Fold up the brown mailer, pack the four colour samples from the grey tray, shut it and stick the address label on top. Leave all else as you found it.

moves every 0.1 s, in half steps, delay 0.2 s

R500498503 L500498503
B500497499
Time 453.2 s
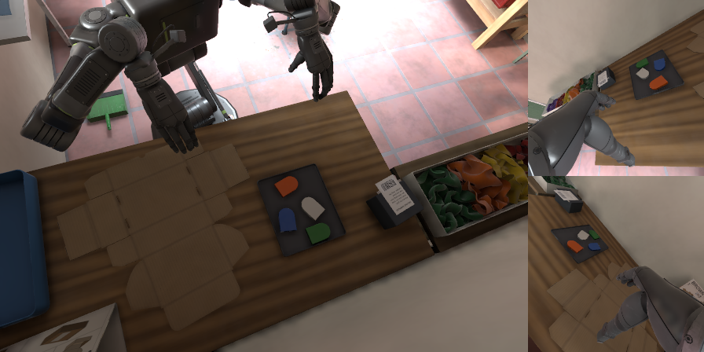C569 R464654336500600500561500421096t515488623i521606624m504606625r487607622l472604602e390653333 L547656378500600500439500579096t515512623i521394624m504394625r487393622l472396602e565657448

B499489496
B499477492
B498465488
B498455484
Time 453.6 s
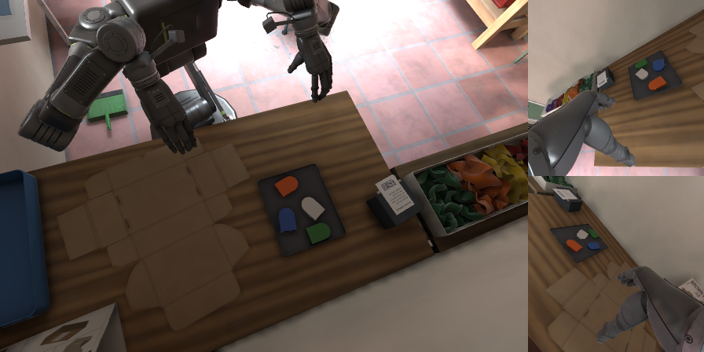C569 R462654335499600500561500421096t515488623i521606624m504606625r487607622l472604602e389653332 L545656376499600500439500579096t515512623i521394624m504394625r487393622l472396602e563657446

B497446481
B496440479
B496436478
B496435477
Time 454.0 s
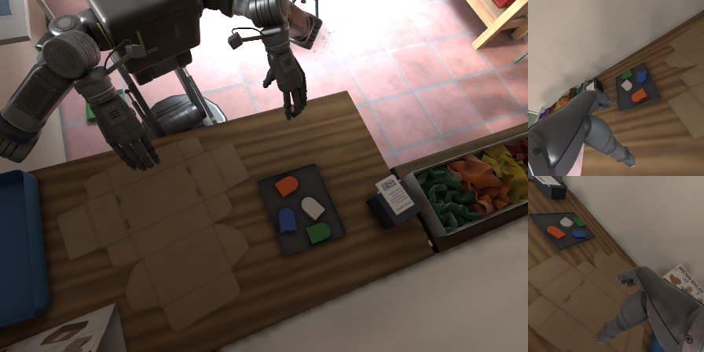C569 R439654323500600500557500418096t515488623i521606624m504606625r487607622l472604602e369653324 L524656360500600500443500582096t515512623i521394624m504394625r487393622l472396602e548657431

B496436477
B496439478
B496444480
L502498504 B497452483
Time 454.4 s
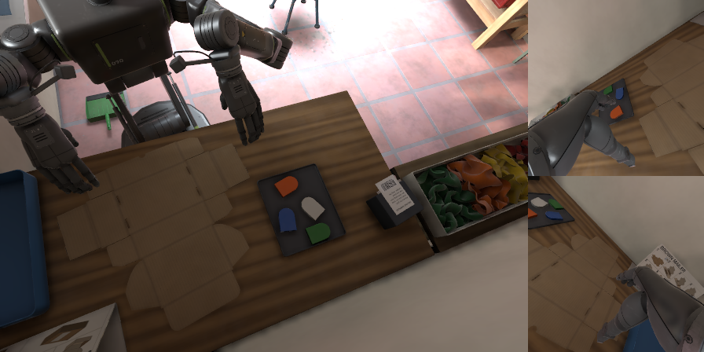C569 R408654308500600500552500414096t515488623i521606624m504606625r487607622l472604602e339653314 L495656340500600500448500586096t515512623i521394624m504394625r487393622l472396602e525657410

B498461487
B499472491
B499484494
hold
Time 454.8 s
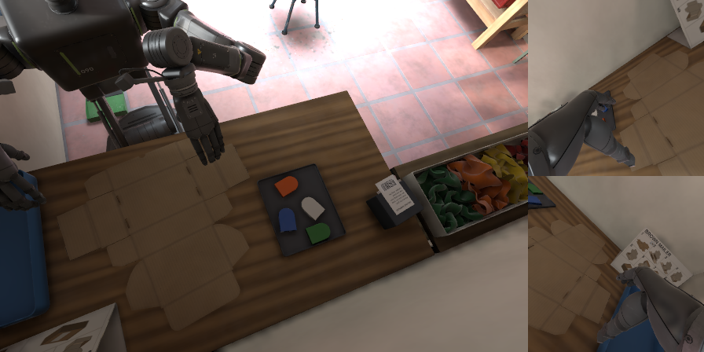C569 R385654299500600500548500412096t515488623i521606624m504606625r487607622l472604602e315653308 L473655327500600500452500588096t515512623i521394624m504394625r487393622l472396602e505657394

hold
hold
hold
hold
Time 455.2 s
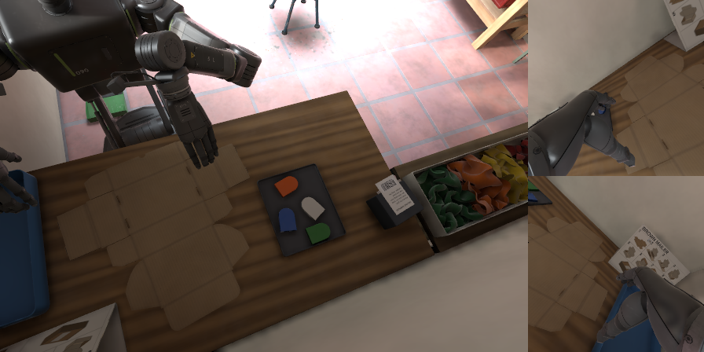C569 R383654299500600500547500412096t515488623i521606624m504606625r487607622l472604602e310653307 L472656325500600500453500588096t515512623i521394624m504394625r487393622l472396602e501658391

hold
hold
hold
hold
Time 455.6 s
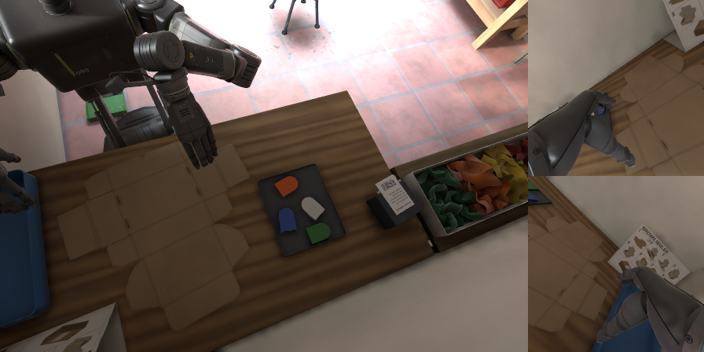C569 R382654298500600500547500412096t515488623i521606624m504606625r487607622l472604602e309653307 L471656325500600500453500588096t515512623i521394624m504394625r487393622l472396602e501657391

R499488504e497488503 L499488504e499490501
R497470506499500499500e492468509 L497470506499500499500e493476504
R497450506e489448515 L497448506e487462505
R497438506e493440516 L497438506e482456502
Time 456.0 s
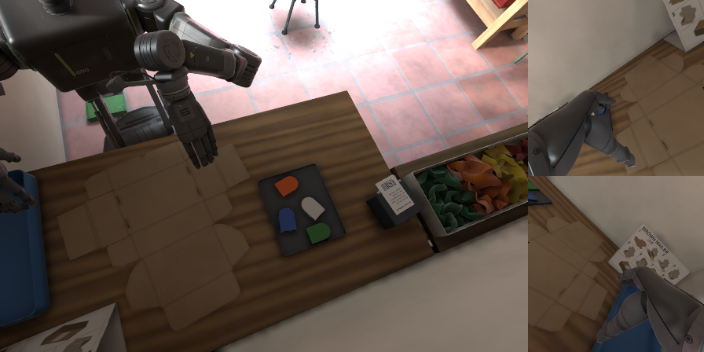C569 R383653298500600500547501412096t515488623i521606624m504606625r487607622l472604602e309652307 L471655325500600500453500588096t515512623i521394624m504394625r487393622l472396602e501657391

R499442504e495442514 L499442504e482458502
R501450501e495446514 L501450501e483462503
R503456500e492448514 L503456500e485464505
R503454500e493448513 L500456500e485464505
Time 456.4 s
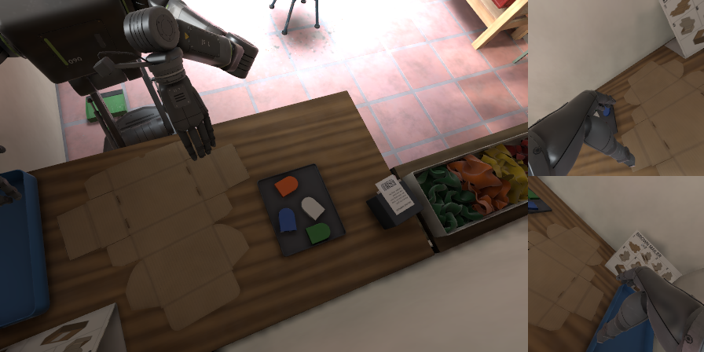C569 R382642299500600500547500412096t515488623i521606624m504606625r487607622l472604602e308642310 L470643326500600500453501588096t515512623i521394624m504394625r487393622l472396602e498649391

R500454500e493448513 L500456500e486464503
R500460500e495454511 L500460500500500500500e486468503
R500474500e490462510 L503474500e490476507
R503490500501500501500 L503490500
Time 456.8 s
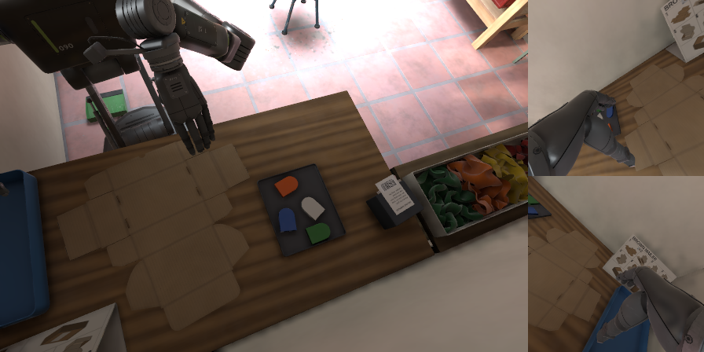C569 R382634299500600500547500412096t515488623i521606624m504606625r487607622l472604602e307631313 L471635325501600500453500588096t515512623i521394624m504394625r487393622l472396602e495641392

L501502501
hold
hold
R499494504
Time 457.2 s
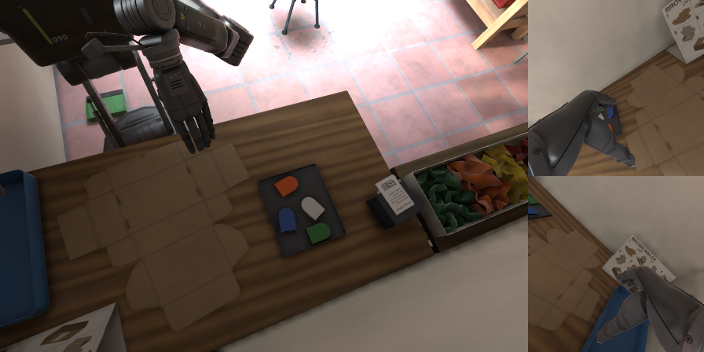C569 R383632298500600501547501412096t515488623i521606624m504606625r487607622l472604602e305627314 L471634325500600500453500588096t515512623i521394624m504394625r487393622l472396602e494638393

hold
hold
R506502505503500497500
R514508508507498493500
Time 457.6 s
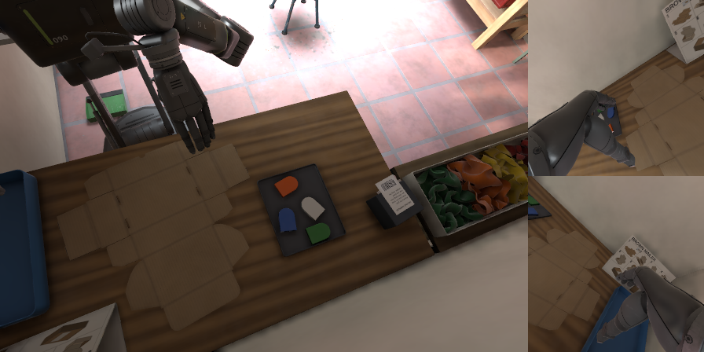C569 R383632298500600501547501412096t515488623i521606624m504606625r487607622l472604602e306627314 L471633325500600500453500588096t515512623i521394624m504394625r487393622l472396602e494638393

R523514513514496488500
R532518519518496484500e500510500
R539520526525496479500
R545524531530498476500
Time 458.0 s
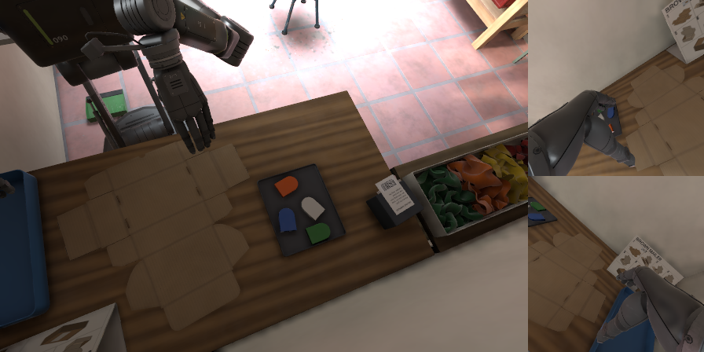C569 R386634300505600507549504413096t515488623i521606624m504606625r487607622l472604602e306628314 L471633325500600500453500588096t515512623i521394624m504394625r487393622l472396602e494638393

R552526538537498472500e506530497
R558526543544500467500e504532498
R561520549553502464500e500536500
R563512553561504461500e499538501
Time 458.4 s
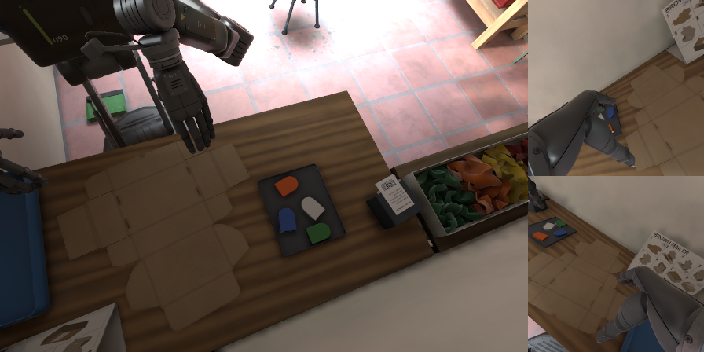C569 R396639307521594528552514415096t515488623i521606624m504606625r487607622l472604602e306632314 L471634325500600500453500588096t515512623i521394624m504394625r487393622l472396602e494638393

R564504554571508459500e497544503
R563496550579512459500e499548504
R559484542589516457500e496552507
R555472529596522459500e496556510
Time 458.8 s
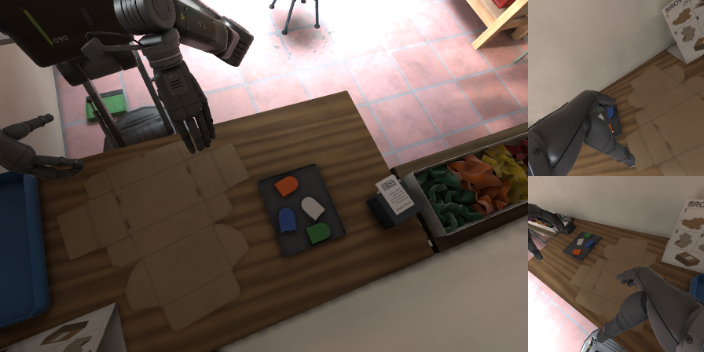C569 R409640318543566561555535424096t515488623i521606624m504606625r487607622l472604602e306639314 L471633325500600500453500588096t515512623i521394624m504394625r487393622l472396602e494638393

R549462512605526458500e493558513
R541454497610526461500e495556514
R530450479613524461500e491552516
R519442468605520461500e492542514
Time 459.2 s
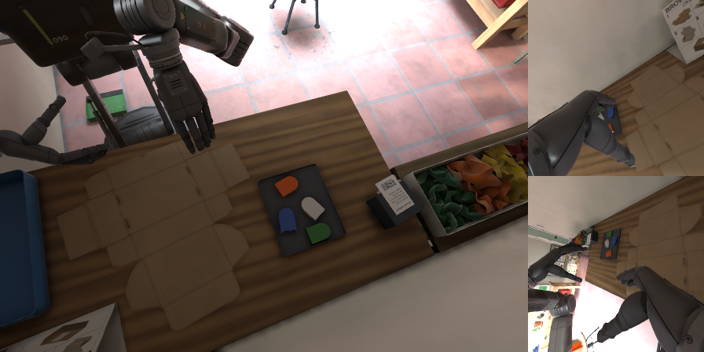C569 R420633323564504577559562448096t515488623i521606624m504606625r487607622l472604602e306649315 L471633325500600500453500588096t515512623i521394624m504394625r487393622l472396602e494638393

R510442463595518463500e493532513
R504444463581516466500e495520509
R501452460573514469500e497512506
R501466455567516475500e497508503
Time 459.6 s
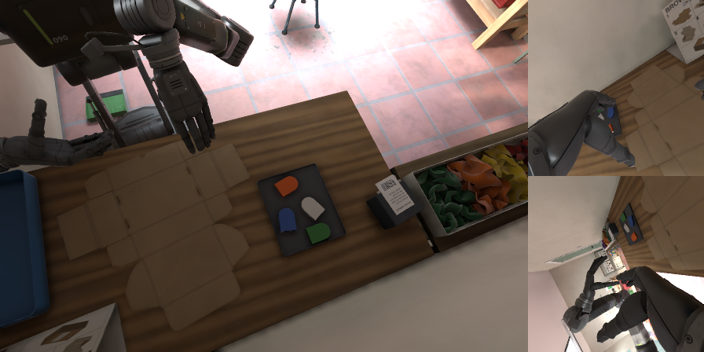C569 R424620315565442549571569486096t515488623i521606624m504606625r487607622l472604602e304658318 L471633325500600500453500588096t515512623i521394624m504394625r487393622l472396602e494638393

R501482446566520482500e497506503
R502502439566524491500e497506503
R503524435568524498500e497506503
R508550436568524506500
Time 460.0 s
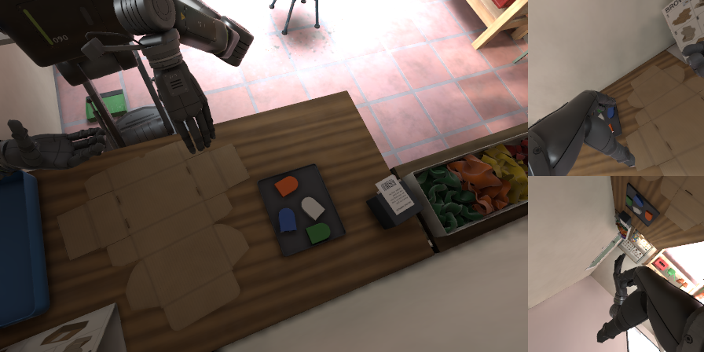C569 R424613304558419509581559507096t515488623i521606624m504606625r487607622l472604602e304659319 L471633325500600500453500588096t515512623i521394624m504394625r487393622l472396602e494638393

R508574442568522515500
R508592453567520522500e497504503
R506606464569518529500e500506503
R509624478572514534500e504508501
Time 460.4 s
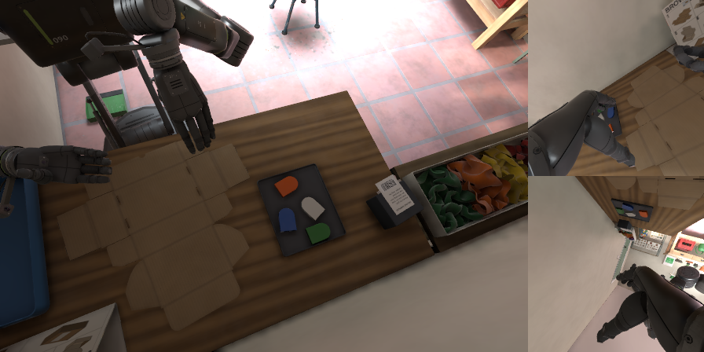C569 R425625290560428464580557520096t515488623i521606624m504606625r487607622l472604602e303660319 L471633325500600500453500588096t515512623i521394624m504394625r487393622l472396602e494638393

R508630486576514536500e511504497
R508630483588516535500e524502492
R511626477604522532500
R513610477615530526500
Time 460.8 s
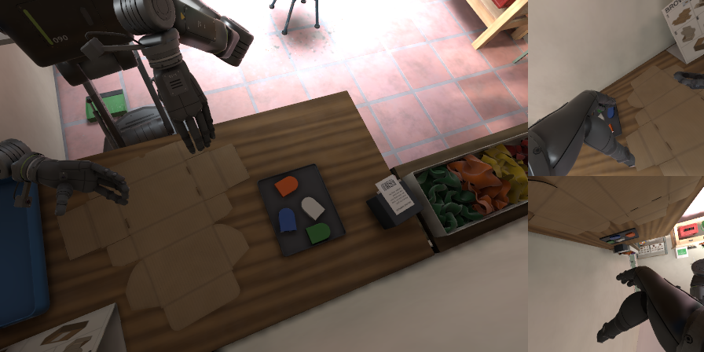C569 R427650283566469432570559541096t515488623i521606624m504606625r487607622l472604602e304662320 L471633325500600500453500588096t515512623i521394624m504394625r487393622l472396602e494638393

R518590484615538520500
R517566497607540518500
R516550512600540516500
R514536526591538517500
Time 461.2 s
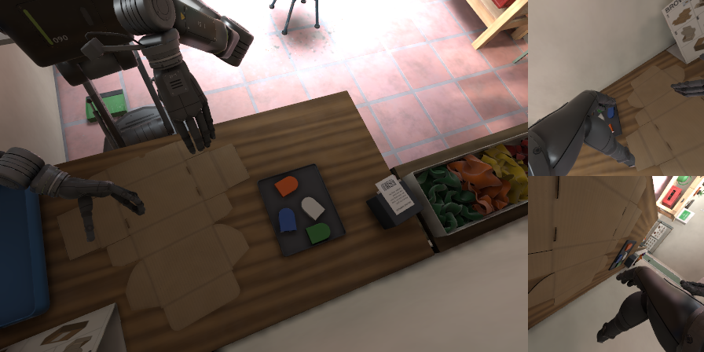C569 R429674279550536421573531561096t515488623i521606624m504606625r487607622l472604602e313662317 L471633325500600500453500588096t515512623i521394624m504394625r487393622l472396602e494638393

R513526536583536517500
R510514539573532519500e555482491
R510508542567528519500e551482493
R508500541557524518500
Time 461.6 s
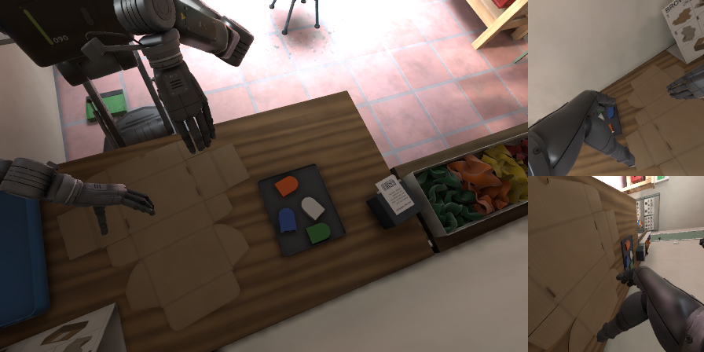C569 R431683285527581448585505552096t515488623i521606624m504606625r487607622l472604602e326661315 L471633325500600500453500588096t515512623i521394624m504394625r487393622l472396602e494638393

R507498542553522517500 L499498501
R506492538544518517500
R504492534536514514500
R502490530529510513500
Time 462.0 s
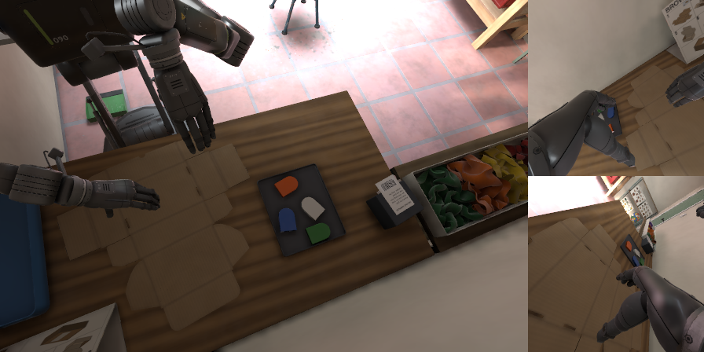C569 R432684293510597480592499538096t515488623i521606624m504606625r487607622l472604602e335658314 L471633325500600500453500588096t515512623i521394624m504394625r487393622l472396602e494638393

R502492524522508509500
R501492517516506507500
hold
R499496504
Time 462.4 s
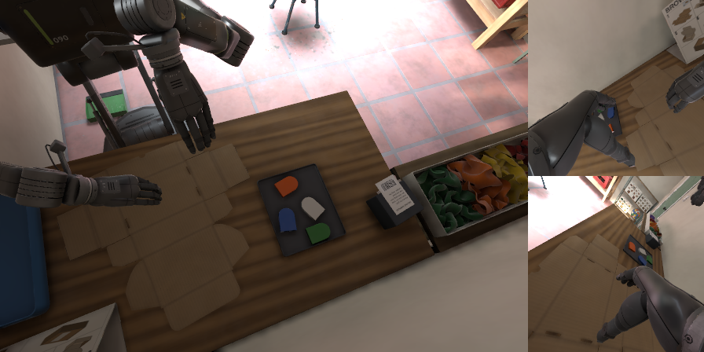C569 R433683299501600498595500532096t515488623i521606624m504606625r487607622l472604602e340656313 L471633325500600500453500588096t515512623i521394624m504394625r487393622l472396602e494638393

R500498503500500500500
hold
R499498501
hold
hold
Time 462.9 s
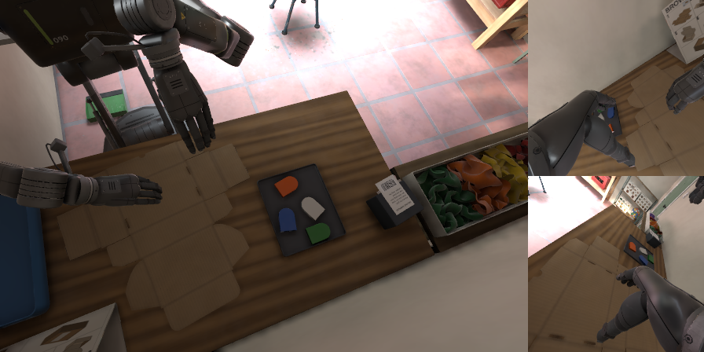C569 R433683300500600500595500531096t515488623i521606624m504606625r487607622l472604602e341656314 L471633325500600500453500588096t515512623i521394624m504394625r487393622l472396602e494638393

hold
R497496503
hold
R497496503
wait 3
Li499500500m500510500r500504501
Li497500500m500534493r500524499l501512505
Li495500500m501555471r501557481l505543504
Li495500500m502548457r502559455l507562480
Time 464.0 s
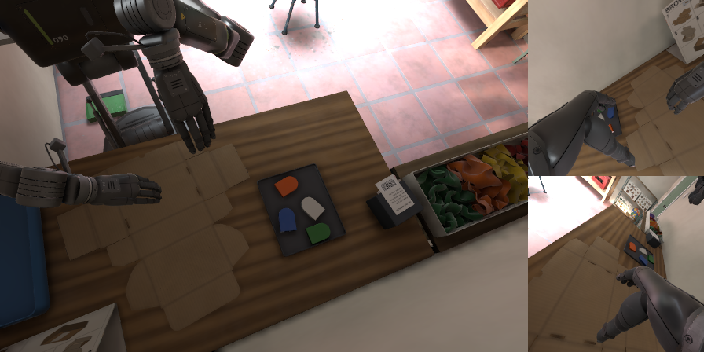C569 R432682300500600500595500531096t515488623i521606624m504606625r487607622l472604602e340656313 L471633325500600500453500588096t515512623i521394624m504396625r487394622l472396602e494638393

Lm502526462r502537451l505549456
Ll503521459
Lm500502493
Lm500500495r501500498l500499492
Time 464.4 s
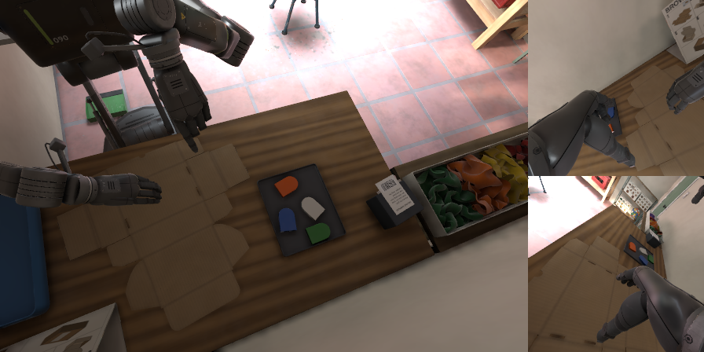C569 R432682300500600500595500531096t515488623i521606624m504606625r487607622l472604602e340656313 L471633325500600500453500588072t515512623i515395624m506455584r489460581l478460584e494638393

Lr501500498
Ll500499497
Lr500499496
hold
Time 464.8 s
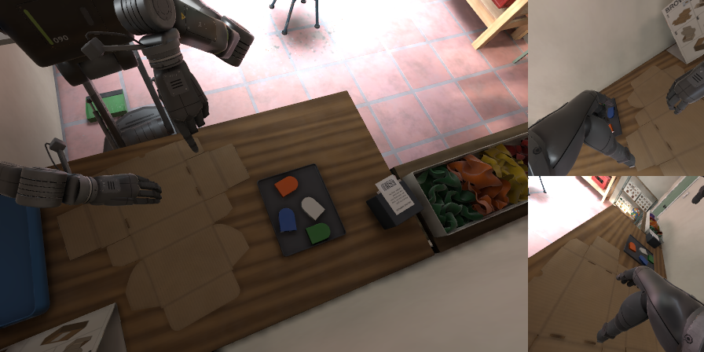C569 R432682300500600500595500531096t515488623i521606624m504606625r487607622l472604602e340656313 L471633325500600500453500588072t515512623i515395624m506457575r490461570l478462561e494638393

hold
R499518501 L483526512497502500500t500499500i500504501e513510518
R499542501 L465556522494504497500t500494502i500512502e528516540
R497562503 L452586534490506496500t500489501i500517497e540516559
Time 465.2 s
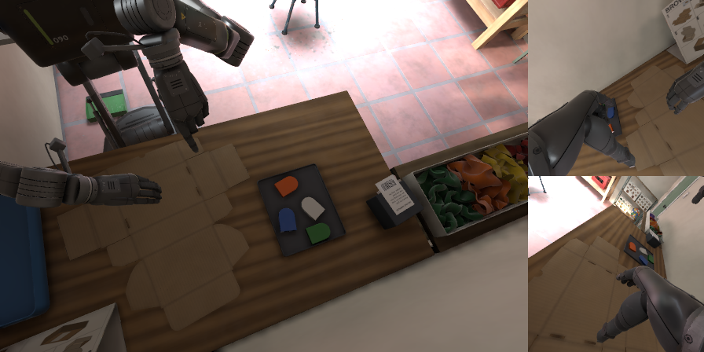C569 R432682300500600500595500531096t515488623i521606624m504606625r487607622l472604602e340656313 L471633325500600500453500588072t515512623i515395624m506456574r490460566l479461560e494638393

R499566501 L442600539489508495500t500486500i500514494e542510566
R499562501 L438612543487510496500t500489498i500511488e530528556
R499552501 L435614543487510496500t500491493i500506491e514550538
R499532501 L434618542487508496500t500489486i500504492e502570527
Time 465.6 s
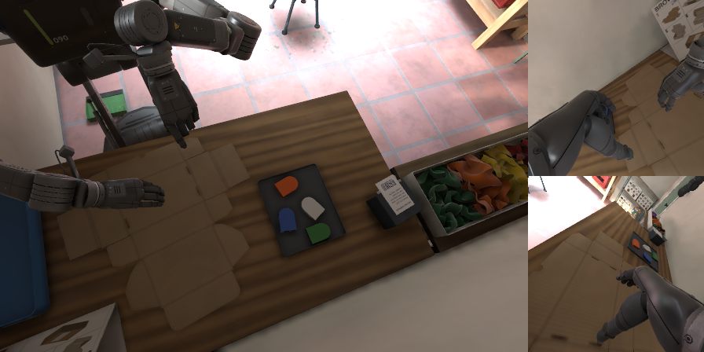C569 R432693300500600500595500531096t515488623i521606624m504606625r487607622l472604602e339661315 L463648330503600494456507590051t515501625i515413622m506456574r490460566l479461560e500641403

L434614542487508496500t501490487
L432616543486510495500t500491499i501508496m500500499r500500499l500500499
L435614543486510495500t499502502i500502497m500500499r499500500l501500500
L439608539489508495500t499500498i500499500m500500501r499500500
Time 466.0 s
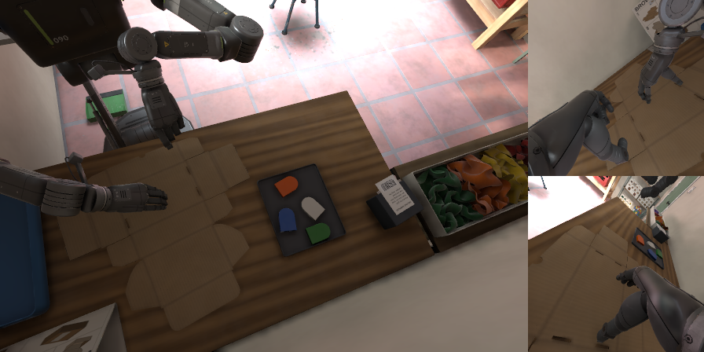C569 R432700300500600500595500531096t515488623i521606624m504606625r487607622l472604602e339664316 L451670337506599485462516591034t516487612i515420611m506456574r490460566l479461560e501652409

L442600536490508496500t500501494i500497499m500500501r500500501
L450584530490506496500
L458570527491506497500t500500497
L477538516
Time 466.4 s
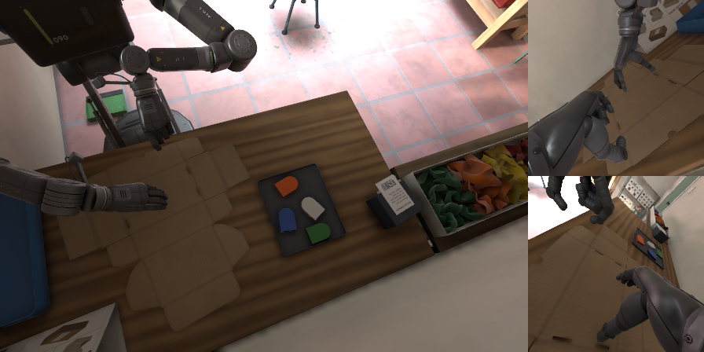C569 R432700300500600500595500531096t515488623i521606624m504606625r487607622l472604602e339664316 L439692345508597476468525591031t515485611i516421609m506457575r490460566l479461560e498667412

L490514507
L499500501499500499500t500500499
hold
hold
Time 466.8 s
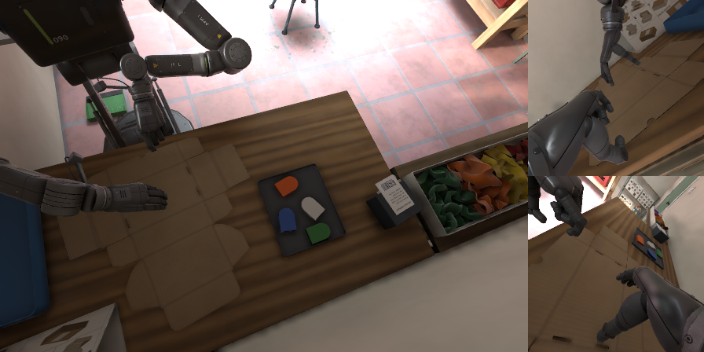C569 R432700300500600500595500531096t515488623i521606624m504606625r487607622l472604602e339664316 L434701348508596473471529591031t515485608i516422608m506457575r490460567l479461560e495674415

hold
hold
hold
L499496501
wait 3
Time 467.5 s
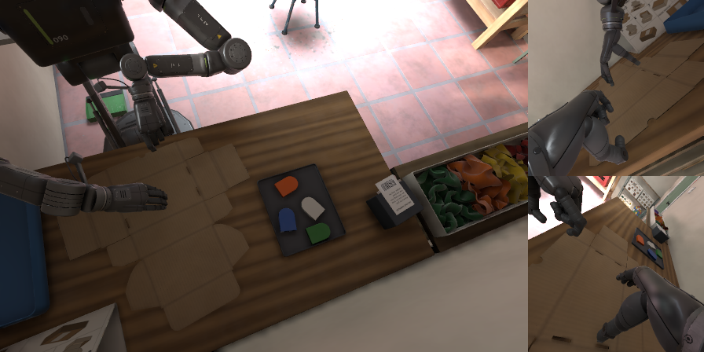C569 R432700300500600500595500531096t515488623i521606624m504606625r487607622l472604602e339664316 L434701348509596472471529591031t516485607i516421608m506457575r490460567l479461560e495674415

R499522501 L503524497506500503500
R499544501 L505552491510500504500
R497562503 L508564488513500504500
R500556503 L504554490511500502500
R500546503 L503534494
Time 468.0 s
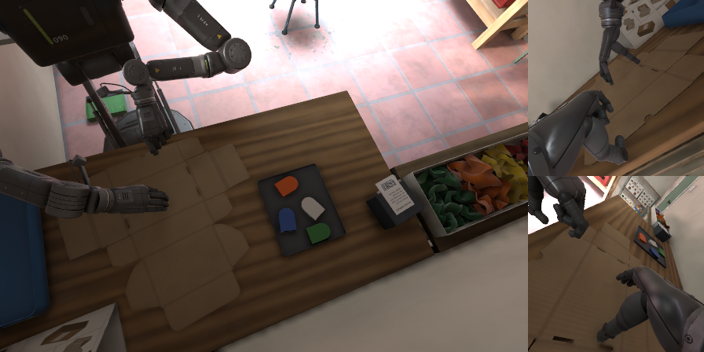C569 R432705300500600500595500531096t515488623i521606624m504606625r487607622l472604602e339666317 L435707347507597476470525592031t516485607i516421608m506457575r490460567l479461560e495675416

R499534501 L500522497
R496520502 L504510493
R496518502 L507502487
hold
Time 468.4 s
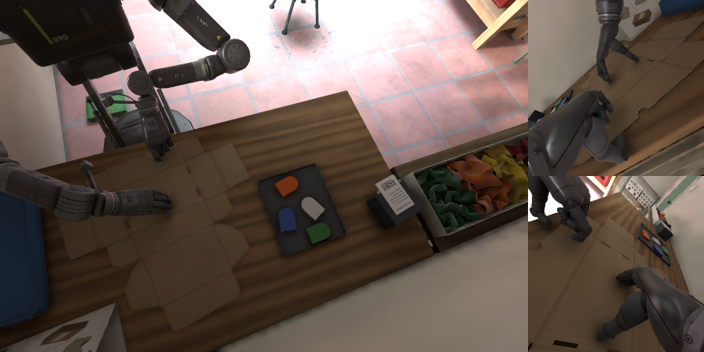C569 R433712300502600500595498531096t515488623i521606624m505606624r487607622l472604602e339670319 L435714346506598480470521593031t516485607i516421608m506457575r490460567l479461560e494677417

hold
L501492499e505492494
Rm499501502 L500486500501500501500
L497488506504500501500
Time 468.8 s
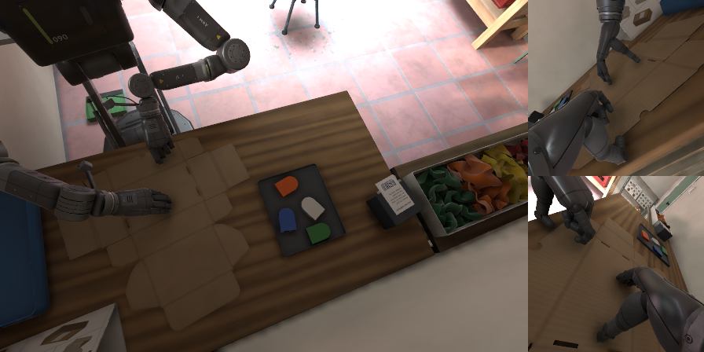C569 R433712300503600500595498531096t515488623i521606624m505606624r487607622l472604602e339671319 L436714344506598480470521593031t516485607i516421608m506457575r490460567l479461560e494677417

Rm499502502 L495496511509500503500
L495504511510500504500
Rm498502501 L497510506510500504500
L500512500509500503500
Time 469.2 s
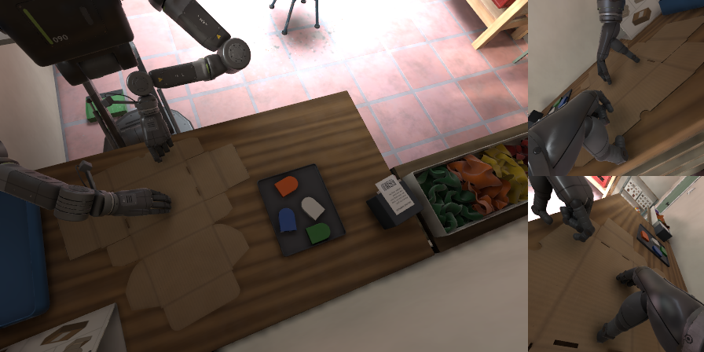C569 R433712300503600500595497531096t515488623i521606624m505606625r487607622l472604602e338671319 L435713346505599484470517594031t516485607i516421608m506457575r490460567l479461560e494676416

L501512496
L505506491
L509502487
L508496488497500500500
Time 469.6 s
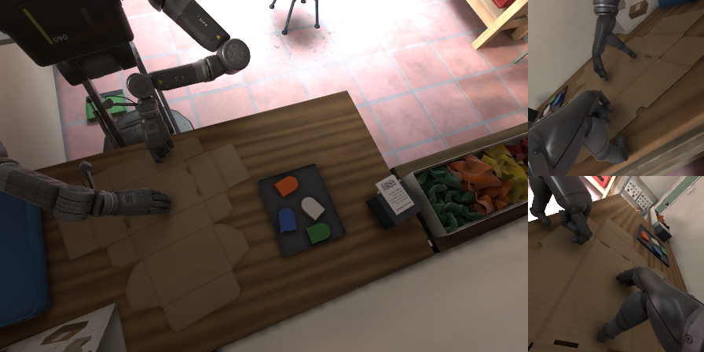C569 R432712300503600500595497531096t515488623i521606624m504606626r487607622l472604602e338671319 L435715346504599488470512594031t516485607i516421608m506457575r490460567l479461560e494676416

Rt501500500m498503500 L504496496493500499500
L500492500483500495500
L501486501477500492500
L500480500479500494500
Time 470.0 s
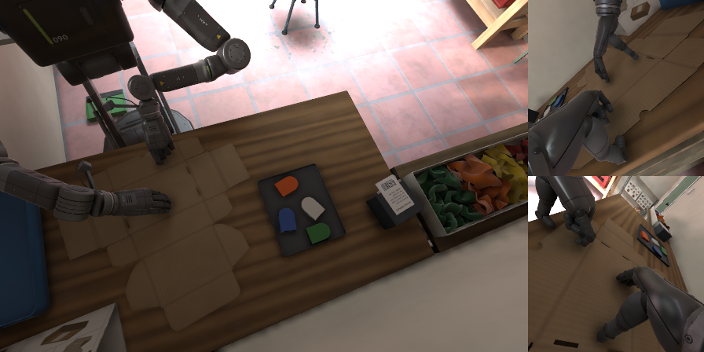C569 R432712300503600500595497531096t515488623i521606624m504606625r487607622l472604602e338671319 L436715344504599485470515594031t516485607i516421608m506457575r490460567l479461560e494676416

L501480499484500496500
L501480499491500497500e503492497
L503476497
L504474493
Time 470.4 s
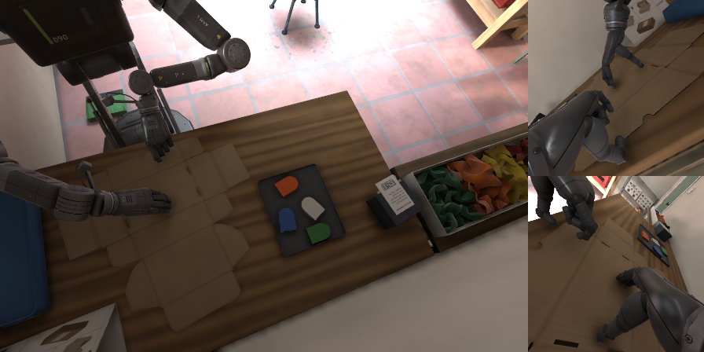C569 R432712300503600500595497531096t515488623i521606624m504606625r487607622l472604602e338671319 L436711344508596473471528591031t516485607i516421608m506457575r490460567l479461560e494677418

Rm498503501 L505474491
hold
L501492499
hold
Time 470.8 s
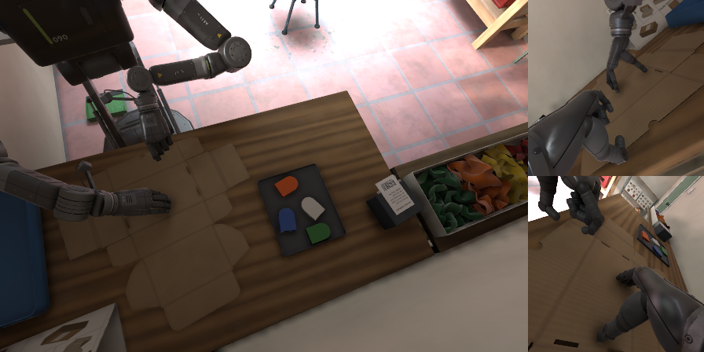C569 R432712300503600500595497531096t515488623i521606624m504606625r487607622l472604602e338671319 L437706343509596472471529591031t516485607i516421608m506457575r490460567l479461560e495675417

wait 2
L501500499
L503500497
Rm498504500
Rt501501500
hold
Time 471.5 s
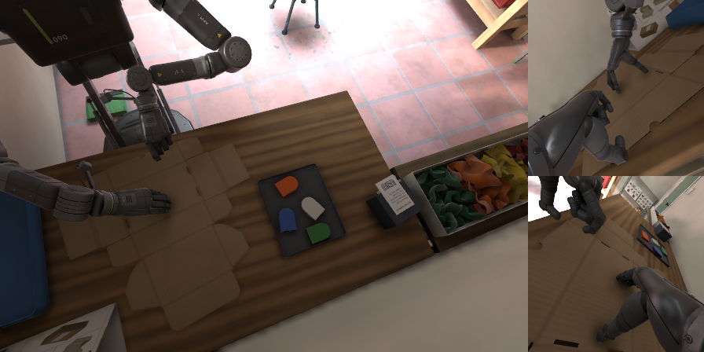C569 R432712300503600500595497531096t515488623i521606624m504606625r487607622l472604602e338671319 L437706342509596472471529591031t516485607i516421608m506457575r490460567l479461560e495675416

hold
Rt501502500
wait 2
Rt501503501 L495512511509500503500
L491524522514500505500
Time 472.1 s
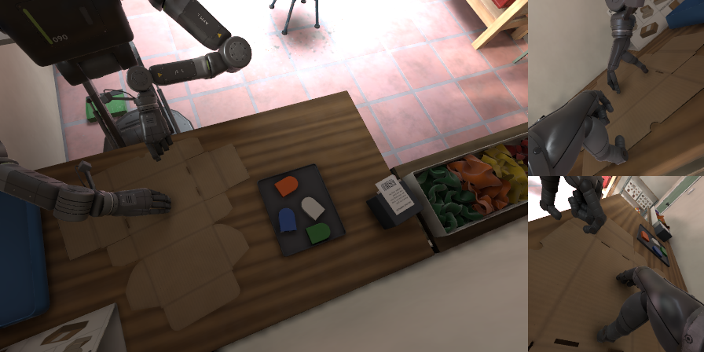C569 R432712300503600500595497531096t515488622i521606624m504607625r487607622l472604602e338671319 L437706342509596472471529591031t516485607i516421608m506457575r490460567l479461560e495675416

L491532519514500505500
L496532510509500503500
L500528500
Rm498502501 L503520497
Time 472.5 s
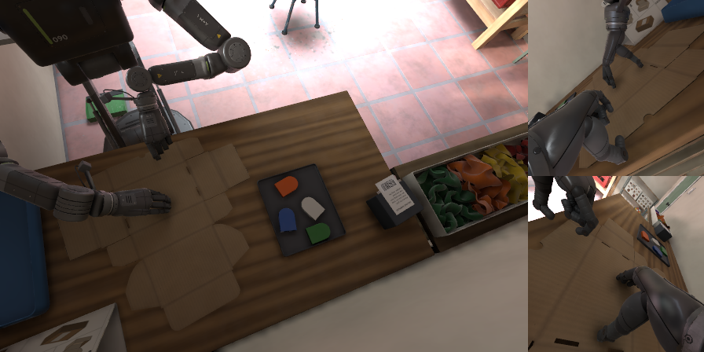C569 R432712300503600500595497531096t515489623i521606624m504607625r487607622l472604602e338671319 L435710345506597479470522593031t516485607i516421608m506457575r490460567l479461560e495676417

L505510491
L509502487e504490496
Rt501503500 L509500487
hold
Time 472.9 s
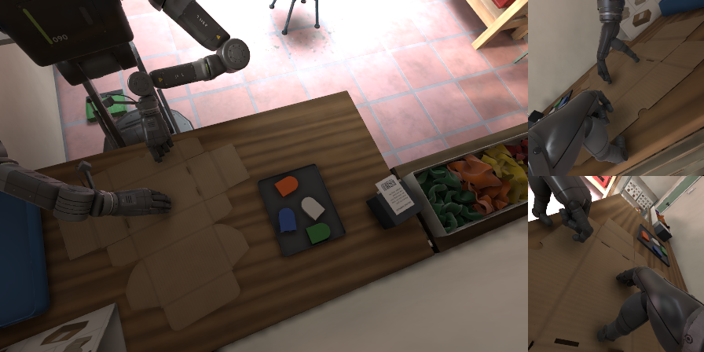C569 R432712300503600500595497531096t515489623i521606624m504607625r487607622l472604602e338671319 L435714345506598480470521593031t516485607i516421608m506457575r490460567l479461560e494678418

L501494499
Rt501503501m497502500 L499486501501500501500
Rt501503501 L497486506504500501500
L495496511509500503500
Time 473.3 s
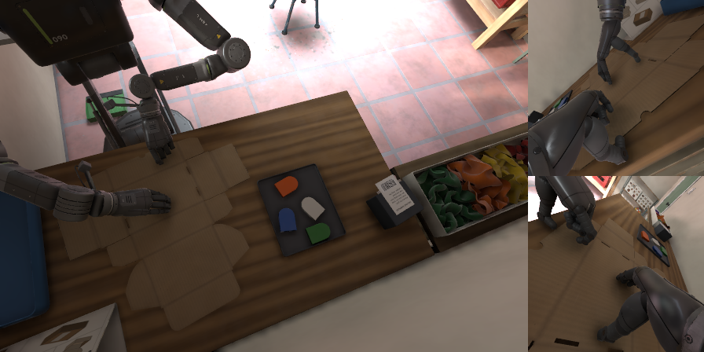C569 R432712300503600500595497531096t516490622i521606624m504607625r487607622l472604602e338671319 L436714344506598480470521593031t516485607i516421608m506457575r490460567l479461560e494676417

L496506510509500503500
L497512506510500504500
Rm498502501 L500514500509500503500
L503512497506500503500
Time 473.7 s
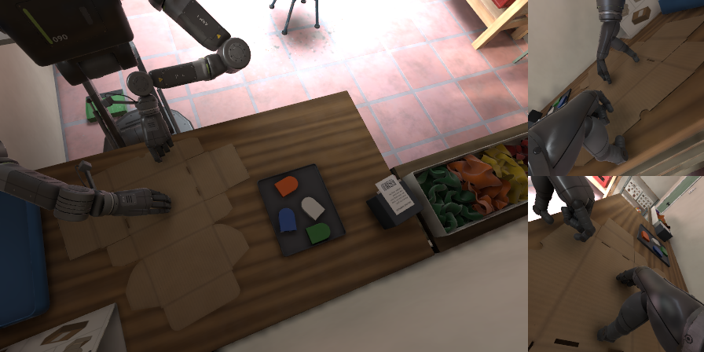C569 R432712300503600500595498531096t515490623i521606624m504607625r487607622l472604602e338671319 L435713346505599484470517594031t516485607i516421608m506457575r490460567l479461560e494676416

L505506491
L509502487
L508498488499500499500
L505496494491500497500
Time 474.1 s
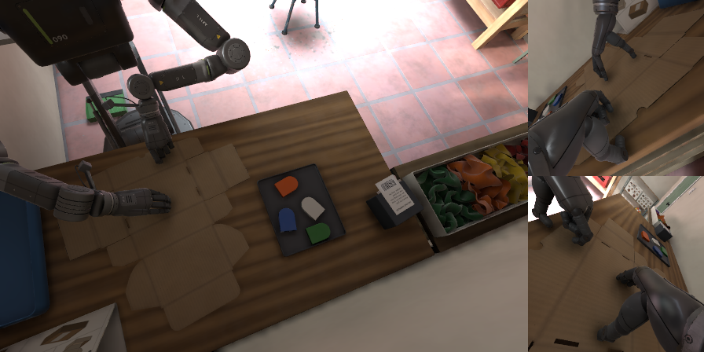C569 R432712300503600500595497531096t516490623i521606624m504607625r487607622l472604602e338671319 L435715345503599488470512595031t516485607i516421608m506457575r490460567l479461560e494676416

L500490500483500495500
L500486503477500492500
L501482501479500494500
L503480500484500496500
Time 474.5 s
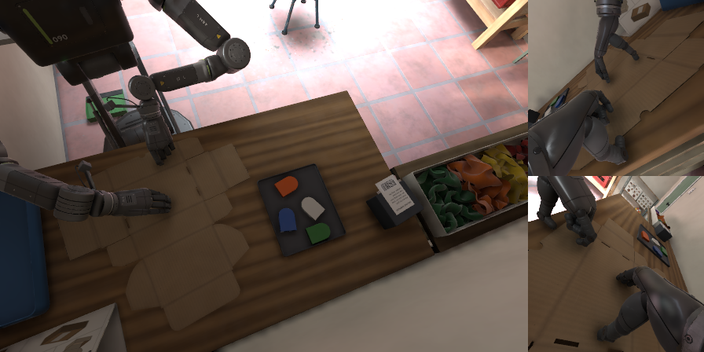C569 R432712300503600500595497531096t516490623i521606624m504607625r487607622l472604602e338671319 L436714344505598483470518594031t516485607i516421608m506457575r490460567l479461560e494676417

L503480497e504492496
Rm498501501 L503478494
L504476493
Rm498501500 L505474494
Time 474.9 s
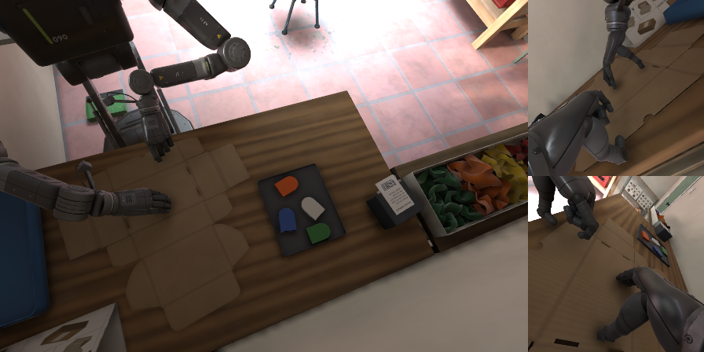C569 R432712300503600500595497531096t516490623i521606624m504607625r487607622l472604602e338671319 L436711344508596472471529591031t516485607i516421608m506457575r490460567l479461560e495677418

L504482496
hold
hold
hold
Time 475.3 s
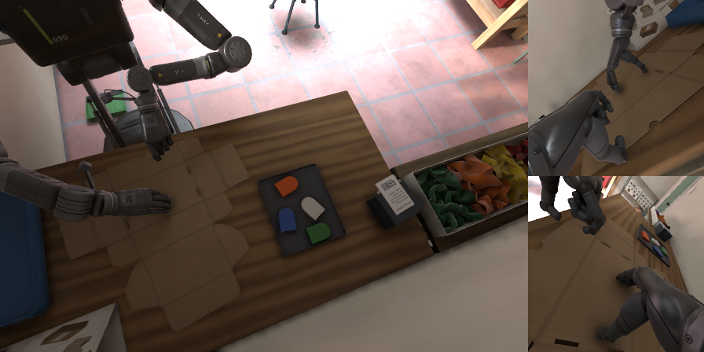C569 R432712300503600500595498531096t516490623i521606624m504607625r487607622l472604602e338671319 L437706342508596472471529591031t516485607i516421608m506457575r490460567l479461560e495675417

hold
Rt500503501m498501501 L495512511507500501500
L489524520516500504500
L491532519514500505500
Rt500503500 L496532507509500503500
Rm499501502 L501528501
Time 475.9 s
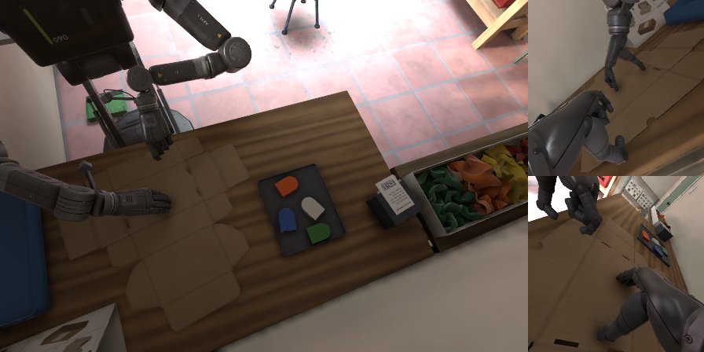C569 R432712300503600500595498531096t515490623i521606624m504606625r487607622l472604602e338671319 L436708344507597477471525592031t516485607i516421608m506457575r490460567l479461560e495676416

L503520497
L505510491
L508502486e503492494
L507498487
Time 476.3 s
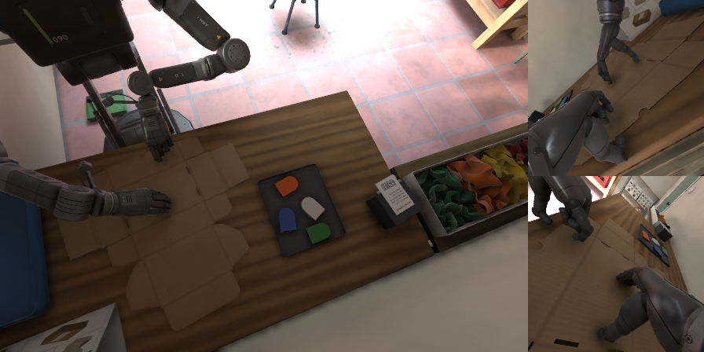C569 R432712300503600500595497531096t516491623i521606624m504606626r487607622l472604602e338671319 L435714346506598480470521593031t516485607i516421608m506457575r490460567l479461560e494678418

hold
L501494499
Rm498502500 L501486501
L499488507504500501500
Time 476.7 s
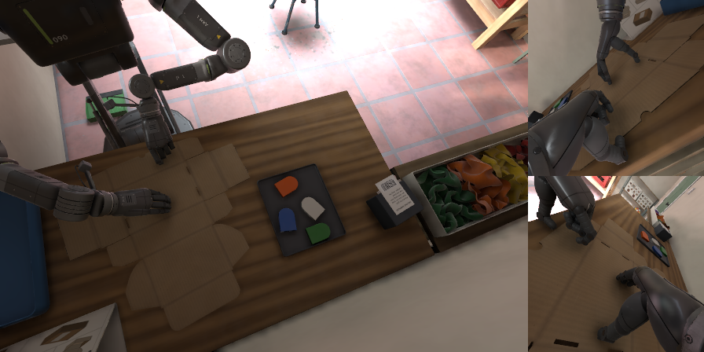C569 R432712300503600500595497531096t516491622i521606624m504606626r487607622l472604602e338671319 L436714344506598480470521593031t516485607i516421608m506457575r490460567l479461560e494677417

L495496511507500504500
L493506510510500504500
L497512506510500504500
R499518501 L500514500509500503500
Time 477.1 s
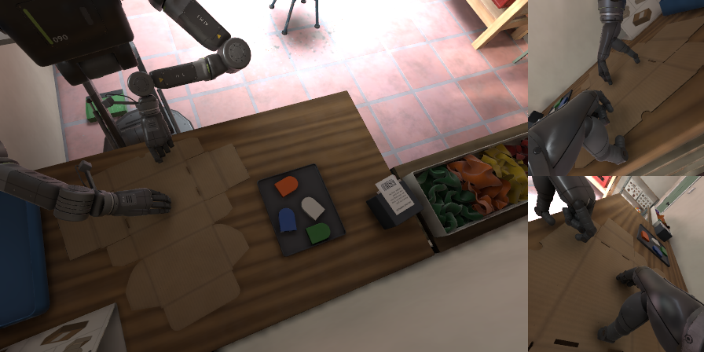C569 R432712300503600500595497531096t515491622i521606624m504606625r487607622l472604602e338671319 L436713345505598482470518594031t516485607i516421608m506457575r490460567l479461560e495676416

L503512497506500503500
L505506491
L509502487
L508498488497500497500
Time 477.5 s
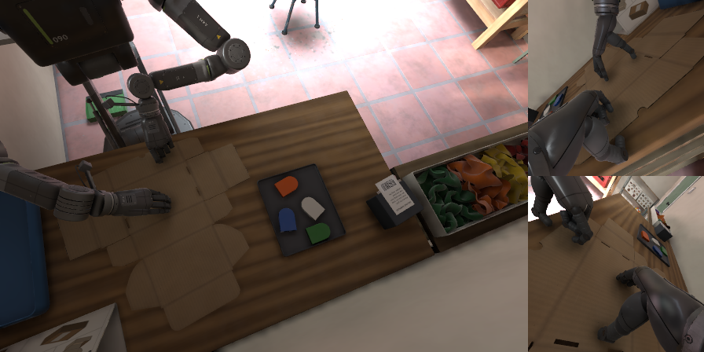C569 R432712300503600500595497531096t515491622i521606624m504606625r487607622l472604602e338671319 L435715346503599488470513594031t516485607i516421608m506457575r490460567l479461560e494676416

L503496494493500496500
L500490500483500495500
L501486501476500494500
L503482500479500494500e503502511
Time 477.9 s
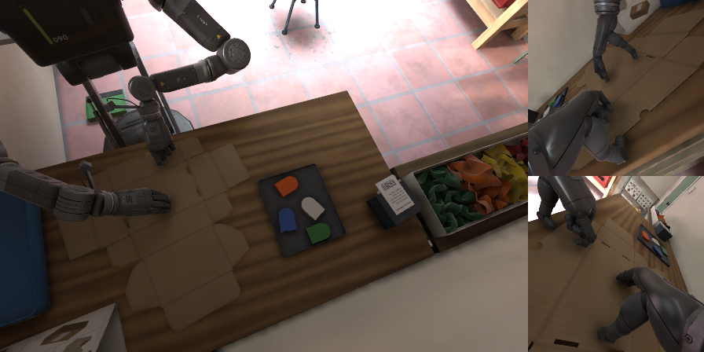C569 R432712300503600500595497531096t515491622i521606624m504606625r487607622l472604602e338671319 L436715344504599486470515594031t516485607i516421608m506457575r490460567l479461560e494676416

L501480499486500495500e503496503
L503478497e504492496
L503478497e503492494
L503476494e503490491
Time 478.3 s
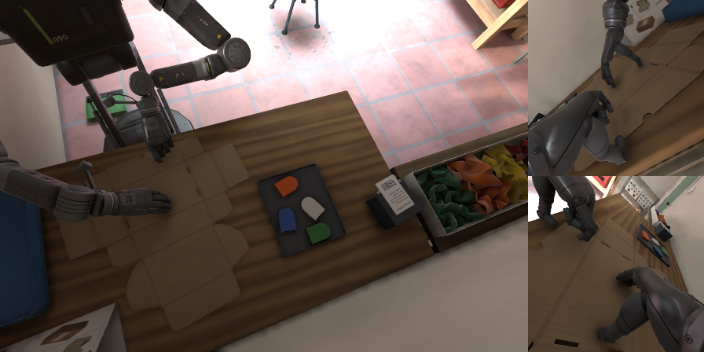C569 R432712300503600500595498531096t515491622i521606624m504606625r487607622l472604602e338671319 L436712343508596473471528592031t516485607i516421608m506457575r490460567l479461560e495677418

L504476493e503488491
L503482494
L503492497
hold
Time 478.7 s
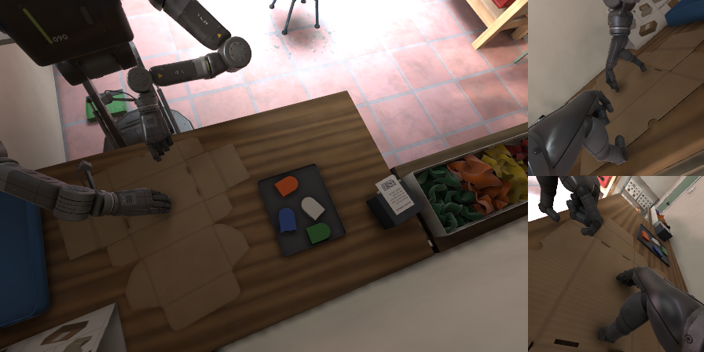C569 R432712300503600500595498531096t515491622i521606624m504606625r487607622l472604602e338671319 L437707343509596473471529591031t516485607i516421608m506457575r490460567l479461560e495675417

hold
Rt501501501
hold
L497508506504500501500
L491518519511500505500
L489528520514500505500
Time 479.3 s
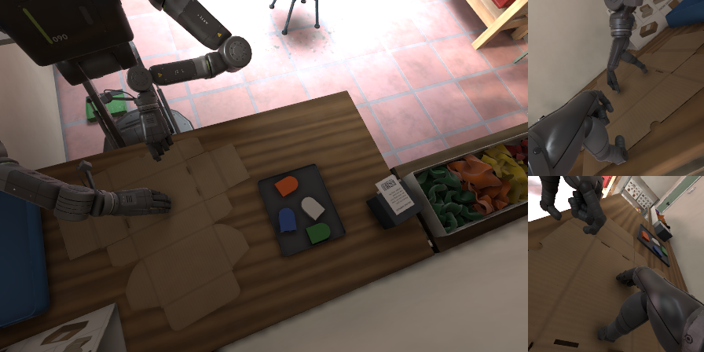C569 R432712300503600500595498531096t515491623i521606624m504606625r487607622l472604602e339671319 L437706342509596473471529591031t516485607i516421608m506457575r490460567l479461560e495675416

Rt501502500 L493532513510500504500
Rt501501500 L499530501
L501524499
L504514493501500501500
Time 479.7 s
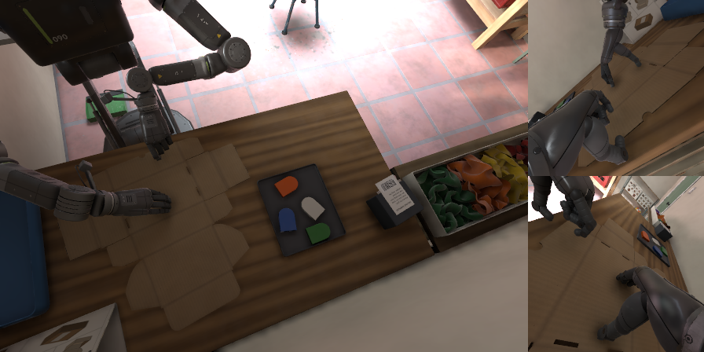C569 R432712300503600500595498531096t516491623i521606624m504606625r487607622l472604602e339671319 L435711346506598479470522593031t516485607i516421608m506457575r490460567l479461560e494676417

L508506486
L509498484
hold
L503494497
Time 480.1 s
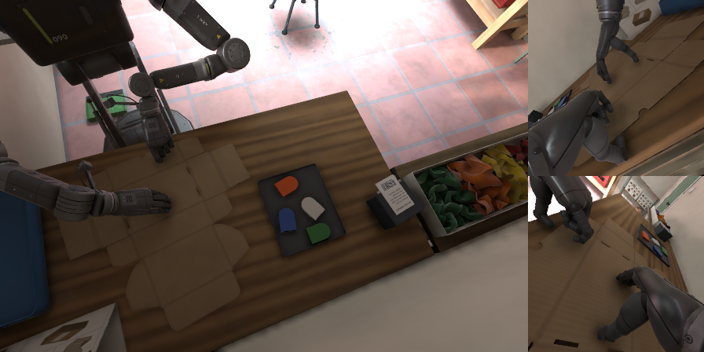C569 R432712300503600500595498531096t516491623i521606624m504606625r487607622l472604602e339671319 L436715345506598480470520593031t516485607i516421608m506457575r490460567l479461560e494677418

L501488499
L499488504503500500500
L493494513506500503500e503494491
L492504514509500503500e501496493
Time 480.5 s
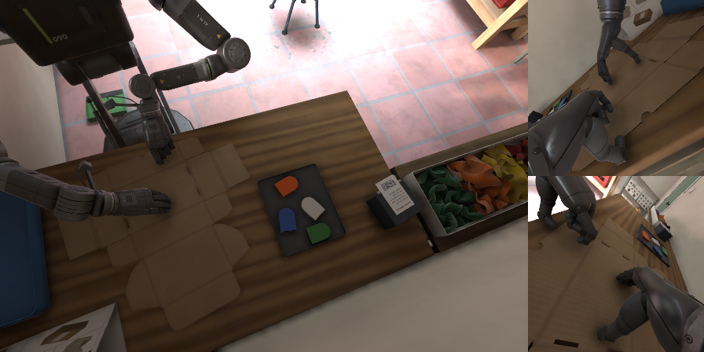C569 R432712300503600500595498531096t516491623i521606624m504606625r487607622l472604602e339671319 L437713343506598480470520593031t516485607i516421608m506457575r490460567l479461560e494677417

L497510509509500503500
L500512500509500503500
L501514499509500503500
Rm499503500 L503510494
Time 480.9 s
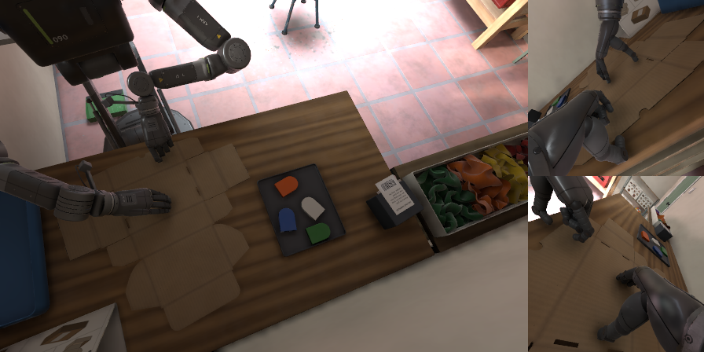C569 R432712300503600500595498531096t516491623i521606624m504606625r487607622l472604602e338671319 L435713346505599485470516594031t516485607i516421608m506457575r490460567l479461560e494676416

L507502487
Rt500501500 L508498486499500499500
L505496491494500497500
L501494499487500496500
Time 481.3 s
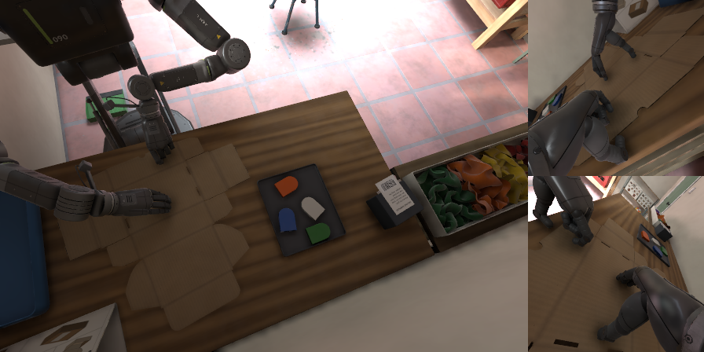C569 R432712300503600500595498531096t516491623i521606624m504606625r487607622l472604602e339671319 L436715345503599488470512595031t516485607i516421608m506457575r490460567l479461560e494676416

L500488503479500494500
L501484501476500494500
Rm498502501 L501480501480500495500
L501480499
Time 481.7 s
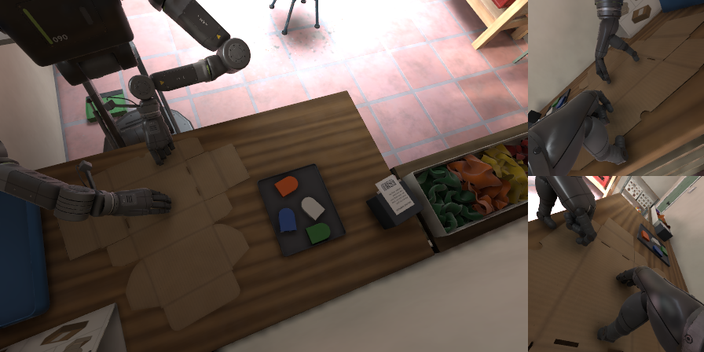C569 R432712300502600500595498531096t516491623i521606624m504607625r487607622l472604602e339671319 L436714344506598481470520593031t516485607i516421608m506457575r490460567l479461560e494677417

L503478497
L504476493
L504474493e505484486
L504480493
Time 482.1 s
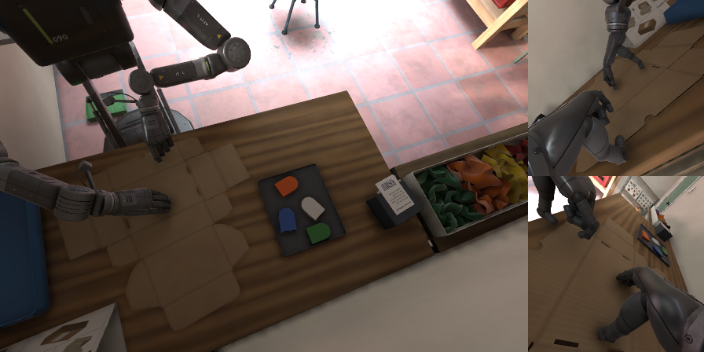C569 R432712300503600500595498531096t515491623i521606624m504606625r487607622l472604602e338671319 L436710343508596472471529591031t516485607i516421608m506457575r490460567l479461560e494677418

L503488497
L501496499500500500500
hold
hold
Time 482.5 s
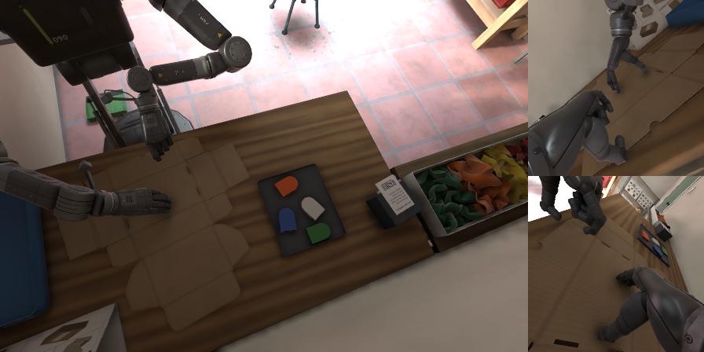C569 R432712300503600500595498531096t515491623i521606624m504606625r487607622l472604602e338671319 L437706342508596472471529591031t516485607i516421608m506457575r490460567l479461560e495675417

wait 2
L495512511509500503500
L489524520514500505500
L491532519514500505500
L496532510509500503500
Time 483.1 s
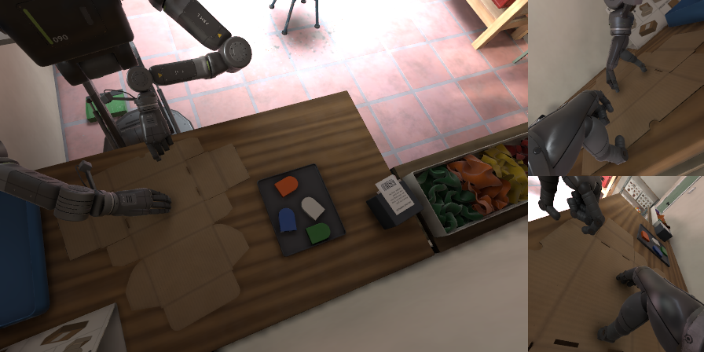C569 R432712300503600500595498531096t515491623i521606624m504606625r487607622l472604602e338671319 L436708344508597475471526592031t516485607i516421608m506457575r490460567l479461560e495675416

L501528501
L503520497
L505510489
L509504484
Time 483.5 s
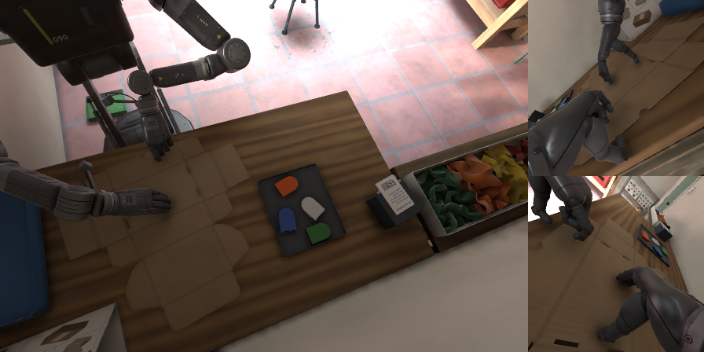C569 R432712300503600500595498531096t515491623i521606624m504606625r487607622l472604602e338671319 L435713346506598480470521593031t516485607i516421608m506457575r490460567l479461560e494677418

L508500486
L504498493
L503490497
L501486499
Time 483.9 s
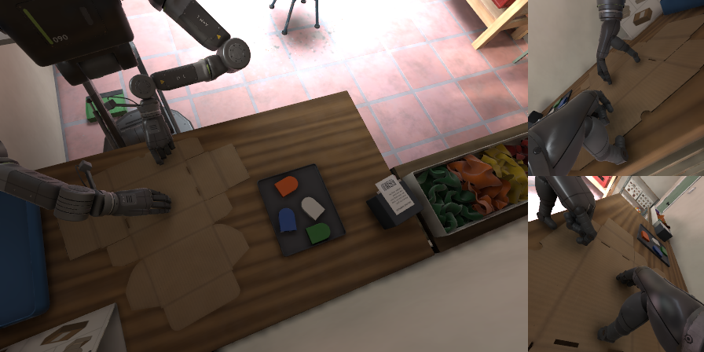C569 R432712300503600500595498531096t515491623i521606624m504606625r487607622l472604602e338671319 L437714344506598480470521593031t516485607i516421608m506457575r490460567l479461560e494677418

L497488506504500501500t500499500
L492498514509500503500e501494493
L493506513510500504500
L496512507510500504500
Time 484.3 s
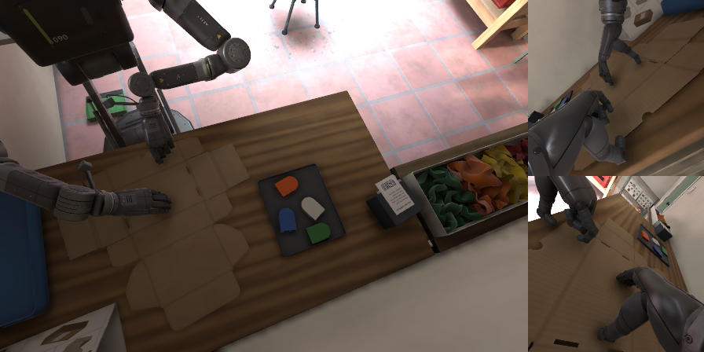C569 R432712300503600500595498531096t515491623i521606624m504606625r487607622l472604602e338671319 L436712344506598482470519593031t516484607i516421608m506457575r490460567l479461560e494677417

Rt501501500 L500514500509500503500
L503514497507500501500
L507508490
L508500486
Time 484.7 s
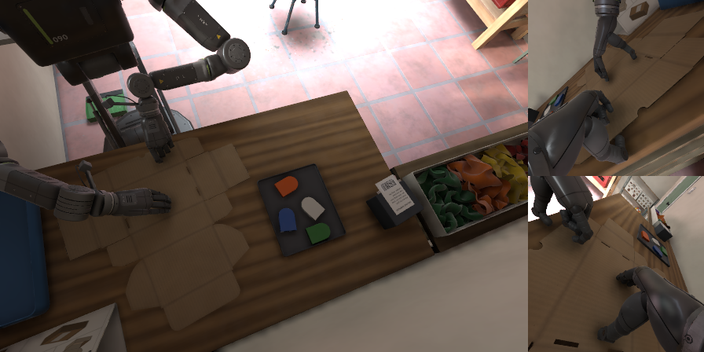C569 R432712300503600500595497531096t515491622i521606624m504606625r487607622l472604602e338671319 L435715346504599487470513594030t516484607i516421608m506457575r490460567l479461560e494676416

L507496490497500500500
L504496496491500497500
L503492500483500495500
L500486500477500492500
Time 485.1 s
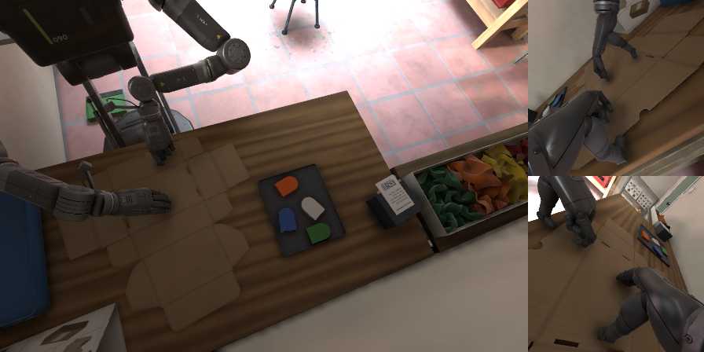C569 R432712300503600500595497531096t516491622i521606624m504607625r487607622l472604602e338671319 L436715344504599487470513594030t516484607i516421608m506457575r490460567l479461560e494676416

L500482500479500494500
L501480499484500496500
Rm499502501 L503478497
L504476496e504488493
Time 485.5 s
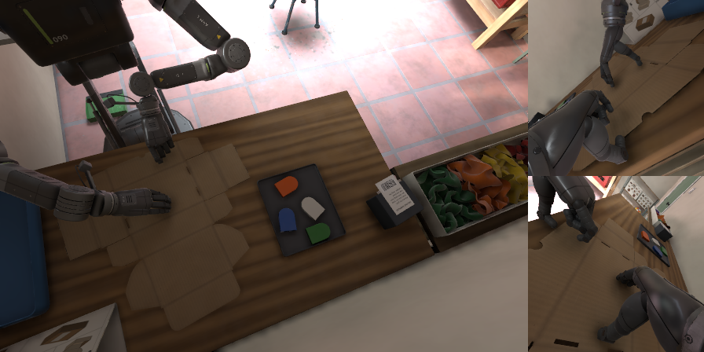C569 R432712300503600500595497531096t516491622i521606624m504607625r487607622l472604602e338671319 L436712343508596474471527592031t516484607i516421608m506457575r490460567l479461560e494678418

L504474493e505484489
L505476494e504486490
Rt500501500 L504484496e501492493
hold
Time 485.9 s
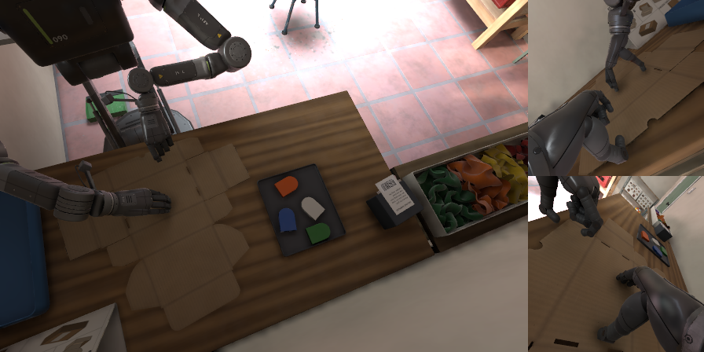C569 R432712300503600500595497531096t516491622i521606624m504607625r487607622l472604602e338671319 L437708343508596473471529591030t516484607i516421608m506457575r490460567l479461560e495676418

Rm498502500
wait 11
Rm498501501
hold
hold
hold
hold
hold
hold
Rm499501501
hold
hold
hold
hold
hold
hold
hold
hold
hold
hold
Rm498500501
hold
hold
hold
hold
hold
hold
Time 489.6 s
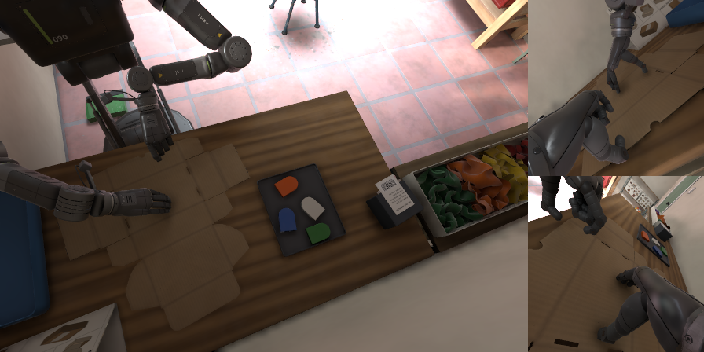C569 R432712300503600500595497531096t516491622i521606624m504606626r487607622l472604602e338671319 L437706342508596473471529591030t516484607i516421608m506457575r490460567l479461560e495675417

Rt500501500
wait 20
Rm499500502
hold
Rm499500501
hold
hold
hold
hold
L495514509507500501500
L491530519513500504500
L492540517513500504500
L497536509
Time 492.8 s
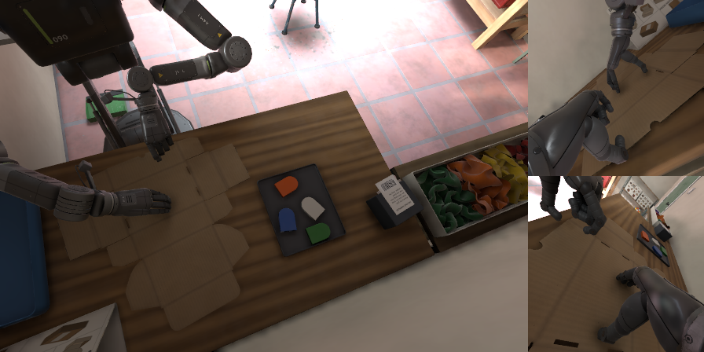C569 R432712300503600500595497531096t516491622i521606624m504606625r487607622l472604602e338671319 L437707343508596474471528592030t516484607i516421608m506457575r490460567l479461560e495675417

L500522500503500500500
hold
hold
hold
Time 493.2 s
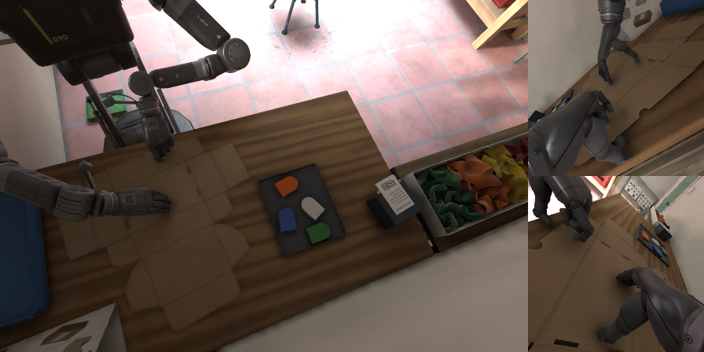C569 R432712300503600500595497531096t516491622i521606624m504606625r487607622l472604602e338671319 L436714345507598479470522593030t516484607i516421608m506457575r490460567l479461560e494678418

hold
L500498500
L501502499
L503508497
L505508491
L509504487
Rm499501500 L508500488
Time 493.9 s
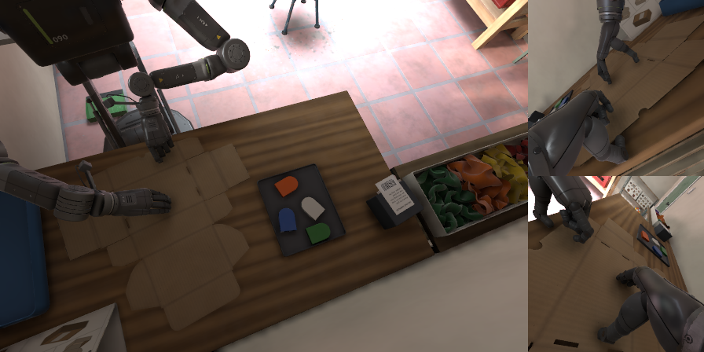C569 R432712300503600500595497531096t516491622i521606624m504606625r487607622l472604602e338671319 L436714345507598480470521593030t516484607i516421608m506457575r490460567l479461560e494678418

Rt501501501
L503494497
L501488499e504490493
Rt501501500 L497488503503500503500
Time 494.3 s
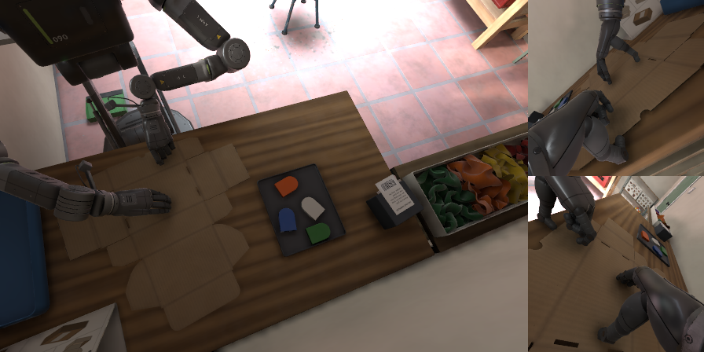C569 R432712300503600500595498531096t515491622i521606624m504606625r487607622l472604602e339671319 L437715344507598480470521593031t516485607i516421608m506457575r490460567l479461560e494678418

L493494510507500504500
L493506510510500504500
Rm498501501 L497512506511500502500
L500514500509500503500
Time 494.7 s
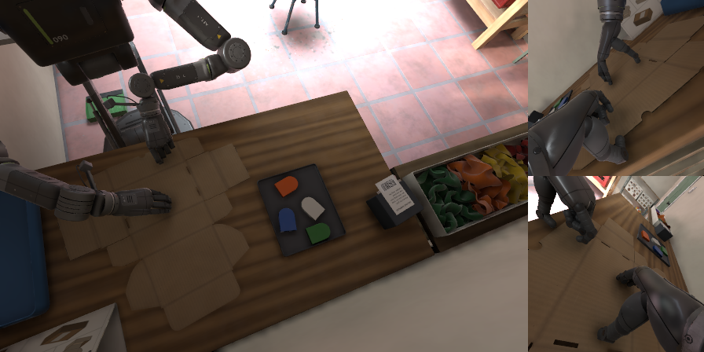C569 R433712300502600500595498531096t516491622i521606624m504606625r487607622l472604602e339671319 L436713344505598482470519593031t516484607i516421608m506457575r490460567l479461560e494676417

L503510497506500503500
L505506491
L509502487
L508502488497500497500
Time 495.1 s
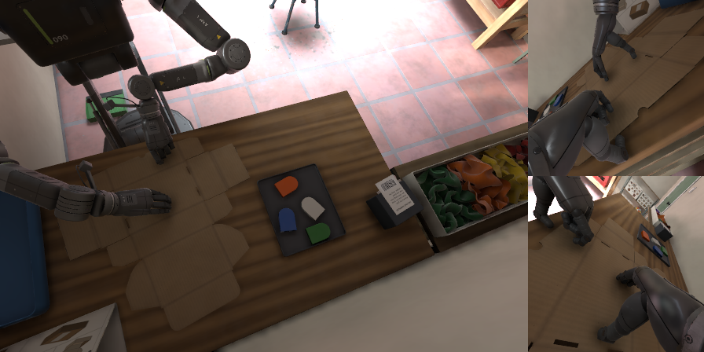C569 R433712300502600500595498531096t516491622i521606624m504606625r487607622l472604602e339671319 L436716345504599487470513594030t516484607i516421608m506457575r490460567l479461560e494677416

Rm499501502 L503500494491500497500
L501494499483500495500
L501488499477500492500
L501484499477500492500
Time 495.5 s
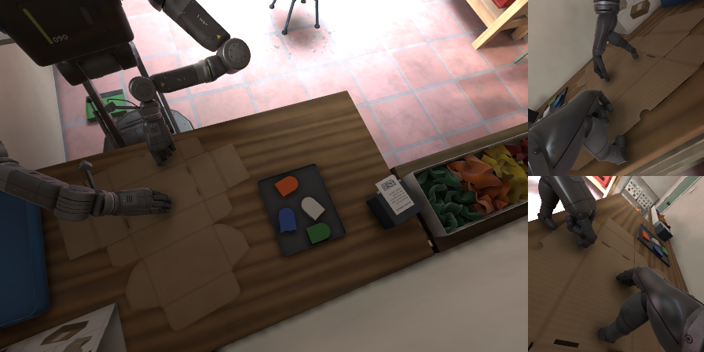C569 R432712300503600500595498531096t515491622i521606624m504606625r487607622l472604602e339671319 L437715344504599486470515594031t516485607i516421608m506457575r490460567l479461560e494676416

L503480497483500495500
L504476496t500499499
Rm499501500 L505474494e505486491
L505472491e505484489
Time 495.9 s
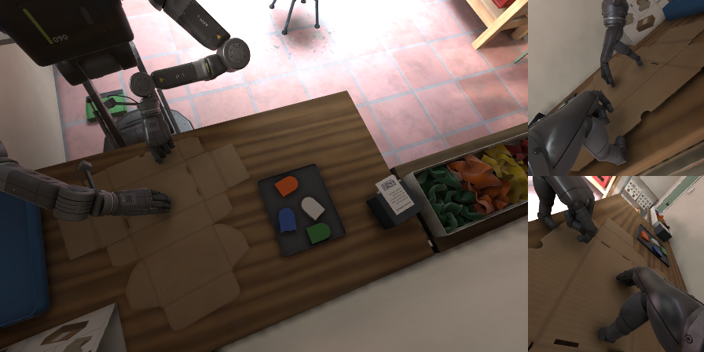C569 R432712300503600500595497531096t516491622i521606624m504606626r487607622l472604602e338671319 L437713343509596473471528591032t516485608i516421608m506457575r490460567l479461560e494678419

Rt502501500 L505474491e504484487
L503480491t500498498
hold
Lt500497498
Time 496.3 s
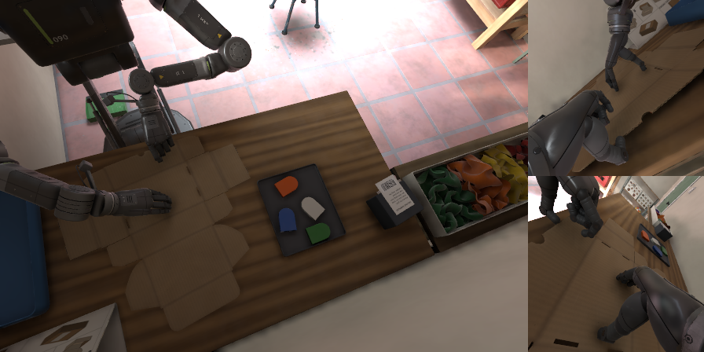C569 R433712300502600500595498531096t516491622i521606624m503607625r487607622l472604602e339671319 L437709342509596472471530591032t516486608i516421608m506457575r490460567l479461560e495676418

Rm500499501
hold
hold
Rm500498501 Lt501498498
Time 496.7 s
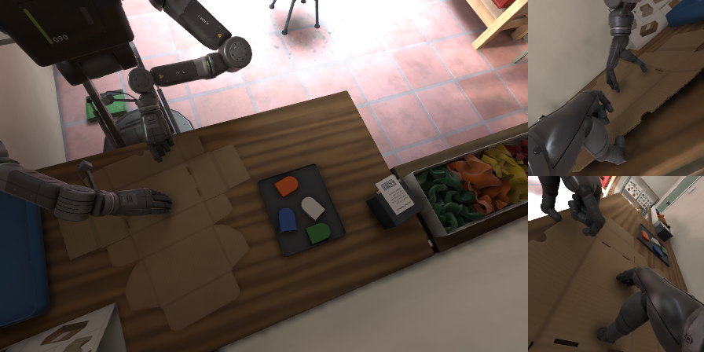C569 R433712300502600500595498531096t516491622i521606624m503608625r487607622l472604602e339671319 L437708342509596472471529591031t515485607i516421608m506457575r490460567l479461560e495675417

L501492496
L507482490
L511470483
Rm500497502 L515458473
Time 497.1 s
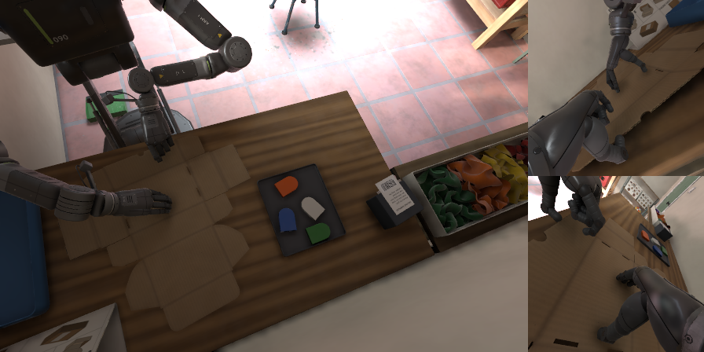C569 R433712300502600500595498531096t516491622i521606624m504608625r487607622l472604602e339671319 L438707342509596472471529591030t516484607i516421608m506457575r490460567l479461560e495675417

L519454465500500500500
L524452451t500499499
Rm501496501 L531458441t500500499e508466477
L534470431e505468477
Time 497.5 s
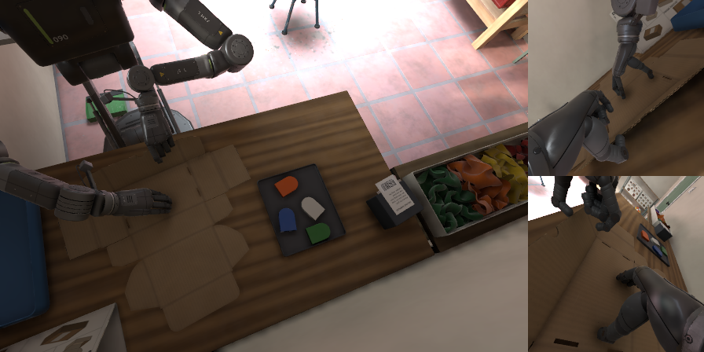C569 R433712300503600499595498531096t516491622i521606624m503608625r487607622l472604602e339671319 L440700338509596472471529591030t517484607i516421608m506457575r490460567l479461560e496672415

L539484427t499500499e502476480
L536502429e498488485
Rm501495502 L533514435
L528526447
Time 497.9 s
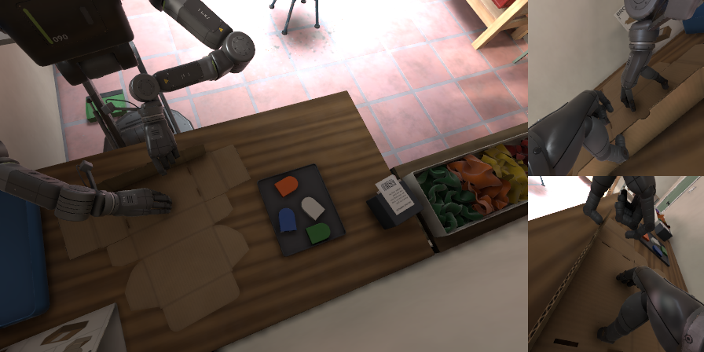C569 R433712300502600500595498531096t516491622i521606624m504608625r487607622l472604602e339671319 L446695325509596472471529591030t517484607i516421608m506457575r490460567l479461560e497666411

L523532461t499501499
Rt500501501m501494502 L516530474
L511522483
L505512491t499502500
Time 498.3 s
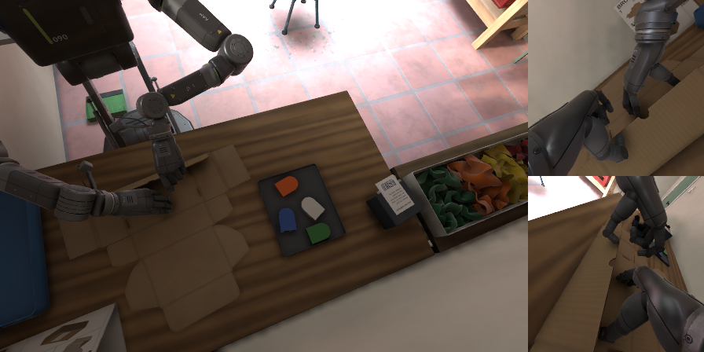C569 R433712300503600500595498531096t517491622i521606624m504608625r487607622l472604602e339670319 L451700316509596472471529591029t516483606i516421608m506457575r490460567l479461560e496667408

Rt500501500 L503506497
Lt499502500
Rm502494501 L500500503t500502500
L492476517t500502500
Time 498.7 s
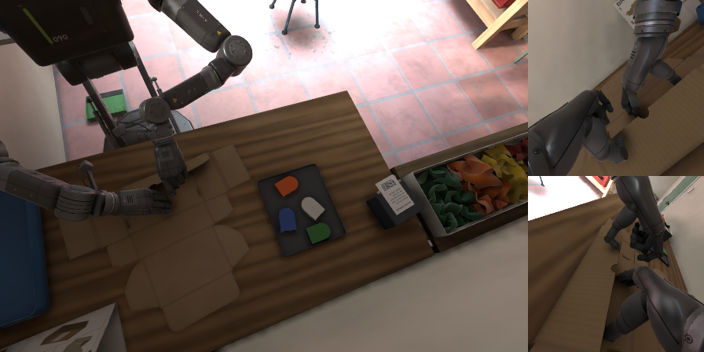C569 R433712300503600500595498531096t516491623i521606624m504607625r487607622l472604602e339671319 L452702314509596472471529591030t516484607i516421608m506457575r490460567l479461560e495668408

L483448536t500502500
L472432553e516474504
Rm501494502 L468436561
Rt499502500 L475460545
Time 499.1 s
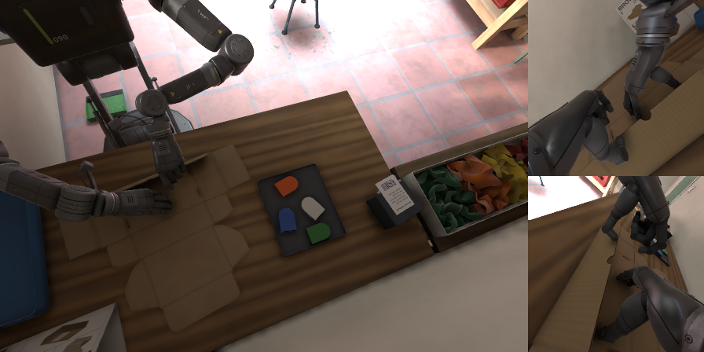C569 R433712300502600500595498530096t517490622i521606624m504607625r487607622l472604602e339670319 L450696318509596472471529591032t516486607i516421608m506457575r490460567l479461560e496667409

L488480522t500499500
Rm501493502
hold
hold
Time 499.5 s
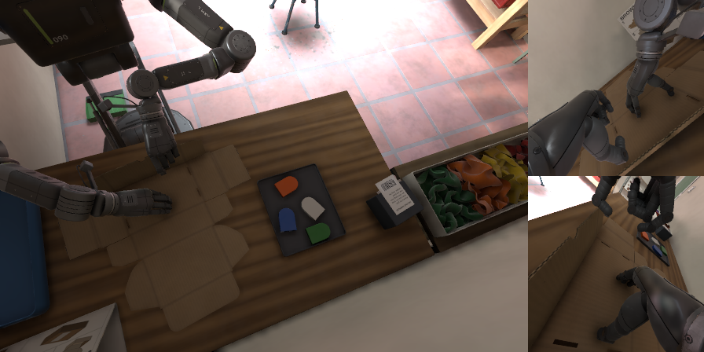C569 R433712300503600500595498530096t516491622i521606624m504607625r487607622l472604602e339671319 L447689325509595472471530591031t516485607i516421608m506457575r490460567l479461560e498664409

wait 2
Rm501492502 L499498501
hold
Rt499502500 L499498501
L499498501
Rm501492503
Rt498502501
Rm501491503
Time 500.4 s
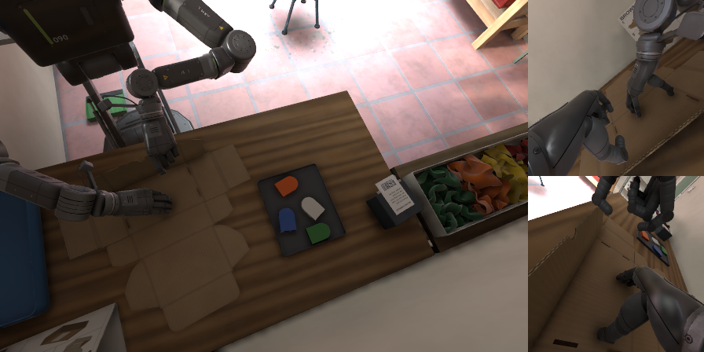C569 R433712300503600500595497530096t516491622i521606624m504607625r487607622l472604602e339671319 L446689325509596472471529591031t516485607i516421608m506457575r490460567l479461560e498663409

hold
Rm501492502 L503492506499502499500t499504505i499496506
Rm501492501 L513472518496506499500t500508512i499490515
L532448536490512499500t500512515i499486516
L553434558483518498500t501516511i500485509
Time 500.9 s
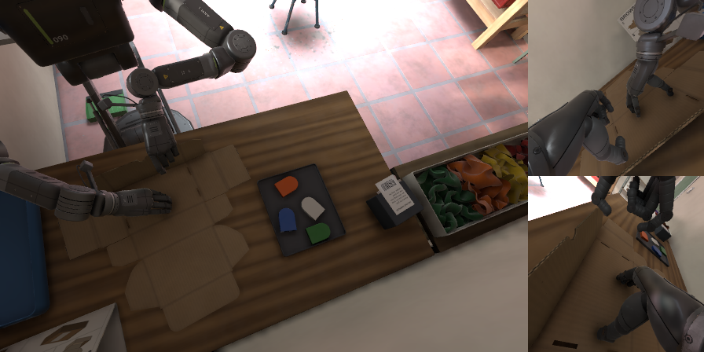C569 R433712300503600500595497530096t516491623i521606624m504606626r487607622l472604602e339671319 L447688326509595471472530591035t515487610i515418612m506457575r490460567l479461560e498663409

L565450571479522496500t500516505i501489503
Rt498502500 L571500577479524496500t501513500i501489499e543466677
L563554567481522496500t499507499e521480670
L544590538489516498500t499504499i500497499
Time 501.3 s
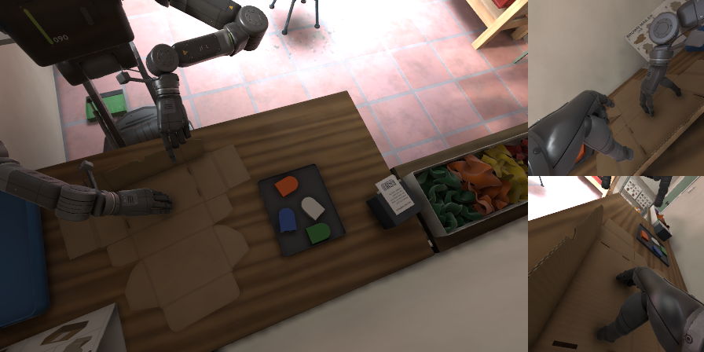C569 R433712300503600500595497530096t516490623i521606624m504606625r487607622l472604602e339671319 L457678336507591460484541590064t516507624i515399625m506457575r490460567l479461560e506657427

Rm501493502 L520598505
L511586483
L506564479
L505534486
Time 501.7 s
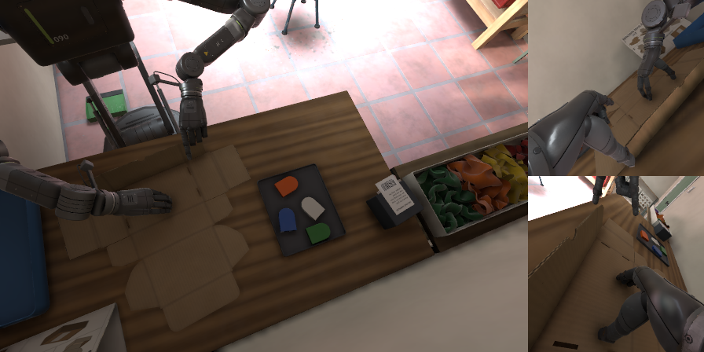C569 R433712300503600500595497530096t515491622i521606624m503606625r487607622l472604602e339671319 L465694342504588453492547588072t515512623i515394624m506457575r490460567l479461560e508657450

Rt499501500m502493501
hold
hold
hold
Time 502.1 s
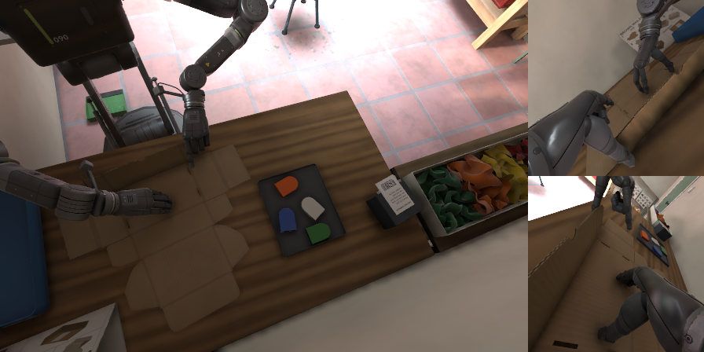C569 R433712300503600500595498530096t515491622i521606624m504606625r487607622l472604602e339671319 L466700340504588453492547588072t515512623i515394624m506457575r490460567l479461560e507662449

Rm502493502
hold
L499498499
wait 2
Rt500501500 L511492485
L522484471
L525476455
L518474448
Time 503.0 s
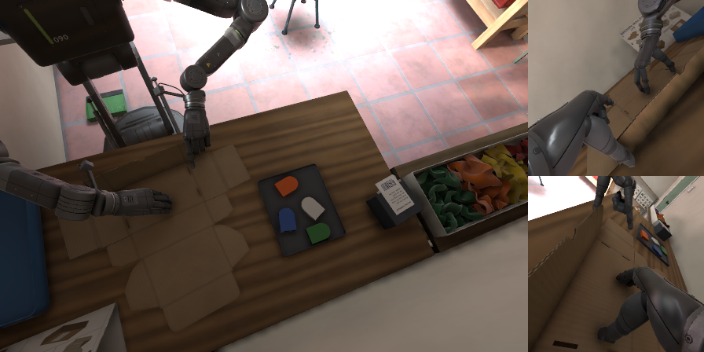C569 R433712300503600500595498530096t515491622i521606624m504606625r487607622l472604602e339671319 L467699339504588453492547588072t515512623i515394624m506457575r490460567l479461560e507661448

L508474442e501494449
L495476441e498496443
L481480441
Rm501493503 L468482446t501498501
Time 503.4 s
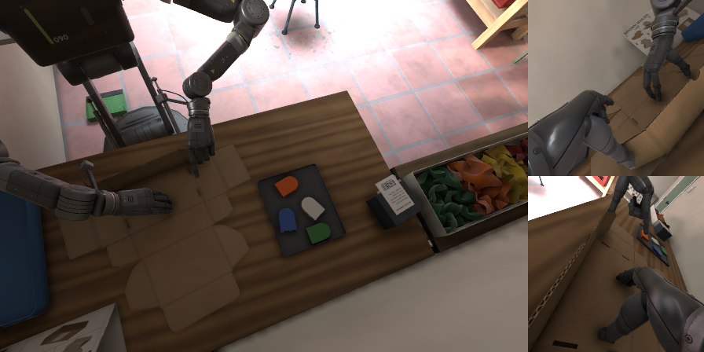C569 R433712300503600500595498530096t516491622i521606624m504606625r487607622l472604602e339671319 L470695329504588453492547588073t515514622i515394624m506457575r490460567l479461560e507660442

L460488455
L453492462t502497501
L448498473
Rt499501500 L447502483t502497501
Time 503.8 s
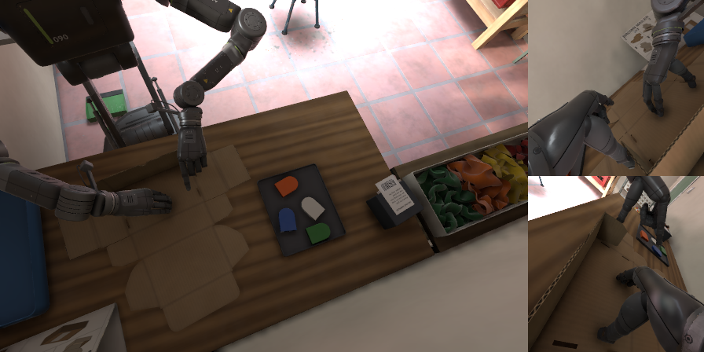C569 R433712300503600500595497530096t516491622i521606624m504606626r487607622l472604602e339671319 L465692319504588453492547588073t514514622i515394624m506457575r490460567l479461560e506662430

Rm501494501 L449506493
L450508500e485518472
L455510507e488516481
L459510511e488516486
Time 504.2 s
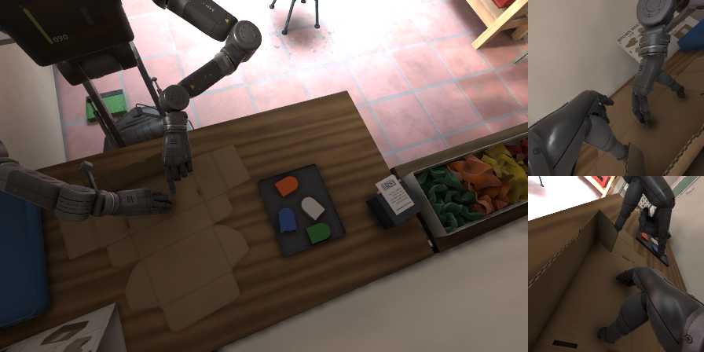C569 R433712300503600500595497530096t516491622i521606624m504606626r487607622l472604602e338671319 L455693316504588453492547588070t515511623i515394624m506457575r490460567l479461560e502666422

L469510512t502501500e490516496
L476508514e493512499
L488506510
L492504506t501502499
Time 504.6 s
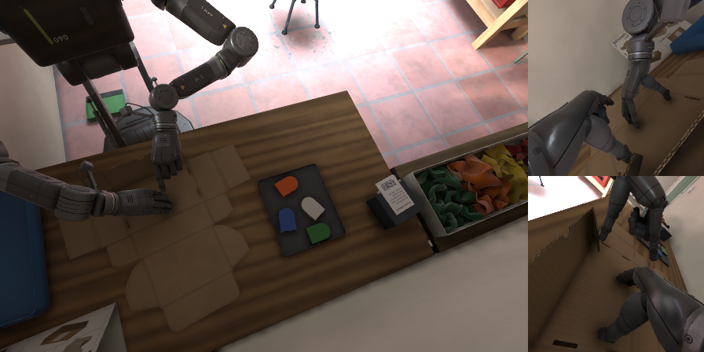C569 R433712300503600500595497530096t516491622i521606624m504606625r487607622l472604602e339671319 L448695318504588453492547588070t515510624i515394624m506457575r490460567l479461560e500669419

L494502503
hold
hold
L503494500t501502500
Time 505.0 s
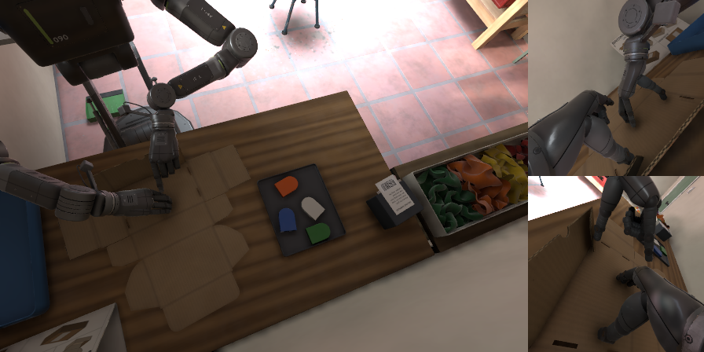C569 R433712300503600500595497530096t516491622i521606624m504606625r487607622l472604602e339671319 L446696319504588453492547588071t516511623i515394624m506457575r490460567l479461560e499670419

L513478495t500502500
L524458492
L538440497
L546432507
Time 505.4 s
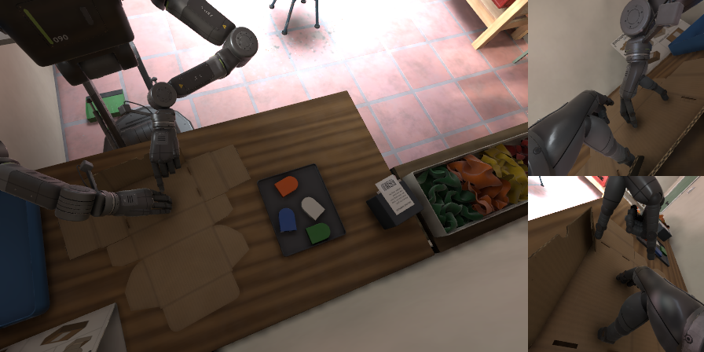C569 R433712300503600500595497530096t516491622i521606624m504606625r487607622l472604602e339671319 L448694319504588453492547588073t516513623i515394624m506457575r490460567l479461560e499669419

L547428520
Rm501493501 L539432526t500499500e528448534
L523454522
hold
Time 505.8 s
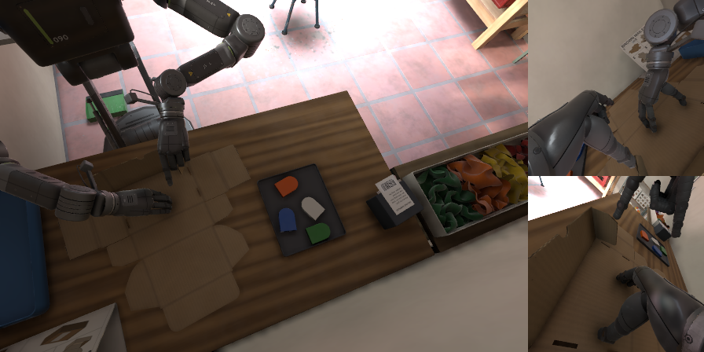C569 R433712300503600500595497530096t516491622i521606624m504606625r487607622l472604602e339671319 L456681321504588453492547588073t515513623i515394624m506457575r490460567l479461560e504661423

hold
hold
hold
hold
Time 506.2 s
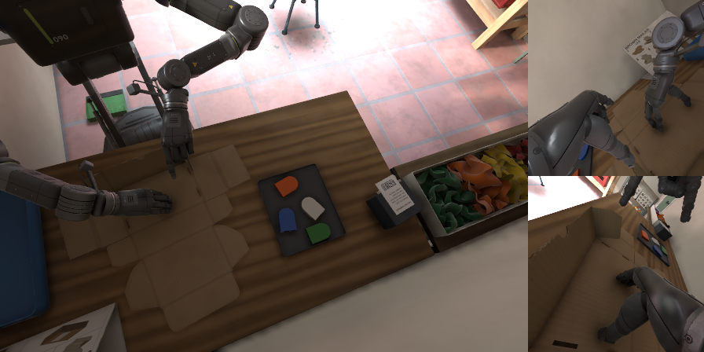C569 R433712300502600500595498530096t515491622i521606624m504606625r487607622l472604602e339671319 L458677323504588453492547588072t515512623i515394624m506457575r490460567l479461560e506656426

L503502497501502499500t500496501
L519514485504512496500t500490502i500506502
Rm501494502 L539528470508526494500t500485502i500511502
L557544457514538491500i500512501
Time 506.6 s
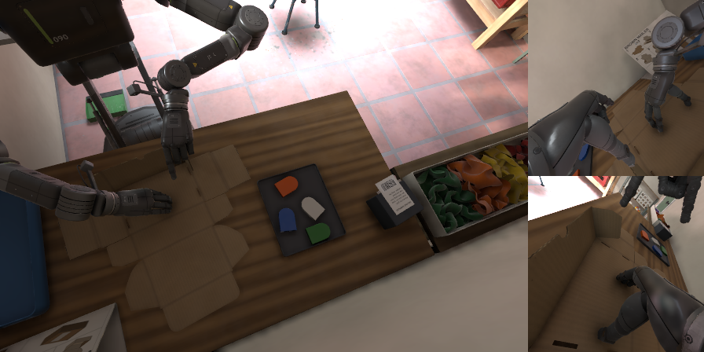C569 R433712300502600500595498530096t515491622i521606624m504606625r487607622l472604602e339671319 L459678322504589454493547588070t515510623i515395624m506457575r490460567l479461560e506656426

L566552450515546490500i500511497
L565548451512542490500i500510491
L559540457511536491500t499500497i500512484
Rm501493503 L551534463511532491500t500496493i500507489
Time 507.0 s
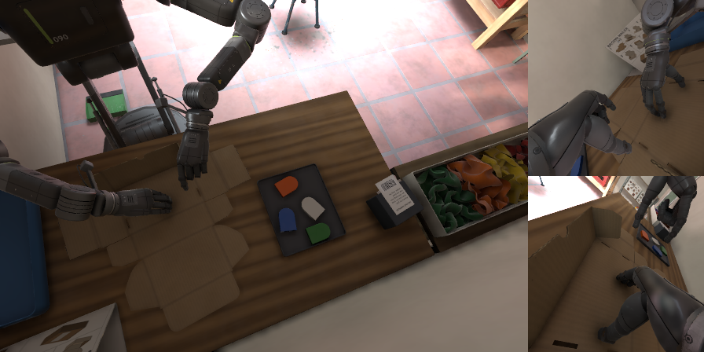C569 R433712300503600500595498530096t515491622i521606624m504606625r487607622l472604602e339671319 L469687315499592462519538591047t516496626i515411624m506457575r490460567l479461560e508651426

L552534461511532491500t500491486i500503493
L554540457511534491500t501489489i500500501m500500499r500500499
L554544457511538491500t500489500i501509496m500500498r500500498l500500498
L551552463511536491500t499502500i500501497m500500499r500500499l499500500
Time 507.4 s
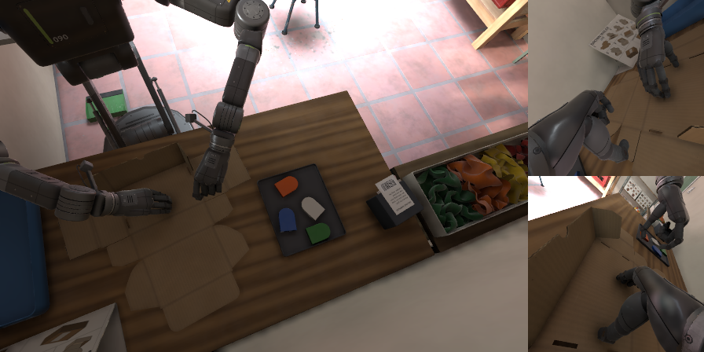C569 R433712300503600500595497530096t516491622i521606624m504606626r487607622l472604602e339671319 L480694307497595469540530587035t516488615i515421610m506457575r490460567l479461560e507645419

Rm501494501 L544558473507530493500t500500496i500499500l499500500
L535560486505518494500t500502492i499496500m500500501r500500501l500500501
L524554498
L513538504500502497500t500500496
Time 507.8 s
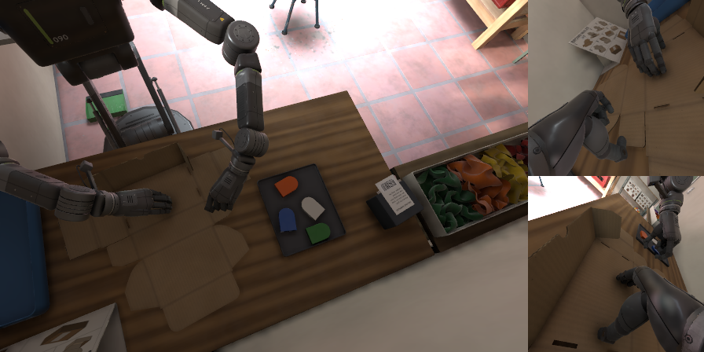C569 R433712300503600500595497530096t516491622i521606624m504606626r487607622l472604602e338671319 L490705301495597476559522577030t516485612i516422609m506456573r490460565l478461559e500653406

L506518503
Lt500500499
hold
hold
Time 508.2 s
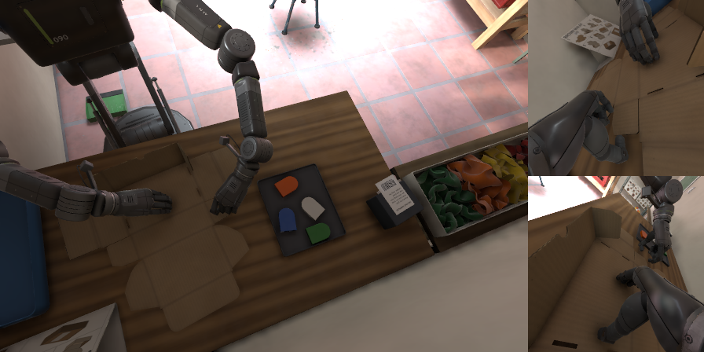C569 R433712300503600500595497530096t516491622i521606624m504606625r487607622l472604602e339671319 L492712301495597477561521576030t516484607i516422608m506456574r490460566l478461560e497657403

L496506502
L496514502503502500500
L496518502
L496514499
L491508497
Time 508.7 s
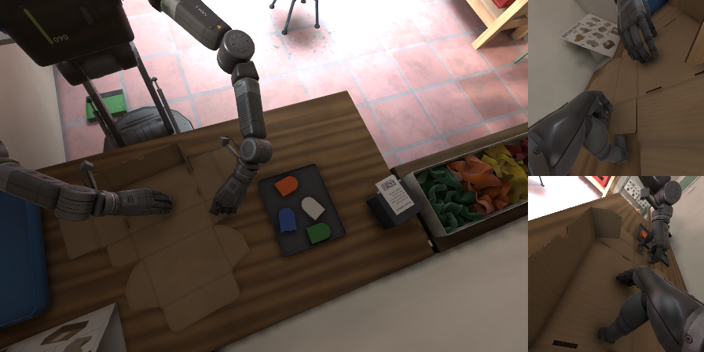C569 R433712300503600500595497530096t516491622i521606624m504606625r487607622l472604602e339671319 L492713301495597478562520576030t516484607i516422608m506456574r490460566l478461560e496658403

Rm500494502 L487502496
hold
hold
Rt500501501 L496494499
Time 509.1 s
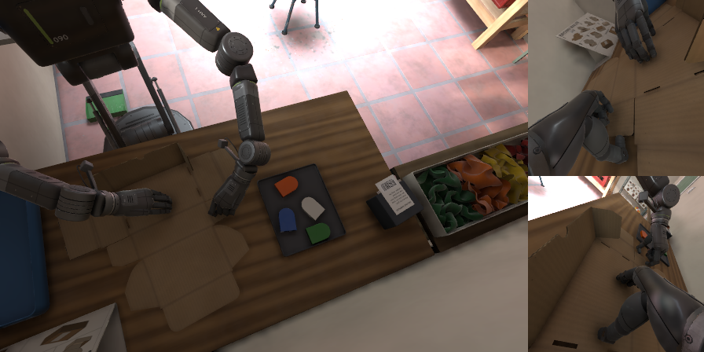C569 R433712300503600500595497530096t516491622i521606624m504606625r487607622l472604602e339671319 L491715300495597478562520576031t516485607i516422608m506456574r490460566l478461560e495659402

L497490500
Rm501494501 L501490501503500497500
Rt500501500 L507496504505500494500
Rm501495501 L507502504508500494500
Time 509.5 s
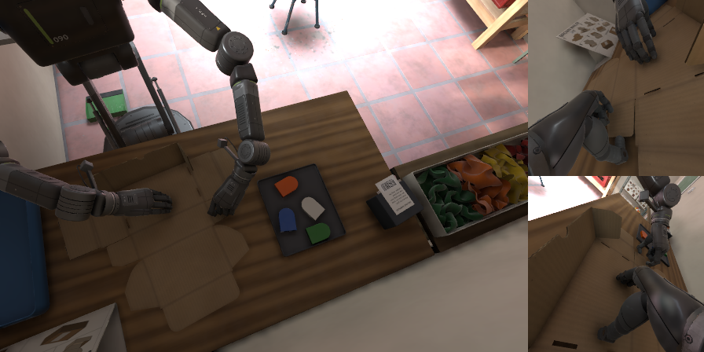C569 R433712300503600500595497531096t515491623i521606624m504606626r487607622l472604602e339671319 L491714301495597478562520576031t515485607i516422608m506456574r490460566l478461560e495659402

L506506503508500494500
L500508500505500494500
L497510500504500496500
L490506496
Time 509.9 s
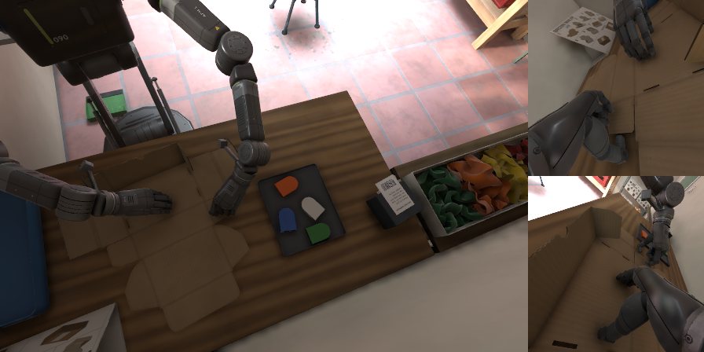C569 R433712300503600500595498531096t516491622i521606624m504606625r487607622l472604602e339671319 L492715301499599483563514577030t516485607i516422608m506456574r490460566l478461560e495657400

L486500495
L486498495497500503500
L493496499493500504500
L497492500486500512500
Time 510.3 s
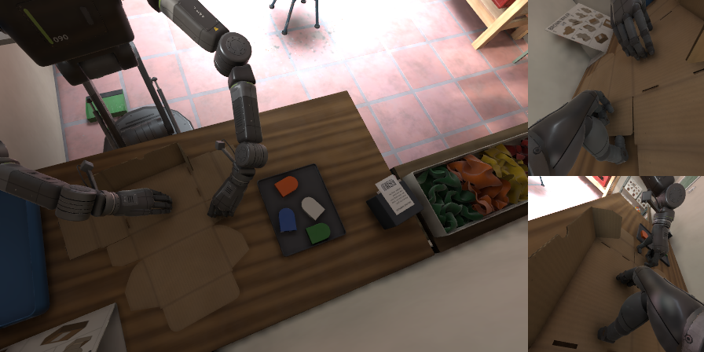C569 R433712300503600500595498531096t516491622i521606624m504606625r487607622l472604602e339671319 L490716301500599484563512577030t515485607i516422608m506456574r490460566l478461560e494657399

Rm501495502 L497486500481500515500
L497482500482498516500t501499500
L496480499488498510500
Rt500501500 L494478497493500504500
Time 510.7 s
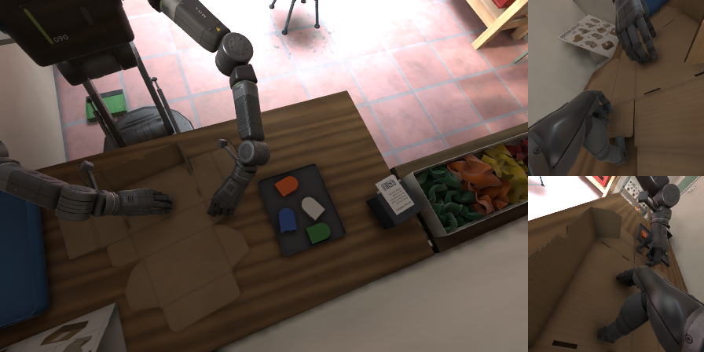C569 R433712300503600500595498531096t516491622i521606624m504606625r487607622l472604602e339671319 L490714300493597475561524575031t515485607i516422608m506456574r490460566l478461560e495660402

L491474497
Rm500496502 L489470495
L489472495
L490482496t501498499
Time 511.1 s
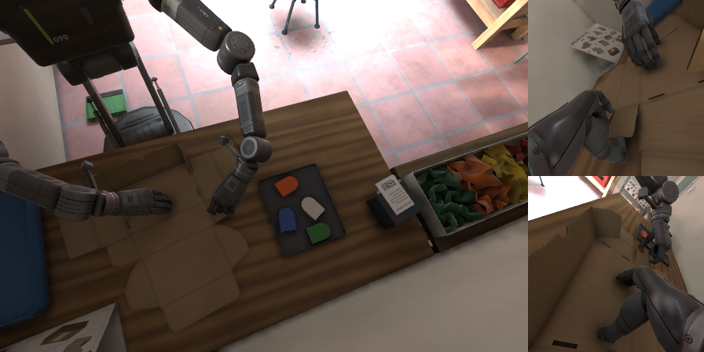C569 R433712300503600500595498531096t516491622i521606624m504606625r487607622l472604602e339671319 L490710300490595471560529574031t515485608i516422608m506456574r490460566l478461560e496661404

hold
Lt502498499
hold
L494496497
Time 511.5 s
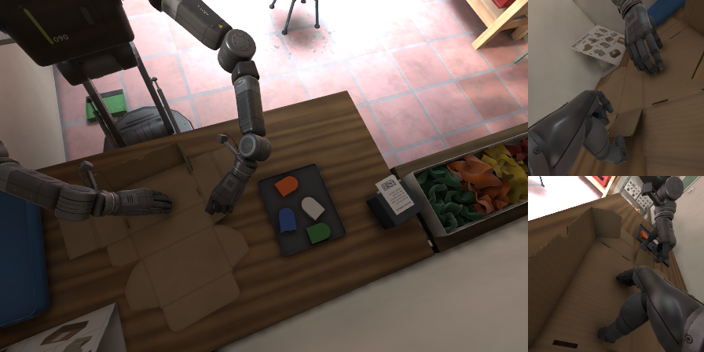C569 R433712300503600500595497531096t516491622i521606624m504606625r487607622l472604602e339671319 L489708300490595471560529574030t515484607i516422608m506456574r490460566l478461560e497659405

hold
hold
L487486493500496500500e506486503
L481472488499492499500
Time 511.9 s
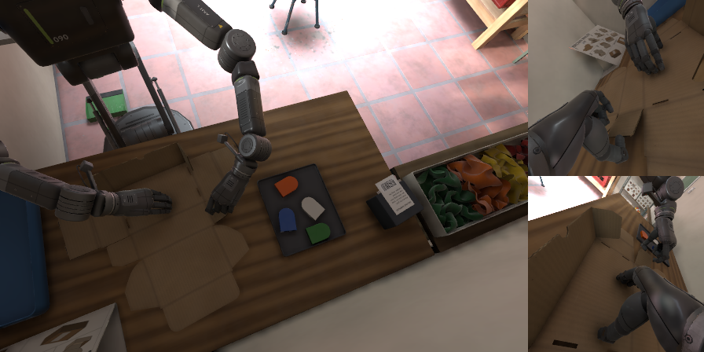C569 R433712300503600500595497531096t516491622i521606624m504606625r487607622l472604602e339671319 L489707300490595471560529574030t516484607i516422608m506456574r490460566l478461560e497659405

L473462483497486497500t501500499
L470464480498480496500
Rt501501500m501496501 L461466474497476494500
L455472472497474494500t501500500
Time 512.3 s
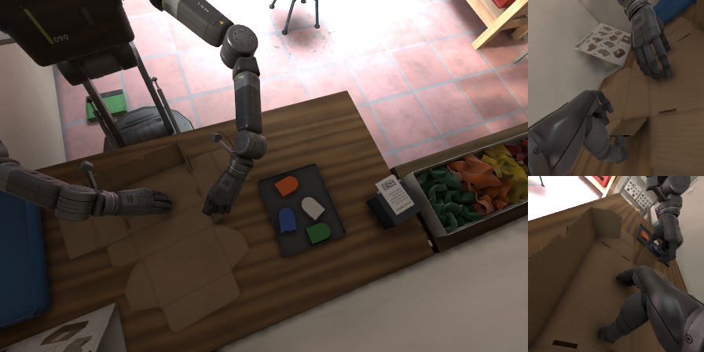C569 R433712300503600500595497531096t515491622i521606624m504606625r487607622l472604602e339671319 L486702298493595469556529578030t517484607i516422608m506456574r490460566l478461560e498656405

L451480471497474494500
L448488471497472494500t500501500
L448500471496472493500e488456466
L450512472496474493500e480476462
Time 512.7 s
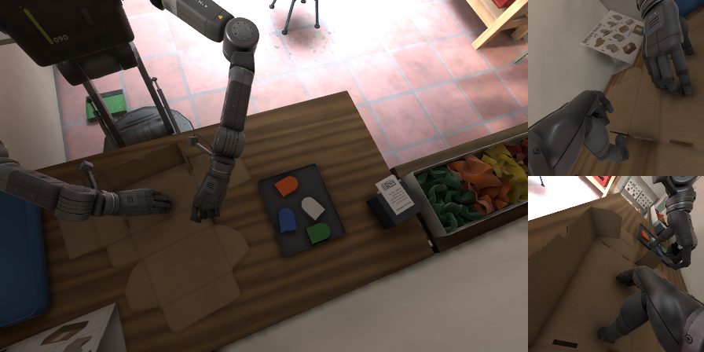C569 R433712300503600500595498531096t516491622i521606624m504607625r487607622l472604602e339671319 L479698292502595468543528586030t517484607i516422608m506456574r490460566l478461560e500649404

L454524476496482496500e478502468
L461532480499488499500
L471538484
Rm500495502 L478540488
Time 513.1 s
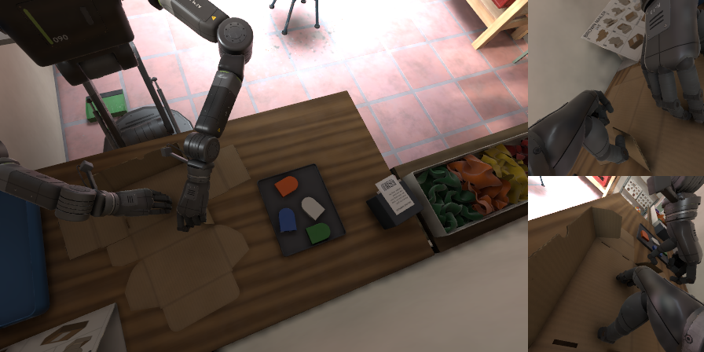C569 R433712300503600500595498531096t516492622i521606624m504607625r487607622l472604602e339670319 L470701287510594466531529590030t516484607i516422608m506456574r490460566l478461560e497644398

L483538492t499501500
L486532495
L490526496
L496518499
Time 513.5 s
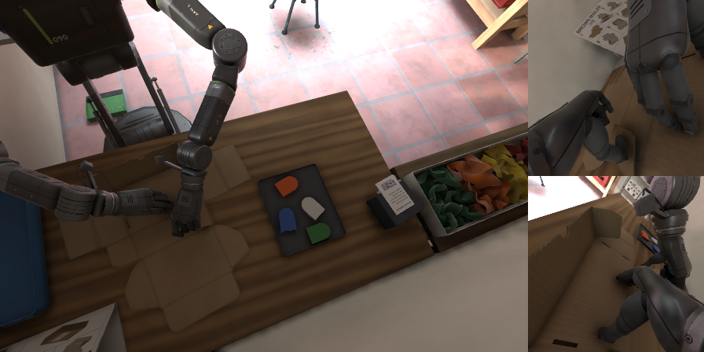C569 R433712300503600500595498531096t516492622i521606624m504607625r487607622l472604602e339670319 L465708285511594467530529591030t516484607i516422608m506456574r490460566l478461560e493649394

L500510500
Rm500494502
L500500500t501500500
L499494501
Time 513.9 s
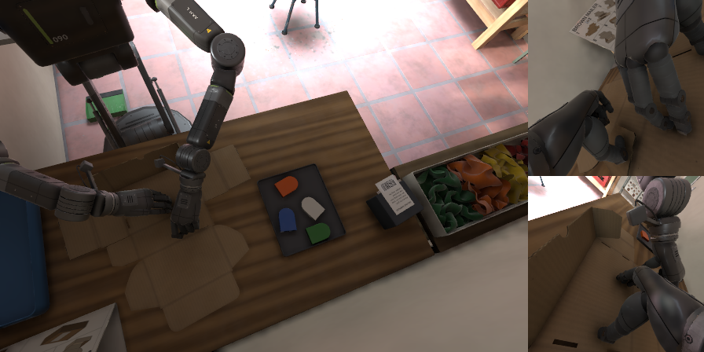C569 R433712300503600500595498531096t516492622i521606624m504607625r487607622l472604602e339670319 L465712284511594467530529591031t515485607i516422608m506456574r490460566l478461560e491652393

L503472503
L509446505
L524424512
L539418520500504500500
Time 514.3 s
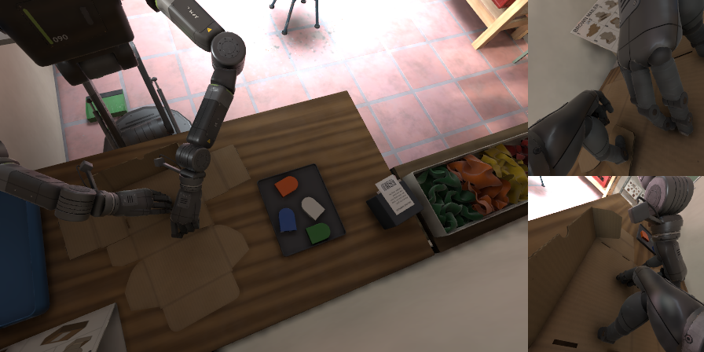C569 R433712300503600500595497531096t516492622i521606624m504607625r487607622l472604602e339670319 L465709284511594467530529591031t516485607i516422608m506456574r490460566l478461560e492652394

L550426528503512503500e534452534
Rm500494501 L552442532503522506500e531472540
L540464524500520506500e521492530
Rm501494501 L519480512500512503500
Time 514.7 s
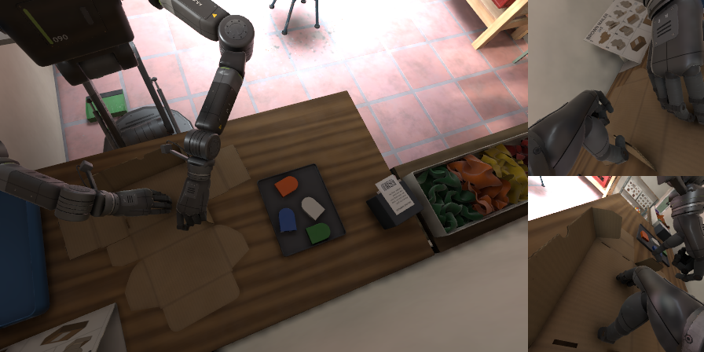C569 R433712300503600500595497531096t516492622i521606624m504607625r487607622l472604602e339671319 L472695289509594467534528590031t516485607i516422608m506456574r490460566l478461560e497643398

L500494503
hold
hold
hold
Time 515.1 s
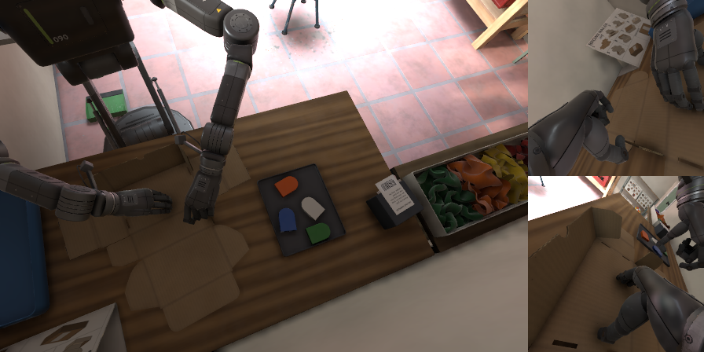C569 R433712300503600500595498531096t516491622i521606624m504606625r487607622l472604602e339670319 L476691291504594467540529587031t516485607i516422608m506456574r490460566l478461560e500641402

hold
L514504526501510501500
L529510557504520501500
Rm500494502 L550518590507532501500
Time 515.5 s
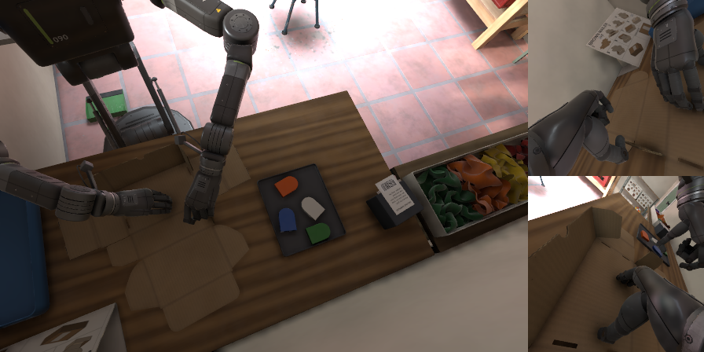C569 R433712300503600500595498531096t516491622i521606624m504606625r487607622l472604602e339670319 L476691291504594467540529587031t516485607i516422608m506456574r490460566l478461560e500641402

L556520604507538501500
L563524614507542501500
L563524617509544503500
L563524617510546501500e515512560
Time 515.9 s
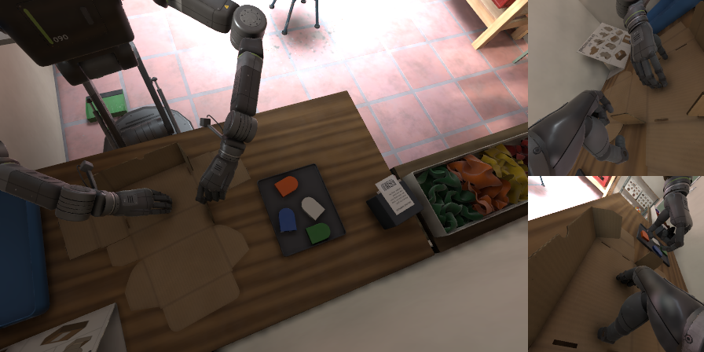C569 R433712300503600500595498531096t516491622i521606624m504607625r487607622l472604602e339670319 L485695308497596471557525578031t516485607i516422608m506456574r490460566l478461560e505647414

L559526613510544501500
L550538596508538500500
L535552571507528501500
Rm501494502 L517560540
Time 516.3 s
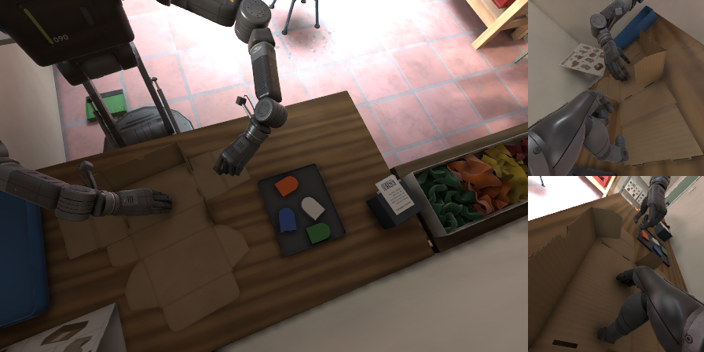C569 R433712300503600500595498531096t516491622i521606624m504606625r487607622l472604602e339671319 L497700330490597477577522560031t516485607i516422608m506456574r490460566l478461560e508650426

L503556517504508501500
L496536504
hold
hold
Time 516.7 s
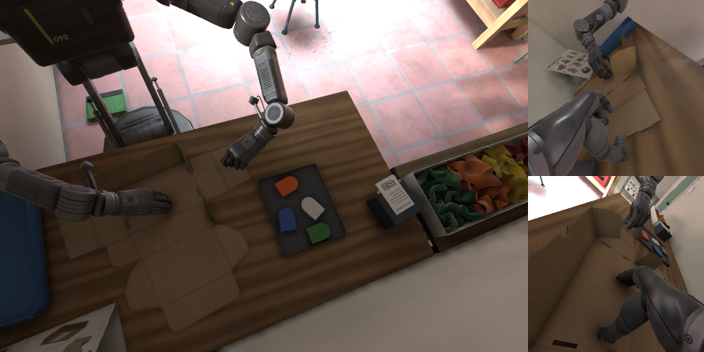C569 R433712300503600500595497531096t516491622i521606624m504606625r487607622l472604602e339671319 L500711337487597481583521552031t516485607i516422608m506456574r490460566l478461560e507655428

hold
L499498499
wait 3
L497506500
L499512501
L497518500
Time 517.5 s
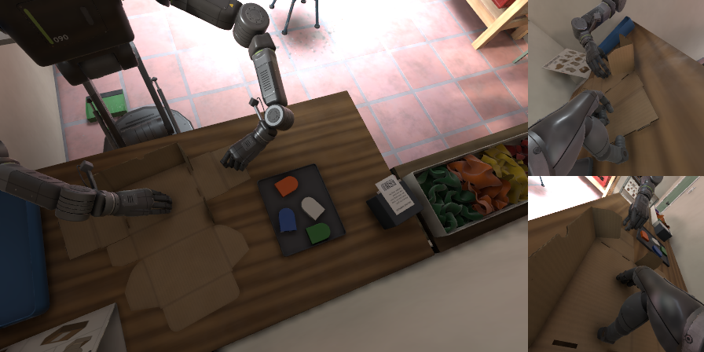C569 R433712300503600500595497531096t516491622i521606624m504606625r487607622l472604602e339671319 L500712337487597482583521552031t516485607i516422608m506456574r490460566l478461560e507656428

L496514499
L490508496
Rm500495502 L489502495
L489500495
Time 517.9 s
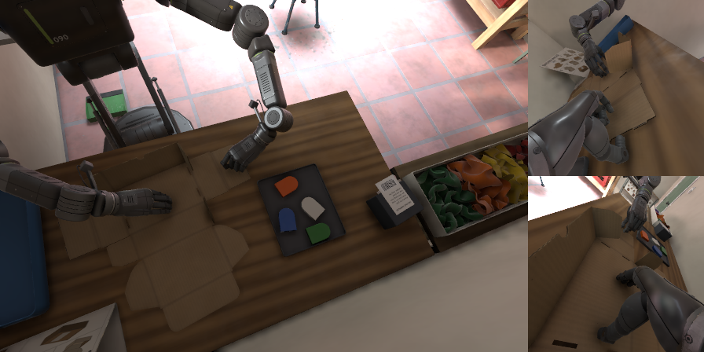C569 R433712300503600500595497531096t516491622i521606624m504606625r487607622l472604602e339671319 L500715337487597482583521552031t516485607i516422608m506456574r490460566l478461560e507657427

hold
L496496499t499500500e502492504
L499492501
L503492503500500497500
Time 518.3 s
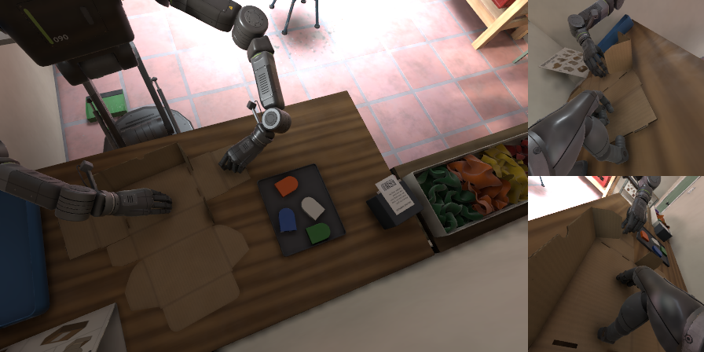C569 R433712300503600500595497531096t516491622i521606624m504606625r487607622l472604602e339671319 L498715337487598482583521552031t516485607i516422608m506456574r490460566l478461560e506657427

L507496504503500494500
L507502504505500491500
L504506501505500491500t501500500
L499508499504500493500
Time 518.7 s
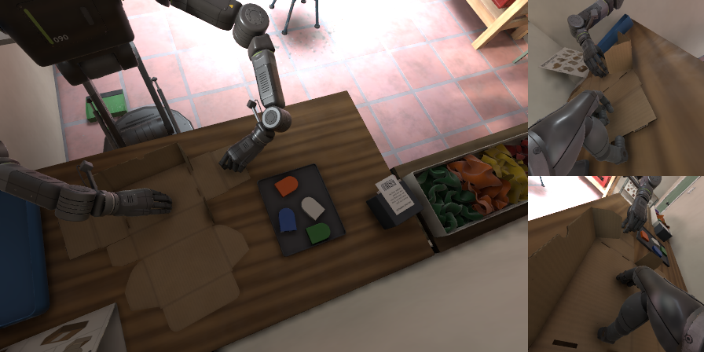C569 R433712300503600500595497531096t516491622i521606624m504606625r487607622l472604602e339671319 L499714337489598482583519552031t515485607i516422608m506456574r490460566l478461560e507656427

L497508497504500493500
L496506499
L496504499501500499500
L490504496
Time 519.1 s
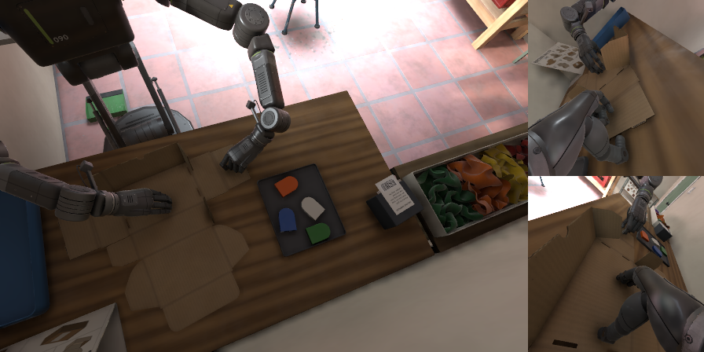C569 R433712300503600500595497531096t516491622i521606624m504606625r487607622l472604602e339671319 L500716337494599485584513553031t516485607i516422608m506456574r490460566l478461560e507655426

L486502495
L486502495499500504500
L493500499496500507500t500499500
hold
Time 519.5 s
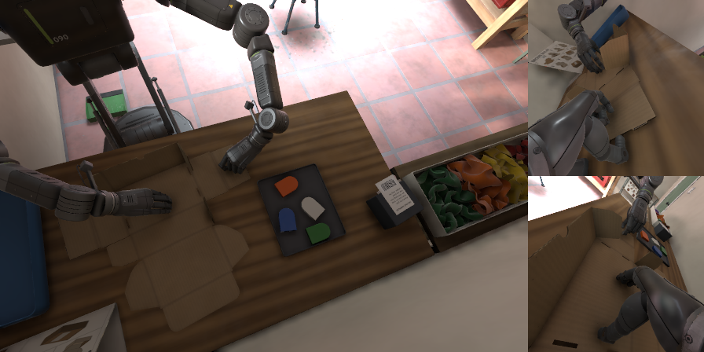C569 R433712300503600500595497531096t516491622i521606624m504606625r487607622l472604602e339671319 L499716337495599486584512553031t516485607i516422608m506456574r490460566l478461560e507655426

L497500500497500506500
L496492499493500510500
L496482499488500519500
L496474499487500520500
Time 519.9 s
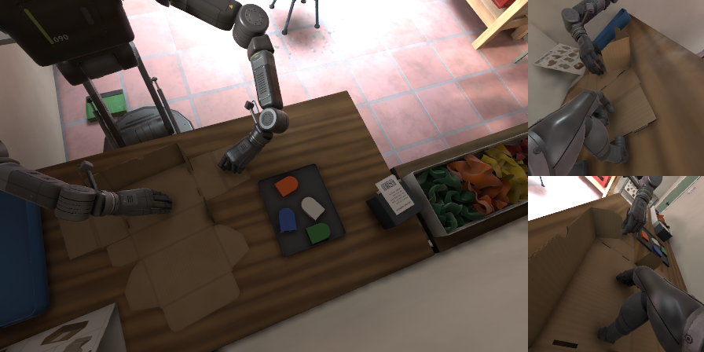C569 R433712300503600500595497531096t516491622i521606624m504606625r487607622l472604602e339671319 L498715337491598484584516553030t516484607i516422608m506456574r490460566l478461560e507656426

Rm500495501 L491468497491500516500
L489464495t500499499
L486462495
L483462492t500498499e506480500
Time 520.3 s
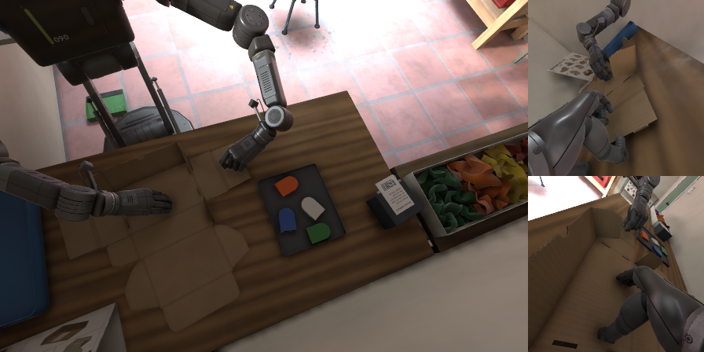C569 R433712300503600500595497531096t516491622i521606624m504606625r487607622l472604602e338671319 L498712336481596477581528551031t516485608i516422608m506456574r490460566l478461560e507657428

L480464492
L481466491t500497499
L484472493
L500484500
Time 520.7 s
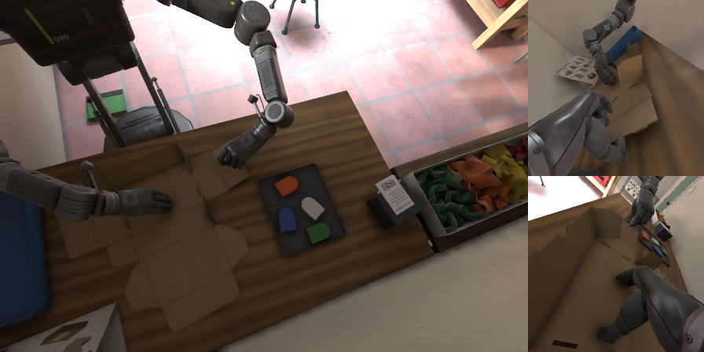C569 R433712300503600500595498531096t516491622i521606624m504606625r487607622l472604602e339671319 L497705336480595477581529551032t516486607i516422608m506456574r490460566l478461560e508654429

L516502509t500498499
L526528513
Rm501495502 L527546515t500501500
Rm501495502 L517538511
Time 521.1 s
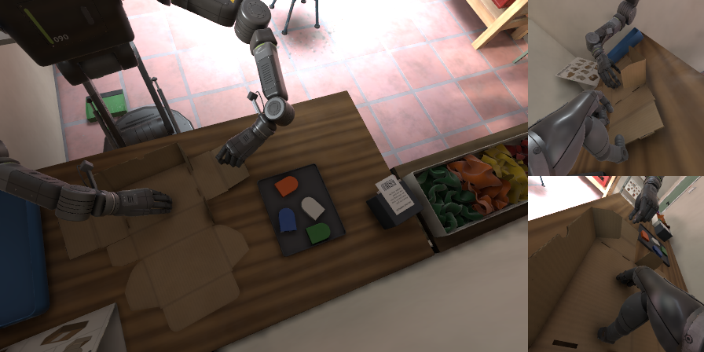C569 R433712300503600500595498531096t516491622i521606624m504606625r487607622l472604602e339671319 L497702336480595477581529551029t516483607i516422608m506456574r490460566l478461560e508653429

hold
L500500500
Lt500501500
hold
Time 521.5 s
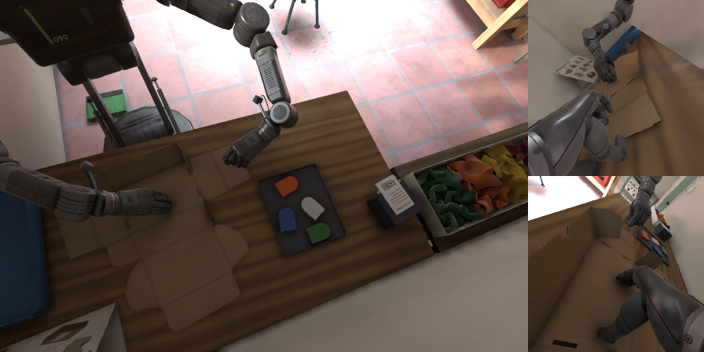C569 R433712300503600500595498531096t516491622i521606624m504606625r487607622l472604602e339671319 L500708338479595477581530551030t516484607i516422608m506456574r490460566l478461560e507656429

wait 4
L494518497505500491500
L490536496509500484500
Rm500495502 L490538496508500486500
L493524496
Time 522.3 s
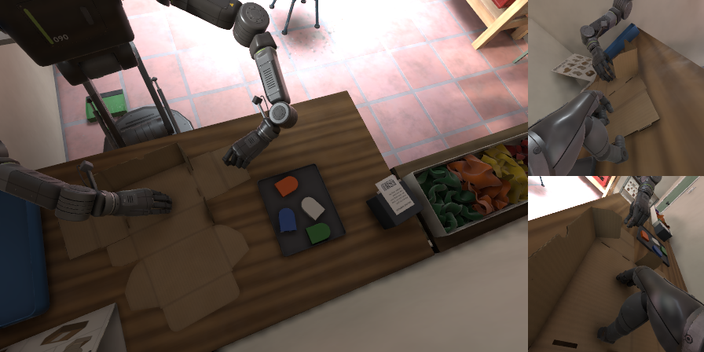C569 R433712300503600500595497531096t516491622i521606624m504606625r487607622l472604602e339671319 L500711338483596479582526552030t516484607i516422608m506456574r490460566l478461560e507656429

L490510496
L486502495
hold
hold
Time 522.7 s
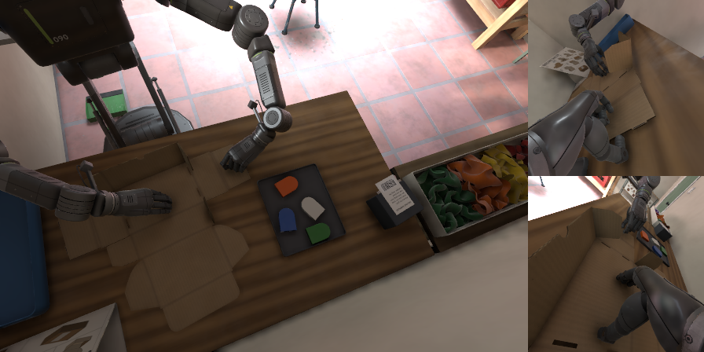C569 R433712300503600500595497531096t516491622i521606624m504606625r487607622l472604602e339671319 L499715337487597481583521552030t516484607i516422608m506456574r490460566l478461560e507657427

L496496499
L497492500e504490498
L503492503503500497500
Rm500496501 L507496504505500494500
L507502504505500491500
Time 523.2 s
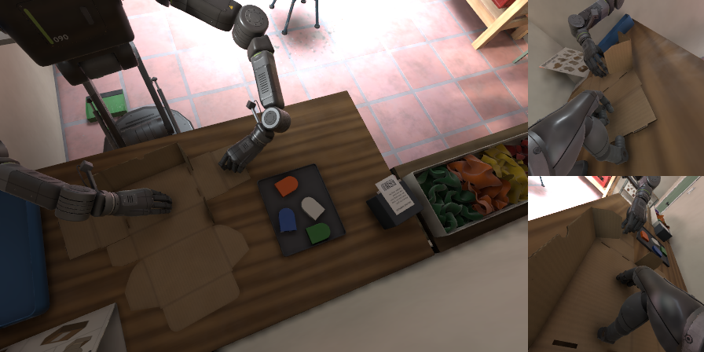C569 R433712300503600500595497531096t516491622i521606624m504606626r487607622l472604602e339671319 L498715337487597481583521552031t516485607i516422608m506456574r490460566l478461560e507657427

L504506501505500491500
L500508500504500493500
L497508500503500494500
L496504499
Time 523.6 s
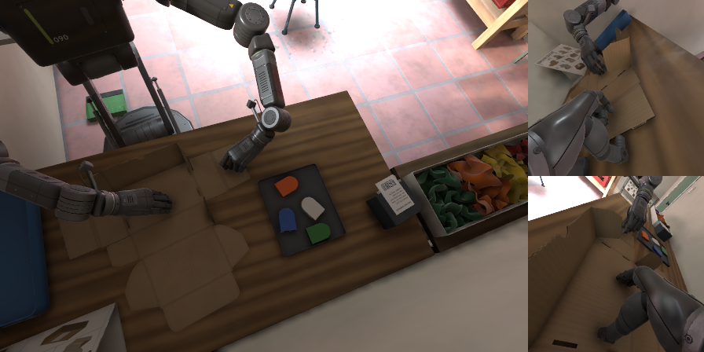C569 R433712300503600500595498531096t516491622i521606624m504606625r487607622l472604602e339671319 L500715338492598484583515553030t516485607i516422608m506456574r490460566l478461560e507655427

L496504499
L490504496
Rm501496502 L484502493
L487500493499500504500
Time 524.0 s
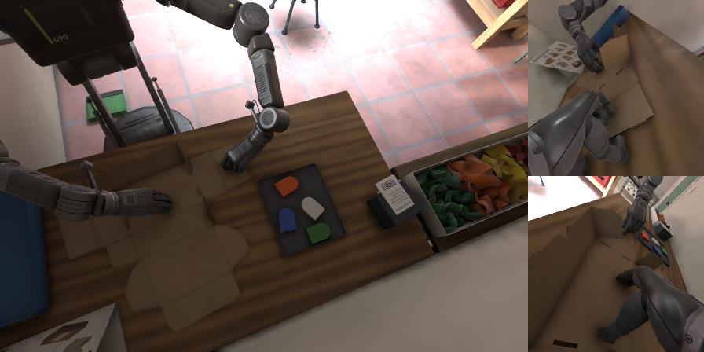C569 R433712300503600500595498531096t516491622i521606624m504606625r487607622l472604602e339671319 L500716337494599486584512553030t516484607i516422608m506456574r490460566l478461560e507655427

L493500496497500506500
L496500499497500506500
L496500499497500506500
L497492500492500512500
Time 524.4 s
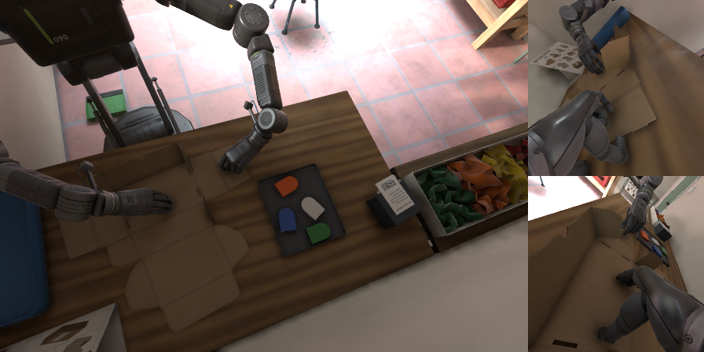C569 R433712300503600500595497531096t516492622i521606624m504606625r487607622l472604602e339671319 L498716337493599485584514553031t516485607i516422608m506456574r490460566l478461560e507655426

L497482500488500519500
L496474499488500519500
L494468497492500514500t501499500
Rm500496501 L490466496
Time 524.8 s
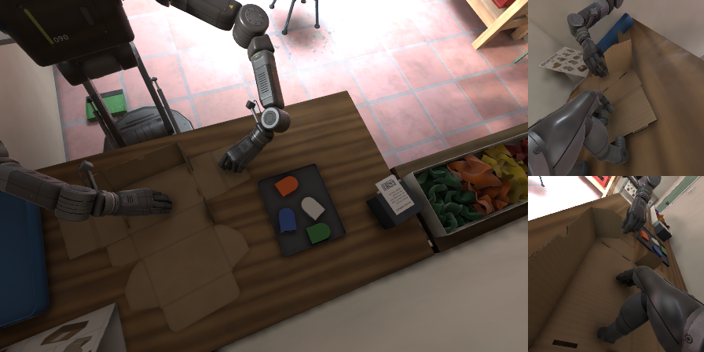C569 R433712300503600500595497531096t516491622i521606624m504606625r487607622l472604602e339671319 L498714337486597481582522552031t516485607i516422608m506456574r490460566l478461560e507657428

L486462495
L483462492499502501500t500498499
L481464491
L481468491t500497499
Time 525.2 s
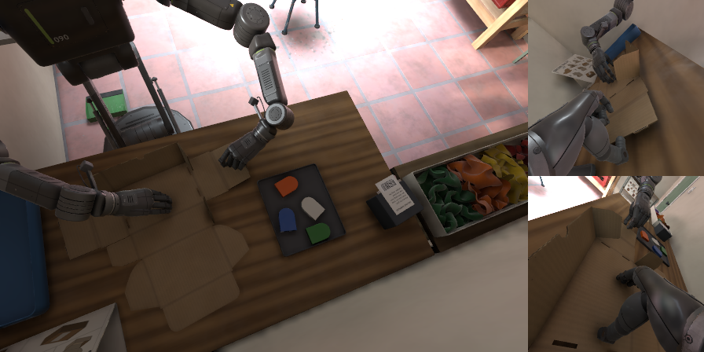C569 R433712300503600500595498531096t516491622i521606624m504606625r487607622l472604602e338671319 L498708336480595477581529552032t516486608i516422608m506456574r490460566l478461560e507656429

L484472493t500497499e504484501
Rt500501501 L499484501
L516502509
L527530515t500498499
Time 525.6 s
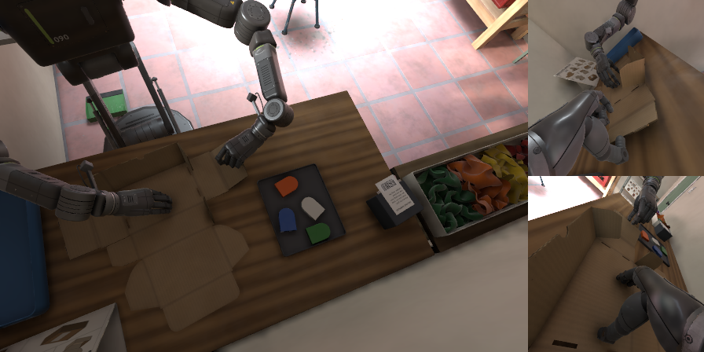C569 R433712300503600500595498531096t516491622i521606624m504606625r487607622l472604602e339671319 L495702335480595477581529551031t516485607i516422608m506456574r490460566l478461560e508654429

L527546515t500501500
L517536511
L507516504
hold
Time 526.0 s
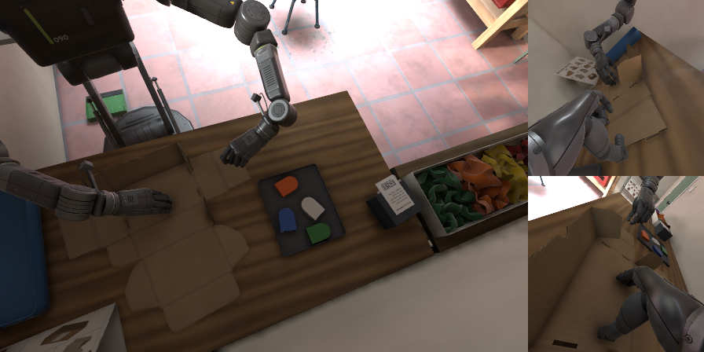C569 R433712300502600500595498531096t516492623i521606624m504606625r487607622l472604602e339671319 L499706337480595477581530551029t516483606i516422608m506456574r490460566l478461560e508655429

hold
hold
Rm501496502
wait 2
Rm500497502 L497500500501500499500
L494518497505500491500
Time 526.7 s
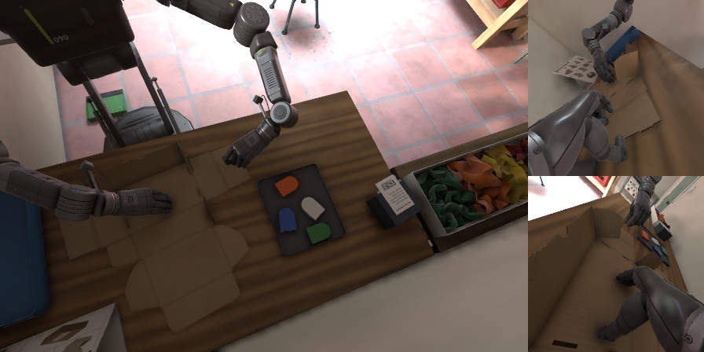C569 R433712300503600500595498531096t516492623i521606624m504606625r487607622l472604602e339671319 L501708338480595477581530551030t516484607i516422608m506456574r490460566l478461560e507656429

L490536496509500484500
L490536496
L493524496
L490510496501500499500
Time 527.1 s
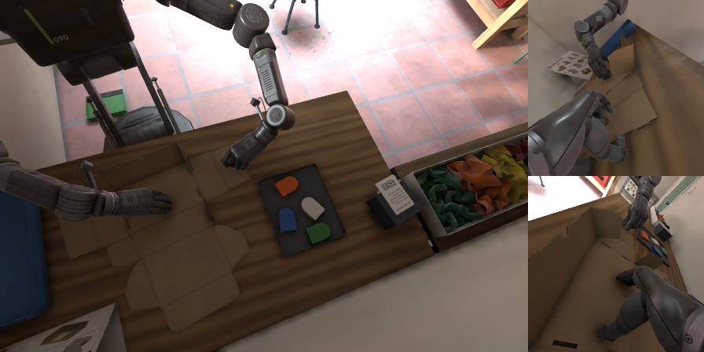C569 R433712300503600500595497531096t516492623i521606624m504606626r487607622l472604602e339671319 L500713338486597481583522552030t516484607i516422608m506456574r490460566l478461560e507656428

L486502492
Rm501497501
L493500496
L496496499
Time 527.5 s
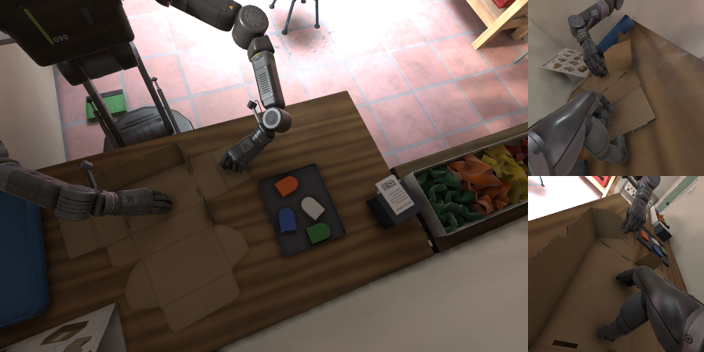C569 R433712300503600500595497531096t516492623i521606624m504606626r487607622l472604602e339671319 L498715337487597482583521552030t516484607i516422608m506456574r490460566l478461560e507657427

L497492500
L501492501503500497500
Rm500498501 L507496504504498493500
L507502504505500491500
L506506503505500491500e501488499
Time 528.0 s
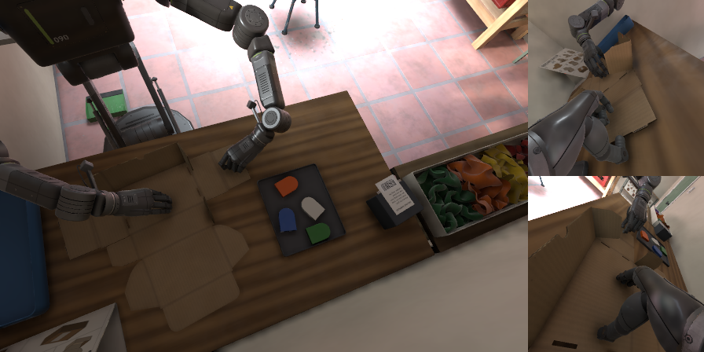C569 R433712300503600500595497531096t516491623i521606624m504606625r487607622l472604602e339671319 L498714337487598482583520552030t516484607i516422608m506456574r490460566l478461560e507657427

L500508500504500493500
L497508500503500494500
L496506499
L496504499
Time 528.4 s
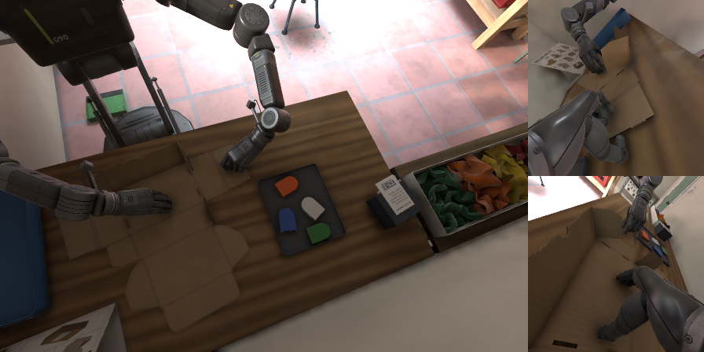C569 R433712300503600500595498531096t516492623i521606624m504606625r487607622l472604602e339671319 L500716337493599485584514553030t516484607i516422608m506456574r490460566l478461560e507655427

L490502496
Rm501498501 L484502493
Rt501500500 L484500493499500504500t500501500
L493500496496500507500
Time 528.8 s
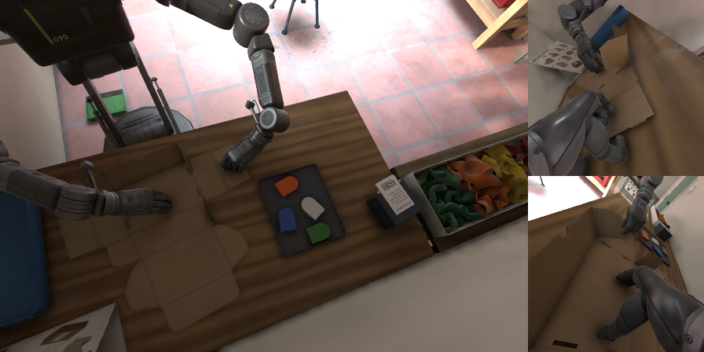C569 R433712300503600500595498531096t516492623i521606624m504606625r487607622l472604602e339671319 L500716337494599486584512553030t516484607i516422608m506456574r490460566l478461560e507655426

L496500499
L497500500496500504500
L497492500493500510500
L497484500488500519500
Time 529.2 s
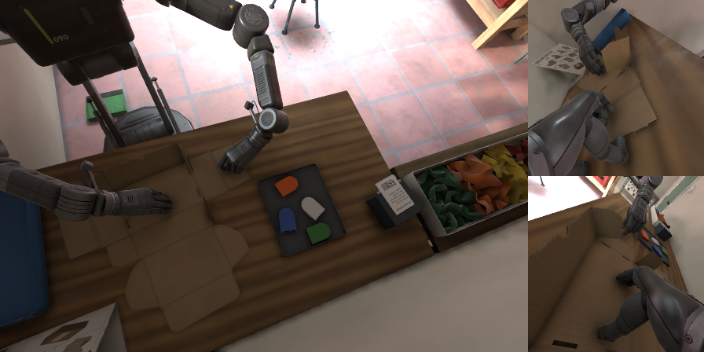C569 R433712300503600500595498531096t516492623i521606624m504606625r487607622l472604602e339671319 L498715337492598484584515553031t516485607i516422608m506456574r490460566l478461560e507656426

L496474499489500520500t500499500
L493468499492500514500
L490464496496500507500
L486462495t500498499
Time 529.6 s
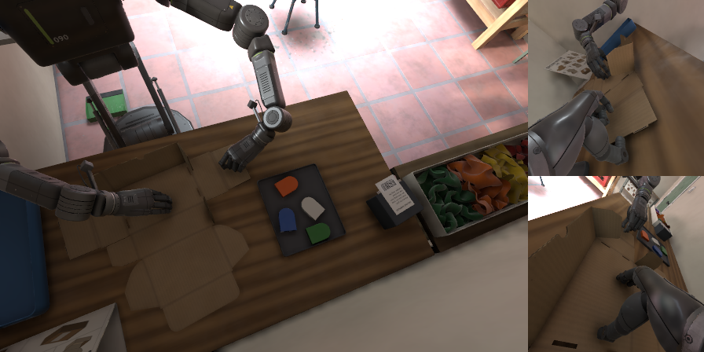C569 R433712300502600500595498531096t516491623i521606624m504606625r487607622l472604602e339671319 L498713337483596479582526551032t516486607i516422608m506456574r490460566l478461560e507657428

L483462492
L481464491
L481466491t501497499e504482498
Rm500499501 L484472493
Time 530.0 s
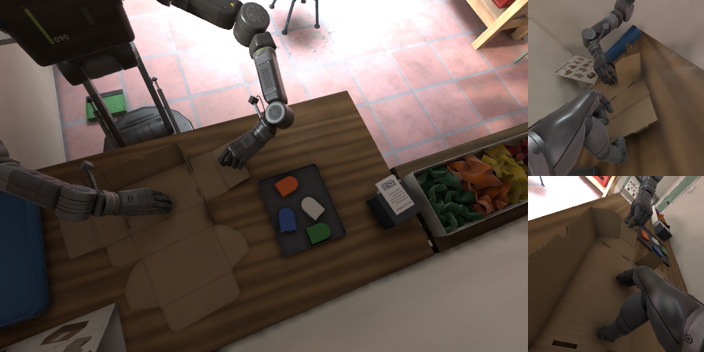C569 R433712300503600500595498531096t516491623i521606624m504606625r487607622l472604602e339671319 L497706336480595477581529551032t515486608i516422608m506456574r490460566l478461560e507656429

L499484501
L516504509
L527528515
L527546515t500501500
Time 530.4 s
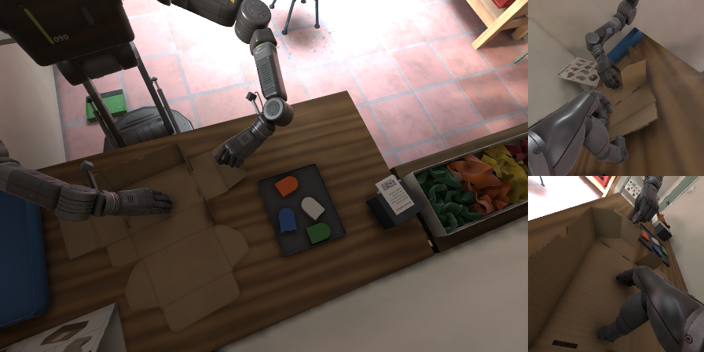C569 R433712300502600500595498531096t516491623i521606624m504606625r487607622l472604602e339671319 L496701335480595477581529551030t516484607i516422608m506456574r490460566l478461560e508653429

L517538511
hold
hold
hold
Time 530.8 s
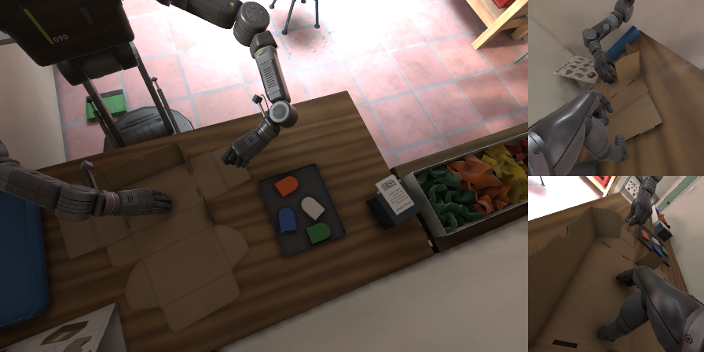C569 R433712300502600500595498531096t516492623i521606624m504607625r487607622l472604602e339670319 L500708338479595477581530551030t516484607i516422608m506456574r490460566l478461560e507656429

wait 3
L499498501
Rm500498502
hold
L499498499
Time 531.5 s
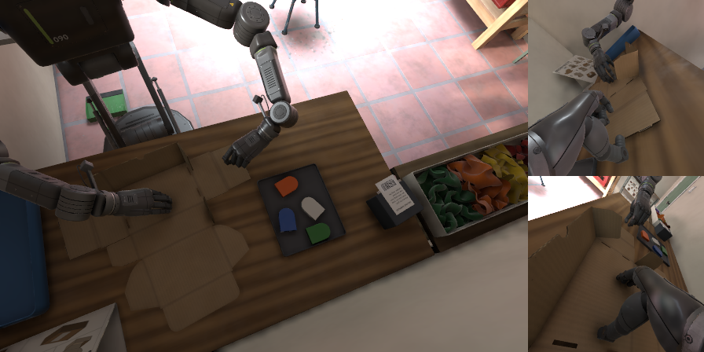C569 R433712300502600500595498531096t516492623i521606624m504607625r487607622l472604602e339670319 L501708338480595477581529551030t516484607i516422608m506456574r490460566l478461560e507656429

hold
Rm500498501
hold
L497502500501500499500
L494518497505500491500
L490536496508500486500
L490536496507500487500
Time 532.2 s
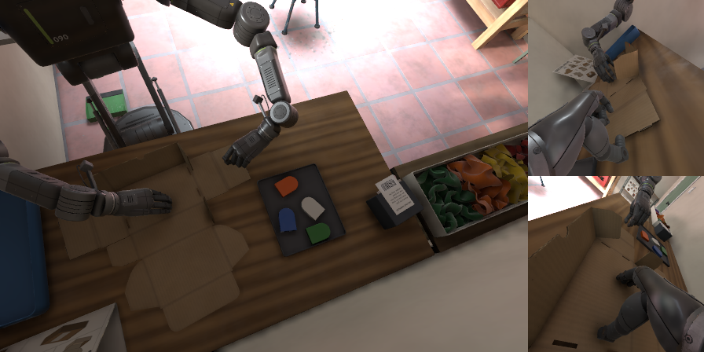C569 R433712300503600500595498531096t516492623i521606624m504606625r487607622l472604602e339671319 L501709338480595477581529551030t516484607i516422608m506456574r490460566l478461560e507656429

L493524496504500493500
L490510496
L486502495
L487500496
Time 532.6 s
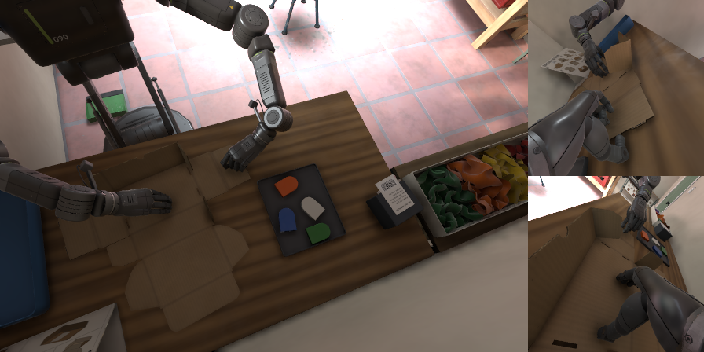C569 R433712300503600500595498531096t516491623i521606624m504606625r487607622l472604602e339671319 L500715337487597481583521552030t516484607i516422608m506456574r490460566l478461560e507657428

hold
L496496499
L497492497
L504492501501500499500e504488498
Rm500499501 L509494505503500494500t499500500
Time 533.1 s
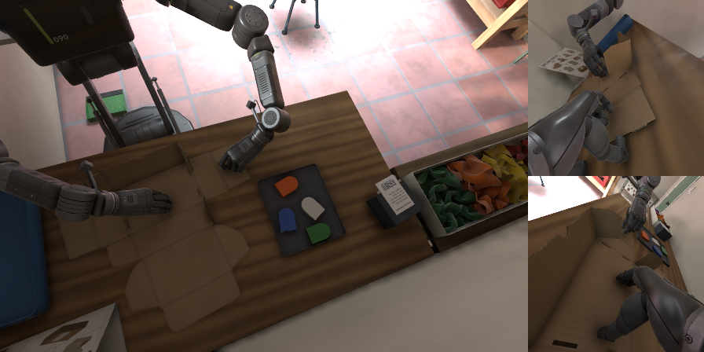C569 R433712300503600500595498531096t516491623i521606624m504606625r487607622l472604602e339671319 L498715337487597481583521552030t516485607i516422608m506456574r490460566l478461560e507657427

L509500505505500491500t499500500
L503506503507500490500
Rt501500500 L499508499
L499510499503500494500
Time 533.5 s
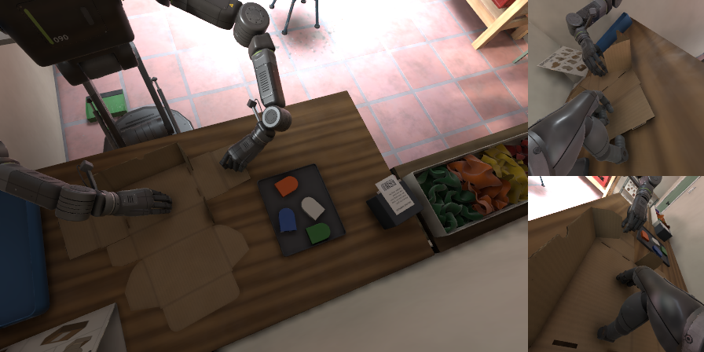C569 R433712300503600500595498531096t516492623i521606624m504606625r487607622l472604602e339671319 L500714338490598483583517552030t515485607i516422608m506456574r490460566l478461560e507655428

hold
L496504499
L490502496t501500500
L486502492
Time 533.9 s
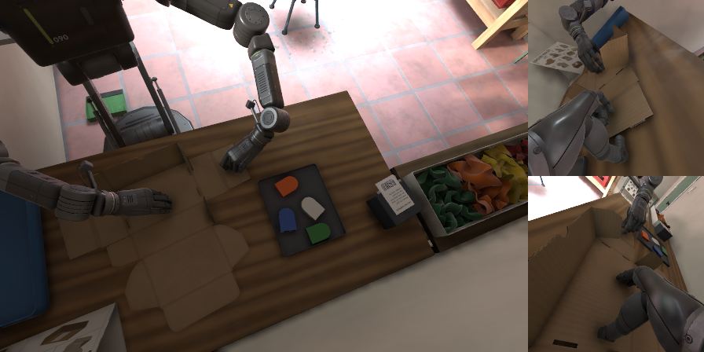C569 R433712300503600500595498531096t516492623i521606624m504607625r487607622l472604602e339671319 L500716338494599485584513553030t515484607i516422608m506456574r490460566l478461560e507655427

L487500493499500504500t501500500
L493500496497500506500
L496500499497500506500
L497500500497500506500
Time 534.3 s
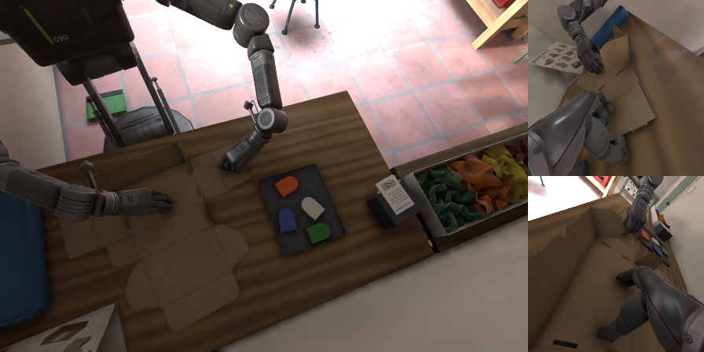C569 R433712300503600500595498531096t516492623i521606624m504607625r487607622l472604602e339671319 L498716337494599485584513553030t516485607i516422608m506456574r490460566l478461560e507655426

L497492500492500512500
L497482500488500519500
L496472499488500519500
L494468497492500514500
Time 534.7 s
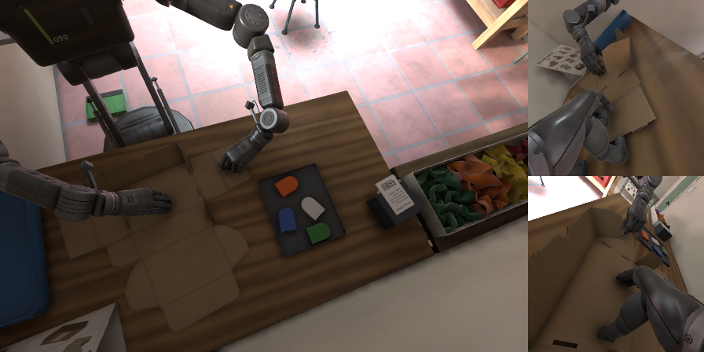C569 R433712300503600500595498531096t516491623i521606624m504606625r487607622l472604602e339671319 L498715337489598483583518552031t516485607i516422608m506456574r490460566l478461560e507656427

L490466496
Rm500498500 L487464496
L486462495
L484464493
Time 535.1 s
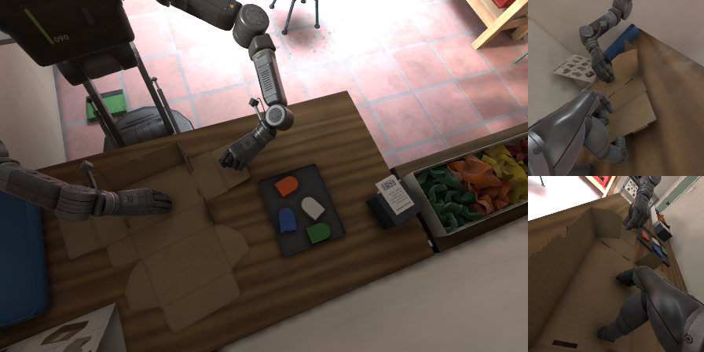C569 R433712300503600500595498531096t516491623i521606624m504606625r487607622l472604602e339671319 L498710336480595477581529551031t516485607i516422608m506456574r490460566l478461560e507657429

L483466492
Rm501499502 L486472495t500498500e504484498
L501484501
L516502509
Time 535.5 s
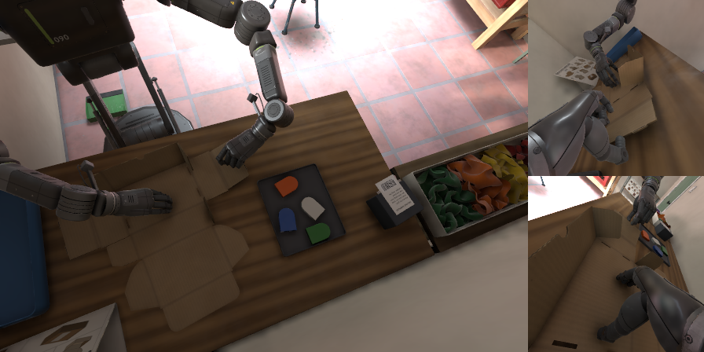C569 R433712300502600500595498531096t516491623i521606624m504606624r487607622l472604602e339671319 L496703336480595477581529551031t516485607i516422608m506456574r490460566l478461560e508655429

L527528515t500499499
Rt501500500 L529544516
L519538509
Lt500501500
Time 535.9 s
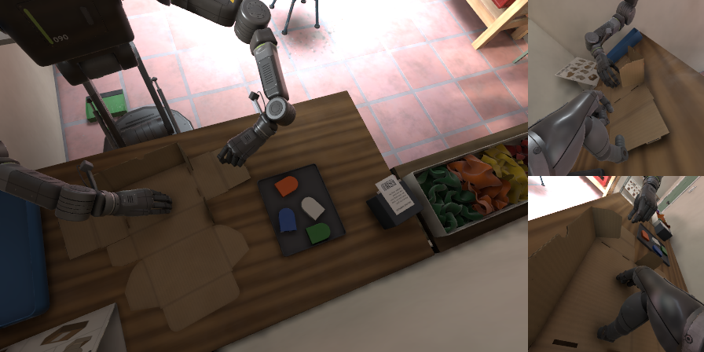C569 R433712300502600500595498531096t516492623i521606624m504607625r487607622l472604602e339670319 L498703337480595477581529551030t516484607i516422608m506456574r490460566l478461560e508654430

Rm500498502
hold
L499498501
hold
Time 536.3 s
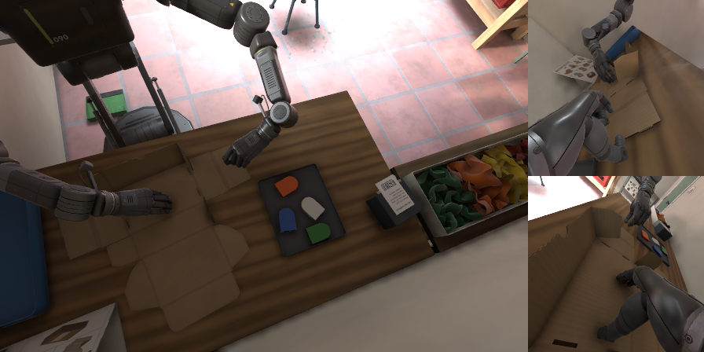C569 R433712300503600500595498531096t516492623i521606624m504607625r487607622l472604602e339671319 L500708338480595477581530551030t516484607i516422608m506456574r490460566l478461560e507656429

Rm500497501
hold
hold
hold
hold
Rm499498501
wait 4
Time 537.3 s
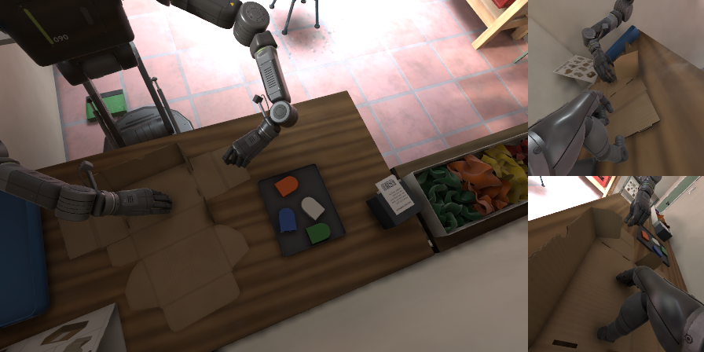C569 R433712300503600500595498531096t516491623i521606624m504606625r487607622l472604602e339671319 L501708338480595477581529551030t516484607i516422608m506456574r490460566l478461560e507656429

hold
hold
Rm500498501
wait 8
Rm500497501
L499502499501500499500
L496514499505500491500
L493524496509500484500
L491526495511500483500
L493522496509500484500
L494522497508500486500
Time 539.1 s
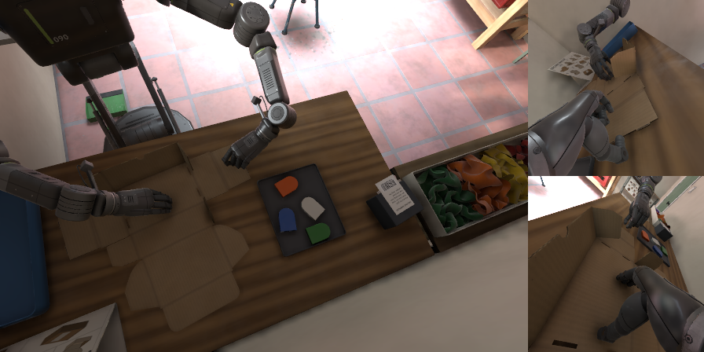C569 R433712300502600500595498531096t516491622i521606624m504606625r487607622l472604602e339671319 L500711338484597480582524552030t516484607i516422608m506456574r490460566l478461560e507656429

Rm501497502 L496518499505500489500
L496510499
L497504500
hold
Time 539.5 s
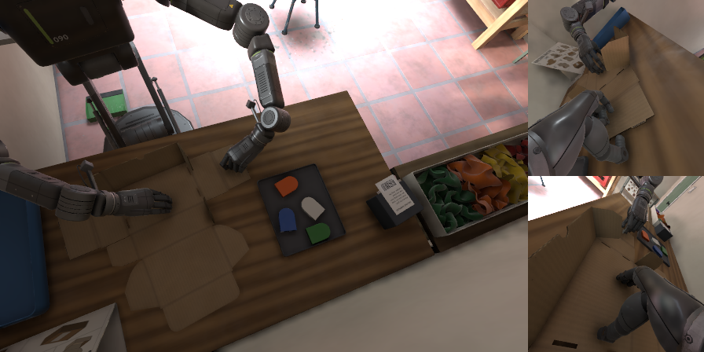C569 R433712300502600500595498531096t516491623i521606624m504606625r487607622l472604602e339671319 L500716338494599485584513553030t516484607i516422608m506456574r490460566l478461560e507656427

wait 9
Rm500497501 Lt500501501
hold
hold
hold
hold
hold
hold
hold
hold
Lt500501500
Rm501497502
hold
hold
L491502497
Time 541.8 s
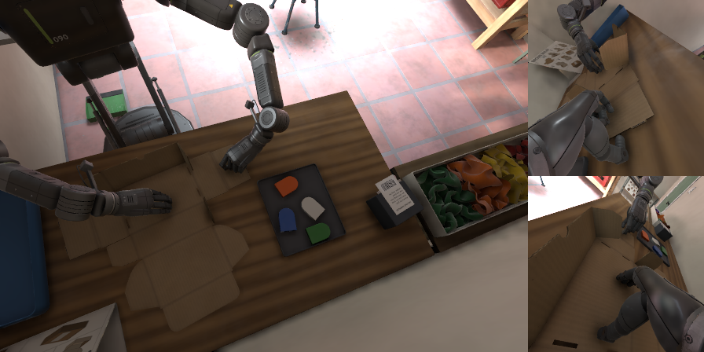C569 R433712300503600500595498531096t516491623i521606624m504607625r487607622l472604602e339671319 L500716338495599486584512553031t516485607i516422608m506456574r490460566l478461560e507655427

L486502495
L486502495t501500500e501496493
Rm500497501
L496502499
hold
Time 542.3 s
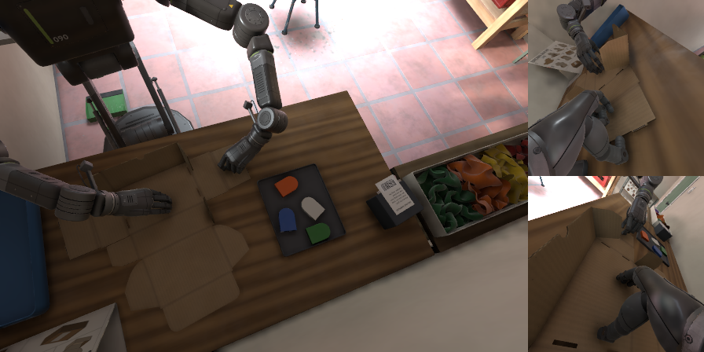C569 R433712300503600500595497531096t516491623i521606624m504607626r487607622l472604602e339671319 L498716337495599486584512553031t516485607i516422608m506456574r490460566l478461560e507655426

hold
Lt500499500
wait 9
Lt500499499
hold
hold
Rm500497501
hold
hold
hold
hold
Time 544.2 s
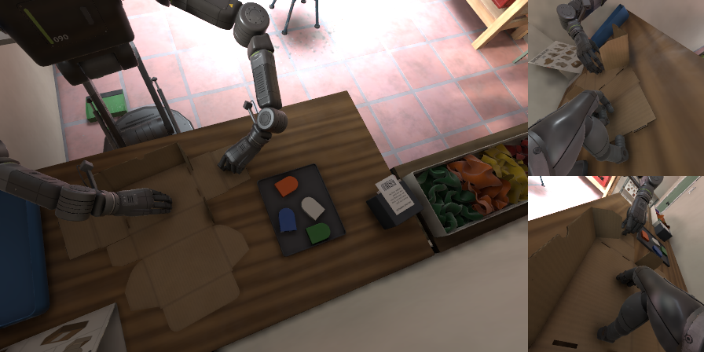C569 R433712300503600500595498531096t516491623i521606624m504606625r487607622l472604602e339671319 L498716337495599486584512553030t516484607i516422608m506456574r490460566l478461560e507654426

hold
Lt500501500
hold
L496500499500500503500
L497496500497500506500
L497492500495500509500
L497490500493500510500
Rm500497502 L497488500495500509500
L497488500496500507500t500499500
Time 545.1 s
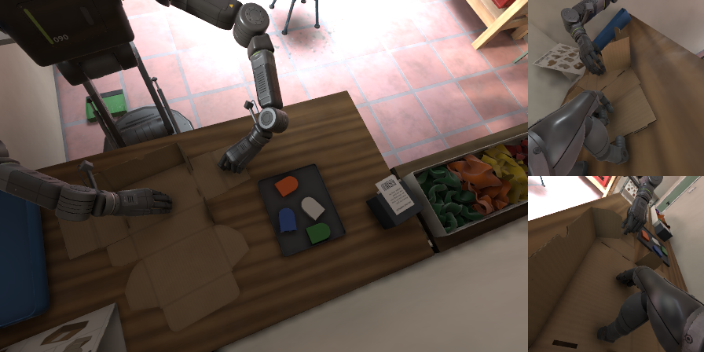C569 R433712300502600500595498531096t516491622i521606624m504606625r487607622l472604602e339671319 L498715337491598484583516553031t516485607i516422608m506456574r490460566l478461560e507655427

L497490500
hold
L496496499t500499499
hold
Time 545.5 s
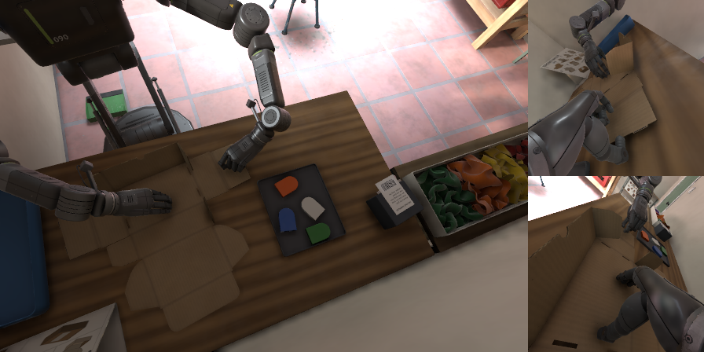C569 R433712300503600500595497531096t516491623i521606624m504606625r487607622l472604602e339671319 L498713337487597481583521552031t516485608i516422608m506456574r490460566l478461560e507656428

hold
hold
Lt500499499
Lt500498499
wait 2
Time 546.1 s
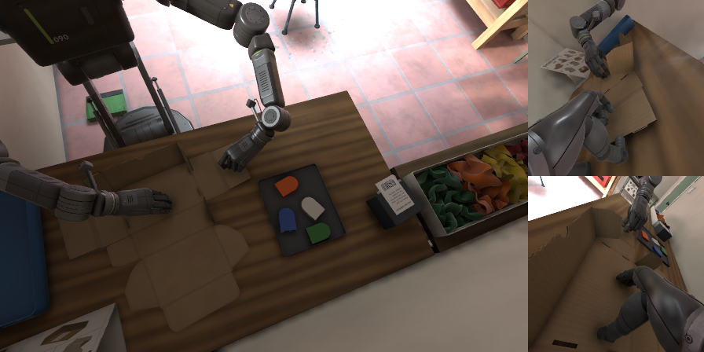C569 R433712300503600500595497531096t516491623i521606624m504606625r487607622l472604602e339671319 L498713337487597481583521552031t516485607i516422608m506456574r490460566l478461560e507656428

hold
Rt500501500
hold
hold
hold
hold
Rm500497501
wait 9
Rm501497501
hold
Lt501499500
hold
hold
Rm500496502
Lt500499499
hold
hold
L496496499t500499499
L496494499
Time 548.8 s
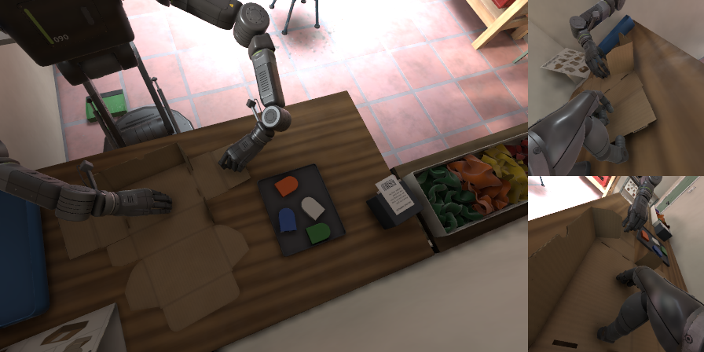C569 R433712300503600500595498531096t516491622i521606624m504607625r487607622l472604602e339671319 L498713337487597481583521552031t516485607i516422608m506456574r490460566l478461560e507656428

L496492499
L496490499
L496490499499500501500
L496488499499500504500
hold
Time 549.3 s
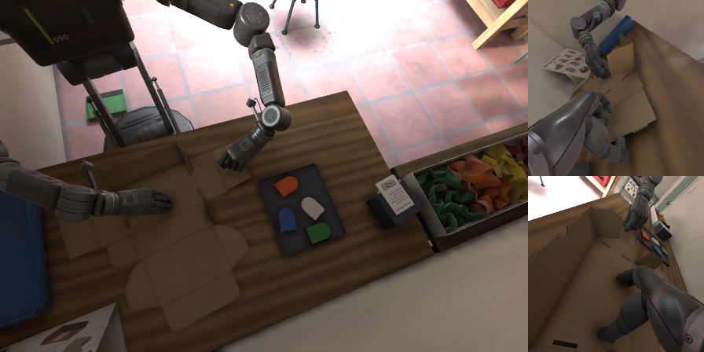C569 R433712300503600500595498531096t516491622i521606624m504607625r487607622l472604602e339671319 L498712337487597481583521552031t516485607i516422608m506456574r490460566l478461560e507655428

Lt500499499
hold
hold
Rt499501500
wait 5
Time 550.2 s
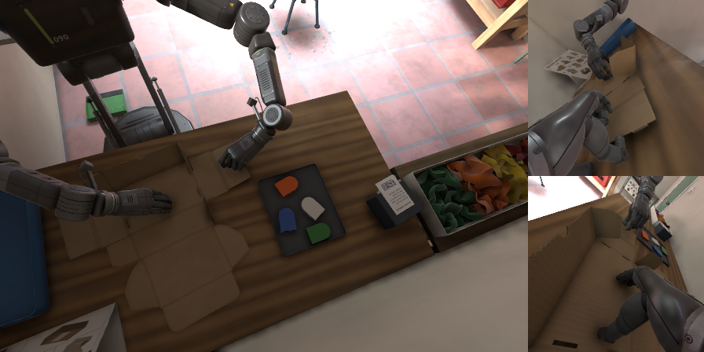C569 R433712300503600500595498531096t516491622i521606624m504607625r487607622l472604602e338671319 L498711337485597481582523552030t516484607i516422608m506456574r490460566l478461560e507655428

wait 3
L494494497
L494490497
L494488497
L494488497
L493484496499500501500t501500499
L493480496497500503500
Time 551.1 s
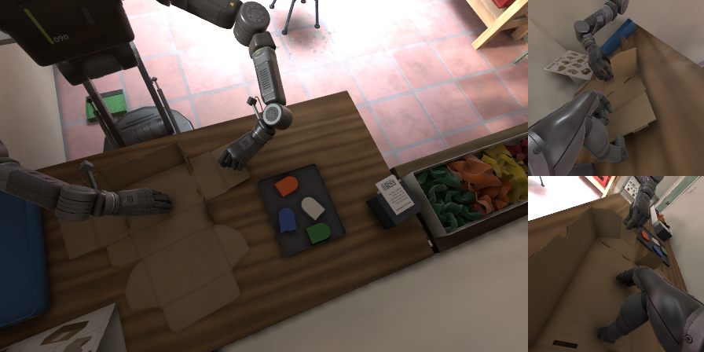C569 R433712300503600500595498531096t516491622i521606624m504607625r487607622l472604602e338671319 L498710337485597481582523552030t516484607i516422608m506456574r490460566l478461560e507655428

L491478495496500504500
L490478496496500504500
L490478496497500506500
L489478495
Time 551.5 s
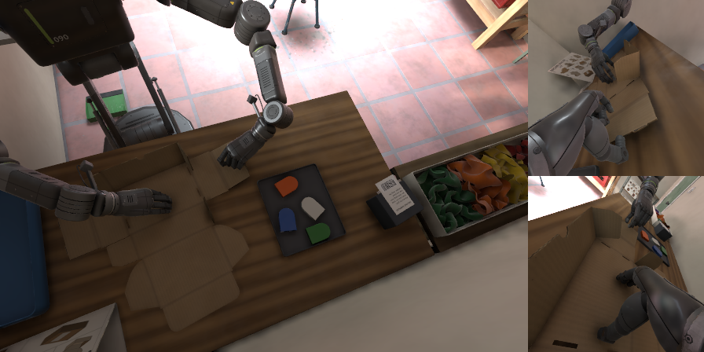C569 R433712300503600500595498531096t516491622i521606624m504607625r487607622l472604602e338671319 L497706336484596479582525552031t517485607i516422608m506456574r490460566l478461560e508654429

L489480495499500504500
Rm500496502 L489482495496500504500
Lt500499499
L496496499
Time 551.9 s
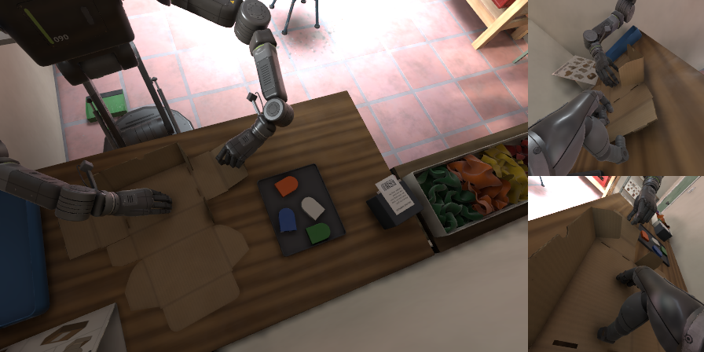C569 R433712300503600500595497531096t516491622i521606624m504607625r487607622l472604602e338671319 L496703336481596478581528551031t516485607i516422608m506456574r490460566l478461560e508654429

L504502504
L516508509
L526518513t499500500
Rm500495501 L527524515
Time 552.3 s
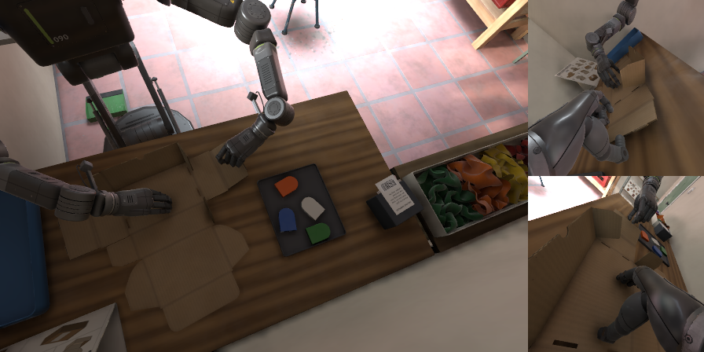C569 R433712300503600500595497531096t516491622i521606624m504607626r487607622l472604602e338671319 L496702336480595477581530551029t516484607i516422608m506456574r490460566l478461560e508654429

L516518509t500501500
hold
hold
hold
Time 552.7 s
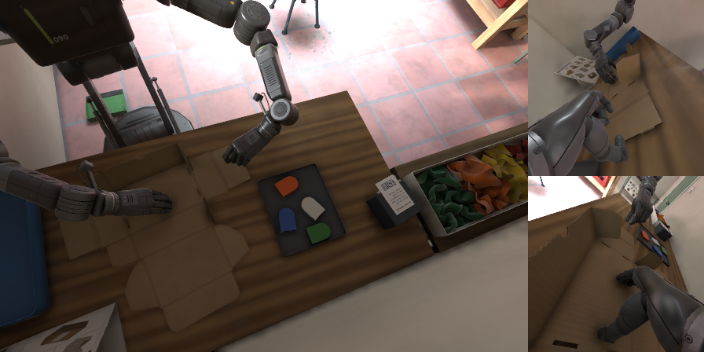C569 R433712300503600500595498531096t516491622i521606624m504606625r487607622l472604602e339671319 L501706338480595477581530551030t516484607i516422608m506456574r490460566l478461560e508655430

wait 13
Rm501495502
hold
hold
hold
hold
hold
hold
hold
hold
hold
hold
L497516497505500491500e501492493
L494534497509500484500
L493542496512500481500
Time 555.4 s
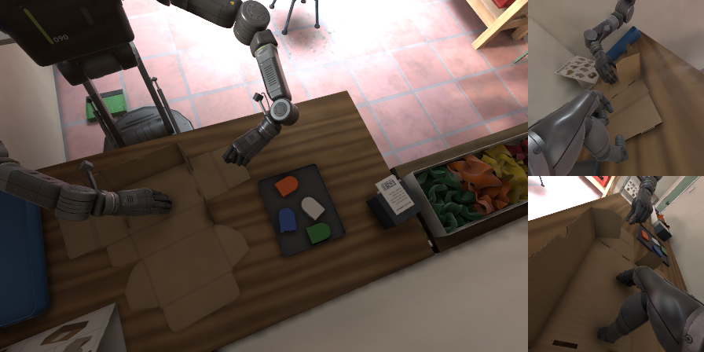C569 R433712300503600500595497531096t516491622i521606624m504606625r487607622l472604602e339671319 L501706338480595477581529551030t516484607i516422608m506456574r490460566l478461560e508655430

L494536497509500484500
L494528497508500488500
L494522497507500490500
L494512497
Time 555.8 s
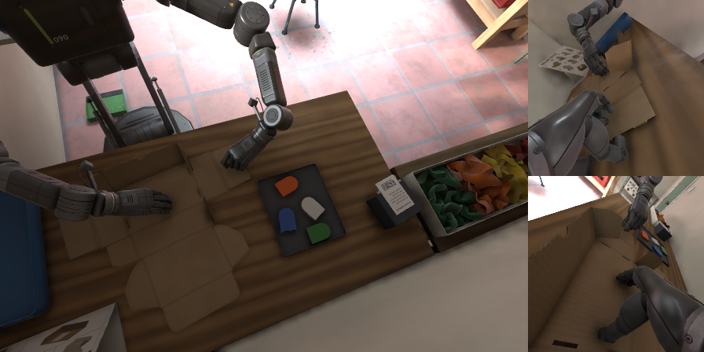C569 R433712300503600500595497530096t516491622i521606624m504607625r487607622l472604602e339671319 L500714338491598484583517553030t516484607i516422608m506456574r490460566l478461560e507655428

Rm500495501 L496504499
L493502499
L490502496
Rm500495502 L487502496t500501500
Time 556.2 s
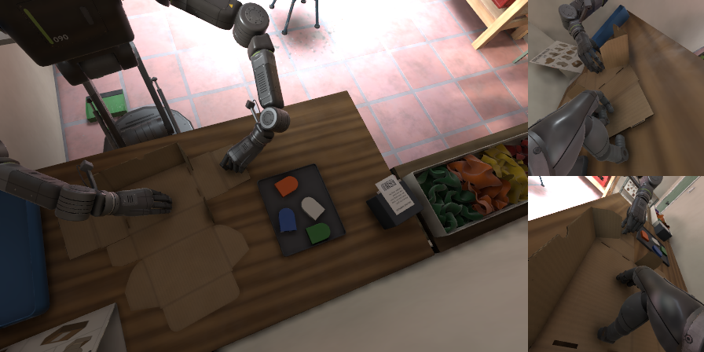C569 R433712300503600500595498531096t516491622i521606624m504607625r487607622l472604602e339671319 L500716338494599486584512553030t516484607i516422608m506456574r490460566l478461560e507655427

L489502495
L491502497
hold
Rm501495502 L496502499
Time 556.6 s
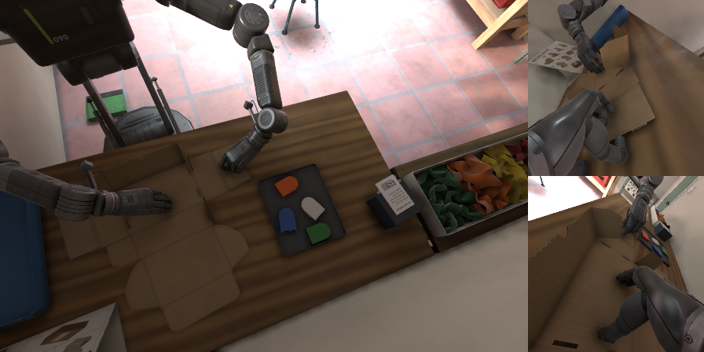C569 R433712300503600500595498531096t516491622i521606624m504606625r487607622l472604602e339671319 L499716337494599486584512553030t516485607i516422608m506456574r490460566l478461560e507655426

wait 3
L497500500497500506500
L497498500493500510500
L497494500491500516500
L497490500489500517500
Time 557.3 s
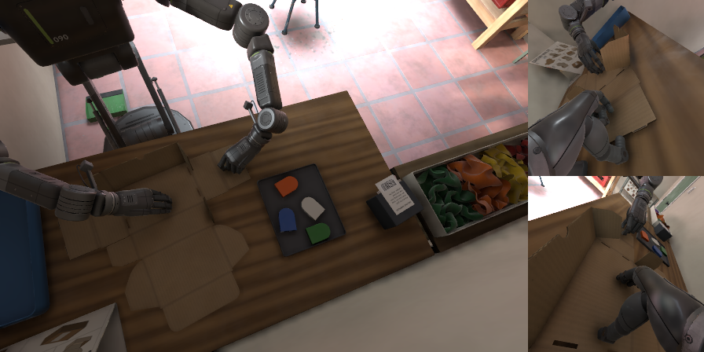C569 R433712300503600500595497531096t516491622i521606624m504606625r487607622l472604602e339671319 L498716337493599485584514553031t516485607i516422608m506456574r490460566l478461560e507655426

L497488500488500519500
L497484500489500517500t500499500
L497482500489500517500
Rm500495501 L496480499491502516500
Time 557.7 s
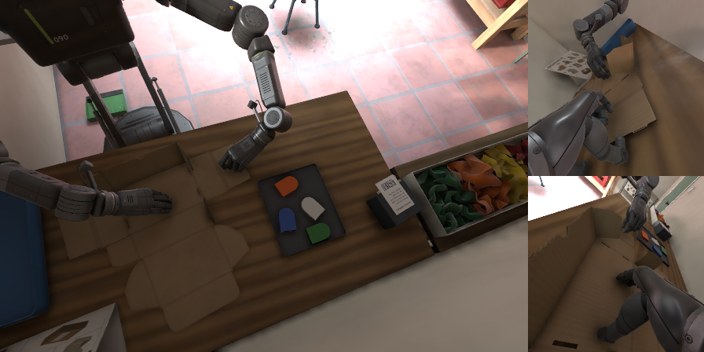C569 R433712300503600500595497531096t516491622i521606624m504606625r487607622l472604602e338671319 L498714337482596478581527552031t516485607i516422608m506456574r490460566l478461560e506658428

L496480499493500510500
L494482497496500507500
L494486497
Lt500498499
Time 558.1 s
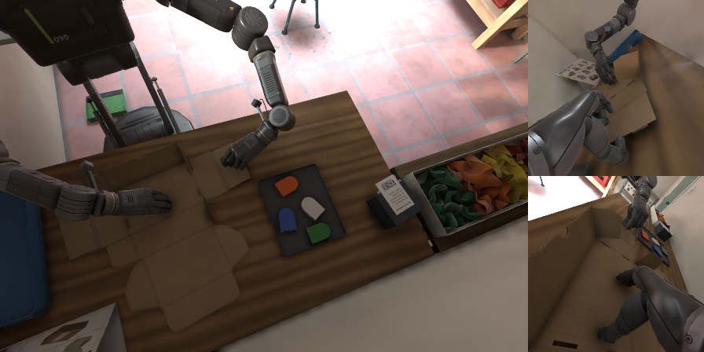C569 R433712300503600500595498531096t516491622i521606624m504606625r487607622l472604602e338671319 L498711337474593473579536550031t516486608i516422608m506456574r490460566l478461560e506659429

hold
hold
Lt501498499
hold
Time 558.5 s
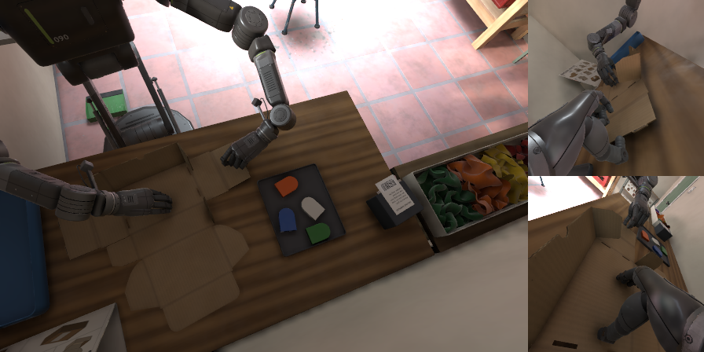C569 R433712300503600500595498531096t516491622i521606624m504606625r487607622l472604602e339671319 L498710337473592473578537550031t516485607i516422608m506456574r490460566l478461560e506659429

Lt501498499
Rm501495502
hold
hold
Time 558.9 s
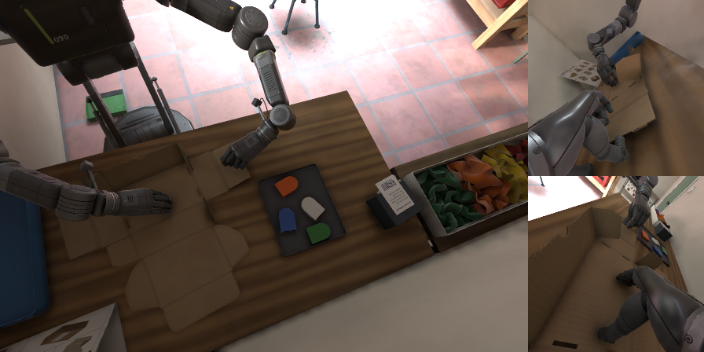C569 R433712300503600500595498531096t516491622i521606624m504606625r487607622l472604602e339671319 L498710337473592473578537550030t516484607i516422608m506456574r490460566l478461560e506659429

hold
hold
Rm500496502 Lt500500499
Lt500501500
hold
hold
hold
Lt500499500
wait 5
Lt500499499
hold
hold
Rm500495501
hold
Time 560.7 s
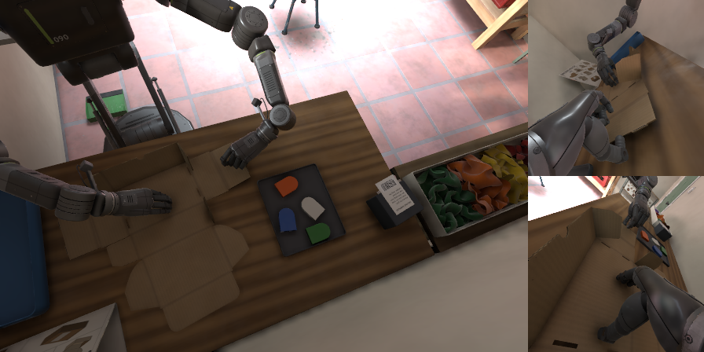C569 R433712300503600500595497531096t516491622i521606624m504607625r487607622l472604602e338671319 L498710337473592473578537550030t516484607i516422608m506456574r490460566l478461560e506659429

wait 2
Rm501495502
hold
L494496497e503492500
L494488497
L491480497
L490476496
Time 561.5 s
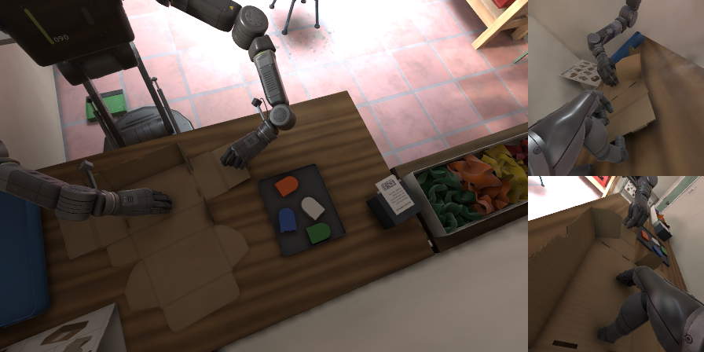C569 R433712300503600500595498531096t516491622i521606624m504606625r487607622l472604602e339671319 L498709337473592473578537550030t516484607i516422608m506456574r490460566l478461560e506659429

L489476495
L487472493t501500500
L487470493
L484470493
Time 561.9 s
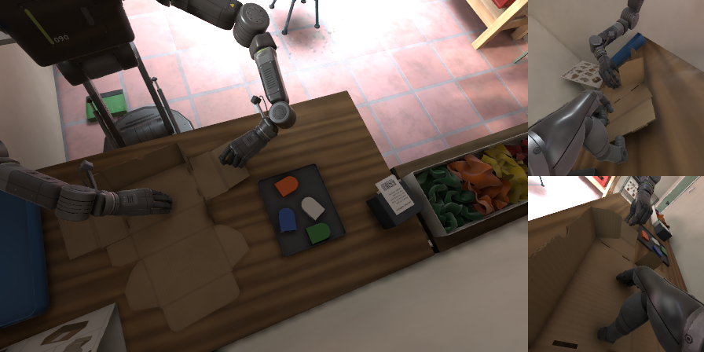C569 R433712300503600500595498531096t516491622i521606624m504606625r487607622l472604602e338671319 L497706336473592473578537550030t516484607i516422608m506456574r490460566l478461560e507657429

L484474493
Rm500495502 L483476492
L484480493
hold
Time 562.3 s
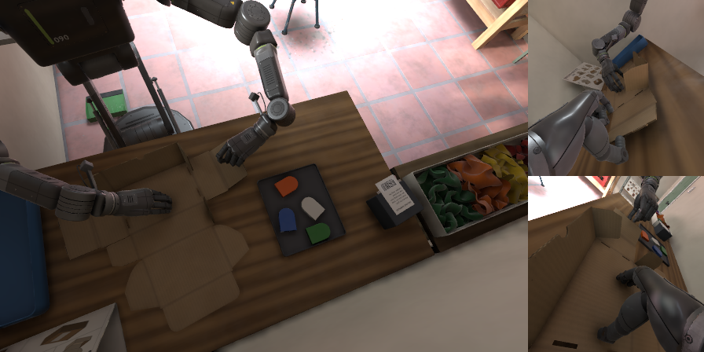C569 R433712300503600500595498531096t516491622i521606624m504606625r487607622l472604602e338671319 L495700335473592473578537550031t516485607i516422608m506456574r490460566l478461560e508655430

L496496499t500498499
Rt499501500 L511502505503500497500
L524512512504500493500
L530532517505500491500
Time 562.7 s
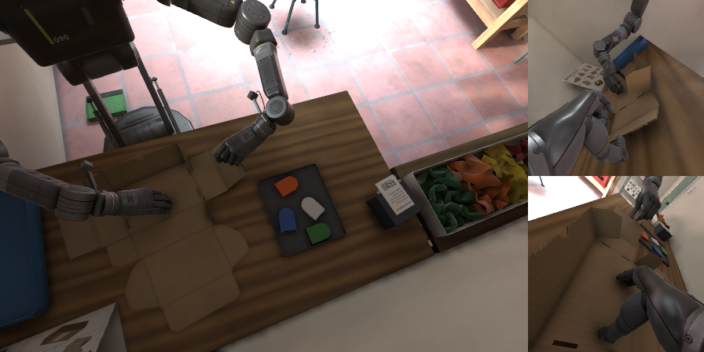C569 R433712300503600500595497531096t516491622i521606624m504606625r487607622l472604602e338671319 L494699335473592473578537550030t516484607i516422608m506456574r490460566l478461560e508655430

L527546517505500491500t500501500
L516534509
L506512503
hold
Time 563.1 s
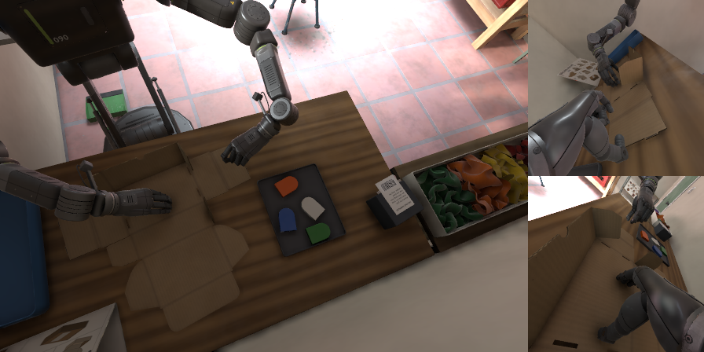C569 R433712300503600500595497531096t516491622i521606624m504607625r487607622l472604602e338671319 L500705338478595476580532551029t516483607i516422608m506456574r490460566l478461560e508655430

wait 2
Rm500495501 L499498499
L499500499
L497514497504500493500e500492494
L496532499509500484500
L494538497513500480500
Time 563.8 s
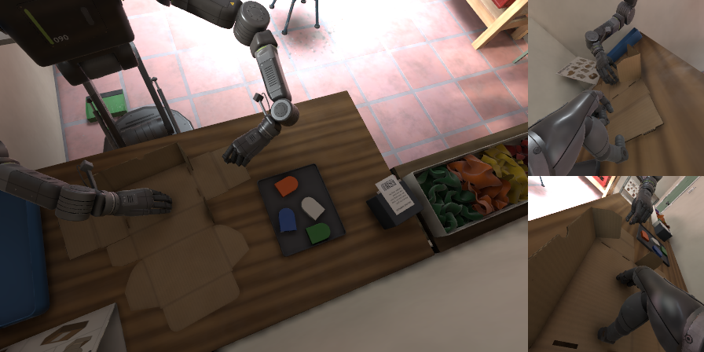C569 R433712300503600500595498531096t515491622i521606624m504606625r487607622l472604602e339671319 L500706338479595476580531551030t516484607i516422608m506456574r490460566l478461560e507656430

L494536497512500481500
L494528497508500486500
L494524497505500489500
L496516499504500493500
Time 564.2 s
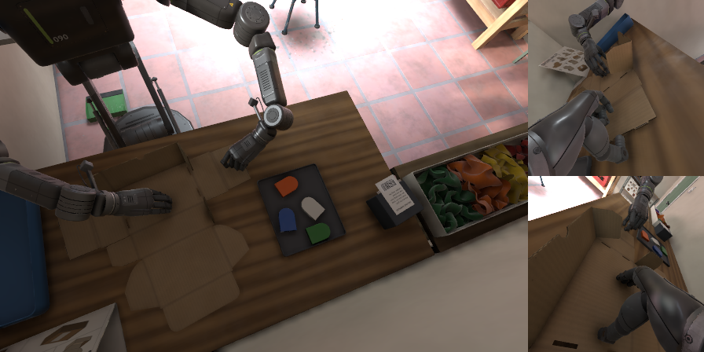C569 R433712300503600500595498531096t515491622i521606624m504606625r487607622l472604602e339671319 L500713338490598484583517553030t516484607i516422608m506456574r490460566l478461560e507655428

L496506499
Rm501495502 L496502499t500501500
L491502497
L489502495
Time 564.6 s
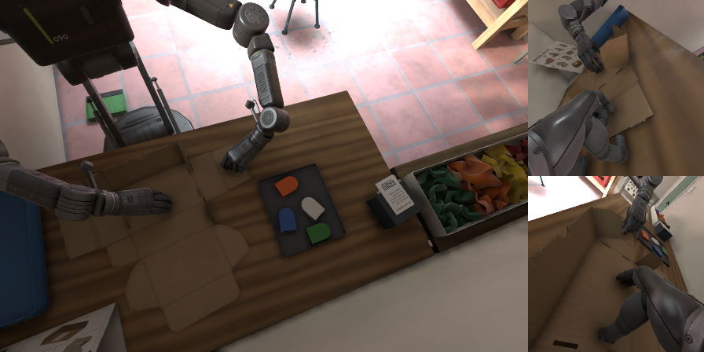C569 R433712300503600500595498531096t515491622i521606624m504606625r487607622l472604602e339671319 L500716338494599486584512553030t516484607i516422608m506456574r490460566l478461560e507655427

L487502493
Lt500501500
L494502497
hold
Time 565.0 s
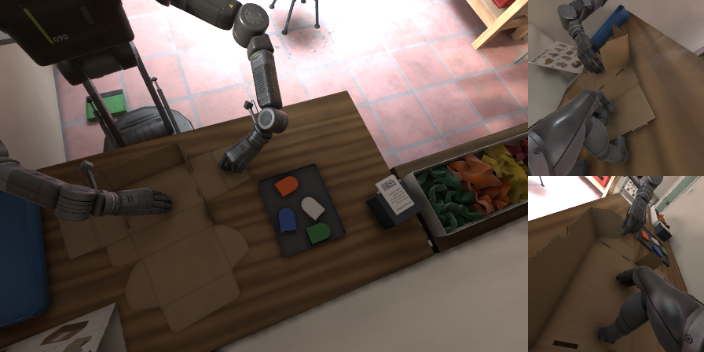C569 R433712300503600500595497531096t515491622i521606624m504606625r487607622l472604602e339671319 L498716337494599486584512553030t516484607i516422608m506456574r490460566l478461560e507655426

L497502500
L497500500499500504500
L499498501495500509500
Rt500501500 L499496501492500514500t501500500
L499492501489500517500t501499500
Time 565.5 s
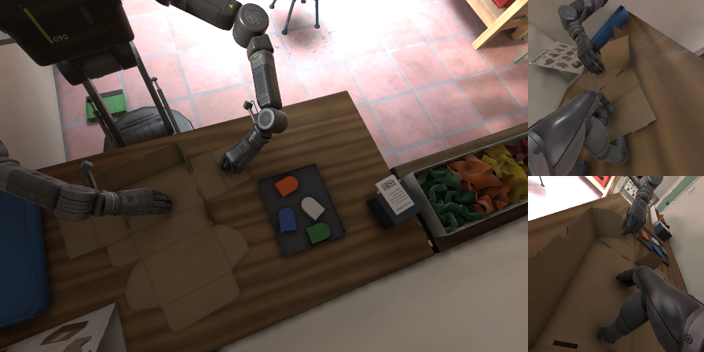C569 R433712300503600500595497530096t515491622i521606624m504606625r487607622l472604602e339671319 L498716337493599485584513553031t515485607i516422608m506456574r490460566l478461560e507655426

L497488500488500519500
L499484499488500519500
L499482499489500517500
L497480500491500516500
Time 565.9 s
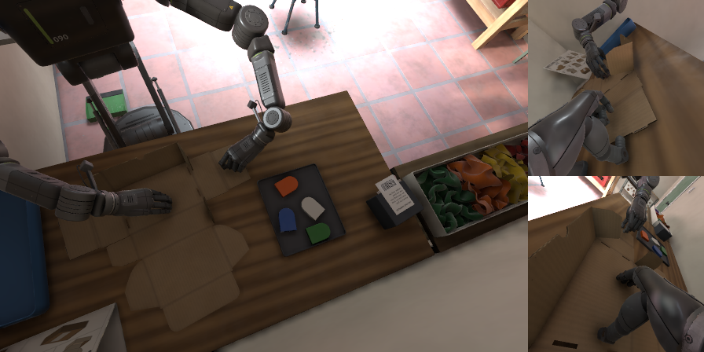C569 R433712300503600500595497531096t516491622i521606624m504606625r487607622l472604602e339671319 L498714337483596479582526552031t516485608i516422608m506456574r490460566l478461560e506658428

Rt500501501 L496480499492500512500
L493480499495500509500
L491480497t500498499e504492501
Rm501496502 L491482497
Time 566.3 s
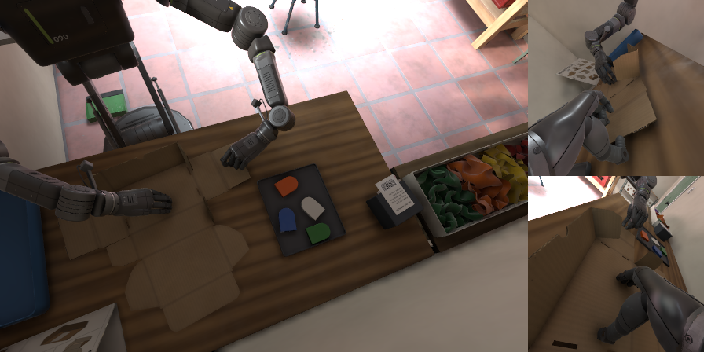C569 R433712300503600500595497531096t516491622i521606624m504606625r487607622l472604602e338671319 L498711337474593473579536550031t516485608i516422608m506456574r490460566l478461560e506659429

L491482497
L491484497
L493488496
Rm500497502
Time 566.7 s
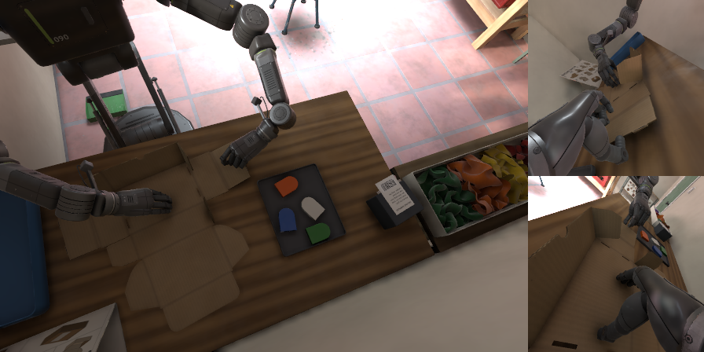C569 R433712300503600500595497531096t516491623i521606624m504606626r487607622l472604602e338671319 L498708337473592473578537550031t516485607i516422608m506456574r490460566l478461560e507658429

hold
Rm500497501 Lt500498499
hold
hold
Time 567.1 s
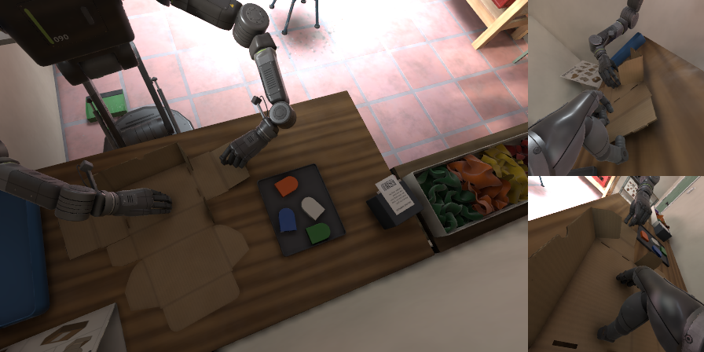C569 R433712300503600500595497531096t516491623i521606624m504606626r487607622l472604602e338671319 L498707336473592473578537550031t516485607i516422608m506456574r490460566l478461560e507657429

hold
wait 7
L491494497
Rt500501500 L490490496
Rm500498501 L489486495t500499500
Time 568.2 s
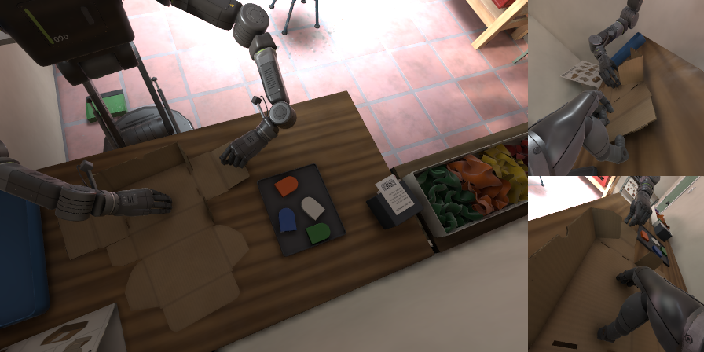C569 R433712300503600500595498531096t516491623i521606624m504606625r487607622l472604602e338671319 L498707336473592473578537550030t516484607i516422608m506456574r490460566l478461560e507657429

L487484493
L487484493
L487486493
L487486493
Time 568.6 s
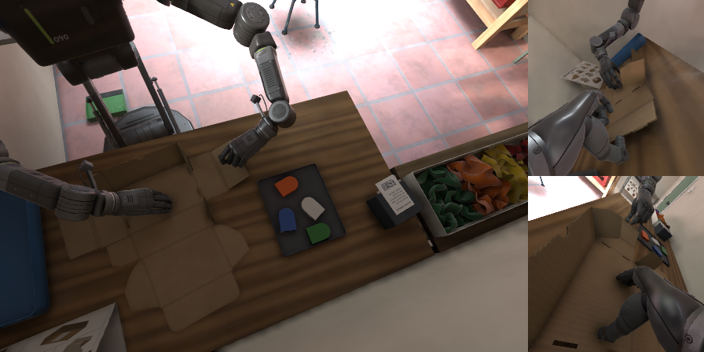C569 R433712300503600500595498531096t516491623i521606624m504606625r487607622l472604602e338671319 L497704336473592473578537550030t516484607i516422608m506456574r490460566l478461560e507657430

L486486495
L486488495
L489490495
Lt500499499
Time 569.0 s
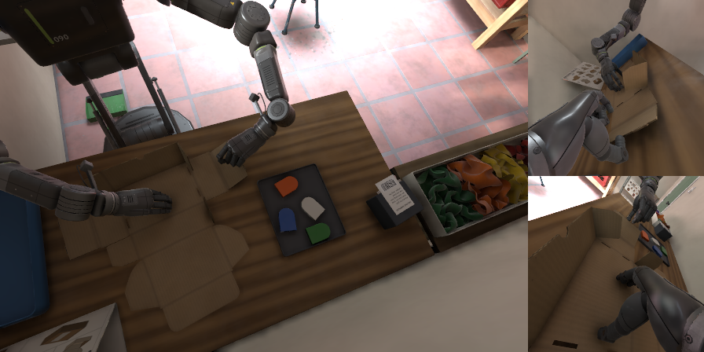C569 R433712300503600500595498531096t516491623i521606624m504607625r487607622l472604602e338671319 L495702335473592473578537550030t516484607i516422608m506456574r490460566l478461560e507656430

L491496495
hold
hold
hold
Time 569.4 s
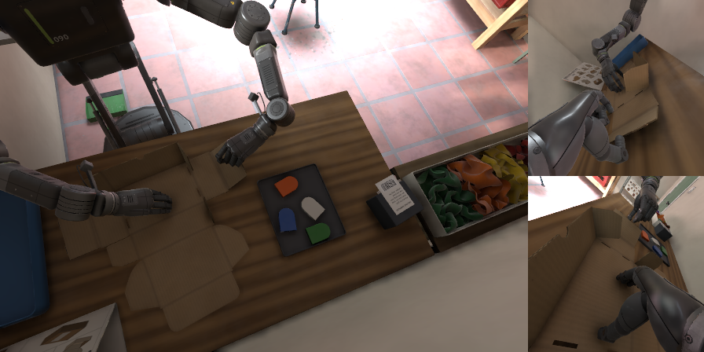C569 R433712300503600500595498531096t516491623i521606624m504607625r487607622l472604602e339671319 L495701335473592473578537550030t516484607i516422608m506456574r490460566l478461560e508656430

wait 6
Lt500500499
Lt500500499
Rm501497501 Lt500500499
Lt500501500
Rt501501500 Lt500501500
hold
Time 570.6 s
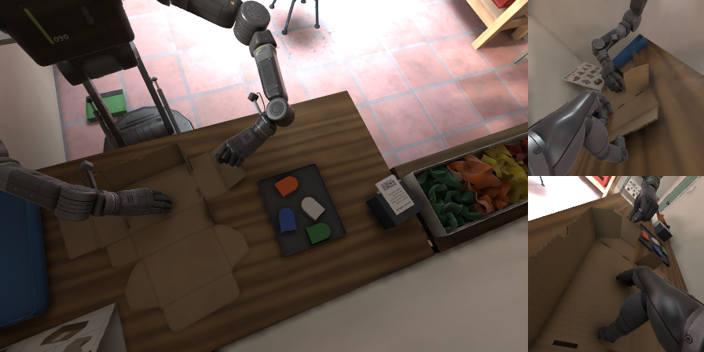C569 R433712300503600500595498531096t516491622i521606624m504606625r487607622l472604602e339671319 L495701335473592473578537550030t516484607i516422608m506456574r490460566l478461560e507656430

Rm500497502 Lt500499500
hold
Lt500498499
hold
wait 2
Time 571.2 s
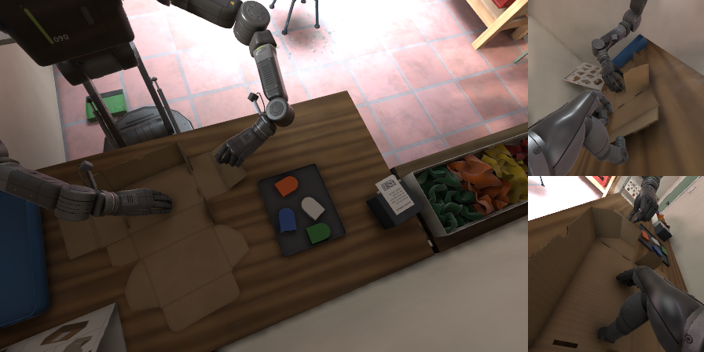C569 R433712300503600500595498531096t516491622i521606624m504607625r487607622l472604602e338671319 L495701335473592473578537550031t516485607i516422608m506456574r490460566l478461560e507656430

hold
hold
hold
hold
Rm500496501
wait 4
Rm500496502
hold
L493498499
L490494496
L489490495
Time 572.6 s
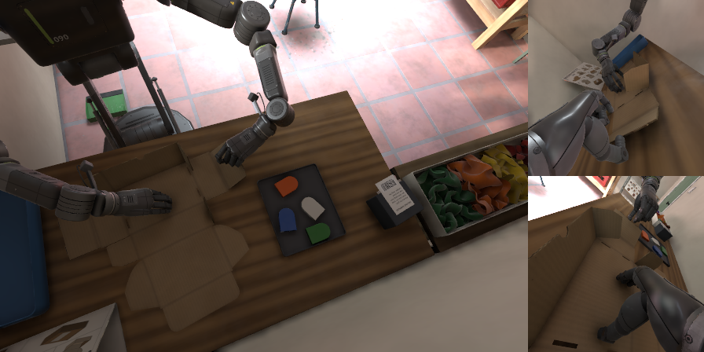C569 R433712300503600500595498531096t516491622i521606624m504606625r487607622l472604602e339671319 L495701335473592473578537550030t516484607i516422608m506456574r490460566l478461560e507656430

L487488493
L484488493
L487490493
L487492493
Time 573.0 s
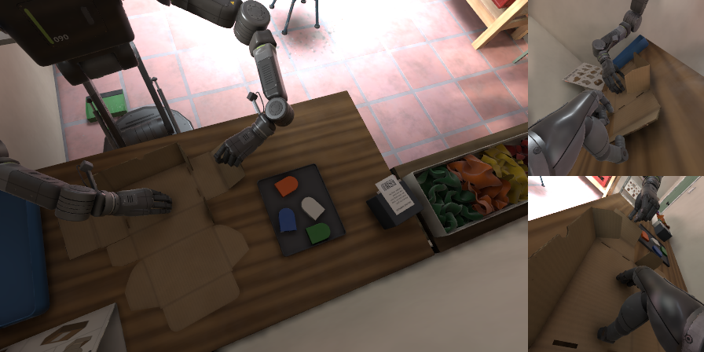C569 R433712300503600500595497531096t516491622i521606624m504606625r487607622l472604602e338671319 L494700335473592473578537550030t516484607i516422608m506456574r490460566l478461560e508655430

hold
L499494501t500501500
L510490507501500496500
L520488511504500493500
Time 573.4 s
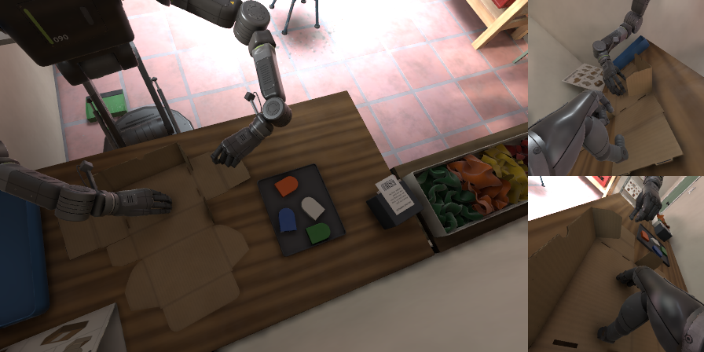C569 R433712300503600500595498531096t516491622i521606624m504607625r487607622l472604602e339671319 L492698333473592473578538550029t516483607i516422608m506456574r490460566l478461560e508655429

L529498513505500491500
L530510515505500491500e503488503
L520510511
L509502505
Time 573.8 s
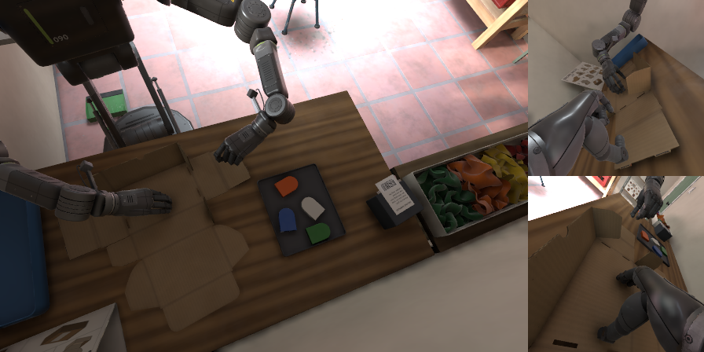C569 R433712300503600500595498531096t516491622i521606624m504607625r487607622l472604602e339671319 L495697335476594474579534550030t516484607i516422608m506456574r490460566l478461560e508653430

L499500501
hold
hold
hold
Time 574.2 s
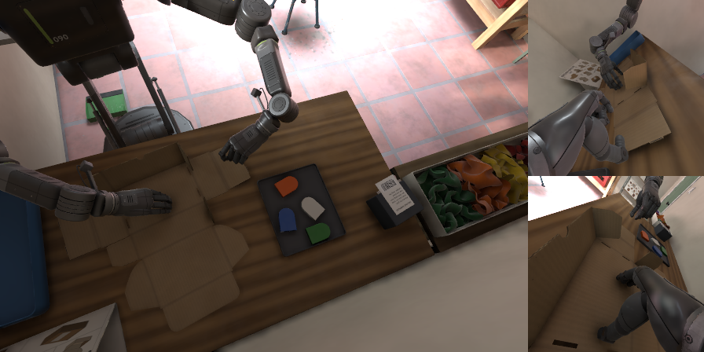C569 R433712300503600500595498531096t516491622i521606624m504607625r487607622l472604602e339671319 L498699337478595476580531551030t516484607i516422608m506456574r490460566l478461560e508652430

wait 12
Rm500495501
hold
hold
hold
hold
hold
hold
hold
hold
hold
hold
hold
Rm500496502
L497502500
L500518500503500497500
L501538501507500493500
L506552503507500490500
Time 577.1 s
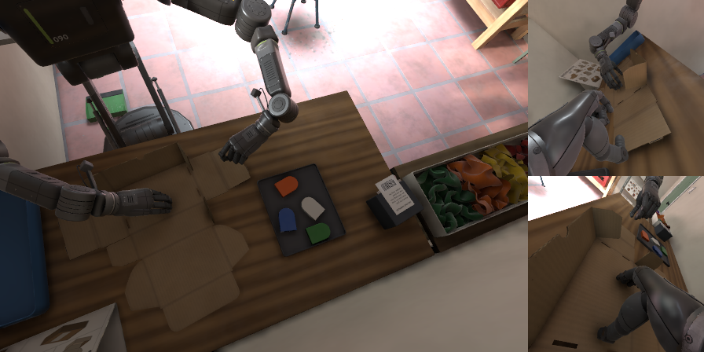C569 R433712300503600500595498531096t516491622i521606624m504606625r487607622l472604602e339671319 L498699337479595476580531551030t516484607i516422608m506456574r490460566l478461560e508652430

L506556503507500490500
L506548503505500491500
L504540501505500491500
L500530500508500488500
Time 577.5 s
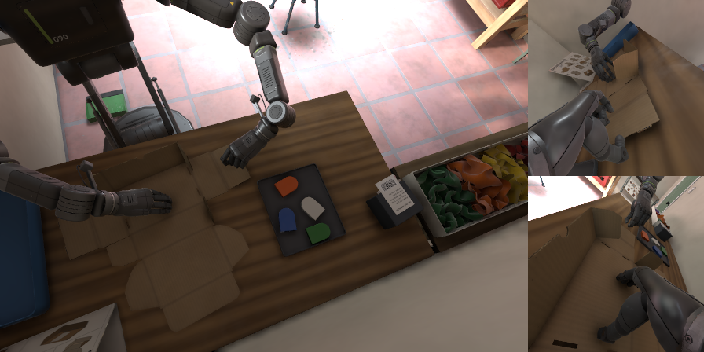C569 R433712300503600500595498531096t516491622i521606624m504606625r487607622l472604602e339671319 L500709337484597480582524552030t516484607i516422608m506456574r490460566l478461560e507655429

L494524497508500486500
L491514495505500489500
L494504497503500494500
L490502496e501492496
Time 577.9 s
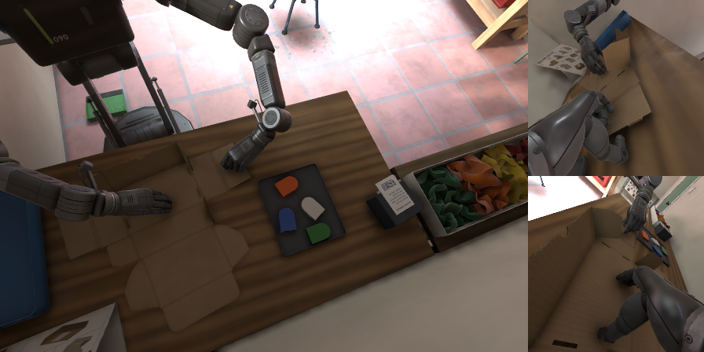C569 R433712300503600500595498531096t516491622i521606624m504606625r487607622l472604602e339671319 L500715338491598485584515553030t516484607i516422608m506456574r490460566l478461560e507656427

Rm501495502 L484500493
L487498493497500503500
L493496496496500507500
L497490500492500514500
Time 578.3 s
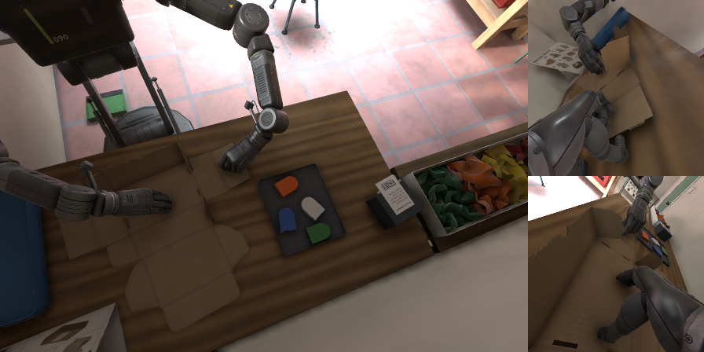C569 R433712300503600500595497531096t516491622i521606624m504606625r487607622l472604602e339671319 L498716337493599486584514553030t516484607i516422608m506456574r490460566l478461560e507655426

L497482500488500519500
L497476500487500520500
L496472499487500520500
L493470496492500514500
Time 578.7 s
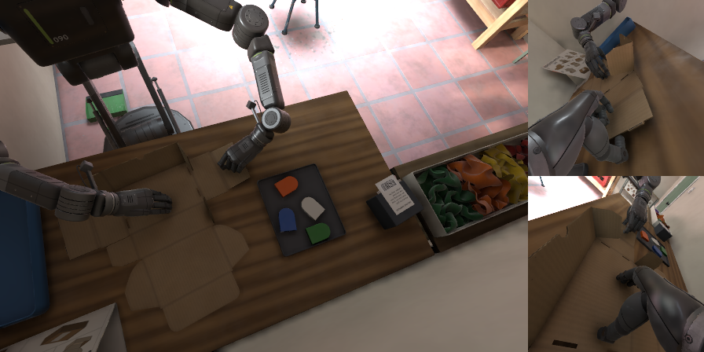C569 R433712300503600500595497531096t516491622i521606624m504606625r487607622l472604602e339671319 L497713336483597480582525552030t516484607i516422608m506456574r490460566l478461560e507657427

L490472496496500507500
Rm500496501 L487474493
L486478492
L490484493
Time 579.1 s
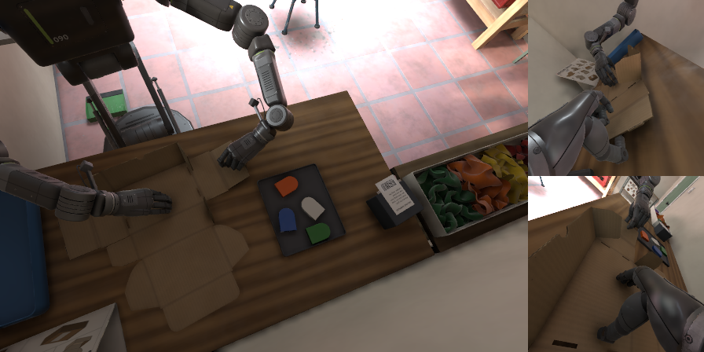C569 R433712300503600500595497531096t516491622i521606624m504606625r487607622l472604602e339671319 L496708336476594475579534550030t516484607i516422608m506456574r490460566l478461560e507658428

L494492497
hold
L497498500
hold
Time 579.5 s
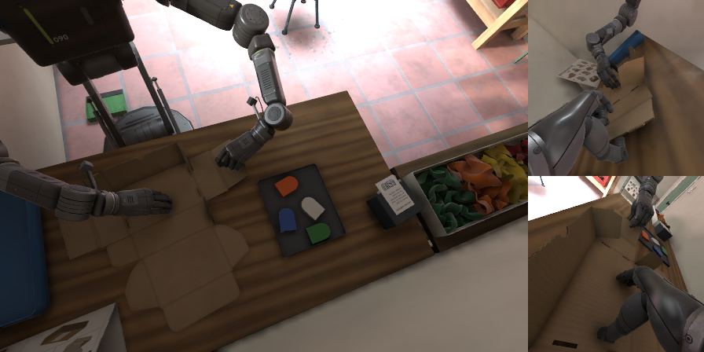C569 R433712300503600500595498531096t516491622i521606624m504606625r487607622l472604602e339671319 L495706335476594475579534550030t516484607i516422608m506456574r490460566l478461560e507657428

hold
hold
Rt500501500m500495502
hold
hold
hold
Lt500501500
Rm499496502
hold
hold
hold
hold
Lt500499500
hold
Rm500496501
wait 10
Rm501496502
Lt500500499
hold
hold
L490490496
L483482492
L477472489
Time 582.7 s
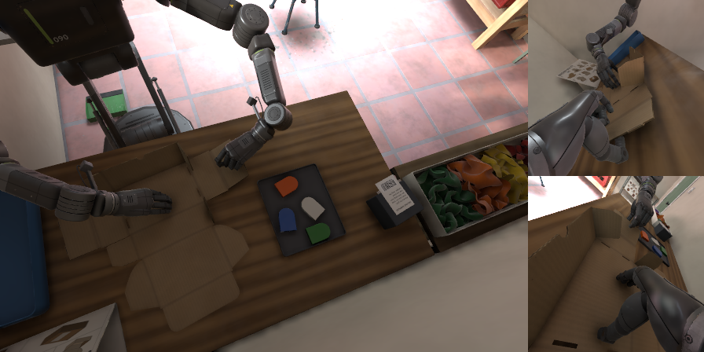C569 R433712300503600500595497531096t516491622i521606624m504606625r487607622l472604602e339671319 L495706335476594475579534550030t516484607i516422608m506456574r490460566l478461560e507657428

L477468489
Rm500495501 L477464489
L477464487
L474462487e504480496
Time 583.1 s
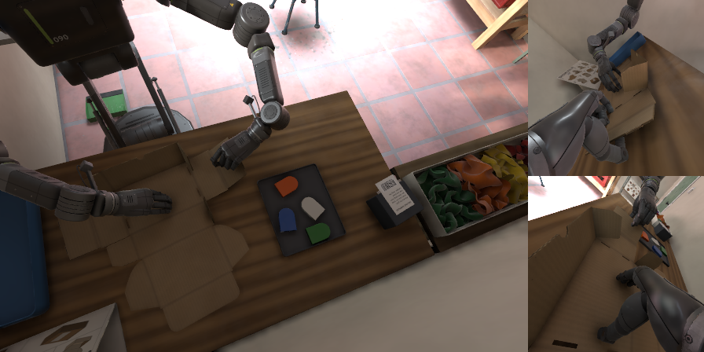C569 R433712300503600500595497531096t516491622i521606624m504607625r487607622l472604602e339671319 L491702333476594475579534550030t516484607i516422608m506456574r490460566l478461560e507656428

L470460485t500501500
L467458483
Rm500496502 L461458480
L455462477
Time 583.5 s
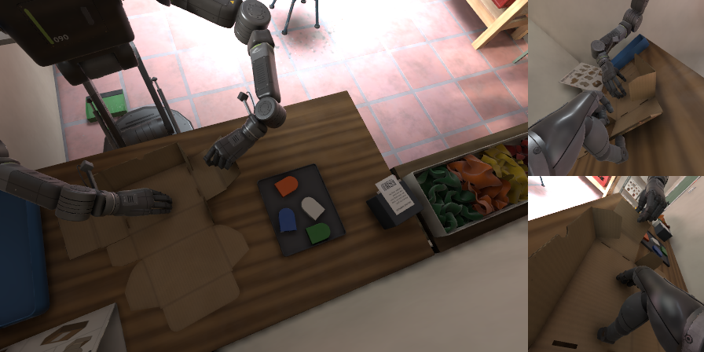C569 R433712300503600500595498531096t516491622i521606624m504606625r487607622l472604602e339671319 L487695331476594475579534550030t516484607i516422608m506456574r490460566l478461560e508652427

L448464473
L441470469
L435474467e493490469
L428480466t500499500e492488465
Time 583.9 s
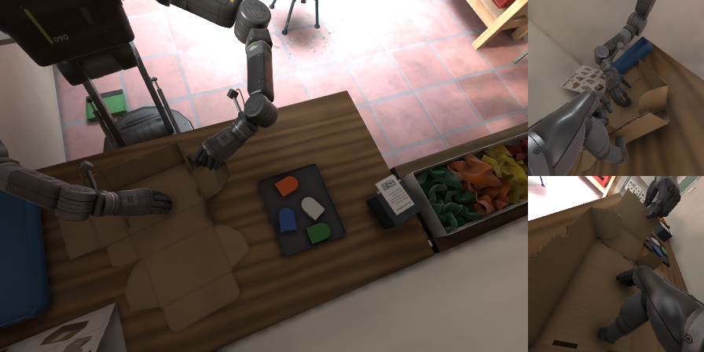C569 R433712300503600500595497531096t516491622i521606624m504606625r487607622l472604602e339671319 L479688327476594475579534550031t516485607i516422608m506456574r490460566l478461560e508650424

L427486464e489490462
L424496462t500498499e486498459
L425508463e483504457
L431516466
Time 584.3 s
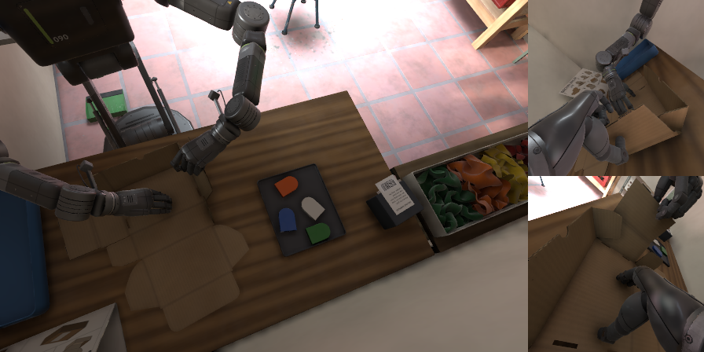C569 R433712300503600500595498531096t516491622i521606624m504607625r487607622l472604602e339671319 L467683320476594475580534550032t516486607i516422608m506456574r490459566l478461560e506647418

L442514471r500502500
L464510480r500502500
L487500493t501497499
L516474507r500502499
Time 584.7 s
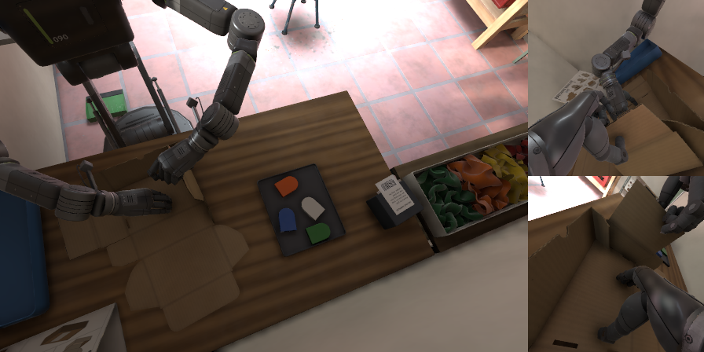C569 R433712300503600500595497531096t516491622i521606624m504607625r487607622l472604602e339671319 L454683314477594475580533550032t515486607i516422608m506456574r490459566l478461560e503648410

L537446519r500502498
L555424526t501496498
L563428532r500500499e520466538
L575442537r500499500
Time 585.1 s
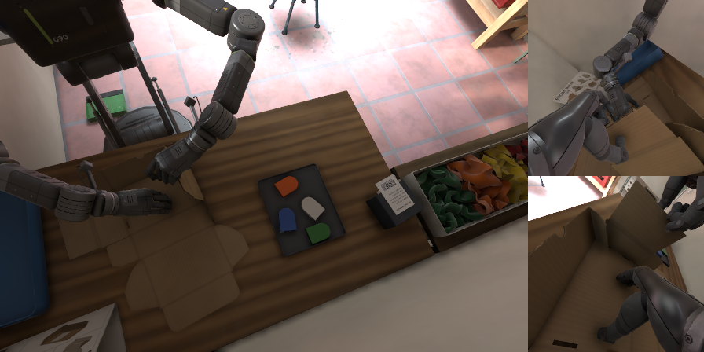C569 R433712300503600500595497531096t516491622i521606624m504607625r487607622l472604602e339671319 L455679314476594475580534550030t516484607i516422608m506456574r490461566l478461560e504646411

L579460541t500502501
Rm500495502 L558480529
L523492513
hold
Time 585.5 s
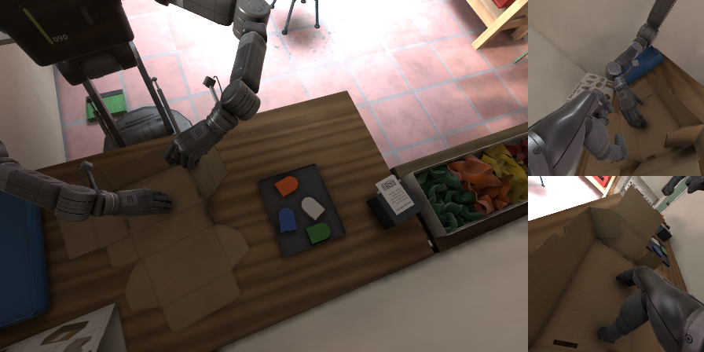C569 R433712300503600500595497531096t516491622i521606624m504607625r487607622l472604602e339670319 L469668321476594475579534550028t516482606i516422608m506456574r490460566l478461560e507641419

Rm500495501
hold
hold
hold
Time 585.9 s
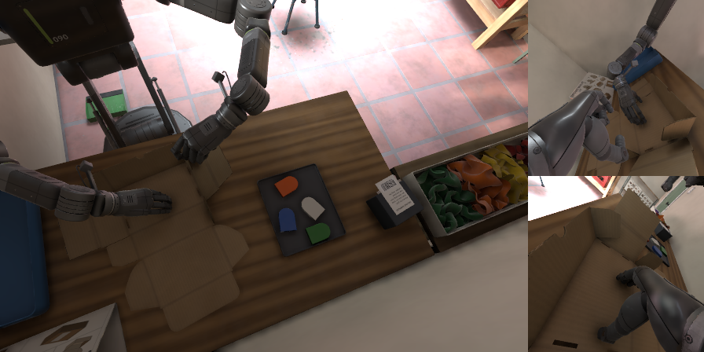C569 R433712300503600500595497531096t516491622i521606624m504607625r487607622l472604602e339671319 L472667323476594475579534550030t516484607i516422608m506456574r490460566l478461560e508641420

Li500499500
Lt501502504i500496506m500500505r500500502
Lt502510513i501487515m499495524r500503513l501502506
Rm500495502 Lt500519516i502479515m498470544r498486542l501498528
Lt498523511i504482509m498447543r497457553l497473546
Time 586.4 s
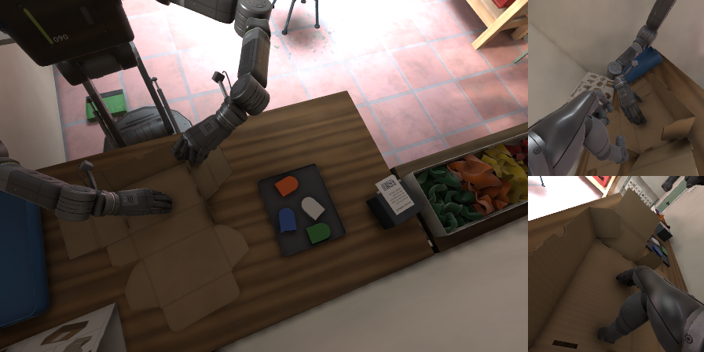C569 R433712300503600500595498531096t516491622i521606624m504606625r487607622l472604602e339670319 L472667323476594475579534550033t517486610i516419612m506457578r490461567l478461560e508641420

Lt501517503i505491502m499450524r497433537l492444538
Lt499508500i503496500m500466506r499447513l492440513
Lt499504499i502497499m500484500r501476500l496462495
Lr501492498l500485493
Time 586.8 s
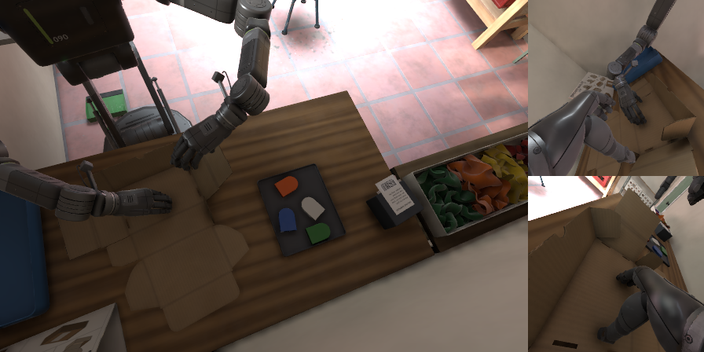C569 R433712300503600500595497531096t516491622i521606624m504606625r487607622l472604602e339670319 L472667323476594475579534550094t517510624i520398625m504405626r487409624l473421611e508641420

Ll501494497
Li500497499
R493500502
R493472502
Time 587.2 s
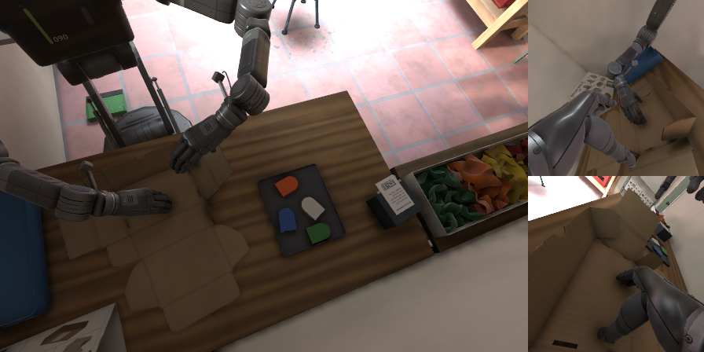C569 R433712300503600500595497531096t516491622i521606624m504606625r487607622l472604602e339671319 L472667323476594475579534550096t515512623i521399626m504394626r488394621l472396602e508641420

R496432502t500499501
R497390503t499497501m501500500
R483380506498510496500t499497501m500504499e475452477 L487510496503498497500
R461392513498528487500t500498500 L470534485508498491500
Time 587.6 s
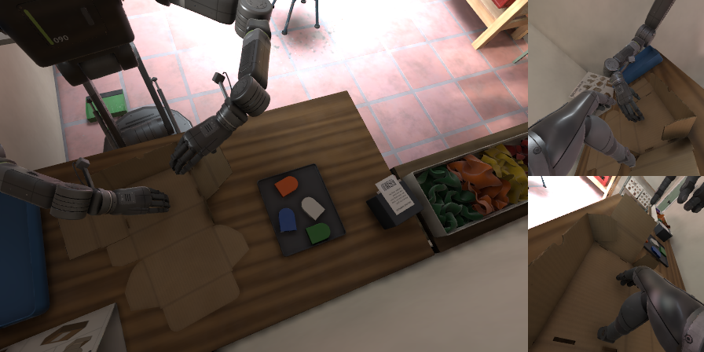C569 R433705300500600500595500531096t516491623i521606624m504602627r487607622l472604602e339668318 L472667323476594475579534550096t515512623i521396625m504394626r488394621l472395602e508641420

R435426516495546479500t500499500m500503499 L448564471516496485500e484498452
R421460520495556473500 L432580458522494479500e474494434
R415484524496562469500 L425596454525492477500e465496421
R415492527495562468500 L425600454525494477500e455504414
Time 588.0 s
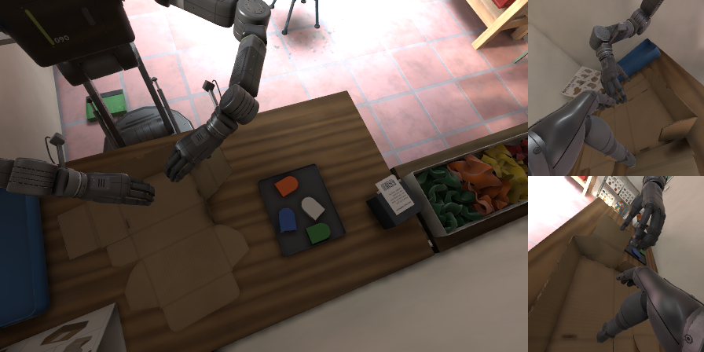C569 R425686302509599496599491511096t515488623i521606624m504606626r487607622l472604602e328662315 L466676319482597481580525554096t515512623i521396625m504394626r488394621l472395602e507642416

R418492530495562468500 L435606461522494479500e452514420
R419490531493562469500 L449604469515496484500e455524436
R423500529495562468500e413540569 L470600483510496490500e466534457
R425516528493562469500 L486588492e477538478
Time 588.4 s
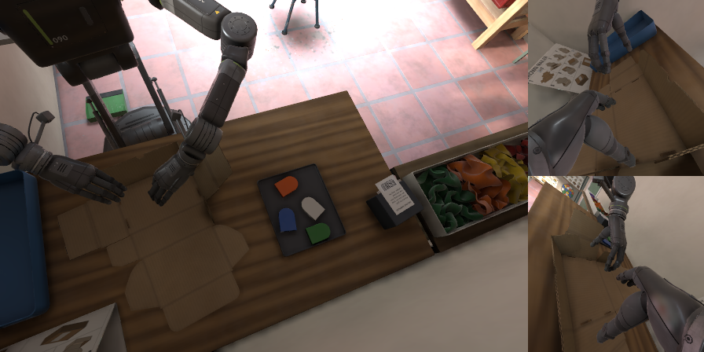C569 R409684306527595485591470471096t515488623i521606624m504607625r487607622l472604602e302667323 L453696311497600497580504560096t515512623i521396625m504394626r488394621l472395602e499642400

R444542516496548477500 L496568499
R473570502498526487500 L499550501499500499500
R500582486 L499532501
R509576481500502500500
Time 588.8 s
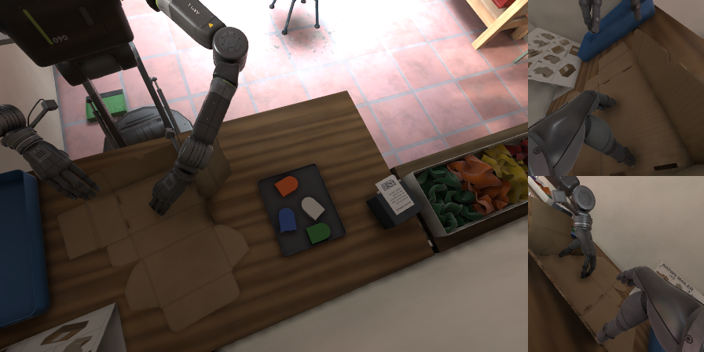C569 R397689310536588470568453444096t515488623i521606624m504607625r487607622l472604602e286675337 L450711309500600500579500561096t515512623i521396625m504394625r488394621l472395602e493648394

R508550483
R507526490
Lm499498501
R501500499 Lt500499500
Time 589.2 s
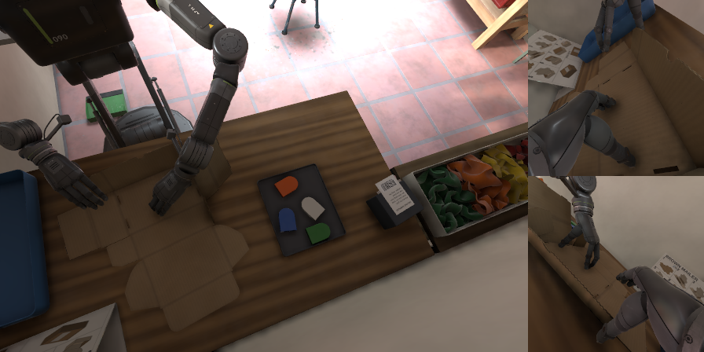C569 R398701307536588469567453442096t515488623i521606624m504607625r487607622l472604602e286681343 L450712309499600498579503561096t515513623i521396625m505395624r488394621l472395602e493650395

hold
Lm499497502
Lt499498501
R503500497
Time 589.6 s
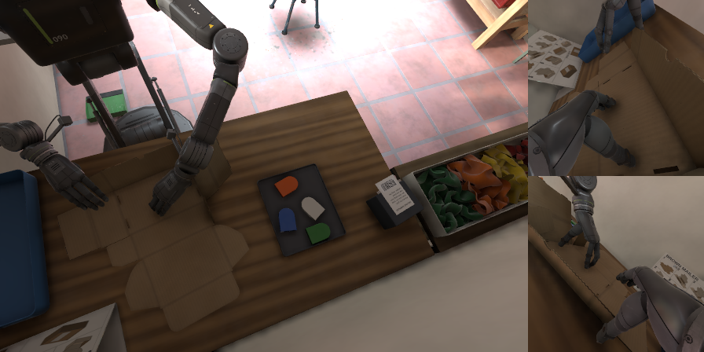C569 R398701307536588469567453442096t515487623i521606624m504607625r487607622l472604602e286682343 L450712309499600497579503561096t515513622i521396625m505395624r488394621l472395602e493650395

R504500496 Lm498497501
Lm498496501
R501500496
Lt500498501
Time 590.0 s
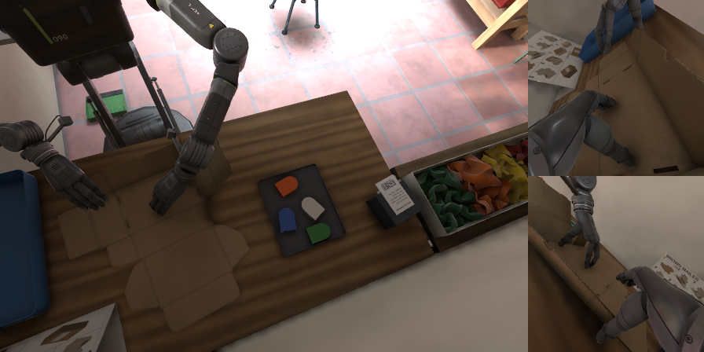C569 R398701307536588469567453442096t515487623i521606624m504607625r487607622l472604602e286682343 L450712309498600497579503561096t515513623i521396625m504395625r488394621l472395602e493650395

R501500496
Lm498495500
R505492483
R509482467
R520472455
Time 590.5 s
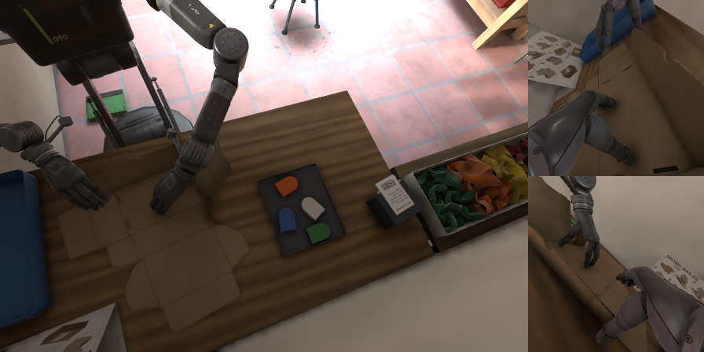C569 R398701307536588469567453442096t515487623i521606624m504607625r487607622l472604602e287682342 L450712309498600497579503561096t515512623i521396625m504395626r488394621l472395602e493650395

R528468455 Lm498495500
R540468460
R547470467t500501500
R554474480
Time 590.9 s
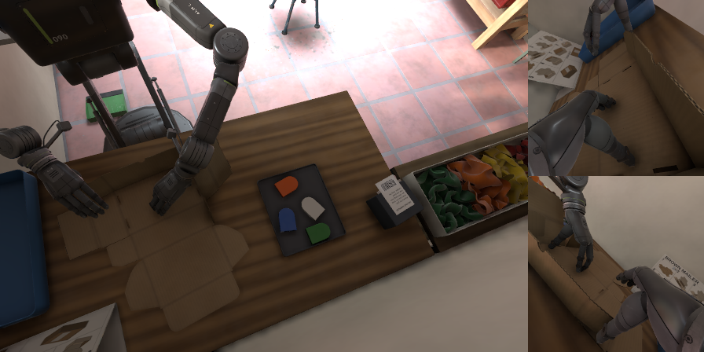C569 R401697300536588469567453442096t515487623i521606624m504607625r487607622l472604602e291680338 L450712309498600497579503561096t515512623i521396625m504394625r488394621l472395602e493650395

R561478491t500503501 Lm498494500
R561486505t501504502e564512478
R558492514t502505502
R550498522
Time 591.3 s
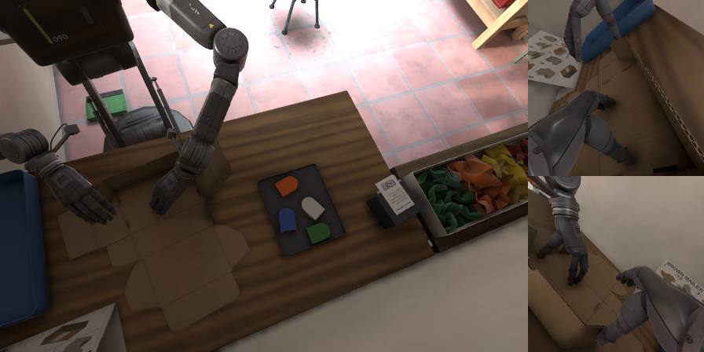C569 R411692296536588469567453442096t514485622i521606624m504607625r487607622l472604602e301682332 L450712309498600497579503561096t515512623i521396625m504394625r488394621l472395602e493650395

R545502528t503504502 L500520503507500496500t500499500
R537510534 Lm498494500
R531514537
R522518537
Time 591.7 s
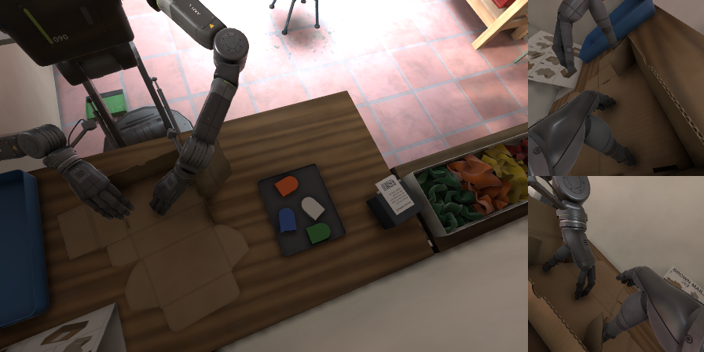C569 R421691300536588469567453443096t514489623i521606624m504607625r487607622l472604602e312685331 L450712309498600497579503561096t515512623i521396625m504394625r488394621l472395602e493650395

R514518535t502499500 L499520501
R507516528
R502512521t502498499 Lt500499500
R499508513t502498499 Lt500498500
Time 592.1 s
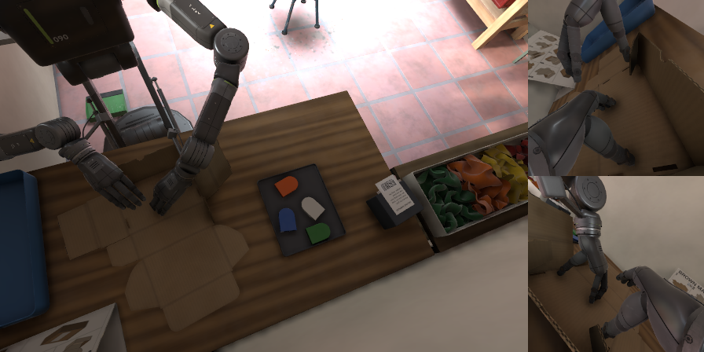C569 R426694307536588469567453443096t515491624i521606624m504607625r487607622l472604602e317689333 L450712309498600498579503561096t515512623i521396625m504393625r488394621l472395602e493650395

R500506508
Rt501497499 Lt500497501
R500502500 Lm497495501
Lt501496501
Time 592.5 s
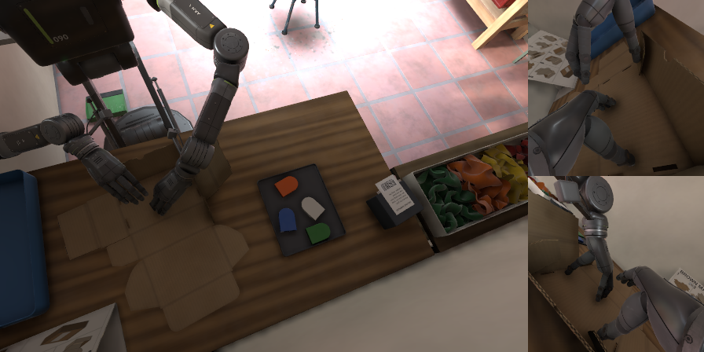C569 R426696311536588469567453442096t516489623i521606624m504607625r487607622l472604602e318691335 L451712309498600498579503561096t515512623i521396625m504393625r488394621l472395602e493650395

R498498496t500498499
R494482489t500499499 Lm497495500
R488460481
R476440473t500500499 Lm497496500
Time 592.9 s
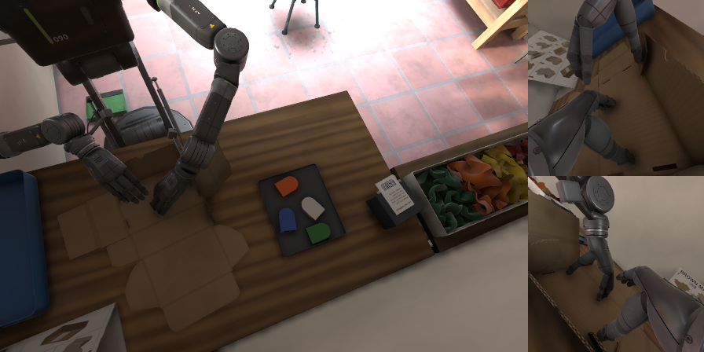C569 R426696311536588469567453442096t516488623i521606624m504607625r487607622l472604602e318692335 L451712309498600497579503561096t515511623i521396625m504393626r488394621l472395602e493650395

R464430472t501502501e476456467
R453430480e465452470
R447434489t500501502 Lm497497500
R462456494t499499500
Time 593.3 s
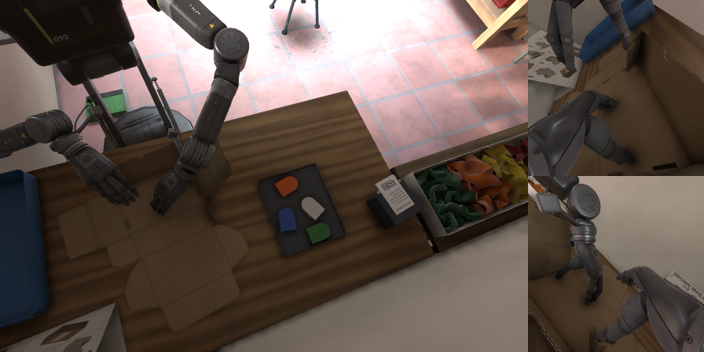C569 R422686307536588469567453443096t516489622i521606624m504607625r487607622l472604602e316686331 L451712309498600498580503561096t515510623i521396625m504392625r488394621l472395602e493650395

Rt499498500 Lt500498500
Lm497498500
hold
Lm498499501
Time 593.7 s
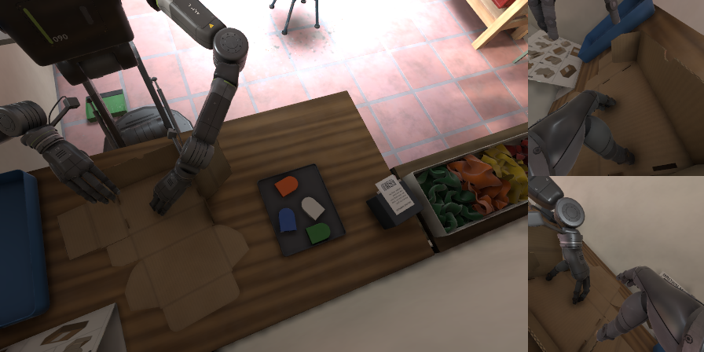C569 R415677306536588469567453442096t516489623i521606624m504607625r487607622l472604602e310680328 L451712309499600498580502561096t515510623i521396625m504392625r488394621l472395602e493650395

hold
hold
Lt500497501
hold
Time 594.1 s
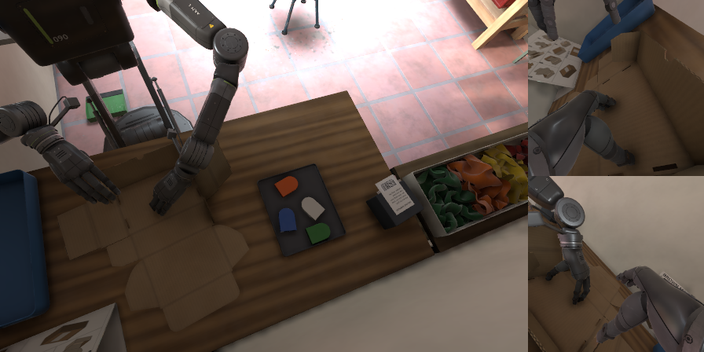C569 R415677306536588469567453442096t515488623i521606624m504607625r487607622l472604602e310680328 L450712309499600498580502561096t515511623i521396625m504393625r488394621l472395602e493650395

Rm500498500 Lm498499501
Ri498500500m500481498r500489501l500498501
Ri496500500m500452484r500458494l502476507
Ri495500500m501444459r502437467l506446496
Rm502462454r503450448l507439468
Ri498500500m502486468l505462455 Lm499499502
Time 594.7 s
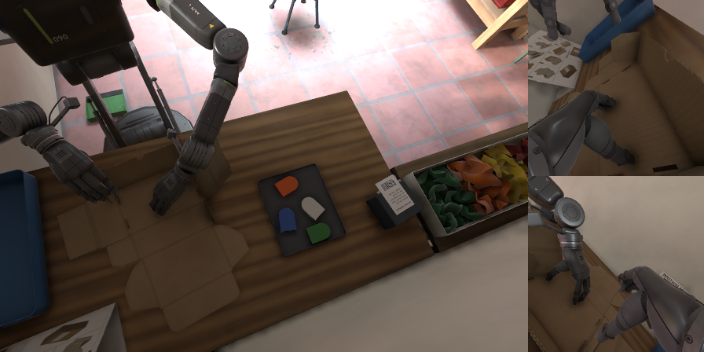C569 R415677306536588469567453442085t516488623i518605624m504569616r487576620l473588608e310680328 L450712309499600498579502561096t515511623i521396625m504393625r488394621l472395602e493650395

Rm501497488l501489465
Rm500499496l500500486
Rr500501495l501500495
Rl501501497
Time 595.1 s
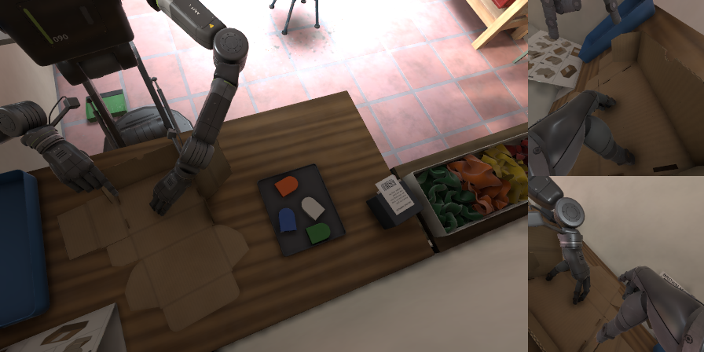C569 R415677306536588469567453442072t516488623i515605624m506544576r490539571l478538564e310680328 L450712309498600497579503561096t515510623i521396625m504393626r488394621l472395602e493650395

R500506489500496503500t500504501i500496501
R502518466500484508500t500510502i500491502l500501499 Lm498500501
R502536436500470514500t500511501i500489501
R505550409501458517500t500512500i500487496
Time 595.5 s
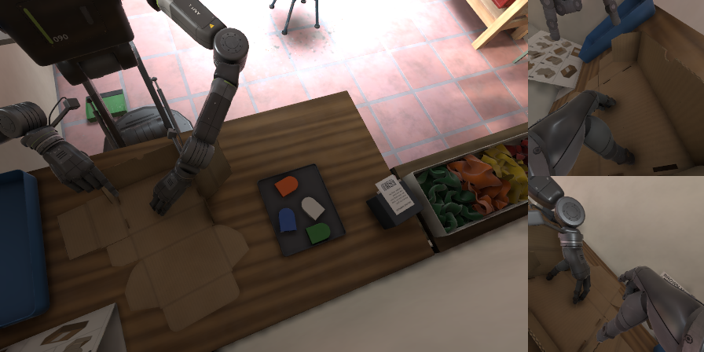C569 R415678305535589470568454444068t516490624i515603625m506544574r490540566l479539560e310680328 L450712309498600497579503561096t515510623i521396625m504393626r488394621l472395602e493650395

R503558394501452520500t499510495i499489492 Lt501498500
R505558387501450520500t499510489i500488485
R503556388501450520500t500511483i500496492 Lm498500500
R506556391499450518500t500506489i500496492
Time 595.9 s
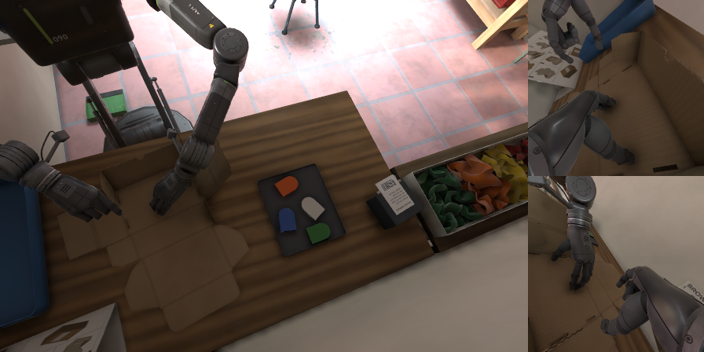C569 R416688289531593479586464465043t515506622i515585619m506544574r490540566l479539560e306672324 L450712309498600497579503561096t515510623i521396625m504393626r488394621l472395602e493650395

R506556399499452518500t500504494i500498497
R504560416499460516500t500503500i501495499m500500499r500500499l500500499
R498564435499470510500t500501498i500499498m501500500r500499500l500500499
R492564459499482507500t500503499i500498499m500500499r500500499 Lt500497501m498500502
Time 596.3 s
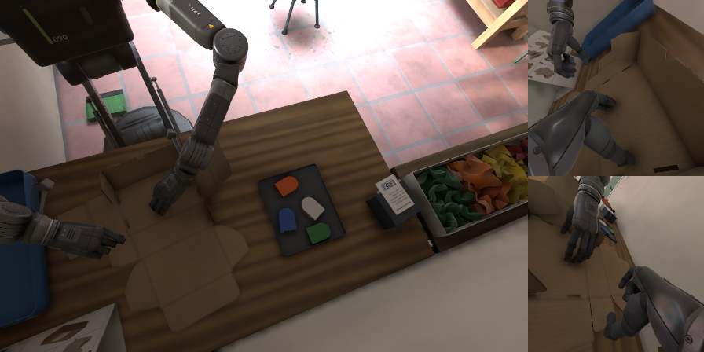C569 R417699269524597489597476495032t516515609i515579610m506544574r490540566l479539560e317665317 L450712309499600498580502561096t516511622i521396625m504394625r488394621l472395602e493650395

R488556478t500506498i500495498m500500497r500500497l500501498
R491534492t500499499i500501499m500500501r499500500l500500501
R494516497m500500501r500500501l500500501
Rm500500502
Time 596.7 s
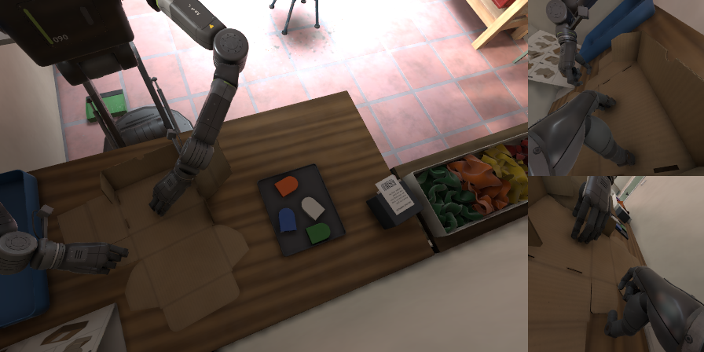C569 R415711262521597491598480506025t515519607i516575608m506544572r490540564l479539558e329666317 L450712309498600498580503561096t516511623i521396625m504394625r488394621l472395602e493650395

Lt499497500
hold
Lm498499501
hold
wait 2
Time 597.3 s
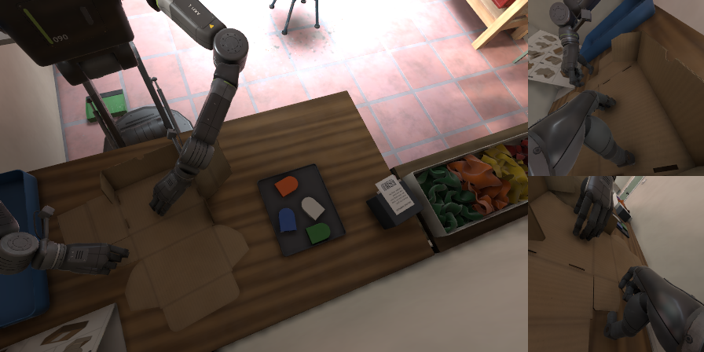C569 R415712262521597491598480506030t516516607i516578608m506544574r490540566l479539559e329667317 L450712309499600498579503561096t516510622i521396625m504393625r488394621l472395602e493650395

R500506500
R500514500
R500520500
R501518501 Lm498500502
R506510503
R511504505
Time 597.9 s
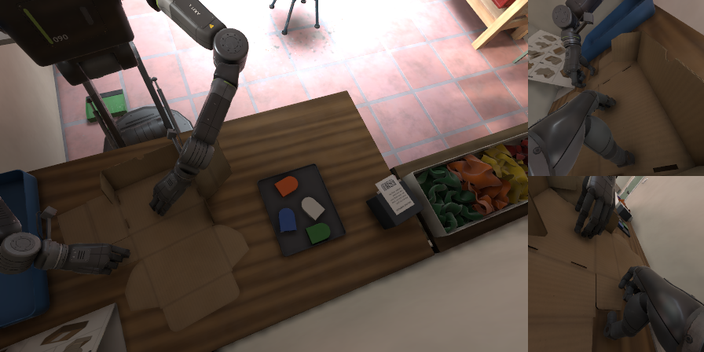C569 R415714262521597491598480505030t516516607i516578608m506544574r490540566l479539559e329668317 L450712309499600498579503561096t516510622i521396625m504393625r488394621l472395602e493650395

R510500504
hold
R501496501
R500492500t501500500 Lm498499501
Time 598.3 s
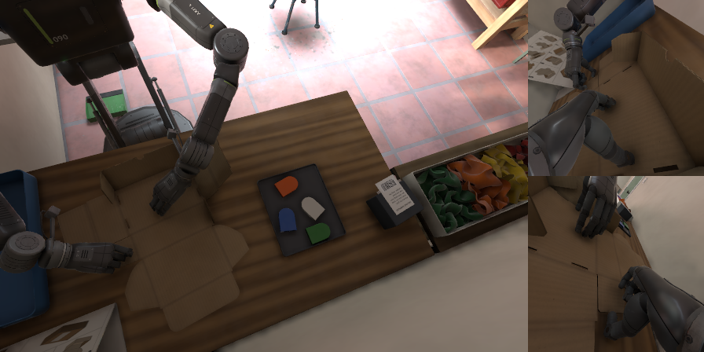C569 R416715262521597491598480505031t515515607i516578608m506544574r490540566l479539559e330669318 L450712309498600497579503561096t515510622i521396625m504394626r488394621l472395602e493650395

R497492497500500503500
R491498495499500507500
R491504495499500510500
R493508496499500510500 Lm498499500
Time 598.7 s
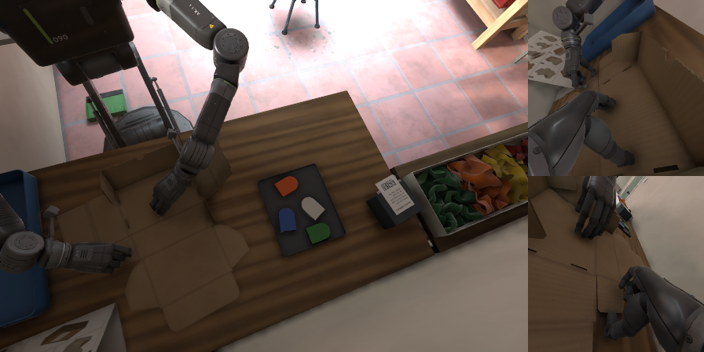C569 R416714262520598491598481506031t516515607i516578608m506544574r490540566l479539559e330668317 L450712309498600497579503561096t515510622i521396625m504394626r488394621l472395602e493650395

R499508499500500508500
R503510500
R509506503500500503500
R513502507
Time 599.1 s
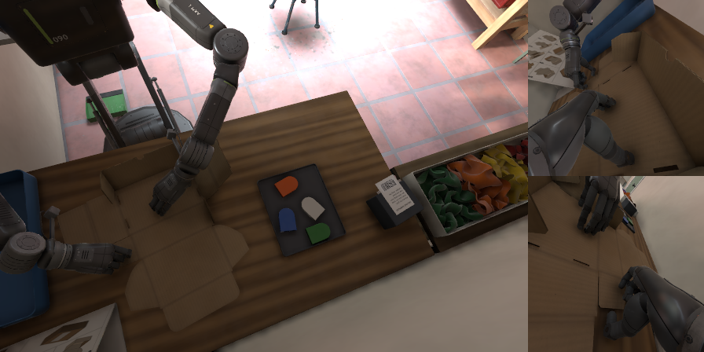C569 R415716262514599490599487506031t516515607i516578608m506544574r490540566l479539559e331667317 L450712309499600498579502561096t515510622i521396625m504394625r488394621l472395602e493650395

R510502507500500497500
R506500503501500493500
R501494501502500483500t500501500
R500490500502500474500 Lt500498501
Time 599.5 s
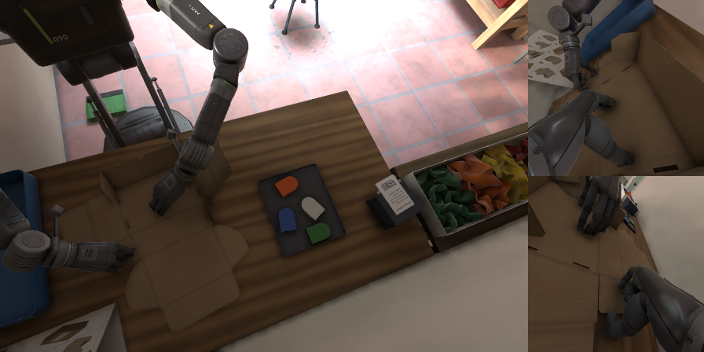C569 R417716262514599490599487506031t516515607i516578608m506544574r490540566l479539559e332667317 L450712309499600498579502561096t515510622i521396625m504394625r488394621l472395602e493650395

R500484500501500476500
R501482501499500483500 Lm498499502
R506478503500500492500
R507476504501500496500
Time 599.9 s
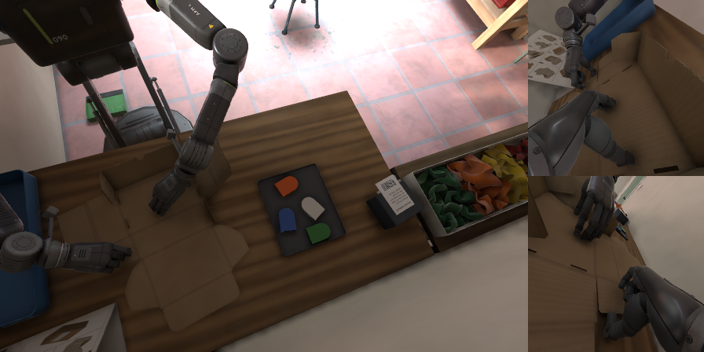C569 R417714263527596491596474506031t515515608i516578608m506544574r490540566l479539559e329670318 L450712309499600498579502561096t515511623i521396625m504394625r488394621l472395602e493650395

R510472504t501502499
R510474504 Lm498498501
R509482503
hold
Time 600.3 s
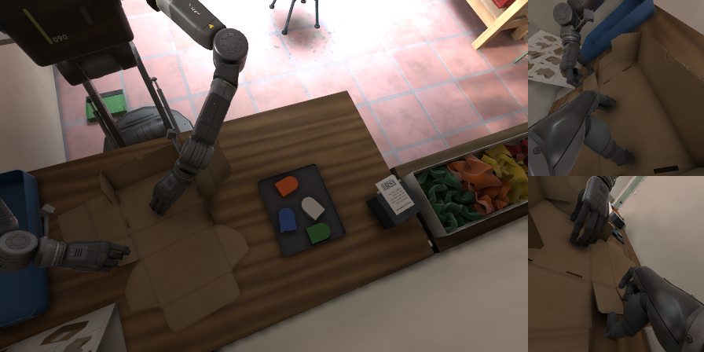C569 R418709263529595491596471506031t515515607i516578608m506544574r490540566l479539559e328670318 L450712309498600498579503561096t515510623i521396625m504394626r488394621l472395602e493650395

R504498501t501501499
hold
hold
Lm498497500
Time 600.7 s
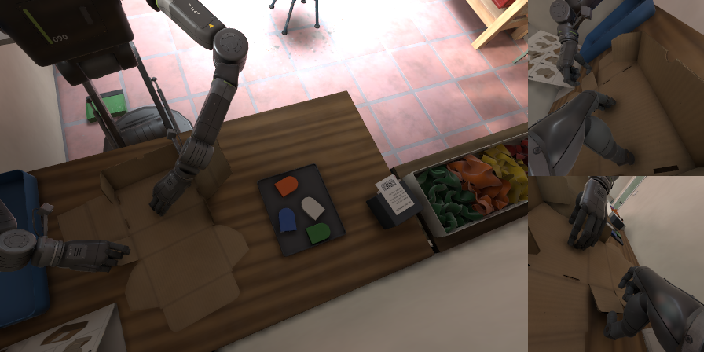C569 R418708263529595491596471506030t516516607i516578608m506544574r490540566l479539559e328669318 L450712309498600498579503561096t515510623i521396625m504394625r488394621l472395602e493650395

hold
R506496503500502500500
R513484504500506500500 Lm498497501
R520472508497510500500
R529466510497514500500t501500500e490484493
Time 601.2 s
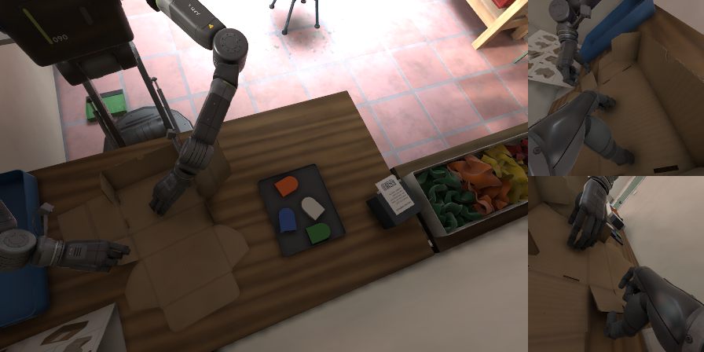C569 R418707263529595491596471505030t516516607i516578608m506544574r490540566l479539559e328669318 L450712309499600498579502561096t515510623i521396625m504394625r488394621l472395602e493650395

R534466513494518500500
R543470516494522500500
R549474518494526500500
R556482522494528500500
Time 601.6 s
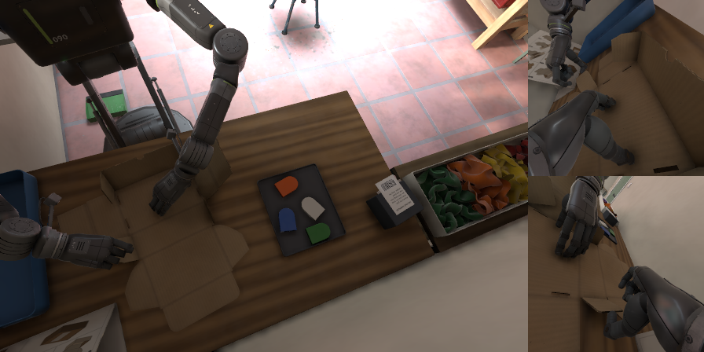C569 R423701265528595485596472496030t516516607i516578608m506544574r490540566l479539559e326667317 L450712309499600498579503561096t515510623i521396625m504394625r488394621l472395602e493650395

R557492524492528500500
R557504524492528500500 Lm498497501
R552514521492526500500 Lt501498500
R545526520496518499500
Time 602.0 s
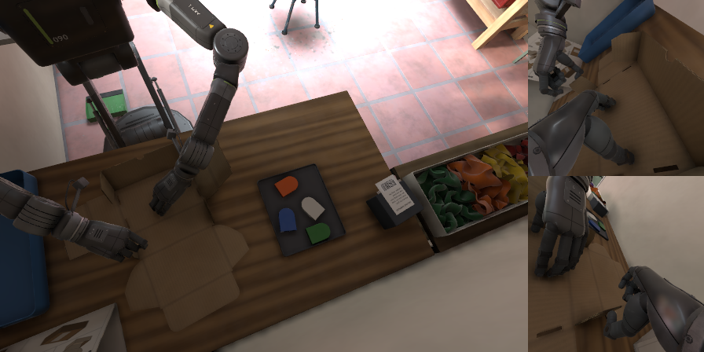C569 R433698269524594477594472481030t516516607i516578608m506544574r490540566l479539559e328665316 L450712309499600498579502561096t515510623i521396625m504394625r488394621l472395602e493650395

R536534517497510500500
R527540512t500499500
R522542509
R516540507t499499500
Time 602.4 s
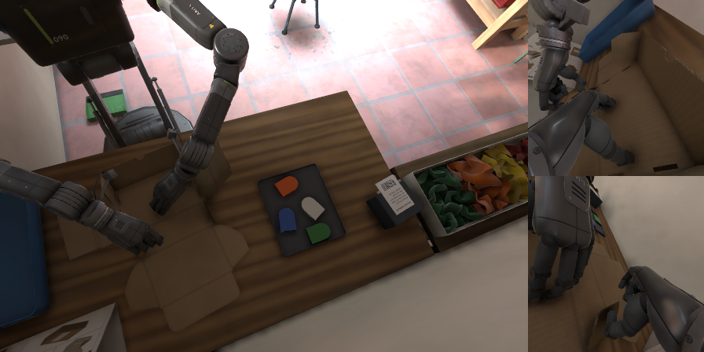C569 R441703272521594472591471472030t516516607i516578608m506544574r490540566l479539559e335669318 L450712309499600498580502561096t515509623i521396625m504393625r488394621l472395602e493650395

R511534505
R507526504 Lm498498500
R504518501
R500512500
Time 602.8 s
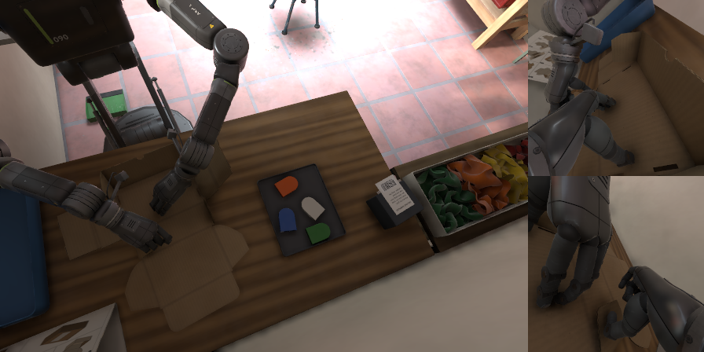C569 R444710274521594471591471471030t516515607i516578608m506544574r490540566l479539559e338672320 L450712309499600498580503561096t516509622i521396625m504393626r488394621l472395602e493650395

R499504499
Lm498499501
R499496499
R496472496t501499500
R488444492e485472484
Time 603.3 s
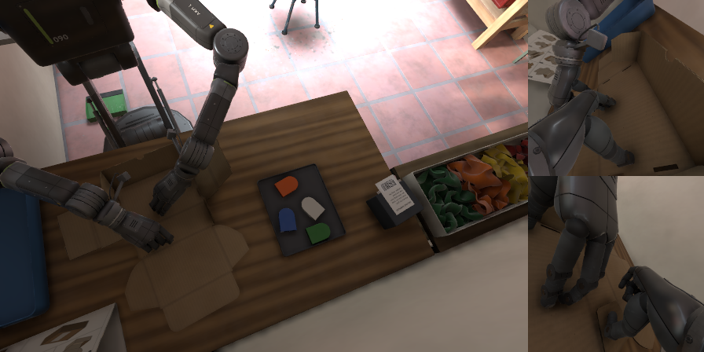C569 R445712274521594471591471471030t515516607i516578608m506544574r490540566l479539559e339673320 L450712309499600498580502561096t515509622i521396625m504393625r488394621l472395602e493650395

R474422484e474460478
R458420480503496500500
R444428475506486500500t500501500
R440442474507476498500
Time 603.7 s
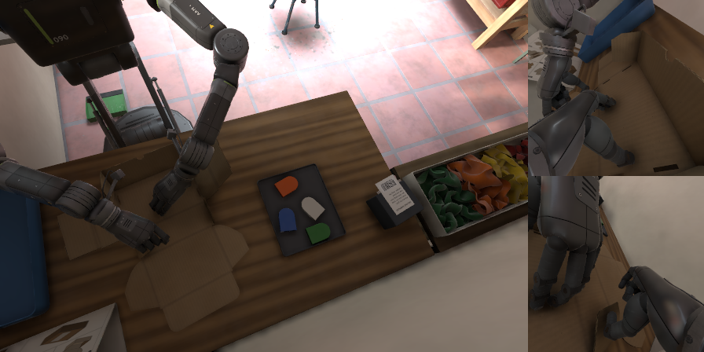C569 R442703273521594471591471471031t516515607i516578608m506544574r490540566l479539559e337669318 L450712309499600498580502561096t516510622i521396625m504393625r488394621l472395602e493650395

R460464482504480498500
hold
R500500500 Lm498499501
hold
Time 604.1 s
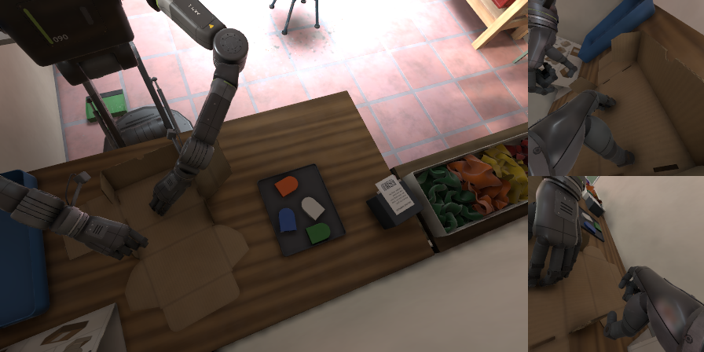C569 R433692268524594476594471481030t516516607i516578608m506544574r490540566l479539559e328662315 L450712309499600498580502561096t516510622i521396625m504393625r488394621l472395602e493650395

hold
hold
Lt500498501m498500502
hold
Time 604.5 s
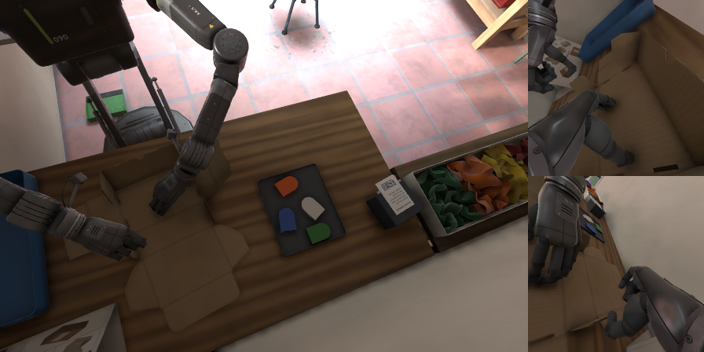C569 R433692269524594477594471482030t516516607i516578608m506544574r490540566l479539559e328662315 L450712309499600498580502561096t516510622i521396625m504393625r488394621l472395602e493650395

hold
Rt501499503i500502504
Rt502493510i499509512 Lm498499501
Rt501484516i499519516
Rt500477512i500520511
Rt498481505i501515503
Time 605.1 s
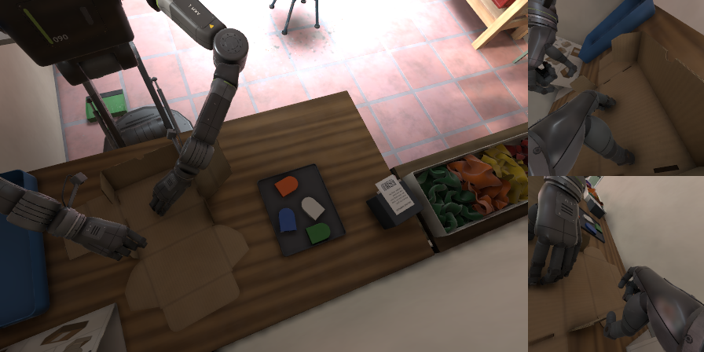C569 R433692269524594477594471482034t517514611i515582614m506544574r490540566l479539559e328662315 L450712309498600498579503561096t515510623i521396625m504394626r488394621l472395602e493650395

Ri501507499 Lt500498500
hold
Rt499497500i500501500
Lt500497501
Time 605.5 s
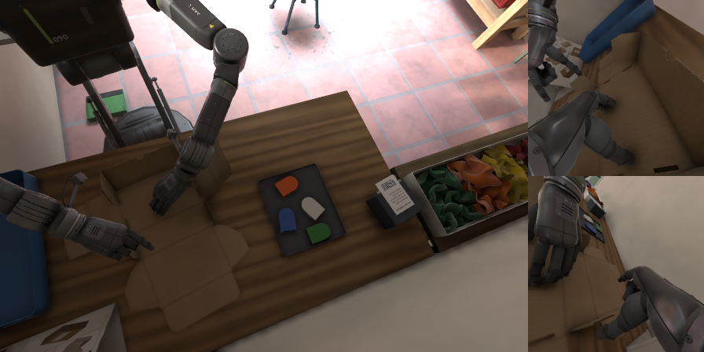C569 R433692269524594477594471482068t516490623i515604624m506544574r490540566l479539559e328662315 L450712309498600498579503561096t515510623i521396625m504394626r488394621l472395602e493650395

Rt500501501i500498501
R496496496502486507500t500512502i500487502 L497508503506494497500m498499500
R491494492503466517500t500517501i500484501 L493486502506484497500
R488490489505448524500t500512501i500486501 L483476498506466497500
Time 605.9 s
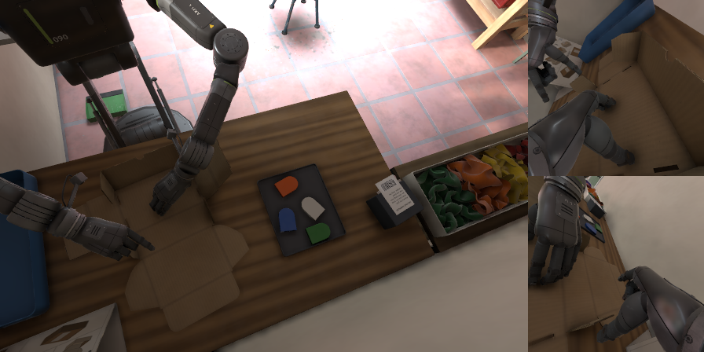C569 R433692269524594477594471482071t515488623i515605624m506544574r490540566l479539559e328662315 L450712309498600498579503561096t515510623i521396625m504394626r488394621l472395602e493650395

R487488493505440524500t500507500i499489500 L473474494503448497500t500501500
R486490498504440525500i499488500 L466482496501436499500t500504500m501501500
R487496496504442525500t500501498i500489500 L465490497500434500500t500505500m502501500e495470487
R491512495504448523500t500507499i500496500 L464494494500432500500e487490482
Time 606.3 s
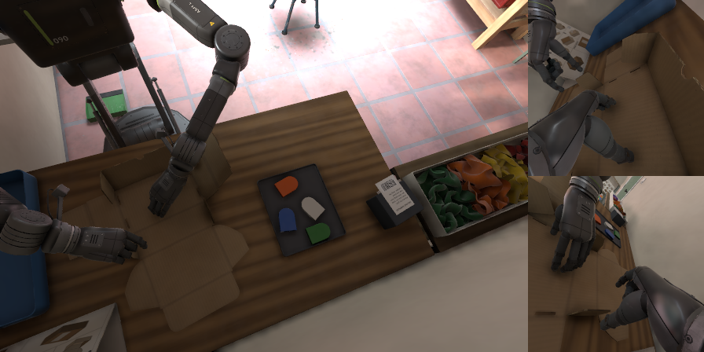C569 R430691267517598486598484509046t515505626i515587626m506544574r490540566l479539559e336656313 L448709308500600500566500575096t515507624i521396625m502393626r488394621l472395602e494645395

R494534495503462517500t500510500i500496500 L466498493500432500500e479502475
R497550497500476511500t500511500 L464496491500430500500
R497552497500490506500t500502500i500495499 L464498491500430500500
R497536500t501514498i502483496m500500498r500500498l500500498 L464504491499432499500
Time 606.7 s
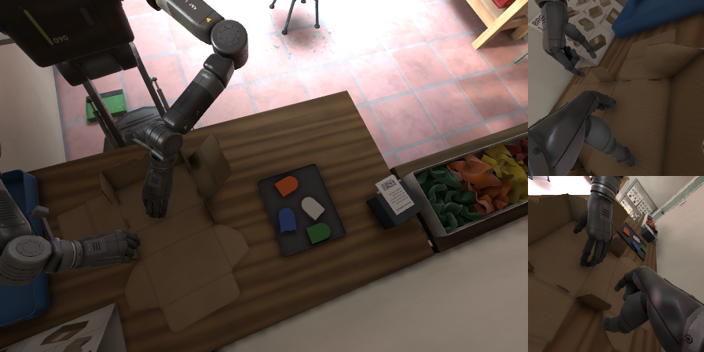C569 R428693266507599492591497542035t515510624i515577626m506544574r490540566l479539559e355647315 L441708307500600501527499596096t515512623i521396625m504394625r488394621l472395602e493641392

Rt500502500i500499500m500499500r499500500l501500500 L469516493499440499500
R497504503t500501500i500502501m500500501r500500501l500500501 L476528497500456500500
Rt499498501i499508502m500500501 L489534498500476500500
L497528500
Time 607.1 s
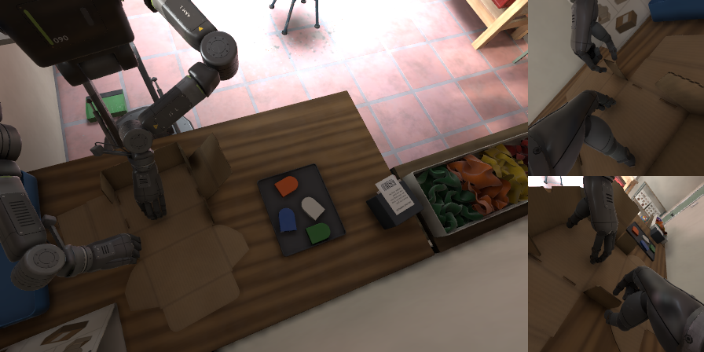C569 R428701265505600493589499546018t516521624i516566624m506543573r490540565l479539558e363647317 L435709305500600500484500599096t515512623i521396625m504394626r488394621l472395602e485645385

Rt500501500i500502500
hold
L502520504m500498501
hold
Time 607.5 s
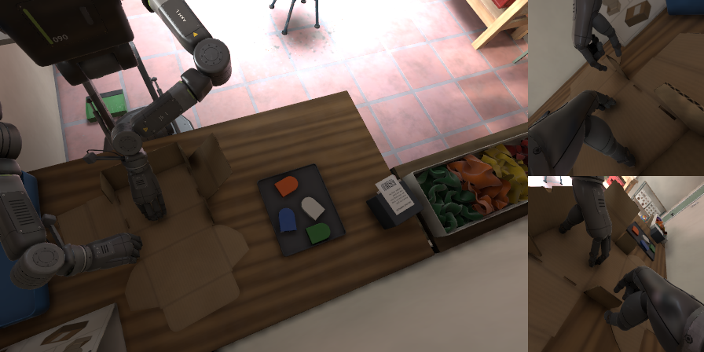C569 R428701265505600493589499546024t515519625i515574626m506543574r490540566l478539560e364646318 L433712304501600497473503596096t515512623i521396625m504395625r488394621l472395602e482648383

Rt500503500i500497500
Rt500505500i500495500 Lm500497501
Rt500505500 Lm500496501
Rt500505500i500495500 Lt500498500
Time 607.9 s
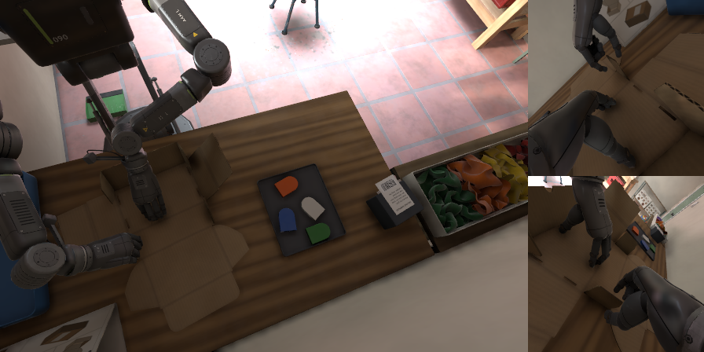C569 R428701265505600493589499546022t515521624i515573625m506543574r490540566l478539560e364646318 L433712304501600497473503596096t515513623i521396625m504395625r488394621l472395602e482648383

Rt500504500i500495500
Rt500504500i500495500 Lm501495501
Rt500504500i500495500 Lt501498501
Rt500504500i500495500 Lm501495501
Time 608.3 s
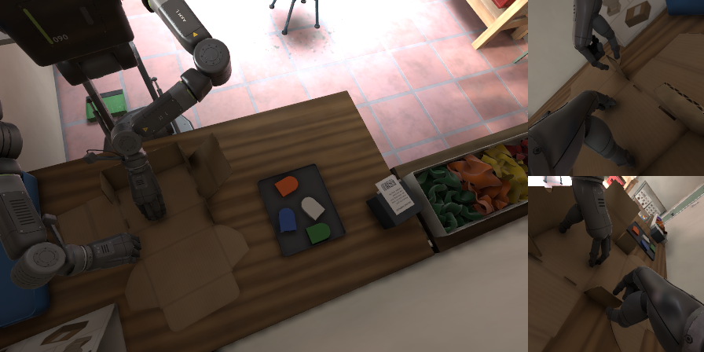C569 R428701265505600493589499546013t515527624i516566626m506543574r490540566l478539560e364646318 L433712304501600497473503596096t515513622i521396625m504395625r488394621l472395602e482648383

Rt500504500i500495500
Rt499504500i500494500 Lt501498501m501495501
Rt500505500i501494500
Rt500505500i501494500 Lm501494500
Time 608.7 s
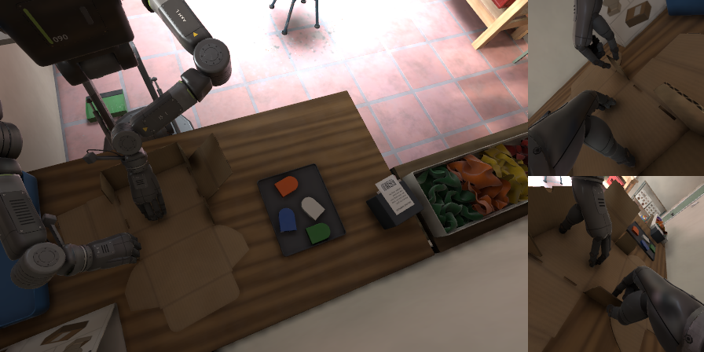C569 R428701265505600493589499546005t515532624i516560626m506543574r490540566l478539560e364646318 L433712304501600497473503596096t515512623i521396625m504395625r488394621l472395602e482648383

Rt500505500i501494500 Lt501498500
Rt500505500i501495500
Rt500505500i500496499
Rt501505498i501493498
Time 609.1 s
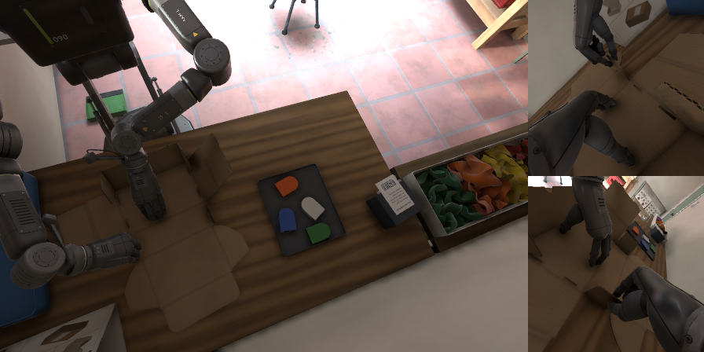C569 R428701265505600493589499546000t515537625i517554626m506543574r490540566l478539560e364646318 L433712304501600497473503596096t515512623i521396625m504394626r488394621l472395602e482648383

Rt502516494i503483493m500500497r500500497l501500498
Rt503525488i505473487 Lt501498500m500495500
Rt503527487i504471485m500500497r500500497l501500497
Rt502528487m500500497r500500497l501500497 Lt501497501
Rm500500497r500500497 Lt501496501
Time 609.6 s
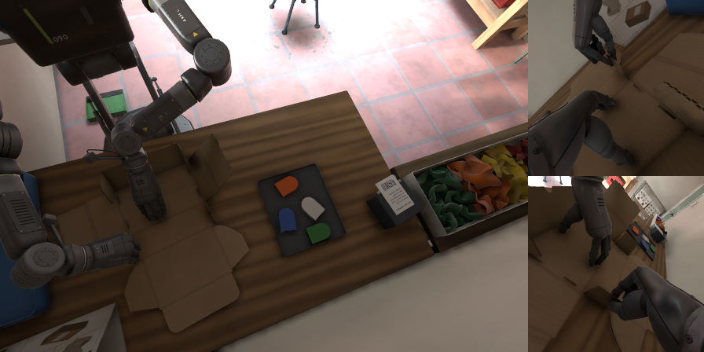C569 R428701265505600493589499545000t516539624i521551626m506543572r490540564l479539558e364646318 L433712304501600497473503596096t515512623i521396625m504393625r488394621l472395602e482648383

R499492501496500499500t504527487m500500497r500500497l500500498
R495486509491500497500m500500497r500500497l500500498
R489482517490500496500
R488482522491500495500t505527487m500500497r500501497l500501498 Lm500499500
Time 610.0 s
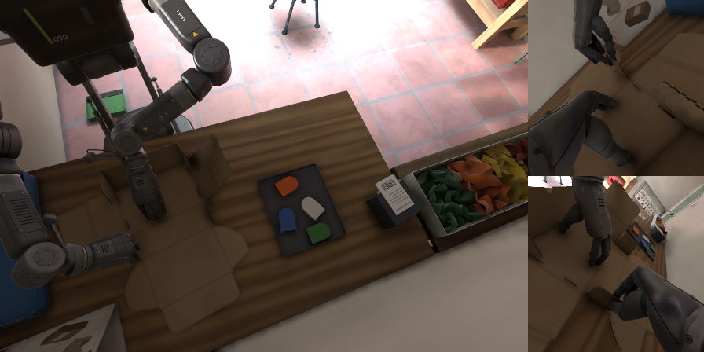C569 R428701266505600492589499546000t514539624i517551625m506543568r491540561l479539555e363647317 L433712304501600497473503596096t515511622i521396625m504391625r488394621l472395602e482648383

R489482523491500495500 Lm500499501
R489484523491500495500 L503520506m500500501
R490486526491500495500m500501498r499501499l500501499
R490486526491500495500 Lm500501501
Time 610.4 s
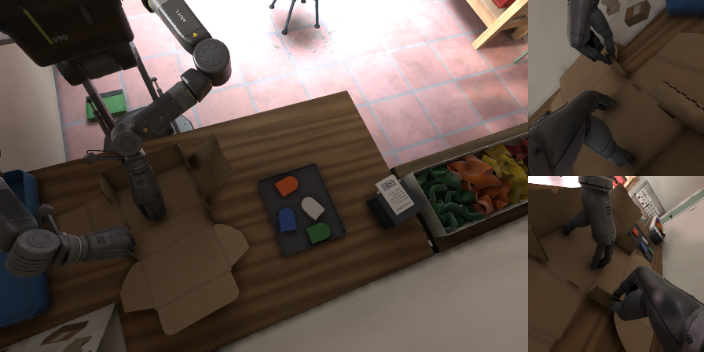C569 R427698269508599485589500545000t514540624i517551626m506543565r491541558l479540553e347654314 L433712304501600498473502596096t515511623i521396625m504391625r488394621l472395602e482648383

R488488527491500495500e452506496
R488490527491498495500m500501499r500501499l500501499 Lm500502501
R488490527493498496500
R490492529493500496500 Lm500503501
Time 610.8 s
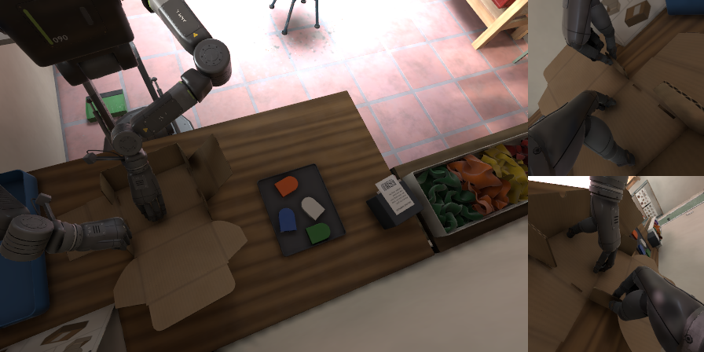C569 R425697272511597478589500545000t514540624i517552626m506544563r490542557l478541552e337656313 L433712304501600498473502596096t515511623i521396625m504391625r488394621l472395602e482648383

R488494527493500496500
R487496529491500495500 Lm500503502
R487498529491500495500 Lm500504502
R490500529491500495500
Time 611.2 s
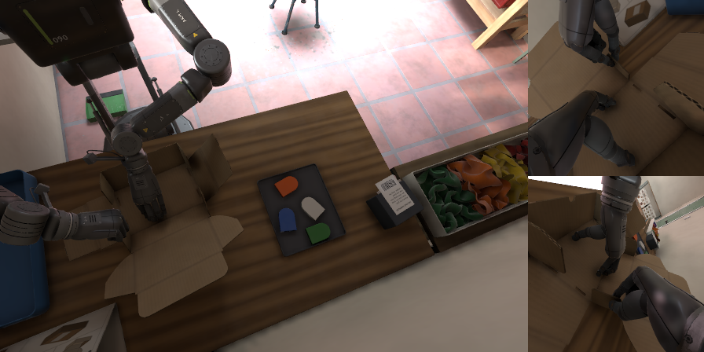C569 R423696277514595473589500545000t514540624i517552626m506545562r490542556l478542551e329658313 L433712304501600498473502596096t515512622i521396625m504391624r488394621l472395602e482648383

R488502527493498496500 Lm500504502
R490504529493498496500 Lm500504502
R488506527491500497500 Lm500505502
R490508529491500497500
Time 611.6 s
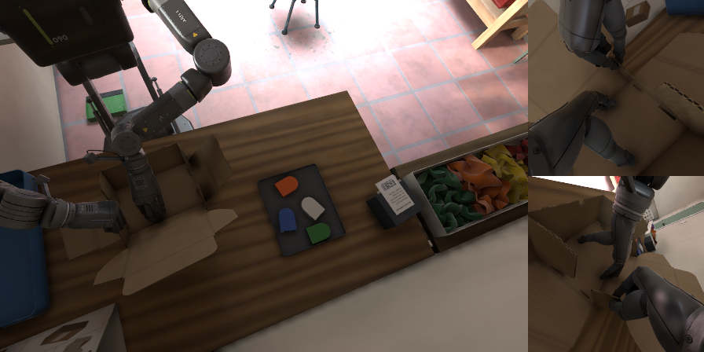C569 R420696281518592466589499545000t514540624i517552626m506545562r490542556l478542551e322660315 L433712304501600498473503596096t515512622i521396625m504392625r488394621l472395602e482648383

R490510526491500497500
R490512526493500496500 Lm500505502
R490512526493500496500
R491514524493498496500 Lm500506502
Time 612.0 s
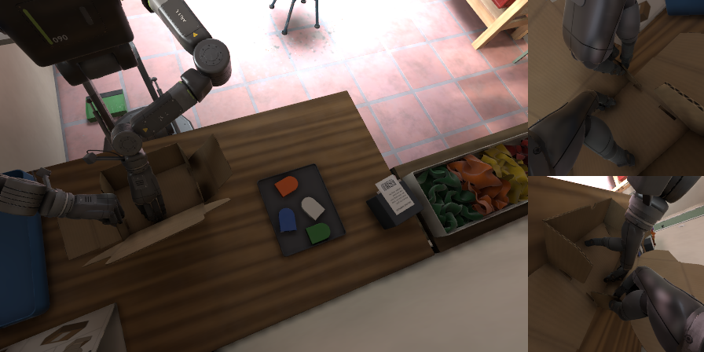C569 R418698285520590460589500545000t514540624i517552626m506545562r490542556l478542551e316662316 L433712304501600498473503596096t515512622i521396625m504392625r488394621l472395602e482648383

R495510517
hold
R500502506501500501500
Lm500507502
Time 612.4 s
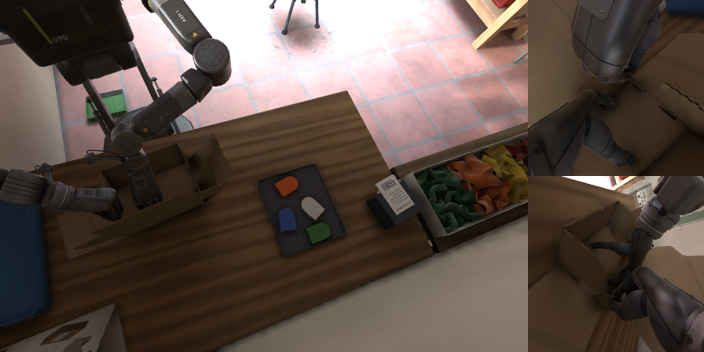C569 R417700288524586456589499546000t514540624i517552626m506545562r490542556l478542551e312664318 L433712304501600497473503596096t515512622i521396625m504392625r488394621l472395602e482648383

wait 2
Lm499507503
L502510510e500494497
L500482511
Rt506526488r500501500 L499446516
L496404521506500503500t500501500m500505500
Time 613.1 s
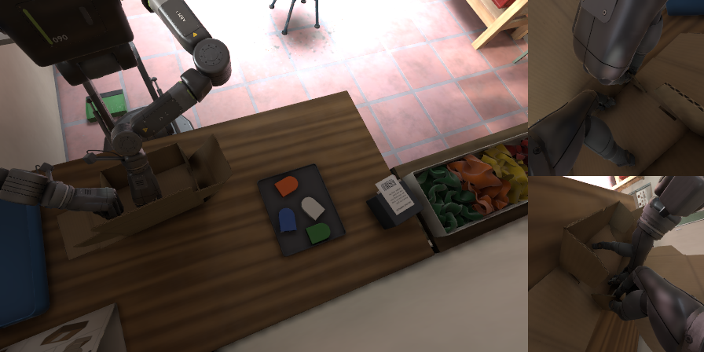C569 R417700288524586456589499545000t514540624i517552626m506545562r490542556l478542551e312664318 L433712304501600497473503596096t515511623i521396625m504393626r488394621l472395602e482648383

R499502504 L497392541506498503500t499504500m500497498e523438513
Re501494499 L503420579510496504500m500495498e534448529
L508454612514496505500m500495499e544466544
L510478630517494505500e547482552
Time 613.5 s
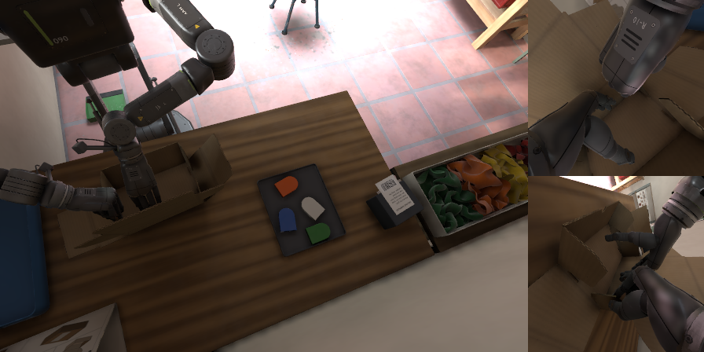C569 R417699288524586456589499546000t515540624i517552626m506545562r490543556l478542551e312664318 L432698308500600501473499596096t515510623i521396625m504399627r488394621l472395602e485640384

L511502623517494505500e541498550
L509542593513496504500e528520537
L508576556509498503500
L504588523
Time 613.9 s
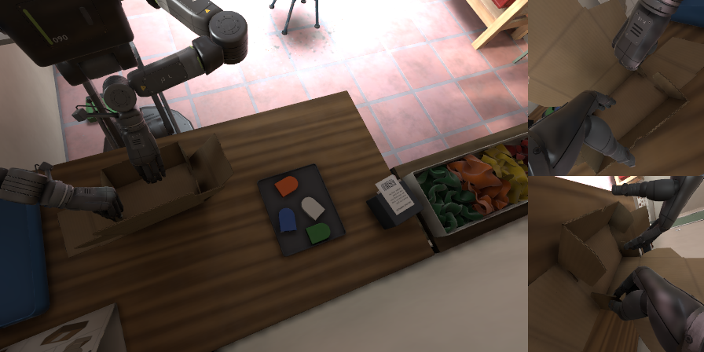C569 R417699289524587456589499546000t515540624i517552626m506545562r490543556l478542551e311663318 L434692330497600509469490595096t515512623i521396625m504394626r488394621l472395602e494635393

L503576503503500500500
L503560497
L501542499
hold
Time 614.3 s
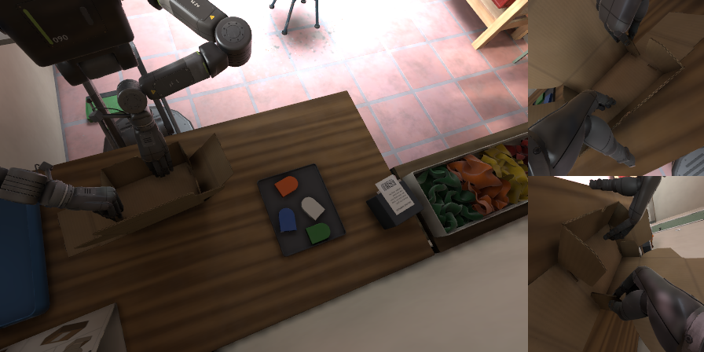C569 R417699289524587456589499546000t515540624i517552626m506545562r490543556l478542551e311663318 L435707337496599513468486594096t515512623i521396625m504394626r488394621l472395602e496643396

L500520506m501497500
Lm501496501
hold
Lt500499500i500502500m501502501r500503500l500501501
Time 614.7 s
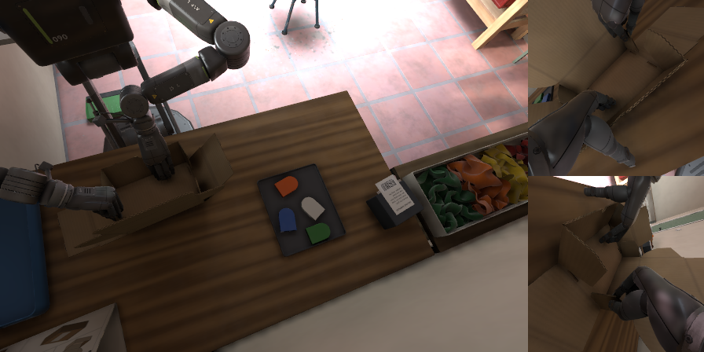C569 R417699289524586456589499546000t515540624i517552626m506545562r490543556l478542551e312663318 L435710336497599510468489594096t515512623i521396625m503396625r488394621l472395602e495646396

R500502500501502501500 L503516506t500493502i500507501m501509501r500508500l500505503
R499500501501504501500 L506516505511502505500t500488501i500511500m500514501r500513500l500509505
L507514501514502505500t500485501m500514501r500513500l500509505
R500500503499504501500 L506514497516502507500m500514502r500513500l501510504
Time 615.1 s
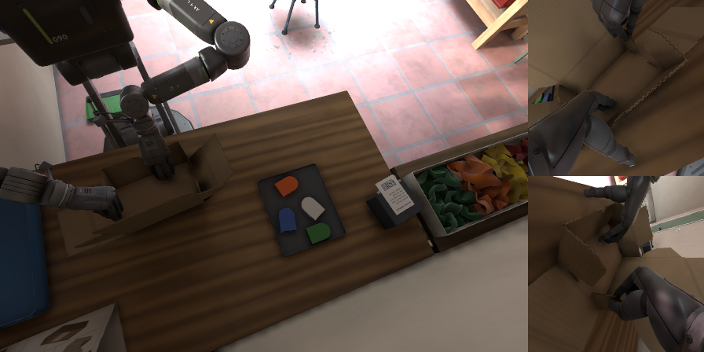C569 R417699289524587456589499545000t515540624i517552626m506545562r490543556l478542551e312663318 L435710336497599510468490594096t515510624i521401626m504398624r488397621l472397603e495646396

R500502506 L507516493519500506500t500490500i500511500m500513501r499513500l501511503e493494488
R497504509 L507516490521500506500t500489500i500514501m500513501r499513500l500513501
R496508510501500501500 L507518490526500505500t500494500i500514500m500512500r500512500
R496508510 L507518490529500508500t500504500i500513500m500512500r500512500l499505498
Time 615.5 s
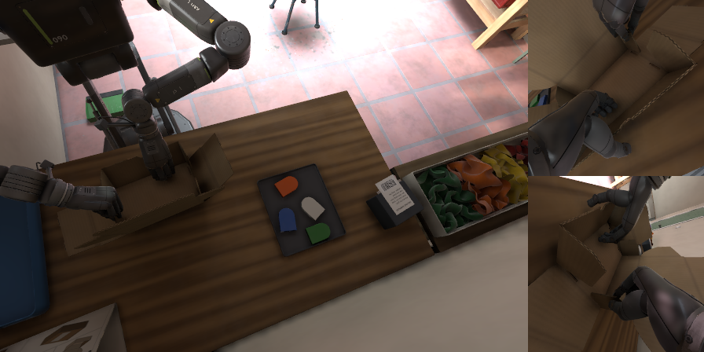C569 R417699289522586455590499543000t515540624i517552626m506545562r490543556l478542551e311663318 L436710333495599514470485594070t515494625i521409625m504411625r488415621l473413610e495645396

R496510510 L507520490530500509500i500513500m500512500r500512500l500506499
R496512510497500500500 L507520490530500509500i499512501m500512500r500504500l500511500
R496512510494500497500 L505522491529500508500i499511501m500505500r500504500l500505500
R496510507490500496500 L504524493527500506500i499510500m500505500l500505500
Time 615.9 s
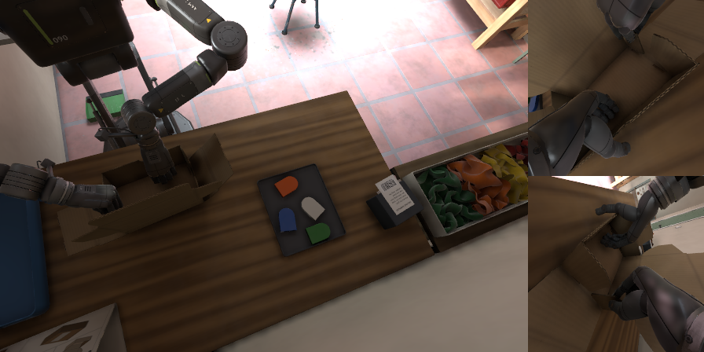C569 R416700290522586455590499543000t515540624i517552626m506545562r490543556l478542551e310664318 L438709329491596526470472591057t514496624i522421625m504427625r487431621l472423609e493643393

R497506506484500493500 L504522496523500505500t501489501i500498500m500500499r500501500
R497506506477500489500 L503520500519500504500l500502500
R499508507471500487500 L502518504513500504500t501491500
R499508507466500484500
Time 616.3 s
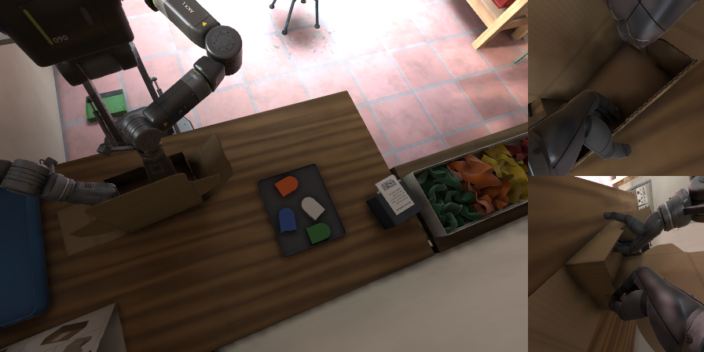C569 R415701291525582449590499543000t515540624i517552626m506545562r490543556l478542551e307665320 L439710326487591540472458586045t514496624i521437624m504436624r487434621l472431609e489643389

R499508507463500484500
R497508506463500484500
R499508504464500483500
R499508504466500484500
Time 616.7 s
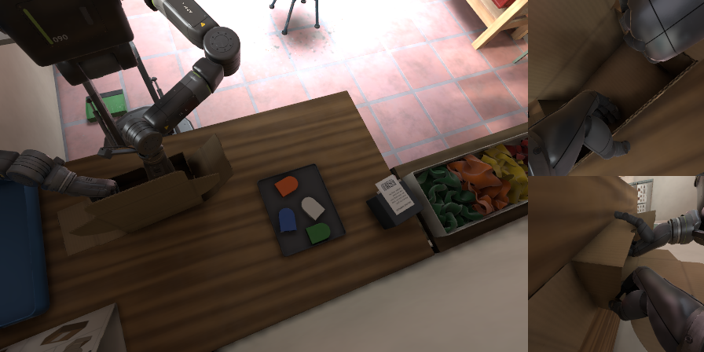C569 R415701292533566433590499543000t515540624i517552626m506545562r490543556l478542551e302670324 L439710327485589542473455585042t515492624i521436623m504435623r487433621l472432609e489644388

R500508503466500484500
R500508503466500484500
R499506501473500488500
R499512504484500493500
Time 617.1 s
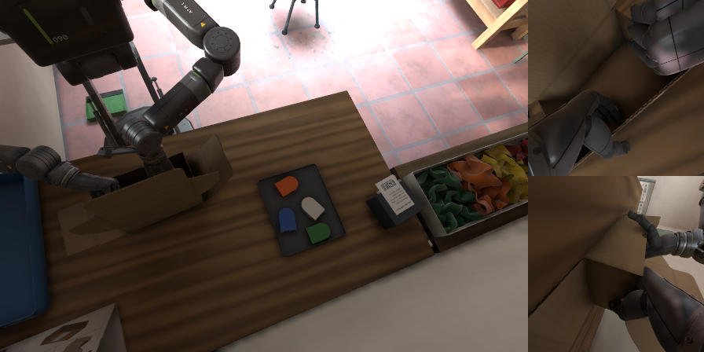C569 R415702292539546420590499544000t515540624i517551626m506545562r490543556l478542551e299679331 L439710327486590542473455585041t515492624i521436623m504436623r487433621l472432609e489644388

Rt503527487
R499514504491502497500
hold
hold
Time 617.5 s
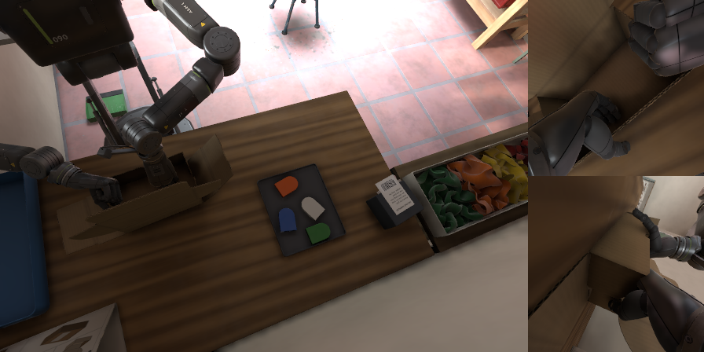C569 R415701292541537417590498544000t515540624i517551626m506545562r490543556l478542551e298682334 L438710327486590542473456585042t515492624i521436623m504436623r487433621l472432609e489644388

hold
R496518510490502499500
R492520514490504499500
R492522517
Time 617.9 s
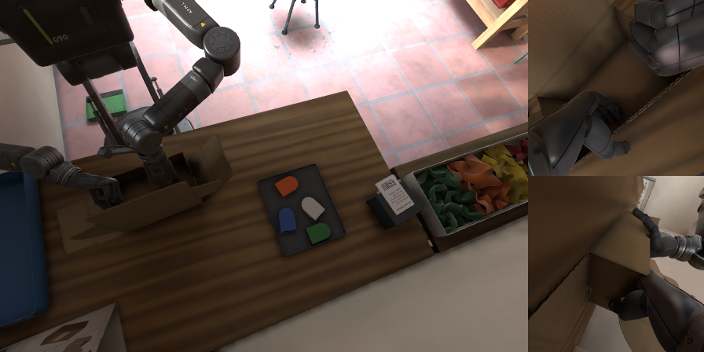C569 R415701292541537416590498543000t515540624i517551626m506545562r490543556l478542551e298682334 L438710327486590542473456585042t515493624i521436623m504436623r487433621l472432609e489644388

hold
hold
hold
L504508501508500500500i500492502m500497502r500499500l500498500
L504500501t500495501i500488502m500490502r500492501l500493501
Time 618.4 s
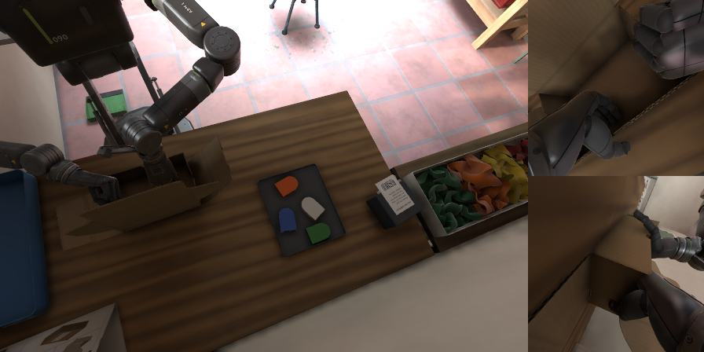C569 R414701293539536415591499542000t515540624i517551626m506545562r490543556l478542551e297684336 L438710327486590542473456586043t515493624i521435623m504435623r487433621l472432609e489644388

L504496501t500496501i500483502m500487502r500487501l501489500
L504490501t500498500i500483501m500488501r500485500l500486500
L502468504i500483501m500485501r500489499l500489499e500476497
L500440508i500484501m500486501r500492499
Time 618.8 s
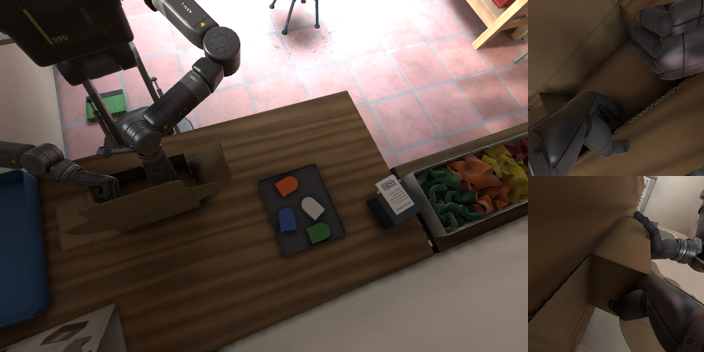C569 R414701293539537416591499542000t515540624i517551626m506545562r490543556l478542551e297684336 L438709327486589544473454585046t515490625i521429624m504428624r487424622l473423610e489643388

L503404514497504503500i500491500m500493500r500498500
L512386519490510505500i500501500m500499500
L542396520476526511500i500504500m500502500r500501500
L570418519464542518500i500504500m500502500
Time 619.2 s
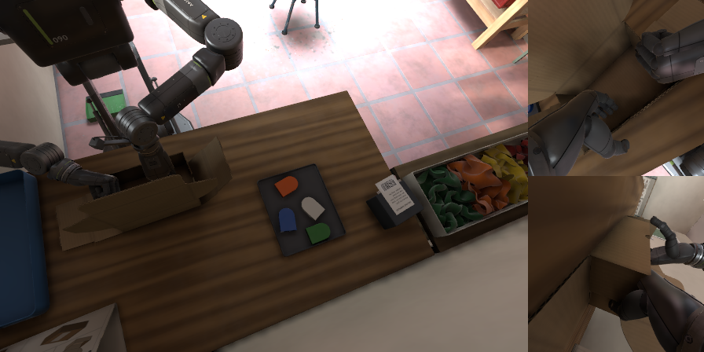C569 R414701294539537416591499542000t515540624i517551626m506545562r490543556l478542551e297684336 L439697329486589543475454585062t515490624i521412625m504414625r487415621l472414609e490638389

L590438518454550523500e578506628
L593442518453552524500
L590444515453552524500
L590446515453552524500
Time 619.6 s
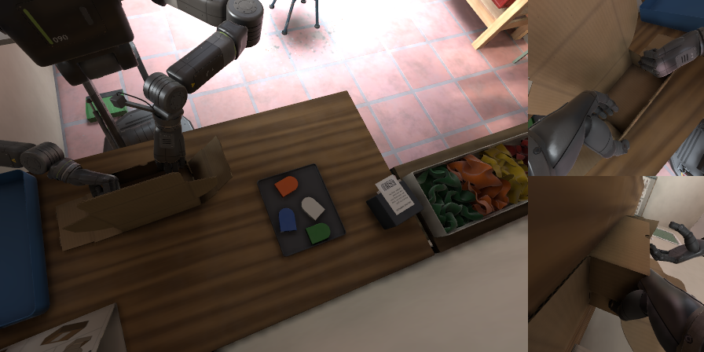C569 R414701294539537416591499542000t515540624i517551626m506545562r490543556l478542551e297684336 L452681332484596524503476597059t515490624i521416625m504416625r487416621l472414609e502634406

R497522497 L592460515451552523500
L594476514453552521500
L595500512453552521500
L594514511451552523500
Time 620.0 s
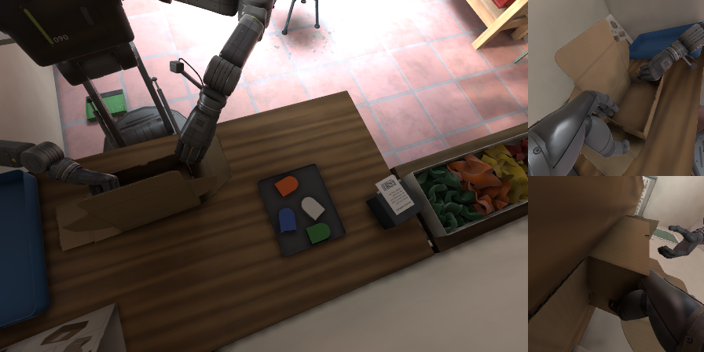C569 R414701294539537416591499542000t515540624i517551626m506545562r490543556l478542551e297684336 L469672334474597501538510592059t515490624i521416625m504416625r487416621l472414609e510639427

L591524511453552524500
L589526510454552523500
L580526509457546520500
L567524508462540517500e479520426
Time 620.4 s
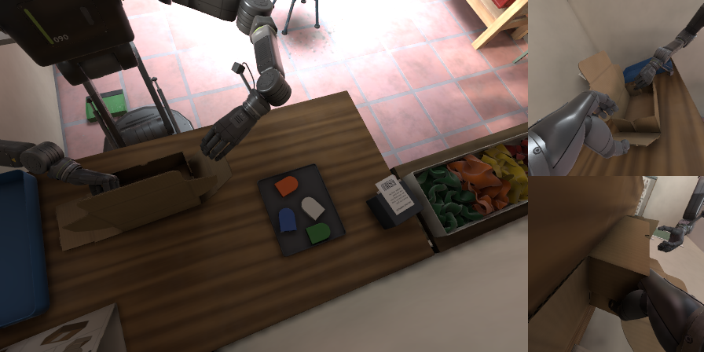C569 R414701294539537416591499542000t515540624i517551626m506545562r490543556l478542551e297684336 L486674336457588482561543566059t515490624i521416625m504416625r487416621l472414609e509650433

L555528505468536514500
L537550502476530511500
L515578498486520506500
L491582492
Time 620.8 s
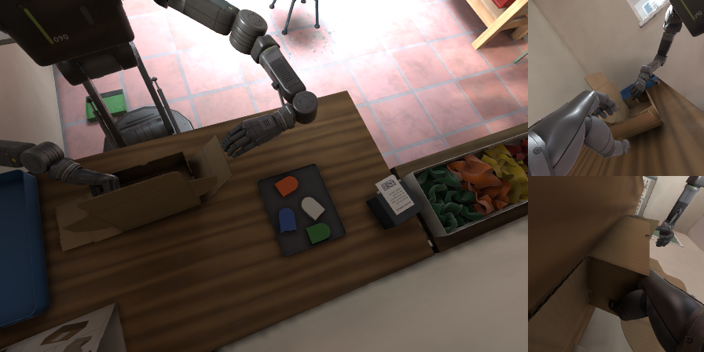C569 R414701294539537416591499542000t515540624i517551626m506545562r490543556l478542551e297683336 L500678337441577474568564536059t515490624i521416625m504416625r487416621l472414609e505656421

L477564489499506499500
L477536492
hold
hold
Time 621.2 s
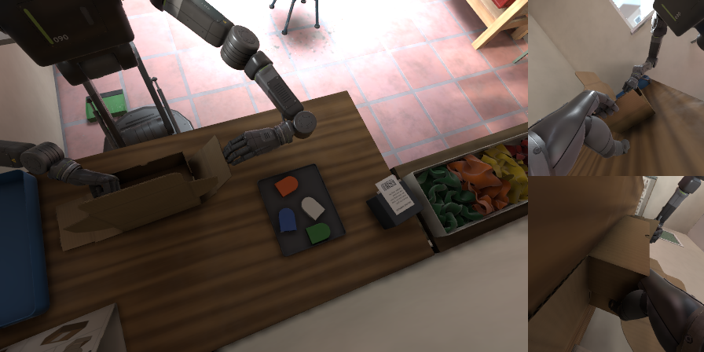C569 R414701294539537416591499542000t515540624i517551626m506545562r490543556l478542551e297683336 L498692336438574474569567528059t515490624i521416625m504416625r487416621l472414609e499660410

hold
L466488490501498499500
L433478481
L417476477500498500500e514516549
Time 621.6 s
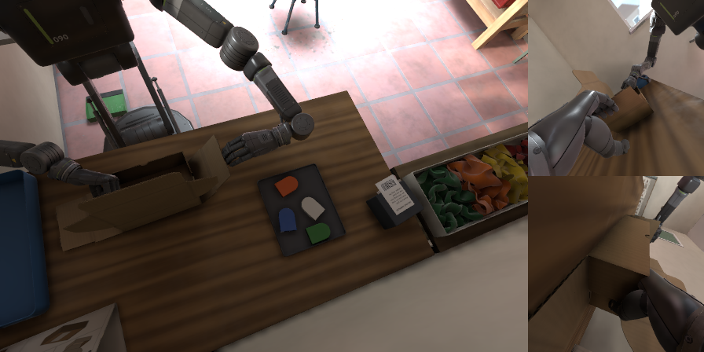C569 R414701294539537416591499542000t515540624i517551626m506545562r490543556l478542551e297684336 L498693336438574474569567528058t515490624i521416625m504416625r487416621l472414609e499661409

L424480476e507508525
L431492474
L434502471
L437512474
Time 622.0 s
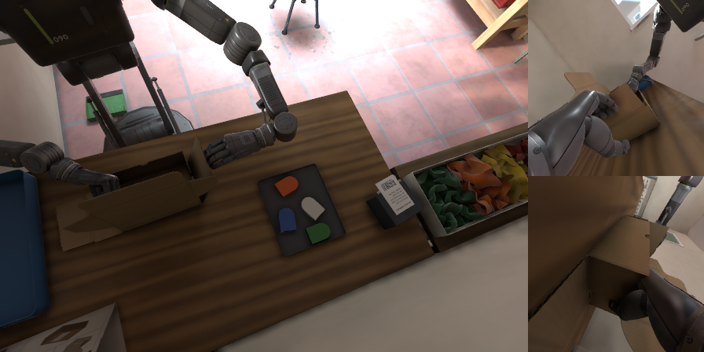C569 R414701294539537416591499542000t515540624i517551626m506545562r490543556l478542551e297684336 L483689332439575474569566529058t515490624i521416625m504416625r487416621l472414609e501664417

L440514474
L443514476
L448510476
L453508480e493506490
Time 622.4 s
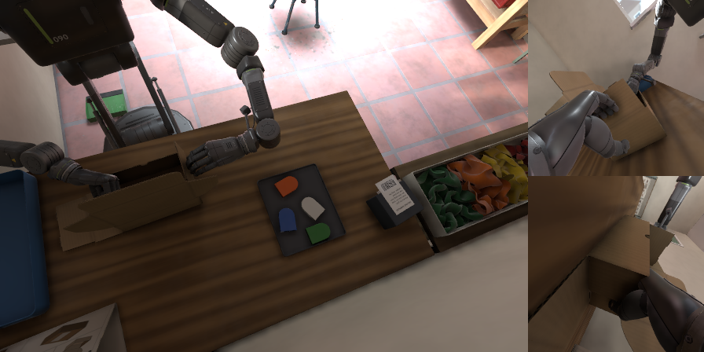C569 R414701294539537416591499542000t515540624i517551626m506545562r490543556l478542551e297684336 L472691327439575474569567529058t515490624i521417625m504416625r487416621l472414609e499667416

L457506482i500497501e495502490
L468506487504500493500
L477504489505500486500
L481502494510500474500m499498501
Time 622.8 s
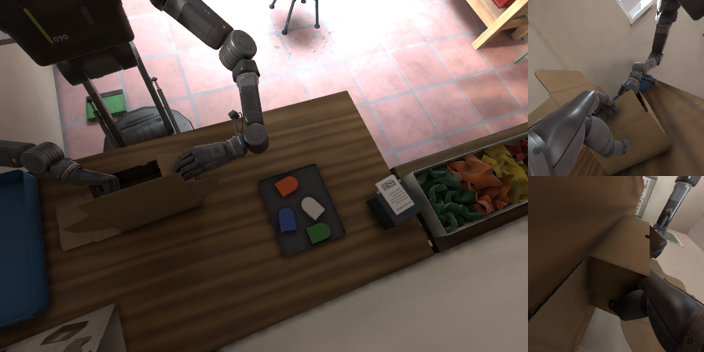C569 R414701294539538416591499542000t515540624i517551626m506545562r490543556l478542551e297683336 L464692323439574474569567529058t515490624i521416626m504418624r487416621l472414609e498668414

L484504493514500467500i500501499
L484508493517500461500m500498501
L487510493517500461500
L487512493517500461500
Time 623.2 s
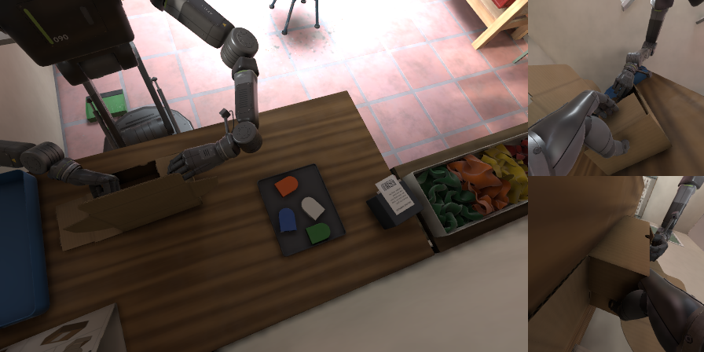C569 R414701294539538416591499541000t515540624i517551626m506545562r490543556l478542551e297684336 L461694322452586480579552533058t515490624i521417625m503416625r487416621l472414609e499665413

L489514495517500461500
L490518496516500463500m500501500e501460476
L491520497514500464500
L493520496513500468500
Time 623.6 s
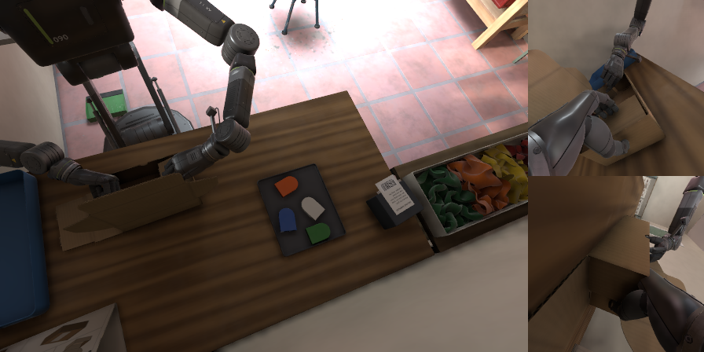C569 R414701294539538416591499541000t515540624i517551626m506545562r490543556l478542551e298684336 L460697321476597490589526538059t515490624i521417625m504415626r487416621l472414609e500658409

L493522496512500473500
L496522499508500480500
L496518499505500486500m500501500
hold
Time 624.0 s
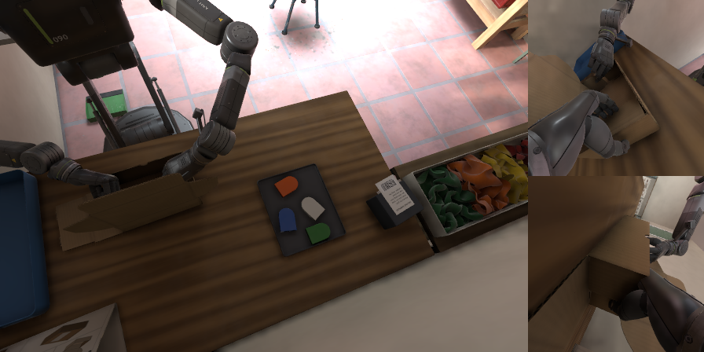C569 R414701294539538416591499541000t515540624i517551626m506545562r490543556l478542551e298684336 L459701321496600498592505539059t515490624i521417625m504416625r487416621l472414609e499652404

L500504500m500502500
hold
hold
hold
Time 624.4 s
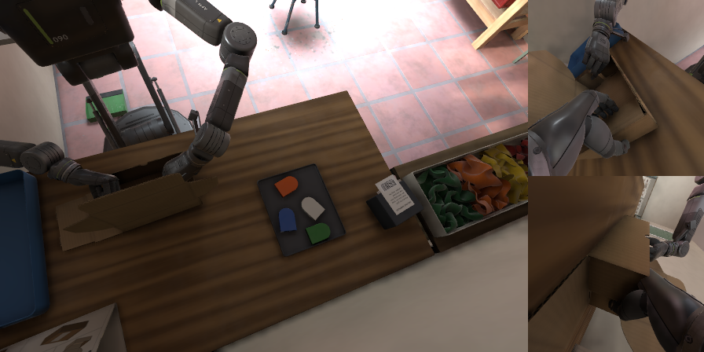C569 R414701294539538416591499541000t515540624i517551626m506545562r490543556l478542551e298684336 L459703321500600500592500539058t515490624i521417625m504416625r487416621l472414609e498652402

L503504500t500494500i500506500m500501500r500505500l500506500
L506508500m500501500
L507508501i500500501m501500500r500505500l500506500
L509508503t500500501i500501500m500501500r500504500
L509508503t501494500i500504500m500502500
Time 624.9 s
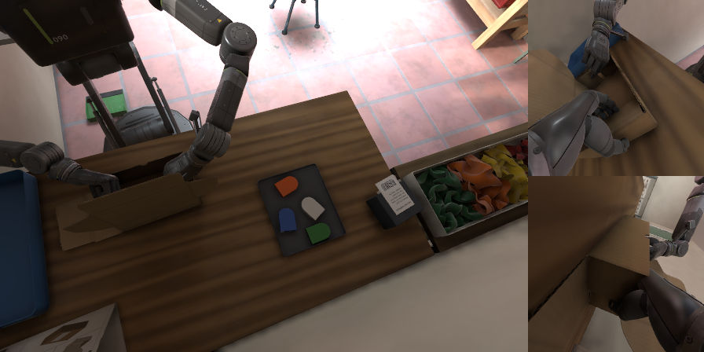C569 R414701294539537416591499541000t515540624i517551626m506545562r490543556l478542551e298684336 L459703321500600500592500539053t515486624i521419625m504416625r487420621l473419609e498652403

L509508503r500501500
L506504503t500494499i500505500m500503500r500501500l500501500
L506504503t500495500i500506500m500503500l500503500
L506504503t500496500m500503500
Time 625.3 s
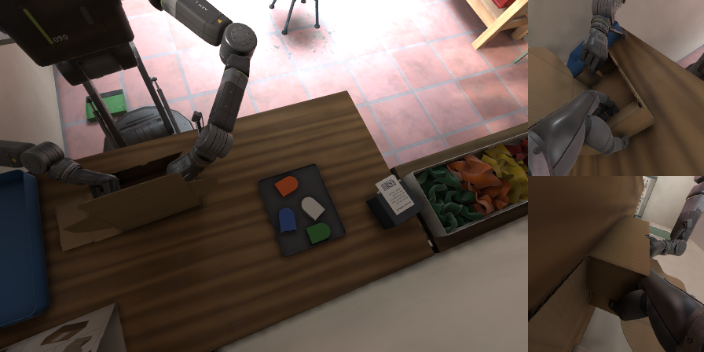C569 R414701294539537416591499541000t515540624i517551626m506545562r490543556l478542551e298684336 L461705322500600500592500539047t515481624i521420625m504418625r487422621l472421609e498653403

L507504501t500496499i500506499m500503499l500503500
L506504503t500496499i500506499m500504499r500501500l500503500
L504502501i500506499
L504502501
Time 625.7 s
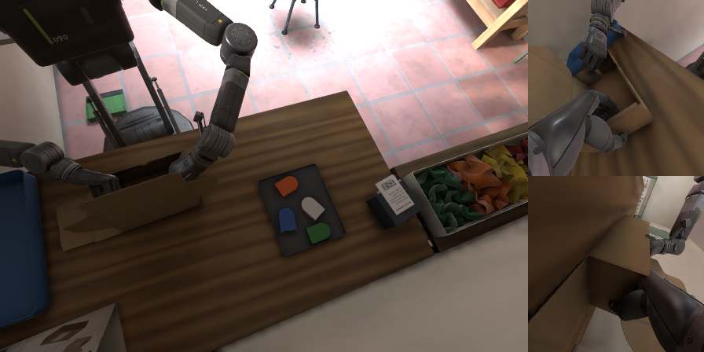C569 R414701294539537416591499541000t515540624i517551626m506545562r490543556l478542551e298684336 L462706322500600500592500539039t516476624i521423625m504421625r487422621l472424609e498653404

L504500501t500498500i499505500m500502500r500501500l500501500
L504500501l500501500
L504498501i499505500m500502500l500502500
Lt500498500i500506499m500502500r500501500l500502500
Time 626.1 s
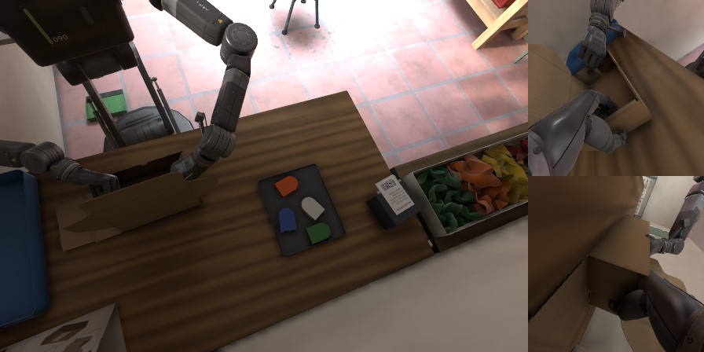C569 R414701294539537416591499542000t515540624i517551626m506545562r490543556l478542551e298684336 L463707322500600500592500539034t516473623i521425625m504424625r487423622l472427609e499654404

L504498501m500502500l500502500
Lt500498500m500502500l500502500
Lt500497499i500506499m500502500r500501500
Lt500496499i500507499m500503500
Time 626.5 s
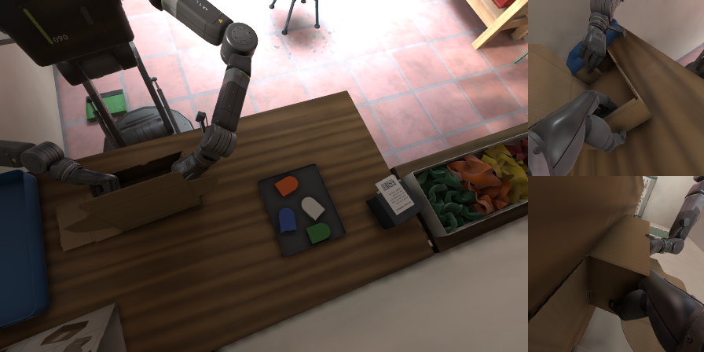C569 R414701294539537416591499542000t515540624i517551626m506545562r490543556l478542551e298684336 L463706323500600500592500539030t516471623i521427625m504426625r487424622l472429609e499653404

L503498500t500496499m500503500r500501500l500501500
Lt500495499i499507499m500503500r500501500
L504498501t500494499i499508499r500502500l500502500
Lt500493498i499509498m500504499
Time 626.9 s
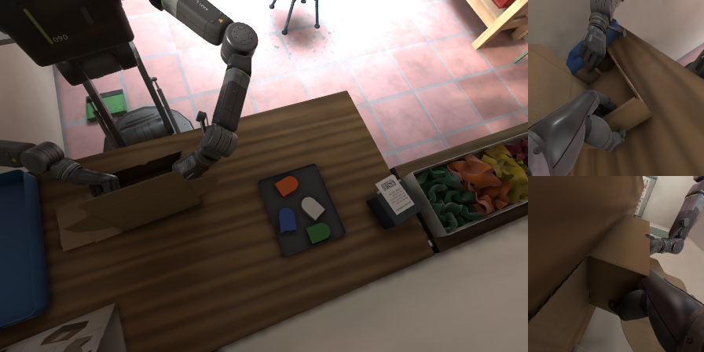C569 R414701294539537416591499542000t515540624i517551626m506545562r490543556l478542551e297684336 L464706323500600500592500539025t516469623i521429625m504428625r487425622l472431609e499653405

Lt500492498i500510498m500505499r500502500
Lt500491498i500511498r500502500l500501500
L503500500t501490497i500512497r500502500
Lt501488496i499512497m500506498r500502500l500502500
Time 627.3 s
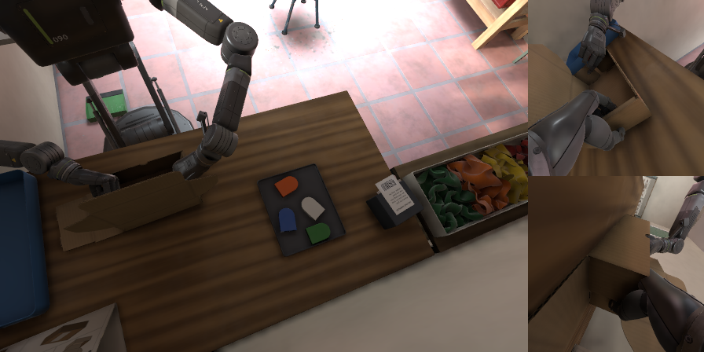C569 R414701294539537416591499542000t515540624i517551626m506545562r490543556l478542551e298684336 L464706323500600500592500539023t516467623i521430625m504429625r487427621l472432609e499653405

Lt501487496i499513497r500502500
Lr500503500
Lt501485495i500514497m500507498
L503500500501500499500t501484494i500515496r500503499
Lt501483494i499516496m500507498r500503499
Lt501482493m500508498l501501500
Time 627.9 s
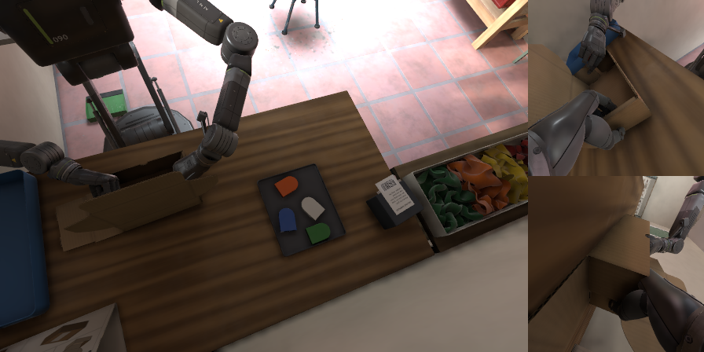C569 R414701294539537416591499542000t515540624i517551626m506545562r490543556l478542551e298684336 L464706323500600500592500539021t516466623i521431626m504430625r487430622l472434609e499654405

Lt502481493i499517496
Lt502479492i500517495
hold
Lt502477490i499518494m500508497
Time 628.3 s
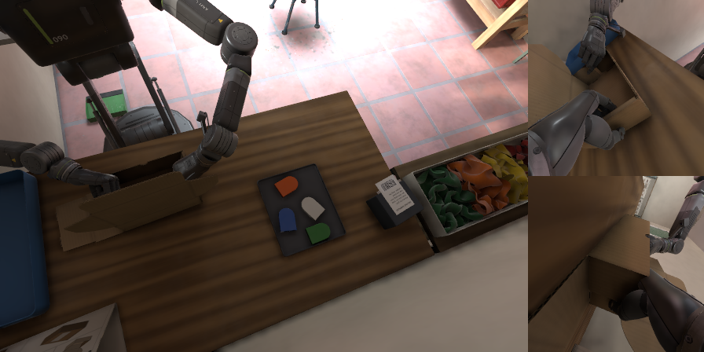C569 R414701294539537416591499541000t515540624i517551626m506545562r490543556l478542551e298684336 L464706323500600500592500539020t516466623i521431626m504430625r487431621l473434609e499653405

hold
Lt502475489i499519494m500509497r500503500l500502500
L500498500500500500500
Lt503475489i500519494m501508498r501503500
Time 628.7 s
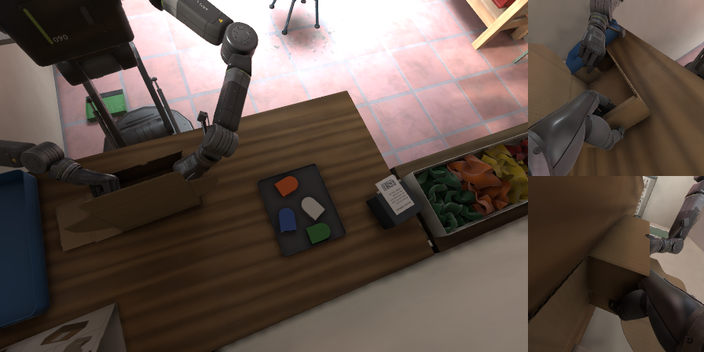C569 R414701294539537416591499542000t515540624i517551626m506545562r490543556l478542551e298684336 L464707323500600500592500539016t516464622i521433625m504432624r487432621l473435609e499653405

Lt503474488m501507498r501504499
Lt504474488i499518494m501507498l500501500
Lt504475488m500506499r500503499l500502500
Lt504474487i499516494l500502500
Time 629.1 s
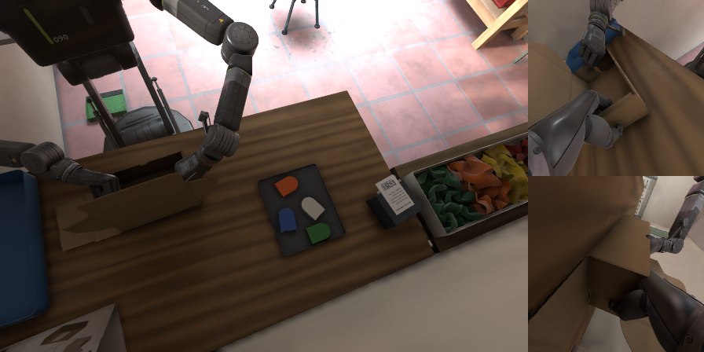C569 R414701294539537416591499542000t515540624i517551626m506545562r490543556l478542551e297684336 L465707323500600500592500539005t515459621i521440624m505439623r488436621l473437609e499653405

Lt504473486i499518494m500506498r500502500l500503500
Lt505472485i499518493m500507497
hold
Lr500502500l500502500
hold
R499522499
R508522500 L504498504500498500500r500502499l501503499
R523522505490496496500 L516498512500496500500
R538522509490494496500 L530498520500494500500
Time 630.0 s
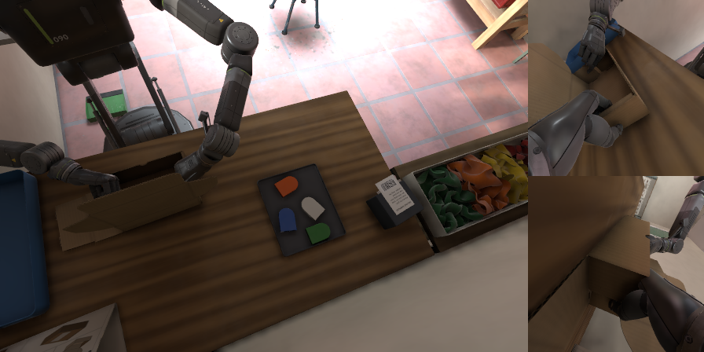C569 R414701294539537416591499542000t515540624i517551626m506545562r490543556l478542551e297684336 L465707323500600500592500539004t515459622i520441624m504440624r488439621l472440610e499653405

R550520511489492498500 L543496524500492500500
R553520511489494498500 L546498524500490500500e520490535
R547520508489494498500 L542498523
R533520506 L529498513499494499500
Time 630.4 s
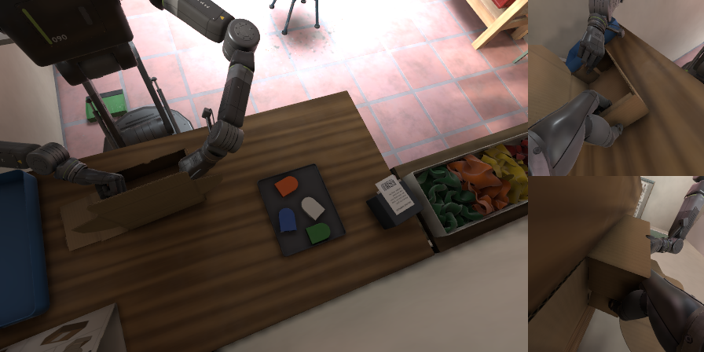C569 R420701295542537417589499545000t515540624i517551626m506545562r490543556l478542551e302684334 L469707327500600501591499541004t515459622i520440625m504440624r488439620l472440609e501654409

L514496505
hold
hold
Rt502517493i504482492 L504500498
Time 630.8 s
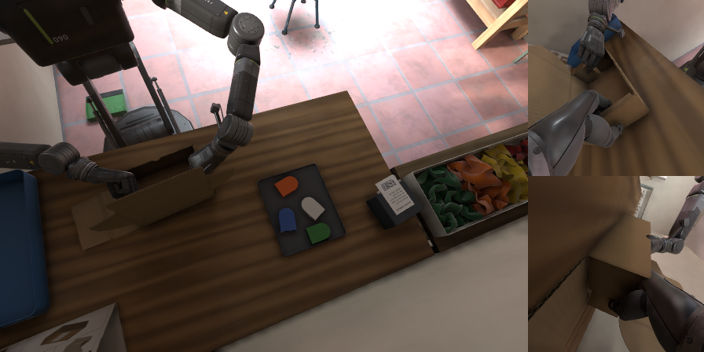C569 R426701297545537419588499548000t515540624i517551626m506545562r490543556l478542551e307685332 L474707330500600501590499544004t515459622i520440625m504440624r488439620l472440609e503652413

Rt500503499i500497499 L504502498
Rt500499500i500501500
R499516499493502496500t500499500i500501500
R494500497507504504500t500498500i500501500 Lt505473486m500508497r500503499l500502500
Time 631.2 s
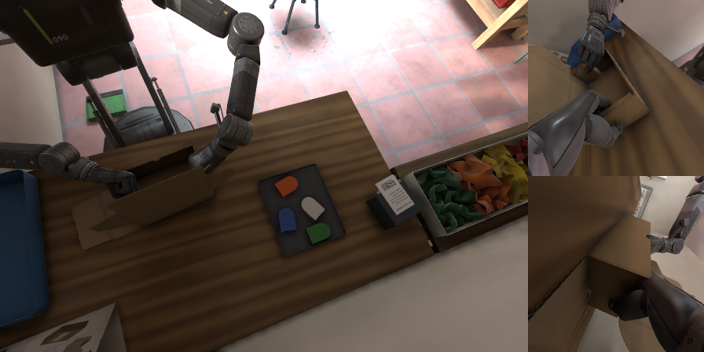C569 R426701297545537419588499548000t515539624i516552626m506545562r490543556l478542551e307685332 L474707330500600501590499544004t515459622i520440625m504439624r488439620l472440609e503653413

R490476499523506513500t501498500i500502500
R487436502536504520500t501493500i499509499m500499503r500499502l500499502 L503498500
R485408513547504522500t500488500i498514499m500499504r500497504l501498503
R488402533555510524500t500485500i499517500m500499508r500498506l501498506
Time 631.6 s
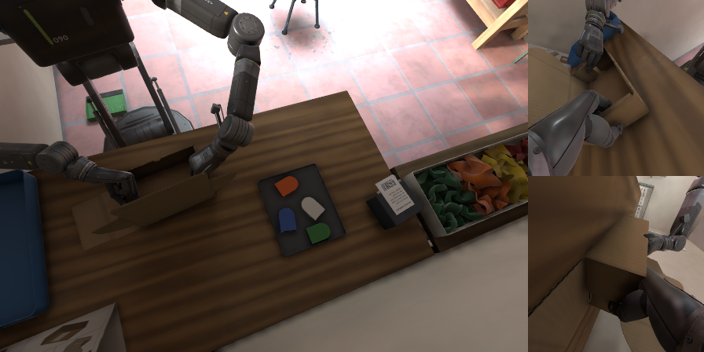C569 R426700297541546421589499546000t515536624i516554626m506545562r490543556l478542551e308682329 L475707330500600501589499545004t515459622i520440625m504440624r488439620l472440610e503653413

R499410548556518519500t500490500m500500505r500499504l500499504
R513430559551528512500i500505500m500501504
R522452562546536507500t500499500m500500502r500500502l500500502 L499500501
R522470556535536503500m500500502
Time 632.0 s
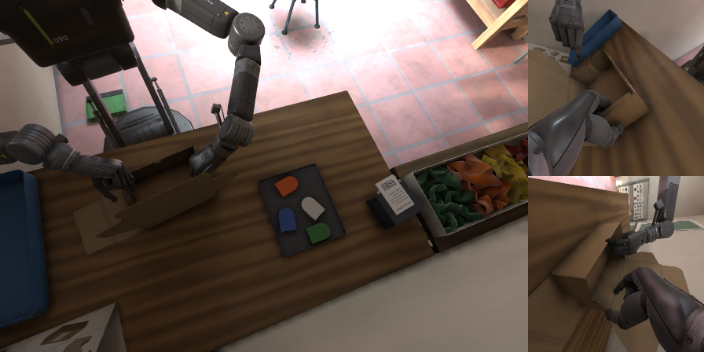C569 R423685302529574440592497540020t515522624i515571626m506544570r490541562l479540556e314667319 L475707330500600500589499545004t516459622i520440625m504440624r488440620l472441610e504652414

R517476543526528502500m500500502r500500502
R509486525516516501500m500500502r500500502l501500501
Rr500500502
R497500503l500500501
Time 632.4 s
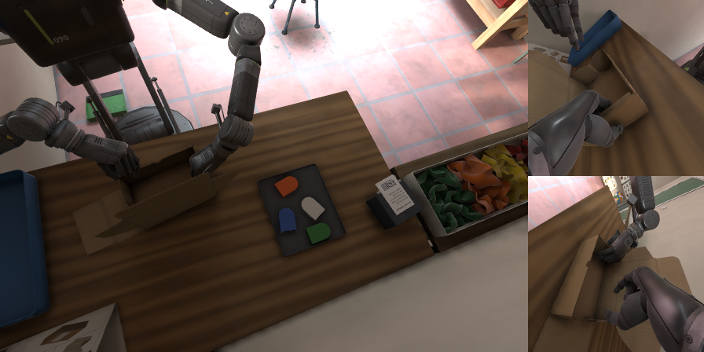C569 R427678313515588456598493518022t515521624i515572625m506544572r490541564l478540558e326666316 L475707330500600500589500545004t516459622i520440625m504440624r488440620l472441610e504653414

Rm500499501
hold
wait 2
Lt504473486i500518493m501508496
R497498503
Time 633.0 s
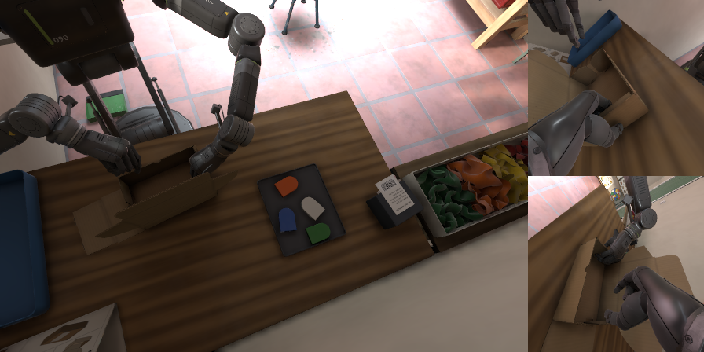C569 R427677315513590458599493515021t515521624i515572625m507543574r490540566l478540559e327666316 L475707330500600500589500545004t516459622i520440625m504440624r488440620l472441610e504653414

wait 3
Ri500501500
Rt515505500i500508501m499502504r500499501
Rt540526492i502535496m498511532r500498515l501499506
Rt550547477i505553485m496554551r496523547l497508530
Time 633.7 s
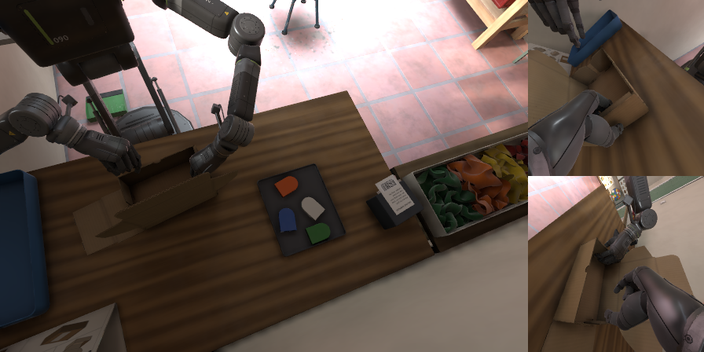C569 R427677315513590458599493515022t516521624i515573625m507543574r490540566l478540559e327666316 L475707330500600500589500545004t516459622i522440625m504440624r488440620l472441609e504653414

Rt535561461i509554475m498598528r493575548l487543544 Lt503474487
Rt501560457i509533480m500596493r492604511l480578521
Rt486540471r496579484l483571495
Rt489515489i503507493m501511492r500526487l494531489
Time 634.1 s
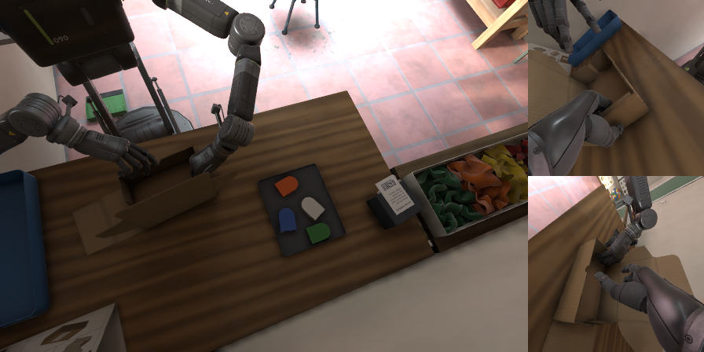C569 R427677315513590458599493515035t572575595i522632608m503619624r484587622l470563602e327666316 L475707330500600500589500545004t516459622i522440625m504440624r488440620l472441609e504653414

Rt499498502i498494506m500491507r501501499l500508494
Rt498485510i491465523m499456520r501474515l501494505
Rt489472513i490430528m500413501r504432511l507462512
Rt476461508i495424516m502410464r506409476l515429492
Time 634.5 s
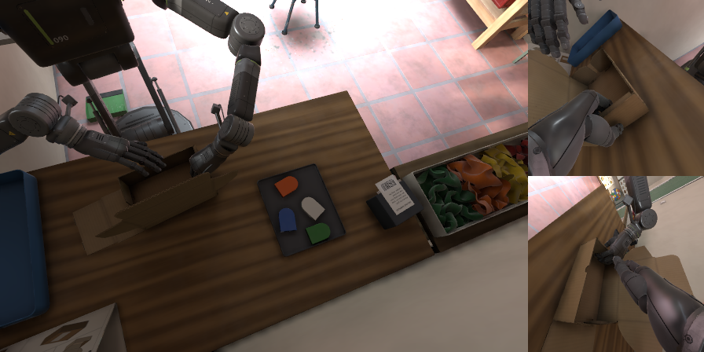C569 R427677315513590458599493515024t560600577i524636605m504642612r483636606l460616592e327666316 L475707330500600500589500545004t516459622i522440625m504440624r488440620l472441609e504652414

Rt469458496i500444501m503444454r506433450l516435465
Rt475469493i502473496r503473456l504464460
Rt486484494i500495499l505493475
Rt494495498i500497499m500499494r500499494l503500491
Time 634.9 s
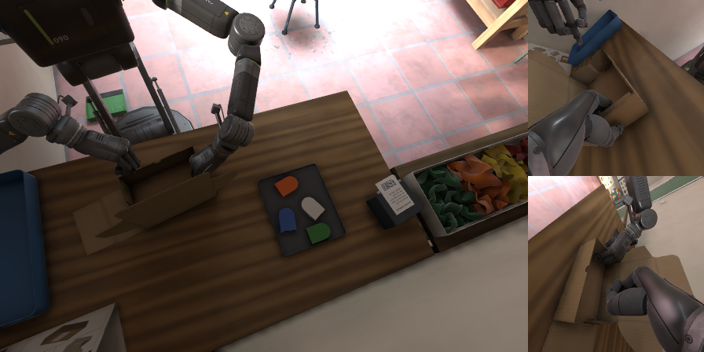C569 R427677315513590458599493515000t532555585i517553626m506544583r490541578l473540576e327666316 L475707330500600500589499545004t516459622i522440625m504440624r488440620l472441609e504652414

R503498503500504497500t499498499m500500495r500500496 Lt502478490i499516494l501501499
R523502516502520489500t499499499 Lt501484494i499512496m500506497r500501500
R548506534505536477500 Lt501488496i499510497m500505498
R571508550506550467500t499500499 L500500503t500491497i499508498m500504498r500500501
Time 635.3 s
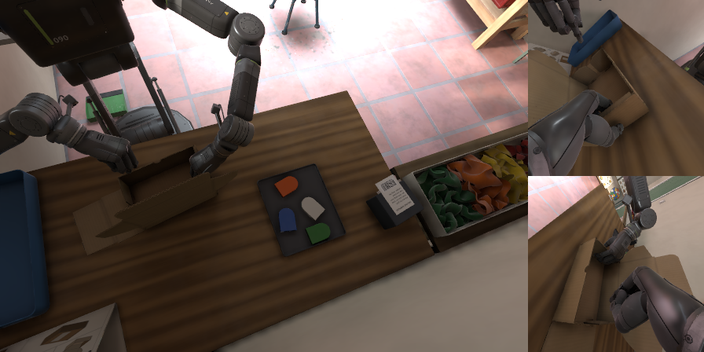C569 R428677315513590458599492513000t523544582i517548624m506543575r490540567l477538560e327666316 L475707330500600500589499545004t516459622i522441625m504440624r488440620l473441609e504652414

R580506555507558460500t499500499 L500500503t500492497i499507498m500503498l500499500
R584506559508562459500 Lt500493497i499506498r500501500
R584508557508562459500
R584508557506562459500 Lt501494498i500505498m500502499
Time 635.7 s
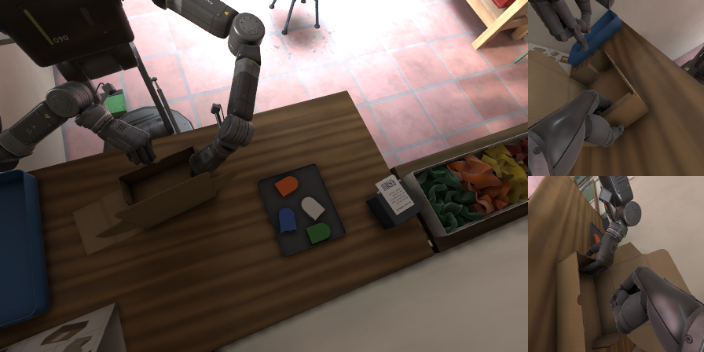C569 R441679324518589457593471480000t521544580i517547624m506543575r490540566l478538560e341675322 L475707330500600500589499545005t516460623i521440625m504440624r488440621l473441609e504652414

R581508557506562459500e616534584 Lt501493498i500506498m500503499
R578508557507560460500e611502568
R572512551506554464500e602472549 Li500505499
R549522535503538476500e569468526 Lt500494498
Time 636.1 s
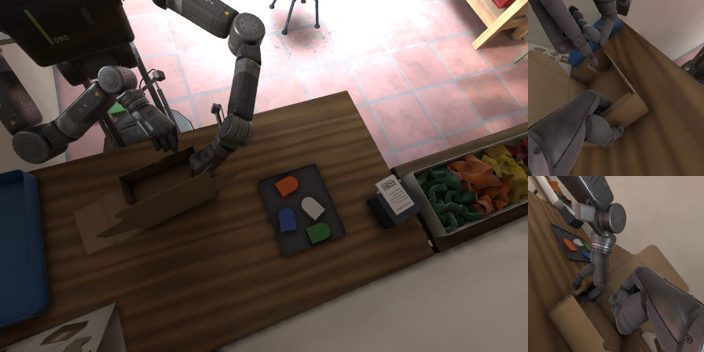C569 R457681334524585454567451444000t521544580i517547624m506543575r490540566l478538560e363686337 L475707330500600500589500545005t516460623i521440625m504440623r488440621l473440609e504653414

R526530519501522484500e534478510 Lr500500501
R506526505e511490500
L497500500500500500500l500499500
Lr500502499
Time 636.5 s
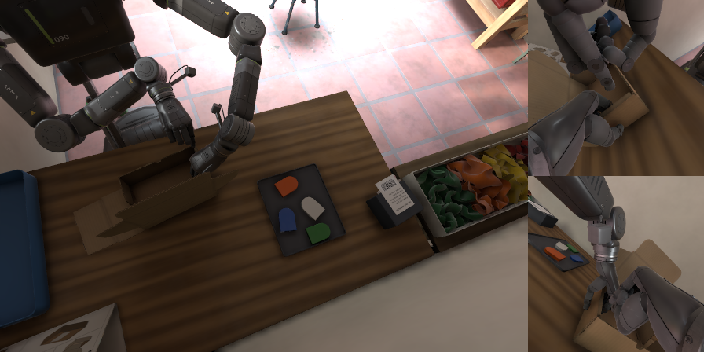C569 R467686340525583450544444430000t521544580i517547624m506543575r490540566l478538560e377681343 L475707330500600500589500545006t516460623i521440625m504440624r488440622l473440609e504652413

hold
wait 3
R497496500
hold
hold
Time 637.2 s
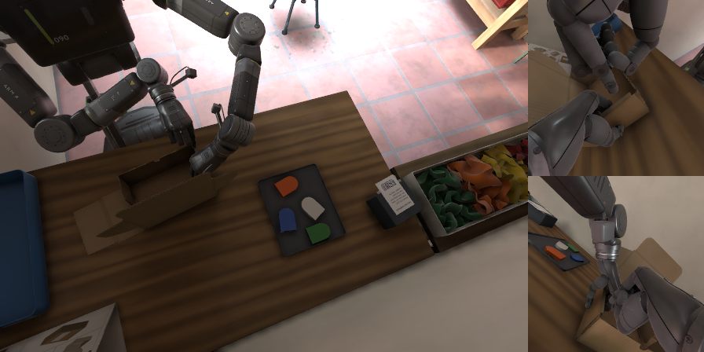C569 R467687340525583450544444430000t521544580i517547624m506543575r490540566l478538560e377681343 L475707330500600500589500545006t516461623i521440625m504440623r488441621l473439609e504653414

hold
R499508501e501498499
R501518501e500496497
R500524500e500494494
R499522499e500492494
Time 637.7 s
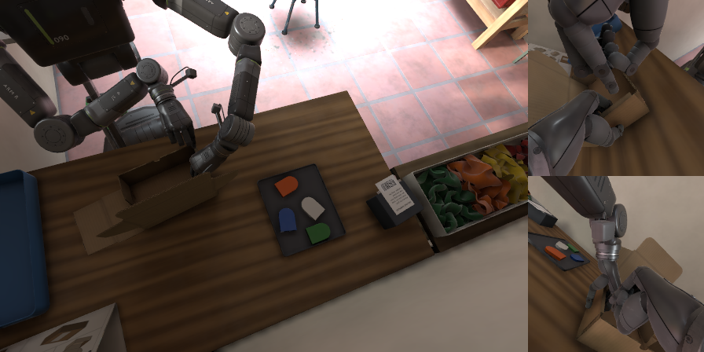C569 R467688341525583450544444430000t521544580i517547624m506543575r490540566l478538560e377681343 L475707330500600500589500545006t516461623i521440625m504440623r488441621l473439609e504653414

R497520500e500492492
R497518500e501490493
R496514502e501490493
R497516500i500501500e503490494
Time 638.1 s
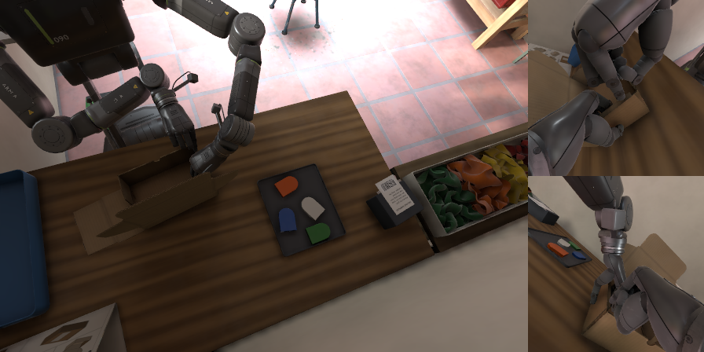C569 R467692340526583450544444430000t521544580i517547624m506543575r490540566l478538560e377680341 L475707330500600500589500545006t516461623i521440625m504440623r488441621l473439609e503652414

R497516500
hold
hold
hold
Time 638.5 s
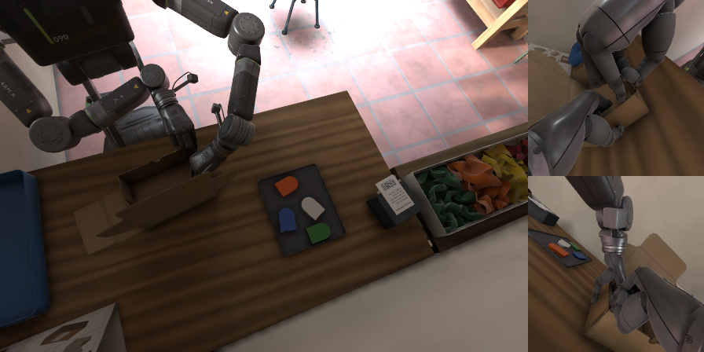C569 R467692341527582450543443430000t521544580i517549625m506543575r490540566l478538560e377677340 L475707330500600500589500545006t515461623i521440625m504440623r488441621l473439609e503653413

R497504497
R497492497
R497486497 Lt501494498i500506498r500500501
R497486497
R497494500i500501500
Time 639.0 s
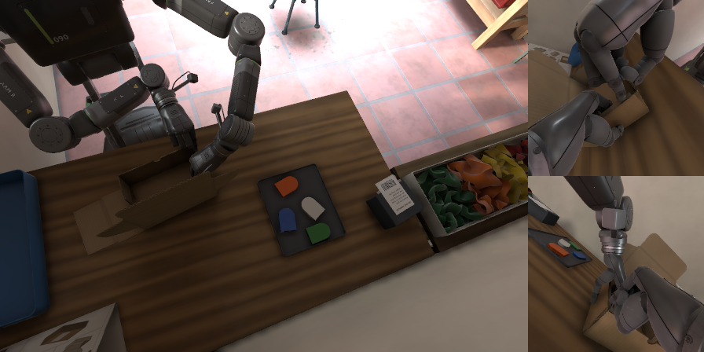C569 R467692341526583450544444430000t521544580i517547624m506543575r490540566l478538560e377677340 L475707330500600500589500545006t515461623i521440625m504440623r488441621l473439609e503653413

R496506502i500501500 Lt500493498i499505498r500503499
R496516502
R497518500i500501500
R497518500
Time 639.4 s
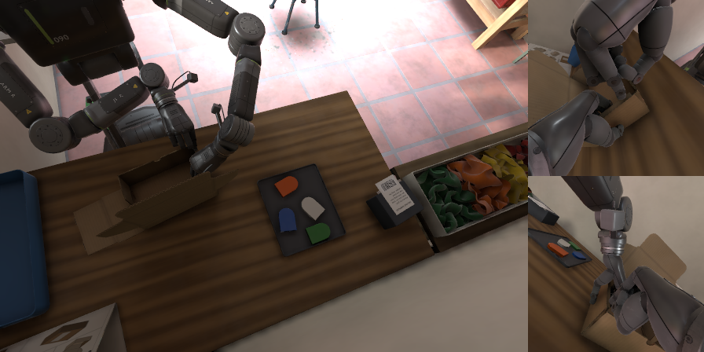C569 R467692340525583450544444430000t521544580i518545624m506543575r490540566l478538560e377677339 L475707330500600500589500545006t516461623i521441625m504441623r487441622l473439609e503653413

R497520500
hold
Ri499501500
hold
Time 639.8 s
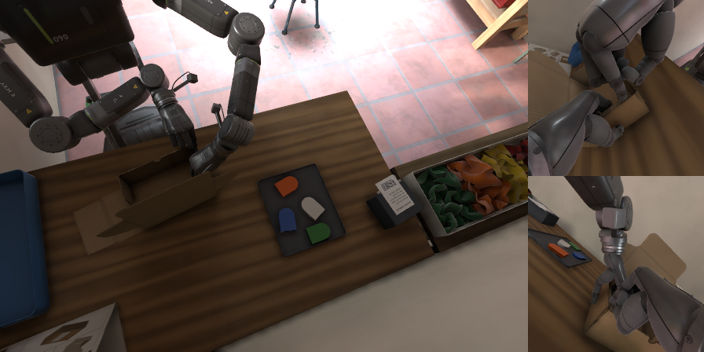C569 R467692341527582450543443430000t521544580i518547624m506543575r490540566l478538560e377678340 L475707330500600500589500545006t515461623i521441625m504440623r487441622l473439609e503653413

hold
R497520497i500501500
R498524496
R497526494i499501500
R497526494i499501500
R497526494
Ri500501500
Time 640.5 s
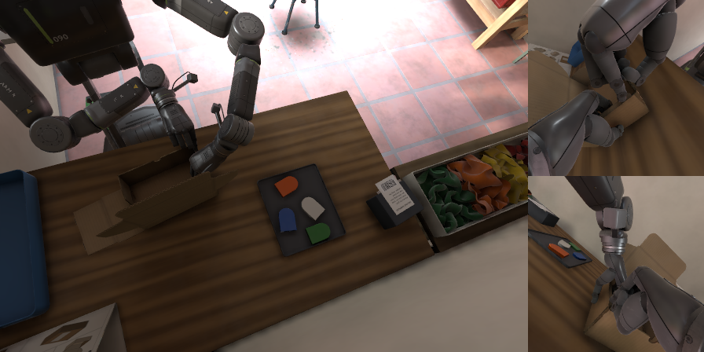C569 R467693341527582449543443430000t521544580i517548625m506543575r490540566l478538560e377678340 L475707330500600500589500545006t515461623i521441625m504440623r487441622l473439609e503653413

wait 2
L497492500500496500500t501496499i500503499m500501499r500501500
L494484500500492500500t500501500i500501500m500501500r500501500
L494472500500492500500i500499500m500499500r500499500l500499500
L497458497t500501500i500498500m500498500r500498500l500498500
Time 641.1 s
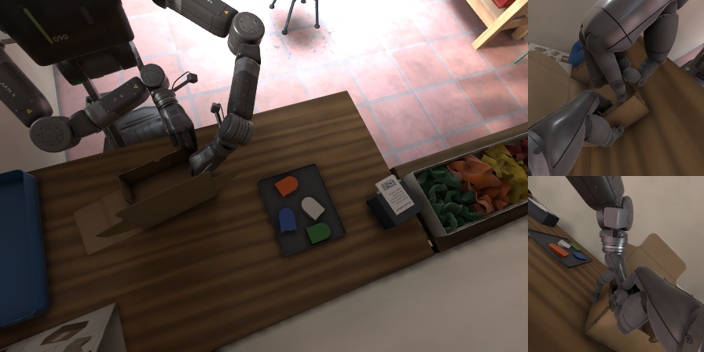C569 R467693341527582449543443430000t521544580i517549625m506543575r490540566l478538560e377678340 L475707330500600500589500546007t515462623i521440625m504440623r487441622l473439609e504653414

L504440493t500501499i500497500m500497500r500497500l500497500
Ri500500499 L510430490t500502500i500496500m500497500r500497500l500497500
Ri500499499 L518430487t500511500i500491500m500491501r500491499l500490500
Ri500499499 L522442491501500501500t500515501i500489500m500487501r500488499l500488501
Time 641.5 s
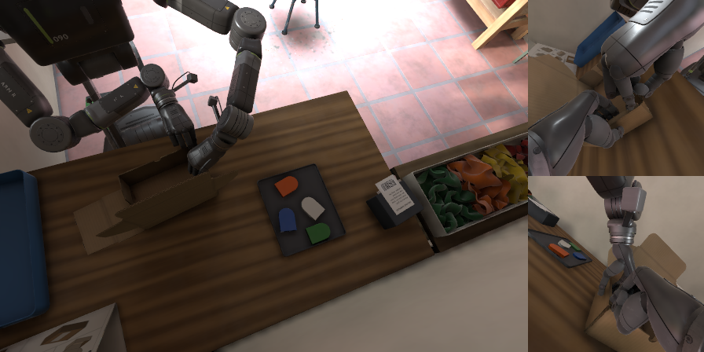C569 R467693341527582449543443430000t521544580i517550625m506543575r490540566l478538560e377678340 L475698330500600500587500549011t515464623i521438625m504438623r487439622l473437609e505650415

Ri500499499 L531464505506500503500i500491500m500491501l499489500
Ri500499499 L535490519510500504500t501507501r500494500e504488507
Ri500499499 L525514518e504498507
L510524507t500502500e502504504
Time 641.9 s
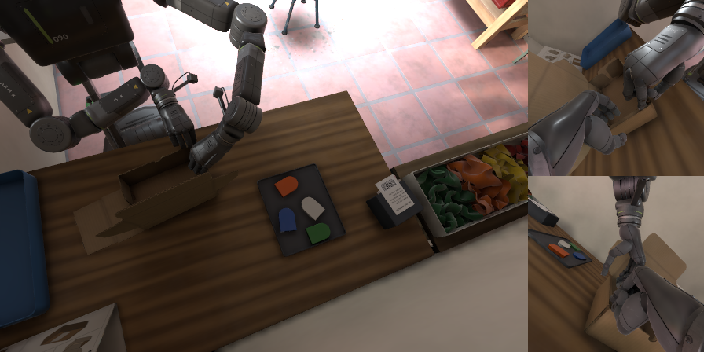C569 R467693341527582449543443430000t521544580i517551625m506543575r490540566l478538560e377678340 L480688330499600502587500549037t514478624i521427625m504426625r487427621l473424609e505645413

L500528500501500501500t500501500
R497520494i500498499 L498522496
R497520494i500498499 L497522497m501499501
R497518494i500498499 L497524497i501498501m501498501
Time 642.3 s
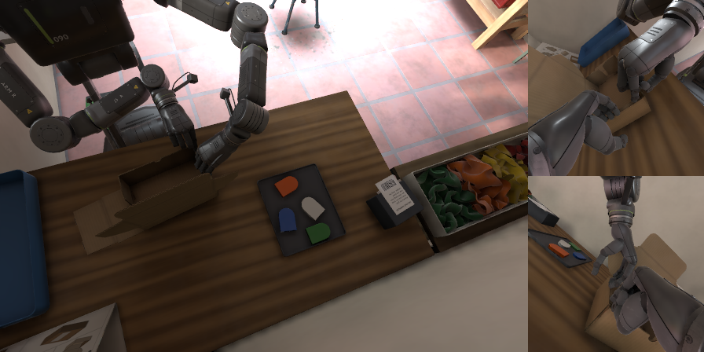C569 R467693341527582449543443430000t521544580i517551625m506543575r490540566l478538560e377678340 L482692332498600504587500549038t515481624i521427625m504427624r487425621l472423609e505646414

L499524499i500497502m500497502
L497526500i500496502m500496502
Li500495502m500495502
Li500494501m500494502
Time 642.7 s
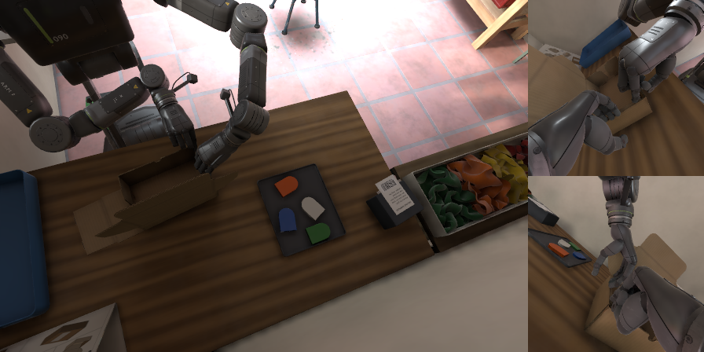C569 R467693341527582449543443430000t521544580i517551625m506543575r490540566l478538560e377678340 L481692331496600503587502549037t515481625i521429625m504429624r487425621l472423609e505646414

Ri500497499 Li500493501m500493502
Li500492501m500493502
Lm500492502
Li500492502
Li500492502
R498502496i501496498e503492497 L496516499t500505500i500486501m500486502r500495500l500495500
R496472496e508480491 L496498499t500510500i500479500m500479501r500490500l500490500
R477452481503490506500e483466460 L494478497i500477499m500478501
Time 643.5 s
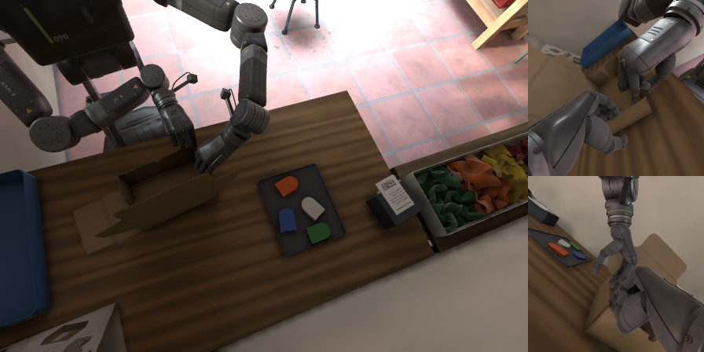C569 R467693341527582449543443430000t521544580i517552626m506543575r490540566l478538560e377678340 L482692331496600502587502549038t515481625i521428625m504427625r487425621l472423609e505646415

R443446458503474508500e431462422 L494460497i500484499m500485500
R410466432505458513500i500501500e368464398 L484454493501486496500i500502500m500499500
R393490419503448514500e323466400 L467472483501458496500i500509501m500508500
R390506413503442517500i500501500e299458419 L452492475503436494500i500510500m500510499
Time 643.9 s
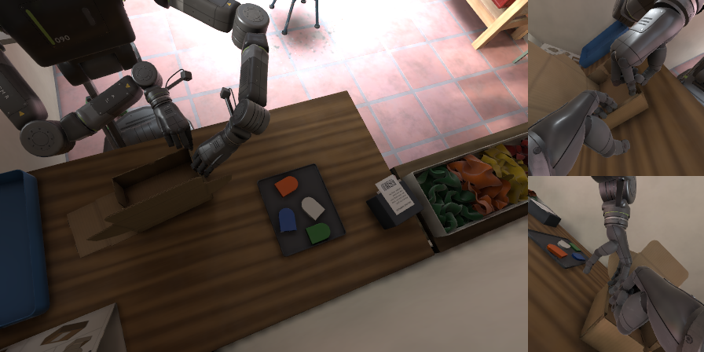C569 R463687337527584452550446433000t521544580i518545624m506543575r490540566l478538560e372673333 L482689331497600504587500549070t515490625i521405625m504405626r487416621l472413609e505644414

R389514410503440517500i500501500e290444441 L451500471503426494500m500507499
R389516410505440518500e298426464 L449500469501424496500
R388518409506442517500i500501500e317410485 L448502468501424496500i500501500
R398512419506448514500e353408499 L452500472500432497500
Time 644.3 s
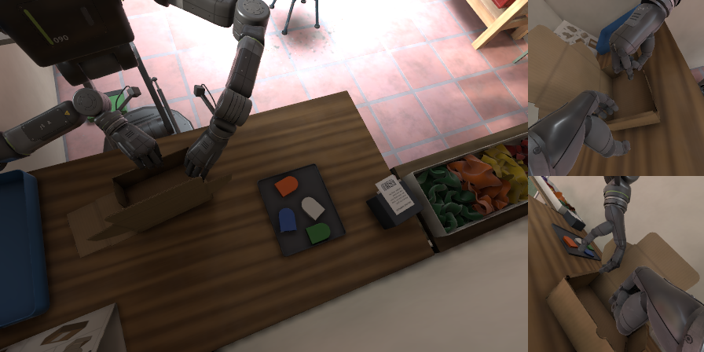C569 R443687322532588465576454455000t521543580i518545623m506543575r490540566l478538560e336665316 L475686326499600506565496576062t515491624i521415625m504414625r487416621l472413609e506641416

R423506436503460508500e403418505 L462498479500446497500
R442506451502468507500 L473500485501458499500
R452506458503472508500i499500500 L477500487501464499500
R453506459503474508500 L478500488501466499500
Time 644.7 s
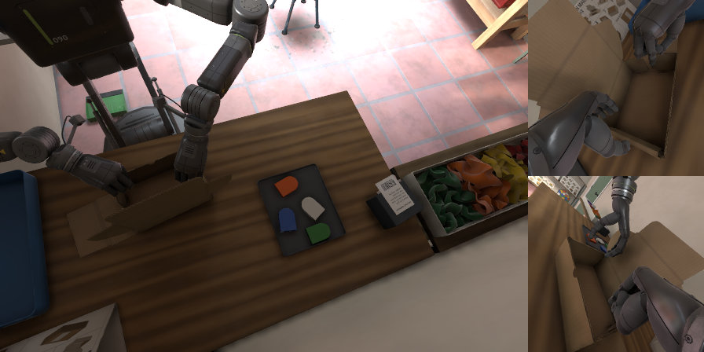C569 R424690307533592479591463483000t521543580i518545623m506543575r490540566l478538560e308649315 L466686321499600506526495596061t515491625i521416625m504415625r487416621l472413609e505637413

R453504459502476507500i500502501e479452505 L478504488500468497500
R455504463502478507500i500502501e479490508 L478510488500468497500
R458504466503478506500i500502501e481524509 L478512488501470499500
R461506469503478506500i499502501e482542511 L480512489501470499500
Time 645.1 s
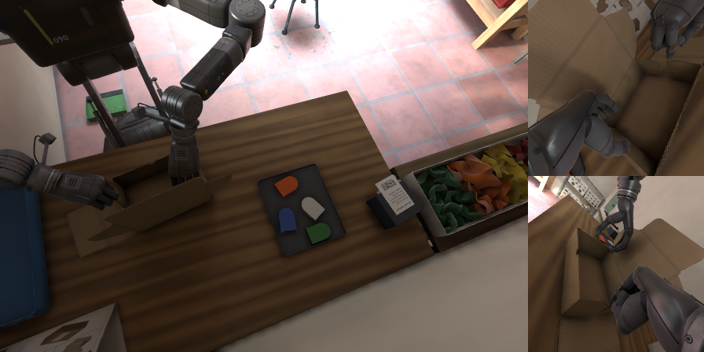C569 R415691299532594485595468499000t521544580i518545624m506543575r490540566l478538560e301636315 L462686318499600507503494600061t515491625i521416625m504415625r487416621l472413609e503636408

R456506465502474507500e489544509 L483518489501472499500
R440508453502466510500 L484556493500478497500
R426510439502458513500 L490594496501484499500
R426510439503458511500 L494608500
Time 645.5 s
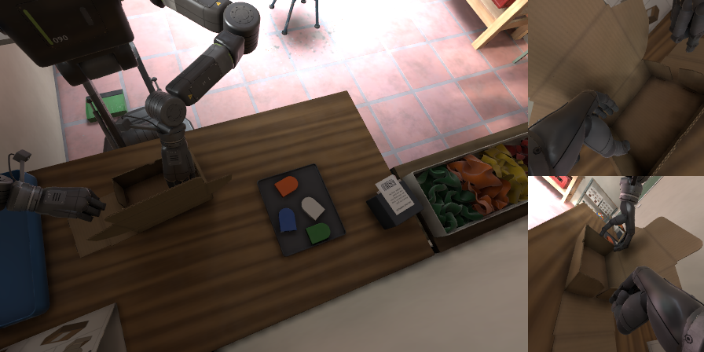C569 R407692292530595491595471512000t521544580i517547624m506543575r490540566l478538560e298642317 L458689315498600507483493598061t515491625i521416625m504415625r487416621l472413609e500636402

R439508448502464510500 L499594501e488544492
R464504472502478507500 L500572503
L502552504
L502528504
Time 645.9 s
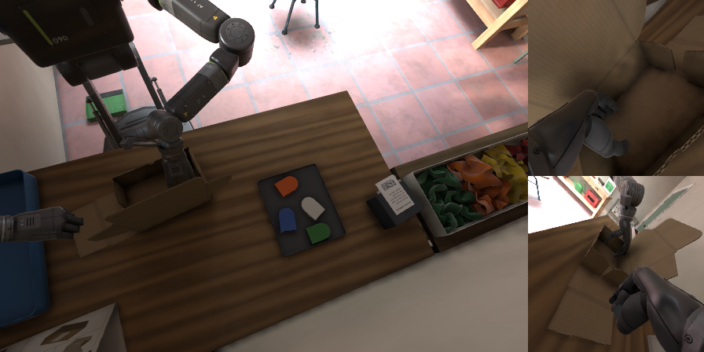C569 R393695281525597500591477536000t521544580i517547624m506543575r490540566l478538560e301647317 L456707315499600508476492597061t515491625i521416625m504415625r487415621l472413609e497646399

L500526508i501497501m500499501
Li501497501m500499501
Li501496501
L502526507507500501500m500498501
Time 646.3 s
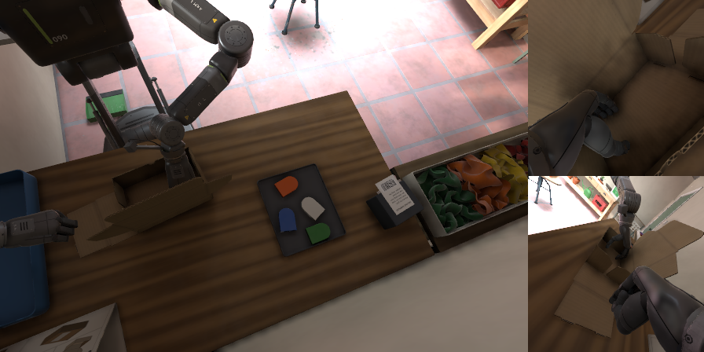C569 R391695280523597501589478539000t521544580i517547624m506543575r490540566l478538560e302647316 L456711314499600504476496597059t515491625i520418625m504416624r487415621l472413609e497648399

Li501495501
Li501494501
Li501493501m500497502
Lm500496502
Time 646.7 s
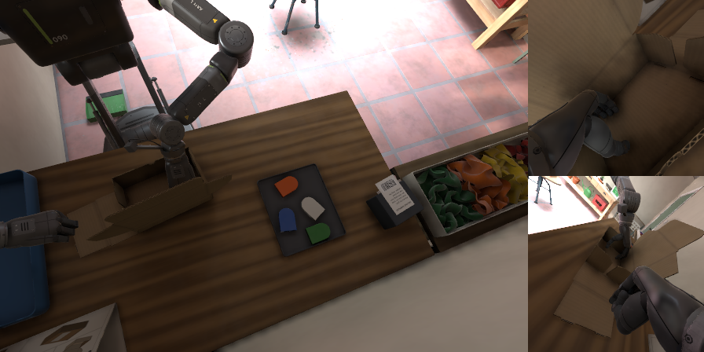C569 R391695280523597501589479539000t521544580i517547624m506543575r490540566l478538560e302647316 L456711314499600503476497597058t515491625i521419625m504417625r487415621l472413609e497648400

R506500497 Li502492501
Li502491501
hold
Li502490500m500496501
hold
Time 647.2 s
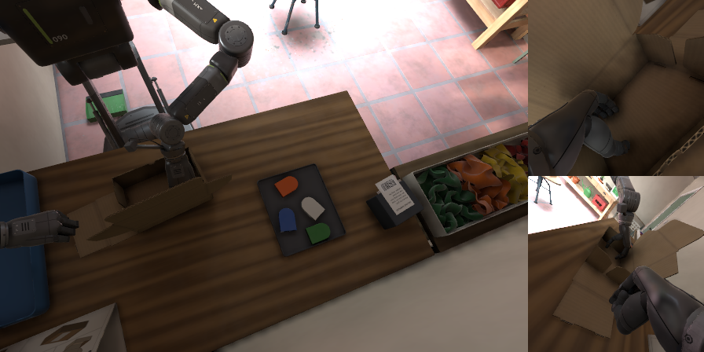C569 R391695279523597501589479539000t521544580i517547624m506543575r490540566l478538560e303647316 L456711314499600503476497597058t515491625i521418626m504417625r487415621l472413609e497648400

L500526506i502489500m500495501
Rt500500501i500503501 Li502489500m499495501
Rt499500512i498515504
Rt497487534i497535504 Li502489499
Rt495460542i498545501l501501499 Li502488499
Rt496449529i500543496
Rt497459509
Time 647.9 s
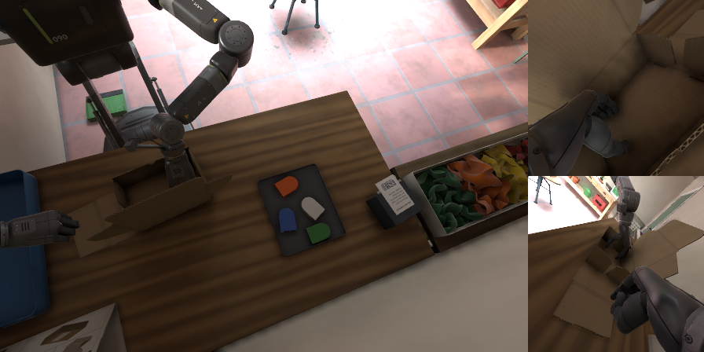C569 R391695279523597501589479539000t520543595i516563628m506543575r490540566l478538560e303647316 L456711314499600503476497597059t515491625i521417626m504416625r487415621l472413609e497648400

Rt499479498
Rt499491498i500503499
Li501492500
R501504499t500506501i500498501
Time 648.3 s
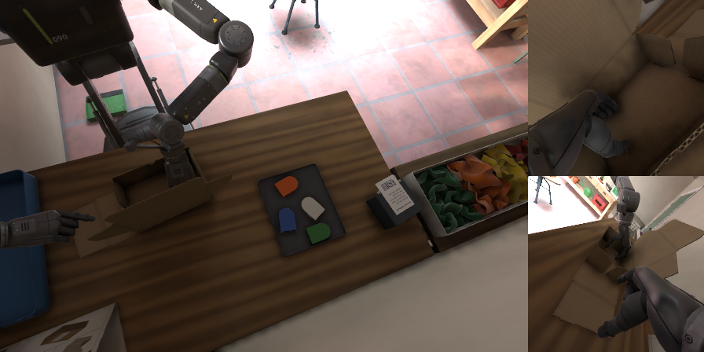C569 R391695279523597501589479539067t515492624i515605624m506543575r490540566l478539559e303647316 L456711314499600503476497597061t515491625i522414625m504416625r487415621l472413609e497648400

R494524495497500503500t500512501i499493501 Lm500495502
R487550491497502506500t500513501i500489501 Li501493500
R483572489496502507500t500510498i500488500e500518503
R486580492496502507500t500510492i500487492e504518501 Li500494501
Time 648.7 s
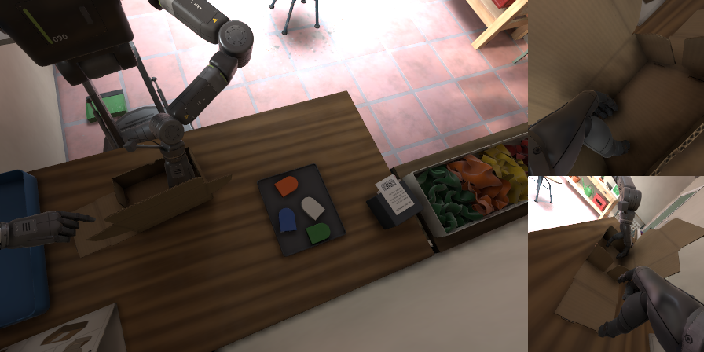C569 R390697279522598500590480539059t515497624i515600625m506543575r490540566l478539559e303647316 L456711314499600503476497597061t515491625i522414625m504416625r487415621l472413609e497648400

R491570495t501513484i500487485e507520501
R497554497t501511490i500490492 Li500494500m501495502
R501532499t500511498i501490497m500500498r500500498l500500499 Lm501495502
R503514497t500501495i500499495m500500499r499500500l501500500 Li500495500
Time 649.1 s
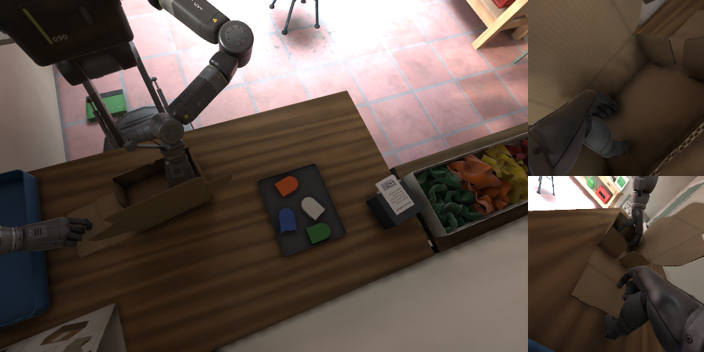C569 R387711278518598498591484539034t516513613i515581614m506543575r490540566l478539559e303651317 L456711314499600503476497597061t515491625i521414626m503416625r487415621l472413609e497648400

Rt498499495i500501493r500500501 Li500495500
Rt500497495m500500501r500500501
Ri500501498 Lm501494502
R503504500500500503500 Li499495500
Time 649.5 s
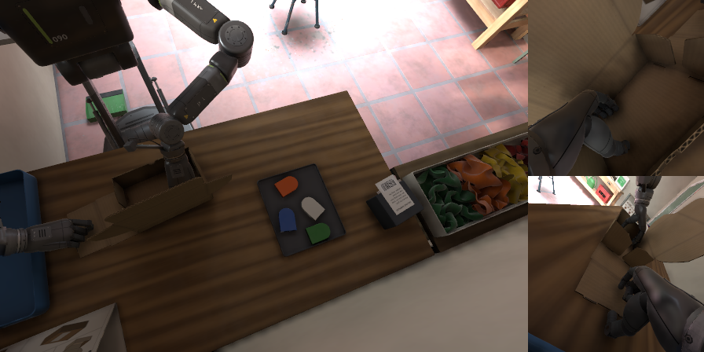C569 R387714277518598498591484539029t515517608i516578608m506543574r490540566l479539559e304653317 L456711314499600503476497597061t515491625i522415626m504416625r487415621l472413609e497648400

R504510501499500507500 Li499496500
R506514503497500509500
hold
Lm502493502
R507502501
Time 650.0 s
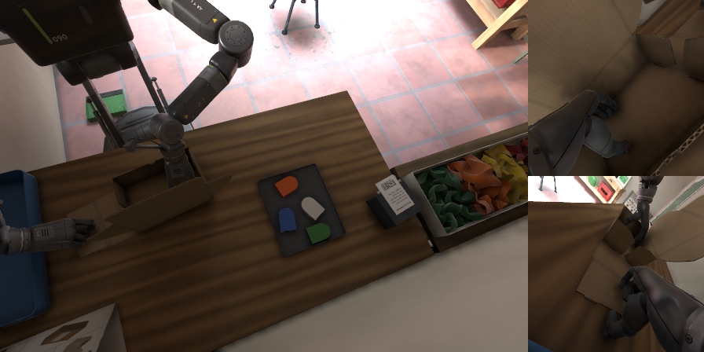C569 R388716278515599497591487539030t516516607i516578607m506543574r490540566l479539559e305653317 L456711314499600503476497597060t515491625i521415626m504416625r487415621l472413609e497648400

R510502504t500499500
R513500504 Li499497499
R510500504
hold
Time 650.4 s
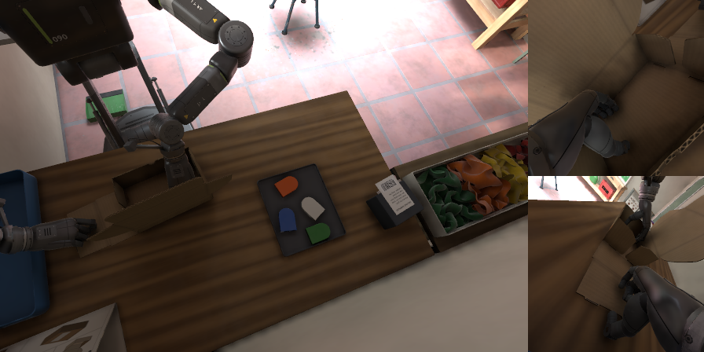C569 R388716278514599496591488539030t516516607i516578607m506543574r490540566l479539559e305653316 L456711314499600503476497597061t515491625i521415626m504416625r487415621l472413609e497648400

R503500500501500499500 Li499498500m501493502
R503500500504500493500 Li499499500m501492502
R503496500507500487500t501501500
R501492499508500483500
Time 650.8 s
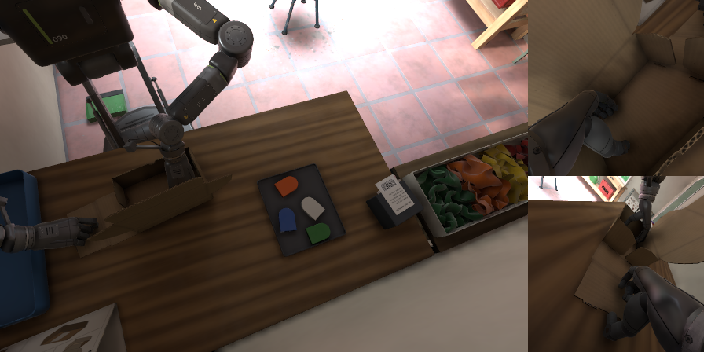C569 R389716279514599497591488539031t516515607i516578607m506543574r490540566l479539559e305653316 L456711314500600503476497597061t515491625i521414625m504417625r487415621l472413609e497648399

R503490500509500481500 Li499500501
R503486500508500480500 Lm501491502
R503484500508500480500t500502499 Li500500501
R503482500508500483500 Li500501501
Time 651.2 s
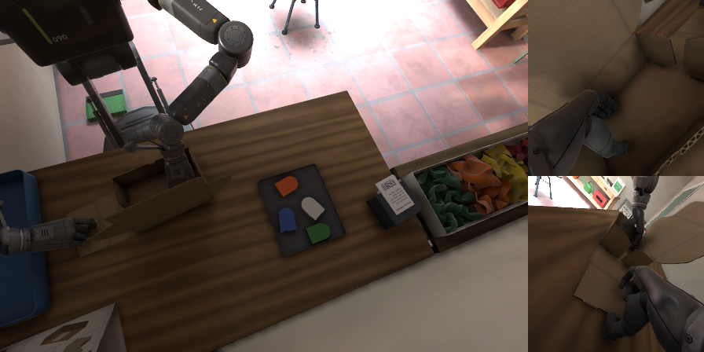C569 R389714279524597501590477538031t516514608i516578607m506543574r490540566l479539559e304655317 L456711314500600503476497597061t515491625i521414625m504417625r487415621l472413609e497648399

R504482501507500487500 Lm500492502
R507480501504500490500 Lm500492502
R509482503503500494500 Li501501500
R509484503t500503498
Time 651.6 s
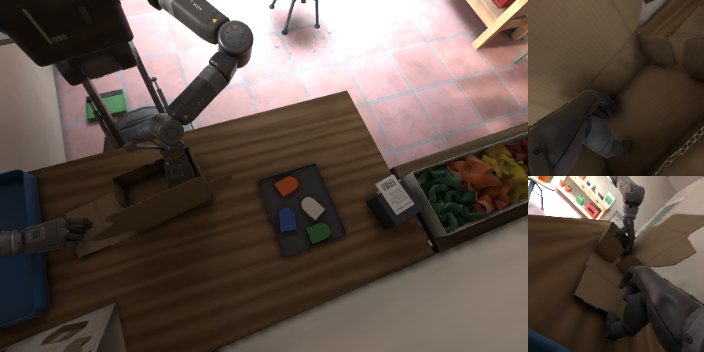C569 R389711279535594506587466537031t516515608i516578607m506543574r490540566l479539559e303658319 L456711314499600503476497597061t515491625i520414626m505415625r487415621l472413609e497648400

R510484504 Li501502500
R510484504 Li501502500
R511484505 Lm499492502
R514484505 Li502502500
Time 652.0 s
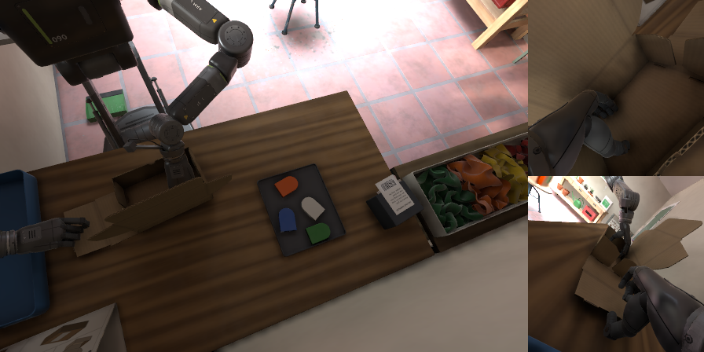C569 R389708279537593506586463536030t516516607i516578607m506543574r490540566l479539559e302657319 L456711314500600503476497597061t515491625i520415625m505416625r487415621l472413609e497648400

R514484505t500501499e500488497
R514484505
R514484505 Li501502500
R516484507
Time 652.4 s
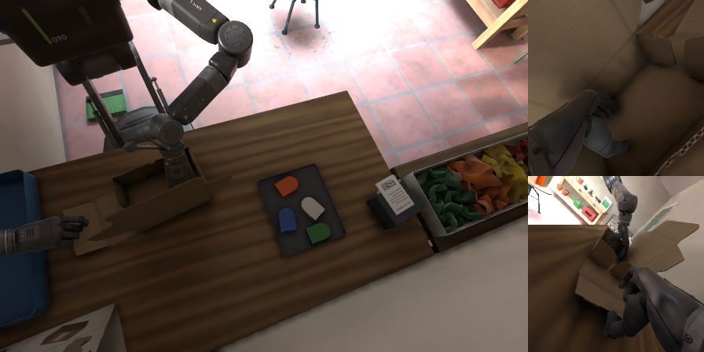C569 R390705279537593506586463536029t516516607i516578607m506543574r490540566l479539559e302656318 L456711314500600503476497597061t515491625i521415625m504416625r487415621l472413609e497648400

R516484507t500500499 Li501503500
R517484508
R517486508t499500500 Lm499491502
R517486508
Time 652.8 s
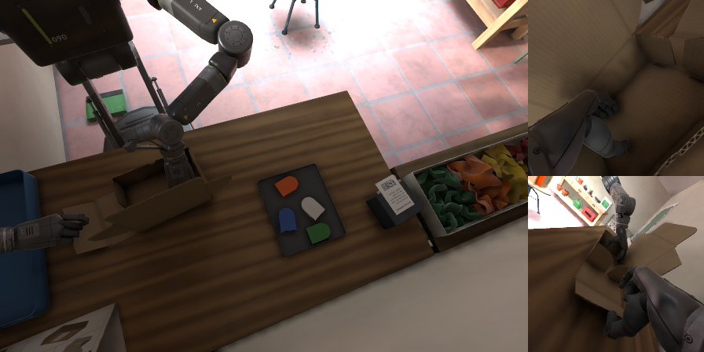C569 R392702280537593506586463536029t516516607i516578607m506543574r490540566l479539559e302654318 L456711314500600503476497597061t515491625i521415625m504416625r487415621l472413609e497648400

R516486507 Li500503501
R516486507
R519488506
R514488505t501499500 Lm498492502
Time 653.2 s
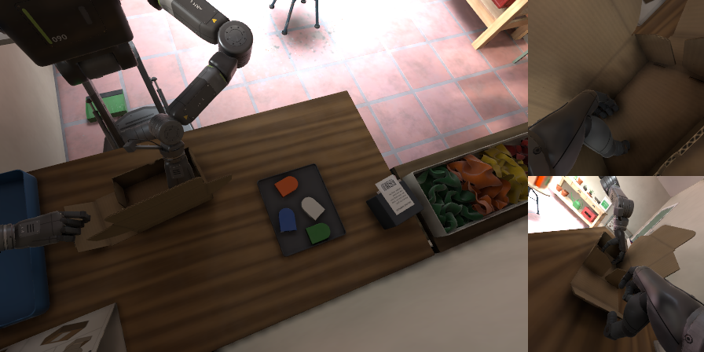C569 R394699281537593506586463536030t515516607i516578607m506543574r490540566l479539559e302653318 L456711314500600503476497597061t515491625i522415625m504416625r487415621l472413609e497648399

R510492504
Li500503500
R500496497 Li500503500
R491490492499500504500
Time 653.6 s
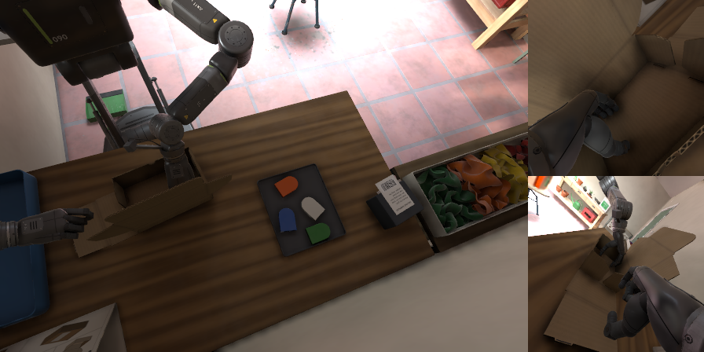C569 R397697283537593507586463536030t516516607i516578607m506543574r490540566l479539559e302653317 L456711314499600503476497597061t515491625i521415626m504415625r487415621l472413609e497648400

R480490487497500509500
R468504481496500510500
R468514481496500510500 Lm499491502
R481512488 Li500503500
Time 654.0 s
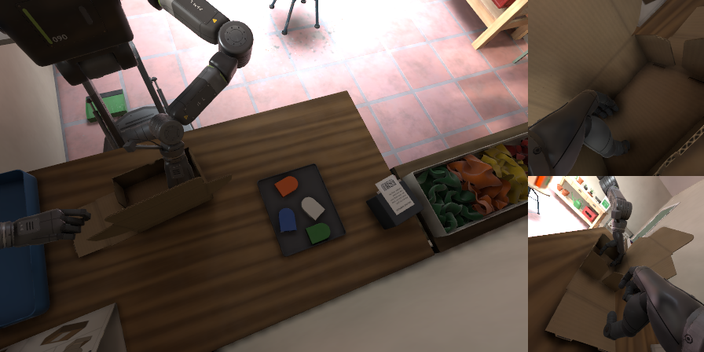C569 R395696281535593506586465537030t516515607i516578607m506543574r490540566l479539559e302651317 L456711314499600503476497597060t515491625i521416626m504416625r487415621l472413609e497648399

hold
R503500500 Lm500491502
hold
hold
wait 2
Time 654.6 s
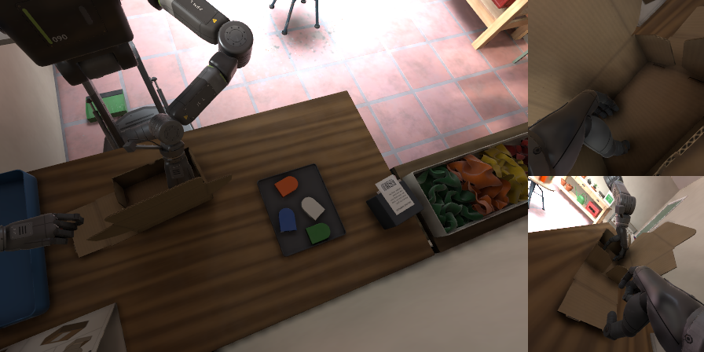C569 R390698279531595504588470537030t516515607i516578607m506543574r490540566l479539559e301651318 L456711314499600503476497597060t515491625i521416625m504416625r487415621l472413609e497648399

R504500501
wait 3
R499522499499500504500e501498499
R496544496496500507500
R491562495496500510500 Lm500491502
R493560493495500511500
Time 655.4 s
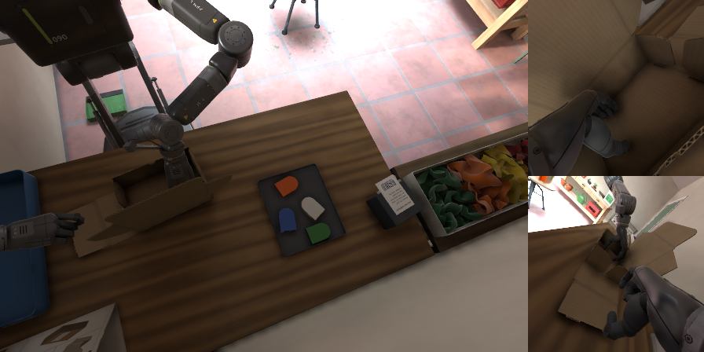C569 R390699279530595504588470537030t516515607i516578607m506543574r490540566l479539559e301651317 L456711314499600503476497597060t515491625i521416625m504416625r487415621l472413609e497648399

R491554495496500510500
R496542496496500510500
R501532501495500511500
R509524503493500516500
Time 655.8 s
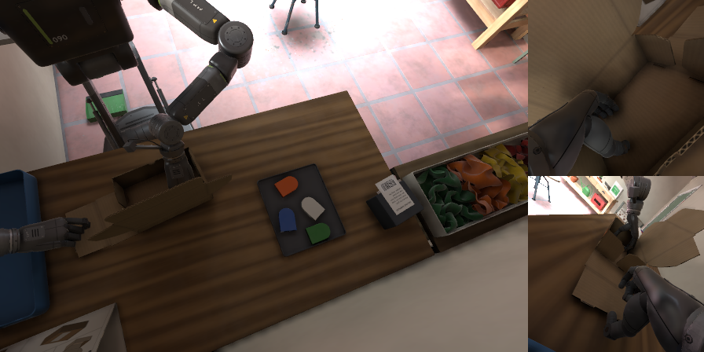C569 R388710278524597501590478538030t516515607i516578607m506543574r490540566l479539559e303654317 L456711314499600503476497597060t515491625i521416625m504416625r487415621l472413609e497648399

R509514503495500511500
hold
R510502504
R514500508
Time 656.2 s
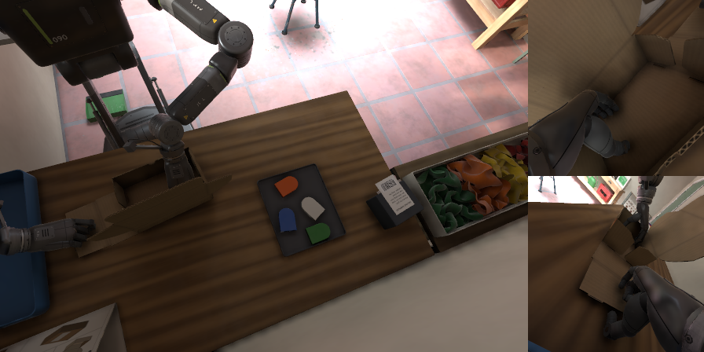C569 R388716278516599498591486539030t516515607i516578607m506543574r490540566l479539559e305654317 L456711314499600503476497597060t515491625i521416625m504416625r487415621l472413609e497648399

R513500507501500496500
R507496501503500491500 Li499504500
R504490498507500484500e494504503
R503482500509500481500t499500500
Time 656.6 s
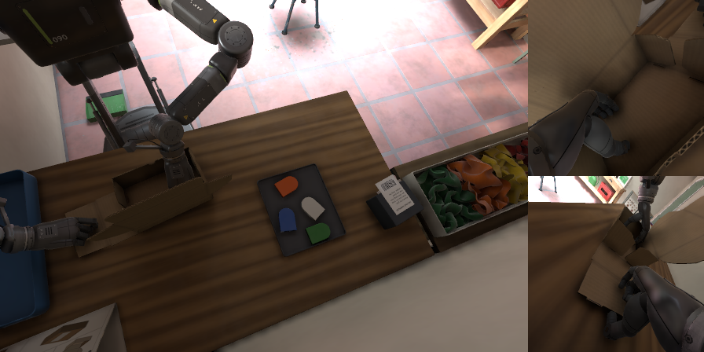C569 R389716279516599498591486539030t516515607i516578607m506543574r490540566l479539559e305654317 L456711314499600503476497597060t515491625i521416625m504416625r487415621l472413609e497648399

R503476500511500477500
R504472501511500477500
R507472501
R510472504503500494500
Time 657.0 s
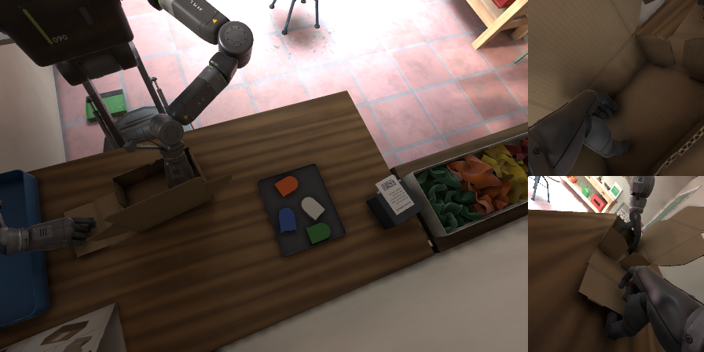C569 R390713279528596503589473538030t516515607i516578607m506543574r490540566l479539559e304655318 L456711314499600503476497597060t515491625i521416625m504416625r487415621l472413609e497648399

R516476507 Lm501490502
R516480507t501500500
R514486505
Rt501501500
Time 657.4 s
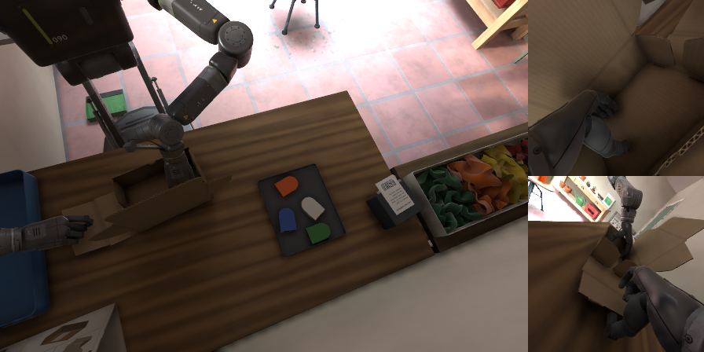C569 R392708280534594505587466537031t515515607i516578607m506543574r490540566l479539559e303655318 L456711314499600503476497597060t515491625i521416625m504416625r487415621l472413609e497648399

Li499503500
Rt500501500
hold
R506496503500500503500
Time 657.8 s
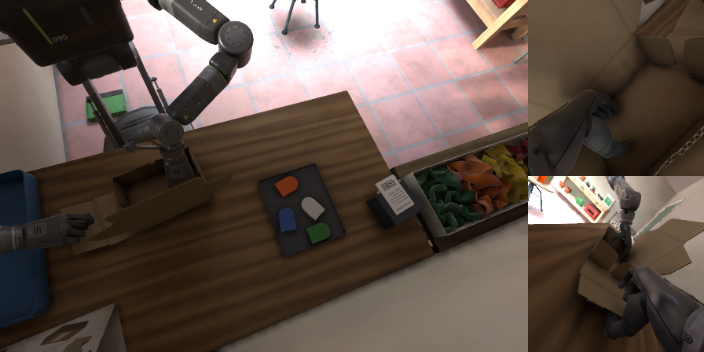C569 R393706281534594505587466537030t516516607i516578607m506543574r490540566l479539559e303655318 L456711314499600503476497597060t515491625i521416625m504416625r487415621l472413609e497648399

R516490507497500509500
R522482509496500510500 Lm500490502
R524474512t499500499
R522468509 Li500502500
R523466511
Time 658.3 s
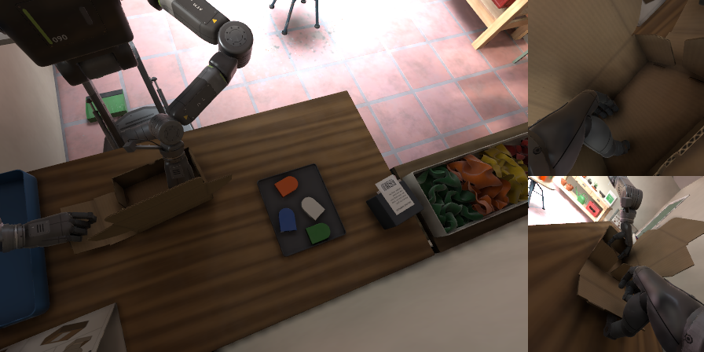C569 R395704282530595504588470538030t516516607i516578607m506543574r490540566l479539559e304653317 L456711314500600503476497597060t515491625i521416625m504416625r487415621l472413609e497648399

R526464510
R530462515e505478494
R533460514
R536460517t500499500
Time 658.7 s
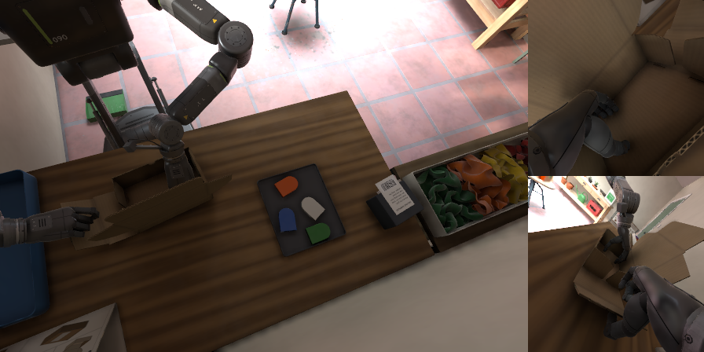C569 R399698284530595504588471538030t516516607i516578607m506543574r490540566l479539559e305651316 L456711314500600503476497597060t515491625i521416625m504415625r487415621l472413609e497648399

R542462520
R549464524
R558468529 Li500502500
R563472532
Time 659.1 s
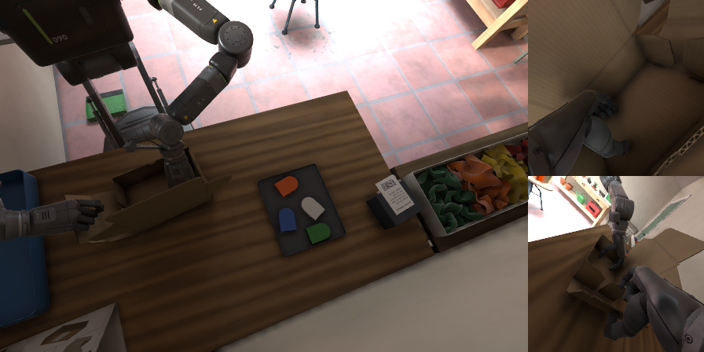C569 R405691287530595504588471537031t516515607i516578607m506543574r490540566l479539559e307647315 L456711314500600503476497597060t515491625i521416625m504415625r487415621l472413609e497648399

R569478534e538484489
R572486537
R573492539
R575502540t501501499
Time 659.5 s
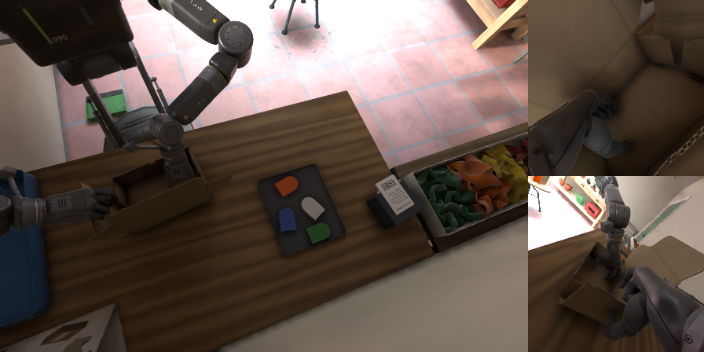C569 R416685293530595504588471538031t516515607i516578607m506543574r490540566l479539559e313645313 L456711314500600503476497597060t515491625i521416625m504415625r487415621l472413609e497648399

R571510536t501502499
R563512532e545500496 Lm499491503
R553514525t502505499r500498499
Rt502508498r500498499 Li500502501
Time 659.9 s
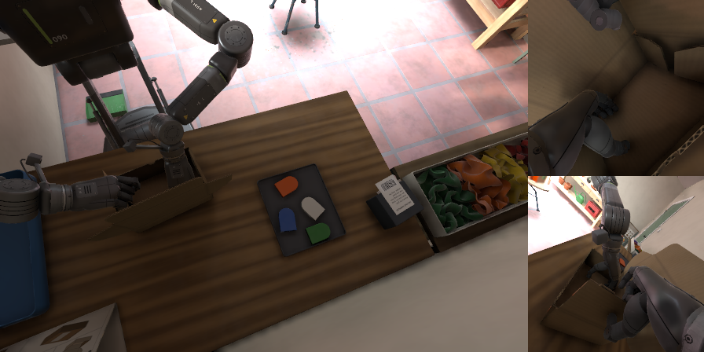C569 R429683300529596503588473538034t515512608i516578607m506543574r490542567l479539559e322643311 L456711314500600503476497597061t515491625i521416625m504415625r487415621l472413609e497648399

R509498503t501508497r500498499
R474460484t500504498r500499499 Lm500491503
R452434472500502497500
R442426468r500500499
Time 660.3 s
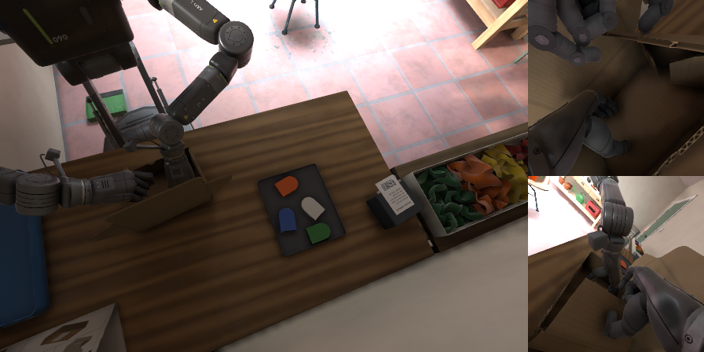C569 R435684303529596503588472538029t517517607i516578607m506544574r490541567l479539559e327642310 L456711314499600503476497597060t515491625i521417626m504416625r487415621l472413609e497648399

R434436463t500499500e452474504 Lm500491502
R425454457e445480509 Li500500499
R434474463t499497501e454488509
R461488477
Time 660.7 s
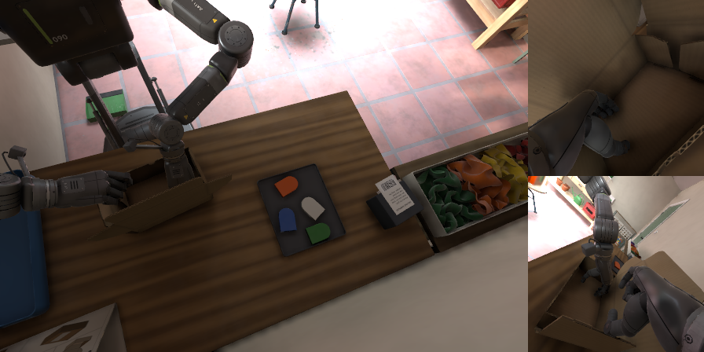C569 R425671298530595503588471537027t516519606i516578607m506544574r490540567l479539559e319638311 L456711314499600503476497597060t515491625i521417626m504415626r487415621l472413609e497648399

hold
Rt500499500
hold
hold
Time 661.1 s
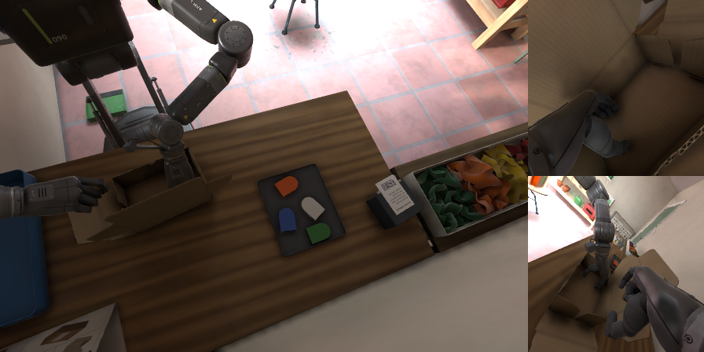C569 R415668293530595503588471537029t516516607i516578607m506544574r490540567l479539559e312636312 L456711314500600503476497597060t515491625i521416625m504415625r487415621l472413609e497648399

R501500499t501498504i500503506m500500504 Li500499501
Rt503491512i501512514m499505522r500498512l500499504
Rt500482516i502521516m498528543r499509538l500500525 Lm499492503
Rt497477511i504522509m498551543r497544553l497522546
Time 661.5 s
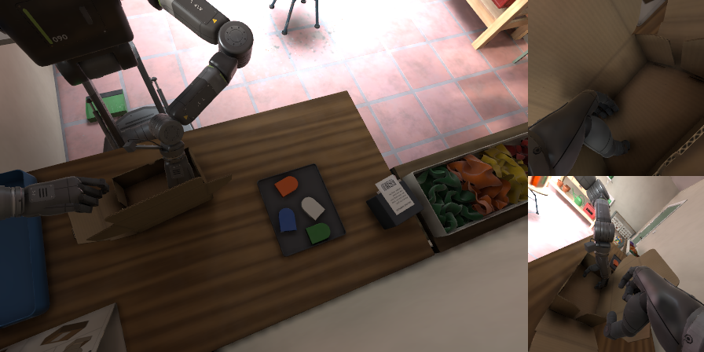C569 R416668293530595503588471537032t516515609i516581612m506543577r490540567l479539559e313636312 L456711314500600503476497597060t515491625i521416625m504415625r487415621l472413609e497648399

Rt499482505i505512503m499551526r498561540l493559539 Lm499492502
Rt500490500i503505500m500532508r499550516l492563516 Li500499500
Rt500496499m500517500r500526501l496540496
Rr500513498l499514494
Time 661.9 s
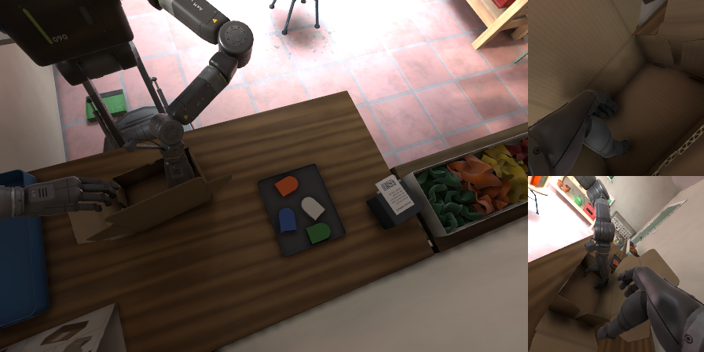C569 R416668293530595503588471537095t516490624i520605624m504595626r487588624l474578610e313636312 L456711314500600503476497597060t515491625i521416626m504415625r487415621l472413609e497648399

Rl500505497 Li500498500
R500500497t499506501i500495501m500499500r500501499l500502499
R477510489505498494500t500512501i500489501m500492500r500493500l500496502
R447520475512494484500t500517501i500485501m500488500r500489500l501492504 Lm499493502
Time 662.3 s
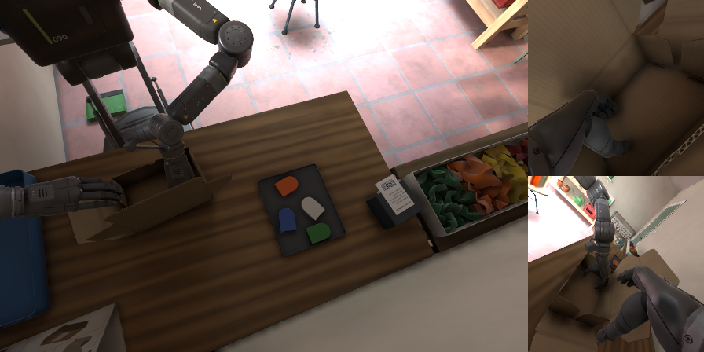C569 R416668293530595503588471537096t515488623i521606624m504606625r487606622l472604602e313636312 L456711314499600503476497597060t515491625i521416626m504415625r487415621l472413609e497648399

R411536461520492475500t500514500i500487500m500488500r500489500
R387544452524488468500t500506500i500489500m500488500r500489500l500496502
R375550446527486462500t500506500i500495500m500489500r500489500l500493503 Lm500493502
R375552446527486462500i500496500m500495500r500496500l500490503e487582523 Li501498500
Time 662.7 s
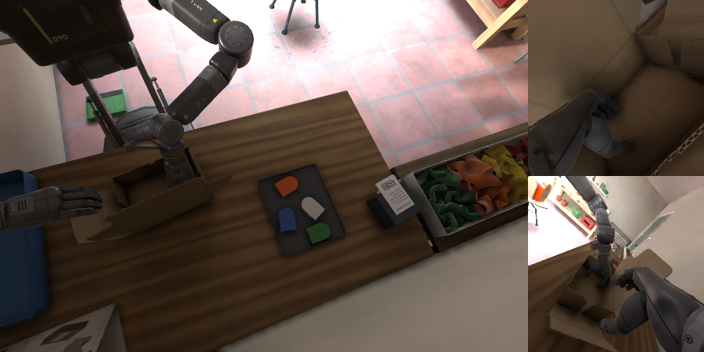C569 R404672288540591513583458538069t515506624i521588625m504593625r488594622l472597606e306642314 L456711314499600503476497597060t515491625i521416626m504415625r487415621l472413609e497648399

R407570459522490471500t500503500i500499500m500501500r500495500e515588519
R448590479514494483500t500508500i500495500m500499500e530582515
R493592499507496493500t500501500i500499500m500499500l500499500 Lm500494502
R517574511m500497500
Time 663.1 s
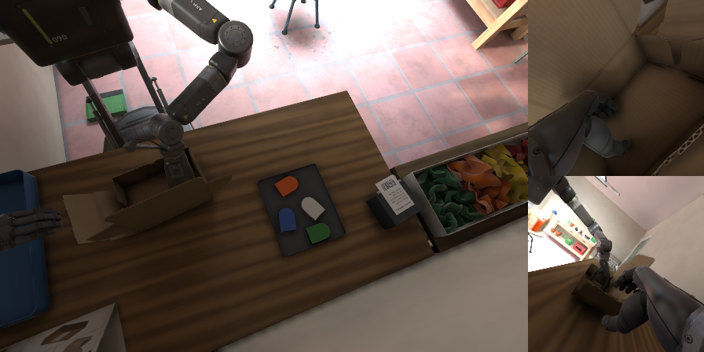C569 R383683280558576529568435535060t515510624i521584625m504586625r488585622l472587609e302657319 L456711314500600503476497597061t515491625i521416625m504415625r487415621l472413609e497648400

R523544511
Lm499494502
R506504500i500501500
Li501497500
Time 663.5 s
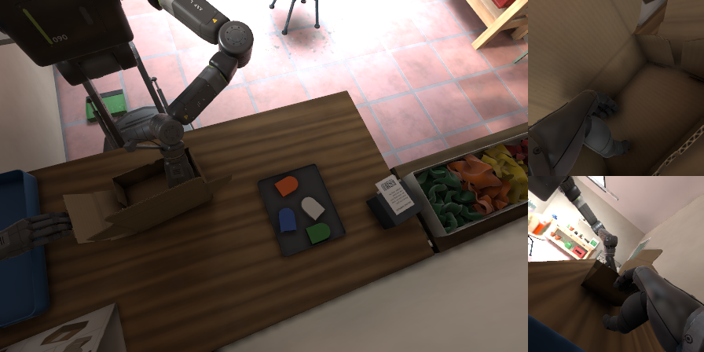C569 R385695281559574531566433535057t515511624i521582625m504584625r488584622l472586609e307666321 L456711314499600503476497597060t515491625i521416625m504415625r487415621l472413609e497648400

hold
R509496503
R523486511
R542476520
R560470529 Li500497500
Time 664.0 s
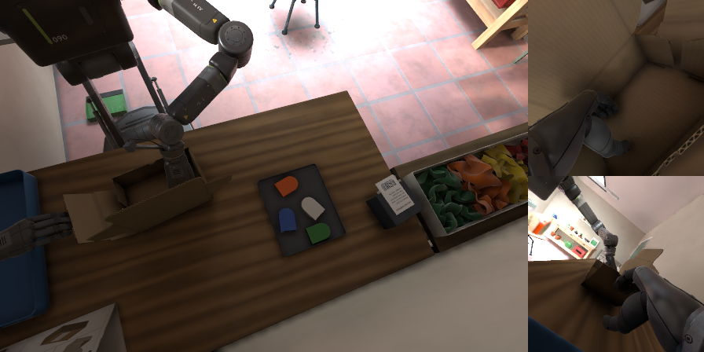C569 R385695281559575531566433535057t515511624i521583625m504583625r488584622l472586609e307667321 L456711314500600503476497597061t515491625i521416625m504415625r487415621l472413609e497648399

R568470533
R569476534
R563488532e514502497 Lm499495503
R563498532e517504497
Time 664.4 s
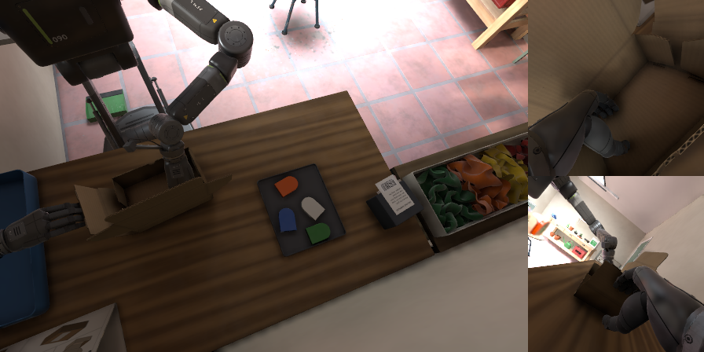C569 R396690287559575531566433535057t515511624i521583625m504583625r488584622l472586609e308667321 L456711314500600503476497597061t515491625i521416625m504415625r487415621l472413609e497648399

R562506530
R562512530
R558516529 Li500499500
R555516529 Lm500494503
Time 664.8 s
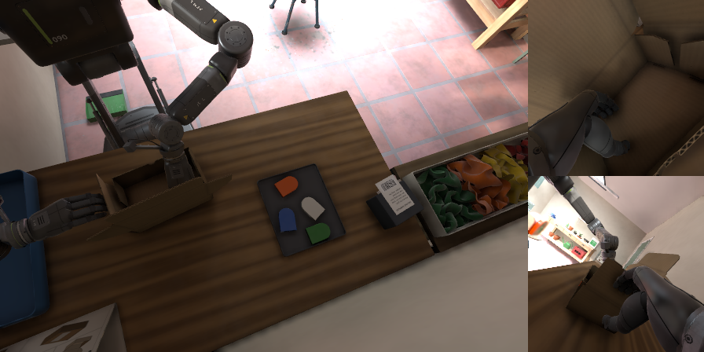C569 R408690293559575531566433535057t515511624i521583625m504583625r488584622l472586609e311668320 L456711314500600503476497597061t515491625i521415625m504416625r487415621l472413609e497648399

R548512525
R543508521i501501500
R536506517499500504500i501502500
R530506515496500510500i500501500m500503501e511488491 Li500500501
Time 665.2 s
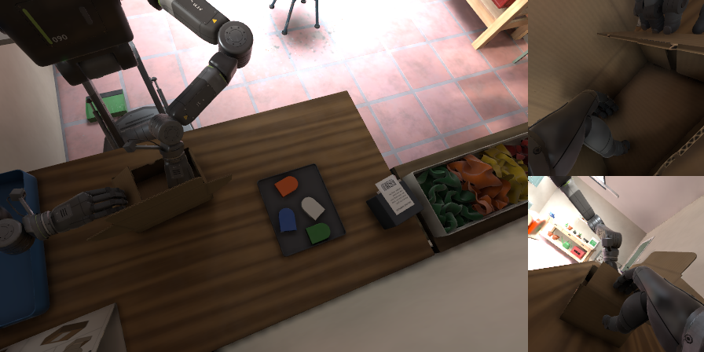C569 R417692298559574531566433534056t515511624i521583625m504581625r488584622l472586609e316671320 L456711314500600503476497597061t515491625i521415625m504416625r487415621l472413609e497648399

R523504511491500519500m500503501 Li500501500
R517504508485500527500 Lm500494502
R513506507483500533500m500502501
R511508505480500536500
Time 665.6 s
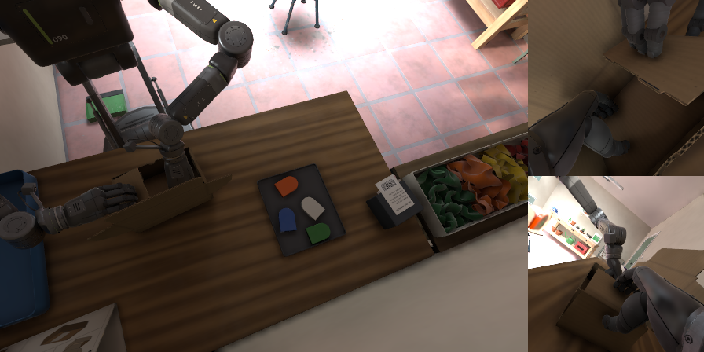C569 R422693301553580529571440537058t515511624i521584625m504584625r488584622l472586609e318670319 L456711314500600503476497597061t515491625i521415625m504416625r487415621l472413609e497648399

R513512507480500536500
R514512505480498539500
R513516504480500539500m500499500e532452481
R513518504480500536500e533454485 Li499502501m500494503
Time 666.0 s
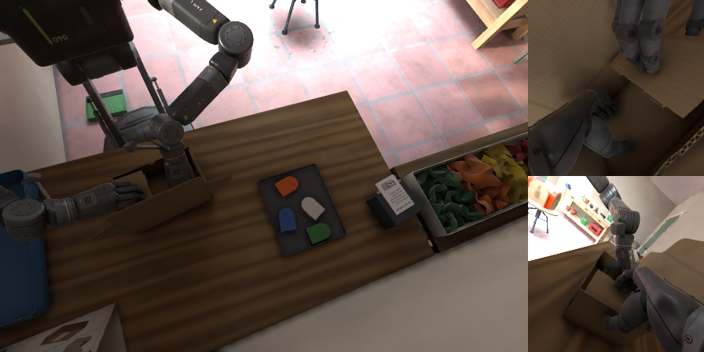C569 R423695302533593518582463543059t515511624i521584625m504585626r488584622l472586609e321662315 L456711314500600503476497597061t515491625i521415625m504416625r487415621l472413609e497648399

R509522503484500532500i500499500
R507522504485500527500
R506524503488500524500m500499500 Li499502500m500493502
R504520501489500517500
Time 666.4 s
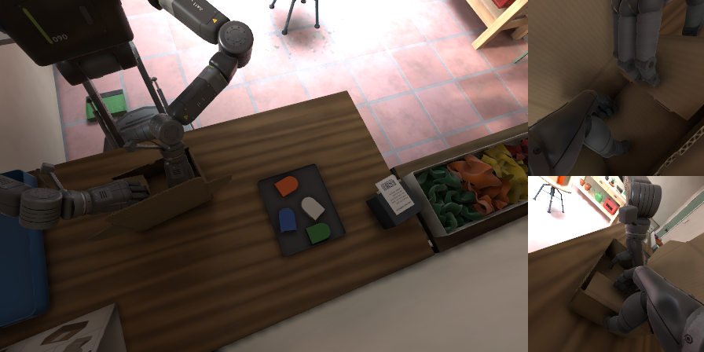C569 R424699302511599506588488546058t515510624i521583625m504584626r488584622l472586609e327654312 L456711314499600503476497597061t515491625i521415626m504416626r487415621l472413609e497648399

R503516500495500511500
R501510499 Li499503500
hold
Li499503499
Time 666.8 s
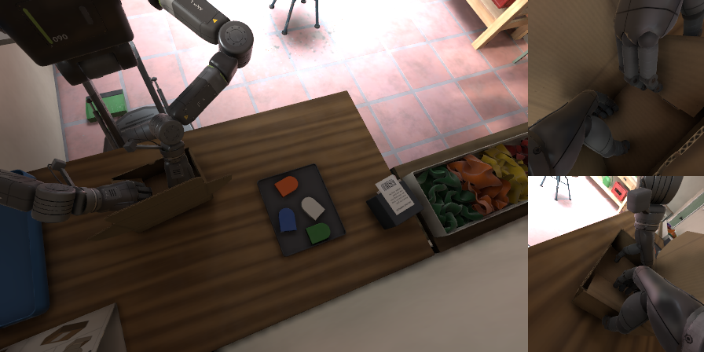C569 R424703302500600501588500547058t515510624i521583625m504584625r488584622l472586609e331651312 L456711314499600503476497597061t515491625i521415626m504416625r487415621l472413609e497648399

hold
Rt500502500r500498500l500498500
R499504499t500506500r500495500l500495500 Li500501500
R494506497l500495500
R493510496t500507500i500495500m500497500r500496500l500496500
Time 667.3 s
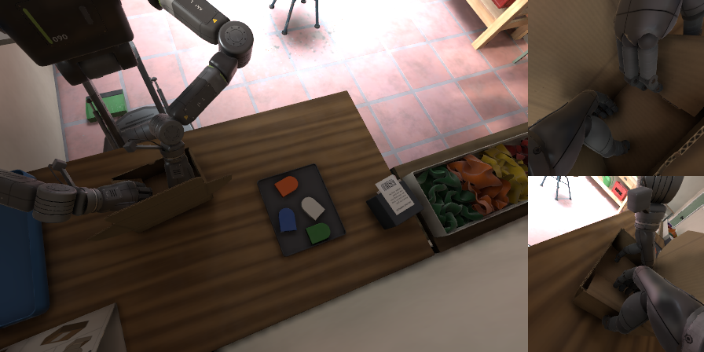C569 R424703302500600501588500547058t515511624i521583625m504584625r488582622l472585609e332651312 L456711314500600503476497597060t515491625i520417625m504415625r487415621l472413609e497648399

R493510496 Li501500501
R493510496t500505500i500494500m500496499l500498500 Li501499501
R493508496t500505500i500495500m500496500r500498499l500498500 Lm499493503
R493506496t500505500i500495500m500496500l500497500
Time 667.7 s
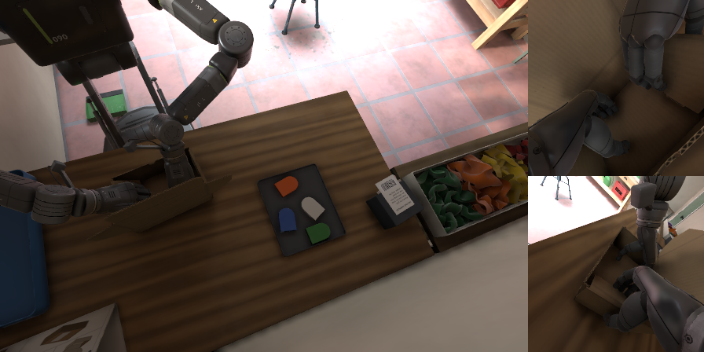C569 R423704301500600500588500547050t515516624i521581625m504582625r488578622l472580609e331652312 L456711314500600503476497597060t515491625i520417625m505416625r487415621l472413609e497648399

R496506496t500505500i500494500m500497500r500499500l500497500 Li501498500
R496506496t500504499i500493499m500496499l500497500
R496506496t500504499i500493499m500496499l500497500 Lm498493502
R496504496t500504499i500493499r500499500l500497500 Li501498500
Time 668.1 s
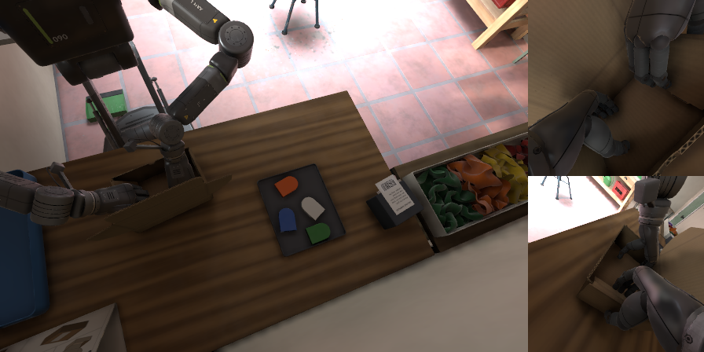C569 R422705301500600501588500547042t515521624i521578626m504579625r488577621l472576609e330653312 L456711314499600503476497597060t515491625i521417625m505415625r487415621l472413609e497648399

R496502496m500497500 Li501498500
R496502496 L503526508
Rt500503500i500496500r500499500l500499500
R497500497t500503500m500498500l500498500 Li500498500
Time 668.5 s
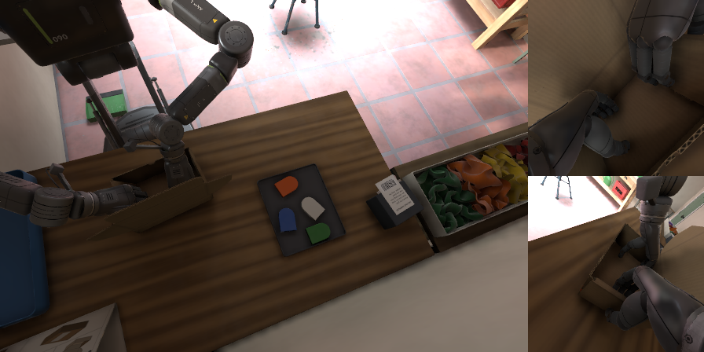C569 R421706300500600501588500547035t515524623i521574625m504575625r488576622l472573609e329653312 L456711314499600503476497597060t515491625i521416625m504415625r487415621l472413609e497648399

R497498497t500503500i500496500m500498500
R497498497i500495499m500497500r500499500l500498500 Lm499494502
R497500497t500502500l500498500
R497500497t500502500i500495500m500497500
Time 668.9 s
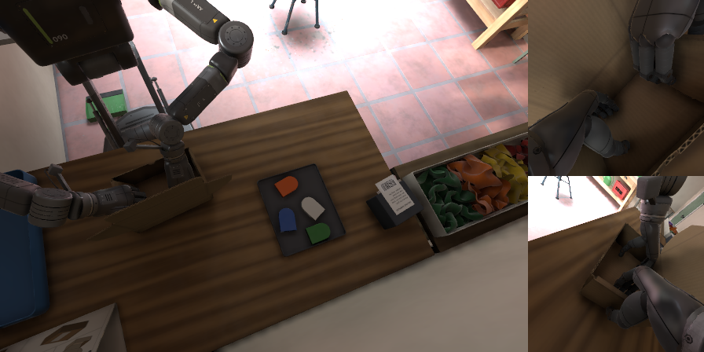C569 R420706300500600501589500547032t515527623i521574626m504574625r488575622l472571609e329653312 L456711314499600503476497597060t515491625i521416625m504415625r487415621l472413609e497648399

Ri500495500r500499500
Rt500502499i500495499m500497499l501498500
R499500499t500504499i500493499m500496499r500499500l501498500
Rt500505499m500496499r500499500l500498500
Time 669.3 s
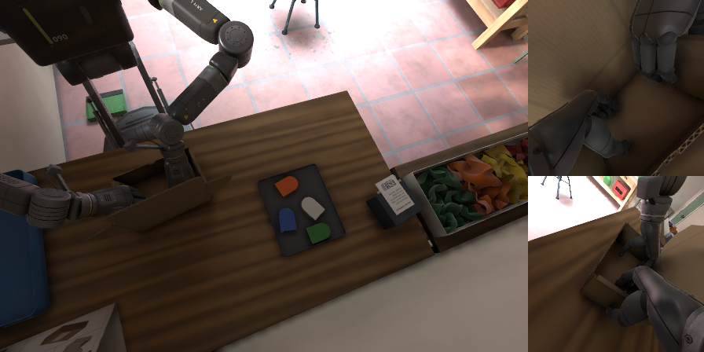C569 R420706300500600501588500547028t516529623i521572626m504572625r488574622l472570609e328653312 L456711314499600503476497597060t515491625i521416625m504415625r487415621l472413609e497648399

R497498497t500505499i500493499r500499500 Li500497501
Rt500506499i500493499m500497500r500498500l500498500 Lm499495503
Rt501507498i500493498m500497499
Rt501507498i500492498m500496499r500498500l500498500 Li500497500
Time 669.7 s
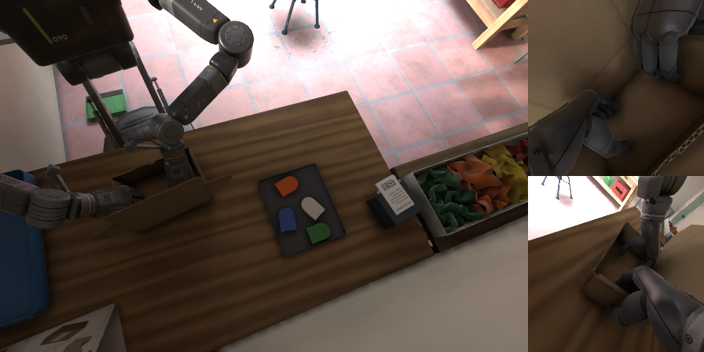C569 R419707300500600500588500547021t515533623i521568625m504569625r488573622l472567609e328653312 L456711314499600503476497597060t515491625i521416626m504415625r487415621l472413609e497648399

Rt501509498i499491498m500495499r500498500
R500498497t501510498
Rt501511497i499490498r500498500l500499500
Rt501513496i500489497m500495499r500498500l500498500
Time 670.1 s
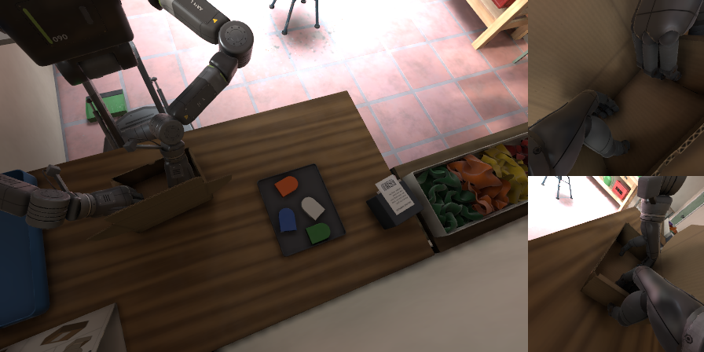C569 R419706300500600501588500547018t516534623i521567625m504568625r488570622l472565609e328653312 L456711314499600503476497597060t515491625i521416626m504415626r487415621l472413609e497648400

Rt501514495i500487496m500493498r500498499
R501500499t501515495r500497499
Rt502516494i499487496 Li500497499m500495502
Rt502517493i499487496m501494498l500499500
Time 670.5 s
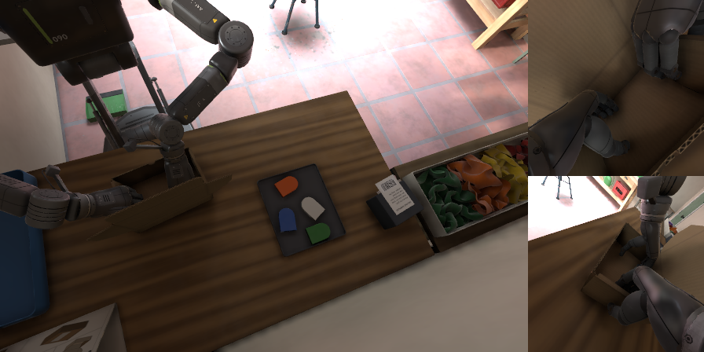C569 R419706299500600500588500547016t516535623i521566625m504567625r488568621l472564609e328653312 L456711314500600503476497597061t515491625i521416626m504415626r487415621l472413609e497648399

Rt502518493m501494498
Li500499500
Rt502519492i500487496m500494498r500499500 Li500501500
Rt502520492i500486496l500499500
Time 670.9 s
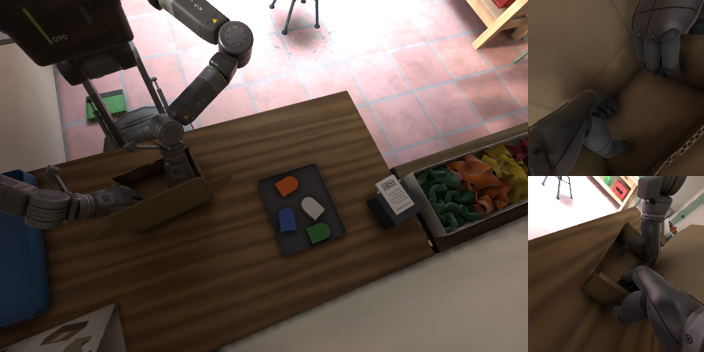C569 R419707299500600500588500547013t516536622i521564625m504565624r488566621l472563609e328653312 L456711314500600503476497597061t515491625i521413625m504416625r487415621l472413609e497648399

Rt502521491m500494498r500499500
Rt502522491i499486496r500498500 Li500502501
Rt502523490m500495499l500498500
Rt502523489i499487495m500495499r500498500 Li500502501m499494503
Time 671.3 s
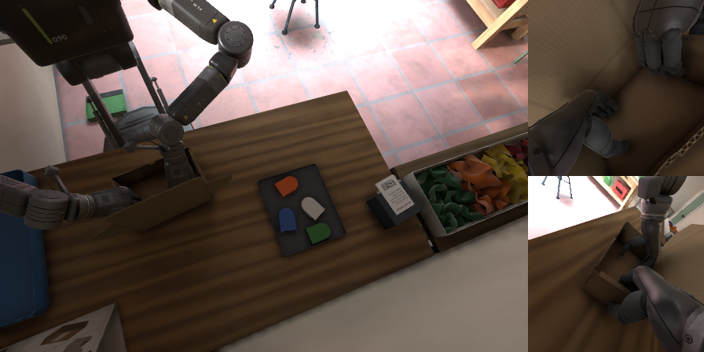C569 R418707299500600500589500547007t516539622i521560624m504561624r488565621l472562609e328653312 L456711314500600503476497597061t515491625i521414625m504416625r487415621l472413609e497648399

Rt502525488i499486495m500495499r500498500l501498500 Li500502500
R510498512500506500500t503526487m500494498r500498500l501498500 L510526512509506503500i500503500m499493502
R516498523500512500500t503527486i500485494r500498500 L519526512509512503500
R524498536500518500500t504529485i500485494r500498500l500498499e494490497 L530526515510520501500
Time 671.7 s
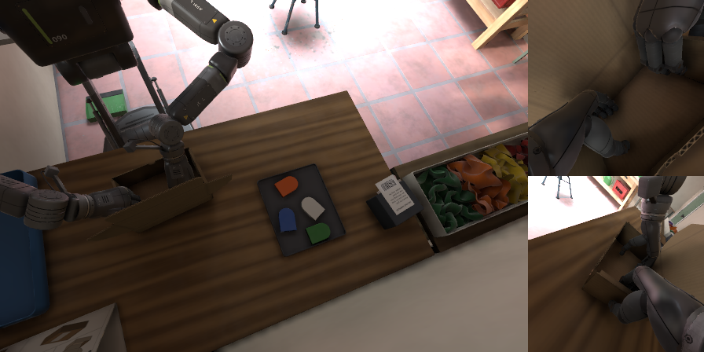C569 R418707299500600500589500546004t516540622i520558624m504559624r488563621l472560609e328653312 L456711314500600503476497597061t515491625i521414625m504416625r487415621l472413609e497648399

R528498543500522500500t504530485r500498500 L534526516510522501500i501503500m500492502
R528498543500522500500t504531484i499484493m501494498r500497500 L533526514510522501500
R525498537501520499500t504531483 L529526513510520501500m500490502
R518498525501514499500 L519526512510514501500i500503501
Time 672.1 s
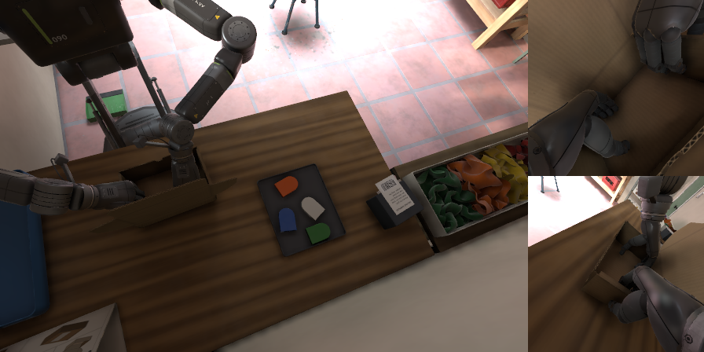C569 R421707305499600500594501535004t515540622i521558624m504559624r488560621l472559609e326652312 L461711315500600503488497599059t515491625i521415625m504418625r487415621l472413609e499647403

R512498514r500497499 L510526510m499489502
Lm499489502
Lm499489502
hold
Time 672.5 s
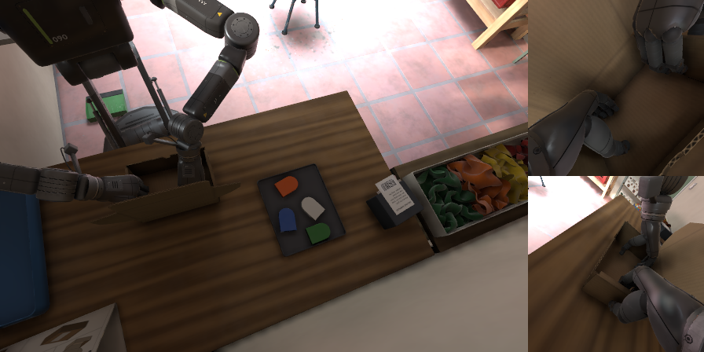C569 R423707308500600500596500528004t515540622i521558624m505559624r488560621l472559609e326651312 L464711315500600503496497600059t515491625i521416626m504417625r487415621l472413609e501647405

L502512510m499489502
L502482513m499488502
L499444516i501502500e506462500
L496402519i500499499m500495500e510444507
L491382527m501507499e513438515
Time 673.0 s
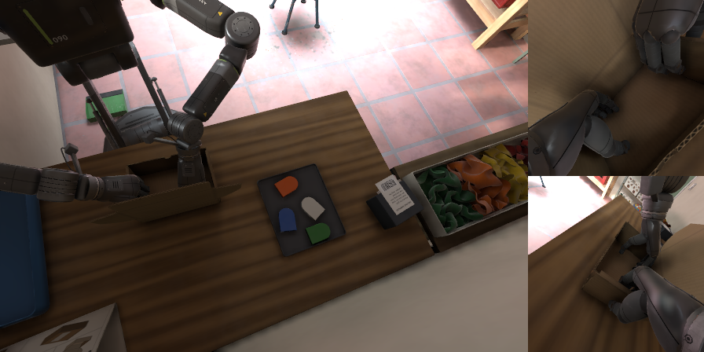C569 R424707308500600500596500528003t516540622i521558625m505559624r488559621l472559609e326651312 L464710316500600506496494600063t515491625i521418626m503408627r487415621l472413609e501646406

L486390539m501509498e515448525
L484412540i500499500m501508499e511458521
Rt504530484r501496499l501499500 L487432534m500504499
L492456526
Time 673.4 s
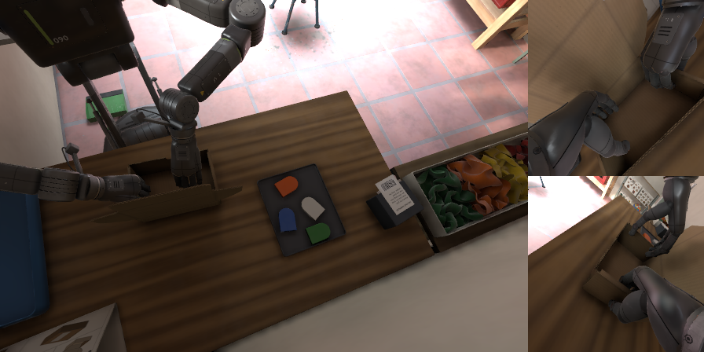C569 R424706309500600500596500528003t516540622i521559625m505559624r488559621l472559609e326651312 L462689322500600507496493600061t515491625i521417625m504413626r487415621l472413609e504636409

L496478513
L497492506
hold
hold
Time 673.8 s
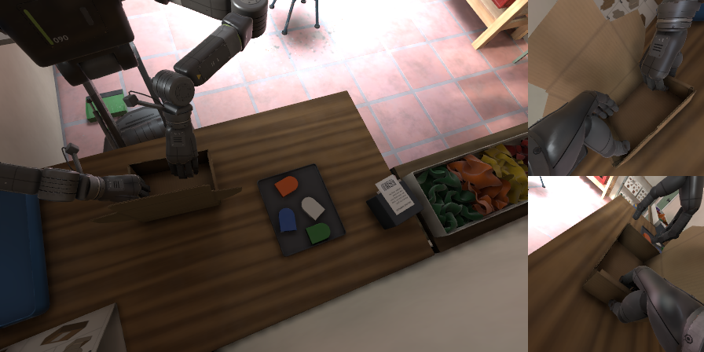C569 R424707309500600500596500528003t516541622i521559625m505559624r488559621l473559609e326651312 L461682326500600507496493600060t515491625i521416625m504416625r487415621l472413609e505631412

hold
Lt513493501i500491499m500497501r500499500
Lt541472495i502476496m500486501r500491500l499498500
Lt554448479i504458486m500461497r499474498l497491497
Lt539432461i504456478m500443483r497455487l492476488
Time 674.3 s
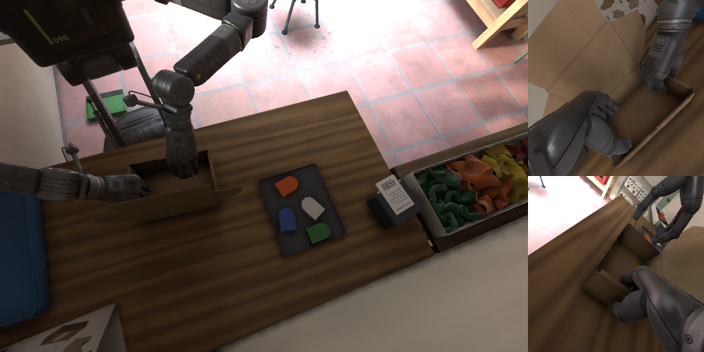C569 R424707309500600500596500528003t516541622i521559625m505559624r488559621l473559609e326651312 L461682326500600507496493600060t523487625i521411625m504414626r487415621l472413609e505631412

Lt500430454i504468478m501455481r496454479l490470481
Li502484486r497469480l492475480
Rt503529484r500495498 Lt487481487r498488490
Lt496499501i497507507m500504503
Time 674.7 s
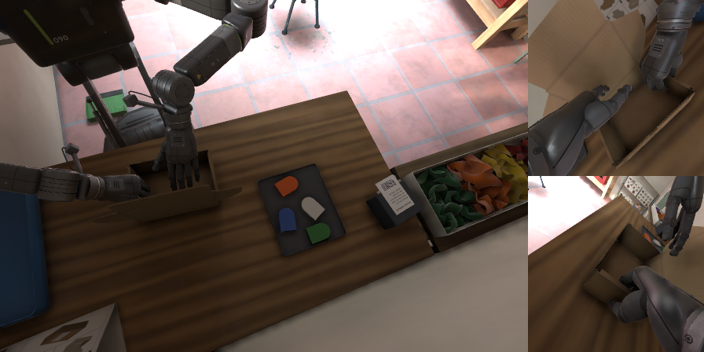C569 R424707309500600500596500528003t516541622i521559625m505559624r488559621l473559609e326651312 L461682326500600507496493600034t570407580i526361602m504356611r484364606l463385594e505631412

Lt499513510i491535524m499535517r501520514l499504503
Lt490527514i490568528m500584504r504566518l504537517
Lt477539509i494579516m501591469r507595486l513573501
Lt466545495i500561501m502560451r506575451l516573469
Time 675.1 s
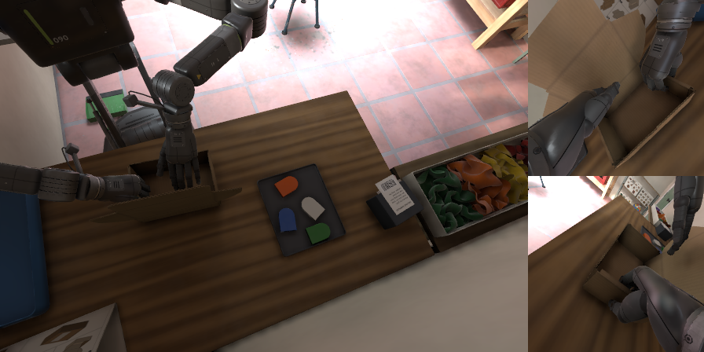C569 R424707309500600500596500528003t516541622i521559625m505559624r488559621l473559609e326651312 L461682326500600507496493600012t558405583i520380617m504377622r483371610l461383592e505631412

Li502530495r504533450l507541456
Lt487517495i501508498r501505475l505510474
Lt495504498i500502500m500501495r500500493l503500492
Rt502527486i499484493m500495498 L496498502497500500500t497502499l501500496
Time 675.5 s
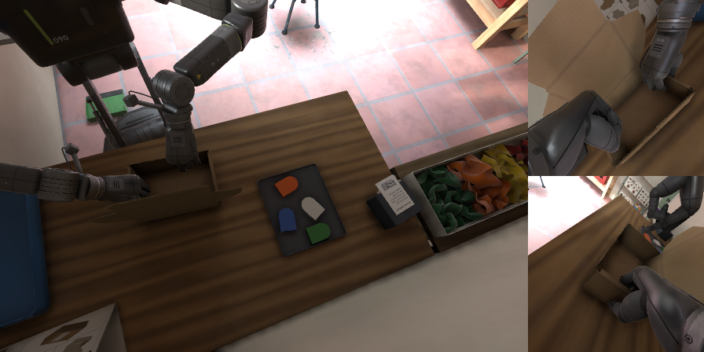C569 R424707309500600500596500528003t516541622i521559625m505559624r488559621l473559609e326651312 L461682326500600507496493600000t525453582i517452624m506456578r490460569l476462565e505631412

Rt501520491i499487495m499497499r500496498 L475500501487498496500t498502499
Rt500516493i499490496m499498499r500497499 L446500499474494495500
Rt500513495i498492497m500499500l500501500 L412502497459490492500
Rt500511496i499493498r501498499 L392500498449486490500
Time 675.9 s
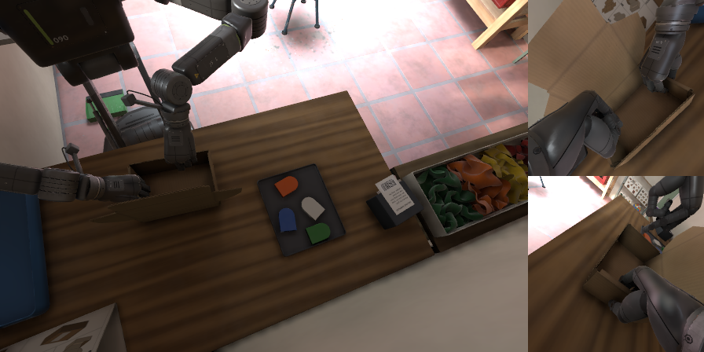C569 R424707309500600500596500528004t516540622i522559625m504559624r488558621l473559609e326651312 L458682325501600502495498600000t521456580i517453624m506456574r490460566l478462560e505631412

Rt500510497i499493498m500499500 L380502497443486488500
Rt500509497i500494498 L382500497443486488500e443558414
Rt500510497i500493498r500498499 L395504495449486490500e433558413
Rt500509497 L411508496454488493500e434556424
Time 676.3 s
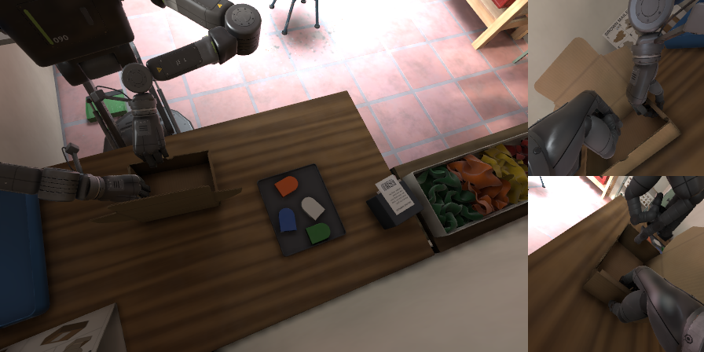C569 R424706309500600500596500528005t516539623i521559625m504560625r488559621l473560609e326651312 L439682323509595470488531594000t521456580i517453624m506456574r490460566l478462560e501638404

Rr500499499 L439520498469492495500
L466530501483496498500
L490524502494498497500
Rt500508497
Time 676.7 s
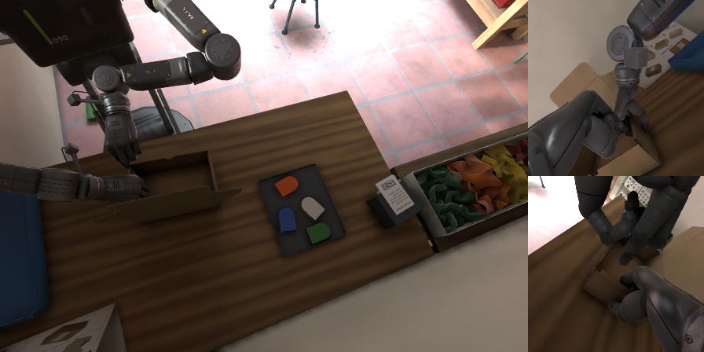C569 R424706308500600501596500528005t516540623i521560625m504560625r488559621l473560609e326651312 L424685321516584448484555582000t521456580i517453624m506456574r490460566l478462560e489649390

Ri500494498r500499500
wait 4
L503498503
hold
hold
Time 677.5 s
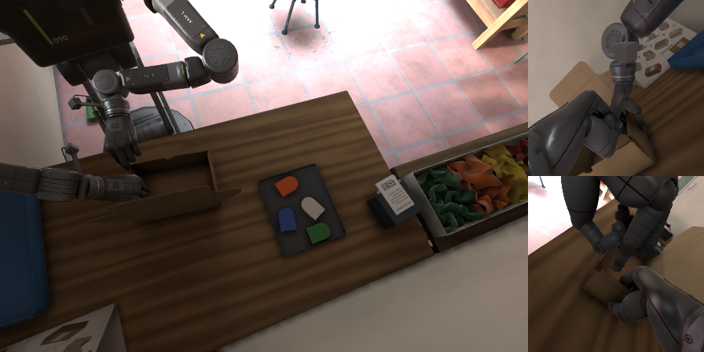C569 R424706308500600500596500527005t516539623i521559625m504560625r488560621l473560609e326651312 L423687321517583447484556581000t521456580i517453624m506456574r490460566l478462560e487652389

hold
L501508501
L501518501
L501524501
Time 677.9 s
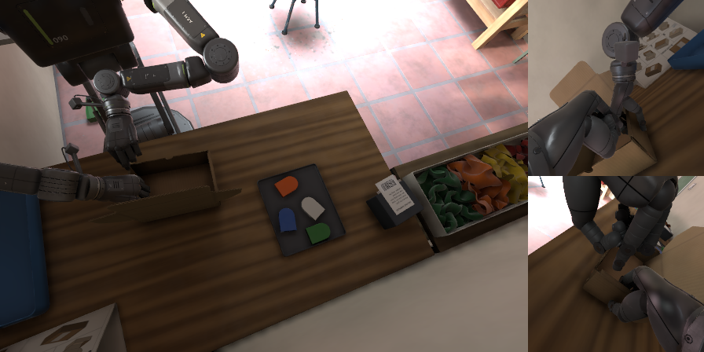C569 R424706308500600500596500528005t516539623i521559625m504560625r488560621l473560609e326651312 L423687322517583447484556581000t521456580i517453624m506456574r490460566l478462560e487652389

L499522501
L499520501e497508500
L499518501e500504500
L500516503
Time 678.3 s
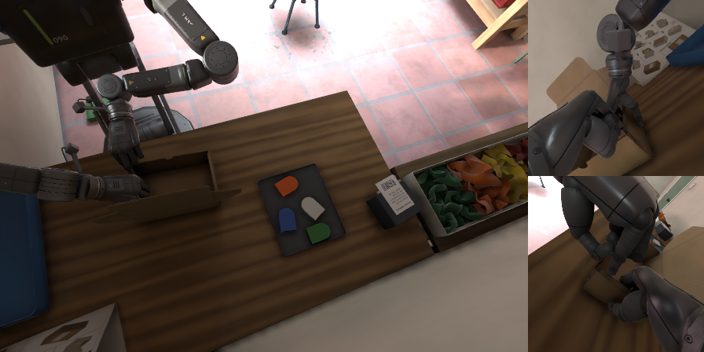C569 R424706308500600500596500528005t516539623i521559625m504560625r488560621l473560609e326651312 L424692321517583447484556581000t521456580i517453624m506456574r490460566l478462560e487655390

L499516501
L499512501i500499500
hold
Li500498501
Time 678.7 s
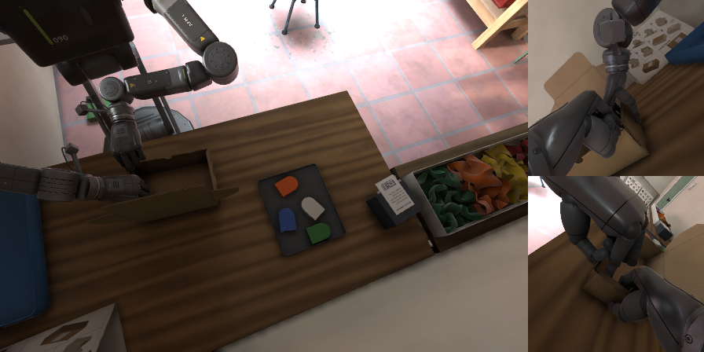C569 R424707308500600500596500527005t516539623i521559625m504560625r488559621l473560609e326651312 L424695321517583447484556581000t521456580i517453624m506456574r490460566l478462560e487656390

hold
Li499497501
L499500501
Ri499495499m500499500 Li500499500
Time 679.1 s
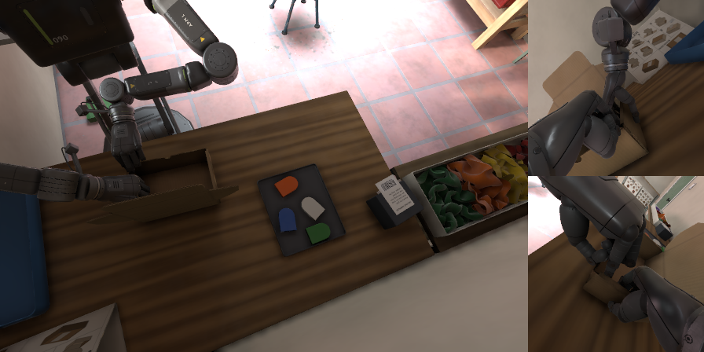C569 R424707308500600500596500528005t516539623i521559625m504560625r488559621l473560609e326651312 L424695321517583447484556581000t521456580i517452625m506456574r490460566l478462560e487656390

L501494501
L506484503
L506472503i499497501
L503464503i499496501
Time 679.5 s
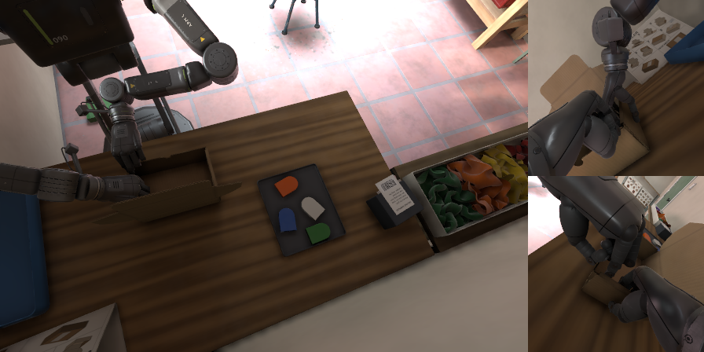C569 R424706308500600500596500528006t515538623i521558625m504560625r488560621l473560609e326651312 L424695322517583447484556582000t521456580i517452624m506456574r490460566l478462560e487656390

Rt501510497 L500464503i500501500
L496468502i501504499e500480492
L496478502i501504499
Li500502500
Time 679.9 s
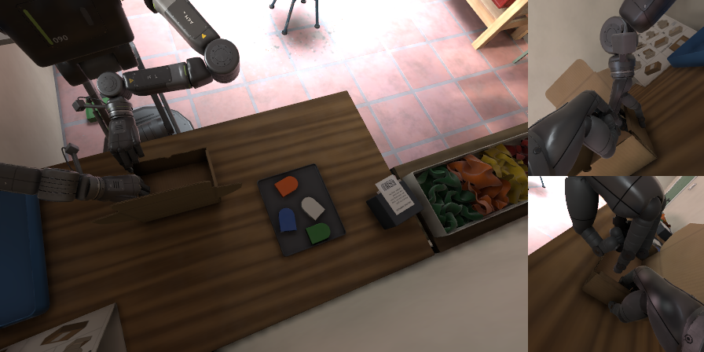C569 R424706309500600501596500528005t515539623i521559625m504560625r488560621l473560609e326651312 L424689322517583447484556581000t521456580i517449625m506456574r490460566l478462560e488654390

Rr500498499 L499496501
hold
hold
L494504500499494501500
L489512498499490501500
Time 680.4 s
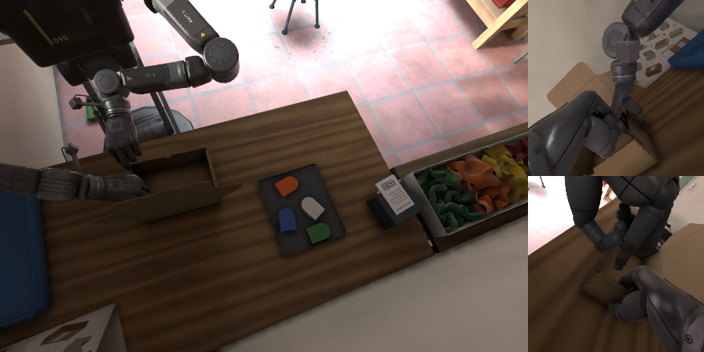C569 R424706309500600501596500528005t515539623i521559626m504560625r488560621l473560609e326651312 L424687321517583447484556581000t521456580i517453624m506456574r490460566l478462560e488652389

L489516498
L494516500
hold
hold
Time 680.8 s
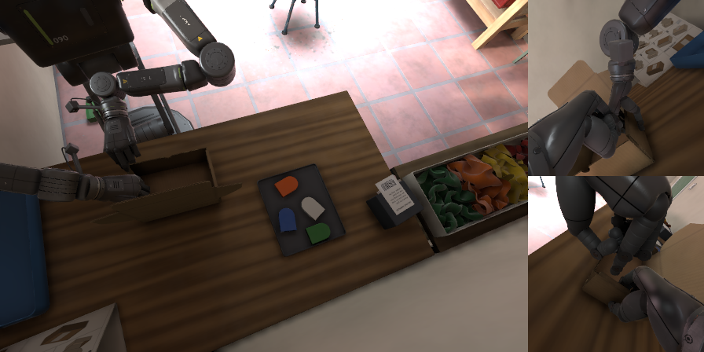C569 R424706309500600501596500528005t515539623i521559626m504560625r488560621l473560609e326651312 L422689321518583447480556580000t521456580i517453624m506456574r490460566l478462560e485654387

hold
L500504503
L500510503
L501514501
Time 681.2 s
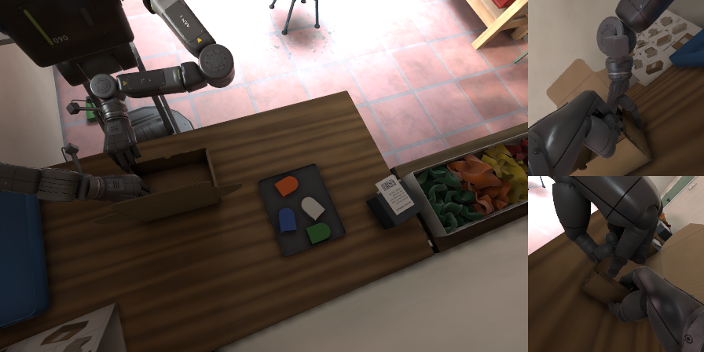C569 R424706309500600501596500528005t515539623i521559626m504560625r488560621l473560609e326651312 L422690321518583447480556580000t521456580i517453624m506456574r490460566l478462560e484655387

L501512501
L500514503
L500516503i500498501
L501518501
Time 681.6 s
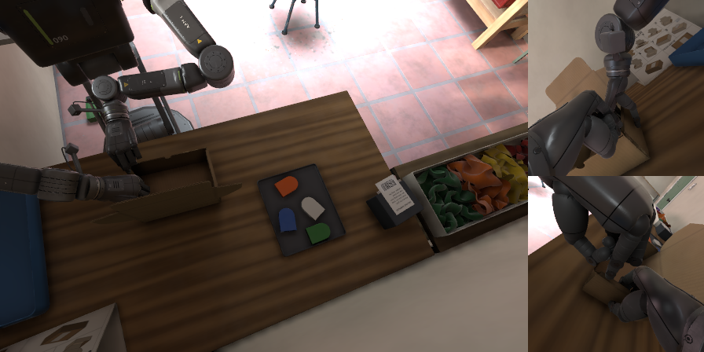C569 R424706309500600500596500528005t515539623i521559626m504560625r488560621l473560609e326651312 L422692321518582446480556580000t521456580i517453624m506456574r490460566l478462560e484656387

L501520501e497502500
L503520500
hold
Li500502499
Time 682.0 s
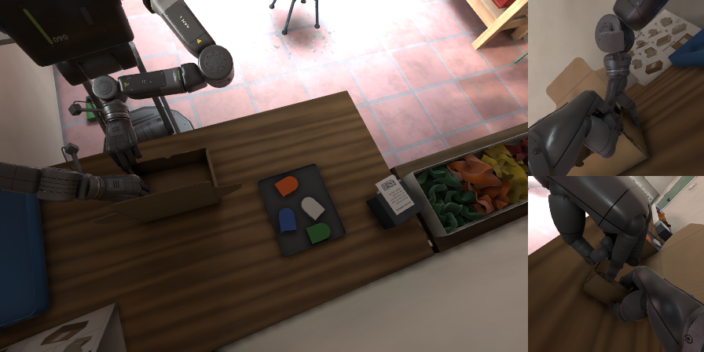C569 R424706309500600500596500528005t515539623i521559626m504560625r488560621l473560609e326652312 L422693322518582446480557579000t521456580i517450625m506456574r490460566l478462560e484657387

Li500503499
Li500502499
L504520498i501506498
Rt502509497m500498499r500499499l499500500 L504524498i500503499
L504528498
L504530498i500504499
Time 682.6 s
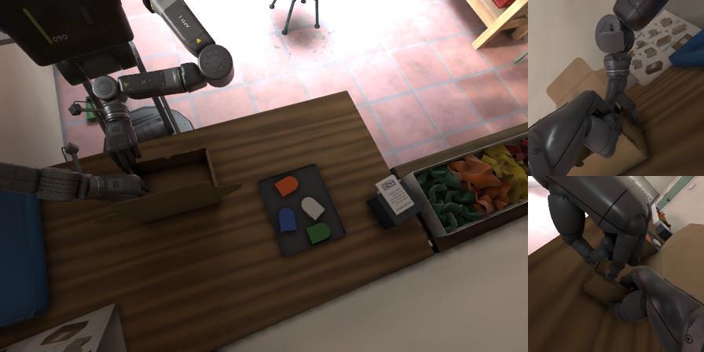C569 R424707309500600500596500528005t515539623i521559626m504560626r488560621l473560609e326651312 L422692321518582445480558579000t521456580i517450625m506456574r490460566l478462560e484657387

hold
Li501505498
Li501506498
Li501505498
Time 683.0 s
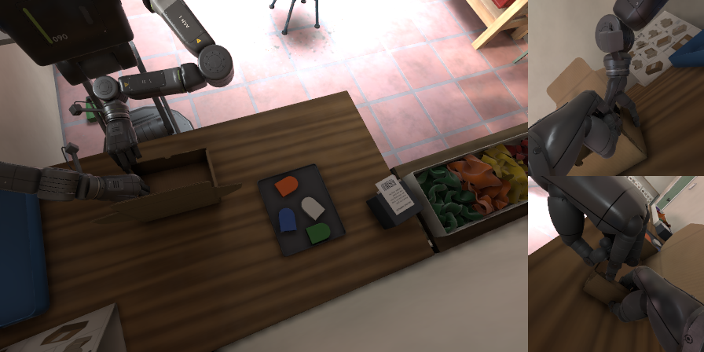C569 R424707309500600500596500528005t515539623i521559626m503560625r488561620l472561609e326651312 L421693321518581445480558579000t521456580i517450625m506456574r490460566l478462560e484657387

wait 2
R504494501500498500500t501505499i500497499r500499500
R509488503t499500500i500499500m500499500r500499500
R510476501500498500500t500499500i500501500m500501500r500501500l500501500
R508462500t500500499i500502500m500503500r500503500l500502500
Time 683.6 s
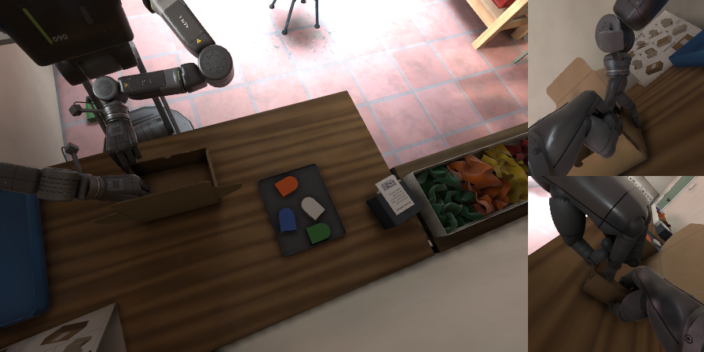C569 R424706309500600500596500528006t515539623i521559626m503560625r488561620l472561609e326651312 L422693321518581445480558579000t521456580i517451625m506456574r490460566l478462560e484657387

R504442493t501500499i500504500m500504500r500504500l500503500
R501430487t501500499i500504500m500504500r500504500l500504500
R496428477t501492500i500508500m500508500r500509501l500509500
R489440476501500501500t500483500i500512500m500512500r500512501l500511500
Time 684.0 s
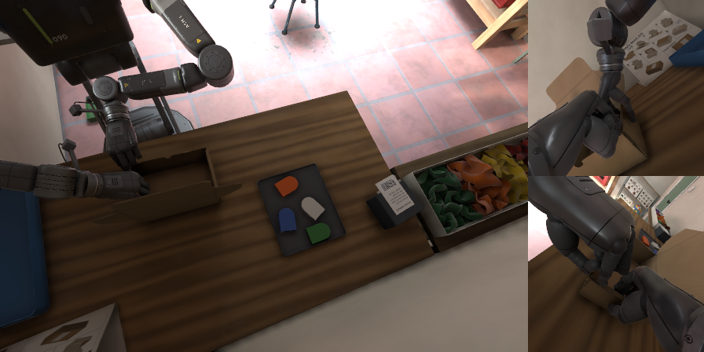C569 R425700309500600500596500529013t514534624i521561626m503562625r488563620l472562609e327649311 L422693321518581445480558579000t521456580i517451625m506456574r490460566l478462560e484657387

R475466480506500503500t500486501m500509500r500511501l500511500
R464490488510500504500r500505500e475492501
R469514493509500503500r500500501
R486524498r500499500
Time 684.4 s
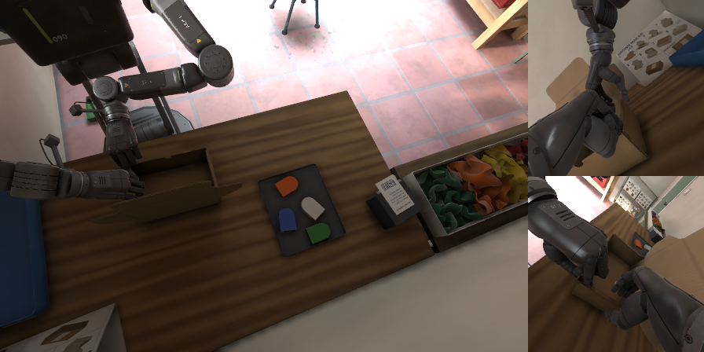C569 R423689305499600501596500529037t515521624i521573626m503574625r488575621l472574609e326644311 L422693321518581445480558579000t521456580i517451625m506456574r490460566l478462560e484657387

R499530499r500499500
R503524500 L504526501
R501526499m501501501 L503524500
R500528500502500504500 L503522500
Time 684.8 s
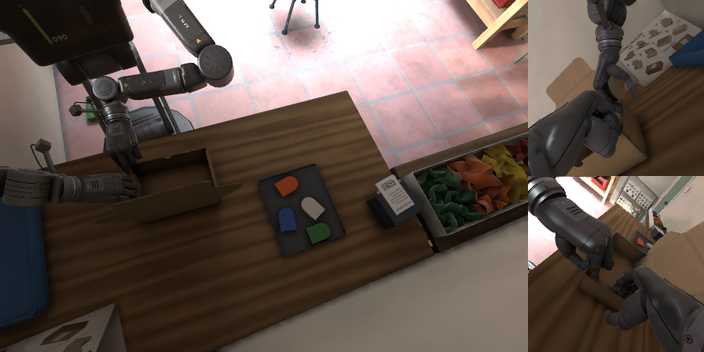C569 R419691305499600505596499529040t515519625i521574625m504574625r488575622l472577609e323645311 L422693321518581445480558579000t521456580i517451625m506456574r490460566l478462560e484657387

R500530500
R500530500m500503502
Ri500504501m500504502 Li501505498
Rm500505503
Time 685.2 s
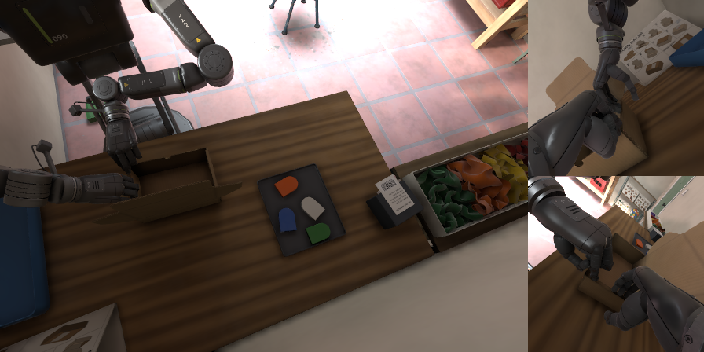C569 R420692305501600505596498529038t515519625i521572625m504572624r488575622l472577609e323646311 L422693321518582445480558579000t521456580i517451625m506456574r490460566l478462560e484657387

Ri500505501m500506503
Ri500506501m500507503
Rm500508503
Ri500507502
Rm501508504 Li501504498
R497512500i500507501m501509504 L501504501
R497480503i500508501 L504474504e506480497
R491448513m500509503 L526444516509500503500i500503499e529458513
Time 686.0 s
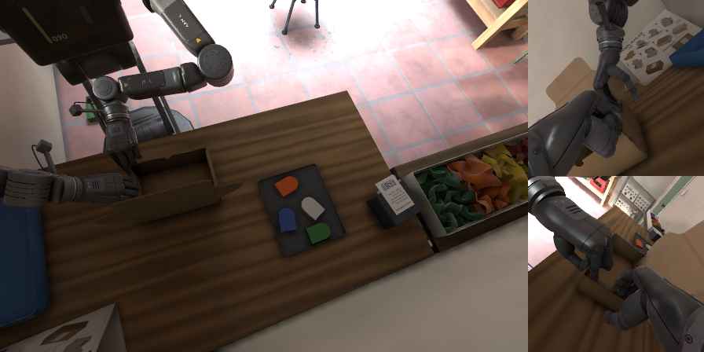C569 R420691305501600505596497529038t515519625i521572625m504572624r488575622l472577609e323646311 L422693321519582445480558579000t521456580i517451625m506456574r490460566l478462560e484657387

R481420532i500498500 L561426535514502505500i500501499e564438549
R469420545i500495499m499496498 L594430558523504508500e594430593
R469440548m500494498 L616448570527504509500i500499501e602434628
R479464535m500494498 L625462568529504510500e591438651
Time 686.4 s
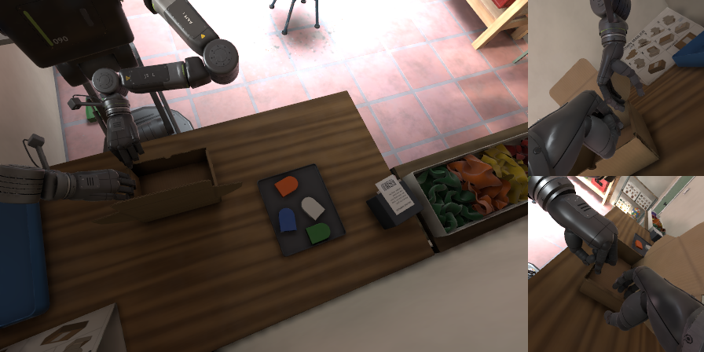C569 R418684306499600506596500529046t515519625i521579626m504581628r488575622l472577609e321642311 L427685323517585450479553582000t521456580i518455623m506456574r490460566l478462560e490651390

R491482516i500499500 L628470565530504512500e576438664
L618472558529504510500i499497501
L605474554526504510500
L584478545520504508500
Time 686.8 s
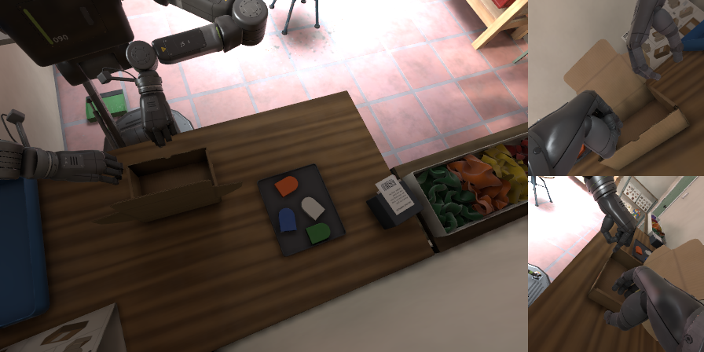C569 R413675313498600505596500529041t515519625i521575625m504575625r488575622l472577609e316638311 L449677337510594466479535591000t521456580i518455624m506456574r490460566l478462560e507638418

L566482537516502507500
L545488525511502502500
L523492513507500501500
L504498504
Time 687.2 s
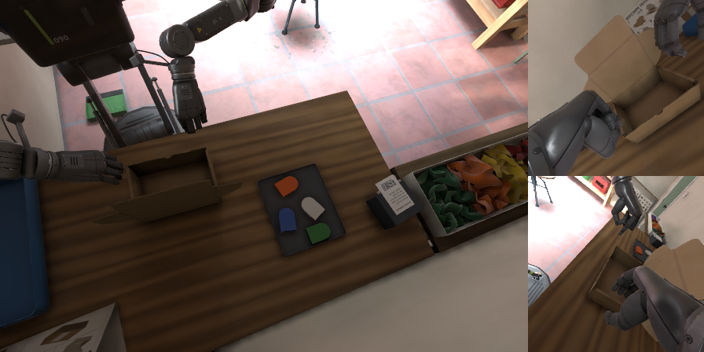C569 R413675313498600506596500529040t515519625i521574625m504575625r488575622l472577609e316638311 L467673347504598480480521596000t521456580i517452624m506456574r490460566l478462560e512633440

hold
hold
hold
hold
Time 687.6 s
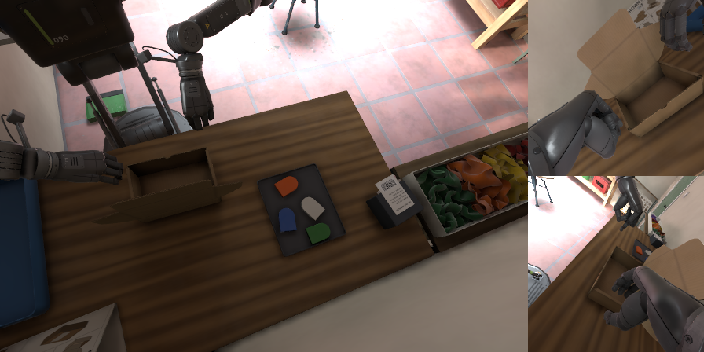C569 R413675313498600506596500529040t515519625i521574625m504575625r488575622l472577609e316638311 L470672348503598483480518596000t521456580i517452624m506456574r490460566l478462560e512632443

R496498502 L499500501
R494498503 L497502500
R494498503
hold
hold
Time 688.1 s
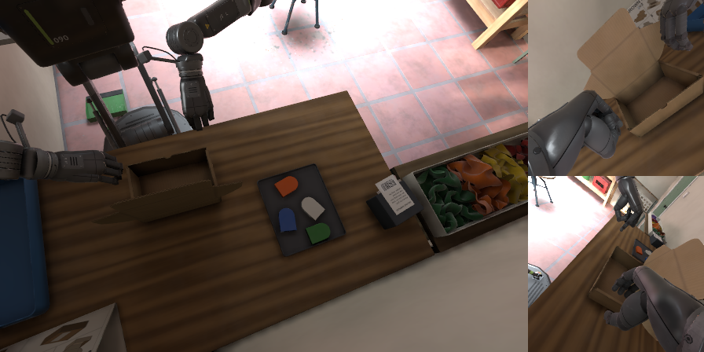C569 R413675313498600506596500529040t515519625i521574625m504575625r488575622l472577609e316638311 L470673348503598483480518596000t521456580i517452624m506456574r490460566l478462560e512632443

R487490499497524494500 L518492516497508500500
R474482495494550489500e433482516 L539484528496516499500
R467474494491566483500e419476523 L564476546493524499500
R467474497491568483500 L573472554493528499500
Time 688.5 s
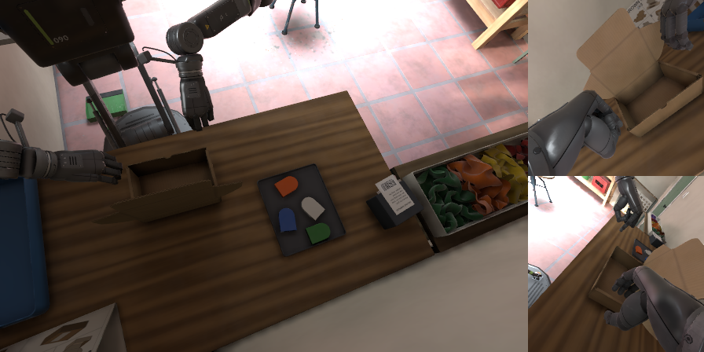C569 R412675313499600505597500525040t515519625i521574625m504575625r488575622l472577609e314638312 L471673348503598482481518597000t521456580i517452624m506456574r490460566l478462560e512632445

R472478495492566485500 L578476554492528500500
R471478492492566485500 L577476550493528502500
R471478492492566485500 L568478542494526500500
R471478492492568485500 L555480535496522499500
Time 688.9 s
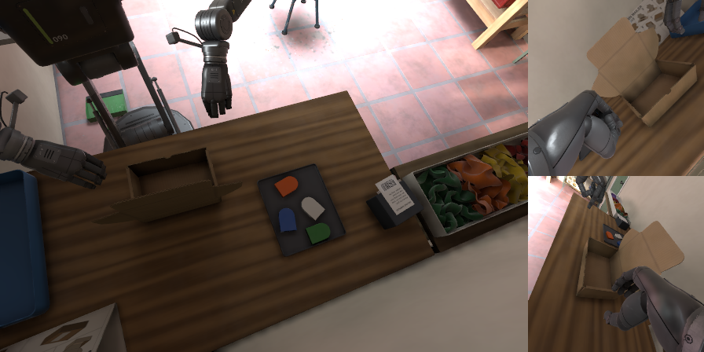C569 R407670311510599497598490482040t515519625i521574625m504575625r488575622l472577609e301634316 L484668358500598478498522597000t521456580i517452624m506456574r490460566l478462560e509632466

R471478492494568483500 L532488522496514499500
R474480492492562485500 L513494509
R481486494494542489500
R491494497498520496500
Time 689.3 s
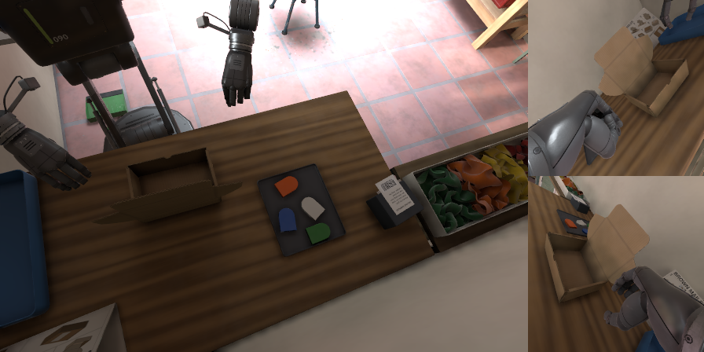C569 R402666310517598486579479442040t515519625i521574625m504575625r488575622l472577609e296634318 L495665365497597474511526596000t521456580i517452624m506456574r490460566l478462560e505633477

hold
hold
hold
hold
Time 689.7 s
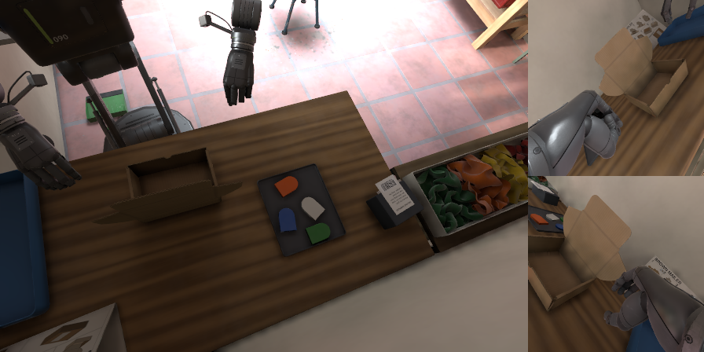C569 R400665309518596481565474429040t515519625i521574625m504575625r488575622l472577609e297634317 L495665365497597474512526596000t521456580i517452624m506456574r490460566l478462560e505633477

hold
R499500499 L499498499
hold
R499502499
hold
L497498500
hold
B500503497
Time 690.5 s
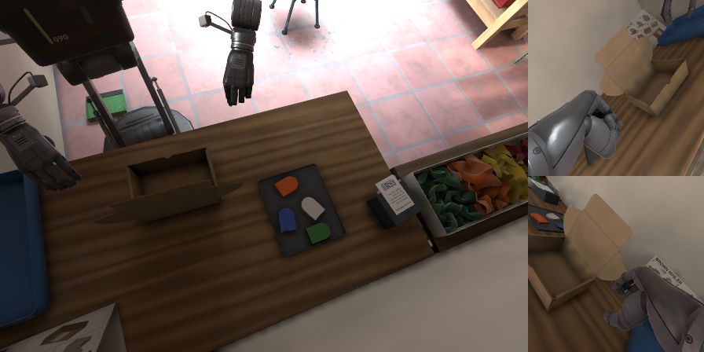C569 R400665309518597481566474429040t515519625i521574625m504575625r488575622l472577609e298634317 L495665365497597474512526596000t521456580i517452624m506456574r490460566l478462560e505633477

B501511487
R500498500 B503523472
B506535457
B508545445
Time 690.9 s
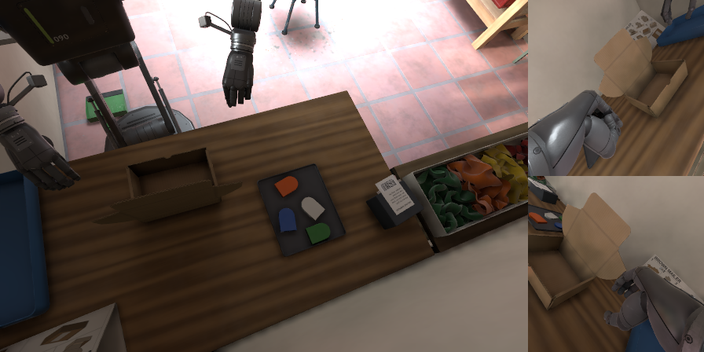C569 R398665309518597481564474428040t515519625i521574625m504575625r488575622l472577609e298634319 L495664363497597474514526596000t521456580i517452624m506456574r490460566l478462560e507633476

B509553435
B510558429
B511561425
B511560426
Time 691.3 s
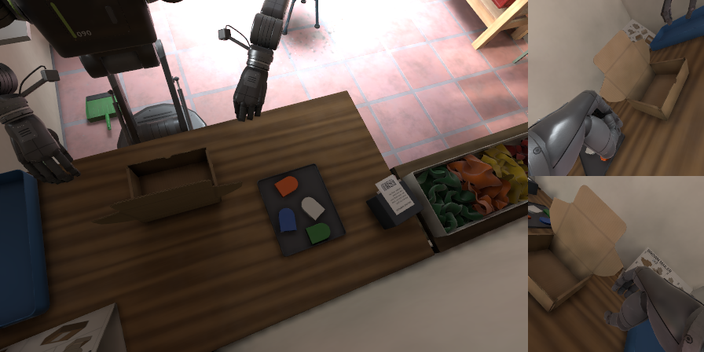C569 R399665313514597478552474418040t515519625i521574625m504575625r488575622l472577609e300634336 L503665350492597475529526592000t521456580i517452624m506456574r490460566l478462560e530633462

B510557430
B509550438
B507542448
B505532461
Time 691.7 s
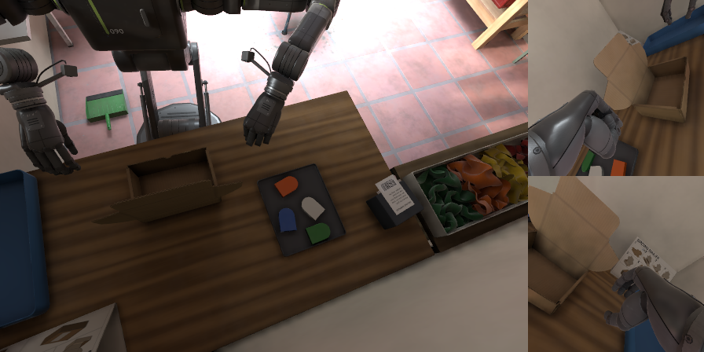C569 R400665317509597476534474410040t515519625i521574625m504575625r488575622l472577609e307634362 L509665333487596477547526584000t521456580i517452624m506456574r490460566l478462560e558633436

B503521475
B501508490
hold
hold
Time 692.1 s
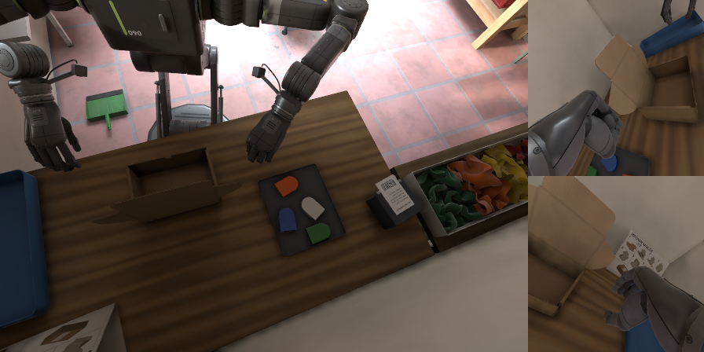C569 R400665319507597475525474407040t515519625i521574625m504575625r488575622l472577609e313634375 L511665323485597479556526579000t521456580i517452624m506456574r490460566l478462560e572633418

hold
hold
hold
hold
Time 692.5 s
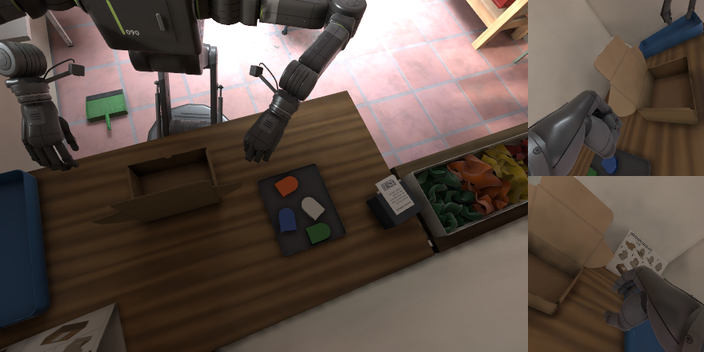C569 R399665319507597475524474407040t515519625i521574625m504575625r488575622l472577609e313634375 L509664324485597479556526579000t521456580i517452624m506456574r490460566l478462560e572633418

hold
hold
Li500499500
Lt499500510i499490503
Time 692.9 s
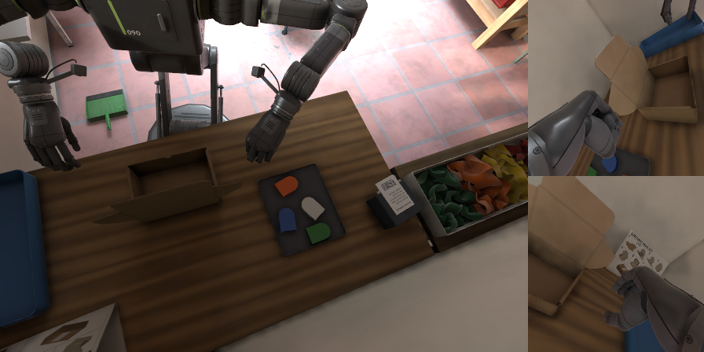C569 R400665319507597475525474407040t515519625i521574625m504575625r488575622l472577609e314634375 L510665324485597479556526579000t521456580i517452624m506456574r490460566l478462560e572633418

Lt497510531i497470504
Lt495535542i498454501
Lt495553531i499456497l501499500
Lt497541513i500468495
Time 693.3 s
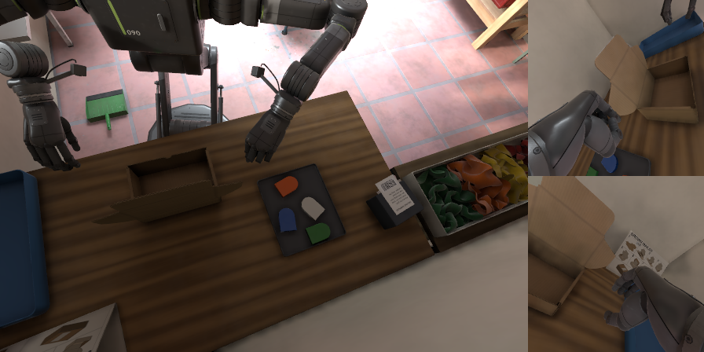C569 R400665319507597475525474407040t515519625i521574625m504575625r488575622l472577609e314634375 L510665324485597479556526579000t519460602i515434628m506456574r490460566l478462560e572633418

Lt499524500
Lt499509498
hold
L506502497t500495501i500503501
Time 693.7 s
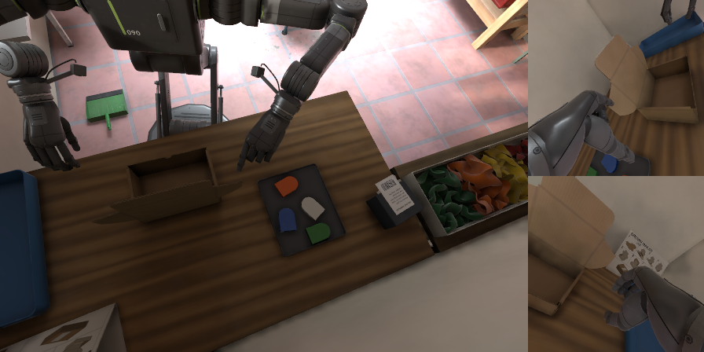C569 R400665319507597475525474407040t515519625i521574625m504575625r488575622l472577609e314634375 L510665324485597479556526579068t515509624i515395624m506456574r490460566l478461560e572633418

L529512486503502497500t500489501i500509502
L561526472508504494500t500488501i500511502
L591540459511506491500t500490500i500513501
L609550448512508490500t500496501i500506501
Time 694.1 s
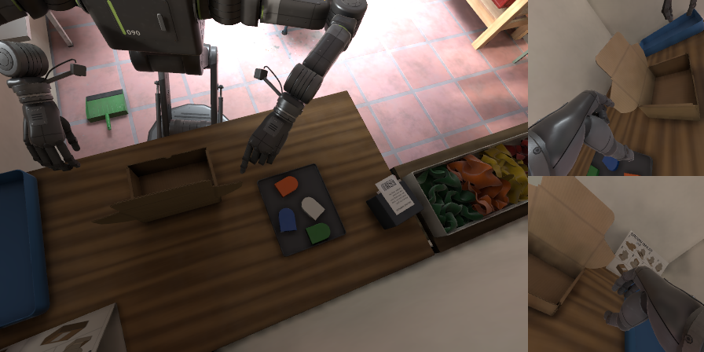C569 R400665319507597475525474407040t515519625i521574625m504575625r488575622l472577609e314634375 L513666322486597480556525579059t515503625i515401625m506456574r490460566l479461560e572633418

L618554444514508488500t501483500i501518500m501500497r500500498l500500498
L621554444514508488500t500498499i500501499m501500500r500500501l501500500
L623554445514508488500m500500501r500500501
L618556446512508487500i499493499l500500501
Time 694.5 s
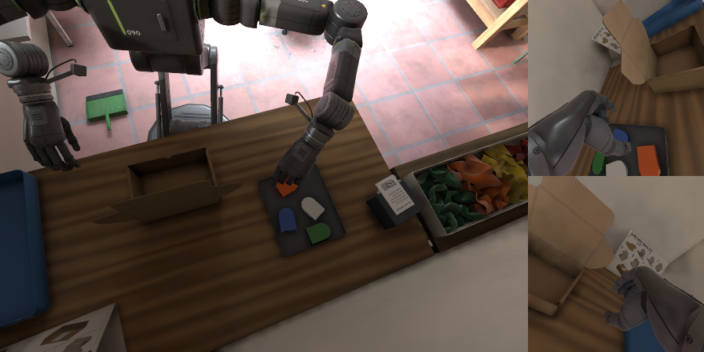C569 R400665319507597475525474407040t515519625i521574625m504575625r488575622l472577609e314634375 L535676313491599489562514578037t516489625i515418627m506456573r490460565l478461559e571634412

L609560451511506488500e476508420
L589566460510506490500t500501500
L557568474
L527568489503502494500
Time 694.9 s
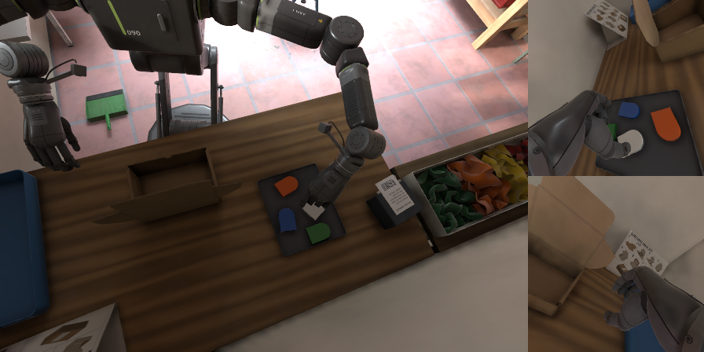C569 R400665319507597475525474407040t515519625i521574625m504575625r488575622l472577609e314634375 L557688303497600498566503575046t515494624i515411625m506456574r490460566l478461560e568636398

L508544497
hold
hold
hold
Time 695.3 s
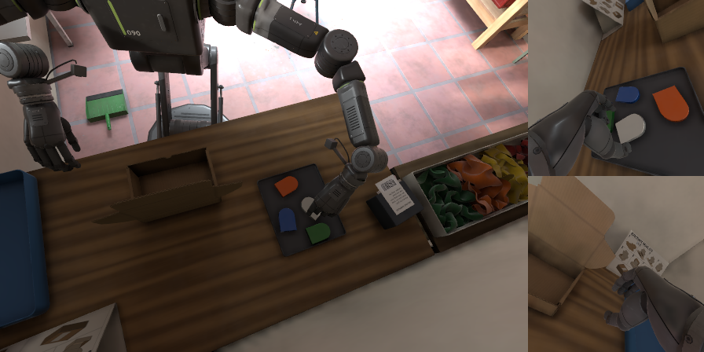C569 R400665319507597475525474407040t515519625i521574625m504575625r488575622l472577609e314634375 L563699300500600500567500574046t515495624i514411625m506456574r490460566l478461560e564639390

hold
hold
L496526499500502500500
L494554495500504500500
L494566495500504500500
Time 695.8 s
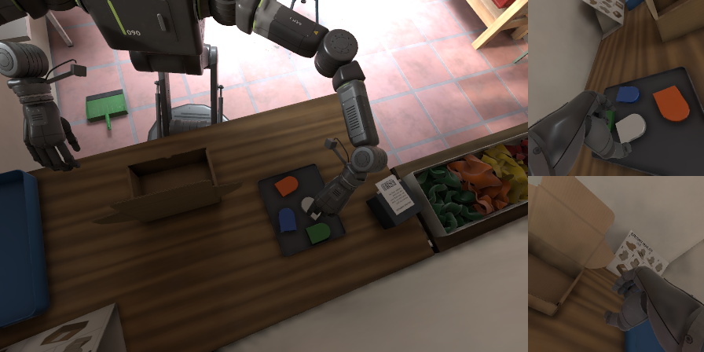C569 R400665319507597475525474407040t515519625i521574625m504575625r488575622l472577609e314634375 L563699300500600500567500574046t515495624i514411625m506456574r490460566l478461560e564639390

L496552496
L497530500
hold
Li501500500
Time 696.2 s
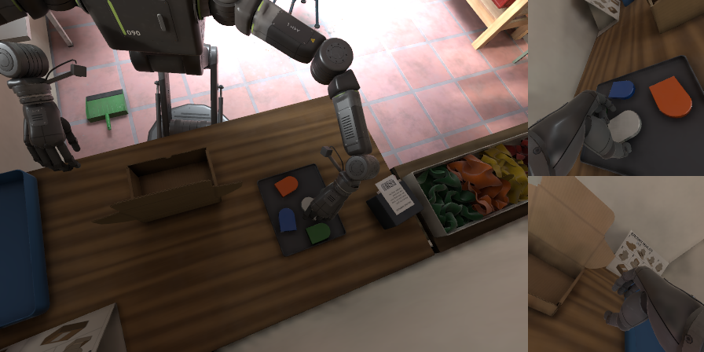C569 R400665319507597475525474407040t515519625i521574625m504575625r488575622l472577609e314634375 L563710299500600500569500573046t515495624i514411625m506456574r490460566l478461560e562644387

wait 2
Lt500494500i500506500
Lt500488500i500512500
Lt500487500i500513500
Lt500488500i500512500
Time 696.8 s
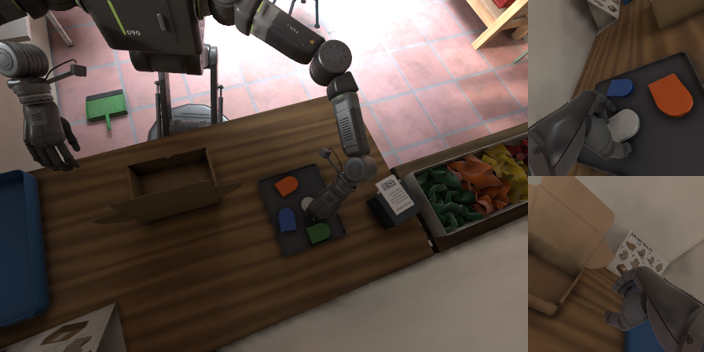C569 R400665319507597475525474407040t515519625i521574625m504575625r488575622l472577609e314634375 L562711299500600500569500573045t515494624i515412625m506456574r490460566l478461560e562645386

Lt500498500i501503500
Lt500493499i501508499m500500497r500500498l501500498
L499494501t501488498i502513498r500500497
L499480501m500500497r500500497l501500497
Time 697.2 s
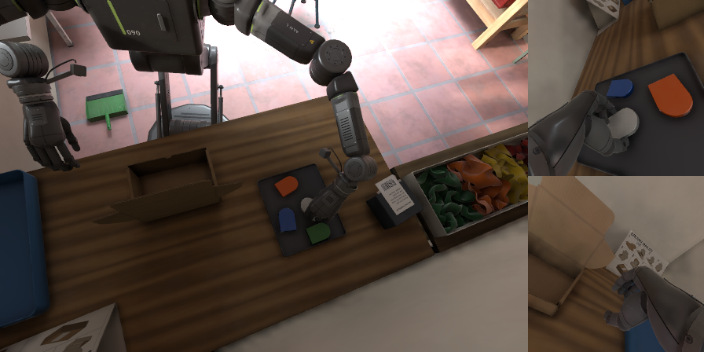C569 R400665319507597475525474407040t515519625i521574625m504575625r488575622l472577609e314634375 L562711299500600500569500573032t515485624i515421625m506456574r490460566l478461560e562645386

L500454503t501485498i502515498m500500497r500500497
L499426501i501516498m500500497r500500497l501500497e509466511
L497426503m500500497r500500497
L497452503m500500497r500500497l500500498
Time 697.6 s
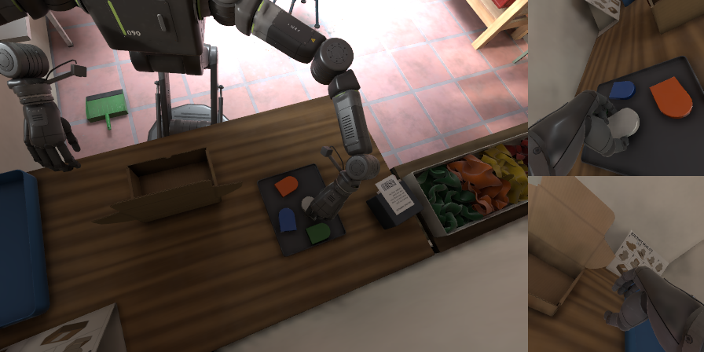C569 R400665319507597475525474407040t515519625i521574625m504575625r488575622l472577609e314634375 L562706299500600500569500573030t515484624i516423625m506456570r490460562l479461556e562643387

Lm500500497r500499497l500500498
hold
Lm500500497r500499498l500499498
L497492503
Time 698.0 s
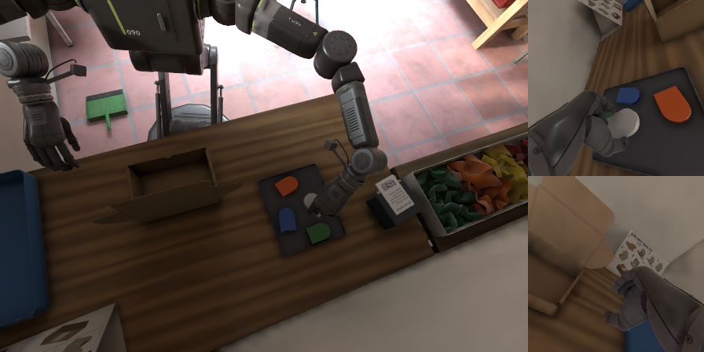C569 R400665319507597475525474407040t515519625i521574625m504575625r488575622l472577609e314634375 L562699299500600500569500573030t515485624i515423625m506456566r490459559l479461553e564639388

L495468511
L490444526m500499499r499499499l500499499
L481444561
L468460599
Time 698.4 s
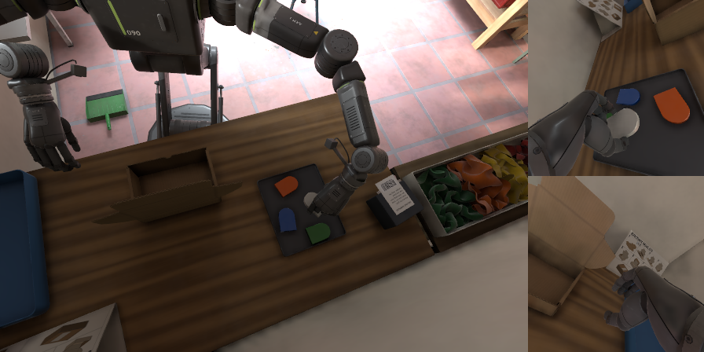C569 R400665319507597475525474407040t515519625i521574625m504575625r488575622l472577609e314634375 L562696300500600500569500573030t515485624i515423625m506456564r490459557l479460552e564639389

L462476626r500499499l500499499
L456478632
L454482632
L446482622
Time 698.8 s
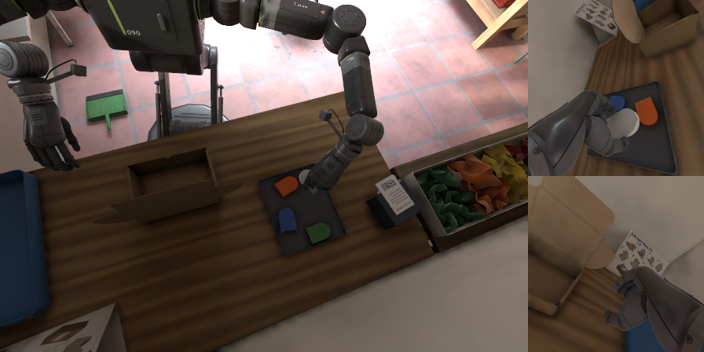C569 R400665319507597475525474407040t515519625i521574625m504575625r488575622l472577609e314634375 L556689319501600500569500573031t515485624i515423625m506455563r490458556l478458551e570635408

L419486586e503496582
L391490540
L370494496501500501500
L365498472
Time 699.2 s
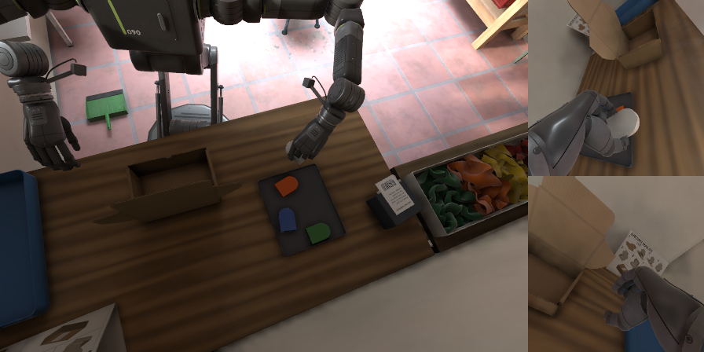C569 R400665320507597475525474407040t515519625i521574625m504575625r488575622l472577609e314634375 L544686339500600499569500573031t515485624i515423625m506455563r490457556l478458551e572633430

L366498459
L364498458
L366496459
L366498462
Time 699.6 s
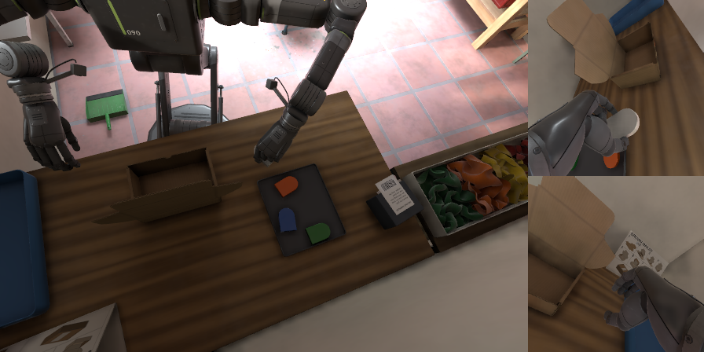C569 R400665319507597475525474407040t515519625i521574625m504575625r488575622l472577609e314634375 L519686334500600500569500573031t515485624i515423625m506455563r490457556l478458551e572634421

L367498461e468504382
L367498461e455500376
L366496459
L367498461500498500500
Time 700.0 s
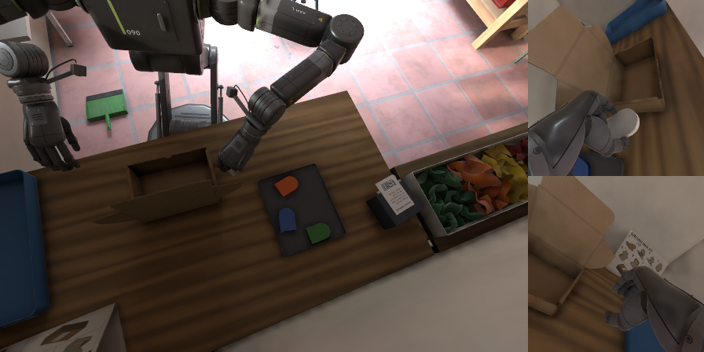C569 R400665319507597475525474407040t515519625i521574625m504575625r488575622l472577609e314634375 L493686326500600500569500573031t515485624i515423625m506455563r490457556l478458551e568636399

L370496461
L369498462
L374498465
L383496467e411500417
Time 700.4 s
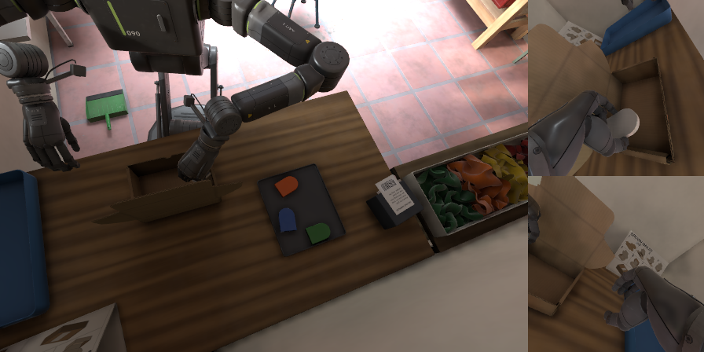C569 R400665319507597475525474407040t515519625i521574625m504575625r488575622l472577609e314634375 L468686318500600501568499573031t515485624i515423625m506455563r490457556l478458551e556636375

L403496472e420496436
L421496479e435496453
L454498487
L484498496
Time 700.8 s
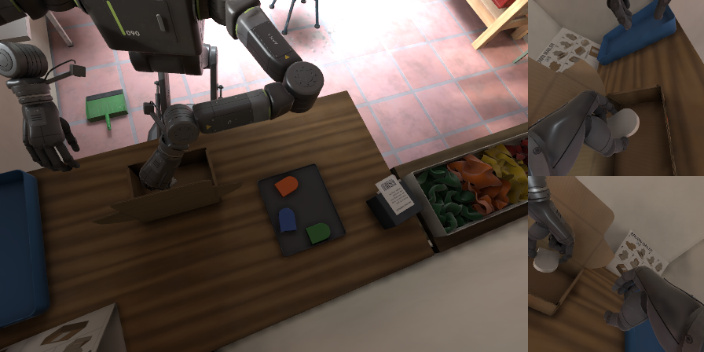C569 R399665319507597475525474407040t515519625i521574625m504575625r488575622l472577609e314634375 L446686311500600501568499573031t515485624i515423625m506455563r490457556l478458551e539637358

hold
hold
hold
hold
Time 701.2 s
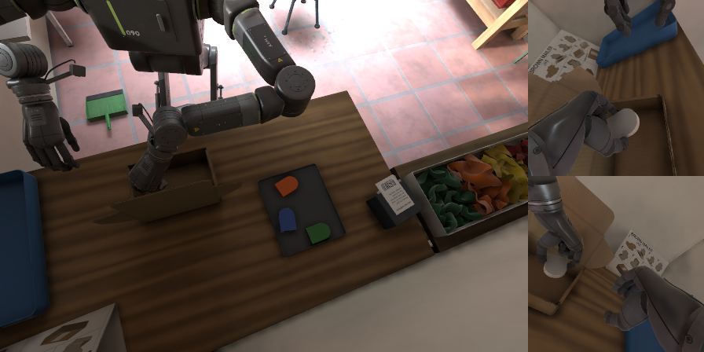C569 R399665319507597475525474407040t515519625i521574625m504575625r488575622l472577609e314634375 L442686310500600501568499573031t515485624i515423625m506455563r490457556l478458551e533637355

hold
L504498501
hold
hold
hold
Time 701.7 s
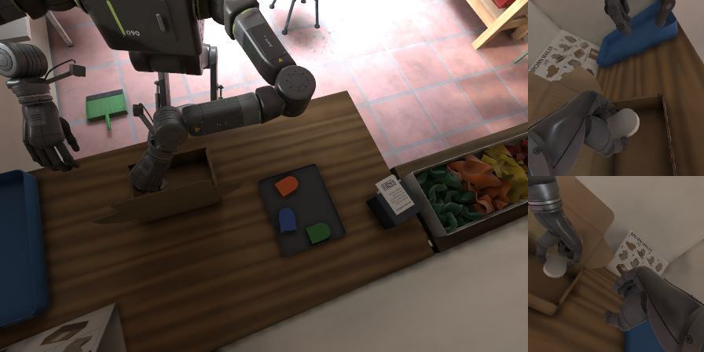C569 R399665319507597475525474407040t515519625i521574625m504575625r488575622l472577609e314634375 L443686310500600500568500573031t515485624i515423625m506455563r490457556l478458551e533637355

L500524503
L500552503
L500580503
L501584501
L501580501
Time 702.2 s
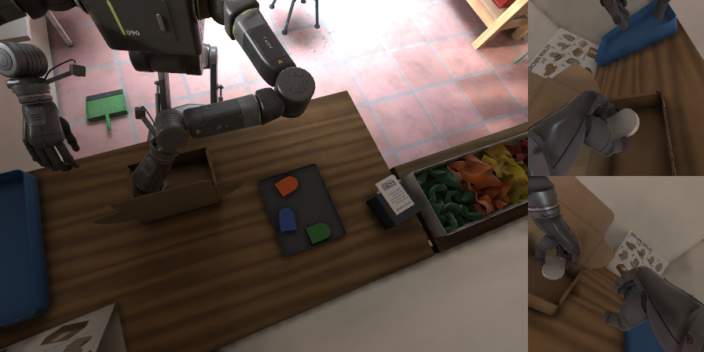C569 R399665319507597475525474407040t515519625i521574625m504575625r488575622l472577609e314634375 L443691310500600501568499573031t515485624i515423625m506455563r490457556l478458551e533640355

L501568501e494532503
L500552503
L500536503
L500520503
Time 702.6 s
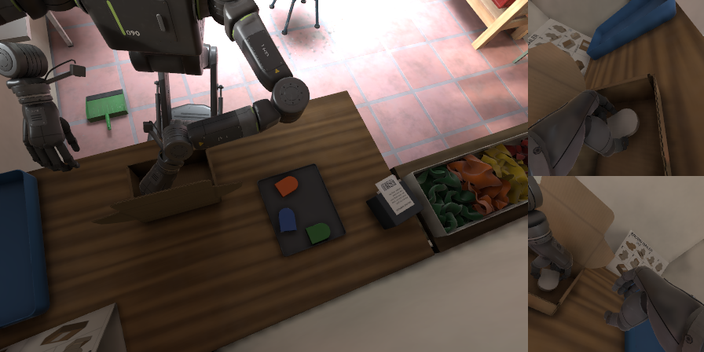C569 R399665319507597475525474407040t515519625i521574625m504575625r488575622l472577609e314634375 L443706310500600501568499573031t515485624i515423625m506455563r490457556l478458551e532648356

hold
hold
hold
Lt501492499i501507499
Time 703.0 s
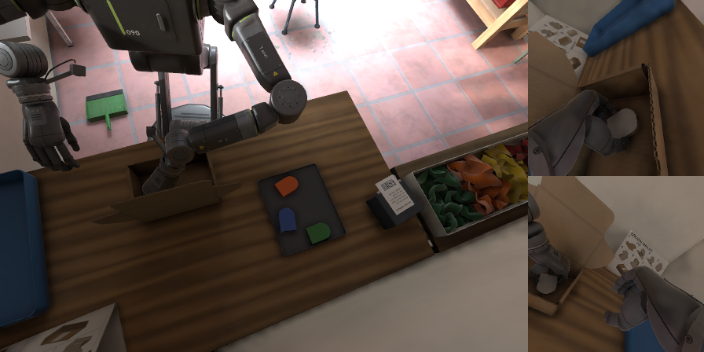C569 R399665319507597475525474407040t515519625i521574625m504575625r488575622l472577609e314634375 L443711310500600500568500573031t515485624i515423625m506455563r490457556l478458551e532650356

Lt500499500i500499500
Lt500501500
Lt500501500i500498500
Lt500502500i500498500
Lt500502500i500497500
Lt500508500i500489500m500501504r500500503l500502503
Lt500512500i500482500m500501507r500501504l500501503
Lt500515500i501475498m500501507r500502507l501502506
Lt500511500i501478497m500500506l501500504
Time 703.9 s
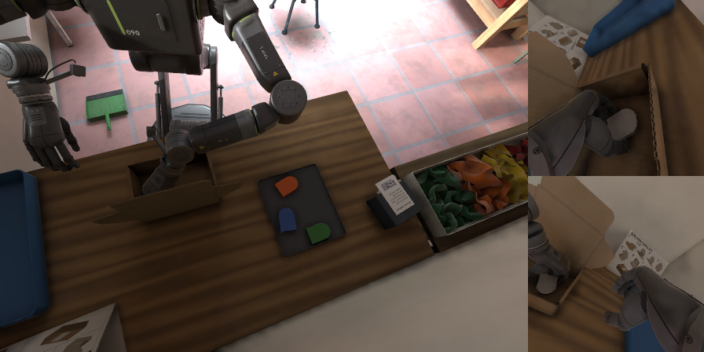C569 R399665319507597475525474407040t515519625i521574625m504575625r488575622l472577609e314634375 L443711310500600500568500573041t515492624i515417625m506456565r490458557l478459552e532650356

Li501490499m500500504r500499503l500500503
Li500503501m500500503r500500502l500500502
L501484501t500502500i499508503r500500502
L501462501i499505501
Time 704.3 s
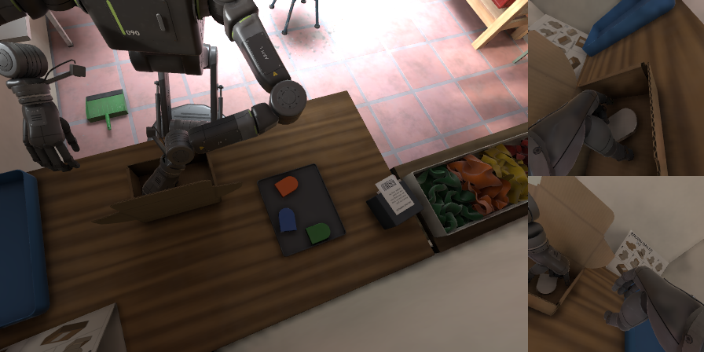C569 R399665319507597475525474407040t515519625i521574625m504575625r488575622l472577609e314634375 L443712310500600500568500573065t515505625i516393623m506457573r490459563l478460557e532650356

L501430501t500495501i500502501r500501501l501501501
L501398501t500489502i500507502m500500498r500500499l501500499
L516384507t500500499i500499500m500500501r500501501l501500501e521436504
L546386515t500504499i500498499m500500501r500500501l500500501
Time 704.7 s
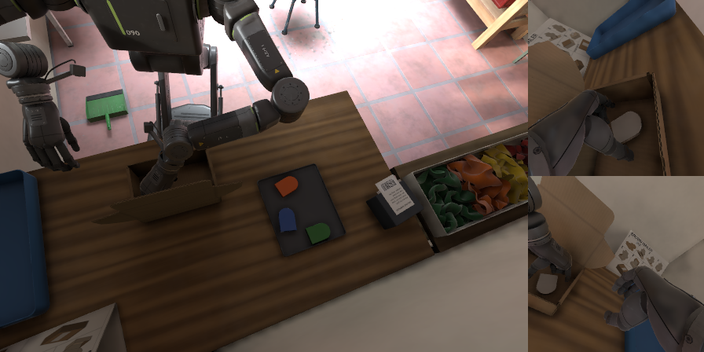C569 R399665319507597475525474407040t515519625i521574625m504575625r488575622l472577609e314634375 L443703310500600500568500573060t515504625i515401626m506457574r490460565l479461559e533647356

L582414527500502500500
L613454537500504500500
L634486544500506500500
L639498545500506500500
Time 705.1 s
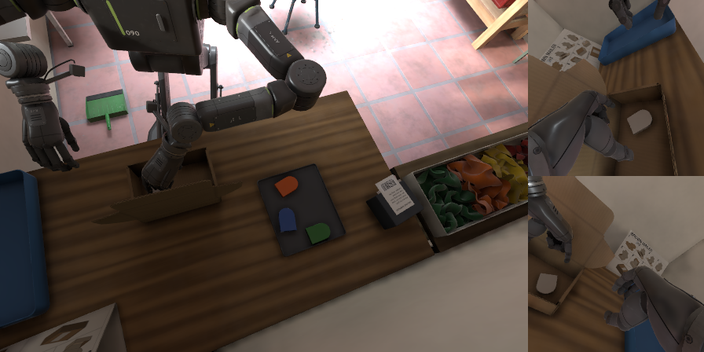C569 R399665319507597475525474407040t515519625i521574625m504575625r488575622l472577609e314634375 L453684313500600500568500573062t515505624i515401625m506457574r490460566l479461559e540636360

L642498545501506499500e590492620
L637500543503506500500e576490623
L637498543503506500500
L639498545500506500500
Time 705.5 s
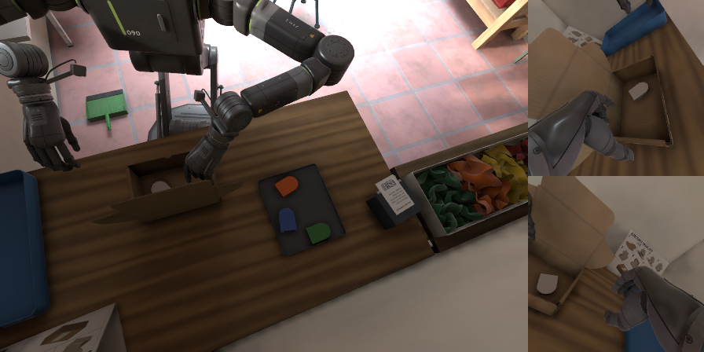C569 R400665319507597475525474407040t515519625i521574625m504575625r488575622l472577609e314634375 L479684322500600499571500570062t515506624i515401625m506457574r490460566l479461559e559636380

L637498546500506500500
L637500543501506499500
L636500542501506499500
L637500541501506499500
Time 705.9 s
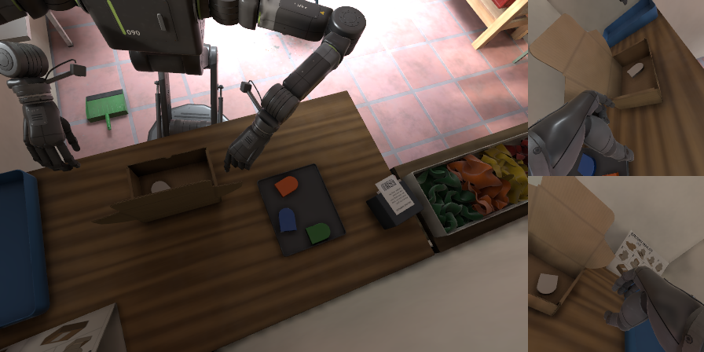C569 R400665319507597475525474407040t515519625i521574625m504575625r488575622l472577609e314634375 L506683330500600499574501567062t515506624i515401625m506457574r490460566l479461559e570635405

L631504518500508500500
L615512473501514499500
L588528432501518499500
L559544407501520499500
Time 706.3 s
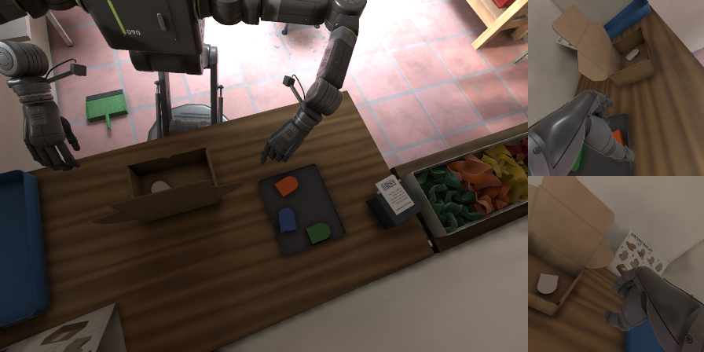C569 R400665320507597475525474407040t515519625i521574625m504575625r488575622l472577609e314634375 L532684336499600499577501564062t515506624i515401625m506457574r490460566l479461559e572633423

L530558418501516499500
L512566449500510497500
L502556480e493508472
L500530497e498498490
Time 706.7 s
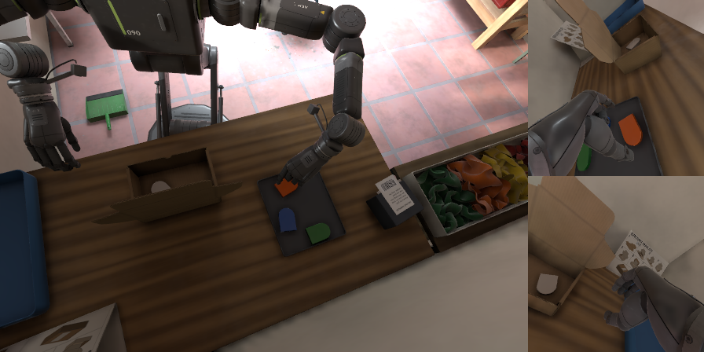C569 R400665319507597475525474407040t515519625i521574625m504575625r488575622l472577609e314634375 L543693321499600501584500555062t515506624i515401625m506457574r490460566l479461559e571636409

hold
hold
hold
hold
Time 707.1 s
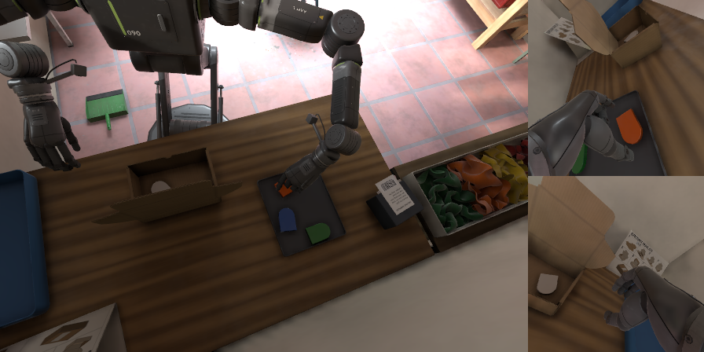C569 R400665319507597475525474407040t515519625i521574625m504575625r488575622l472577609e314634375 L544699319500600500584500554062t515506624i515401625m506457574r490460566l479461559e570637405

hold
L496498502
hold
L496498502
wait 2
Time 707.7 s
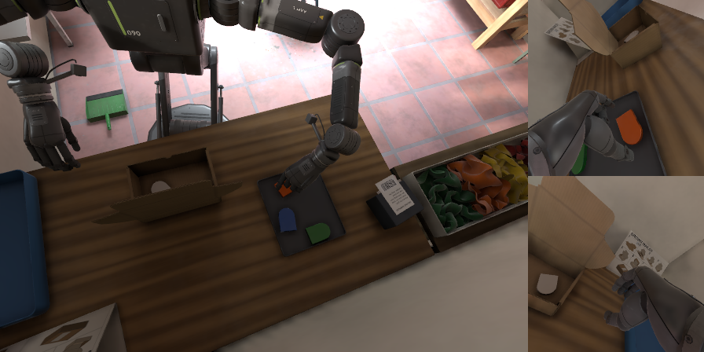C569 R400665319507597475525474407040t515519625i521574625m504575625r488575622l472577609e314634375 L543699319500600500584500554062t515506624i515401625m506457574r490460566l479461559e570637405

hold
L496526499
L491554497
L491568497
L496552499
L500528500
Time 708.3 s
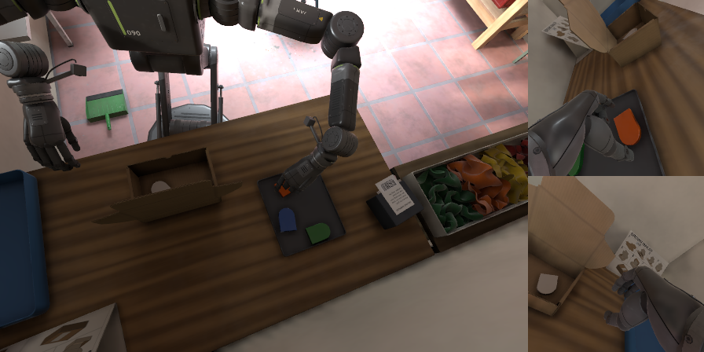C569 R400665319507597475525474407040t515519625i521574625m504575625r488575622l472577609e314634375 L543704319500600500584499554062t515506624i515401625m506457574r490460566l479461559e569638404

L499508501
hold
hold
L499498501t500495500i500506500
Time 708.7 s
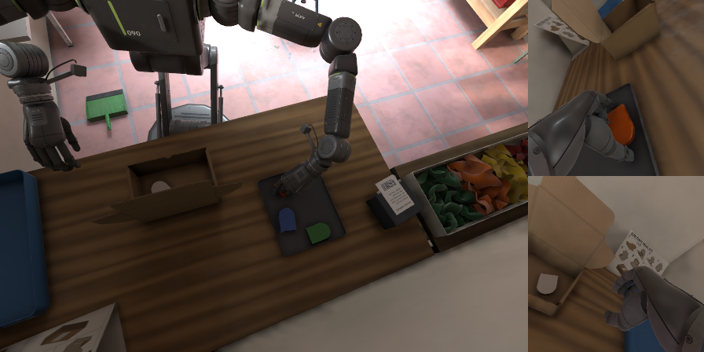C569 R400665319507597475525474407040t515519625i521574625m504575625r488575622l472577609e314634375 L543711319500600500584500554062t515506624i515401625m506457574r490460566l479461559e569640402

Lt500489500i500512500
Lt500489500i500512500
Lt500489500i500506500
L499500501t500501500
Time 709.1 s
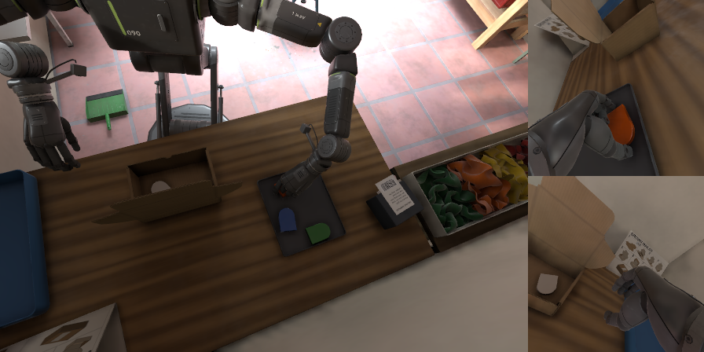C569 R400665319507597475525474407040t515519625i521574625m504575625r488575622l472577609e314634375 L542711319500600500584500554051t515498625i515408625m506457574r490460566l479461559e569640402

Lt500495500i500508500m500500499r500500499l500500499
Lt501490500i501514500m500500497r500500497l500500497
Lt500485500i501516500l501500497
L499492501m500500497r500500497
L499478501t500484500i501517500m500500497r500500497l501499498
L499454501m500500497l501499498
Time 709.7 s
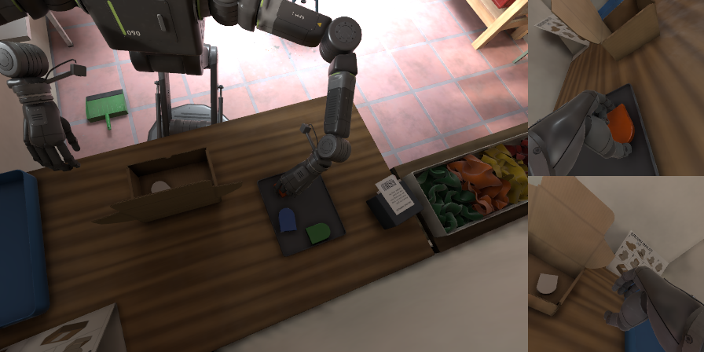C569 R400665319507597475525474407040t515519625i521574625m504575625r488575622l472577609e314634375 L542711319500600500584500554047t515496625i515411625m506457572r490460564l479461557e569640402

L497428500m500500497r500500497l500500498
L499428501m500500497l500500498
L497454500m500500497r500499497l500500498
hold
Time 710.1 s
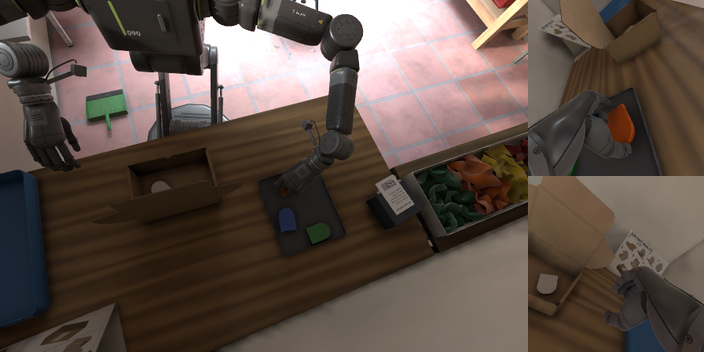C569 R400665319507597475525474407040t515519625i521574625m504575625r488575622l472577609e314634375 L542704319500600500584500554046t515496625i515412625m506457568r490460561l479460555e569638404

Lm500500497r500499498l500499498
hold
L499492501m500499498r499499498
L496468510500502500500
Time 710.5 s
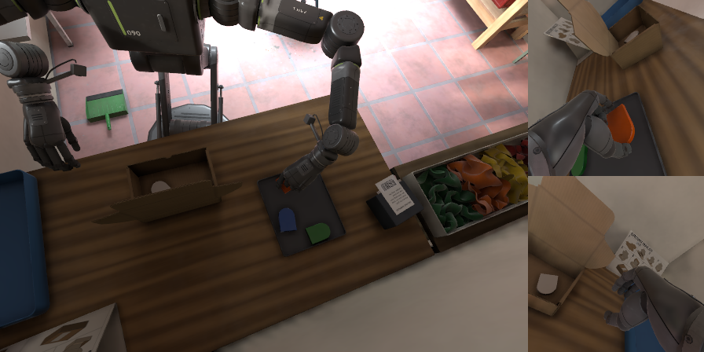C569 R400665319507597475525474407040t515519625i521574625m504575625r488575622l472577609e314634375 L542699319501600500584499554046t515496625i515412625m506456565r490459558l479460552e570637404

L491442524500504500500
L478436562500508500500
L462448593500512500500
L429464590500514500500
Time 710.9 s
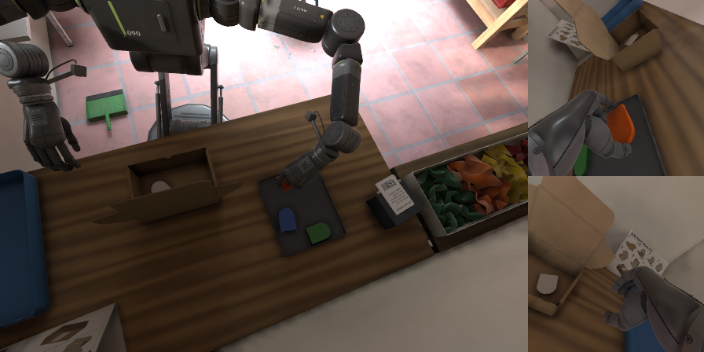C569 R400665319507597475525474407040t515519625i521574625m504575625r488575622l472577609e314634375 L542694320500600500585500553047t515496625i515412625m506456563r490458556l478459551e570636406

L397474560500512500500
L373486513501508501500
L365494478501506501500
L360498459e483506404
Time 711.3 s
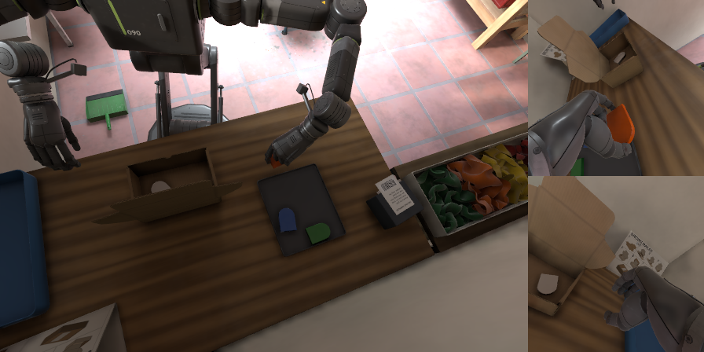C569 R400665320507597475525474407040t515519625i521574625m504575625r488575622l472577609e314634375 L530687335501600500588499547047t515496625i515412625m506456563r490458556l478459551e572634418

L363498457500504500500e475502398
L361496458499504501500e467498392
L364496461499504501500e455500387
L363498459499504501500
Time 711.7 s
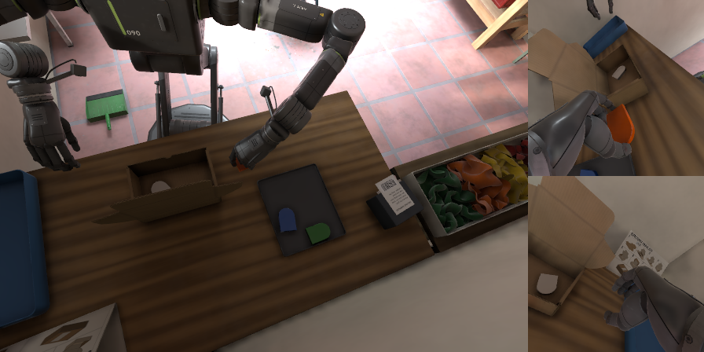C569 R400665319507597475525474407040t515519625i521574625m504575625r488575622l472577609e314634375 L504686329501600501590499544047t515496625i515412625m506456563r490458556l478459551e569635402

L366496459500504500500
L363496459499504501500
L364498461
L373498463497504500500e416496411
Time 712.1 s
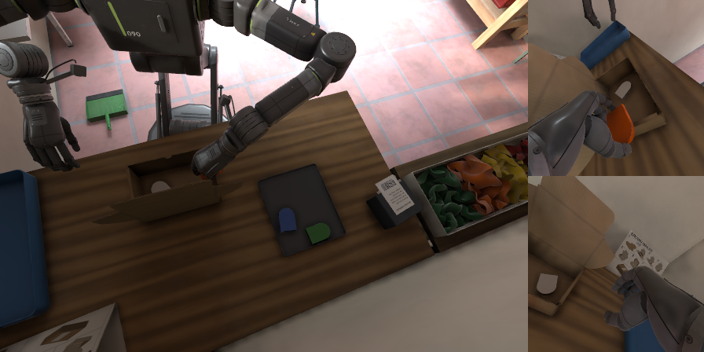C569 R400665319507597475525474407040t515519625i521574625m504575625r488575622l472577609e314635375 L478686321500600501591499541047t515496625i515412625m506456563r490458556l478459551e559636380

L384498466e412492421
L399496471e420492436
L420498477499502501500e436500454
L454498487
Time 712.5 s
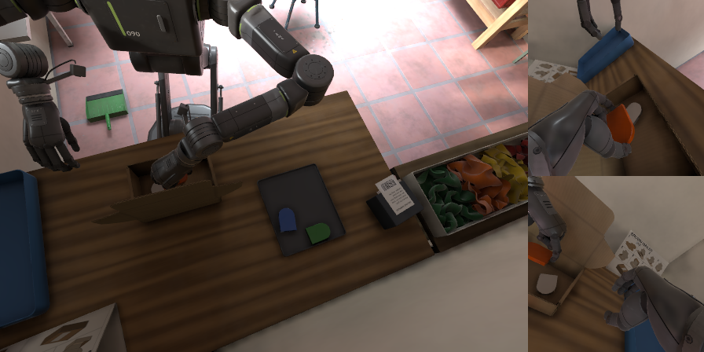C569 R399665319507597475525474407040t515519625i521574625m504575625r488575622l472577609e314634375 L453686314501600500592499539047t515496625i515412625m506456563r490458556l478459551e542635361

L483498495
hold
hold
hold
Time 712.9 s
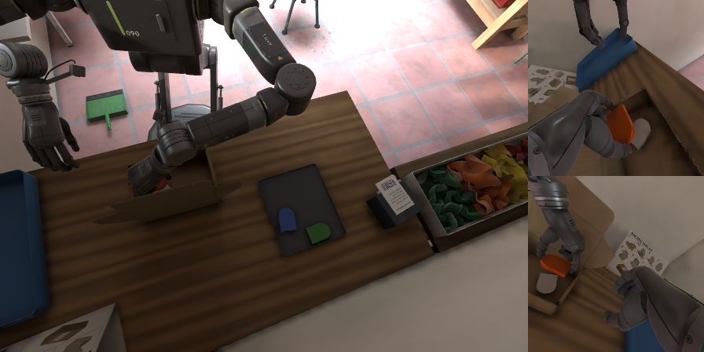C569 R399665319507597475524474407040t515519625i521574625m504575625r488575622l472577609e314634375 L442686310500600500593500538047t515496625i515412625m506456563r490458556l478459551e533635355

hold
Lt502483500r500499500l500499500
L504498504
hold
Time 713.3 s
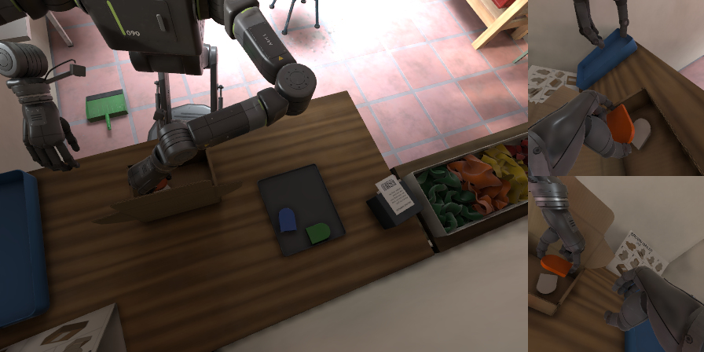C569 R399665319507597475525474407040t515519625i521574625m504575625r488575622l472577609e314634375 L442686310500600500593500538047t515496625i515412625m506456563r490458556l478459551e533635355

hold
L501496501t500484499
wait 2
L500532503
L500568503
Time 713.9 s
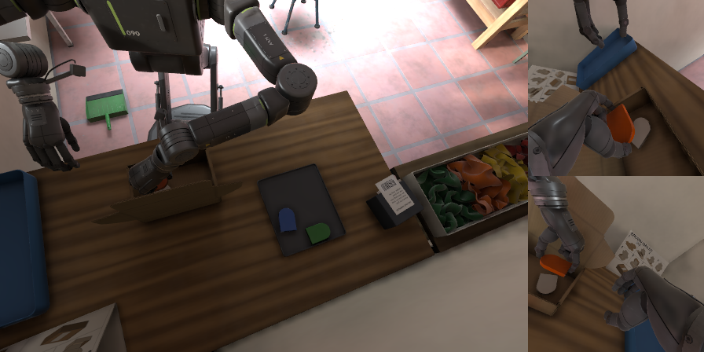C569 R399665319507597475525474407040t515519625i521574625m504575625r488575622l472577609e314634375 L443686310500600500593500538047t516495624i515412625m506456563r490457556l478458551e534635355

L503594503
L503588500500500500500
L501574501e494530500
L500554503
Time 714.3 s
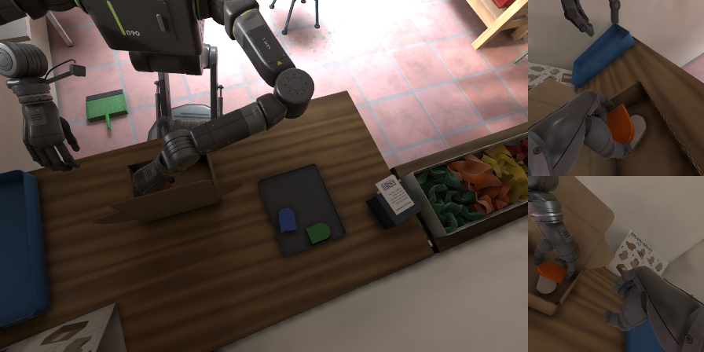C569 R399665319507597475525474407040t515519625i521574625m504575625r488575622l472577609e314634375 L443697310500600500593500538047t515495624i515412625m506456563r490457556l478458551e533641355

L500526503
L500510503
hold
hold
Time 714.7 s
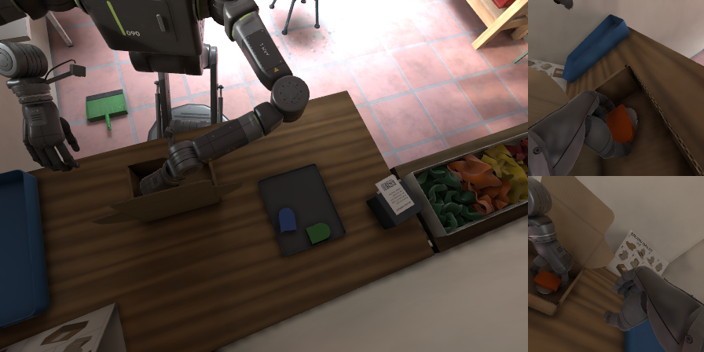C569 R399665319507597475525474407040t515519625i521574625m504575625r488575622l472577609e314634375 L443708310500600500593500538047t515496624i515412625m506456563r490457556l478458551e532646355

L501498501t500492500i501508500
Lt500499500i501500500
Lt500501500i500499500
Lt500501500i500499500
Lt500502500i499498500
Lt500503500i500498500
Lt500508500i500492500m500501504r500501502l501502502
Li500492500m500500506r500502506l500501503
Lm500500506l501502505
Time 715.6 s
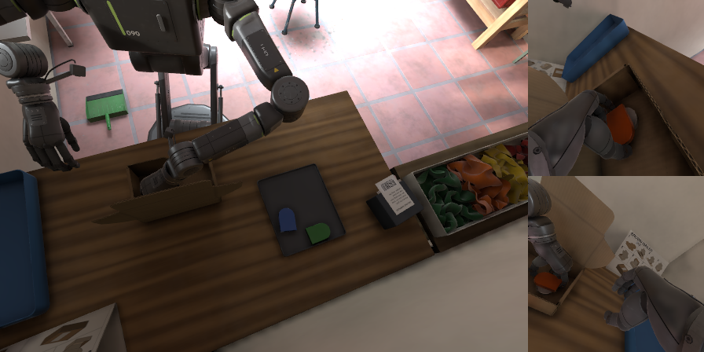C569 R399665319507597475525474407040t515519625i521574625m504575625r488575622l472577609e314634375 L443709310500600500593500538053t515500624i515408625m506456563r490457556l478458551e532646355

Lm500500506l500501504
L501486501m500501505r500500502
L501462501r500500502l500500502
L501430501m500500502r500500502
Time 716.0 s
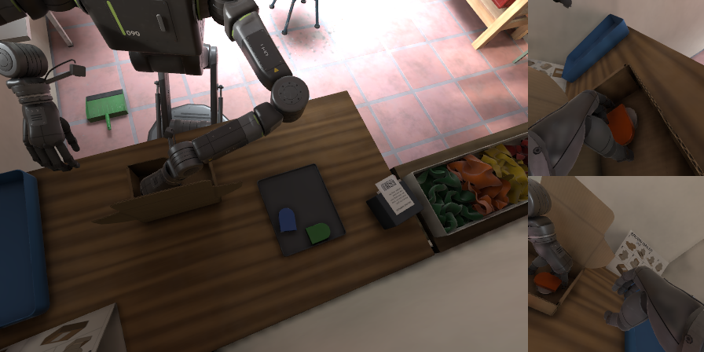C569 R399665319507597475525474407040t515519625i521574625m504575625r488575622l472577609e314634375 L443709310500600500593500538062t515506624i515401625m506456571r490459562l478460556e532646355

L501402501r500500502l501500502
L522392509500494500500r500500502
L560404521500486500500e556448536
L600434533500478500500e586460564
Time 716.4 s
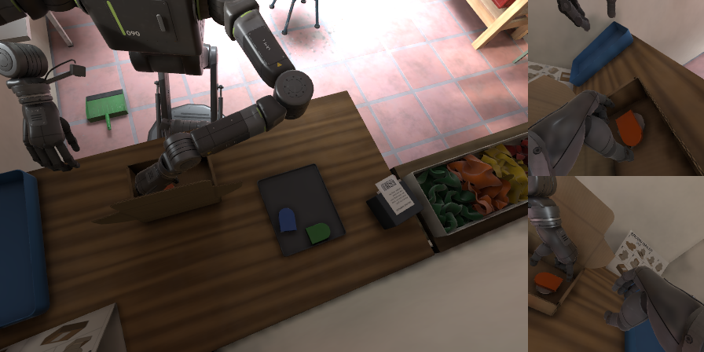C569 R399665319507597475525474407040t515519625i521574625m504575625r488575622l472577609e314634375 L443695310500600500593500538062t515506624i515401625m506457574r490459565l478460558e533641355

L624466540500474500500l500501501e596478584
L634490544503472500500e597494599
L637498543503470500500e591498610
L637500543501470499500e582502617
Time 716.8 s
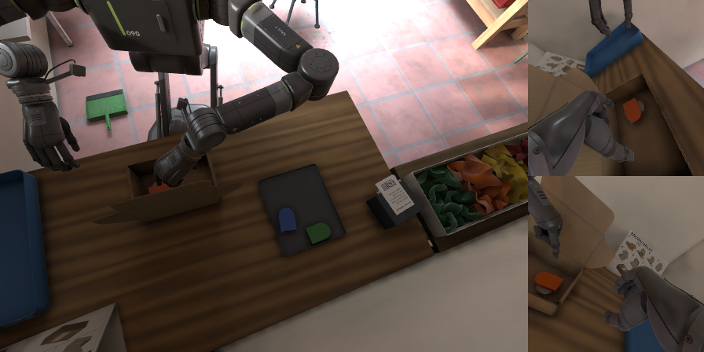C569 R399665319507597475525474407040t515519625i521574625m504575625r488575622l472577609e314634375 L462683316500600499586500551062t515506624i515401625m506457574r490459566l479461560e547633366

L636498542500470500500e569502622
L637498543500470500500e560502630
L636500545501470499500e547502629
L634498544501468499500
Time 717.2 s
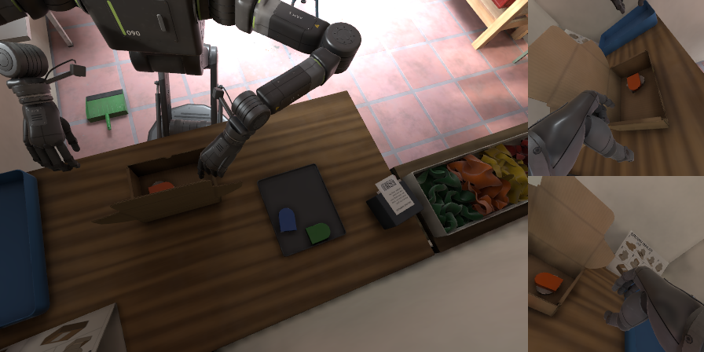C569 R400665319507597475525474407040t515519625i521574625m504575625r488575622l472577609e314634375 L488684324499600500574501567062t515506624i515401625m506457574r490459566l478461560e564633389

L634500544501470499500
L630500522500464500500
L623504486501456499500
L600508437501448499500
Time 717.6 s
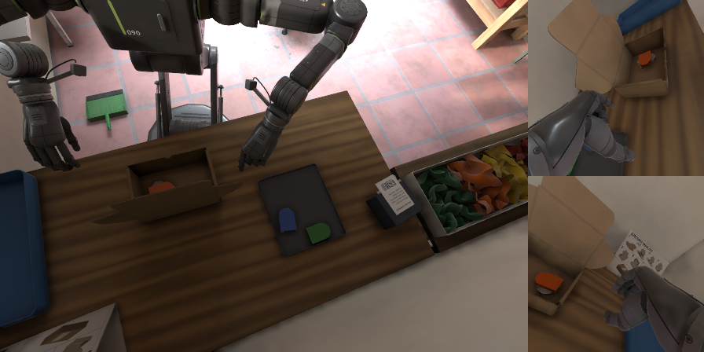C569 R400665319507597475525474407040t515519625i521574625m504575625r488575622l472577609e314634375 L515684333500600500558500581062t515506624i515401625m506457574r490459566l478461560e572634414

L573512396501444499500
L549514371500444500500
L539514359499444499500e479500385
L534520367499446499500
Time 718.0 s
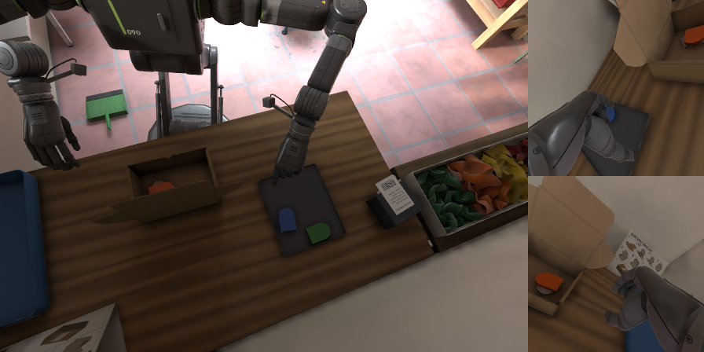C569 R400665319507597475525474407040t515519625i521574625m504575625r488575622l472577609e314634375 L533686320499600500527500596062t515506624i515401625m506457574r490459566l478461560e572634417

L531528379498450496500
L522542412499462499500
L512558446499478499500
L504554479499490499500
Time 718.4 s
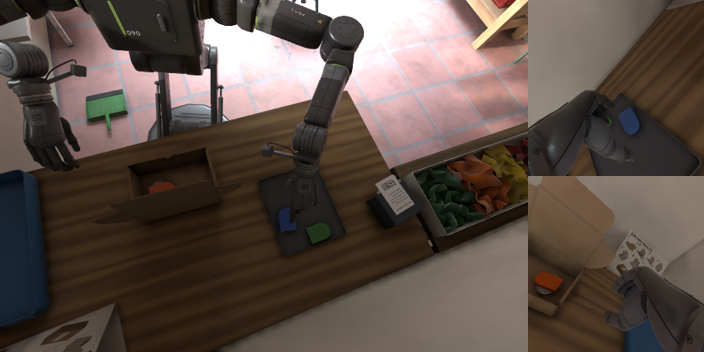C569 R400665319507597475525474407040t515519625i521574625m504575625r488575622l472577609e314634375 L541691296500600501493499600062t515506624i515401625m506457574r490459566l478461560e567634396

L498532496
hold
hold
hold
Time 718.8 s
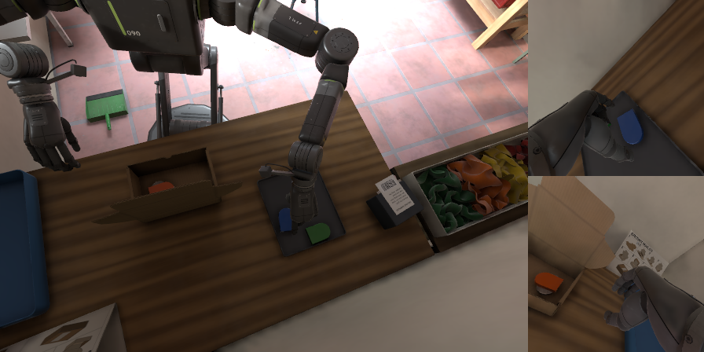C569 R400665319507597475525474407040t515519625i521574625m504575625r488575622l472577609e314634375 L542699291500600501486499599062t515506624i515401625m506457574r490459566l478461560e564637389

hold
hold
L496496502
L494496500
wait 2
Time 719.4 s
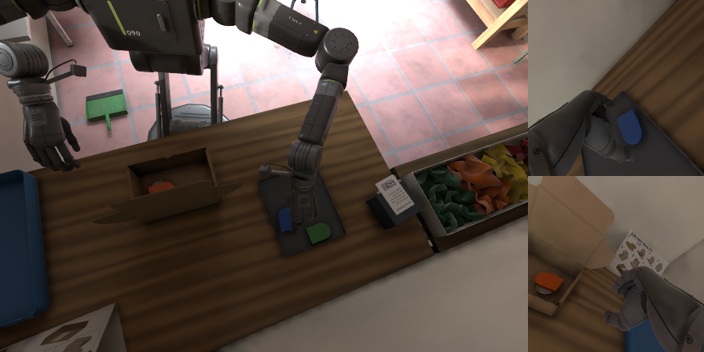C569 R400665319507597475525474407040t515519625i521574625m504575625r488575622l472577609e314634375 L542699291500600500487500599062t515506624i515401625m506457574r490459566l478461560e564637389

hold
L497526500
L496554499
L496568499
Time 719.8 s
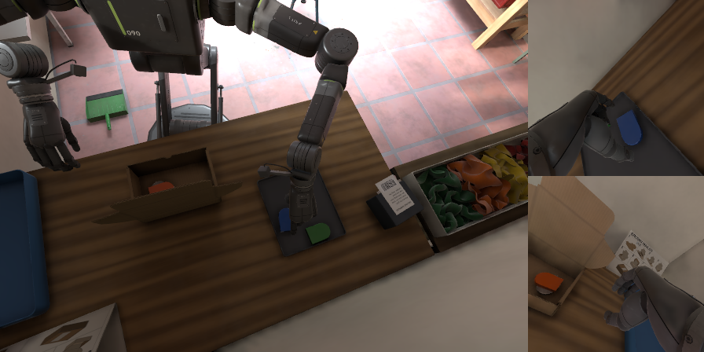C569 R400665319507597475525474407040t515519625i521574625m504575625r488575622l472577609e314634375 L541699291500600500487500599062t515506624i515401625m506457574r490459566l478461560e564637389

L499552499
L499528501
L499510501
hold
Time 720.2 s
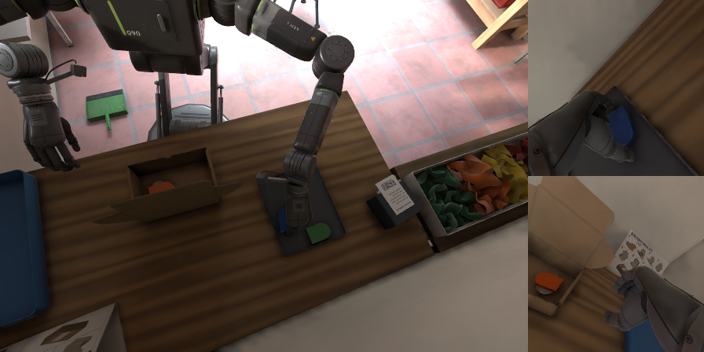C569 R400665319507597475525474407040t515519625i521574625m504575625r488575622l472577609e314634375 L541711290500600501487499599062t515506624i515401625m506457574r490459566l478461560e563641387

hold
Lt500493500i501506500
L499498501t500488500i501512500
Lt500488500i500512500e500492500
Lt500498500i500502500
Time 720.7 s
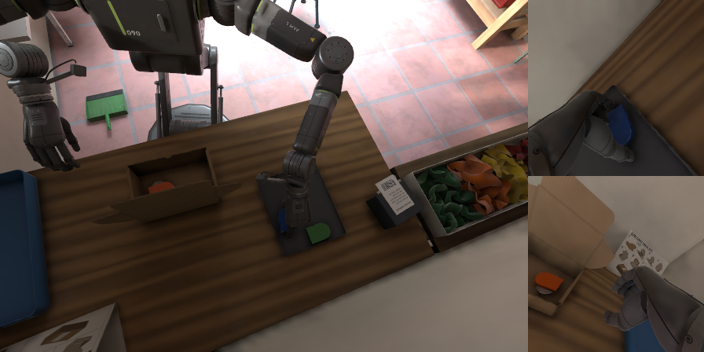C569 R400665319507597475525474407040t515519625i521574625m504575625r488575622l472577609e314634375 L541711290500600500487500599060t515504624i515403625m506457574r490459566l478461560e562642386

Lt500495501i500506501m500500499r500500499l500499499
Lt500489501i501512501m500500497r500500497l501500497
Lt500485500i501516500l501499497
Lm500500497r500500497
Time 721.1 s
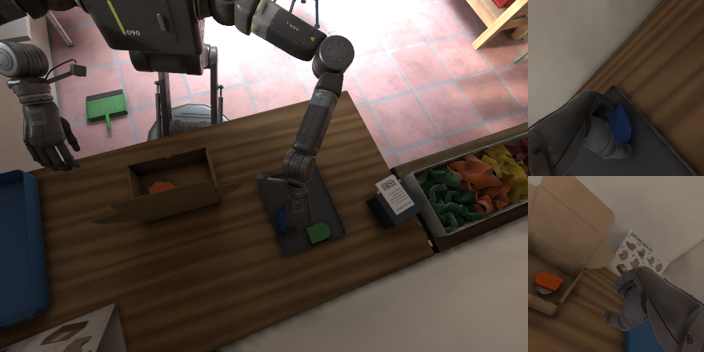C569 R400665319507597475525474407040t515519625i521574625m504575625r488575622l472577609e314634375 L541711290500600500487500599048t515496625i515410625m506457574r490459566l478461560e562641386

Lm500500497r500500497l501499497
Lm500500497
Lm500500497r500500497l500500498
Lm500500497r500499497l500500498
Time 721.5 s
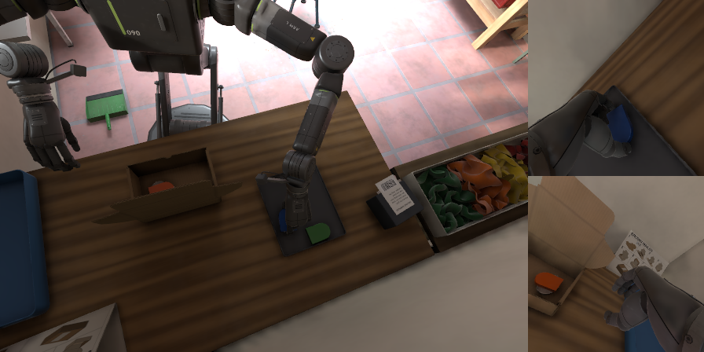C569 R400665319507597475525474407040t515519625i521574625m504575625r488575622l472577609e314634375 L541711290500600500487500599046t515495625i515411626m506456570r490459562l479460556e562641386

L500492503
L500478503m500500497r500499497l500499498
L499452501
L497426500
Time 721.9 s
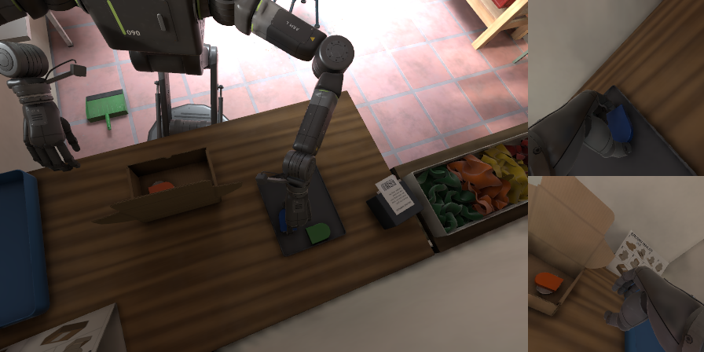C569 R400665319507597475525474407040t515519625i521574625m504575625r488575622l472577609e314634375 L541711290500600500487500599046t515495625i515411626m506456566r490459558l479460553e562641386

L499428501m500499498r500499499l500499499
L499456501
L499484501
hold
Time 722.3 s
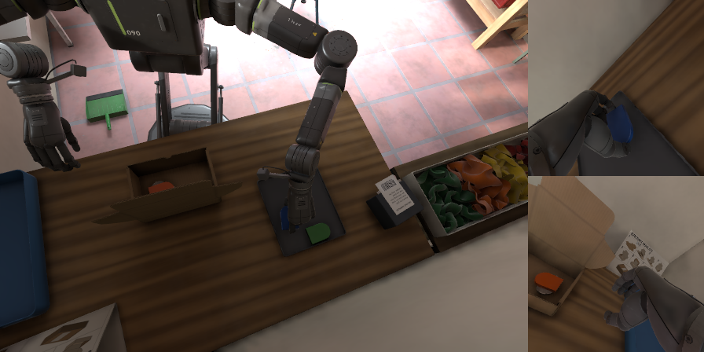C569 R400665319507597475525474407040t515519625i521574625m504575625r488575622l472577609e314634375 L541701290500600500487500599046t515495625i515411626m506456564r490458556l478459552e563638388

hold
L496470510
L491446524
L479440560
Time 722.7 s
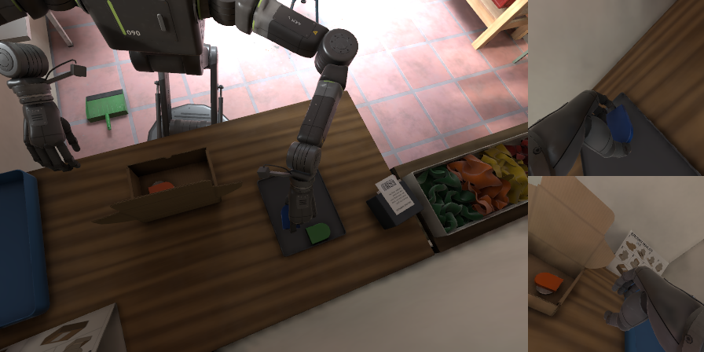C569 R400665319507597475525474407040t515519625i521574625m504575625r488575622l472577609e314634375 L541699290500600500487500599047t515495625i515411626m506455563r490458556l478458551e564637388

L471460596
L464474620
L460480627
L459484629
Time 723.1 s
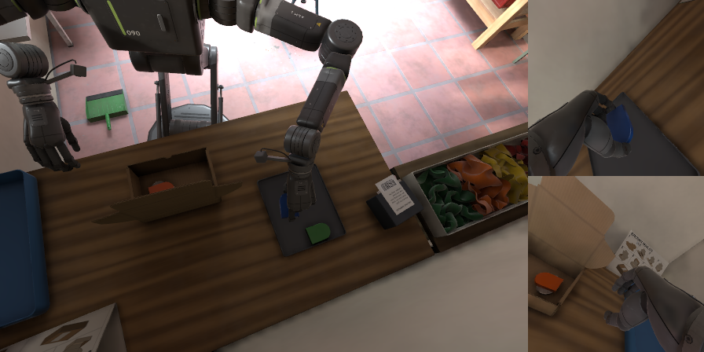C569 R400665319507597475525474407040t515519625i521574625m504575625r488575622l472577609e314634375 L538690300500600500487500599047t515495625i515411626m506455563r490458556l478458551e567635396

L453486626
L431486606
L406488571
L385492524e492498430
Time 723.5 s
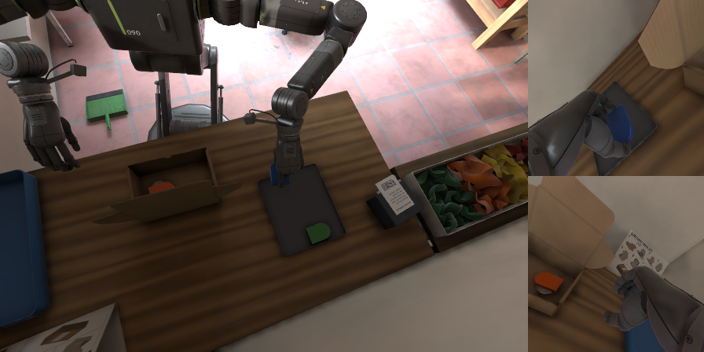C569 R400665319507597475525474407040t515519625i521574625m504575625r488575622l472577609e314634375 L530687324500600499486501599047t515495625i515412626m506455563r490458556l478458551e572634414

L374498486e475500378
L369498462e461496351
L368500459e442498348
L370498461500502500500e426498354
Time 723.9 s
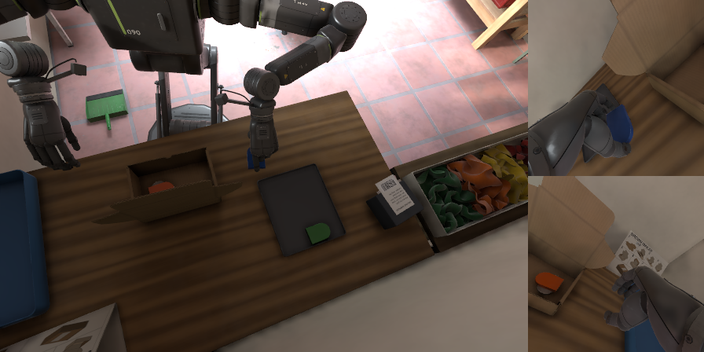C569 R400665320507597475525474407040t515519625i521574625m504575625r488575622l472577609e314634375 L511686332500600500487500599047t515495625i515412626m506455563r490458556l478458551e570634405

L373498463e416500367
L380498467t502486500r499499500e408502381
L391498470e412502401
L407496473e421500423
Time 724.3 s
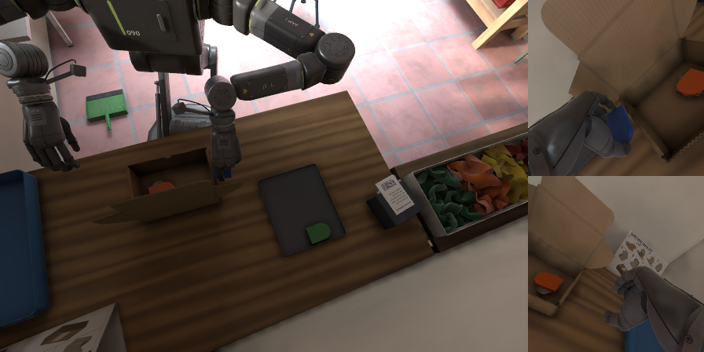C569 R400665319507597475525474407040t515519625i521574625m504575625r488575622l472577609e314634375 L486686324500600500487500599047t515495625i515412626m506455563r490458556l478458551e557634377

L427498478
L456496489
hold
hold
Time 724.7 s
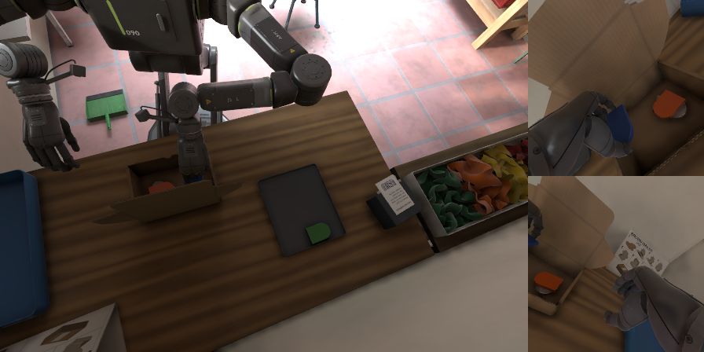C569 R399665319507597475525474407040t515519625i521574625m504575625r488575622l472577609e314634375 L467686318500600500487500599047t516495625i515412626m506455563r489457556l478458551e541634361

hold
L501498501
hold
L503500500
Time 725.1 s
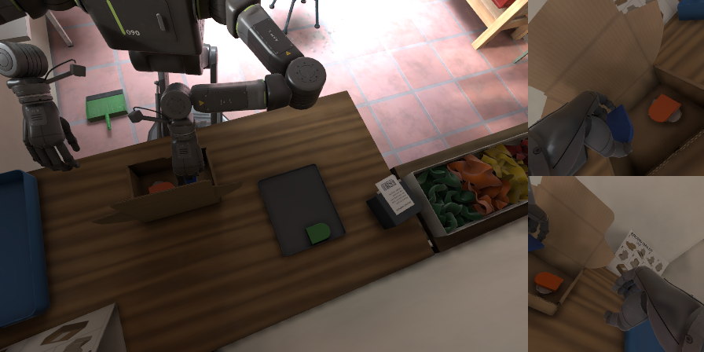C569 R399665319507597475525474407040t515519625i521574625m504575625r488575622l472577609e314634375 L465686317500600500487500599047t516495625i515412626m506455563r489457556l478458551e539634359

hold
Lt499486500
L502498504
hold
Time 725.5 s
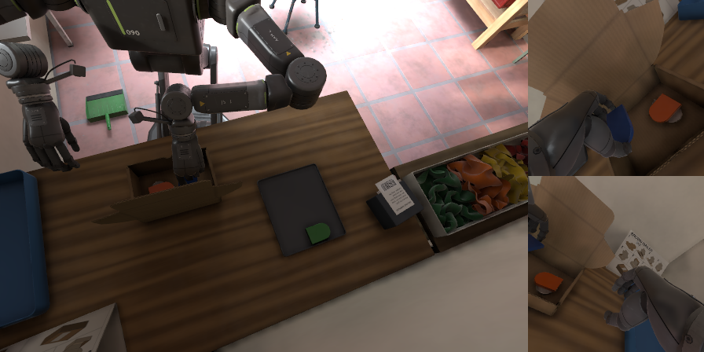C569 R399665319507597475525474407040t515519625i521574625m504575625r488575622l472577609e314634375 L465686317500600500487500599047t516495625i515412626m506455563r489457556l478458551e540634359

hold
L501524501
L501552501
L502578504
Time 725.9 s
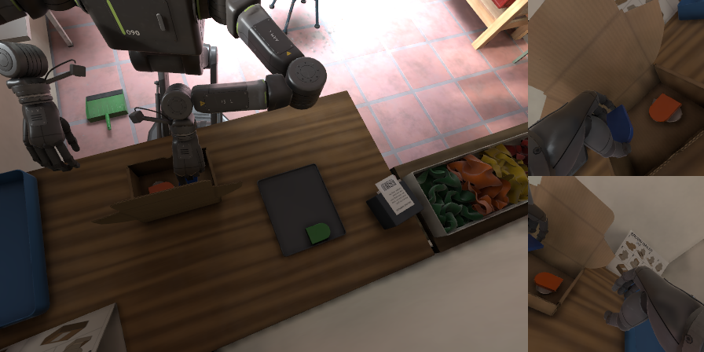C569 R399665319507597475525474407040t515519625i521574625m504575625r488575622l472577609e314634375 L465686317500600500487500599047t515495625i515412626m506455563r489457556l478458551e540634359

L500584503e496540499
L501582501e493538499
L501568501e494532500
L500550503t501486500
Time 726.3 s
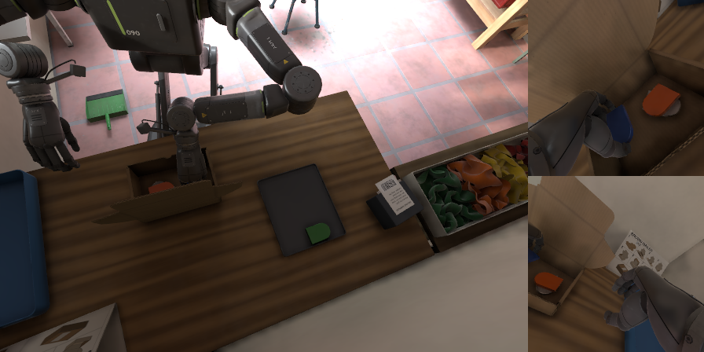C569 R399665319507597475524474407040t515519625i521574625m504575625r488575622l472577609e314634375 L465701317500600500487500599047t515495625i515412626m506455563r489457556l478458551e539641359

L500536503
L500520503
hold
hold
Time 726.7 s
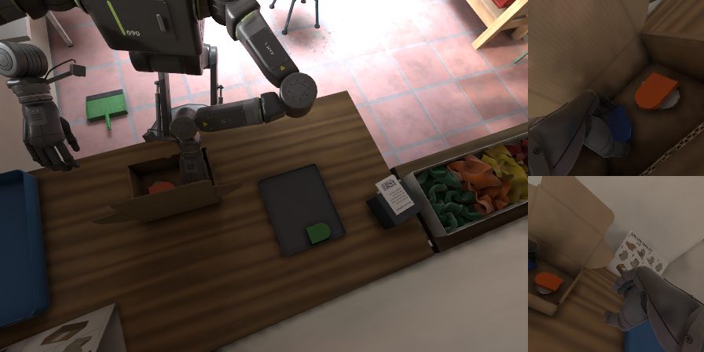C569 R399665319507597475525474407040t515519625i521574625m504575625r488575622l472577609e314634375 L465711317500600500487500599047t515495625i515412626m506455563r489457556l478458551e538647359

Lt501490500i500510500
Lt500497500i500503500
Lt500501500i500499500
Lt500501500i500499500
Lt500502500i500498500
Lt500502500i500498500
Lt500506500i500493500m500500502r500501501l500501501
Lt500510500i500490500m500501506r500500503l500500503
Lt500511499i500490499r500502505l501502505
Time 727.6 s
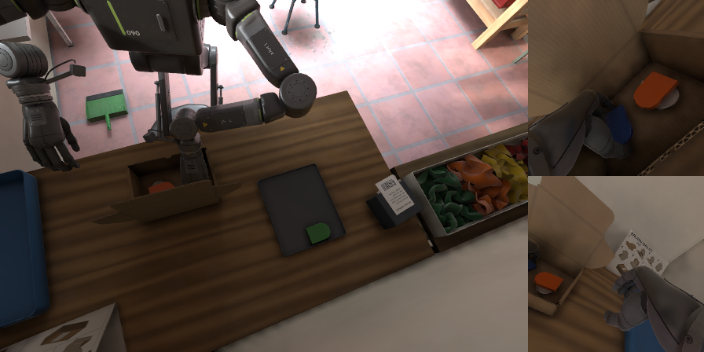C569 R399665319507597475525474407040t515519625i521574625m504575625r488575622l472577609e314634375 L465712317500600500487500599051t515498625i515409625m506455563r489457556l478458551e538647360

Lt501508499i500497500m500500506r500501503l501501503
L500494500t501502499i500502500m500500507r500502507l501502506
L500474500t500494501i500505501m500500505r500501505l501501504
L500446500t500486503i500511503m500500499r500500501l500500501
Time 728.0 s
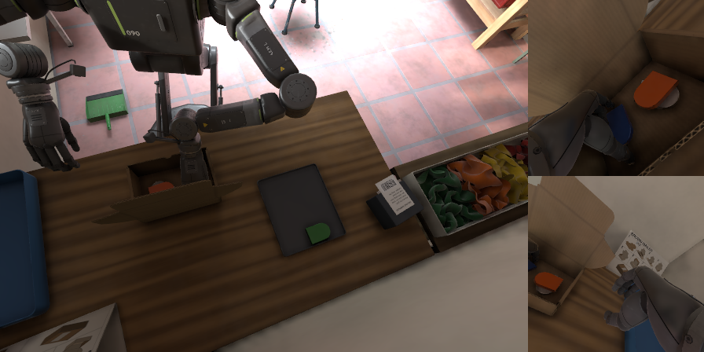C569 R399665319507597475525474407040t515519625i521574625m504575625r488575622l472577609e314634375 L465712317500600500487500599067t515510624i515399625m506456570r490459561l478460556e538647360

L500410503t500498500i500499500m500500501r500500501l500500501e507452498
L506390505e510438501
L531384510500506497500
L564398522498514496500
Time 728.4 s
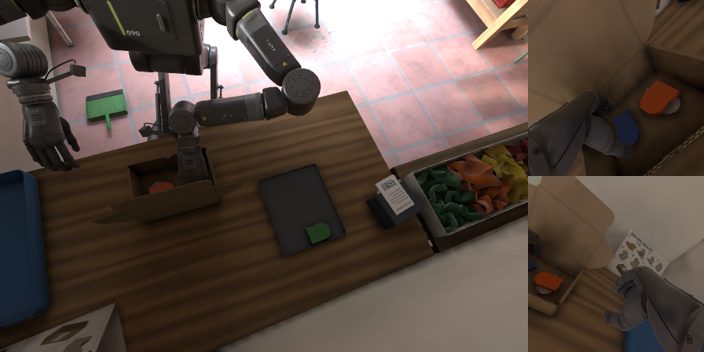C569 R399665319507597475525474407040t515519625i521574625m504575625r488575622l472577609e314634375 L465700317500600500487500599057t515502625i515404627m506457573r490460565l478461559e539643359

L602434535497524494500
L625472542496528493500
L640494546497530492500
L642500545497532492500
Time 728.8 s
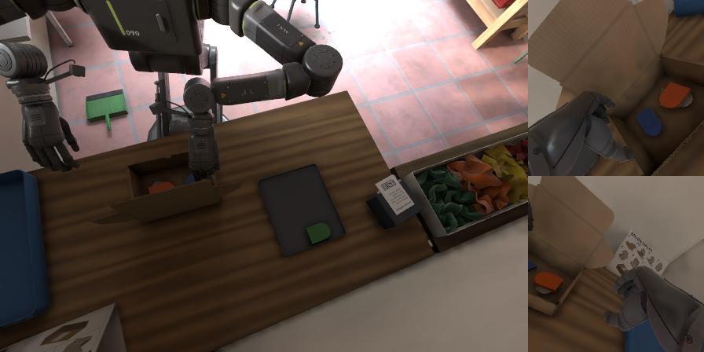C569 R399665319507597475525474407040t515519625i521574625m504575625r488575622l472577609e314634375 L479684322503600498498502600062t515506624i515401626m506456574r490460566l478461560e550633369

L640500546496532493500
L640500546496532493500
L637498546496532493500
L637498543495532490500
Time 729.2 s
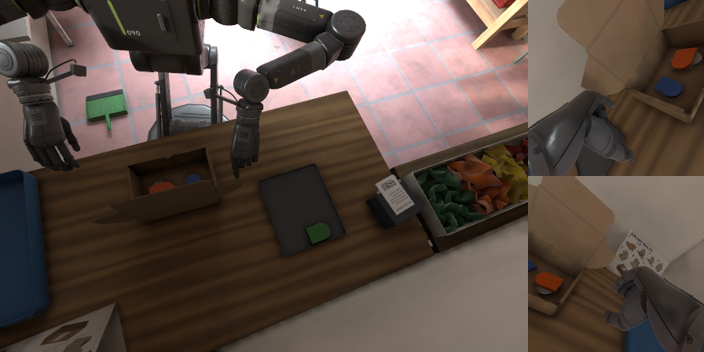C569 R400665319507597475525474407040t515519625i521574625m504575625r488575622l472577609e314634375 L506684330507600494519504598062t515506624i515401626m506456574r490460566l478461560e569634401

L637498543495532490500e498506640
L637498535495532490500e488508609
L624502499495538490500e493508548
L612506454494544489500
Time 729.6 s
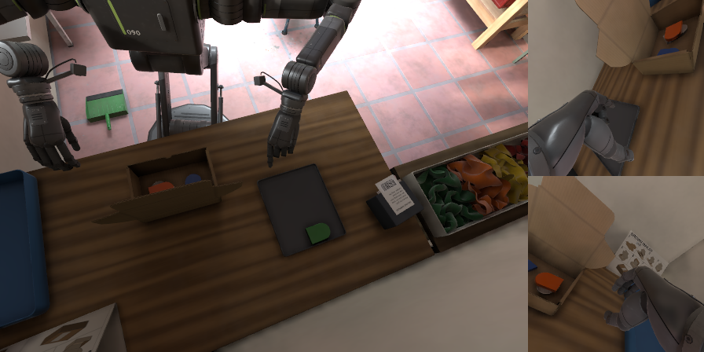C569 R400665319507597475525474407040t515519625i521574625m504575625r488575622l472577609e314634375 L533684339511599489539506592062t515506624i515401626m506456574r490460566l478461560e572634433

L582510404494546489500
L558510374493544488500
L541512363494542486500
L538512363494542486500
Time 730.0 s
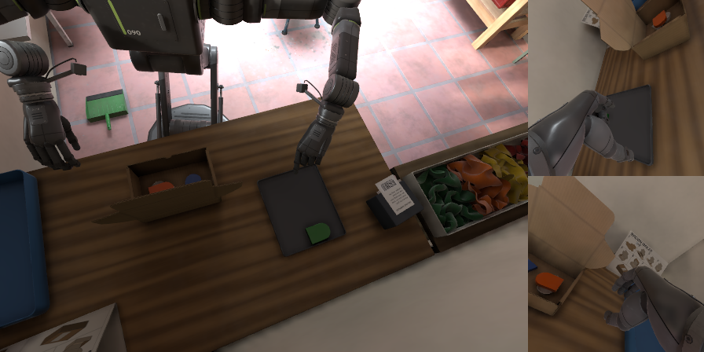C569 R400665320507597475525474407040t515519625i521574625m504575625r488575622l472577609e314634375 L553685328512598482563506577062t515506624i515401626m506456574r490460566l478461560e572635433

L537510367494540489500e472496348
L537510376494538489500e458500349
L532510393494532489500
L525518414494528492500
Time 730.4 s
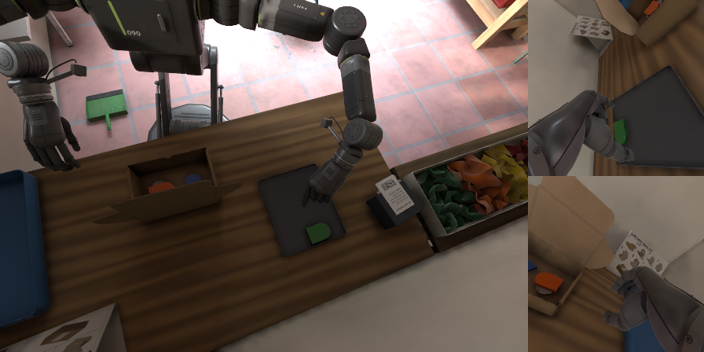C569 R400665319507597475525474407040t515519625i521574625m504575625r488575622l472577609e314634375 L561688302513596475582504557062t515506624i515401626m506456574r490460566l478461560e570634405

L522522430496522493500
L515536449497516494500
L509552467497510494500
L504550487
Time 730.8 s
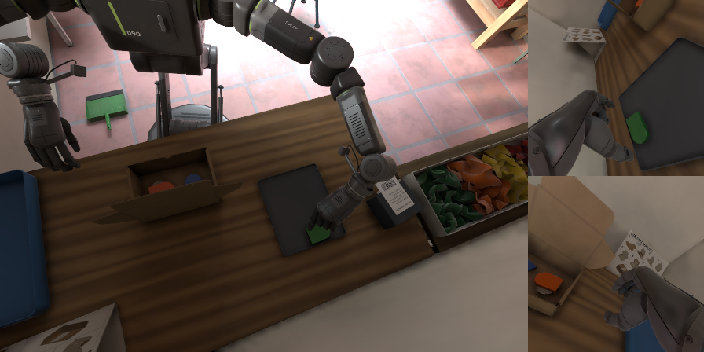C569 R400665319507597475525474407040t515519625i521574625m504575625r488575622l472577609e314634375 L566691285513594470591501542062t515506624i515401626m506456574r490460566l478461560e559637380

L503528497
hold
hold
hold
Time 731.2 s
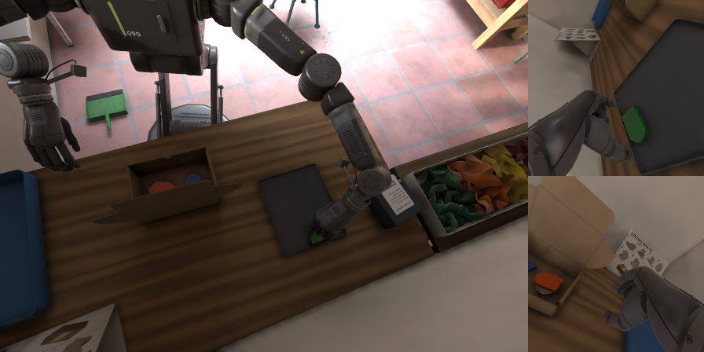C569 R400665319507597475525474407040t515519625i521574625m504575625r488575622l472577609e314634375 L567699281513594468592500539062t515506624i515401626m506456574r490460566l478461560e552642371

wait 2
L497494503
hold
L497494503
hold
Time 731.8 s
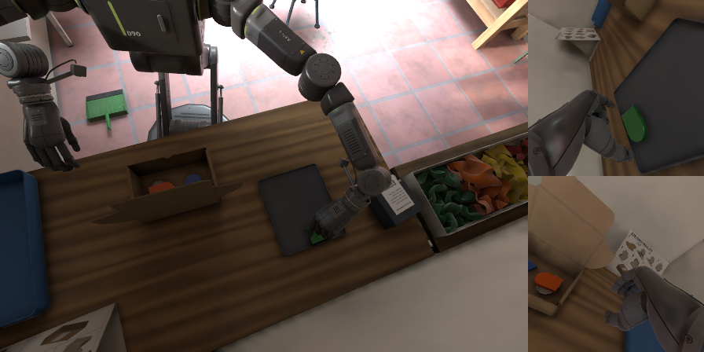C569 R400665319507597475525474407040t515519625i521574625m504575625r488575622l472577609e314634375 L567699281513594468592500539062t515506624i515401626m506456574r490460566l478461560e552642371

hold
L496502502
L496526499
L494552497
L494564497
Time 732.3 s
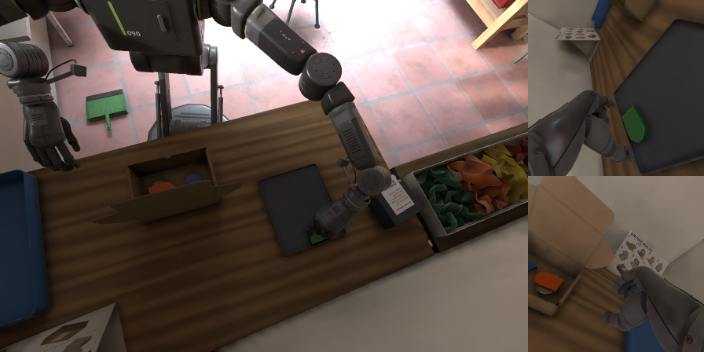C569 R400665319507597475525474407040t515519625i521574625m504575625r488575622l472577609e314634375 L567700281514594468592500539062t515506624i515401626m506456574r490460566l478461560e552642372

L496552499
L499530501
hold
hold
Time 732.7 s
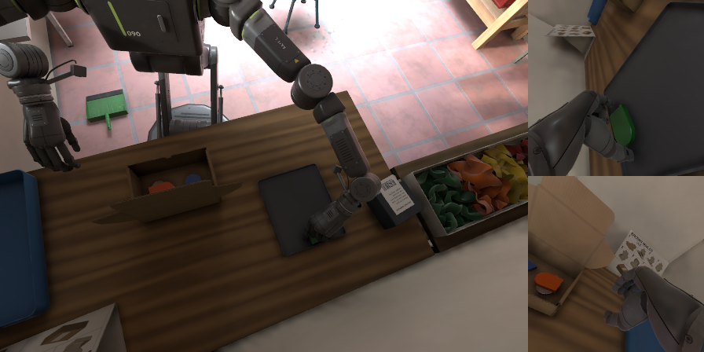C569 R400665319507597475525474407040t515519625i521574625m504575625r488575622l472577609e314634375 L566711281513594469592500539062t515506624i515401626m506456574r490460566l478461560e548648368

L497496503
hold
hold
hold
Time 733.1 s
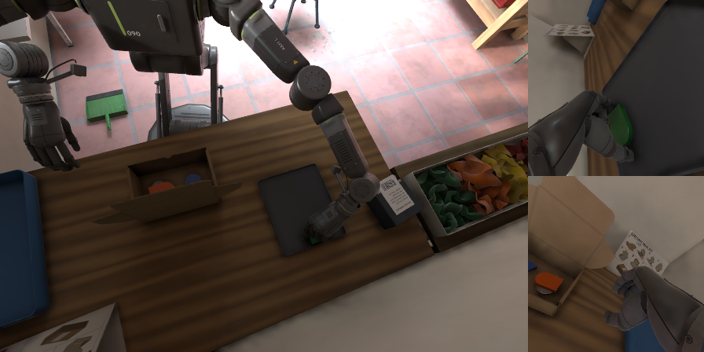C569 R400665319507597475525474407040t515519625i521574625m504575625r488575622l472577609e314634375 L566711281513594468592500539062t515506624i515400626m506456574r490460566l478461560e547649368

Lt500493500i500505500
Lt500487500i500510500
L499498501t500487500i500511499
Lt500494500i500510500
Lt500496500i500502500
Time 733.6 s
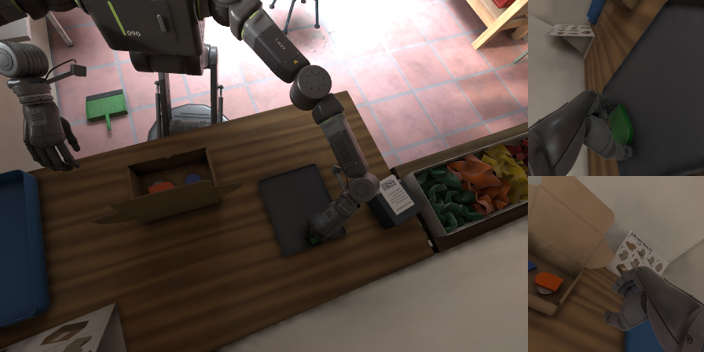C569 R400665319507597475525474407040t515519625i521574625m504575625r488575622l472577609e314634375 L566711281513594468592500539050t515497624i515408626m506456574r490460566l478461560e548649368

Lt501490500i501506501m500500498r500500498l501500498
L499492501t501484500i501512501m500500497r500500497l501500497
L499478501t501484500i501513501m500500497
L499452501t501483499i501516500m500500497r500500497l501500497e516470509
L500426503t501485499m500500497r500500497e523456516
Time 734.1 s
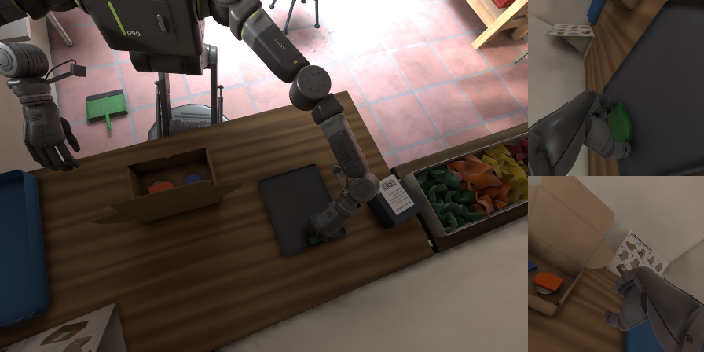C569 R400665319507597475525474407040t515519625i521574625m504575625r488575622l472577609e314634375 L566711281513594468592500539046t515494624i515410625m506456573r490460564l479461558e547649368

L497426503t500485499i501517500m500500497l501500498
L497456503i501516500m500500497r500499497l500500498
hold
Lm500500497r500499497l500499498
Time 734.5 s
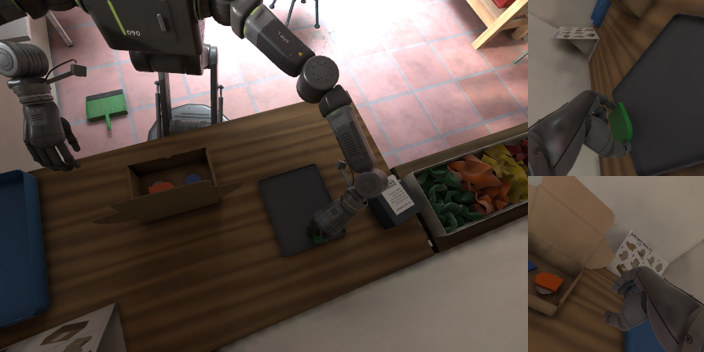C569 R400665319507597475525474407040t515519625i521574625m504575625r488575622l472577609e314634375 L566700281514594468592500539045t515493624i515410626m506456569r490460561l479461555e551642371

hold
L497492506m500500497r500499498l500499498
L495468514
L491444527500498500500
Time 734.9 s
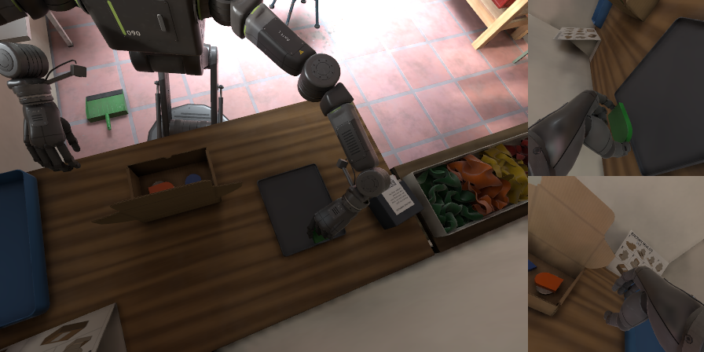C569 R400665319507597475525474407040t515519625i521574625m504575625r488575622l472577609e314634375 L566699280513594469592500539045t515493624i515410626m506456565r490459558l479460553e551641371

L485446551500496500500t501484499m500499499r500499499l500499499
L477466574500494500500
L472484589500492500500
L465484602499490501500
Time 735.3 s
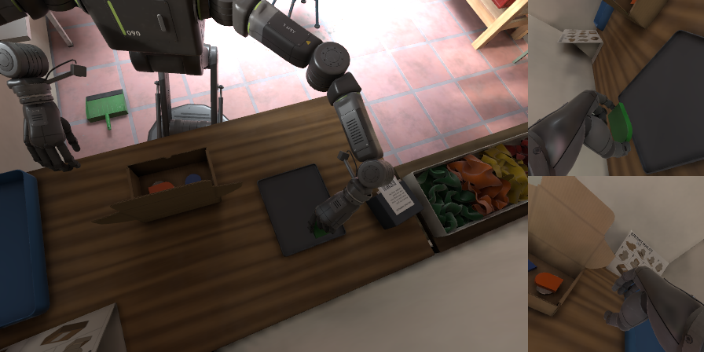C569 R400665319507597475525474407040t515519625i521574625m504575625r488575622l472577609e314634375 L565692285514594469592500540045t515493624i515410626m506456563r490458556l478459551e559637379

L457486619500488500500
L454484632501488501500
L452484636501488501500
L454484637500488503500
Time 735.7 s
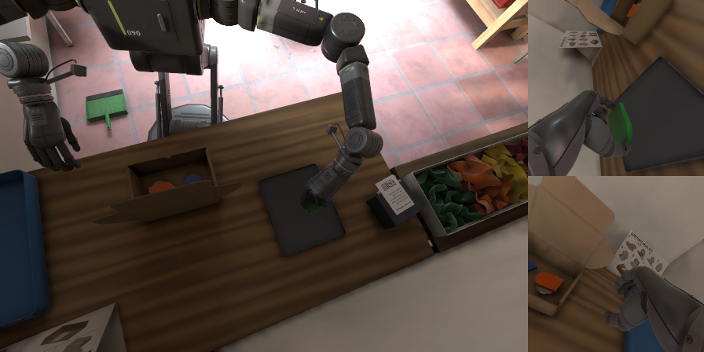C569 R400665319507597475525474407040t515519625i521574625m504575625r488575622l472577609e314634375 L559689304517594470589499546046t515493624i515410626m506455563r490458556l478459551e569635404

L451486638500488503500e499504642
L429488609501488501500e494506606
L399492570501486501500e494508560
L372492520500488500500
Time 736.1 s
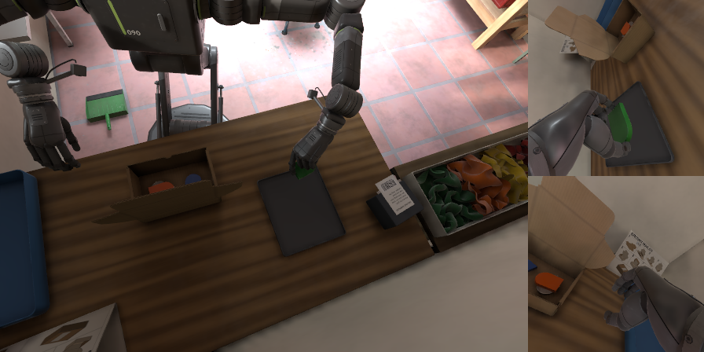C569 R400665319507597475525474407040t515519625i521574625m504575625r488575622l472577609e314634375 L551687331519594471584500554046t515493624i515410626m506455563r490458556l478459551e572634431

L362498486503488500500
L356498461501490501500
L357498454501490501500
L358498455501490501500
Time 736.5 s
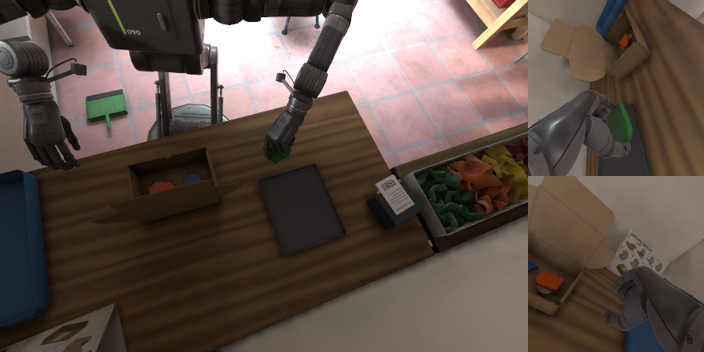C569 R400665320507597475525474407040t515519625i521574625m504575625r488575622l472577609e314634375 L529686338521594472579500561046t515493624i515410626m506455563r490458556l478459551e572634434

L360498457500490500500
L358498458499488501500e458498337
L358498458499488501500e438498335
L366496459499490501500
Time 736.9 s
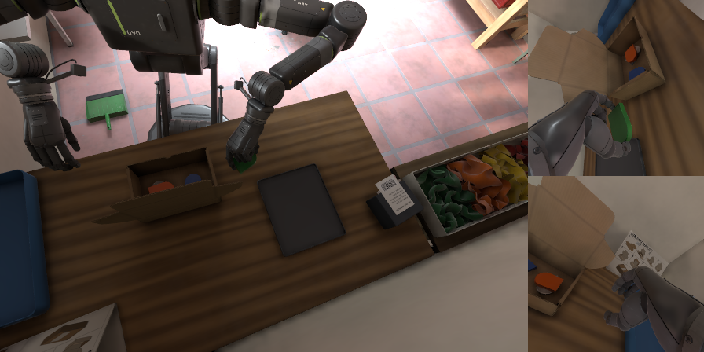C569 R400665319507597475525474407040t515519625i521574625m504575625r488575622l472577609e314634375 L503686330523594475575499566046t515493624i515410626m506455563r490458556l478459551e570635406

L374496462500490500500
L393498468500492500500
L410496476499494501500
L444496486499496501500
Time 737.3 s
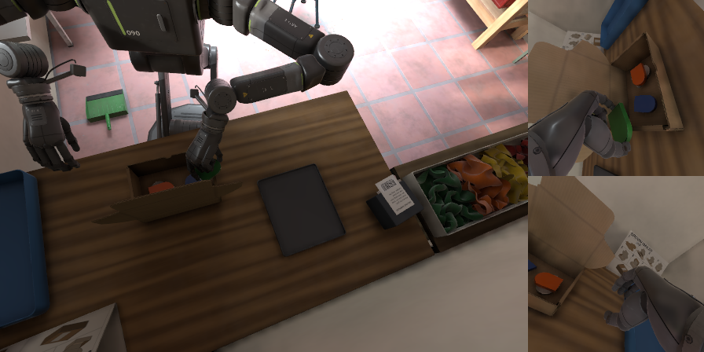C569 R400665319507597475525474407040t515519625i521574625m504575625r488575622l472577609e314634375 L477686321524594477570499571046t515493624i515410626m506455563r490458556l478459551e557635377

L474496495
hold
hold
hold
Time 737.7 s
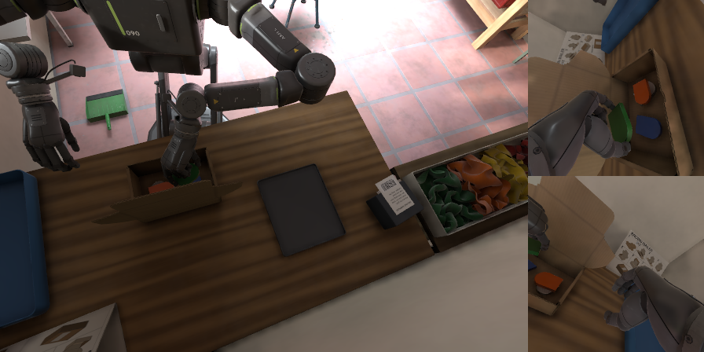C569 R399665319507597475525474407040t515519625i521574625m504575625r488575622l472577609e314634375 L464686318525594477568500573046t515493624i515410626m506455563r490458556l478459551e546636365

hold
Lt502484500i500516500r499499500l500499500
L503500503
L503500503499500499500
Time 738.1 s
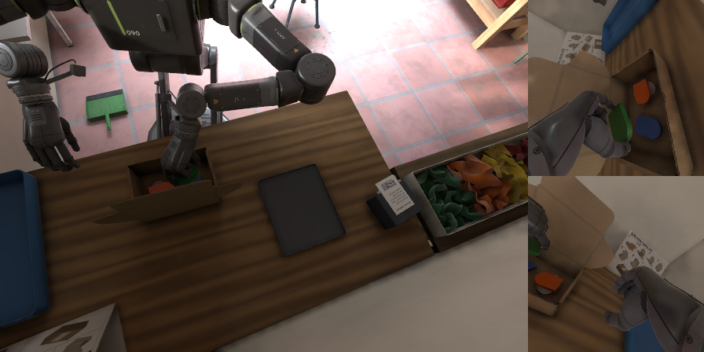C569 R399665319507597475525474407040t515519625i521574625m504575625r488575622l472577609e314634375 L464686318525594477568500573046t515493624i515410626m506455563r490458556l478459551e546636365

hold
hold
L500520503
L500546503e500518500
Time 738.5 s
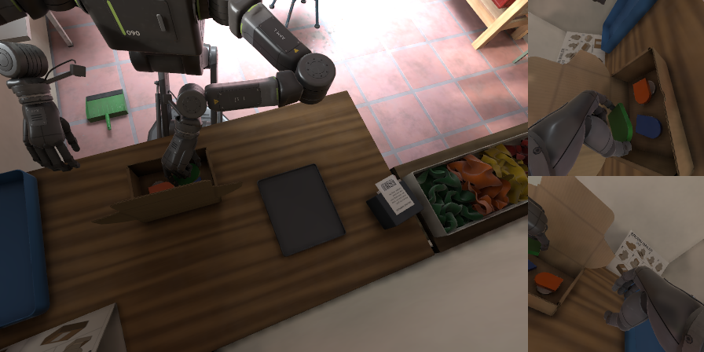C569 R399665319507597475525474407040t515519625i521574625m504575625r488575622l472577609e314634375 L465686318525594477568500573046t516493625i514410625m506455563r489457556l478458551e546636365

L501570501t499484499
L501574501
L500570503
L500560503
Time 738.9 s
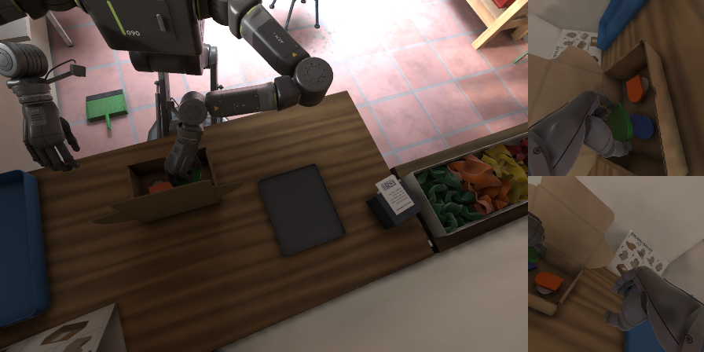C569 R399665319507597475525474407040t515519625i521574625m504575625r488575622l472577609e314634375 L465696318525594477568500573046t516493625i514410625m506455563r489457556l478458551e546639365

L501544501
L501530501
L500516503
hold
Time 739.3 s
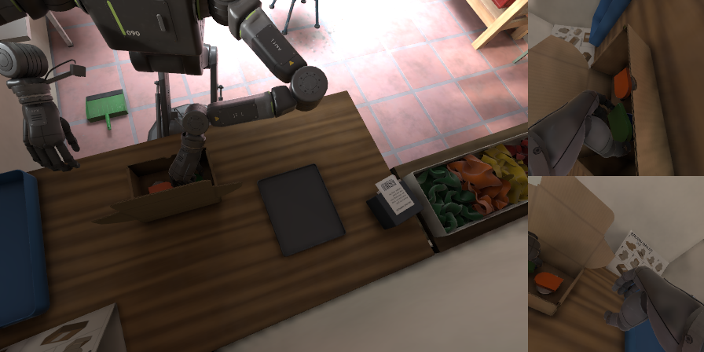C569 R399665319507597475525474407040t515519625i521574625m504575625r488575622l472577609e314634375 L465707318525594477568500573046t515493625i514410625m506455563r489457556l478458551e545646365

hold
R503516473508506480500t500497500i500503500m500503500r500503500l500503500 L500506503t501480498i502520499
R505534442514512458500t500492500i500509500m500508500r500509500l500508500 L501512501t502467494i503533496m500500501r500500501l501501501
R506552415521518440500t500487500i500514500m500513500r500514500l501510500 L501518501t503459491i504542493
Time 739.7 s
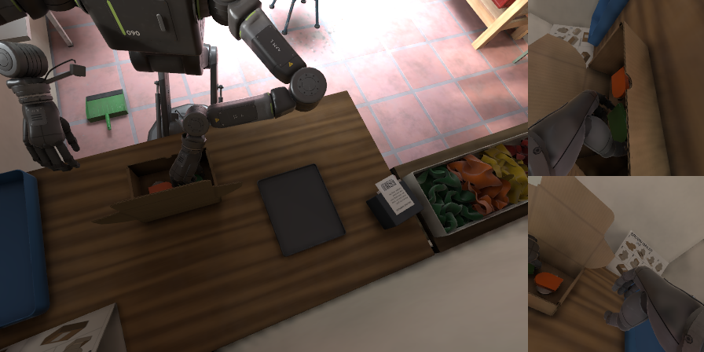C569 R400665319507597475524474407041t515519625i521574625m504575625r488575622l472577609e314634375 L465708318525594477568500573046t515493625i514410625m506455563r489457556l478458551e545648365

R507558405523520431500t500484500i500516500m500516500r500516500l501512499 L501522501t504458491r501500500
R509564399524522427500t500482500i500515500m500517500r500517500l500512497 L501524501i505542492m500500499r500500499l500500499
R511566395524522427500t500482499i500516499m500518500r500517500l500512495e519554488 L503526500i506540493
R516560386523520434500t500488498i500512499m500513500l499510495 Lt506460492i506538494
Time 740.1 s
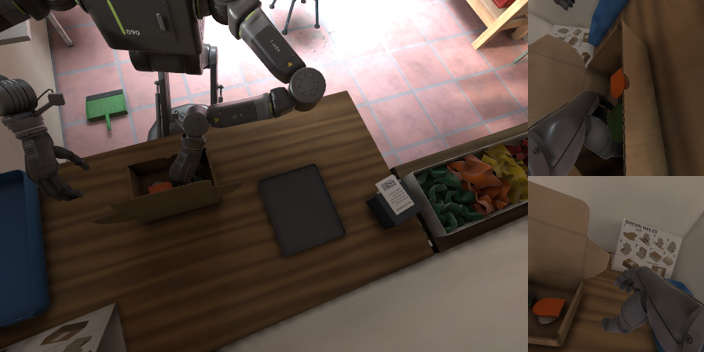C569 R402675304542590486505482402072t515503625i521591626m504591625r488592622l473591608e313642376 L464709318525594476568501573045t512492624i513411625m506455564r490457557l478459552e545649365

R520550376519518444500r500506500l499507496 Lt505463493i505535495
R529528366513512463500l499506497 Lt505465494i504533496
R538506366l499505497 Lt505467495i504530497
R550486379498504496500 Lt505469496i504528498
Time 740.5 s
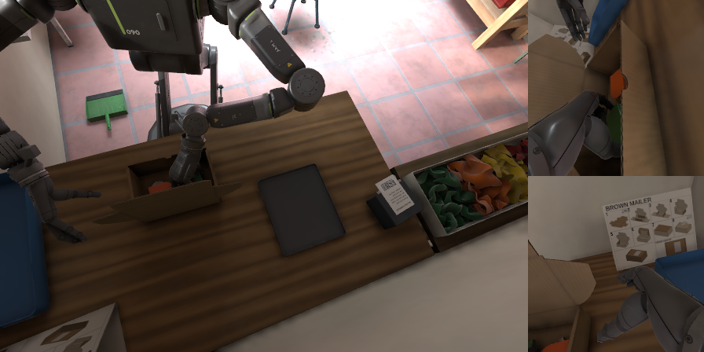C569 R407685282573567491489499401096t515489623i521604625m504606626r487606622l473600605e320652371 L464710318525593475568501574045t512493624i513411625m506455563r490457556l478459551e544649365

R556482408e588488435 Lt505470497i504526498
R558478453 Lt504472497i503525498
R555478488
R537484504 Lt504471497i503526498
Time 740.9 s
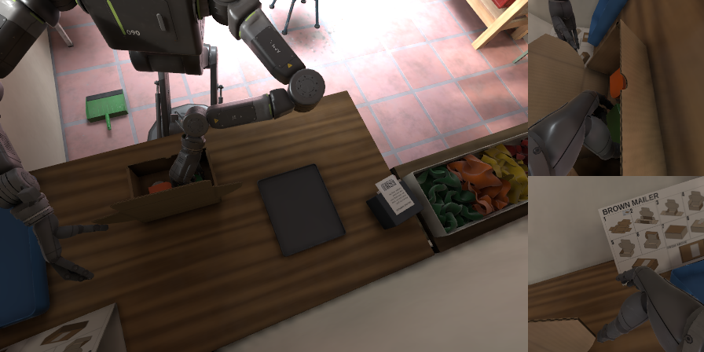C569 R416683262576564490487500401096t515488623i521604625m504606626r487607622l473601604e337653357 L464710318525594475568501573046t512494624i514411625m506455563r490457556l478459551e544649365

R516492504 Lt505470497i504527498
R503498500500500500500 L504518501
Lt505469496i504528498
Lt505468496i504529497
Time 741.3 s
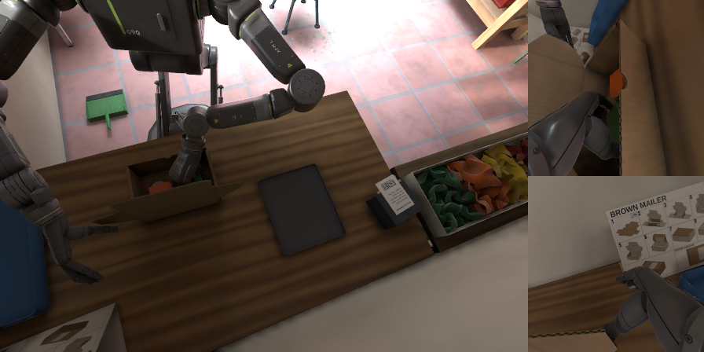C569 R422681262576564489486500401096t515488623i521604625m504606626r487607622l473601604e341652354 L464710318525594475568501573046t512494624i514412625m506455563r490457556l478459551e544649365

R500498500 L506520503
L504524501
L504528501
hold
Lt504471497i502526498
Lt504476498i502521499
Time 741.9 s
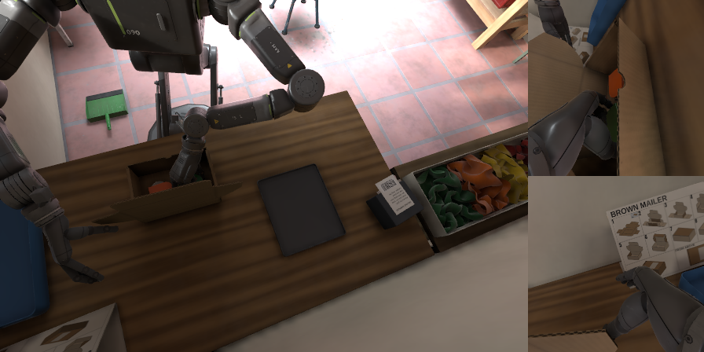C569 R422681262576564490486500401096t515488623i521604625m504606626r487607622l473601604e341652354 L464712318525594476568501573044t513493624i515412625m506455563r490457556l478459551e544650365

Li502520499
Lt504477498
L506520503
L506526503e500504500
L506528503
hold
L507528501
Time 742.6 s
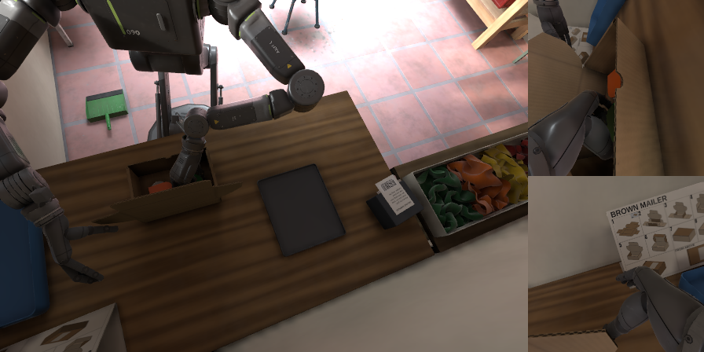C569 R422681262576564489486500401096t515488623i521604625m504606626r487607622l473601604e341652354 L464712318525594475568501573044t511493624i514413625m506455563r490457556l478459551e544650365

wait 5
Li503519500
Lt505477499
hold
hold
R489500517 Lt505475498i503520499
R479498538 Lt505473498i503522499
R481498553 Li503523499
R495496558t500499500
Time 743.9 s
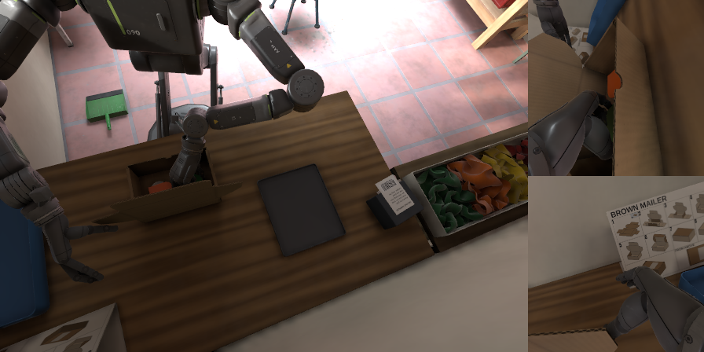C569 R422681263576564490487500401096t515488623i521604625m504606626r487607622l472602604e340652355 L464712318525594475568501573045t511494624i513413625m506455563r490457556l478459551e544649365

R513496556e470498521
R529494554t501495499
R544496547t502493498
R551498539t504492498
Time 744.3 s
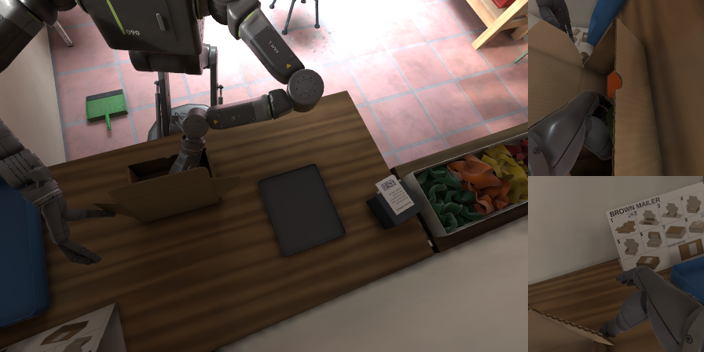C569 R419680274576564489486499401096t514493624i521604625m504606626r487607622l472602603e332653360 L464712318525594475568501573045t510494624i513413625m506455563r490457556l478459551e544649365

R539500523t504492498 Lt506471497
R522500509t504493498 Li504524498
Rt504495498
hold
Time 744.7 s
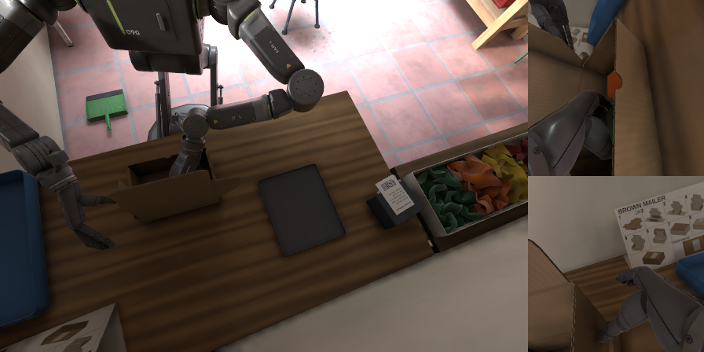C569 R426679282576564489486499401096t514488623i521604625m504606626r487607622l472602603e332654361 L464712318525594475568501573045t510494624i513413625m506455563r490457556l478459551e544649365

hold
Rt502500500
R511500502t502501501 Lt506472498i504522499
R529504510
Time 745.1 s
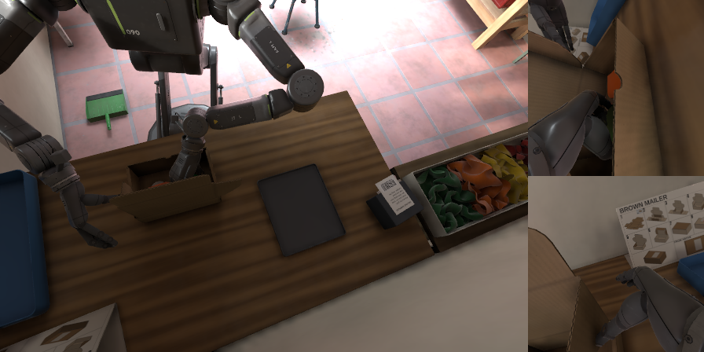C569 R427679282576564490487500401096t516484621i521604625m504606626r487607622l472603603e332654360 L464712318525594475568501573045t511494624i513413625m506455563r490457556l478459551e544649365

R547504508t501502501 Lt505474498
R558504491
R557500474t500501500
R548502466
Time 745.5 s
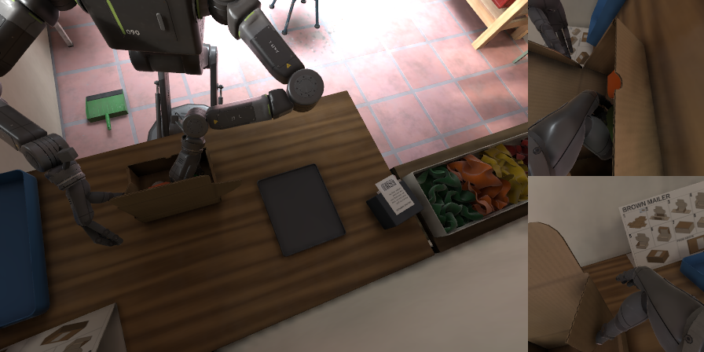C569 R431680283576564490487500401096t516486623i521604625m504606626r487607622l472603603e335656359 L464712318525593475568501573045t511494624i513413625m506455563r490457556l478459551e544649365

R536502468
R524504471500502500500e531494482
R518502475t502502501
R509502481
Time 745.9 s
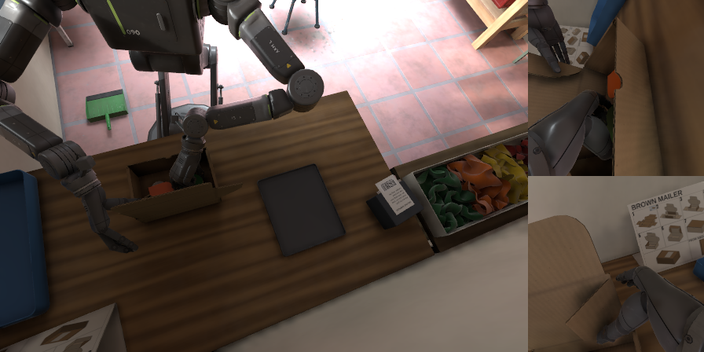C569 R440680279576564490487500401096t515486622i521604625m504606626r487607622l472603603e343656354 L464712318525594475568501573045t511494624i513413625m506455563r490457556l478459551e544650365

R507502487t502503501
R504502490
Rt502504501
hold
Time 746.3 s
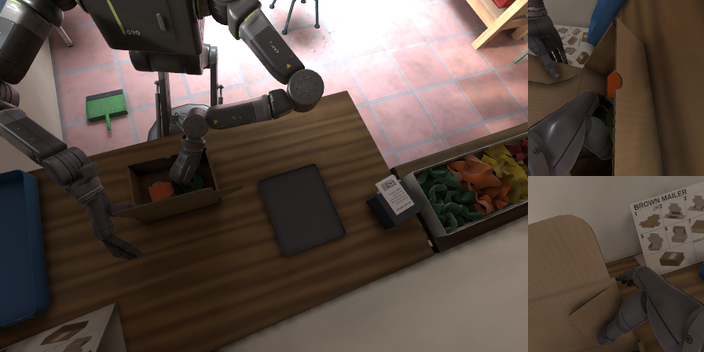C569 R442680275576564490487500401096t515486622i521604625m504606626r487607622l472603603e347655353 L464712318525593475568501573045t511494624i513413625m506455563r490457556l478459551e544650365

R503500494t503505502
hold
Rt503506502
hold
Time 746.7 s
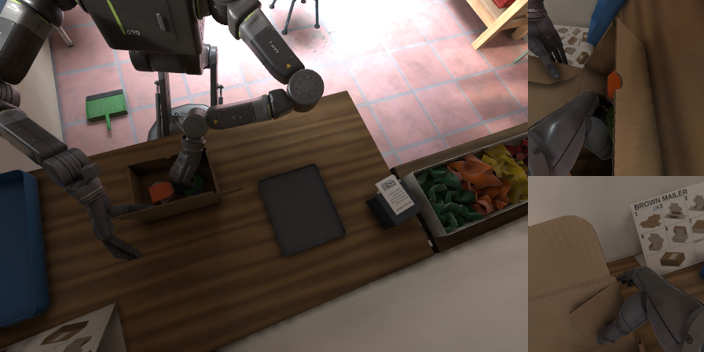C569 R442680275576564490487500401096t515486622i521604625m504606626r487607622l472603603e347655352 L464712318525593475568501574045t511494624i513413625m506455563r490457556l478459551e544650365

R488502513t503507501
R459502544t503506501
R431500559t503505501
R417500542t501503501
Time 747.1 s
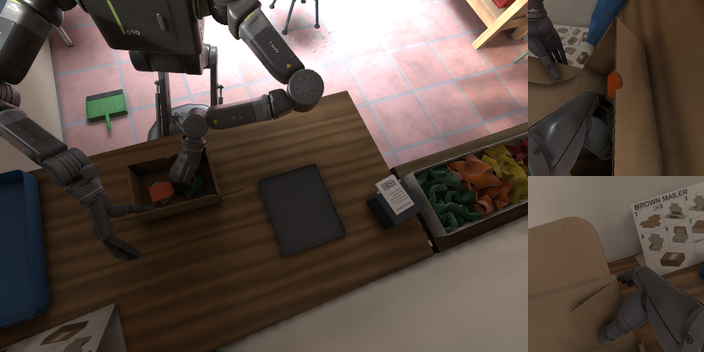C569 R442680276576564490487500401096t515488623i521604625m504606626r487607622l472603603e346655353 L464712318525594475568501573045t511494624i513413625m506455563r490457556l478459551e544650365

R421500511t500501500e439484536
R431502483t498496500
R450500472t497495499 Lt505473498
R474502481
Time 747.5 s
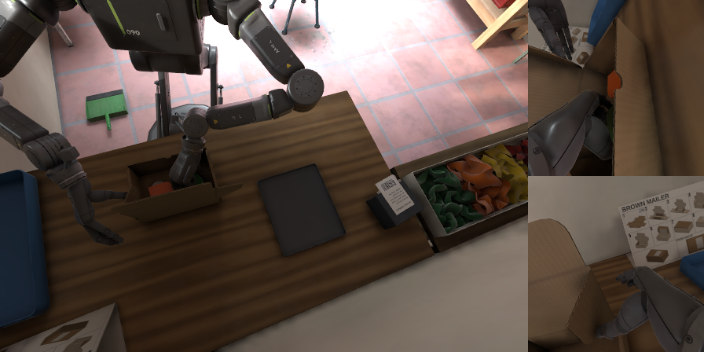C569 R428680284576564489486500401096t518493624i521604625m504606626r487607622l472603603e333656361 L464712318525593475568501574045t511494624i514413625m506455563r490457556l478459551e544650365

R491500492
hold
hold
hold
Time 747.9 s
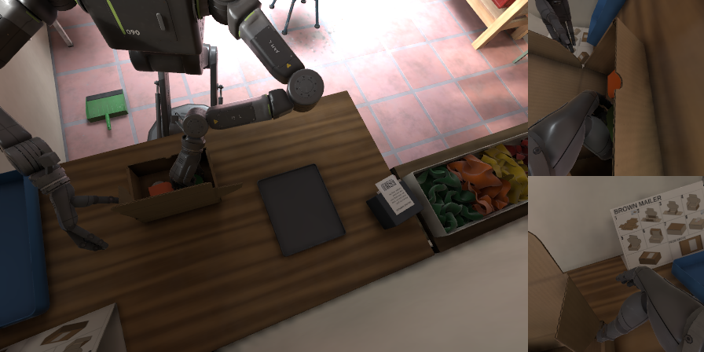C569 R421680280576564489486500401096t515488623i521604625m504606626r487607622l472603603e330653362 L464712318525593475568501574045t511494624i514413625m506455563r490457556l478459551e544649365

hold
R504502496
R505502494
hold
hold
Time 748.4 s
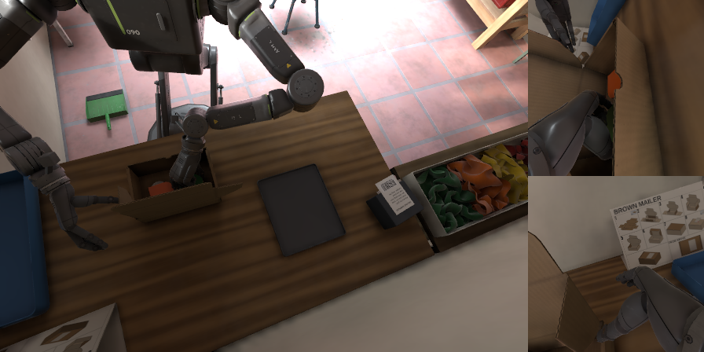C569 R422680280576564489486500401096t515488623i521604625m504606626r487607622l472603603e330653362 L464712318525593475568501574045t511494624i514413625m506455563r490457556l478459551e544649365

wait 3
Rt500506502i500499501m500498500r500499500l500498501 Lt505476498i503520499
Rt500512502i500493501m500493500r500493500l500494503 Lt502490500i501508500
Rt500516501i500488501m500488500r500489500l500490505 Lt500501500i500499500
Ri500488500m500489500r500490499l500489504
Rt500509499i500491499m500489499r500490499l500488502 Lt501502501i501498501
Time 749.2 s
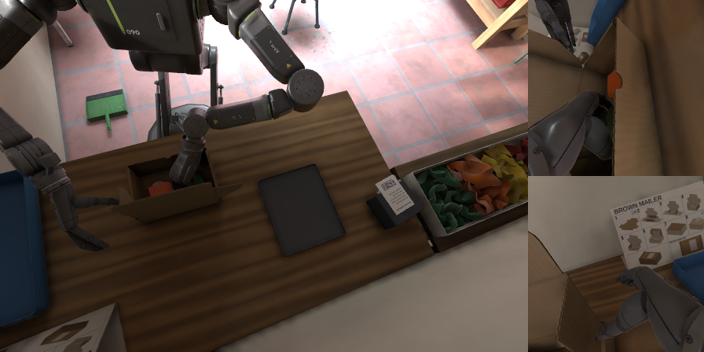C569 R422680280576564489486500401093t515494625i521601626m504604626r487604622l473599605e330653362 L464712318525594475568501573045t511494623i513413625m506455563r490457556l478459551e544649365

Rt500510500i500491500m500488500r500489500l500489501 Lt502502501i501497501
Rt500514500i500489500m500488500r500487500l500488500 Lt502504500i501494500m500500501
Rt500513500i500488500m500488500r500487500l500488500 Lt505510500i502487500m500501505r500501502l500501501
Rt500510500i500489500m500488500r500488500l500488500 Lt506516499i503483499m500500506r500502506l501502505
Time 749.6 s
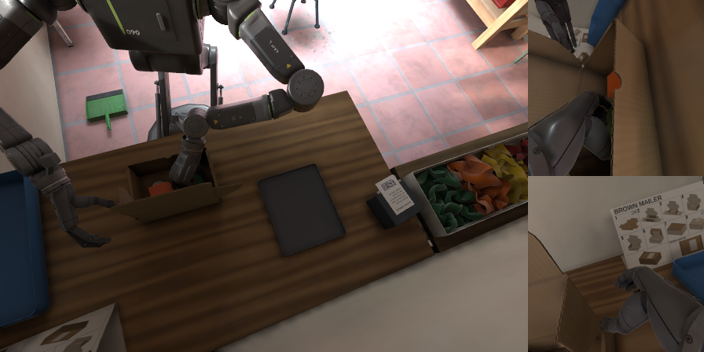C569 R422680280576564489486500401063t515509624i521587625m504588625r488590621l473583609e330653362 L464712318525594475568502573048t508496623i512413625m506455563r490457556l478459551e544650365

Rt500509500i500488500m500488500r500488500l500495500 Lt507520497i505480497m500500506r500501504l501501504
Rt500509500i500489500m500488500r500488500l500495500 Lt510519496i506486496m500500506r500501503l501501506
Rt500503500i500494500m500495500r500495500 L507520504t513511496i507492497m500501505r500502504
Rt500503500i500497500m500495500r500495500 Lt513504498i507497499l500501504
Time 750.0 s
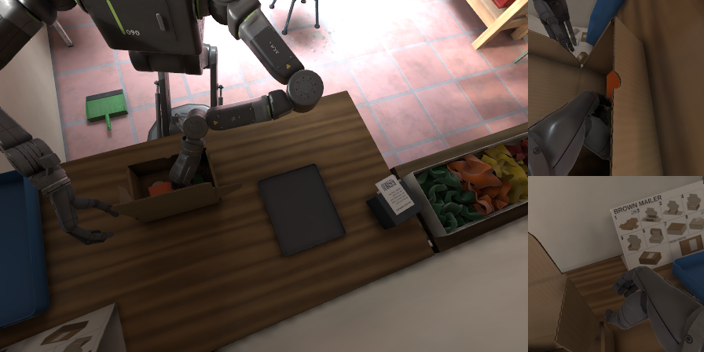C569 R422680280576564489486500401034t515523625i521572626m504573625r488573622l473570609e330653362 L464713317525593475568501573069t507509623i512396623m506456569r490459560l478460555e544650365

Rt500504499i500496499m500499500r500498500 Lt513500500i505502501m500500502l500500502
Rt500501500i500499500m500499500r500499500 Lt509496502i505506503r500500502
Rt500501500m500499500r500499500 Lt512495503i504509504r500499501
Lt506493503i504512505r500499501
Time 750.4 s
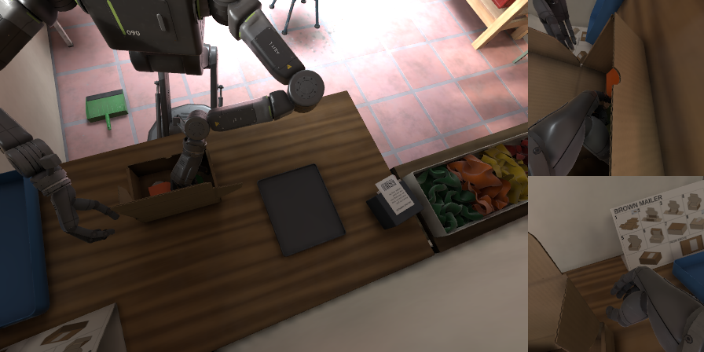C569 R422680280576564489486500401021t515529624i521564625m504565625r488565622l473567609e330653362 L465713317525594475568501573080t512518619i516389620m506457574r490461564l478461559e544650365

Lt508492503i503515505
Lt504490503i503517506
Lt506490503i504519506
Lt502488503
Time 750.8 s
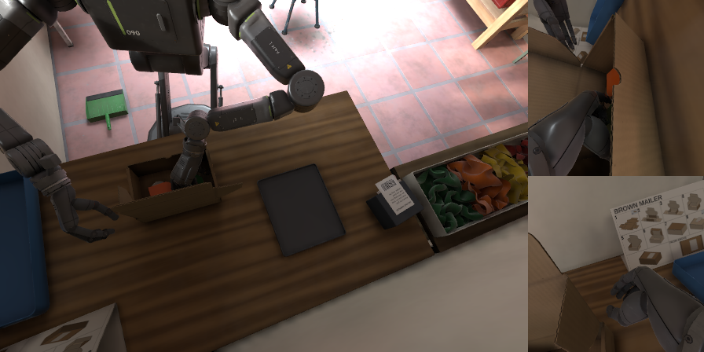C569 R422680280576564489486500401019t515530624i521564626m504564625r488565622l473567609e330653362 L465713317525594475568501573079t513517620i516390622m506456574r490460566l478461560e544650365

Lt502488504
Lt507489504i504518505
Lt506489504
hold
Lt506490503
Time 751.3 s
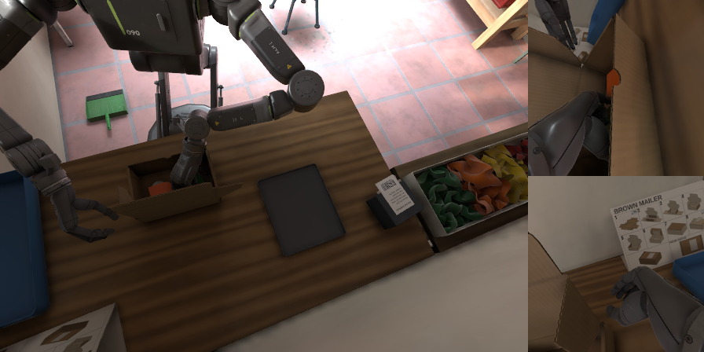C569 R422680280576564489486500401019t515530624i521564626m504564625r488565621l473567609e330653362 L464713317524594475568502573076t511515621i515392623m506456574r490460566l478461560e544650365

Lt507490503
Lt508491503
Lt508492502i503516504
Lt507494501
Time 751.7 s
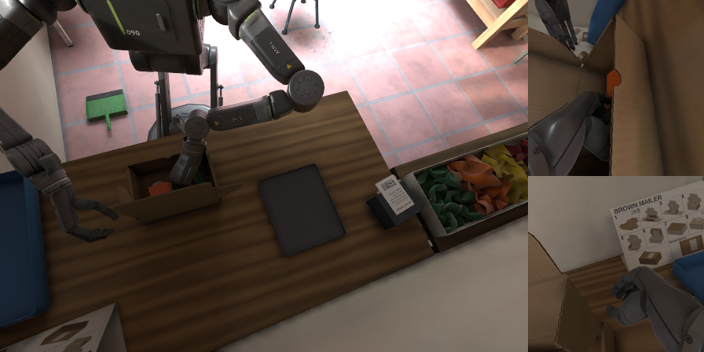C569 R422680280576564489486500401019t515530624i521564626m504564625r488565621l473567609e330653362 L464713317525594475568502573076t511515621i516393623m506456574r490460566l478461560e544650365

hold
Lt508495501i503515504
Lt505494501
Lt508494501
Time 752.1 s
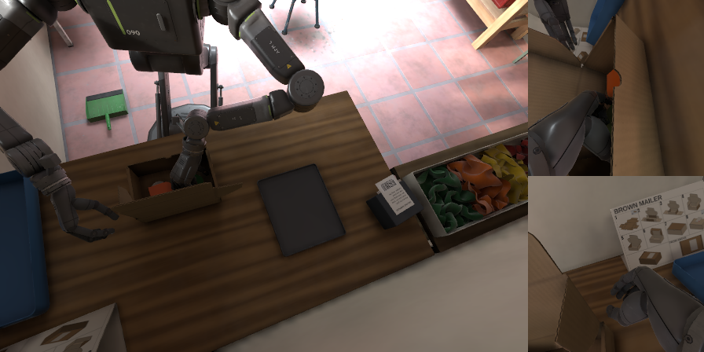C569 R422680280576564489486500401019t515530624i521564626m504564625r488565621l473567609e330653362 L464713317525594475568501573074t512514622i515394623m506456574r490460566l478461560e544650365

Lt507494502
hold
Lt507493502
hold
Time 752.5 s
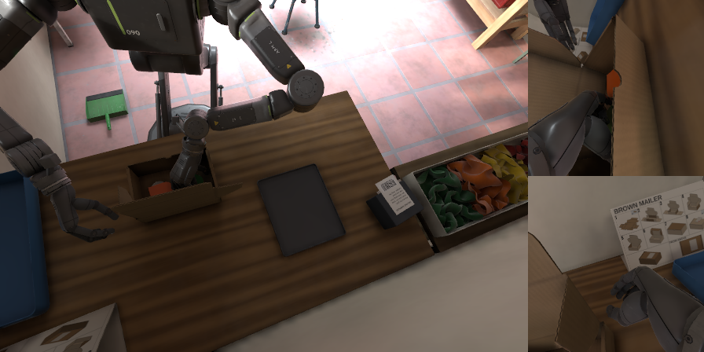C569 R422680280576564489486500401019t515530624i521564626m504564625r488565621l473567609e330653362 L464713317525594475568501573074t512514621i515394623m506456574r490460566l478461560e544650365

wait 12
L506520505
L504496507
L505462510
L500418514
R499496504 L494378524t498502501i499497500
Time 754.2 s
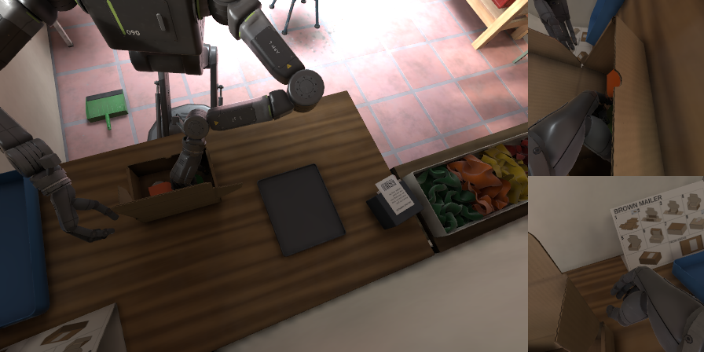C569 R422680280576564489486500401019t515530624i521564626m504564625r488565621l473567609e330653362 L464712318525594476568501573070t514512622i516397624m506456574r490460566l478461560e544649365

R492496529496490507500 L483370550i497489498e504432493
R484496556492478517500 L477382574t497504500i497489497e493434488
R475496589485462527500 L474386580i498493498e487434485
R468496610483454533500 L478382573e481434485
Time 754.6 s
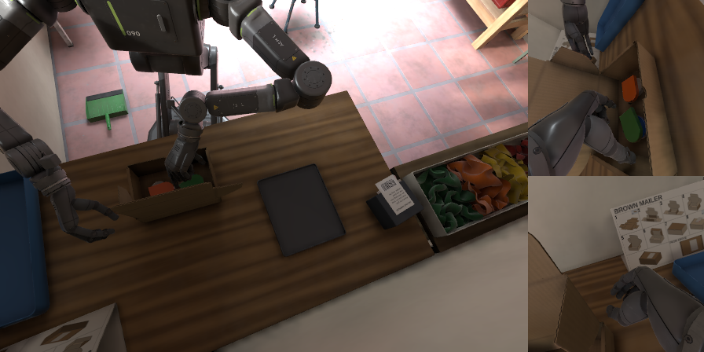C569 R422680281575565490488499401019t515530624i521564626m504564625r488565622l473567609e329653362 L464694322525594476568500573067t517510624i517401626m506456574r490460566l478461560e546640365

R466494624481446537500 L486370547e486424492
R466496630482444540500 L495364523e490420502
R488496618480442542500 L514368500502490510500e511432521
R516498600480440542500 L532384489502478524500
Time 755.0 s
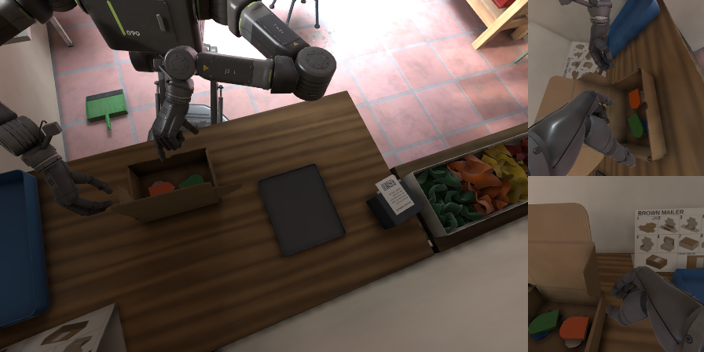C569 R415680300561579502517489402019t515530624i521564626m504564625r488565621l473567609e318646371 L460671335525594476568501573072t515512623i515395624m506456574r490460566l478461560e543627363

R558500573479440543500 L556424481503462538500
R588500549479440543500 L574466476502454548500
R609500536479440543500 L583492473500448555500
R610502529480442542500 L585500473499446557500
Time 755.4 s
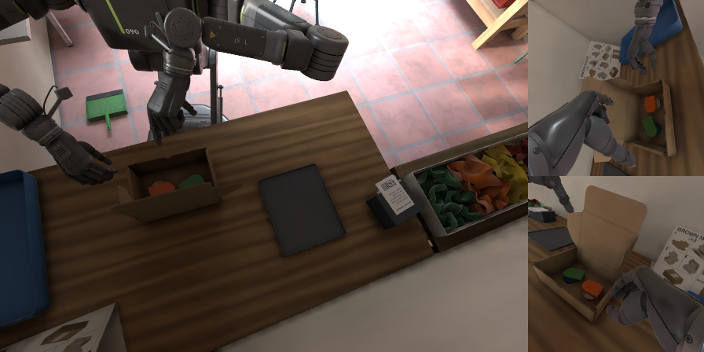C569 R416681320535593508555486418019t515530624i521564626m504564625r488565621l473567609e316639373 L464649334515597479558508581072t515512623i515394624m506456574r490460566l478461560e549619369

R598516501484452534500e609476418 L583500476500446555500
R582538462487466526500e607492433 L580500476500446555500
R556566437492482514500e583520455 L576500478500446555500
R535586437496492504500e559544475 L576498478499444557500
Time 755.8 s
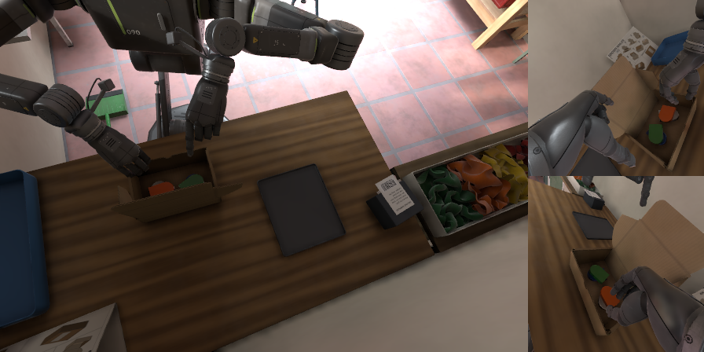C569 R435682324506600503584496446019t515530624i521564626m504564625r488565621l473567609e335635356 L479649329486597480520522595072t515512623i515394624m506456574r490460566l478461560e563627387

R513596454e535552489 L576502478500446555500
R503590470 L574502479500446555500
R500572486 L576504480500446555500
R500552492 L576506480499446554500
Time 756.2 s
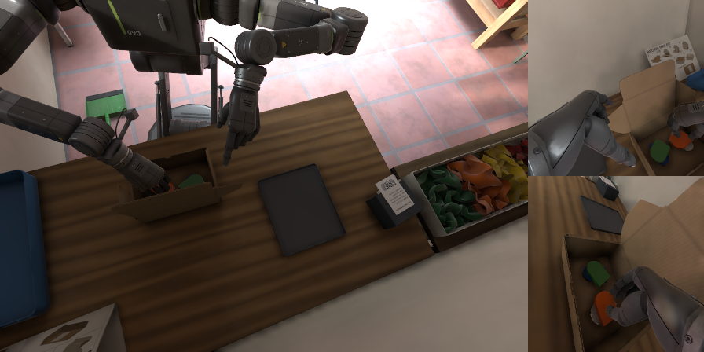C569 R443697313499600501589501454019t515530624i521564626m504564625r488565621l473567609e348640349 L493649323460587470476521595072t515512623i515394624m506456574r490460566l478461560e570632405

R500530497 L563540482500454547500
R496526502 L546580486500464535500
L525620488501480520500
R494526500i500502500 L511636491500490508500
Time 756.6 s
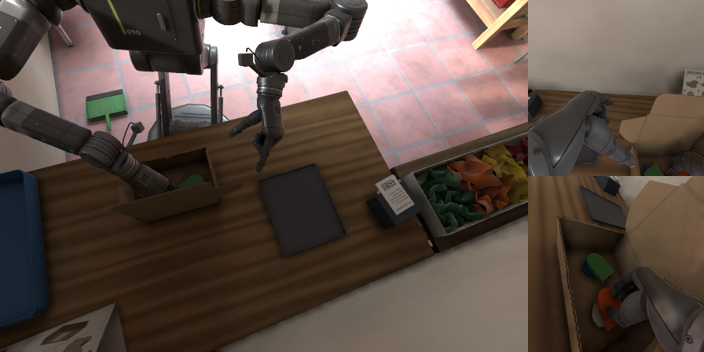C569 R444705311500600500589500454020t516528624i521563625m504564625r488565621l473567609e350646349 L507650319445569454440506580072t515512623i515394624m506456574r490460566l478461560e572633418

L504634481
L507624463
L521580424
L532534390e489522430
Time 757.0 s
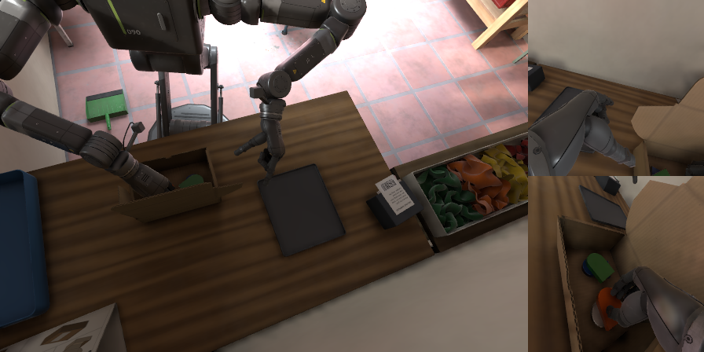C569 R444705311500600500589500454020t515529624i521563625m504564625r488565621l473567609e350646349 L511675317443564449433500574072t515512623i515394624m506456574r490460566l478461560e572635419

Ri500502501 L526494379e483512421
Rt499501501 L506478388e480508421
Ri501503501 L479476423e481508436
L460476455e483504448
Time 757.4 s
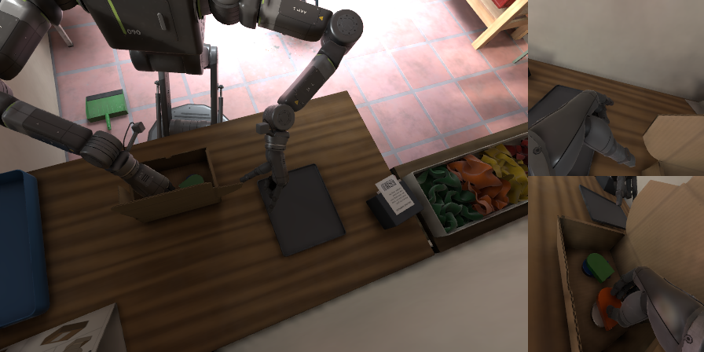C569 R444705311500600500589500454019t515529624i521563625m504564625r488565621l473567609e350645349 L516685300443564449433500574072t515512623i515394624m506456574r490460566l478461560e570639406

L463482481
hold
Rt499499500
Ri500502500 L499498499
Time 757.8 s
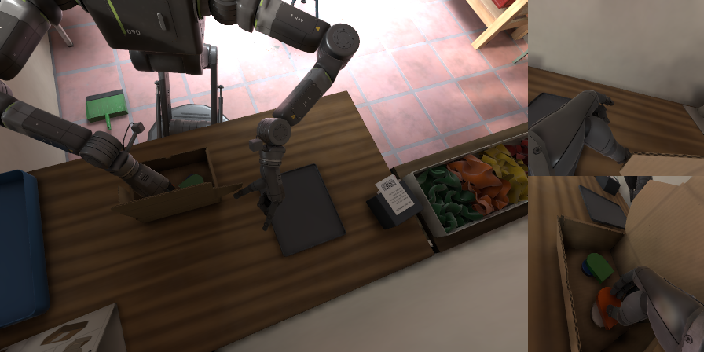C569 R444705311500600500589500453018t515531625i521564625m504564625r488565621l473567609e350645349 L510681289443564449433500574072t515512623i515394624m506456574r490460566l478461560e566640395

hold
Rt500498501
Rt500498501
Ri499502501 L496498496
Rt500497501 L494500495
hold
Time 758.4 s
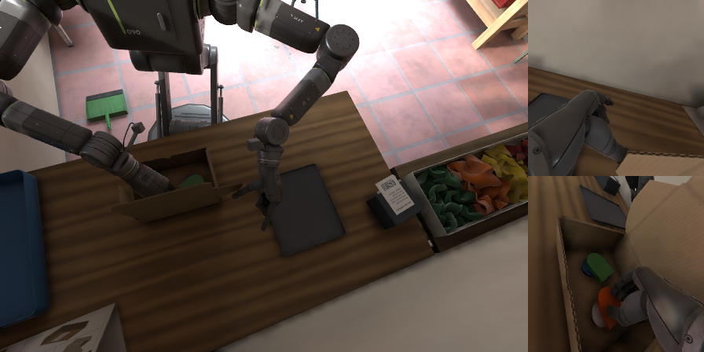C569 R444705311500600500589500454018t515531624i521565625m504564625r488565621l473567609e350645349 L510681289443564448433500574072t515512623i515394624m506456574r490460566l478461560e566640395

hold
Rt501496501
Ri500502501
hold
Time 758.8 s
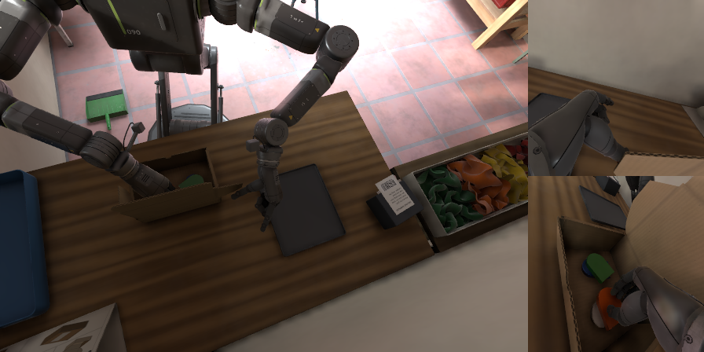C569 R445705311500600499589499454018t514531624i521564625m504564625r488565621l473567609e350645349 L510681289443564448433500574072t515512623i515394624m506456574r490460566l478461560e566641394

R492528503
R492532503t501496501
Ri501503501
Rt502495501
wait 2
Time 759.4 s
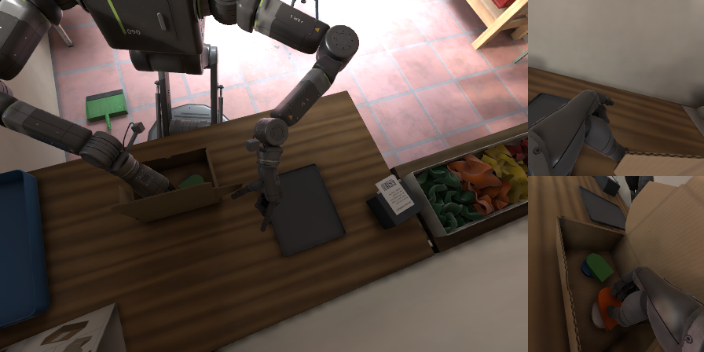C569 R445705310501600499589499454019t515530624i521564626m504564625r488565621l473567609e350646349 L510681289443564448433500574072t515512623i515394624m506456574r490460566l478461560e566640394

hold
hold
Ri500504501
hold
Ri500505500
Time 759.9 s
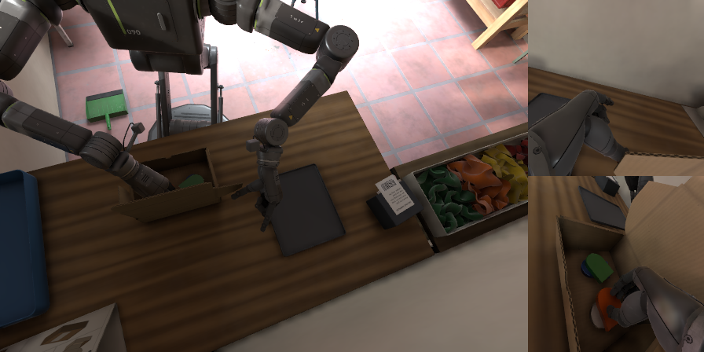C569 R445705310501600499589499454019t515530624i521563625m504564625r488565621l473567609e350646349 L510681289443564448433500574072t515512623i515394624m506456574r490460566l478461560e566641394

Rt501495502
hold
Ri500504501 L499498499
Rt501501500i500499500m500499500 L498498517500502500500
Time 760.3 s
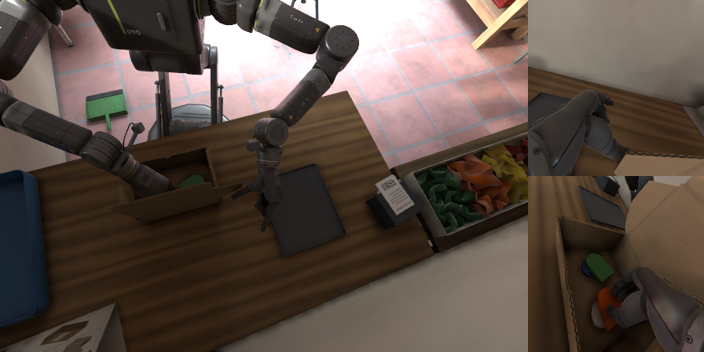C569 R445706310501600499589499454019t515530624i521565625m504564625r488565621l473567609e350646349 L510681289443564448433500574072t515512623i515394624m506456574r490460566l478461560e566641394

Rt501506498i500495499m500498499 L494496541
Rt501507498 L485496557
L474494555
Rt501507498i499495499m500499500 L459494544
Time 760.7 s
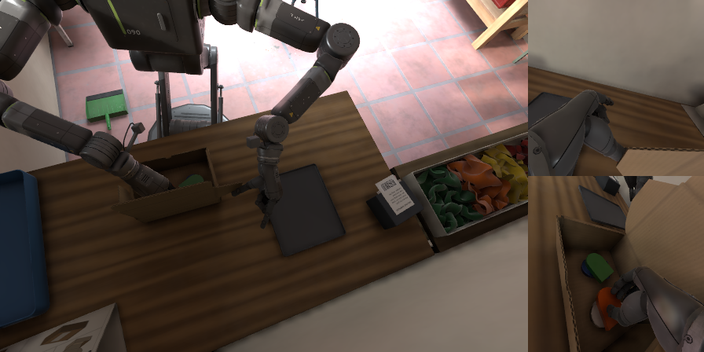C569 R445706310500600499589499454019t515531624i521566625m504563625r488565621l473567609e350646349 L509681292443564449433500574072t515512623i515394624m506456574r490460566l478461560e567640397

Rt501506499i499495500 L445496536t500504499
L436496522t501506498
Rt500502500i500497500 L431498509t502507498
Rt500499500 L445498500t503508498
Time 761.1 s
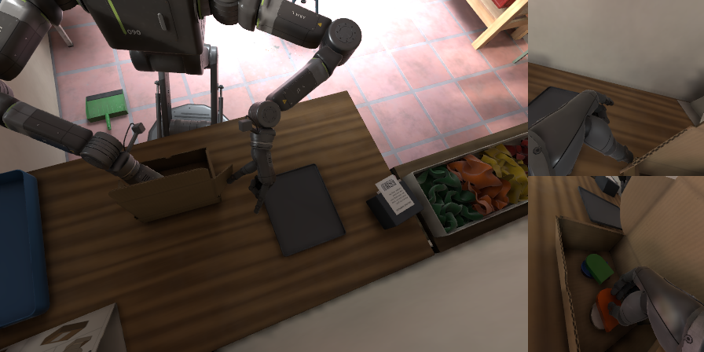C569 R445706310502600499589498454010t516537622i521563624m504561624r488565621l473567609e350646349 L504680302443564448433500574067t513507624i515394624m506456574r490460566l478461560e568640400

Rt499496501i501500500m500502500 Lt503507498
Rt499494502i500500501m500502501 Lt503506498
Rt499493502i500501501 Lt503504499
Rm500502501 Lt503502499
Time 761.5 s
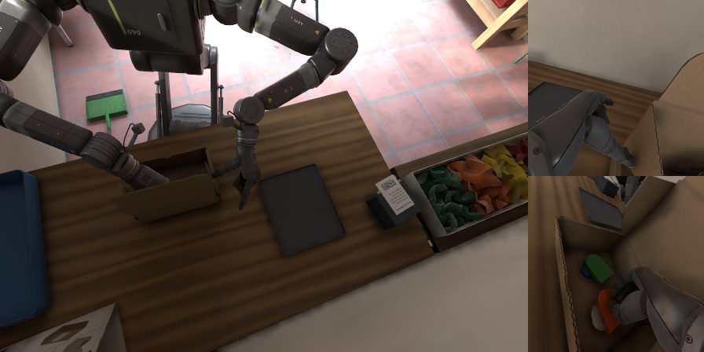C569 R445706310503600499589497454007t516539621i521562624m504561624r488565621l473567609e350646349 L494679303443564449433500574073t514513623i515394624m506456574r490460566l478461560e566642394

Rt499493502 Lt503501500
Lt502500500
Ri500502501 Lt502499500
Rt499492502 Lt502498500
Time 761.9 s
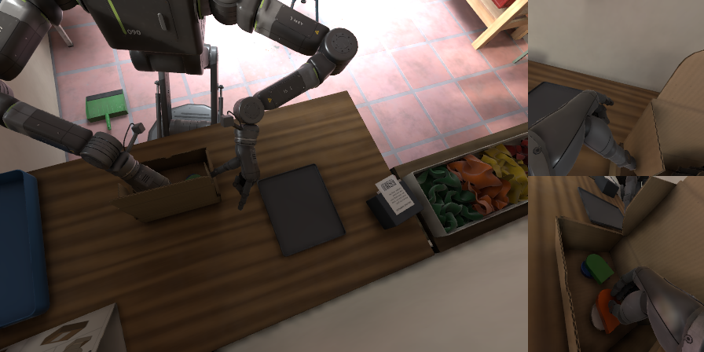C569 R445706310502600499588497454007t516539622i521561624m504561624r488565621l473567609e350646349 L494680303443564449433500575075t516516622i515394624m506456574r490460566l478461560e566642394

hold
Lt503498501
Rt499494502 Lt502498501
Rt499495502i500501501 Lt501498501
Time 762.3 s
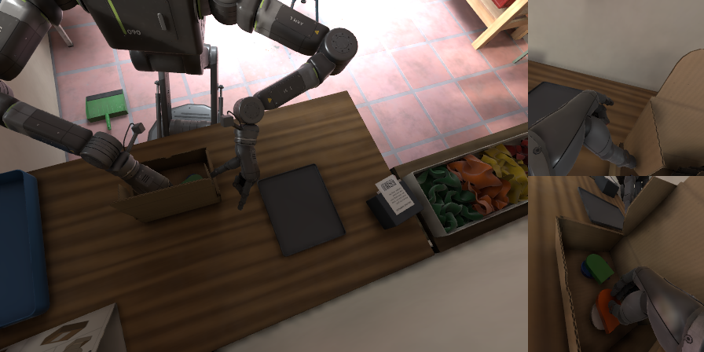C569 R445706310502600499589497454008t516538622i521561624m504562624r488565621l473567609e350646349 L494679303443564449433500575074t516514622i515394624m506456574r490460566l478461560e566642394

Lt502498500
hold
Lt502498500
Rt499494502i500502501 Lt500498501
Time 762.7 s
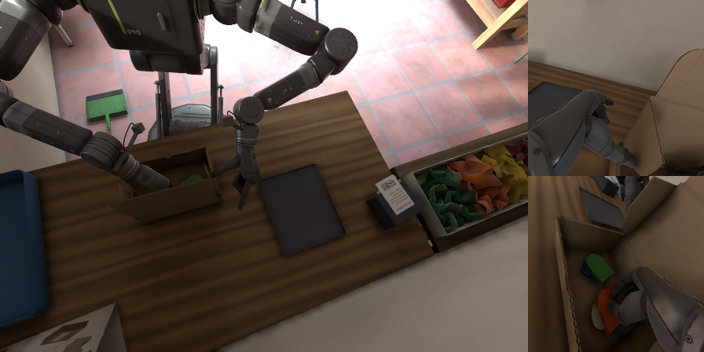C569 R445706310502600499589497454008t516538622i520561624m504562624r488565621l473567609e350646349 L494679303443564449433500575073t517513622i515394624m506456574r490460566l478461560e566642394

Rt499493502 Lt499497501
Lt501498501
Lt501498500
Lt503499500
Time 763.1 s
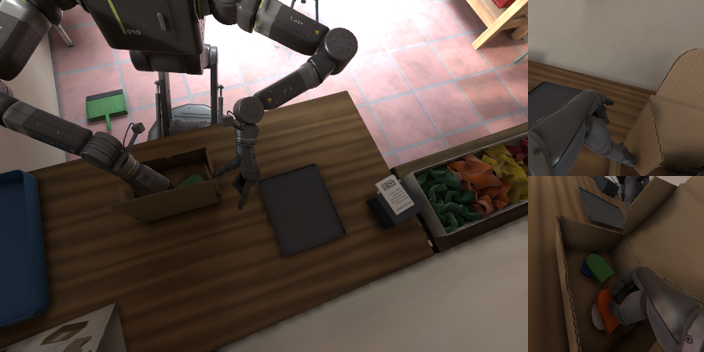C569 R445706310502600499589498454008t516538622i520561624m504562624r488565621l473567609e350646349 L494679303443564449433500575071t516511623i515394624m506456574r490460566l478461560e566642394

Lt501499500
Rt499493502 L493498496t502499500
L476500491t499499500e489502476
L460500482500498500500t502499500e479504455
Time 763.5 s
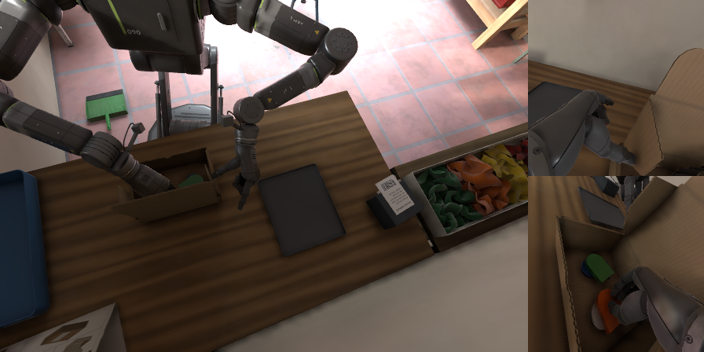C569 R445706310502600499589498454008t516538622i520561624m504562624r488565621l473567609e350646349 L494679303443564449433500575070t516511622i515394624m506456574r490460566l478461560e566642394

L454502468t503499500
L462500456t503499500
L474500451
L483500454t500499500
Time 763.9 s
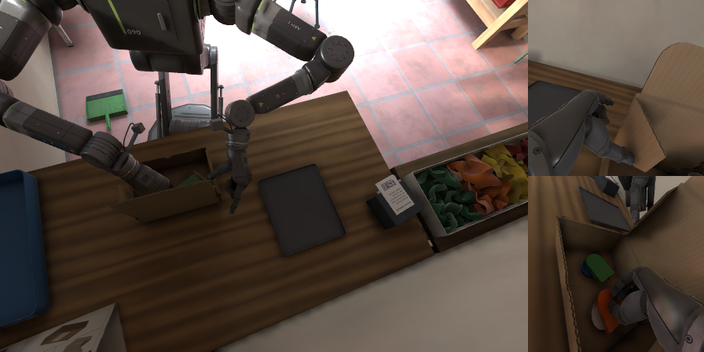C569 R445706310502600499589498454008t516538622i520561624m504562624r488565621l473567609e350646349 L488680299443564449433500574069t516509622i515394624m506456574r490460566l478461560e563643388

L490502461t499499500
L495500468t503499501
L499500477t503499501
L500500486t502498501
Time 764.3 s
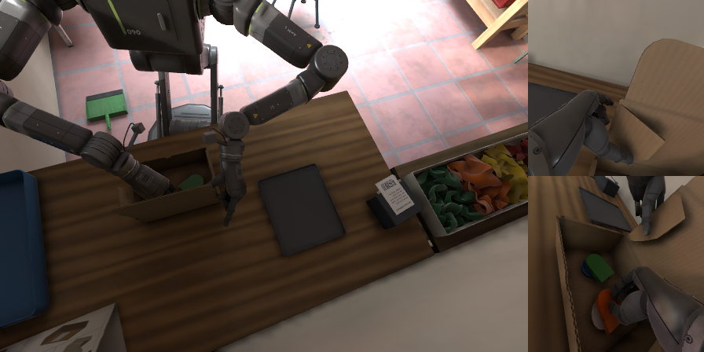C569 R445706310502600499589498454008t516538622i520561624m504562624r488565621l473567609e350646349 L485680291443564449433500574069t514509622i515394624m506456574r490460566l478461560e559645381

L498500490t503498500
L498502490
Lt499497501
Lt503497501
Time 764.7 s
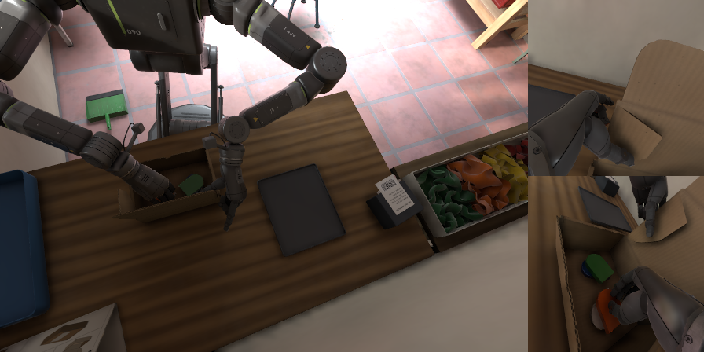C569 R445706310502600499589498454008t516538622i520561624m504562624r488565621l473567609e350646349 L485680289443564449433500574071t514511622i515394624m506456574r490460566l478461560e558645380

Lt505496501
Lt504496501
Lt502496501
L499500504t499496501
L504498539t502496501e518492525
L515498577t503497501e536486553
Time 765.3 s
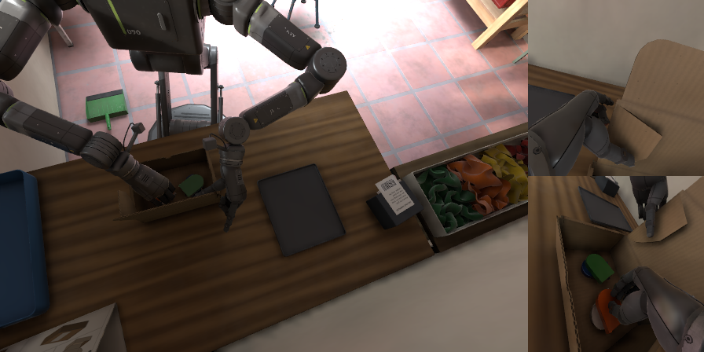C569 R445706310502600499589498454008t516538622i520561624m504562624r488565621l473567609e350646349 L485680288443564449433500574072t515512621i515394624m506456574r490460566l478461560e558645379

Rt499494502 L535498582t503498501
L552498562t502499501
L563500532t500501501
L561500513t497503501
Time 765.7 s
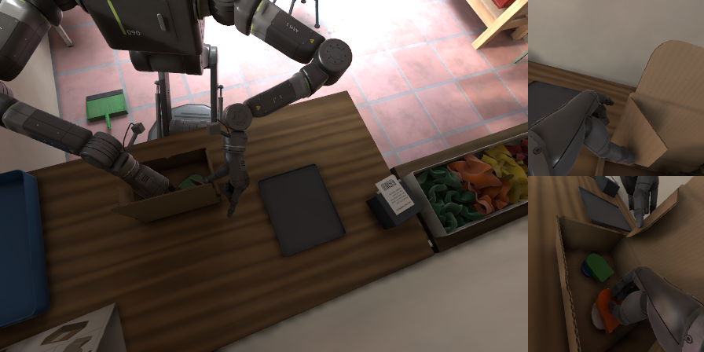C569 R445706310502600499589498454009t516538622i520561624m504562624r488565621l473567609e350646349 L488680300443564448433500574069t517509622i515394624m506456574r490460566l478461560e563643387

L541500503t498503500
Lt501503500
L500500497t499501500
Lt499500500
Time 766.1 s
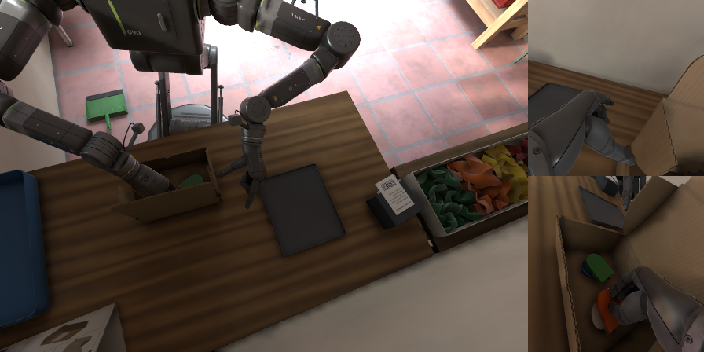C569 R445706310502600499589498454009t516538622i520561624m504562624r488565621l473567609e350646349 L500680304443564448433500574071t516511623i515394624m506456574r490460566l478461560e568641399

hold
hold
hold
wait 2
Li501500500m500500503r500500501
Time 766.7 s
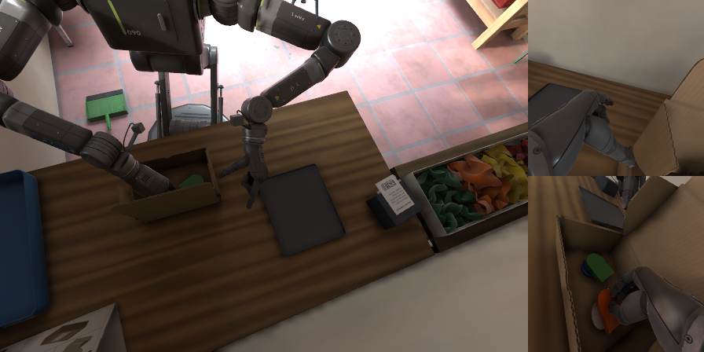C569 R445706310502600499589498454009t516538622i520561624m504562624r488565621l473567609e350646349 L500680304443564448433500574072t515512623i515394624m506456574r490460566l478461560e568641399

Li503500500m499497519r500502511l501501504
Li505500500m498477541r499492536l501501522
Li505499501m498453544r497459553l498480544
Lm499443529r498441543l491445541
Lm500465509r499449518l492440520
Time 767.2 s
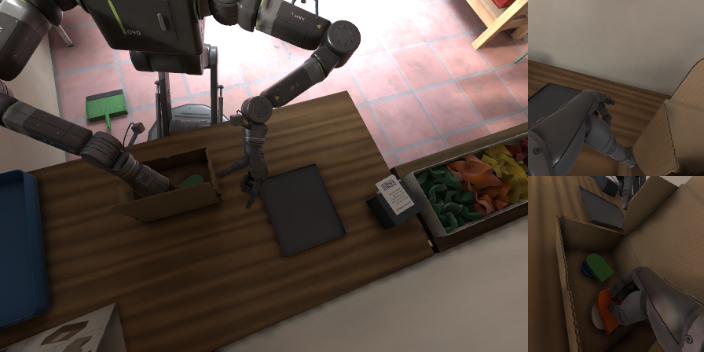C569 R445706310502600499589498454009t516538622i520561624m504562624r488565621l473567609e350646349 L500680304443564448433500574077t515512623i519395624m505445607r489459592l480464575e568641399

Lm500481500r500469500l496462500
Lr500485497l501486495
L499496499501500499500t500498501i500506502m500503500r500498499l501507502
L490470499500502492500t500493501i500513501m500511500r500509500l500511504
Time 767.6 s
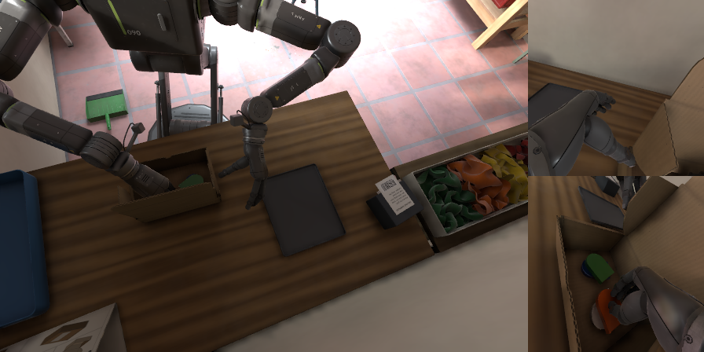C569 R445706310502600499589498454009t516538622i520561624m504562624r488565621l473567609e350646349 L500680304443564448433500574096t515512623i521394624m504397625r488398622l472403606e568641399

L480436501499506483500t500489501i500516501m500512500r500512500l500511503
L469398501498510473500t500487501i500512500m500512500r500511500l500502500
L463374504497510468500i500511500m500512500r500511500e489460462
L461362504497512462500i500506500m500512500r500512500e481452450
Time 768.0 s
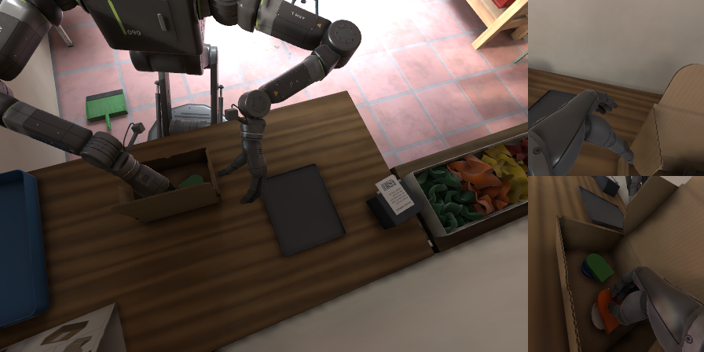C569 R445706310501600499589498454009t516538622i520560624m504562624r488565621l473567609e350646349 L498672304447568449435505575081t515504624i521409625m504407625r488405622l473417611e568639398

L458358504497512462500t500497498i500505500m500505500r500510500l499497498e475444444
L458356504499514460500t500492499i500504500m500504500r500505500l499497498e468440440
Re503508503 L455364504497514459500t500490500r500502500l499497498e458430439
L445402509497516448500i500506500m500504500l499500498e448434432
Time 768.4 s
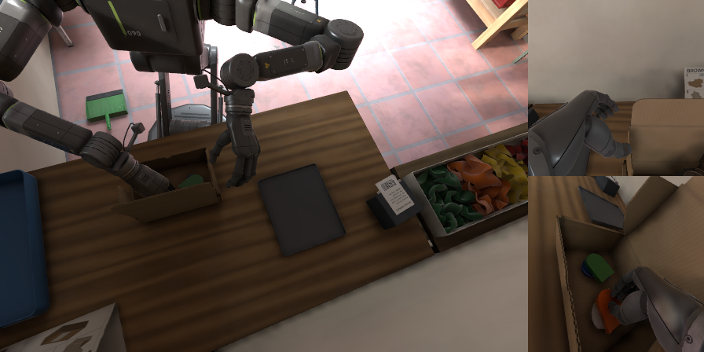C569 R445706310501600499589498454009t516538622i520561624m504562624r488565621l473567609e350647349 L491646306461578451444521580062t515495625i521418625m504419625r488419622l474418611e564631389

L431452509494520437500t500499500i500501500m500501500l499496499e441440431
L425500504493522428500t500497500i500502500l499499498
L430524490493524428500t500499500i500498500m500499500l499499499
L463536452497516448500i500499500
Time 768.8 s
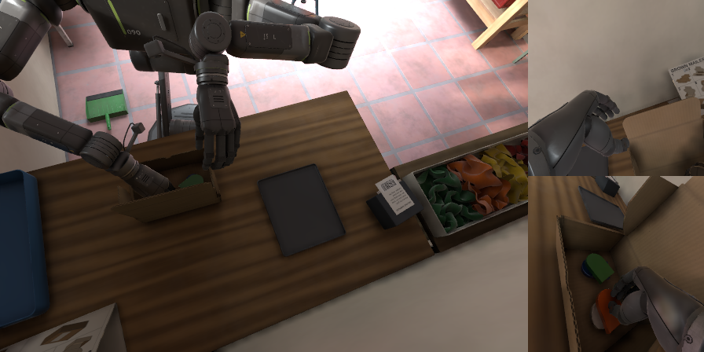C569 R445706310501600499589498454009t516538622i520560624m504562624r488565621l473567609e350646349 L482631308485587452465541584051t515487625i521422625m504422625r488420622l473416610e555619377

L498542414499508472500l500502500e476512473
L518562416500502492500e498532487
L515584449e505544494
L509586476e508546497
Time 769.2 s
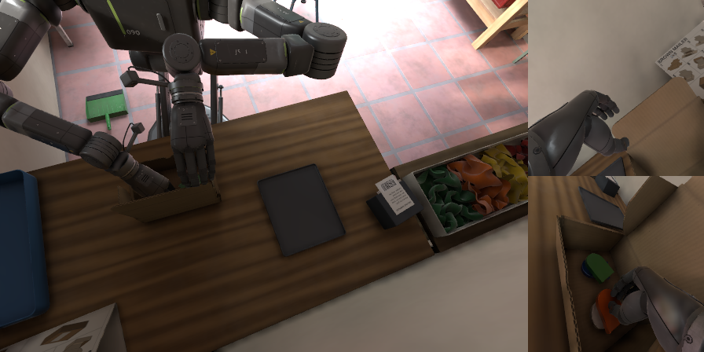C569 R445706310502600499589498454009t516538622i520561624m504562624r488565621l473567609e350646349 L477637297508587451487550586050t515486625i521421625m504421625r488420622l472417609e545616367

L505570483e507536498
L504540487e501520499
L501518493
hold
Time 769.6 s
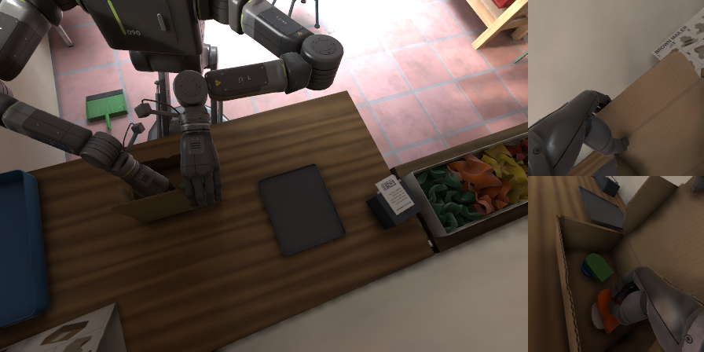C569 R445706310501600499589498454009t516538622i520560624m504562624r488565621l473567609e350646349 L479652292508587451488550586050t515486625i521421625m504421625r488420622l472418609e546623366

hold
hold
L496500513486500498500t500495500i500505500m500505500r500505500l500504500
L494502524470500494500t500489500i500511500m500511500r500511500l500510500
L491506530460500493500t500488500i500512500m500512500r500512500l500511500
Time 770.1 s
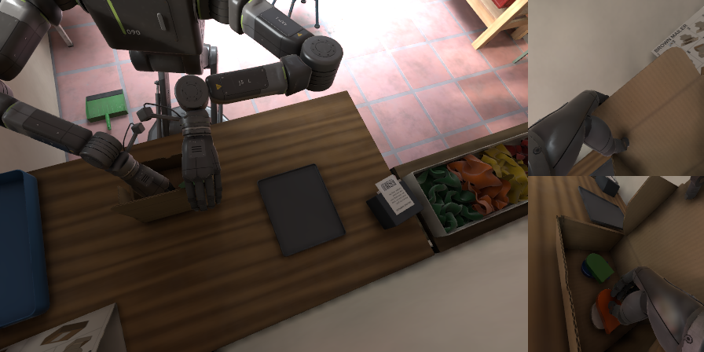C569 R445706310502600499589498454009t516538622i520560624m504562624r488565621l473567609e350646349 L479653292508587451487550586050t515486625i521421625m504421625r488420622l472418609e546624366

L494506524459500494500t500501500i500498500m500512500r500513500l500511500
L496510519459500494500t500493498i500502499m500500499r500505500l500505500e500530497
L499514516459500494500t502478494i499511497m500501498e500534497
L499516513460500493500t503465488i499522494m500503497e493534493
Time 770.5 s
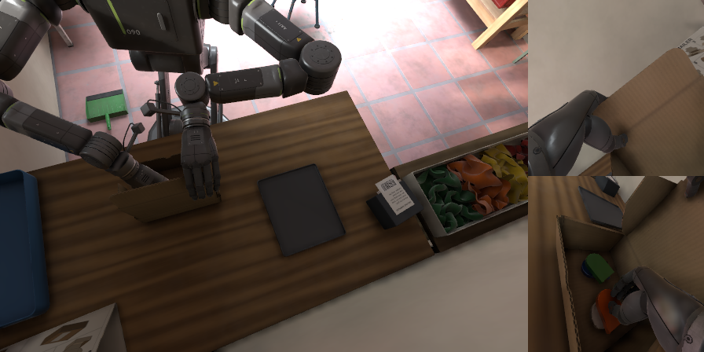C569 R445706310502600499589498454009t516538622i520560624m504562624r488565621l473567609e350646349 L478653296511573433490568572034t515480625i521429626m504434625r488433622l472430609e547629366

L500516508462500494500t504464486i499521494m500506497e493534493
L500514506466500496500t503474489i500516495m500508498l500501500
L502510504470500497500t502481492i500510498m500507499r500505500l500505500
L503506503477500498500t502481492i500510498m500506500r500506500l500506500
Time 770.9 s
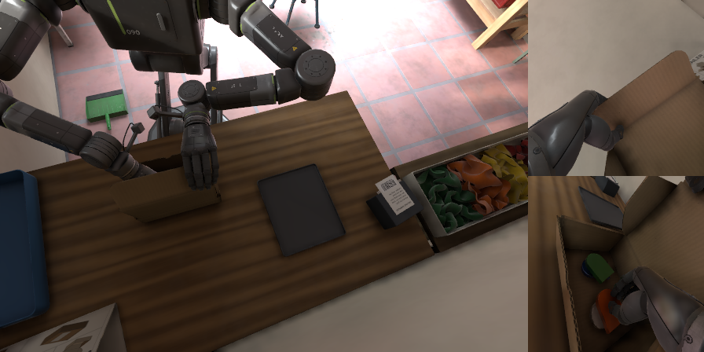C569 R445706310502600499589498454009t516538622i520561624m504563624r488565621l473567609e350646349 L477654299513553416493585553005t516460620i520443621m504437622r488434622l472432609e546634365

L503504500483500498500t502480491i499512496m500505500r500507500l500506500
Lt501480492i499514496m500504500r500506500l500505500
Lt501483494i499512496l500504500
L504498496497500500500t500488496i499508498r500503499l501504500
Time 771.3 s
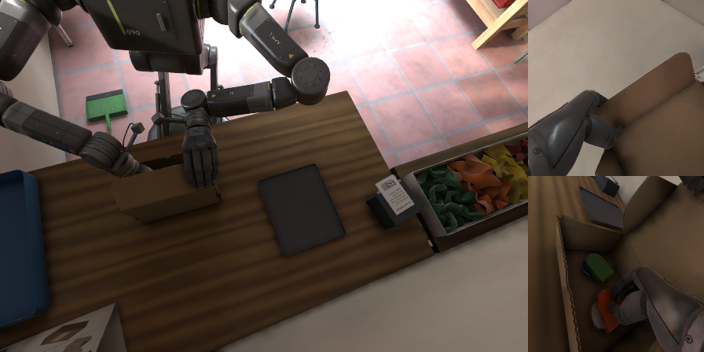C569 R445706310502600499589498454009t516538622i520561624m504562624r488565621l473567609e350646349 L477655300514540409495592540000t517458620i521445622m504445622r488440622l472438609e545639364

Lt499494498i499505499m500501500
Lt498498499i499502499m500499500r500501500
Lt498502501i500501500m500499501
Lt498504501i500499500
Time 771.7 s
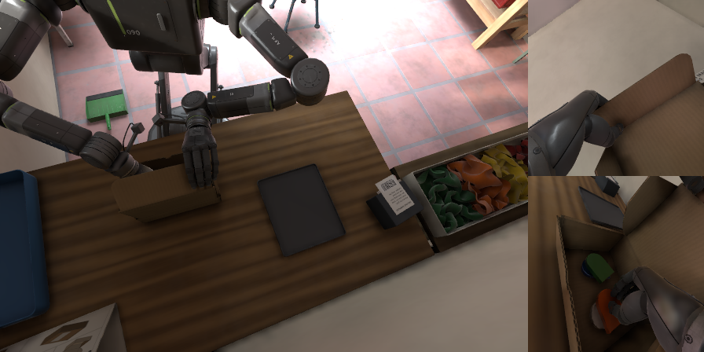C569 R445706310502600499589498454009t516538622i520561624m504562624r488565621l473567609e350646349 L477655300514538409495592538000t516459622i521445624m504445623r488445621l473444610e545639364

Lm500497501
L496506493503500500500t500499500m500499500
L485510489507500501500t501497499m500501499
L485514484510500501500t501498499i500500499m500500499r500498500l500499500
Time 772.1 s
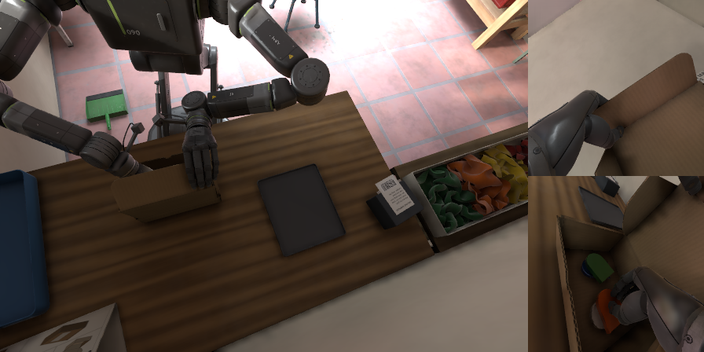C569 R445706310502600499589498454009t516538622i520561624m504562624r488565621l473567609e350646349 L477655300514538409495592538006t515463623i521443624m504443624r488445622l473444610e545639364

L492514482510500501500t501500500i500499500r500497500l500497500
L501518479t501502500i500498500m500497500r500496500l500496500
L505522477t500505500i500496500m500495500r500495500l500494500
L505530477501500499500t500515501i500487501m500488502r500489500l500486500e497506497
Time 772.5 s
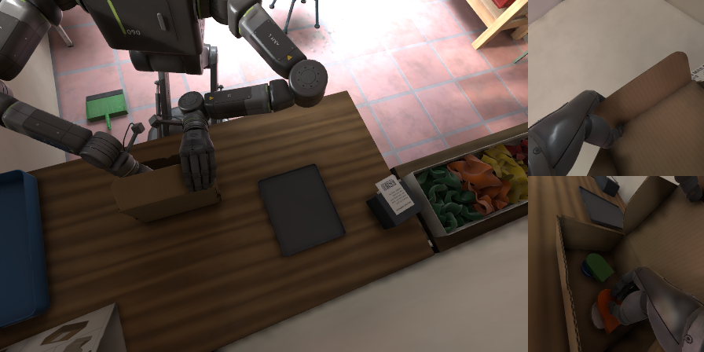C569 R445706310501600499589498454009t515538622i520560624m504562624r488565621l473567609e350646349 L476656298513543411493590543005t516462622i521442624m504443623r488443622l473442609e543639362

L504536481t499521502i500479501m500484502r500485500l498482500e497508497
L504542484t499524502i500473500m500480502r500482500l500483500e494514497
L502544489t499520501i500471498m500480501r500479500l500483500e494520497
L501546490t500518500i500472496m500481500r500483501l501485498e493522496
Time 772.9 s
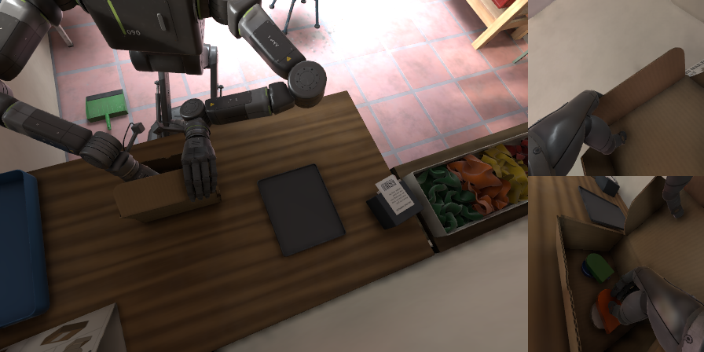C569 R445706310501600499589498454009t515538622i520560624m504562624r488565621l473567609e350646349 L476661295513544411493590543038t515479624i521424625m504428625r488429622l472425610e543640362

L501546493t500517500i500476495m500482500r500481500l501486496e494522497
L501540493499500499500t500517499i500481495m500482500r500481499l501490496e491520497
L500536494t500512498m500487500r500486499l499486493
L500526494499500499500i500498499r500492499l499489494
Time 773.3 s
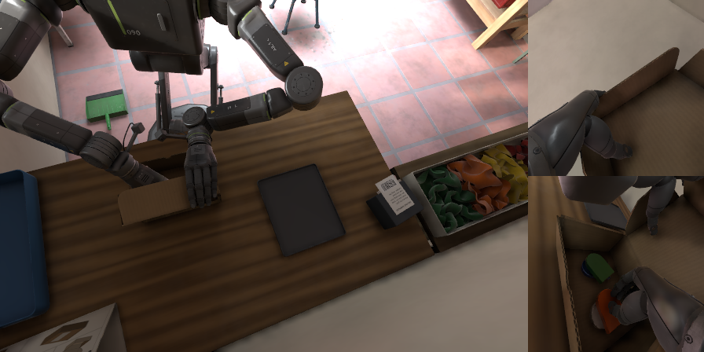C569 R445706310501600499589498454009t515538622i520560624m504562624r488565621l473567609e350646349 L477668294513544411494590543093t515504625i521388620m504403626r488404623l473406607e542644362

Li500504501l500493496
Li500507503l500496497
L498502496i500508504l500501500
L499486501506498500500i500508504m501501500
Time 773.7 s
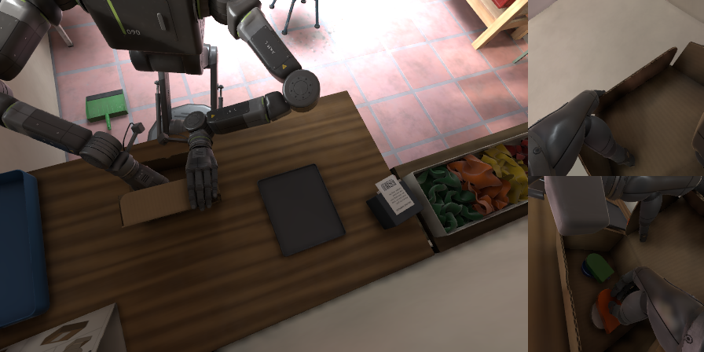C569 R445706310502600499589498454009t515538622i520560624m504562624r488565621l473567609e350646349 L477672294513542410494591542096t515512623i521384619m504392625r487393621l472394601e541646362

L496462507511498502500i500511504m501502500l499500500
L495440517521500504500i500511503m500501500e516454507
L492430526530500503500i500510503
L491428533537500504500i500507502
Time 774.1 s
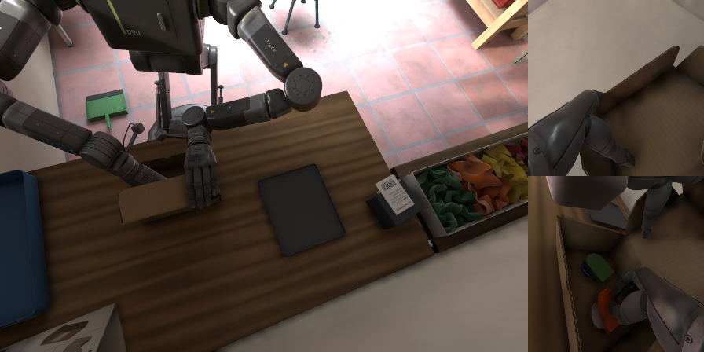C569 R445706310501600499589498454009t515538622i520560624m504562624r488565621l473567609e350646349 L476668295513546412493589546096t515512623i521396624m504394625r487393621l473398603e542645362

L490430534541500506500i500505502
L492448526531500505500i500494499
L495476511517500502500i500491498
L499498501i500491498
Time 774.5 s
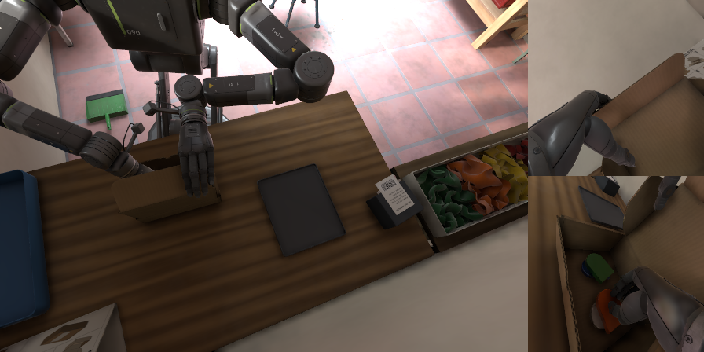C569 R445706310501600499589498454009t515538622i520560624m504562624r488565621l473567609e350646349 L475655302511567426490575566096t515512623i521404627m504394625r487393621l472397603e545634364

hold
hold
hold
hold
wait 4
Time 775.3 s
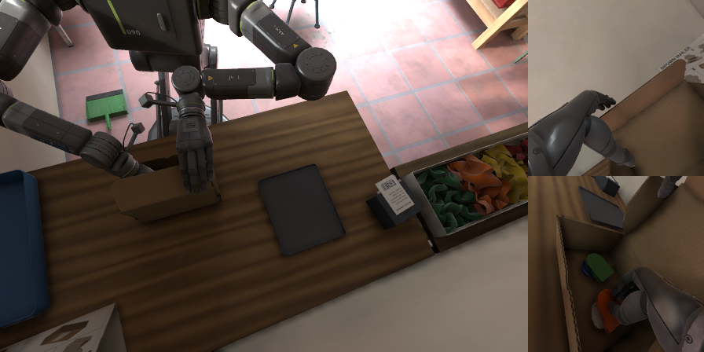C569 R445706310501600499589498454009t515538622i520560624m504562624r488565621l473567609e350646349 L475654303511570429490572569096t515512623i521396625m504394625r487393621l472397603e545631364

R490498507 Lt500494502i500502501m500502500r500502500l500502501
R489464515t499487503i501510503m500509502r500507502l499507501 Lt500487502i500507501m500507500r500508500l500506503
R487420529t500472504i501527504m499526503r500520504l499521500 L500500500t500484501i500511500m500512500r500513500l500510505
R483386544t501462501i500535501m500538501r500536501l499528497e468436508 Li500511500m500512500r500512500l500511504
R471388572501502499500t501464498i500532497r500527499l500522495e454436517 Lt500491499i500510499m500512500r500512500l500512502
R453412585505506494500i500518496m500519498r500517498l501515494e435452532 Lt500489500i500512500m500512500r500513500l500511501
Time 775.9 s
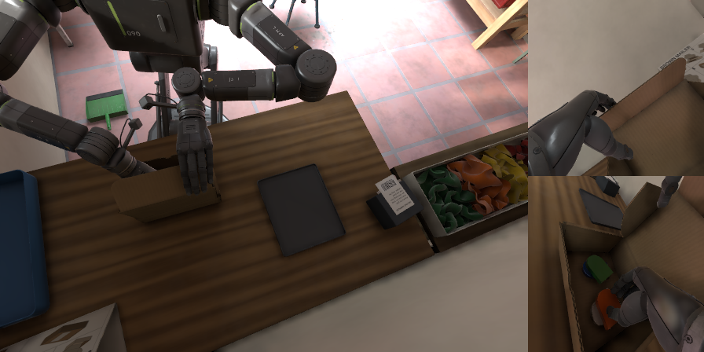C569 R443700312500600500588500453035t515524625i521573628m504573627r487573624l472576611e348643349 L475654302511570429490572569083t515500625i521404626m504401625r488401621l473405607e545632364

R417450554518518481500r500510497l501508496 Lt500486500i500512500m500512500r500512500l500511500
R380474508530532465500r500507498l500507496 Lt500488500i500512500m500512500r500512500l500505500
R359494469539542455500 Lt500498500i500501500m500501500r500506500l500501500
R364502455541544453500 Lt501487498i500508499m500504499r500506500l500502500
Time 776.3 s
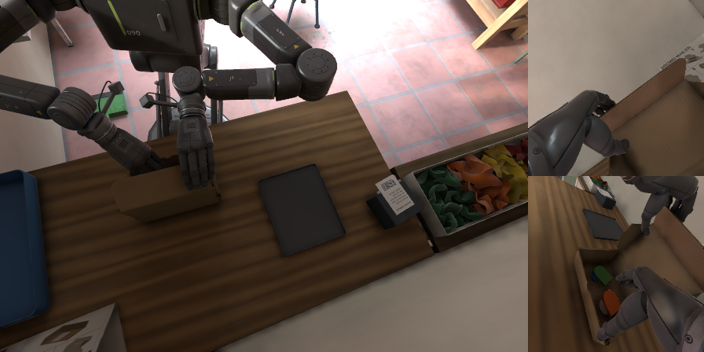C569 R435682326505600503586497450096t516489623i521605625m504606626r487603623l473601604e335634355 L475654303511570429490572569054t515487624i521419625m504417625r488417621l472420609e545631364

R399508438541546453500 Lt500499500i500503500m500504500r500503500
R444514423541546453500e481538529 L499494504503500500500t501491498i500506499m500504499
R490520403539546452500e517542488 L481478509514500502500t502480495i500512498m500508499e483472486
R516524389538544453500 L457456514528500505500t500501500i501500500m500500501
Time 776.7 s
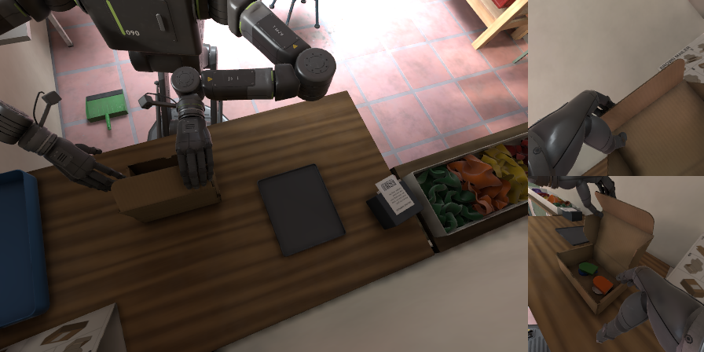C569 R412682318538590522566490425096t516488623i521605624m504607626r487607622l473601604e315642373 L474654302511570429490572569036t515476624i521427625m504423625r488426621l472424609e545632364

R531526381535540459500 L428432515546502507500t499510502i500496501m500500501
R540522378529534466500 L415424506558502508500
R548514375518522478500 L416434470567502508500
R554506378e615518424 L428458433567502508500i500499500e409458459
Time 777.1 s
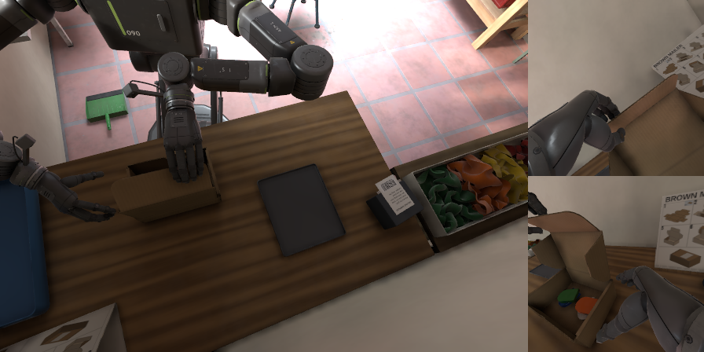C569 R413685298570567527540496408096t516488623i521605624m504607626r487607621l473601604e322651369 L467648304509581442488559580030t516473623i521430625m504426625r488426621l472424609e539624359

R554500389e623502426 L453488421554502509500e428480468
R555500403499502501500e625492436 L472506427538502509500
R555502420 L487520441526502505500
R571508454 L494530456514500502500
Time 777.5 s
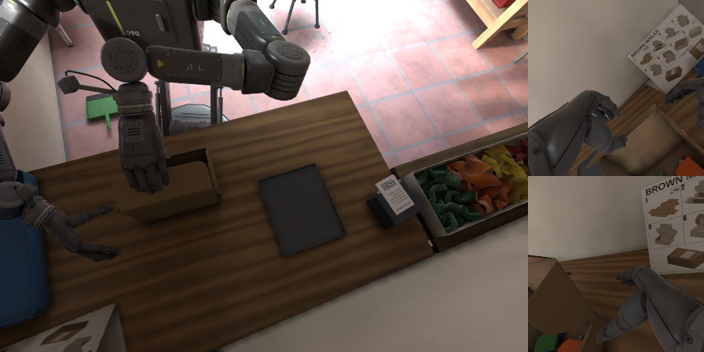C569 R422687274578557525531500405096t516488623i521605624m504607626r487607621l473601604e342656355 L452639296504598480487521597038t515480624i521427625m504426625r488426621l473424609e522615351

R587516486 L500538473507500501500
R588522511 L502530489
R571518520 L503514497
R542510517
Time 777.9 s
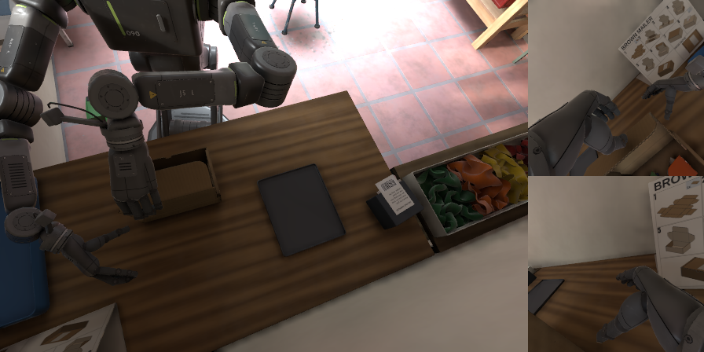C569 R435689263579557525530501405096t516488623i521605624m504607626r487607621l473601604e363656348 L450645287501600493488507599038t515480624i521427625m504426625r488426621l472424609e516618349

R516502509
hold
hold
hold
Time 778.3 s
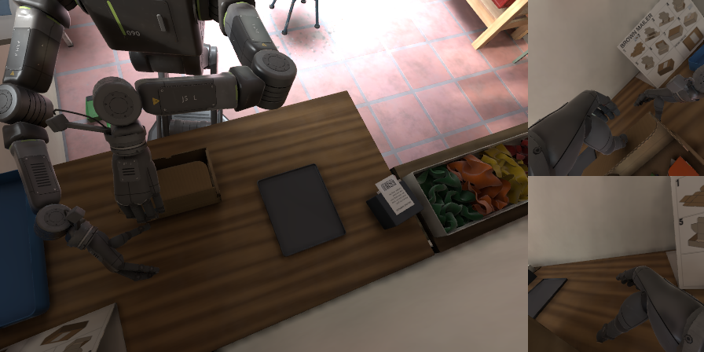C569 R445692266578557525530500405096t516488623i521605624m504607626r487607621l473601604e367658348 L451647287501600493488507599038t515480624i521427625m504426625r488426621l473424609e517619348

hold
R499494507 L500496506
R497492509
L500496506
hold
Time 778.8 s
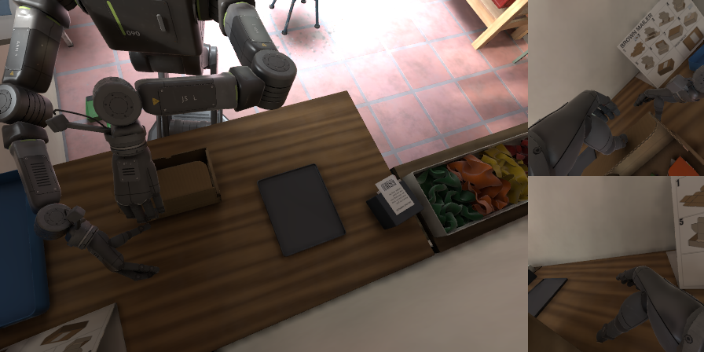C569 R444692266578557525530500405096t516488623i521605624m504607626r487607621l473601604e366658348 L451647287501600493488507599038t515480624i521427625m504426625r488426621l472424609e517619348

hold
hold
R515510514
R529524524
R538534533500498500500
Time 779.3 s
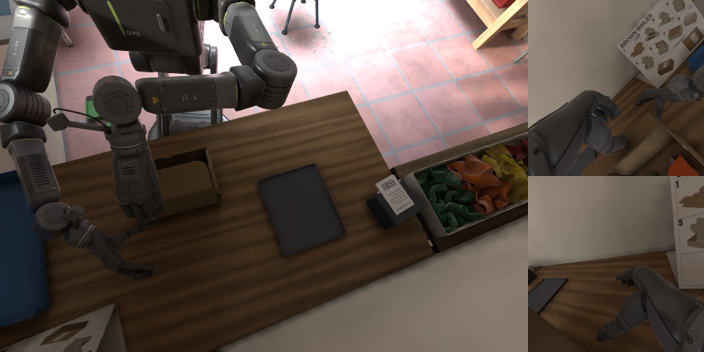C569 R444692266578557524530500405096t516488623i521605624m504607626r487607621l473601604e365658348 L451647287501600493488507599038t515480624i521427625m504426625r488426621l472424609e517619349

R534530531e502516504
R526524530e496510504
R516518526
R508508518
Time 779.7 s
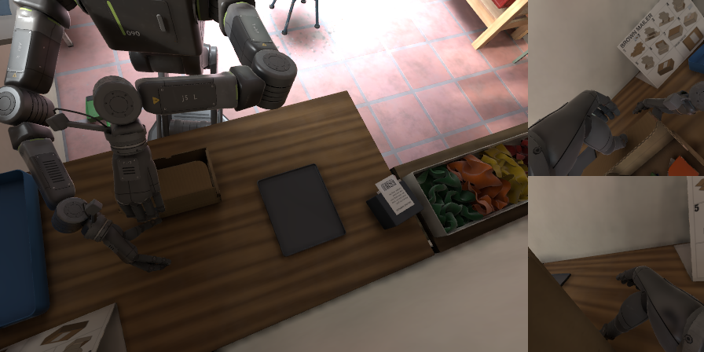C569 R451698272578557525530500405096t516488623i521605624m504607626r487607621l473601604e365661349 L451647287501600493488507599038t515480624i521427625m504426625r488426621l472424609e517619349

R502504510
hold
Rt499500500
hold
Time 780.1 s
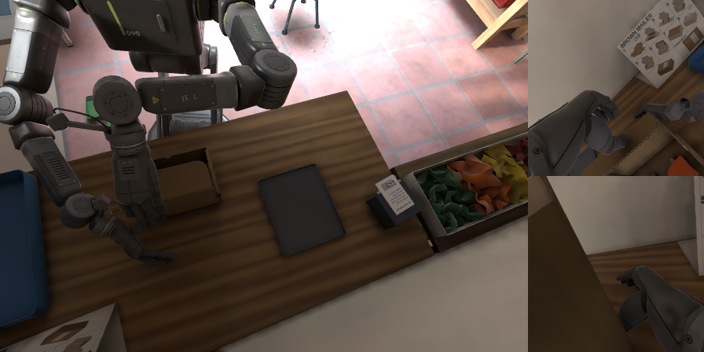C569 R453700274578557525530500405096t516488623i521605624m504607626r487607621l473601604e364662350 L451646287501600493488507599038t515480624i521427625m504426625r488426621l472424609e517619349

L495506517503500500500
L487522543506500500500
L480542569510500501500
L473558584510498501500e507524498
L473564584e503526497
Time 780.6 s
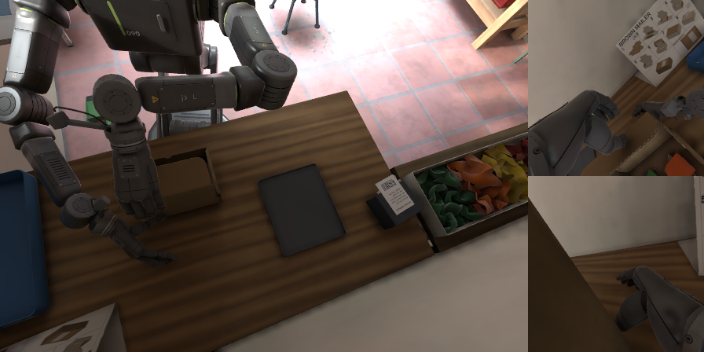C569 R453700274578557525530500405096t515488623i521605624m504607626r487607621l473601604e364662350 L450648290501600495488505599038t515479624i521427625m504426625r488426621l472424609e517620348

L476568579496500499500e504524498
L481566567486502498500e504530498
L485568557479500496500
L488566549476500497500
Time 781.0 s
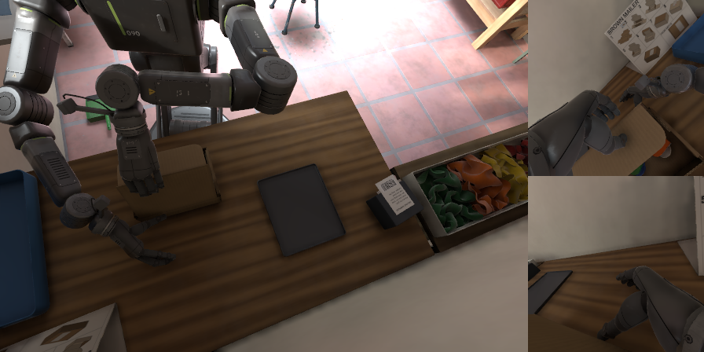C569 R453700274578557525530500405096t515488623i521605624m504607626r487607621l473601604e364662350 L445659305500600498487502599038t515479624i521427625m504426625r488426621l472424609e518624348

Rt500499500 L489562541472500495500
L492548529476500497500
L498526514486500498500t499496500
Rt500497499 L500508503t499495500
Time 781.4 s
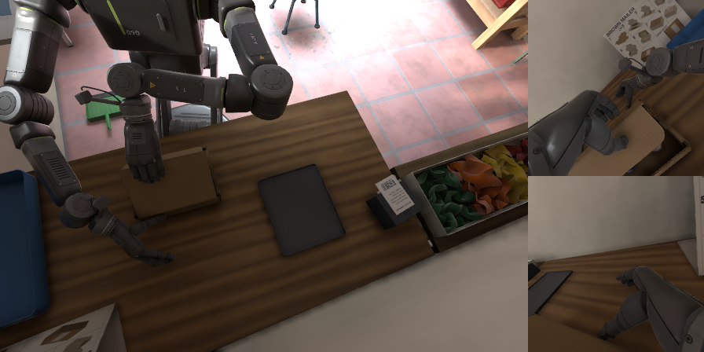C569 R452700274578557525530500405096t515489623i521605624m504607626r487607621l473601604e364662350 L442671315502598482488518598042t516483624i521427625m504426625r488426621l472424609e517630347

Rt500496499 Lt499493500
hold
Rt500495499 L503504497t499492500
L503510500496500499500t499491499
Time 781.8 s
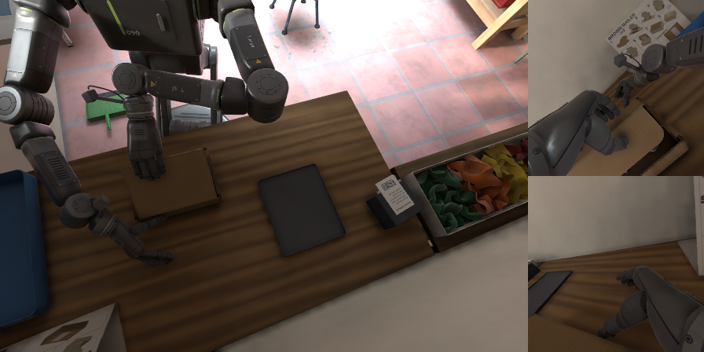C569 R452700274578557525530500405096t515490624i521605624m504607626r487607621l473601604e364662350 L441674317503597477488524596042t515484625i521427625m504426625r488426621l472424609e516632347

Rt501495498 L503518503490498499500t499491499
Rt501494498 L500522506487498499500t499491499
L499522507489500498500
Rt500493498 L499514504493500499500t499492499
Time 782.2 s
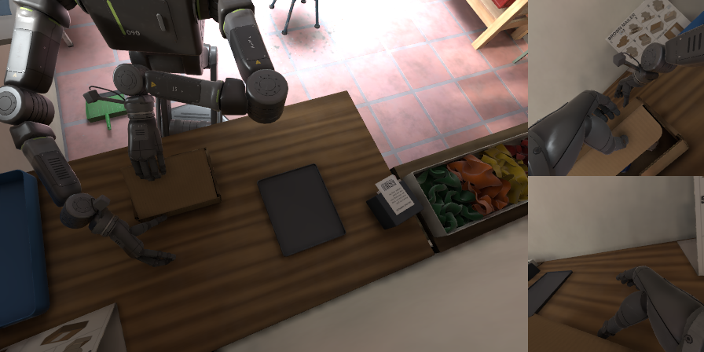C569 R453700274578557525530500405096t515490624i521605624m504607626r487607621l473601604e364662350 L442675317503597475488526596040t516482625i521427625m504426625r488426621l472424609e516633347

Rt500492498 Lt499491499
Rt500492497 L503502497
hold
Rt501491497
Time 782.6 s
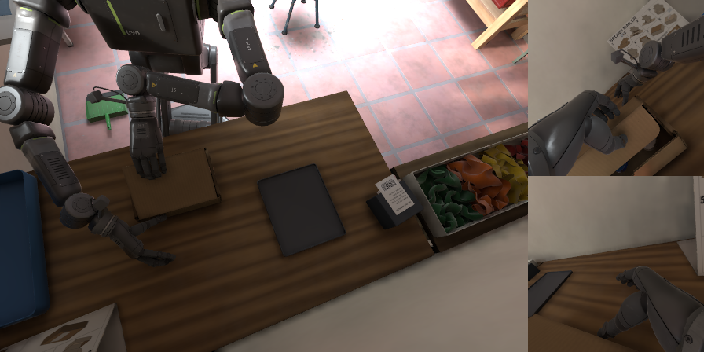C569 R452700274578557525530500405096t515490624i521605624m504607626r487607621l473601604e364662349 L441678318503595470488530595039t514480625i521427625m504426625r488426621l473424609e514635346

L503508500494500497500e496498499
L500520506486500498500e486508498
Rt500491497 L498526511480498495500t500493499e479516494
Rt500490497 L498524514479498496500e476518494
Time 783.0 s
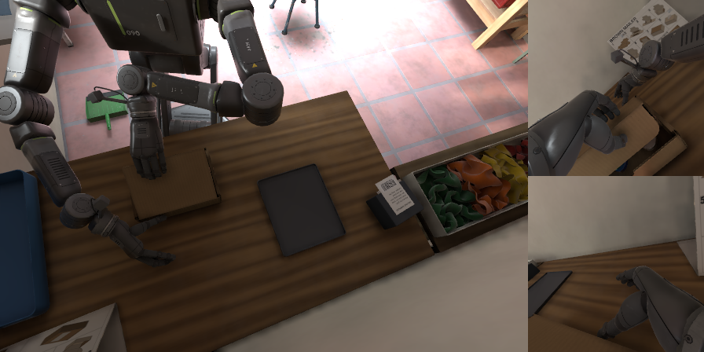C569 R452700274578557525530500405096t515489624i521605624m504607626r487607621l473602604e364662349 L441679319504595469488531594038t515479625i521427625m504426625r488426621l473424609e514635346

L498518511481500496500
hold
Lt500495499
Rt500490497 Lt500496499
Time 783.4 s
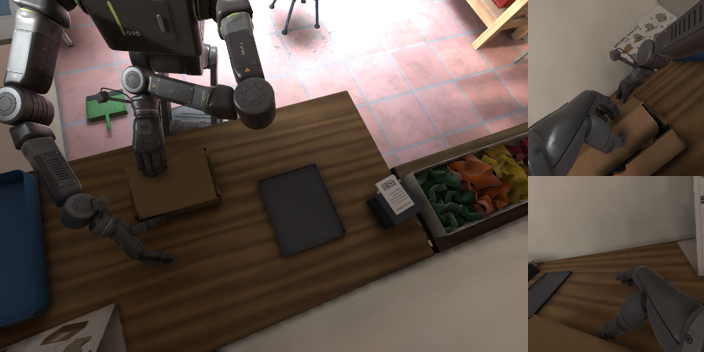C569 R453700274578557525530500405096t515489623i521605624m504607626r487607621l473602604e364662349 L440683321506591458489543590036t515478624i521427625m504426625r488426621l473424609e510637345

hold
L503500500500498500500t500499500i500497500m500498500r500498500l500498500
R501498501t501490496 L506508508514498502500t500506500i500492500m500492500r500492500l500492500
R503498500t501489496 L509514514528500505500t500514500i500487500m500487500r500487500l500487500
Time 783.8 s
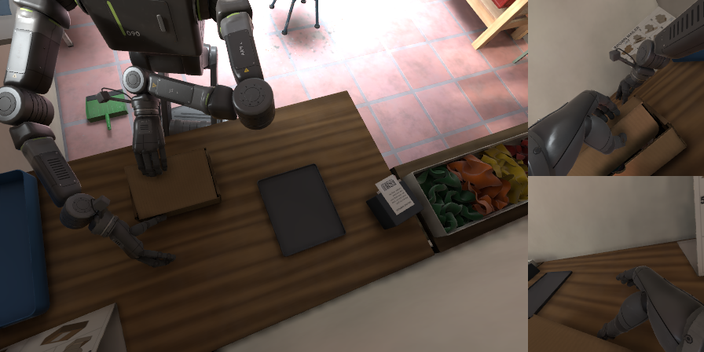C569 R453700274578557525530500405096t515489623i521605624m504607626r487607621l473602603e364662349 L440683321506590457489543590036t515478624i521427625m504426625r488426621l473424609e510638345

L509514514531500505500t499521500i500484500m500484500r500484500l500485498
Rt500495498 L505508510524500503500t499522499i500487500m500487500r500487500l500489497
L499510507526500502500t500512500i500491500m500491500r500492500e510500504
R500498503t501499500 L496514507530500503500t500502500i500495500m500495500e510502504
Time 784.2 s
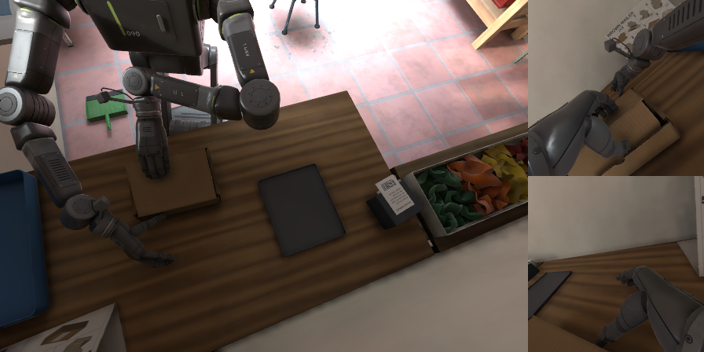C569 R453700273578557525530500405096t515482621i521605624m504607626r487607621l473602603e365662349 L441686324504596472487528595070t515495624i521410625m504410625r488410622l472408608e513639346

Rt501500500 L496522507524500503500
Rt501501500 L497530509
Rt501502501 L497534509497500500500m500501500
Rt500504502 L499534507490500499500i500502500m500502500
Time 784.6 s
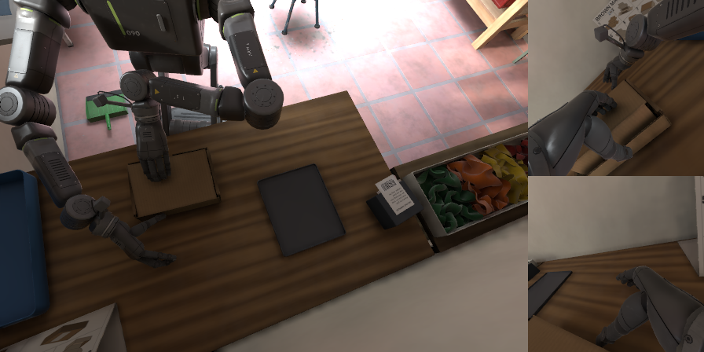C569 R453700274578557525530500405096t515482621i521605624m504607626r487607621l473602603e365662349 L441689326502599487487513598083t515501624i521403625m504403625r487405622l473406608e515640347

Rt499504502 L497526506
L500518503496500499500i500502500m501503500
L500510503m501504500
L499508501
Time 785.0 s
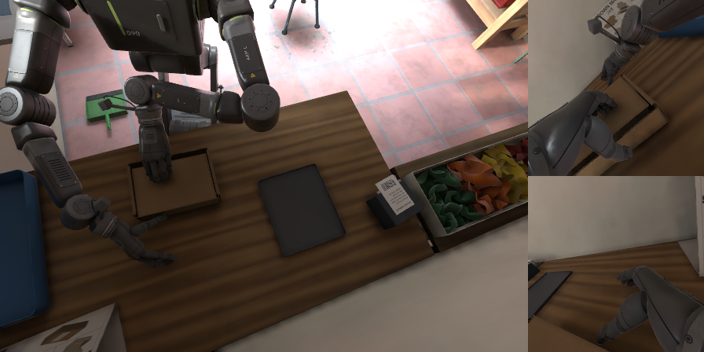C569 R453700274578557525530500405096t515486622i521605624m504607626r487607621l473603603e365662349 L441694326502598483487517598082t515501624i521405625m503402625r487405622l473406607e514644347

L491500495497500500500m501505501
L484494485493500499500m501506502
L488492481487502499500
R499496504 L497494480487502499500m500503501
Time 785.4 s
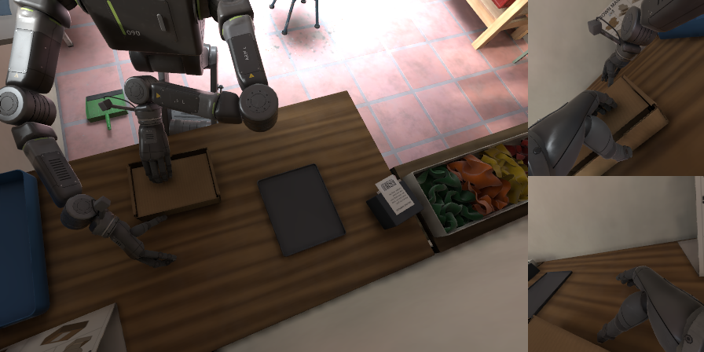C569 R453700274578557525530500405096t515488623i521605624m504607626r487607621l473603603e365662349 L440695325503598480486520597081t515501624i521406625m504405624r487405622l473406607e513644347

R498496511 L505496486490500499500m500499500e503490500
R495496520 L505498489
R494498521 L504496490m500498499
R494500521 L503498494t500497501
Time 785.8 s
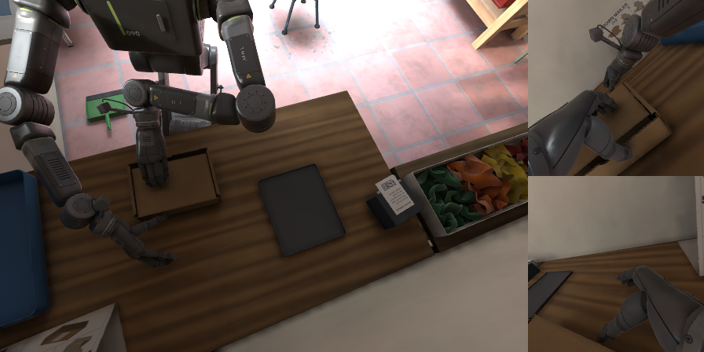C569 R453700274578557525530500405096t515488623i521605624m504607626r487607621l473603603e364662349 L439694322504596473487527595081t515503624i521406625m505408626r488405622l473406607e511644346

R496500519500498500500 Lt500495501
R499500516t500492498 Lt500493501
R500500511t500490497 Lt500492501
Rt500489497 Lt500491501
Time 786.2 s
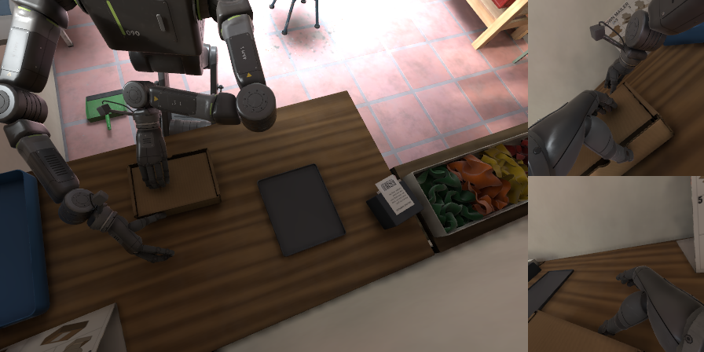C569 R451700277578557525530500405096t516495625i521605624m504607626r487607621l473603603e360662350 L440694320504596473487527595085t515506624i521406625m505406625r488405622l473406607e512643346

Rt500487496
R503500503t500486495 Lt500491501
R507500490t500487495 L498492511
R508496474t500487495 L492484523t500491501
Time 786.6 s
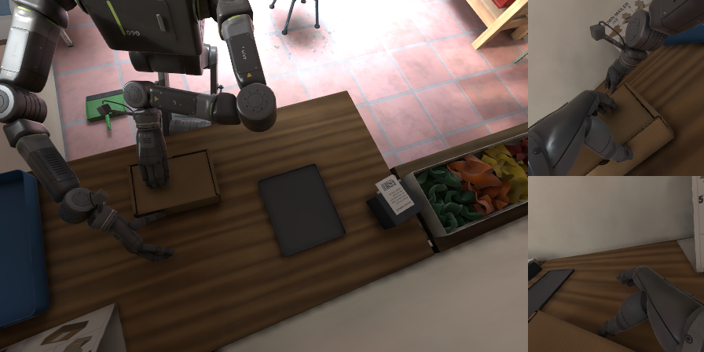C569 R451700278578557525531500405096t515492624i521605624m504607626r487607621l473603603e359662351 L440694321504596473487527595083t515503624i521406625m505406625r488405622l473406607e512643346

R493484463t500489496 L486464542t500491501e477480492
R469466460t500497499 L481444559e463448487
R439450465t500505503 L476424576t500503500e449412485
R421442473t500508503 L474420580t500506499e437396491
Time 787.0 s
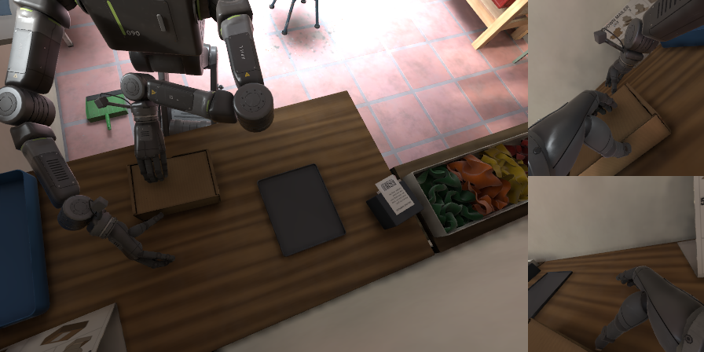C569 R451698272578557525531500405096t515479620i521605624m504607626r487607621l473603603e365662349 L438690326504596473487527595074t515495625i521406625m505406625r488405622l473406607e510642346

R436456484 L481440559e455422496
R470478497 Le477462501
Lt500502500
hold
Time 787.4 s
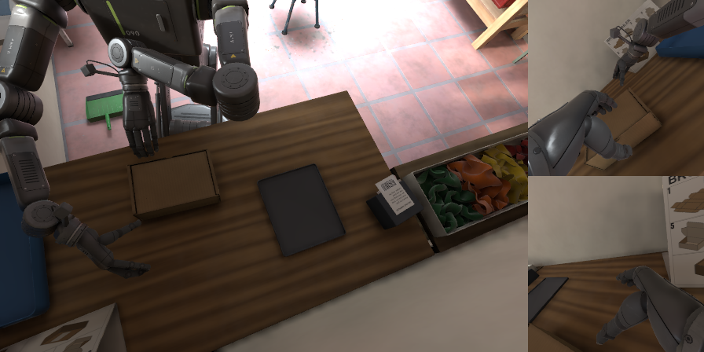C569 R439690267578557525531500405096t515487622i521605624m504607626r487607621l473603603e361657348 L434678338504596472487528595079t515499624i521406625m505406625r488405622l473406607e500625344

hold
hold
R500498503
L499496504
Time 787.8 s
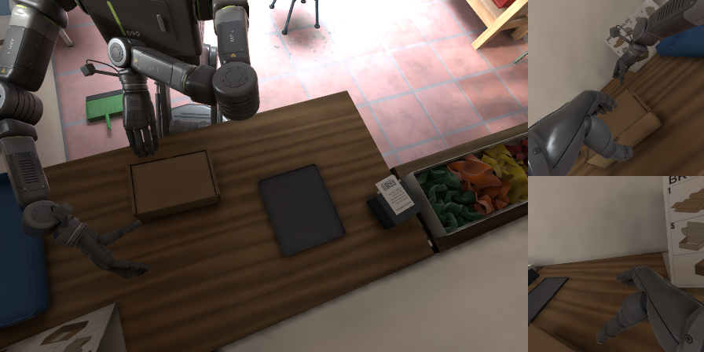C569 R439690267578557525531500405096t515487623i521605624m504607626r487607621l473603603e360657348 L434678338504596473487527595080t515501624i521406625m505406625r488405622l473406607e499625344

hold
hold
hold
R500466503 L501484501e503478503
R500436503 L501472501e502454507
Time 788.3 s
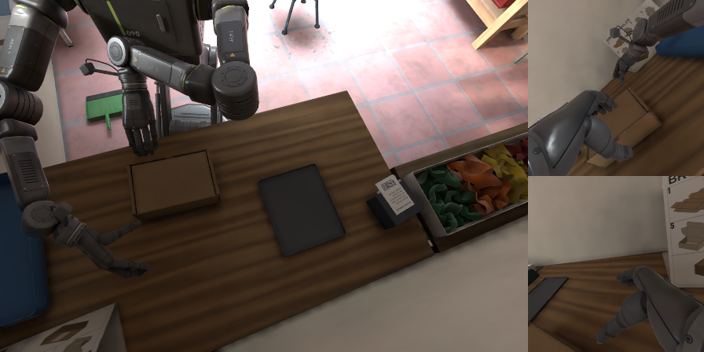C569 R439690267578557525531500405096t515487623i521605624m504607626r487607621l473603603e360657348 L434677338504596473487527595080t515501624i521406625m505406625r488405622l473406607e499624344

R500412503 L500472503e503460506
R502420504 Le500482503
R501444501
R501476501
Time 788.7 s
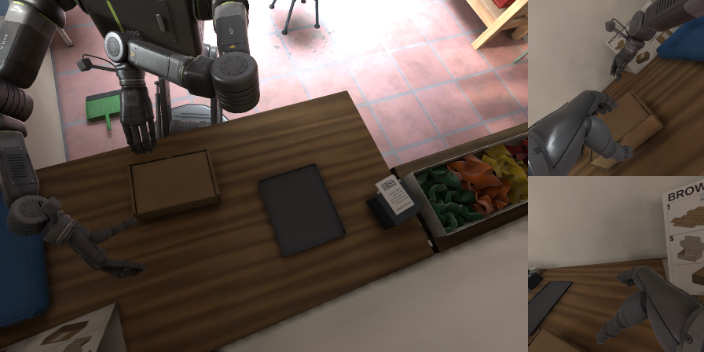C569 R439679267578557525531500405096t515487623i521605624m504607626r487607621l473603603e358652348 L434674338504596473487527595080t515501624i521406625m505406625r488405622l473406607e499618345

hold
hold
hold
hold
hold
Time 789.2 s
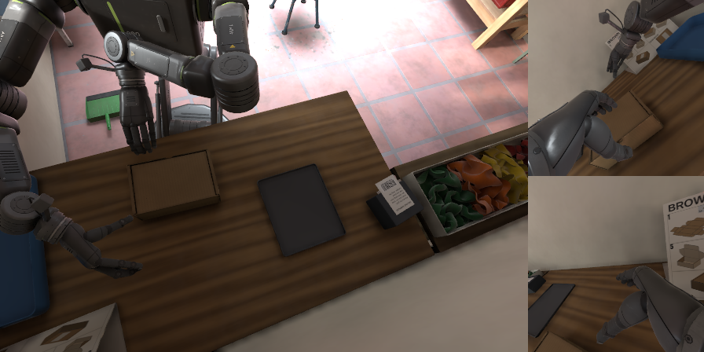C569 R439674267578557525531500405096t515487623i521605624m504607626r487607621l473603603e357649347 L434674338504596473487527595080t515501624i521406625m505406625r488405622l473406607e499618345

L501500501
hold
hold
L503498503
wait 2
L501498501 B497503505
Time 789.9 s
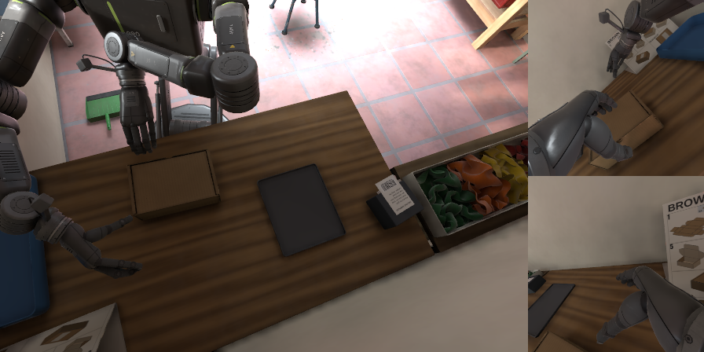C569 R439674267578557525531500405096t515487623i521605624m504607626r487607621l473603603e357649347 L434674338504596473487527595080t515501624i521406625m505406625r488405622l473406607e499618344

B490510518
B479519536
B469528553
B462533563
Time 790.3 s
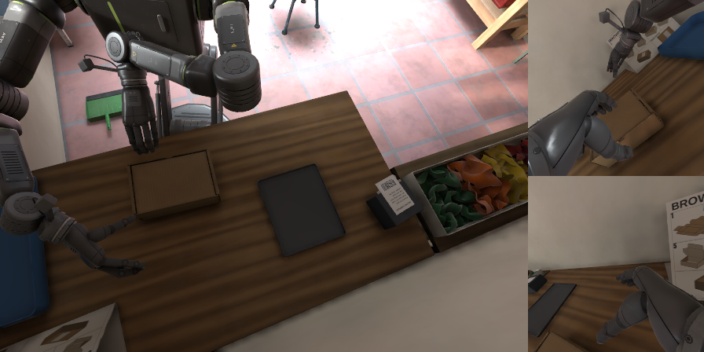C569 R443674268578557527533500405096t515487623i521605624m504607626r487607621l473603603e360649347 L436674339505596474485527595080t515501624i521406625m505406625r488405622l473406607e502618347

B461534565
B466531558
B474524546
B484514528
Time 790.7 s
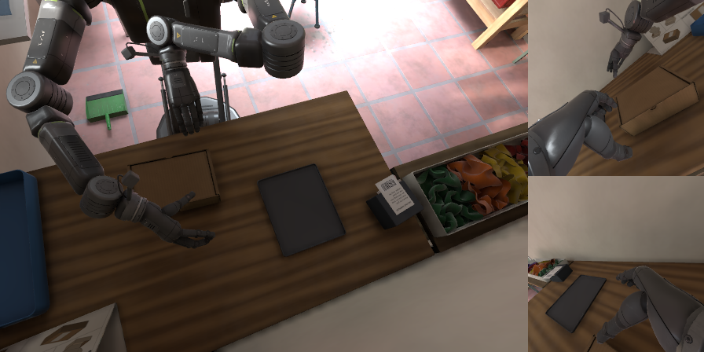C569 R484673288572558539548500412096t515487623i521605624m504607626r487607621l473603603e386649350 L466673356509596474469527591080t515501624i521406625m505406625r488405622l473406607e528618374

hold
hold
hold
hold
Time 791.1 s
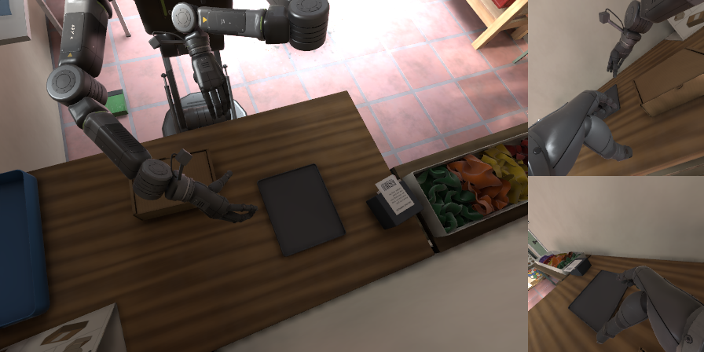C569 R503674301568558546556500417096t515487623i521605624m504607626r487607621l473603603e402649354 L479674367511596475461527588080t515501624i521406625m505406625r488405622l473406607e539618390

hold
hold
hold
hold
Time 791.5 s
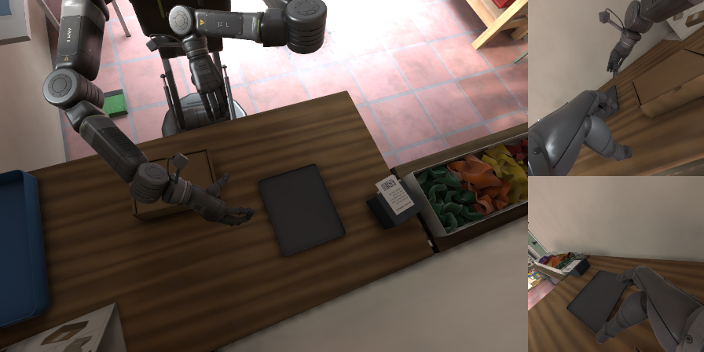C569 R502674299568557546556500417096t515487623i521605624m504607626r487607621l473603603e401649354 L478674366511596475462527588080t515501624i521406625m505406625r488405622l473406607e539618390

hold
hold
hold
L534502496494500497500t500494500i500505500m499505500r500505500l500505502e526476516
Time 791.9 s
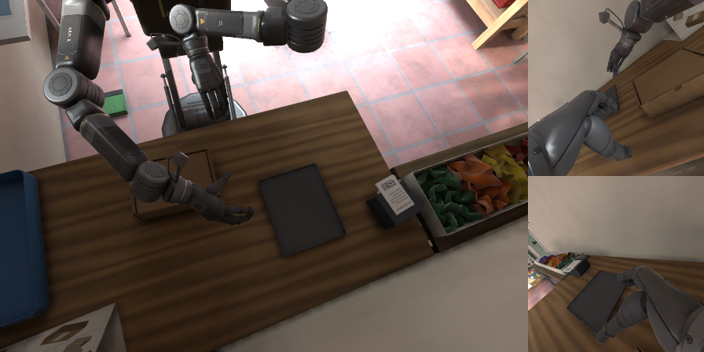C569 R502674299568557546555500417096t515487623i521605624m504607626r487607621l473603603e401649354 L478674366511596475462527588080t515501624i521406625m505406625r488405622l473406607e539618390

L570506486490498496500t500488500i500511500m499511500r500510500l500511502e548444537
L607508479487498493500t500487500i500512500m500512500r500512500l500512501e574442555
L622510477484498493500t500488500i500512500m500512500r500512500l500511500e593466565
L629514476483498492500t500489500i500512500m500512500r500512500l500510500e600498569
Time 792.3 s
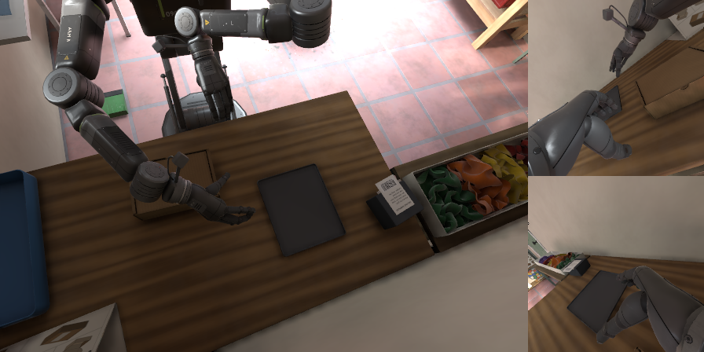C569 R502674299568557546555500417096t515487623i521605624m504607626r487607621l473603603e401649354 L484675364513595472462530587069t515496624i521411625m504411625r488410622l473412609e543614393

L633514471483498492500t500490500i500512500m500511500r500512500l500505500e605522579
L632512473481498491500t500491500i500505500m500505500r500505500l500504500
L632514473481498491500t500498500i500504500m500504500r500504500l500503500
Re501500501 L632514473481498491500t500497500e594556604
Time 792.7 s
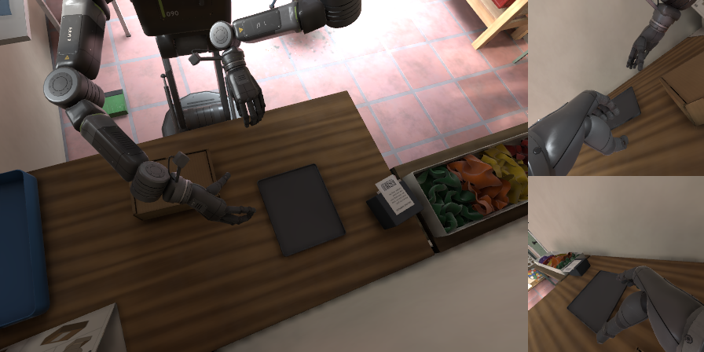C569 R502674299568557545555500417096t515487623i521605624m504607626r487607621l473603603e401649354 L508677359518591463462541583039t515481624i521427625m504427625r488426622l473425609e561611406

L632514473483496492500t500496499i500504499e589572613
Re503500500 L632514473483496492500t500499500i500501500e570572612
L632514473481496491500t500496499i500503500m500501500e553560604
L633510471480498489500t500501500i500499500m500500501e537546595
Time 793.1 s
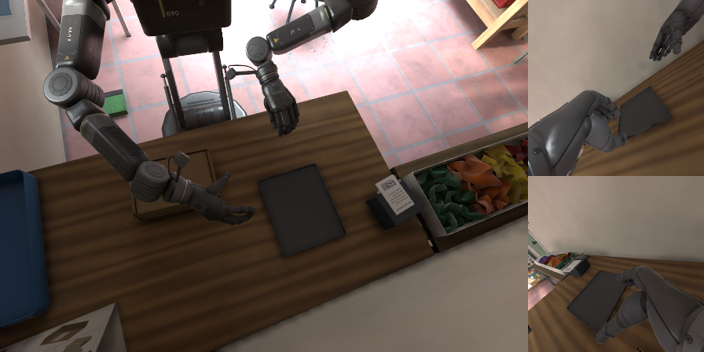C569 R502674300568557545555500417096t515487623i521605624m504607626r487607621l473603603e401649354 L534680353523585453464553577030t515476624i521431625m504431625r488430622l473428609e580621426

L629516473481498491500i500499500
L629512470480498492500m500499500
L632512470480498492500
L632514470480498492500e505514527
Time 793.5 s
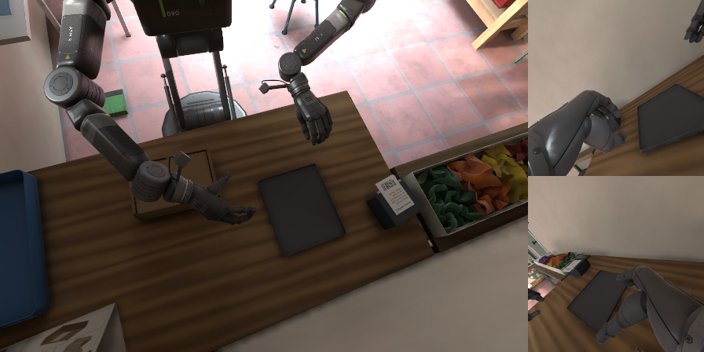C569 R502674300568557546555500417096t515487623i521605624m504607626r487607621l473603603e401649354 L560683347529577444466563570029t515475624i521432625m504431626r488430622l473428609e588631445

L632514470481498491500
L629512470480496492500
L626514470481496494500
L615516468483498495500e493522469
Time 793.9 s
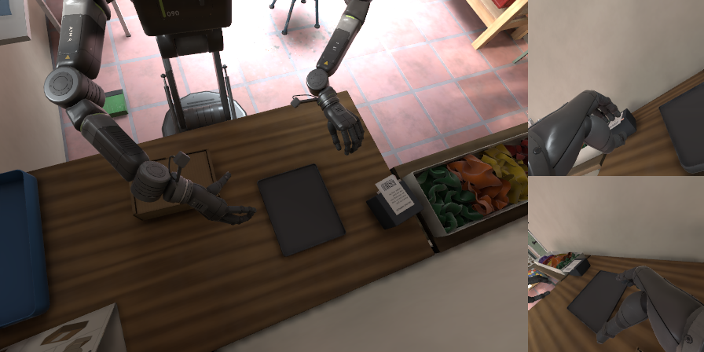C569 R502674300568557545555500417096t515487623i521605624m504607626r487607621l473603603e401649354 L586686341534568435469573561030t515476624i521431625m504430625r488430622l473428609e589634452

L601520465486498495500
L571526462490498496500e487534452
L541532465e486538457
L515522475497500500500
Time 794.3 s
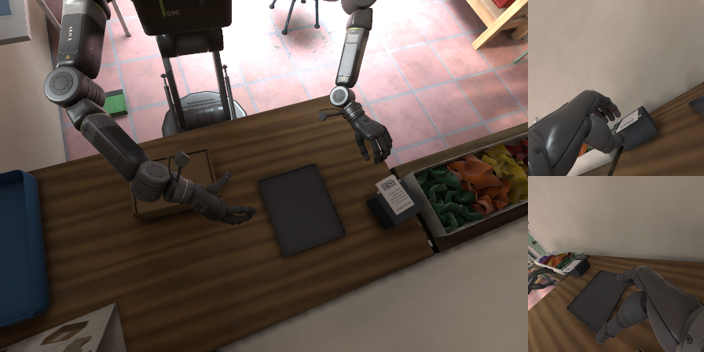C569 R502674299568557545555500417096t515487623i521605624m504607626r487607621l473603603e401648354 L610689335538560429472580553030t515476624i521431625m504430625r488430622l473428609e589638448

L501506487
hold
L494496500
hold
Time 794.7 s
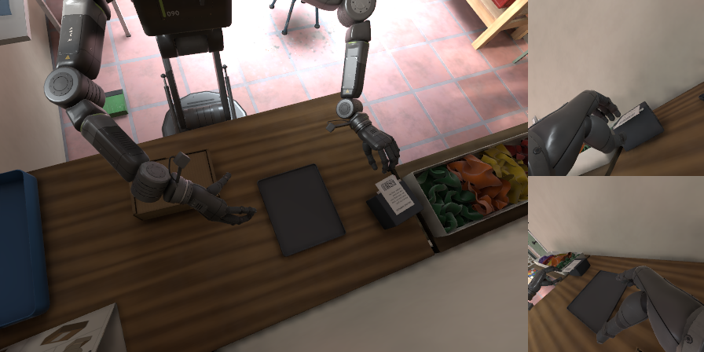C569 R502674299568557546555500417096t515487623i521605624m504607626r487607621l473603603e401649354 L616694330539558428472582551030t515476624i521431625m504430625r488430622l473428609e587643442

hold
L497496500
L496494499
hold
hold
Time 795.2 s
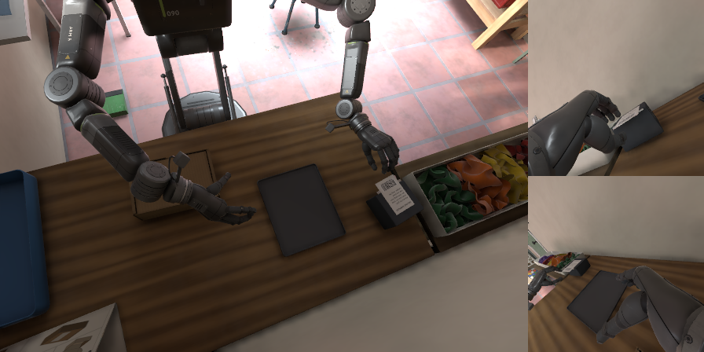C569 R502674299568557546555500417096t515487623i521605624m504607626r487607621l473603603e401649354 L616694330539558428472582551030t515476624i521431625m504430625r488430622l473428609e587643442

hold
L511504477499500499500
L521510454
L524510445
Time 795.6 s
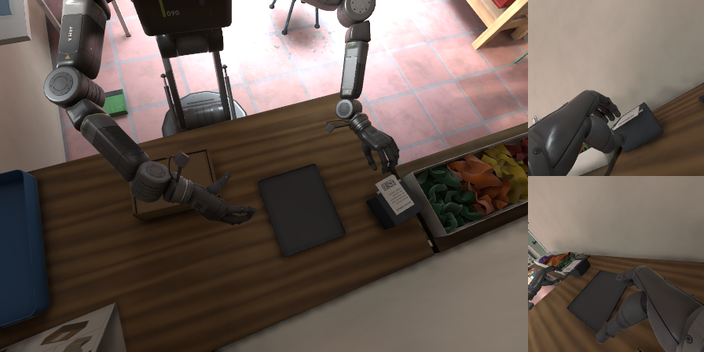C569 R502674300568557546556500417096t515487623i521605624m504607626r487607621l473603603e401649354 L615694329539558428472582550030t515476624i521431625m504430625r488430622l473428609e587643442

L520502458
L512496478
L503494494
hold
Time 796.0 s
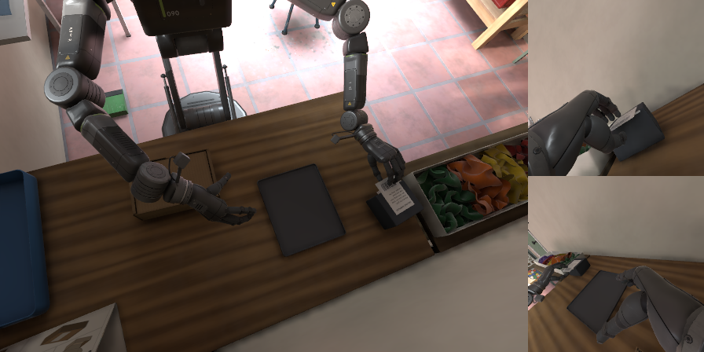C569 R502674299568557546555500417096t515487623i521605624m504607626r487607621l473603603e401649354 L620696320539557428473582550030t515476624i521431625m504430625r488430622l473428609e583647433

hold
hold
Lt500496500i500504500m500505500r500505500l500505500
hold
Li500504500m500505500r500505500l500505500
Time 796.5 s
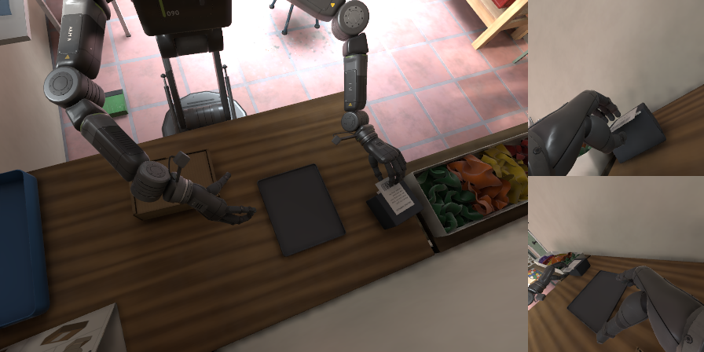C569 R502674300568557545555500417096t515487623i521605624m504607626r487607621l473603603e401649354 L620696320539557428473582550030t515476624i521431625m504430625r488430622l473428609e582647432

Lt500497500i500504500m500505500r500505500l500505500
Li500504500m500505500r500505500l500506500
Lt500497500i500505500m500505500r500506500l500506500
Lt500497500i500505500m500505500r500506500l500506500
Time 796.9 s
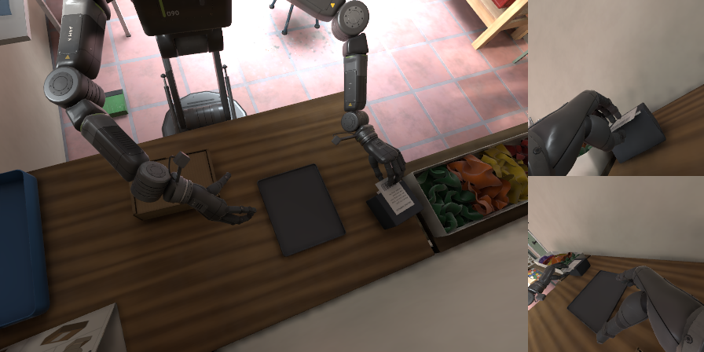C569 R502674300568557546556500417096t515487623i521605624m504607626r487607621l473603603e401649354 L620696320539557428473582550020t515471624i521436625m504436625r488436622l472434609e582647432

Lt500497500i500505500m500505500r500506500l500506500
Lt500497500i500505500m500505500r500506500l500506500
Lt499497500i500505500m500505500r500505500l500505500
Lt499496501i500505500m500505500
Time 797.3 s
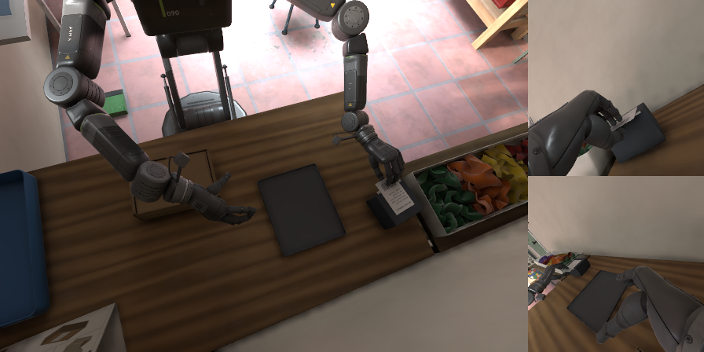C569 R502674300568557546555500417096t515487623i521605624m504607626r487607621l473603603e401649354 L620696320539557428473582550011t516468624i521442625m504443625r488444622l472442610e582647432

Li500505500m500501500
Lt500494500
Lt501494498i500503499m500503499r500505500l500504500
Lt501488496i500506497m500505498
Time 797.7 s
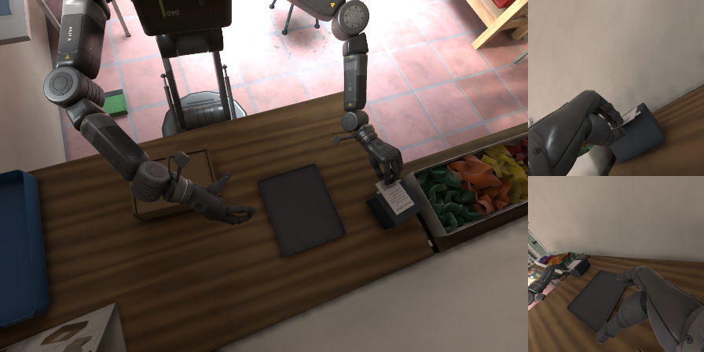C569 R502674300568557545555500417096t515487623i521605624m504607626r487607621l473603603e401649354 L620695320539557428473582550005t515467625i521447626m504447626r488448622l472447610e583647432

Lt502482493i499509496m501507497r500504499
L497496500t502481493i499509496r501504498
L497492500i499509496m501507497r501505498
L499480499t502485495r501505498
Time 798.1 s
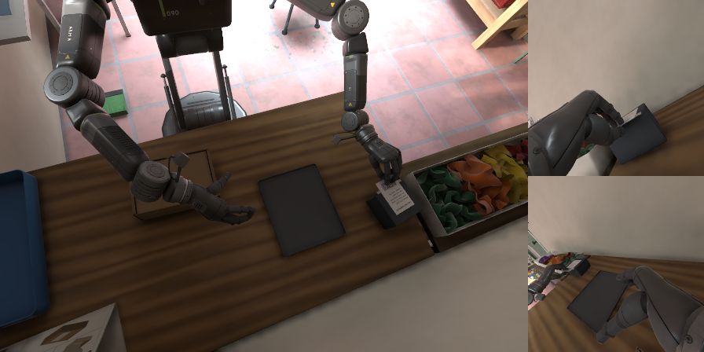C569 R502674300568557545555500417096t515487623i521605624m504607626r487607621l473603603e401649354 L620695320540557428473582550000t515464624i521449625m504448626r487451623l472451610e583647432

L501466496
L503452494m500505498r501505498e506474503
L501440493t501486495r501503499e506468503
L500428494
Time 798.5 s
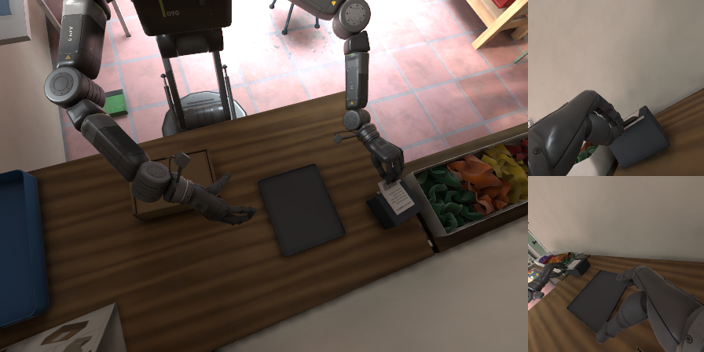C569 R503674299568557546556500417096t515487623i521605624m504607626r487607621l473603603e401649354 L621692319539557428473582550000t515461624i521450625m504450625r487453622l472451610e583646433

L499414499
L496406507
L489398515e514450535
L484402526
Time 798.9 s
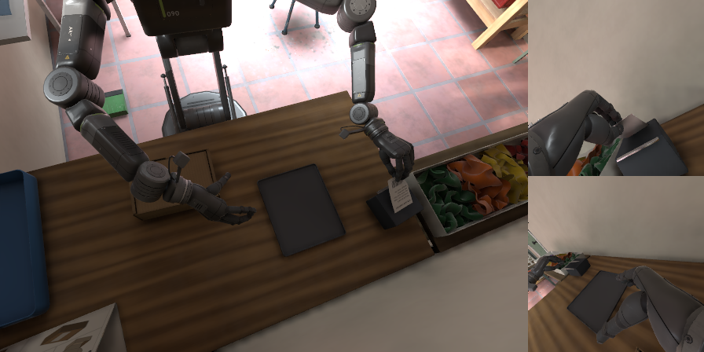C569 R502674299568557545555500417096t515487623i521605624m504607626r487607621l473603603e401649354 L621680318539557428473582550000t515460623i521450625m504450626r488455621l472451610e585639435

L479414535
L481440532
L488468519
hold
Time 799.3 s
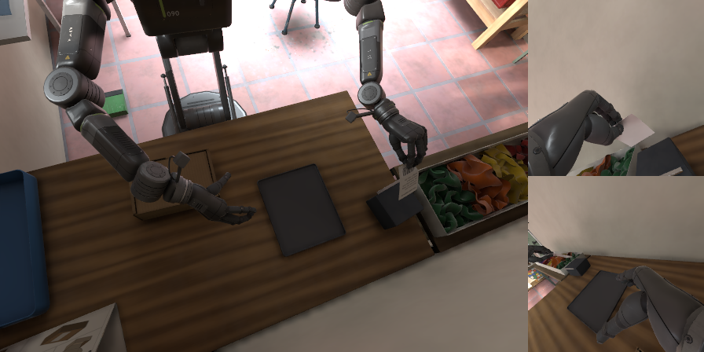C569 R502674300568557546556500417096t515487623i521605624m504607626r487607621l473603603e401649354 L619662322539557428472582550000t515460623i521450625m504450626r488456621l472451610e588631444

hold
hold
R468500503490490505500t500506502i500498501m500497500r500497500l500497502 L459498500501502499500
R436502504479480511500t500511502i500492501m500491500r500491500l500493504 L418498497503502500500e498490493
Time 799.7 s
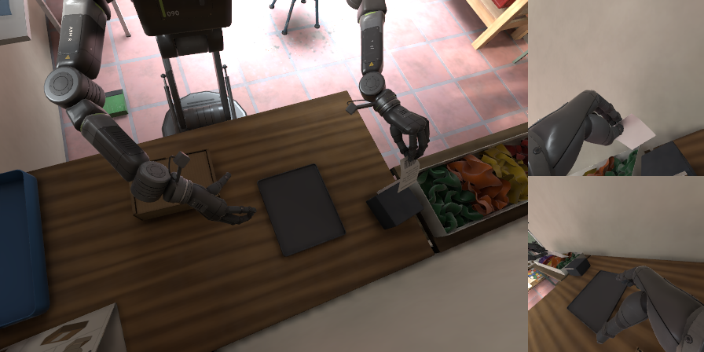C569 R502674299568557546555500417096t515487623i521605624m504607626r487607621l473603603e401649354 L618658324539557428472582550000t515460623i521450625m504450626r488456621l472451610e588629447

R403506505469468518500t500514501i500489501m500488500r500488500l500490505 L381498496503504500500e495484485
R388508508464462521500t500511500i500488500m500489500r500488500l500490504 L370498493504504501500e494486478
R379508507460458523500t500509500i500489500m500489500r500488500l500489502 L363500495504506501500e492486473
R376514510458456524500t500511500i500489500m500489500r500488500l500490501 L361506496504506501500e489490462
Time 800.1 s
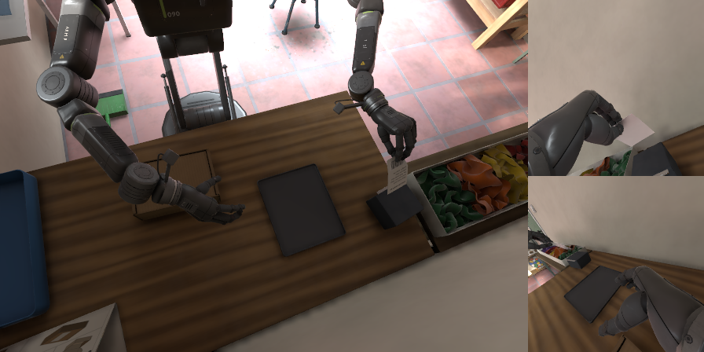C569 R492676300559566546565495424084t515498625i521597626m504598626r487598622l473596607e395649354 L606659324538558428473581552000t515460623i521450625m504450626r488456621l472451610e588628446

R376512510458456524500t500512500i500489500m500488500r500488500 L361504493504506501500e484486452
R374512511458456524500t500509500i500491500m500489500r500495500l500495500 L361502493503506503500e478486441
R377512511460456523500t500507499i500495499m500497499r500495500 L358500494503506503500e472486433
R379514513461456524500t500499500i500498500m500498500r500498500 L357502495504506501500e468488429
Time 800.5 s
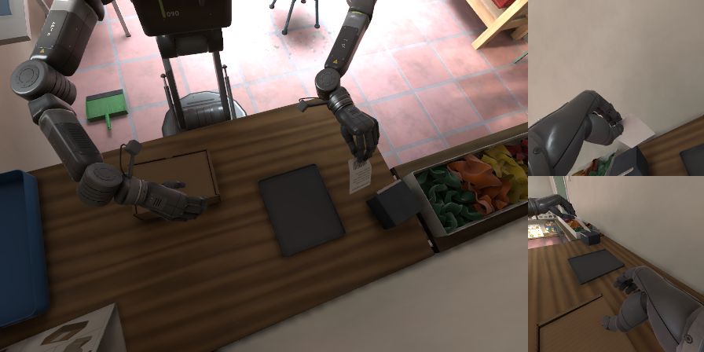C569 R468679301535586538584489447057t515512625i521583626m504584626r487583622l473583609e383646355 L579660322535560428475580555000t515460623i521450625m504450626r488456621l472451610e586626440

R389512511464460521500t500501500i500498500m500498500r500497500 L355502494504506501500e461490422
R403510510468466519500t501513498i500492499m500494499 L358502494504506501500e452492417
R423510510475472515500t500501500i500499500m500498500 L360504495504506501500e443494414
R438506508481478512500i500502500 L358502494504506501500e436498413
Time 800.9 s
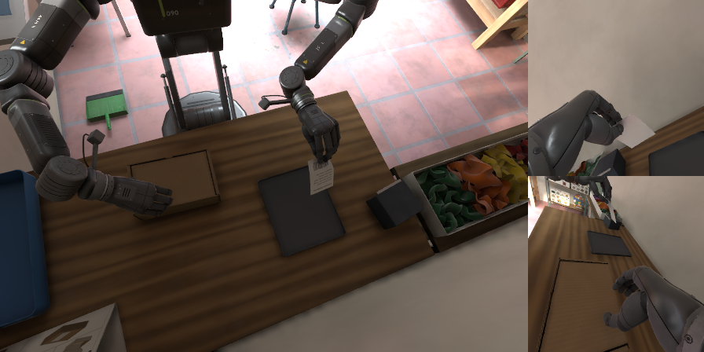C569 R444682302513597520597492476047t515516625i521577625m504578625r488578622l473580609e371643359 L552660321532562428476578557000t515460623i521450625m504450626r488456621l472451610e580623426

R466500504488488507500 L360500495504506501500e431500416
R486500503m500501500 L360504495504506501500e418502415
R500498503499498501500 L360502495504506501500e411504420
L360498495503506503500e405504425
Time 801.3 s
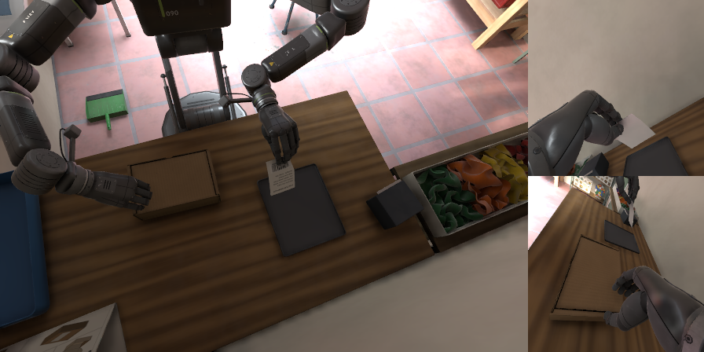C569 R431684302503600507600498491043t515518624i521576625m504576625r488578622l473580609e364642362 L525661319528565429477576561000t515460623i521450625m504450626r488456621l472451610e568622410

L361504496504506501500e400510431
L361502496504506501500e396512438
L363500495503506503500e393514447
L365502498503506503500e391514456
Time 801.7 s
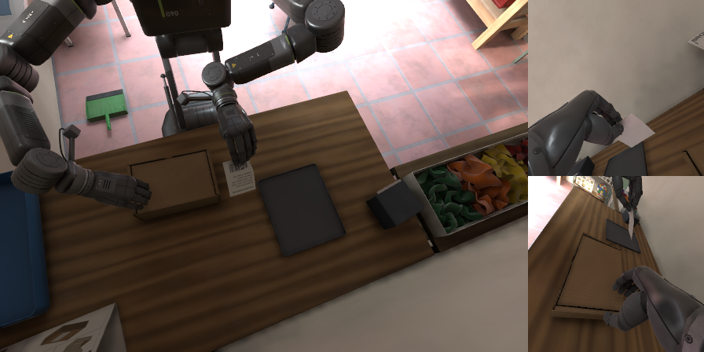C569 R431684303502600507600498492045t515517625i521577625m504577625r488578622l473580609e364643362 L497662318525567430479574564000t515460623i521450625m504450626r488456621l472451610e550623395

L374502497503506503500e391514464
L384500498504504501500e400526472
L398500498503504503500e417548480
L414502499501504501500t501488496i499509497m500505497e435560488
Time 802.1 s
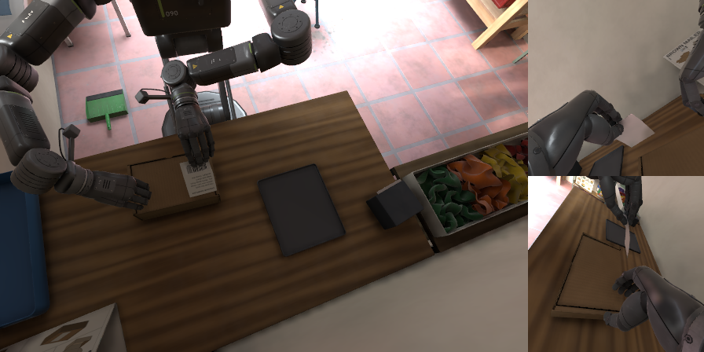C569 R431684302502600507600498492045t515517625i521577625m504577625r488578622l473580609e364642362 L471663317521569431480572566000t515460623i521450625m504450626r488456621l472451610e530626386

L448500500e459544494
hold
hold
hold
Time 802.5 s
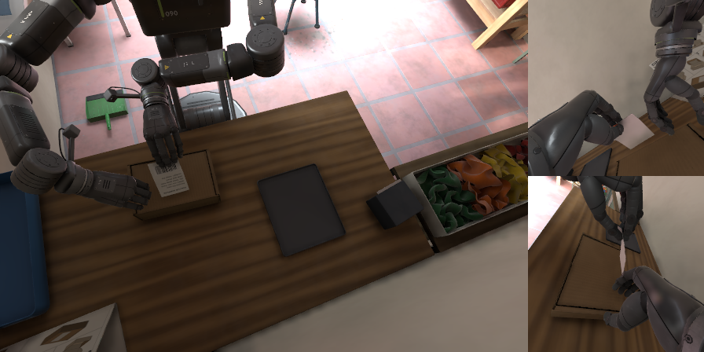C569 R431684302502600507600498492045t515517625i521577625m504577625r488578622l473580609e364642362 L453664316520570432481571568000t515461624i521450625m504450625r488456621l472451610e516635383

hold
hold
hold
L503498503
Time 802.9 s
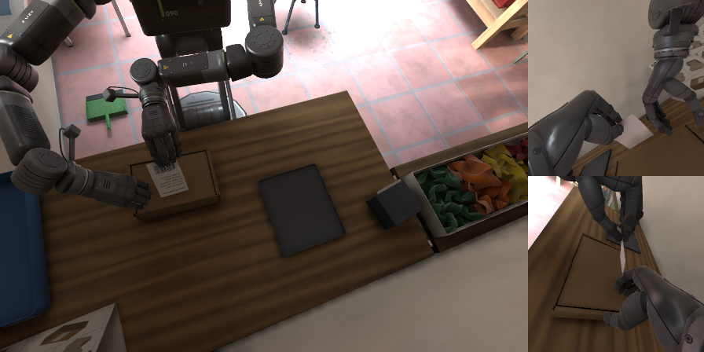C569 R431684302502600507600498492045t515517625i521577625m504577625r488578622l473580609e364642362 L453664316519570431481571568000t515461624i520450625m504450625r488456621l472451610e516635383

L504498504
hold
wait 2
L506518497501504501500e510524501
L508538491501508501500e519548504
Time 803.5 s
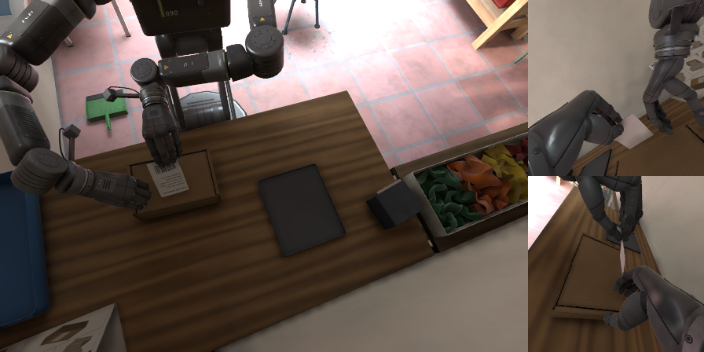C569 R431684302502600507600498492045t515517625i521577625m504577625r488578622l473580609e364642362 L454664316519570431481571568000t515461624i520450625m504450625r488456621l472451610e517635383

L508556497501508501500e520570508
L503556508500506500500e510570510
L497556524e503578514
L494554533t502485494i500508496m501504498e498584517
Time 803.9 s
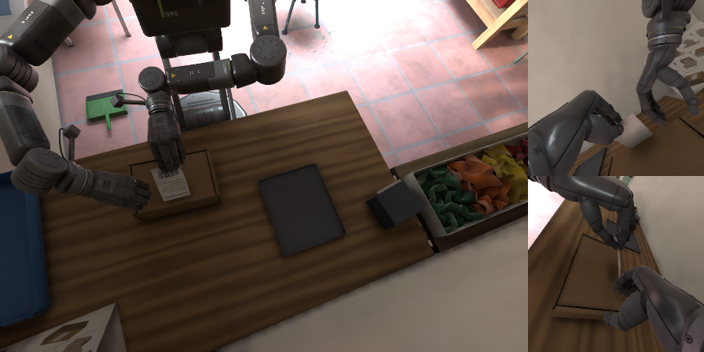C569 R431684302502600507600498492045t515517625i521577625m504577625r488578622l473580609e364642362 L454671315516571431484570569000t515461624i520450625m504450625r488456621l472451610e519642384

L491552538t502484494i500509496m501505498e495588523
L493550537e494586527
L494544533e492576529
L495536526e492562526
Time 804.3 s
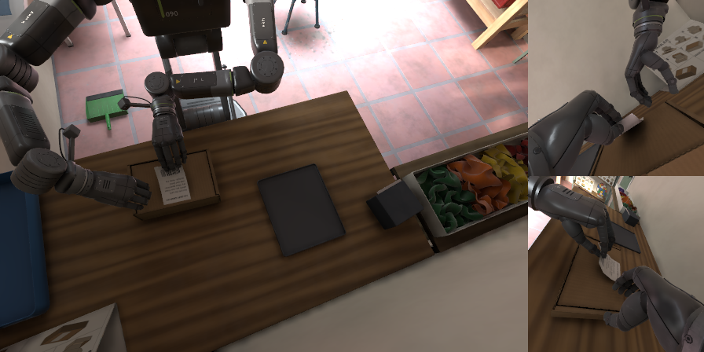C569 R431684302502600507600498492045t515517625i521577625m504577625r488578622l473580609e364642362 L453682321516571431484570569000t516460624i522450625m504450625r488456621l472451610e520658387

L498520517e495536517
hold
hold
L500500503
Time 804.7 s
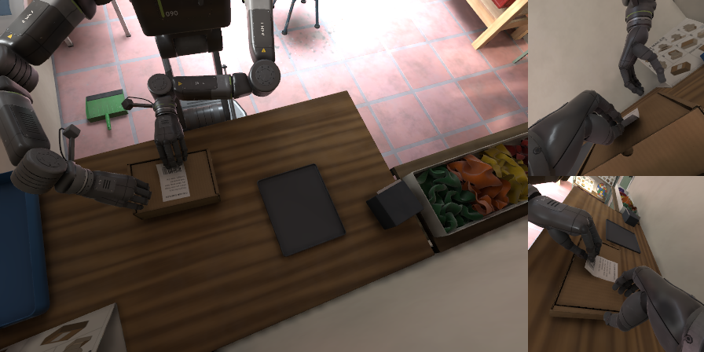C569 R431684302502600507600498492045t515517625i521577625m504577625r488578622l473580609e364642362 L452688325516571431484571569000t516461624i522450625m504450626r488455621l472451610e519670392

hold
R519498506
R546500513500502500500
R580502520
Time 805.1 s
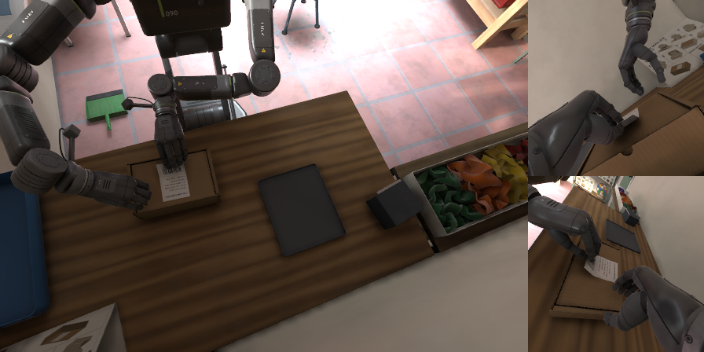C569 R431684302502600507600498492045t515517625i521577625m504577625r488578622l473580609e364642362 L452688325516571431485571569000t516461624i522450625m504450626r488454621l472451610e519670392

R603502525500504500500
R603508525500504500500
R588520522e541508486
R560532518500502500500e528510491 Lt501485494i498510496m500506496r500502498
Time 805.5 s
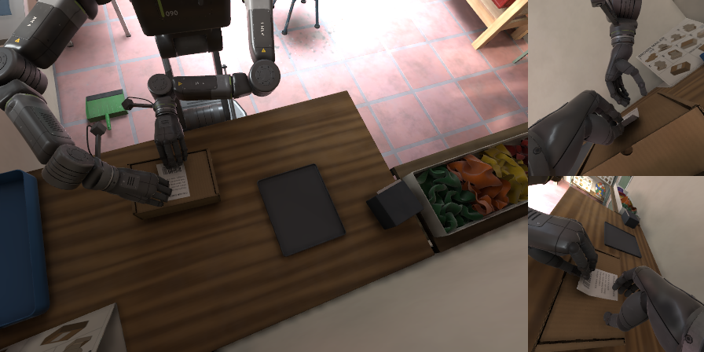C569 R446685306502600507600498490045t515517625i521577625m504577625r488578622l473580609e369643360 L452689325516571431485571569000t516461624i522450625m504450626r488454622l472451610e519670392

R529536510e514512497
R509528505
R501514501
R500508503
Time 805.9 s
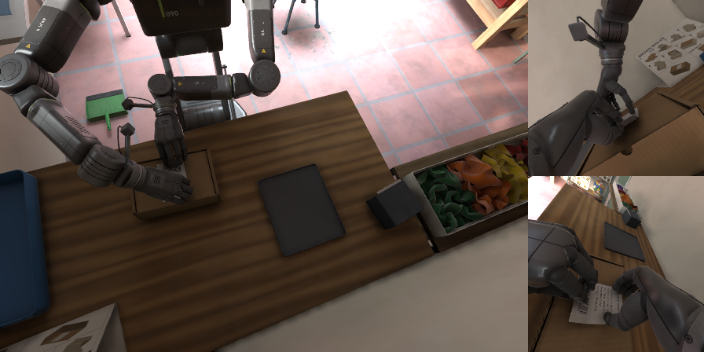C569 R456691308502600507599498489045t515517625i521577625m504577625r488578622l473580609e375645358 L452689325516571431485571569000t515461624i521450625m503450625r488455621l472451610e518670392

hold
hold
L503494503t500492497i499504498m501503499r500501500
Rt499501500m500501501 L503490503t499500500i500501500m500500501r500501500
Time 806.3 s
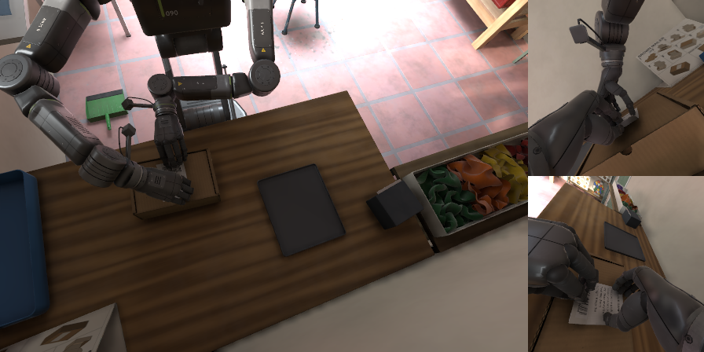C569 R457691308503600507599498489045t515516625i521577625m504576625r488578622l473580609e375645358 L452689325516571431485571569000t515461624i521450625m503450625r488454620l472451610e518670392

L502484504t500501500i500499500m500499500r500499500l500499500
Rt499502500m500502501 L500482511501500501500t500501500i500498500m500498499r500498500l500498500
L495478526509500503500t500502499i500497499m500497499r500496500l500497500
L492474544517500505500t499502499i500496500m500497500r500496500l500496500
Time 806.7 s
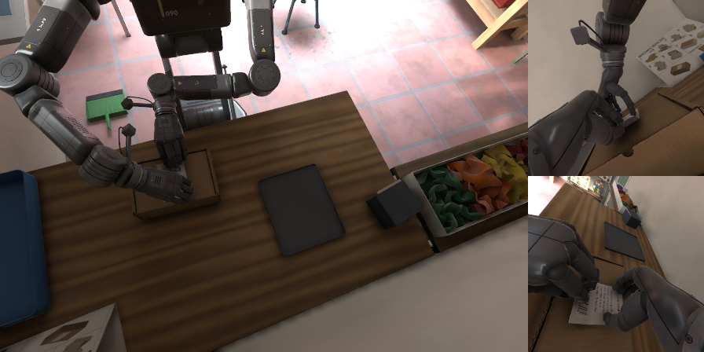C569 R457691308502600507599498489045t516516624i521577625m504576625r488578622l473580609e375645358 L452688325516571431485570569000t516463624i521450625m504450625r487454621l472451610e519670392

L487462564533500509500t499509500i500489501m500489501r500486501l500490500e491488492
L494454574544500511500t499517500i500484500m500484500r500482501l499482500e498460482
L533446567543500510500t499518500i500487500m500486500r500486500l500487500e535434478
Rt500499500 L579448547533500506500t499514499i500492500r500490500l501490500e576442492
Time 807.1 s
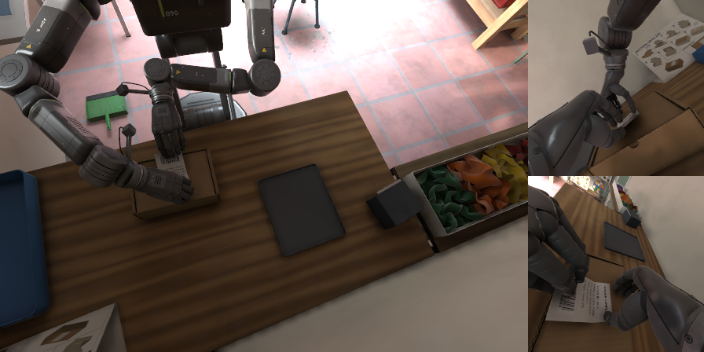C569 R457691308503600507599498489044t515518624i521577625m504577625r488578622l473580609e375646358 L450683334512581443482559579012t516469624i521442625m504442625r487444621l472443610e518670391

L604454532524500503500t500508499l501495500e594466508
Rm499501501 L603458525519500504500e587482518
L587466521514500502500t500501500e576478519
L567472516511498502500t500498501e564464513
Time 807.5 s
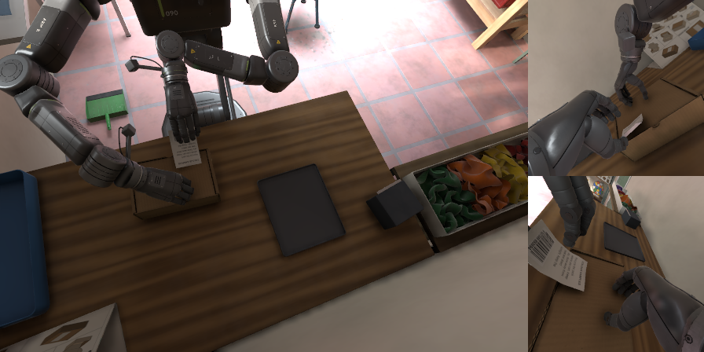C569 R457691308503600506599497489045t515517624i521577625m504576625r488578622l473580609e375646358 L463674343508592461480540590040t515485623i521431625m504431625r487431621l473429610e529660390

L540482510t500496501e543466507
Lt500495501
Rt501500500 L504498501t500496501
Lt500496500
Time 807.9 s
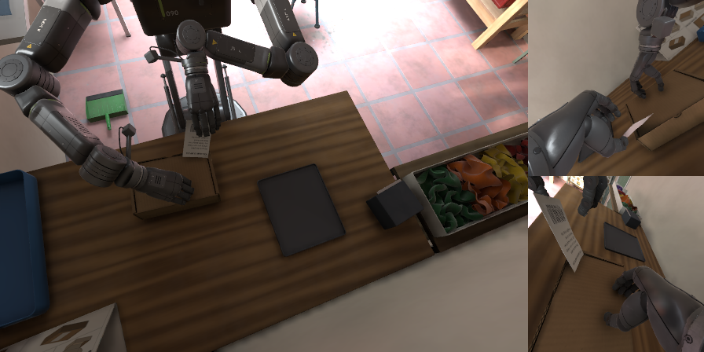C569 R457691308503600506599497489045t515517624i521577625m504576625r488578622l473580609e375646358 L475670346507594467479534592038t515483624i521431625m504431625r487431621l473429610e542654392

Lt500497500
Lt500497500
hold
Rm500502502
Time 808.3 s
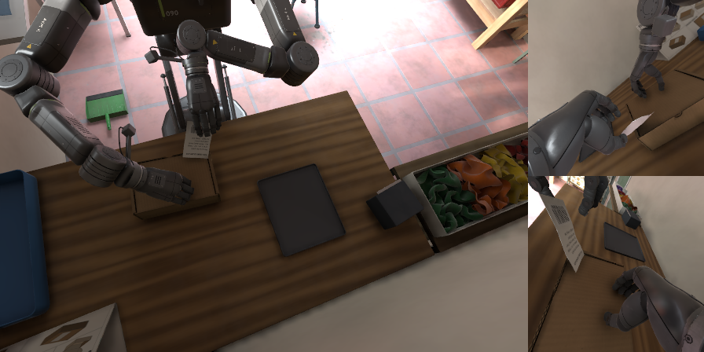C569 R457691308503600506599497489045t515517624i521577625m504577625r488578622l473580609e375646358 L475670346507594467479534592033t515479624i521431625m504431625r487431621l473428610e542654393

hold
Rm500503502
hold
Lt500501500
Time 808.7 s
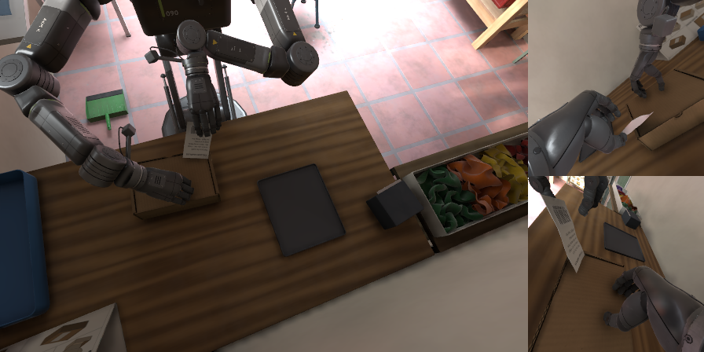C569 R457691308503600506599497489045t515517624i521577625m504576625r488578622l473580609e375646358 L475670346507594467479534592032t515477624i521431625m504431625r487431621l473428610e542654393

Rm500503501
hold
hold
hold
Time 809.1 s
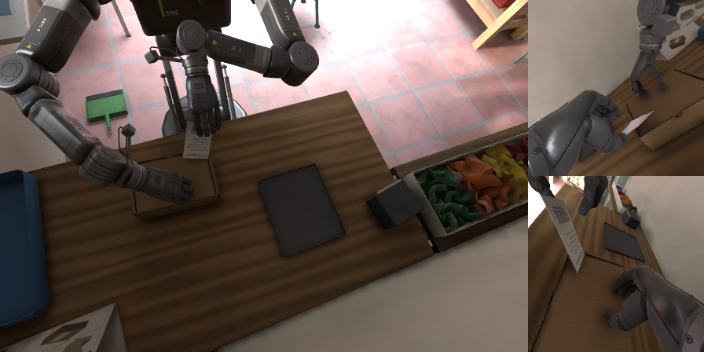C569 R457691308504600506599497489045t515517624i521577625m504577625r488578622l473580609e375646358 L475670346507594467479534592033t515478624i521431625m504431625r487431621l473429610e542654392

hold
L500498503t500499500
L499500510i500505500m500504500r500505500l500505500
L498504517
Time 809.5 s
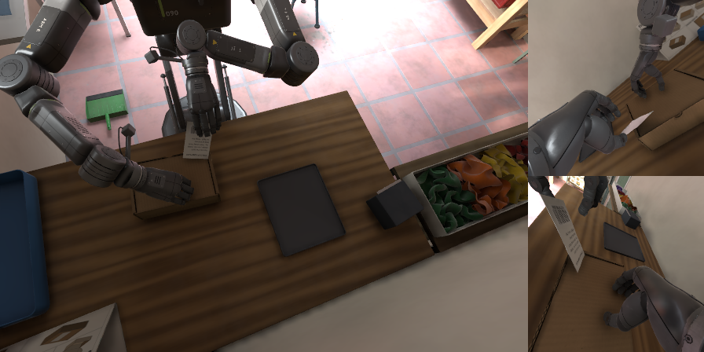C569 R457691308504600506599497489045t515517624i521577625m504577625r488578622l473580609e375646358 L475670346507594467479534592033t515478624i521431625m504431625r487431621l473428610e542654392

L496506521i500505500m500504500r500505500l500505499e500500500
Rm499503501 L498506520i500505500m500504500r500505500l500506499e501492499
L499502513i500505500m500504500r500505500l500505500
Li500505500m500505500r500505500l500504500
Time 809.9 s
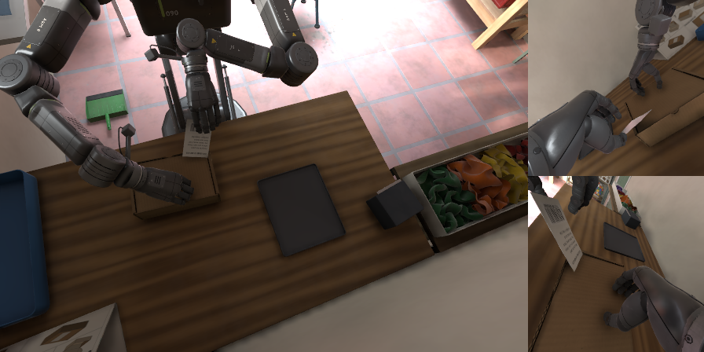C569 R457691308503600506599497489045t515517624i521577625m504577625r488578622l473580609e375646358 L474671349507594467479534592027t515478624i521436625m504435625r487436621l472434609e542654393

Rm499503502 Li500505500m500505500r500505500l500505500
Li500505500m500505500r500505500l500505500
Li500506500m500505500r500505500l500505500
Li500506500m500505500r500505500l500505500
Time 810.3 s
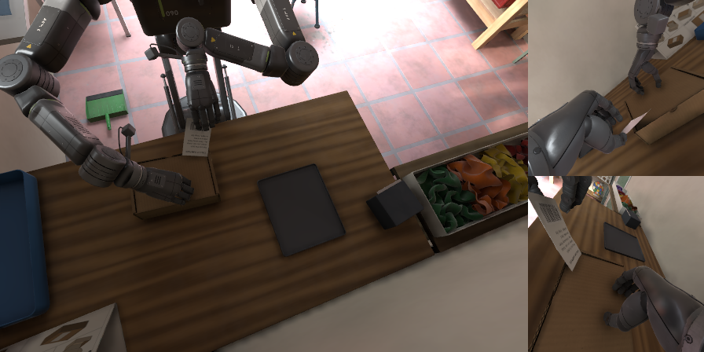C569 R457691308503600506599497489045t515517624i521577625m504577625r488578622l473580609e375646358 L474672350507594467479534592021t515477624i521442626m504441625r487443622l472441609e542653392

Lm500505500r500504500l500504500
Rm500503501 Lt500497500m500503500r500503500l500503500
Lt500492499i500503499m501500500r500504500l500504500
Lt501486498i499505498m501500499
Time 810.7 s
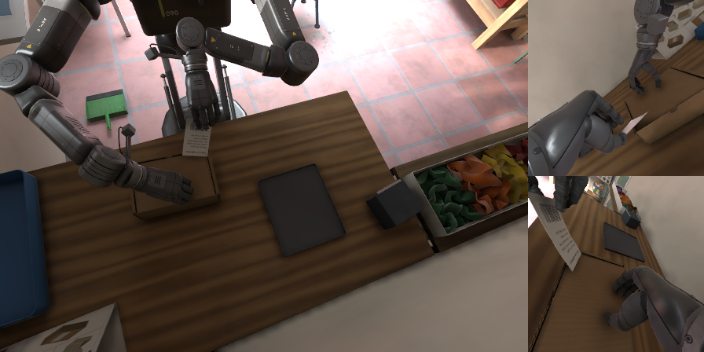C569 R457691308504600506599497489045t515517624i521577625m504577625r488578622l473580609e375646358 L474671350507594467479534592014t515477624i521449626m503447625r487448622l472446609e542653392

Lt501483495i499507496m501502498
Lt501487496i499506497m500502498
Rt499500500m500503502 Lt500494499i500505499m500503500r500502500l501501500
Lt501497500i500506499m500503500
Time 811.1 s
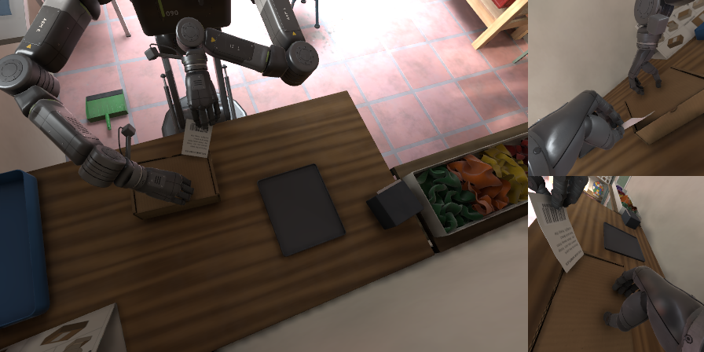C569 R457691308504600506599497489045t515517624i521577625m504577625r488578622l473580609e375646358 L474671350507594467479534592000t515464622i520453624m505448624r487452622l472450609e542653392

Lt501496499i500507497
Lt501492498i499508497m500504499
Lt501490497m500504499
L501494501t501488497i499504498e504486498
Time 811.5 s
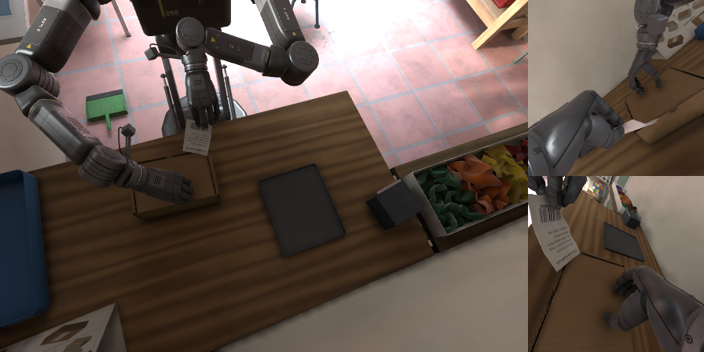C569 R457691308504600506599497489045t515517624i521577625m504577625r488578622l473580609e375646358 L474671350507594467479534592000t515465623i521455624m504450624r487453622l473451609e542653392

Li499506498m500504499e506480497
L501494501i499507497
Rm500503501 Li499509496m500504498
Lt502488496
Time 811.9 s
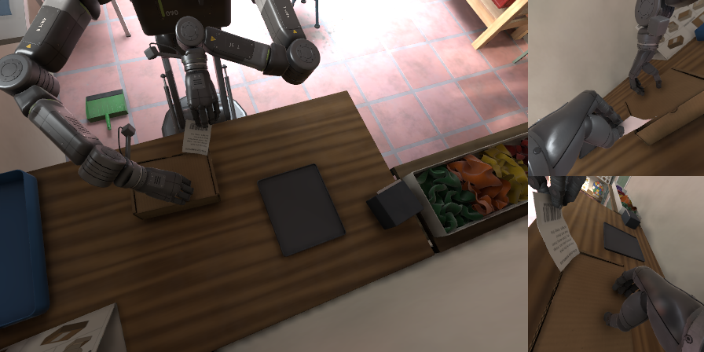C569 R457691308504600506599497489045t515517624i521577625m504577626r488578622l473580609e375646358 L474671350507594467479534592000t515464623i520453624m504451625r487453622l473451609e542651392

hold
R499504504 L503496503t502487496
R497482503 L503482503t502486495m501504498e503480497
R490458502 L501464501e504452493
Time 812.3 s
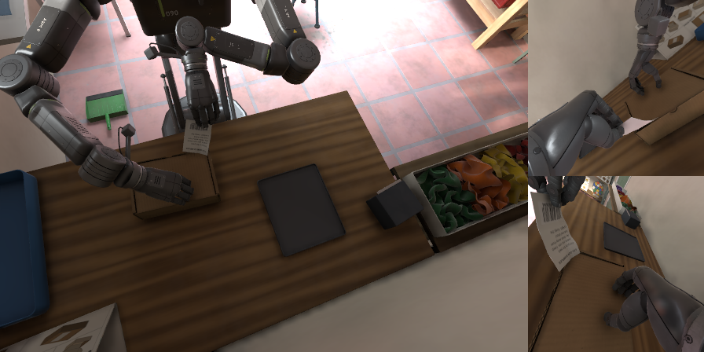C569 R457691308504600506599497489045t515517624i521577625m504577625r488578622l473580609e375646358 L474671350507594467479534592000t515465624i519455624m504452625r487453622l473451609e542651392

R462450494m500501500 L500440497e504420490
R426462488500498500500m500498499 L495426490496500499500t502485495e498402490
R405480482m500497499 L475444463479498494500e471412484
R406490483500496500500 L448478432461494489500e441450475
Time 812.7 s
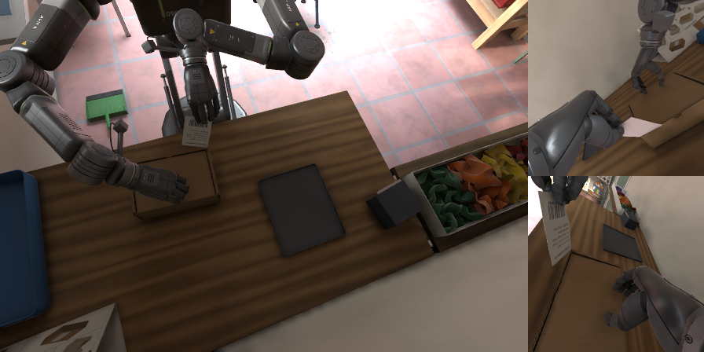C569 R452685307502600507599498489046t515517624i521577625m504579626r488578622l473580609e373643358 L474663349507594467479534592000t515464623i519455624m505452625r487453622l473451609e543643391

R419498484 L433506410454494487500e420486472
R437500488 L435514406457496490500e417508475
R463498493 L443518411466498493500e427532481
L452518422474500495500e440556488
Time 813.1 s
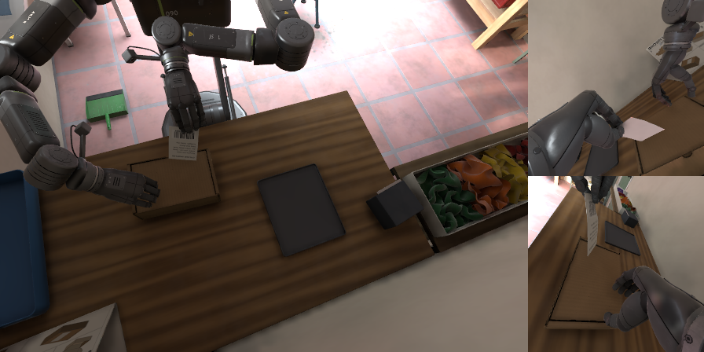C569 R435684304503600507600498491045t515517624i521577625m504577625r488578622l473580609e365642361 L464659335515583447479555581000t515464624i519455624m505452625r487453622l473451609e534631387

L464514436480500498500e449562493
L471512449484500496500e459556497
L482508469490500499500e473536500
Le486518500
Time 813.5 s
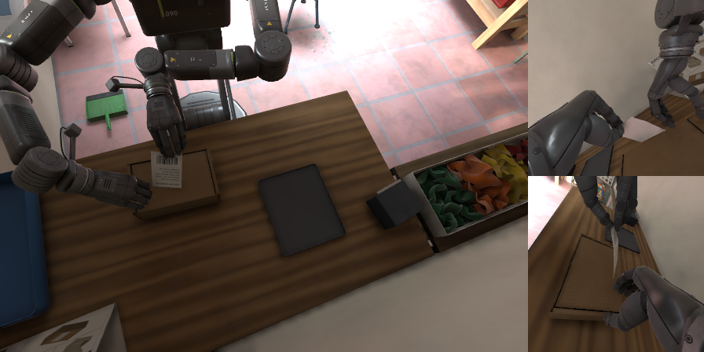C569 R432684303503600507600498491045t515517624i521577625m504577625r488578622l473580609e363642362 L456662319518573434481568571000t515464624i519455624m505452625r487453622l473451609e521639384

hold
hold
L503498503i501507497m500505497
hold
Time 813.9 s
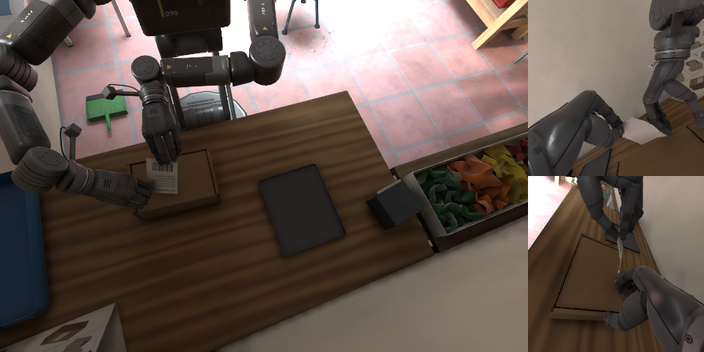C569 R432684303502600507600498491045t515517624i521577625m504577625r488578622l473580609e363642362 L454663316519571432481570569000t515464624i519455624m505452625r487453622l473451609e518643384

hold
R503498503 Li498506498
hold
hold
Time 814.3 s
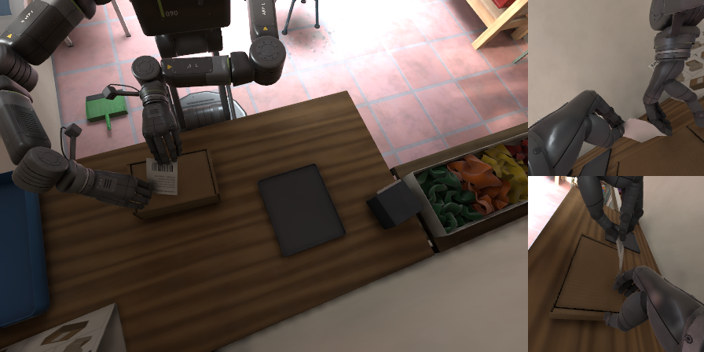C569 R432684303502600507600498491045t515517624i521577625m504577625r488578622l473580609e363642362 L454663316518571432481570569000t516465624i522455624m504452624r487453622l473451609e518643384

hold
R487498499500498500500 L497498500504478479500t502487495i500509496
R474498495 L494498497507460463500
R466498493 L489496500509466467500e412496497
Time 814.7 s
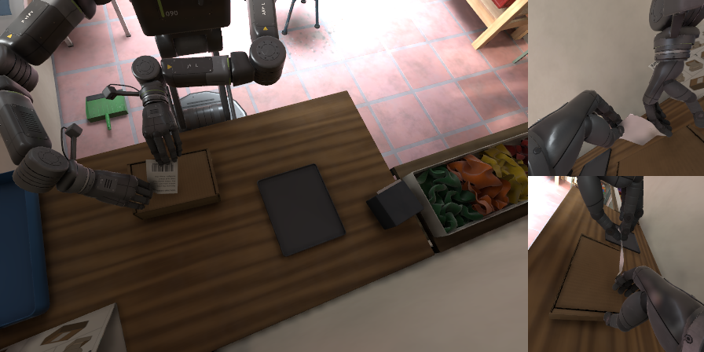C569 R432684303502600507600498491045t515517624i521577625m504577625r488578622l473580609e364642362 L454663316519571432481570569000t515463623i520453625m504452624r487453622l473451609e518643384

R470498494 L496496502504484484500
hold
R501494501 L507496504
hold
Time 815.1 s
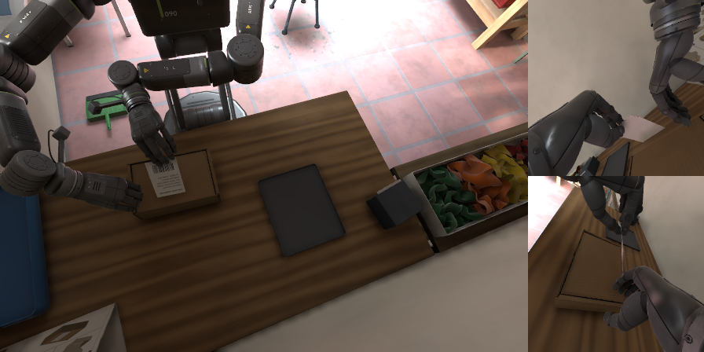C569 R426684301503600507600498492045t515517624i521577625m504577625r488578622l473580609e362642363 L453663316544568441481571568000t516464623i523454624m504452624r487453622l473451609e505642383

hold
R499498501
hold
L503502503
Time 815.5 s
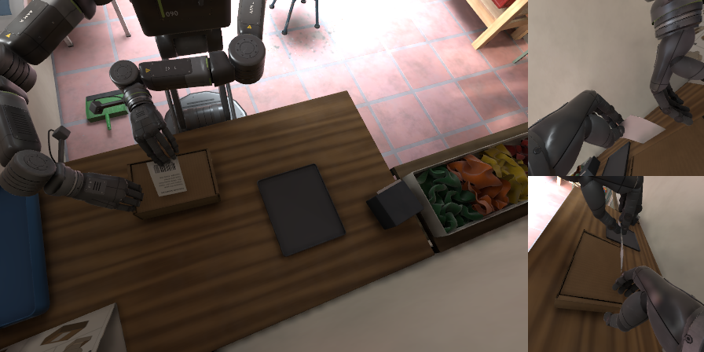C569 R426684301502600507600498492045t515517624i521577625m504577625r488578622l473580609e362642363 L454662316543568441481571568000t516464623i523454624m504452624r487453622l473451609e505642383

L507518498e500524503
L507538496e499546507
L504554501e496562510
L500558511e495564514
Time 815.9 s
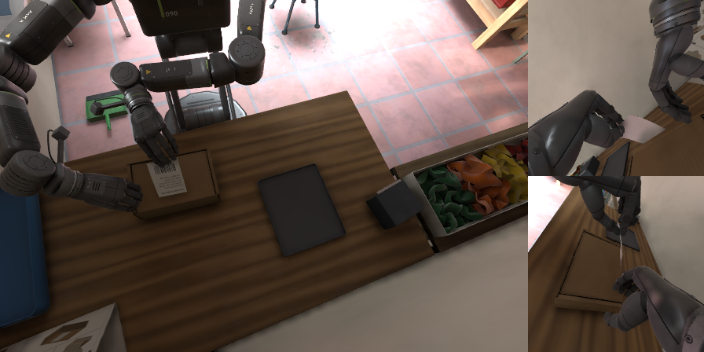C569 R426684301502600507600498492045t515517624i521577625m504577625r488578622l473580609e362642363 L454665316543568441481571568000t516464623i523454624m504452624r487453622l473451609e505644383

L495558526e493562516
L491552536e491564519
L490550540e489572523
L490550540e488568524
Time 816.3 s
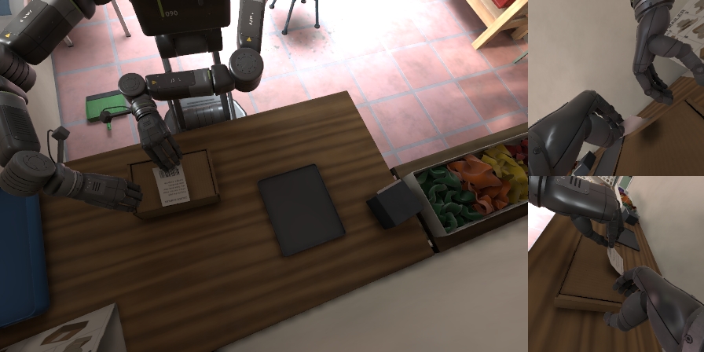C569 R426684301503600507600498492045t515517624i521577625m504577625r488578622l473580609e362642363 L454676318543568441481571568000t516464623i523454624m504452624r487453622l473451609e505655386

L493544531i497509496m500506497e488556524
L492536526e489546523
L496520516
L499508510
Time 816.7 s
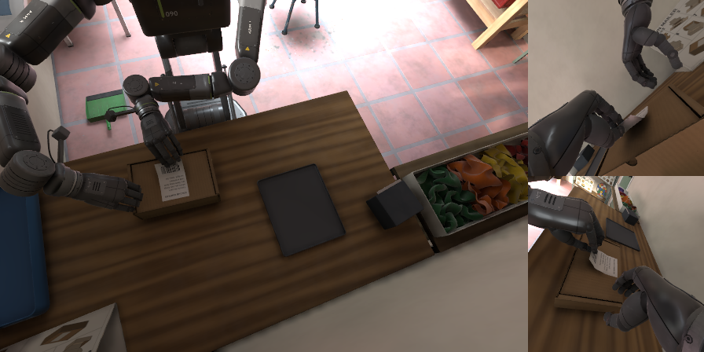C569 R426684301502600507600498492045t515517624i521577625m504577625r488578622l473580609e362642363 L452685325543568441481571568000t516464623i522453624m504453624r487453622l473451609e503668390

hold
hold
hold
R526498510t500505500i500496500m500495500r500495500l500495500
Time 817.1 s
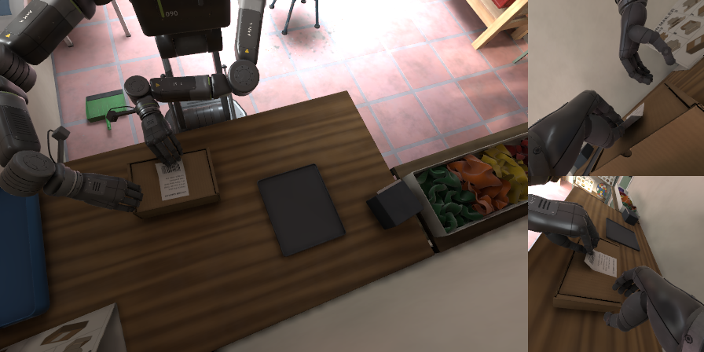C569 R426684301502600507600498492045t515517624i521577625m504577625r488578622l473580609e362642363 L451687326543568441481571568000t516464623i521453625m504453624r487453622l473451609e503672392

R554500518t501510499m500497499
R584502527t500502500i500499500m500498500r500498500l500498500
R600504531499502501500t500504500i500498500m500498500r500499500l500499500e535502483
R603504533t501513497i500492499m500495499e539500482
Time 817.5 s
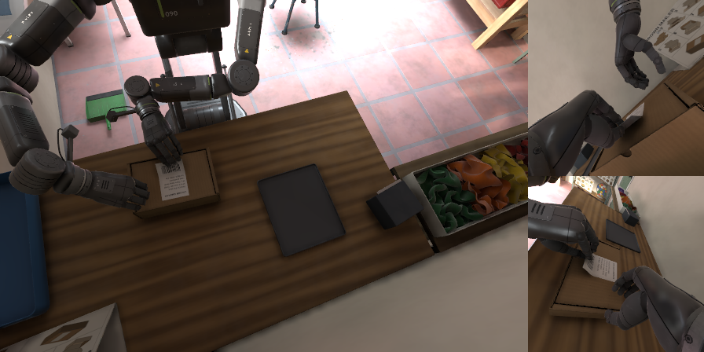C569 R432684303502600507600498492035t515523624i521573625m504573625r488573622l473576609e364643362 L451687326543568441481571568000t516464623i521453625m504453624r487453622l473451609e503672392

R594506531t500502500i500499500m500499500e538500483
R572520523500502500500t500495500e529506489
R549534515t499491502
R524538509
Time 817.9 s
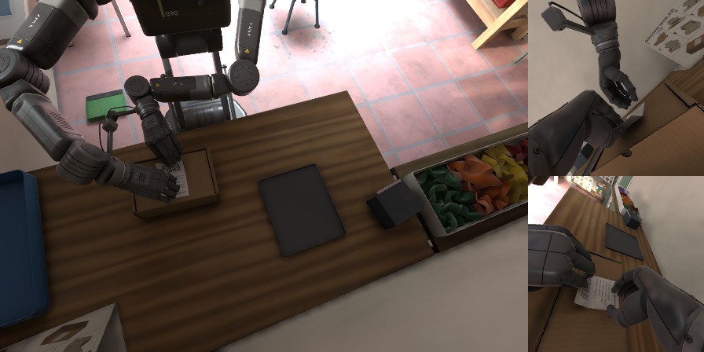C569 R451686308502600507600499491027t515529623i521570625m504571625r488573622l473575609e371643359 L451688326543568441481571568000t516464623i521453625m504453624r487453622l473451609e503672392

R509534505 Lt500487496m501506496
R502522504
R499524504500500500500
hold
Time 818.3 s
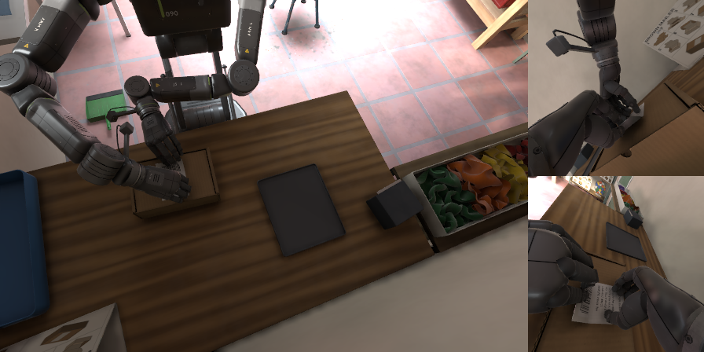C569 R455691309502600506600498490036t515521625i521572625m504572625r488573622l473575609e374645358 L451688326543568441481571568000t516464624i521453624m503453624r487453622l473451609e503672392

Rt500501500
Rm500502501
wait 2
L500494503t500493498i499505498m501503498
Rt500502499 L500492503t501500500i500501500m500501500
Rm500503502 L500490503t500501500i500499500m500499500r500499500l500499500
L500490503t500501500i500498501m500498500r500498500l500498500
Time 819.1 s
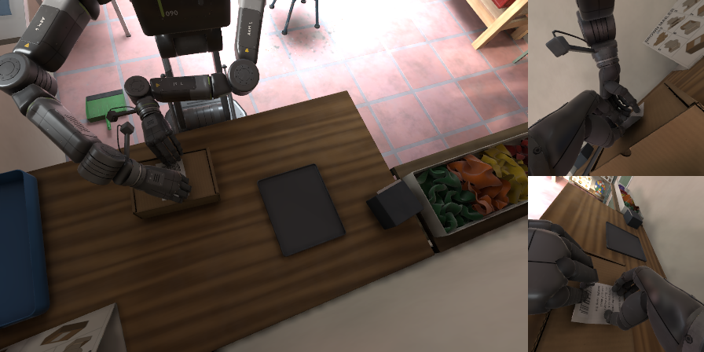C569 R455691309502600506600499490036t515520624i521572625m504571625r488573622l473575609e374645358 L451688326543568441481571568000t516464624i521453625m503453624r487453622l473451609e503672392

Rt500504500i500499500m500501501 Lt499501500i500496501m500497500r500497500l500497500
R499522504t500509500i500497500m500500501 Lt499502499i501492502m499496500r500496500l500496500
Rt501514498i500494499m500498500 L500494503t499508499i500486501m499488500r500486501l499488500
Rt501515498i500494499 Lt498515499i500481501m500485500r500483500l499485500
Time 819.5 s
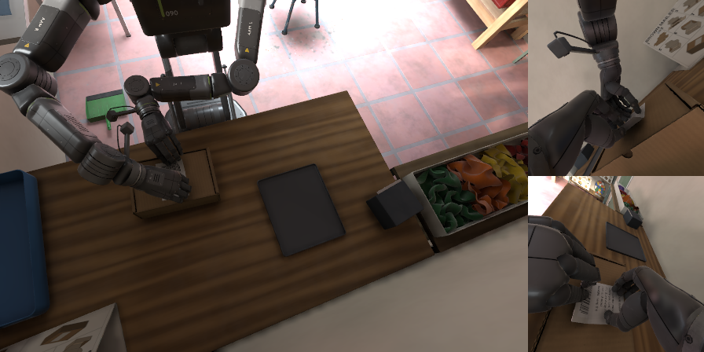C569 R456691309503600506600498490037t515520624i521572625m504571624r488573622l473575609e374646358 L451687326544568441481571568000t517467625i521453624m503452624r487452622l473449609e503671392

Rt501513498i500497499 L500494503501500501500t498515499i500483500m501486501l500484500
Rt500510498m500499500 Lt497513499m501490501r500491500l500491500
Rt500506500i500502501m500500501 Li500495500m501494501r500495500l500495500
Rt499504500i500503501 Lt496506500l500498500
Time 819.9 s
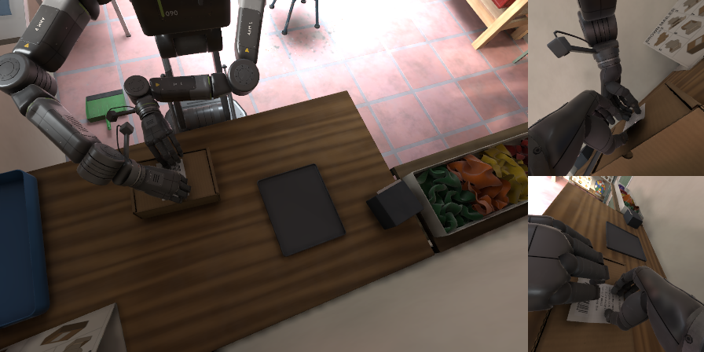C569 R455691309502600506600499490030t516523624i521566624m504570624r488573622l473575609e374645358 L451687326544568441481571568028t517480624i521436626m503437624r487435622l472433609e503671392

Rt499501501i500503501m499502502 Lt496503500
Ri500502500 Lt500494501
Rt500500501i500502500m500503501 Lt501491501
Rt500499500 L503500497t502491501
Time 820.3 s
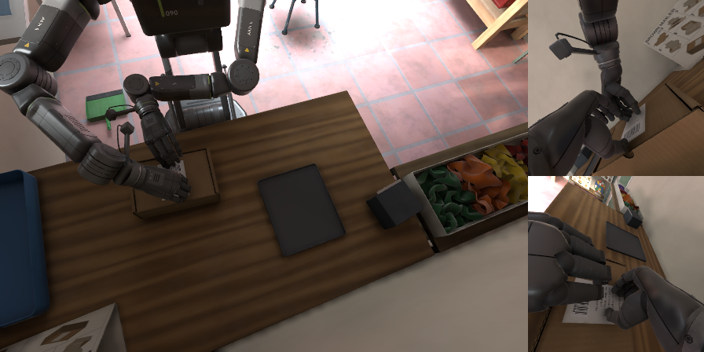C569 R455691309502600506600499490030t515524624i521569625m504569624r488573622l473575609e374646358 L451686326543568441481571568042t513488623i521431626m504431625r487431622l472429609e503671392

Lt501493500
Ri500501500
L503500500t500498500
hold
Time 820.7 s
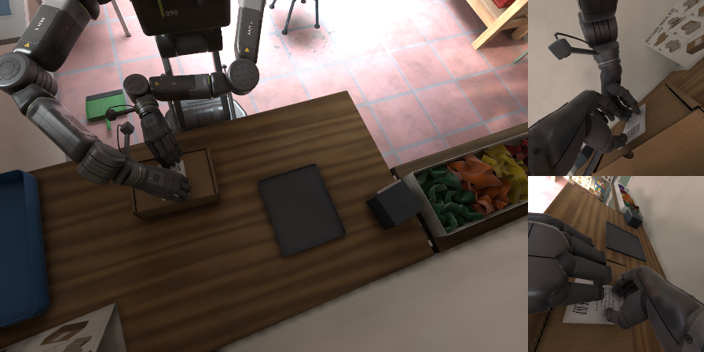C569 R455691309502600506600499490031t515524624i521571625m504569624r488573622l473575609e374646358 L451686326543568441481571568032t515477624i521431626m504431625r487430622l472428609e503671392

Rt500499501
L504488504499502501500t500506500i500494500m500494500r500494500l500494500
L509470511499504504500t500510500i500490500m500490500r500490500l500491500
L531456526497508509500l500492500
L562454545496516516500l500495500
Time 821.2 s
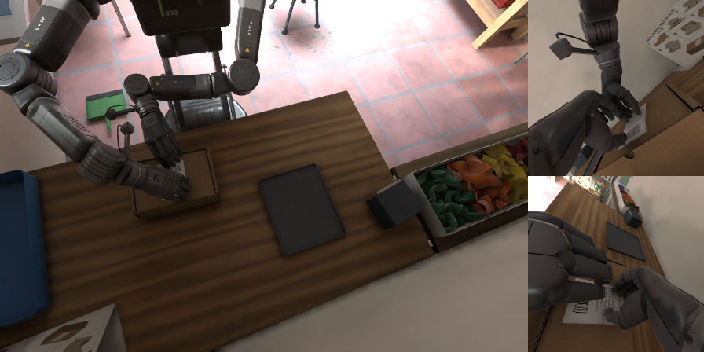C569 R455691309502600506600499490031t515524624i521571625m504569624r488573622l473575609e374646358 L451685326542568441481571568036t515479625i521428626m504428625r487427622l472425609e503671392

L598460556495518517500e636504515
L624468558496516516500e651502529
L633474553496510513500e650496542
L628476548496508510500e642494553
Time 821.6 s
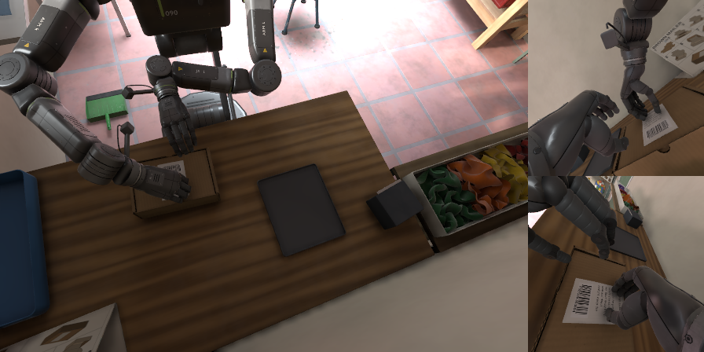C569 R455691309502600506600499490031t515524624i521571625m504569624r488573622l473575609e374645358 L464677335530570435481571568049t515485624i521421626m504421625r487421622l472418609e519671392

L612480541499508507500e624490558
L596484535500506506500e605488557
L567490525499504504500
L534494513
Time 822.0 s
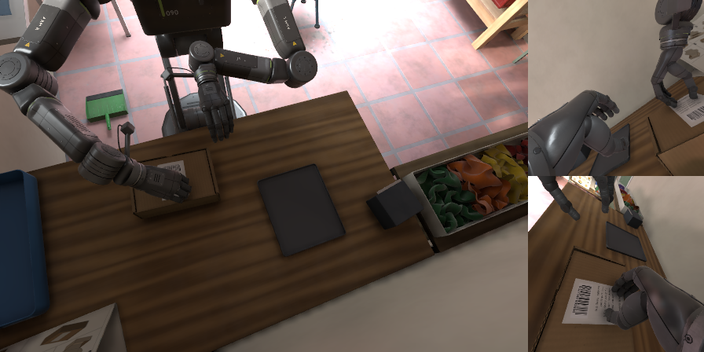C569 R456691309502600506600499490032t515523624i521571625m504569624r488573622l473575609e374645358 L486673344521571433481571568049t515485624i521421626m504421625r487421622l472418609e547670402

hold
hold
hold
hold
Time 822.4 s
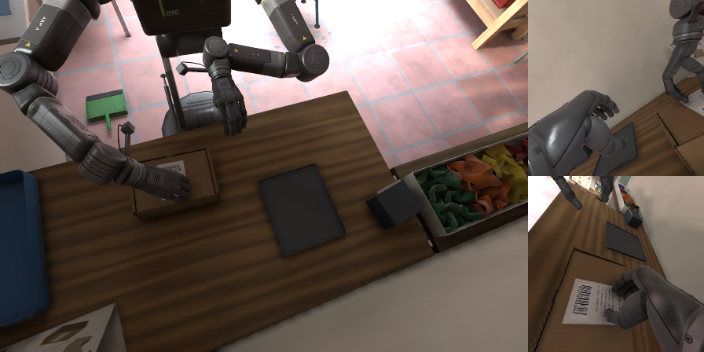C569 R456691309502600506600499490032t515523624i521571625m504570624r488573622l473575609e374646358 L493672346519571432481571568049t515485624i521421626m504421625r487421622l472418609e556669408

hold
R497500503
R493480502
R469474493
R446478488t500498500i500501500
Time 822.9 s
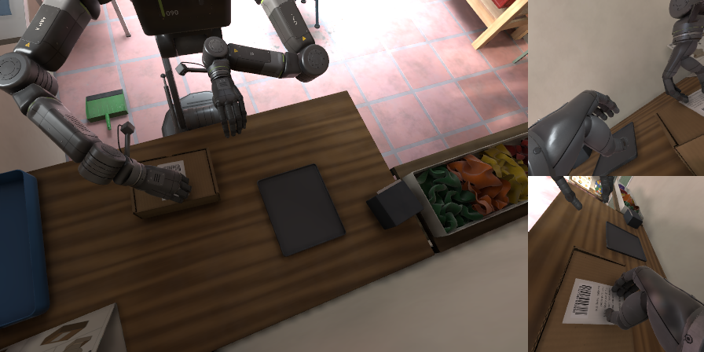C569 R455691310501600506600499490032t515524624i521571625m504570624r488573622l473575609e374645358 L493672346519571432481571568049t515485624i521421626m504421625r487421622l472418609e556669408

R449502490
R476520497
R497530500
R504524501
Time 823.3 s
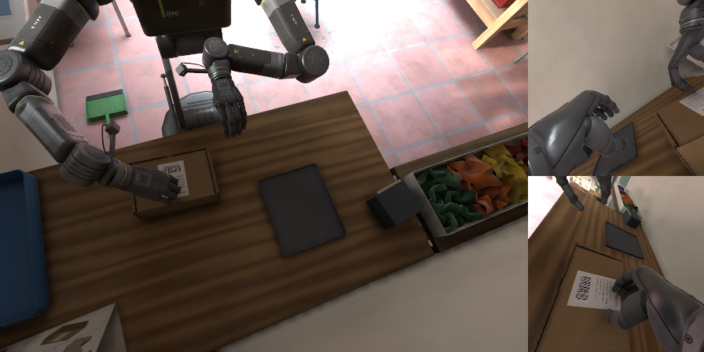C569 R448688307502600506600498490035t515522624i521572625m504572625r488573622l473575609e370645360 L493672346519571432481571568049t515485624i521421626m504421625r487421622l472418609e556669408

R503516503m500501501
R500512503m500503501
R500496503m500503502
R500478508m500504502e494484500
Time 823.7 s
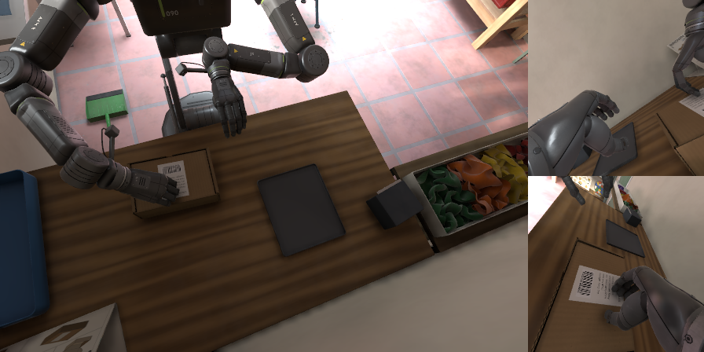C569 R448692307503600506600498490036t515521624i521572625m504570624r488573622l473575609e370647360 L493672346519571432481571568049t515485624i521421626m504421625r487421622l472418609e556669408

R501472537e476484508
R502480565m500501500e458488518
R502504559m500499499
R500522530
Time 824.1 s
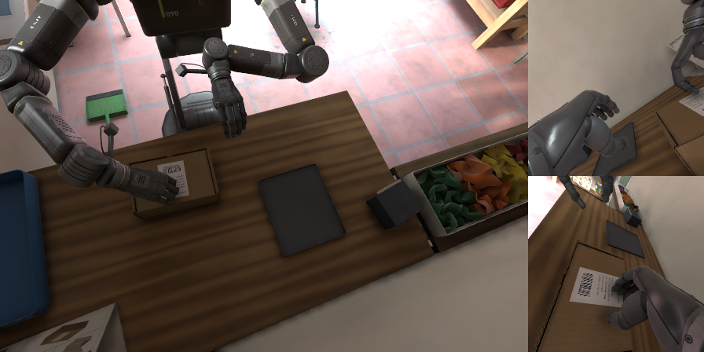C569 R448689309502600507600499490037t515521624i521572625m504574626r488573622l473575609e368645360 L493672346519571432481571568049t515485624i521421626m504421625r487421622l472418609e556669408

R500530506m500499500
R501526499
R501516501
R499512504
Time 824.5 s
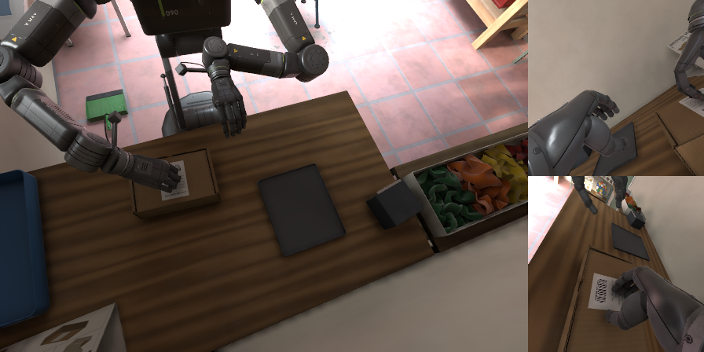C569 R448692316502600506600498490036t515521624i521572625m504572625r488573622l473575609e364646363 L492672346519571432481571568049t515485624i521421626m504421625r487421622l472418609e556669408

R499494504
R502476504t501501500m500502501
R520472508m500502501
R539478511
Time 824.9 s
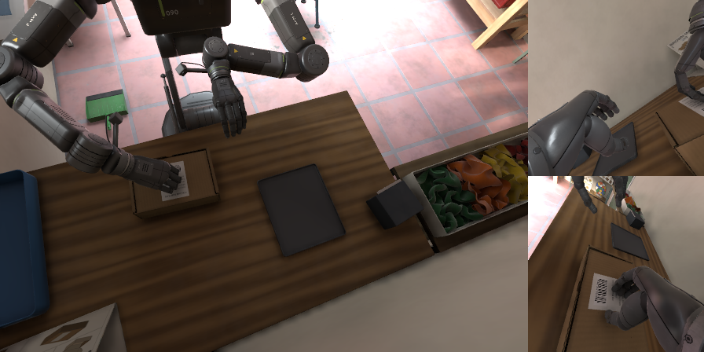C569 R448692316503600506600498490036t515521624i521572625m504571624r488573622l473575609e364646363 L493672346519571432481571568049t515485624i521421626m504421625r487421622l472418609e556669408

R534504513m500499500
R516522507m500499500
R503530503
R500524500e500506500
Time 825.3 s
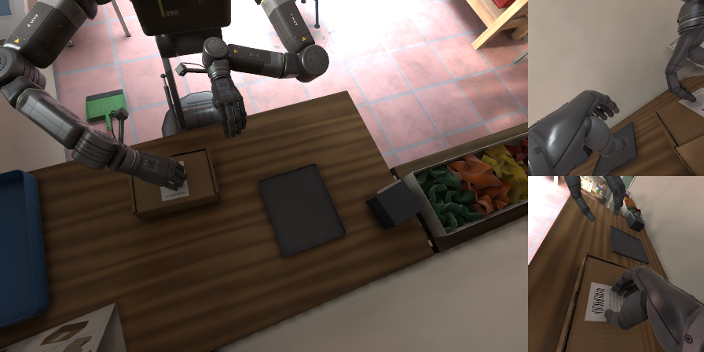C569 R453689317502600507600499491036t515521624i521572625m504573625r488573622l473575609e367645361 L493672346519571432481571568049t515485624i521421626m504421625r487421622l472418609e556669408

R499516501
Rm500502501
hold
R497516503
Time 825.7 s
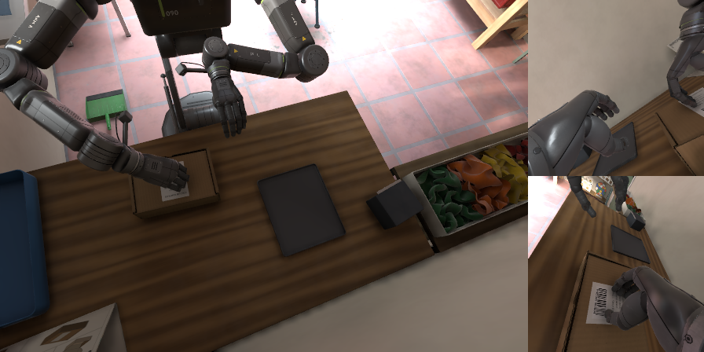C569 R453692317503600506600498490035t515522624i521572625m504571624r488573622l473575609e367646361 L492672346519571432481571568049t515485624i521421626m504421625r487421622l472418609e556669408

hold
Rt500500501m499502502
hold
R497504503m500503502
R499486501t500499500m500503502
R494474519
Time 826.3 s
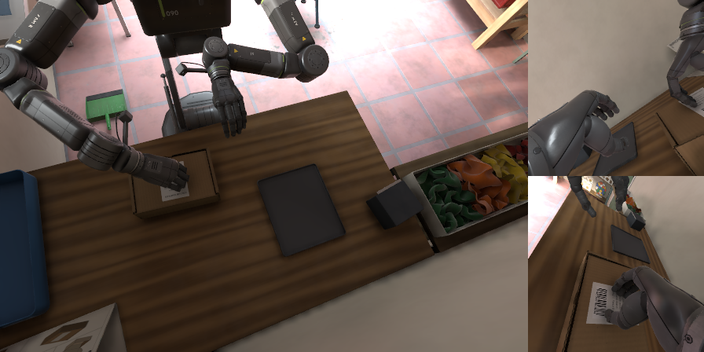C569 R453692318503600506600498490035t515522625i521572625m504571625r488573622l473575609e367646361 L493672346519571432481571568049t515485624i521421626m504421625r487421622l472418609e556669408

R489474550
R484492561m500499499
R490516543
R498530514
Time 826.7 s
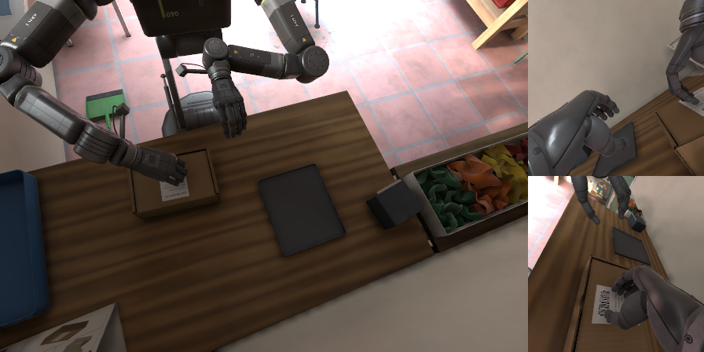C569 R452688323502600507600499490037t515521625i521572625m504574627r488573622l473575609e364645362 L493672346519571432481571568049t515485624i521421626m504421625r487421622l472418609e556669408

R501530501
R503520500
R499516501t500501500m500501501
R499504501
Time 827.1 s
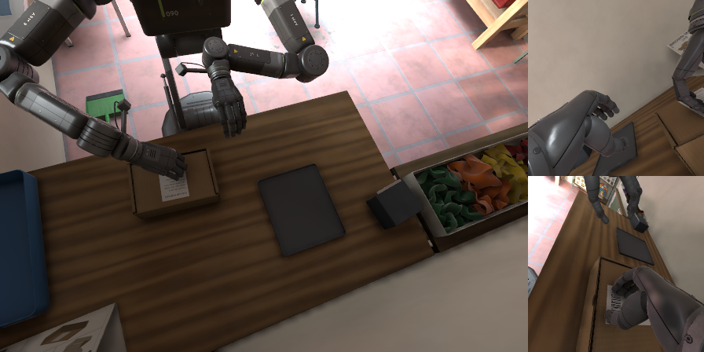C569 R451692326503600506600498490036t515521624i521572625m504572625r488573622l473575609e361646364 L492672346519571432481571568049t515485624i521421626m504421625r487421622l472418609e556669408

R499484501t501501500e499486499
R487472499t501501500
R470472494
R463492496
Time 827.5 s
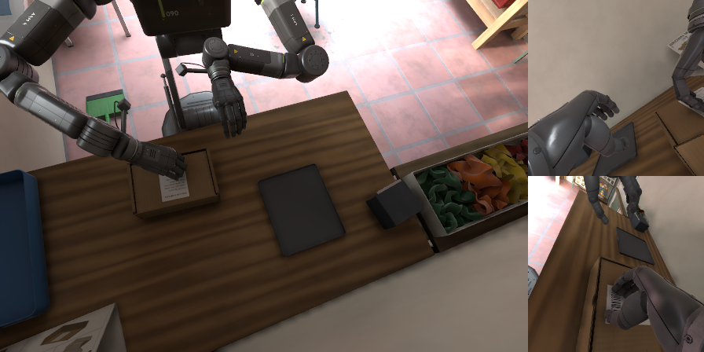C569 R451691326502600507600499490036t515521624i521572625m504573625r488573622l473575609e361646364 L493672346519571432481571568049t515485624i521421626m504421625r487421622l472418609e556669408

R477516498
R492528500
R501528501
R501520501
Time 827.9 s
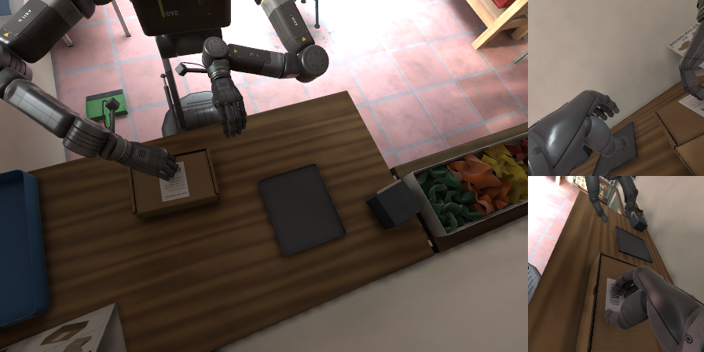C569 R445691325502600507600498490036t515522624i521572625m504573626r488573622l473575609e358645366 L492672346519571432481571568049t515485624i521421626m504421625r487421622l472418609e556669408

hold
hold
hold
R497492503t500496500i500503500m500505501r500503500l500503500 Lt500502500i500498500m500498500r500498500l500498500
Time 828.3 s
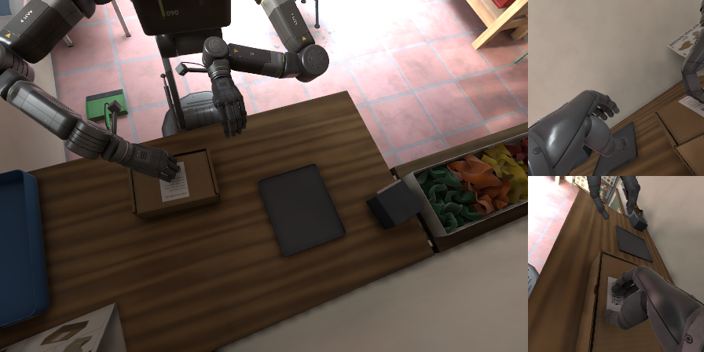C569 R446692324503600506600498490035t515521624i521572625m504571624r488573622l473575609e358646366 L493672346519571432481571568049t515485624i521421626m504421625r487421622l472418609e556669408

R492466503t500489500i500509500m500513501r500509500l500506500 Lt500505500i500495500m500495500r500494500l500495500
R469436501t500486500i500511500m500517501r500511500l500508500 Lt500505500l501496500
R439416501t500491500m500509500e464464521
R404420503t500497500m500502500r500504500l500503500e442462539 Ll500499500
R381432504m500498500l500503500
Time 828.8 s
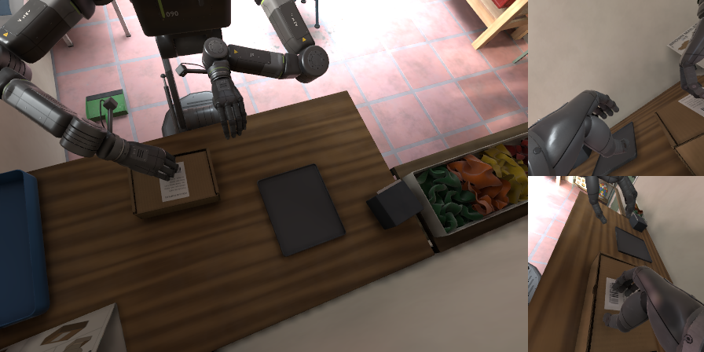C569 R444687324502600507600498491054t515512624i521580625m504583626r488581622l473581609e356644367 L493672346519571432481571568057t515489624i521417626m504417625r487416622l472414609e556669408

R376444501
R385448500l500502500
R404456500
R422464501
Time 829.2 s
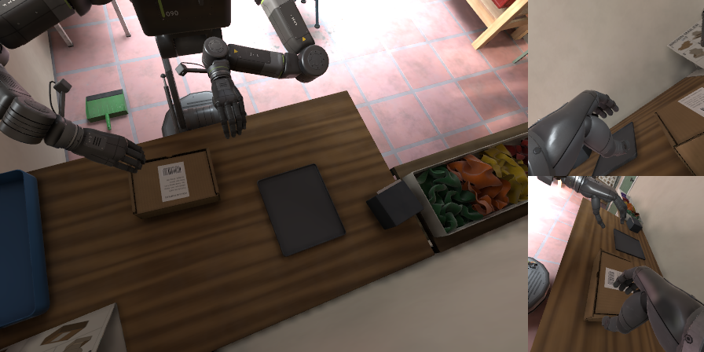C569 R423673324502600506600498490060t515509624i521584625m504585626r488585622l473586609e345638375 L492672346519571432481571568059t515491624i521416626m504416625r487415622l472413609e556669408

R455478502 L503498503
hold
hold
hold
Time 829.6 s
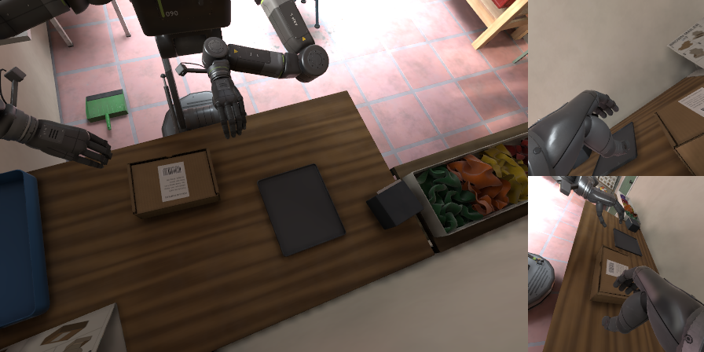C569 R407667324503600506600498490060t515509624i521584625m504585626r488585622l473587609e339636381 L492672346519571432481571568060t515491624i521416626m504416625r487415622l472413609e556669408

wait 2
R500496503
L502498504
hold
L502498504
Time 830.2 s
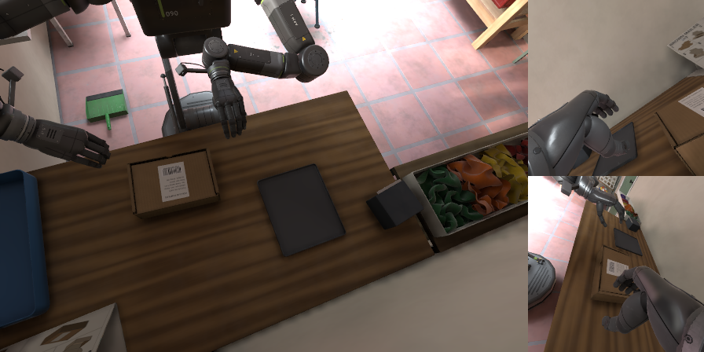C569 R407667324502600507600499491060t515509624i521584625m504585626r488585622l473587609e339636381 L493672346519571432481571568060t515491624i521416626m504416625r487415622l472413609e556669408

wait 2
R513506474510514493500t500495500i500506500m500505500r500506500l500502500 L474504495509504503500t500506500i500494500m500494500r500495500l501498500
R526516443521530484500t500489500i500511500m500510500r500511500l500507499 L446512491519506504500t500510500i500489500m500489500r500490500l501494498
R540528414530544476500t500484500i500516500m500515500r500515500l500510497e544514456 L416518482530510506500l500494498e428504452
R542532402533550473500t500483498i500516499m500517499r500515500l500512495 L402524476536512506500l500495498e416500449
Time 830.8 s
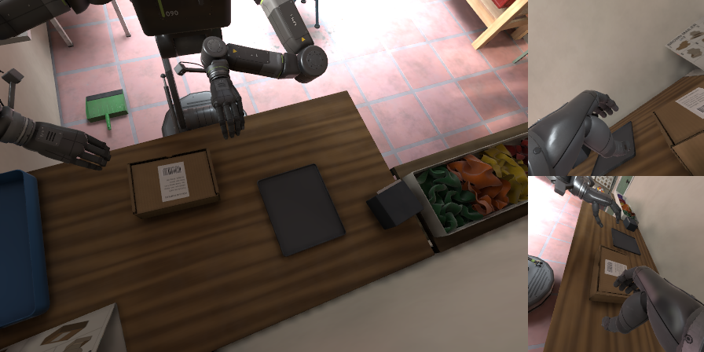C569 R408667321506599510599496485066t515507625i521587625m504588626r487588622l473588609e339637381 L490673346517573434481568571066t515494625i521413626m504413625r487412622l473411609e555669407

R545532397534554472500m500512500r500511500l499511495 L390524474540514507500l499495498e406498451
R547534397534558472500m500506500 L383526476540516507500e400502458
R548534399534558472500 L389526475538514509500e401500465
R548534399534558469500 L399532474536514509500e411500475
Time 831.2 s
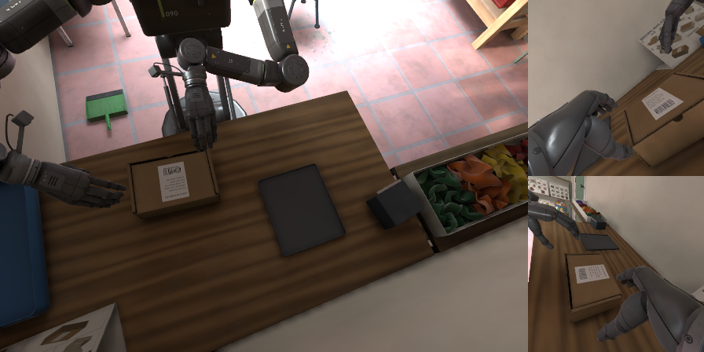C569 R417673303529592527587487452096t515489623i521606624m504606625r487606622l472602604e349640371 L470678341510587453485548586080t515501624i521405626m504405625r487405622l473406608e540670398

R545534399534556469500 L434542465524510506500
R546534401534556472500 L468550461513506504500
R545532414532550475500 L497544468504502501500
R543526425526544478500 L508532477
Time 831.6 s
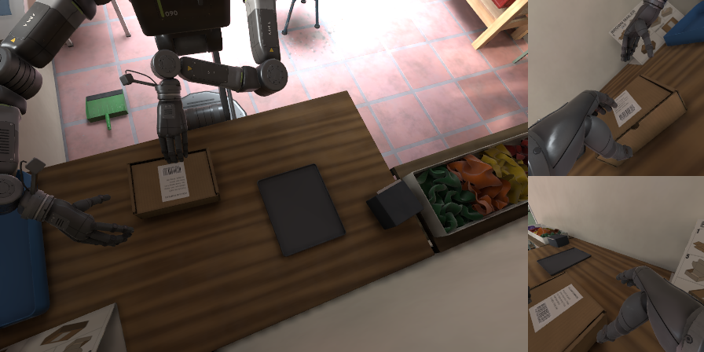C569 R426680283557576531560488421096t515488623i521606624m504607626r487607622l472603603e364646362 L452686336503596472491529595080t515501624i521405626m504405625r487405622l473407608e523670393

R543530439522540479500 L509522484
R558544467516532485500 L505512491
R576560495512522490500
R580560520
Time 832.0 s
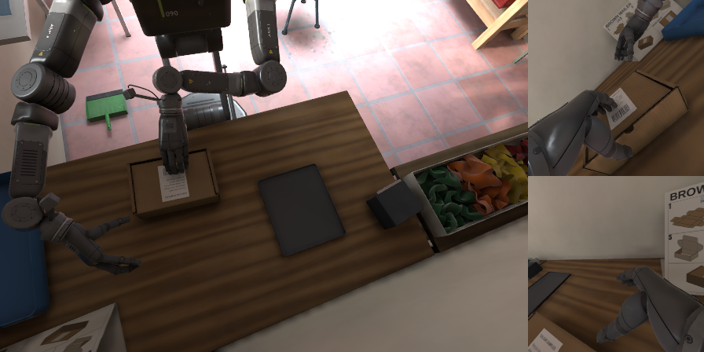C569 R435686268575561525533497406096t515488623i521606624m504607626r487607622l472603603e383649356 L453693331503596473491527596080t515501624i521405626m504405625r487405622l473407608e522673394

R572550532
R551538536
R532526536e471516511
R515512525
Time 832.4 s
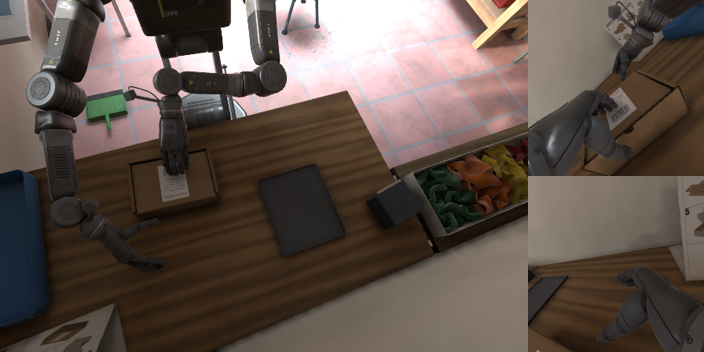C569 R450697271579557522527500404096t515488623i521606624m504607626r487607622l472603603e385657358 L453693331503596473491527596080t515501624i521405626m504405625r487405622l473407608e522673394

hold
hold
hold
hold
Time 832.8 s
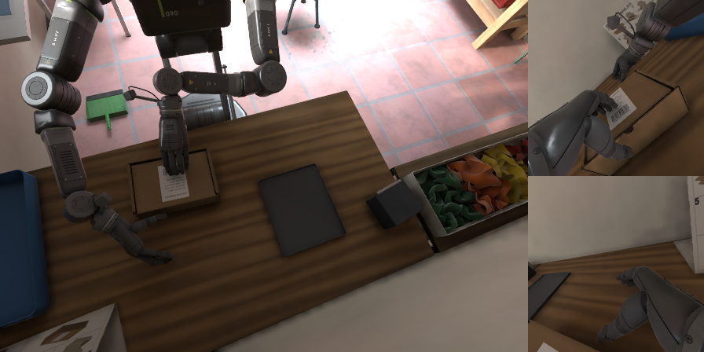C569 R452700275579558522527500404096t515488623i521606624m504607626r487607622l472603603e381659359 L453693331503596473491528596080t515501624i521405626m504405625r487405622l473407608e522673394

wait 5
R509496505 L477498492e484474482
R514496508501502499500 L453500483e466452471
R517496511 L437500477e452436463
R513496509 L443500479e454440470
R507498512 L464498483e470454480
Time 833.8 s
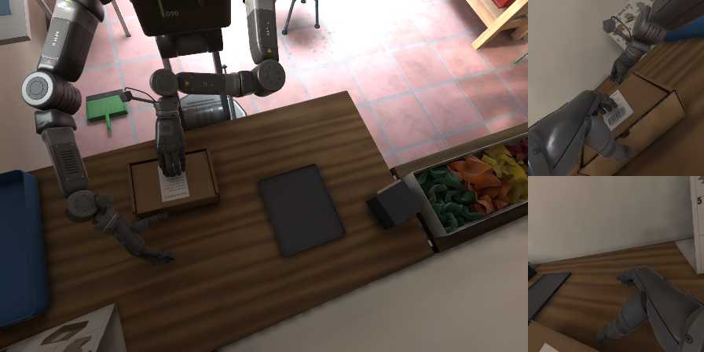C569 R454700275579557522527500404096t515488623i521606624m504607626r487607622l472603603e381660359 L449693329503596473491528596080t515501624i521405626m504405625r487405622l473407608e519669391

R503496514 L490496485e488468489
R499496516 L505498489e501478493
R499496516 L507498493e503482494
R498498517 L503496494e501488496
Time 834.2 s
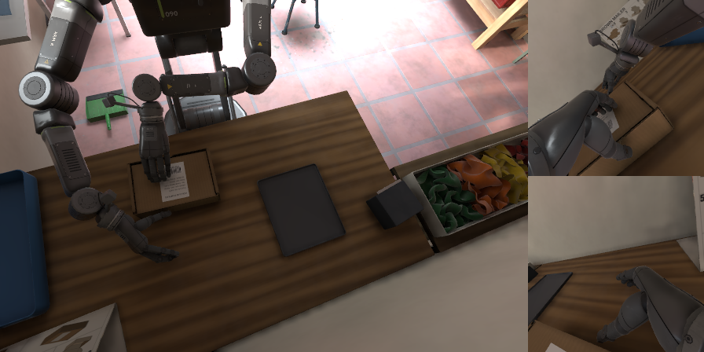C569 R455700277579557522526500403096t515488623i521606624m504607626r487607622l472603603e379660360 L441693325503596473491528596080t515501624i521405626m504405625r487405622l473407608e513659387

R496498516 L503498497e499494499
R498498517 L503498497
R499498516
Rt500494498
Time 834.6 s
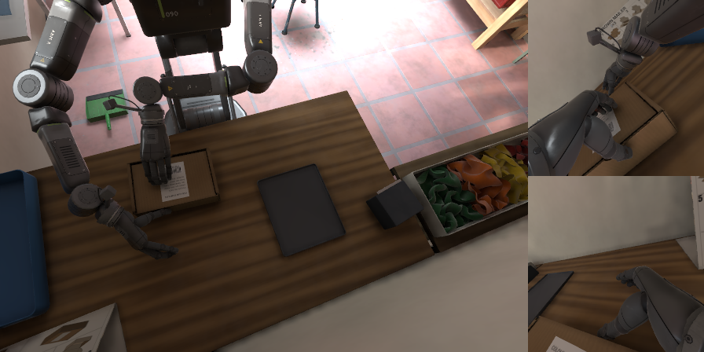C569 R454700279580557521526500403096t516492624i521606624m504607626r487607622l472603603e375660361 L441694323503596473491527596082t515502624i521405626m504405625r487405622l473407608e514657386

R502500510t500491498 Lt500495501
Rt499490497
Rt499489496 Lt500494501
Lt500493501
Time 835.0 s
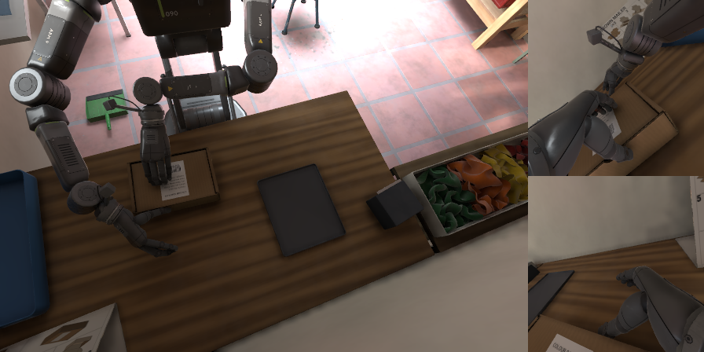C569 R454699280579557521526500403096t516494624i521606624m504607626r487607622l472603603e373659362 L441694323503596473491527596084t515504624i521405626m504405625r487405622l473407608e514657386

hold
Rt500492497 Lt500492501
Rt500493498 Lt500491501
Rt500494498 Lt500490501
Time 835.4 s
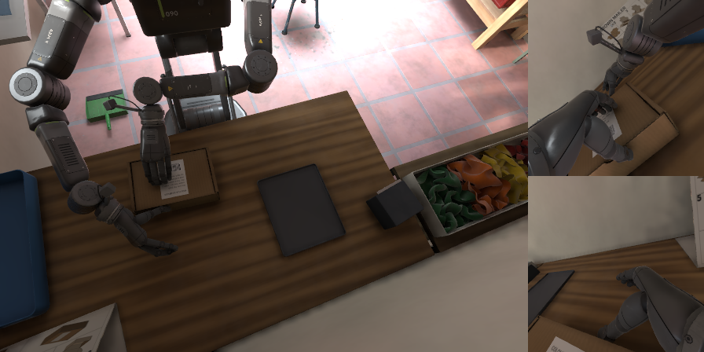C569 R454700280579557521526500403096t515491623i521606624m504607626r487607622l472603603e373659362 L441694323502596473491527596084t515504624i521405626m504405625r487405622l473407608e514657386

R503498500t501495499 L502498504t500489501
R507498487t501496499 L500498511t500489501
R498492470t501497499 L498494520t500489501
R473476458 L497488527
R436454457t499500501 L504472542t500498500
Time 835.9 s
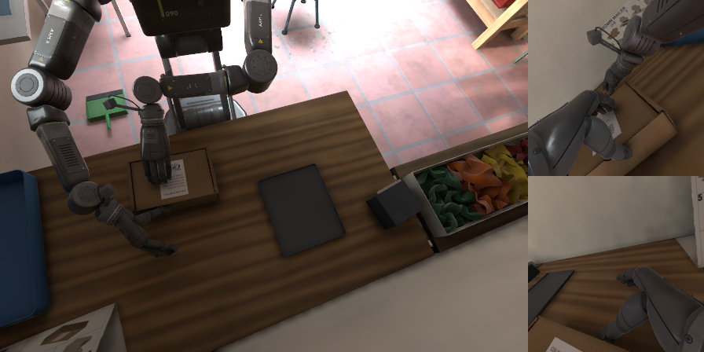C569 R454700280579557522526500403096t516489623i521606624m504607626r487607622l472603603e375660361 L441694324503596473491527596079t515500624i521405626m504405625r487405622l473406608e514657386

R404430465499500501500 L525444561t500505500e537460493
R383410479 L561414576497500500500t500507500e573438495
R381398501 L605396579490500499500e609434506
R388398524 L640394576484500499500e637450526
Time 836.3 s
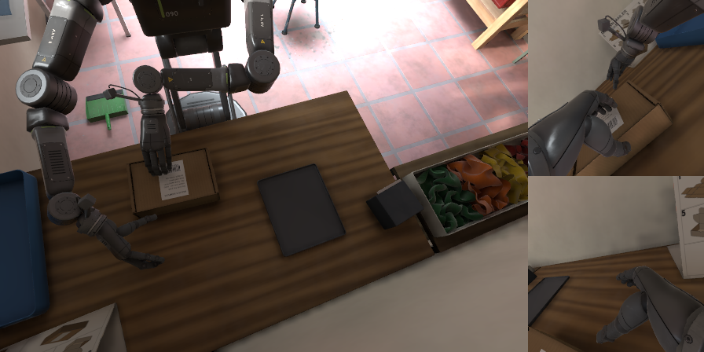C569 R444693271579557522526500404096t515487623i521606624m504607626r487607622l472603603e378656359 L442689331502596472491528596074t515494625i521405626m504405625r487405622l473406607e517655386

R400408543 L662402567480500498500e653458550
R421428544 L643424552483500498500e634466556
R456460530 L587456530
hold
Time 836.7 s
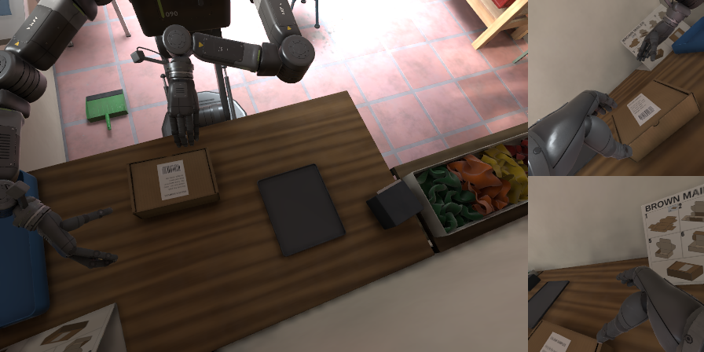C569 R422675274579557521526500403096t515488623i521606624m504607626r487607622l472603603e362647363 L465670345502593463491537593080t515500625i521405626m504405625r487405622l473406607e541644390

hold
L501500499
R503496503
hold
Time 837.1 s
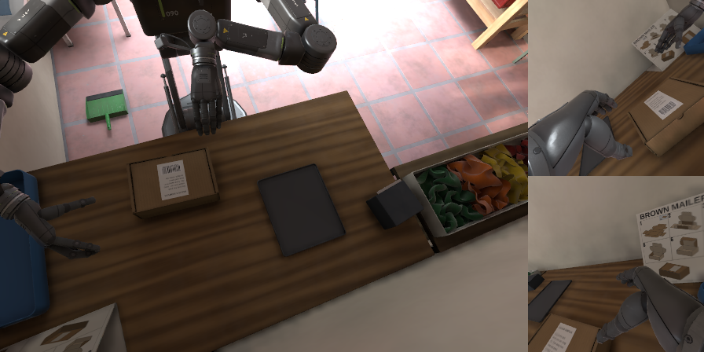C569 R416670277579557522526500403096t515488623i521606624m504607626r487607622l472603603e357645366 L476664348503591460492541591080t515500625i521405626m504405625r487405622l473406607e551642395

R503494506
R502494504 L504496504
hold
hold
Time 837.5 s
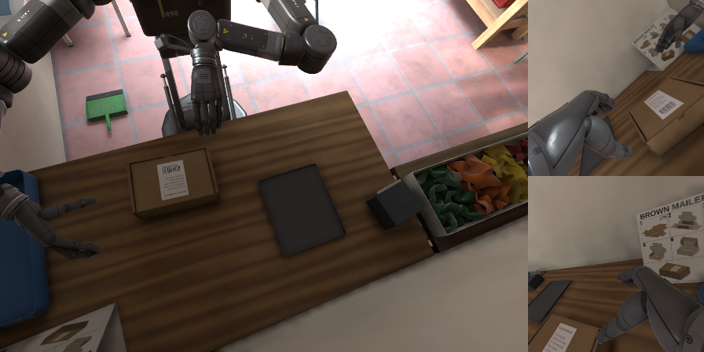C569 R416670277579557522526500404096t515488623i521606624m504607626r487607622l472603603e357645367 L476664348503591460492540591080t515500625i521405626m504405625r487405622l473406607e551642395

hold
hold
hold
hold
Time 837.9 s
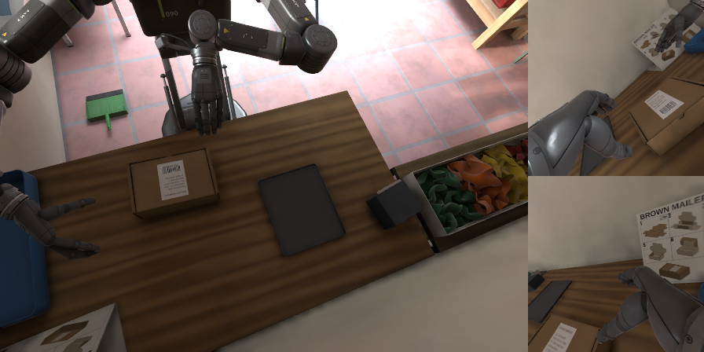C569 R416670277579557522526500404096t515488623i521606624m504607626r487607622l472603603e357645367 L477664348503591460492540591080t515500625i521405626m504405625r487405622l473406607e552642395

hold
hold
hold
hold
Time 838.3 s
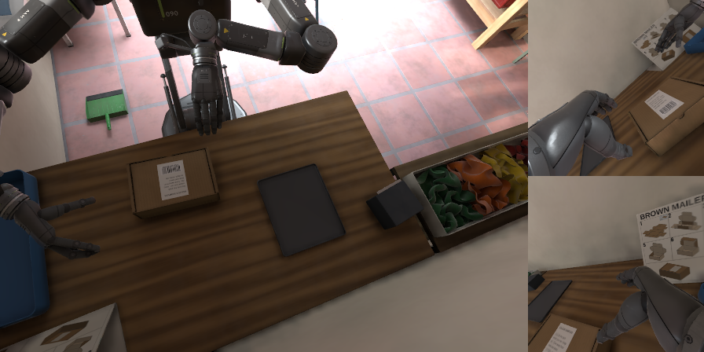C569 R416669277579557522526500404096t515488623i521606624m504607626r487607622l472603603e356645367 L477664348503591460492540591080t515500625i521405626m504405625r487405622l473406607e552642395

done
